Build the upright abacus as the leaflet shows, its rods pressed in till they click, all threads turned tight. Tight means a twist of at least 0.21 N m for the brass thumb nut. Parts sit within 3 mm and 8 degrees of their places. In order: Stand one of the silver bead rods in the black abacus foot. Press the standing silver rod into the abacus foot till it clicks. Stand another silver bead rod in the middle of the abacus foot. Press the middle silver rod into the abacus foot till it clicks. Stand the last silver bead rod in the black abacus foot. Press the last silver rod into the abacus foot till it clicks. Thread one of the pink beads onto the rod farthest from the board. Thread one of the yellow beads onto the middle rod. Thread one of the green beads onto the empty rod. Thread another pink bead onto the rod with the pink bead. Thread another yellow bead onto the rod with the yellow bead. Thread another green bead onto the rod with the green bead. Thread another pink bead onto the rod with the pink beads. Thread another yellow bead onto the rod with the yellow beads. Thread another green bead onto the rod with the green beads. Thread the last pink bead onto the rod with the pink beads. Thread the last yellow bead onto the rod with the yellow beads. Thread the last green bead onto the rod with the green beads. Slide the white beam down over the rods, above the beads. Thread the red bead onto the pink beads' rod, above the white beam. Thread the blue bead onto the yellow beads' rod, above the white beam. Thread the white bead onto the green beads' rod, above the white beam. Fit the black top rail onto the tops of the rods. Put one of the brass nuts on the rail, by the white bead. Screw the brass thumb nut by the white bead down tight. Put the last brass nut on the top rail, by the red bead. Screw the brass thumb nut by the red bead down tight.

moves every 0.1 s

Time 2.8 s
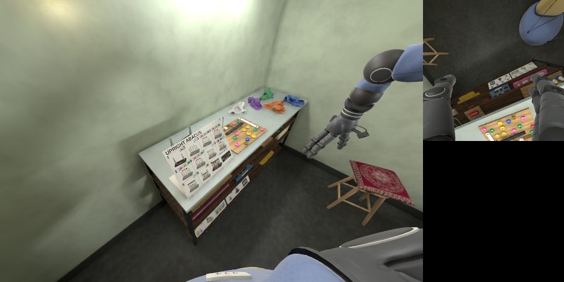C541 R632617367500600499403500476152t500408677i515590678m485590678e673487275 E486541

R499498499t500501500i500499500m500499500
R499496499t500509500i500491500m500491500
R499492498t500512500i500488500m500488500
R499485498t500511499i500489499m500489499
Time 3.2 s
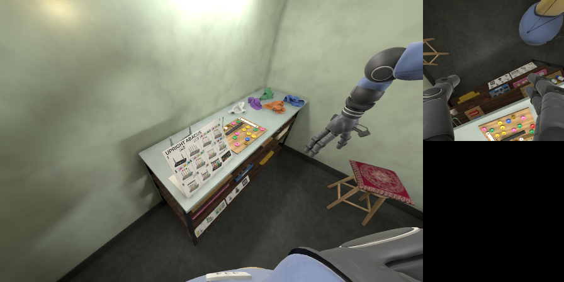C541 R632615366500600499403500476139t500418677i515580679m485580679e673487275 E486541

R499477498t500508499i500490499m500490499
R499477499t500507500i500489500m500489500
R499482499t500506500i500488500m500488500
R499490499t500506500i500488500m500488500
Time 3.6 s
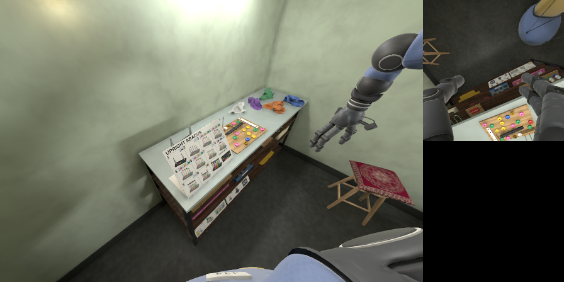C541 R632607367500600499403500476117t500427677i515566678m485566678e671482272 E486541

Rt500507500i500488500m500488500
Rt500508500i500488500m500488500
Rt500508500i500488500m500488500
Rt500509500i500488500m500488500
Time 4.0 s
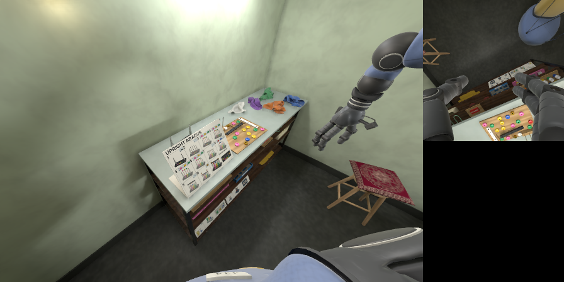C541 R632607367500600499403500476094t500436677i515552678m485552678e671482272 E486541

Rt500509500i500488500m500488500
R498498498t500510500i500488500m500488500
R498497497t500510500i500488500m500488500
R498497497t500510500i500488500m500488500
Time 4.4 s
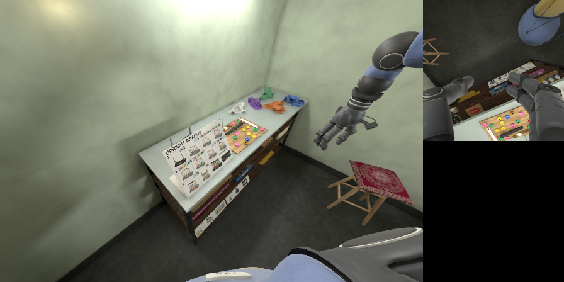C541 R631607366500600499403500476068t500448677i515538678m485538678e671482272 E486541

Rt500511500i500488500m500488500
Rt500512500i500488500m500488500
R499498499t500512500i500488500m500488500
Rt500512500i500495500m500495500
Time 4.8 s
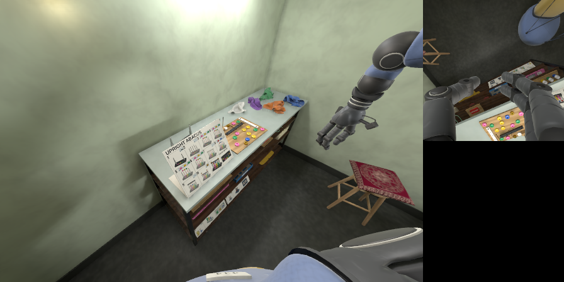C541 R631606366500600499403500476040t500462677i515524678m485524678e671482272 E486541

Rt500512500i500495500m500495500 B500499503
Rt500513500i500496500m500496500 B501497511
Rt500505500i500499500m500499500 B502494522
Rt500505498i500494498m500494498 B502491534
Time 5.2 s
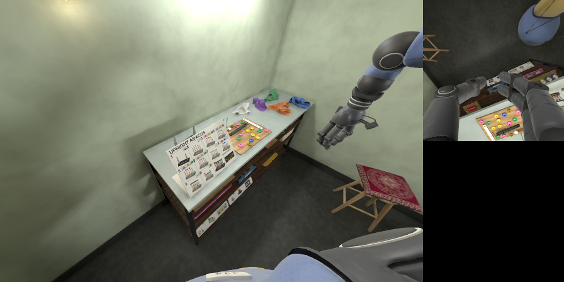C541 R631606367500600499403500476025t500474677i515521678m485521678e671482270 E486541

Rt500504500i500499500m500499500 B503488544
Rt500506498i500496499m500496499 B504486554
Rt500511497i500493498m500493498 B505483562
Rt500502501i500501501m500501501 B506481569
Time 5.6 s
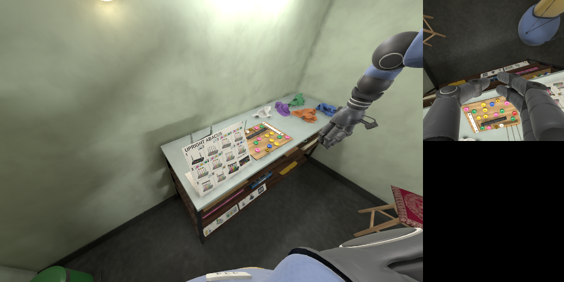C541 R631606367500600499403500476010t500482674i515515676m485515676e671482267 E486541

Rt500502500i500499500m500499500 B507480575
Rt500496502i500505501m500505501 B507480578
Ri500503501m500503501 B507479580
B507478581
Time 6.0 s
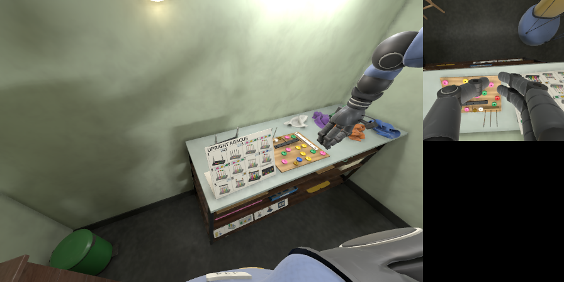C541 R631606366500600499403500476017t500480676i515519678m485519678e671482266 E486541

B507479579
B507480576
B506481571
B505483564
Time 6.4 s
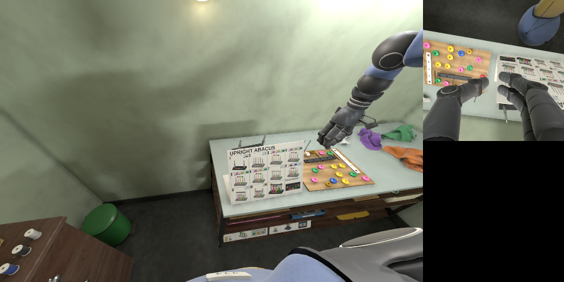C541 R631607366500600499403500476018t500479676i515520678m485520678e671482267 E486541

B505485556
B504488547
B503491536
B502493526
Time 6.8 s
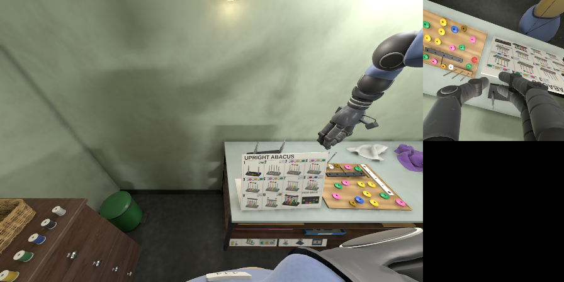C541 R631606366500600499403500476018t500479676i515520678m485520678e670481269 E486541

B501496514
hold
hold
hold
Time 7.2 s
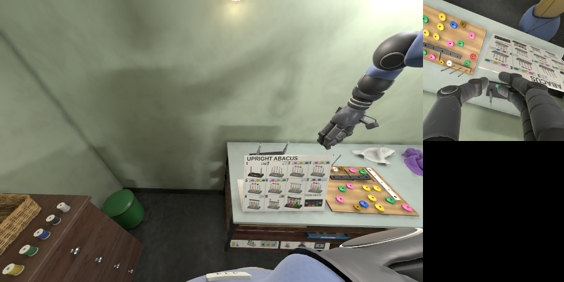C541 R631606366500600499403500476018t500479676i515520678m485520678e670482271 E486541

hold
hold
E492500
E469501
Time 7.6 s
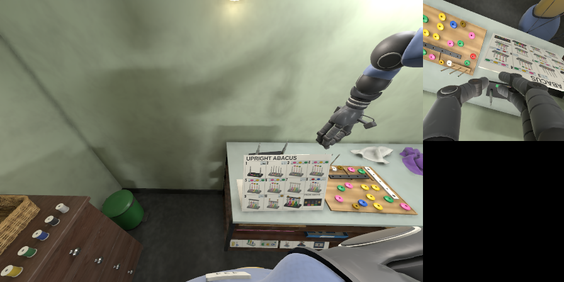C541 R629607368500600499403500475018t500479676i515520678m485520678e670482274 E485541

E436501
E402502
E378502
E370502
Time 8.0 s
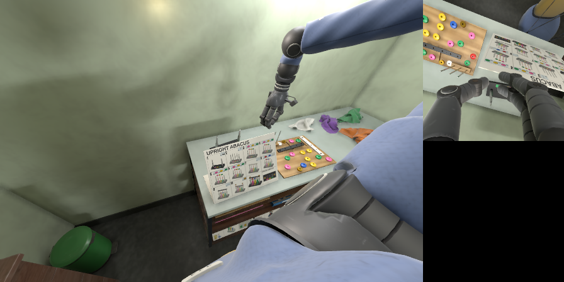C542 R564606408500600499421500439018t500479676i515520678m485520678e638482338 E462542

E380502
E406501
E441501
hold
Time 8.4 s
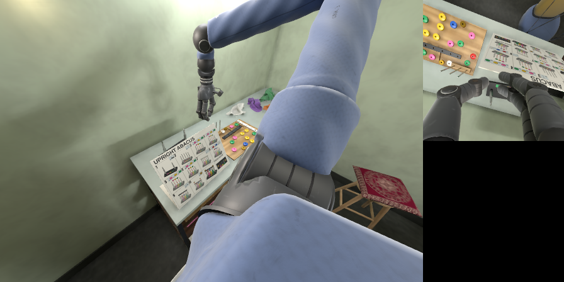C542 R491606419501600499450500413018t500479676i515520678m485520678e587481382 E440542

hold
hold
hold
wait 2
R501498501500497500500
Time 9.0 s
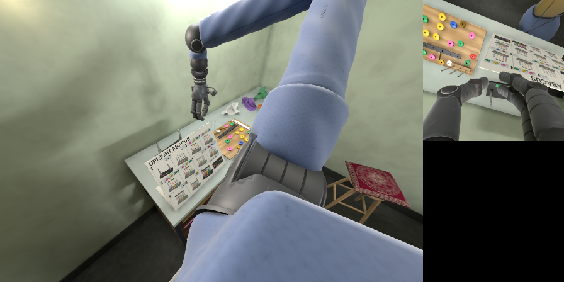C542 R487606419501600499452500412018t500479676i515520678m485520678e583481384 E439542

R501498505500494500500
R502499511501489500500
R502499516501485500500
R503498518501483500500
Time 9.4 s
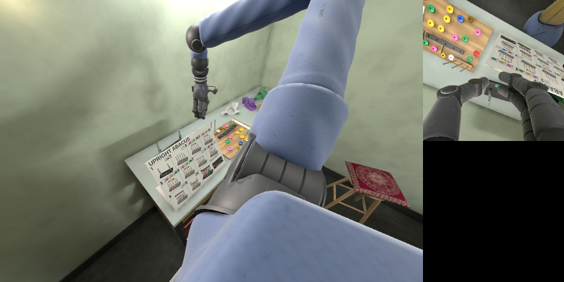C542 R488606424501600500466500406018t500479676i515520678m485520678e582481384 E439542

R503498519501482500500
R502499519501482500500
R502500518501482500500
R503500518501482501500
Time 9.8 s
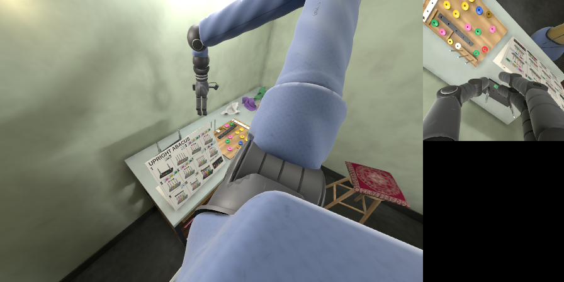C542 R488607432501600500492500400018t500479676i515520678m485520678e579479385 E439542

R503501519501482501500
R503502519501482500500
R503502518501482500500
R502502518501483501500
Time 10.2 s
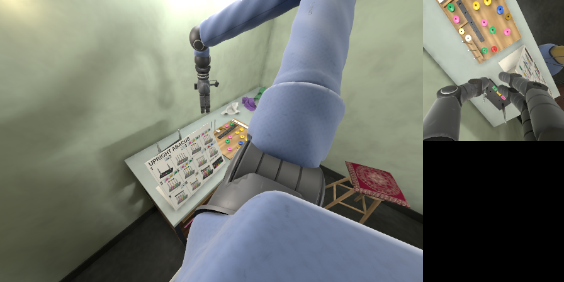C542 R489608441500600500519500402018t500479676i515520678m485520678e576478385 E439542

R502503518501482501500
R503504518501482500500
R503506517501482500500
R503507516501482501500e489502506
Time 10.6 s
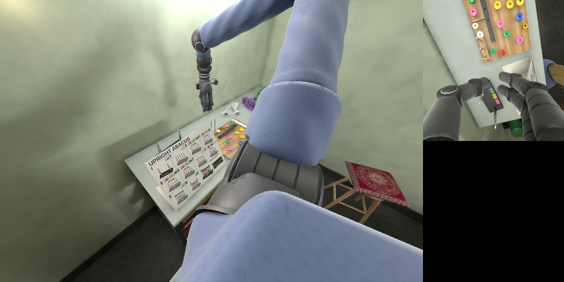C542 R490610449499600500545501411018t500479676i515520678m485520678e572478387 E439542

R503509515501482501500
R502511513501482501500
R502512512501483501500
R502514511501483500500
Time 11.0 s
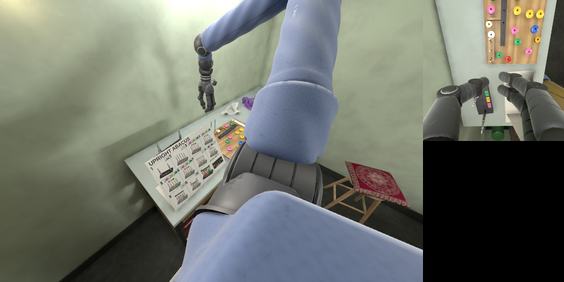C542 R491616456498600500567501426018t500479676i515520678m485520678e568479389 E439542

R502516510501483500500
R502519508501488500500
R502522506500494501500
R501522503
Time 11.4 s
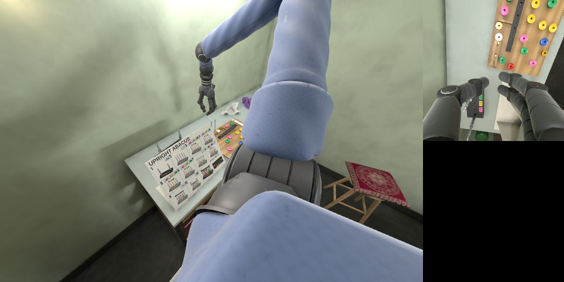C542 R492624460498600500579501439018t500479676i515520678m485520678e565482393 E439542

R501519501
R500509500501500500500
R500502498
hold
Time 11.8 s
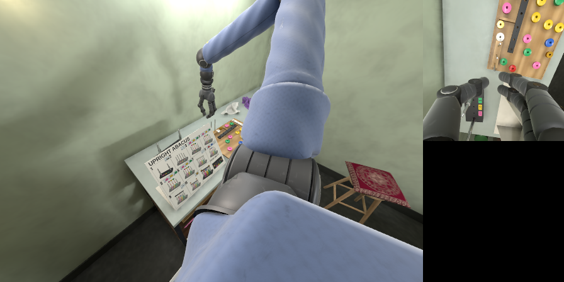C542 R491630461498600500579502439018t500479676i515520678m485520678e564486395 E439542

hold
hold
R501498499
R500498499
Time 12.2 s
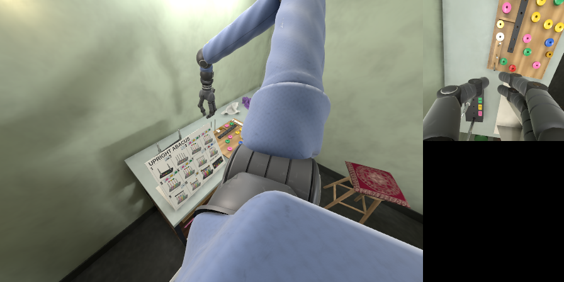C542 R491630461498600500579502439018t500479676i515520678m485520678e564486395 E439542

R500498500
R500498499
hold
hold
hold
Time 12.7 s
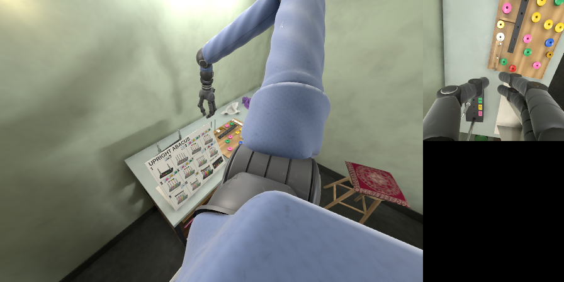C542 R491630461498600500579502439018t500479676i515520678m485520678e564486395 E439542

R500504498
R499511497
R499520496
R498525495
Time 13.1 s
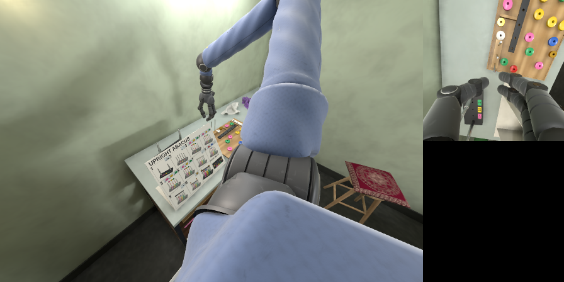C542 R491637461498600500579501439018t500479676i515520678m485520678e563489397 E439542

R498523495
R499515496
R500505497
hold
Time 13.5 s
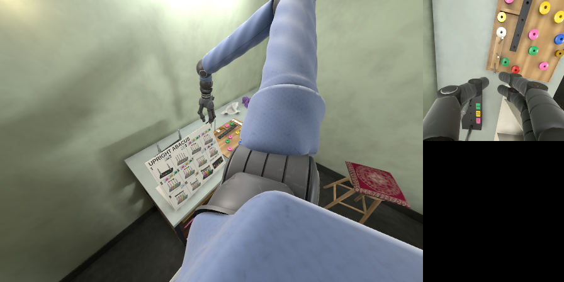C542 R490643459498600500579502439018t500479676i515520678m485520678e563493400 E439542

hold
hold
R502505501500499501500
R504512502
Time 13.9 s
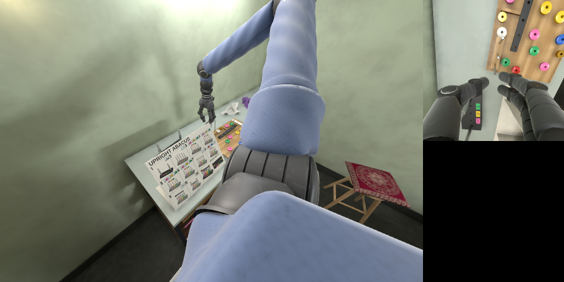C542 R491645460497600500580502440018t500479676i515520678m485520678e564494400 E439542

R504517501
R501518499
R500516498
R500513498
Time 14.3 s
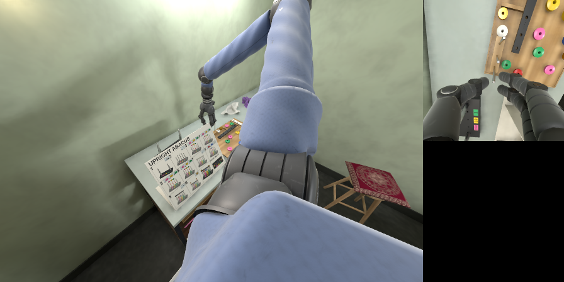C542 R491653460497600499580502440018t500479676i515520678m485520678e563499403 E439542

R500507498
hold
hold
hold
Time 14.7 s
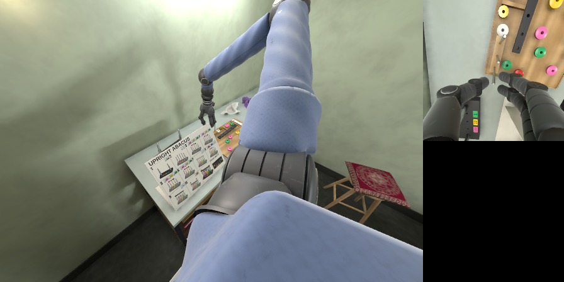C542 R491654460497600500580502440018t500479676i515520678m485520678e563501403 E439542

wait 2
Rt500503501i500495499
hold
Rt500504501i500495499
Rt500505500i500495499
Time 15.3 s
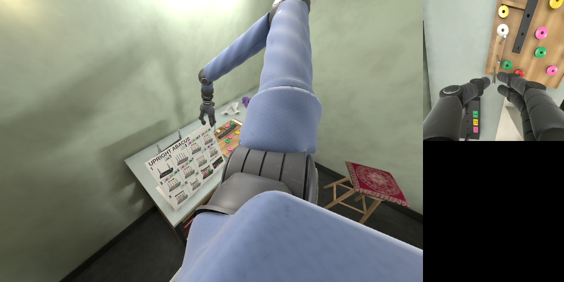C542 R491654460497600500580502440013t500482677i515515678m485520678e563501403 E439542

Rt500506499i500495499
Rt500507498i500495499
Ri500495499
Ri500495499
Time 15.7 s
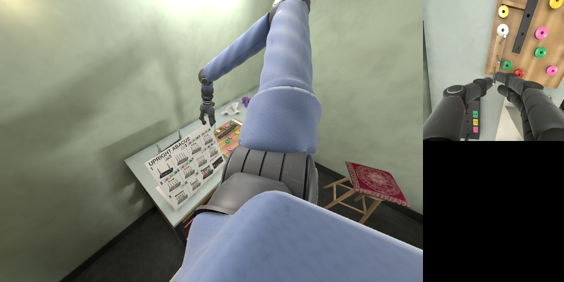C542 R491654460497600500580502440004t500489676i515510677m485520678e563501403 E439542

Rt500503499i500495498
Rt500504499i500494497
Rt500505499i500494497
Ri500494497
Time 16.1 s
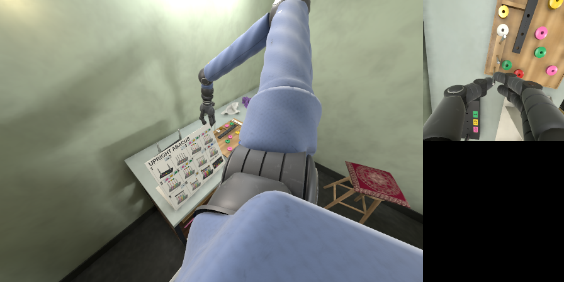C542 R491654460497600500580502440002t500489676i515509676m485520678e563501403 E439542

Rt500505498
hold
hold
R500498498
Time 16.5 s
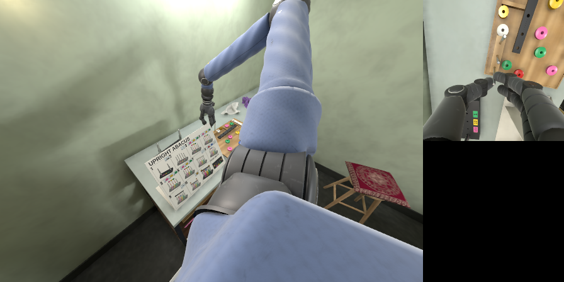C542 R491654460497600500580502440002t500490676i515509676m485520678e563501403 E439542

hold
hold
hold
R500489498
R500480498
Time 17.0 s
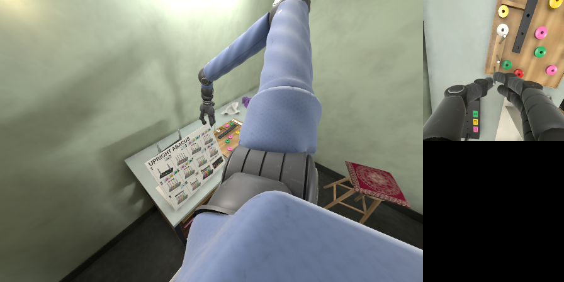C542 R491653460497600500580502440002t500490676i515509676m485520678e563500403 E439542

R500471498
R497468496
R486471489
R473479481
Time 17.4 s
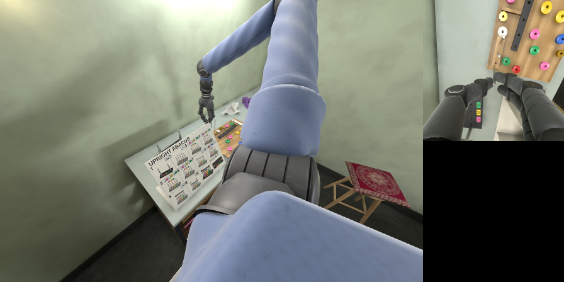C542 R488641459496600500580503440002t500490676i515509676m485520678e563493399 E439542

R462489475500500500500e479496505
R455495471
R453498469
R454499468
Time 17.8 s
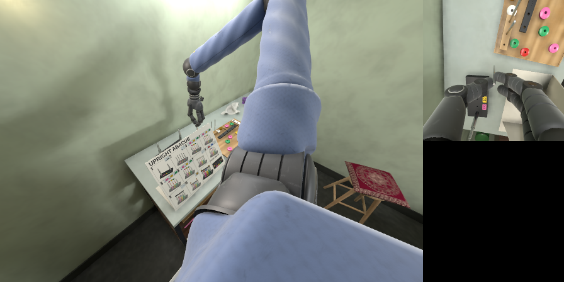C542 R471639447497600500580502440002t500490676i515509676m485520678e554491401 E439542

R454498468
R454498468
R453500468
R453501469
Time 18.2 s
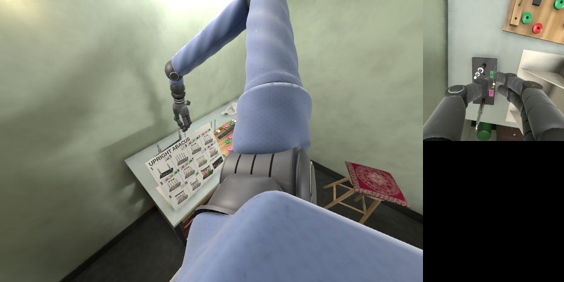C542 R450640434498600500580502440002t500490676i515509676m485520678e539489403 E439542

R453502469
R454502469
R455503469
R457503471
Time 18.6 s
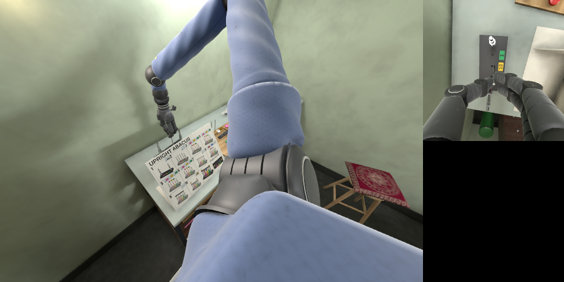C542 R431642421498600500580502440002t500490676i515509676m485520678e520488404 E439542

R467502478
R479501485
R491499493
R498499497500501501500
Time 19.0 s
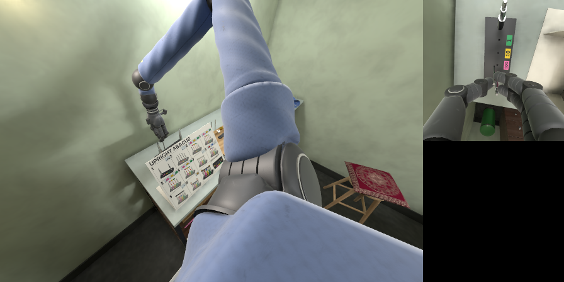C542 R421643415498600500580502440002t500490676i515509676m485520678e510488403 E439542

hold
hold
R503505496499500499500
R506511494
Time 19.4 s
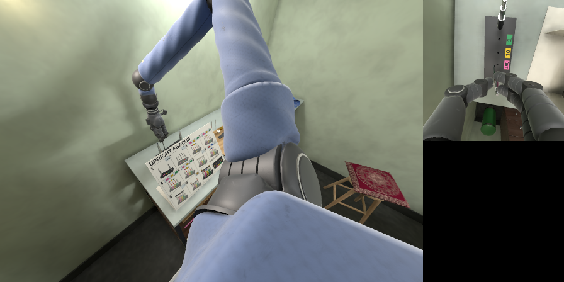C542 R421644414498600500580502439002t500490676i515509676m485520678e509489403 E439542

R505513495499500499500
R503511497
R502506498
hold
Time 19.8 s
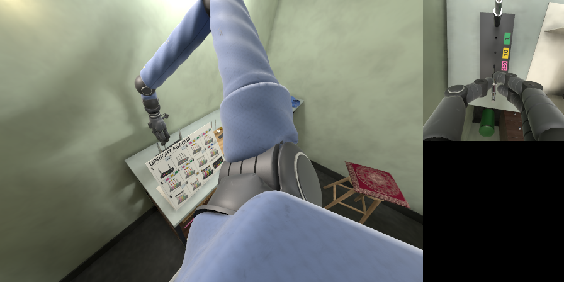C542 R422650413499600498580500439002t500490676i515509676m485520678e508491404 E439542

hold
hold
hold
R501500499
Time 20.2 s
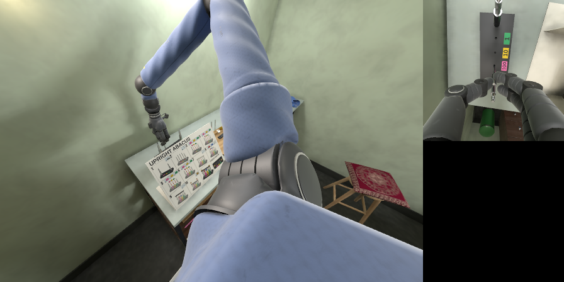C542 R422650413498600499580500439002t500490676i515509676m485520678e508491404 E439542

R501502499
R501503499
R501503498
hold
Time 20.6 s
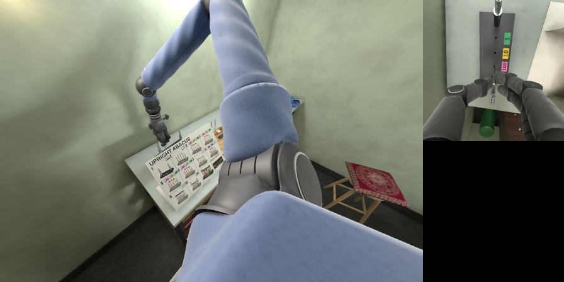C542 R422652413498600498580500439002t500490676i515509676m485520678e508492405 E439542

hold
hold
R500501499
R500504499
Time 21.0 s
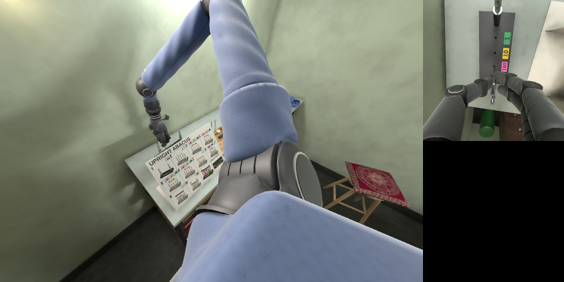C542 R422652413498600498580500439002t500490676i515509676m485520678e508492405 E439542

R500505499
R501504499
R501502498
hold
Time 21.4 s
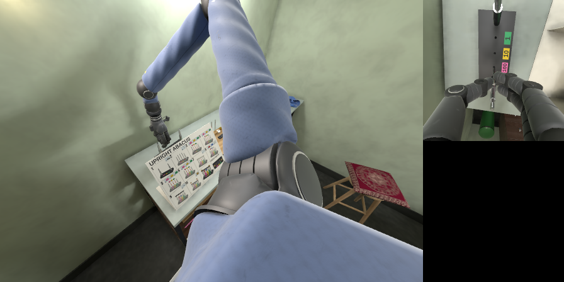C542 R423654413498600498580500440001t500491676i515509676m485520678e507494405 E439542

hold
hold
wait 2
R500498499t500499500i500498500
R500497499t500499500i500499500
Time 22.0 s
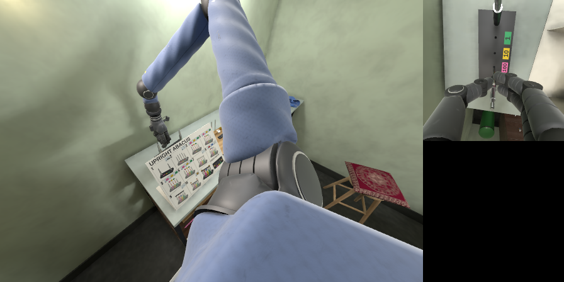C542 R423654413498600498580500440003t500489676i515509676m485520678e507494405 E439542

Rt500499500i500502500m500502500
R501496498t500498500i500503500m500503500
R501492498501500499500t500497500i500504500m500505500
R500487498t500489500i500509500m500508500
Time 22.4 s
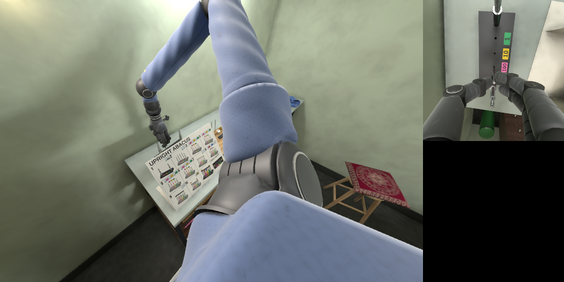C542 R423652413499600499580500440009t500486676i515513677m485523678e507493405 E439542

R500479498t500481500i500517501m500515500
R503474496t500479500i500520501m500516500
R509476490t500485500i500516501m500510500
R515485484t500492500m500502500
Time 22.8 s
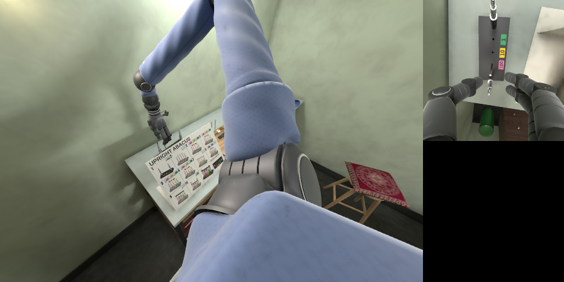C542 R425643411499600499580501440048t500465676i515533678m485538678e511487403 E439542

R516492484501500499500
R512496487
R505498492
R501498496
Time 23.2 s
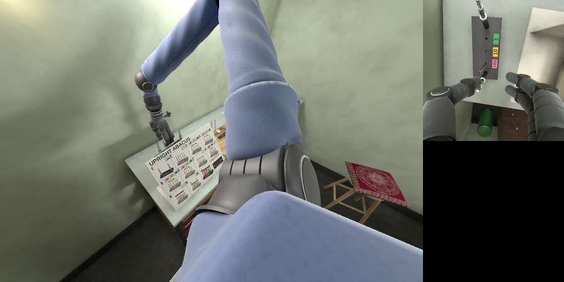C542 R429642407500600500580501439050t500463676i515535678m485537679e515486402 E439542

hold
hold
hold
hold
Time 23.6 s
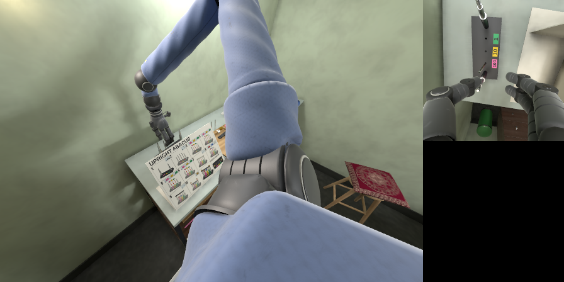C542 R429642407500600500580500440050t500463676i515535678m485536679e515486402 E439542

hold
R503501502
R505504505
R505507505
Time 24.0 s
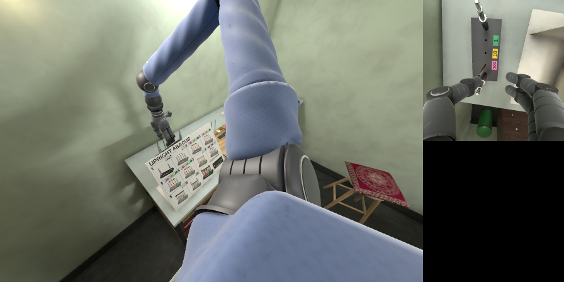C542 R430644408500600500580500440050t500463676i515535678m485536679e516486403 E439542

R504509503
R502509500
R501509499
R500508498
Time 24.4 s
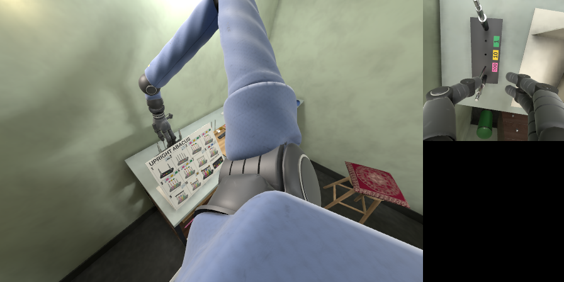C542 R430647409499600501580501440048t500465676i515535678m485536679e515488404 E439542

R502510498
R502509499
Rt500497502
Rm500499500
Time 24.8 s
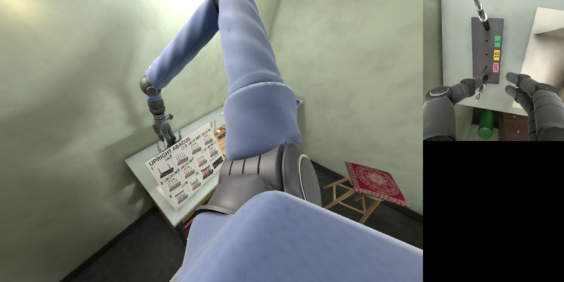C542 R430648410498600502580503440048t500466675i515535678m485536679e515489405 E439542

Rt500496503
R502506498t500499503i500496501m500495500
R503500498t500508502i500489500m500487499
R504492499t500509501i500488500m500487499
R513483506t500512500i500488500m500488500
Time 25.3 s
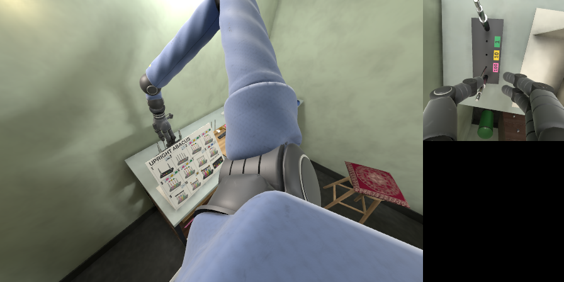C542 R430647410498600501580502440036t500468677i515527678m485526678e516488404 E439542

R523476515t500503499i500500499m500500499
R532481523t500506498i500495499m500496499
R538492529t500507498i500494499m500495499
R541499533t500501500i500499500m500500501
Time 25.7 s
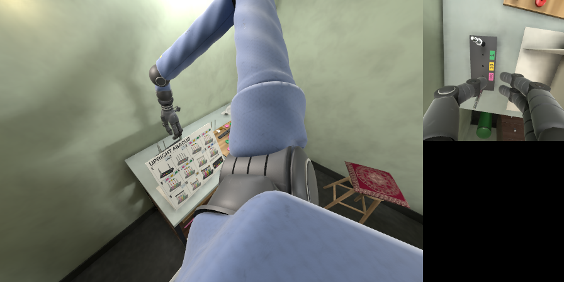C542 R443640420499600500580501440020t500478675i515520677m485521677e531487403 E439542

R540500533500499500500t500507498i500495499m500495499
R540500532t500499502i500501501m500500501
R541499533t500503499i500497499m500497499
R541499532t500498502i500502501m500501501
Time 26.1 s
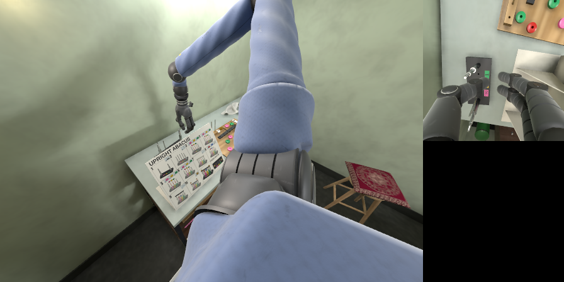C542 R460641434498600499580501440016t500480676i515518677m485519678e547490402 E439542

R541499533
R541500532
R540499533
R540499532
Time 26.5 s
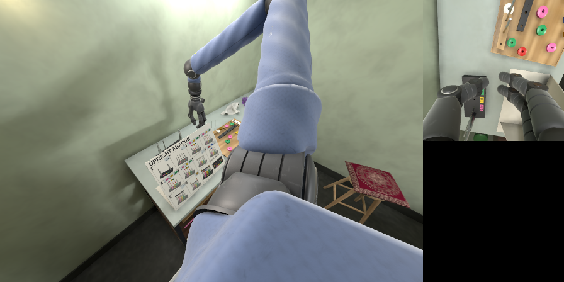C542 R477641449498600499580501440018t500479677i515519678m485519678e558492401 E439542

R541499532501500500500
R540499531
R537500529
R526503521
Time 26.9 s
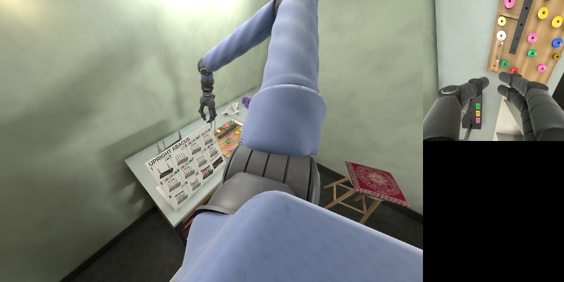C542 R494641463497600500580502440018t500479677i515520678m485520678e565494399 E439542

R515505512
R506504503
hold
R500498498
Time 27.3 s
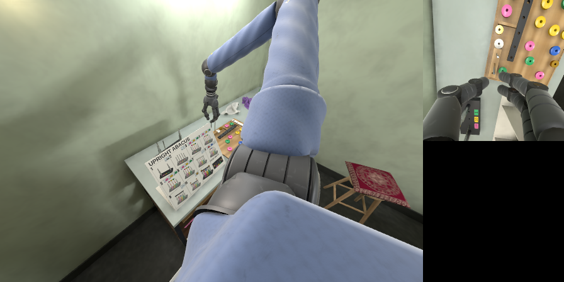C542 R498643466498600500580502440018t500479677i515520678m485520678e566495400 E439542

hold
R501499499
R502504501500501501500
R502510502
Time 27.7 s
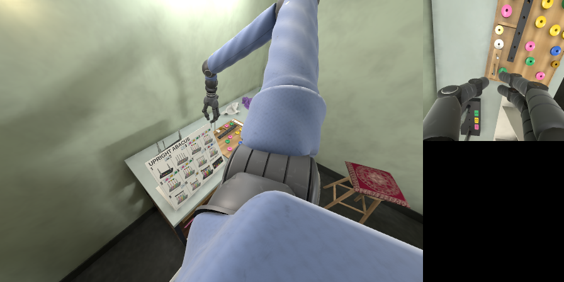C542 R498645467497600500580502439018t500479677i515520678m485520678e566496400 E439542

R502516501
R501518499
R500517497
R500513498
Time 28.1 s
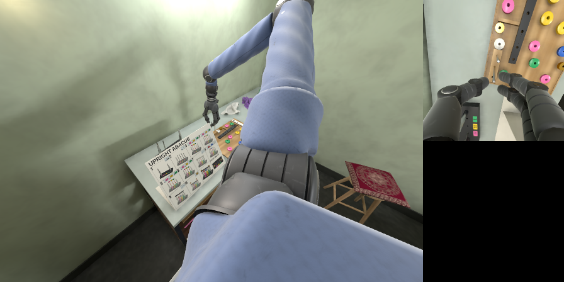C542 R498653467497600500580502439018t500479677i515520678m485520678e566501402 E439542

R501506498
R501501498
hold
hold
Rt500504500i500496499
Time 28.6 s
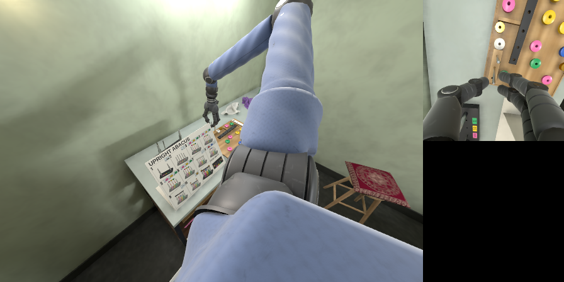C542 R498654467497600500580502439018t500479677i515520678m485520678e566502403 E439542

hold
Rt500505500i500496500
Rt500505500i500496500
Rt500506499i500496499
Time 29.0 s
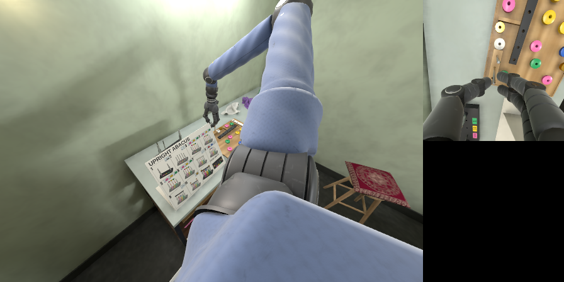C542 R498654467497600500580502439009t500485677i515515678m485520678e566502403 E439542

Rt500506499i500495499
Rt500504499i500495499
Ri500496499
Ri500495499
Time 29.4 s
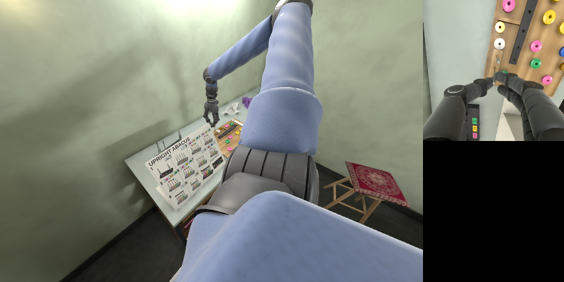C542 R498654467497600500580502439003t500489676i515511677m485520678e566502403 E439542

Rt500502499i500495498
Ri500494498
Ri500494497
R500497498t500503498i500494497
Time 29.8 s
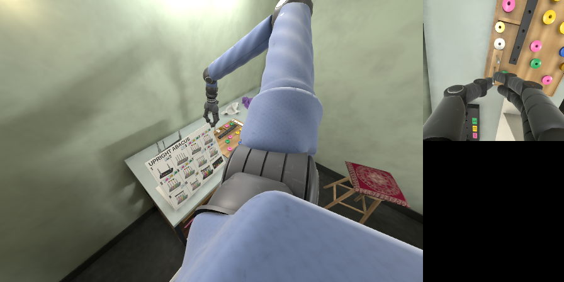C542 R498654467497600500580502439003t500489676i515509676m485520678e566502403 E439542

R500490498i500494497
R500480499
R500471498
R498467495
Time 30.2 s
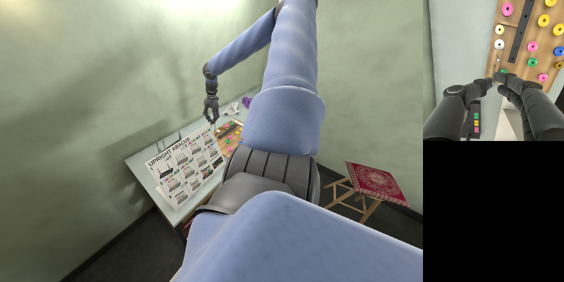C542 R498646467497600500579503439002t500489675i515508676m485520678e566498401 E439542

R489472484
R479481474
R469492466e489496501
R463499462
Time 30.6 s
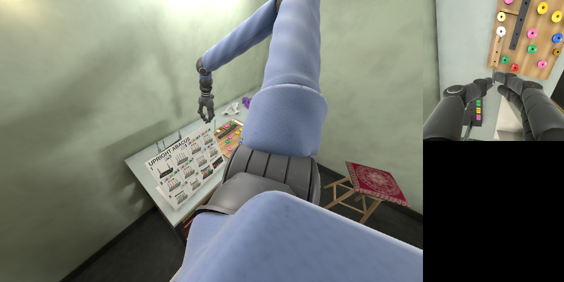C542 R488639456497600500579502439002t500489675i515508676m485520678e565492399 E439542

R459501462
R456501464
R455501467
R454501470
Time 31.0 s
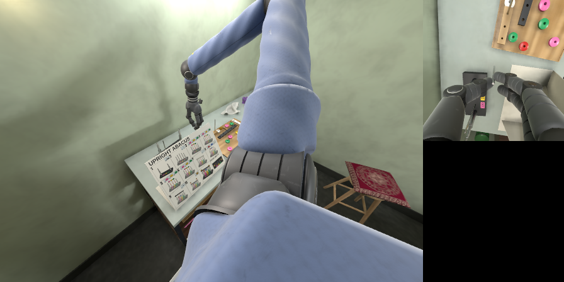C542 R469641442498600500580502439002t500489675i515508676m485520678e556492401 E439542

R452501472
R450501475
R448501477e454498507
R448501478
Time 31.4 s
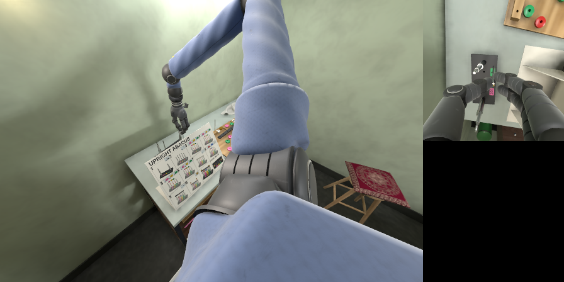C542 R447643431498600500580501440002t500489675i515508676m485520678e538491404 E439542

R450501479
R453501481
R464499485
R477499490
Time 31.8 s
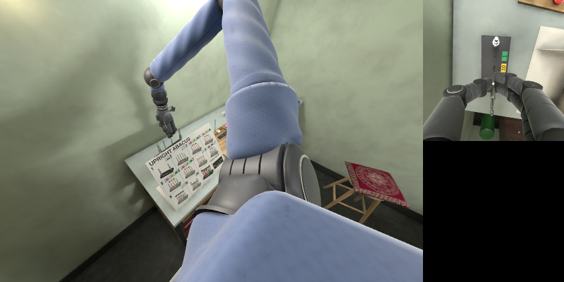C542 R430644424499600500580501440002t500489675i515508676m485520678e519490405 E439542

R489498495
hold
hold
R501498498
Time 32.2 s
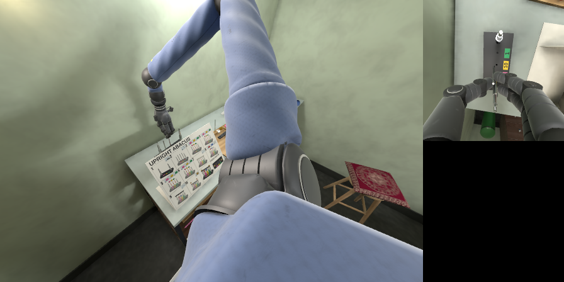C542 R428644424498600500580502440002t500489675i515508676m485520678e517490405 E439542

R501499498
R503504496
R506509494
R506510495
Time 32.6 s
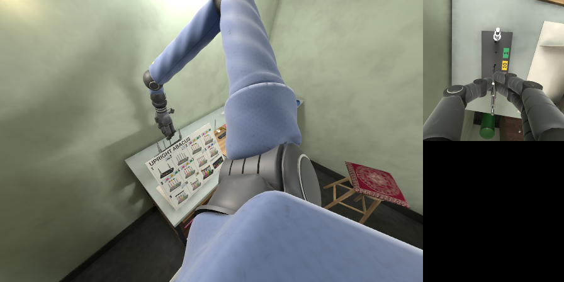C542 R429647423498600500580502440002t500489675i515508676m485520678e517491405 E439542

R504509497
R502505498
hold
hold
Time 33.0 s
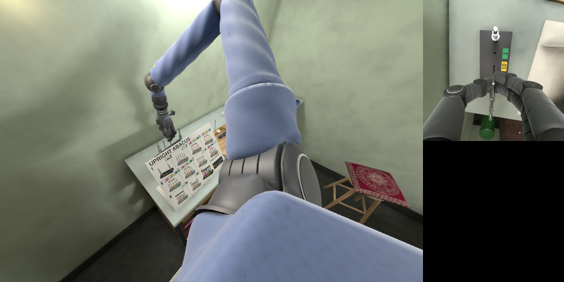C542 R430650422498600500580502440002t500489675i515508676m485520678e517493406 E439542

R500498497
R499499497
hold
hold
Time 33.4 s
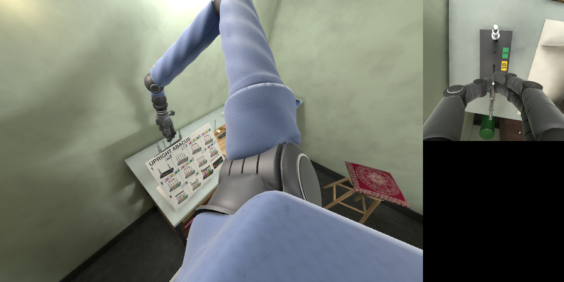C542 R430650422498600500580502440002t500489675i515508676m485520678e517493406 E439542

hold
R501498499
R502498500
hold
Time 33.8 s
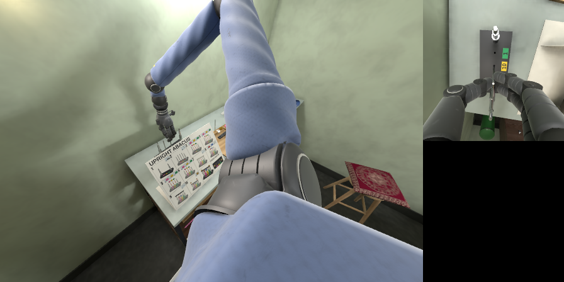C542 R430650422498600500580502440002t500489675i515508676m485520678e517493406 E439542

hold
hold
R500498498
R499498497
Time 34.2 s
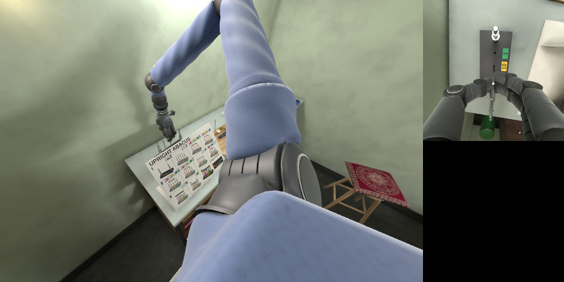C542 R430650422498600500580502440002t500489675i515508676m485520678e517493406 E439542

hold
hold
hold
R501499499
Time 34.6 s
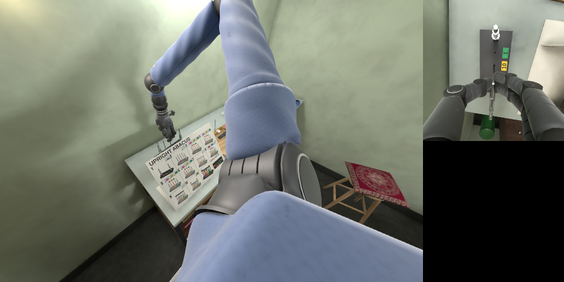C542 R430650422498600500580502440002t500489675i515508676m485520678e517493406 E439542

R502501499
R501503499
R501503499
R500501499
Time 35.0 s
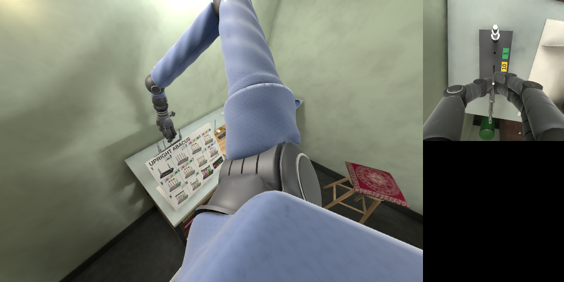C542 R430652422498600500580502440002t500489675i515508676m485520678e516494406 E439542

hold
R500498498
hold
R501499498
R501501499
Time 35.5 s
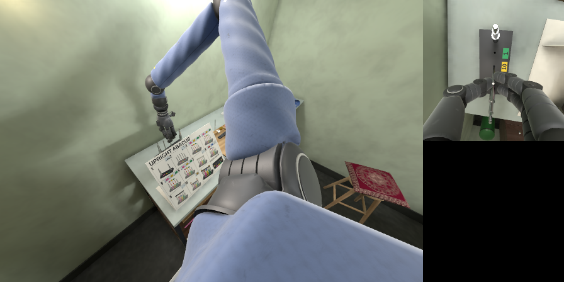C542 R430652422498600500580502440002t500489675i515508676m485520678e516494406 E439542

R501503499
R500504499
R500504498
R501502498
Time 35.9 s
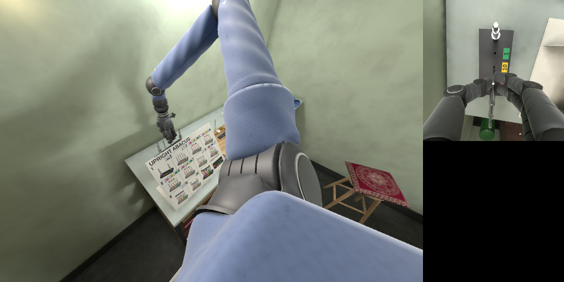C542 R430654422498600500580502440002t500489675i515508676m485520678e515495407 E439542

R501500498
hold
hold
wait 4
Rt500501500i500499500
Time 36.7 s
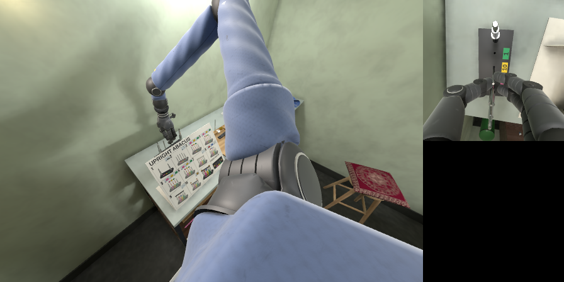C542 R430654422498600500580502440002t500489675i515508676m485520678e515495407 E439542

Rt500500501i500499500
R501498498t500498500i500501500m500502500
R501497498t500497500i500503500m500503500
R500493499t500496499i500504500m500505500
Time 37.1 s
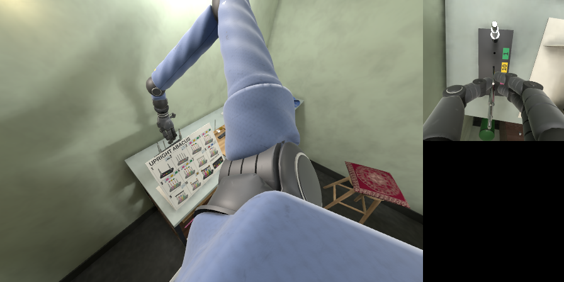C542 R430654422498600500580502440006t500487676i515510676m485521678e516495407 E439542

R500487499t500489500i500510501m500508500
R500479498t500481501i500519502m500515500
R502474496500500499500t500480501i500521502m500515500
R508476491i500516501m500509500
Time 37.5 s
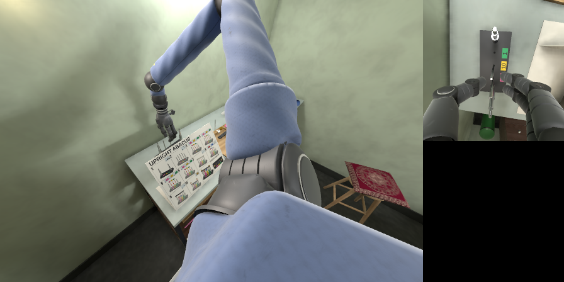C542 R430647422498600500580502440038t500470677i515526678m485534678e518491405 E439542

R513483485500500498500t500493500m500502500
R515491485
R511496488m500498500
R506498493i500501500
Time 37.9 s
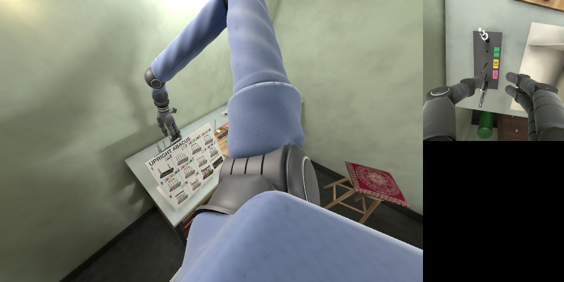C542 R435643417499600500580501440050t500463677i515535678m485536678e523488404 E439542

R502498497
hold
hold
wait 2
R501498498
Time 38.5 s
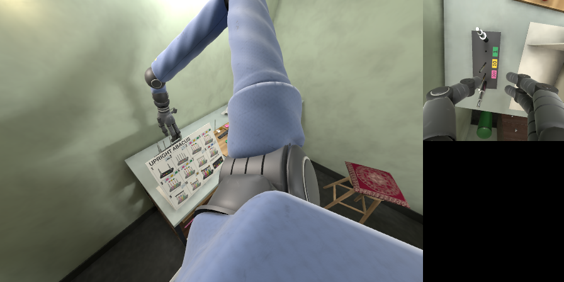C542 R436642416500600500580500440050t500463677i515535678m485535678e523488404 E439542

hold
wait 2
R504500502
R507503505
R506506505
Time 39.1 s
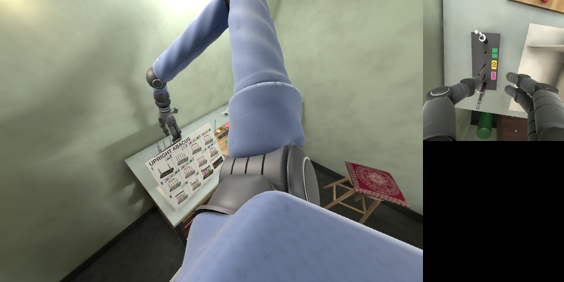C542 R437643418500600500580500440050t500463677i515535678m485535678e525489404 E439542

R504507503
R502508501
R500509499
R499508498
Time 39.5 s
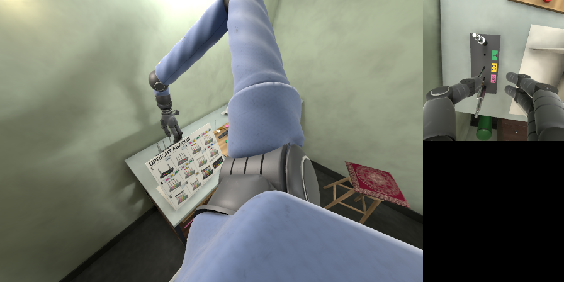C542 R438647419499600500580500440048t500465676i515535678m485535678e524491405 E439542

R500509498
Rt500497501
Rt500496502
hold
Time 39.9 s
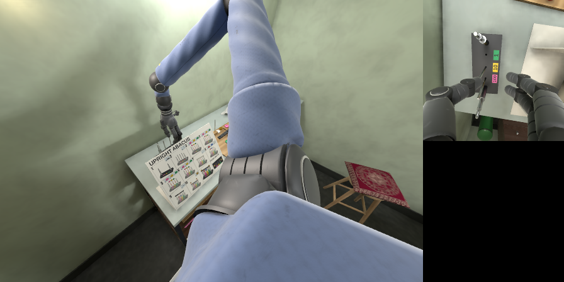C542 R437648420498600501580502440048t500465675i515535678m485535678e524491406 E439542

R502507498t500496503
R502506498t500500502i500496500m500495500
R502499497t500509502i500488500m500488500
R504492499t500510501i500488500m500488500
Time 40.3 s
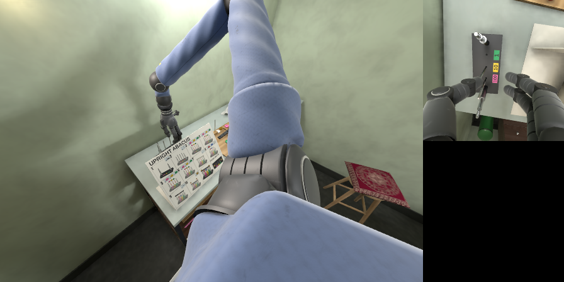C542 R437647419498600501580502440043t500466677i515532678m485531678e524491406 E439542

R512482506t500512500i500488500m500488500
R523476514t500500499i500495500m500494500
R533481521t500502499i500499500m500499500
R539492527t500506498i500496499m500496499
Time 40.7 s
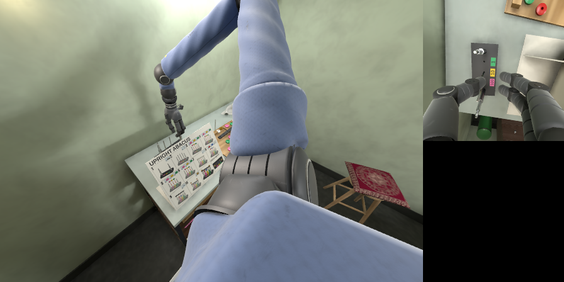C542 R446640425499600500580501440027t500472677i515522678m485521678e535488403 E439542

R540499531t500504500i500498500m500499500
R540501532500500500500t500504500
R540500531t500503499i500497499m500496499
R541499531t500509496i500492497m500492497
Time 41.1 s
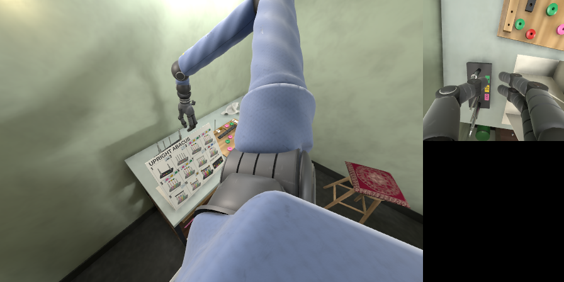C542 R463641439498600499580501440019t500478676i515519678m485519678e550492403 E439542

R541499531t500501500i500499500m500499500
R541500530t500503500i500498500m500498500
R541500531t500496503i500505502m500505502
R540499532
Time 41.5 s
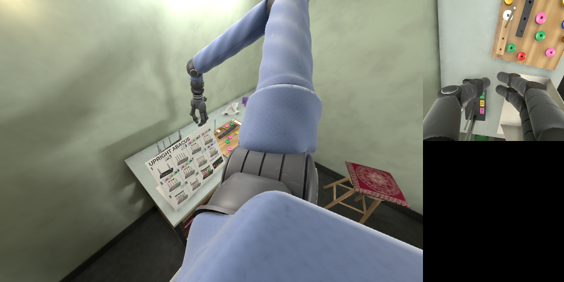C542 R480641453498600499580501440012t500482675i515516677m485516677e560494401 E439542

R540499531501500500500
R541499530
R540499529m500501500
R537500528
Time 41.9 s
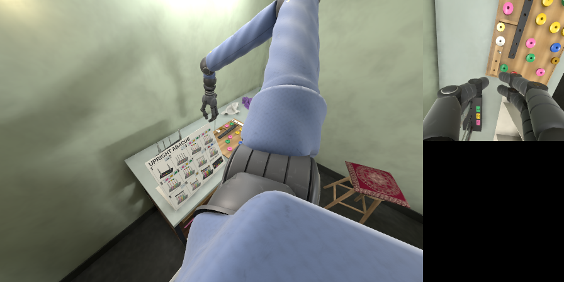C542 R497641467497600499580502440018t500479677i515519678m485519678e566495399 E439542

R526503519
R515505511
R506503503
hold
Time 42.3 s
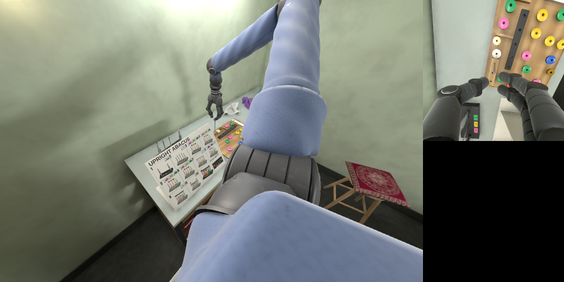C542 R505643473497600499580502439018t500479677i515520678m485520678e567496400 E439542

hold
hold
hold
hold
R500499499
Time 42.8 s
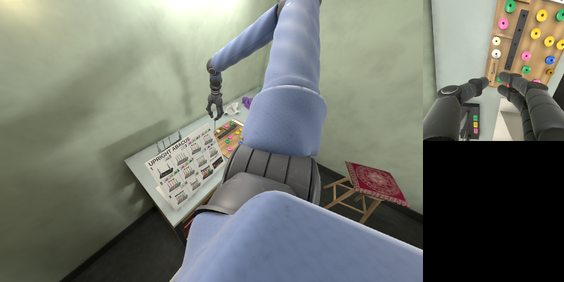C542 R505643473498600500580502439018t500479677i515520678m485520678e567496400 E439542

hold
R500498499
hold
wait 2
R501504500
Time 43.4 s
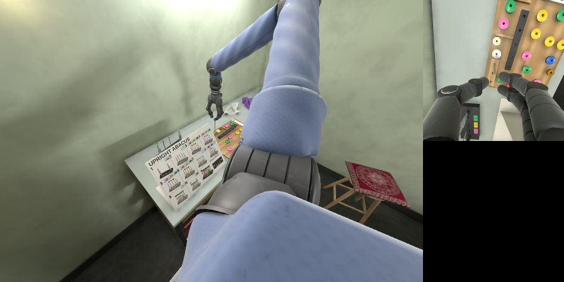C542 R505643473498600500580502439018t500479677i515520678m485520678e567496400 E439542

R502511501500499501500
R502517501
R501519499
R500517498
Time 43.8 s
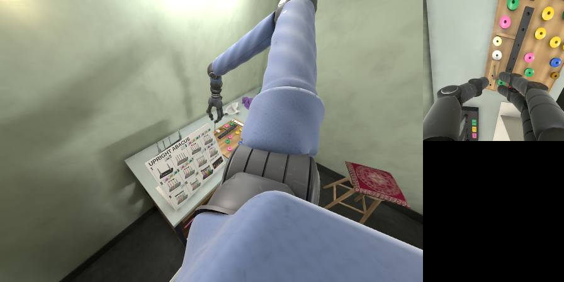C542 R505650474497600499580502440018t500479677i515520678m485520678e567501402 E439542

R500512498
R501506498
hold
R500498499
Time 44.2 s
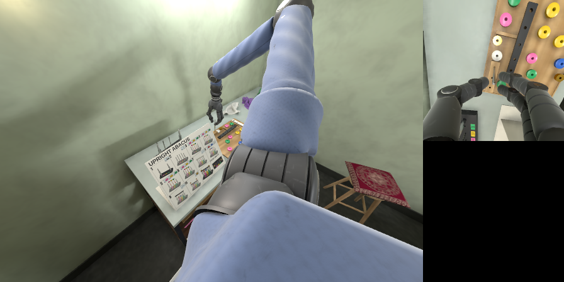C542 R505654474497600500580502440018t500479677i515520678m485520678e567504403 E439542

hold
Rt500504500i500497500
Ri500495499
Rt500504500
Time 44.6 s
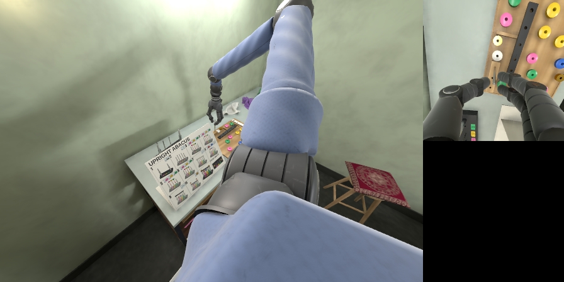C542 R505654474497600500580502440013t500482677i515517678m485520678e567504403 E439542

Rt500505500i500495499
Rt500505499i500495499
Rt500506499i500495499
Ri500495499
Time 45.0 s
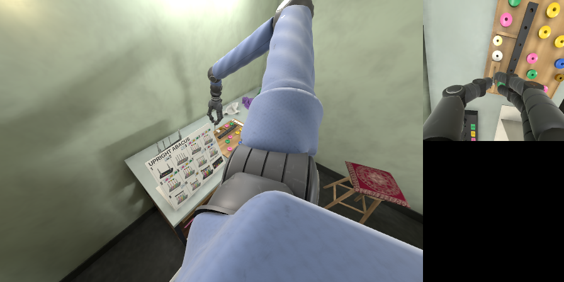C542 R505654474497600500580502440005t500488676i515511677m485520678e567504403 E439542

Ri500495499
Rt500503500i500495499
Rt500504499i500494498
Rt500505498i500494497
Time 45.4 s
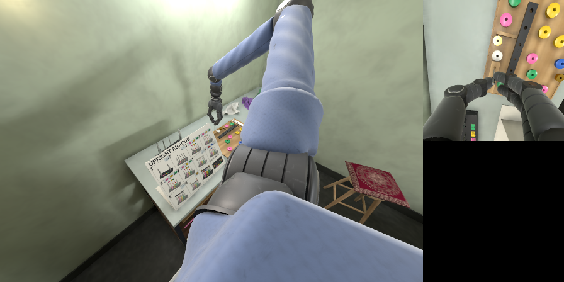C542 R505654474497600500580502440003t500489676i515509677m485520678e567504403 E439542

hold
Rt500505497i500494497
R500497498
R500490498
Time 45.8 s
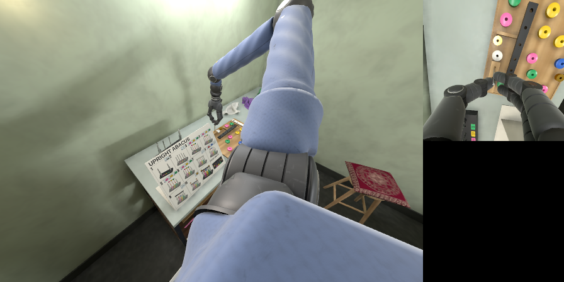C542 R505654474497600500580502440002t500490675i515509676m485520678e567504403 E439542

R501481498
R500472498
R498468495
R491471487
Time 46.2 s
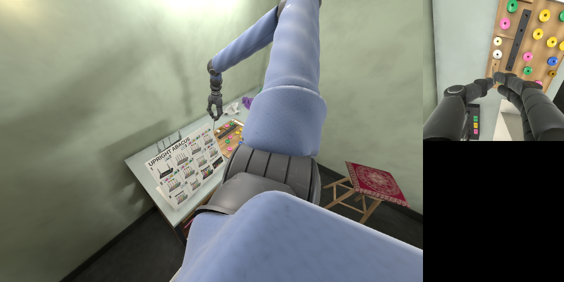C542 R504643473497600500580503440002t500490675i515509676m485520678e568497400 E439542

R483479477
R474488467
R468494460
R466498457
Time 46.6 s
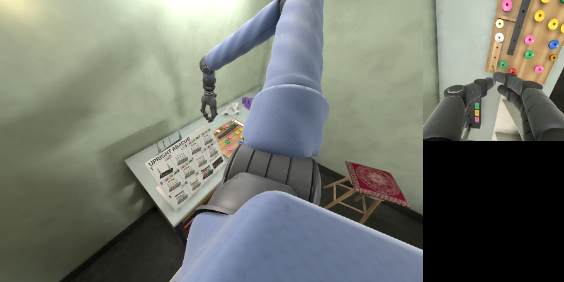C542 R493639459497600500580503440002t500490675i515509676m485520678e568493398 E439542

R466498458
R465498458
R463498460
R460498463e479503508
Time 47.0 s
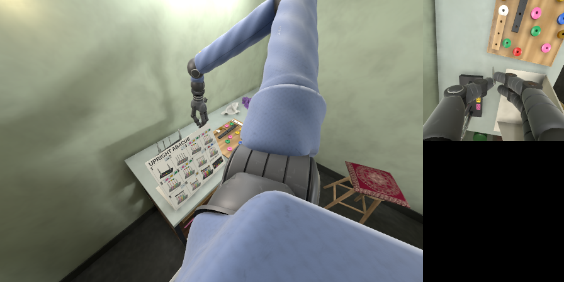C542 R477639442497600500580502440002t500490675i515509676m485520678e563492399 E439542

R457498467499501501500e473502509
R453498473
R451497480
R450498489
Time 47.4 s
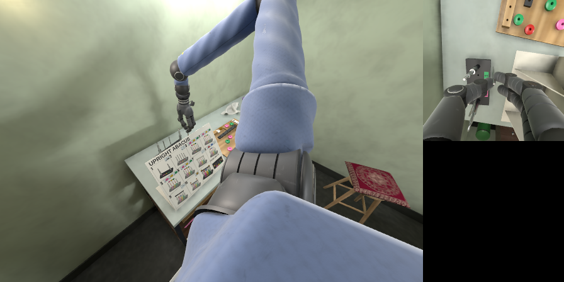C542 R457639432498600500580502440002t500490675i515509676m485520678e549491403 E439542

R448497497
R450499502500500501500
R454502503
R471508502
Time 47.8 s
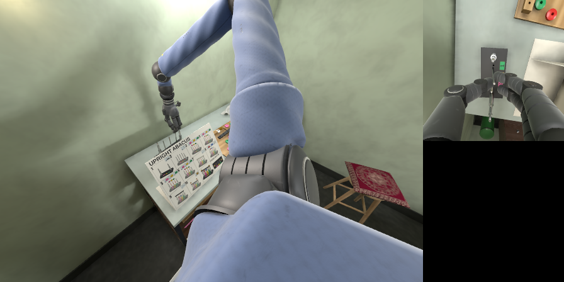C542 R437641433498600499580501440002t500490675i515509676m485520678e528490405 E439542

R488512501
R498508500
hold
hold
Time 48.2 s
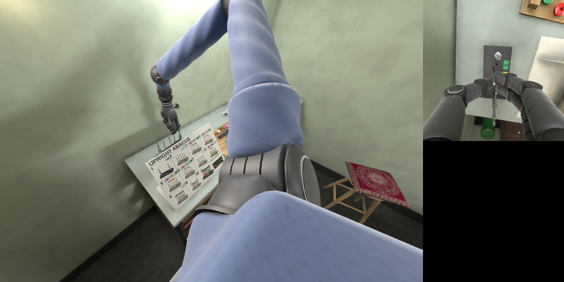C542 R435644433497600499580502440002t500490675i515509676m485520678e524492406 E439542

hold
R501501498501500499500
R503504497501500497500
R504507496501500495500
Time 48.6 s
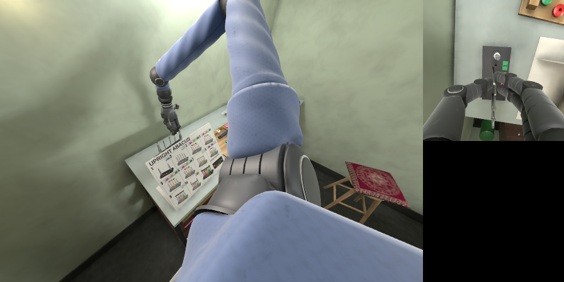C542 R436646433500600500580500440002t500490675i515509676m485520678e522492406 E439542

R503508496501500495500
R502507497
R502505498500500499500
R502502498
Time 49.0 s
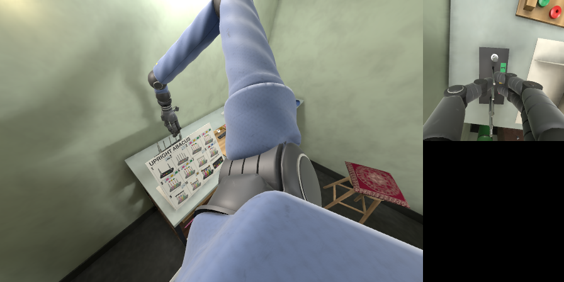C542 R437649432504600501580497440002t500490675i515509676m485520678e517492406 E439542

R501500498
hold
hold
R501499499
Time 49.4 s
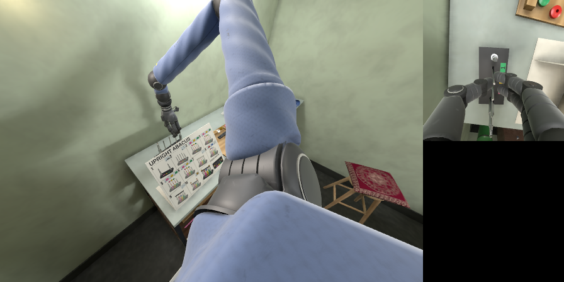C542 R436649432504600501580497440002t500490675i515509676m485520678e517493406 E439542

R502499500
hold
hold
hold
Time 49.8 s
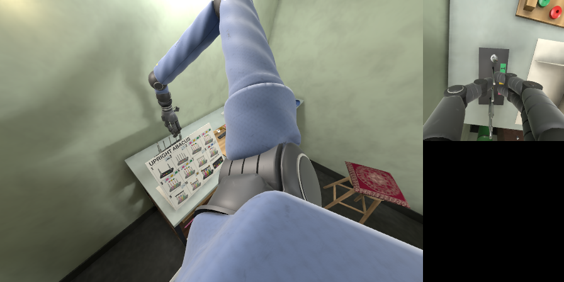C542 R437650433504600501580497440002t500490675i515509676m485520678e517493406 E439542

hold
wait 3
R500498497
R500498496
hold
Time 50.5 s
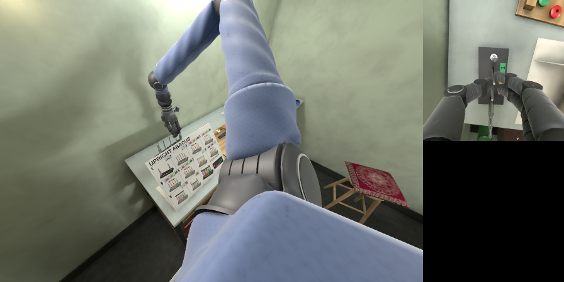C542 R437650432504600501580497440002t500490675i515509676m485520678e517493406 E439542

R500499498
hold
hold
R500499498
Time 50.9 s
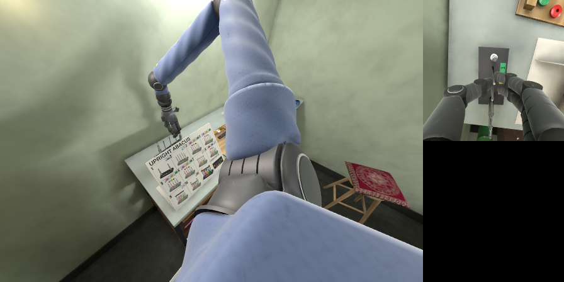C542 R437650432504600501580497440002t500490675i515509676m485520678e517493406 E439542

R499501498
R500503498
R500503499
R500501499
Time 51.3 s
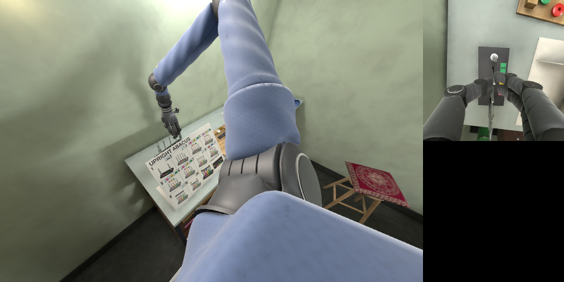C542 R436652432504600501580497440002t500490675i515509676m485520678e516494406 E439542

hold
hold
R501501498
R501503498
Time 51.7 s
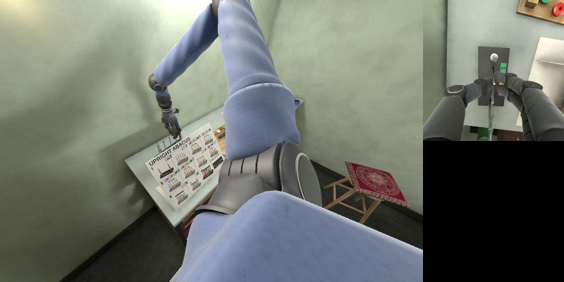C542 R436653432504600501580497440002t500490675i515509676m485520678e515494407 E439542

R500505499
R500504499
R500502499
hold
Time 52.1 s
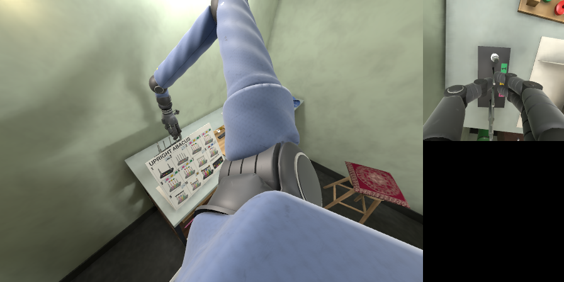C542 R436655432504600501580497440001t500490675i515509676m485520678e515495407 E439542

hold
Rt500500501i500498499
R501498498t500500501i500499500
R501497498t500499500i500501500m500501500
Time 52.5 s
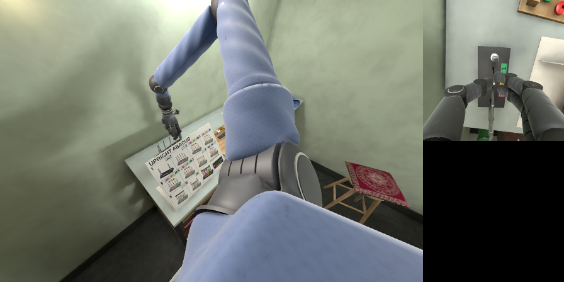C542 R436654432504600501580497440003t500489676i515510676m485520678e515495407 E439542

R501496499t500499499i500502500m500503500
R500492499t500497499i500503500m500504500
R500487498500500501500t500496500i500504500m500505500
R501479497t500484501i500514501m500511500
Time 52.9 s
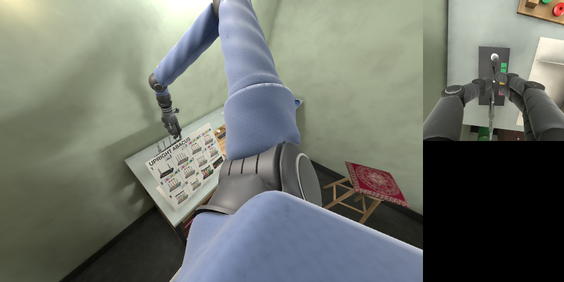C542 R436651432503600501580498440011t500486676i515513677m485524678e516494406 E439542

R503473496500500501500t500477501i500522501m500518500
R509476490500500502500m500513500
R516484485i500512501m500505500
R517492485499500501500t500496500m500499500
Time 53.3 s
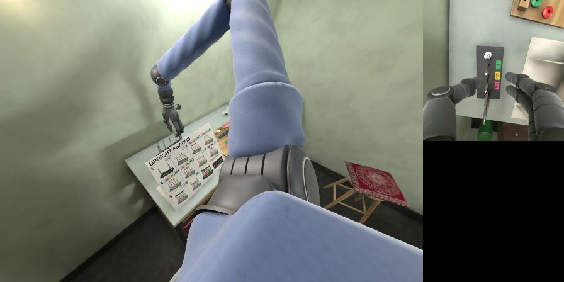C542 R441643428500600501580500440049t500464676i515534678m485538678e526490405 E439542

R512496488499500501500i500502500
R506498493
Ri500501500
hold
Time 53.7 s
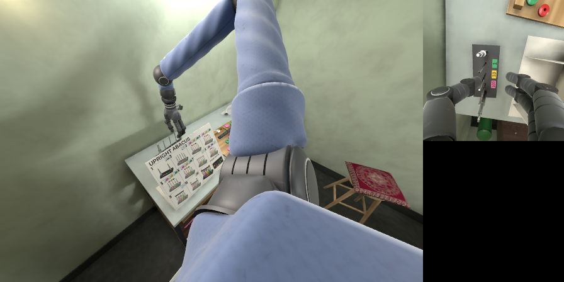C542 R443642426500600500580500440050t500464677i515535678m485536678e530490404 E439542

hold
R504501502
R506503505
R506506505
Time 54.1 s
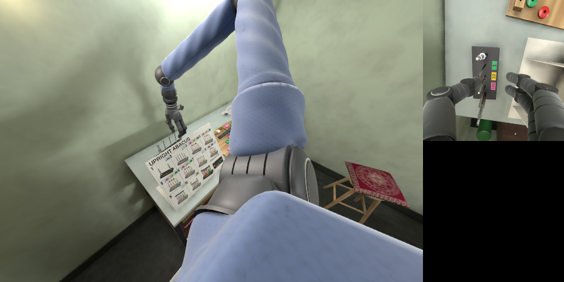C542 R444644428500600500580500440050t500464677i515535678m485536678e531490405 E439542

R503508502
R501509500
R500509499
R501508498t500499500
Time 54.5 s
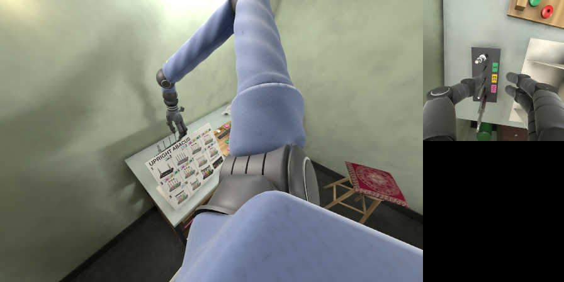C542 R444647429499600500580501440048t500465676i515535678m485536678e530492406 E439542

R502510498
hold
Rt500497502
R502508498t500496503
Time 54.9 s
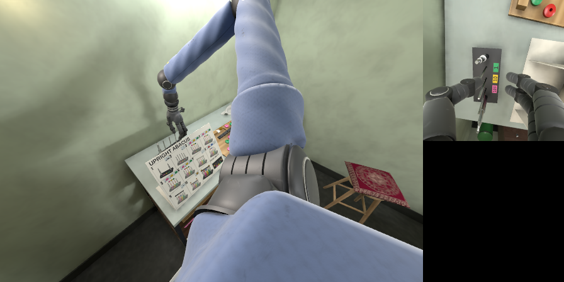C542 R444648429498600501580503440047t500466675i515535678m485536678e530494407 E439542

Rt500495503
R503506497t500499503i500496500m500495500
R503499497t500501502i500495500m500494500
R505491499t500502501i500495500m500494500
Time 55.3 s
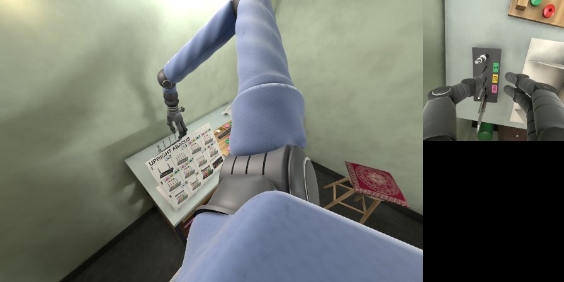C542 R444647429498600501580502440043t500466677i515532678m485532678e531493406 E439542

R516486507t500501500i500499500m500499500
R530486515t500506499i500496499m500495499
R541495520t500511497i500492498m500492498
R547507524t500502500i500498500m500498500
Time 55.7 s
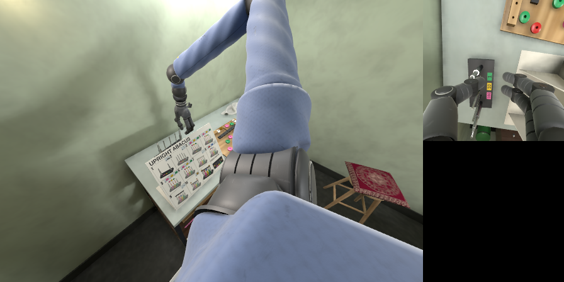C542 R458644436499600500580501440030t500474675i515526677m485526677e542492405 E439542

R547514527t500502500i500498500m500498500
R547516527t500496502i500503501m500503501
R546515526
R547514524
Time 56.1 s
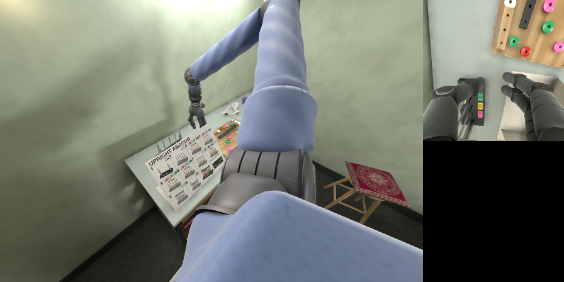C542 R478651448499600499580500440034t500471677i515528678m485528678e555498404 E439542

R550515520501500499500
R551515515
R552516507
R552516499
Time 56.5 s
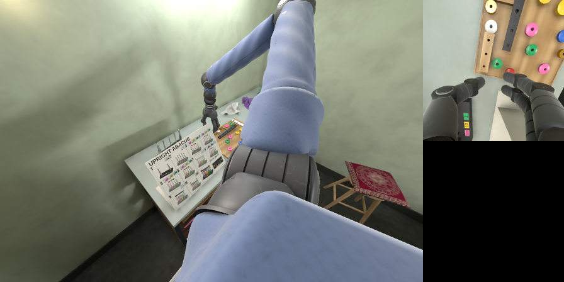C542 R499659454499600500580500440035t500471677i515528678m485528678e567501402 E439542

R550515487
R547514476
R544512467
R541511462
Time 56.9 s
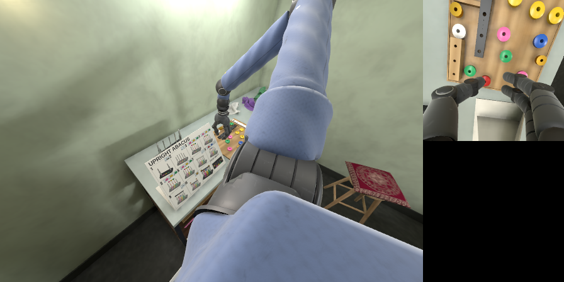C542 R519665444499600500580501439035t500471677i515528678m485528678e576497397 E439542

R539512461
R535512464
R525514474
R513515486
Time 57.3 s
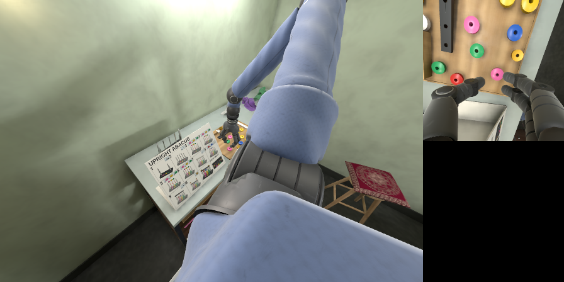C542 R531671432499600501580501439035t500471677i515528678m485528678e580493393 E439542

R505510495
hold
hold
hold
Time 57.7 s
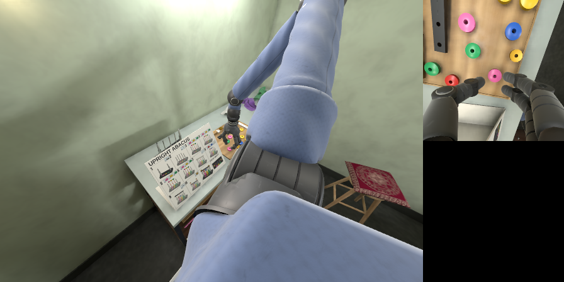C542 R532673431500600500580500439035t500471677i515528678m485528678e581495393 E439542

R500498498
hold
hold
R500499500
hold
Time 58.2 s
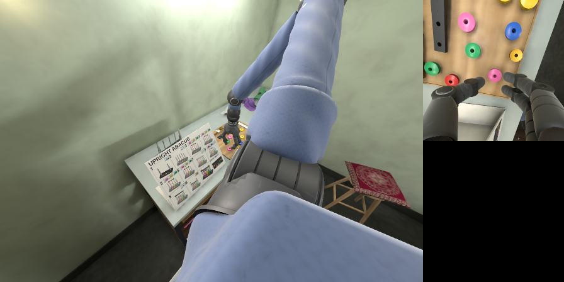C542 R532673431500600500580500439035t500471677i515528678m485528678e581495393 E439542

hold
hold
R501504499
R502511499
R502516499
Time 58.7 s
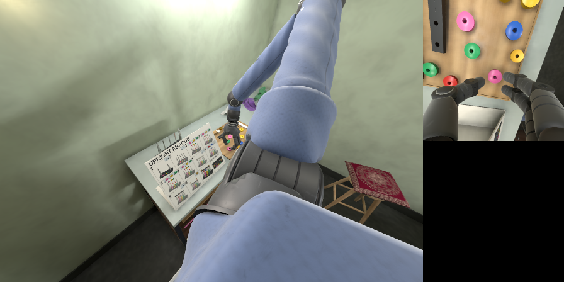C542 R533676432500600500580500439035t500471677i515528678m485528678e581497395 E439542

R501516499
R500513498
R500508498
R500503498
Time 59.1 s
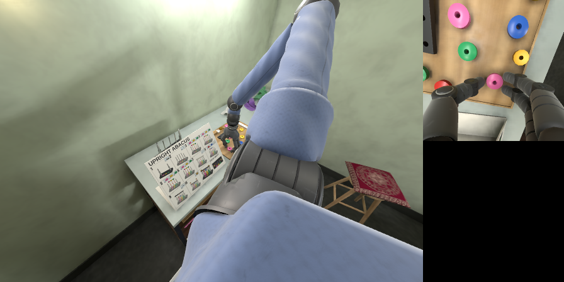C542 R533682431500600500580500439035t500471677i515528678m485528678e581502397 E439542

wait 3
R501500499
R501501499
Rm500501500
Rt500499500
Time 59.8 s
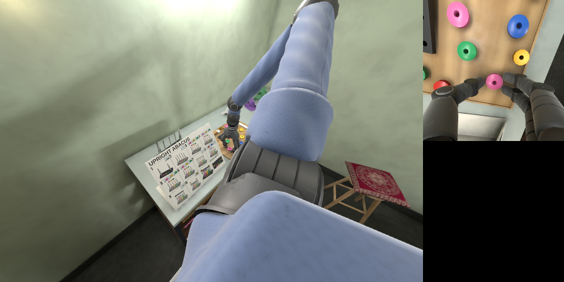C542 R533682432500600500580500439035t500471677i515528678m485528678e581503397 E439542

hold
Ri500500501m500501501
Rt500504500i500497501m500497501
Rt500505500i500496501m500496501
Rt500505500i500495500m500495500
Rt500505500i500495500m500495500
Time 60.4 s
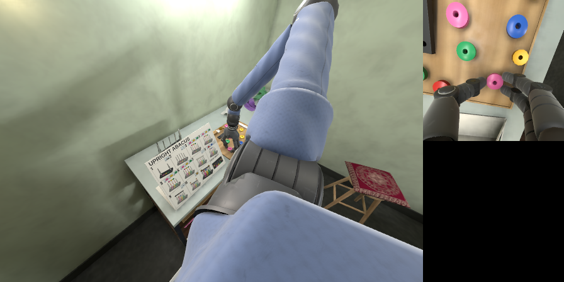C542 R533682432500600500580500439029t500474677i515526678m485525678e581503397 E439542

Rt500501500i500499500m500494500
Rt500502499i500498499m500499499
Rt500505498i500496499m500497499
Rt500506498m500496499
R500500499m500496499
R500494499
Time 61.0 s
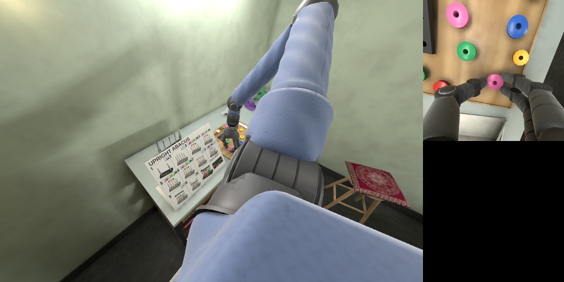C542 R533682432500600500580500439027t500476676i515526678m485524678e581503397 E439542

R499486499
R495477501
R490472505
R478468512e492490499
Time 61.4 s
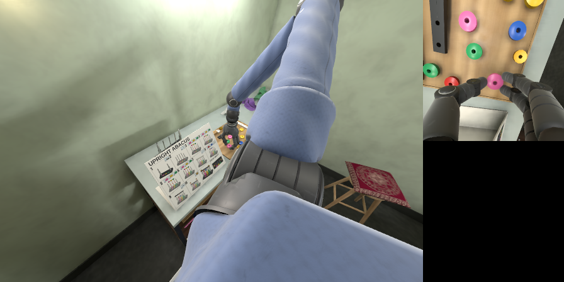C542 R531674433500600500580500439027t500476676i515526678m485524678e580497394 E439542

R466465520e488495503
R458463525
R456462526
R455461524
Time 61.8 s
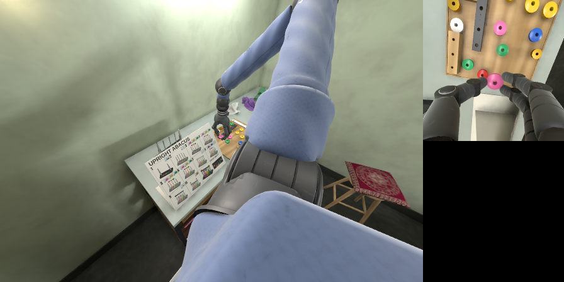C542 R514659443500600500580500439027t500476676i515526678m485524678e576494395 E439542

R454462521e478500509
R450464516e473499510
R446467509
R442472500
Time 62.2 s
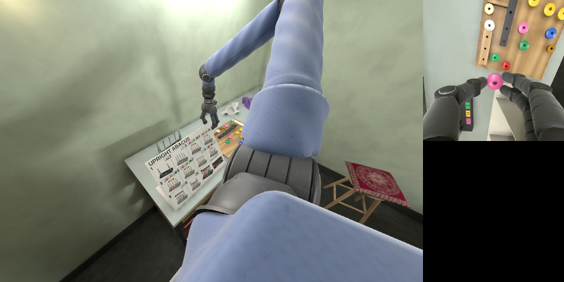C542 R492645450500600500580500439027t500476676i515526678m485524678e565491398 E439542

R441478491
R441485481
R444490473e461497508
R445494468e459496507
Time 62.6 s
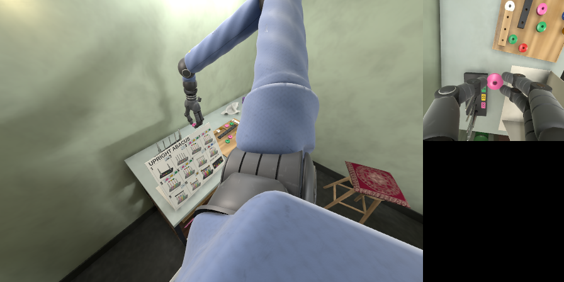C542 R468638443501600500580499440027t500476676i515526678m485524678e549489401 E439542

R445496465e458498506
R445498464e457499505
R446498464
R446498465
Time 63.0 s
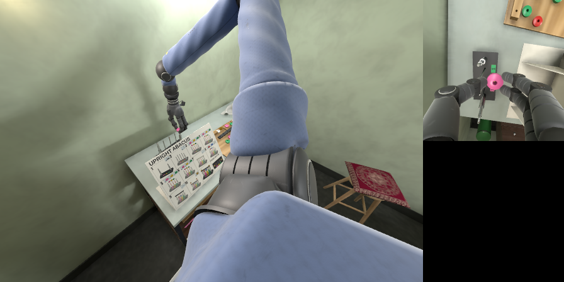C542 R444638429501600500580499440027t500476676i515526678m485524678e530486403 E439542

R448498465
R455501470
R465505477
R480510486
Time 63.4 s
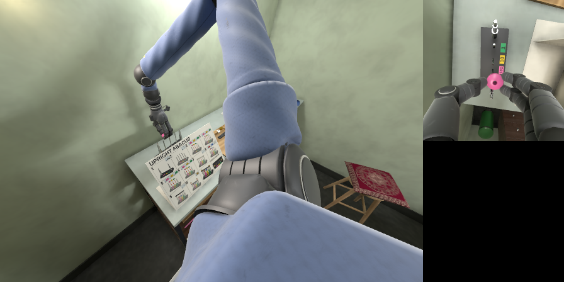C542 R425640416501600500580499440027t500476676i515526678m485524678e512485402 E439542

R493512494t500504499i500495499
R499508498
hold
R501498498500500501500
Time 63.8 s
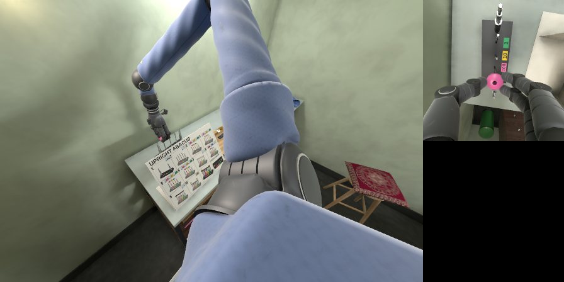C542 R423644415500600500580500440027t500475677i515525678m485524678e509487402 E439542

hold
R501499499
R501503498
R501506498
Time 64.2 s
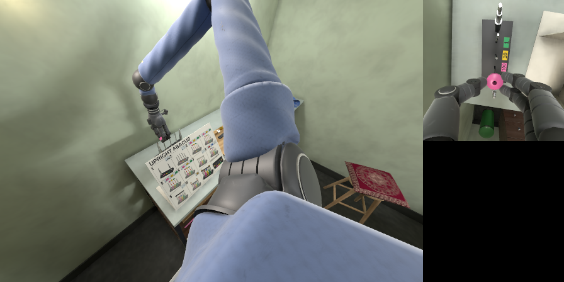C542 R423644415500600500580500440027t500475677i515525678m485524678e509488403 E439542

R501508498
R501510498
R500519498
R500529499
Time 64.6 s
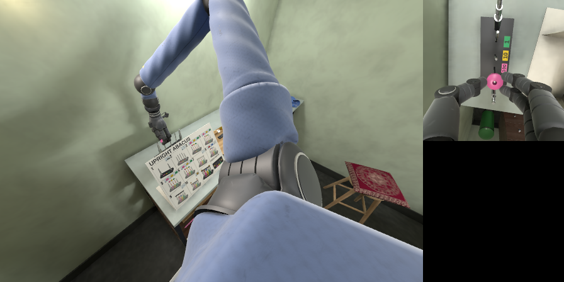C542 R423650415500600500580500440027t500475677i515525678m485524678e507491404 E439542

R501536499
R501539499
R501539498
R500535499
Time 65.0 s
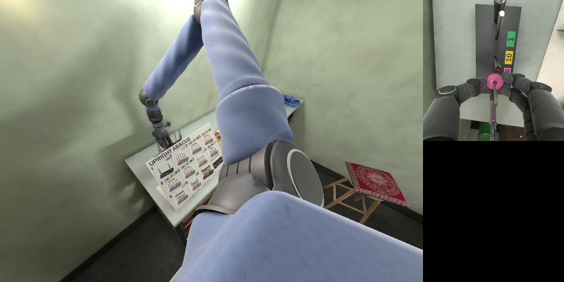C542 R423668415500600500580499440027t500475677i515525678m485524678e500501407 E439542

R501525499
R501515498
R501506498
hold
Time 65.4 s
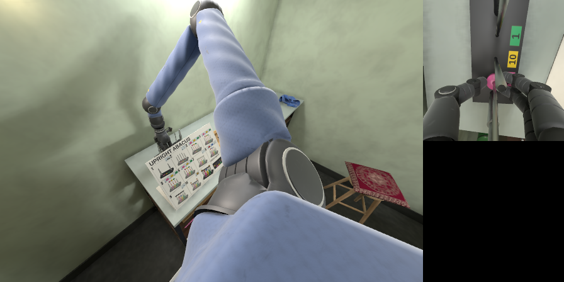C542 R423676414500600500580500440026t500475677i515524678m485524678e497506409 E439542

hold
hold
hold
Rt500502499i500498499m500498499
R500497499t500499500i500499500m500499500
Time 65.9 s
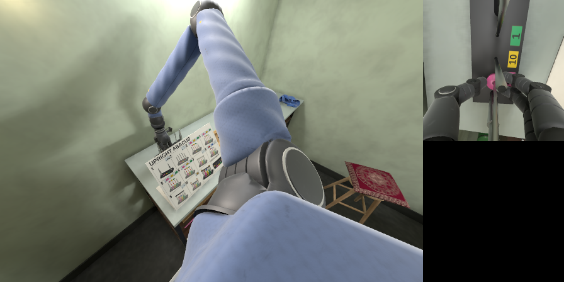C542 R423676415500600500580500440027t500475677i515524678m485524678e497506409 E439542

Rt500498500i500502500m500502500
R500496498t500498500i500503500m500503500
R500490498t500497500i500504500m500504500
R500481498t500497500
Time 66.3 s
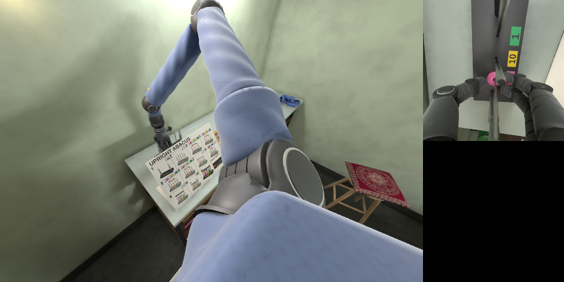C542 R423673415500600500580500440033t500472677i515528678m485527678e497505409 E439542

R501465498
R501450498
R500439499
R504438499
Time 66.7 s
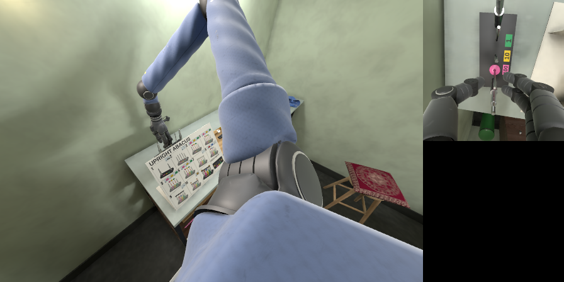C542 R423652415499600500580501440036t500470677i515529678m485528678e506493405 E439542

R519450507500499499500
R536466516500497499500
R551483524499496499500e550499501
R558495527500495499500e551507503
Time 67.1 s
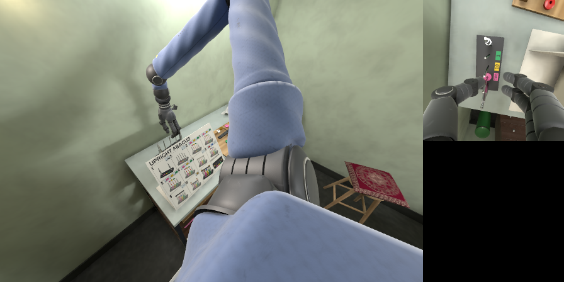C542 R439640423499600500582501443036t500470677i515529678m485528678e524486403 E439542

R560501527500494499500
R559502526500494499500
R558504525501495499500
R559506526501495498500
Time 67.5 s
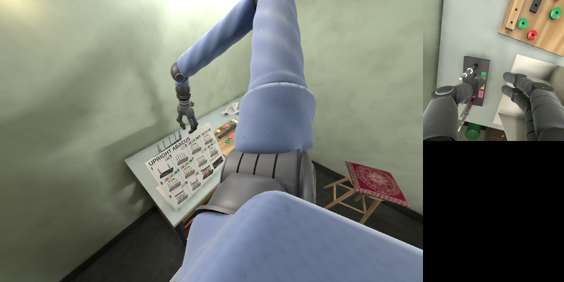C542 R464641434499600500587501450036t500470677i515529678m485528678e547489402 E439542

R558509526501494498500
R558511527501494499500
R558514527501494499500
R558516526500495499500e521506497
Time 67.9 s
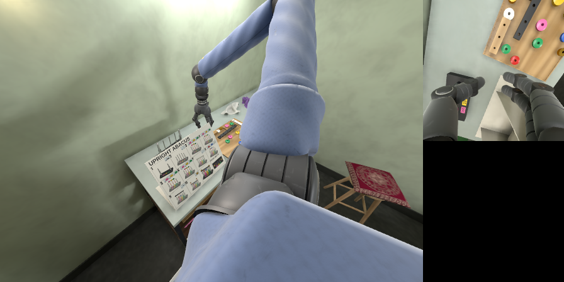C542 R488647446499600499591501458036t500470677i515529678m485528678e562492400 E439542

R558517526501495499500
R557517526501494499500
R556517525501494499500
R556517525501495499500
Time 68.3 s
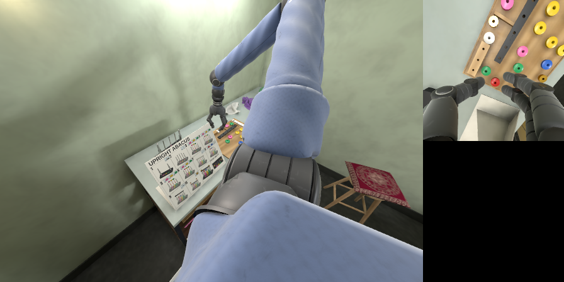C542 R512655458500600499594500466036t500470677i515529678m485528678e569493398 E439542

R557518525501495500500
R557518525501495500500
R556518524501495499500
R555517525501494499500
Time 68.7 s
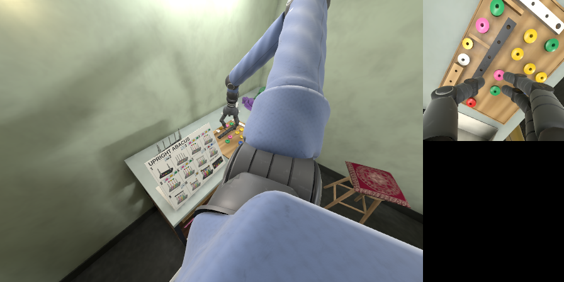C542 R536664470500600499596500473036t500470677i515529678m485528678e573497398 E439542

R553517523501495499500
R547517520501496500500
R531516513501497500500
R514514505
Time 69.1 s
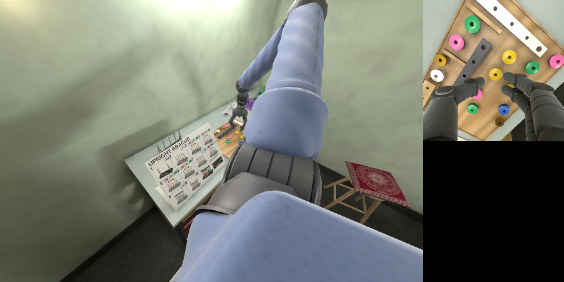C542 R552671478499600500598501479036t500470677i515529678m485528678e575503400 E439542

R504508500
hold
hold
R500498498
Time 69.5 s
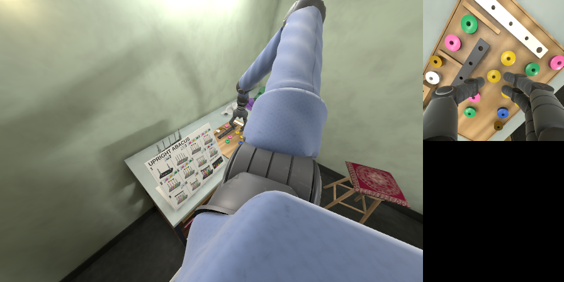C542 R553673478500600500598500479036t500470677i515529678m485528678e575505401 E439542

R501500498
R501505499
R500510499
R499515499
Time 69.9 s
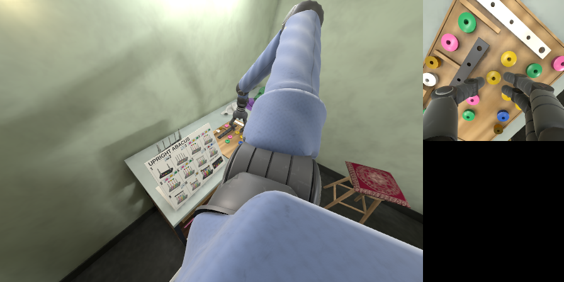C542 R553676478500600500598500479036t500470677i515529678m485528678e575507401 E439542

R499516498
R499513498
R500507498
R501503498
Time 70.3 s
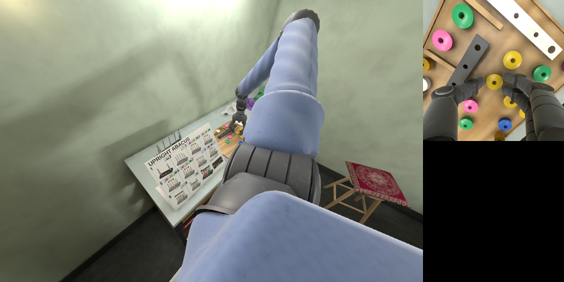C542 R553682478500600500598500479036t500470677i515529678m485528678e576512403 E439542

hold
hold
Rt500505500i500495500m500496500
hold
Rt500505500m500496500
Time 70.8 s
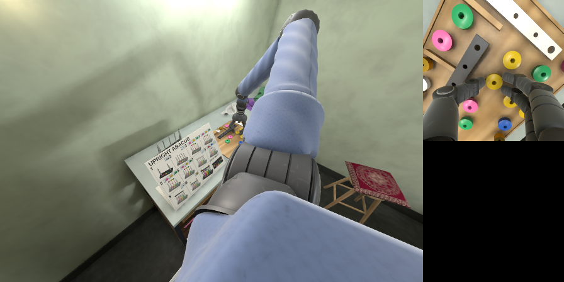C542 R553682478500600500598500479030t500473677i515526678m485526678e576513403 E439542

Rt500506500i500495500m500496500
Rt500501500i500499500m500496500
Rm500495500
Rt500504498i500498499m500499499
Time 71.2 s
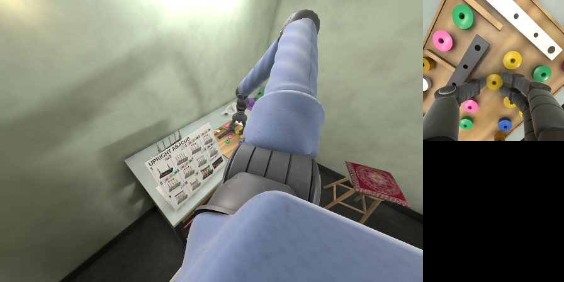C542 R553682478499600500598501479027t500474677i515524678m485523678e576513403 E439542

R500500498t500507498i500496499m500498499
R500496498
R500488498500501500500
R496480497500502500500m500497499
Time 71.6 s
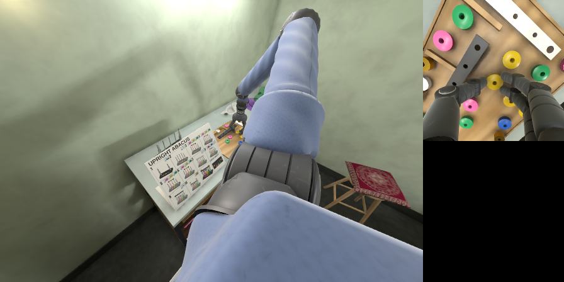C542 R553680478500600500598500478026t500476677i515524678m485524678e576511402 E439542

R489475494500502500500
R477473488500503500500
R461474482500504500500
R450474477500505500500
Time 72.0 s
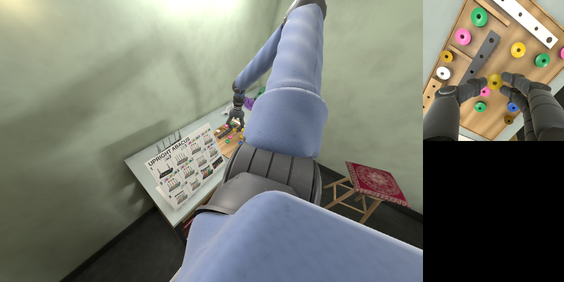C542 R543670474500600501597500474026t500476677i515524678m485524678e574503400 E439542

R445473475499506500500
R444473475499506500500
R444472475499506500500
R445473474499505501500
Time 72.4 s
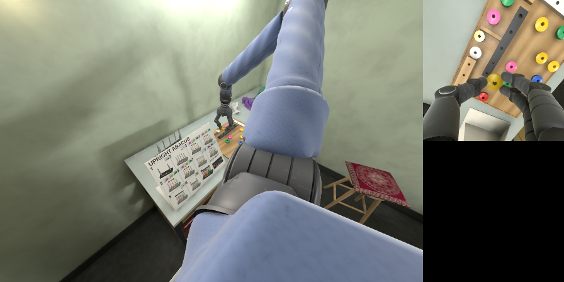C542 R520659463500600500594500465026t500476677i515524678m485524678e571497399 E439542

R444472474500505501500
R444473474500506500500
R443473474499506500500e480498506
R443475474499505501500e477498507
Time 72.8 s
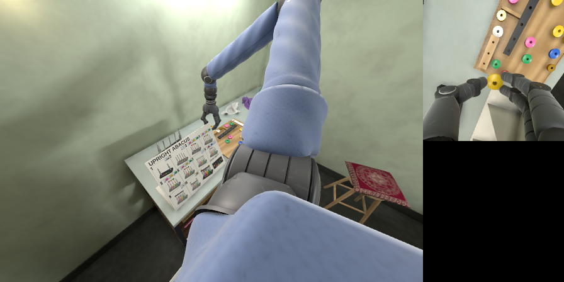C542 R495648453500600501591500458026t500476677i515524678m485524678e565494399 E439542

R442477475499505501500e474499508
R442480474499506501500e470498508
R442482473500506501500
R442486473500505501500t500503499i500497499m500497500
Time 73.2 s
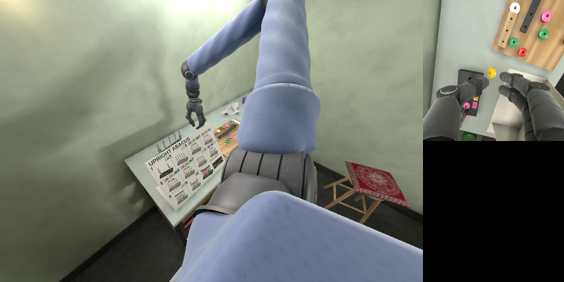C542 R471640442500600500587500450019t500480675i515521678m485521677e553490401 E439542

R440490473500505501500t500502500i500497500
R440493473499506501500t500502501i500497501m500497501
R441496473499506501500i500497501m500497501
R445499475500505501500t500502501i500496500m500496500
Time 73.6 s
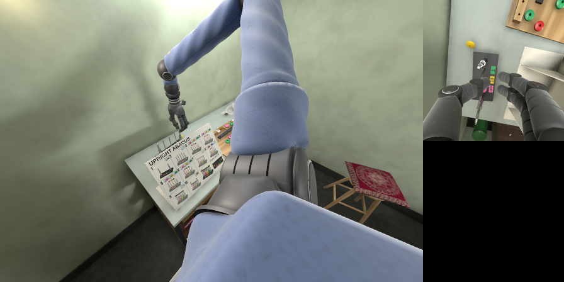C542 R445638431501600500582500443014t500482676i515518678m485518678e532488403 E439542

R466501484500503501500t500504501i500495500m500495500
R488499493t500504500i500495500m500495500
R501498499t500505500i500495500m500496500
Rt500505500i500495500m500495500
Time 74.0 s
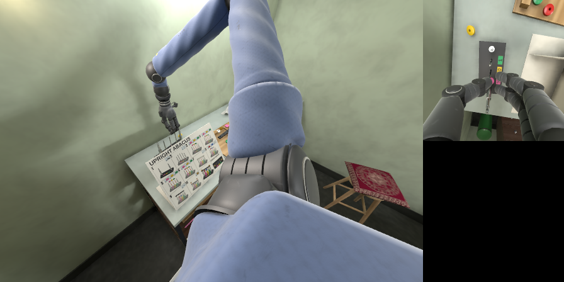C542 R436639427500600500581500441004t500486677i515513678m485513678e525488404 E439542

Rt500505500i500495500m500495500
Rt500504500i500495500m500495500
Rt500502499i500499499m500499499
R500496500t500499500i500501500m500501500
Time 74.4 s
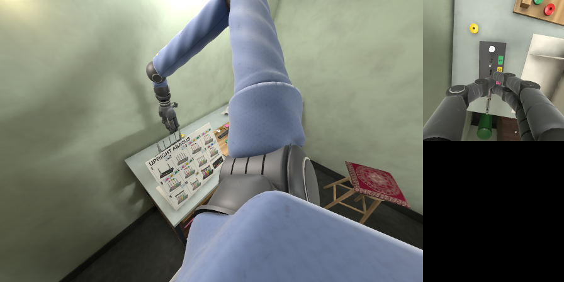C542 R436639427500600500581500441000t500491676i515508678m485508678e525488404 E439542

R501490502t500491500i500509500m500509500
R503488512t500483501i500517501m500516501
R504492529t500481500i500518500m500518500
R504499544500501500500
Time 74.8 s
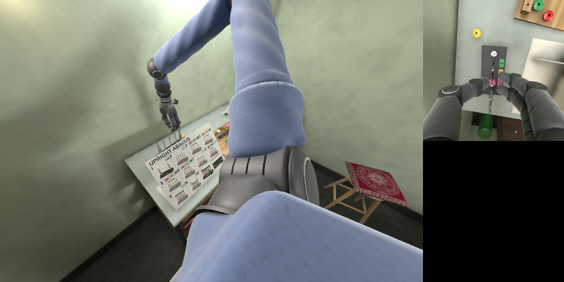C542 R437636433500600500581500441022t500477677i515522678m485522678e525487404 E439542

R504503550i500507500
R504506551
R505510548
R505516544501501500500
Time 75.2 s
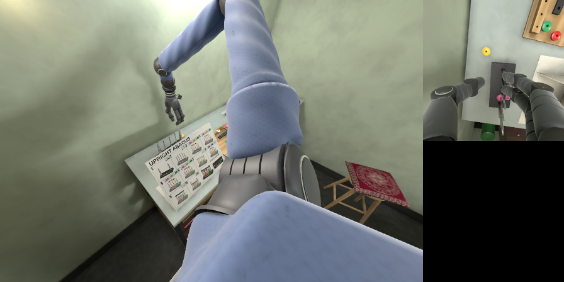C542 R438639455500600499580500441036t500470676i515528678m485528678e520492405 E439542

R504524537
R503530528
R502532517
R501530507
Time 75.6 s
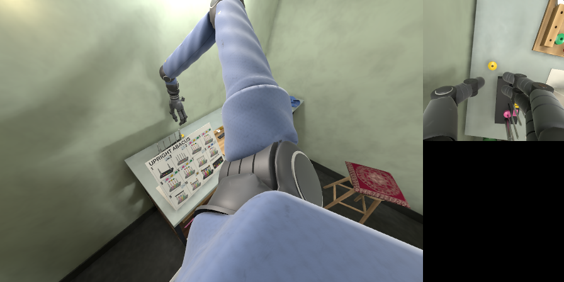C542 R439652468500600499580499440036t500470676i515528678m485528678e513501409 E439542

R501529501
R501530499
R501531498
R500528498
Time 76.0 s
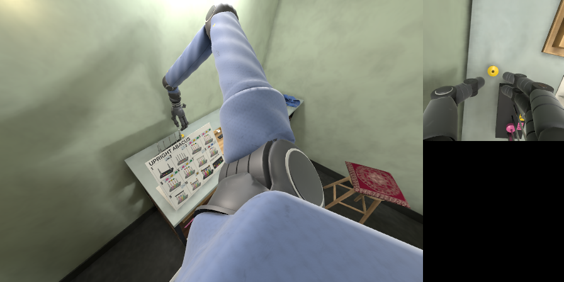C542 R439665469500600499580500440036t500470676i515528678m485528678e509509412 E439542

R501522499
R501513499
R501504498
hold
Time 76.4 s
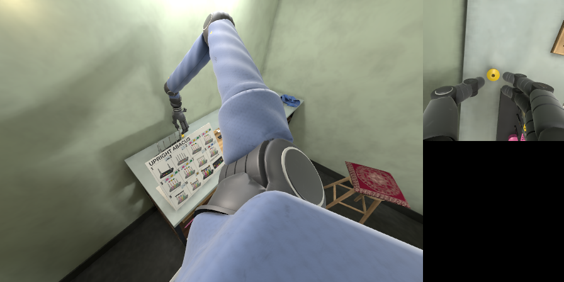C542 R439673469500600500580500440036t500470676i515528678m485528678e508513413 E439542

R500498498
hold
R500502499
R499509499
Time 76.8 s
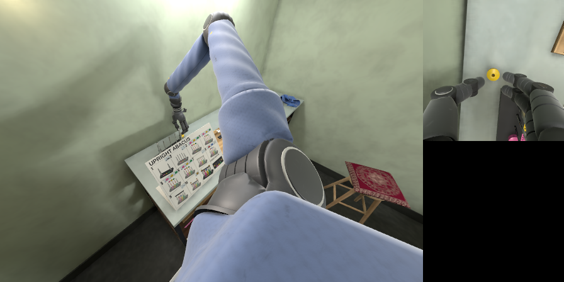C542 R439673469500600500580500440036t500470676i515528678m485528678e507514413 E439542

R498517500
R498523500
R500522499e491523505
R501516498e494519504
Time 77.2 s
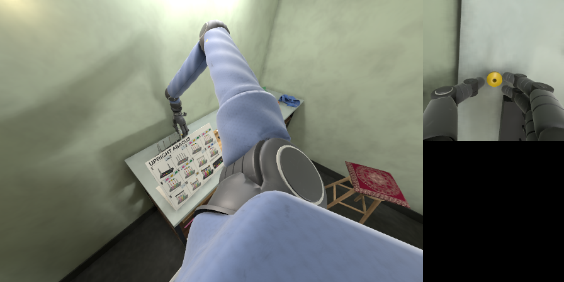C542 R439683469500600499580499440036t500470676i515528678m485528678e504520414 E439542

R501507499e496514503
R500501499
hold
hold
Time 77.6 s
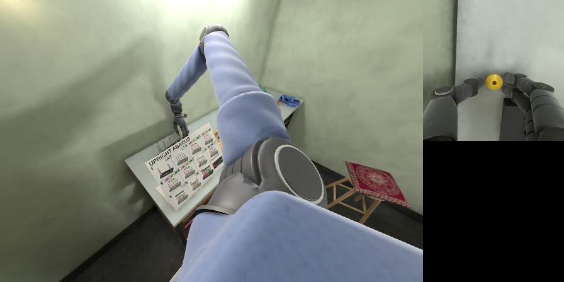C542 R438685469500600500580500440036t500470676i515528678m485528678e503522415 E439542

Rt500505500i500495500m500496500
hold
Rm500496500
Rt500505500i500495500m500496500
Rt500500501m500496500
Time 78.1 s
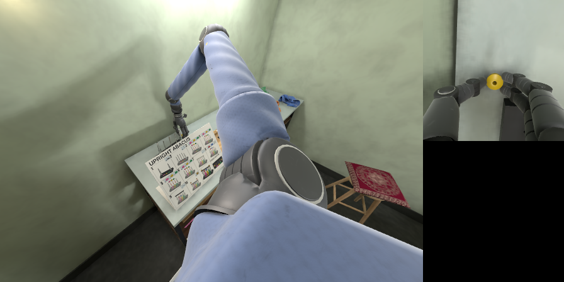C542 R438685469500600500580500440027t500475677i515525678m485524678e503522415 E439542

Ri500501500m500500501
Rt500503499i500498500m500499500
Rt500505498i500497499m500497499
R501497499i500496499m500497499
R501490499t500506498i500495499m500496499
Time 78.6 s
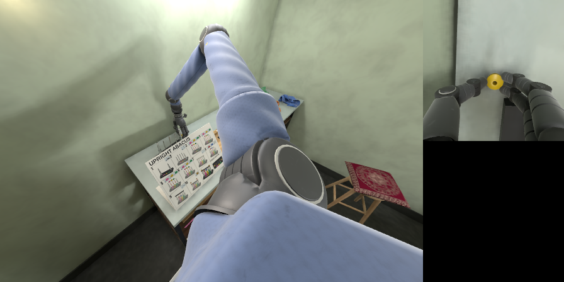C542 R438685469500600499580500440026t500476677i515525678m485524678e504522415 E439542

R500480497
R498472495
R495465491
R490458487
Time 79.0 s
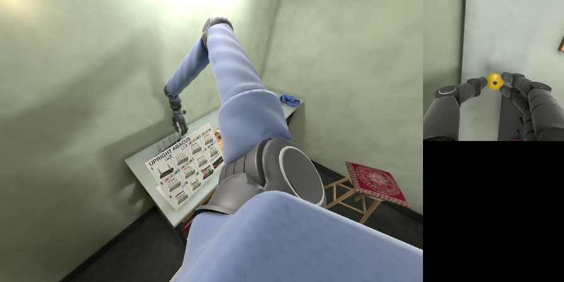C542 R437675467499600500580501440026t500476676i515525678m485524678e507515413 E439542

R486453483
R484450480
R485452477
R487453473
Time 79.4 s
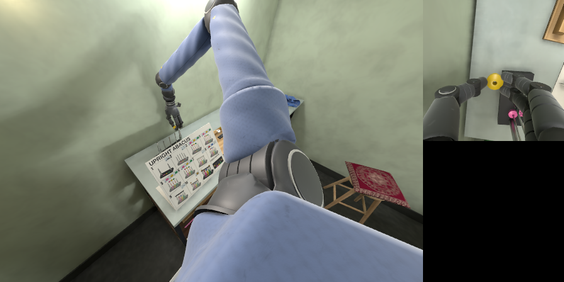C542 R431655460499600501580501440026t500476676i515524678m485524678e509502409 E439542

R489457467e505479491
R492462460
R496472454
R501483449
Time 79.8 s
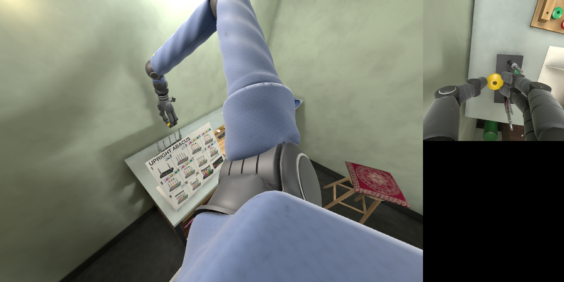C542 R428639444499600501580501440026t500476676i515524678m485524678e515491405 E439542

R505495449
R505503453
R504508465
R502512480
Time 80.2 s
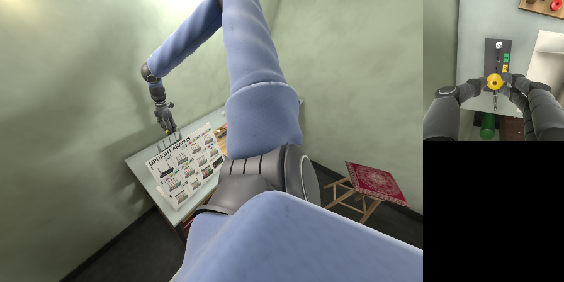C542 R430640426500600501580501440026t500476676i515524678m485524678e518489404 E439542

R501511491
R501506497
hold
R501498498
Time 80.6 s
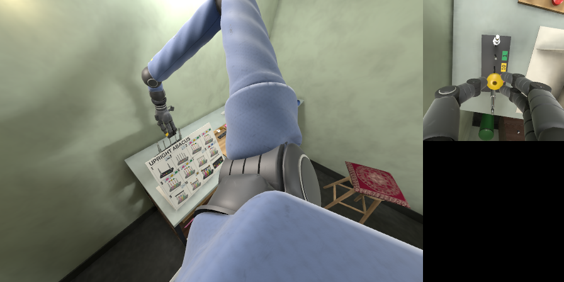C542 R430644424500600500580500440026t500476676i515524678m485524678e518490405 E439542

hold
hold
hold
R501498498
hold
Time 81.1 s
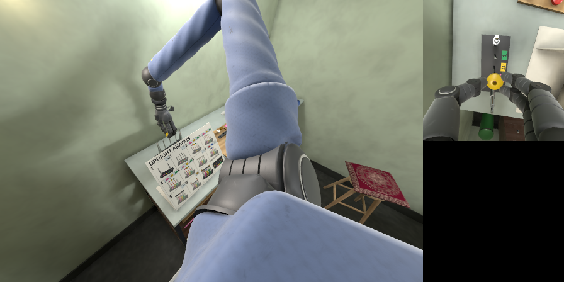C542 R430643424500600500580500440026t500476676i515524678m485524678e518490405 E439542

hold
hold
R500503499
R500507499
R500509499
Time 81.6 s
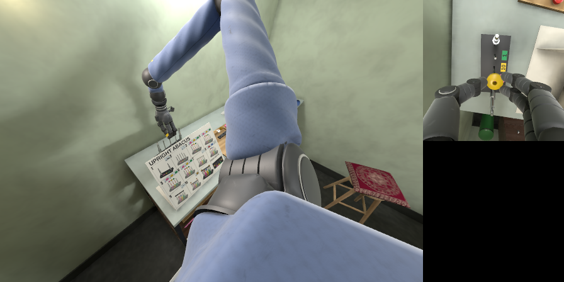C542 R430645424500600500580500440026t500476676i515524678m485524678e517491405 E439542

R500510499
R500518499
R501528499
R501535499
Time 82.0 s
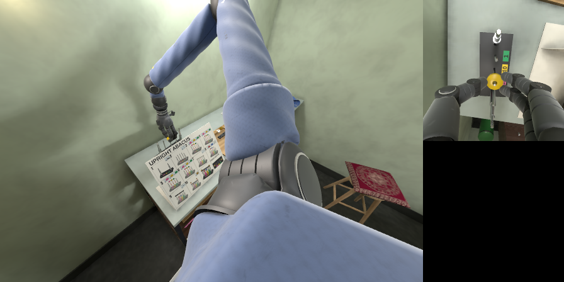C542 R430654424500600500580500440026t500476676i515524678m485524678e513496407 E439542

R501539499
R501539499
R501536499
R501526498
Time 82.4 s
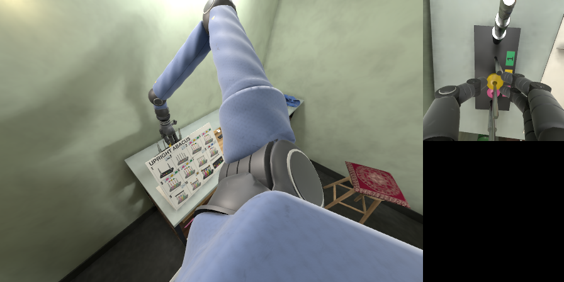C542 R430671424501600500580499440026t500476676i515524678m485524678e507505410 E439542

R501516498
R501506499
hold
hold
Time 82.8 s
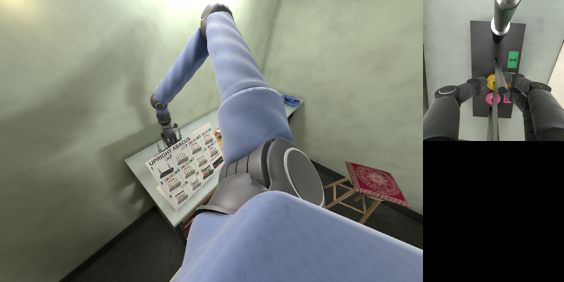C542 R430676424500600500580500440025t500476676i515524678m485524678e506508411 E439542

Rt500504499i500497499m500497499
R500497499t500501500i500499500m500499500
Rt500499500i500501500m500501500
R500495498t500498500i500502500m500502500
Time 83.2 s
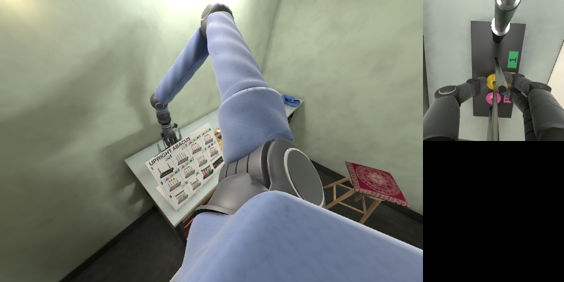C542 R430675424500600500580500440027t500475677i515525678m485524678e506508411 E439542

R501490498t500497500i500504500m500504500
R501481499t500497500i500504500m500504500e507496500
R500466499t500497500i500502500
R500454498m500501500
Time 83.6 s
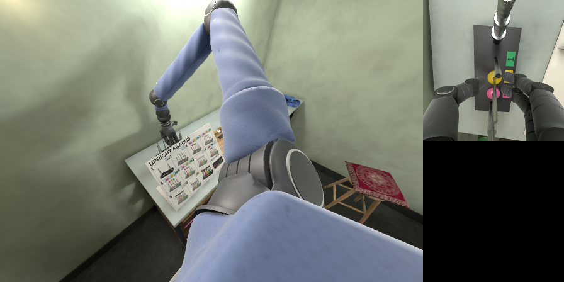C542 R430668424500600500580500440034t500472677i515528678m485528678e510504410 E439542

R500446497
R501444498500501499500
R510449499500504499500
R521458501500509499500
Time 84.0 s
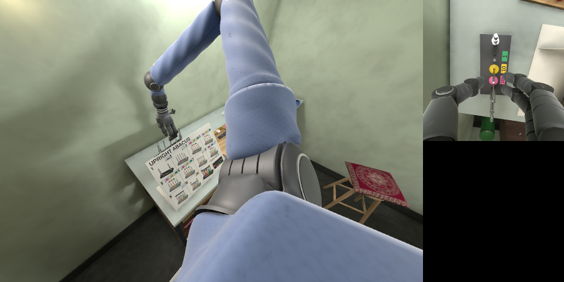C542 R432646425499600501578501438035t500471677i515528678m485528678e520492406 E439542

R537476503499518500500
R549494506499525500500
R554506509499528499500
R552510512499529499500
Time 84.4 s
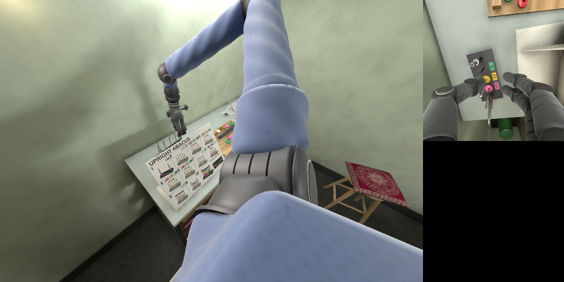C542 R450641428499600500554500416035t500471677i515528678m485528678e542495406 E439542

R549514515500529499500
R548517517500529499500
R546519520500529499500
R545522522500529499500
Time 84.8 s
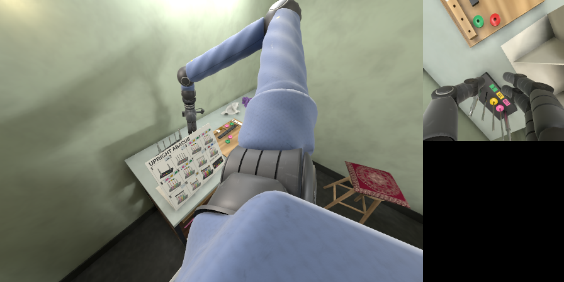C542 R470648436499600499515500401035t500471677i515528678m485528678e563508407 E439542

R543524524500529499500
R541525525500529499500
R541525527501529499500
R540525526501529499500
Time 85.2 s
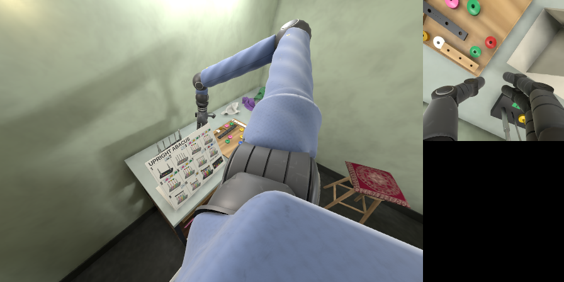C542 R487659447499600499472499404035t500471677i515528678m485528678e575520406 E439542

R539525525501528499500
R535524522501525499500
R524521515501516499500
R512518506501507500500
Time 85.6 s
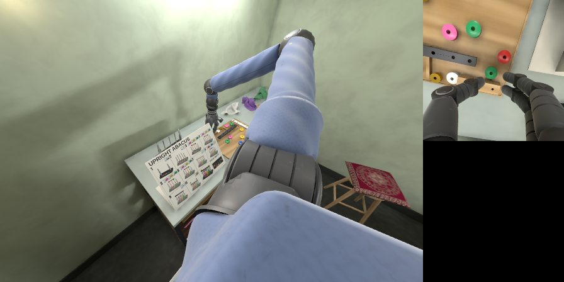C542 R501670457500600500441499419035t500471677i515528678m485528678e579526405 E439542

R504509501501502500500
R501501499
hold
hold
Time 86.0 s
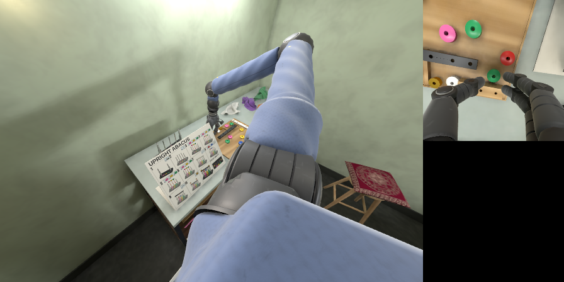C542 R502673457500600500439500420035t500471677i515528678m485528678e580528406 E439542

R501505499
R501512499
R501517498
R501518499
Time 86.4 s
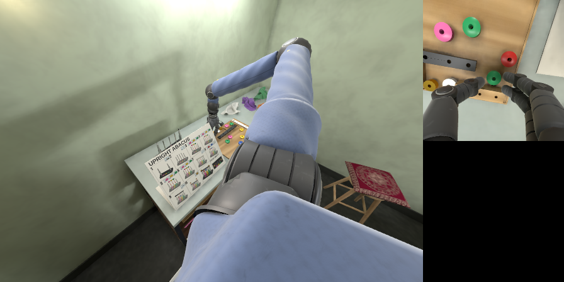C542 R502678457500600500440500420035t500471677i515528678m485528678e580533406 E439542

R501514499
R500508498
R500502498
hold
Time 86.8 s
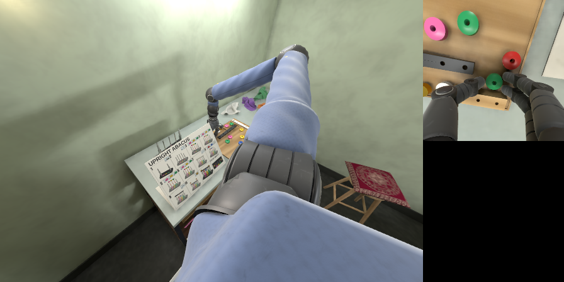C542 R502682458500600500440500420035t500470677i515528678m485528678e580537407 E439542

hold
Rt500506500i500495500m500495500
hold
Rm500495500
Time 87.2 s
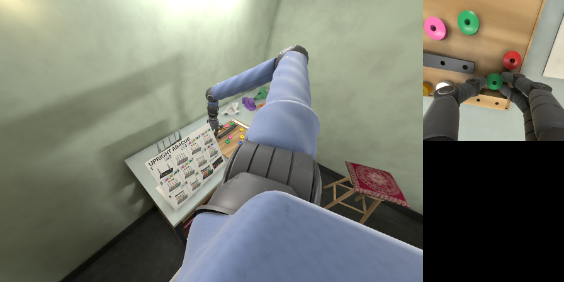C542 R502682458500600500440500420028t500474677i515525678m485524678e580538407 E439542

Rt500506500i500495500m500495500
Rt500501500i500499500m500495500
Rt500503498i500498499m500498499
Rt500506497i500497498m500497498
Ri500497499
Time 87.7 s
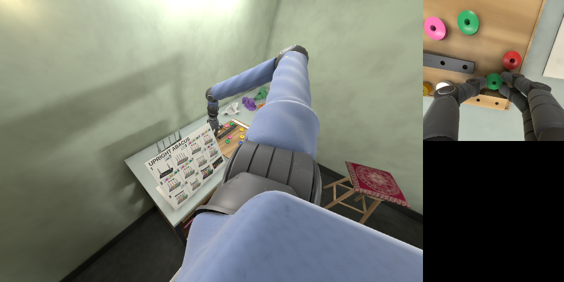C542 R502682458500600501440500420026t500474677i515524678m485523678e580538407 E439542

R501496498500498500500
R501489498500494500500
R498480497500490500500
R493473495500487500500
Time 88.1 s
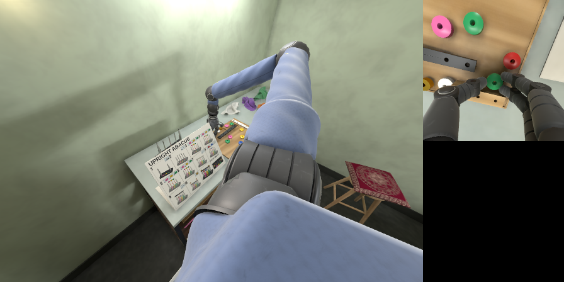C542 R502679457500600500446500416026t500475676i515524678m485523678e580533406 E439542

R484470492500483500500e492488501
R472466489500477500500
R464465486500474500500
R462464485500473500500e480487505
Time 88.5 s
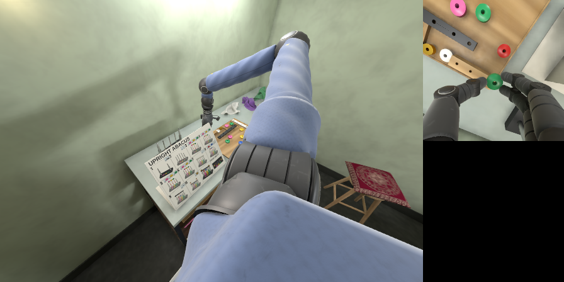C542 R491665453500600501475501403026t500475676i515524678m485523678e576526407 E439542

R462465485500472500500e473477505
R461465485500472500500
R460465484499473500500
R459466484499472500500
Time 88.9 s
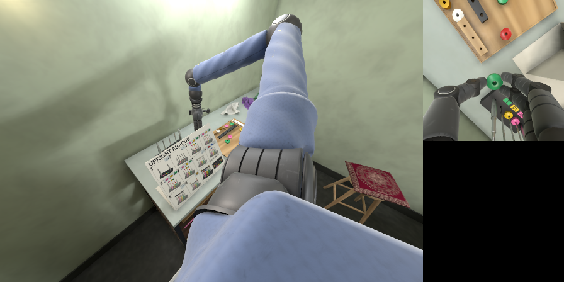C542 R474651447500600500516500401026t500475676i515524678m485523678e563514408 E439542

R458468483500472500500
R457471483500473500500
R455477483500473501500
R453484482499472501500
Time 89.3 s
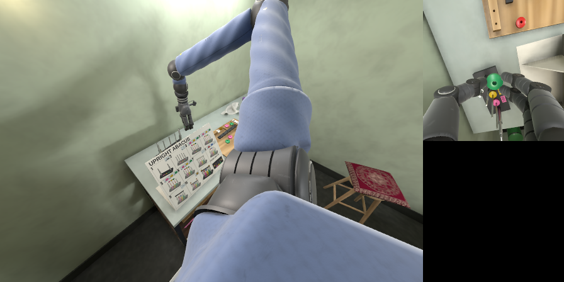C542 R455640440501600501555500416026t500475676i515524678m485523678e546499407 E439542

R456492483499474500500
R459500485500478500500
R471508489500485501500
R485512493500493502500
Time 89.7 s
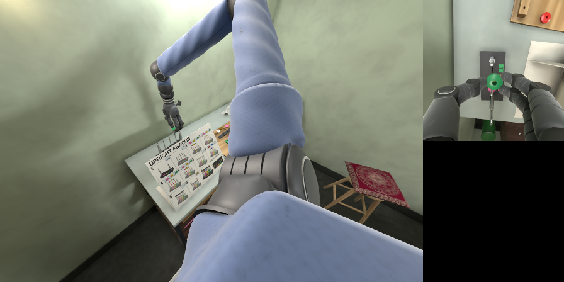C542 R439641434501600500579499438026t500475676i515524678m485523678e527493406 E439542

R497510497
R501504499500500501500
hold
R500498498
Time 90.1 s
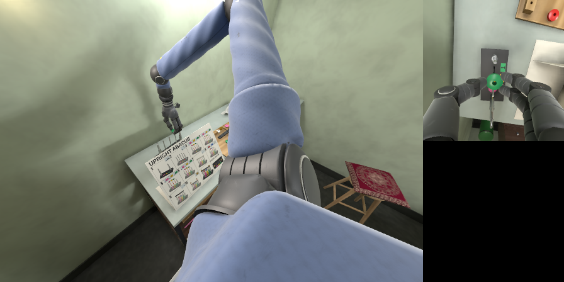C542 R437644434500600500580500440026t500475676i515524678m485523678e525495407 E439542

hold
R500501498
R500504498
R500507499t500504499i500496498m500496499
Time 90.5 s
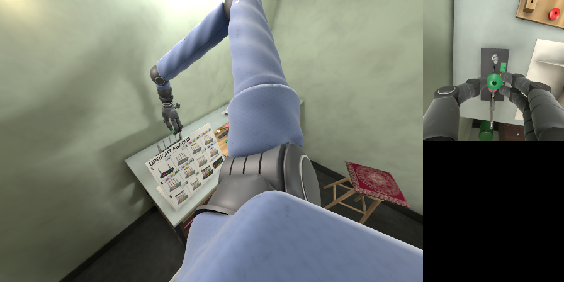C542 R437645434500600500580500440026t500475676i515524678m485523678e525495407 E439542

R500509499
R500515498
R500524498
R501532499
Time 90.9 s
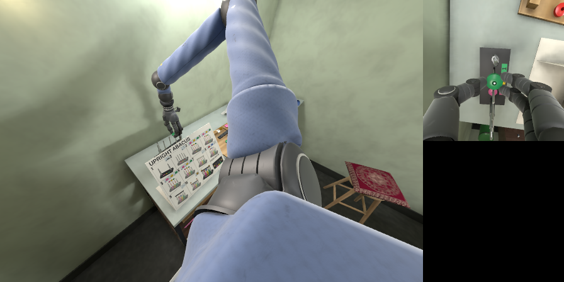C542 R437652434500600499580499440026t500475676i515524677m485523678e522499409 E439542

R501537499
R501539499
R501538499
R501531498
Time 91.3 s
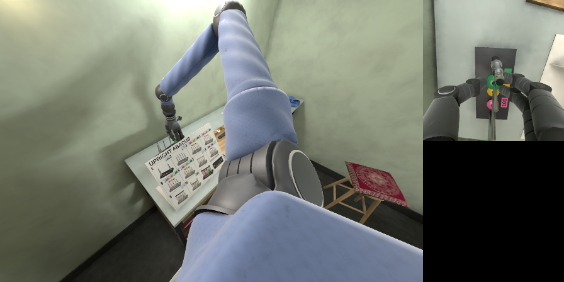C542 R437670434501600499580499440026t500475676i515524677m485523678e516508412 E439542

R501520498501500501500
R500510499
hold
hold
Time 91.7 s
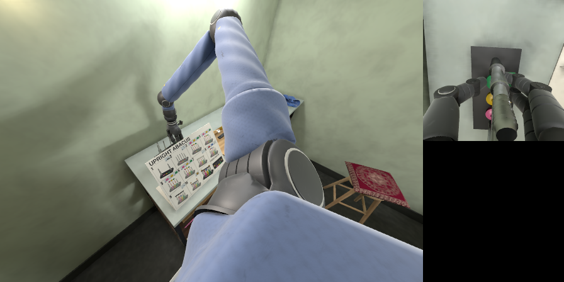C542 R437676434500600500580500440026t500475676i515524677m485523678e514511413 E439542

hold
hold
Rt500503500i500498500m500498500
R501497498t500499500i500499500m500499500
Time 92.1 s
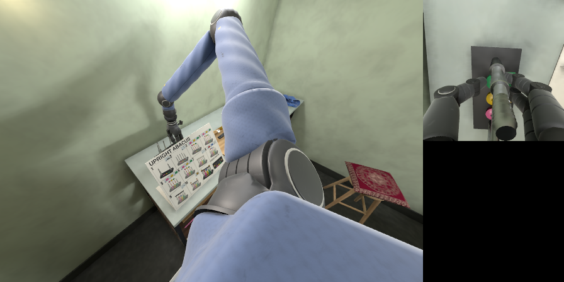C542 R437676434500600500580500440026t500475677i515524677m485523678e514511413 E439542

Rt500498500i500502500m500502500
R500495499t500497500i500503500m500503500
R500490499
R500481499t500498500m500503500
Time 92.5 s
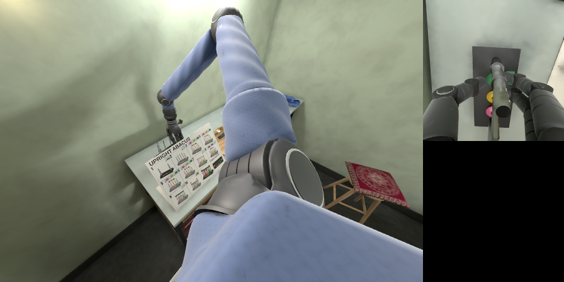C542 R437673434500600500580500440032t500472677i515526677m485526678e515510413 E439542

R501464498m500503500e513487496
R500447498i500501501e519479493
R501437498t500499500
R504435500i500501500
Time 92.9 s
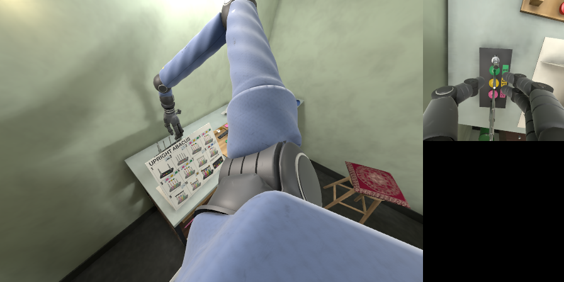C542 R437651434499600500580501440035t500470677i515528678m485528678e523501410 E439542

R520450510500498499500i500501500
R538469522499495499500
R552489529499493499500
R558500530500493499500
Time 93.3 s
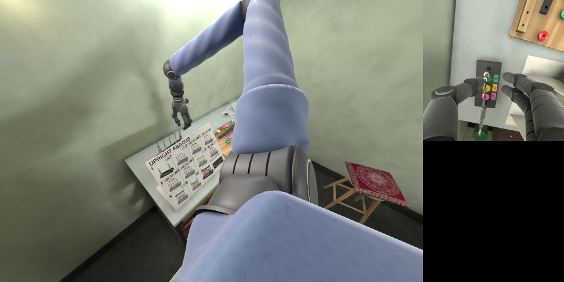C542 R454641444499600500584501446036t500470677i515528678m485528678e539495406 E439542

R561506528500493499500
R561509524501492499500
R562513520501492498500
R562516516501493498500
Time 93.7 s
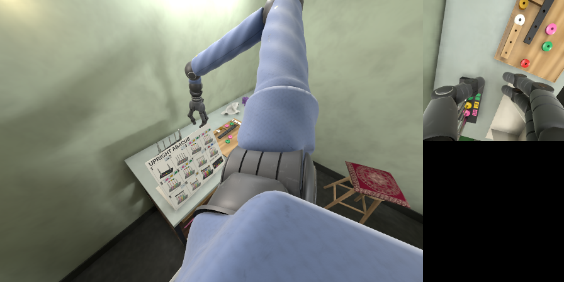C542 R479646454499600500590500456036t500470677i515528678m485528678e557499404 E439542

R562519513501493499500
R562522511500492499500
R562524510500492499500
R561525508501493499500
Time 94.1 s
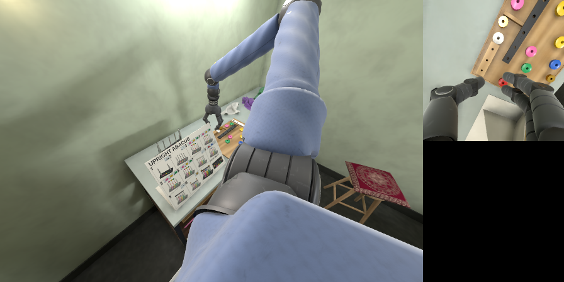C542 R506656460499600499594500466036t500470677i515528678m485528678e570502401 E439542

R561525507501493499500
R560524507501492499500
R557523507501493500500
R551522506501494500500
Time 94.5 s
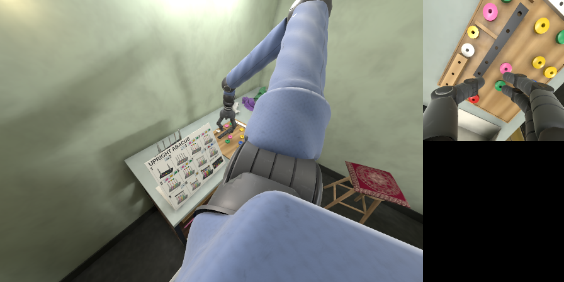C542 R531667464500600500597500476036t500470677i515528678m485528678e577502398 E439542

R534520503500496500500
R515517500
R504509499
R501501499501500499500
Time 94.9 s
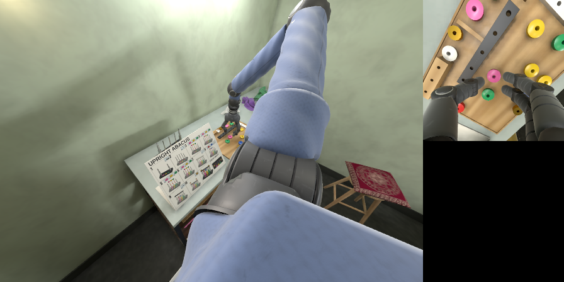C542 R537673464500600499598500478036t500470677i515528678m485528678e578505399 E439542

hold
hold
R500504498
R500511499
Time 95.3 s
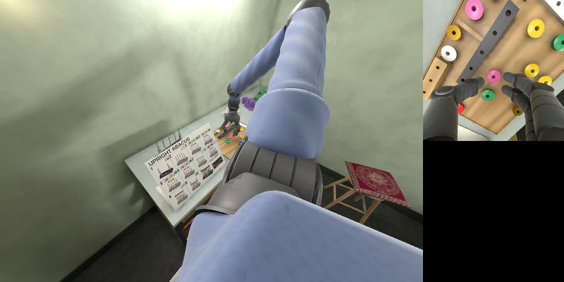C542 R537675464500600500598500479036t500470677i515528678m485528678e578506400 E439542

R500516499
R499517500
R500513499
R500507498
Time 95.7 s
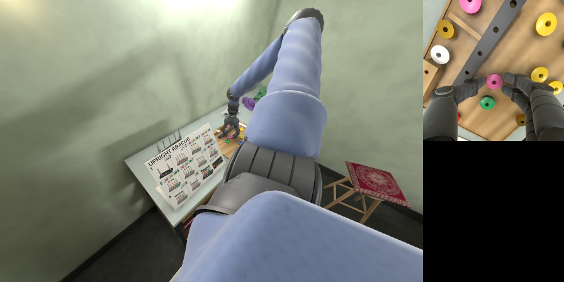C542 R537682464500600500598500478036t500470677i515528678m485528678e578512402 E439542

R500502498
hold
hold
Rt500505500i500495500m500495500
hold
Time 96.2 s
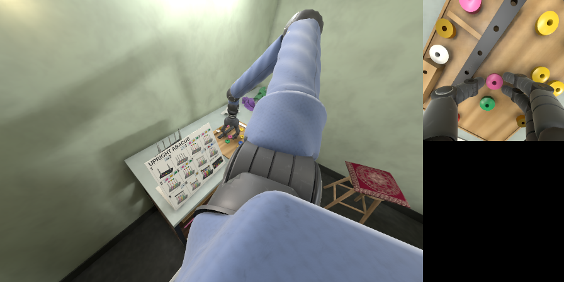C542 R537682465500600500598500479034t500471677i515528678m485528678e578513402 E439542

Rt500505500i500495500
R501499498t500501500i500499500m500495500
Rt500502500i500499500m500499500
Rt500505498i500497499m500498499
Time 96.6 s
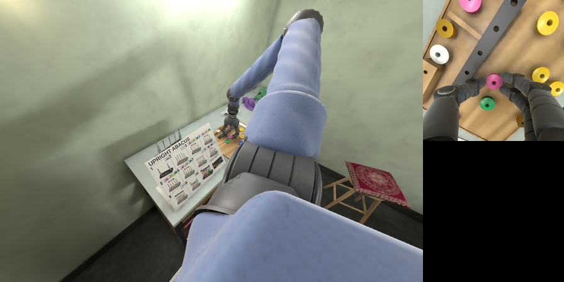C542 R537682465500600500598500479029t500473677i515525678m485524678e578512402 E439542

Rt500507498i500496499m500498499
Ri500495499m500497499
R501495498m500496499
R500487498500501500500
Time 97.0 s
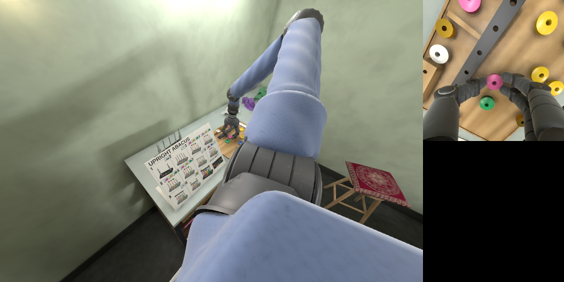C542 R537681464500600500598500478027t500475677i515524678m485524678e578512402 E439542

R495479498500502500500
R487474495500502500500
R473472491500503500500
R457471486500505500500
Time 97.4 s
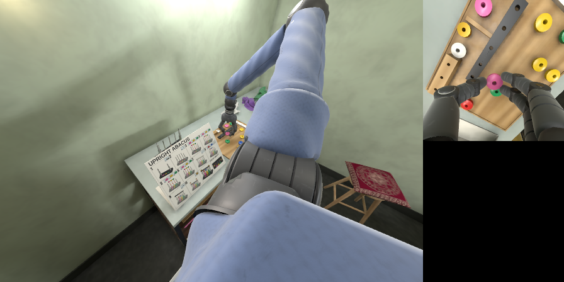C542 R528671462500600500597500474027t500475677i515524678m485524678e577506400 E439542

R445472483500506500500
R441472482500506500500
R440471481500506500500
R440470480499506501500e484504508
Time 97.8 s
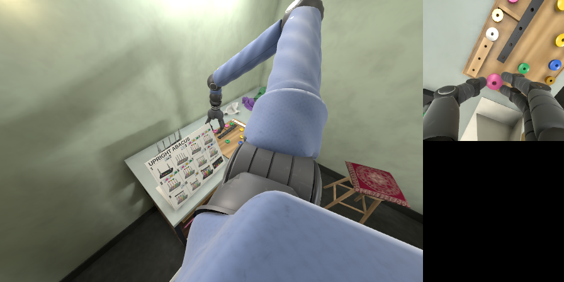C542 R503659454500600501594500465027t500475677i515524678m485524678e574505401 E439542

R440470480499506501500
R440470481499506500500
R440471481500507500500
R440473479500507501500e463494509
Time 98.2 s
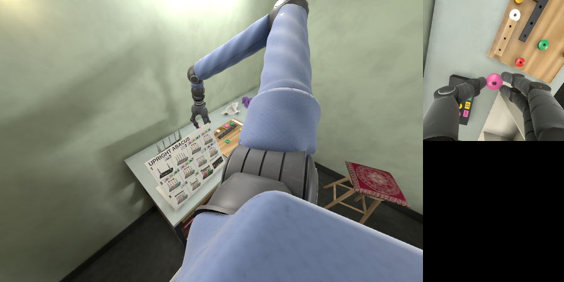C542 R477647447501600501590500456027t500475677i515524678m485524678e564504404 E439542

R440475476500506501500e460487506
R440477472499506501500
R441481470499506501500
R442486467500506501500
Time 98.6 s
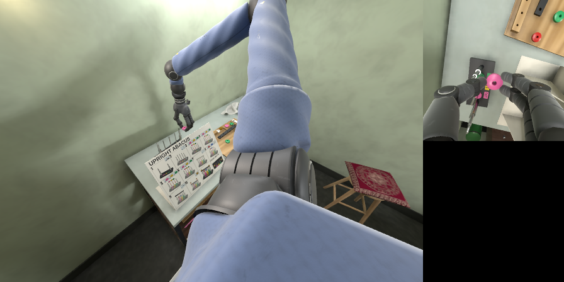C542 R452639435501600500586500448027t500475677i515524678m485524678e545497406 E439542

R443491463500506501500
R443495460500506501500
R449499462499506501500
R456502467499505501500
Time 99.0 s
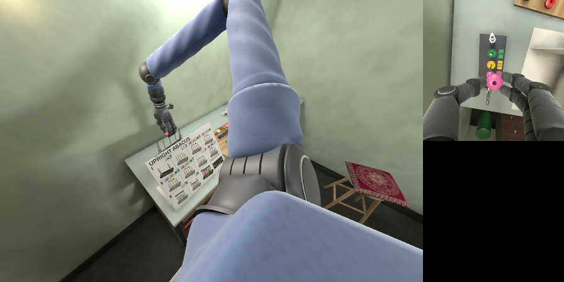C542 R429639419501600500581499441027t500475677i515524678m485524678e523492406 E439542

R470507477500503502500
R485512488
R496511495
R500505498499500501500
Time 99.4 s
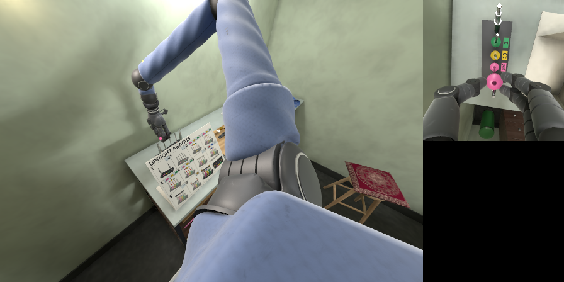C542 R423644415500600500580500440027t500475677i515524678m485524678e514493406 E439542

hold
hold
hold
R501502499
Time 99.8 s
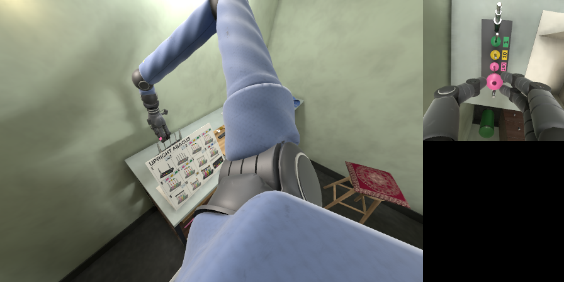C542 R423644415500600500580500440027t500475677i515524678m485524678e514493406 E439542

R501506499
R501508499
R501509499
R501517499
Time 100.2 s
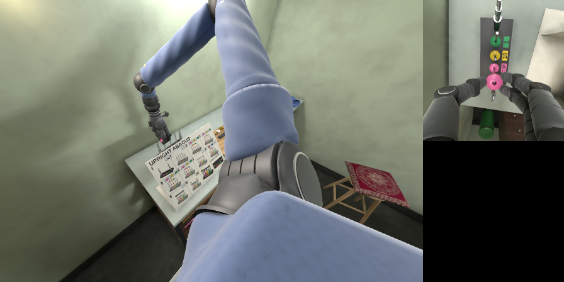C542 R423648415500600500580500440027t500475677i515524678m485524678e512495407 E439542

R500526499
R500533499
R500537499
R501537499e487527509
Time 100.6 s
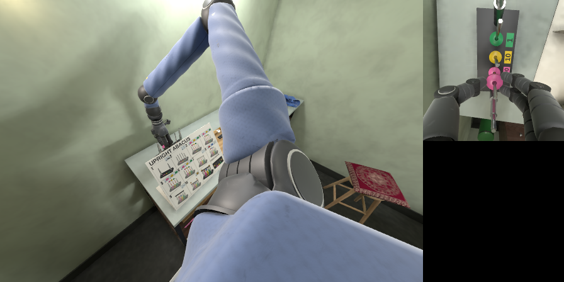C542 R423664415500600499580499440027t500475677i515524678m485524678e506502409 E439542

R501533499
R502524499
R501514498
R501505498
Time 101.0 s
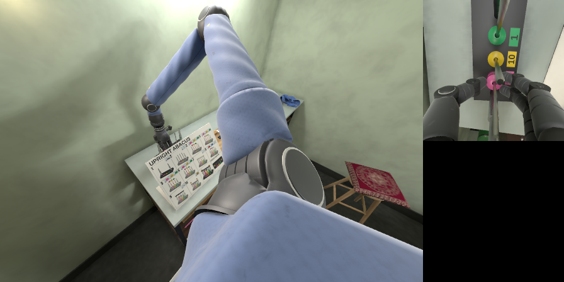C542 R423674415500600499580500440027t500475677i515524678m485524678e503509411 E439542

hold
hold
hold
Rt500502499i500498499m500498499
R500498499t500499500i500499500m500499500
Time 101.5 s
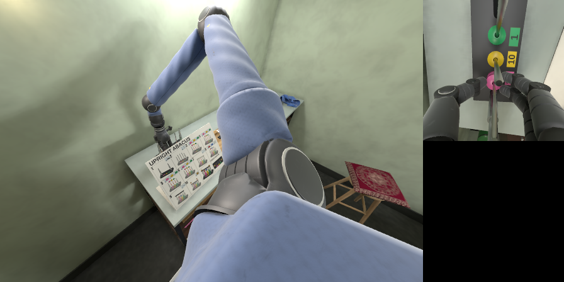C542 R423674415500600500580500440027t500475677i515524678m485524678e503510411 E439542

R500497499t500498500i500502500m500502500
R500495498t500498500i500503500m500503500
R500490498t500497500i500504500m500504500
R501482499i500504500
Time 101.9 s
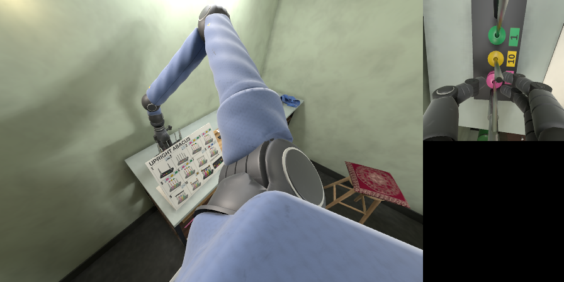C542 R423672415500600500580500440032t500472677i515526678m485526678e503509411 E439542

R501465499i500502500
R500449498
R500438498
R504437500500499499500e524474491
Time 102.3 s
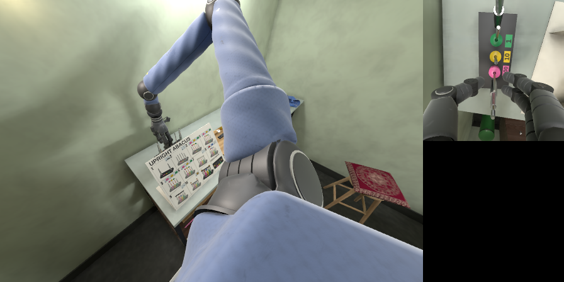C542 R423653415499600500580501440036t500470677i515528678m485528678e511498408 E439542

R522453511500495499500e534484495
R541474523500491499500
R553490530500488499500
R557497531500486499500
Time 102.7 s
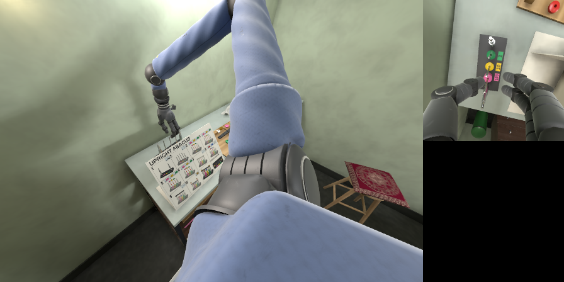C542 R438640424499600500586501449036t500470677i515528678m485528678e530494407 E439542

R558500530500486499500
R558502528500486499500
R559504526501486499500
R560506524501485498500
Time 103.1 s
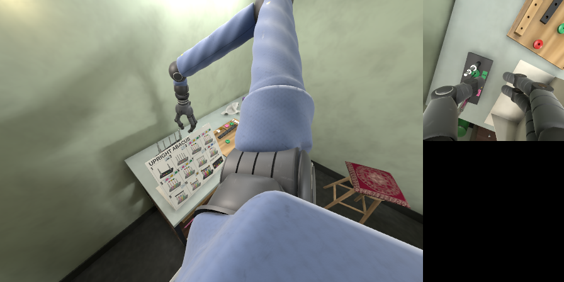C542 R462641436499600499595501468036t500470677i515528678m485528678e552497405 E439542

R560509522501486498500
R561511521501486499500
R561514519501486499500
R562515517501486499500
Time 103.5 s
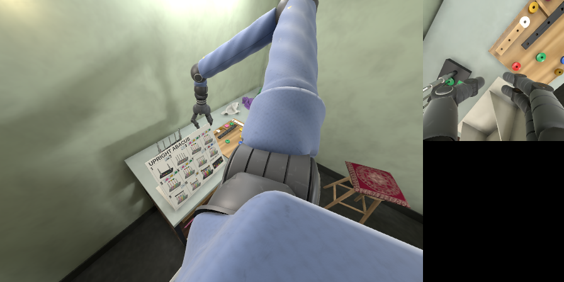C542 R487646446499600500599501489036t500470677i515528678m485528678e569499401 E439542

R562516514501486498500
R561517513501486499500
R561517513500486499500
R562517513500486499500
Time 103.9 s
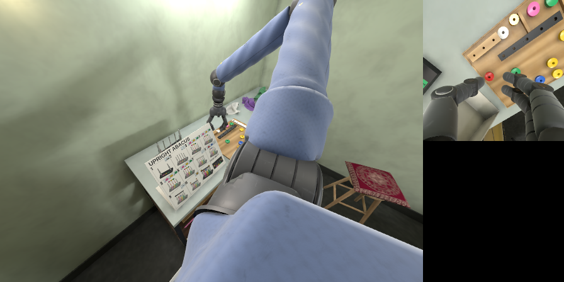C542 R513654453500600499599500510036t500470677i515528678m485528678e576496396 E439542

R562518513501486499500
R562517514501486500500
R561517513501486500500
R561517513501486499500
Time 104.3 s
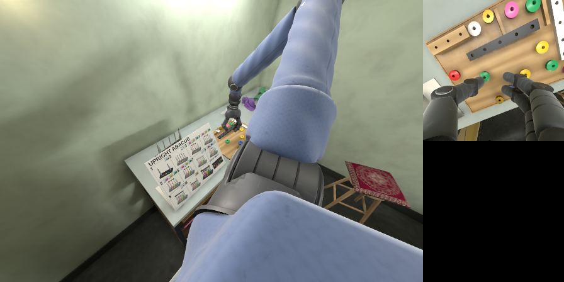C542 R539662459500600499595500531036t500470677i515528678m485528678e579494393 E439542

R557517512501487499500
R551517511500488500500
R533516506500492500500
R516514502501497499500
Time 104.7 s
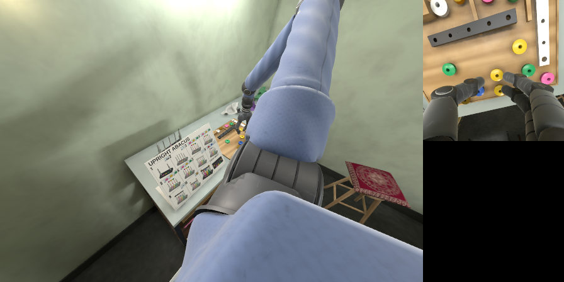C542 R560670464500600499589501546036t500470677i515528678m485528678e580497395 E439542

R505508500
hold
hold
hold
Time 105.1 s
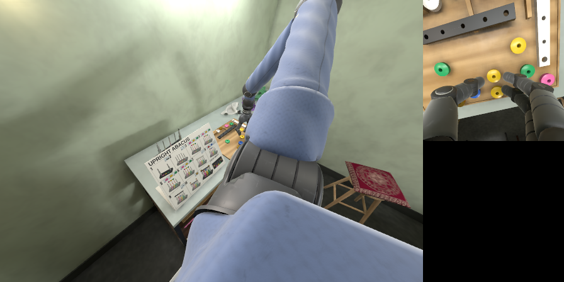C542 R561673464501600500588499547036t500470677i515528678m485528678e580499395 E439542

R500504498
R499511499
R499516499
R500517499
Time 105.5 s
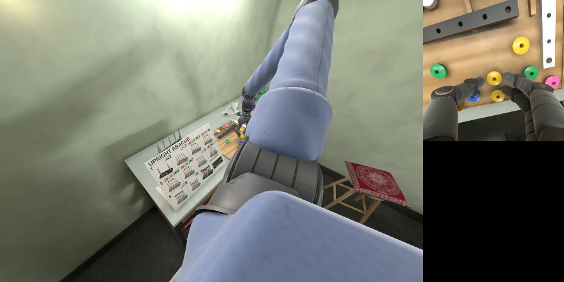C542 R561677465501600500588499547036t500470677i515528678m485528678e580503397 E439542

R500513498
R500508498
R500502499
hold
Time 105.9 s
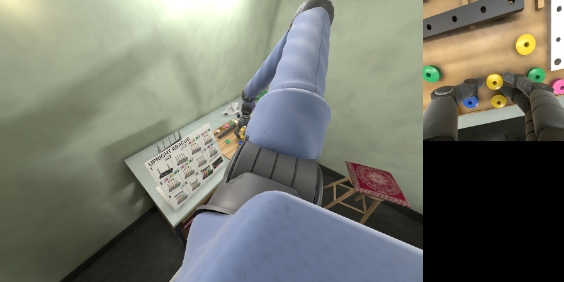C542 R561682464501600500588500547036t500470677i515528678m485528678e580506398 E439542

hold
Rt500505500i500494500m500495500
hold
Rm500495500
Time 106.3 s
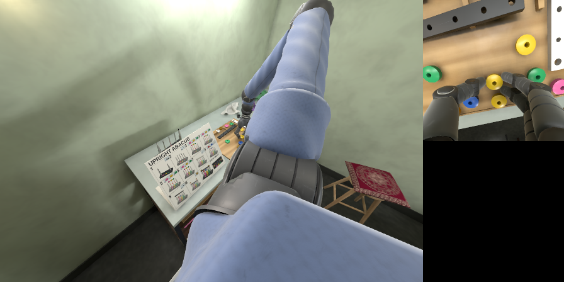C542 R561682465501600500588500547029t500473677i515524678m485524678e581506399 E439542

Rt500505500i500494500m500495500
Rt500501500i500494500m500495500
Rt500502499i500498499m500499499
Rt500506498i500497498m500497498
Rm500498499
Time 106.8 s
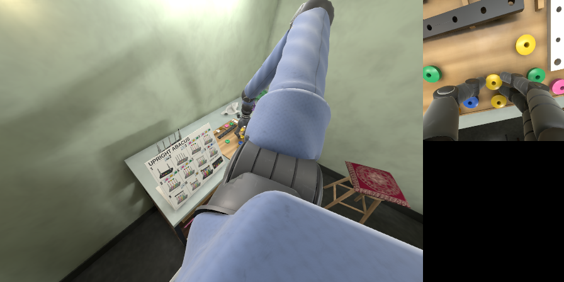C542 R561682465500600500588500547027t500473677i515522678m485522678e581506399 E439542

R500496498500501500500i500497499m500497499
R500488498500502500500
R496481498500504500500i500496499
R488476498500506500500
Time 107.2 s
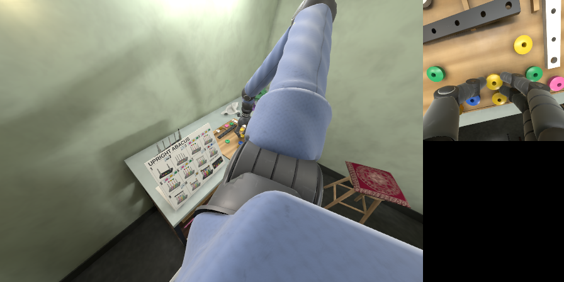C542 R560678464500600500590500544026t500474677i515523678m485523678e580503397 E439542

R472477496500509500500
R453479495500511500500
R442482493500513500500
R437482492500514500500
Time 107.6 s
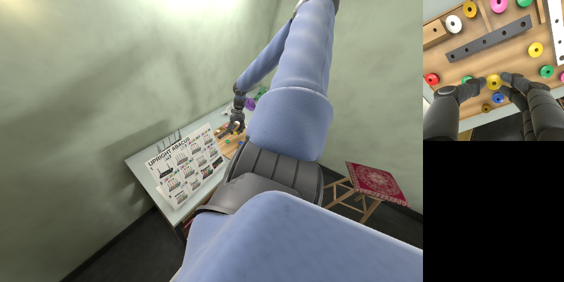C542 R542670463500600500596500529026t500474677i515523678m485523678e579500397 E439542

R437482491500515500500
R437481489500515500500
R438481486499514501500
R437481483499514501500
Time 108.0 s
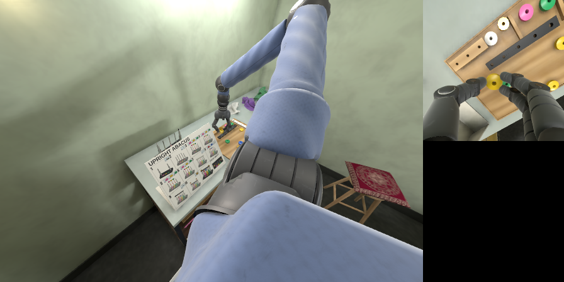C542 R515662458500600500600500508026t500474677i515523678m485523678e577504400 E439542

R439481481500515500500
R439482478500515500500
R442482478500514501500
R447483478499513501500
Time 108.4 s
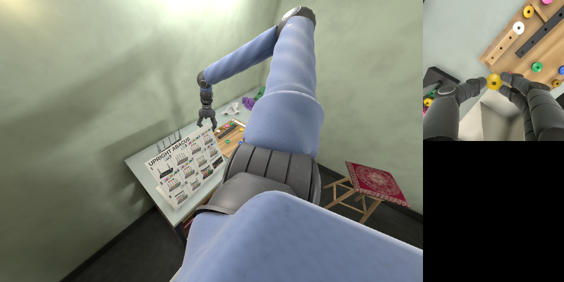C542 R490655450500600500599500486026t500474677i515523678m485523678e572512405 E439542

R451483478500512501500
R452484478500512501500
R452484477499512500500
R449483476499513500500
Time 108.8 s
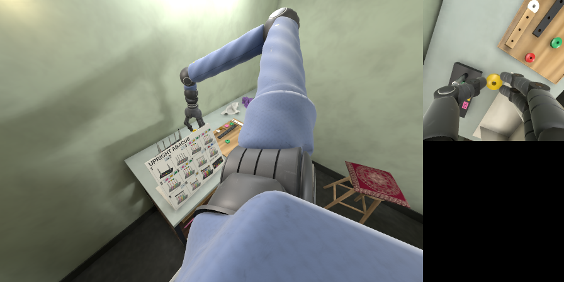C542 R469649441501600500595499468026t500475677i515523678m485523678e559511408 E439542

R443481475500514501500
R442480474500514502500
R442480474500514502500
R448485476499513501500
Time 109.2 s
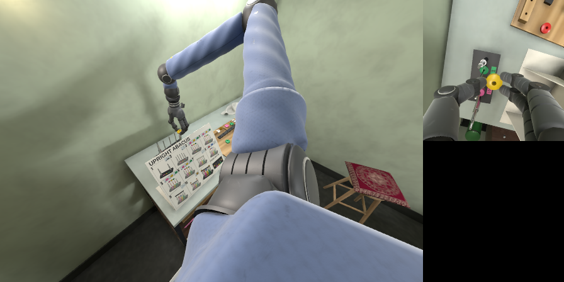C542 R444642430500600500586500449026t500475677i515523678m485523678e538502409 E439542

R454490479499511501500
R469499486500507501500
R486508493
R497509498
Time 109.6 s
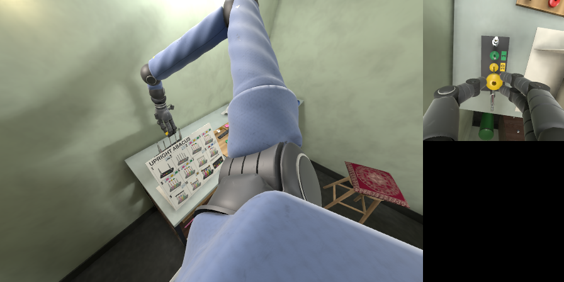C542 R430642424501600500580499440026t500475677i515523678m485523678e525499409 E439542

hold
hold
hold
R500502497
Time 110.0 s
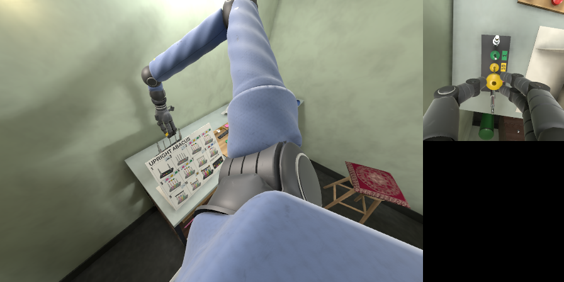C542 R430644424500600500580500440026t500475677i515523678m485523678e524500409 E439542

R501506497
R501509498
R501510499
R501517499
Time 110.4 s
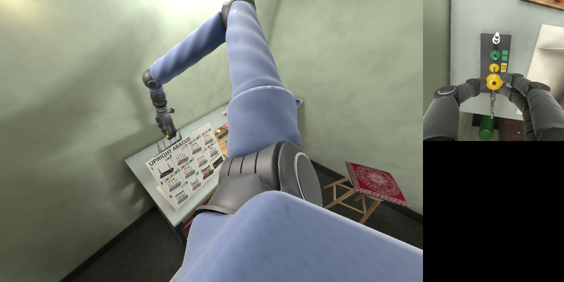C542 R430648424500600500580500440026t500475677i515523678m485523678e523502410 E439542

R501525499
R500533498
R500536499e488524508
R500537499
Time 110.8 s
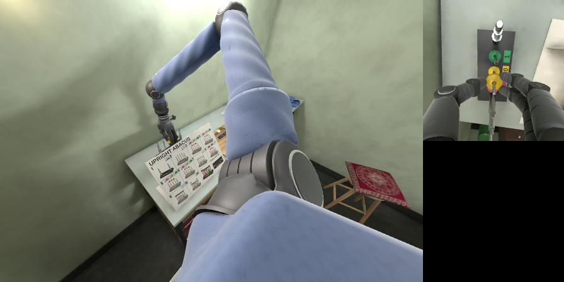C542 R430661424500600499580499440026t500475677i515523678m485523678e518508413 E439542

R501534499
R501525498
R501515498
hold
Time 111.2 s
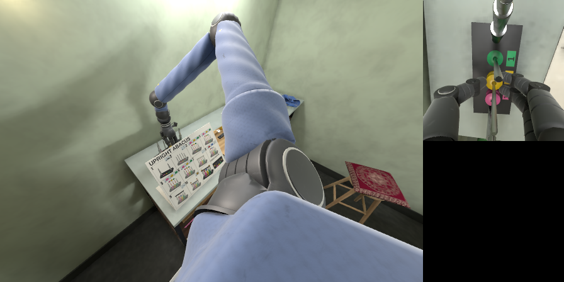C542 R430673424500600499580500440026t500475677i515523678m485523678e514514414 E439542

R501500499
hold
hold
R500497499t500504499i500497500
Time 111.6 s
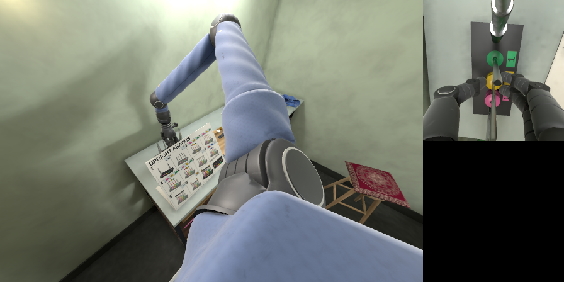C542 R430674424500600500580500440026t500475677i515523678m485523678e514515414 E439542

Rt500501500i500499500m500499500
R500497498t500499500i500501500m500501500
R500495498t500498500i500502500m500502500
R500489499t500497500i500504500m500504500
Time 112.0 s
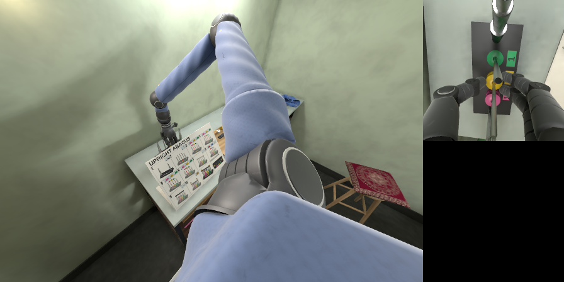C542 R430673424500600500580500440028t500473677i515524678m485524678e514514414 E439542

R501481499t500497500m500504500
R501464498i500504500
R500447498m500502500
R501436498e521476492
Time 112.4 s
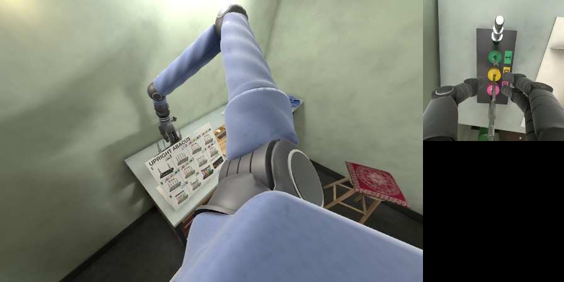C542 R430659424499600500580501440035t500470677i515528679m485528678e520507412 E439542

R506437500
R526455509
R547476519
R558492524
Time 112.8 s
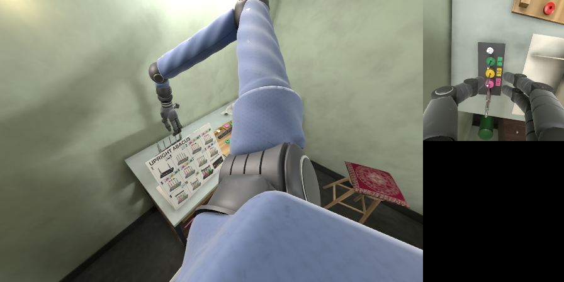C542 R441640429499600500580501440036t500470677i515529679m485528678e538501410 E439542

R559498524
R553500520
R546499517e541521498
R542499515
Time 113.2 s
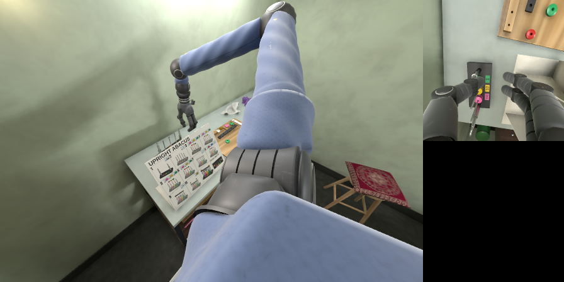C542 R462639438498600500580501440036t500470677i515529679m485528678e560510408 E439542

R541501514e531515495
R540504513e519497492
R539504512e509477488
R544506513e503463485
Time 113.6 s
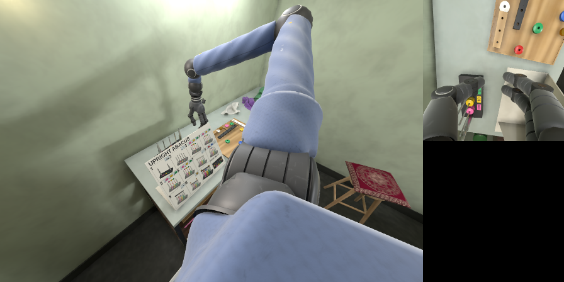C542 R479641444499600499580501440036t500470677i515529679m485528678e570508404 E439542

R553511514e509472485
R559517512e519489487
R561525509e523501490
R559531506
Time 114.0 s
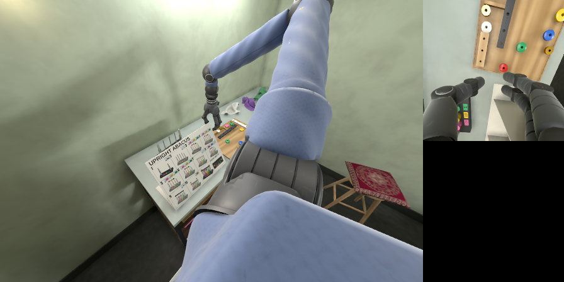C542 R503649451499600500580500440036t500470677i515529679m485528678e578500398 E439542

R556536502
R551537498
R547536497
R537531498
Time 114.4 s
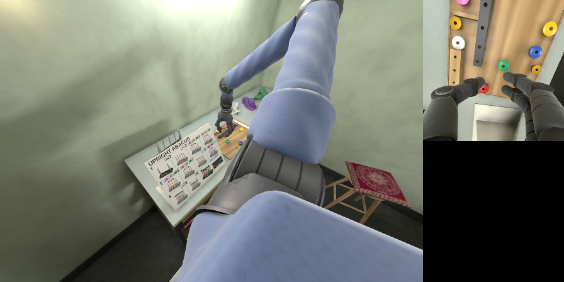C542 R525665451499600499580500440036t500470677i515529679m485528678e583502395 E439542

R521524498
R508515499
hold
R500499498
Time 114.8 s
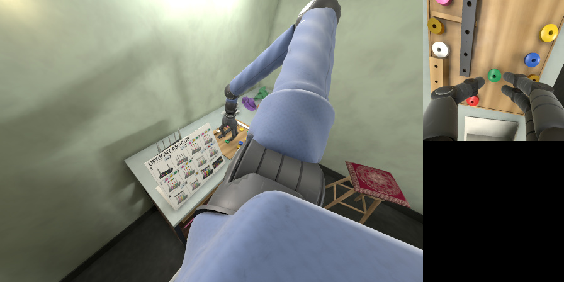C542 R530673451499600500580500439036t500470677i515529679m485528678e584506396 E439542

hold
hold
R501505499
R501512499
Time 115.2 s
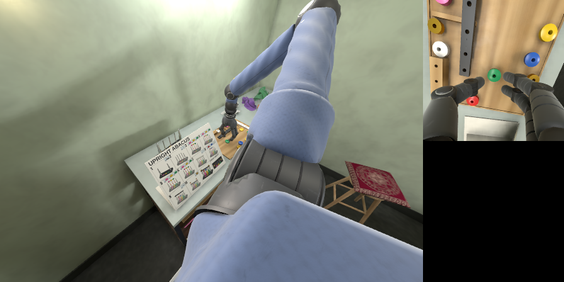C542 R530673451499600500580501439036t500470677i515529679m485528678e584506397 E439542

R501517499
R501517499
R500514499
R500508498
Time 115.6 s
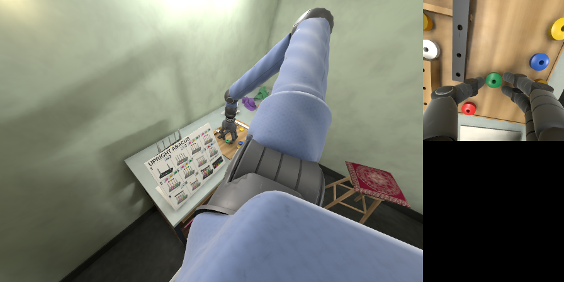C542 R531681451499600500580500439036t500470677i515529679m485528678e584512399 E439542

R500502499
R500501499
hold
hold
Rt500506500i500495500m500495500
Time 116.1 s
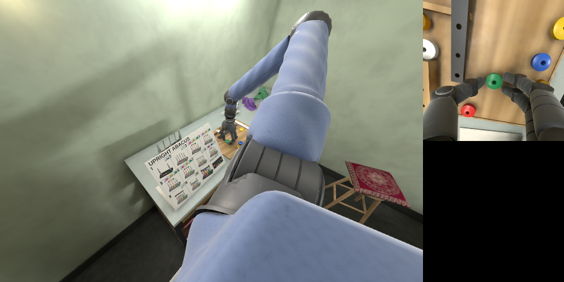C542 R531682452500600500580500439036t500470677i515528678m485528678e584513400 E439542

hold
Rt500506500
Rt500506500i500495500m500495500
Rt500501499i500499500m500495500
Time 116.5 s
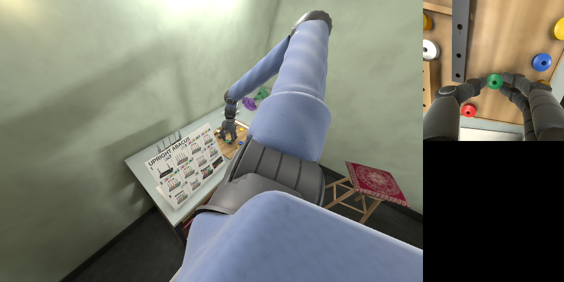C542 R530682452499600500580501439027t500475677i515525678m485523678e584513400 E439542

Rt500502499m500499500
Rt500505498i500497499m500498499
Rt500507498i500497499m500498499
R501497498
R501489498m500497499
R497480498i500496499
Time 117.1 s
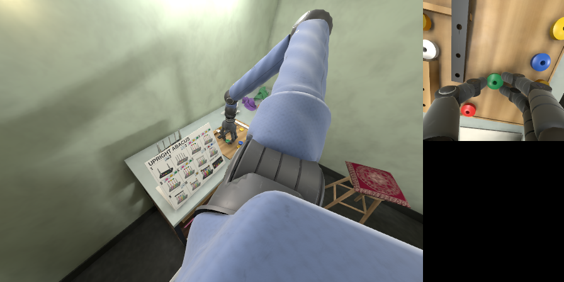C542 R531681451499600500580500439026t500476677i515525678m485523678e584512399 E439542

R491473498
R479472497
R465472498
R457472499
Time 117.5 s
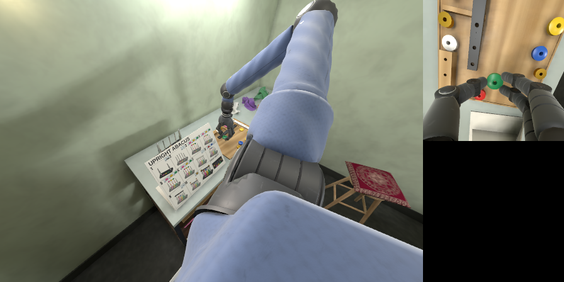C542 R522670451499600500580501439026t500476677i515525678m485523678e583507398 E439542

R453471498
R453471498
R454471497
R454471497e484512512
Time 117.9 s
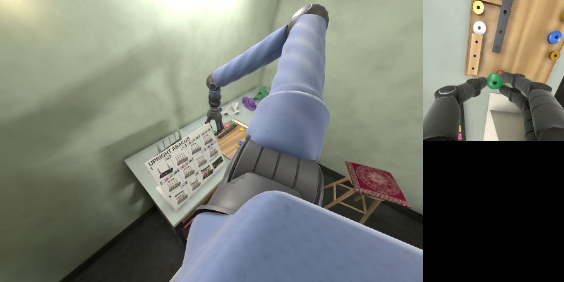C542 R502658450500600500580500439026t500476677i515525678m485523678e579510401 E439542

R453471497e481510512
R455473497
R458476496e479511512
R459477494
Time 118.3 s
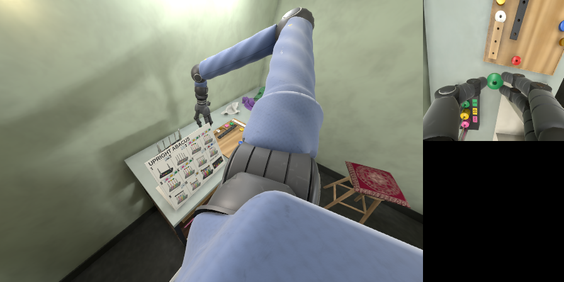C542 R483647450500600500580500440026t500476677i515525678m485523678e571512405 E439542

R458479492
R455480490
R452483486
R450486482
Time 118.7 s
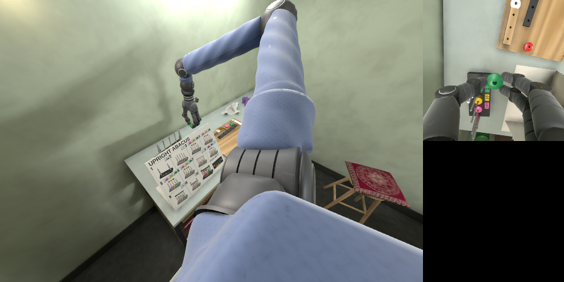C542 R463640446500600500580500440026t500476677i515525678m485523678e555506408 E439542

R451491479
R453495477
R458501478
R465505481
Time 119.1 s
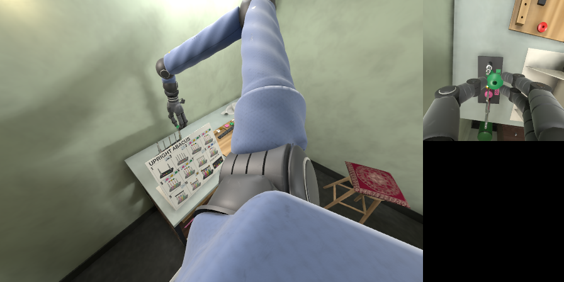C542 R443639437501600500580499440026t500476677i515525678m485523678e536499409 E439542

R479510487
R492512494
R499507498
R501501499
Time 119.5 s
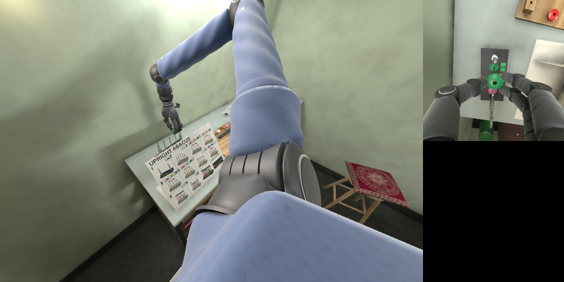C542 R437644434500600500580500440026t500476677i515525678m485523678e530500409 E439542

hold
hold
R500502498
R499506499
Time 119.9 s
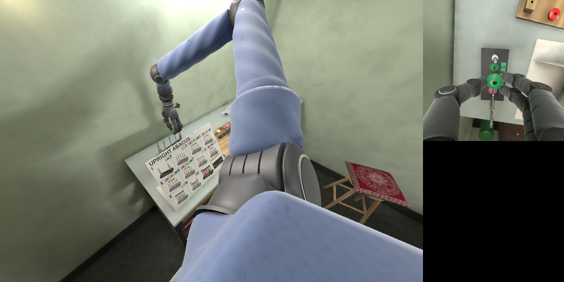C542 R437644434500600500580500440026t500476677i515525678m485523678e530501410 E439542

R500508499
R500509499
R501517498
R501526498
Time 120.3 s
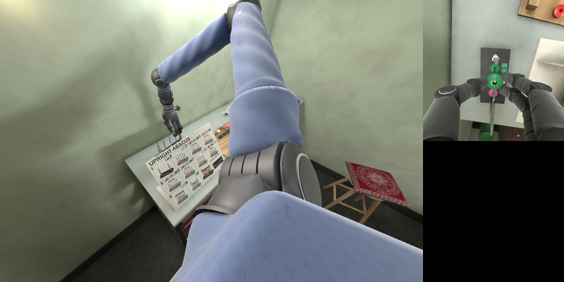C542 R437650434500600500580500440026t500476677i515525678m485523678e527503411 E439542

R500533499
R501537499e489525509
R501537499
R501533499
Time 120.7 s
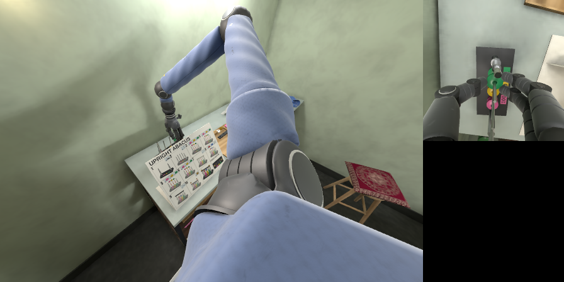C542 R437666434500600499580499440026t500476677i515525678m485523678e522511413 E439542

R500524498
R501515498
R501505498
hold
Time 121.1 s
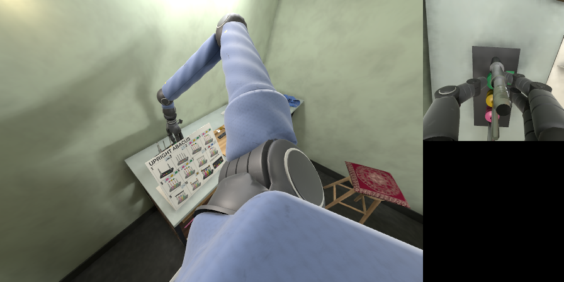C542 R437674434500600500580500440026t500476677i515525678m485523678e519515415 E439542

hold
hold
R500498499t500504499i500497499m500497499
R500497499t500501500i500499500m500499500
Rt500499500i500501500m500501500
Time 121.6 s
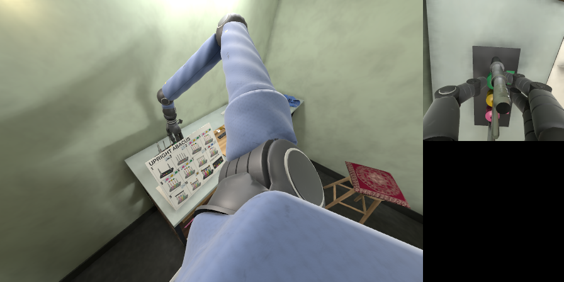C542 R437673434500600500580500440027t500475677i515525678m485523678e519515415 E439542

R501496498t500498500i500502500m500502500
R501490498t500497500i500504500m500504500
R500480499t500497500
R500462499t500497500i500502500m500503500
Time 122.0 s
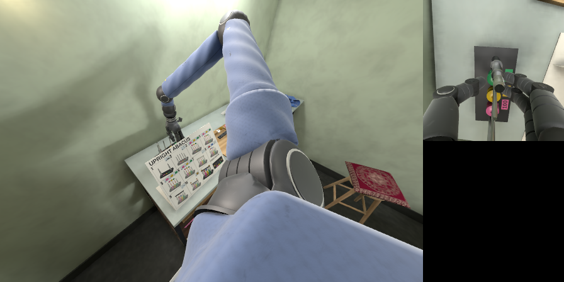C542 R437668433500600500580500440033t500472677i515529678m485527678e521513414 E439542

R500446499
R500436498e518475491
R504435498m500501500e520477490
R520449503
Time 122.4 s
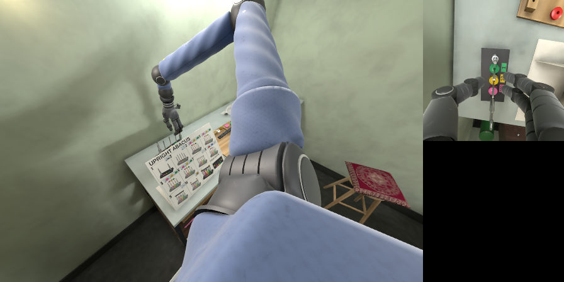C542 R438642434499600500580501440036t500470677i515529678m485528678e531502410 E439542

R538469508499501499500
R553490513499501498500
R561505515499501498500
R559511513499501498500
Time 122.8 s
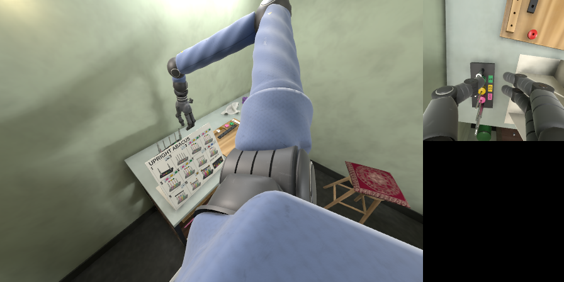C542 R460639440499600499579500439036t500470677i515529678m485528678e552504408 E439542

R554511511499501498500
R550509510e526501493
R552509511500501498500e511476487
R555508512500501498500e508470485
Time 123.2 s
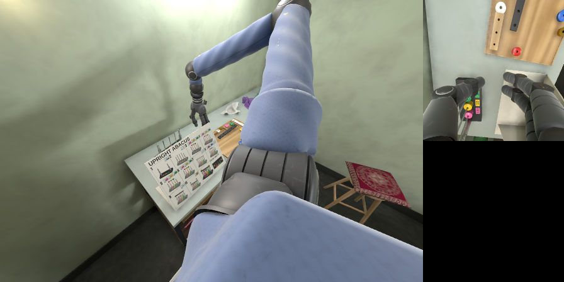C542 R482644445501600498578498438036t500470677i515529678m485528678e565504404 E439542

R559509513500501498500e517486488
R564512515e524496489
R566513516499501499500e522499490
R565512516e518499491
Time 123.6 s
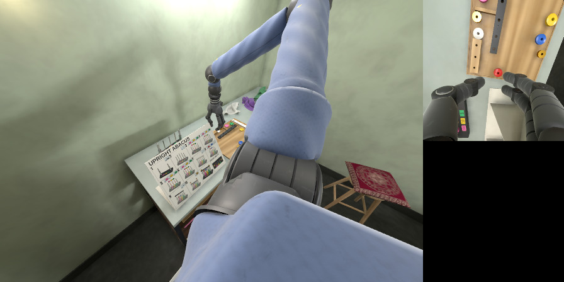C542 R509649453502600496577496437036t500470677i515529678m485528678e575498398 E439542

R563511515500501498500
R563511514500501498500
R565511515500501498500
R564511515
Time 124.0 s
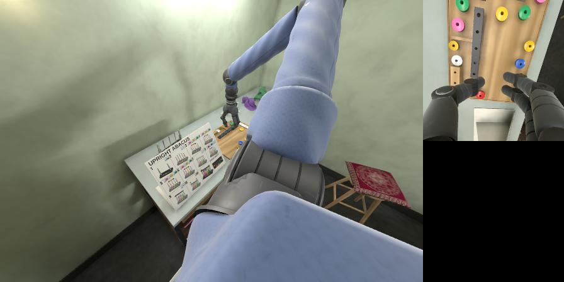C542 R536655460504600496576494436036t500470677i515529678m485528678e581496394 E439542

R566511515500501498500
R565511515
R565511516500501499500
R564511515500501499500
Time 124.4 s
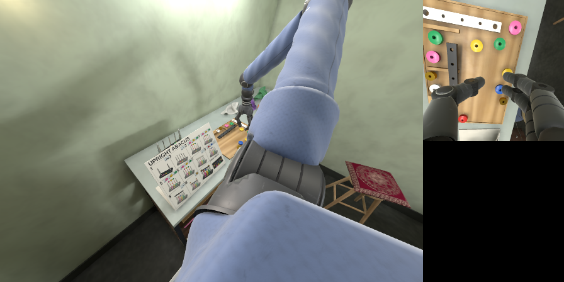C542 R564660467505600494575493435036t500470677i515529678m485528678e584497392 E439542

R564511515500501498500
R563511515500501498500
R561511514
R555511512500501499500
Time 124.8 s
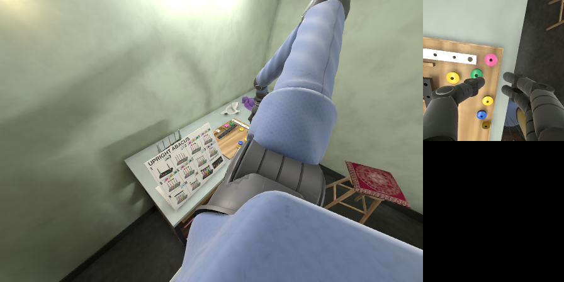C542 R591666474506600493574491434036t500470677i515529678m485528678e586502394 E439542

R537511508
R519512503
R507507500
hold
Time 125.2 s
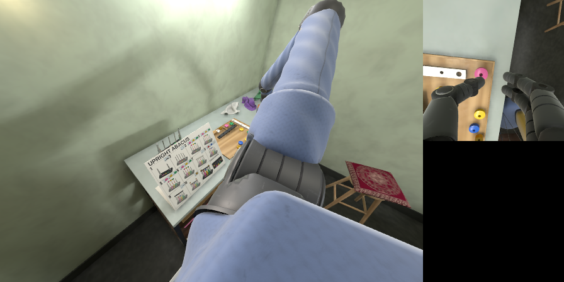C542 R598670476506600493574491433036t500470677i515529678m485528678e587507395 E439542

hold
hold
R499503500
R498507502
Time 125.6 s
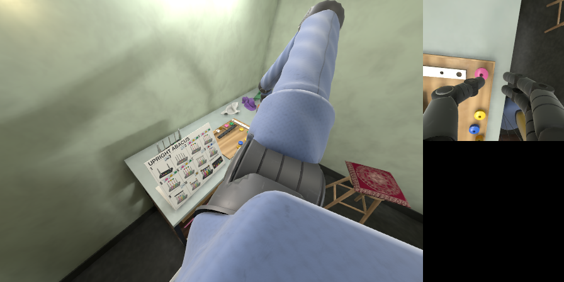C542 R598671476507600493574491433036t500470677i515529678m485528678e587508396 E439542

R498511502
R499512500
R500509498
R500505498
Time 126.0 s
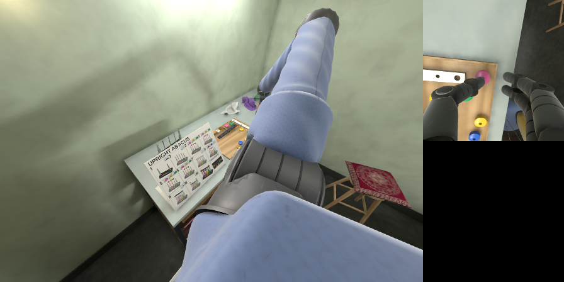C542 R598676477507600493574491433036t500470677i515529678m485528678e587512397 E439542

R500502498
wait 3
R500500499t500499500
hold
hold
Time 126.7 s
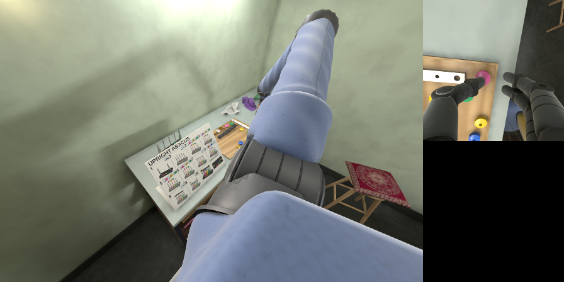C542 R598677477506600494574491433035t500471676i515529678m485528678e587513398 E439542

R500501496
R498501494t500498500
R496501490
R494501488
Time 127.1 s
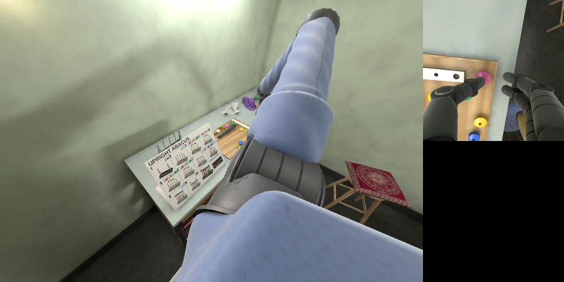C542 R597677475506600494574491433035t500471676i515529678m485528678e587512397 E439542

Rt500498501
R498500495
hold
hold
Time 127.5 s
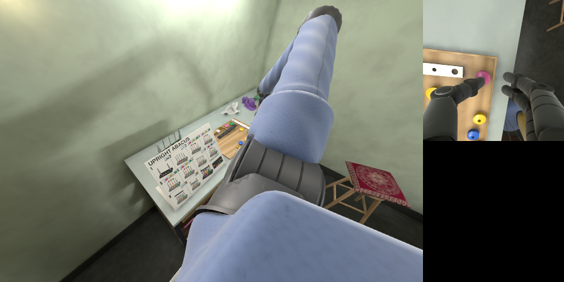C542 R596677474506600494574491433036t500471676i515529678m485528678e588511397 E439542

Rt500498501
hold
hold
R501500499499496500500
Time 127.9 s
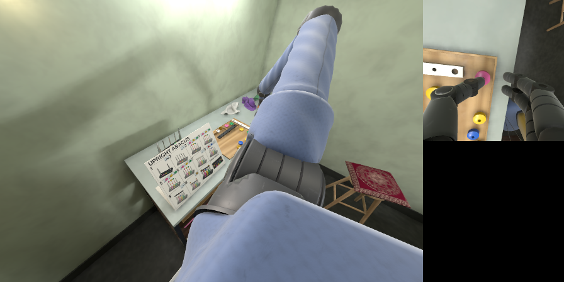C542 R596677474506600494574491433036t500471676i515529678m485528678e588511397 E439542

R501499498500490500500
R500497498500482500500
R500494498501476500500t500497501e495499503
R500492499501472501500t500498501
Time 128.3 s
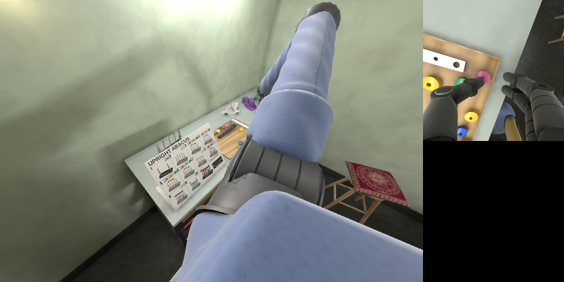C542 R596676473507600496588492453037t500469677i515529678m485528678e586508396 E439542

R500492498501471502500t500501500
R500493499500471502500
R498493501500471502500
R497494502501471502500
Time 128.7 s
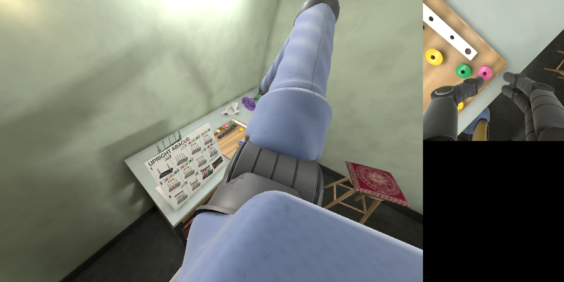C542 R595674474506600499600494494037t500469677i515529678m485528678e581504397 E439542

R497496501501471502500
R497496502500471502500
R497496503500471501500
R497497503500472501500
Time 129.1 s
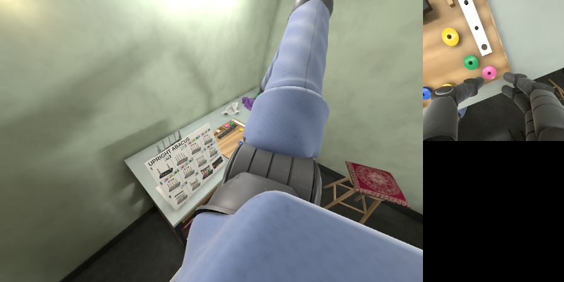C542 R593673476503600501593497537037t500470677i515529678m485528678e576501398 E439542

R496497502499472502500
R497497502499472502500
R498497502499473502500
R498498501500480501500
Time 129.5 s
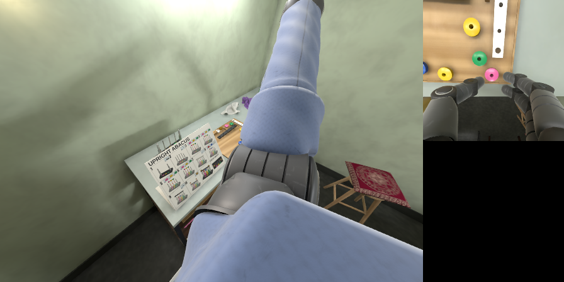C542 R592673477501600500570500572037t500470677i515529678m485528678e571501401 E439542

R499498501500487501500e487510509
R499497500500494500500
R500497499500498500500
hold
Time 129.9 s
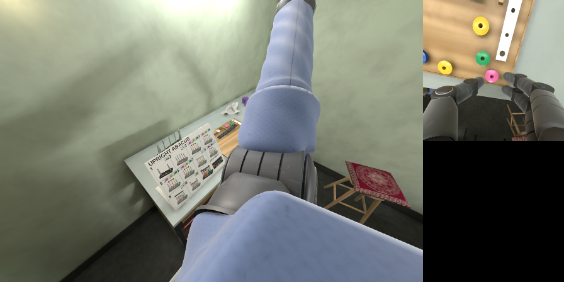C542 R591672478500600499560500580037t500470677i515529678m485528678e566501402 E439542

hold
R499502497500497500500e498512506
R498507496500494500500e493514508
R498514496501494500500e490519511
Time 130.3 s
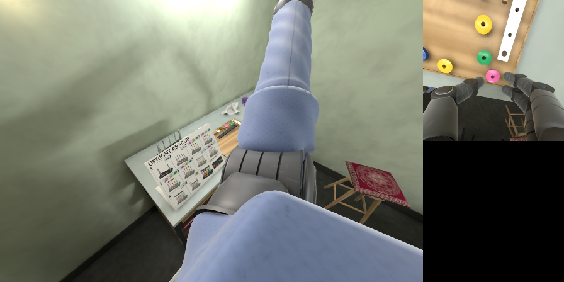C542 R591674477500600499557500582037t500470677i515529678m485528678e564502403 E439542

R499519496501496500500e490524513
R500517497500498500500e493523511
R500511498e497521509
R500504498e500514505
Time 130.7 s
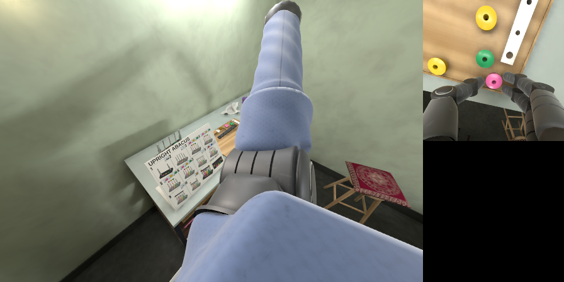C542 R591682476501600499553500585037t500470677i515529678m485528678e560508407 E439542

Re502510503
hold
hold
Rt500505500i500496500m500496500
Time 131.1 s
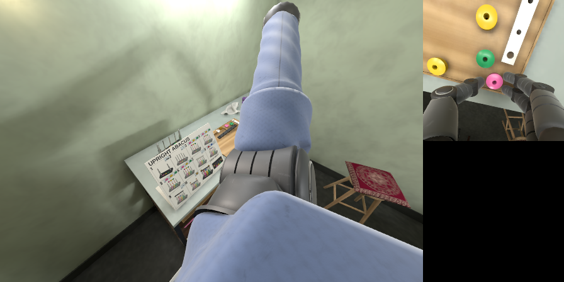C542 R590682476500600499554500584036t500470677i515529678m485528678e559508407 E439542

Ri500495500m500495500
Rt500506500i500495500m500495500
Rt500506500i500495500m500495500
Rt500501500i500500499m500495500
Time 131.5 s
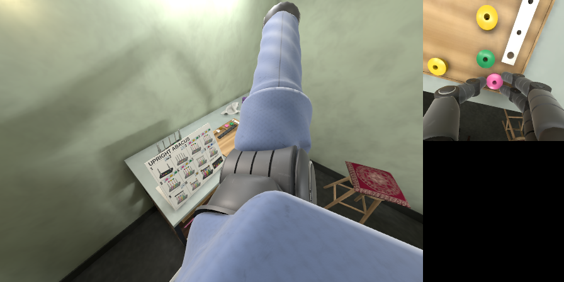C542 R590682476500600499554500584027t500474677i515525678m485523678e559508407 E439542

R501500499t500502499i500499500m500499500
Rt500505498i500496499m500498499
Rt500507498i500495499m500498499
R500498499m500497499
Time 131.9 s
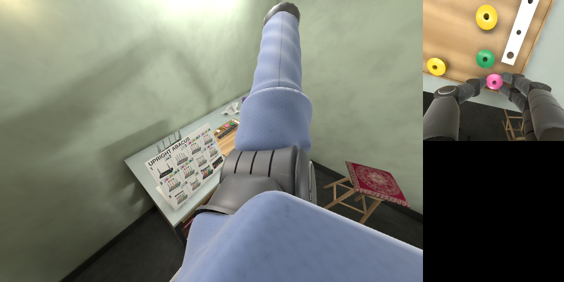C542 R591682476500600499554500584026t500475677i515524678m485523678e560508407 E439542

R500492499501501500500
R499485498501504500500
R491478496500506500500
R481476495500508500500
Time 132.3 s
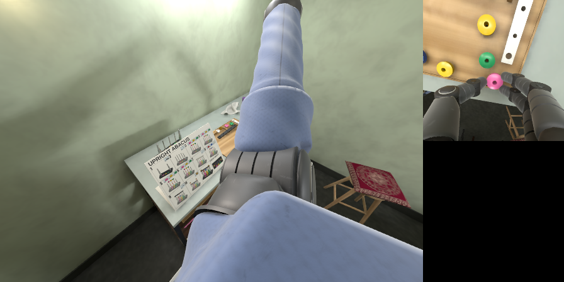C542 R588676476500600500559500581026t500475677i515524678m485523678e558503405 E439542

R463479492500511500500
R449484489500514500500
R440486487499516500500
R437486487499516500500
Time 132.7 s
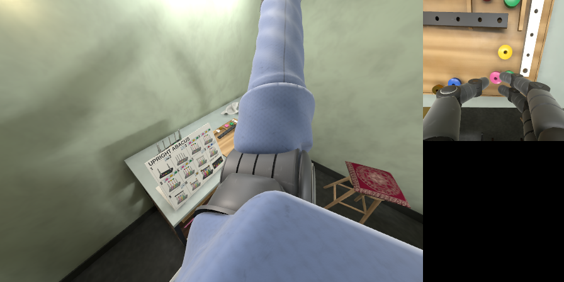C542 R566670471500600500575500567018t500480675i515521677m485521678e553493403 E439542

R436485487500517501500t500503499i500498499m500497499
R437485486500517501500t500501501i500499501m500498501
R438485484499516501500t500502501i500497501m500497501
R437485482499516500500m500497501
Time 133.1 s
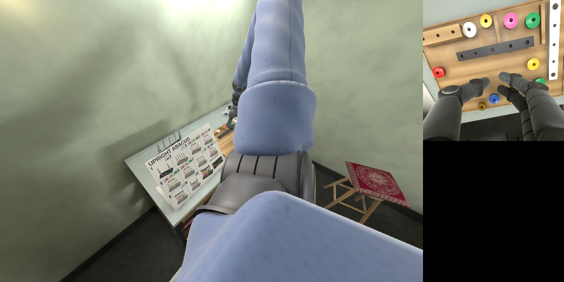C542 R539664465500600500589500546014t500482676i515519678m485518678e548485399 E439542

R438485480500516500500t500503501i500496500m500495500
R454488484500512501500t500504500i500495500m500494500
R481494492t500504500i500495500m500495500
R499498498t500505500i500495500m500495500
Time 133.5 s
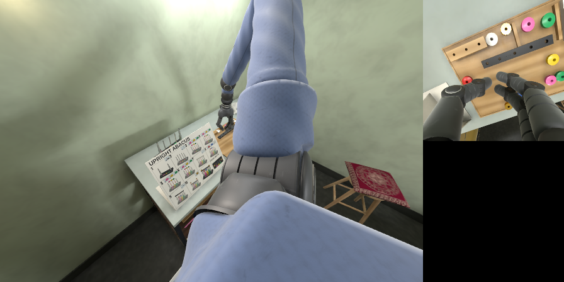C542 R524661461500600500594500534005t500486676i515514678m485512678e546482398 E439542

R502499499t500504500i500495500m500494500
R502499499500501500500t500491500i500508500m500509500
R506499500500504500500t500482500i500517500m500518500
R512501501500509500500i500516500
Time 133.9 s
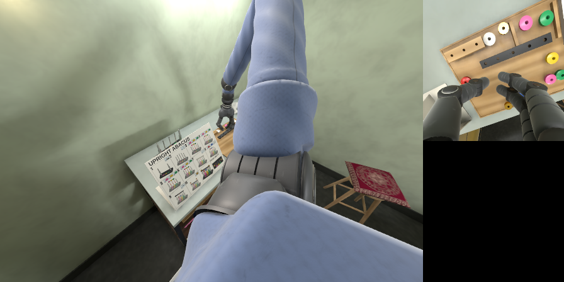C542 R526661461500600500596500530023t500476677i515522678m485521678e546482398 E439542

R521504503500514500500
R527506504500517500500
R529506505500518500500
R529506505500518500500
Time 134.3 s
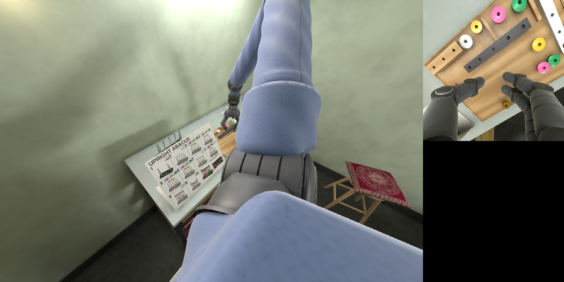C542 R537664464500600499600500505035t500470677i515528678m485528678e554486398 E439542

R528505505500518500500
R528505505500519500500
R528506504500519500500
R528506505501518500500
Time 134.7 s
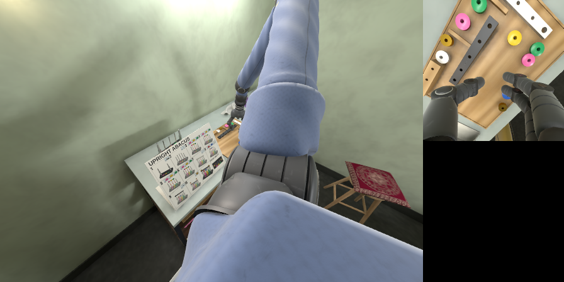C542 R549667467499600499597501477035t500470677i515528678m485528678e563490398 E439542

R529506505500518499500
R529505505500518499500
R529506505500519500500
R528506504500519500500
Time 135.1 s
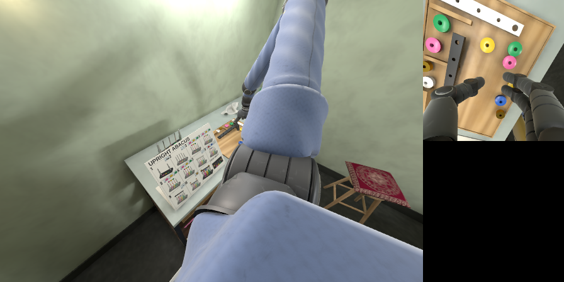C542 R561670469499600499587500451035t500470677i515528678m485528678e570495398 E439542

R528505505501518500500
R524505503501516500500
R518503502500511500500
R511501501500507499500
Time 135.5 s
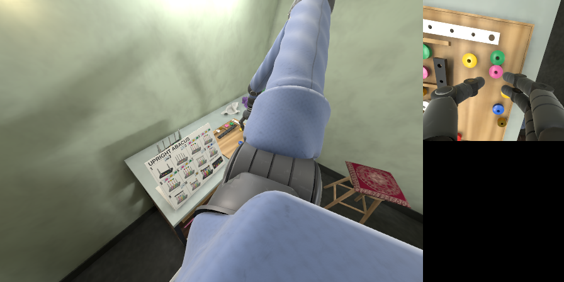C542 R570673471499600499575500434035t500470677i515528678m485528678e576499397 E439542

hold
hold
hold
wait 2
R501498499
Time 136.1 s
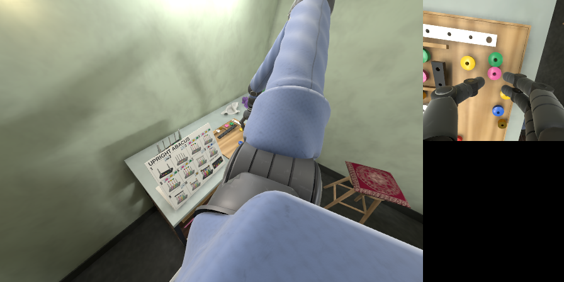C542 R570673471500600500574500433035t500470677i515528678m485528678e576499397 E439542

hold
hold
hold
R501499499500503501500
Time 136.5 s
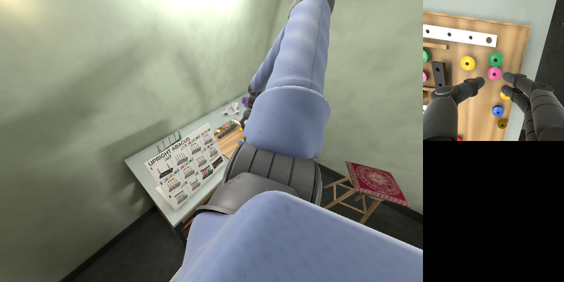C542 R571673471500600500574500433035t500470677i515528678m485528678e576499397 E439542

R502501500500506501500
R503504501500510500500
R503507502500512500500
R502512502500509500500
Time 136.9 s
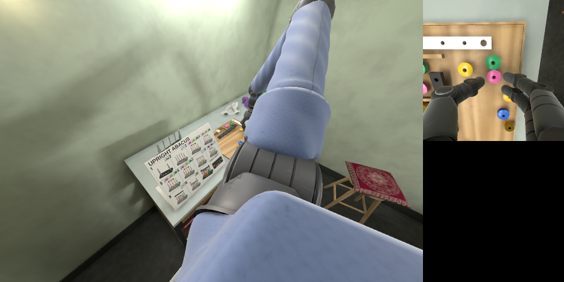C542 R572676473499600499563500423035t500470677i515528678m485528678e579502398 E439542

R502516500500505500500
R501515499
R500510499
hold
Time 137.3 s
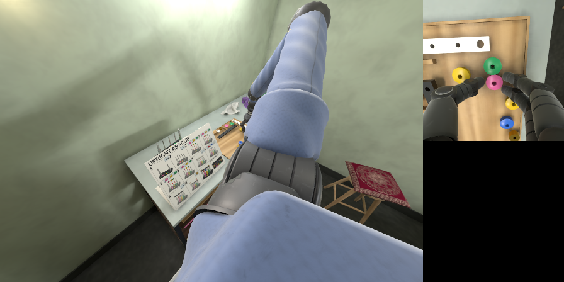C542 R572682473499600499561500421035t500470677i515528678m485528678e580508399 E439542

R500500498
Rm500501500
hold
Rt500504500i500497500m500496500
Rt500505500i500496500m500495500
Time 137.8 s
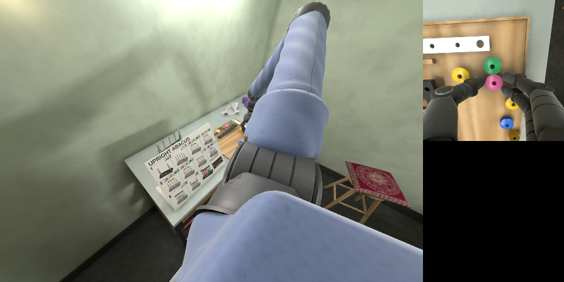C542 R572682473499600499561500421034t500471677i515528678m485528678e580508400 E439542

hold
Rt500505500i500496500m500495500
Rt500501500i500496500m500499500
Ri500499500
Rt500503498i500499499m500498499
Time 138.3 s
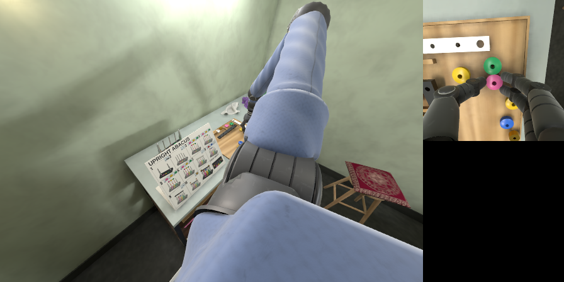C542 R572682473499600500561500421028t500474677i515524678m485524678e580508400 E439542

Rt500506498i500497499m500496499
R500499498
R500492498
R499485498501499500500
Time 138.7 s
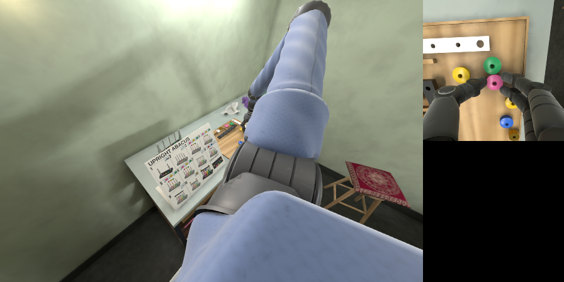C542 R572680473499600500561500421026t500475676i515524678m485524678e580508399 E439542

R493478497
R483476495500499500500
R466479492500498500500
R450484489500497500500
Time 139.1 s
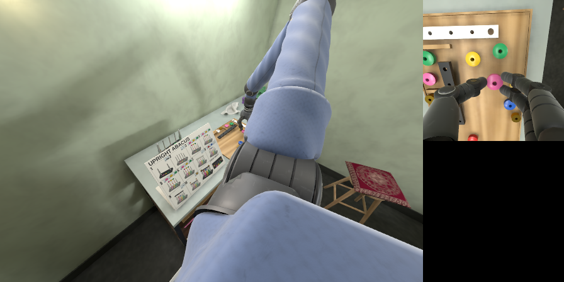C542 R561672471499600500563501423026t500475676i515524678m485524678e577500397 E439542

R442485488500497500500
R439484487499497500500
R439484486499497500500
R439483484500497500500
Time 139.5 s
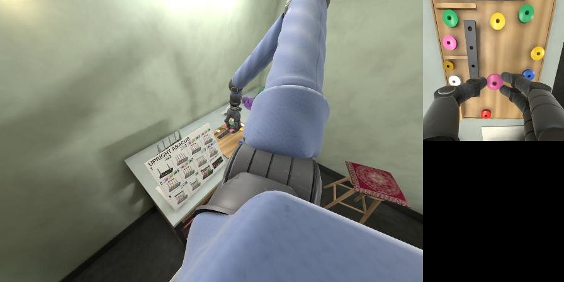C542 R535666465500600500567500426026t500475676i515524678m485524678e572497398 E439542

R440483482500498500500
R440483481500498501500e482500507
R440484479500497501500
R442484477499497501500
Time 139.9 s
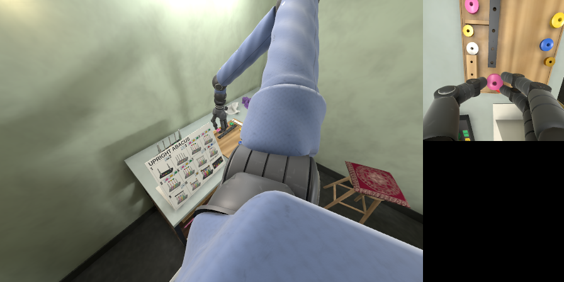C542 R510660457500600500570501428026t500475676i515524678m485524678e565494399 E439542

R441483475499497501500
R443483474500497500500
R443484472500497500500e473498507
R444484471500497501500e471497506
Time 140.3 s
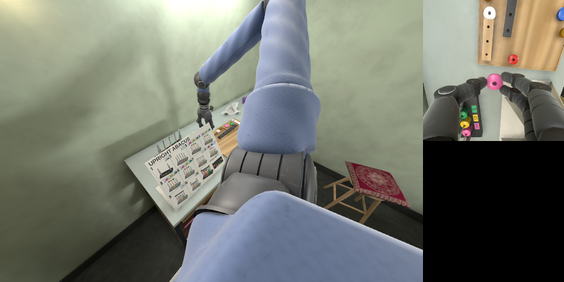C542 R485654446500600500573500431026t500475676i515524678m485524678e556492401 E439542

R444483471500497501500
R445483470499497501500
R445484470499498501500
R444484471500497501500
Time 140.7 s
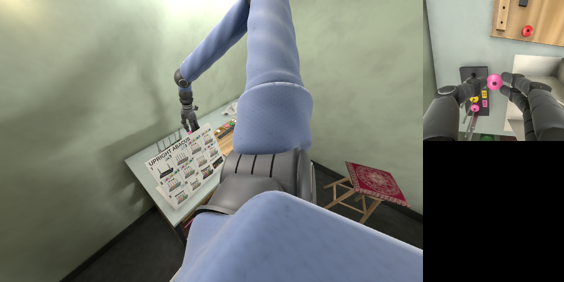C542 R461648434500600500575500434026t500475676i515524678m485524678e542489403 E439542

R444483471500497501500
R444483471499497501500e454490497
R444483471499497501500e453490495
R445484471500497501500e454493495
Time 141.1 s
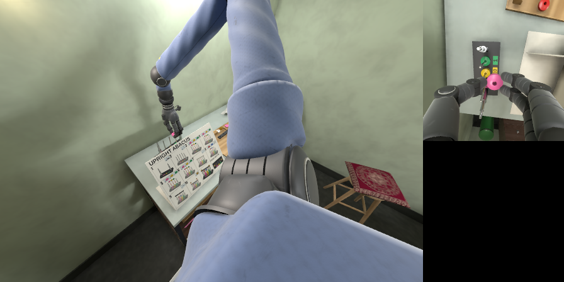C542 R437641422500600500578500438026t500475676i515524678m485524678e522483401 E439542

R452488474500498501500e460497496
R462495480e472509503
R478504488500499501500e489521511
R492511495e497521512
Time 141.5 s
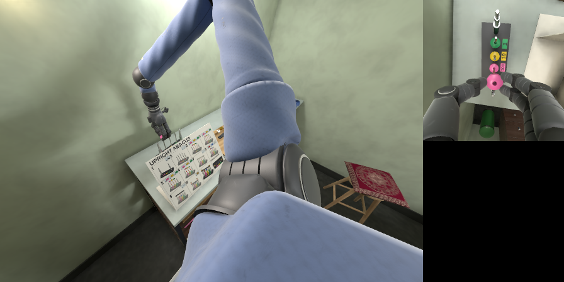C542 R424642415500600500580500440026t500475676i515524678m485524678e511484401 E439542

R499508498e498513507
R500501498e498506503
Re499504502
hold
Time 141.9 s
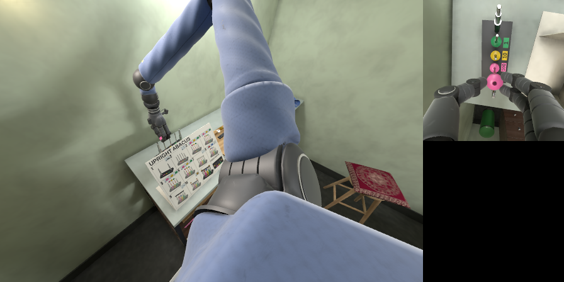C542 R423643415499600500580501440026t500475676i515524678m485524678e510487402 E439542

R500499498
R500503499
R499507498
R499510498
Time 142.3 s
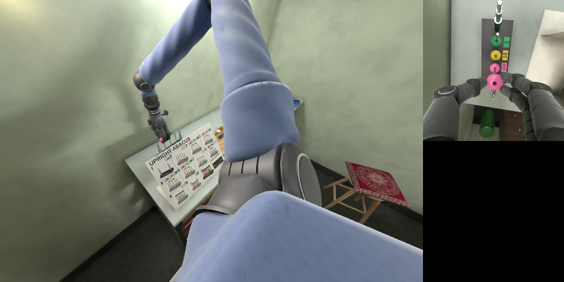C542 R423646415499600500580501440026t500475676i515524678m485524678e509488403 E439542

R500512498500500500500
R501522498
R501533498t500503499m500495498
R500540499
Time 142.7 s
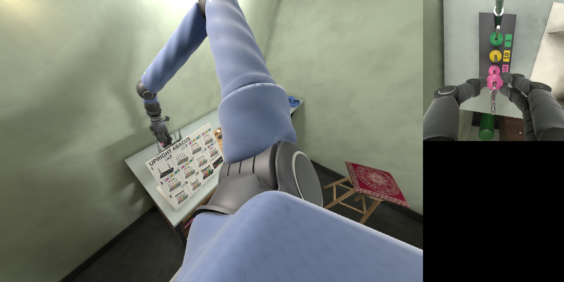C542 R423657415500600500580500440026t500475676i515524678m485523678e505493405 E439542

R500540499
R501530499
R501518498
R501507498
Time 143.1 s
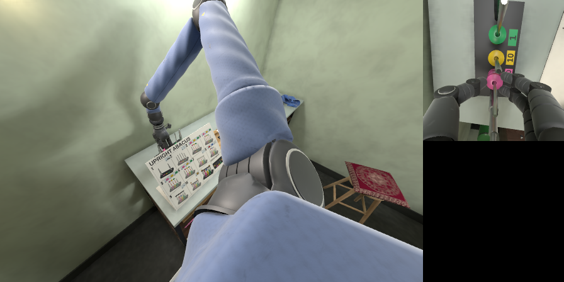C542 R423670414500600500580500440026t500475676i515524678m485523677e499501407 E439542

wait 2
R500498499m500498499
Rt500501500i500499500m500499500
R500497499t500499500i500501500m500501500
R500495499t500498500i500502500m500502500
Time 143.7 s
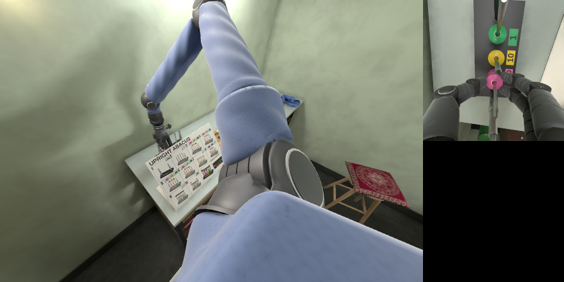C542 R423669414499600500580500440027t500475676i515524678m485523678e499502408 E439542

R500489498t500497500i500503500m500503500
R501481498t500497500
R501463498i500502500m500502500
R502447499m500502500
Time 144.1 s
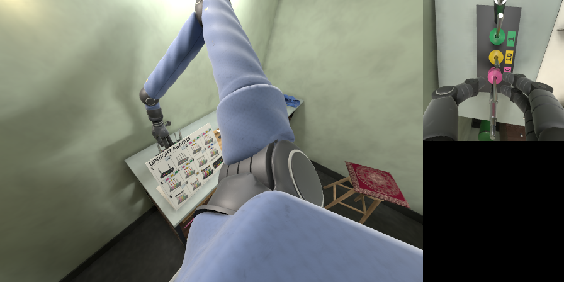C542 R423661414499600500580501440033t500471676i515527678m485526678e503496406 E439542

R507439502500498499500t500499500i500501500
R516443506500496499500
R535464515500490499500m500501500
R552487525500484499500
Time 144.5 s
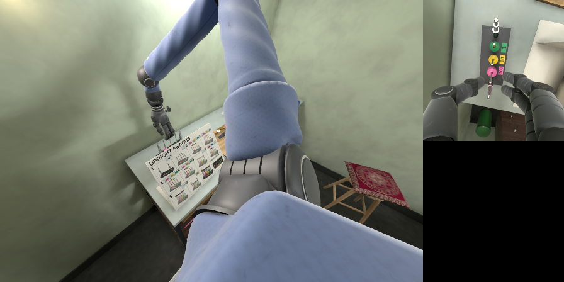C542 R430640419499600501584501446035t500471676i515528678m485527678e518484402 E439542

R561498530499480499500
R562500530500480499500
R562499529501480499500
R560498528501480499500
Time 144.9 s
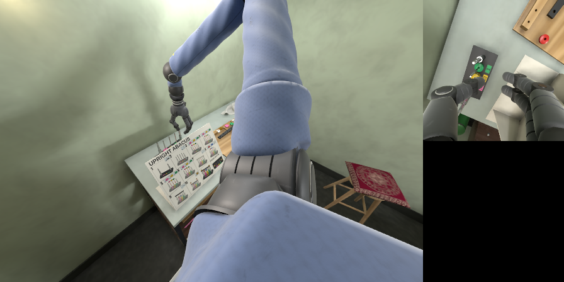C542 R456640431498600499596501472035t500471676i515528678m485528678e539484400 E439542

R561498528501480499500
R562499529501480498500
R561499529501480498500
R560500528500480499500
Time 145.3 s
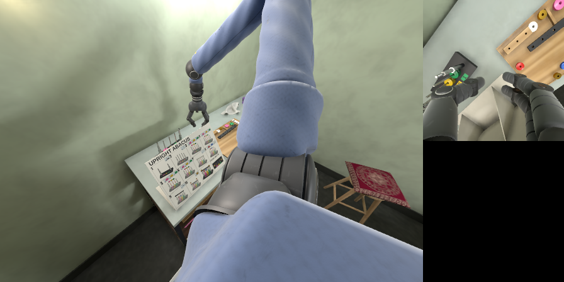C542 R481640445499600499600501502035t500471676i515528678m485528678e554482396 E439542

R562502526501480499500
R563505523501480499500
R564508518501480499500
R564512514501480499500
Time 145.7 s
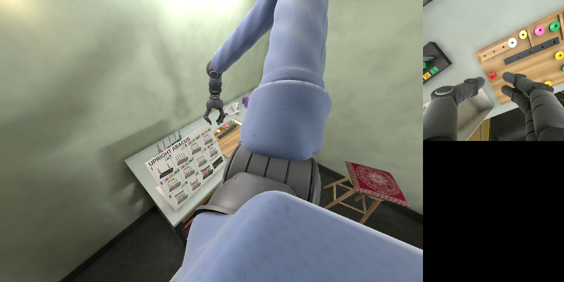C542 R508642455499600499595501532035t500471676i515528678m485528678e562479392 E439542

R564517509501481499500
R564521505501481499500
R562524500501480499500
R561527496501480499500
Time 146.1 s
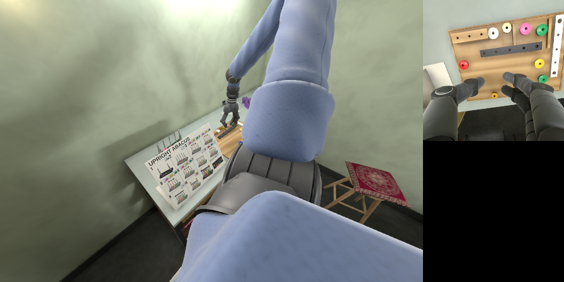C542 R535652458500600500582500558035t500471676i515528678m485528678e567480391 E439542

R560528493500480499500
R559528493500481500500
R557527494501482500500
R551527494501483500500
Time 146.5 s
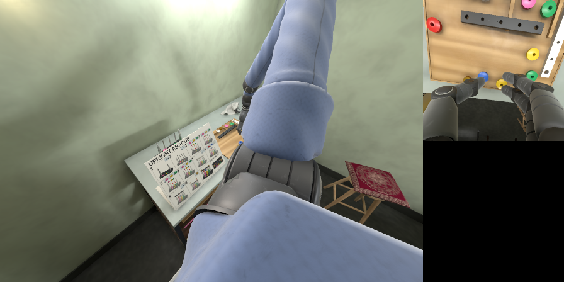C542 R560664456500600499562501579035t500471676i515528678m485528678e570485392 E439542

R533523495501489499500
R516518497501495499500
R504509497
hold
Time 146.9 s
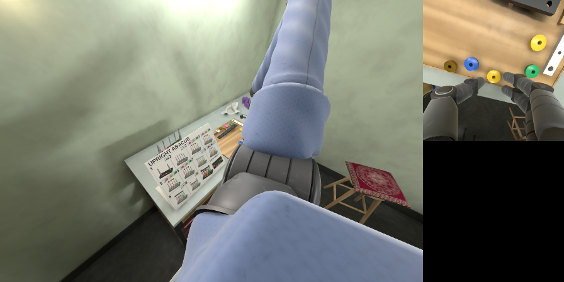C542 R569673455500600500553500585035t500471676i515528678m485528678e571490395 E439542

hold
hold
hold
R500505499
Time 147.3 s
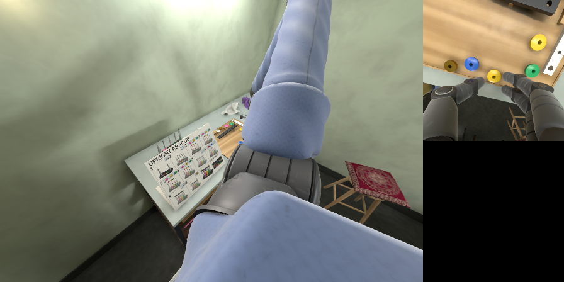C542 R569673455500600500553500585035t500471676i515528678m485528678e571490395 E439542

R500512499
R501517498
R501517498
R500514498
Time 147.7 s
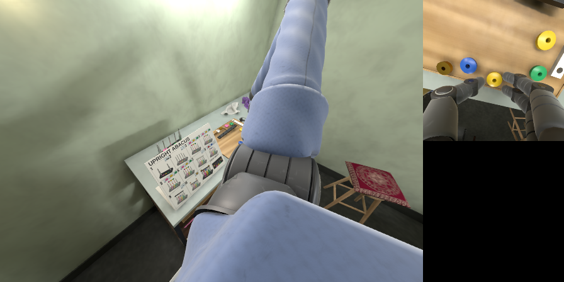C542 R569680455500600500553500585035t500471676i515528678m485528678e572496398 E439542

R500508499
R500503498
hold
hold
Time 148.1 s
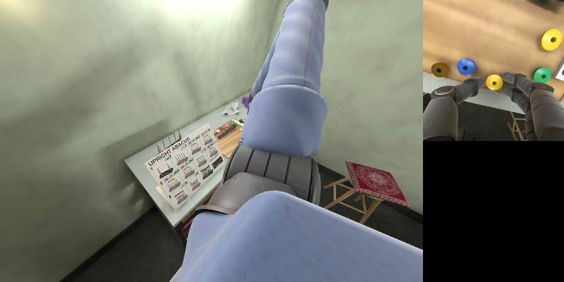C542 R569682455500600500553500585035t500471676i515528678m485528678e572498399 E439542

hold
Rt500504500i500495500m500496500
hold
hold
Rt500504500i500495500m500496500
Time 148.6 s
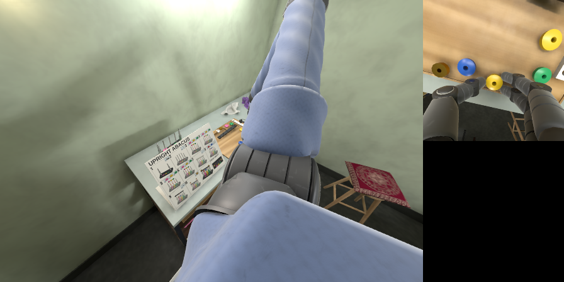C542 R569682455500600500553500585029t500473676i515524678m485525678e572498399 E439542

Rt500501500i500495500m500496500
Rt500499500i500499500m500501500
Rt500503499i500499499m500499499
Rt500506498i500498499m500498499
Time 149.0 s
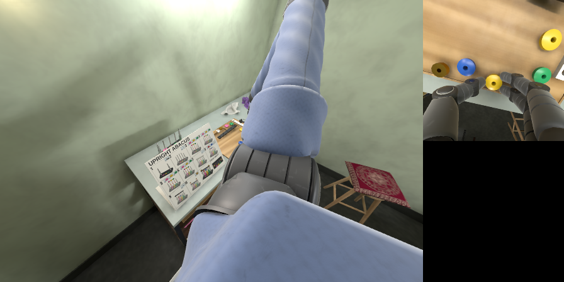C542 R569682455500600500553500585028t500472676i515522678m485524678e572498399 E439542

R500496499500501500500
R500489499500504500500t500505499
R497481498501506500500
R490475497501508500500i500497499m500497499
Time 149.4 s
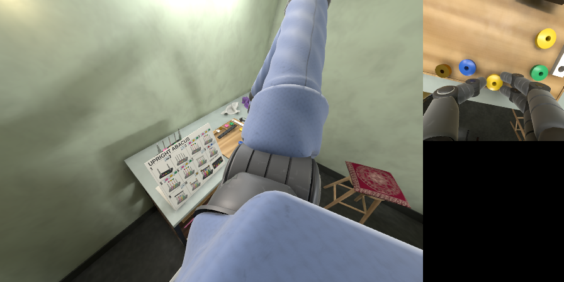C542 R569678455500600500557500582027t500474676i515523678m485524678e572495397 E439542

R476474496500511500500
R459475494499515500500
R447476494500518500500
R442476493500519500500
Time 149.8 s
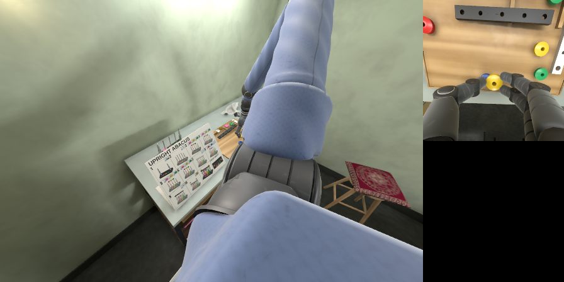C542 R553668454500600500573500568026t500474676i515522678m485524677e571488394 E439542

R440476492499519500500
R441475492499519501500
R440474492500520501500
R440474493500520500500
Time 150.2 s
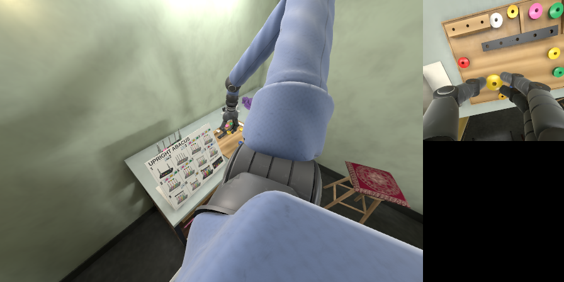C542 R528658450500600500590500544026t500474676i515522678m485524677e569485393 E439542

R440474493499519500500
R440475493499519501500
R440476492500520501500
R440477490500520501500
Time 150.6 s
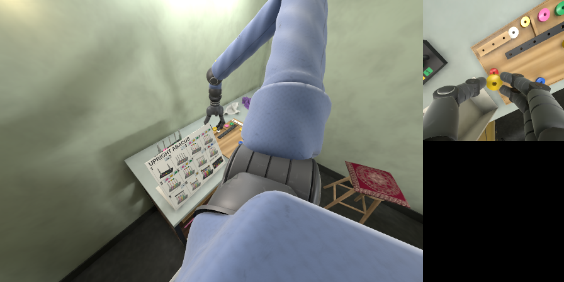C542 R502648448500600500599500516026t500474676i515522678m485524677e565486395 E439542

R440478488500520500500
R440480487499519500500
R438483484499519501500e469508513
R439487482500520501500e465506512
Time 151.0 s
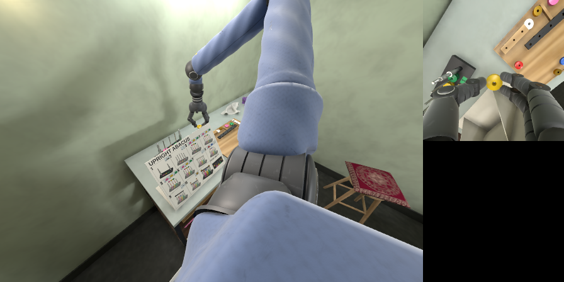C542 R476640443500600499599499487026t500474676i515522678m485524677e554487399 E439542

R440490479500520501500e462506511
R440492477500520501500
R441495475500520501500
R442497474500519501500
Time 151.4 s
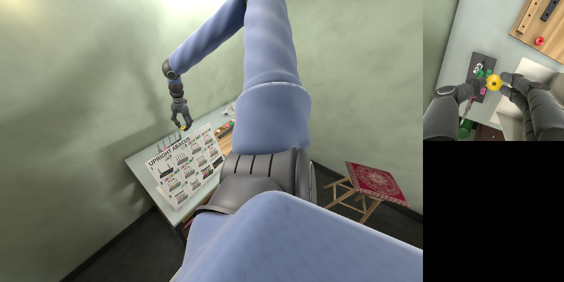C542 R450638433501600500591499458026t500474676i515522678m485524677e536488403 E439542

R447499476500517501500
R456503479500515502500
R470508485499510502500
R486512492
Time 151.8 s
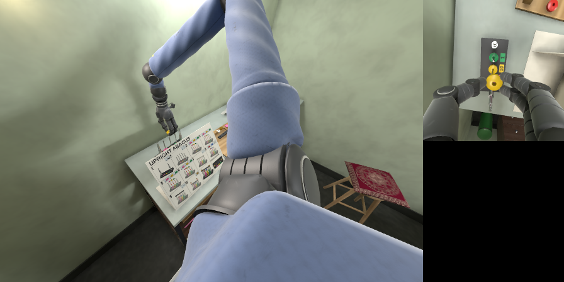C542 R431640425501600500580499440026t500474676i515522678m485524677e520489404 E439542

R496510497500501501500
R501504499
hold
hold
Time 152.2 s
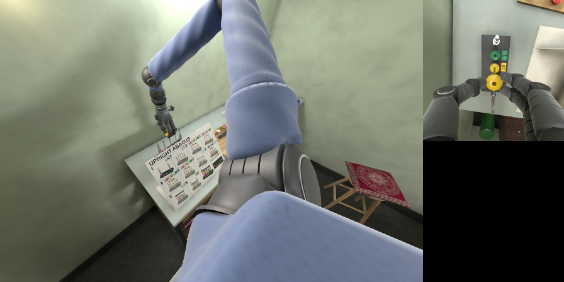C542 R430643424500600500579500439026t500474676i515522678m485524677e518491405 E439542

hold
R501503498
R502508499
R502511499
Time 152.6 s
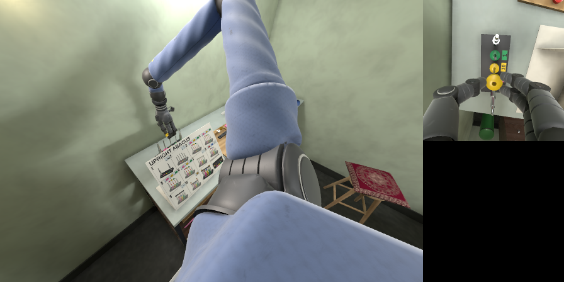C542 R430645424500600500579500439026t500474676i515522678m485524677e518492406 E439542

R501512499
R500522498
R500533498
R500539499
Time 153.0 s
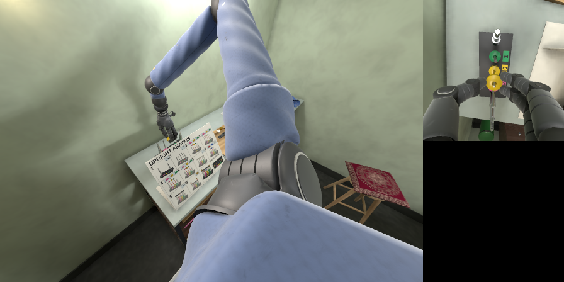C542 R430655424500600499579500439026t500474676i515522678m485524677e514497408 E439542

R501538499
R501530499
R501519498
R500507498
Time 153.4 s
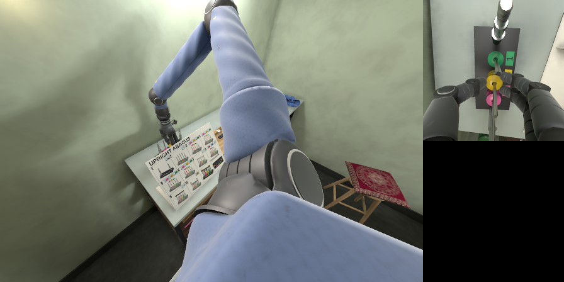C542 R430669424500600499580499439026t500474676i515522678m485524677e509505410 E439542

hold
hold
hold
Rt500503499i500498499
R501497499t500501500i500499500m500499500
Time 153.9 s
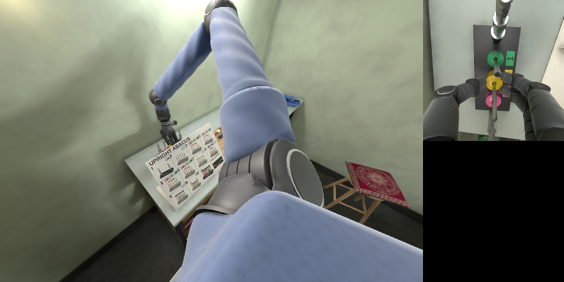C542 R430670424500600500580500439026t500474676i515522678m485524677e509505411 E439542

Rt500499500i500501500m500501500
R501495498t500498500i500502500m500502500
R500490498t500497500i500503500m500503500
R500480498
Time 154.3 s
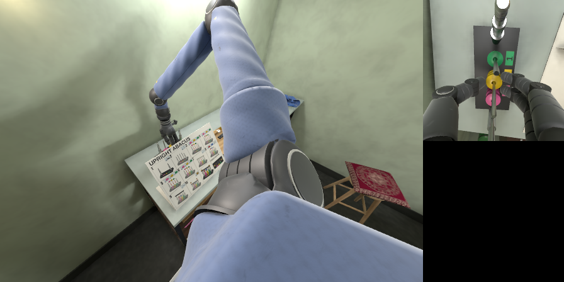C542 R430668424500600500580500439030t500472676i515524678m485525678e510504410 E439542

R500462498t500499500i500504500m500502500
R500445499
R502435499m500501500
R507437500t500499500e524473488
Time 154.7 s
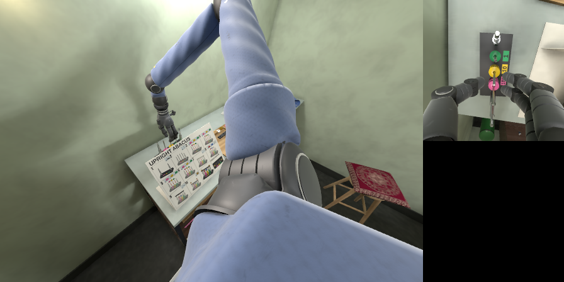C542 R431648424499600500580501439034t500471676i515528678m485527678e518493406 E439542

R527459508m500501500e535487494
R549487517e545503500
R562506522e550513503
R564512523e550517503
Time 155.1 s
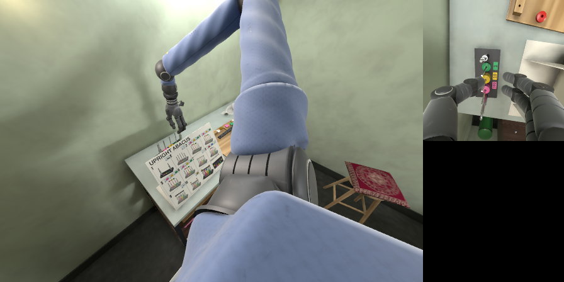C542 R448639431499600500580501439036t500470676i515528678m485528678e538491405 E439542

R564514521
R563514520
R562513520
R563513521
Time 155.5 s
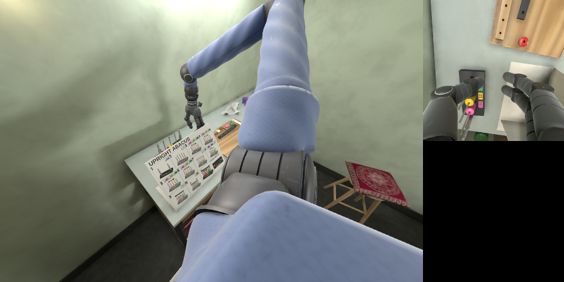C542 R474645441498600499579501439036t500470676i515528678m485528678e560498403 E439542

R564513522
R564514522501499498500
R563514522e519497491
R563513522
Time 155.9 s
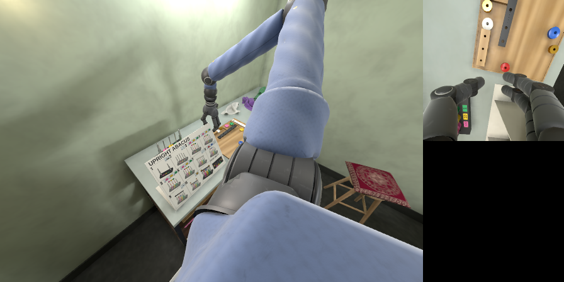C542 R501652451499600499580500440036t500470676i515528678m485528678e573498398 E439542

R564512522
R564513521
R564513521
R563513521
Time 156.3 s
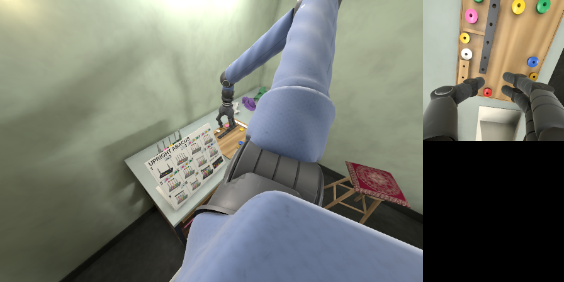C542 R528658461499600499580500440036t500470676i515528678m485528678e580497395 E439542

R563513522
R563513522
R564513522
R562512521
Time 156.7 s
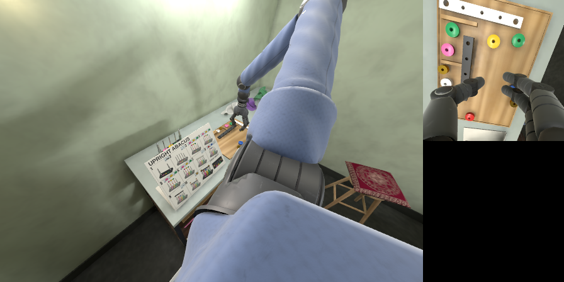C542 R555664471499600499580500440036t500470676i515528678m485528678e583499394 E439542

R560512520
R553512518
R536514512
R517515505
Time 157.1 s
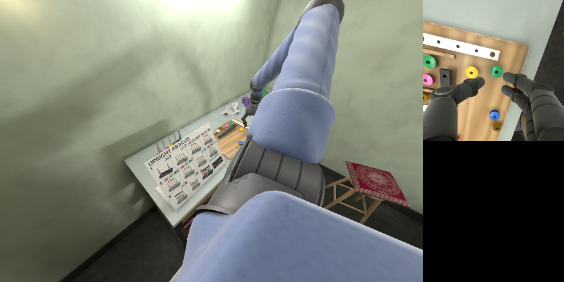C542 R576670479499600499580500440036t500470676i515528678m485528678e585505396 E439542

R505509500
hold
hold
hold
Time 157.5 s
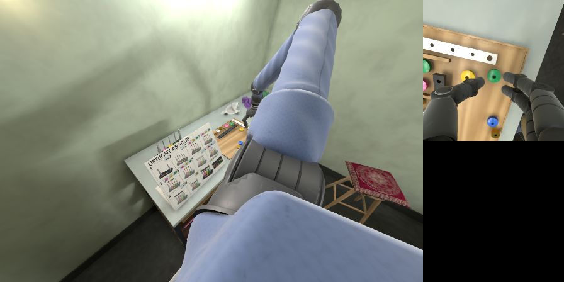C542 R578673479500600500580500440036t500470676i515528678m485528678e585507396 E439542

R500504499
R500511499
R500517499
R501517499
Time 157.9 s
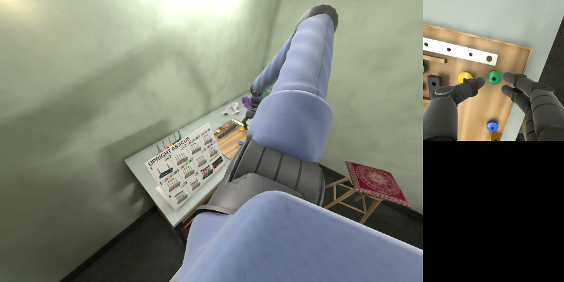C542 R578677479500600500580500440036t500470676i515528678m485528678e585511398 E439542

R500513498
R500508498
hold
hold
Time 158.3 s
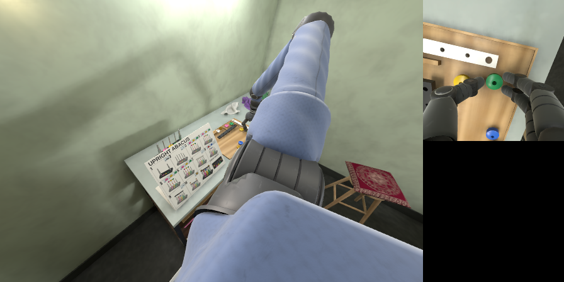C542 R578682479500600500580500440036t500470676i515528678m485528678e585514399 E439542

Rt500504500i500497500m500497500
Ri500496500
Rt500505500m500496500
R500500498t500505500i500496500m500496500
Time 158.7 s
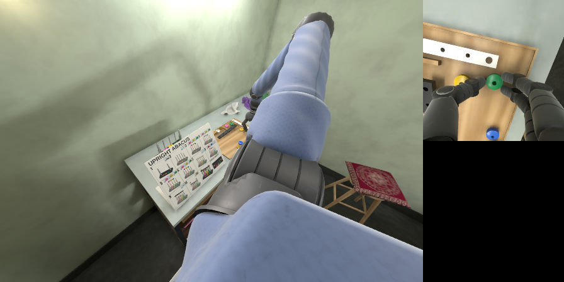C542 R578682480500600500580500440030t500473676i515525678m485526677e585514399 E439542

Ri500496500
Rt500501500i500501501m500501501
Rt500503499i500499500m500499500
Rt500505498i500498499m500498499
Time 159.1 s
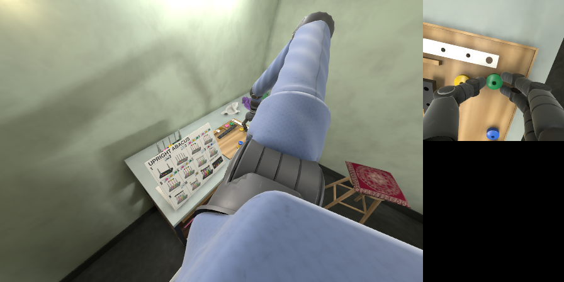C542 R578681480499600500580501440029t500473677i515524678m485524678e586514399 E439542

R501499498
R501493498t500506498i500497499m500497499
R499485498
R492477496
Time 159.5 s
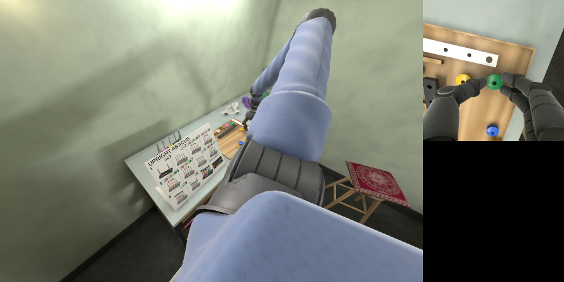C542 R577678479500600500580500440027t500475676i515525678m485524678e585512398 E439542

R483474493
R467474488
R453475484
R444476481
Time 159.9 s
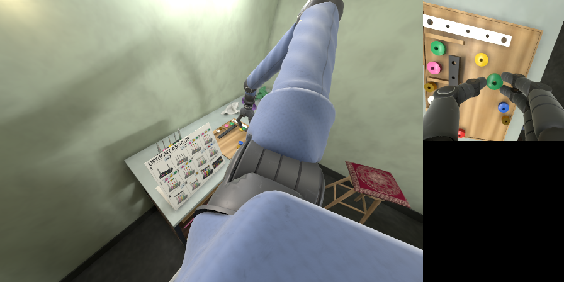C542 R562668474500600501580500440027t500475676i515525678m485524678e584503396 E439542

R442476480
R441475480
R442475480
R442475480
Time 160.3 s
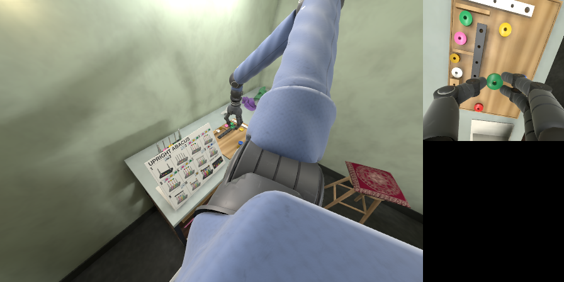C542 R536658466500600501580500440027t500475676i515525678m485524678e580497394 E439542

R441475480499500501500
R442475480
R441475480
R441476480
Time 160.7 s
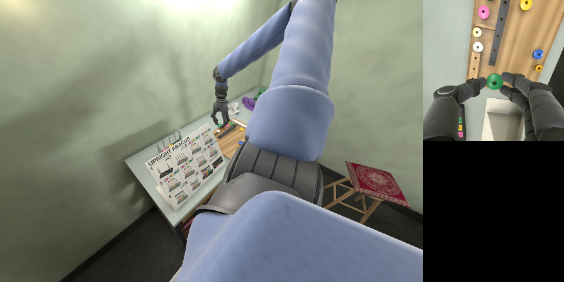C542 R511648458500600500580500440027t500475676i515525678m485524678e576494395 E439542

R441477480
R440480480
R440483479
R439485479
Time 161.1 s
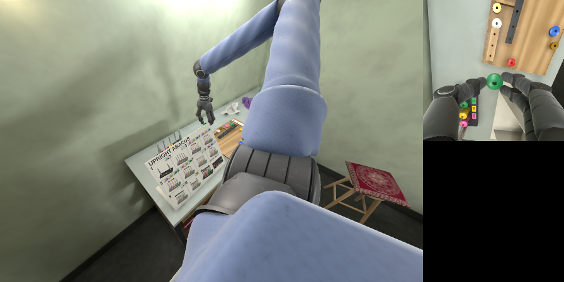C542 R485641449500600500580500440027t500475676i515525678m485524678e566494399 E439542

R439487479
R440491479
R441494479
R441496480e450496508
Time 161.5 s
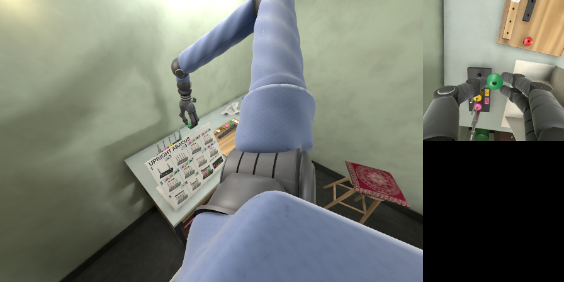C542 R460638441501600500580499440027t500475676i515525678m485524678e549493404 E439542

R440497480e447495506
R446501482
R457505485
R475509491
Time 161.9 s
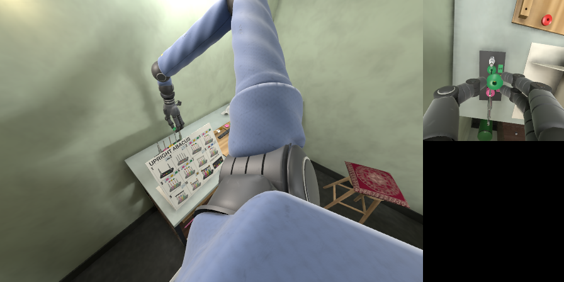C542 R439641434501600500580499440027t500475676i515525678m485524678e528491405 E439542

R490511496
R499508498
hold
hold
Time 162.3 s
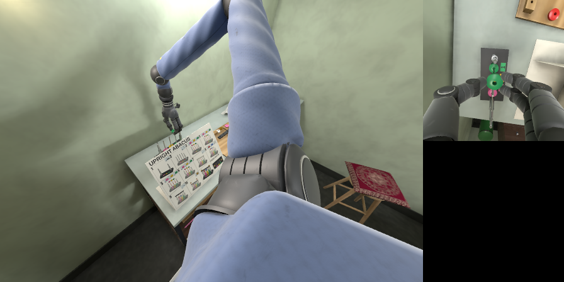C542 R437644433500600499580500440027t500475676i515525678m485524678e524493406 E439542

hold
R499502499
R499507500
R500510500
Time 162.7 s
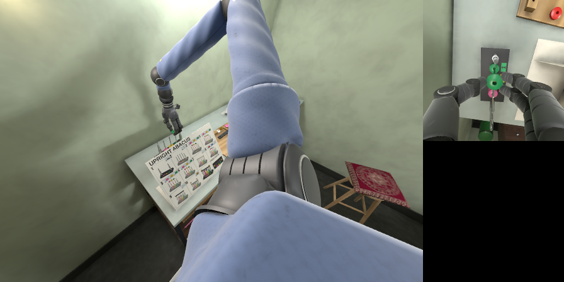C542 R437646434500600499580500440027t500475676i515525678m485524678e523494407 E439542

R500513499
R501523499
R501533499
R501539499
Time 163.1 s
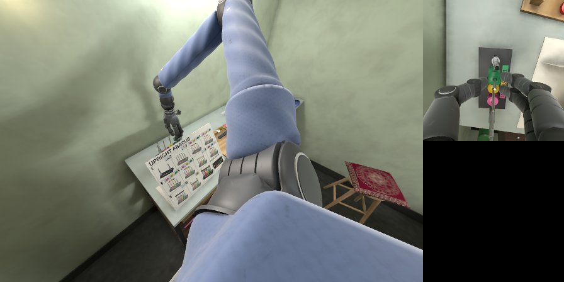C542 R437658434500600499580499440021t500478675i515522677m485522677e519499409 E439542

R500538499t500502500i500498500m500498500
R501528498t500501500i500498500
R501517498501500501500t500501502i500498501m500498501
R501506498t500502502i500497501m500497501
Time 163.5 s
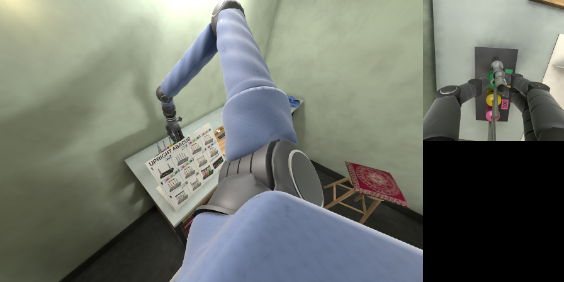C542 R437669434500600500580500440019t500480676i515521677m485521677e515506411 E439542

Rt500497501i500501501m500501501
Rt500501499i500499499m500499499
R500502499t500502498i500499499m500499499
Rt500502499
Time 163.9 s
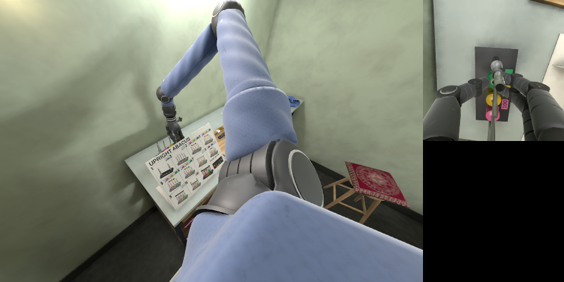C542 R437669434500600500580500440018t500480675i515520677m485521677e515506412 E439542

Rt500500501i500500501m500500501
R501500499t500498501i500500501m500500501
R501499499t500497501i500502501m500502501
R501498499t500495500i500503500m500504500
R500492498t500494500i500505500m500505500
R500483498t500492501i500508501m500507500
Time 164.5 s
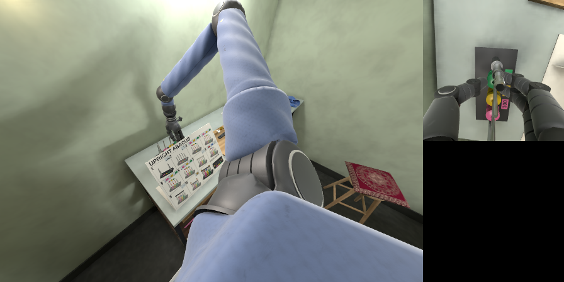C542 R437668434500600500580500440026t500475676i515523678m485524678e516505411 E439542

R501465498t500495501i500505501m500505500
R502449498i500503500m500502500
R505439500
R511442505500498499500
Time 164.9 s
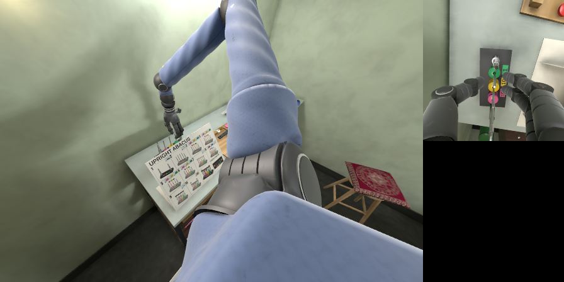C542 R438650434499600500580501440035t500470677i515528678m485528678e524495407 E439542

R528461518499493499500e526488493
R545485530499487498500
R554499536499485497500
R554502537500485498500
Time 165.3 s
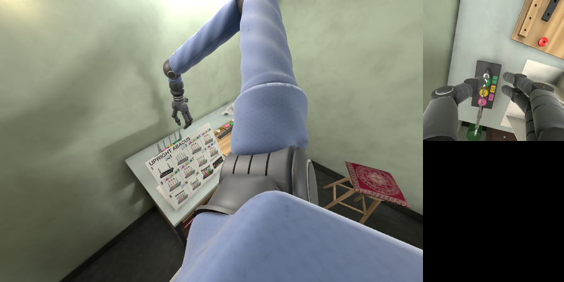C542 R454640446500600499588499453035t500470677i515528678m485528678e537491405 E439542

R554504535500484498500
R555506534500484497500
R554508534500485497500
R553511534500485498500
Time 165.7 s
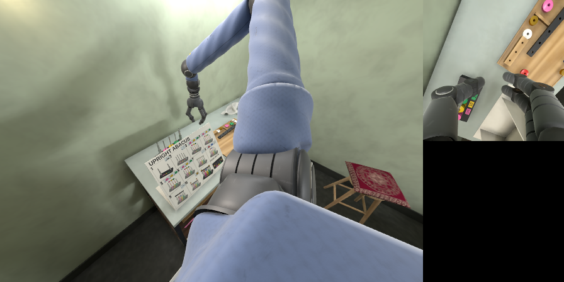C542 R477643461503600498597497475035t500470677i515528678m485528678e545492404 E439542

R552514534501485498500
R553516534501485498500
R552518534501485498500
R552519533501484498500
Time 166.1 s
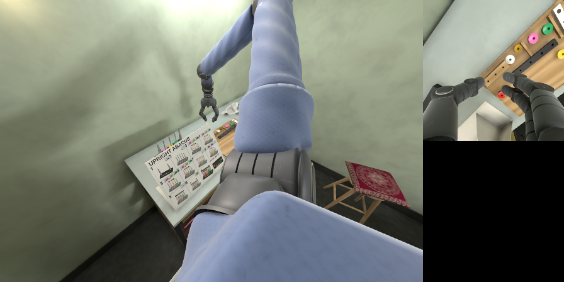C542 R499650477505600499600495497035t500470677i515528678m485528678e548495405 E439542

R552519533502484498500
R552518533502485498500
R551518532502485498500
R551518533502485498500
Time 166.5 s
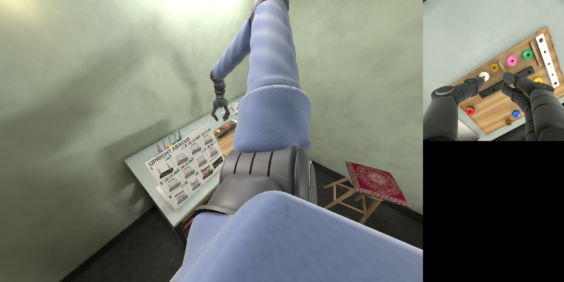C542 R520659491507600501598493521035t500470677i515528678m485528678e548501407 E439542

R549518531502486498500
R543517527501487498500
R529516517501491499500
R514513508
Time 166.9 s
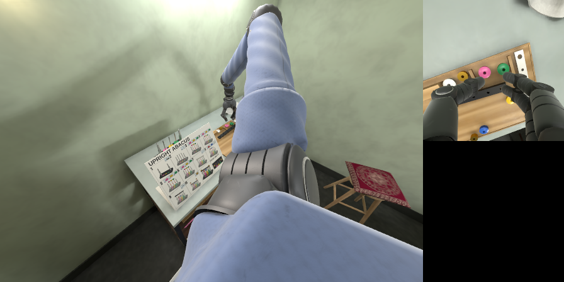C542 R538668503509600502592491538035t500470677i515528678m485528678e547510411 E439542

R505506501502499500500
R501501498
hold
hold
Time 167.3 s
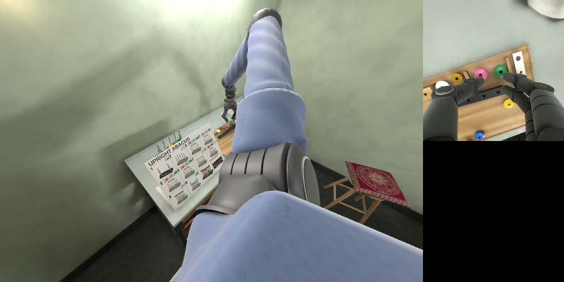C542 R539670504509600504592490539035t500470677i515528678m485528678e548512411 E439542

hold
hold
R498502498
R496507496
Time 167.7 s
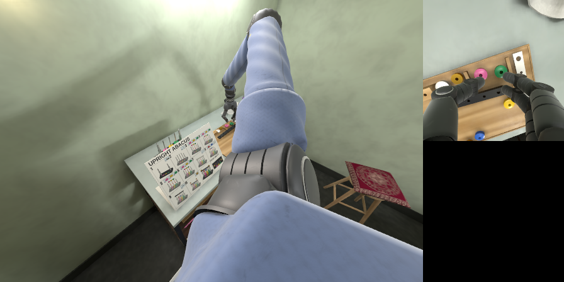C542 R539671504509600504592490539035t500470677i515528678m485528678e547512411 E439542

R497511497
R499513498
R500511498
R501506498
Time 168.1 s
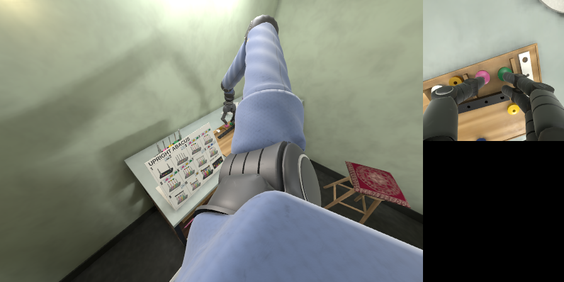C542 R538677504509600503592490539035t500470677i515528678m485528678e547516413 E439542

R500501498
hold
hold
hold
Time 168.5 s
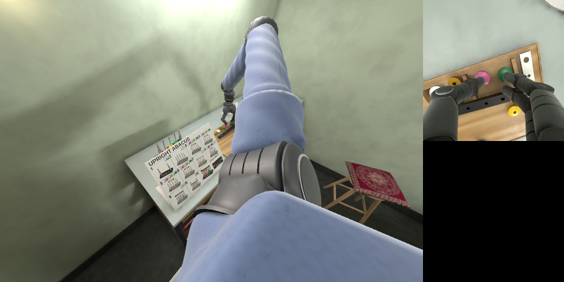C542 R538677504509600504592490539035t500471677i515528678m485528678e547517413 E439542

R501499499t500499500
R501500499
hold
R500500498
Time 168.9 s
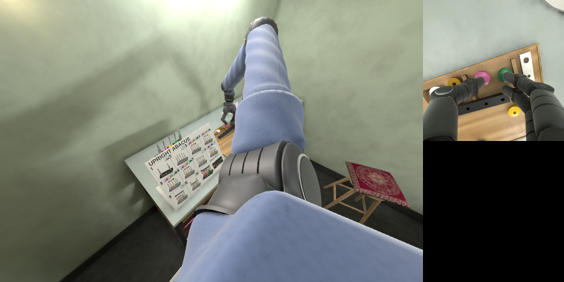C542 R538678504508600504592491539035t500471676i515528678m485528678e547517413 E439542

hold
hold
R502500500t500498501
R504500503
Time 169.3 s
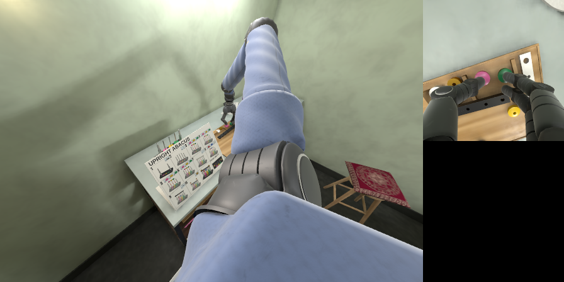C542 R538677505508600504592491539035t500471676i515528678m485528678e547517413 E439542

R506500506t500498501
R507500507
R505500504
hold
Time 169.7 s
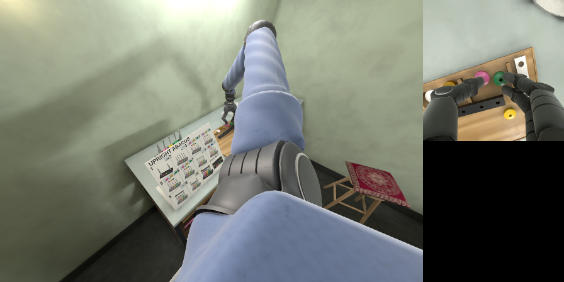C542 R539677507508600503592491539036t500470677i515528678m485528678e546519414 E439542

hold
R502500498
hold
R502500498500501499500t500501500
R501500498500505499500t500504499i500498500m500497500
R501499498500511500500t500506498i500497499m500496499
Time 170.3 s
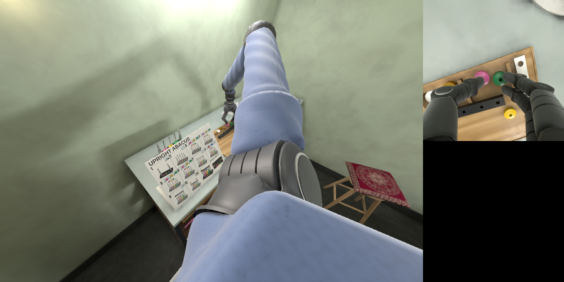C542 R540677507509600503593491536035t500470677i515528678m485528678e546520414 E439542

R502497498500519500500t500505499
R502494499500526501500t500499500i500500501m500501500e510518502
R500492498500530501500t500497501i500501501e511519502
R500493498500532501500
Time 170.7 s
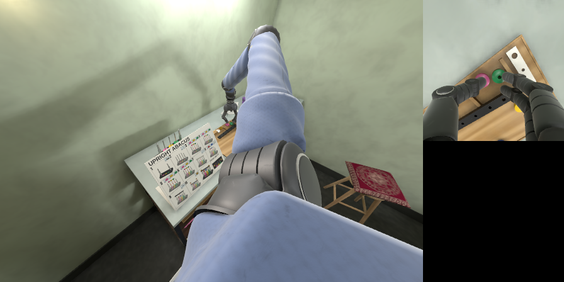C542 R540676507508600500600492502031t500473676i515527678m485526678e551523414 E439542

R499493498500532501500
R500494497500531501500
R499494497501531501500
R498495496501531502500
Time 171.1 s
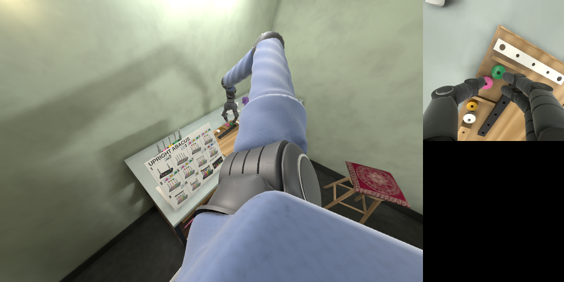C542 R539675507505600497590494456033t500472676i515527678m485527678e557528413 E439542

R497495496501531502500
R497495496501531501500
R496496496501531501500
R497497495501531501500
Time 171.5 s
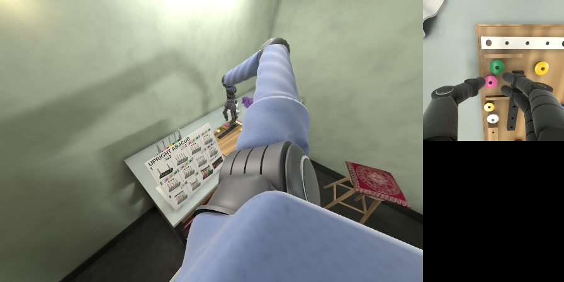C542 R537674506502600497560496420033t500472676i515527678m485527678e564533412 E439542

R497497495501531501500
R497497495501531501500
R497497495501531500500e506517500
R497496495501531500500
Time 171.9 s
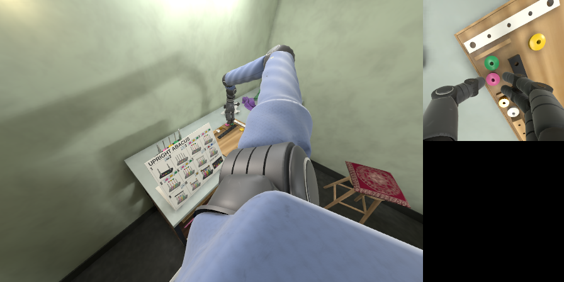C542 R535673506500600498518498402033t500472676i515527678m485527678e570539411 E439542

R497496495501531500500
R497496495502529500500
R498497494501523500500
R500497495501515500500
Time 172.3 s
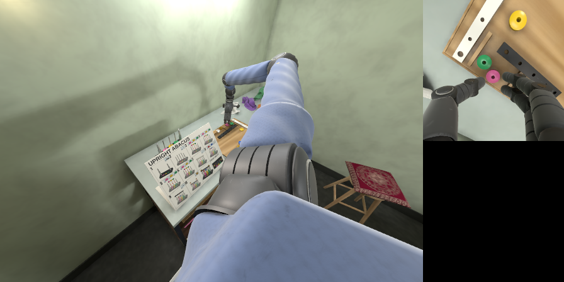C542 R534673505500600500477500403033t500472676i515527678m485527678e575544410 E439542

R501497496501507500500
hold
hold
R502496496500500500500
R502497496
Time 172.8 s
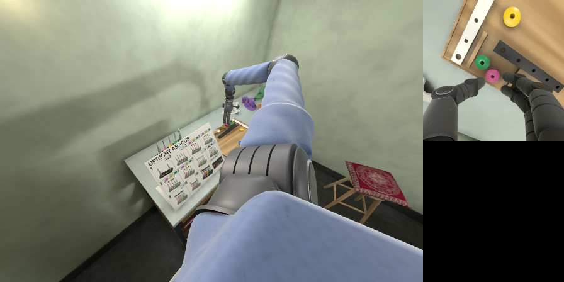C542 R533673505500600500471500404033t500472676i515527678m485527678e576545410 E439542

R503499497500503500500
R504504499500506500500
R504511499500506500500
R503516498500505500500
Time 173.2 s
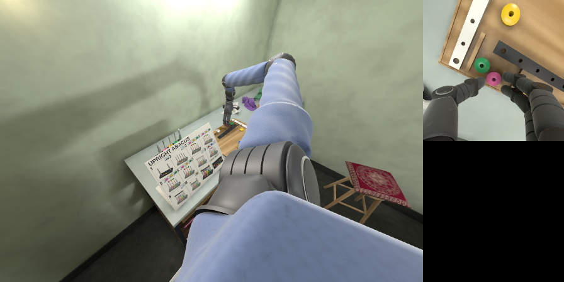C542 R534678505500600500464500407033t500472676i515527678m485527678e573545411 E439542

R502514498
R502509498
R502503497
hold
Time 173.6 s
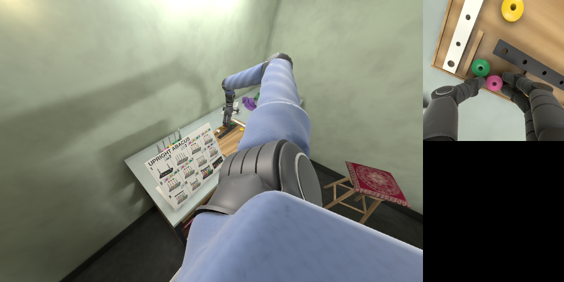C542 R534682506500600499463499407033t500472676i515527678m485527678e570545412 E439542

hold
Rt500504500i500495500m500496500
R501498497
Rt500504500m500496500
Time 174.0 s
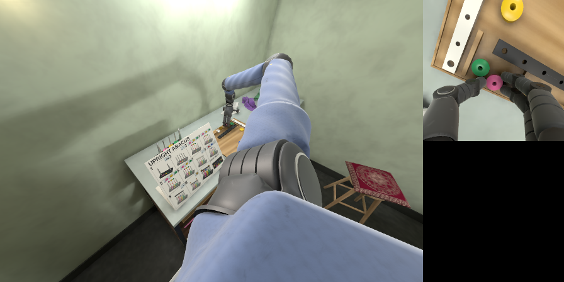C542 R534682506500600500463499407028t500474676i515524678m485525678e570545412 E439542

Rt500499500i500495500m500501500
Rt500501500i500499500m500499500
Rt500504499i500497499m500497499
R502494498501499500500t500506498m500496499
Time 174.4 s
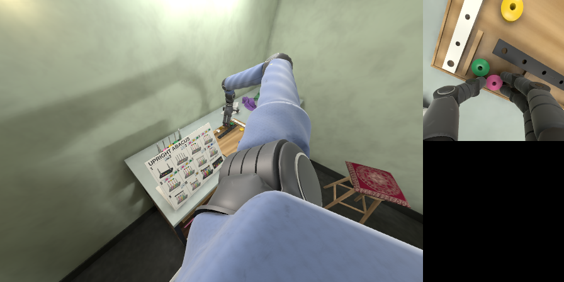C542 R534682506500600500463500407027t500474676i515523678m485524678e570545412 E439542

R502488497501498500500
R498480494500496500500t500505499i500497499e506501498
R493475490500494500500e506503498
R487476485500493500500t500504499
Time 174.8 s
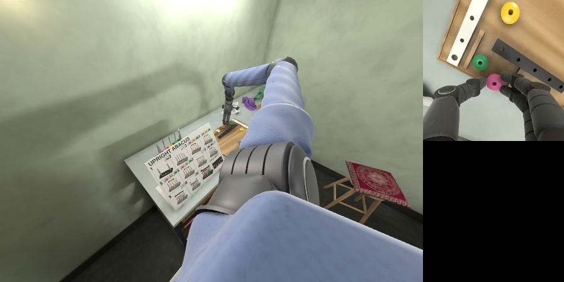C542 R532675504500600500469500405026t500475676i515523678m485524678e575548410 E439542

R481479480500492500500
R477483476500492500500
R475483475500491500500
R473483471499490500500
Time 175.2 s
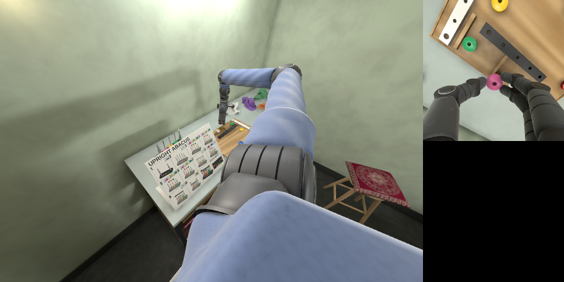C542 R521668496499600501482501402026t500475676i515523678m485524678e581554408 E439542

R471481469499490500500
R468480466499489500500
R462477462499486500500
R458475459500485500500e488457504
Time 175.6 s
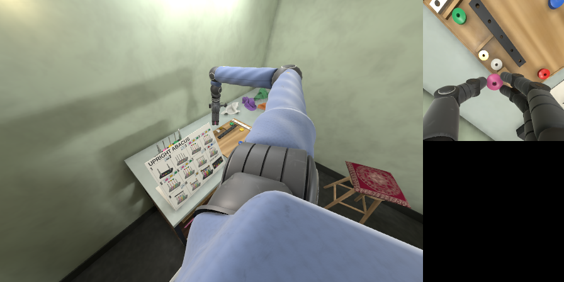C542 R505660482500600501501501400026t500475676i515523678m485524678e582555407 E439542

R457473458500485500500e485449504
R457473460499485501500
R455474460499485501500
R455475460499484501500
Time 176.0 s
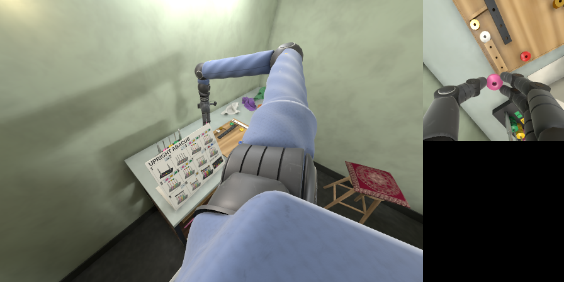C542 R486650466501600501523501403026t500475676i515523678m485524678e575536409 E439542

R453475460499484501500
R452477460498484501500
R451479459498484501500
R451482459499485501500e464473503
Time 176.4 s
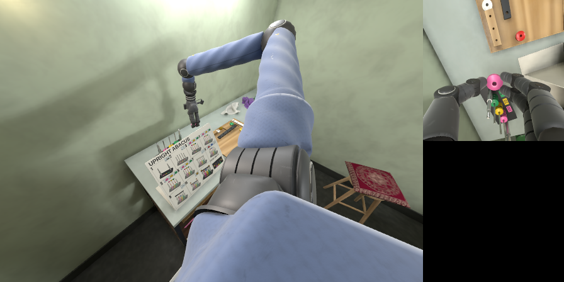C542 R466642450500600501545500411026t500475676i515523678m485524678e563520410 E439542

R450484459499485501500e461476503
R450488458499484501500
R449491458499484501500
R449494458499484501500
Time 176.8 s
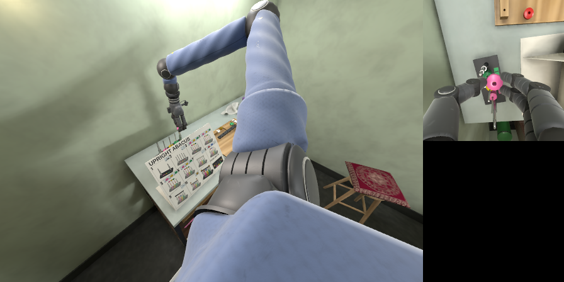C542 R445638432501600501564500423026t500475676i515523678m485524678e545507411 E439542

R448496457499484501500
R452499459499485501500e454489499
R459502465499487501500
R470507475499491501500
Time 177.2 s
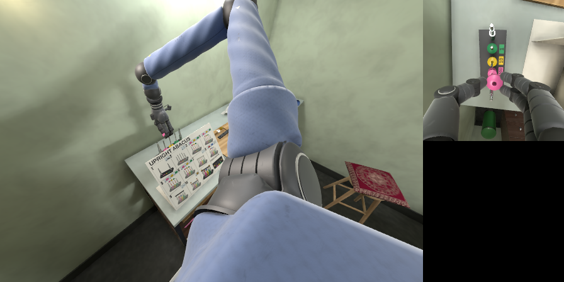C542 R426639417501600500578499438026t500475676i515523678m485524678e524500410 E439542

R483511486
R493512493500499502500
R499507497
R500501498
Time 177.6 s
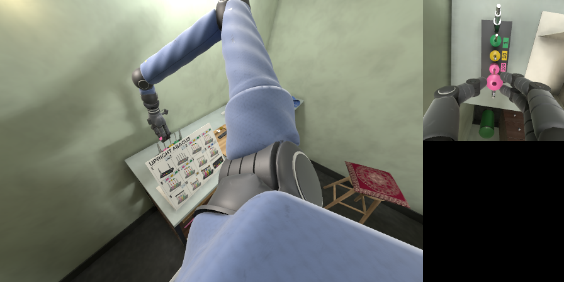C542 R423644415500600500580500439026t500475676i515523678m485524678e518501410 E439542

hold
hold
R500502499
R501507499
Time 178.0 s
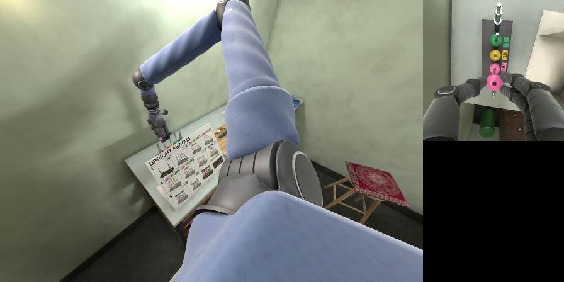C542 R423644415499600500580500439026t500475676i515523678m485524678e518501410 E439542

R501509499
R501510499
R500517499
R500527499
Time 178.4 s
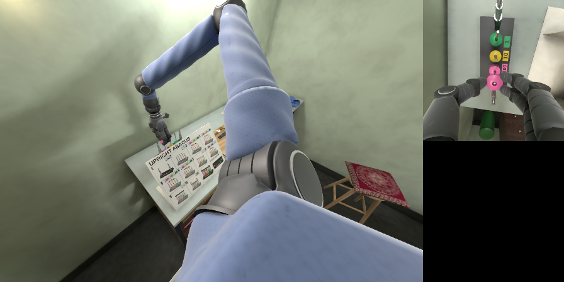C542 R423651415500600500580500439026t500475676i515523678m485524678e516504411 E439542

R500533499
R501534498e488522507
R501526498e492519506
R501515498e496514504
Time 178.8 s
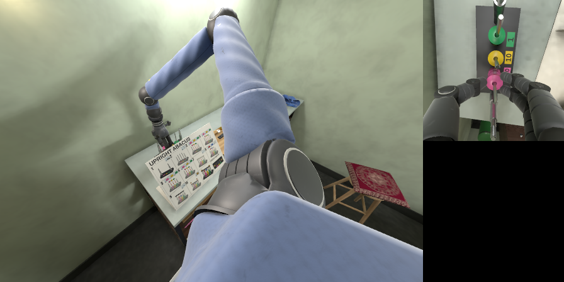C542 R423665415500600500580500439026t500475676i515523678m485524678e511511413 E439542

R501505498
hold
R500498499
hold
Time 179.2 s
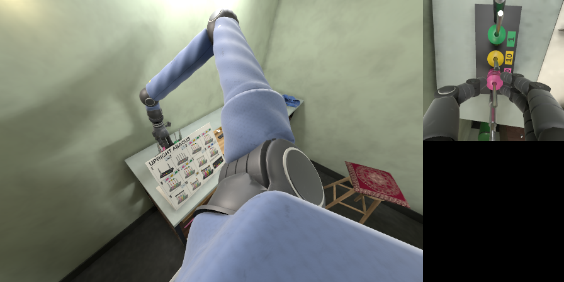C542 R423666415499600500580500439026t500475676i515523678m485524678e511512413 E439542

hold
hold
Rt500502500i500498500m500498500
R501497498t500499500i500499500m500499500
R501496498t500498500i500502500m500502500
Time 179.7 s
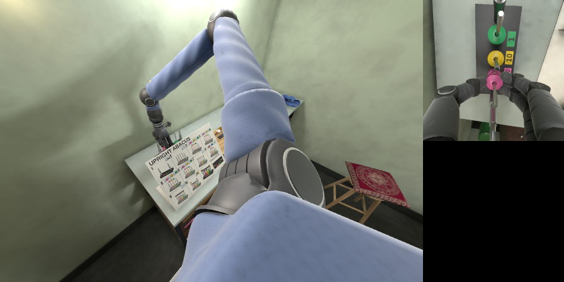C542 R423665415499600500580500439027t500474677i515523678m485524678e511512413 E439542

R500495499t500497500i500503500m500503500
R500490499t500497500i500504500m500504500
R500482498i500504500
R501465498
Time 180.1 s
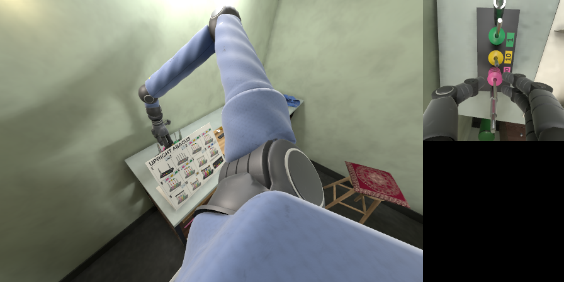C542 R423660415499600500580500439034t500471677i515527678m485528678e513510412 E439542

R502450499
R513446504500501499500
R526454511500502499500e537490497
R541473520499505499500
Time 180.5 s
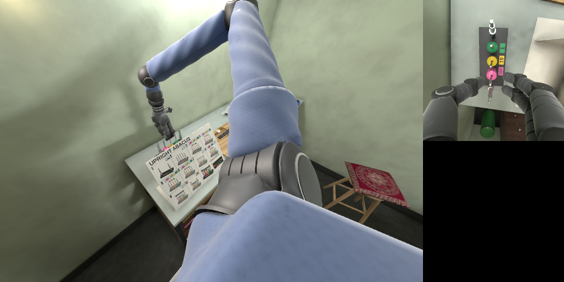C542 R430640419499600500578501438035t500471677i515528678m485528678e526502411 E439542

R554491527499507499500
R560500529500507499500
R559501528500507499500
R554502525500507499500e552530499
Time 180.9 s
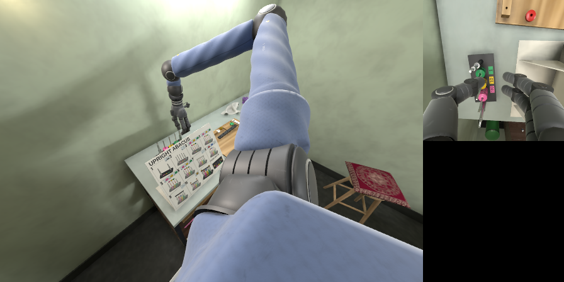C542 R454640431499600499571500430035t500471677i515528678m485528678e551510410 E439542

R550503523501506499500e546532498
R543504520501505498500e537530498
R533503515500504498500e526524498
R526503512500503499500e519521498
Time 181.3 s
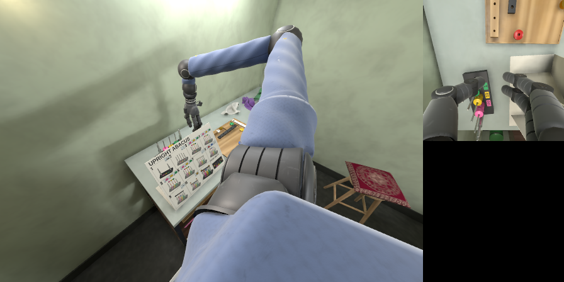C542 R470641440499600499566500425035t500471677i515528678m485528678e569523409 E439542

R525503511501503499500
R525503511501503499500e517512496
R526504511501504499500e510497495
R527504512501504499500e507482493
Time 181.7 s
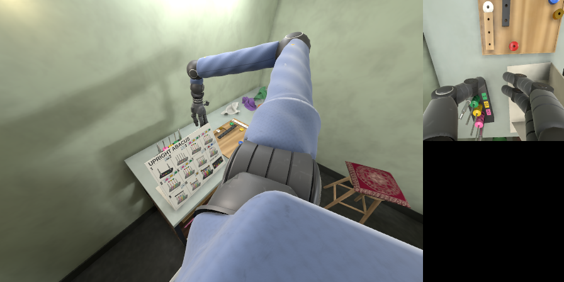C542 R481644445499600500562500422035t500471677i515528678m485528678e577528407 E439542

R529505512500503499500e504474492
R529505512500503499500e502470491
R536508517500504500500e504476491
R548512523500506500500
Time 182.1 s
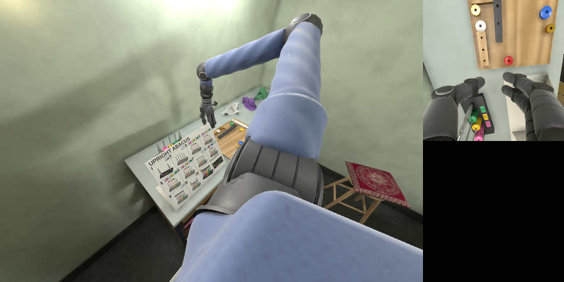C542 R495647453500600499558499418035t500471677i515528678m485528678e580515403 E439542

R556515527501507500500
R557517528501507500500
R557516528501507500500
R556516527500508500500
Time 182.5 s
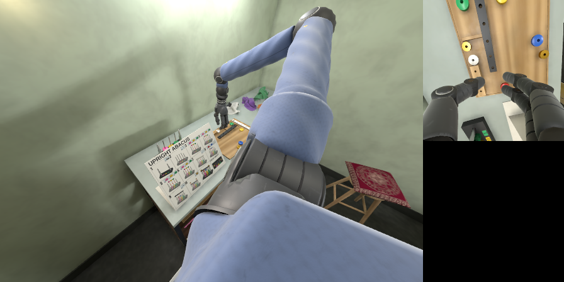C542 R519655465500600499549499413035t500471677i515528678m485528678e585511398 E439542

R556516527501507500500
R557517527501507499500
R558516527501507499500
R557516528501507500500
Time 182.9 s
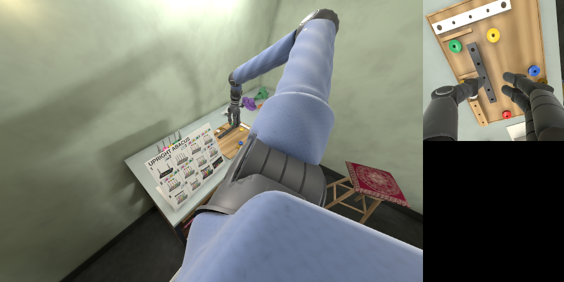C542 R543663478500600499539499408035t500471677i515528678m485528678e588512397 E439542

R554516526501507500500
R551516524501507500500
R537516517501505499500
R520515509
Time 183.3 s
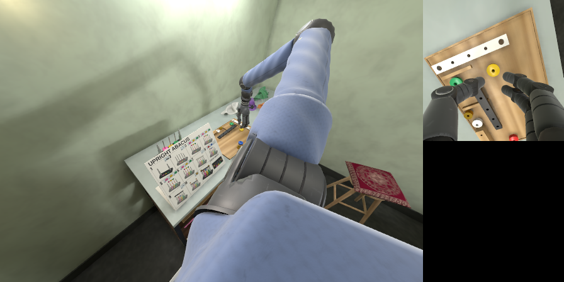C542 R562671487499600499531499405035t500471677i515528678m485528678e588518399 E439542

R507511502
R502504499
hold
hold
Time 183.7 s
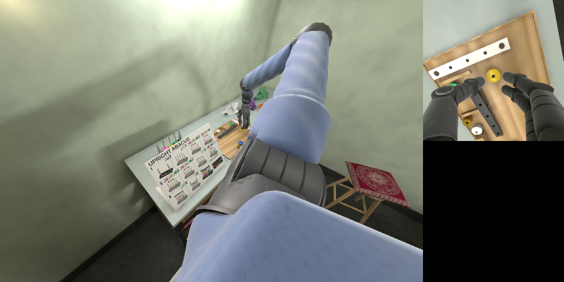C542 R563673488500600499531499405035t500471677i515528678m485528678e588521399 E439542

hold
hold
R500505500
R501511501
R501516500500501500500
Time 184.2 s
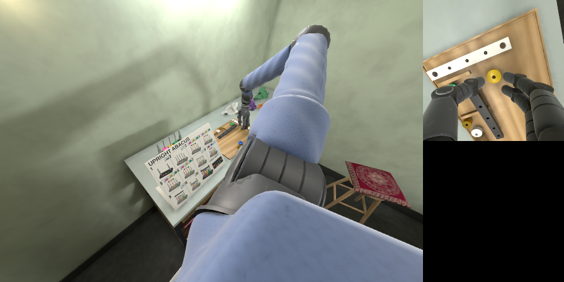C542 R563676488500600499531499405035t500471677i515528678m485528678e588523400 E439542

R501517499
R500514498
R501508498
hold
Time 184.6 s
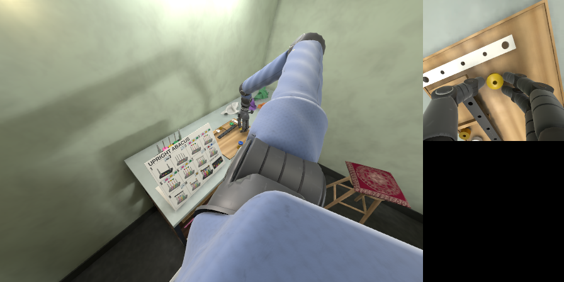C542 R563682489500600499530499405035t500471677i515528678m485528678e587527401 E439542

hold
hold
Rt500504500i500496500m500496500
R500501498t500505500i500495500m500495500
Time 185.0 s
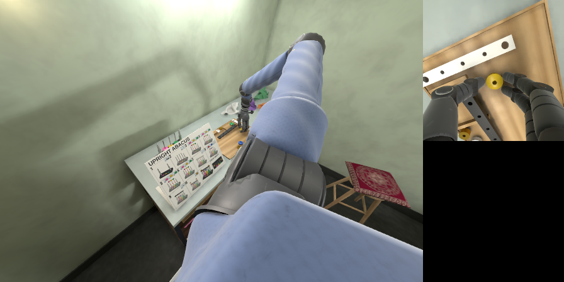C542 R563682489500600500530500405033t500471677i515527678m485527678e588528402 E439542

hold
Rt500505500i500495500m500495500
Rt500501500i500501500m500495500
Ri500501500m500495500
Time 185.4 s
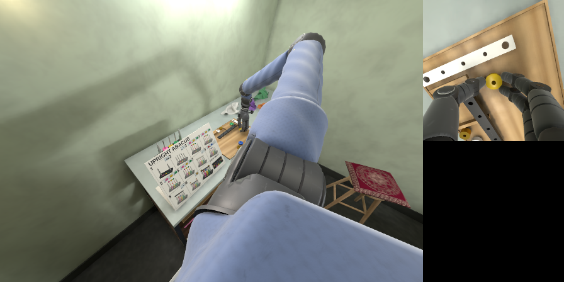C542 R563682489500600500530500405029t500472677i515525678m485522678e588527402 E439542

Rt500504498i500498499m500499499
Rt500507498i500495499m500498499
R501500498
R501494498500499500500
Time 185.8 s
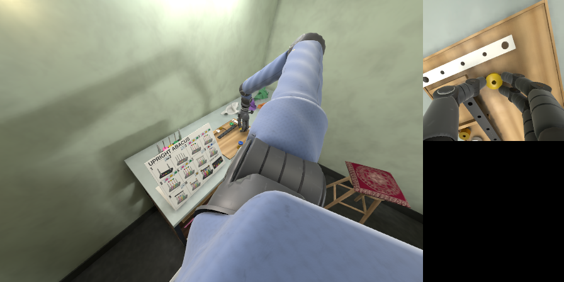C542 R563682489500600500530500405027t500474676i515524678m485522678e588528402 E439542

R499486497500498500500
R493477495500497500500
R484473491500496500500
R469474483500495500500
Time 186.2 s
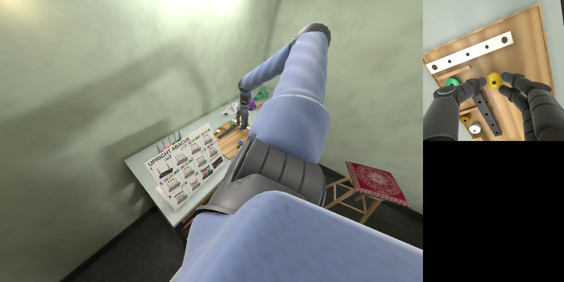C542 R558673486500600500535500406027t500474676i515525678m485522678e587521400 E439542

R455476477500494500500
R447476474500494500500
R444475472499493501500e497498501
R444474472499492501500
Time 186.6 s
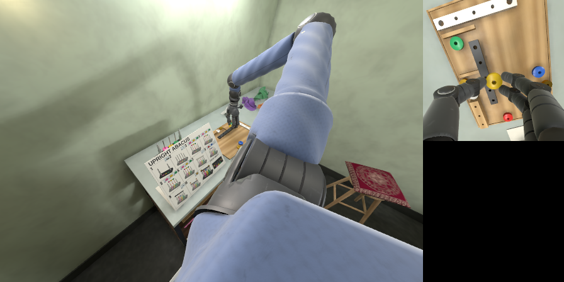C542 R536663475500600500544500410027t500474676i515525678m485522678e587514398 E439542

R445474472499493500500
R444475472499493500500
R444475472499493501500
R444475472499493501500
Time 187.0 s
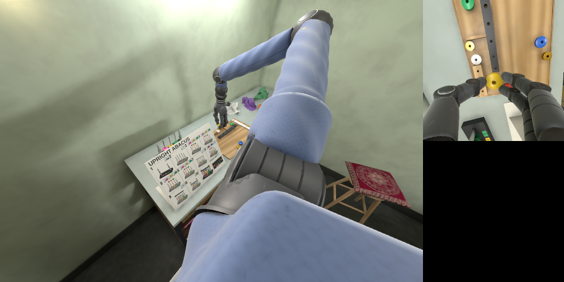C542 R512653464500600500553500415027t500474676i515525678m485522678e585513399 E439542

R445475472500493500500
R446477473500493500500
R449479475499493500500
R454483476499494501500e483518513
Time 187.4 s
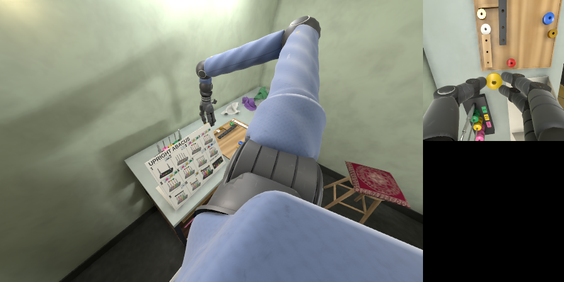C542 R489644453500600500562500421027t500474676i515525678m485522678e579517403 E439542

R461486480499495501500e483512511
R465488482500496501500
R466489482500496500500
R463490481500495500500
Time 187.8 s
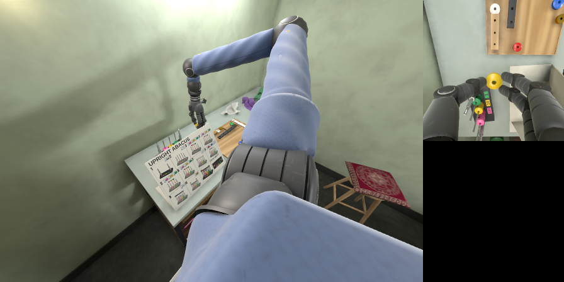C542 R474640446500600500567500426027t500474676i515525678m485522678e570517407 E439542

R461491480500495501500
R458493479500495501500
R454494477499494501500
R449495475499494501500
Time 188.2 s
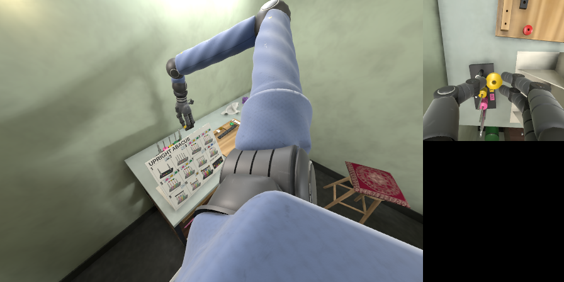C542 R455639437501600500573499432027t500474676i515525678m485522678e553507409 E439542

R445496472500493501500
R445497473500493501500
R452501476500494502500
R465505482500496502500
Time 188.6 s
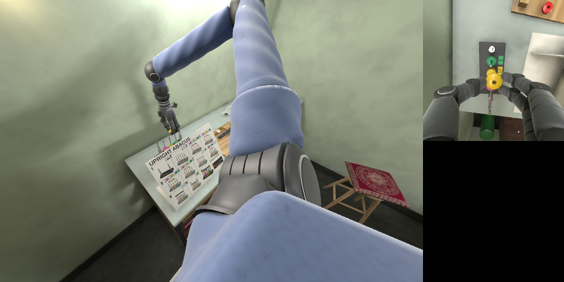C542 R434640426501600500579499439027t500474676i515525678m485522678e530499409 E439542

R481510490
R493511496
R500507499
hold
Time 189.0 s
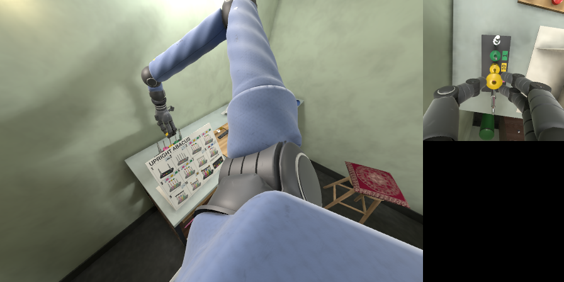C542 R430644425500600500579500439027t500474676i515525678m485522678e524500409 E439542

hold
R500501496
R501505495
R501508496
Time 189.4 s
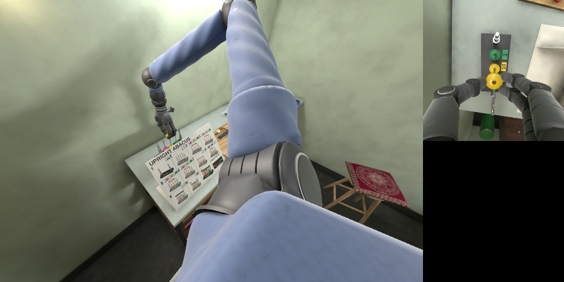C542 R430646424500600500579500439027t500474676i515525678m485522678e523500410 E439542

R501510499e497511504
R501518499e495516506
R501527499t500504499i500494498m500497499
R500533498
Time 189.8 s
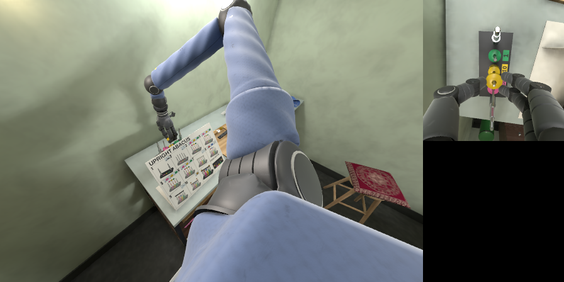C542 R430655424500600500579500439027t500474677i515524678m485522678e521505411 E439542

R500533499
R501525499
R501514499
R500505498
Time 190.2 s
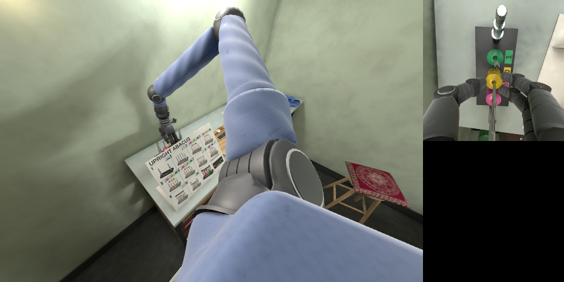C542 R430666424500600500579500439026t500474677i515524678m485522678e517510413 E439542

R500500498
hold
hold
Rt500502499i500498499m500499499
R501497498t500499500i500499500m500499500
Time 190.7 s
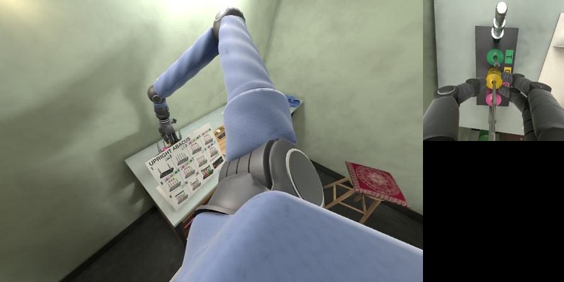C542 R430666424499600500579500439027t500474677i515524678m485522678e517511413 E439542

Rt500498500i500501500m500502500
R500496499t500497500i500503500m500503500
R500490499t500497500i500504500m500504500
R500481499t500498500
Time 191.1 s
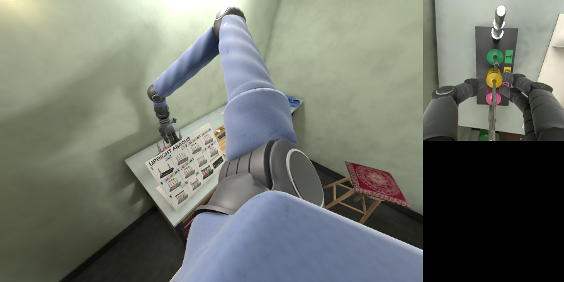C542 R430664424499600500579500439032t500471677i515527678m485524678e517510413 E439542

R500464498m500504500
R502450499500501500500e517482494
R512447506500506499500e526484494
R524455515500514499500
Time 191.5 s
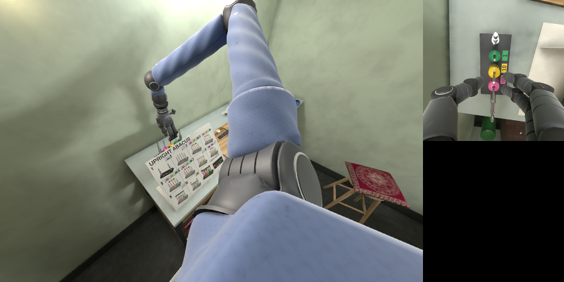C542 R432646425499600500577501437036t500470677i515528678m485528678e526502411 E439542

R538473526499526500500
R549491535499535500500
R554501539499539499500
R554503538500540499500e545533503
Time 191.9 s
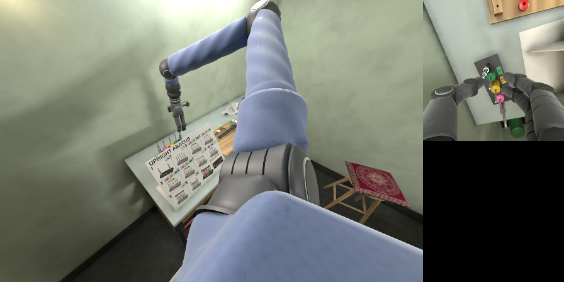C542 R450639439498600499541500409036t500470677i515528678m485528678e548508410 E439542

R554504537500541499500
R555506537500541499500
R554508537500540498500
R554512538500540498500
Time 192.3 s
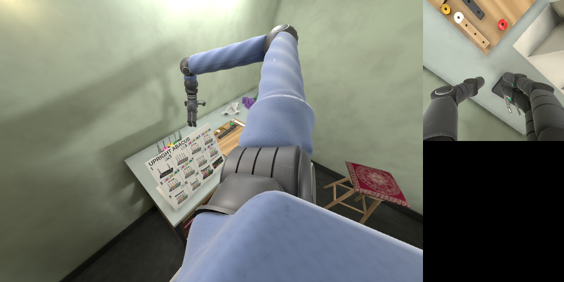C542 R472642455498600499483499401036t500470677i515528678m485528678e567524410 E439542

R554514538501540499500e531545497
R551515535501538499500e527549497
R538512524500528499500
R522507513501517498500
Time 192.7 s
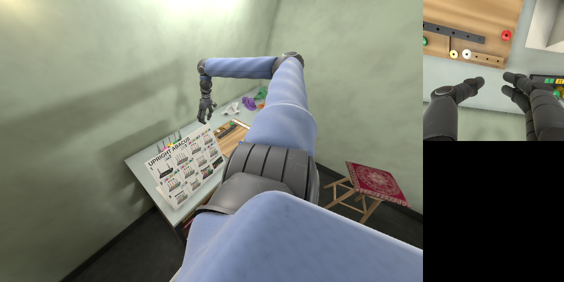C542 R491648470498600499437498422036t500470677i515528678m485528678e579545408 E439542

R515504507501511498500
R514502506501510498500
R515503506501509499500
R515504506501509500500
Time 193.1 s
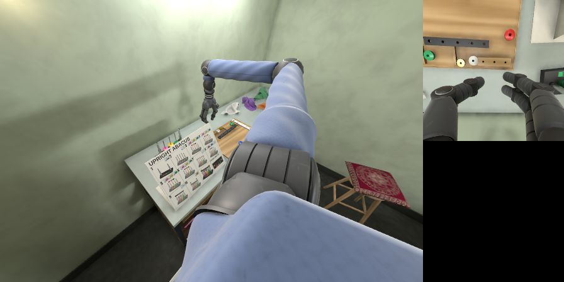C542 R496650474499600500426500433036t500470677i515529678m485528678e582550408 E439542

R515504506500509500500e501506498
R514503506500510499500e499492501
R518503508501513499500
R525508512500518500500
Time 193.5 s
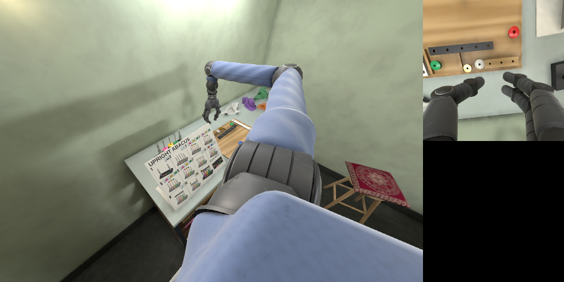C542 R502653479500600500416500445036t500470677i515529678m485528678e582555407 E439542

R532509518501522501500
R538512521501526500500
R550521527501535499500e496446501
R551520532501537500500e481421505
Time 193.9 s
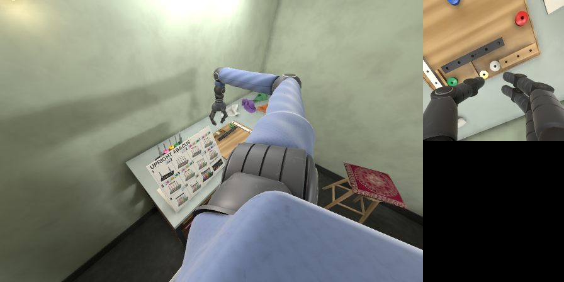C542 R513665487500600499403499476036t500470677i515529678m485528678e583561406 E439542

R553513534502538500500e484438504
R558514532501536500500e492485501
R541505526502527501500
R529508516501521500500
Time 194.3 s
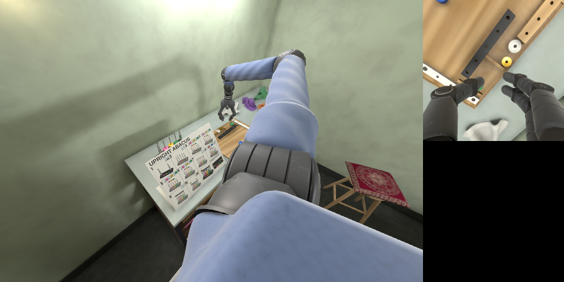C542 R532664501500600500403500523036t500470677i515529678m485528678e580542408 E439542

R525507512501518499500e491512505
R522507510501516499500e488501505
R520505510501515500500e484493506
R518505508501512500500e481491507
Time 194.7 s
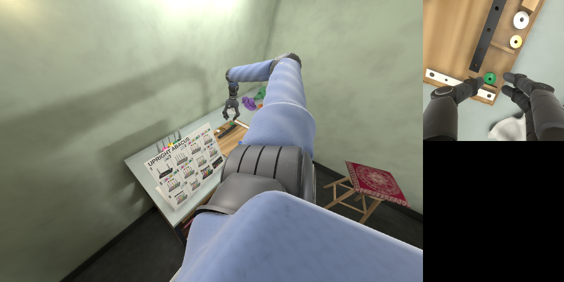C542 R541668508500600500412500547036t500470677i515529678m485528678e576544409 E439542

R513511504501507500500e481495507
R508510500501504500500e487499505
R504504498
R502498497501500500500
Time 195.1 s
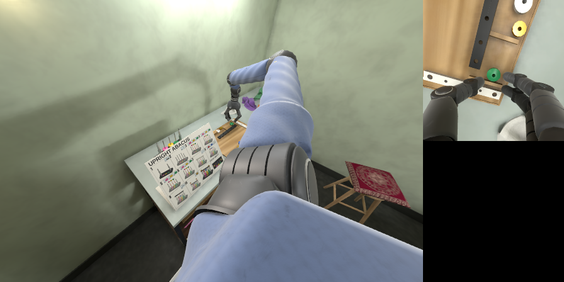C542 R544673510500600500415500553036t500470677i515529678m485528678e573542410 E439542

hold
hold
R501503494
R501509492
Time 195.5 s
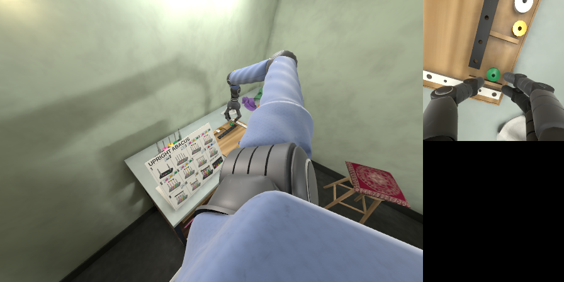C542 R544674510500600500415500553036t500470677i515529678m485528678e573543410 E439542

R501515493
R501516495
R501512496
R501506496
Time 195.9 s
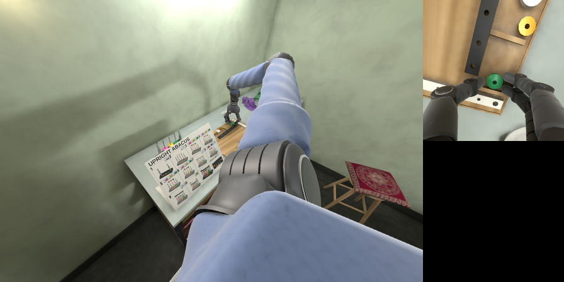C542 R544681509501600500415501553036t500470677i515529678m485528678e571544411 E439542

R502501496
R502499496
hold
hold
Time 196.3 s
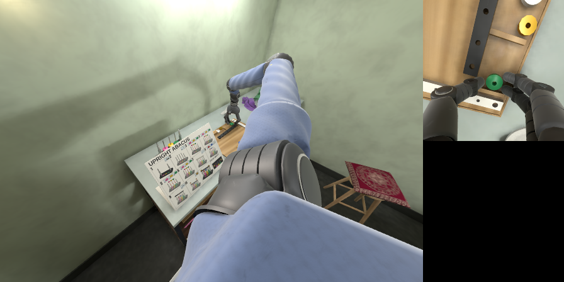C542 R544682509500600500415500553036t500470677i515529678m485528678e571545412 E439542

Rt500505500i500495500m500496500
hold
hold
Rt500505500i500495500m500496500
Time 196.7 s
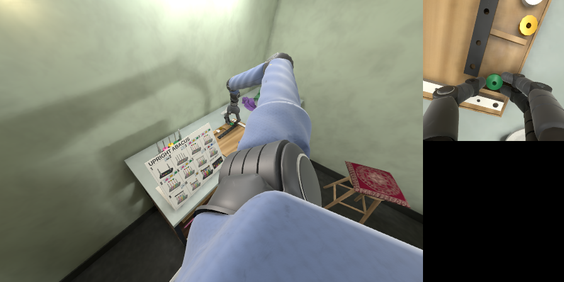C542 R544682509501600500415501553029t500473677i515525678m485525678e571545412 E439542

Rt500505500i500496500m500496500
Rt500502499i500495500m500496500
Rt500502499i500499500m500501500
Rt500505498i500498499m500499499
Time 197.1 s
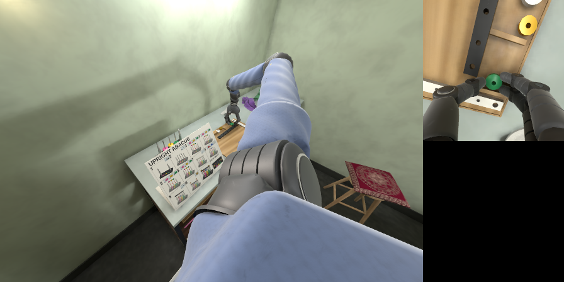C542 R544682509501600500415501553027t500473677i515522678m485523678e570544412 E439542

Rt500507498i500498499m500498499
hold
R501495497501498500500
R501488497501493500500
R499481495500489500500e502498499
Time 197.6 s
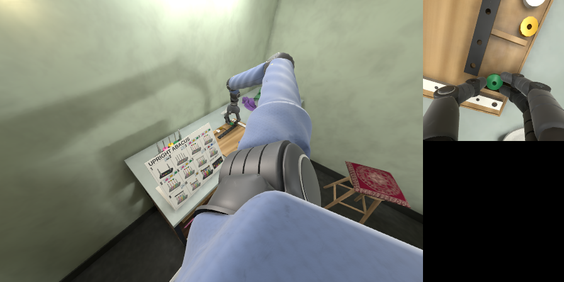C542 R544681509501600500413500549026t500475676i515523678m485523678e572544411 E439542

R494478491500488500500
R491478489500487500500
R487479487500485500500
R483483483500483500500e496484500
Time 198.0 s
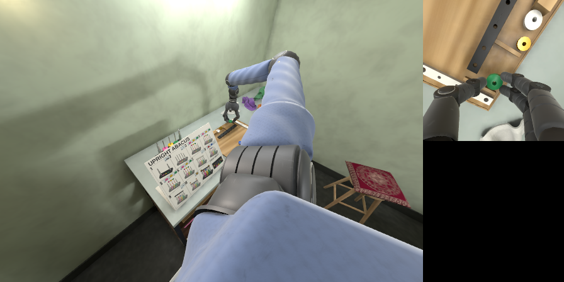C542 R540673506500600501405500531026t500475676i515523678m485523678e576542409 E439542

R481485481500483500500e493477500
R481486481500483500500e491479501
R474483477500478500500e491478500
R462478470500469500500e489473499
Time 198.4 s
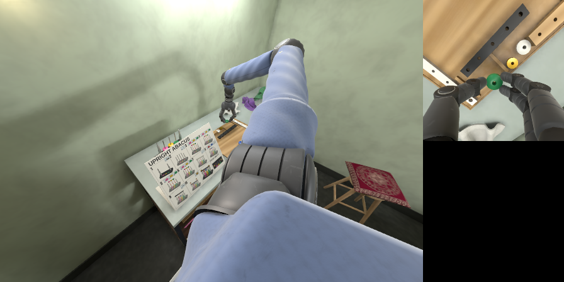C542 R530668499500600501400500503026t500475676i515523678m485523678e575531408 E439542

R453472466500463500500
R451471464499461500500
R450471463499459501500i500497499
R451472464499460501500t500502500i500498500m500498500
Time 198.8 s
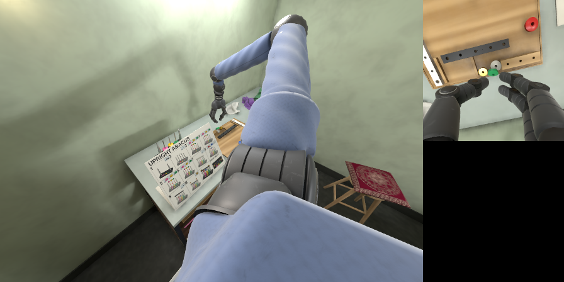C542 R510657484500600501415501448019t500479675i515521677m485521677e569514406 E439542

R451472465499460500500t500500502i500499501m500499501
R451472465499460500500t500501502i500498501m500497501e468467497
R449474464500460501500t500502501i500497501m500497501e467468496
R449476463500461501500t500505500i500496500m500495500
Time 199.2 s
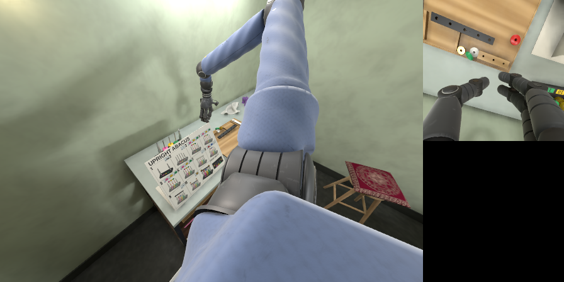C542 R489646470500600501459501409016t500480677i515519678m485519678e557497404 E439542

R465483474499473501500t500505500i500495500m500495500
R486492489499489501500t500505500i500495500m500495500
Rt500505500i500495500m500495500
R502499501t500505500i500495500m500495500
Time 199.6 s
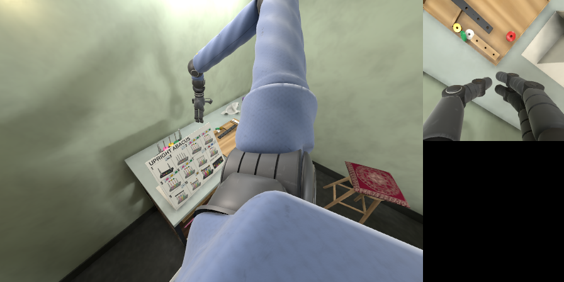C542 R480642463500600501482501402004t500487677i515513678m485513678e551492403 E439542

Rt500505500i500495500m500495500
Rt500504500i500495500m500495500
R500498498500499500500t500500499i500500499m500499499
R503500499500496500500t500494500i500505500m500505500
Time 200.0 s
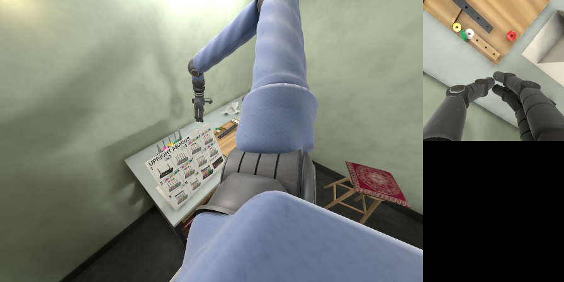C542 R480642463499600500483500402000t500491676i515508678m485508678e551492403 E439542

R508502502500491500500t500485500i500514500m500514500
R513505505499484500500t500481501i500518501m500518501
R518507507498477500500t500485500i500515500m500515500
R520509507498474500500
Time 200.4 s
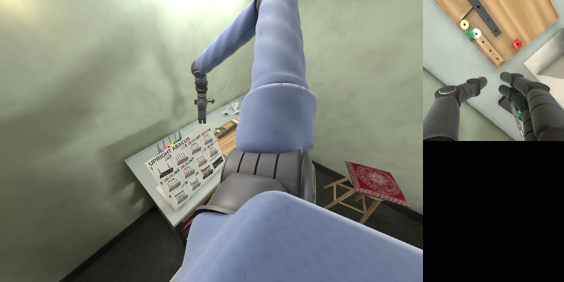C542 R485645466499600498505498400029t500473677i515525678m485524678e550492403 E439542

R521509508498472499500
R521510508499472499500
R520510508499472499500
R521509508499472499500
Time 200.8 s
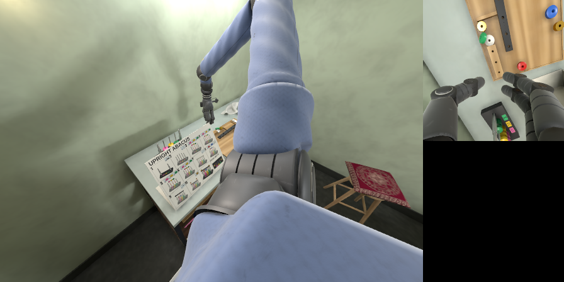C542 R493650470502600495545495411035t500470676i515528678m485528678e545491403 E439542

R521509508498472499500
R521509508499473498500
R521509508499472498500e475504505
R520509507499472498500e475505505
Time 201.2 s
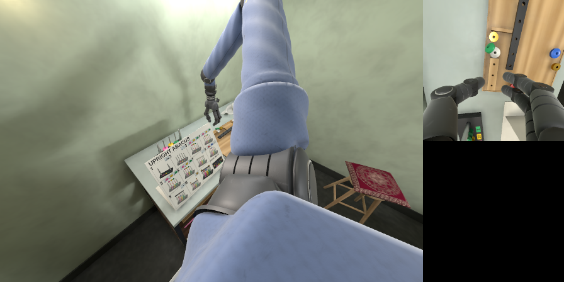C542 R502655474506600494577491437036t500470676i515528678m485528678e536490404 E439542

R520509508500473498500e477507505
R521509508500472498500
R521509507500472498500
R521509507500472498500
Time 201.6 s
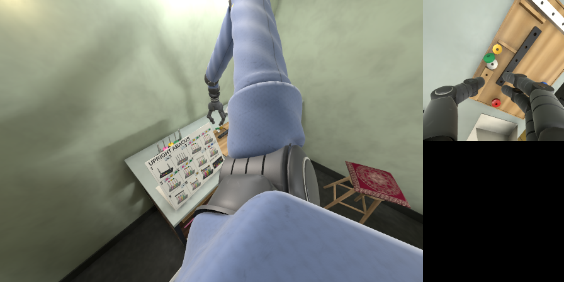C542 R511660478511599496596488474036t500470676i515528678m485528678e527490404 E439542

R520509507500473498500
R519510507501474498500
R517511506501476498500
R512512503501484499500
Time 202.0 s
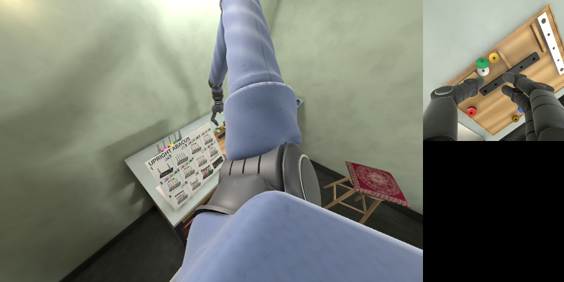C542 R519665482514599501598486512036t500470676i515528678m485528678e520492406 E439542

R507512501501493499500
R504508500
hold
hold
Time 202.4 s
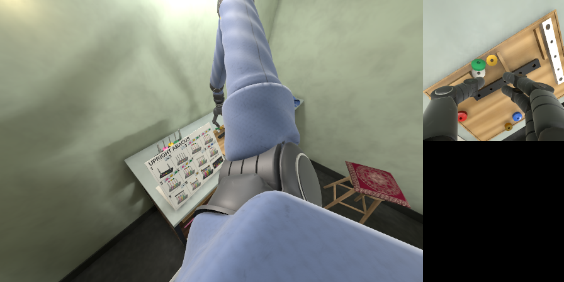C542 R521669482515599502597485518036t500470676i515528678m485528678e519495407 E439542

hold
hold
hold
R499498499
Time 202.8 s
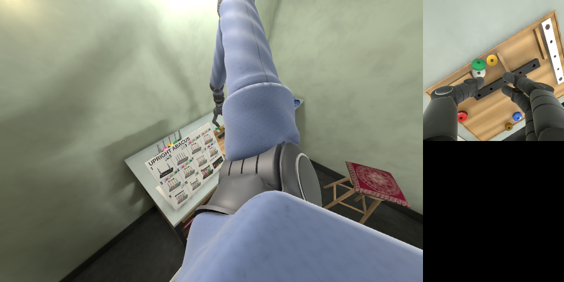C542 R521669482515599503597485518036t500470676i515528678m485528678e519495407 E439542

hold
hold
hold
R499504498
R497510497
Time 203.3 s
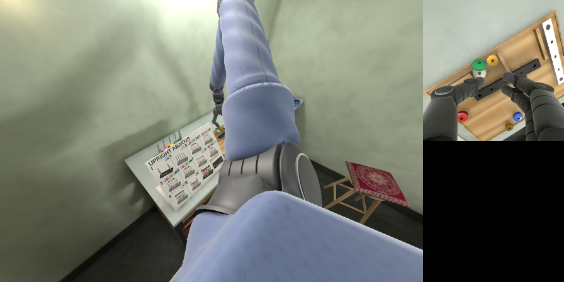C542 R520670482515599503597485518036t500470676i515528678m485528678e519496407 E439542

R498514498
R499513501
R500507504
R499499507
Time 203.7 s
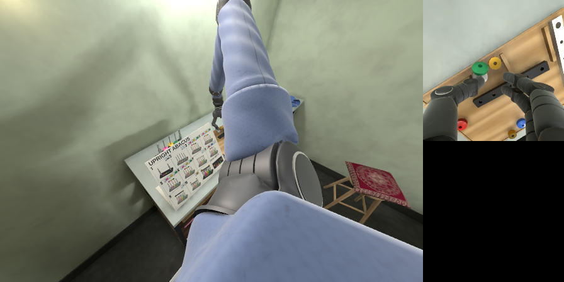C542 R520676483515599502597484518036t500470676i515528678m485528678e518500409 E439542

R498495509
R498496509
R499498509
R499499510
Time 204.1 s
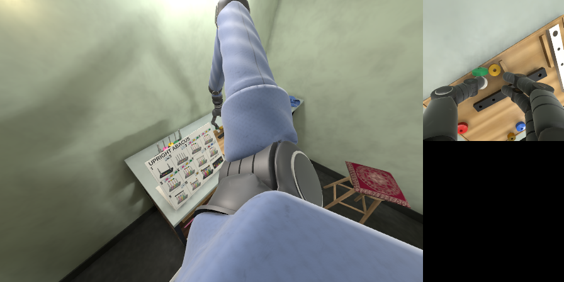C542 R519675488515599502597485518036t500470676i515528678m485528678e517502410 E439542

R499499509
R499498509
R499498509
R499499508
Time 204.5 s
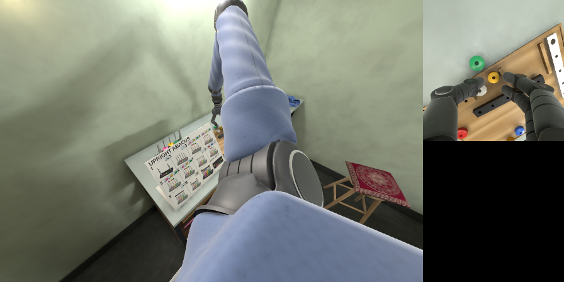C542 R518675492515599502597485518036t500470676i515528678m485528678e517505411 E439542

hold
hold
R500497499
hold
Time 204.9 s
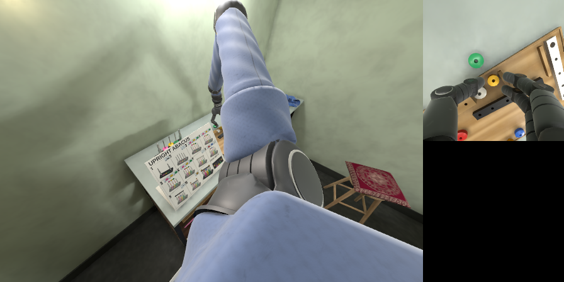C542 R518675494515599502597485518036t500470676i515528678m485528678e516506411 E439542

hold
hold
R500496499500498501500
R500495499500496501500
R497495500500492502500
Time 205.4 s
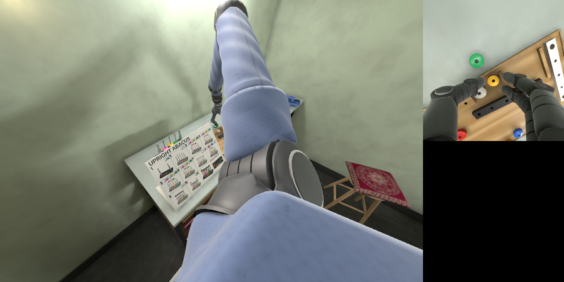C542 R518675494514599503597485521036t500470676i515528678m485528678e517505411 E439542

R493496503499489503500
R492497504499487503500
R491499505499487503500
R491500506499486504500
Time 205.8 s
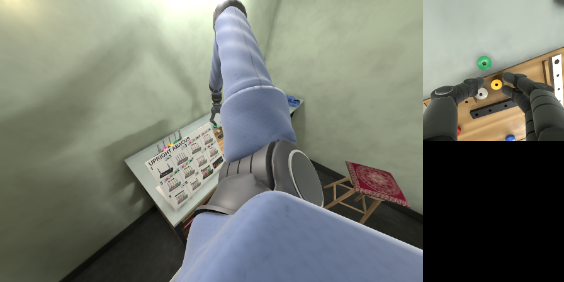C542 R514674496510599503592490538036t500470676i515528678m485528678e516506411 E439542

R491499506498486504500
R491499505498487504500
R490499505499487504500
R491500505499487503500
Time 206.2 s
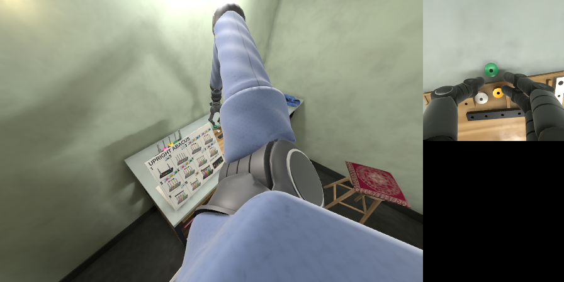C542 R510675499504600502583496556036t500470676i515528678m485528678e515508412 E439542

R492499505498487503500
R493498504498490502500
R496499501499494502500
hold
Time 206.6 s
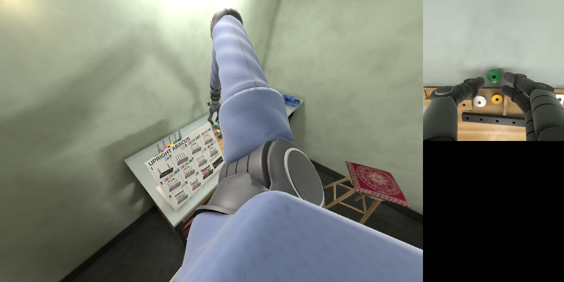C542 R507675501501600499574500568036t500470676i515528678m485528678e514511413 E439542

R500498498
hold
hold
R500504499
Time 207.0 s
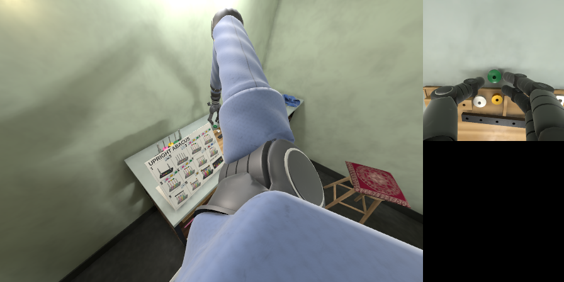C542 R507675501500600499574500568036t500470676i515528678m485528678e514511413 E439542

R500510499
R501516498
R501517498
R501513498
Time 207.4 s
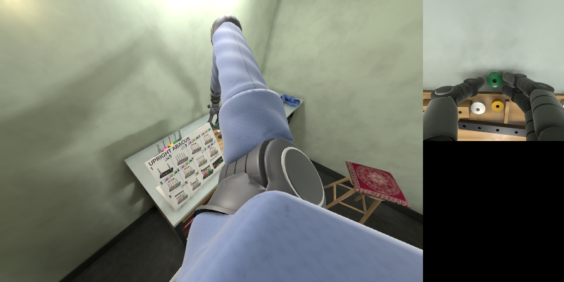C542 R507682501500600499574501568036t500470676i515528678m485528678e514516414 E439542

R500507498
R500502498
hold
R501500498
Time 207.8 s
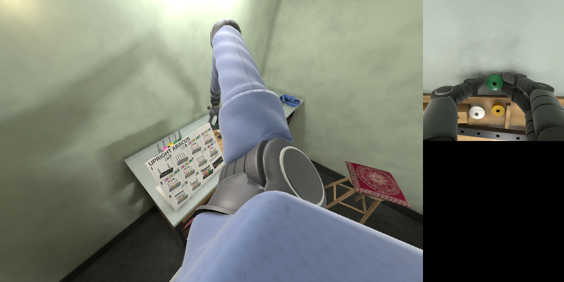C542 R507684501500600500574500568035t500470676i515528678m485528678e513518415 E439542

hold
Rt500504500i500496500m500496500
hold
Rt500505500i500496500
Rt500505500i500496500m500496500
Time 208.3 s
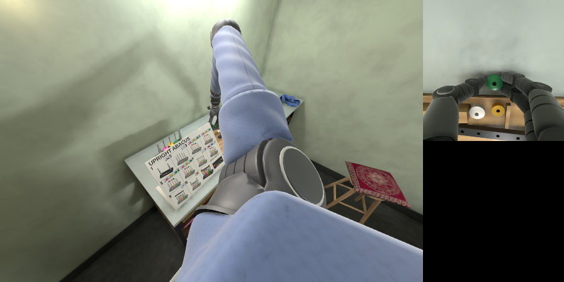C542 R506684501500600499573501568029t500473677i515525678m485525678e514518415 E439542

Rt500500501i500495500m500496500
Rt500501500i500499500m500499500
Rt500504498i500498499m500498499
Rt500505498m500498499
R501499498t500506498i500497499m500497499
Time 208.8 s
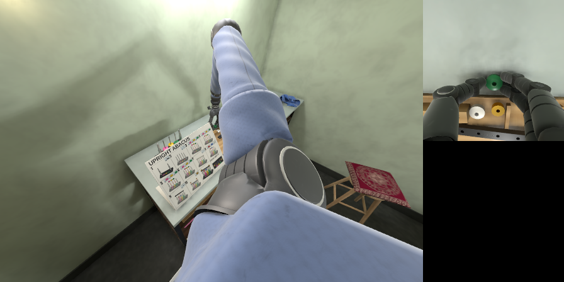C542 R507684501500600499574501568028t500474676i515523678m485524678e514518415 E439542

R501492498500502500500
R500484497500505500500
R496476493501508500500
R489472488501511500500
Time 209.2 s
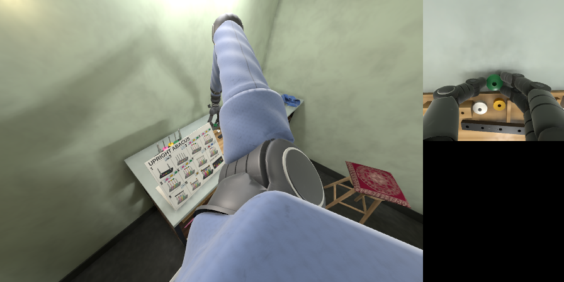C543 R506679500500600500578500563027t500474676i515524678m485525678e515513413 E439542

R479470478500515500500
R471470471499517500500
R466469468499519500500
R466469466499520499500
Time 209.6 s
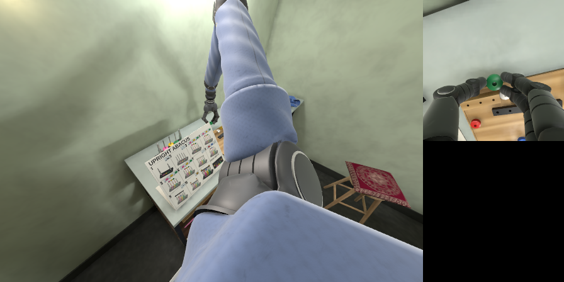C542 R495667490499600500591501542027t500474676i515524678m485525678e516498408 E439542

R466469466499519499500
R466470466499519500500
R466470467499519500500
R466470466499520500500
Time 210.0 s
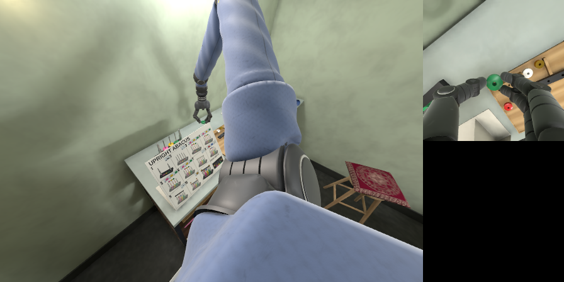C542 R481655476500600500599500514027t500474676i515524678m485525678e516486402 E439542

R465470466499520500500
R464472465499519501500e508490495
R463475464499519500500e513496498
R464478464499519500500e507498499
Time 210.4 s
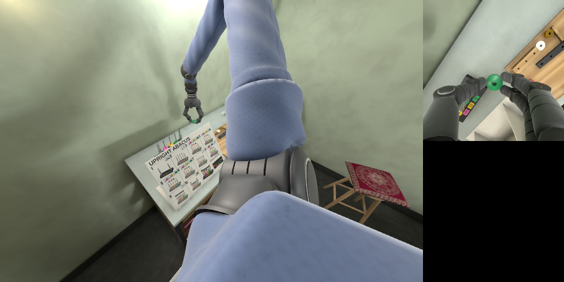C542 R466644462500600500599500485027t500474676i515524678m485525678e521478398 E439542

R463482463499519500500e497497498
R462485462499519500500e493500500
R460491461499519500500e501512508
R461496462499519501500e499516511
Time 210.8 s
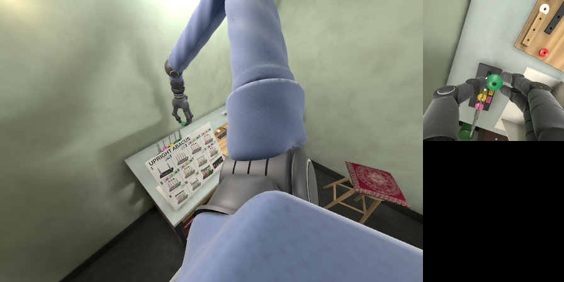C542 R450638446500600500591500457027t500474676i515524678m485525678e521477397 E439542

R466501465499517501500e490514509
R471505470500514500500
R482510480500509500500
R492512490
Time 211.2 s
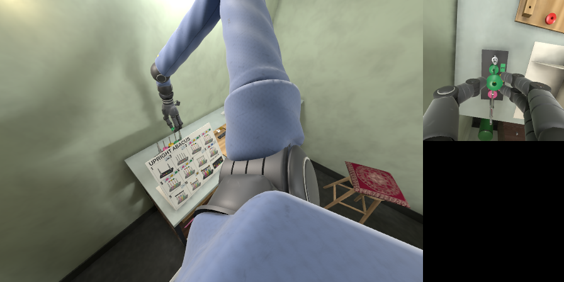C542 R438641434500600500580500440027t500474676i515524678m485525678e516481399 E439542

R498508497
hold
hold
hold
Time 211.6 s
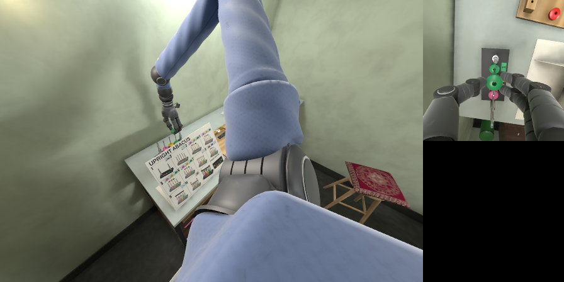C542 R437644434500600500580500439027t500474676i515524678m485525678e515483400 E439542

hold
hold
R501502499
R502506500
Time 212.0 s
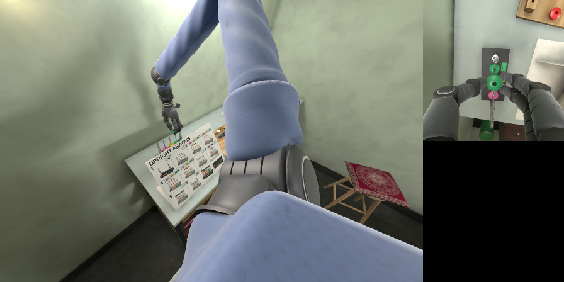C542 R437645434500600500580500440027t500474676i515524678m485525678e515483401 E439542

R502508500
R501510499
R501518498
R501527498
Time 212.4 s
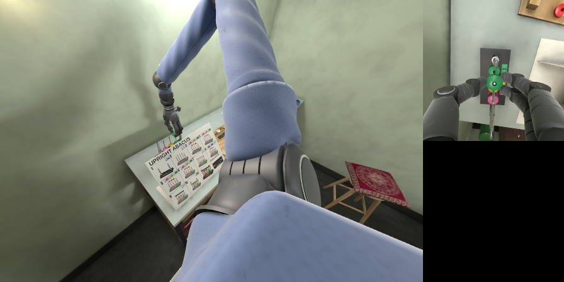C542 R437651434500600500580500439027t500474676i515523678m485525678e513486402 E439542

R501533499
R500533499
R501525498
R501515498
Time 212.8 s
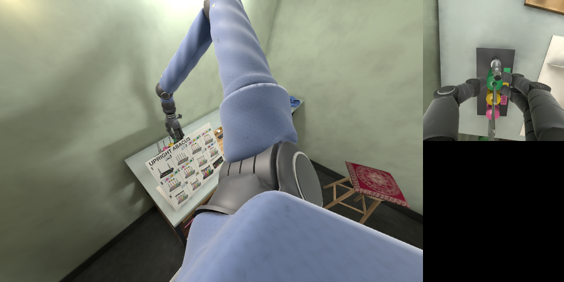C542 R438665434500600499580500440027t500474676i515523678m485525678e509495406 E439542

R501506498
hold
hold
R500497499t500502500i500498500m500498500
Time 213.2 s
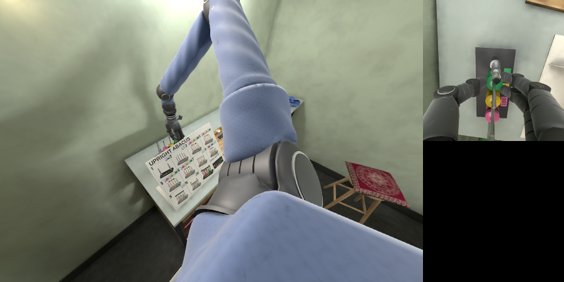C542 R437666434500600500580500440027t500474676i515523678m485525678e508496407 E439542

R500497499t500501500i500499500m500500501
Rt500498500i500501500m500502500
R501496498t500497500i500503500m500503500
R501491498t500496500i500505500m500504500
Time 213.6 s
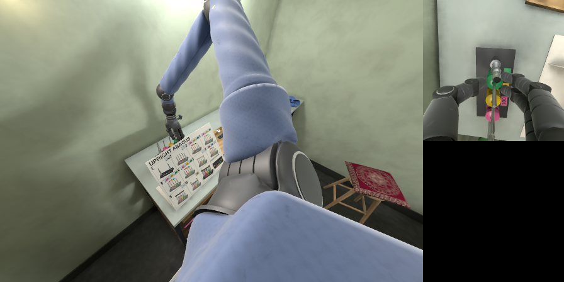C542 R438665434500600500580500440032t500472677i515525678m485527678e509496406 E439542

R500485499t500492500i500509500m500508500
R500472499t500492500i500509500m500508500
R500460498i500507500
R500453498
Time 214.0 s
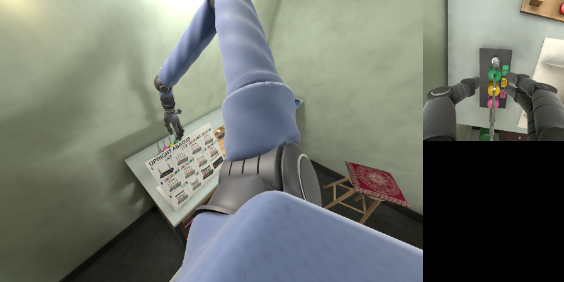C542 R438652434499600500580501440048t500464677i515534678m485535678e513489404 E439542

R501456498i500502500
R500466499
R500478499
R500489499
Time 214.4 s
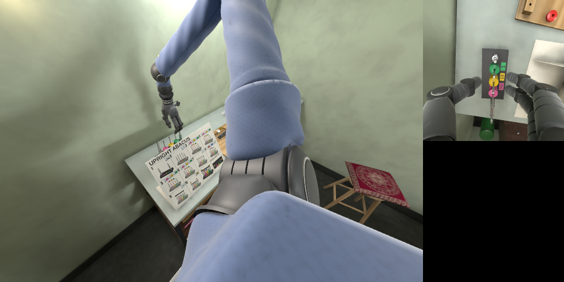C542 R437640434499600500580501440050t500463677i515535678m485536678e517481400 E439542

hold
hold
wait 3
Rt500497501i500503501m500503501
Rt500484505i500516504m500516504
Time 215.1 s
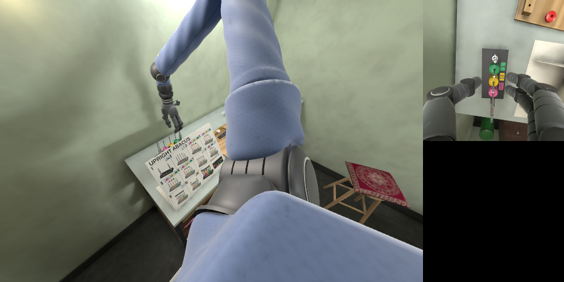C542 R437640434500600500580500439051t500463677i515536678m485536678e517481399 E439542

Rt500468505i500530504m500530504
Rt500454500i500545500m500545500
Rt500462496i500540496m500540496
Rt500478496i500526495
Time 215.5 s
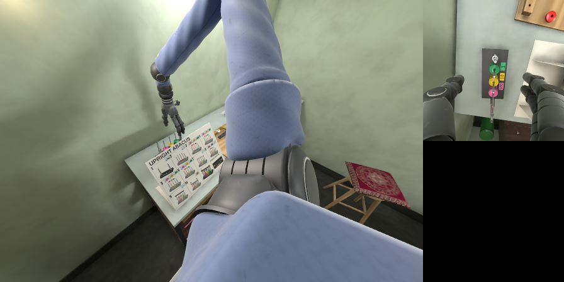C542 R437640434500600500580500439138t500419680i515579681m485579681e517481399 E439542

Rt500489497
Rt500493498i500504499
hold
R502496499500499500500t500508500i500491500m500492500
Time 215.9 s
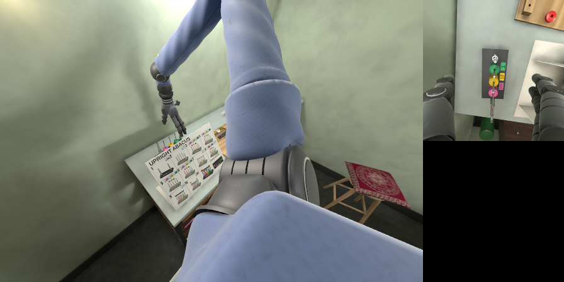C542 R437640434500600500580500439152t500406677i515591678m485590678e517481399 E439542

R505491501500497500500t500514500i500488500m500489500
R516493507500493500500i500489499m500489499
R533503515500489500500t500509499i500490499m500490499
R547512522500486499500t500507500i500489500m500490500
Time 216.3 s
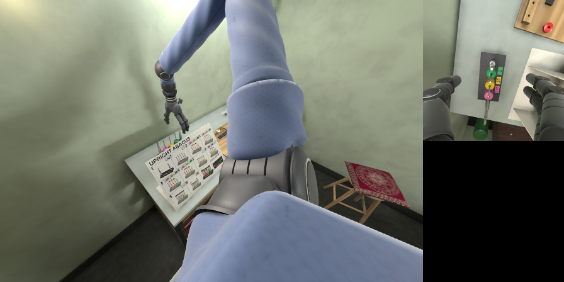C542 R445639438500600500585500448133t500421677i515576678m485576678e523480399 E439542

R554516526500484499500t500507500i500488500m500488500
R554516528500484499500t500506500i500488500m500488500
R555516528500484499500t500507500i500488500m500489500e518509504
R555515527501483499500t500507500i500488500m500488500e515508503
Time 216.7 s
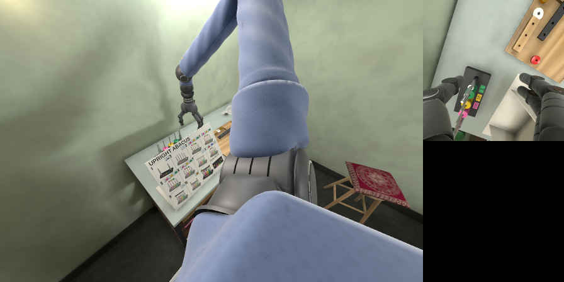C542 R467646450500600499595499469110t500430677i515562678m485562678e532482400 E439542

R555515526501483499500t500508500i500488500m500488500e514509504
R555515527501484499500t500509500i500488499m500488500e512511506
R555515528501484499500t500509500i500488494m500488495e510513507
R556515528501484499500t500509499i500488488m500488489e509514507
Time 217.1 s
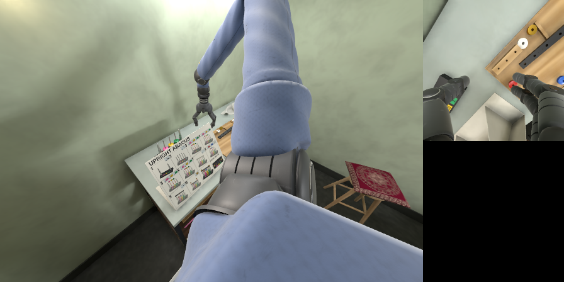C542 R491653463501600499600499494085t500440677i515547676m485548677e538485401 E439542

R555516527501484499500t500509500i500487484m500487484e508516508
R555515527501483499500t500509500i500489488m500489487e507518509
R556515527501483499500t500512493i500489493m500490492e506520510
R555515527501484500500t500512489i500497498m500492497e506522510
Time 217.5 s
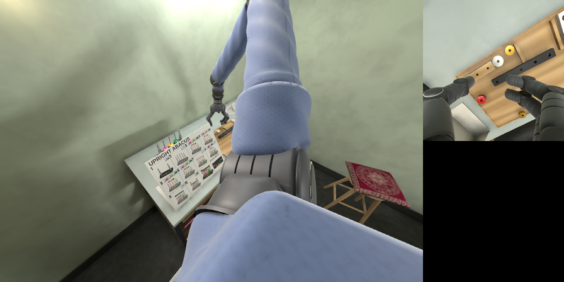C542 R514661475502600499598498519058t500452676i515531661m485532661e542490403 E439542

R555515527501484500500t500511484i500495499m500496499e506525511
R556515528501483499500t500512488i500497500m500497500e506528512
R556515527501483499500t500510493
R555516527501484499500t500508497
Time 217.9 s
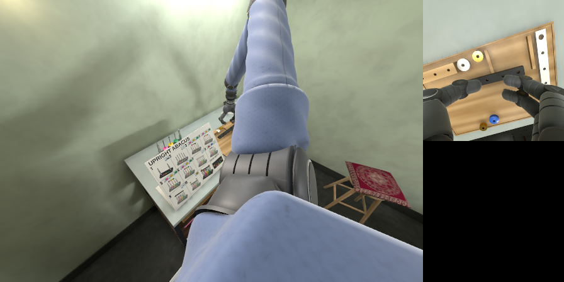C542 R537668488502600500590498543037t500467659i515527660m485527660e545498407 E439542

R556515528502484499500t500495504i500499500m500498500
R553514526502484500500t500496502i500497499m500497499
R550513524502485500500t500503499i500501500m500500499
R542511520501488499500i500501500m500501500
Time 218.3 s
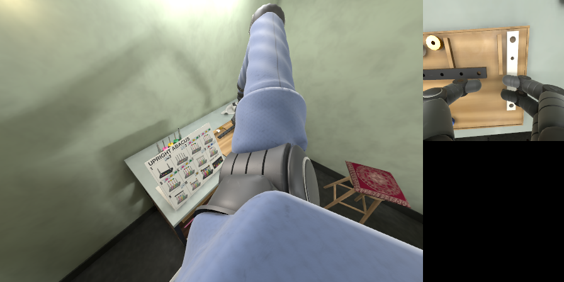C542 R560675500502600501578498563036t500467661i515525660m485525660e549510410 E439542

R528507513501492499500
R514502506502495500500
R505499501
hold
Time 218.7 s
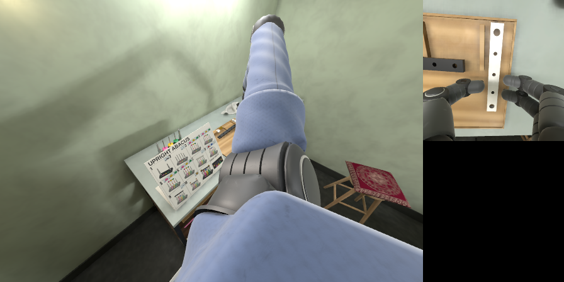C542 R568677504502600502572497569032t500472659i515527660m485526660e551516411 E439542

hold
hold
R500505501500501500500
R499511502
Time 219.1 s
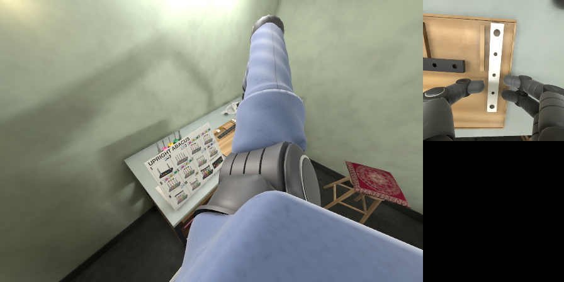C542 R568678505502600502572497569032t500472659i515527660m485526660e551517412 E439542

R499516501
R500517500
R500513498
R500507498
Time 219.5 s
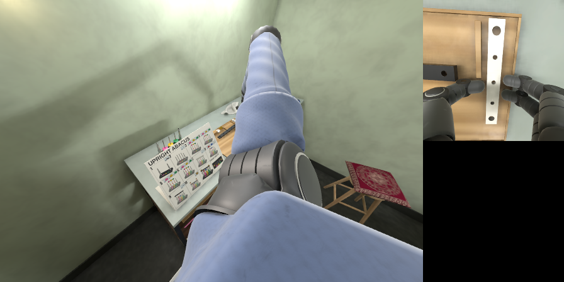C542 R567686505502600502573497569032t500472659i515527660m485526660e551523413 E439542

R500502498
R500499498500500500500
hold
hold
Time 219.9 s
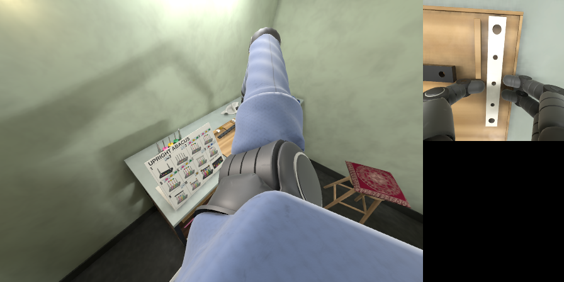C542 R567687505502600502573497569032t500472658i515527660m485526660e551524414 E439542

Rt500504500i500495500m500495500
hold
Rm500495500
Rt500503500i500495500m500495500
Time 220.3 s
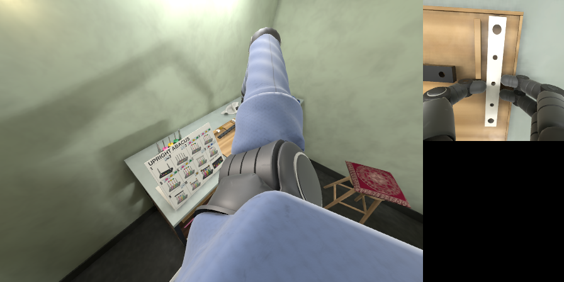C542 R567687505502600502573497569024t500475658i515522660m485522660e552524414 E439542

Rt500498500i500495500m500499500
Ri500501500
R500499498t500501499i500500499m500499499
hold
R500496498i500498499m500498499
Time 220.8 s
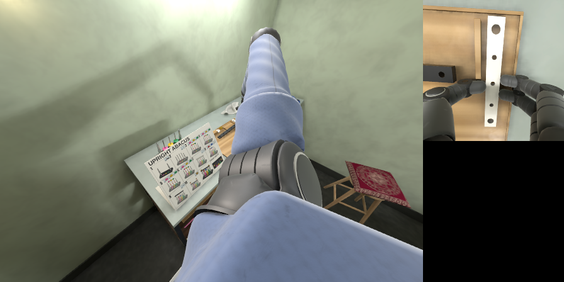C542 R567687505502600502573497569024t500475658i515521660m485521660e552524414 E439542

R500491498500502500500t500502500
R499486498500503500500
R499484498500503500500m500498500
R496483495500504500500
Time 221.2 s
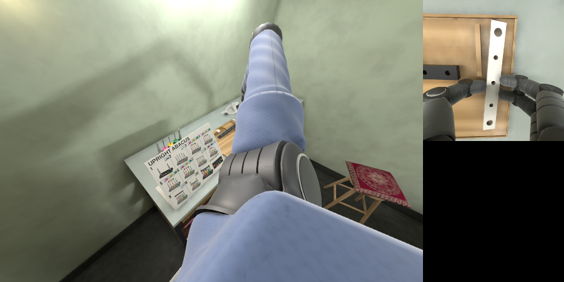C542 R567682505502600502576497565021t500476658i515520659m485520660e552521413 E439542

R491484491500504500500t500502499m500497499
R481484482500507500500i500498500
R469485470500511500500t500503501i500498501m500497500
R458483460500514500500t500504501i500496501m500496501
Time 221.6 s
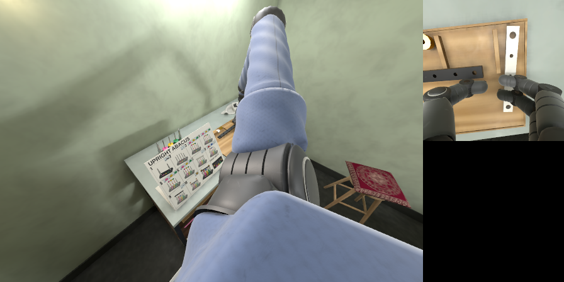C542 R557676496502600502583497555017t500478658i515518660m485517659e550510410 E439542

R453483455499515500500t500504501i500496501
R450482454499515500500t500504500i500495500m500496500
R452484458499515500500t500504500i500495500m500495500
R471490475499509500500t500504500i500495500m500495500e501493497
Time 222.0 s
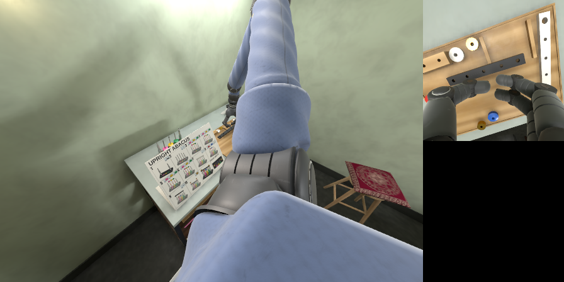C542 R538670478503600502593496536007t500483658i515513660m485512660e547495405 E439542

R490496490t500504500i500495500m500495500e504505502
Rt500504500i500495500m500495500e502509504
Rt500504500i500496500
Rt500504500m500498500
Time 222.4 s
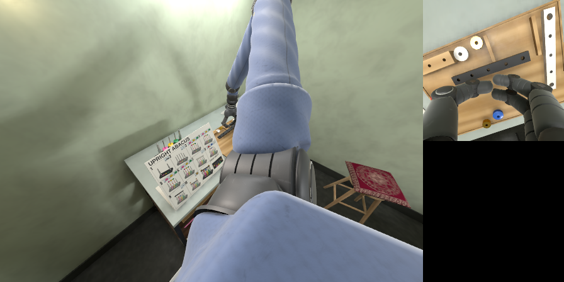C542 R537670478503600501593497535000t500488659i515507660m485507660e547495404 E439542

Rt500505500
R503498500t500499500i500501500m500501500
R509500504500498500500t500493500i500508500m500508500
R518503511500495500500t500485500i500516500m500516500
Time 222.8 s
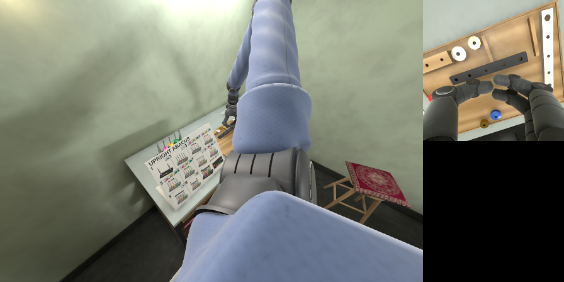C542 R539670479503600501593497537002t500486659i515511660m485510660e548496405 E439542

R529505521500492500500t500484501i500516500m500516500
R537508527501490500500t500488501i500513500m500513500
R541508529501489500500
R542507530501489500500t500498500
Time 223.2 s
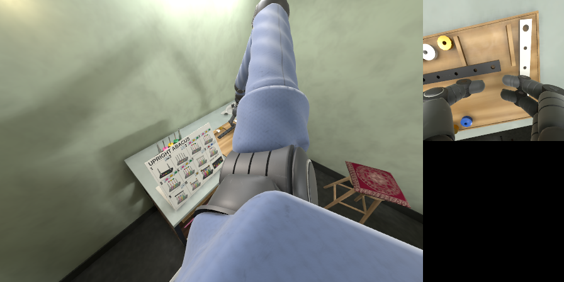C542 R555674491503600501586497551031t500472660i515526660m485525660e550503408 E439542

R541507529501489500500t500500499
R536506525501490500500t500500499
R527504518501492500500
R516501510501496500500
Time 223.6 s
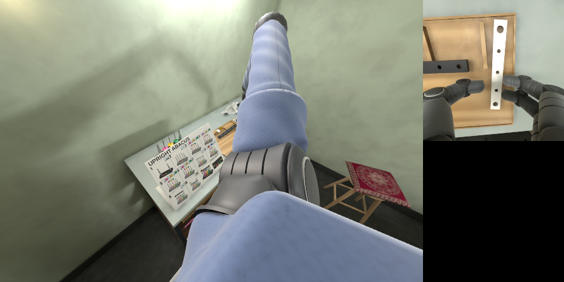C542 R568677502502600501579498562032t500472658i515526660m485526660e553514411 E439542

R507499504501498500500
hold
hold
hold
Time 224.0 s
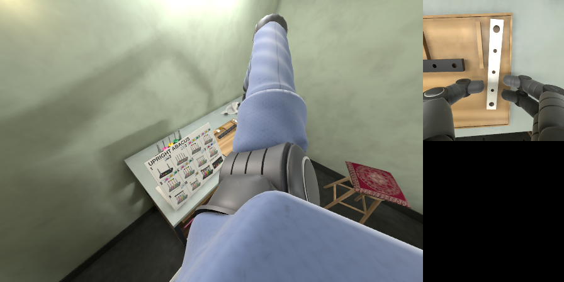C542 R569677502502600502578497562032t500472658i515526660m485526660e553515411 E439542

R500504498
R500511499
R501517499501501500500
R500517499
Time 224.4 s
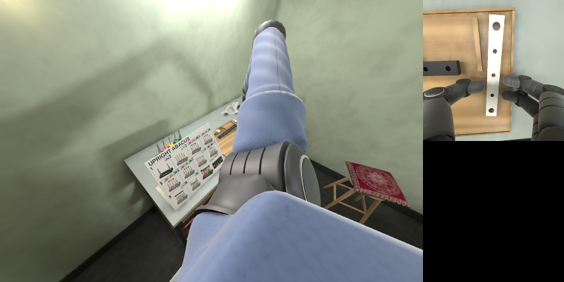C542 R569683503502600502579497562032t500472658i515526660m485526660e554519412 E439542

R500513498
R499508498
hold
hold
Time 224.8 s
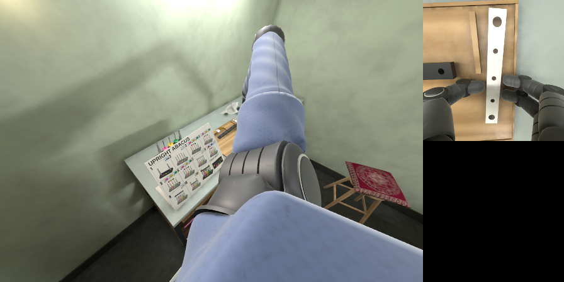C542 R569687503502600502579497562032t500472658i515526660m485526660e554523413 E439542

hold
Rt500504501i500496500m500496500
Rt500505501i500495500m500495500
Ri500495500
Rt500503500i500495500m500495500
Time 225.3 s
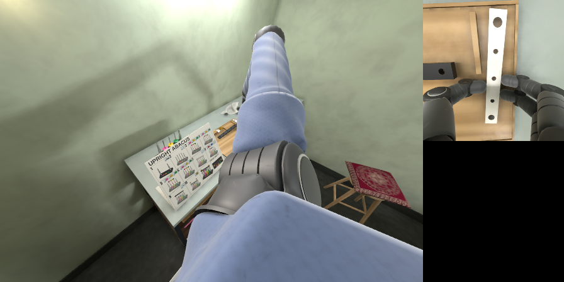C542 R569687503502600502579497562024t500476659i515522660m485522660e554523413 E439542

Rt500498500i500499500m500499500
Rt500500499i500499499m500499499
hold
R500494498500501499500t500502499i500498499m500498499
R500489498500502499500
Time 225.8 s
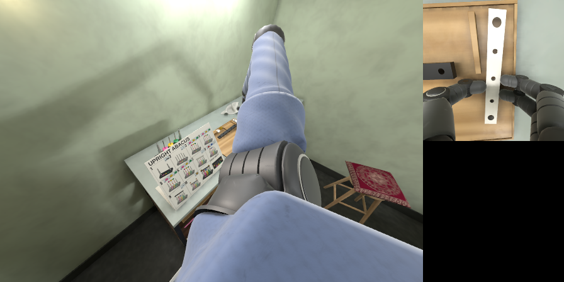C542 R569686503503600502579496561023t500475658i515521660m485521660e554522413 E439542

R499485498500502500500
R499485496500503500500
R496485494500503500500t500502500
R490485490500504500500i500498500m500498500
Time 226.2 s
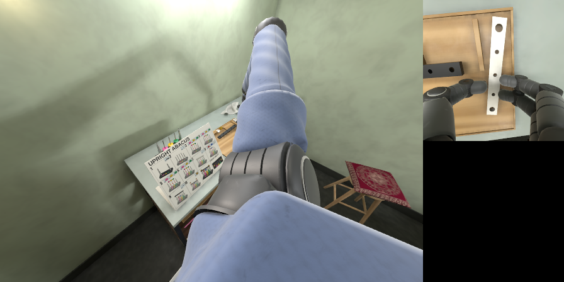C542 R568680501503600502582496557020t500477658i515520659m485520659e554517412 E439542

R479485481500507500500t500501500
R468486470500510500500t500504501i500496501m500496501
R459484463500512500500i500496501m500496501
R455484458499513500500t500504501i500496501m500496501
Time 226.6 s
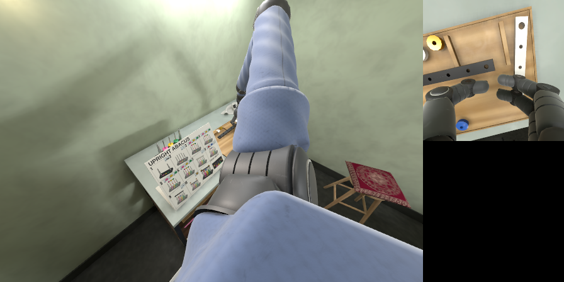C542 R553674489503600503590496544013t500481659i515516660m485516660e551505408 E439542

R452483457499514501500t500504500i500495500m500495500
R466488470499510501500t500504500i500495500m500495500
R487494488t500504500i500494500m500494500
Rt500504500i500495500m500495500
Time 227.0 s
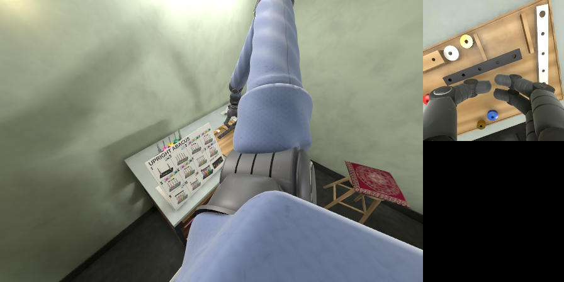C542 R542671479503600502594496534003t500485659i515510661m485510660e550496405 E439542

Rt500504500i500496500m500495500
R503499500501499500500t500492500i500512500m500511500
R507499503501498500500t500485500i500516499m500516499
R515501510500496500500i500516500
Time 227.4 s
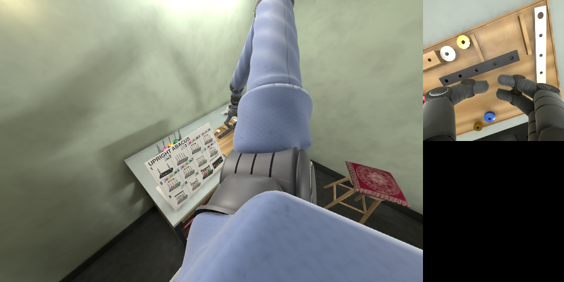C542 R544671481503600502593496535020t500477659i515519660m485519660e550497405 E439542

R526505518500493500500i500510500m500510500
R534507525500491500500
R537508528500491500500
R537508527500491500500
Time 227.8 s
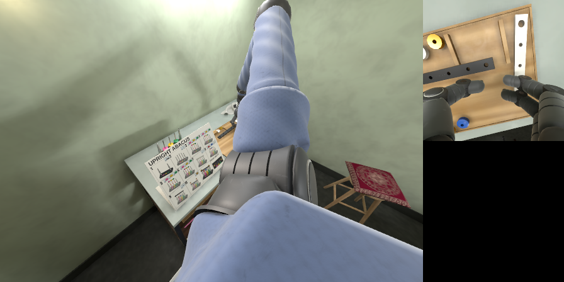C542 R558675492503600501588497547032t500472659i515526660m485526660e552505408 E439542

R535507525500491500500m500501500
R529505520500492500500
R520503514501494500500
R511500508
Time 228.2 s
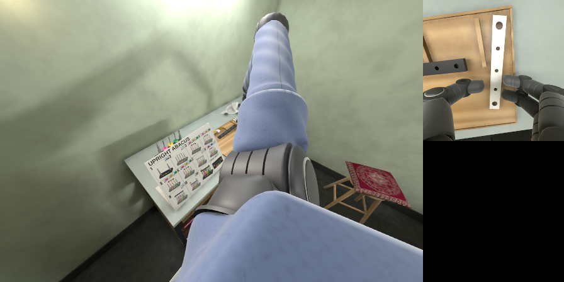C542 R569678500502600501583498556032t500472659i515527660m485526660e554514410 E439542

hold
hold
R500498498
hold
hold
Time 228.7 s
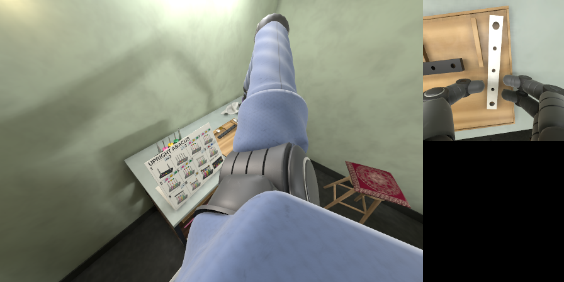C542 R570678501502600502583497556032t500472659i515527660m485526660e555515411 E439542

R500504498
R500510498500499500500
R500515499
R501515500
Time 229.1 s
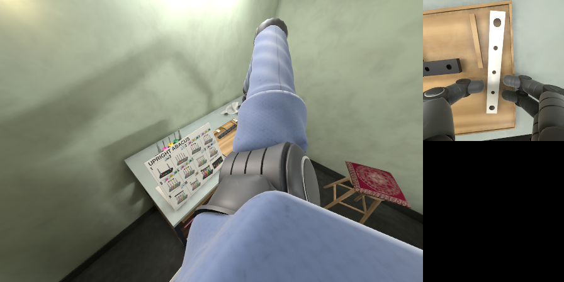C542 R569683501503600501582497557032t500472659i515527660m485526660e555519412 E439542

R500512499
R500507498
R500502498
hold
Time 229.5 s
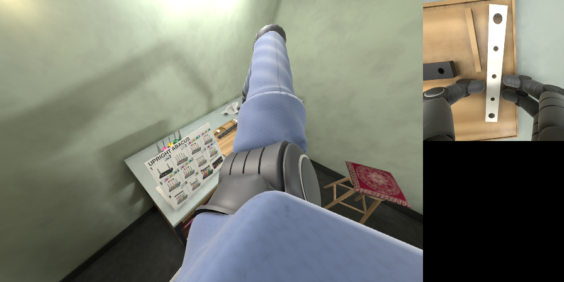C542 R569687501502600501582497557032t500472658i515527660m485526660e555522413 E439542

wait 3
R501501498
hold
hold
Rt500504501i500495500m500495500
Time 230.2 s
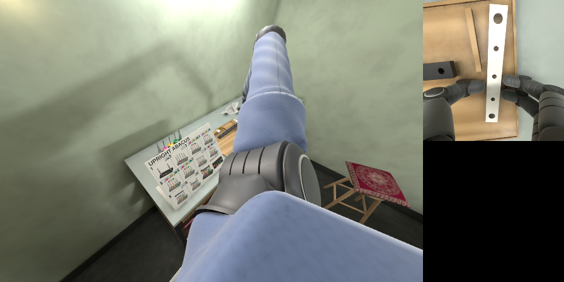C542 R569687501502600501582498557032t500472658i515527660m485526660e556523413 E439542

hold
Rt500504501i500495500m500495500
Rt500503501i500495500m500495500
Rt500497501i500499500m500495500
Rt500499500m500500499
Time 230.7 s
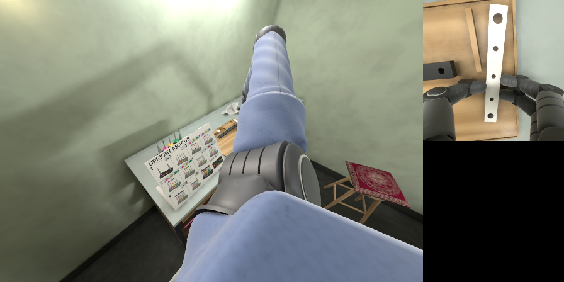C542 R570687501502600501582498557023t500475658i515521660m485521660e556523413 E439542

Ri500499499m500500499
Rt500501500
R500498498t500502501i500498500m500499500
R500493498500501500500
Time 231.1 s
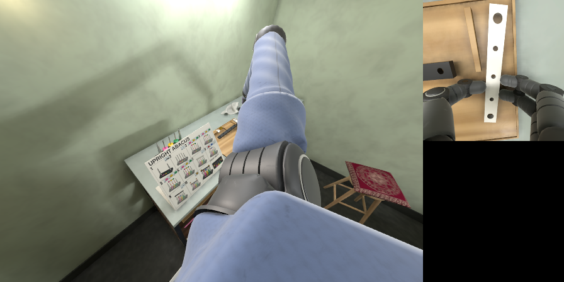C542 R570687501502600501583497556023t500475658i515521660m485521660e555523413 E439542

R500488498500502500500
R499484497500503500500t500503499m500498499
R497483495500503500500i500498499m500498500
R494484493500503499500
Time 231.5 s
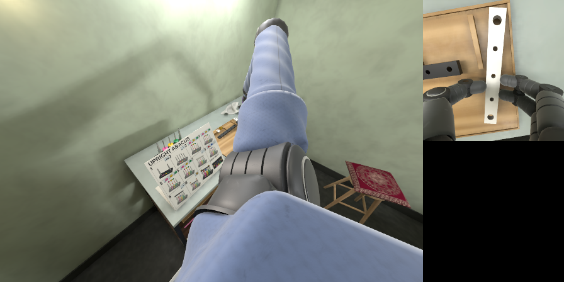C542 R569681500502600501585497553023t500476658i515521660m485521660e555518411 E439542

R485485486500505499500
R473486476500508500500
R463485466500510500500
R456483460500512500500
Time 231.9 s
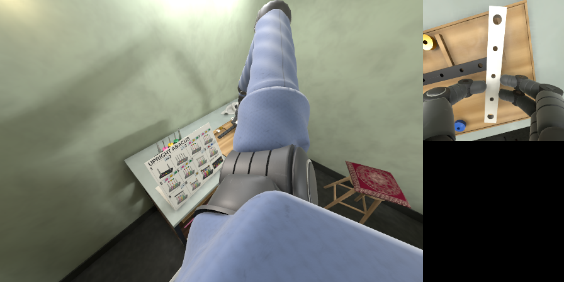C542 R556676489503600502591496542023t500476658i515521660m485521660e552507408 E439542

R453482458500513500500
R451483457499514501500
R451483459499514501500
R449483460499513501500
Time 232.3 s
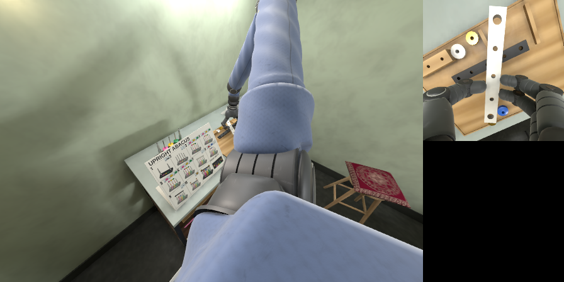C542 R536669472503600502597497522023t500476658i515521660m485521660e550494403 E439542

R448483462499513500500
R447483464499513500500
R446483465499514501500
R446482467499514501500
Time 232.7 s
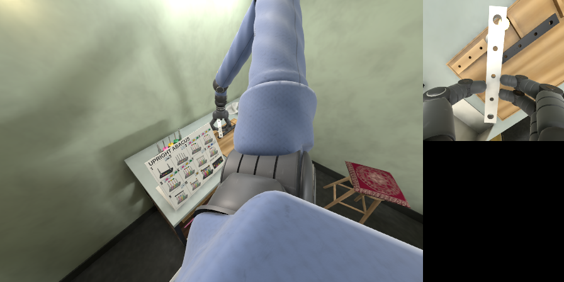C542 R513663457503600501600497502023t500476658i515521660m485521660e548486400 E439542

R445482469499513501500
R443483470499513500500
R443483471499513500500
R443483471499513501500e480500503
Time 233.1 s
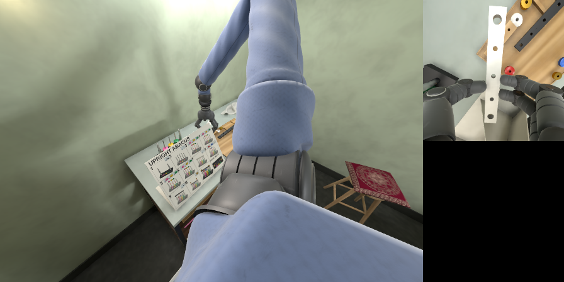C542 R489656445503600500598497482023t500476658i515521660m485521660e542483399 E439542

R444483471499513501500
R444482471500513501500
R444482471500514501500
R444482472499514501500
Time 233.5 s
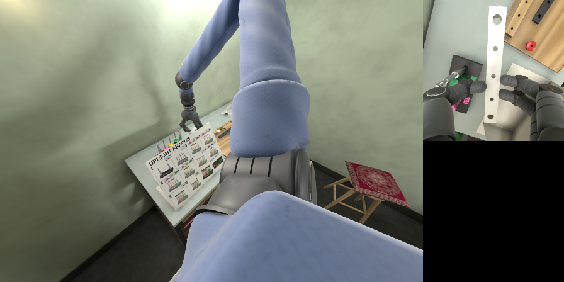C542 R465649433503600499593497463023t500476658i515521660m485521660e532481399 E439542

R444483472499513500500e466499501
R444483472499513500500e463498499
R445483472500513501500e468501500
R449484473500512501500e481512507
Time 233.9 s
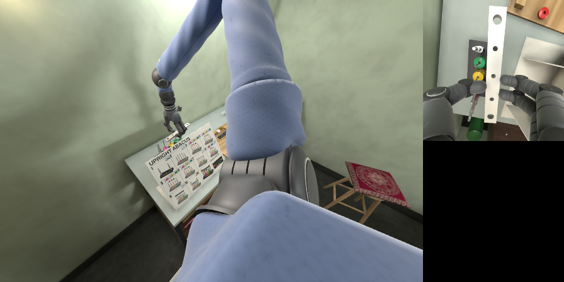C542 R441643421503600499584497445023t500476658i515521660m485521660e518479398 E439542

R461490479499509501500e486516509
R477501487499505501500e487514507
R490505494
R497502497
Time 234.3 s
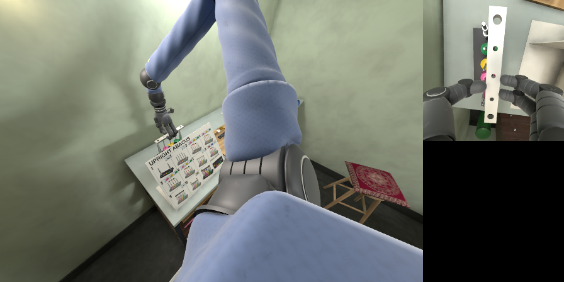C542 R432643416503600498580497440023t500476658i515521660m485521660e513483400 E439542

hold
hold
R500498499
hold
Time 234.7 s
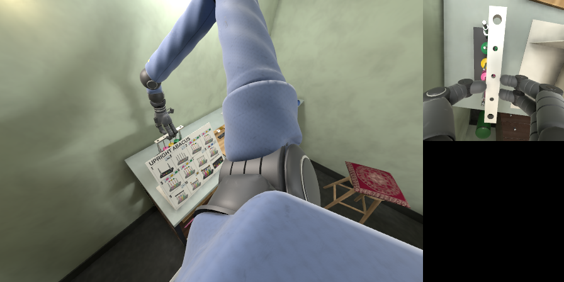C542 R432643417502600498580497440023t500476658i515521660m485521660e513483400 E439542

hold
R501499499
hold
R501498499
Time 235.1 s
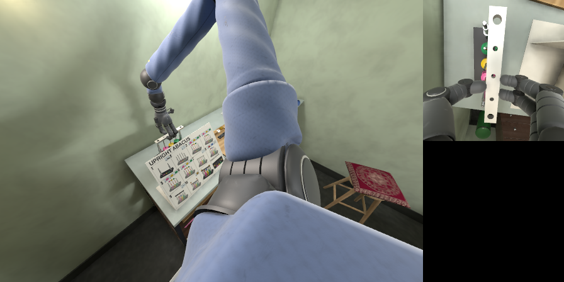C542 R432643417502600498580497440023t500476658i515521660m485521660e513483400 E439542

hold
hold
R496500502502500500500
R492502505503500500500
R490504506504500500500e487509504
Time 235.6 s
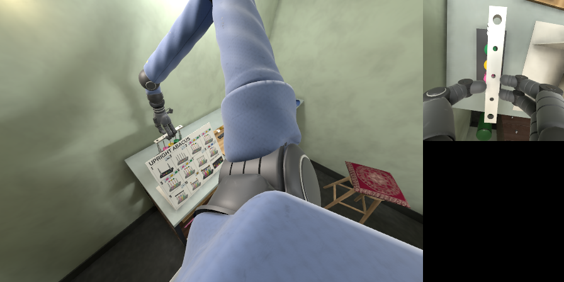C542 R430644419502600500580498440023t500476658i515521660m485521660e510483400 E439542

R491506505504500500500e492514507
R496510502e497518510
R500511500e500519510
R502509499e499515508
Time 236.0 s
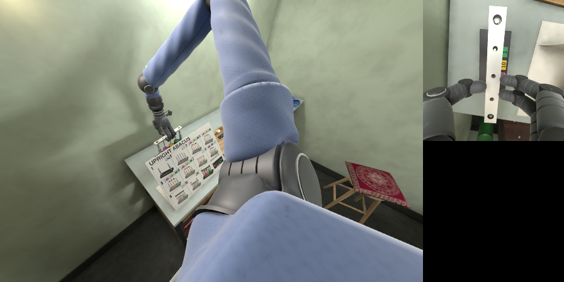C542 R428649420502600503580500440023t500476658i515521660m485521660e509489403 E439542

R501506498
R500506498
R500507498
R500507499
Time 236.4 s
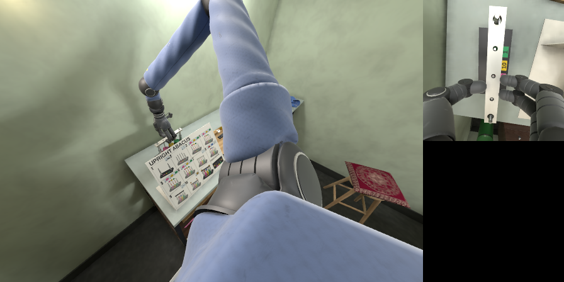C542 R428653420502600503580500440023t500476658i515521660m485521660e508492405 E439542

R500509499
R501514498
R501518498
R501516499
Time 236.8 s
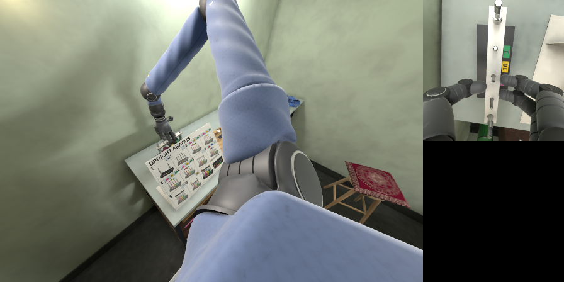C542 R428660420502600503580500440023t500476658i515521660m485521660e505495406 E439542

R501512499
R501505499
R501501498
hold
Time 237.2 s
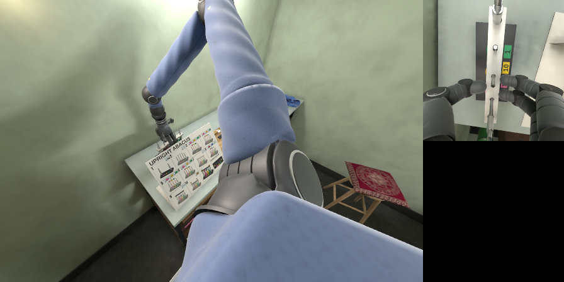C542 R428663420502600503580500440023t500476658i515521660m485521660e504497407 E439542

hold
R500498499
hold
Rt500501499i500499500m500499500
Rt500499500i500499500m500499500
Rt500498500i500502500m500502500
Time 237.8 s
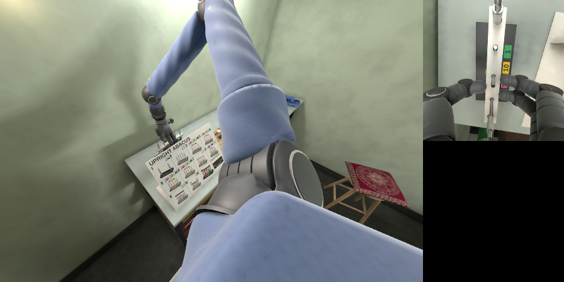C542 R428663420502600503580500440023t500475658i515521660m485521660e504497407 E439542

Rt500497500i500503500m500503500
Rt500496500i500505500m500505500
Rt500495500i500507500m500507500
Rt500497500
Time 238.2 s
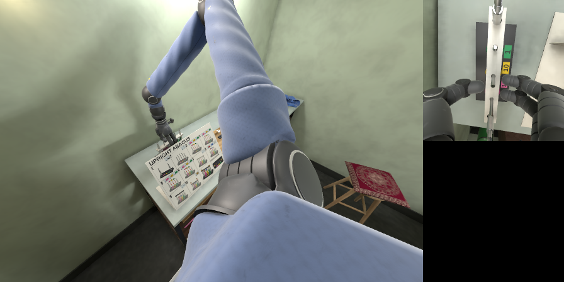C542 R428663420502600503580500440032t500471658i515525660m485525660e504497407 E439542

hold
hold
hold
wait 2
R500494499
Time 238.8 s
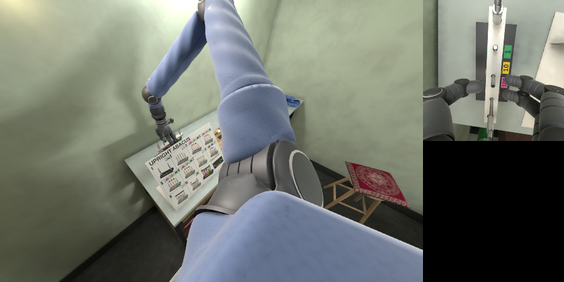C542 R428663420502600503580500440037t500469658i515529660m485529660e504497407 E439542

R500486499
R501474498
R501460498
R504453502
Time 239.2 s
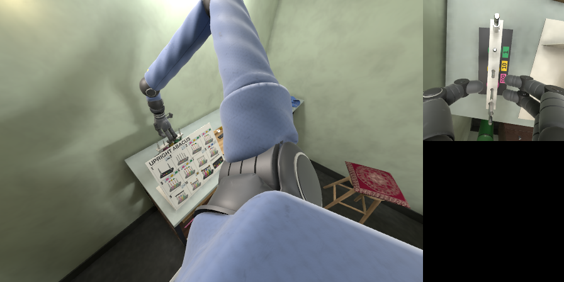C542 R428650420502600503580501440037t500469658i515529660m485529660e509492404 E439542

R509454510
R519467521499499499500
R528486531
R535500535499499499500
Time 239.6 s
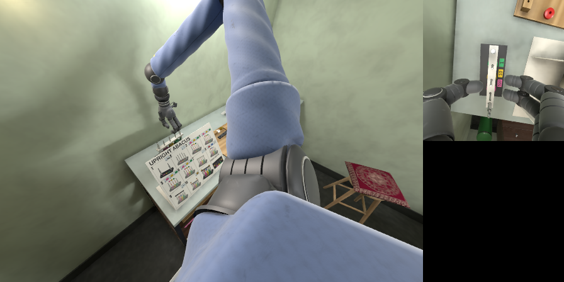C542 R437640431502600502581500441037t500469658i515529660m485529660e519486403 E439542

R540506534500499500500
R543509528500499500500
R545512522500499500500
R546516517500499499500
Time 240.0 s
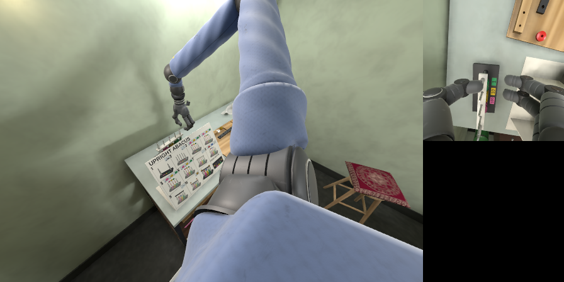C542 R455645443501600501582499442037t500469658i515529660m485529660e533490404 E439542

R547519512500498499500
R547522507
R547524501500499500500
R546525498500499500500
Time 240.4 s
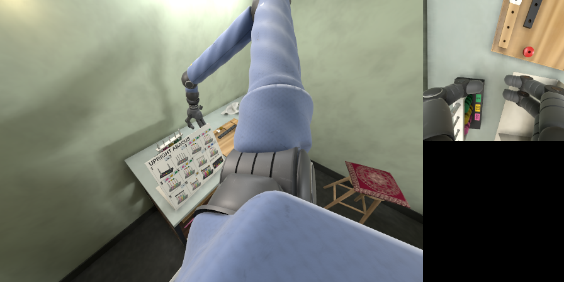C542 R475655446501600500583499444037t500469658i515529660m485529660e548496405 E439542

R545525496500499500500
R546526495500499499500
R545526495499498499500
R543525496
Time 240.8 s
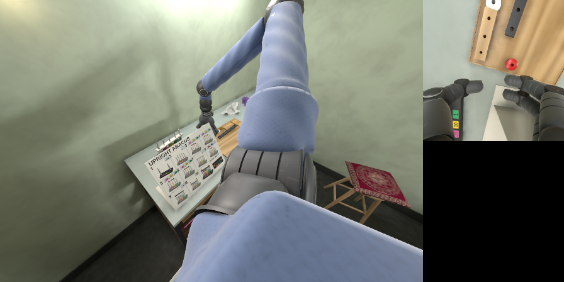C542 R494667445502600499584498446037t500469658i515529660m485529660e559502405 E439542

R543526495500499500500
R534523496500499500500
R519519497
R507513498
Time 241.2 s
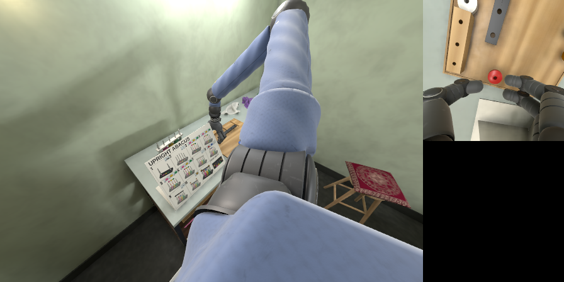C542 R506677444501600498585498447037t500469658i515529660m485529660e565506405 E439542

R501505499
hold
hold
hold
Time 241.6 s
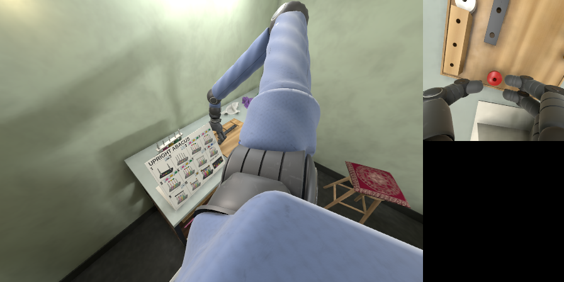C542 R506678444502600498585498447037t500469658i515529660m485529660e566508405 E439542

hold
R501504499
R502511498
R502516498
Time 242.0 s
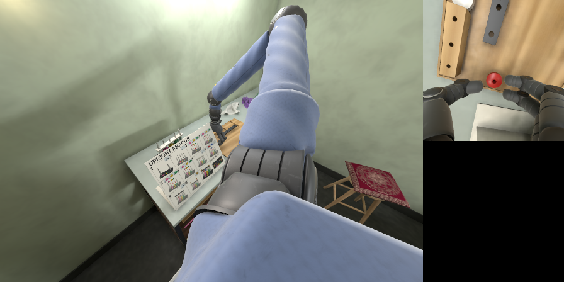C542 R507681444502600498585498447037t500469658i515529660m485529660e566510406 E439542

R502517498
R501513498
R500508499
R500503499
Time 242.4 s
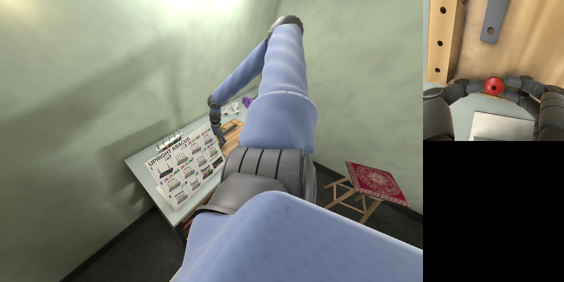C542 R507687444502600498585498447037t500469658i515529660m485529660e567516408 E439542

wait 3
R500500499
Rt500500501
hold
Rm500501500
R501500498
Rt500504501i500496500m500496500
Rt500505500i500495500m500495500
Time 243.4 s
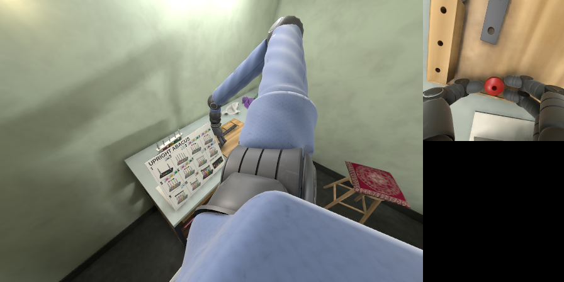C542 R507687444501600499585498447036t500470658i515528660m485529660e567516408 E439542

hold
Rt500503500i500495500m500495500
Rt500497500i500495500m500495500
Rt500498500i500500501m500500501
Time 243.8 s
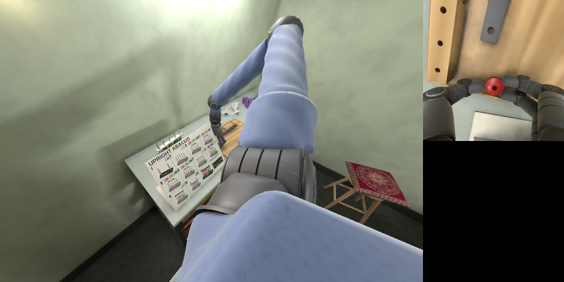C542 R507687444501600499585498447028t500473658i515523660m485523660e567516408 E439542

Rt500500499i500500499m500500499
R500500499t500503499i500500499
R500499499
R500492498t500503500i500498500m500498500
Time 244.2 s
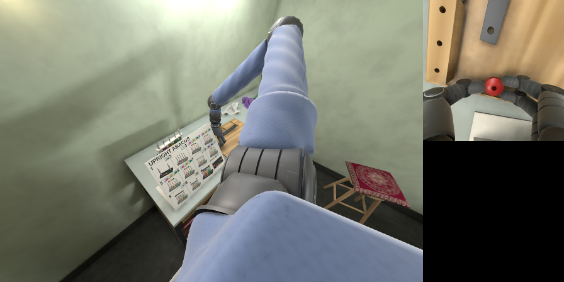C542 R507687444502600499585498447028t500473657i515523659m485524659e567517408 E439542

R500483498
R496475500500501500500
R489470501i500497500e493484497
R478465504500501500500i500497499m500498499
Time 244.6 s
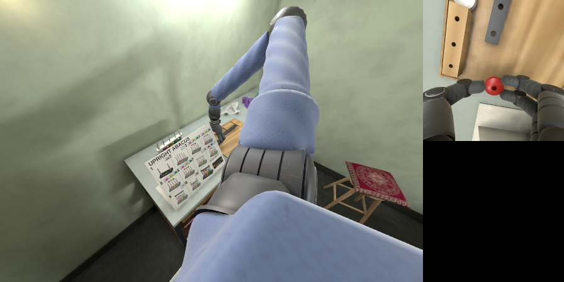C542 R504678444501600499584498446027t500474658i515523660m485523660e565509406 E439542

R469462507t500503499
R464461508500501500500m500497499
R462460507
R460460504500501500500
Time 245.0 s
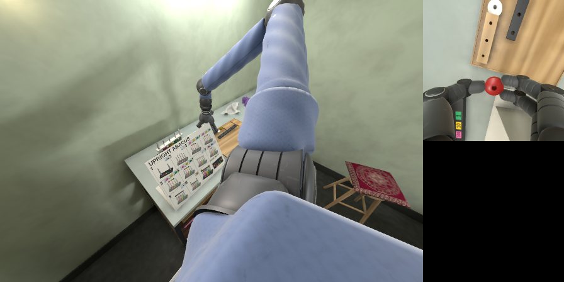C542 R490662448501600499583498445026t500474658i515523660m485522660e559502405 E439542

R459462501500502500500e471485501
R457467496
R455470490500501500500
R453475484500501500500
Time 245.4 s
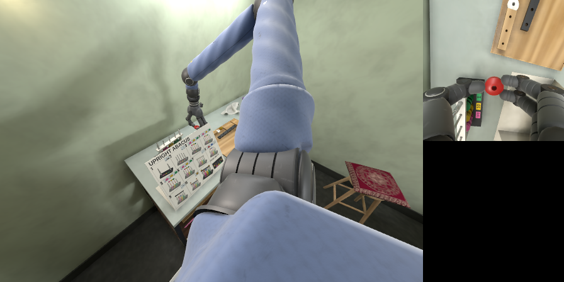C542 R471649447502600499582498443026t500474658i515523660m485522660e547494405 E439542

R453480479
R454486475500501501500
R455490471500502501500
R456495468
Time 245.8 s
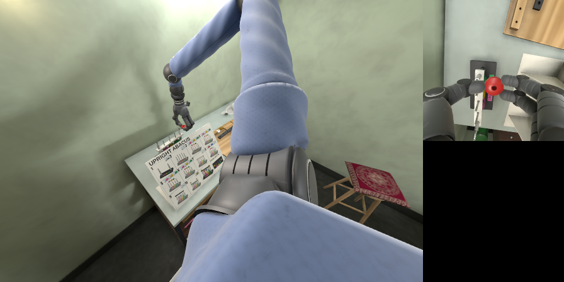C542 R451643437502600499581498441026t500474658i515523660m485522660e533490404 E439542

R456497465
R457498465499501501500
R458498465499502501500
R462501468
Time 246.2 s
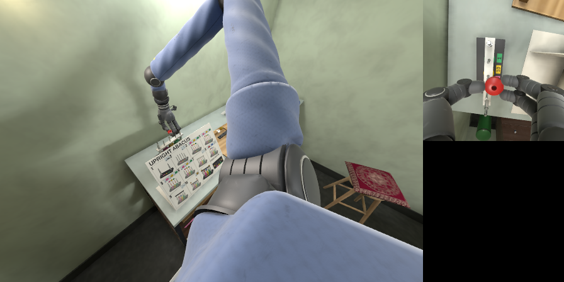C542 R433643422502600499580497440026t500474658i515523660m485522660e518488404 E439542

R468505473
R480510484
R492512493
R499508498
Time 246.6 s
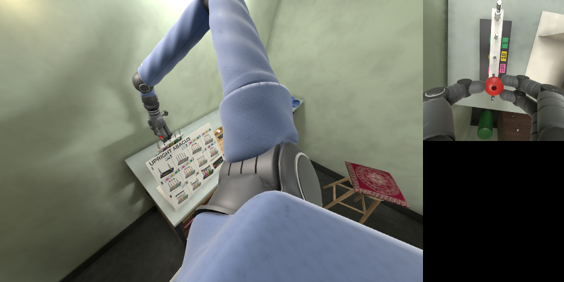C542 R424647415502600499580497440026t500474658i515523660m485522660e507490404 E439542

R501502498
hold
hold
hold
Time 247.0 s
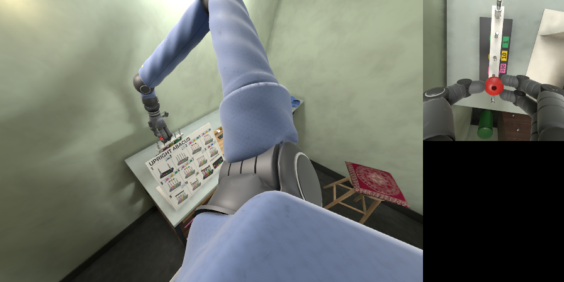C542 R423648415502600498580498440026t500474658i515523660m485522660e507490404 E439542

hold
R501502499
R501506498
R500508498
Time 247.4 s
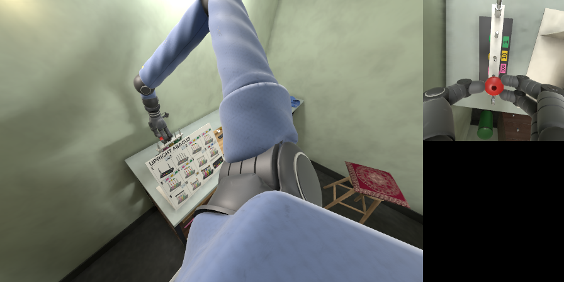C542 R423650415502600498580498440026t500474658i515523660m485522660e507491404 E439542

R500509499
R500514499
R501519498
R500518498
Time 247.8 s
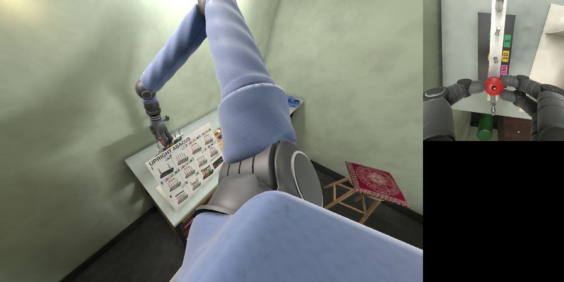C542 R423656415502600498580497440026t500474658i515523660m485522660e504495406 E439542

R501513499
R500505499
hold
hold
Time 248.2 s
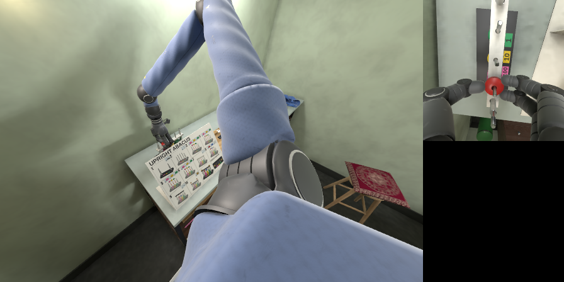C542 R423660415502600498580498440026t500474658i515523660m485522660e502497406 E439542

hold
Rt500502500m500499500
Rt500501500i500499500
Rt500499500i500501500m500501500
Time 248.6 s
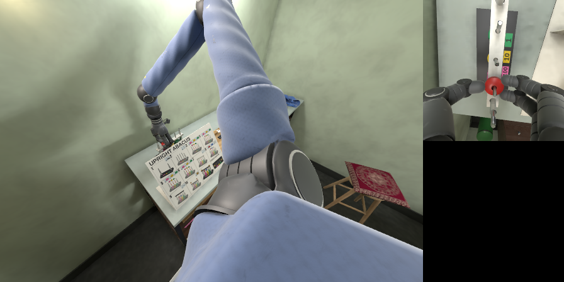C542 R423660415502600498580498440027t500474658i515523660m485523660e502497406 E439542

Rt500498500i500502500m500502500
Rt500496500i500504500m500504500
Rt500496500i500504500m500504500
Rt500498500i500504500m500504500
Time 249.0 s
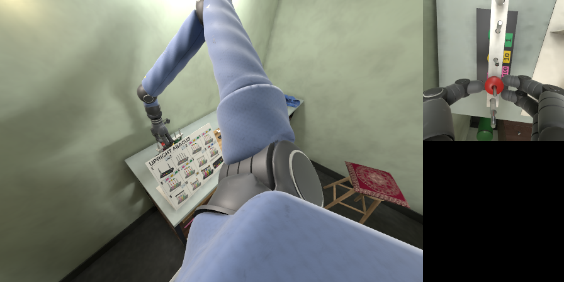C542 R423660415502600498580498440034t500470658i515526660m485526660e503497406 E439542

Ri500503500m500503500
hold
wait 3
R501497499
R501490498
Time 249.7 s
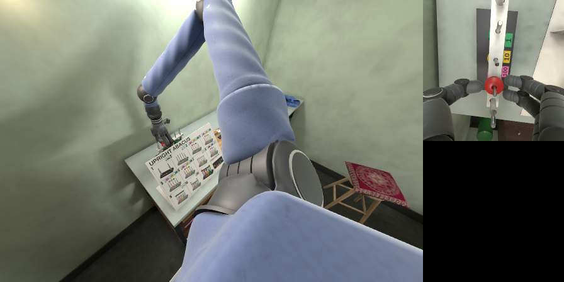C542 R423660415502600498580498440037t500469658i515529660m485529660e503497406 E439542

R501480499
R507465501
R517456506500498500500
R536469515500493500500
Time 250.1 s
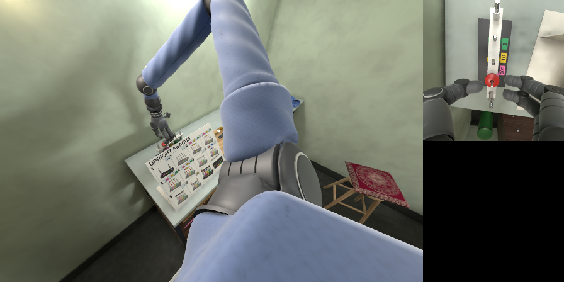C542 R427648416501600498581498441037t500469658i515529660m485529660e512490404 E439542

R552487524500488499500
R561499528500486499500
R561500528500486499500
R561499528501486499500
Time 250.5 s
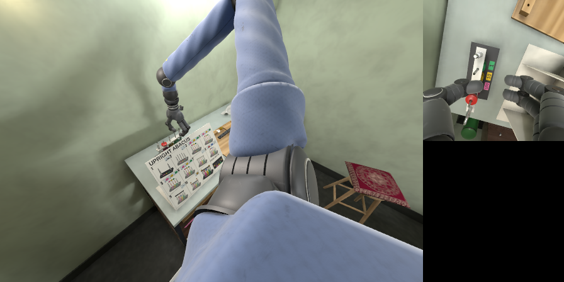C542 R450645428501600498590498457037t500469658i515529660m485529660e532489404 E439542

R561498527501486499500
R562499527501486499500
R562499528501486498500
R562501527501486498500
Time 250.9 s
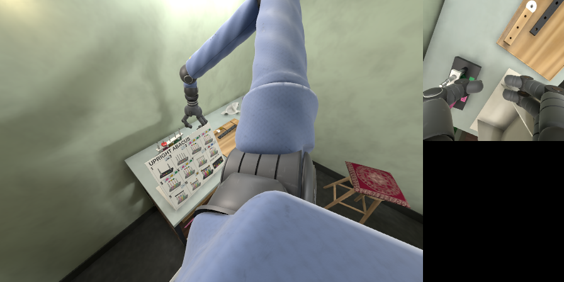C542 R475645440501600499597499476037t500469658i515529660m485529660e551488401 E439542

R562503524501486499500
R563507520501486499500
R564511515501486499500
R565516510501486499500
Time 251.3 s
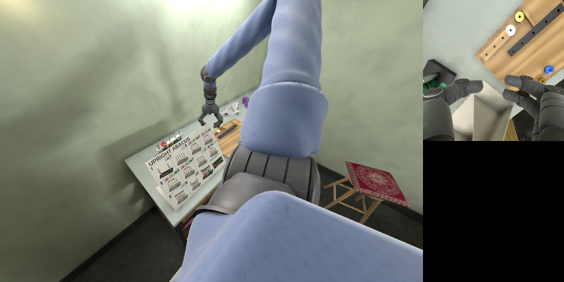C542 R502648450501600500600499497037t500469658i515529660m485529660e563486396 E439542

R564520504500487499500
R561524499500487499500
R560528495501486499500
R559530491501486499500
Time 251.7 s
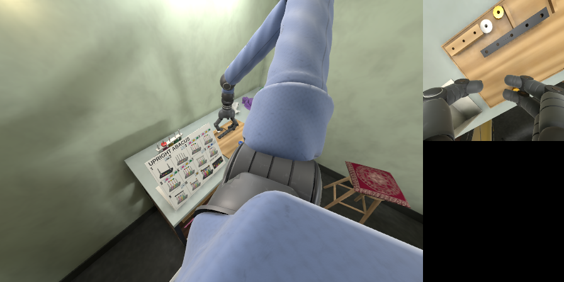C542 R528659451502600500598498518037t500469658i515529660m485529660e570487393 E439542

R558531489501486499500
R555530489501487500500
R548527491501489500500
R532523493501493500500
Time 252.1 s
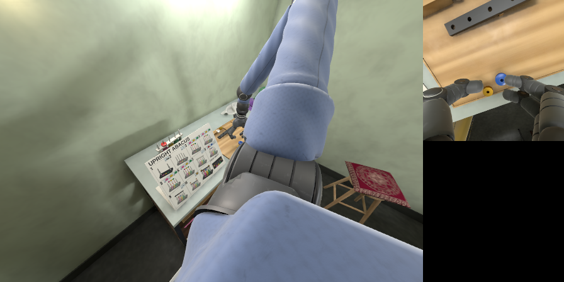C542 R551672447502600500593498536037t500469658i515529660m485529660e574490394 E439542

R514518496
R504510498500499499500
R501502499500500499500
hold
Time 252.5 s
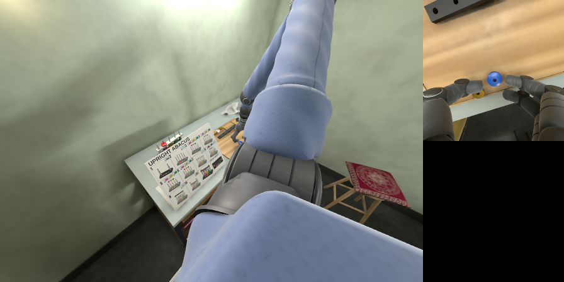C542 R555678447502600501592498539037t500469658i515529660m485529660e575494395 E439542

hold
R501498498
hold
hold
R500498498
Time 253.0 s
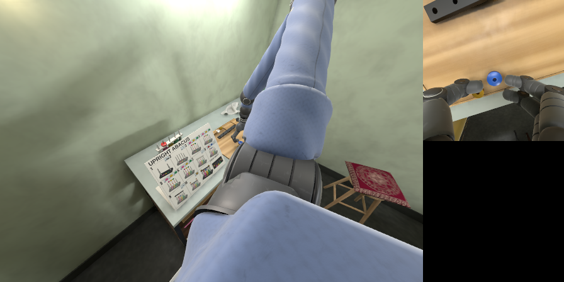C542 R555678447502600501592498539037t500469658i515529660m485529660e575494395 E439542

hold
R501498498
hold
hold
R501504500
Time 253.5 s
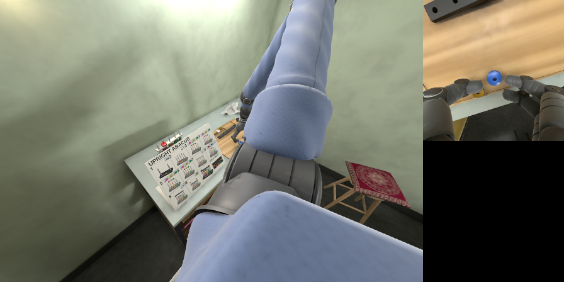C542 R555678446502600501592498539037t500469658i515529660m485529660e575494395 E439542

R502511500
R501516500
R501518499
R500514499
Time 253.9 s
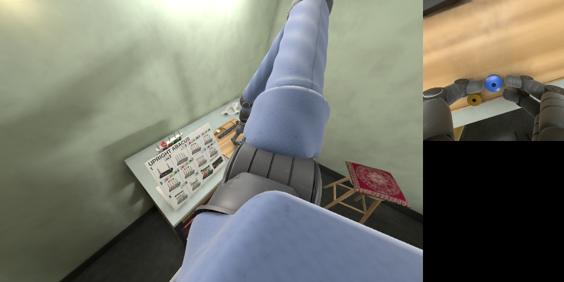C542 R556685447502600500592498539037t500469658i515529660m485529660e576500398 E439542

R500508499
R500502499
hold
hold
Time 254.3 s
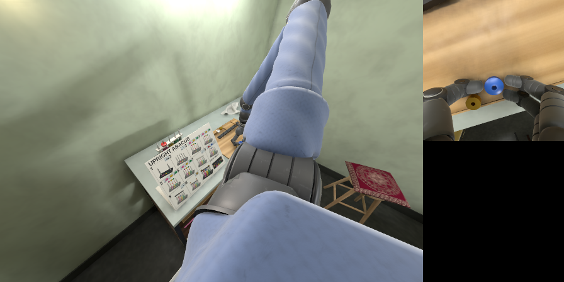C542 R556687447502600501592498539037t500470658i515529660m485529660e576502399 E439542

Rt500506501i500495500m500495500
hold
Ri500495500m500495500
Rt500498500i500499500m500495500
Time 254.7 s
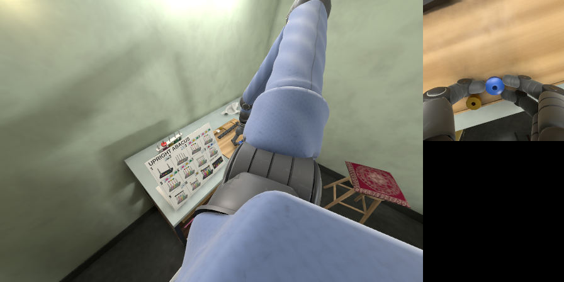C542 R556687447502600501592498539029t500474659i515525661m485525660e576502399 E439542

Rt500498499i500499499m500499499
Rt500501499i500498499m500499499
R500495498i500498499
R500488498500502500500t500503500i500498500m500499500
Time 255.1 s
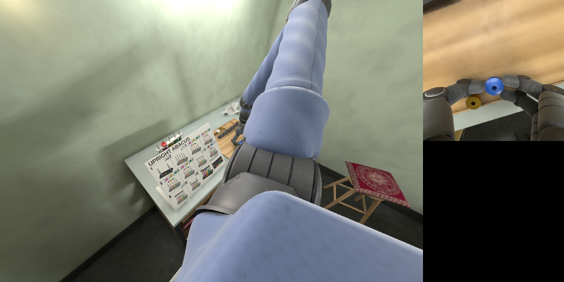C542 R556686447502600501592498538029t500473658i515525660m485524660e576501399 E439542

R496480499500504500500i500497500m500498500
R489475499500506500500i500497499
R475474500500508500500t500503499m500497499
R458474502500510500500i500497499
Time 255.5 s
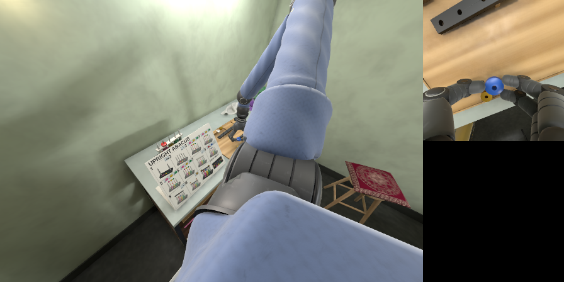C542 R548676447502600501596498529028t500474658i515524660m485523660e575495396 E439542

R446474502500512500500
R441473503500513500500
R441473502500513500500
R440472502499514500500e488507508
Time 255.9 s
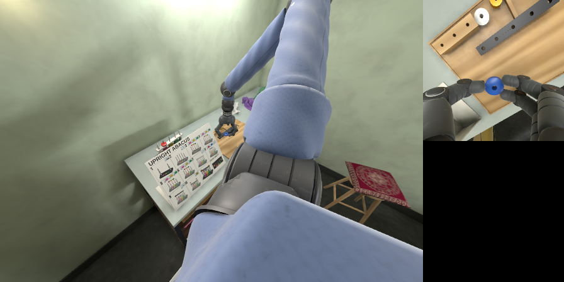C542 R523665449503600501599497510028t500474658i515524660m485523660e573494397 E439542

R440472502499514501500e485508510
R440472502500513501500
R440473502500513501500
R440473501500514500500
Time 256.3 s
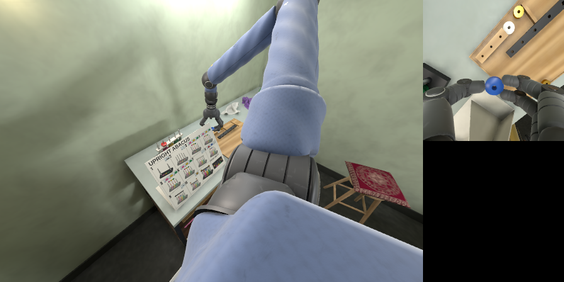C542 R497654450502600500599498489028t500474658i515524660m485523660e566496400 E439542

R440474499500514500500
R439476494500513501500e465503511
R439479489500513501500
R439482484500513501500
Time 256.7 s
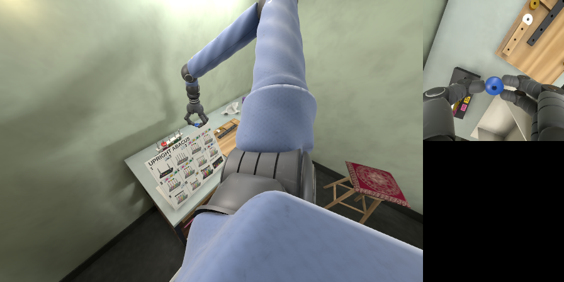C542 R471645447502600500595498469028t500474658i515524660m485523660e552495404 E439542

R440486477500514501500
R442490471500514501500
R444493467500513501500
R446496465499513501500
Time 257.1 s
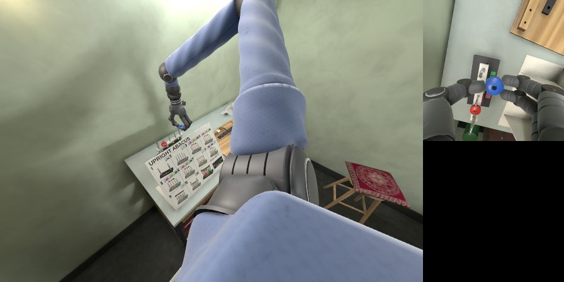C542 R446642435503600499587497451028t500474658i515524660m485523660e534493406 E439542

R450500465499512501500
R459504470500510501500
R472508479500507502500
R487512489
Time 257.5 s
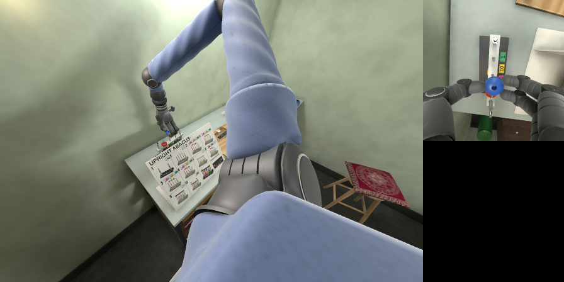C542 R431645424502600499580498440028t500474658i515524660m485523660e519494407 E439542

R497510496
hold
R500499499
hold
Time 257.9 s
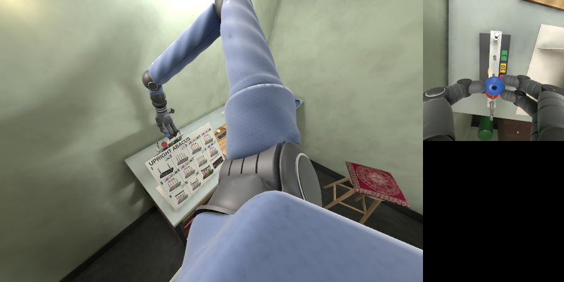C542 R430648424501600499580498440028t500474658i515524660m485523660e518495407 E439542

hold
R500502499
R500507499
R501509499
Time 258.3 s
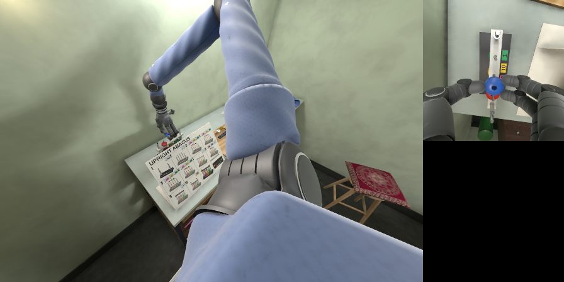C542 R430650424501600498580498440028t500474658i515524660m485523660e517496408 E439542

R501509499
R501513499
R500519499
R500518498
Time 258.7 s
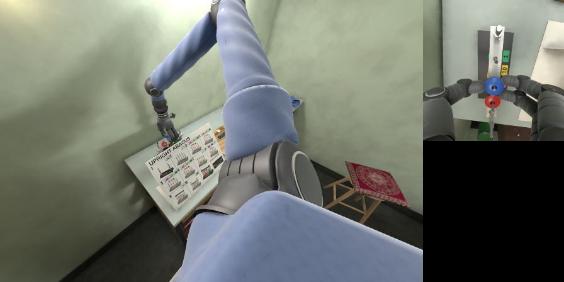C542 R430657424501600498580498440028t500474658i515524660m485523660e514500409 E439542

R500513499
R501506499
hold
hold
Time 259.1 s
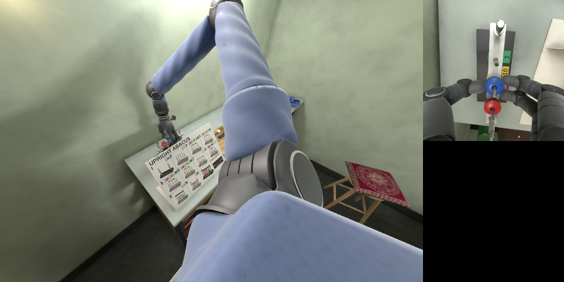C542 R430660424501600499580498440028t500474658i515524660m485523660e513502410 E439542

hold
Rt500502499i500498499m500498499
Rt500501500i500499500m500499500
Rt500499500i500501500m500501500
Rt500498500i500502500m500502500
Rt500497500i500503500m500503500
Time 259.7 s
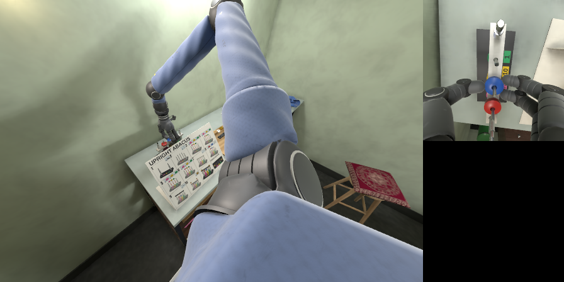C542 R430660424501600499580498440030t500472659i515525660m485524660e513502410 E439542

hold
Rt500499500m500502500
hold
Rm500501500
hold
R500497498
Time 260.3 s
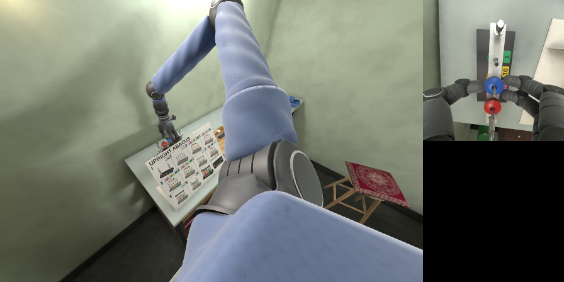C542 R430660424501600499580498440034t500470658i515527660m485527660e513502410 E439542

R500490498
R501481499
R503467502
R509458507
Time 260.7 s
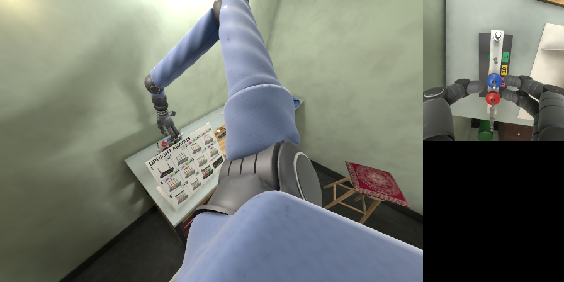C542 R431650425501600499580499440034t500471659i515527660m485527660e517498408 E439542

R522469522
R535487537500499499500e527504502
R542500544e528512505
R545505544
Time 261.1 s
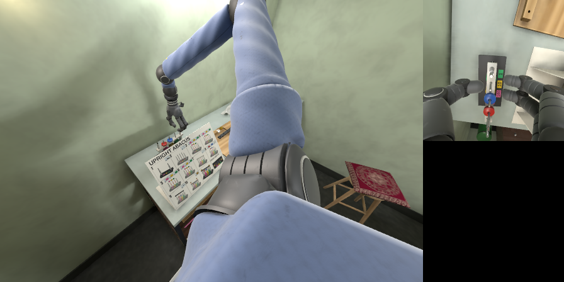C542 R445645441501600498580498441034t500471659i515527660m485527660e529496408 E439542

R547508541500499499500
R548510537
R550513534
R551516532501499499500
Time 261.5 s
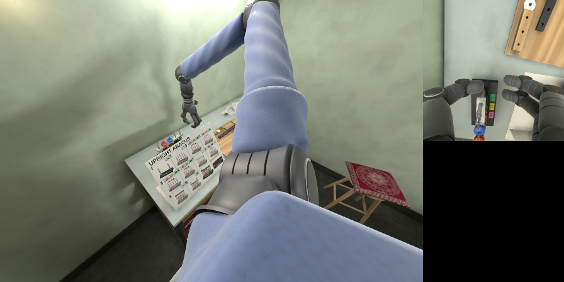C542 R466651457501600497581498442034t500471659i515527660m485527660e542502409 E439542

R551520529
R552522527
R553523525501499500500
R553523524
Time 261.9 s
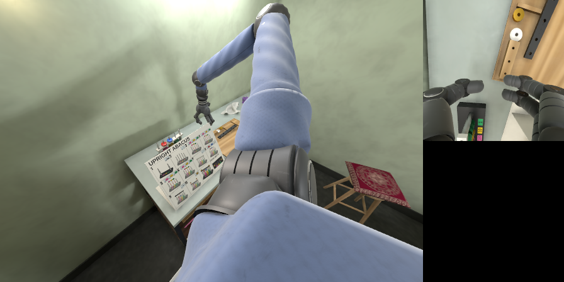C542 R487661470501600497582498443034t500471659i515527660m485527660e553509409 E439542

R553523523
R552523523501499499500
R548523521
R542521519
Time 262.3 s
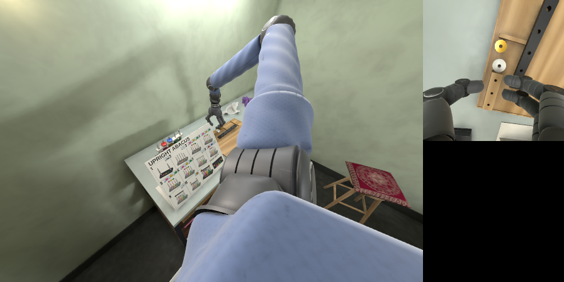C542 R508672480501600497583498444034t500471659i515527660m485527660e560516410 E439542

R527519511
R512514504
R504507499
R501500499
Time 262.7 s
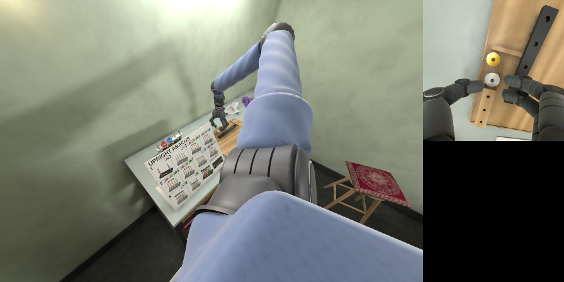C542 R514677482501600498583498444034t500471659i515527660m485527660e562521410 E439542

R500498498
hold
hold
hold
R499504498
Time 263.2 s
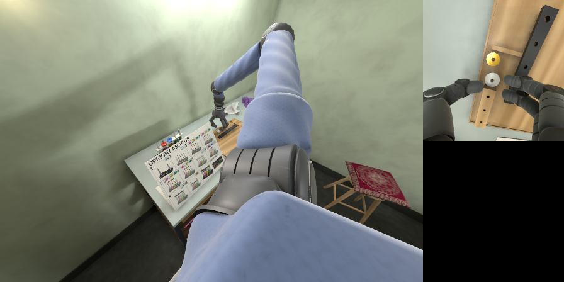C542 R514677483501600498583498444034t500471659i515527660m485527660e562521410 E439542

R497510498
R498515498
R500516499
R501513498
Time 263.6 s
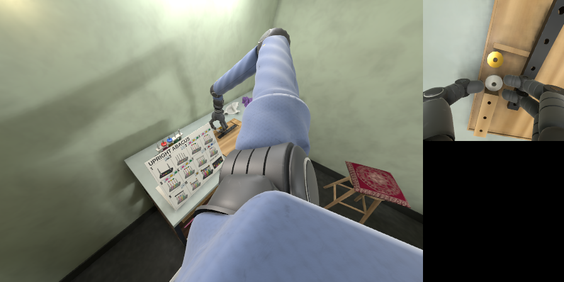C542 R513684483501600498583498444034t500471659i515527660m485527660e560525412 E439542

R501508498
hold
R501504498
hold
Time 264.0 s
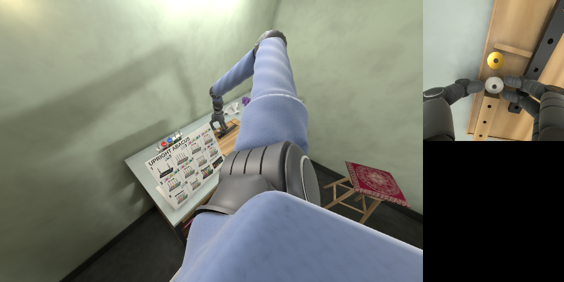C542 R512685483503600498583496444035t500471659i515528660m485527660e558526414 E439542

Ri500499501
R501503498501500502500
R501500498501501502500
R501496499i500498501
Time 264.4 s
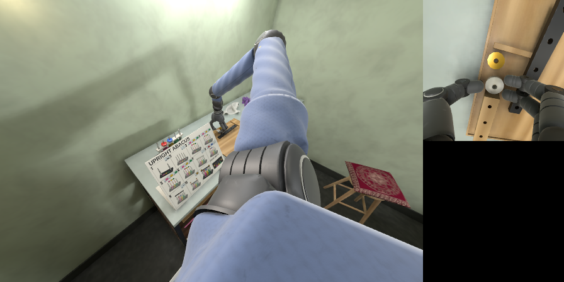C542 R513685483504600498582496443035t500471659i515528660m485527660e557526414 E439542

R500496502501502503500
R499497505501503502500
R498498506
R497499505500502501500i500501500
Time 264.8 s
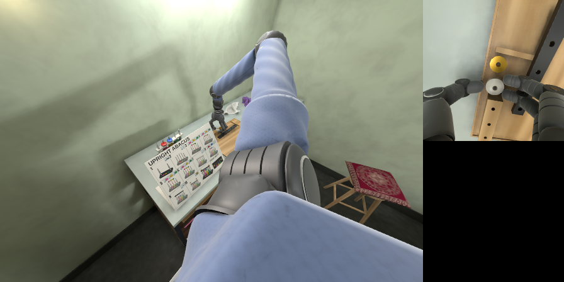C542 R512685485502600498581498441034t500471659i515527660m485527660e558527413 E439542

R499501503
R501503500
R501502498501500500500
Rt500500501
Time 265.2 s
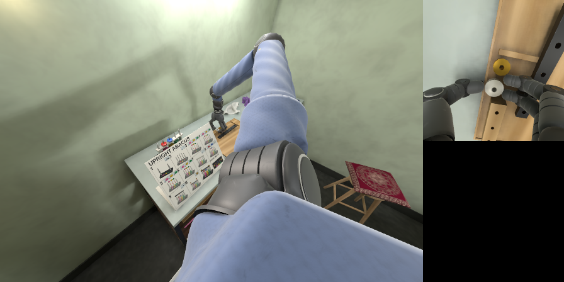C542 R511686487501600498580498440034t500471658i515527661m485527660e557528414 E439542

hold
hold
Rt500504501i500494500m500495500
hold
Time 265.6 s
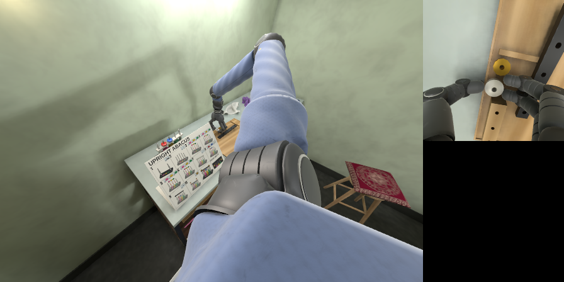C542 R511686487501600499580499440032t500472658i515527661m485527660e558529414 E439542

Rm500495500
Rt500498501i500494500m500500499
Ri500494500
Ri500498499
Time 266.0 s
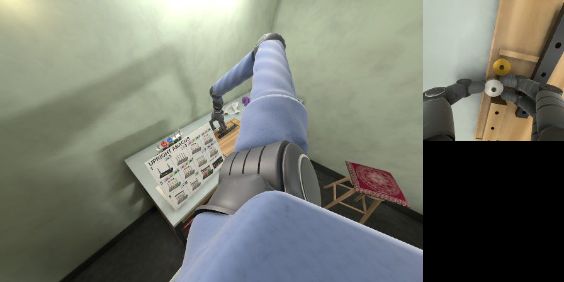C542 R511686487501600499580499440027t500473658i515520661m485525660e558529414 E439542

Rt500501501m500497500
Rt500502500m500496499
R501496498
R501488497t500503500i500498499m500496499
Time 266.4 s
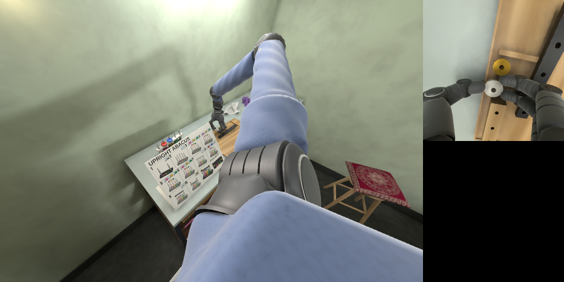C542 R512686487501600499580499440026t500473658i515520660m485524660e558528413 E439542

R497479495
R491472491
R481469485t500503499i500498499m500496499e497488498
R469468477i500497499m500497499e492486499
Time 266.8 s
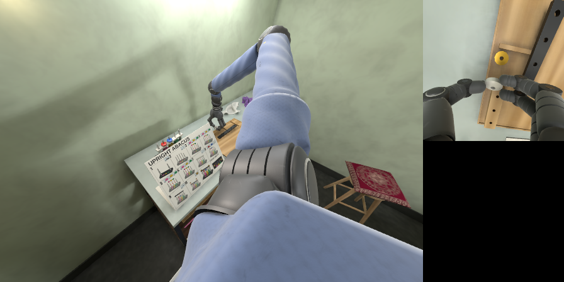C542 R507676483501600499580499440024t500474658i515519660m485522660e560522411 E439542

R462469472t500503499e489485499
R460468471
R461468471
R462468471
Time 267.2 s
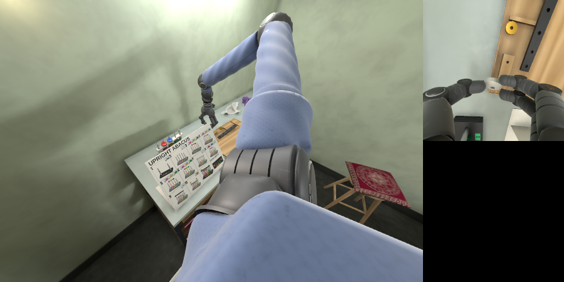C542 R491664472501600500580499440024t500474659i515519659m485522660e557513410 E439542

R460468470
R460469470
R459471470
R459473470
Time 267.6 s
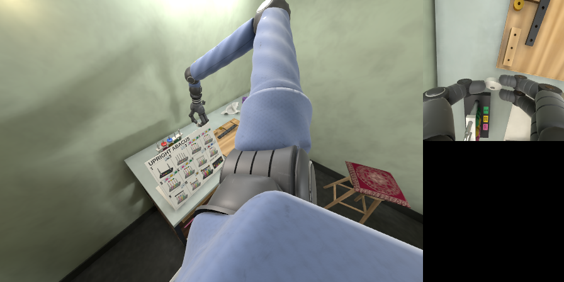C542 R474651460502600500580498440024t500474659i515519659m485522660e551504408 E439542

R458476469
R456479468
R455484467
R455490467
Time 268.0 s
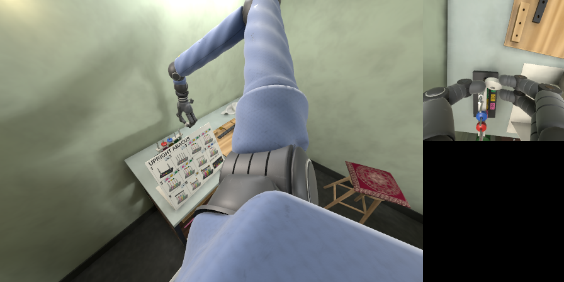C542 R455643447502600499580498440024t500474659i515519659m485522660e539497407 E439542

R457497468
R460502471
R471507478
R485511488
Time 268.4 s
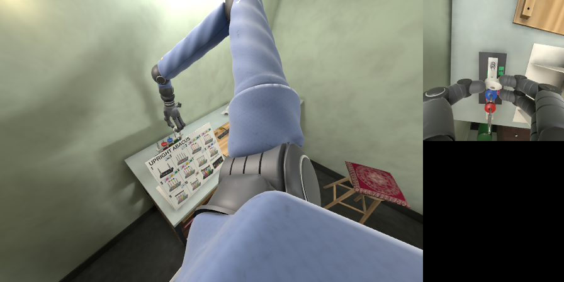C542 R439645435503600499580497440024t500474659i515519659m485522660e525495407 E439542

R496511496
hold
hold
R501499498500500501500
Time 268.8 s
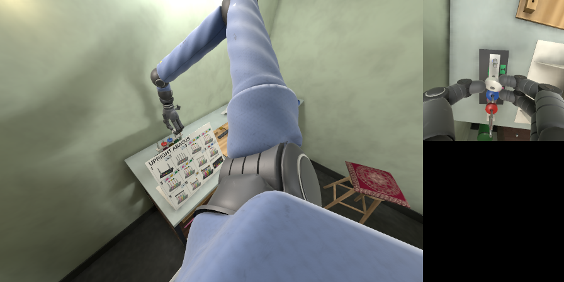C542 R438648434502600499580498440024t500474659i515519659m485521660e523497408 E439542

R500499498
R500499498499500502500
R500498499498500504500
R502498499496500508500
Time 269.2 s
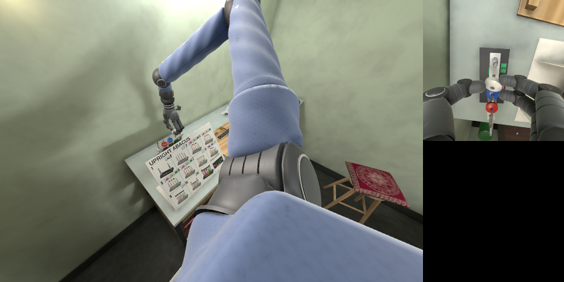C542 R438648434499600497580499440024t500474659i515519659m485521660e527499409 E439542

R502497499494500513500
R503498498492500516500
R502498498491500517500
R502498498491500517500
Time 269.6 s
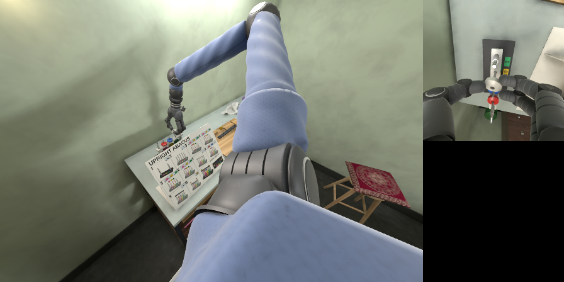C542 R437648434478597486579509439024t500474659i515519659m485521660e548510411 E439542

R501498498491500517500
R500499497492500515500e544546500
R501499497495500511500
R500498498497500507500
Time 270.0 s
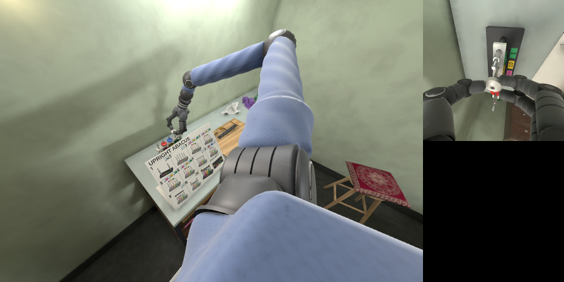C542 R437647433459588476576519438024t500474659i515519659m485521660e567528410 E439542

hold
Rt500504498i500498500m500498500
hold
hold
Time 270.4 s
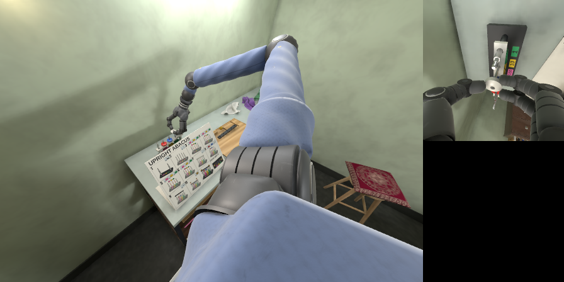C542 R437647433457587475575520438024t500474659i515519660m485522660e569530411 E439542

R502501499
R503504499
R502506499
R501507499
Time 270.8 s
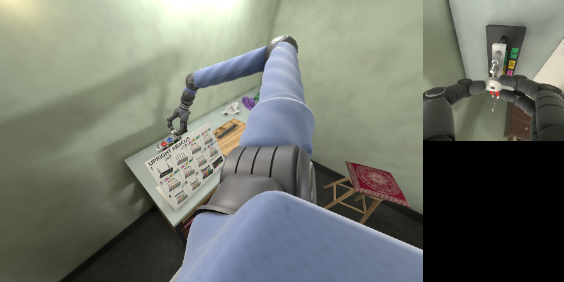C542 R437649434456587475575520438024t500474658i515519660m485522660e569530411 E439542

R501513499
R501517499
R501516499
R501510498
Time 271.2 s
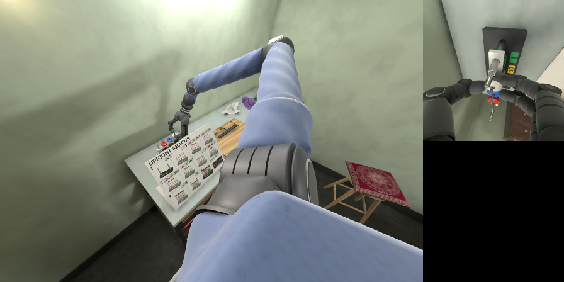C542 R438656434457587475576520438024t500474658i515519660m485522660e566531412 E439542

R501504498
hold
hold
Rt500502499i500499501m500499500
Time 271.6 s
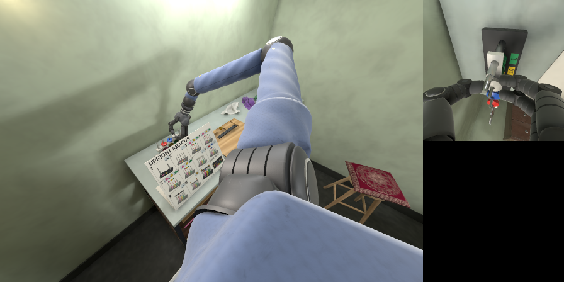C542 R437657434457587475576520438023t500474659i515518659m485521660e566531412 E439542

Rt500501500i500500501m500501500
Rt500498500i500502500m500502500
Rt500497500i500503500m500503500
Rt500495500i500505500m500505500
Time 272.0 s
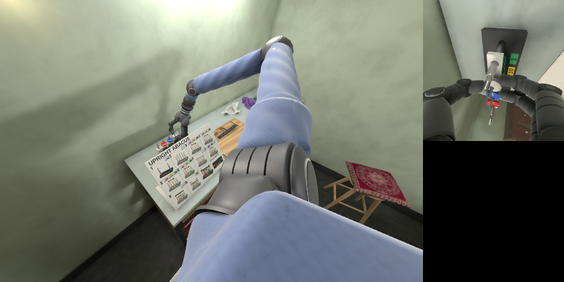C542 R437657434457587475576520437026t500473659i515518658m485523660e566531412 E439542

Rt500497500i500505501
Rt500499500i500505502
Ri500505502m500501500
hold
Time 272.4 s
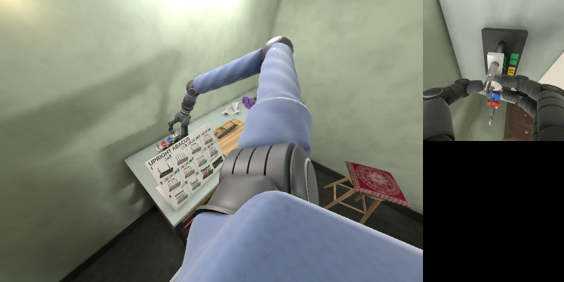C542 R437657434457587475576520438032t500470659i515521657m485527660e566531412 E439542

Ri500505503
Rt500501500i500504501
Ri500502501
R500493498t500501500i500501500
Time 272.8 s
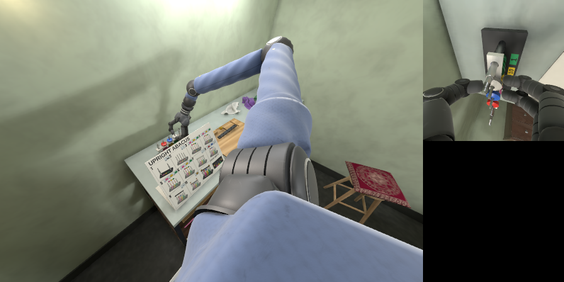C542 R438658434457587475576520438033t500471659i515526660m485527660e566531412 E439542

R500486498t500501500
R502475499e509505498
R504462501t500501500e516507496
R513464506501500498500e514507496
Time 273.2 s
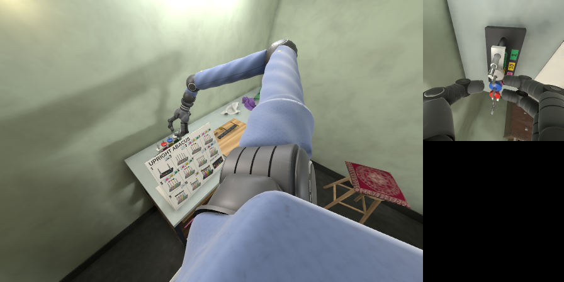C542 R438648434456586476575520437033t500472659i515526660m485527660e571534410 E439542

R527484515502501495500e512503496
R538503523503502492500e510503497
R543512526504502491500
R544514526504502491500
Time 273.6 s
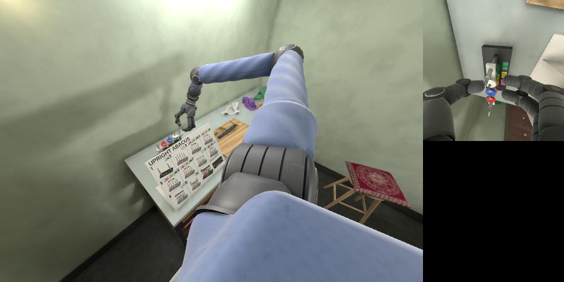C542 R452647443463591480575517437032t500472659i515526660m485527660e577538409 E439542

R544514526504503491500
R544514525505503490500
R544514525505502490500
R545514524505502491500
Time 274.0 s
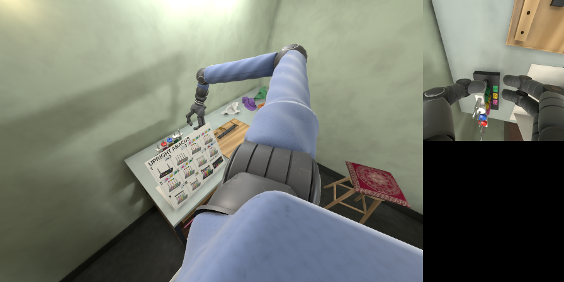C542 R470654455474596487575511435032t500472659i515526660m485527660e579536407 E439542

R546515523504503491500
R547514522504503491500
R547514520505502491500
R548514517505502491500
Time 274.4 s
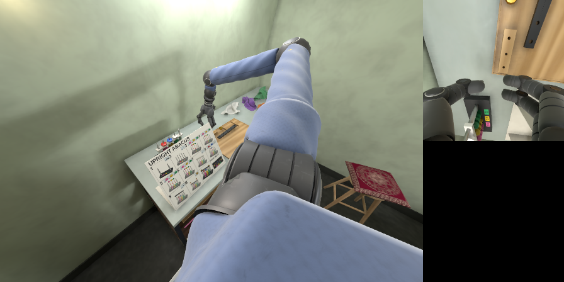C542 R489661466485599493573506432032t500472659i515526660m485527660e580531406 E439542

R548514514505503491500
R548514511504503491500
R549514508504503491500
R548514507504502491500
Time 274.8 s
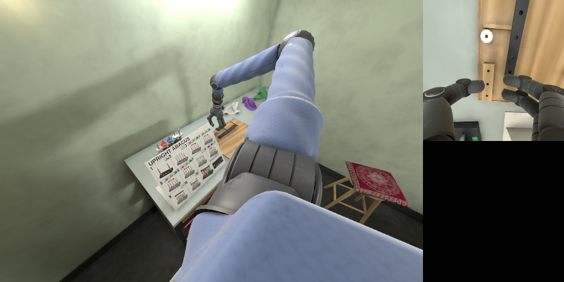C542 R510668472498600499571501430032t500472659i515526660m485527660e580525405 E439542

R547514505504502491500
R539515504504502493500
R524514502502501496500
R510512499
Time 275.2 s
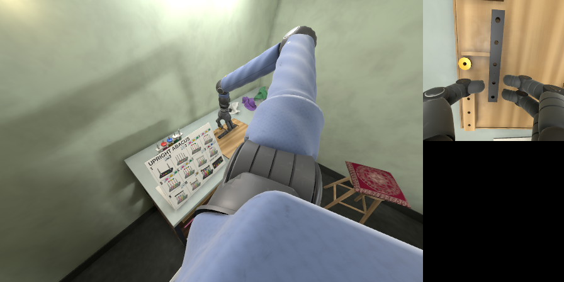C542 R526675475507600503569497428032t500472659i515526660m485527660e579524405 E439542

R503506498501500499500
R500500498
hold
hold
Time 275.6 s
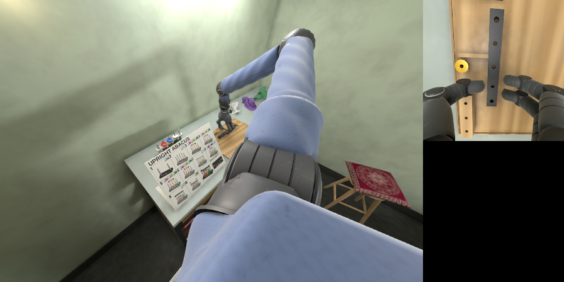C542 R527677474508600503569497428032t500472659i515526660m485527660e579525405 E439542

hold
R501503499
R501509499
R501515499
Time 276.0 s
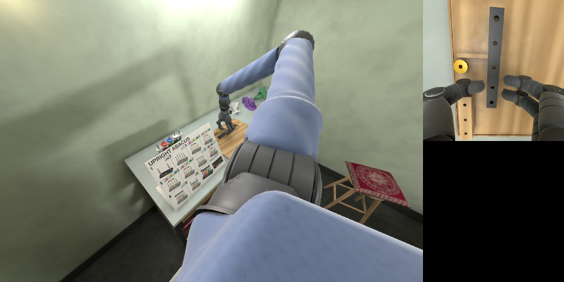C542 R527679475508600503569497428032t500472659i515526660m485527660e580527406 E439542

R501517499500500500500
R501513499
R501507498
R501501498
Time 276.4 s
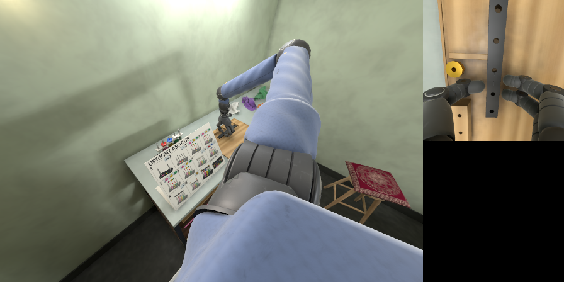C542 R527685475508600503569497428032t500472659i515526660m485527660e580533406 E439542

hold
hold
hold
Rt500504500i500496500m500495500
Rt500505500i500495500
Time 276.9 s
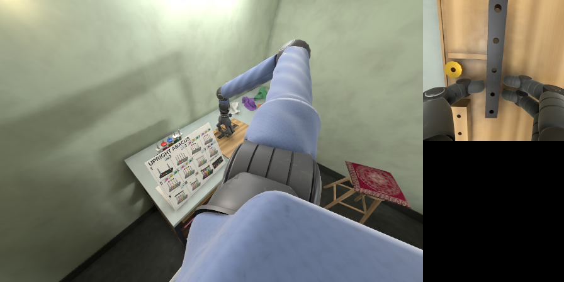C542 R527685475508600503569497428031t500473659i515526660m485526660e580533407 E439542

Ri500495500m500495500
Rt500503500i500495500m500495500
Rt500498500i500499500m500499500
Rt500500499i500499499m500498499
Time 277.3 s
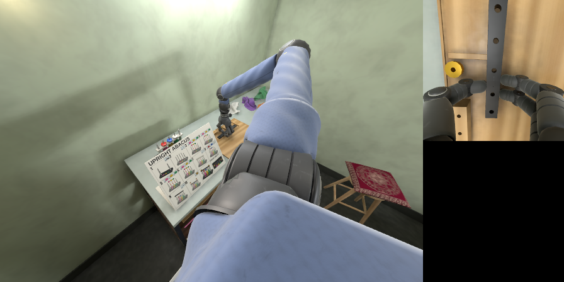C542 R527685475508600503569497428023t500476659i515521660m485521661e580533407 E439542

Rt500502498i500499499m500498498
R500494499
R500489498t500503499i500498499m500497499
R500485498
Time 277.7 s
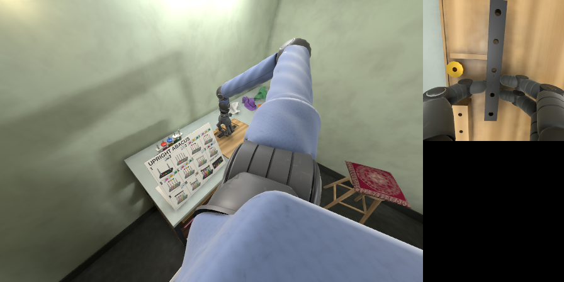C542 R527684475508600503569497428023t500476658i515521660m485521660e580531406 E439542

R499484497t500503499i500497499
R497484496499499501500
R493484494
R481481488
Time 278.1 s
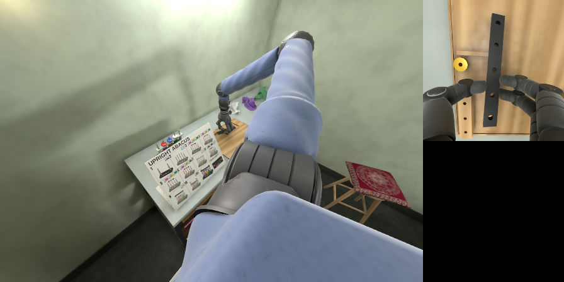C542 R525678474507600503570497428022t500476658i515520659m485521660e579526405 E439542

R469477480500498500500
R460472473499498500500
R455470470499498501500
R452469469499498501500t500503499i500499500m500497499
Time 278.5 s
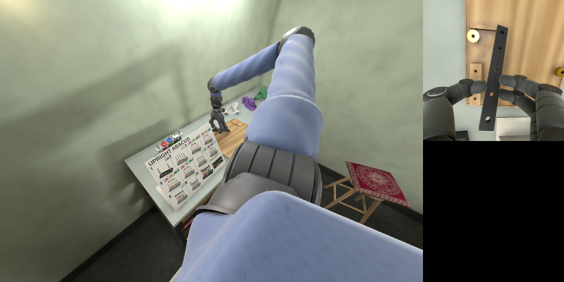C542 R509667463506600502572497430020t500477658i515519659m485520660e578523405 E439542

R451469469499498501500
R451469468498498501500i500499500e485503507
R452470469498498501500i500499500m500496499e480495507
R451470468498497501500e474488507
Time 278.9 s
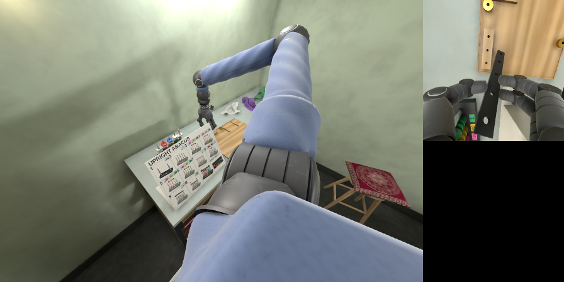C542 R488655451505600502574497433019t500477658i515518659m485520660e573522407 E439542

R451471468t500503499i500499500e469481506
R450474467498498501500e464477505
R449476467498498502500e460476504
R448480467498498502500
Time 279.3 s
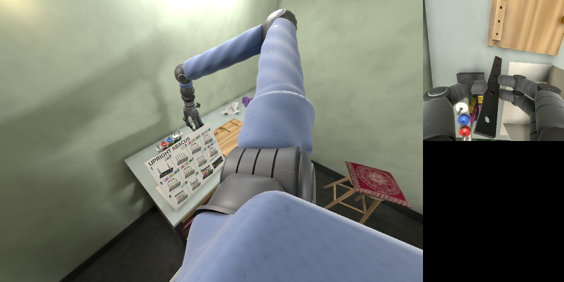C542 R467644437505600500576497435018t500478658i515517659m485520660e558511409 E439542

R446484466499498502500
R446490466499498501500
R446494466498497502500
R449497468
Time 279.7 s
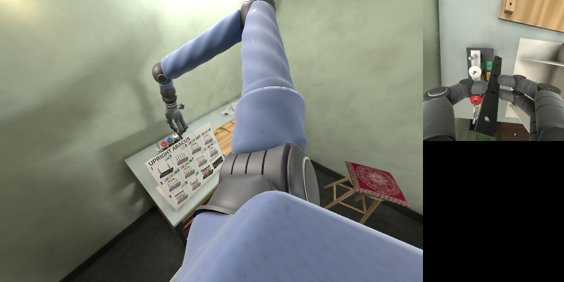C542 R444641423504600499578496438018t500478658i515517659m485520660e536501409 E439542

R456499471498498502500
R470504480
R485508490
R495506496
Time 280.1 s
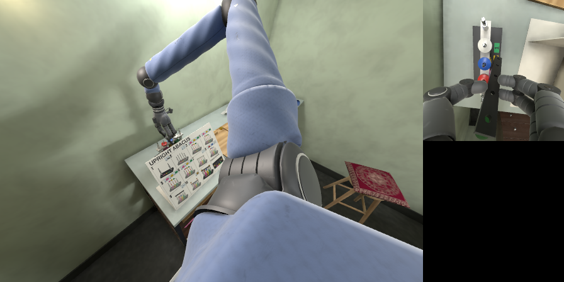C542 R431643415503600498580496440018t500478658i515517659m485520660e523499409 E439542

Re500507503
hold
hold
R500491499
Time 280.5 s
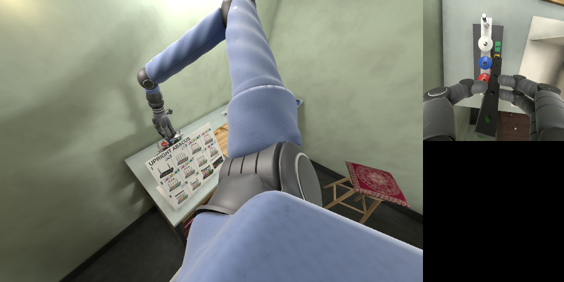C542 R430643414502600497580497440018t500478658i515517659m485520660e522500409 E439542

R500484499
R500478498500499500500
R501476498
R501475499501499500500
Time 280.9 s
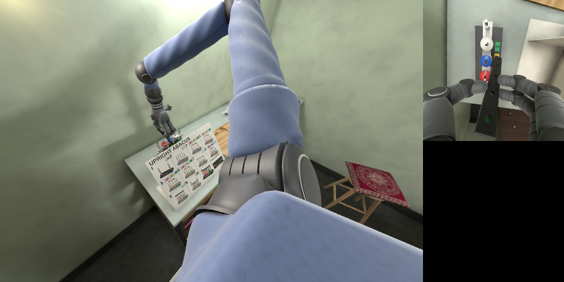C542 R430636414502600497580497440018t500478658i515517659m485520660e525496408 E439542

R500475499
R500476498500499500500
R500476498e504495497
R501476498500499500500e504495497
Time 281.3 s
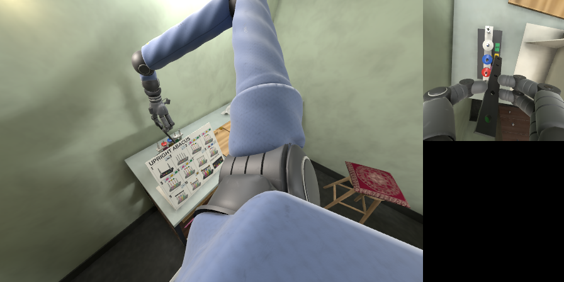C542 R430626414502600498581497441018t500478658i515517659m485520660e528492406 E439542

R501475499e502493496
R502475500500499499500e503492496
R503476500
R508478504500499500500
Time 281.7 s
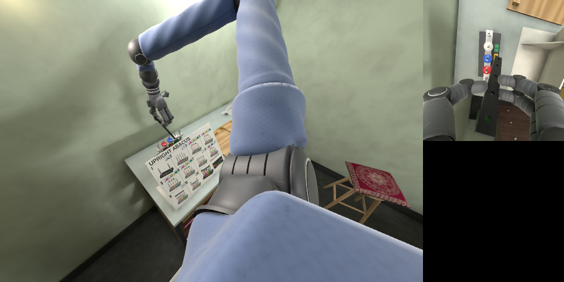C542 R431616415502600498582497442018t500478658i515517659m485520660e531488403 E439542

R515482509
R529492519500498500500
R540501529500498499500
R548508535500498499500
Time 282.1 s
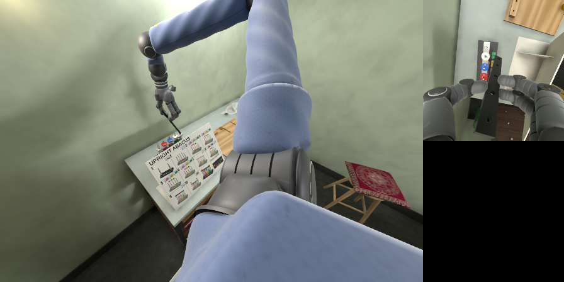C542 R442613424502600498583497444018t500478658i515517659m485520660e543490403 E439542

R552510537500497499500e539525505
R553511537501497499500e534513499
R553511537501498499500e528503494
R553509538501498499500
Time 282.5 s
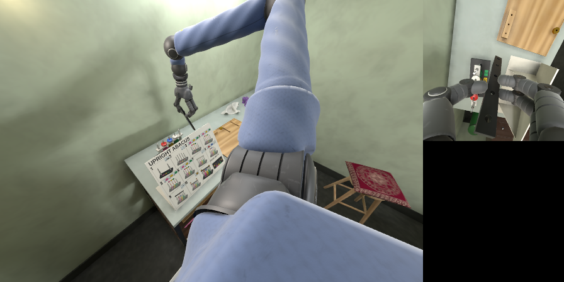C542 R463618440501600497585497447018t500478658i515517659m485520660e559495402 E439542

R553510538501497499500
R553511539
R554512539501498499500
R554512539501497499500
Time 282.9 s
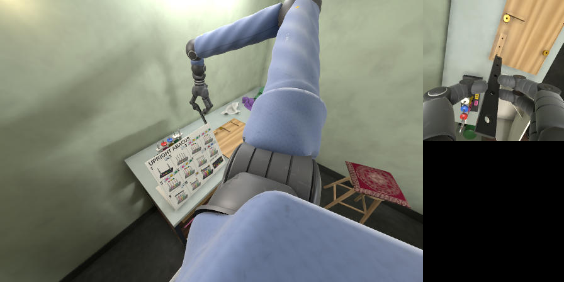C542 R486623457501600497587497450018t500478658i515517659m485520660e571501401 E439542

R554510539502497499500
R553510538502498498500
R553510538501498498500
R553510538501497499500
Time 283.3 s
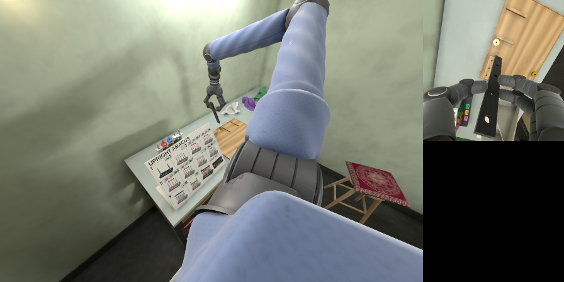C542 R508628474502600497589497454018t500478658i515517659m485520660e576503399 E439542

R555510539
R555510539502498499500
R555510538502497499500
R554510538501497499500
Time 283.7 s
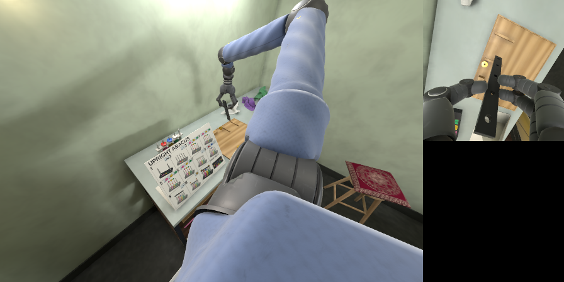C542 R530633491502600497590497457018t500478658i515517659m485520660e577506400 E439542

R554510538501498499500
R550510536502498499500
R546510532502498499500i500499500m500495498
R534512523
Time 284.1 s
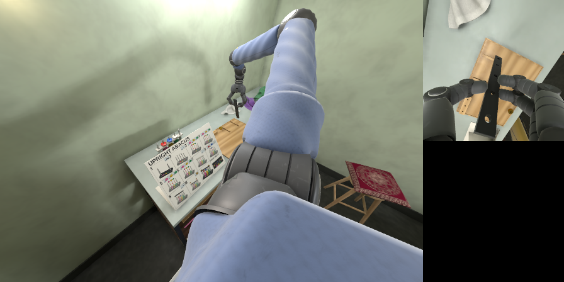C542 R551639507502600497592497460018t500478658i515517659m485520660e573513404 E439542

R521515513501499499500
R510516505
R505514501
R502507499
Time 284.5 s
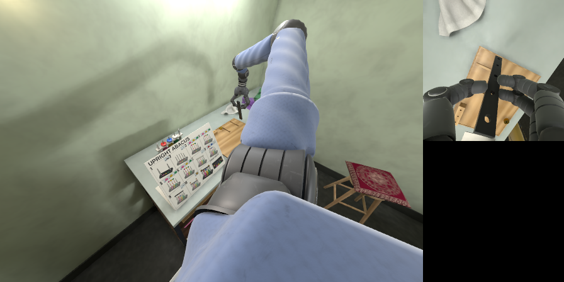C542 R557646511503600497592496461018t500478658i515516659m485520660e570519407 E439542

hold
R500498497501500500500
hold
R500498497
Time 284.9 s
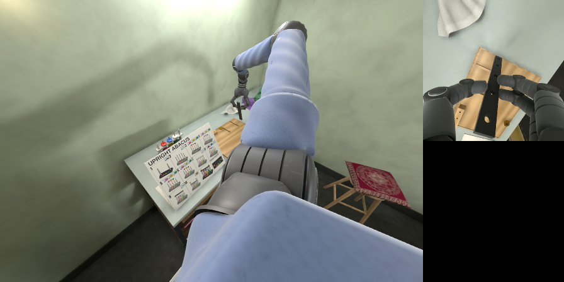C542 R557647512503600498592497461018t500478658i515516659m485520660e571520407 E439542

R499503497
R499508497
R498512496e496518506
R496512495501500500500
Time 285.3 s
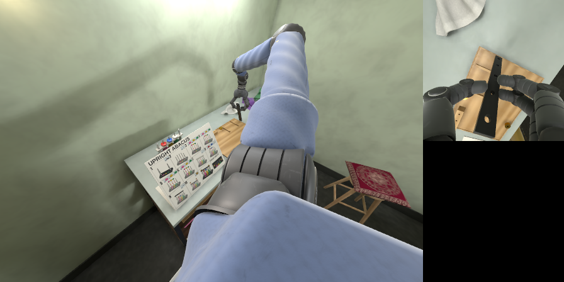C542 R557651511503600498592497461018t500478658i515516659m485520660e571522408 E439542

R494510492502500499500
R492505489503500498500
R489503486503500497500
R489503486504500497500
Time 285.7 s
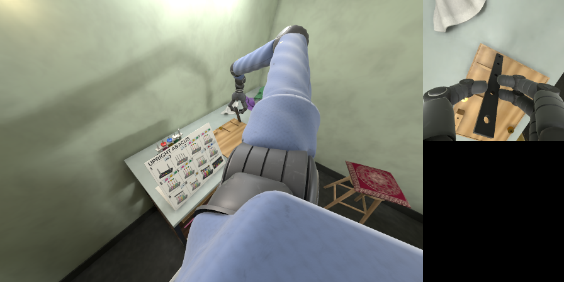C542 R553655508506600502592495461018t500478658i515516659m485520660e574522406 E439542

R487506485504500496500
R485509484505500495500
R484512483505500495500
R485513484505500495500
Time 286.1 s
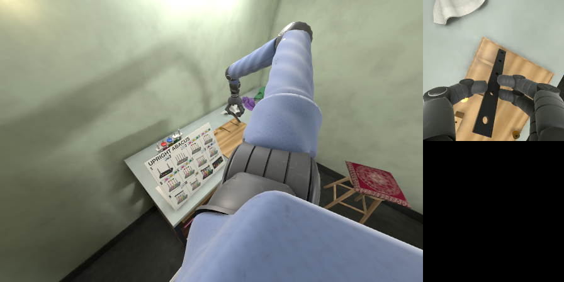C542 R547660503513599508591491460018t500478658i515516659m485520660e575520406 E439542

R487515485506500495500
R488517485506500495500
R489518486506500495500
R490519488505500495500
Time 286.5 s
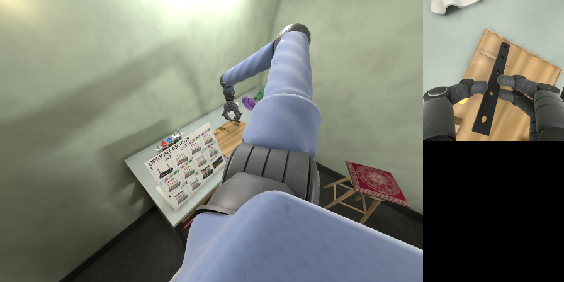C542 R542668498521596516590487459018t500478658i515516659m485520660e574522407 E439542

R491520489505500495500
R492521490506500495500
R494519492506500495500
R496517493506500494500
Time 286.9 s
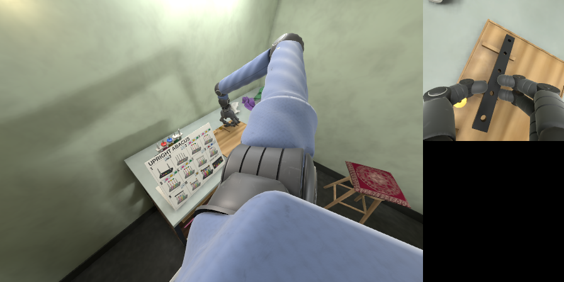C542 R539677495528593524589484458018t500478658i515516659m485520660e573530409 E439542

R497513495505500495500
R498509496504500496500
R499504497503500498500e501517502
Re502512501
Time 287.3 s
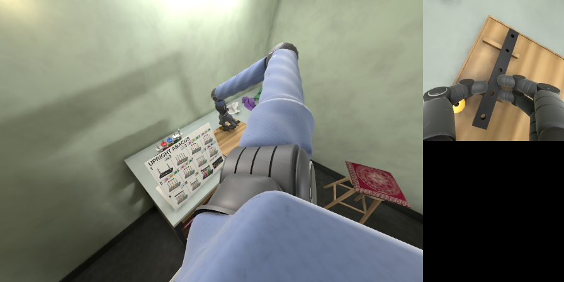C542 R538682494534590529588481457018t500478658i515516659m485520660e572536410 E439542

hold
hold
hold
hold
R501497497
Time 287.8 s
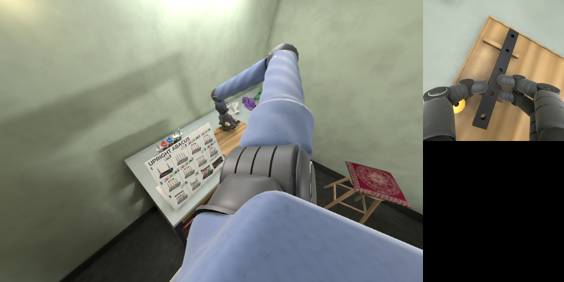C542 R538682494534589529588481457018t500478658i515516659m485520660e572537410 E439542

hold
hold
R501497498
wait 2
Rt500501500m500497499
Rt500501500m500499500
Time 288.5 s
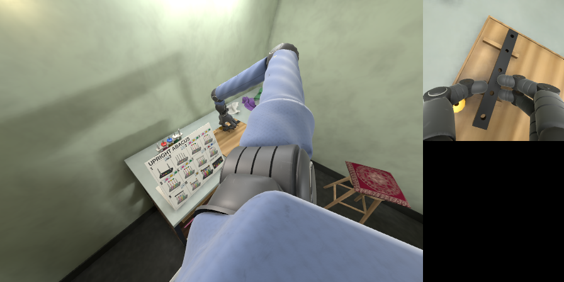C542 R538682494534589529588481457018t500477659i515516659m485520660e572536410 E439542

Rt500499500i500502500m500501500
Rt500497500i500503500m500503500
Rt500496500i500505500m500504500
Rt500494500i500508500m500506499
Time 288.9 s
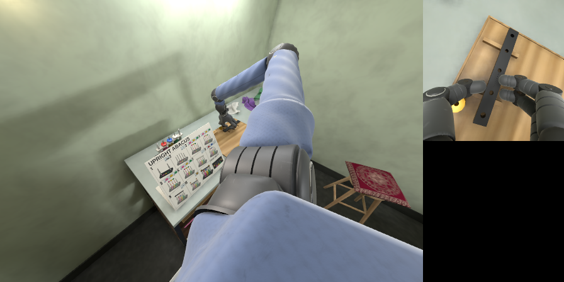C542 R538682494534589529588481457025t500474659i515520659m485523661e572536410 E439542

Rt500497500i500507501
hold
Ri500503501m500501500
hold
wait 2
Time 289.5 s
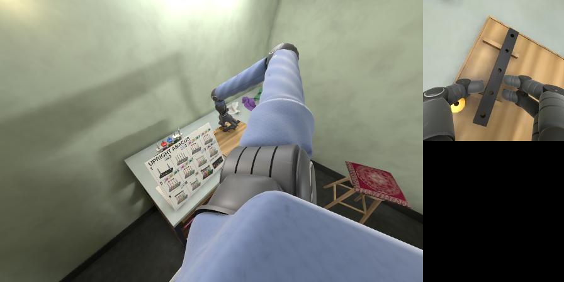C542 R538682494534589529588481457032t500472659i515526660m485527660e572536410 E439542

R501494498
R502488499
R503485500499501502500
R503488502496505505500
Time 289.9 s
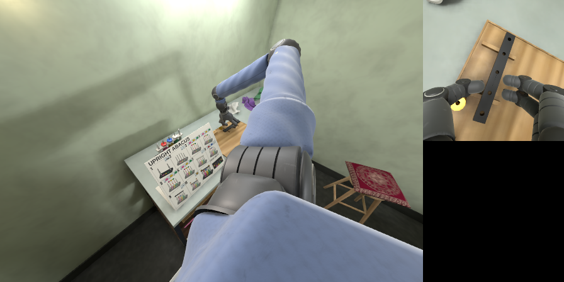C542 R539678494532590528588482456032t500472659i515526660m485527660e572533410 E439542

R505493503494508508500
R507497504493510511500
R508498504492511513500
R508497504491512513500
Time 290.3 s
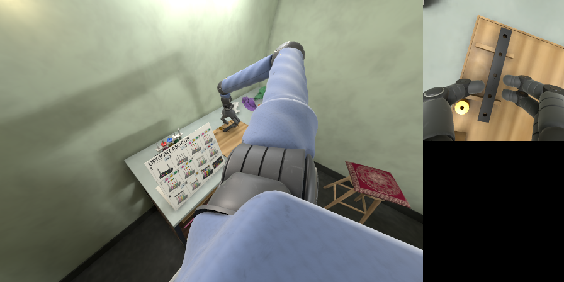C542 R541678496520597513582490444032t500472659i515526660m485527660e576535408 E439542

R508497504491512513500
R508498503492511512500
R508497502493510510500
R506498500495507508500
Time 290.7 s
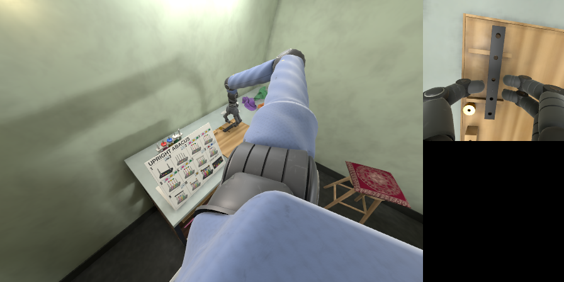C542 R543678499505600500574496432032t500472659i515526660m485527660e579541408 E439542

R504498499497504505500
R502496497499502502500
hold
hold
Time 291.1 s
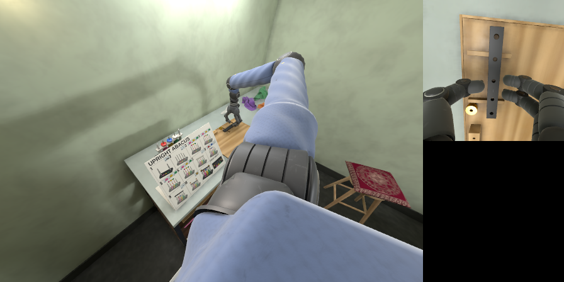C542 R544678499502600498572497430032t500472659i515526660m485527660e580543408 E439542

hold
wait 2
R501498495
hold
R501497494
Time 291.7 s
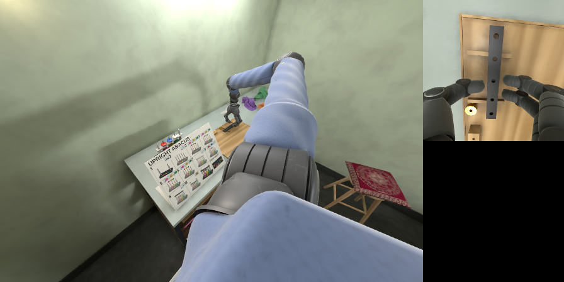C542 R544678499502600498572497430032t500472659i515526660m485527660e580543408 E439542

hold
hold
R502505496
R503513496
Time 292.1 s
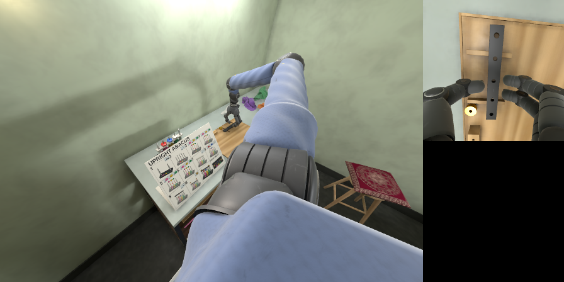C542 R544680499502600498572497431032t500472659i515526660m485527660e580544408 E439542

R503515495e501529501
R503510496e499521501
R503504494500500500500e498514501
Re500504501
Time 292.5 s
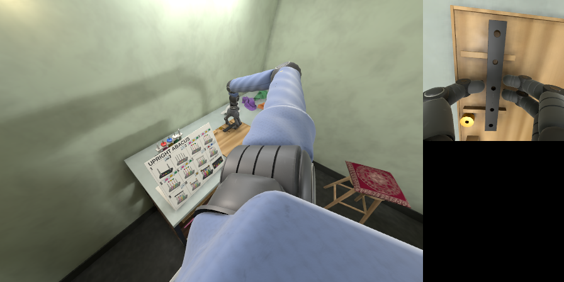C542 R544685499502600497572496431032t500472659i515526660m485527660e580552408 E439542

hold
hold
Rt500505500i500496500m500496500
Rt500506500i500495500m500495500
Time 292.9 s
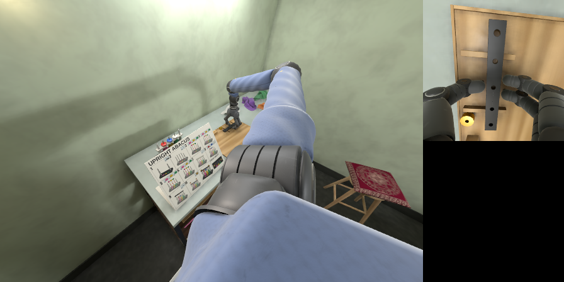C542 R544685499502600497572497431028t500474659i515525660m485525660e580552408 E439542

Rm500495500
Rt500503500i500495500m500495500
Rt500498500i500499500m500499500
Rt500500498i500499499m500499499
Rt500503497i500498498m500498498
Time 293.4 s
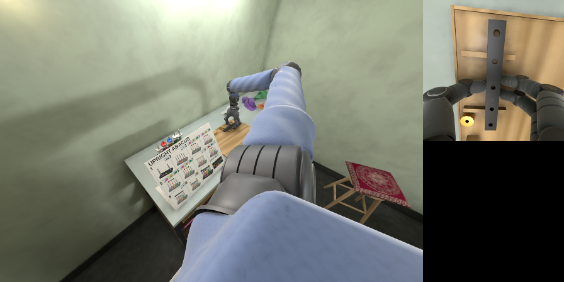C542 R544685499502600497572497431024t500475659i515522660m485522660e580552408 E439542

Ri500497498m500497498
R502495494
R502490494t500504499i500496499m500497499e498496500
R501485494e497488501
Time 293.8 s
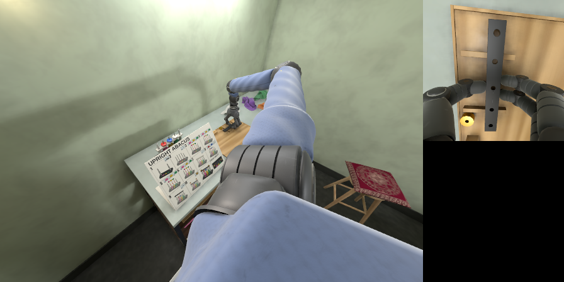C542 R544685499502600497572496431023t500476658i515521659m485521659e580551408 E439542

R500481494e499484500
R498479492m500496499e500485499
R489479486500499501500e500488499
R478477480e501485498
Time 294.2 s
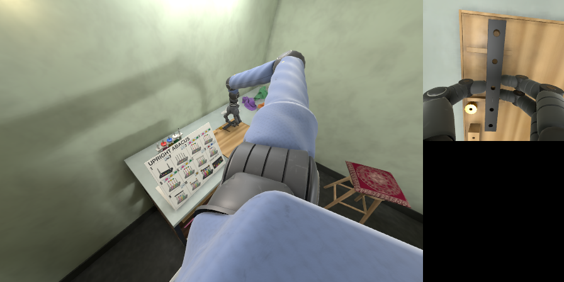C542 R541677497502600497572497431022t500477658i515521660m485521659e580541407 E439542

R466476472500499500500e500484498
R455473465500498500500e500486498
R450472462
R448472461500498501500
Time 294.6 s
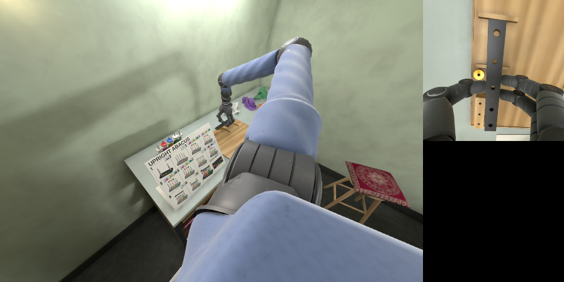C542 R524668484502600498573497432022t500477658i515521660m485521660e580530406 E439542

R448473462
R449473462499498501500
R449473462
R449473462499498500500
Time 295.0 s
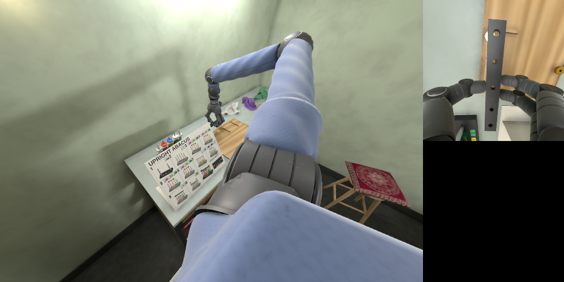C542 R502657468502600499575498434022t500476658i515521660m485521660e579527406 E439542

R449474462e482499507
R448476461499499501500e476489507
R449478462499499501500e469481507
R449480463499498501500e464477507
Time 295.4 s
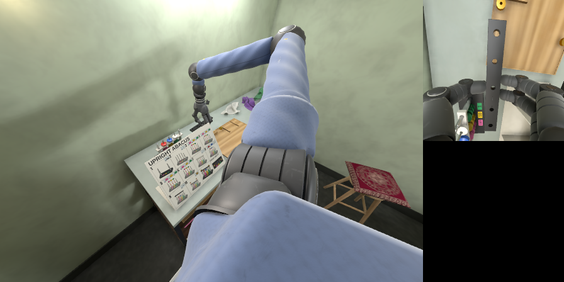C542 R480647453502600499576497436022t500476658i515521660m485521660e570522408 E439542

R447484462499498501500e460476506
R447487461e456476505
R446491460499499501500e452480505
R445494461499498501500
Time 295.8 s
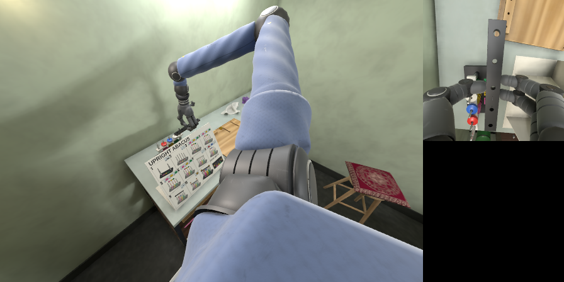C542 R458643436503600499578497437022t500476658i515521660m485521660e551510410 E439542

R447497462
R449497464499499502500
R462501472499499502500
R477506483
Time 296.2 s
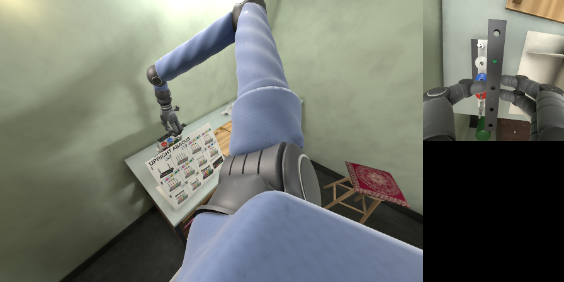C542 R438643422503600498579496439022t500476658i515521660m485521660e531503410 E439542

R491507493
R498503499500500501500
R500499500
hold
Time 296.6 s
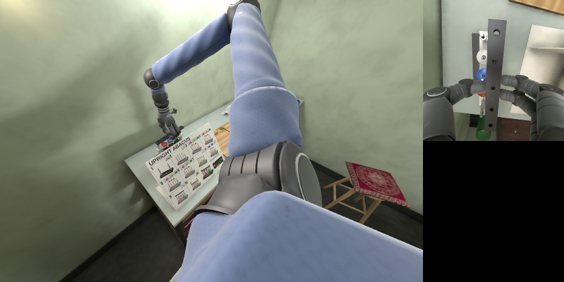C542 R435646420503600498580497439022t500476658i515521660m485521660e528503410 E439542

R500498498500500501500
hold
R500498500
R496499503
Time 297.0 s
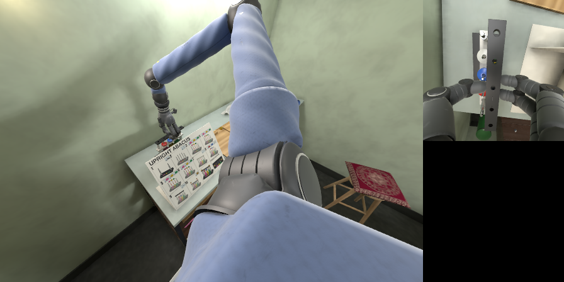C542 R435646420502600498580497439022t500476658i515521660m485521660e528503411 E439542

R492500505500499499500
R489501507
R490502506501499499500e484505502
R494504503e491507503
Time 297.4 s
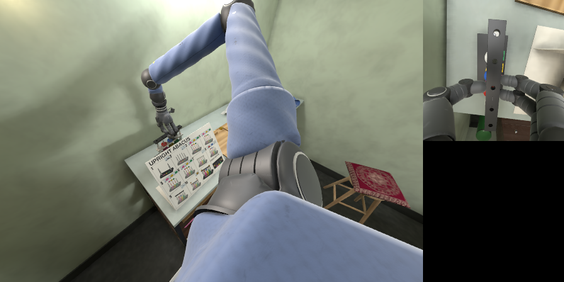C542 R431647423503600498580496440022t500476658i515521660m485521660e522503411 E439542

R499506500
R501506499
R501506499
R500507499
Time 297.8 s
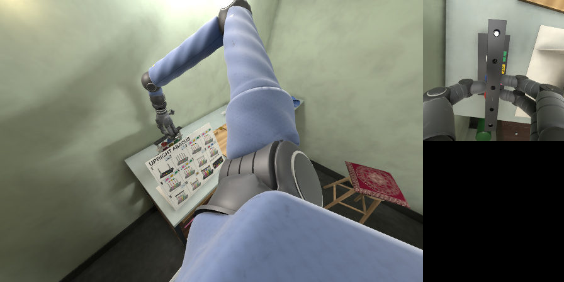C542 R431650424503600498580496441022t500476658i515521660m485521660e521505411 E439542

R500507499
R500506499
R501504498
R501502498
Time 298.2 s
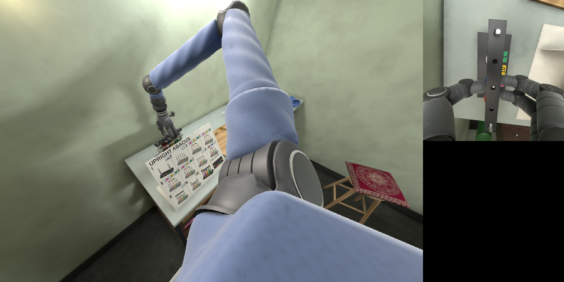C542 R431654424503600498580496440022t500476658i515521660m485521660e520506412 E439542

hold
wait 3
R500498499
R500498500
hold
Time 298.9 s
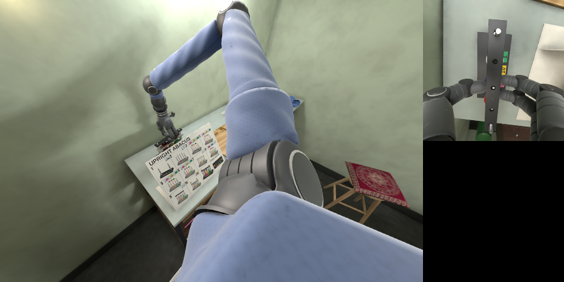C542 R431654424503600498580496441022t500477658i515521660m485521660e519507412 E439542

hold
Rt500503499i500497499m500497499
Rt500501500i500499500m500499500
Rt500499500i500501500m500501500
Rt500498500i500502500m500502500
Rt500496500i500504500m500504500
Rt500496500
hold
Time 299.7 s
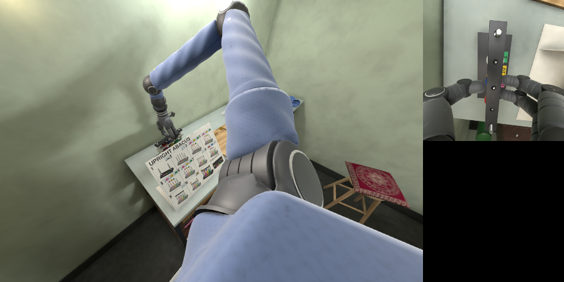C542 R430654424503600498580497440029t500473659i515525660m485525660e519507412 E439542

Rt500499500i500502500m500502500
hold
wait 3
R500497499
R500490499500497500500
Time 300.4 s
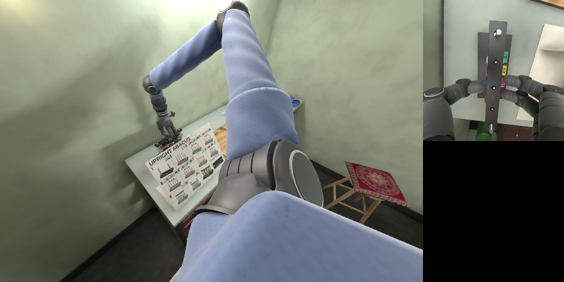C542 R430654424503600498581496441032t500472658i515527660m485527660e519507412 E439542

R504482499500493500500
R517476504500487500500
R534476510500482500500
R549485516500479500500
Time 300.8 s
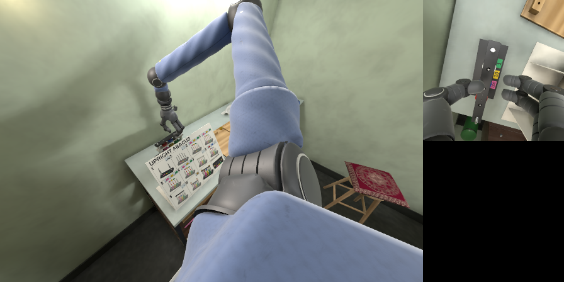C542 R440645428503600499591497460032t500472658i515527660m485527660e529502410 E439542

R556495518500478500500e551509499
R555500518500479499500e549512498
R552500517501480499500e544514497
R548499516501481499500e542511495
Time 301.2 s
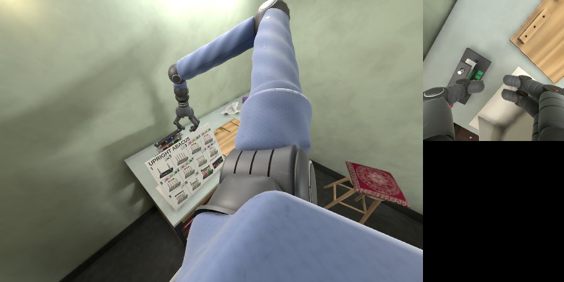C542 R463645436502600500599498489032t500472658i515527660m485527660e552506409 E439542

R545498514501483499500e535505493
R544499513501483498500e522487489
R547500514500482499500e509467484
R552500515500481499500e511467482
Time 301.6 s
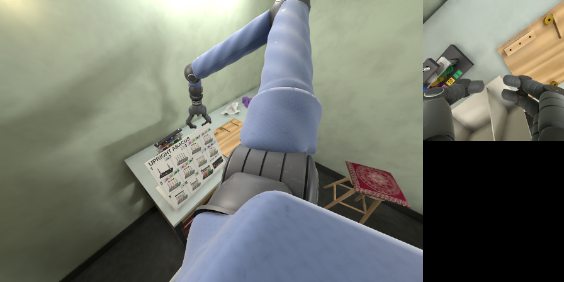C542 R482645443502600500599498516032t500472658i515527660m485527660e563501403 E439542

R557503513501480499500e520481484
R561508510501478500500
R562513505500477500500
R562518500500477499500
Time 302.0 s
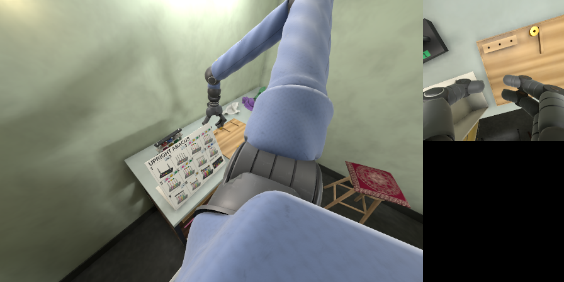C542 R508650447501600501588498547032t500472658i515527660m485527660e573493396 E439542

R558523493501477499500
R555527487501477499500
R553529483501477500500
R552531481500477500500
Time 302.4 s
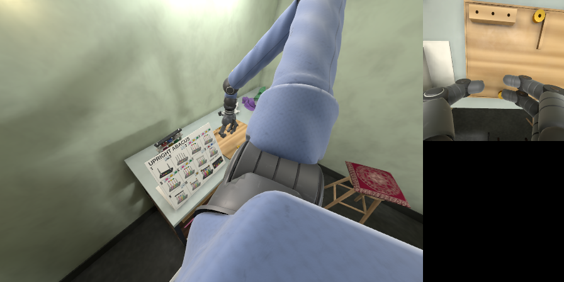C542 R531662442501600502567498574032t500472658i515527660m485527660e578489391 E439542

R550531481500478500500
R545530483500480500500
R533526487500486500500
R517520492501493500500
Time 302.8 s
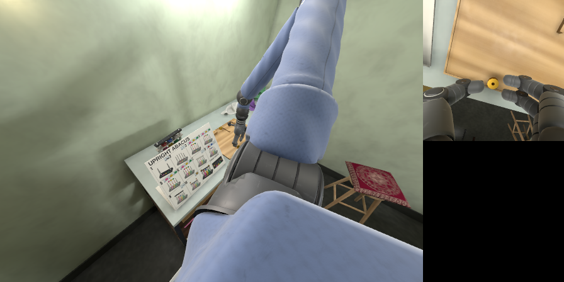C542 R547675436501600501546499589032t500472658i515527660m485527660e579491392 E439542

R506512496
hold
R500499499500500499500
hold
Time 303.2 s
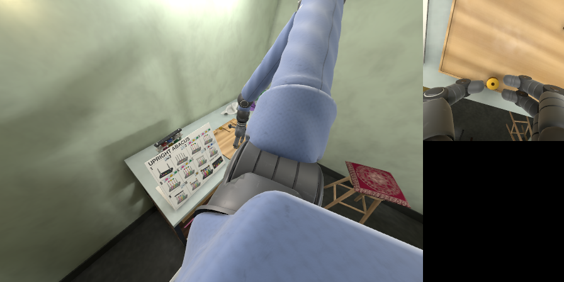C542 R548678436501600502545498589032t500472658i515527660m485527660e580493393 E439542

R500498498500500500500
hold
hold
R502502499
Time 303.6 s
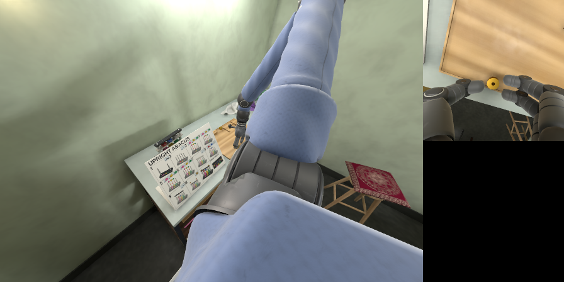C542 R548678436501600502545498589032t500472658i515527660m485527660e580493393 E439542

R503508498
R503513497
R502517497
R501516498
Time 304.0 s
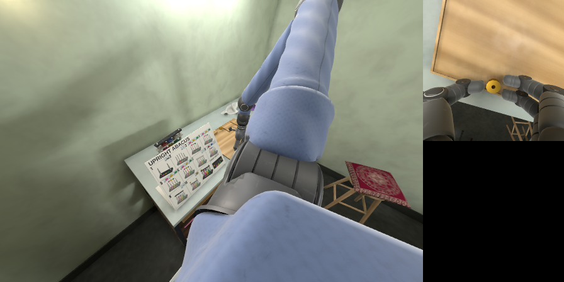C542 R549684435501600502545498589032t500472658i515527660m485527660e580498395 E439542

R500511499
R500505498
hold
hold
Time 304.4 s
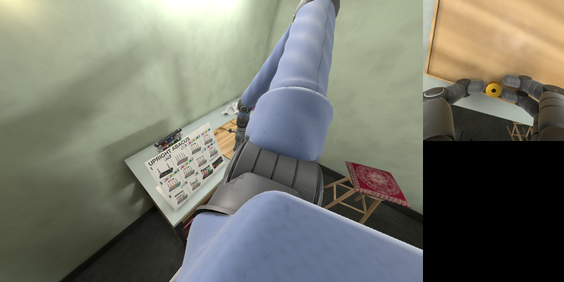C542 R549687435501600502545498589032t500472658i515527660m485527660e580501396 E439542

hold
hold
R500500499
hold
Rt500499501
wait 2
Rt500505501i500495500m500495500
hold
Ri500495500m500495500
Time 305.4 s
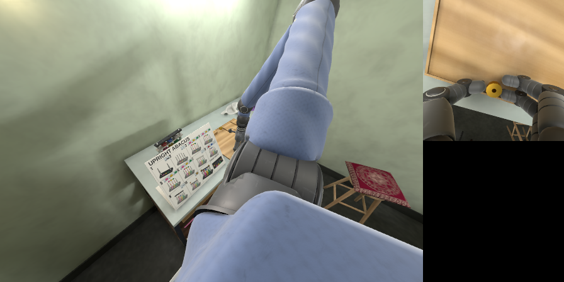C542 R549687435501600502545498589026t500475658i515523660m485524660e580501397 E439542

Rt500503500i500495500m500499500
Rt500497500i500495500
Ri500495500
Ri500495500
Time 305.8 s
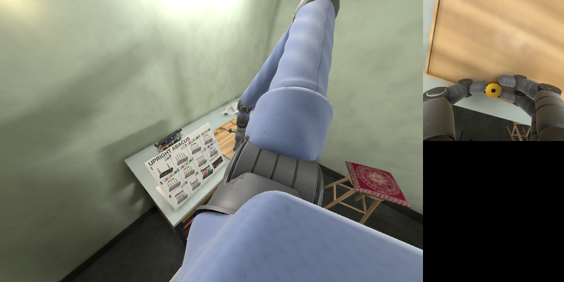C542 R549687436501600502545498589023t500475658i515518660m485523660e580501397 E439542

Ri500495500m500501500
Ri500495500
Ri500495500
Ri500495500
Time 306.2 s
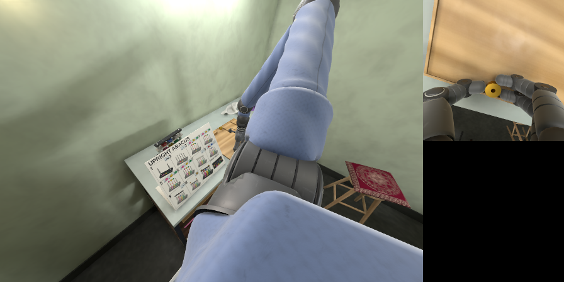C542 R549687435501600502546498589021t500474658i515512660m485523660e580501397 E439542

Rt500501501i500501500
Rt500503500i500500499m500499499
Rt500505499i500499499m500498499
R501497499
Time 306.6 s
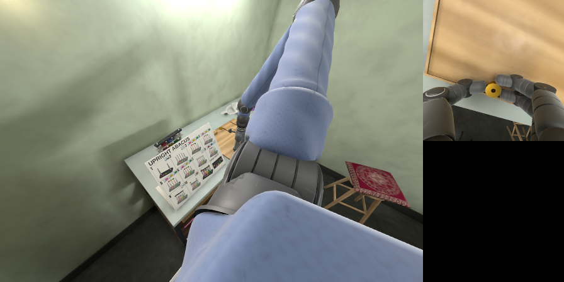C542 R549687435501600502545498589020t500476658i515512660m485523659e580501397 E439542

R501491499500499500500t500503500i500497499m500497500
R499485500500498500500
R498482500i500496499e492489499
R492481503500498500500t500503499m500497499e487489501
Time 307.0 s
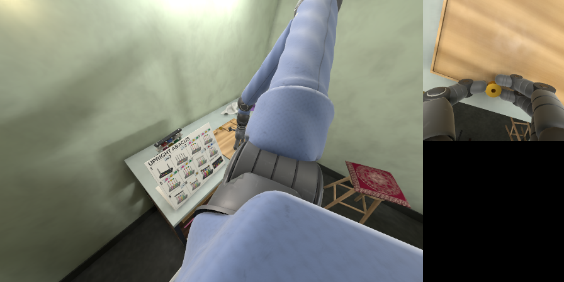C542 R549682436501600502544498590018t500476658i515512660m485522660e579497395 E439542

R484482510500496500500e484491503
R472482518500495500500e479496507
R460480525500494500500e470496510
R452478527500493500500e465496511
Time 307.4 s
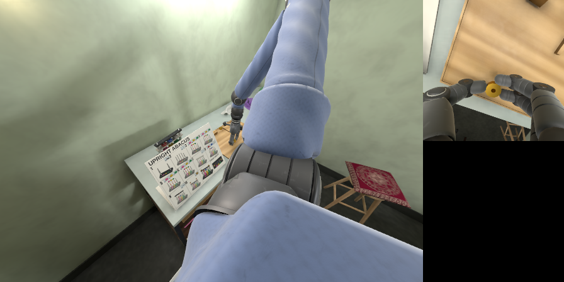C542 R537675443501600502537498593018t500476658i515511660m485522660e569492397 E439542

R447477524500493500500e464496511
R445475520501493500500e465496509
R444475514501492501500e467496507
R443475508500492501500
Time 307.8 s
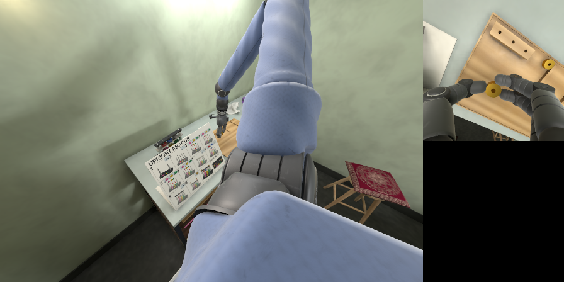C542 R514666452501600502527498596018t500476658i515511660m485522660e554487399 E439542

R442474503500493501500
R441475497500493501500
R441476492500492500500
R442476489500492500500
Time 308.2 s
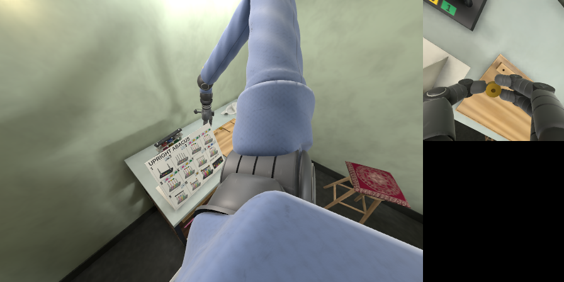C542 R489656452501600502516498599018t500476658i515511660m485522660e540483400 E439542

R441475487500492501500
R443475486500493501500
R443476486500493500500
R445478487500493500500
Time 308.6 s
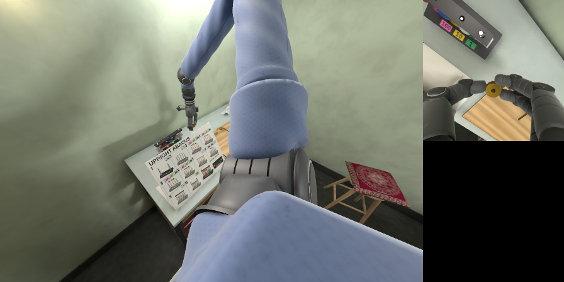C542 R464646447501600502505498600018t500476658i515511660m485522660e525477397 E439542

R449480488500493501500
R461487490500495501500
R479499494
R492506497500499501500
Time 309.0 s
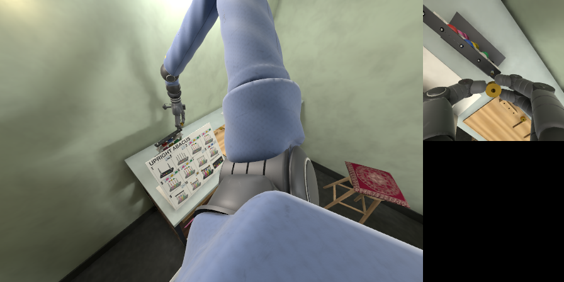C542 R447642443501600502498498600018t500476658i515511660m485522660e514475396 E439542

hold
hold
hold
hold
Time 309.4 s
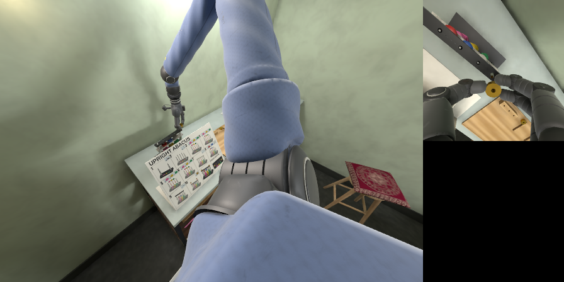C542 R446644443500600502497498600018t500476658i515511660m485522660e513476396 E439542

R495501497499500499500
R491504496
R490505497499500499500
R493505498499500499500
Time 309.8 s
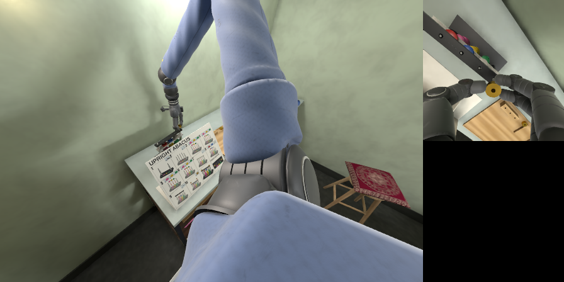C542 R444646442501600501497500600018t500476658i515511660m485522660e509478397 E439542

R497504498
R500504497t500504498i500498499
R501504498
R500504498
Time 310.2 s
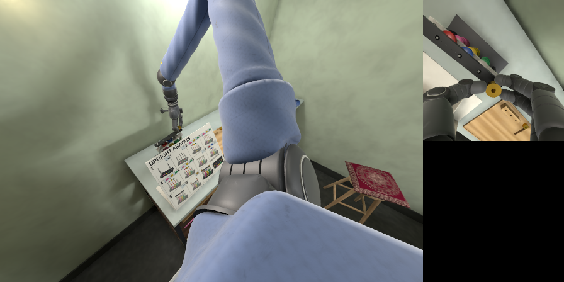C542 R443648442502600500497500600018t500476658i515511660m485522660e507480398 E439542

R500502499
hold
R501498498
hold
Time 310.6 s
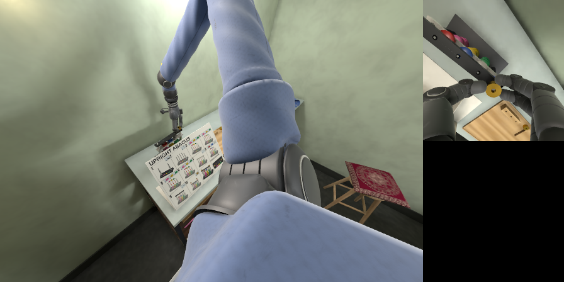C542 R443649442502600500497500600018t500477658i515511660m485522660e507480398 E439542

Rt500503499i500498500
Rt500501500i500499500m500499500
Rt500499500i500501500m500501500
Rt500498500i500502500m500502500
Rt500496500i500504500m500504500
Rt500495500i500505500m500504500
Rt500495500i500516499m500507500
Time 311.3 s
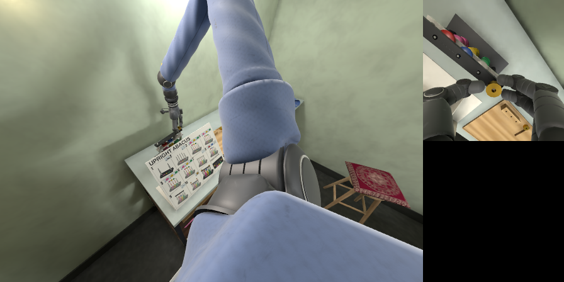C542 R443649442502600500497500600027t500472658i515516661m485526660e507480398 E439542

Rt500498500i500513499m500503500
Rm500500499
Ri500503500m500498500
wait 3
R501497499
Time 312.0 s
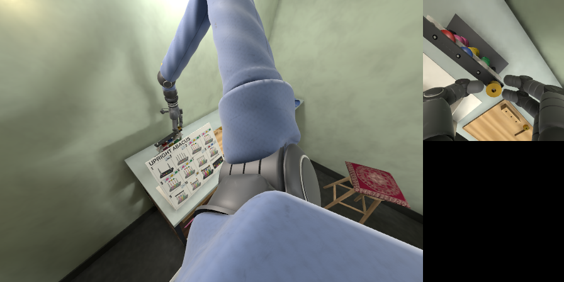C542 R443649442502600500497500600035t500471658i515528660m485527660e507480398 E439542

R503495498500500501500
R504494498
R504495498
hold
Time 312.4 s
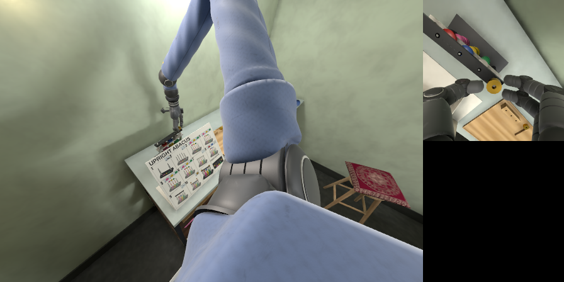C542 R444648442501600500497500600035t500471658i515528660m485527660e509479398 E439542

hold
R500498499
hold
hold
hold
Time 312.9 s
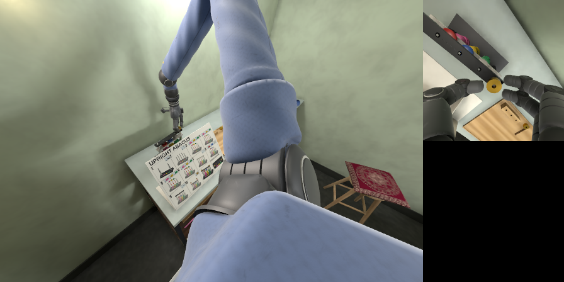C542 R444648442501600500497500600035t500471658i515528660m485527660e509479398 E439542

R501500499t500505500i500495500m500495500
R501503499
Rt500505500m500495500
R500499498501501500500t500503500i500495500m500495500
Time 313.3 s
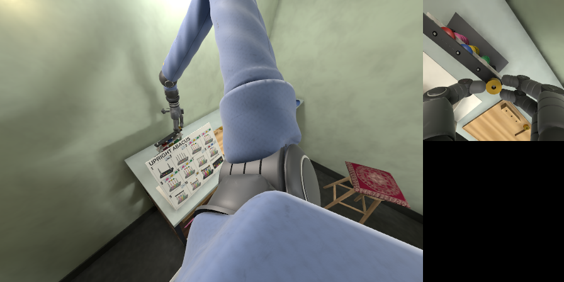C542 R444649442501600500497500600025t500475658i515523660m485522660e509480398 E439542

R500498498t500499500i500495500m500495500
R500498498500503501500t500497500m500495500
R501498499500516501500i500495500m500495500
R501498499500532500500t500501500i500499500m500499500
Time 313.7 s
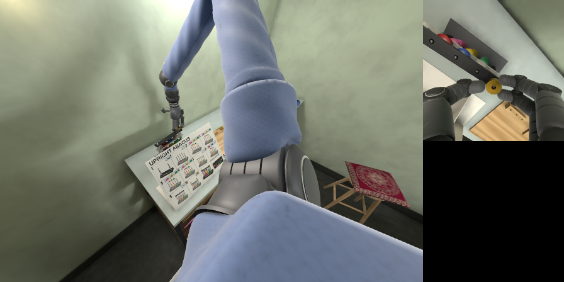C542 R444649442500600500514500599023t500473659i515518660m485518661e511481399 E439542

R501499498500543500500t500505499i500499499m500498499
R501499498499549500500t500507497i500498498m500497497
R501499498499551500500t500506497i500496498m500496497
R501499498500553500500t500506497i500495498m500494497
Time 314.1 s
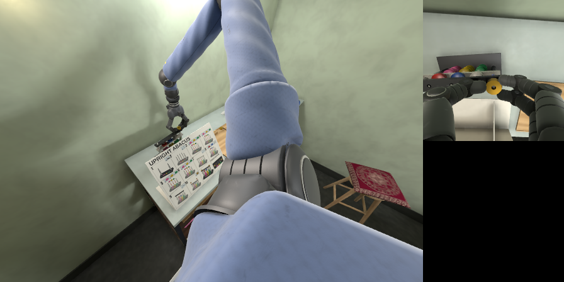C542 R444649442501600499576500565019t500477658i515518659m485517659e518487403 E439542

R501498498500553500500t500506498m500495498
R501498498500552501500
R501498498500552501500m500496499
R501498498500552500500
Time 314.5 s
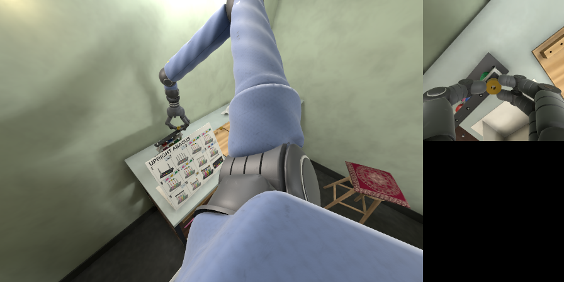C542 R444649442500600499600500493018t500476658i515518659m485517660e527495407 E439542

R501499498499552500500
R500499498500551500500e514525510
R501499498500551500500
R501499498500550501500
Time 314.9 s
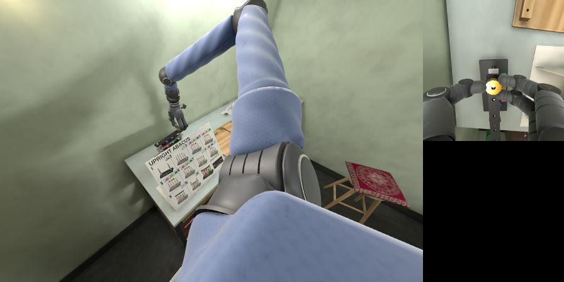C542 R444649442499600499567500426018t500476658i515517659m485517660e534504410 E439542

R501499498500550501500
R501499498500550500500
R501499498499549500500
R501499498500550501500
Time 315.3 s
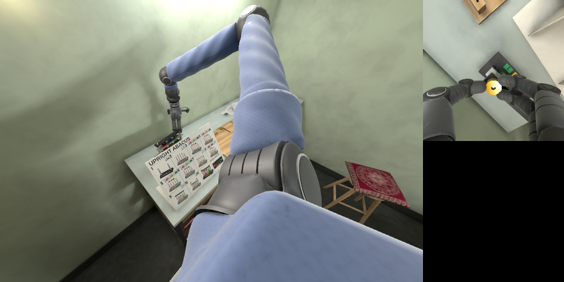C542 R444649442499600500500500400018t500476658i515517659m485517660e538510412 E439542

R501499498500550500500
R501499498499550500500
R501499498500550501500e505516504
R501499498500549501500
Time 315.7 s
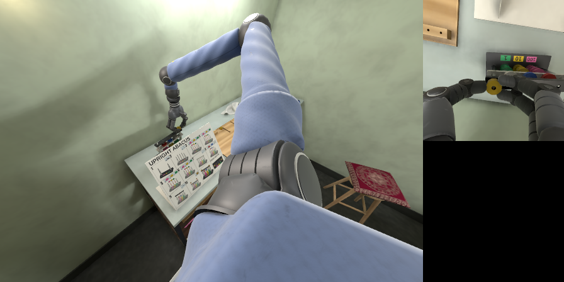C542 R444649442499600501432500427018t500477658i515517659m485517660e541515414 E439542

R501499498500550500500
R501498498499550500500
R501499498500550501500e502512503
R501499498500549501500
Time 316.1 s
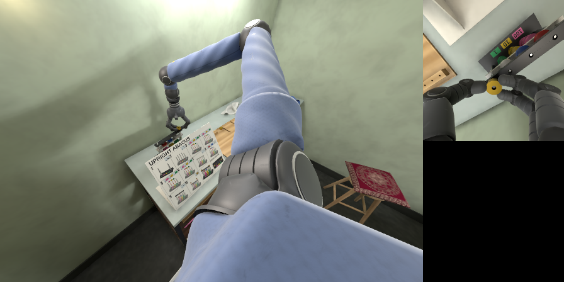C542 R444649442499600501400499492018t500477658i515518659m485517660e542519415 E439542

R501498498500550500500e501512503
R501499498499550500500
R500499498500550501500
R500498498500550501500
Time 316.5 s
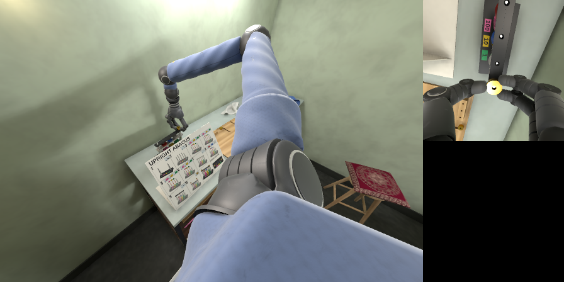C542 R444649442500600501421499562018t500478658i515518659m485518660e543523415 E439542

R501498498500550501500
R501499498499547500500e496501501
R501499499499544500500
R501498499500533500500e498498500
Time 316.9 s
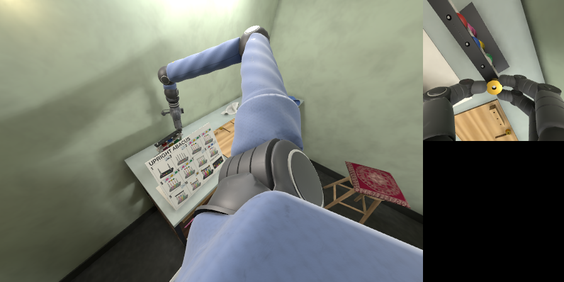C542 R444649442501600500476500597018t500478658i515518659m485517660e543524416 E439542

R501498499501516501500
hold
hold
Rt500504498i500497499m500496498
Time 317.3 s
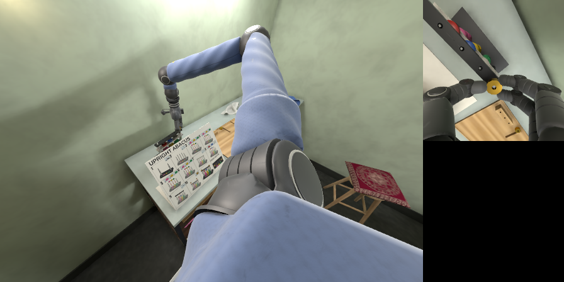C542 R444649442500600501484499599018t500478658i515518659m485517660e543523416 E439542

R501499498500496500500t500501500i500499500m500499500
R501498498500483500500t500499500i500501500m500501500
R501498499500468500500t500498500i500502500m500502500
R500498499500456499500t500496500i500503500m500504500
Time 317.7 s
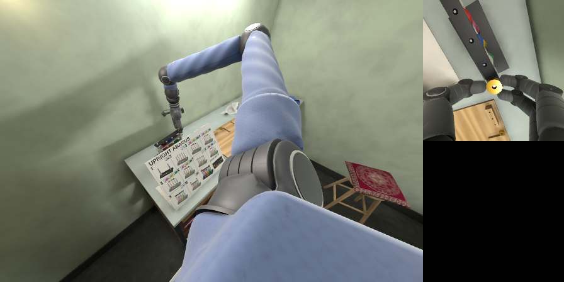C542 R444649442500600501454500589021t500476658i515520660m485519660e542522415 E439542

R500497498501451499500t500495500i500504499m500505500e495494499
R500496498501450500500t500493501i500507500m500510500
R501497498500451500500t500497500m500508500
R500497499500450500500m500504500
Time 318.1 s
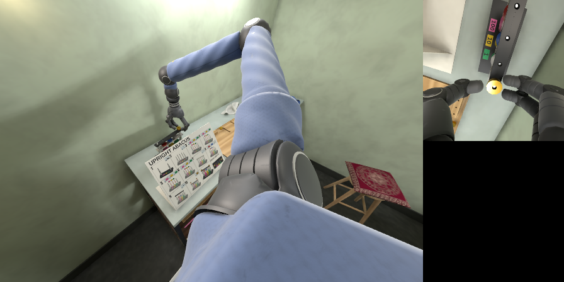C542 R444648442500600501406499535035t500470659i515527660m485528660e542518414 E439542

R500497499501450499500t500501500
R500497498501450499500e494493499
R500496498500450500500
R501498499500450500500
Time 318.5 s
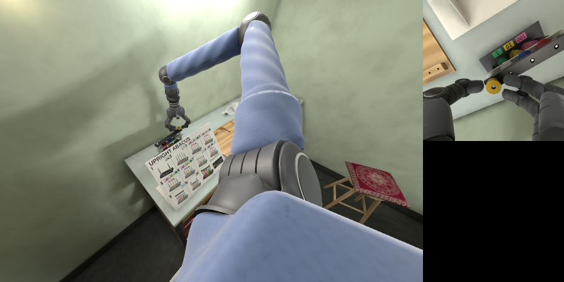C542 R444648442499600500408499462034t500471659i515528660m485528660e540514414 E439542

R500498499501450500500
R500497498501450499500
R500497498501450499500
R500498499500450500500
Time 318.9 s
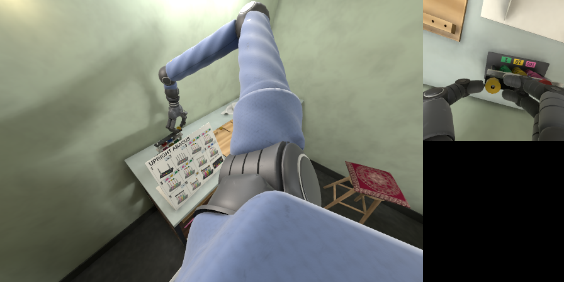C542 R444648442499600500459500409034t500471659i515528660m485528660e537508412 E439542

R501498499500451500500
R501498499501450500500e489490497
R500498498501450500500
R500498499501451500500
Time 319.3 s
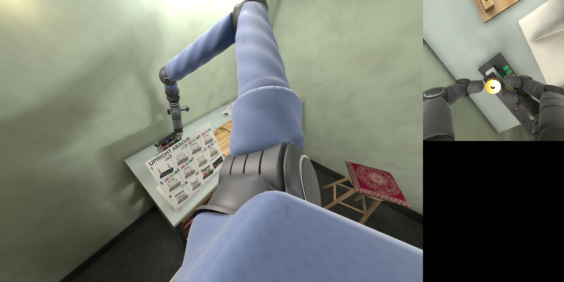C542 R444648442499600499531500405034t500471659i515528660m485528660e533502410 E439542

R500497499501450500500
R500498498501450500500
R500498498501449499500
R501498499501448499500
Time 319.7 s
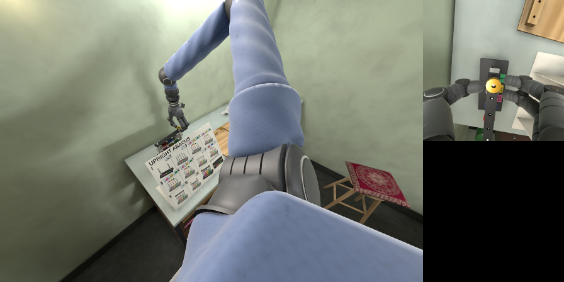C542 R443648442500600500588500452034t500471659i515528660m485528660e526494407 E439542

R501498499500447500500
R501498498500449500500
R500498498501449500500
R500498498501448500500
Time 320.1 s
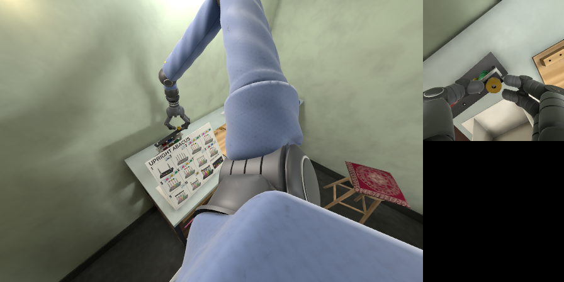C542 R444648442500600500596500527034t500471659i515528660m485528660e517486402 E439542

R501498498500448500500
R501497498500447500500
R500497498501447500500
R500498499501446500500e475491491
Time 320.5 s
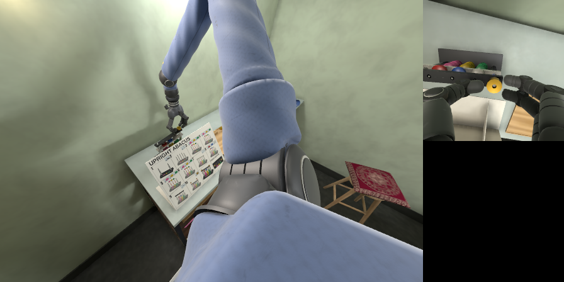C542 R444648442501600500549500587034t500471659i515528660m485528660e507478397 E439542

R501498499501450500500e490501499
R501498499501456500500e496503501
R502498499500471500500
R501498499500488500500
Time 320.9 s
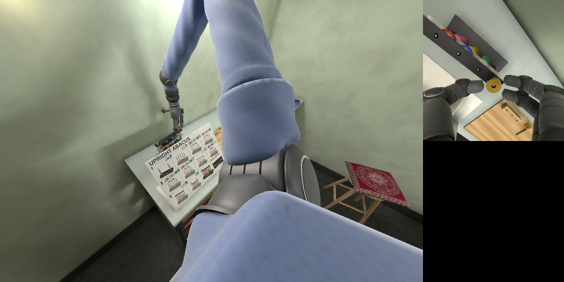C542 R444648442500600500497500600034t500471659i515528660m485528660e504476395 E439542

hold
hold
R500501498t500502500i500499500m500498500
R500503498t500505500i500495500m500495500
R500502498t500505500m500495500
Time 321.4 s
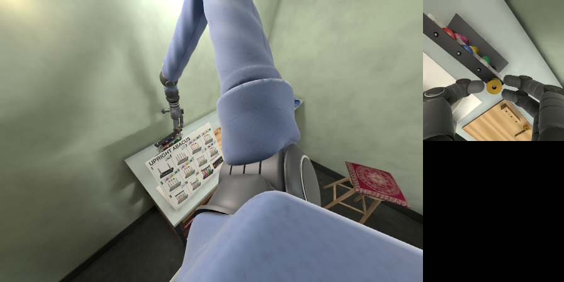C542 R444649442500600500497500600031t500473659i515526660m485526660e503477395 E439542

Rt500504500i500495500m500495500
Rt500503500i500495500m500495500
R500498498500503500500t500497500i500495500m500495500
R500498499500517500500i500495500m500495500
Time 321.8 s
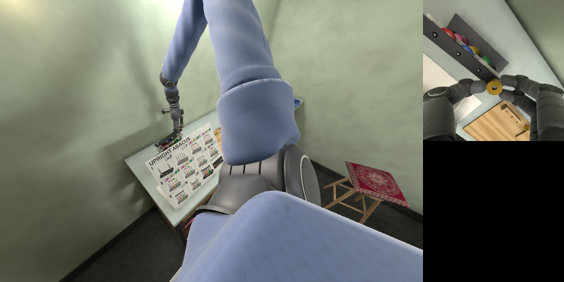C542 R444649442500600500499500600022t500476659i515521660m485520661e503477395 E439542

R500498499500532500500t500500499i500500499m500499499
R501499498500543500500t500504498i500499499m500497498
R501499497500550500500t500507497i500498498m500496497
R501498497500552500500t500506498i500497499m500495498
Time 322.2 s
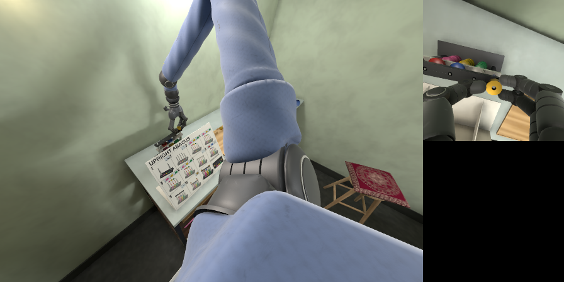C542 R444649442501600500554500584020t500477657i515519659m485519660e511482399 E439542

R501498498499552500500t500505498i500496498m500495498
R501499498499552501500t500505499i500495499
R501499498500552501500
R501498498500552500500
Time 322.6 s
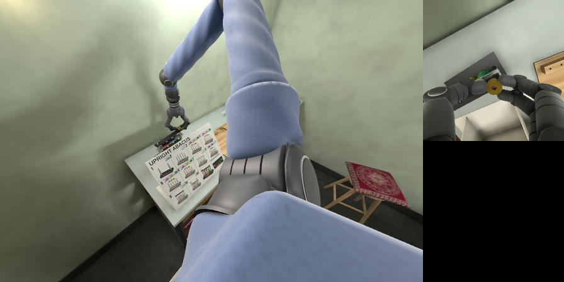C542 R444649442500600499598501522018t500478658i515518659m485518659e521490404 E439542

R501499498500553500500t500505498m500496499
R500499498500552500500i500496498
R501499497499552500500
R501499497499552500500e515524510
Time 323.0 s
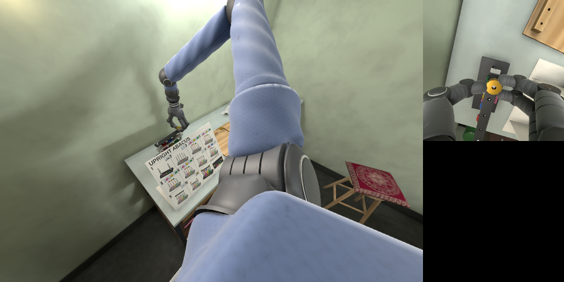C542 R444649442499600499585500447017t500477658i515518659m485517660e528497408 E439542

R501499497500552500500
R501499497500550500500
R501499497500550500500
R501499497500550500500
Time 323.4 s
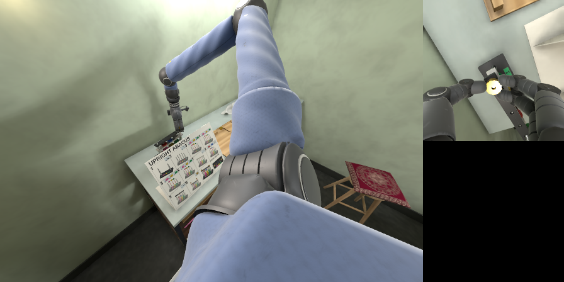C542 R444649442499600500526500403018t500477658i515517659m485517660e534505411 E439542

R501499497500550501500
R501499497500549501500
R501499497500550500500
R500499497499550500500e504517505
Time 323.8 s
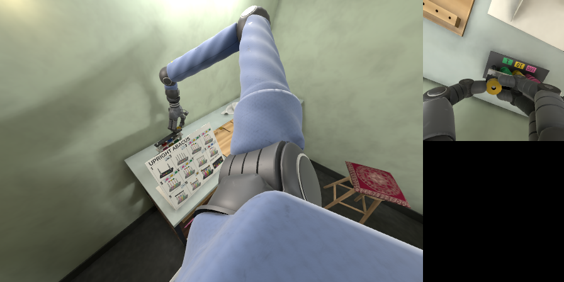C542 R444649442499600501454500411018t500477658i515517659m485517660e538511412 E439542

R500499497499550501500
R501499497500550501500
R501499497500550500500
R500499497500550500500
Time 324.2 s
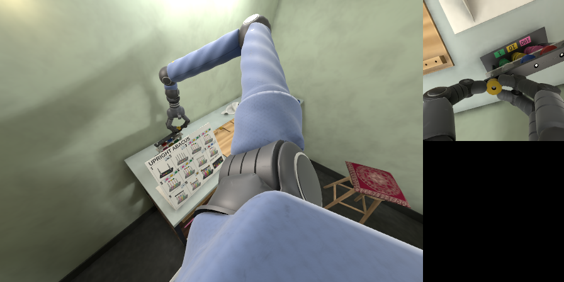C542 R444649442499600501406499467017t500478658i515517659m485517660e541516414 E439542

R500499497500549500500e501513504
R500499497500549501500
R500499497499550501500
R500499497499550501500
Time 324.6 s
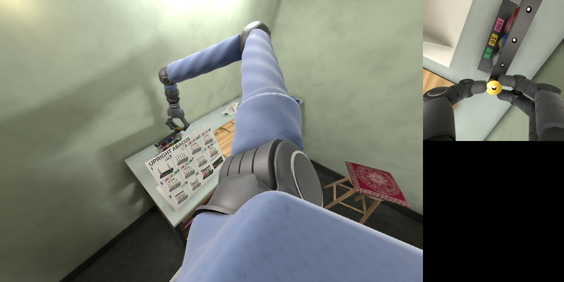C542 R444650442500600501408499539017t500478658i515518659m485517660e542521415 E439542

R500499497500550500500
R500499498500550500500e499509502
R499499498500547500500e496502501
R500499498500543501500e495497500
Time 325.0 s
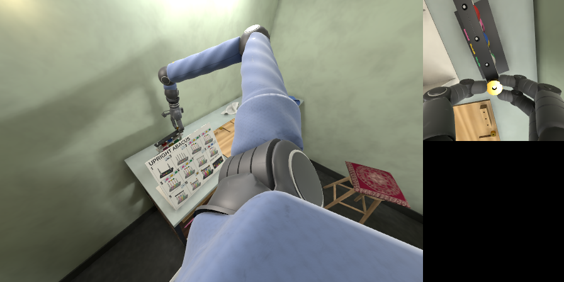C542 R444650442501600501457500590017t500478658i515518659m485518660e542523415 E439542

R500499498500531500500
R500499498500514500500
hold
hold
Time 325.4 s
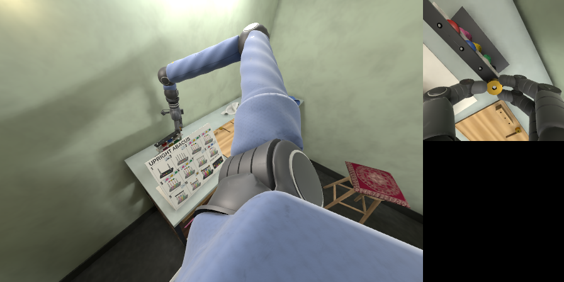C542 R444650442501600500484500599017t500478658i515518659m485518660e541522415 E439542

Rt500504498i500497498m500497499
R500499498500497500500t500501500i500499500m500499500
R500498498500483500500t500499500i500501500m500501500
R500498499500468500500t500497500i500502500m500502500
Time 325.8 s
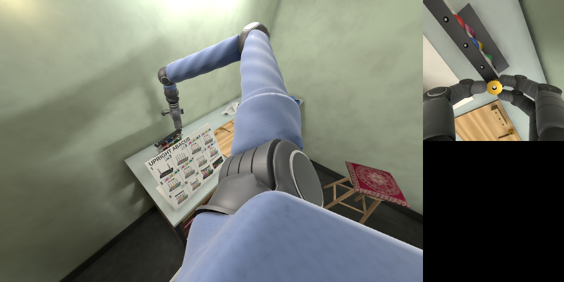C542 R443650442501600500468500595019t500477658i515519660m485519660e541521415 E439542

R500498498501457500500t500496500i500503500m500504500
R500497498501452500500t500495501i500505500m500506500e497495499
R500497498501450499500t500494500i500507500m500509499
R501497499500450499500t500497500m500507500
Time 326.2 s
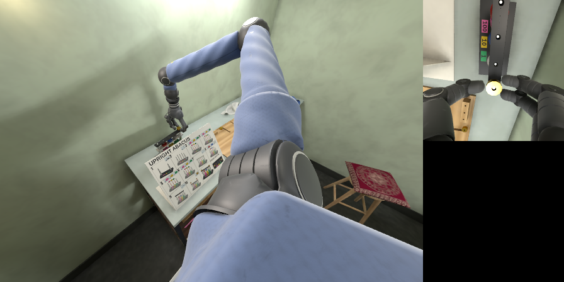C542 R444650441500600501414500551032t500471658i515525660m485526660e540518414 E439542

R500497499500450500500t500499500m500503500
R501497499500450500500
R501497498501450500500e495493498
R500497498501450500500
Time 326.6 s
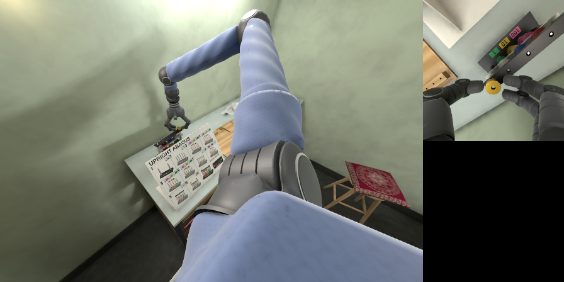C542 R444649442499600501402499479034t500471658i515527660m485528660e539513413 E439542

R500498499501450499500
R500497499501450499500
R500497499500451500500
R501498499500451500500
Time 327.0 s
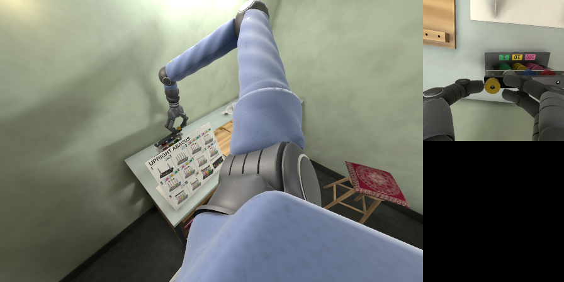C542 R444649442499600500442499419034t500471658i515527660m485527660e536507411 E439542

R501498499501450500500e490490497
R500498498501450500500
R500498498501450500500
R500497499501451499500
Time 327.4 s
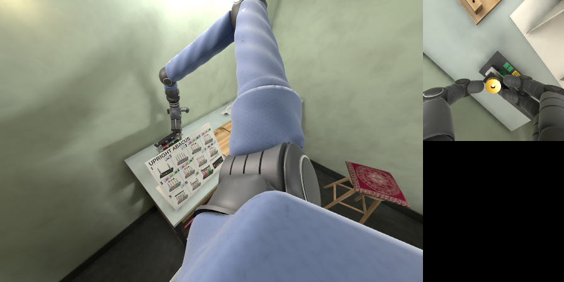C542 R443649442499600500513500401034t500471658i515527660m485527660e532500409 E439542

R501498499501450499500
R500498498500448500500
R500498498500448500500
R501498499501448500500
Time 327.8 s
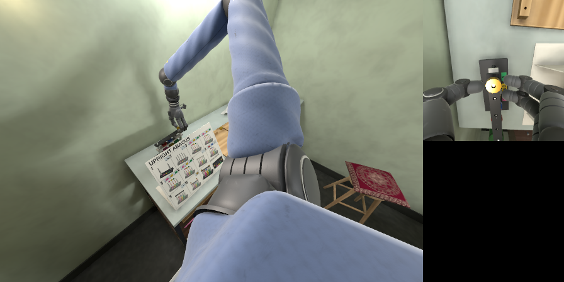C542 R443649442500600499578500437034t500471658i515527660m485527660e524492406 E439542

R500498499501448500500
R500498498501448500500
R500498498500447500500
R501498498500448500500
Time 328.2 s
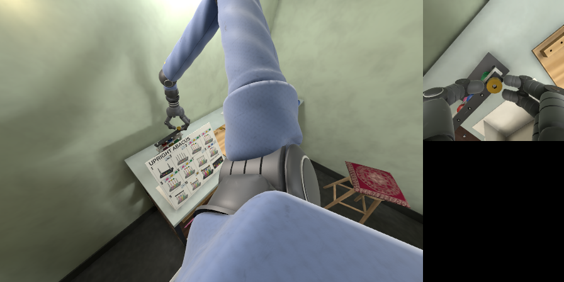C542 R443649442500600499599500510034t500471658i515527660m485527660e515485401 E439542

R501498499501448500500
R501498498501447500500
R501497498501446500500
R501497499501446500500
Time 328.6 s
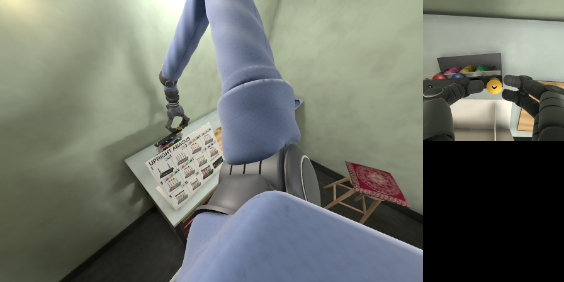C542 R444649442500600500562500578034t500471658i515527660m485527660e505478396 E439542

R500497499501446500500e475494491
R500498498501451499500e494503501
R501498498500459500500e510510509
R502499499500475500500e509510509
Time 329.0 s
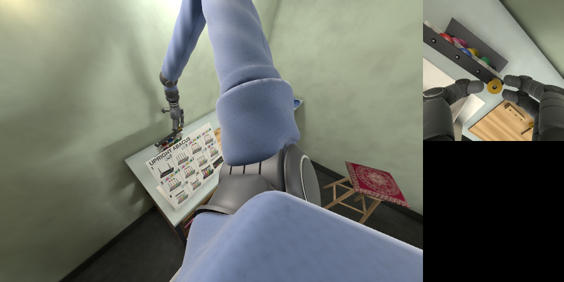C542 R444649442500600500501500600034t500471658i515527660m485527660e502476394 E439542

R501498500500490500500
hold
hold
hold
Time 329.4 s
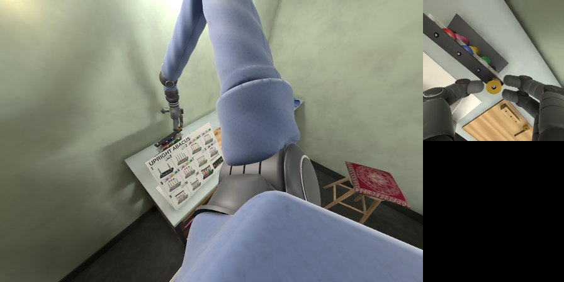C542 R444649442501600500496500600034t500471658i515527660m485527660e503476395 E439542

hold
R501500498t500507500i500496500m500495500
R502501498
R501501498i500496500
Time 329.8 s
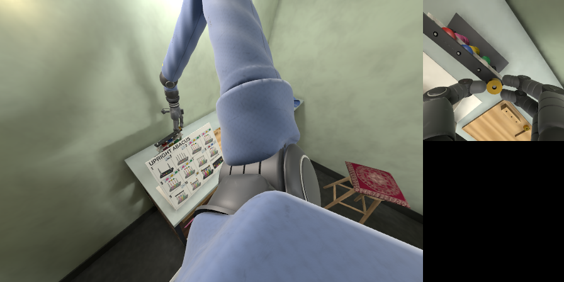C542 R444649442501600500497500600025t500476659i515524660m485524660e503477395 E439542

R500499499501501500500t500498500i500496500m500495500
R500498499i500496500m500495500
R501498499500503500500i500496500
R501499498499516500500i500496500m500499500
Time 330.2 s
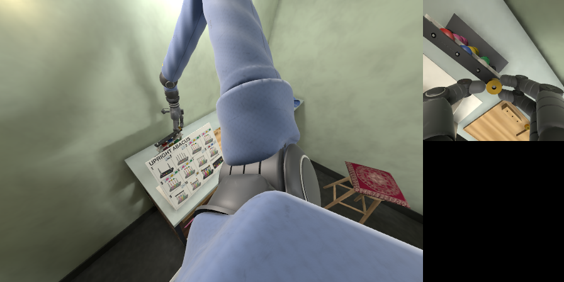C542 R444649442501600500501500600024t500474659i515520660m485520660e503477395 E439542

R500499498500532500500t500501500i500501500
R500499498500544501500t500503499i500499499m500498499
R501498498500549501500t500506498i500498499m500496498
R501498498499552500500t500506498i500496499m500495498
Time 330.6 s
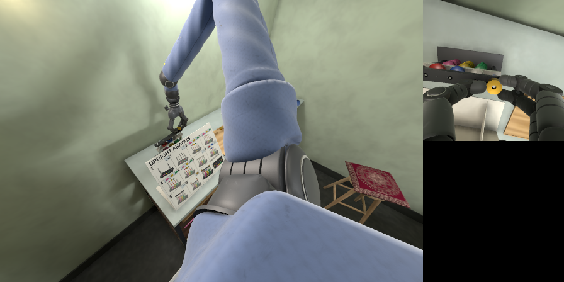C542 R444649442500600500562500578020t500477658i515519659m485518659e511482399 E439542

R500499498499552500500
R500499498500553500500t500505498i500495498m500495499
R501498498500552500500t500505498
R501499498500552500500
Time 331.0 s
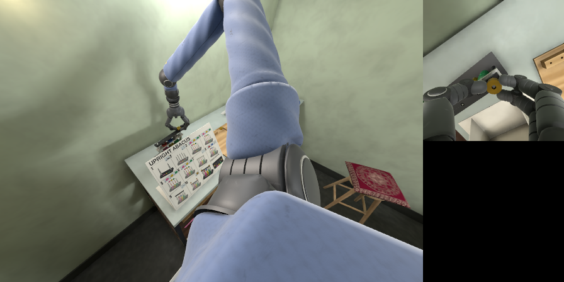C542 R444649442500600499599500512018t500477658i515518659m485517659e520489404 E439542

R501499498500552500500
R501499498500552501500
R501499498500552501500
R501499498499553500500
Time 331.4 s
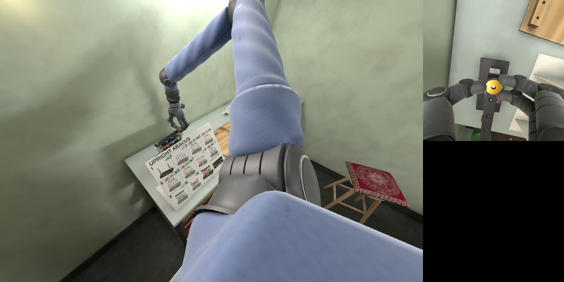C542 R444650442499600499580500439018t500477658i515518659m485516659e529497408 E439542

R501499498499551500500
R501499498500551500500
R501499497500550500500
R501499497500549500500e511521507
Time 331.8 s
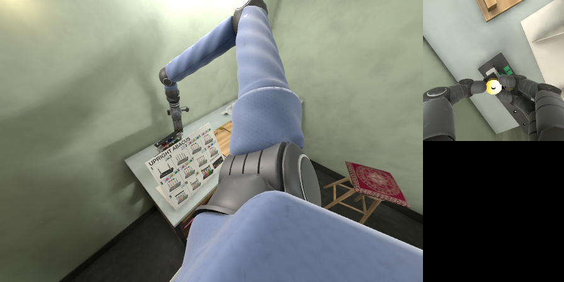C542 R444650442499600500516500401018t500477658i515518659m485516659e534504411 E439542

R501499497500550501500
R501499497500549501500
R501499497499550500500
R501499497499550500500
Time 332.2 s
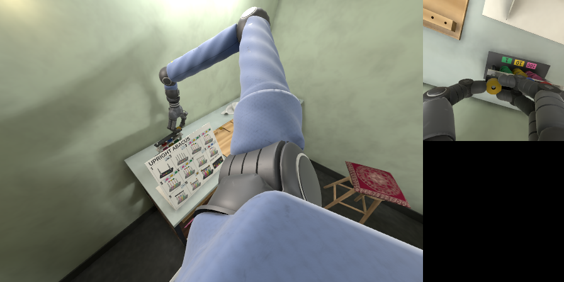C542 R443649442499600500445499416018t500477658i515517659m485516660e538511413 E439542

R501499497500550500500
R501499497500550500500
R501499497500550501500
R501499497500550501500e504516504
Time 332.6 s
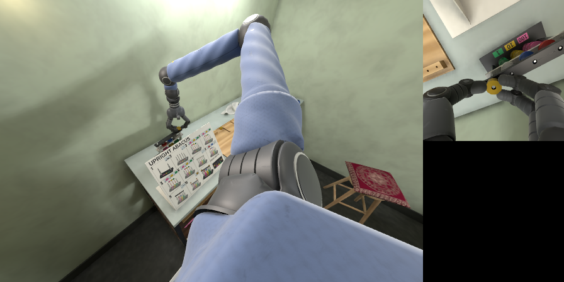C542 R444649442499600501403499475018t500477658i515518659m485517660e541516414 E439542

R501499497500549500500
R501499497500550500500
R500499497500550501500
R500499497500550501500
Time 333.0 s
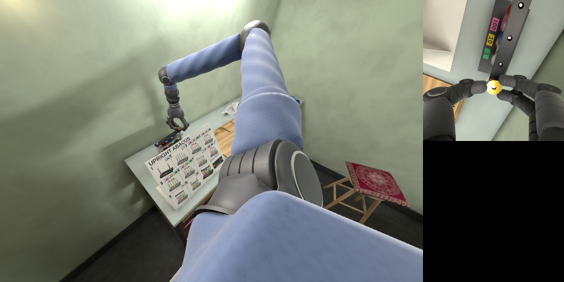C542 R444649442500600501412499547018t500478658i515518659m485517660e542520415 E439542

R500499497499549501500e500512503
R500499497499550501500
R500499498500547500500e495501501
R500499498500543500500e493495500
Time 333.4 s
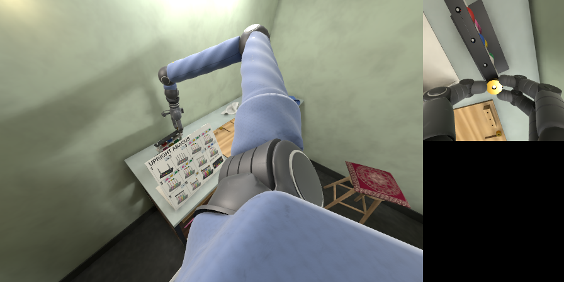C542 R444650441501600501464500593017t500478658i515518659m485517660e542523415 E439542

R500499498500531500500
R500499498500514500500
R501499498500503500500
hold
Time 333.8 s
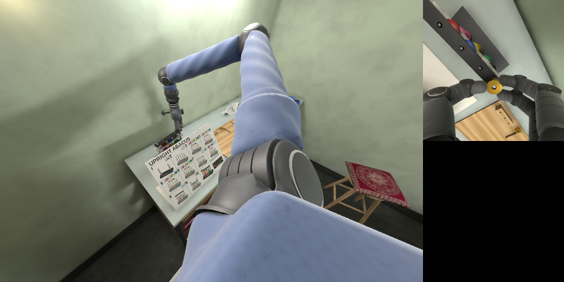C542 R444650442501600500484500599017t500478658i515518659m485517660e541522415 E439542

Ri500496499
Rt500502499i500498499m500498499
Rt500499500i500501500m500500501
R500499498500490500500t500498500i500502500m500502500
R500499498500474500500t500497500i500503500m500503500
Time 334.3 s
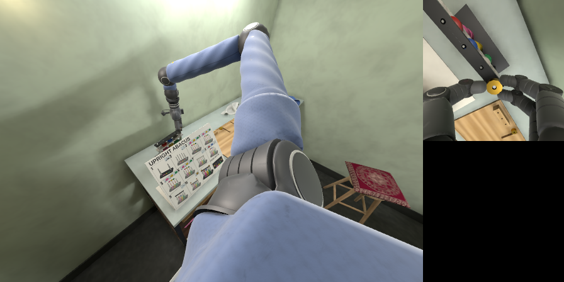C542 R444650442501600500473500596021t500476658i515520659m485519660e541522415 E439542

R500498498501460500500t500496500i500504500m500504500
R500497498501453500500t500495500i500507500m500509500
R500496498500451500500m500509499
R501497499500451500500m500507500e496495499
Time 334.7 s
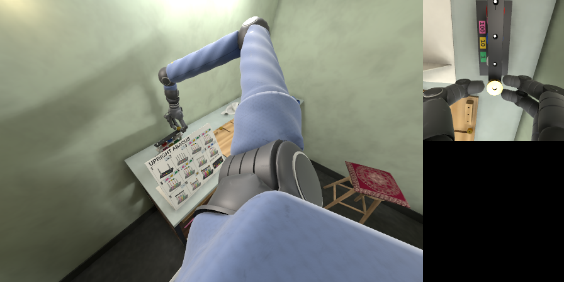C542 R444650441500600501418500557033t500471658i515527659m485527660e540517414 E439542

R500497499501450500500t500499501m500502500
R501498499501450499500i500501501
R500497499501450499500m500499500
R500497499500451500500
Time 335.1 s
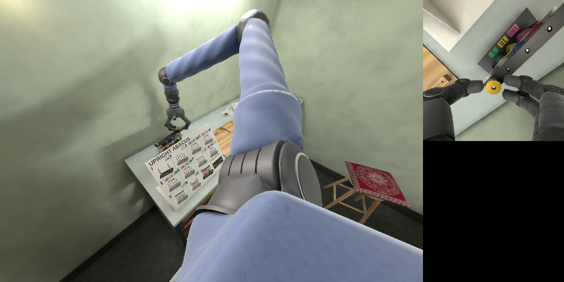C542 R444649442500600501401500486035t500471659i515528660m485528660e538513413 E439542

R501497498500450500500e495493498
R501497499501451500500
R500498499501450500500
R501498499501450499500
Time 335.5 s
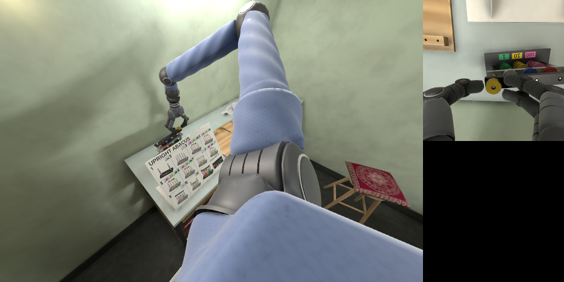C542 R444649442499600500436500423035t500471659i515528660m485528660e536508412 E439542

R500498499501451499500
R500497499501450500500
R501498498500451500500
R501498498500451500500
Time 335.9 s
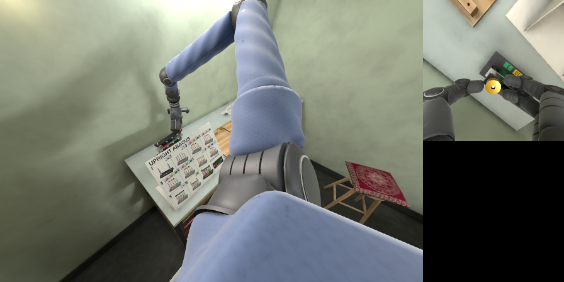C542 R444649442499600500505500400035t500471659i515528660m485528660e532501409 E439542

R500498499501449500500
R500498499501449500500
R500498498501448499500
R500498498501448499500
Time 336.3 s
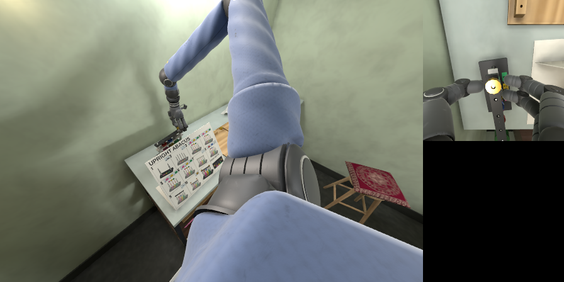C542 R444649442500600500573500432035t500471659i515528660m485528660e524493406 E439542

R500498498500449500500
R501498499500449500500
R501498499501448500500
R500497498501448500500
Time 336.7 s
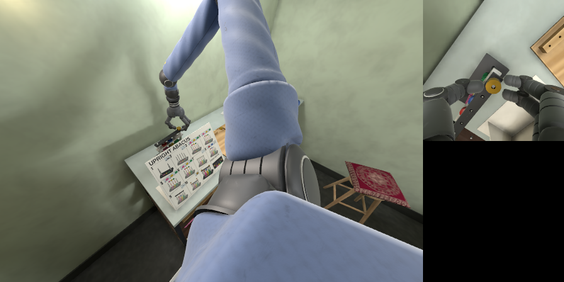C542 R444649442500600500600500502035t500471659i515528660m485528660e516485402 E439542

R500497498500448500500
R501498498500447500500
R501498498501446500500
R501498499501445500500
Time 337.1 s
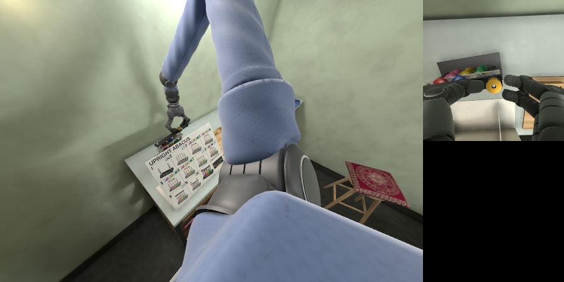C542 R444649442501600500569500573035t500471659i515528660m485528660e505478396 E439542

R500497499501445500500
R500498499501449500500e487500497
R500498498500455500500e509509508
R502499499500468500500e512511510
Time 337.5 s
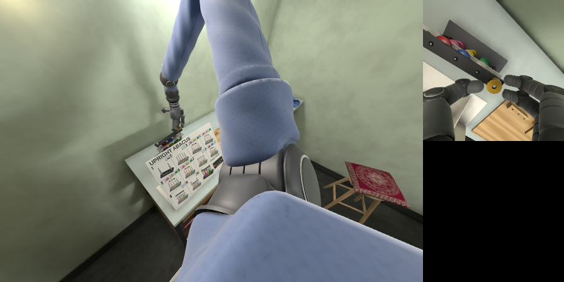C542 R444649442500600500504500600035t500471659i515528660m485528660e501476394 E439542

R502498499500484500500
hold
hold
R499498498
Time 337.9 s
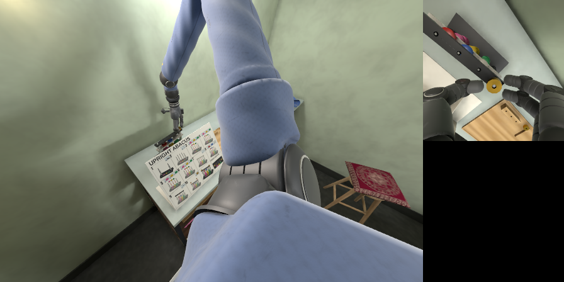C542 R444649442501600500496500600035t500471659i515528660m485528660e502476394 E439542

hold
hold
R501499500
hold
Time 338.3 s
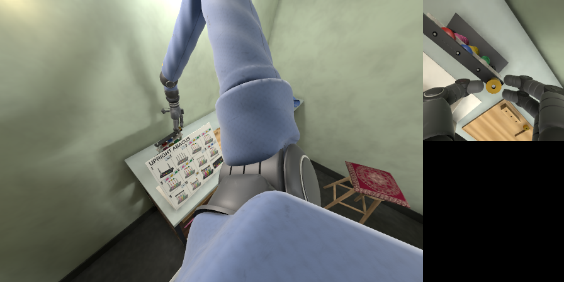C542 R444649442501600500497500600035t500471659i515528660m485528660e502476394 E439542

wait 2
Rt500505500i500495500m500495501
R501499498
Ri500495500m500495500
Rt500503500i500495500m500494500
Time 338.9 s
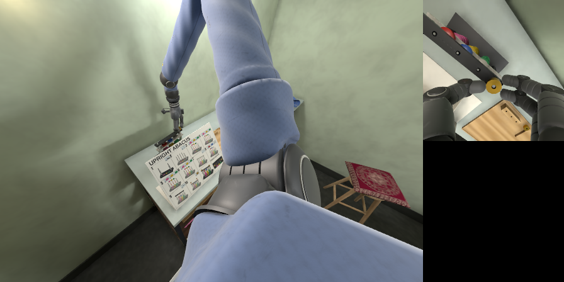C542 R444649442501600500497500600026t500475659i515524660m485523661e502476394 E439542

Rt500498500i500495500m500494500
R500498498501503500500i500495500m500495500
R500498498500517500500i500498500m500494500
R500498498500532500500t500501499i500499499m500499499
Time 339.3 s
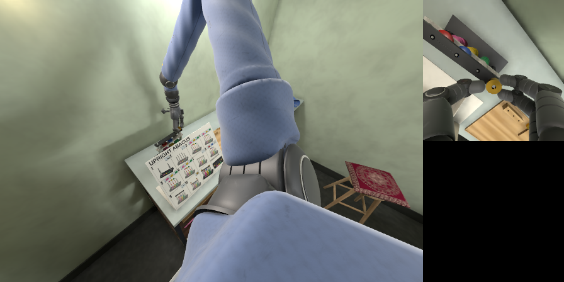C542 R444649442501600500507500600023t500473659i515519661m485519661e503477395 E439542

R501499498500543500500t500504498i500498498m500497498
R501499498500550501500t500506498i500496498m500496497
R500499498499552501500t500506498i500495498m500494497
R500498498499552500500
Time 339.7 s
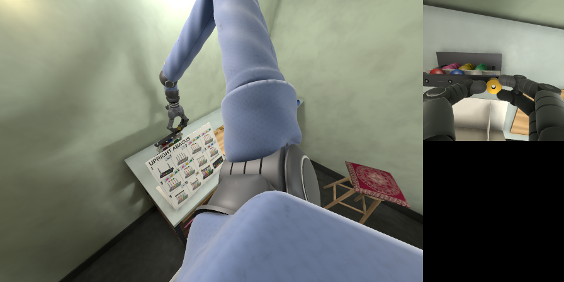C542 R444649442500600500569500572018t500476658i515518659m485517660e513483400 E439542

R500499498500552500500t500506498i500495498m500495498
R500499498500552500500m500495499
R501498498500553500500
R501499499499552500500
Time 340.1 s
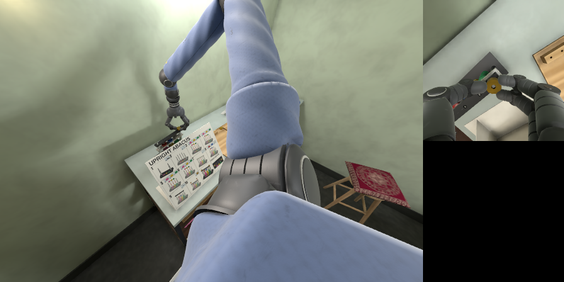C542 R444649442500600499600500502017t500477658i515517659m485516660e522490405 E439542

R501499499500552501500
R501499498500552501500
R501499498500552500500
R501499499499551500500e512524510
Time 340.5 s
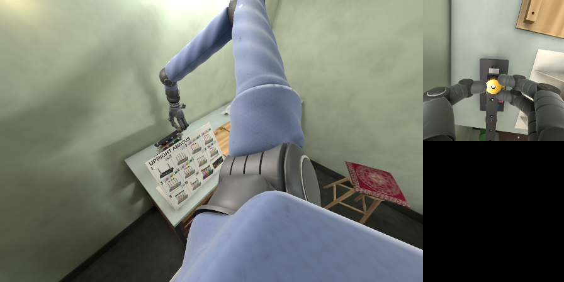C542 R444649442499600499573500432017t500477658i515517659m485516660e529498408 E439542

R501499498499550500500
R501499498500550500500
R501499498500550500500
R501499498500550501500
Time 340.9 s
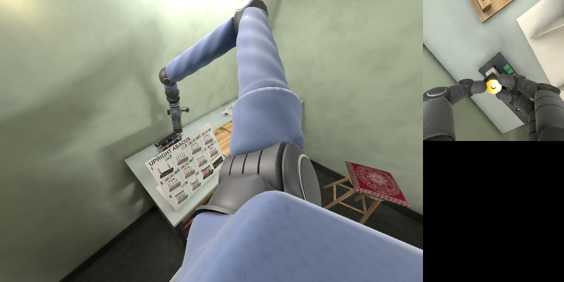C542 R444649442499600500507500400017t500477658i515517659m485516660e535506411 E439542

R502499498500550501500
R502499498500549500500
R501499498499550500500
R501499498499549500500e505517505
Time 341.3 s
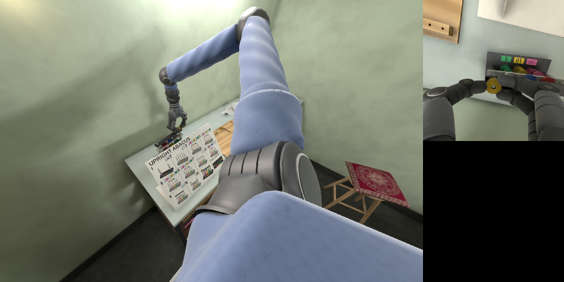C542 R444649442499600500437500422017t500477658i515517659m485516660e539512413 E439542

R502499497500549501500
R502499497500550501500
R501499497500550500500
R501499497499550500500
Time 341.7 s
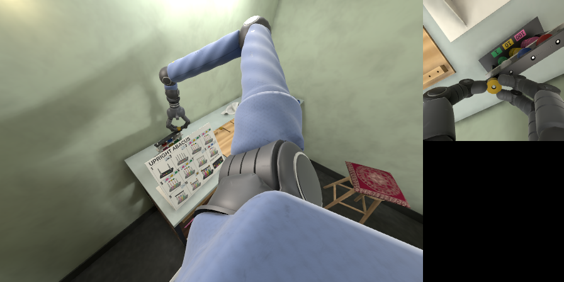C542 R444649442499600501401500485017t500477658i515517659m485516660e541517414 E439542

R501499497500549500500
R501499497500550501500e502513503
R501499497500550501500
R501499498499550501500
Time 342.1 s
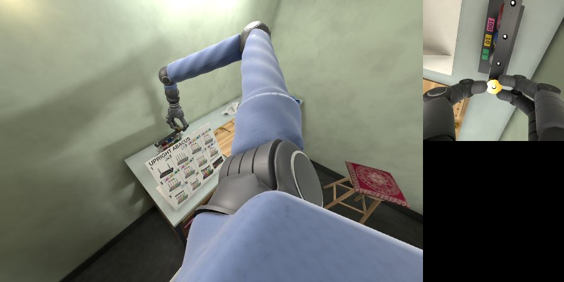C542 R444649442500600501417499555017t500478658i515518659m485517660e542521415 E439542

R500499498500550500500e499511503
R500499498500547500500
R500499498500543501500e496502501
R500499498500531501500e494493499
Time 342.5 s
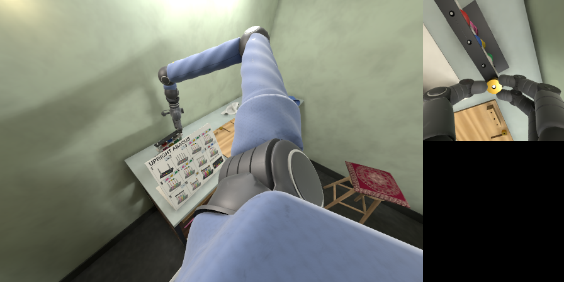C542 R444650442501600501472500596017t500478658i515518659m485516660e542524416 E439542

R501499498500514500500
hold
Rt500504498m500496498
hold
Rt500502499i500498499m500498499
Rt500501500i500500501m500500501
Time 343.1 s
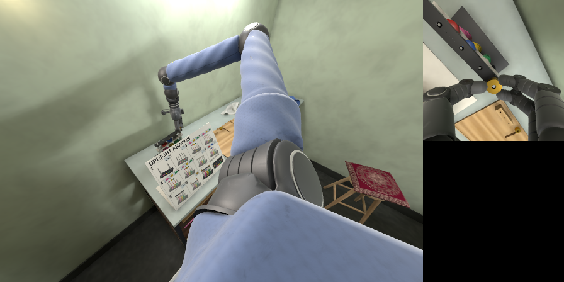C542 R444650442501600501484500599017t500477658i515518659m485516660e542522415 E439542

R501499498500489500500t500499500i500502500m500502500
R500499498500473500500t500497500i500503500m500503500
R500499498500460500500t500496500i500504499m500504499
R500497498501454500500t500492501i500508500m500511500
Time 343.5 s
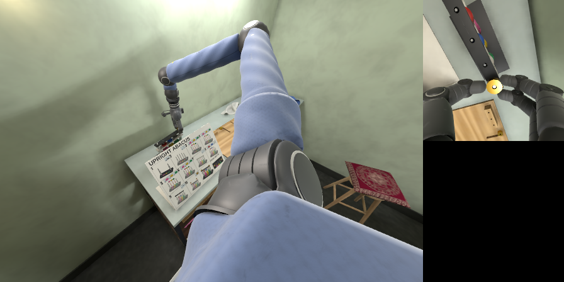C542 R444650442501600500451500587024t500474658i515521660m485520660e541520415 E439542

R500497498501451500500t500495500i500508500m500511500
R500497498501450500500t500498500i500505500m500508500
R499497499500450500500t500501500m500502500e494494499
R500497499500451499500m500499500
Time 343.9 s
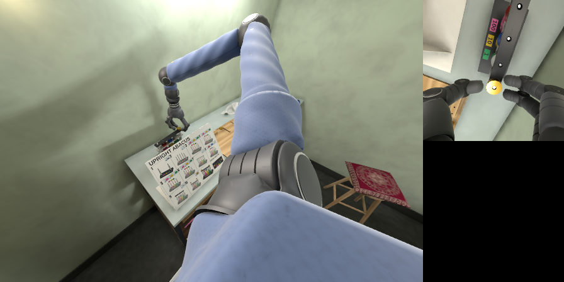C542 R444649442500600501405499532036t500470658i515528660m485529660e540515414 E439542

R500498499501450499500
R500497498501450500500
R501498498500450500500m500499500
R501498499500450500500
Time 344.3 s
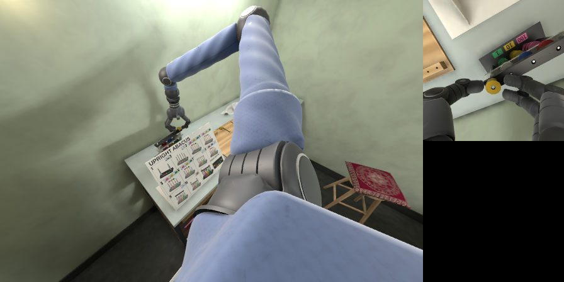C542 R444649442499600501409499459035t500471659i515528660m485528660e538510412 E439542

R500498499501450500500e490490497
R500498499501450500500
R501498499501450499500
R500497498501450499500
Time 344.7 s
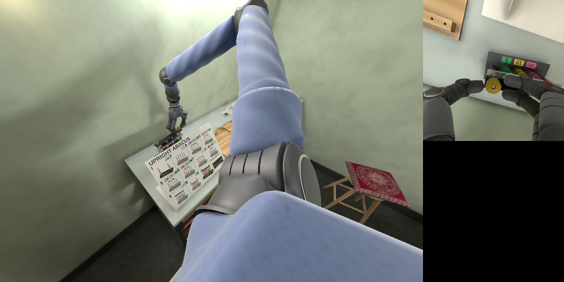C542 R444649442499600500461500408034t500471659i515528660m485527660e533503410 E439542

R500498498501451500500
R500498499500451500500
R501498499500449500500
R500497498501449500500e485488495
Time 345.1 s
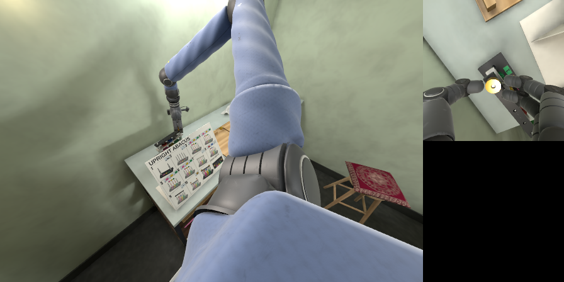C542 R444649442499600499534499406034t500471659i515528660m485527660e527496407 E439542

R500497498501449500500
R501498498501448500500
R501498499501447500500
R501498499501448499500
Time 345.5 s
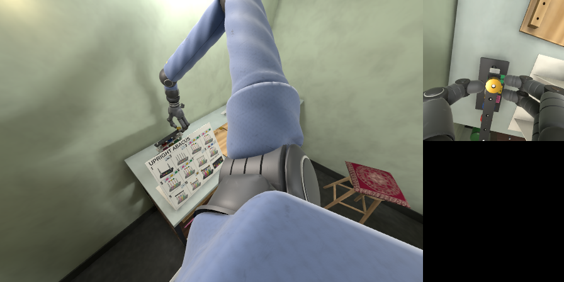C542 R444649442499600499590500457034t500471659i515528660m485527660e520488404 E439542

R500498498500449499500
R500498498500448500500
R501498498501448500500
R501498498501451500500e491499499
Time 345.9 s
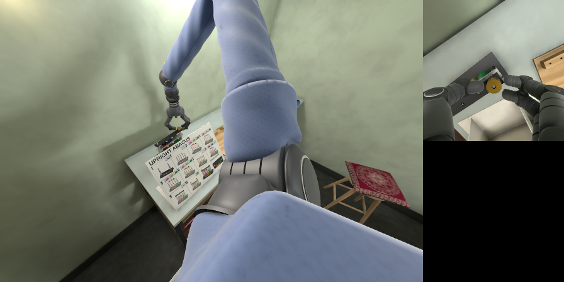C542 R444649442500600499595500532034t500471659i515528660m485527660e510481399 E439542

R501498498500456500500e508512508
R501499499500471500500e510513509
R501499499500488500500
hold
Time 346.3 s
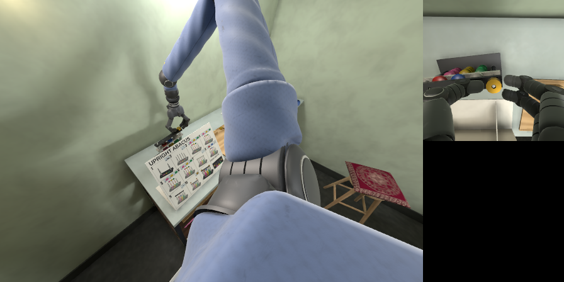C542 R444649442501600499572500569034t500471659i515528660m485527660e513483400 E439542

hold
hold
hold
Rt500505500i500496501m500495500
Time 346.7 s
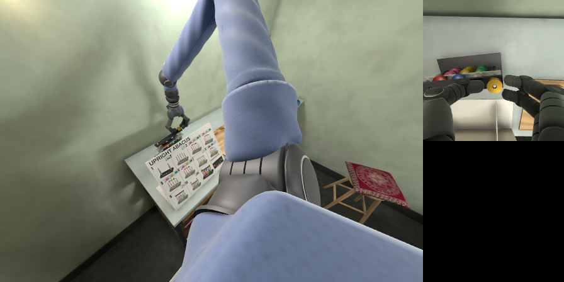C542 R444649442501600499572500569034t500471659i515528660m485527660e513483400 E439542

R500499499
R500499499i500495500m500495500
Rt500503500i500495500m500495500
R500498499500501500500i500495500m500495500
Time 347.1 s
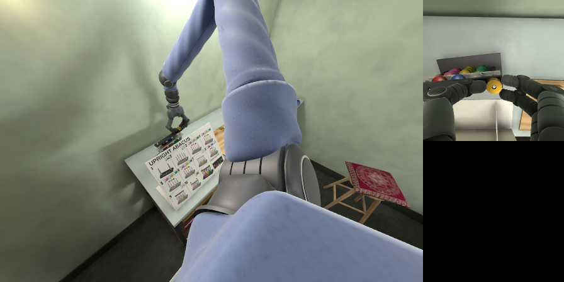C542 R444649442501600499572500569024t500476659i515523660m485522660e513483400 E439542

R501498499500504500500t500498500i500495500m500495500
R501499499500517500500t500497500i500495500m500499500
R500499498500532500500t500501499i500499499m500499499
R500499498500543500500t500504498i500498498m500497498
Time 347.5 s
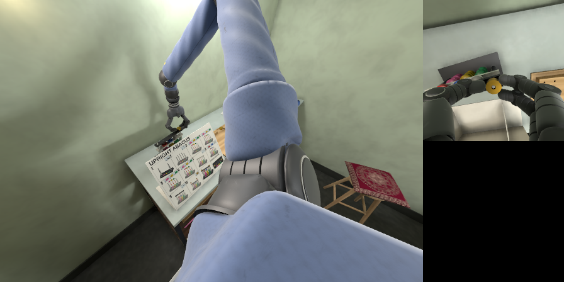C542 R444650442501600499587500549023t500474659i515519660m485520661e516486402 E439542

R500498498500549501500t500507498i500497498m500495498
R500498498500552501500t500506498m500495498
R501498498500552500500t500506498i500496498m500495498
R501498498500552500500i500495498
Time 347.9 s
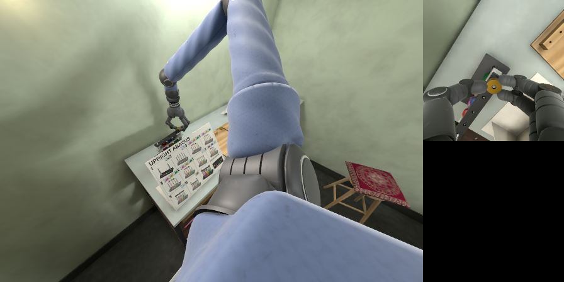C542 R443649442499600499597500477018t500478658i515518659m485518659e524493406 E439542

R501498498500552500500
R501498498499552500500m500495499
R500498498499552500500i500496499
R500498498500551500500
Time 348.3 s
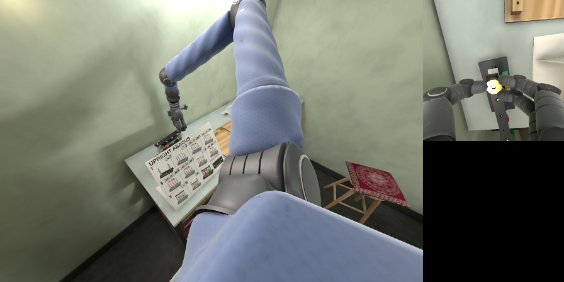C542 R444649442499600499553500415017t500478658i515517659m485517660e531501409 E439542

R501498498500550500500
R501498497500550500500
R500499497500550500500
R500499498500550500500
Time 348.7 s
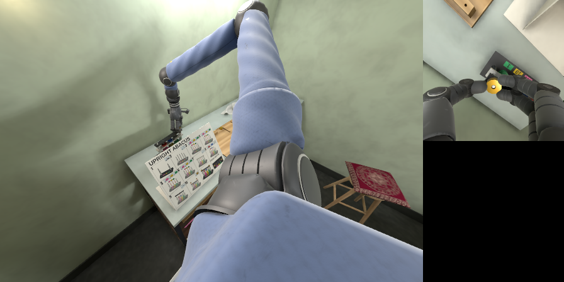C542 R444649442499600500482500402017t500477658i515517660m485516660e536508412 E439542

R500498498500550501500e507520506
R500498498500550501500
R501498498499550500500
R500498498499550500500
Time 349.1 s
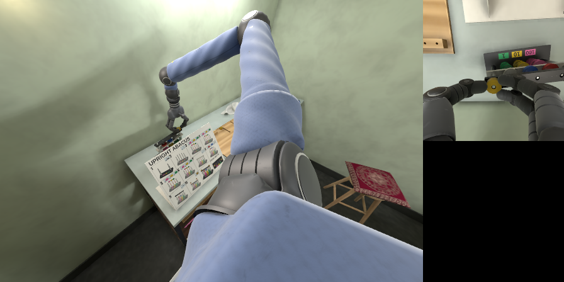C542 R444649442499600500420499440017t500477658i515517660m485517660e539514413 E439542

R500498497500550500500
R500498497500550501500
R500498498500549501500e502515504
R500498498500548500500
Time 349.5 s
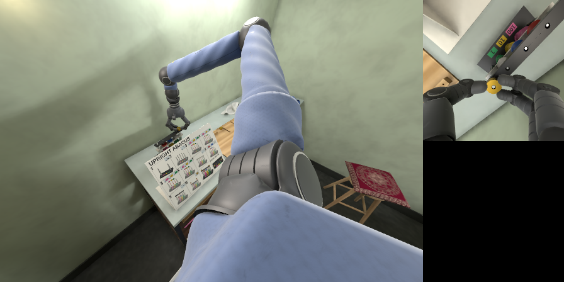C542 R444650442499600501400499509017t500477658i515517660m485517660e541519414 E439542

R500498498500544500500i500498499m500496498
R500498498500531500500m500495497
R500498499500514501500i500498499
Rt500506497m500492496
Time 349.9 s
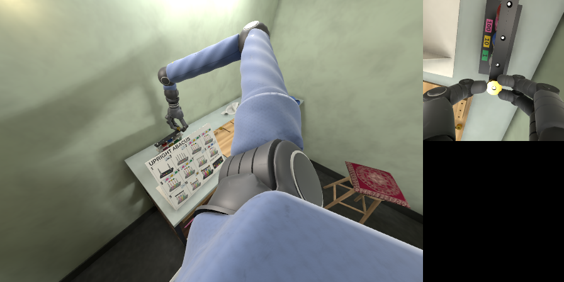C542 R444650442500600501414500552018t500477658i515516660m485519661e542521415 E439542

hold
R500498500500500500500
Rt500503499i500499500m500496499
Rt500499500i500501500m500500501
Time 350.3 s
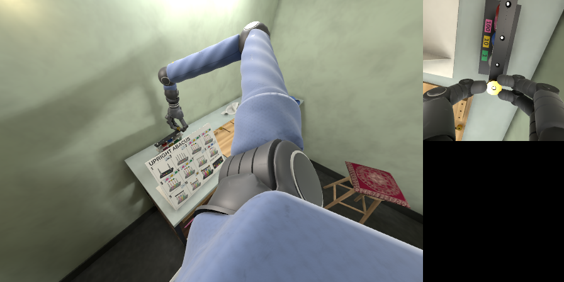C542 R443650442500600501415499552018t500477658i515516660m485519661e542521415 E439542

R501498500500491500500t500498500i500502500m500502500
R502498501500477500500t500497500i500504500m500503500
R502497501500464500500t500497500i500504500m500504500
R501497500500455500500t500494500i500510500m500507500e497495499
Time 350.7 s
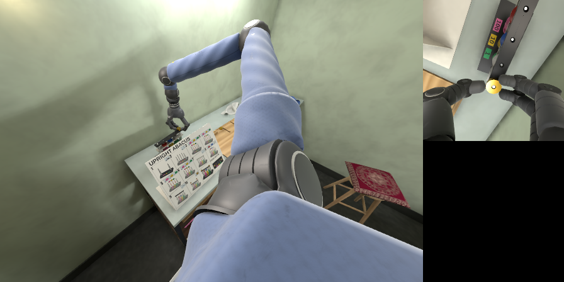C542 R444649442500600501403499525025t500473659i515519660m485522661e541519415 E439542

R501497499501451499500t500497500i500511500m500506499
R500497499501451499500i500508500m500504499
R500497498501454500500i500502500
R500498498500461500500t500501500e497496499
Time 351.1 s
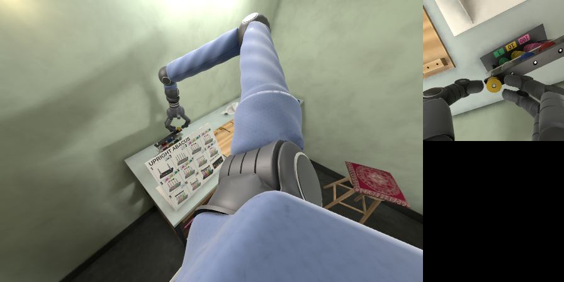C542 R444649442499600501410500456035t500470658i515529660m485528660e540515414 E439542

R501499498500473500500
R501499499500488500500
hold
hold
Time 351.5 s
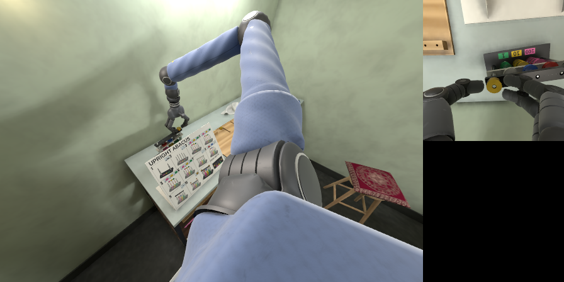C542 R444649442499600500424499435034t500471658i515528660m485528660e540514413 E439542

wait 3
R500498498
hold
hold
Rm500499500
R500499499t500509500i500491500m500490500
R500500499t500501500i500499500m500498500
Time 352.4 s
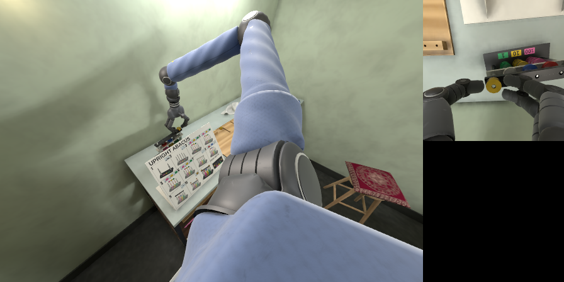C542 R444649442499600500424499435031t500473659i515526660m485526660e539514413 E439542

Rt500505498i500496498m500496498
R500499499t500497500i500495500m500495500
Ri500496500m500495500
R500498498500501500500i500496501m500496501
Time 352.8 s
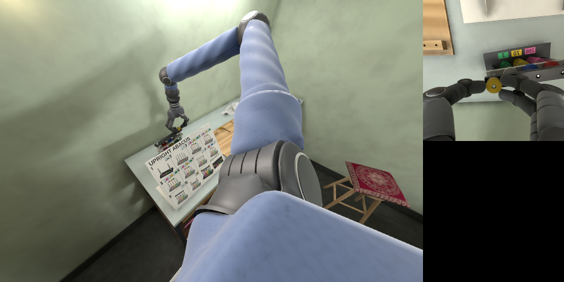C542 R443650442499600500424499435024t500474658i515520660m485520660e539514413 E439542

Rt500502500i500499500m500499500
R500498499500503500500t500508497i500496498m500496498
R501498499500514500500t500513495i500492496m500492496
R501498499500527500500t500512495i500491496m500491496
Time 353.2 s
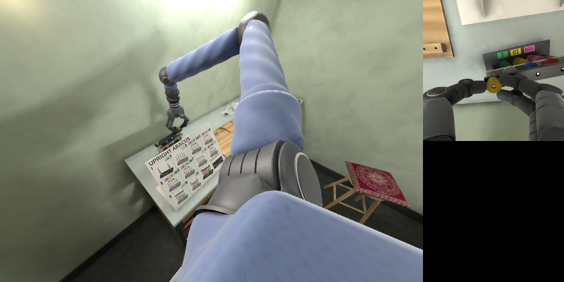C542 R444650442499600500418499443018t500477658i515519659m485516659e539514414 E439542

R501498498500539500500t500508496i500493497m500494497
R501497498500546500500t500508497i500493498m500494498
R500498499500549501500t500509496i500493497m500492497
R500498500500549501500m500491496e503513503
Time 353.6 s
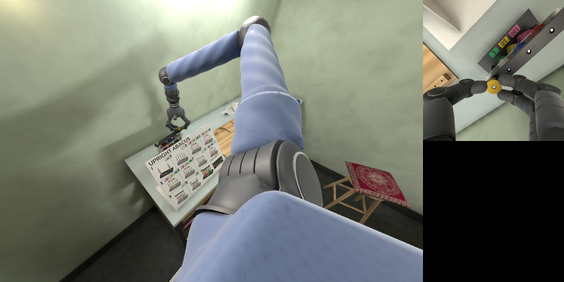C542 R444649442499600501400499502018t500477658i515518659m485518660e541518415 E439542

R501498500500545500500
R501498499500537500500t500509496m500493497
R501498499500522500500t500508496i500495498m500494497
Rt500507496
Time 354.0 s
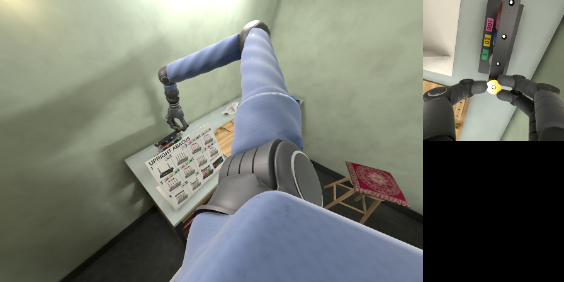C542 R444649442500600501414500551016t500478658i515516659m485517660e542520415 E439542

Rt500507497i500497499
Rt500506497m500493497
Rt500505498i500498499m500495498
Rt500502499i500499499m500498499
Rt500499500i500501500m500501500
Rt500498500i500502500m500502500
Rt500497500i500503500m500503500
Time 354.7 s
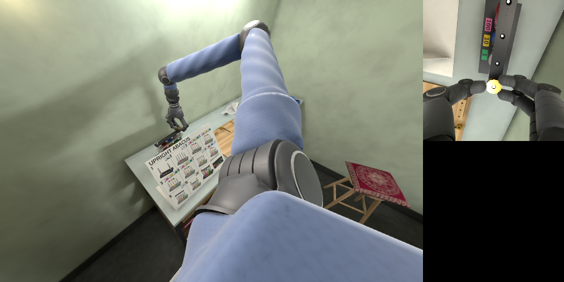C542 R444649442500600501414500552021t500475658i515518660m485519660e542520415 E439542

Rt500496500i500504500m500504500
Rt500493500i500509500m500508500
Rt500496500i500510500
Rt500499500
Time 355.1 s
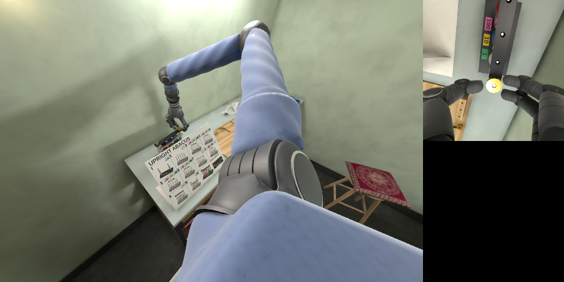C542 R444649442500600501415500552035t500470658i515528660m485526660e542520415 E439542

R500498498i500502500
hold
Ri500498500
hold
hold
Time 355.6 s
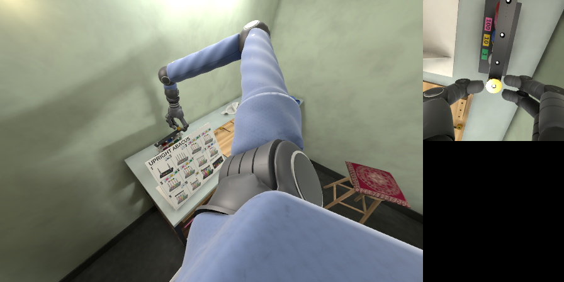C542 R444649442500600501415500552034t500471658i515528660m485527660e542520415 E439542

R500498497500489500500
R500497496500477500500e498502501
R500497497500473500500e500499500
R501498498500475500500
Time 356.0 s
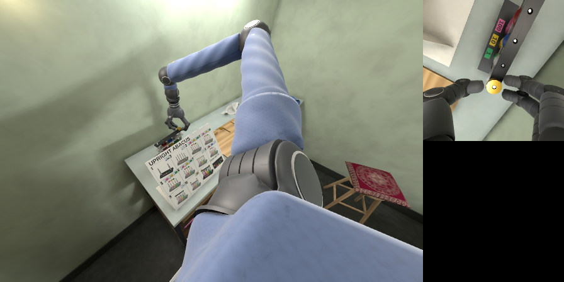C542 R444649442500600501403500524034t500471658i515527660m485527660e542520415 E439542

R500498499500484500500
hold
hold
R501498498
Rt500504500i500496500m500496500
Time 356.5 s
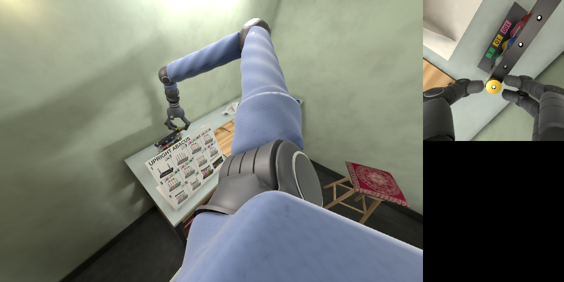C542 R444649442500600501401500514034t500471658i515527660m485527660e541519415 E439542

R501499499t500512500i500488500m500488500
Rt500502499i500498499m500498499
Rt500500501i500498500m500498500
Rt500497500i500499500m500499500
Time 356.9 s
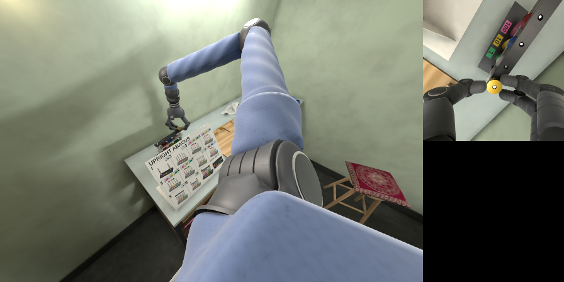C542 R444649442500600501401500514024t500475658i515522659m485522660e541519415 E439542

Rt500504498i500494499m500494499
Rt500509495i500490497m500490497
Rt500511495i500490496m500490496
R501498499500502500500i500492497
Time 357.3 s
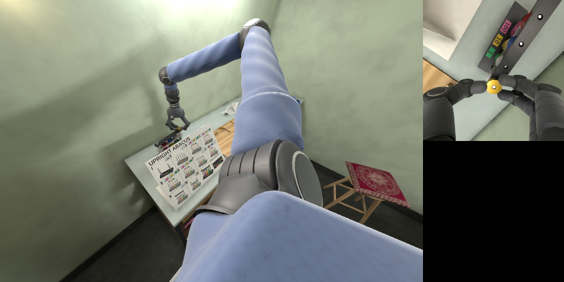C542 R444650442500600501401500514018t500477657i515518659m485518659e541519415 E439542

R501498499500513500500t500510495i500492496m500491496
R500498499500525500500
R500498498500535500500t500512495i500489496m500490496
R500498499500541500500i500490496e502511503
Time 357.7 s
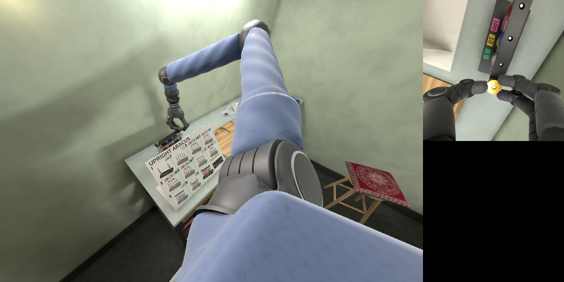C542 R444650442500600501411500545016t500478657i515516659m485517659e541520415 E439542

R501498500500539501500
R501498500500534501500t500511495i500494497
R502498501500521500500t500510495i500496497
Rt500509496i500498498m500489495
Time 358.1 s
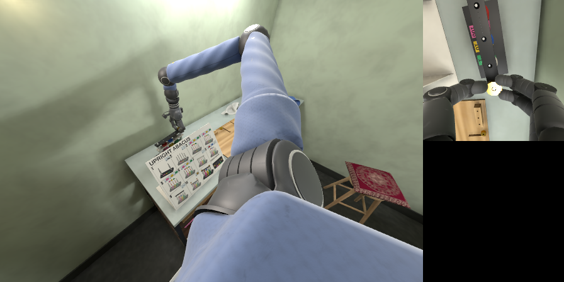C542 R444650442501600501439500580015t500478658i515512659m485520660e542523416 E439542

Rt500508497i500500499m500489496
Rt500507497m500490496
Rt500505497m500492497
Rt500502499i500500499m500497499
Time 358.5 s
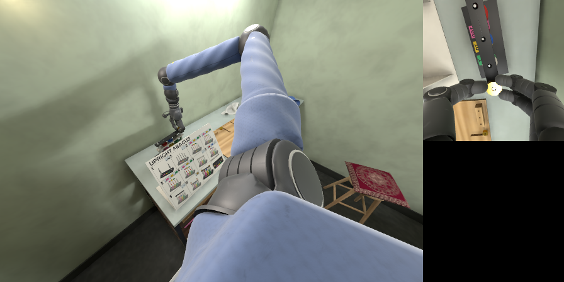C542 R444650442501600501440500580016t500478658i515512659m485520661e542523416 E439542

Rt500499500i500501500m500501500
Rt500498500i500502500m500502500
Rt500497500i500504500m500503500
Rt500496501i500505500m500503500
Rt500494500i500513500m500505499
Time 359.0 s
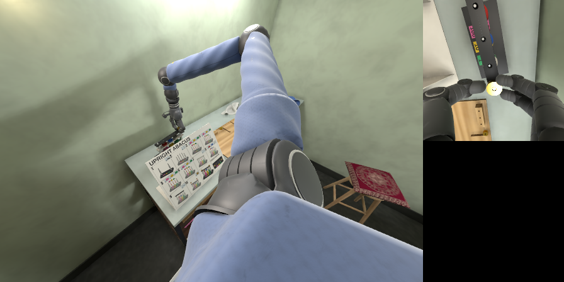C542 R444650442501600501440500580023t500474659i515514659m485524661e542523416 E439542

Rt500498500i500516500m500503499
Ri500515501
Ri500506501
Ri500499501m500499500
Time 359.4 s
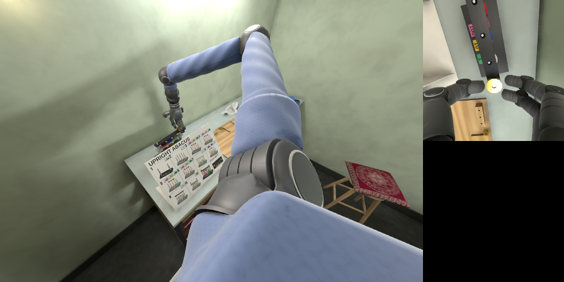C542 R444650442500600501441500581033t500473658i515530660m485527660e542523415 E439542

hold
R500497498500499500500i500497500
R500490498500493500500e498492498
R503482500501485500500e501482495
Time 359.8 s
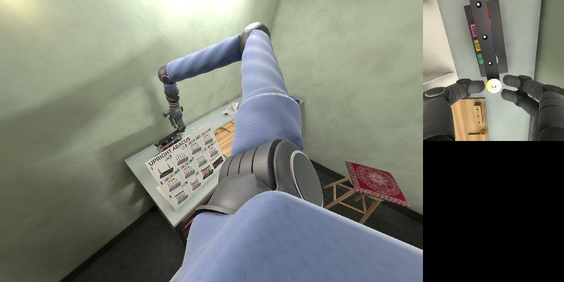C542 R444647442500600501435500576031t500473658i515526660m485526660e542521415 E439542

R514481506501473501500
R526486512501463501500
R535498517501460500500
R536508519501461500500
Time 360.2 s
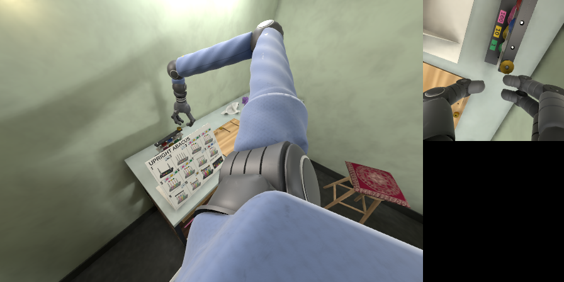C542 R455644449498600502406497533031t500473658i515526660m485526660e553520413 E439542

R536514519500462500500
R537514520500462500500
R537513519501463500500
R537514519501462500500e524522497
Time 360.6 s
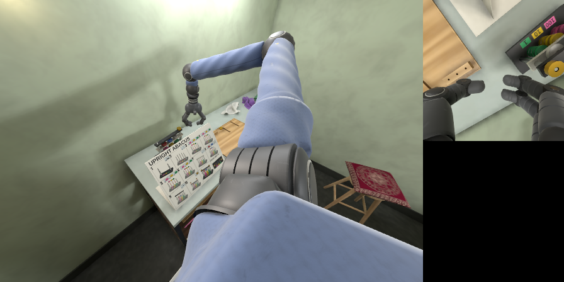C542 R471651457496600499403496478031t500473658i515526660m485526660e565527411 E439542

R537514519501462500500e521521497
R538514520501462500500
R537513520500462500500
R537514520500462500500
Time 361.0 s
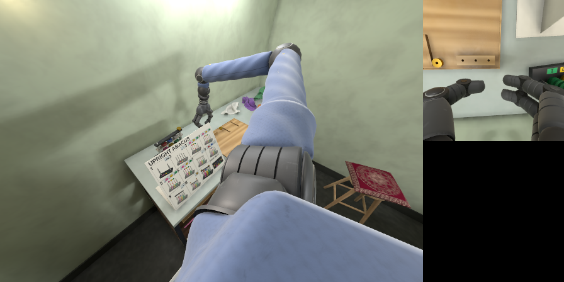C542 R486657467495600496430494429031t500473658i515526660m485526660e574536409 E439542

R537514520500461500500e496485499
R540514520500459500500e489475500
R542512522501458499500
R543514522500458500500
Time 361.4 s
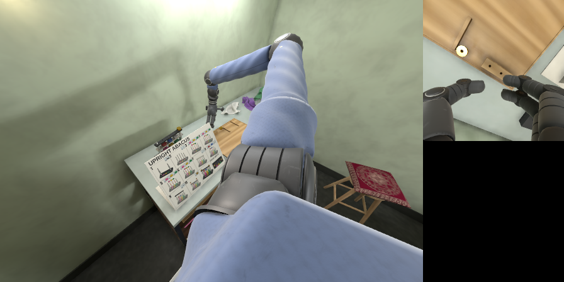C542 R503664477498600493483493402031t500473658i515526660m485526660e572529409 E439542

R543516523500457500500
R544516523500455500500
R540516521500460499500
R526515513501475499500
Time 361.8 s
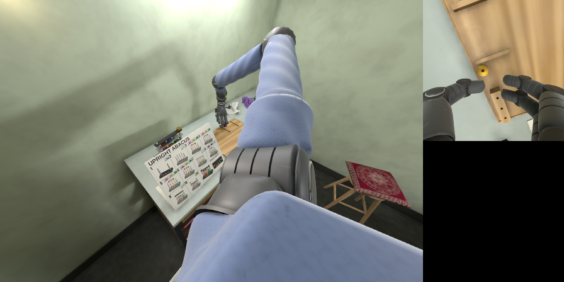C542 R520672486503600491541491409031t500473658i515526660m485526660e564524410 E439542

R512512505501488500500
R504505499501496500500
hold
hold
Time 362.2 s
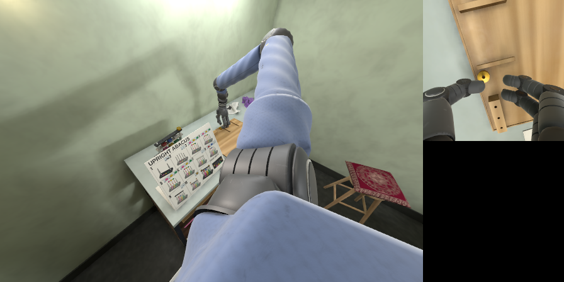C542 R521675487503600492547491412031t500473658i515526660m485526660e563525411 E439542

hold
R502503497
R503508497
R503511497
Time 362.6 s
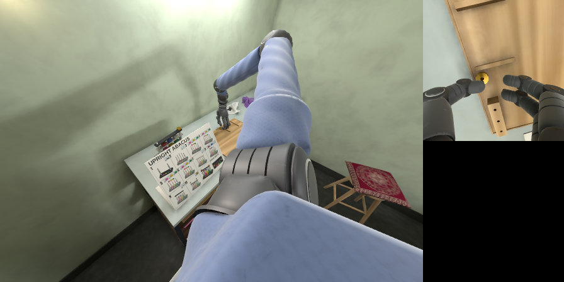C542 R522678487503600492547491412031t500473658i515526660m485526660e563526412 E439542

R502511498
R501509498
R500505498
R500501498
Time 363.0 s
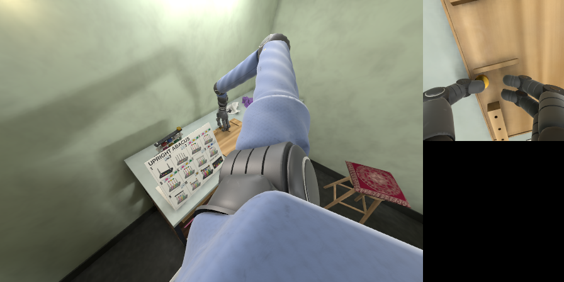C542 R522682487503600492547491412031t500473658i515526660m485526660e562529412 E439542

R501499498
hold
hold
R501498498
R501499498
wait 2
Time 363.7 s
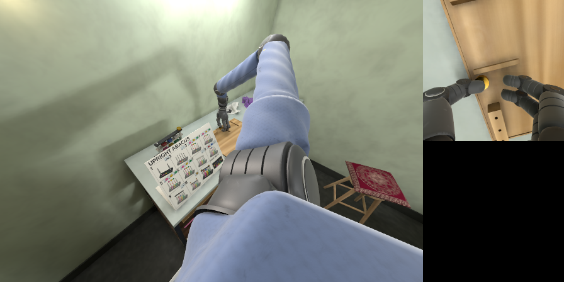C542 R522682487503600492547492412031t500473658i515526660m485526660e562529412 E439542

R501499497
R501500498t500500501
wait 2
Rt500499501
Rt500498502
hold
R502500496
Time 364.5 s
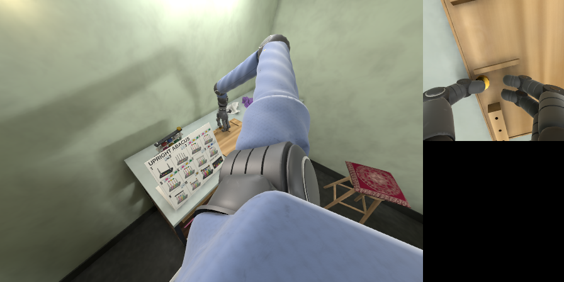C542 R522683487503600493547492412030t500473658i515526660m485526660e562530413 E439542

R503501494
R505501490t500498502
R507501486
R508501485
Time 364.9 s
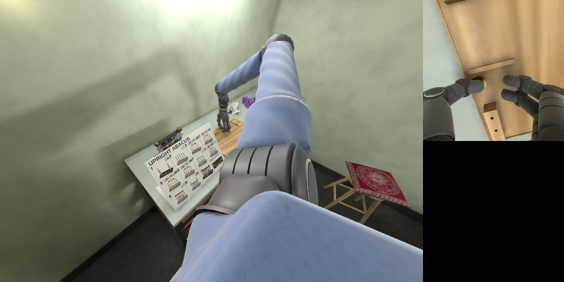C542 R523682485503600493547493412032t500471659i515526660m485526660e565529412 E439542

R508501486
R505501490
Rt500501502
R502501496
Rt500501502
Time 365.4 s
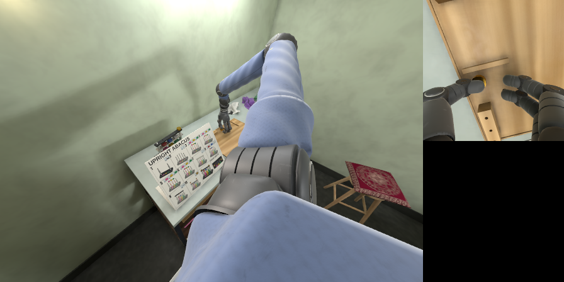C542 R524682483503600493547493412031t500472659i515526660m485526660e568528411 E439542

hold
hold
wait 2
R502497496500500500500
R501492497501500501500t500500501
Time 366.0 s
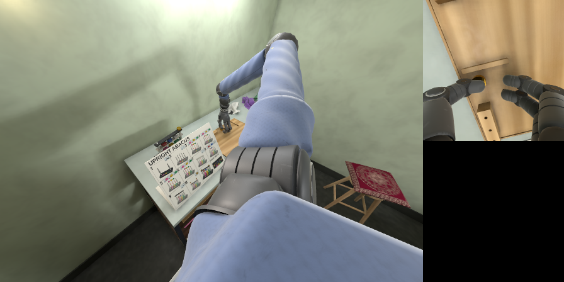C542 R525682482502600493547493412031t500472660i515526660m485526660e568528410 E439542

R498487504503500501500
R494483511504500502500t500500499
R492487511504500502500
R494493508503500501500t500500499
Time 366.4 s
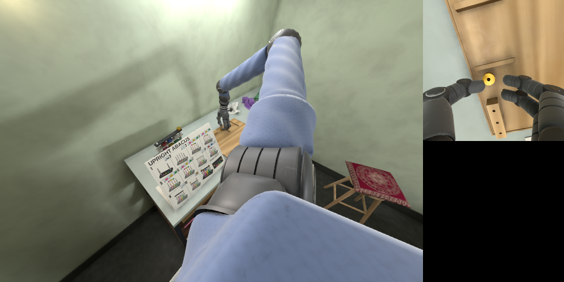C542 R522677487500600499547499412031t500473659i515526660m485526660e569525409 E439542

R497496504
hold
hold
hold
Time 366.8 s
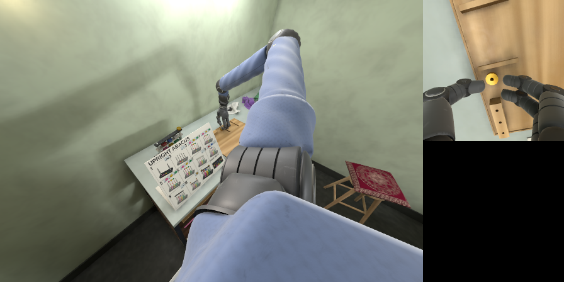C542 R522677488500600499547499412031t500473659i515526660m485526660e569525409 E439542

R501498498
hold
R501501499
R500506501
R500512501
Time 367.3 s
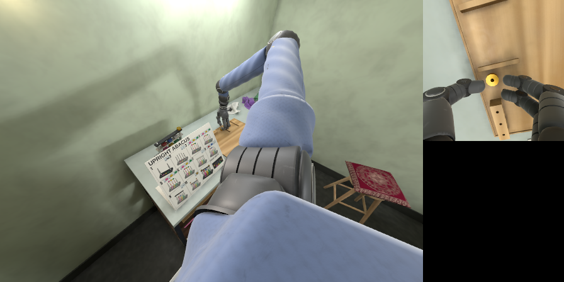C542 R521679488500600499547499412031t500473659i515526660m485526660e568527410 E439542

R500517500
R501515499
R501510498
R500504497501500501500
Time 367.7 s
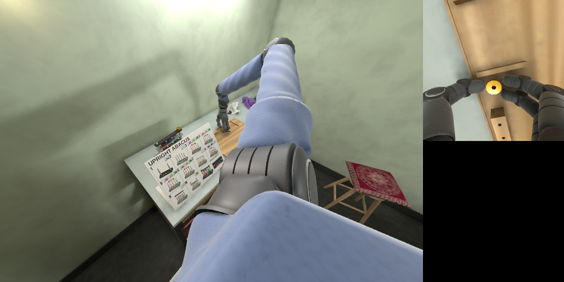C542 R521686489500600499547499412031t500473659i515526660m485526660e567532411 E439542

hold
R501498498
hold
hold
R501499498
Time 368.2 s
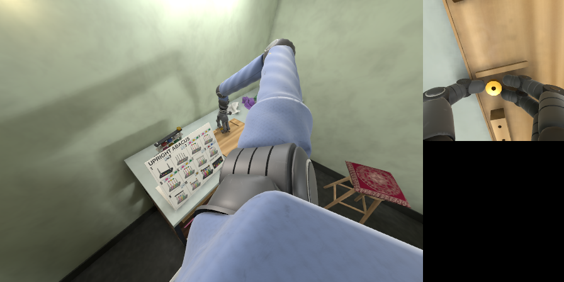C542 R521686489499600500547500412030t500473658i515526660m485526660e568533411 E439542

Rt500499500
hold
hold
R500499498t500505500i500495500m500495500
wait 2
Rt500503501i500496501m500496501
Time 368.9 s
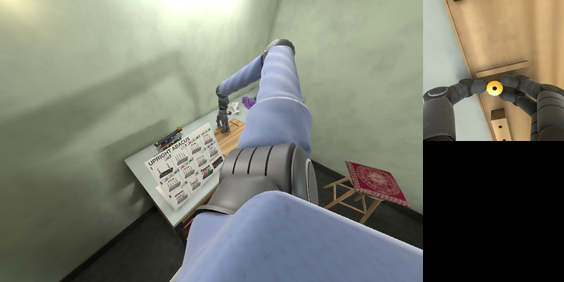C542 R521687489499600500547500412022t500477658i515522659m485522660e567533411 E439542

Rt500497501i500496501m500496501
R502499497t500497500i500496500m500501500
Rt500500499i500500499m500499500
Rt500503498i500500499m500499499
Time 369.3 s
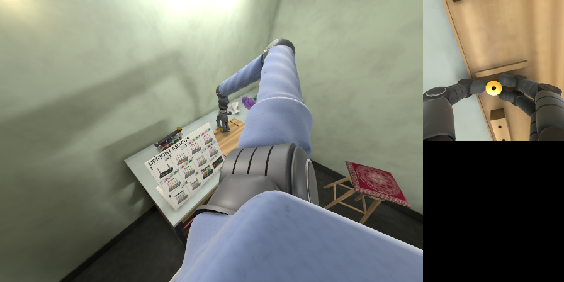C542 R521687489499600499547500412021t500476658i515519659m485520660e568533412 E439542

Rt500504499i500499499m500498499
hold
R501495498500498500500m500498500
R501490498500495500500i500498500
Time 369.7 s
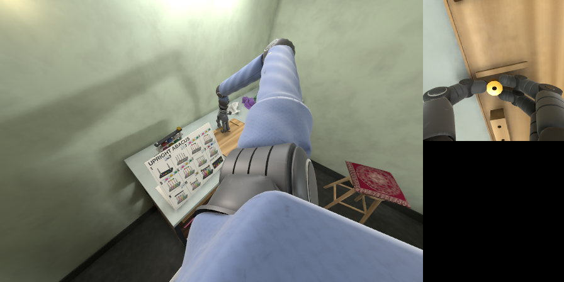C542 R521686489499600499549500413019t500478658i515519659m485520660e567533411 E439542

R499484497500492500500m500497500
R498480495500490500500m500497499
R492479489501486500500
R484481480500481500500
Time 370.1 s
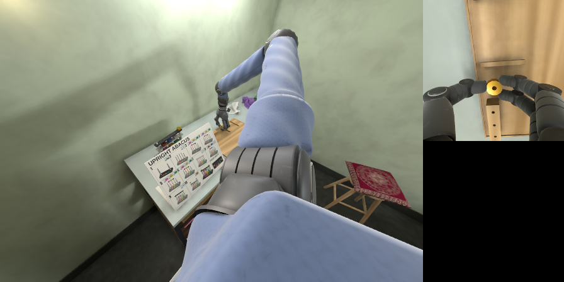C542 R519679486499600500564500423019t500477658i515519660m485519660e567525410 E439542

R473481470500474500500
R463479461500466499500
R457478455500461500500e476469498
R456478453500460500500e475471497
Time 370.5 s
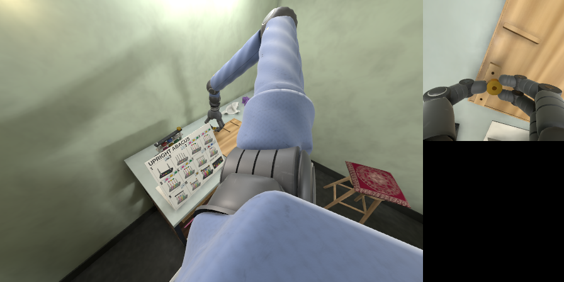C542 R503672470500600500593500463019t500477658i515519660m485519660e559511408 E439542

R456479453500460500500
R455478453499460500500
R455478453499460500500
R455478453499460500500
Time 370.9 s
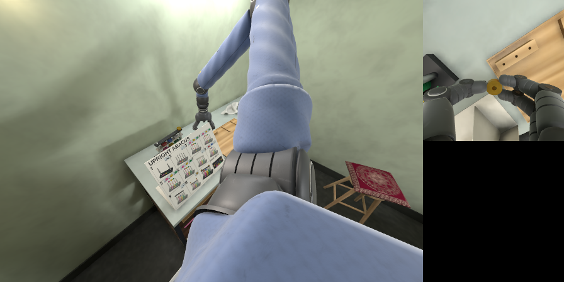C542 R484663450501600501597499522019t500477658i515519660m485519660e546496405 E439542

R455478454499460500500
R453478456499460501500
R453478459500461501500
R450478460500460500500
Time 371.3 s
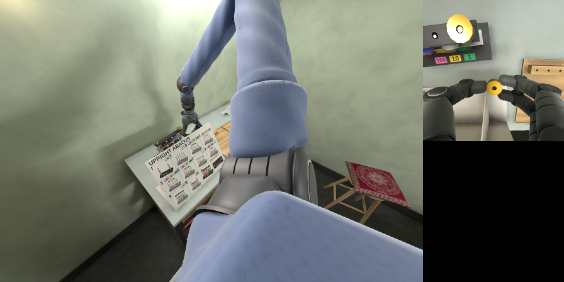C542 R464655432501600501568499573019t500477658i515519660m485519660e529483401 E439542

R448478462499460500500e465489494
R446479464499460500500e476499499
R447479467499461500500e476501500
R445478470500461500500e474503500
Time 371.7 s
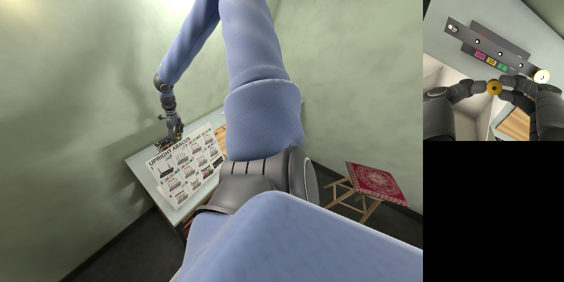C542 R442647417501600501515499599019t500477658i515519660m485519660e515478397 E439542

R445479471500462501500e471502498
R449482473500464501500e468499495
R461489479500473500500
R478501488500486500500e474501496
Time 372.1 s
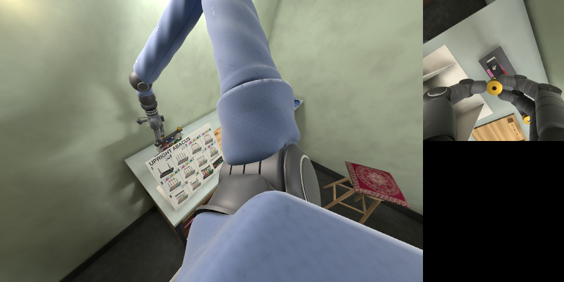C542 R423642408501600501470499595019t500477658i515519660m485519660e502476395 E439542

R491506494499495501500e484504499
R499503498499499501500
hold
R501498499
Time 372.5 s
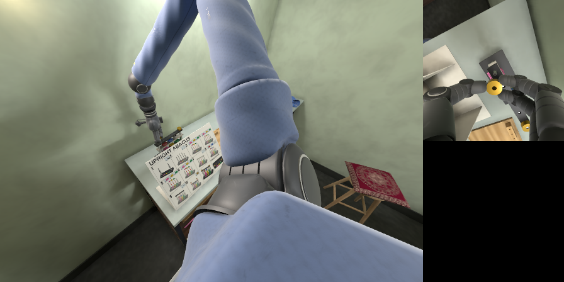C542 R421644407500600500468500595019t500477658i515519660m485519660e498476393 E439542

hold
hold
R496502497e495509505
R492505496501500499500e491514507
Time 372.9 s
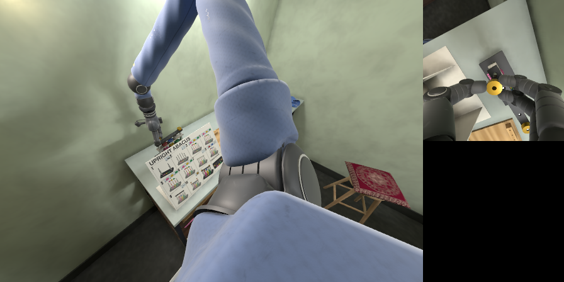C542 R420645407501600501468500595019t500477658i515519660m485519660e497477394 E439542

R491507496e490516508
R492506497500500499500e492516508
R496505498e494513507
R500505498e495510505
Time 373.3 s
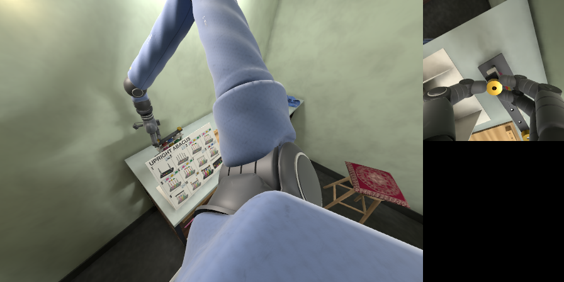C542 R418648406502600501468500595019t500477658i515519660m485519660e494482396 E439542

R500505498e495508504
R500504498e496508503
R500502499e496506502
Re498505502
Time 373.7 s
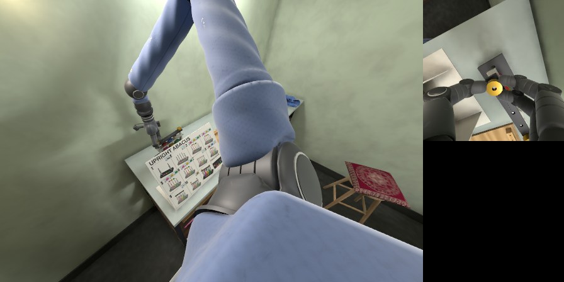C542 R417650406502600501467500595019t500478658i515518659m485519659e493483397 E439542

hold
hold
R500499499500517500500
R500499499500534500500
R500500499500545500500e511519514
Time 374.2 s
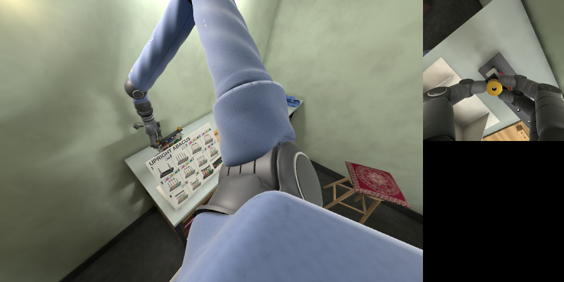C542 R417650406502600500491500600019t500478658i515518659m485519659e495485399 E439542

R501499499500550500500
R501500499499552501500
R501499499499551501500
R501499499499550500500
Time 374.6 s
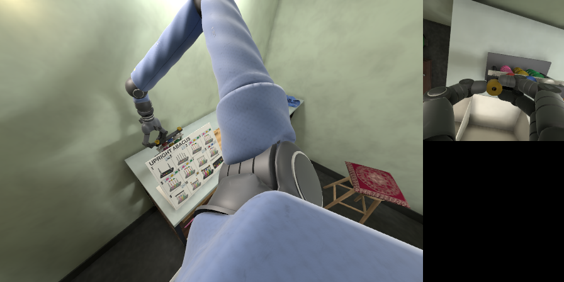C542 R417650406501600498561501579019t500477658i515518659m485519659e502492404 E439542

R501500499500550500500e511519511
R501500499500550500500
R501499499499549501500
R501499499499550501500e512520510
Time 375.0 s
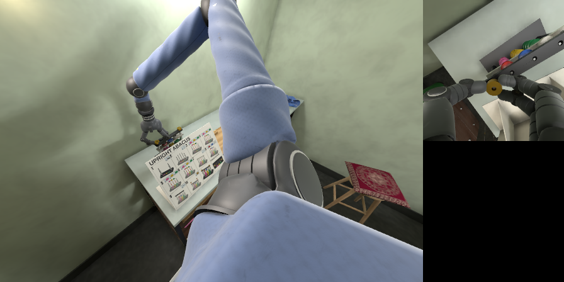C542 R417650407500600498598501518019t500477658i515518659m485518659e507498408 E439542

R501499498500550500500
R501499498500550500500e510519509
R501499498499550500500
R502500498499551501500
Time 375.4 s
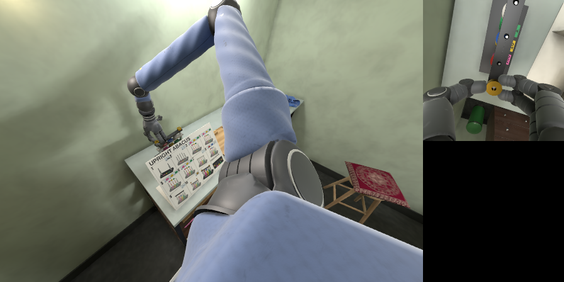C542 R417650407498600498584500446019t500477658i515518659m485518659e512505411 E439542

R502500498500550501500
R501499498500548500500e506515506
R501499498499548500500
R501500498499548501500
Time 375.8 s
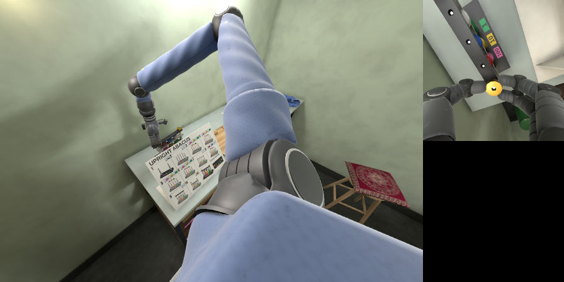C542 R417650407497600499527500404019t500477658i515518659m485518659e515510413 E439542

R501499498500547501500
R501499498500547500500e502512504
R501499498499548500500
R501499498499548501500
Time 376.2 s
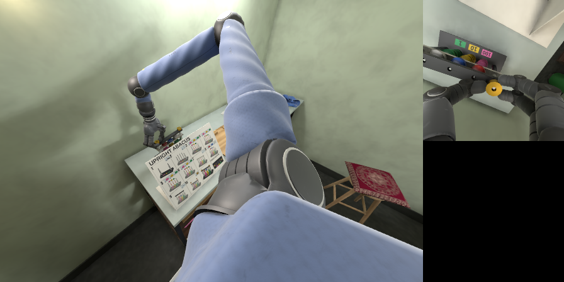C542 R417650407497600501457500410019t500477658i515518659m485519659e517514414 E439542

R501499498500548501500
R501499498500548500500e498510503
R500499498500547500500
R500499498499547500500
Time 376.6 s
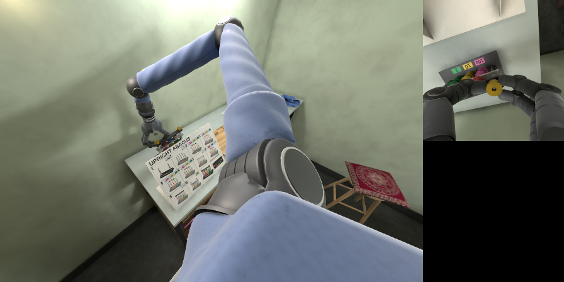C542 R417650407499600503409500459019t500477658i515518659m485519659e517517415 E439542

R500499498499547501500e499510502
R500499498500548501500
R501499498500548500500e498511503
R500499498500549500500
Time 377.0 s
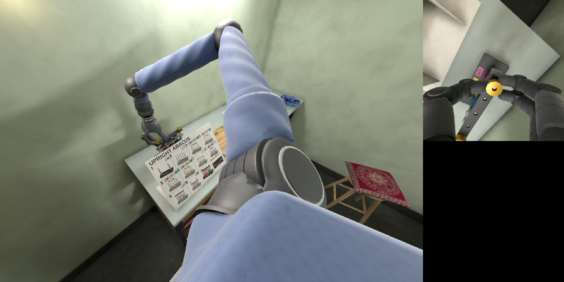C542 R417650406500600503404500529019t500477658i515518659m485519660e516520416 E439542

R500499499500549501500
R500499499500547501500e496498499
R500499499499543501500e492485495
R500498499499531501500e493485495
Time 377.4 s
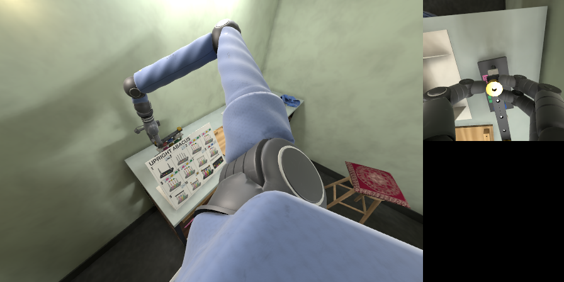C542 R417650406502600502445500583019t500477658i515518659m485519659e514518415 E439542

R500498499500514500500
hold
hold
Rt500502500
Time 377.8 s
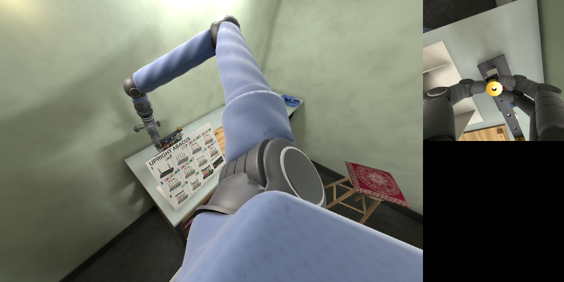C542 R417650406502600501455500590019t500477658i515518659m485519659e513515415 E439542

R501499499500497500500t500501500m500499500
R501498499500483500500t500499500i500501500m500501500
R501498499500468500500t500497500i500503500m500503500
R500497498501457500500t500496500i500504500m500504500
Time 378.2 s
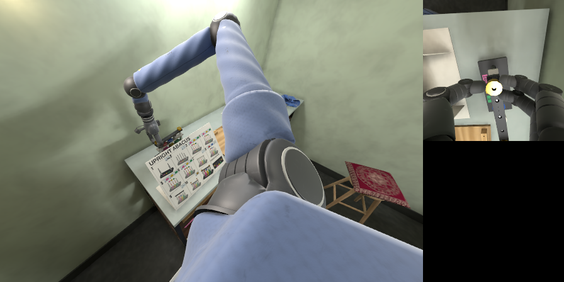C542 R417650406502600502430500571023t500475658i515520660m485520660e513514414 E439542

R500496498501452500500t500495500i500506500m500506500e499494498
R500496498501450499500t500495500i500507500m500506500e499494498
R501497498501450499500t500498500
R501497498500450500500
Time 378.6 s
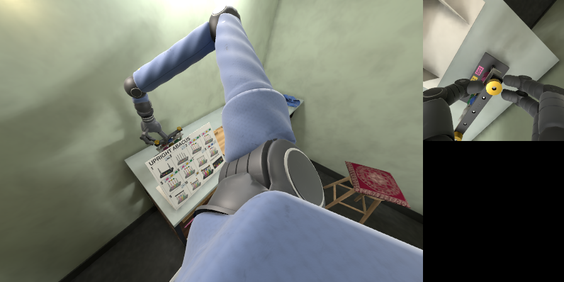C542 R417649406500600503400500505034t500470658i515527660m485526660e512510413 E439542

R500497499500451500500
R500497499501452500500e494484494
R500497499501452499500m500501500e489478491
R500496499501451499500
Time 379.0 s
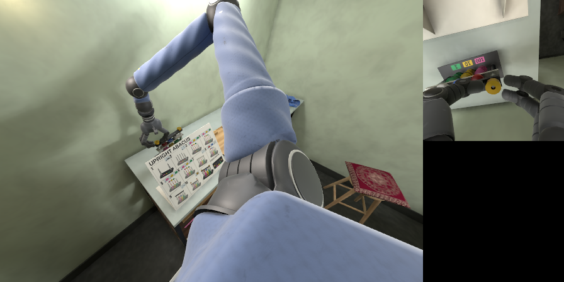C542 R417649406498600502422500438034t500471658i515528660m485527660e510502410 E439542

R501497499501450500500
R501498499500450500500
R501498499500452500500
R500498499501454500500e496498498
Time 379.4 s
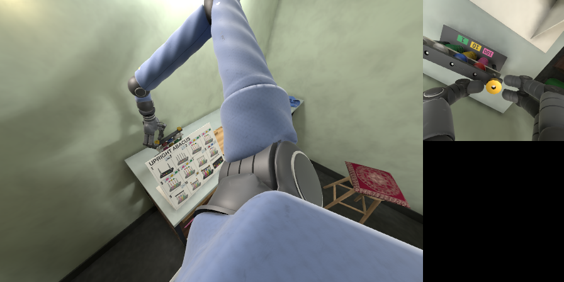C542 R417649407497600500483500401034t500471658i515528660m485528660e509497407 E439542

R500498498501457500500
R500499498501456499500
R500498499501452499500e490492495
R500498499501450500500
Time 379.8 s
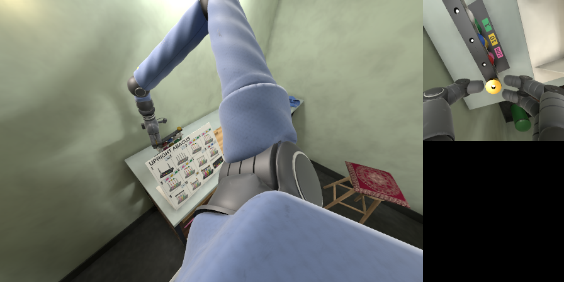C542 R417649407498600499550500413034t500471658i515528660m485528660e506493405 E439542

R500498499500450500500
R500498499501451500500
R500498498501451500500
R501498498501450499500
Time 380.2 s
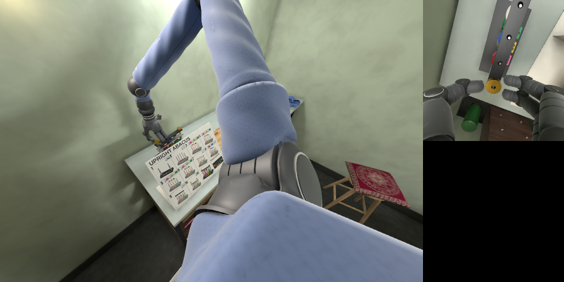C542 R417649406499600498595500469034t500471658i515528660m485528660e501487401 E439542

R500497499501449500500
R500498499501448500500
R501498498500448499500
R501498498501449499500
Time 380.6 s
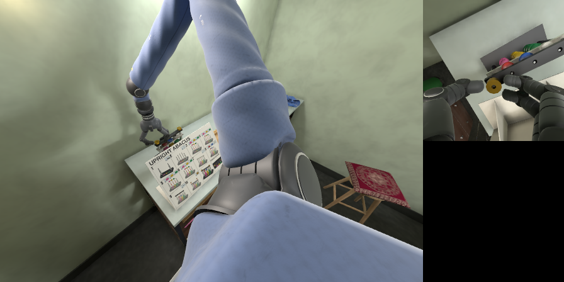C542 R417648406501600498590500544034t500471658i515528660m485528660e492480395 E439542

R500498498501449500500
R500498498500450500500
R501498499500452500500e487497494
R501498499501452500500e495502500
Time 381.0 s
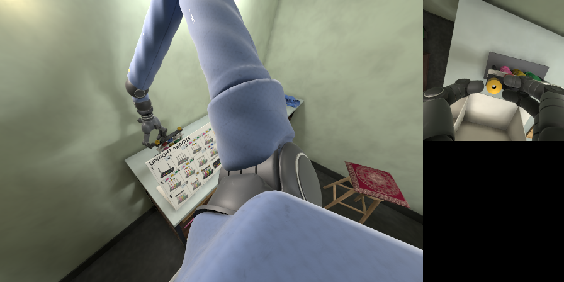C542 R417649407502600499537500593034t500471658i515528660m485528660e485475389 E439542

R501499499501452500500e498505503
R500499498501455500500e506511509
R500498498501458499500e518520520
R501499498501469499500e519521520
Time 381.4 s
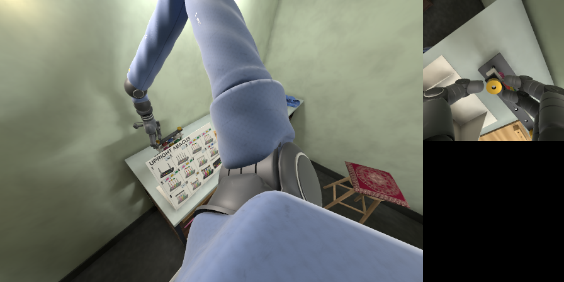C542 R417649407502600501474499596034t500471658i515528660m485528660e489478393 E439542

R501499499500486500500
hold
hold
Rt500501500
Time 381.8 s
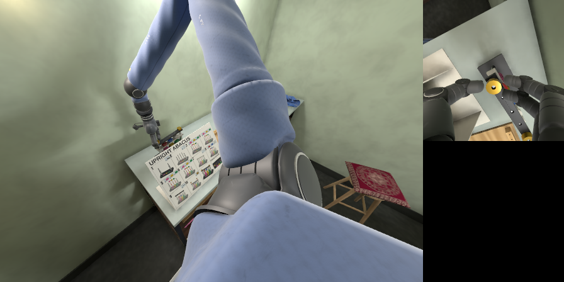C542 R417648406502600501467500594034t500471658i515528660m485528660e492480395 E439542

R501500498t500505500i500496500m500495500e501508506
Re504512509
R501500499t500504500i500496500e505512509
Rt500503500i500496500m500495500e503510507
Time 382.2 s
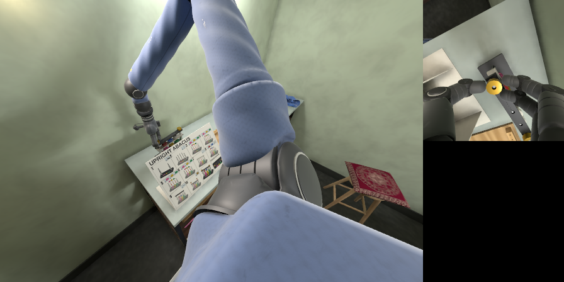C542 R417649406502600501468500595025t500475658i515524660m485523660e494483397 E439542

R500499498500501500500t500497500i500496500m500495500
R500499498500503500500t500497500i500496500
R500499499500516500500i500496500m500495500
R501498499500532500500i500496500m500501500
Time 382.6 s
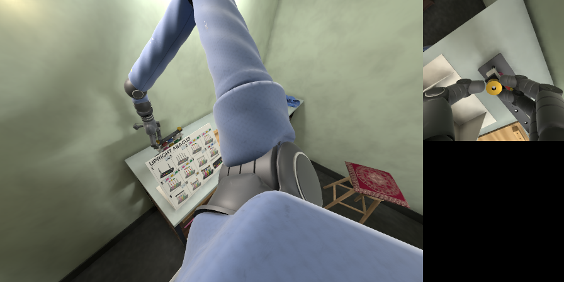C542 R417650407502600500484500599024t500473659i515519660m485519660e495485399 E439542

R501499498500544500500i500496501m500501500
R501499498500550500500t500503499i500500499m500498499e513520514
R501499498500551501500t500506498i500499499m500495498
R501498498500550501500t500508498i500497498m500494498
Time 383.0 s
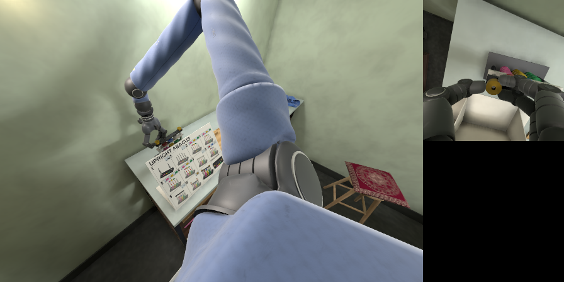C542 R417650406502600499553500585020t500476658i515518659m485518660e501491403 E439542

R501498498499550500500t500506498m500495498
R501498498499550500500t500506498i500495498m500495498
R501498498500549501500m500495498
R501498498500546501500
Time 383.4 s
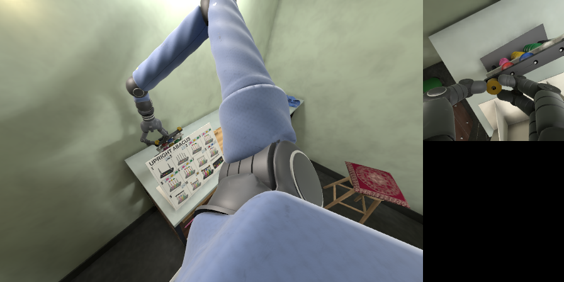C542 R417650406500600498596500527018t500477658i515517659m485517660e506497407 E439542

R501498498500543501500
R501499498499544500500
R501499497499547500500
R501498497500549500500
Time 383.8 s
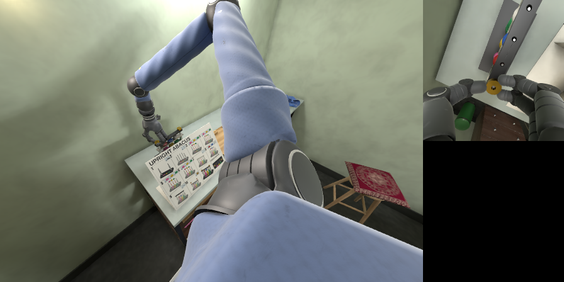C542 R417650406499600498592500461018t500477658i515517659m485517660e510502409 E439542

R501498497500550501500
R501499497500550501500
R501499498500549500500e506515506
R500499497499548500500
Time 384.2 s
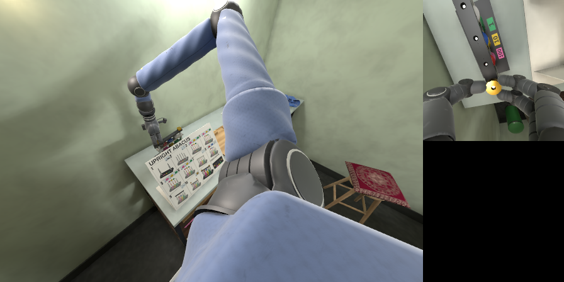C542 R417650406498600499542500409018t500476658i515517659m485517659e514506412 E439542

R500498497499548501500
R501498498500548501500e505513505
R501499498500548500500
R500499497500547500500
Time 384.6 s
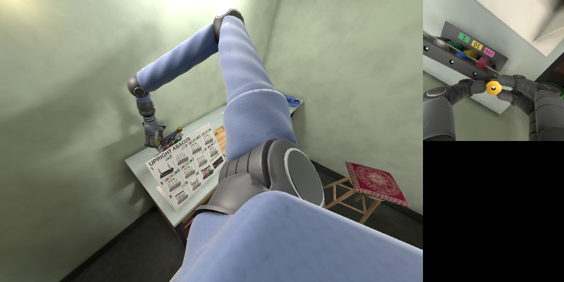C542 R417650406497600501472500404018t500477658i515517659m485517660e516511413 E439542

R500498497500548501500e502513504
R500498498500547501500
R501499498499548501500
R500498498499548500500
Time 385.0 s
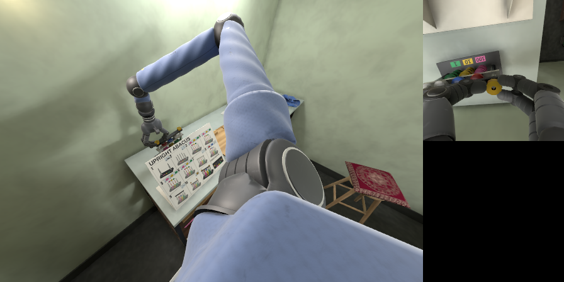C542 R417650406498600502416500445018t500477658i515517659m485517660e517515414 E439542

R500498498500547500500e498510503
R500499497500547501500
R500499498500548501500
R501498498499548500500
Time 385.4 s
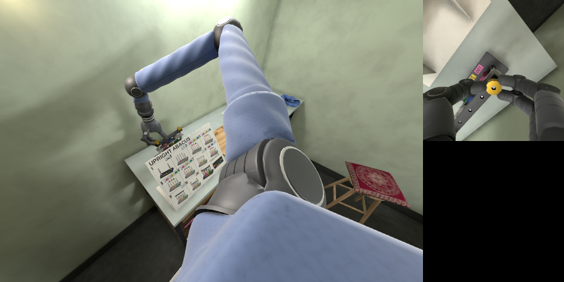C542 R417650406500600503401500513018t500477658i515517659m485517660e516517415 E439542

R500498498500548500500e499510503
R500499498500549501500
R500499498500548501500
R500499498499545501500e491486495
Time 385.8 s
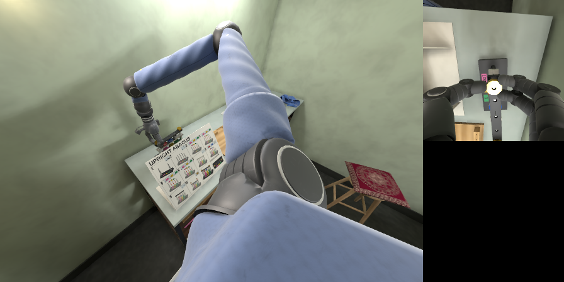C542 R417650406502600502434500575018t500477658i515517659m485518660e515520416 E439542

R500498498500537500500e487472491
R500498498500520500500
hold
hold
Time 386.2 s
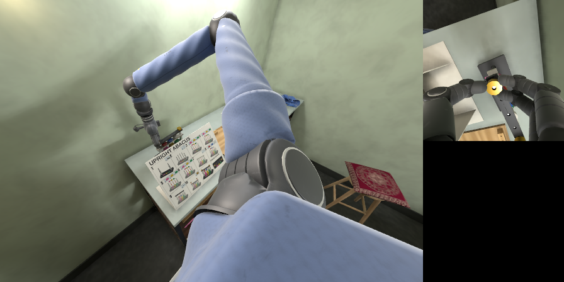C542 R417650406502600501456500590018t500477658i515517659m485518660e513513414 E439542

hold
Rt500504498i500498499m500496499
R501498498501497500500t500501500i500499500m500499500
R501498498501484500500t500499500i500501500m500501500
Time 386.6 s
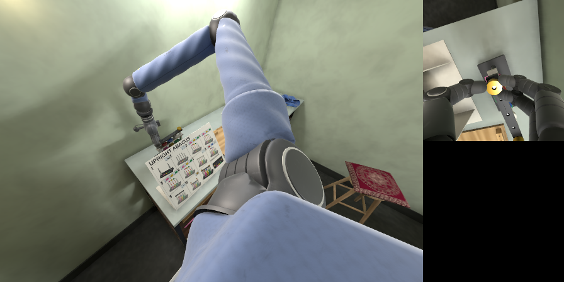C542 R417650406502600502451499587019t500477658i515518660m485518660e512513414 E439542

R500498498500468500500t500497500i500502500m500503500
R500498498500457500500t500496500i500503500m500504500
R500497498501452500500t500494500i500507500m500507500
R501497499501450499500t500495500i500508500m500508499
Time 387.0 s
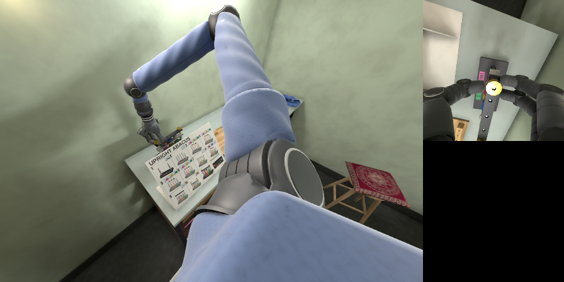C542 R417649406501600502409499541029t500472658i515523660m485524660e512509412 E439542

R501497499501450499500t500498500m500506499e492480492
R500497499501450500500m500502500e490476490
R500496499501450500500
R501497499500451500500
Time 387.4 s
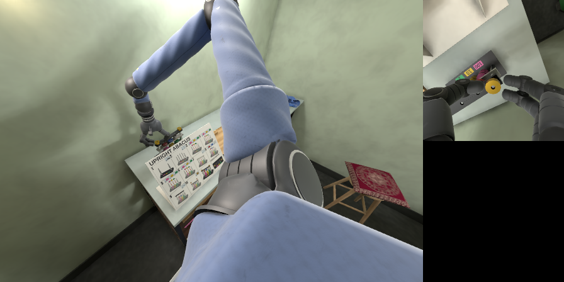C542 R417649406499600503405500468034t500471658i515527660m485528660e509500409 E439542

R501498499500454499500
R501498499501456499500e499497498
R500497498501456500500
R501498498500454500500e500498499
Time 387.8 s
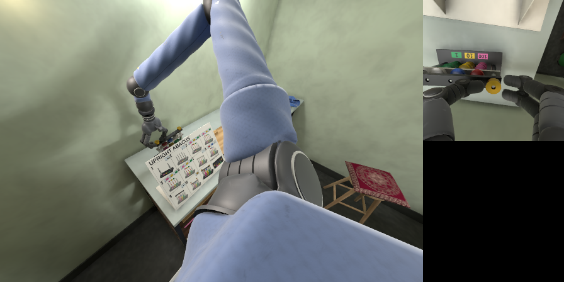C542 R417648406497600502446500416034t500471658i515527660m485527660e508496407 E439542

R500497498501451500500
R500498499501451500500
R500498499501451499500
R500498499501450499500
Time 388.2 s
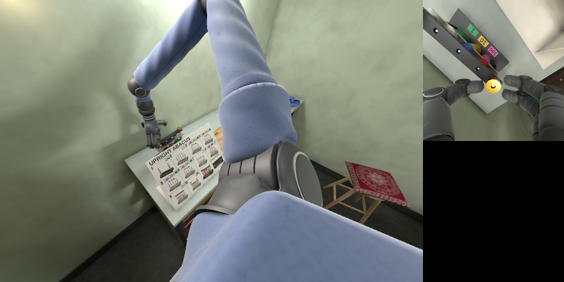C542 R417648406498600500516500401034t500471658i515527660m485527660e505491404 E439542

R500498498501450500500
R501498498500451500500
R501498499500451500500
R500498499501450500500
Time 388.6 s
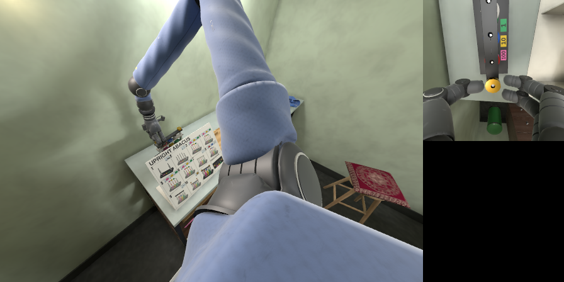C542 R417649406498600498579500438034t500471658i515527660m485527660e500485400 E439542

R500498499501450500500
R500498498501450499500
R500498499501449499500
R500498499501449500500
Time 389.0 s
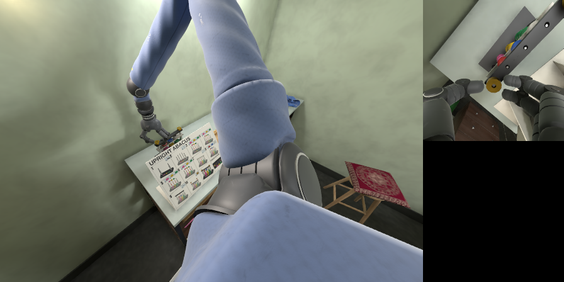C542 R417649407500600498600500509034t500471658i515527660m485527660e492479394 E439542

R500498499500450500500
R501498498500451500500e483494490
R500498498501452500500e489498495
R501498498501452500500e495503500
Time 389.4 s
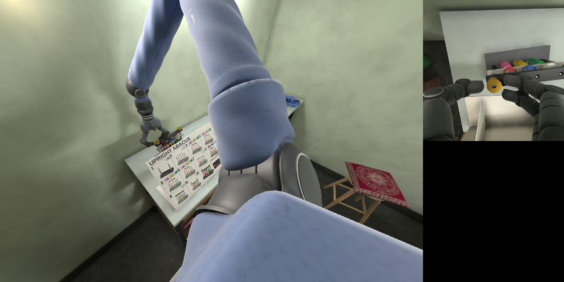C542 R417648406502600499568500573034t500471658i515527660m485527660e486475389 E439542

R501498499501452500500e497505502
R500499499501453500500e498505503
R500498498501453499500e498505503
R500498498501454499500e505510509
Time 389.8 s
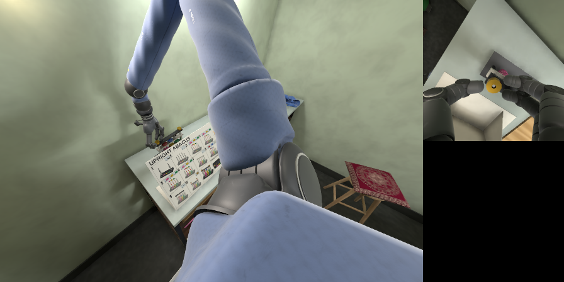C542 R417648406502600500505499600034t500471658i515527660m485527660e485475389 E439542

R501499498500457500500e517519519
R502499499500468500500e519521521
R502499499500485500500
hold
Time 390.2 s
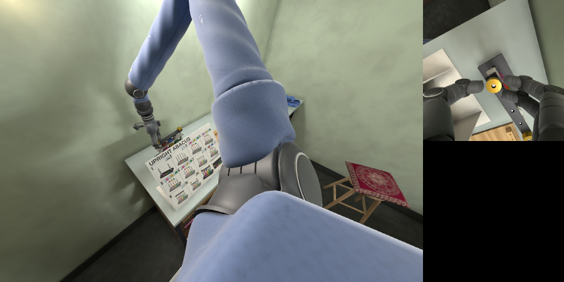C542 R417649406502600500468500595034t500471658i515527660m485527660e492480395 E439542

hold
R499498498501500499500
hold
R501498499500500500500
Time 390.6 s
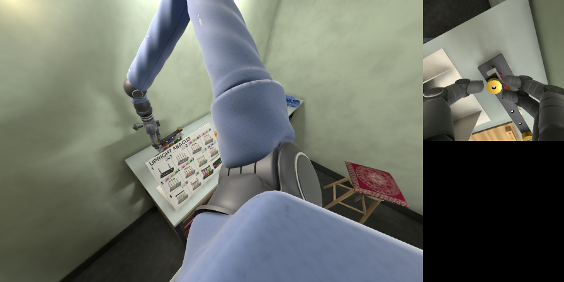C542 R417649406503600501468500595034t500471658i515527660m485527660e491480395 E439542

R501499499t500506500i500495500m500495500e505508506
R501501499e506513509
R501502499m500495500e505513509
Rt500498500i500495500m500495500e503509507
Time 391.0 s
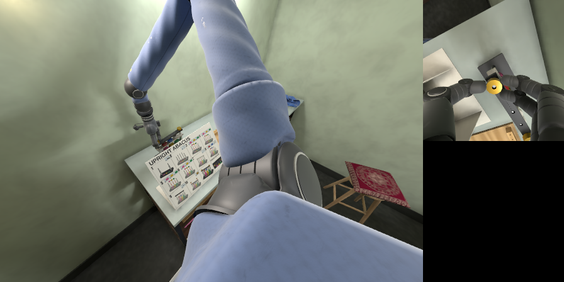C542 R417649406502600501468500595024t500476658i515523660m485522660e493483397 E439542

Ri500495500m500495500
Rm500495500
R501499499500509500500i500495500m500495500
R501499498500525500500t500502500i500499500m500499500
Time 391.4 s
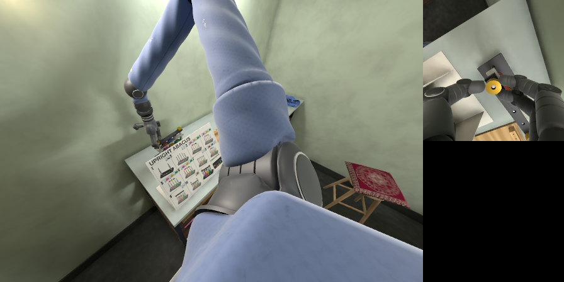C542 R417649407502600501477500597023t500473658i515518660m485519661e494484398 E439542

R501499498500539500500t500505499i500499499m500498498
R501499498500547501500t500507498i500498498m500496497e513520514
R501499498500551501500i500497498
R501498499499550501500t500506498i500495499m500495499
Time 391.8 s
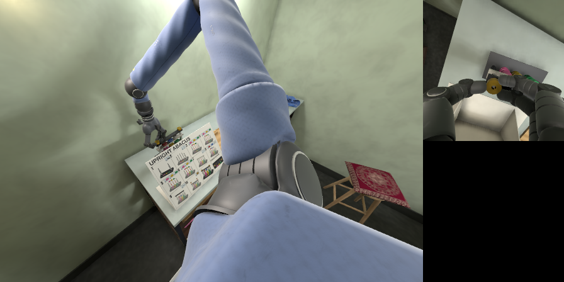C542 R417650406502600499545500589018t500477658i515518659m485517659e500490402 E439542

R500498499499550500500
R500498498500550500500e512520512
R500499498500550500500i500496498
R501499499499548501500e509512507
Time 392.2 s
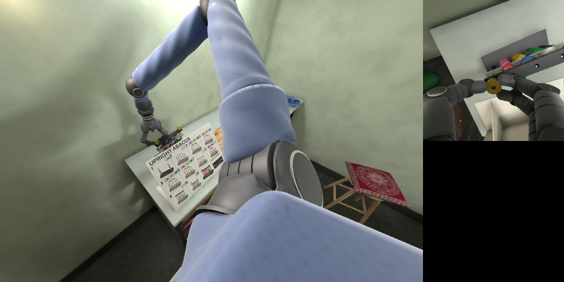C542 R417650406501600498593500536017t500477658i515517660m485517660e506497407 E439542

R501499499499545501500
R501499498500544500500
R501499499500546500500
R501499499500548501500
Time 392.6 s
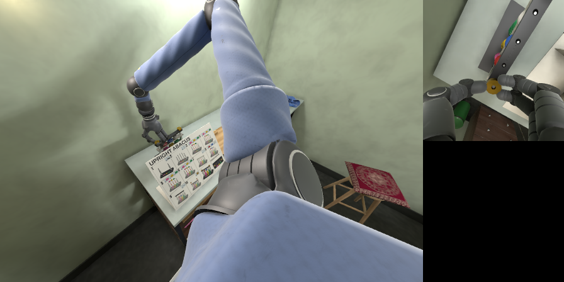C542 R417650407499600498595500469017t500477658i515517659m485517660e509500409 E439542

R501499498500550501500e512519509
R501499498499550500500
R501499498499549500500
R501499498500548501500
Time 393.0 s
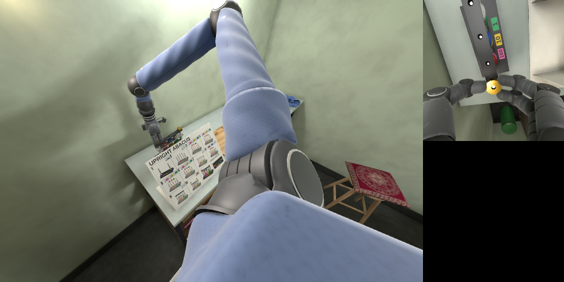C542 R417650406498600499550500413017t500477658i515517659m485516660e513506411 E439542

R501499498500548501500e508515506
R502499498499547501500
R501499498499548500500
R501499498500548500500e501512504
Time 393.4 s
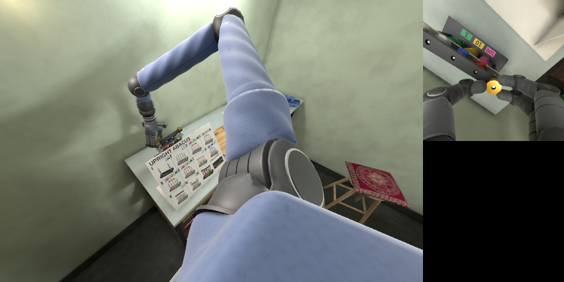C542 R417650406497600500481500402017t500477658i515517659m485517660e516510413 E439542

R501499498500548500500
R501499498500548501500
R501499498500547501500e501510503
R501499498500548501500
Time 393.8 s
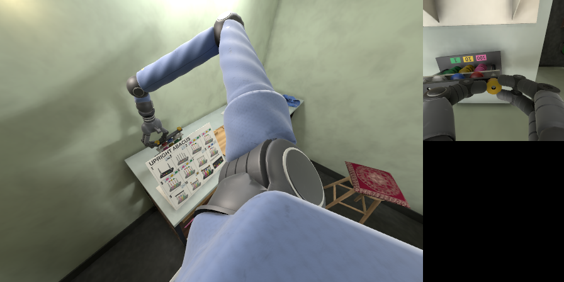C542 R417650407498600502422500438017t500477658i515517659m485517660e517514414 E439542

R501499498499548500500e498511503
R501499498499547500500
R501499498500548500500
R500498498500548501500e500510503
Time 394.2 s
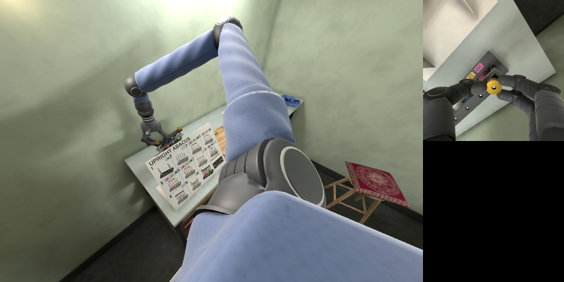C542 R417650407500600503400500504017t500477658i515517659m485517660e516516415 E439542

R500499498500548501500
R501499498500548501500
R500499498499549500500e498508502
R500499498499547500500e495498499
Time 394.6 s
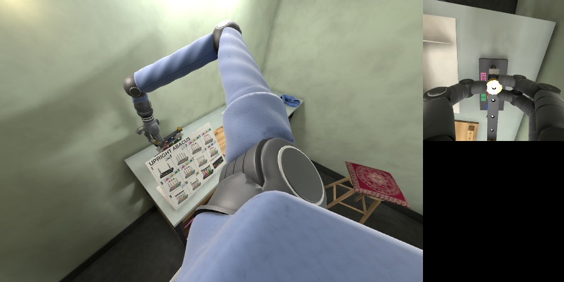C542 R417650406502600502428500569017t500478658i515517659m485517660e515520416 E439542

R500499498500543501500e489479493
R500498498500528501500e491478493
R501498498500512500500
R501499499
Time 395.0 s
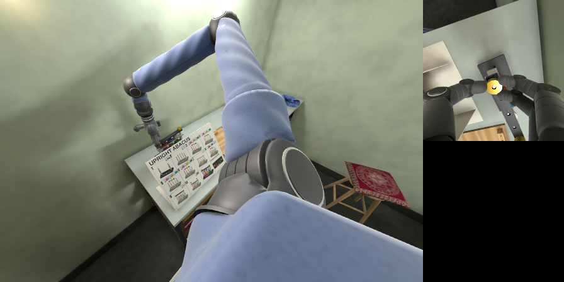C542 R417650406502600501456500590017t500478658i515517659m485517660e512512414 E439542

hold
Ri500496499
Rt500502499i500498499m500498499
Rt500499500i500501500m500501500
R500499499500488500500t500498500i500502500m500502500
R500498499500472500500t500497500i500503500m500503500
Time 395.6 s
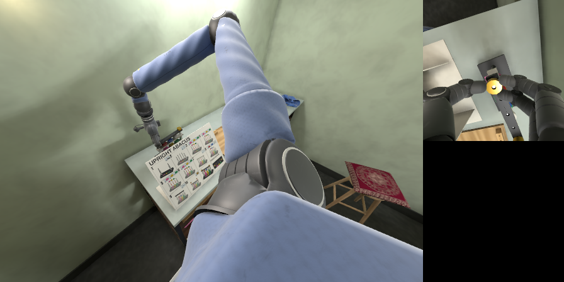C542 R417650406502600501450500586020t500476658i515519660m485518660e512512413 E439542

R500498498501460500500t500496500i500504500m500504500
R501497498501453500500t500493502i500508500m500510500
R501497498501451500500t500494500
R500497498501450500500t500498500m500506500e493483493
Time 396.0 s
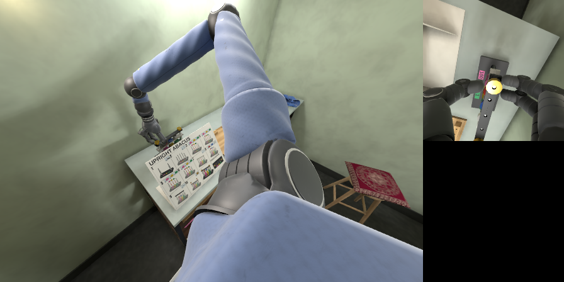C542 R417650406501600503407499538034t500470659i515525660m485526660e511507412 E439542

R500497499501450499500t500501499m500501500e489478490
R500497499500450499500t500502500
R501498499500450499500
R501498499500453500500
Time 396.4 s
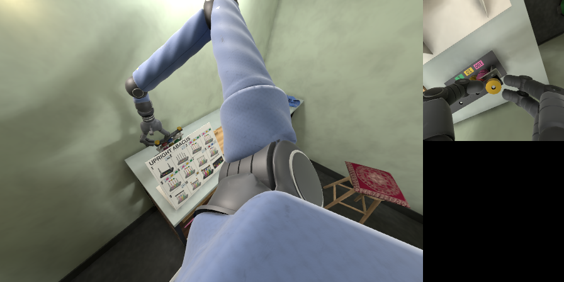C542 R417649407499600502407500464034t500471658i515527660m485528660e508499408 E439542

R501498499501456500500
R500497499501457500500e500498500
R500497498501455500500
R501498498500452500500
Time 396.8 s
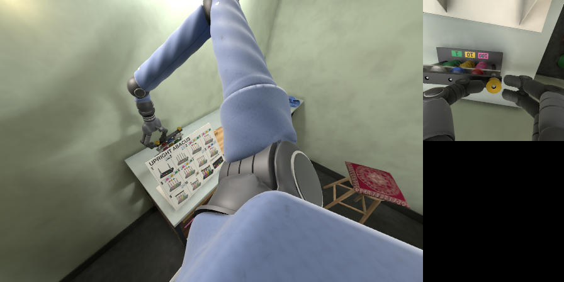C542 R417649407497600502448500414034t500471659i515527660m485527660e508496407 E439542

R500498498501450499500
R500498499501450499500
R500498499501450500500
R501498499500450500500
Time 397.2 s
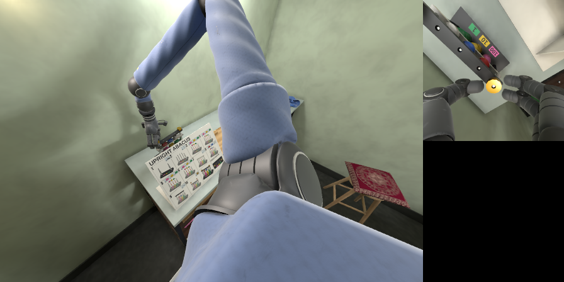C542 R417649407497600500520500402034t500471659i515527660m485527660e504490403 E439542

R501498498501450500500
R500498499501450500500
R500498499501450500500
R500498499501450499500
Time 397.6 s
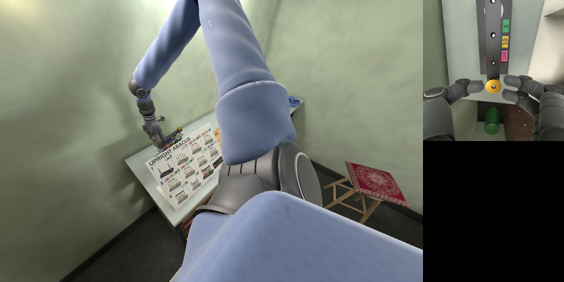C542 R417649407498600498581500442034t500471659i515527660m485527660e498484399 E439542

R500498498501451499500
R500498498501450500500
R500498499500449500500
R501498499500449500500
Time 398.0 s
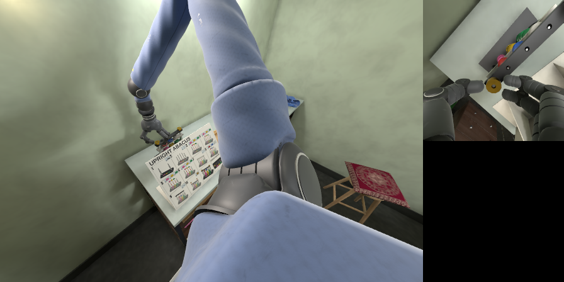C542 R417649407500600498599500512034t500471659i515527660m485527660e490478393 E439542

R501498499501450500500e481493488
R500498498501452500500e488499494
R500498498501452500500e494504500
R501499499501452499500e497505503
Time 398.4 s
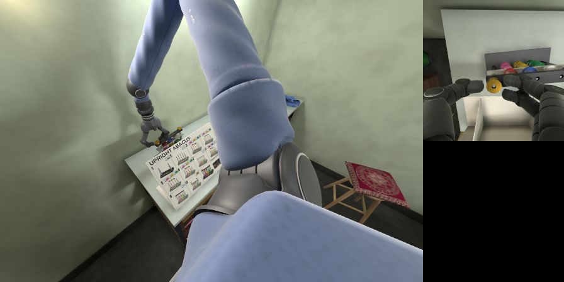C542 R417649407501600498566500575034t500471659i515527660m485527660e486475389 E439542

R501499499501452499500e497505503
R500498498501453500500e498505502
R500498498501454500500e502507506
R501498498501456499500e513516516
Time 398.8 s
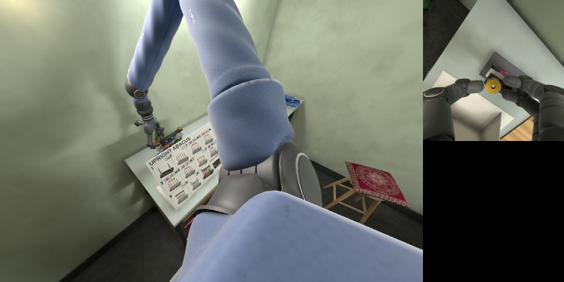C542 R417649407502600501501499600034t500471659i515527660m485527660e486476390 E439542

R501499498500464499500e520522522
R501500499500480500500
R500499499500493500500e503508506
hold
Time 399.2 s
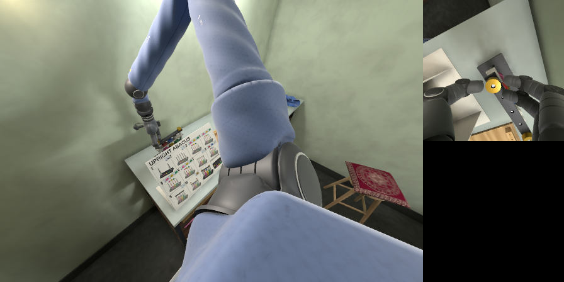C542 R417649406502600501467500594034t500471659i515527660m485527660e491481395 E439542

hold
R500498497t500505500i500495500m500495500e502507505
R501499497e505511508
Rm500495500e506512509
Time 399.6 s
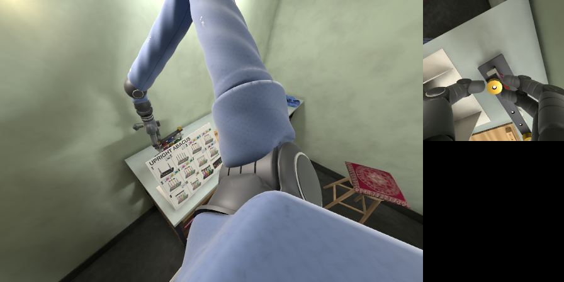C542 R417649406502600501467500595028t500474659i515524660m485524660e493482397 E439542

Rt500503500i500495500m500495500
R500498498500501500500i500495500m500495500e501507505
R500498498500503500500t500503500m500495500e501507504
R500499498500517500500t500498500i500495500m500499500e503510506
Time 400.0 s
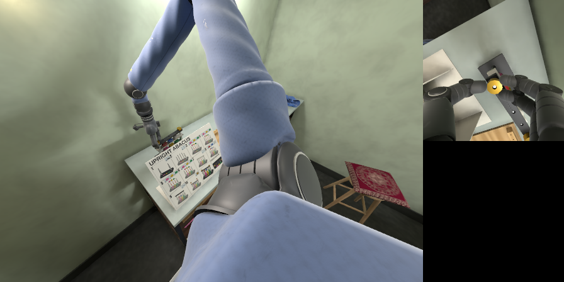C542 R417649406502600501469500595021t500477659i515520660m485520661e495484398 E439542

R500499498500532500500t500501499i500499500m500498499
R500499499500543500500t500503498i500498499m500496498
R501499499500549500500t500506497i500497498m500494497
R501499498500551501500i500497498e515521515
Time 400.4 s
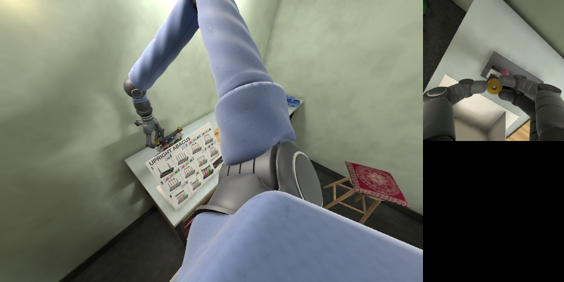C542 R417649406503600500527500596020t500477658i515518660m485520660e498489401 E439542

R502499498500551501500t500506498i500496498m500493498
R502498498499551501500
R502499497499550500500
R501499497499549500500
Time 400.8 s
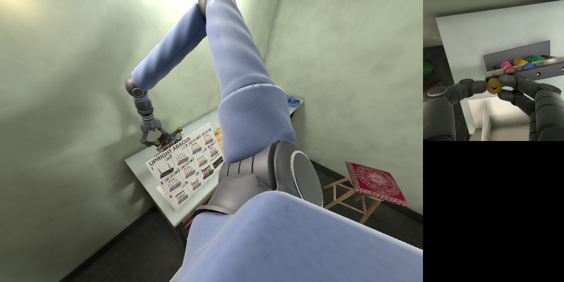C542 R417649406501600498586500552018t500478658i515518659m485518660e505496406 E439542

R501498497500546500500e507511506
R501499497500544501500
R501499497500544501500
R501499497500547500500
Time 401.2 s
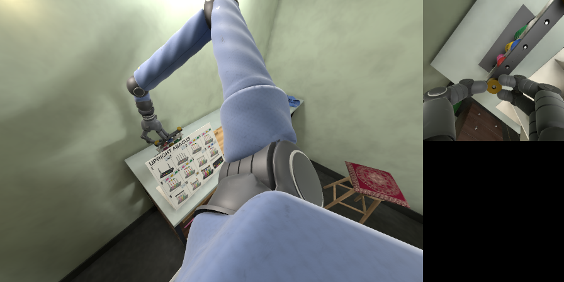C542 R417649406499600498599501487018t500477658i515518659m485518660e509500408 E439542

R501499497500549500500
R501499496500550501500e511518508
R501499496500550501500e511518508
R501499496499549501500e507515506
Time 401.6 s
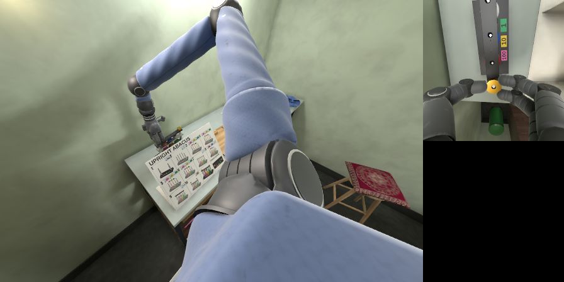C542 R417649406497600499565501424018t500477659i515517659m485517660e514506411 E439542

R500499496499548500500e503513505
R501499496499547500500e504514505
R500499496500548500500e504513505
R500499497500548500500e501511504
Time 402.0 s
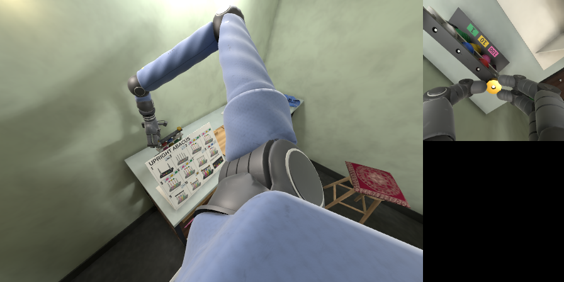C542 R417649406497600500499500400018t500477659i515517659m485517660e516510413 E439542

R500499497500548501500
R500498496500548501500
R500499497499547500500e500512504
R500499497499547500500
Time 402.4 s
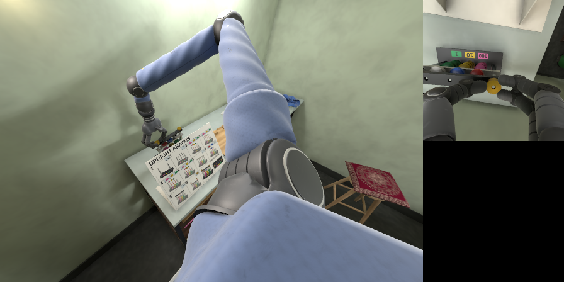C542 R417649406498600502434500425018t500477658i515517659m485517660e516514414 E439542

R500499497500548501500
R500499497500548501500
R500499497499547501500e499511503
R500499497499547500500
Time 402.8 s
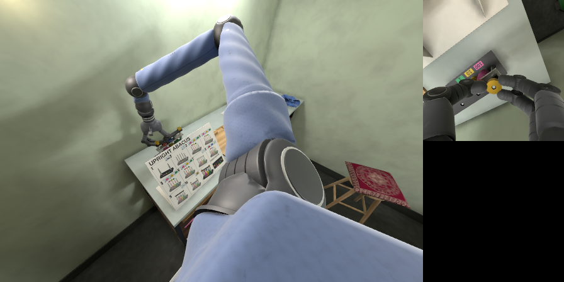C542 R417650406499600503401500487018t500477658i515517659m485518660e516517415 E439542

R500499497500548500500e499510503
R500499497500548500500
R500499497500549501500
R500499498500548501500
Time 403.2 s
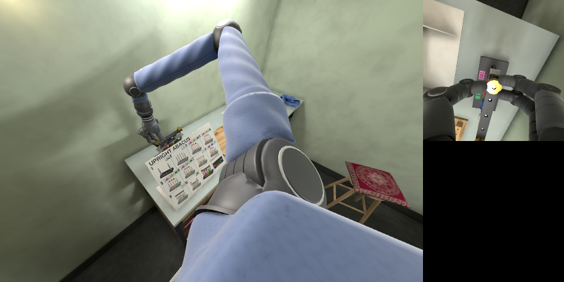C542 R417650406501600503417500555018t500477658i515517659m485518661e515519416 E439542

R500499498499545501500e492488496
R500499498499537500500e488475492
R500498498500521500500
hold
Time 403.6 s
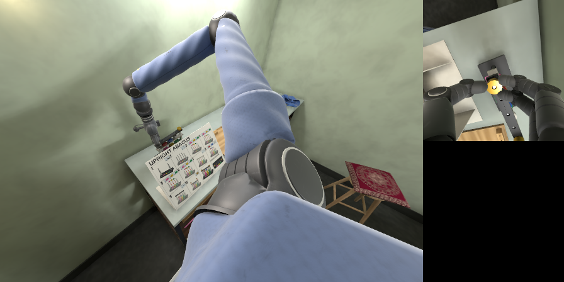C542 R417649406502600501455500589018t500478658i515518659m485518661e512513414 E439542

hold
Ri500497499m500495497
R500499498501497500500t500502499i500498500m500498499
R500498498501483500500t500499500i500501500m500501500
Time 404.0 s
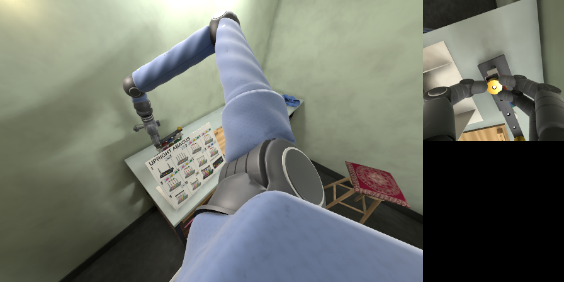C542 R417650406502600501454500589018t500478658i515518660m485518660e512513414 E439542

R500498498500467500500t500498500i500502500m500502500
R500498498500457500500t500497500i500503500m500503500
R500497498501452500500t500496501i500504500m500504500
R501497498501450500500t500493502i500507500m500508500
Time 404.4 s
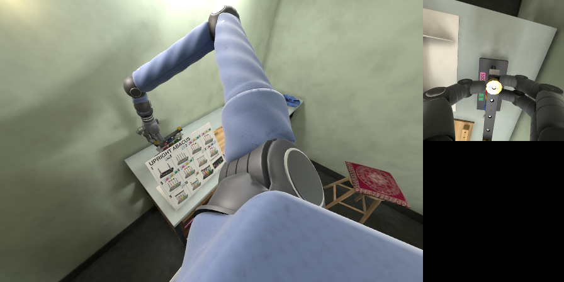C542 R417649406501600502413500549024t500475658i515521660m485522661e512509412 E439542

R501497499501451499500t500495500i500506500m500507499e494485494
R501498499501451499500t500498499m500504499e490479491
R500498499501452500500i500502500
R501497499500452500500t500501500
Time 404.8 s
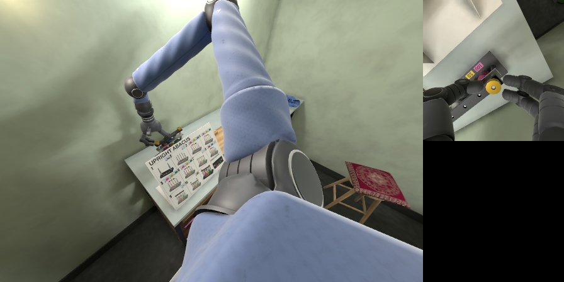C542 R417649406499600503402500479035t500470658i515527660m485528660e509501409 E439542

R501498499500452499500
R501498499501451499500
R500498499501453500500e499498499
R500498498501455500500
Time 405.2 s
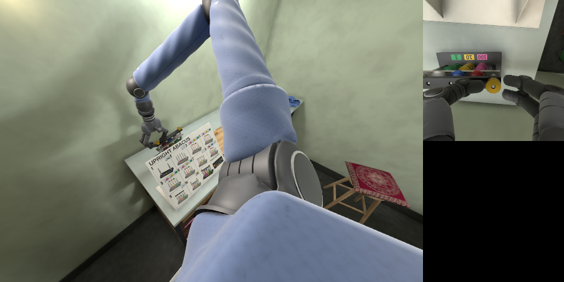C542 R417649406498600502440500420034t500471659i515527660m485528660e508496407 E439542

R501499498500457500500
R501498499501455500500
R500498499501452500500e493492495
R500498498501450499500
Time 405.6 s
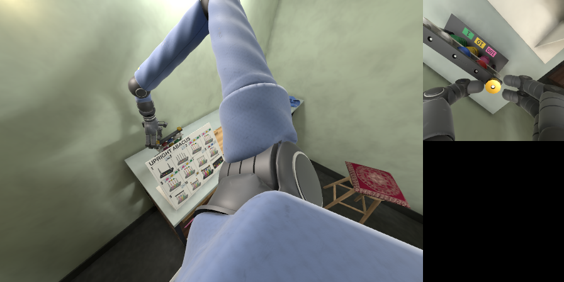C542 R417649406497600500504500400034t500471659i515527660m485528660e506492405 E439542

R500498498501450499500
R500498499500450500500
R500498499500449500500
R501498499501449500500
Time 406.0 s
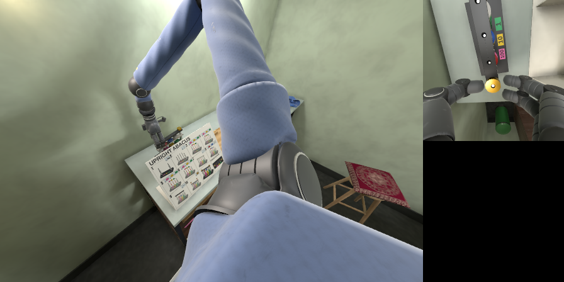C542 R417649406498600498571500430034t500471659i515527660m485528660e501486401 E439542

R501498499501450500500
R500498499501450500500
R500498498501452500500e493502499
R500498498501456500500e510519514
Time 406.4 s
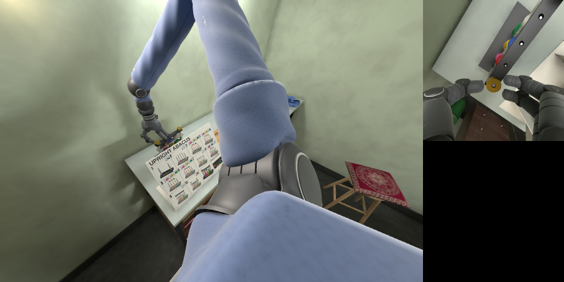C542 R417649406500600498600500496034t500471659i515527660m485528660e495482397 E439542

R501499499500469500500e515524518
R501499500500486500500
hold
hold
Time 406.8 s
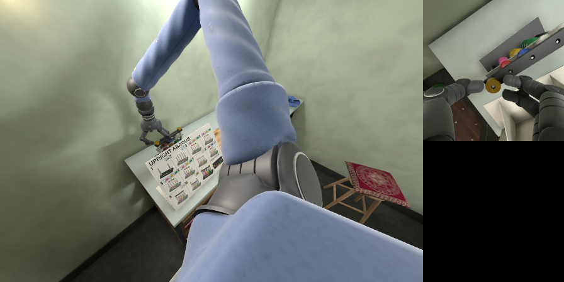C542 R417649406500600497597501524034t500471659i515527660m485528660e499487400 E439542

hold
hold
hold
R502499500
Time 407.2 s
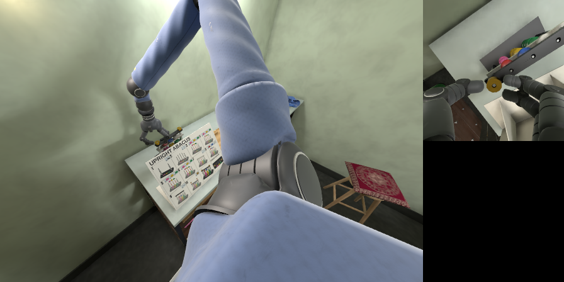C542 R417649406500600498597501523034t500471659i515527660m485528660e499487401 E439542

hold
hold
Rt500501500i500499500
R499499498t500505500i500495500m500495500e500508504
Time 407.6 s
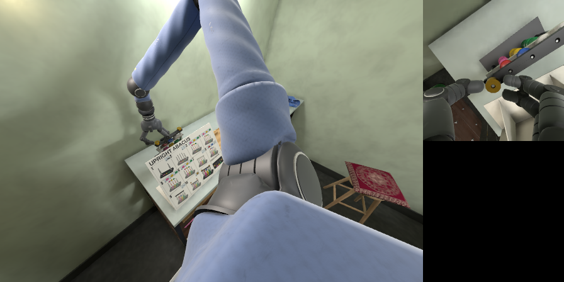C542 R417649406500600498597501523034t500471659i515527660m485528660e500487401 E439542

R499501498e503514508
Rt500504500i500495500e505515509
Rt500503500i500495500m500495500e504513507
Rt500498500i500495500m500495500
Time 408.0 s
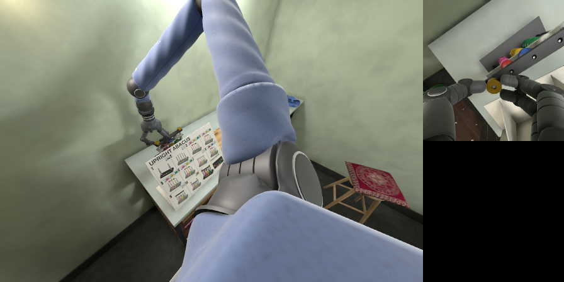C542 R417650406500600497597501523024t500476659i515521660m485523660e502491403 E439542

R500498498500503500500i500495500m500495500
R500498498500517500500i500500501m500495500
R500498499500531500500t500502499i500499499m500500499
R500498499500542500500t500505498i500498498m500499498e506510506
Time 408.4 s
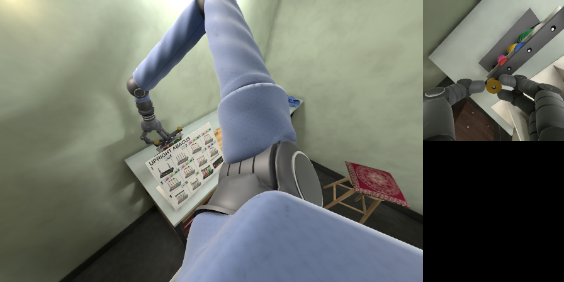C542 R417650407500600498600500500023t500474659i515519661m485518660e504493405 E439542

R500499498500548500500t500507497i500496497m500497498
R501499498500550501500i500496498
R501498498499549501500t500505499i500495499m500496499
R501498497499549500500i500495499m500496499
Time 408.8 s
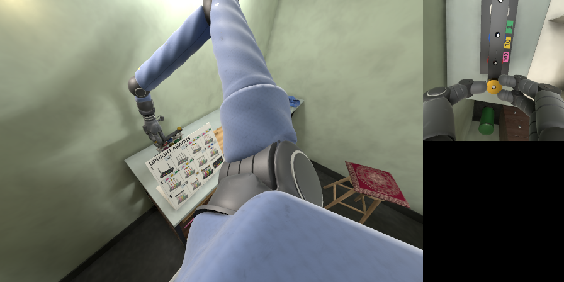C542 R417650406498600498575501433018t500477658i515518659m485518659e509498407 E439542

R500498498500549500500t500506498
R500498498500548500500
R500499497500549501500e508517508
R500499497500549501500
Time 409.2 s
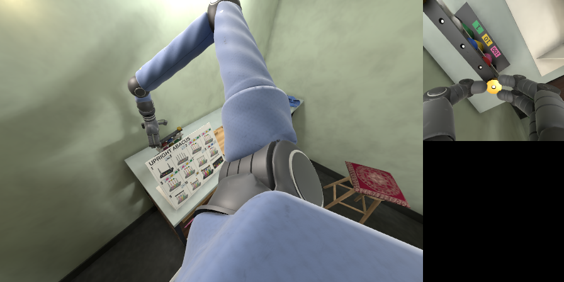C542 R417650406497600500512500401018t500477658i515517660m485517659e512503410 E439542

R500498498499549500500
R500498498499549500500
R500499497500549500500e503515506
R500499497500548501500
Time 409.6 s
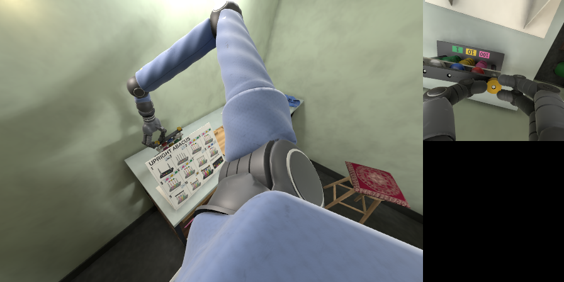C542 R417650406498600502443500418018t500477658i515517660m485517660e514508412 E439542

R500498498500548501500
R500498498499548500500
R499498498499549500500
R499498498500549501500e500513504
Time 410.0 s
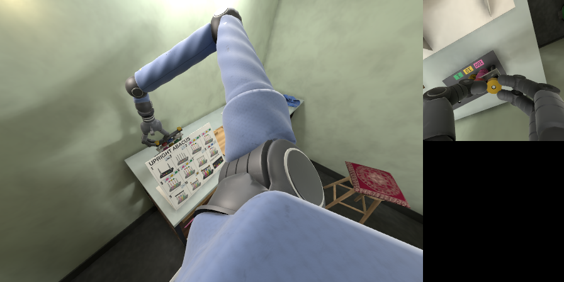C542 R417650406499600502403500476018t500477658i515517660m485518660e514511413 E439542

R500498498500549501500
R500498498500546500500e493498499
R499499498500542500500e488486495
R499498499500529500500m500493497
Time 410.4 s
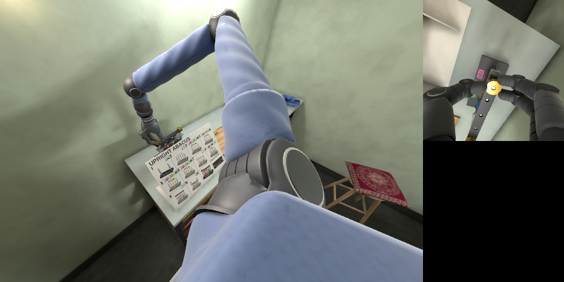C542 R417650406501600503409500542018t500477658i515515659m485520660e511510413 E439542

R501498500500513500500
hold
hold
Rt500505498i500499499m500494497
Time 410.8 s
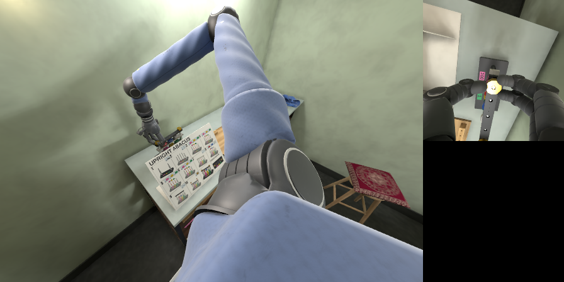C542 R417650406501600503415500552017t500477658i515515659m485519660e511510413 E439542

R500498499500497500500t500502499i500499500m500497499
R501498499500485500500t500499500i500501500m500501500
R501497499500471500500t500498500i500502500m500502500e499492497
R501497499500460500500t500497500i500503500m500503500e492478491
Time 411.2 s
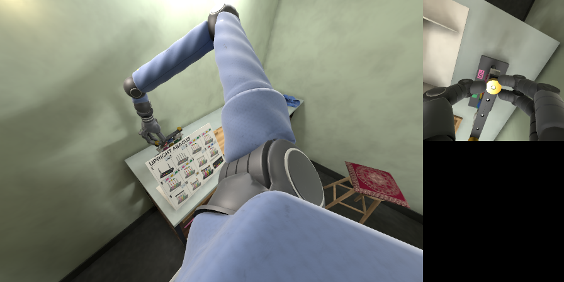C542 R417650406501600502405500533021t500475658i515518660m485520660e511508412 E439542

R500497499501454500500t500496500i500503499m500504500
R500497499501456500500t500493501i500509499m500507500
R501499499500464500500t500496500i500509500
R501498499500479500500t500499500i500506501
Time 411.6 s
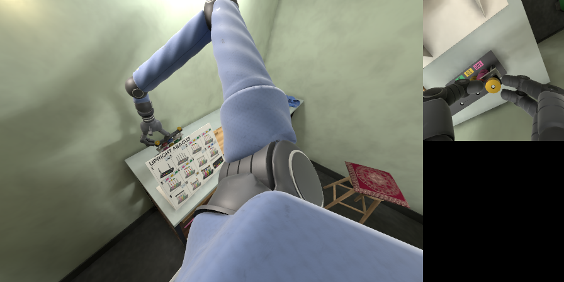C542 R417649407499600503404500472034t500469659i515525659m485526660e509500409 E439542

R501498499
hold
Rt500501500
hold
hold
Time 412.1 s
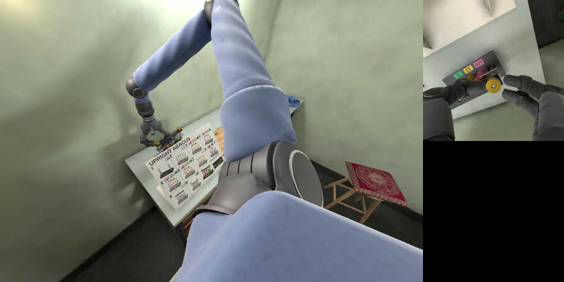C542 R417649407499600503406500466034t500471658i515527660m485528660e509500408 E439542

R500500499t500510500i500492500m500491500
R501501499t500502500i500499500m500499500
Rt500505498i500496498m500496498
R500499498t500497500i500495500m500495500
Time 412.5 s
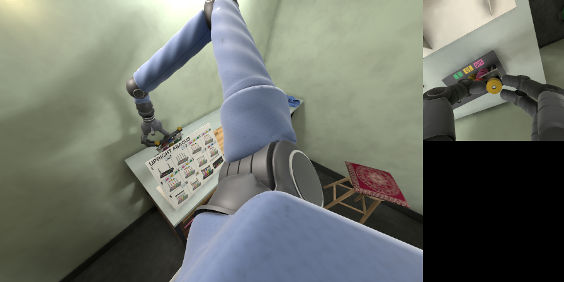C542 R417650407499600503406500466026t500476658i515523659m485524659e509500409 E439542

Ri500495500m500495500
Ri500496501m500496501
Rt500501500i500499500
R501498499500503500500t500507498i500497498m500496498
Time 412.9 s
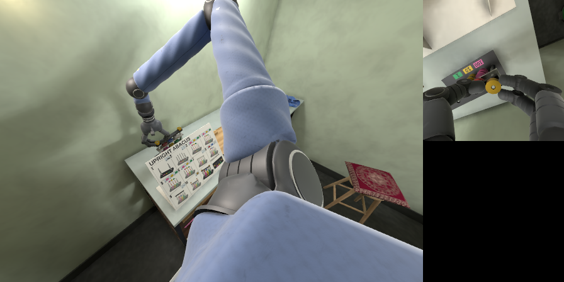C542 R417650407499600503406500466023t500474658i515519660m485519660e508500409 E439542

R501498499500515500500t500511495i500493496m500493496
R501499499500528500500t500511495i500492496m500492496
R500498498500539500500t500507496i500494497m500494497
R500498498500545501500t500505497i500496498m500495498
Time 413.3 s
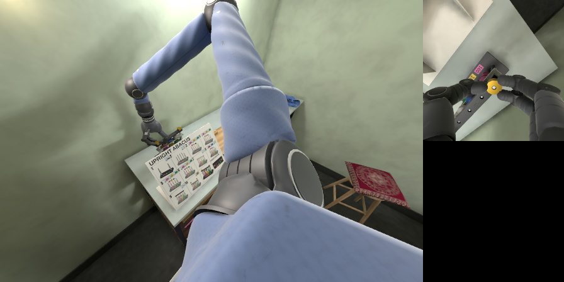C542 R417650406500600503401500511017t500478657i515516658m485518659e509502410 E439542

R500498499500544501500t500507497i500496498m500494497
R500498500500537500500t500509496i500495498m500492496
R500498501500523500500t500510495m500489495
Rm500488495
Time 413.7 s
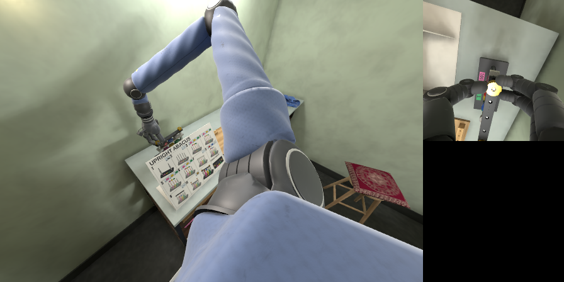C542 R417650406501600503414500552016t500478657i515512658m485520659e509505411 E439542

Rt500512495i500496498m500485494
Ri500497499
Rt500508497m500489496
Rt500502499i500499500m500496499
Rt500499500i500501500m500500499
Rt500498499i500503499m500502499
Rt500497499i500504499m500503499
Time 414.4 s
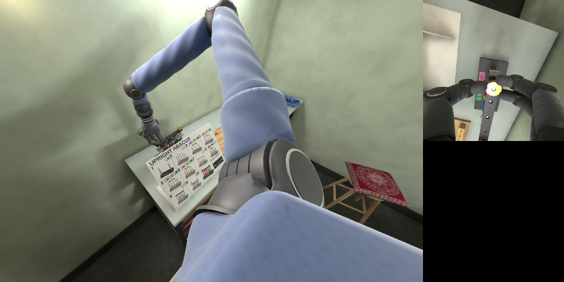C542 R417650406501600503414500552019t500477658i515513658m485522660e509505411 E439542

Rt500496500i500505499m500504500
Rt500492501i500513501m500507501
R502498499t500492501i500514501m500505500
Rt500497501i500513502
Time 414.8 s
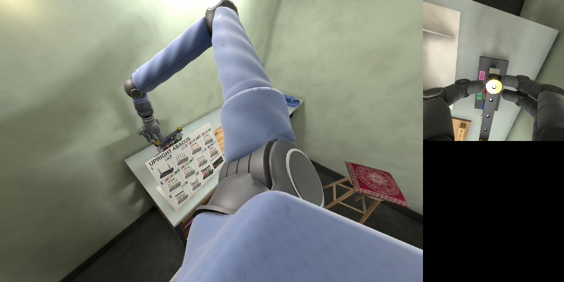C542 R417650407501600503415500552035t500469658i515525659m485528660e509505411 E439542

Ri500504501m500501500
hold
Rt500501500i500498500
Ri500498500
hold
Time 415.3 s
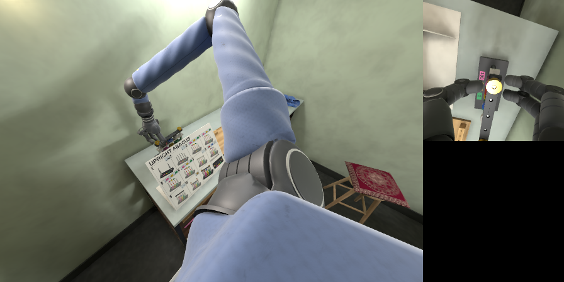C542 R417650407501600503415500552037t500470658i515529660m485529660e510505411 E439542

hold
R500498498500489500500
R500498498500477500500
R500497498500473500500
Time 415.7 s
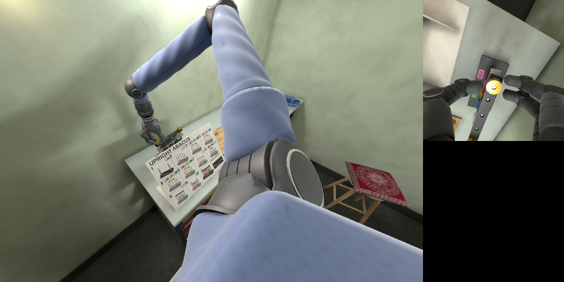C542 R417650406500600502406500533037t500470658i515528660m485529660e509504410 E439542

R500497498501474500500
R500498499501484500500
hold
hold
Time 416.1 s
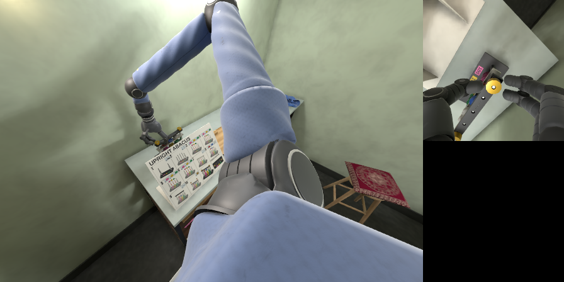C542 R417650407500600503401499514037t500470658i515528660m485529660e509502410 E439542

hold
R501499499t500508500i500492500m500492500
Rt500512500i500488500m500488500
Ri500489500m500488500
Rt500500501i500495500m500495500
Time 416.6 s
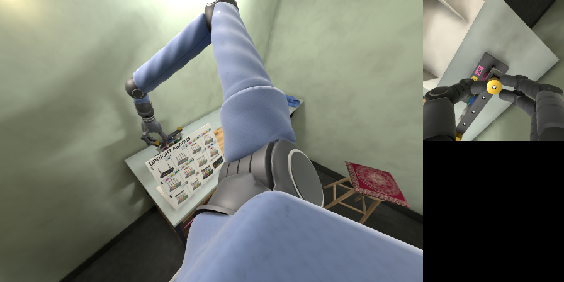C542 R417650407500600503401499514020t500478659i515520660m485519660e509502410 E439542

R500498499t500496499i500499499m500501500
Rt500501497i500496497m500497498
Rt500508495i500492496m500494496
R501498499500503500500t500506497i500494497m500494497
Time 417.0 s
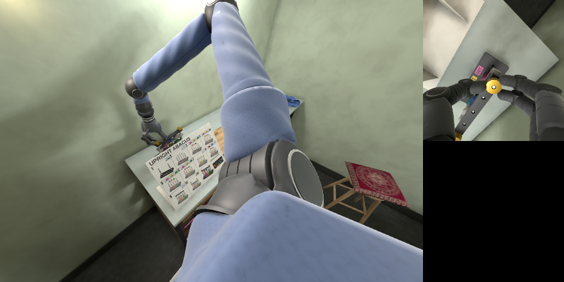C542 R417650407500600503401500514019t500477658i515519660m485518659e509502410 E439542

R501498499500513500500t500506497i500494497
R501498498500525500500t500506497i500493497m500495498e502510504
R501498498499536500500t500508496i500492496m500493497
R501498499499542501500t500509495i500492496m500492496
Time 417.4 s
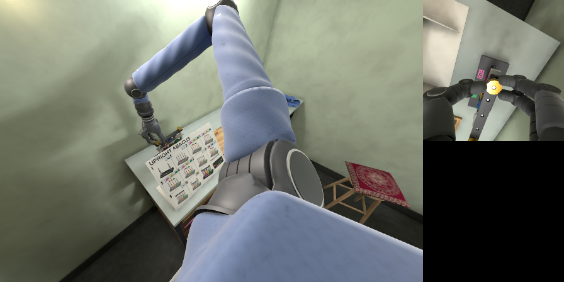C542 R417650407501600503411500546019t500477658i515517659m485519659e510505411 E439542

R501498500500539501500t500510495i500492496m500490495
R501498499500532500500t500512495i500490497m500489496
R501498499500519500500
Ri500492497
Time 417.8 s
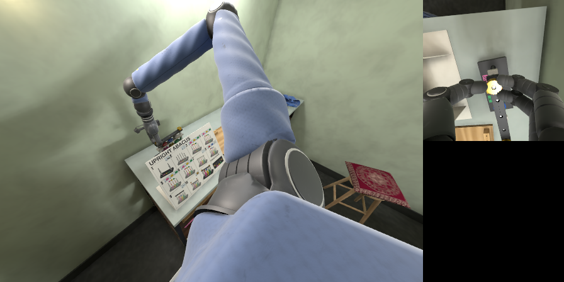C542 R417650407502600502440499580016t500478657i515515659m485517659e510507412 E439542

Rt500511495i500493497m500490496
Rt500510496i500494497
Rt500507497i500496498m500493497
Rt500502499i500498499m500497499
Rt500499500i500501500m500501500
Rt500498500i500502500m500502500
Rt500497500i500503500m500503500
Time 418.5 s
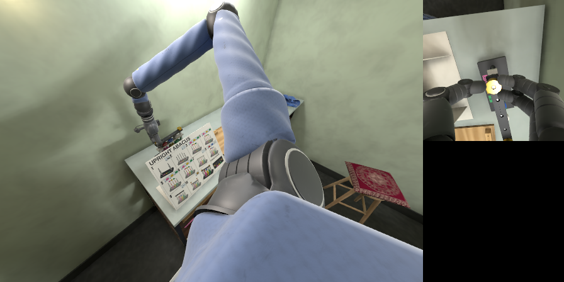C542 R417650407502600502441499581020t500475658i515517660m485519660e510507412 E439542

Rt500496500i500504500m500504500
Rt500491501i500513500m500509500
Rt500495500i500514500
Rt500498500
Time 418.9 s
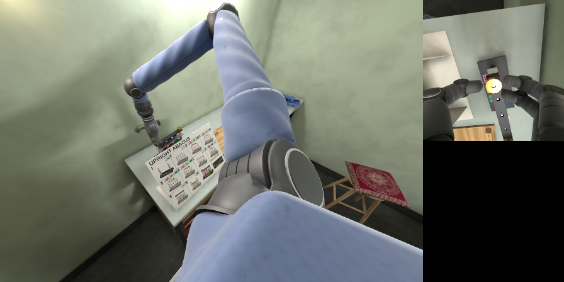C542 R417650407502600502441499581037t500468658i515529660m485527660e510507412 E439542

R500498498500500500500i500503500
Ri500498500
hold
hold
hold
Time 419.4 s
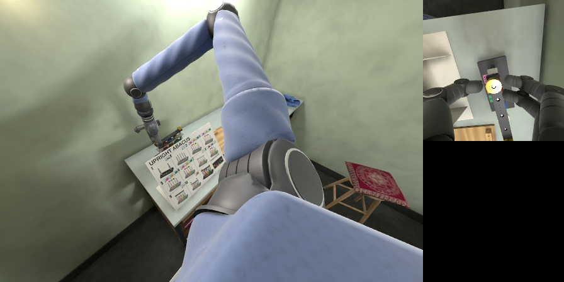C542 R417650407502600502441500581037t500469658i515529660m485528660e510507412 E439542

hold
hold
R500498498
hold
R500498498
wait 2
R500498498500485500500
R500497497500468500500
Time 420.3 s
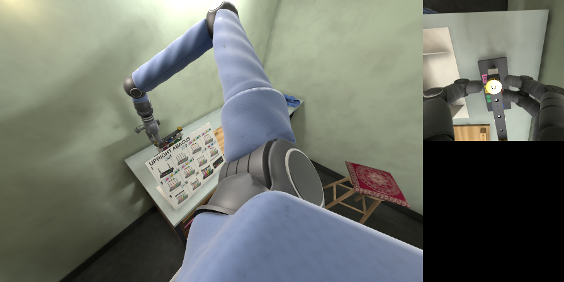C542 R417650406501600502430500571037t500469658i515529660m485528660e510507411 E439542

R500497497501458500500e489480491
R501498498501454499500
R500497498501456499500
R501498499500460500500
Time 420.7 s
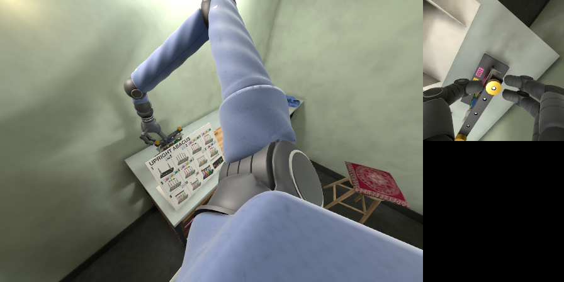C542 R417650406500600503401500514037t500469658i515529660m485528660e506499408 E439542

R501498500500475500500
R501499499500490500500
hold
hold
R500498499t500502500i500498500m500498500
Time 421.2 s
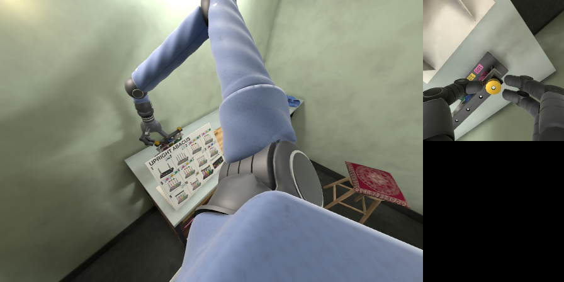C542 R417650406500600503400500498037t500469658i515528660m485528660e506497407 E439542

R501499500t500511500i500490500m500489500
R501499500t500512500i500489500m500488500
Rt500510500i500490500m500494500
R500498499t500495500i500495500m500495500
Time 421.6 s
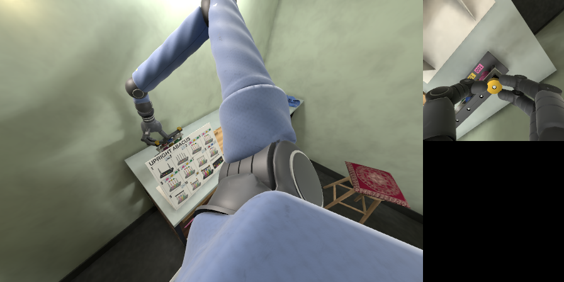C542 R417650407500600503400500499019t500478659i515519660m485520660e506498407 E439542

Rt500498499i500500499m500498499
Rt500503496i500496497m500493496
R500499499500503500500t500510495i500493496m500491495
R501498499500513500500
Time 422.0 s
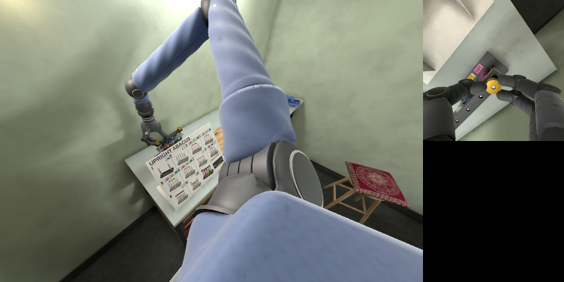C542 R417650407500600502400500502017t500477657i515517658m485516659e506498407 E439542

R501497498500524501500t500511496i500491497m500491497
R500497498500534501500t500511495m500490496
R500498499500539500500t500512495m500489496
R500498499500538500500t500511495
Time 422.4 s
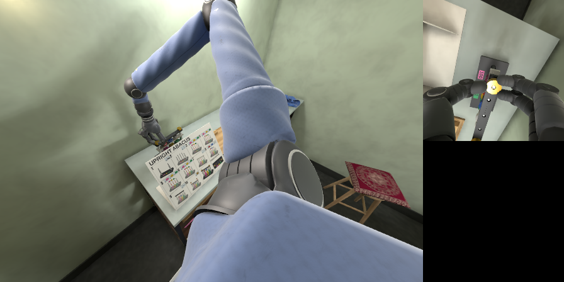C542 R417650406501600502413500549017t500477658i515515659m485518660e507501409 E439542

R500498499500532500500t500510495m500489495
R501498501500519500500t500510496i500496497m500489495
Rt500508496i500498498m500489495
R503498500500502501500i500500499m500489496
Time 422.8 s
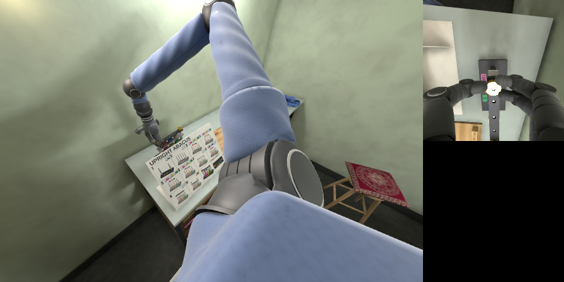C542 R417650407502600503426500568016t500478658i515512659m485520661e507502409 E439542

Rt500507497m500489496
Rm500490496
Rt500506497i500500499
hold
R502498499499501500500
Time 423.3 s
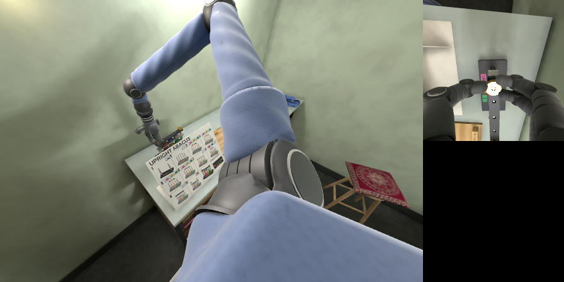C542 R417650407501600503427499568016t500478658i515513659m485520661e508502410 E439542

R502498499499505500500t500506498i500500499m500489496
R502498499500510500500
R502499499500513500500
R502499498500513500500t500506497m500488495
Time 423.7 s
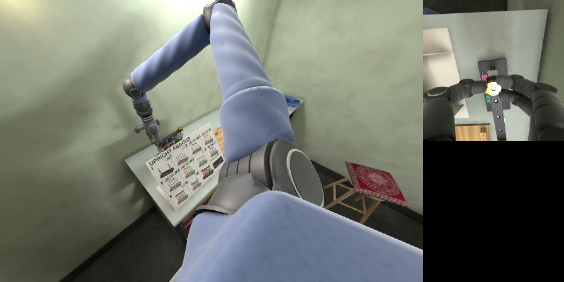C542 R417650407502600502437500578017t500477658i515513659m485520661e508503410 E439542

R502499498500509500500
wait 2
Rm500489495
R502499498t500502499m500495498
Rt500499500m500500501
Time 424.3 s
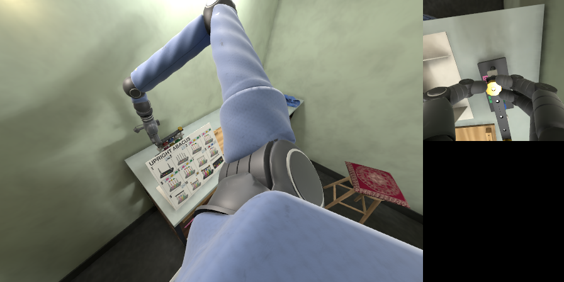C542 R417650407502600502441500581017t500477658i515513659m485521661e508504410 E439542

Rt500498500i500502500m500501500
Rt500497500i500504500m500503500
Rt500496500i500505500m500504499
Rt500492501i500513501m500508499
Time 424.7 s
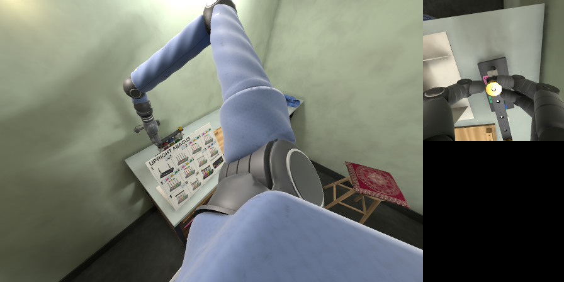C542 R417650407502600502442500581025t500473658i515516658m485525661e508504410 E439542

Rt500496500i500516501
Ri500511501m500503499
Ri500505501
hold
hold
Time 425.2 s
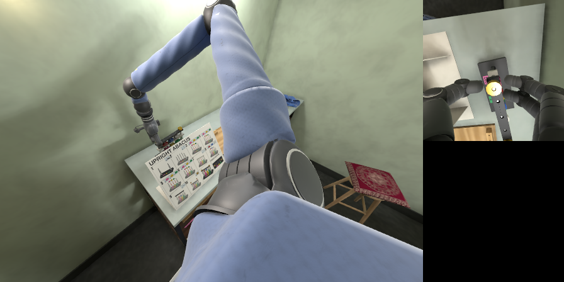C542 R417650407502600502442500581037t500470658i515529660m485529660e508504410 E439542

hold
hold
hold
hold
R500497499
hold
hold
R501499498
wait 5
R500497499
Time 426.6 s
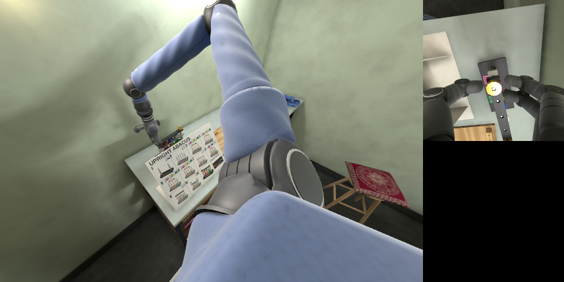C542 R417650407502600502442500581037t500470658i515529660m485529660e508504410 E439542

R500492499
R501485498
R502473498
R503461499
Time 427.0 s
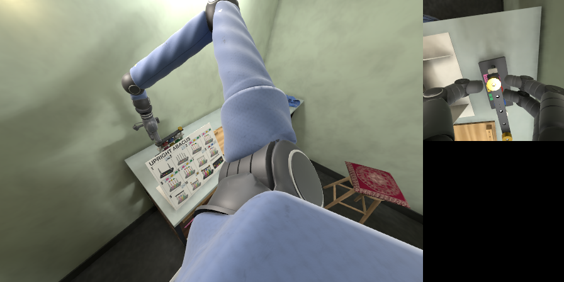C542 R418644407502600502441499581037t500470658i515529660m485529660e511501409 E439542

R509454503
R516454506500500500500
R523458510
R527465512
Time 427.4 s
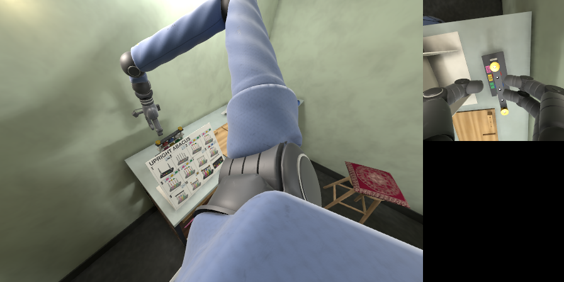C542 R423625410501600502441499581037t500470658i515529660m485529660e523494407 E439542

R523473510
R516482506
R508491502
R502496500500500499500
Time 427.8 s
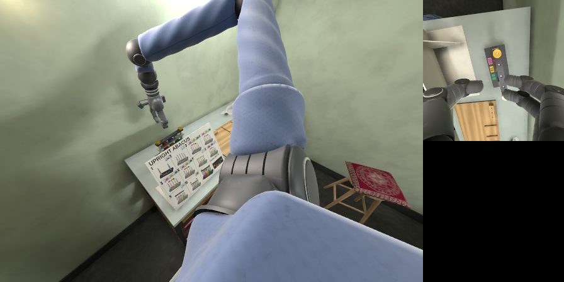C542 R430617413501600502441499581037t500470658i515529660m485529660e532492406 E439542

hold
hold
hold
hold
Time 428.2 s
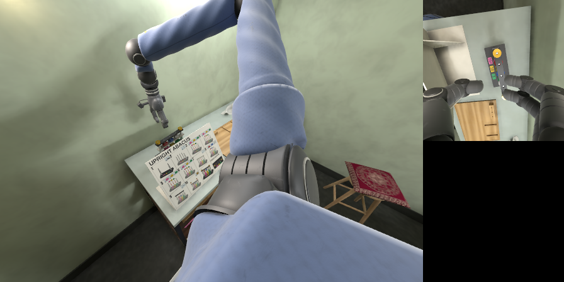C542 R430617413502600502441499581037t500470658i515529660m485529660e532492406 E439542

hold
hold
hold
hold
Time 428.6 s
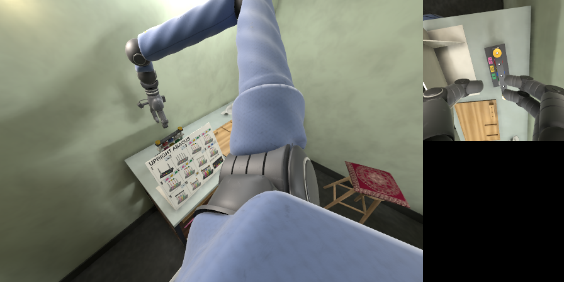C542 R430617413502600502441499581037t500470658i515529660m485529660e532492406 E439542

hold
hold
hold
hold
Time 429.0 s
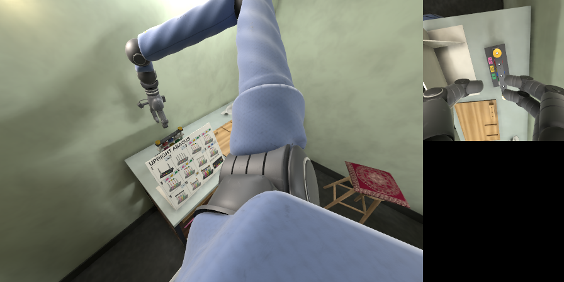C542 R430617413502600502441499581037t500470658i515529660m485529660e532492406 E439542

done
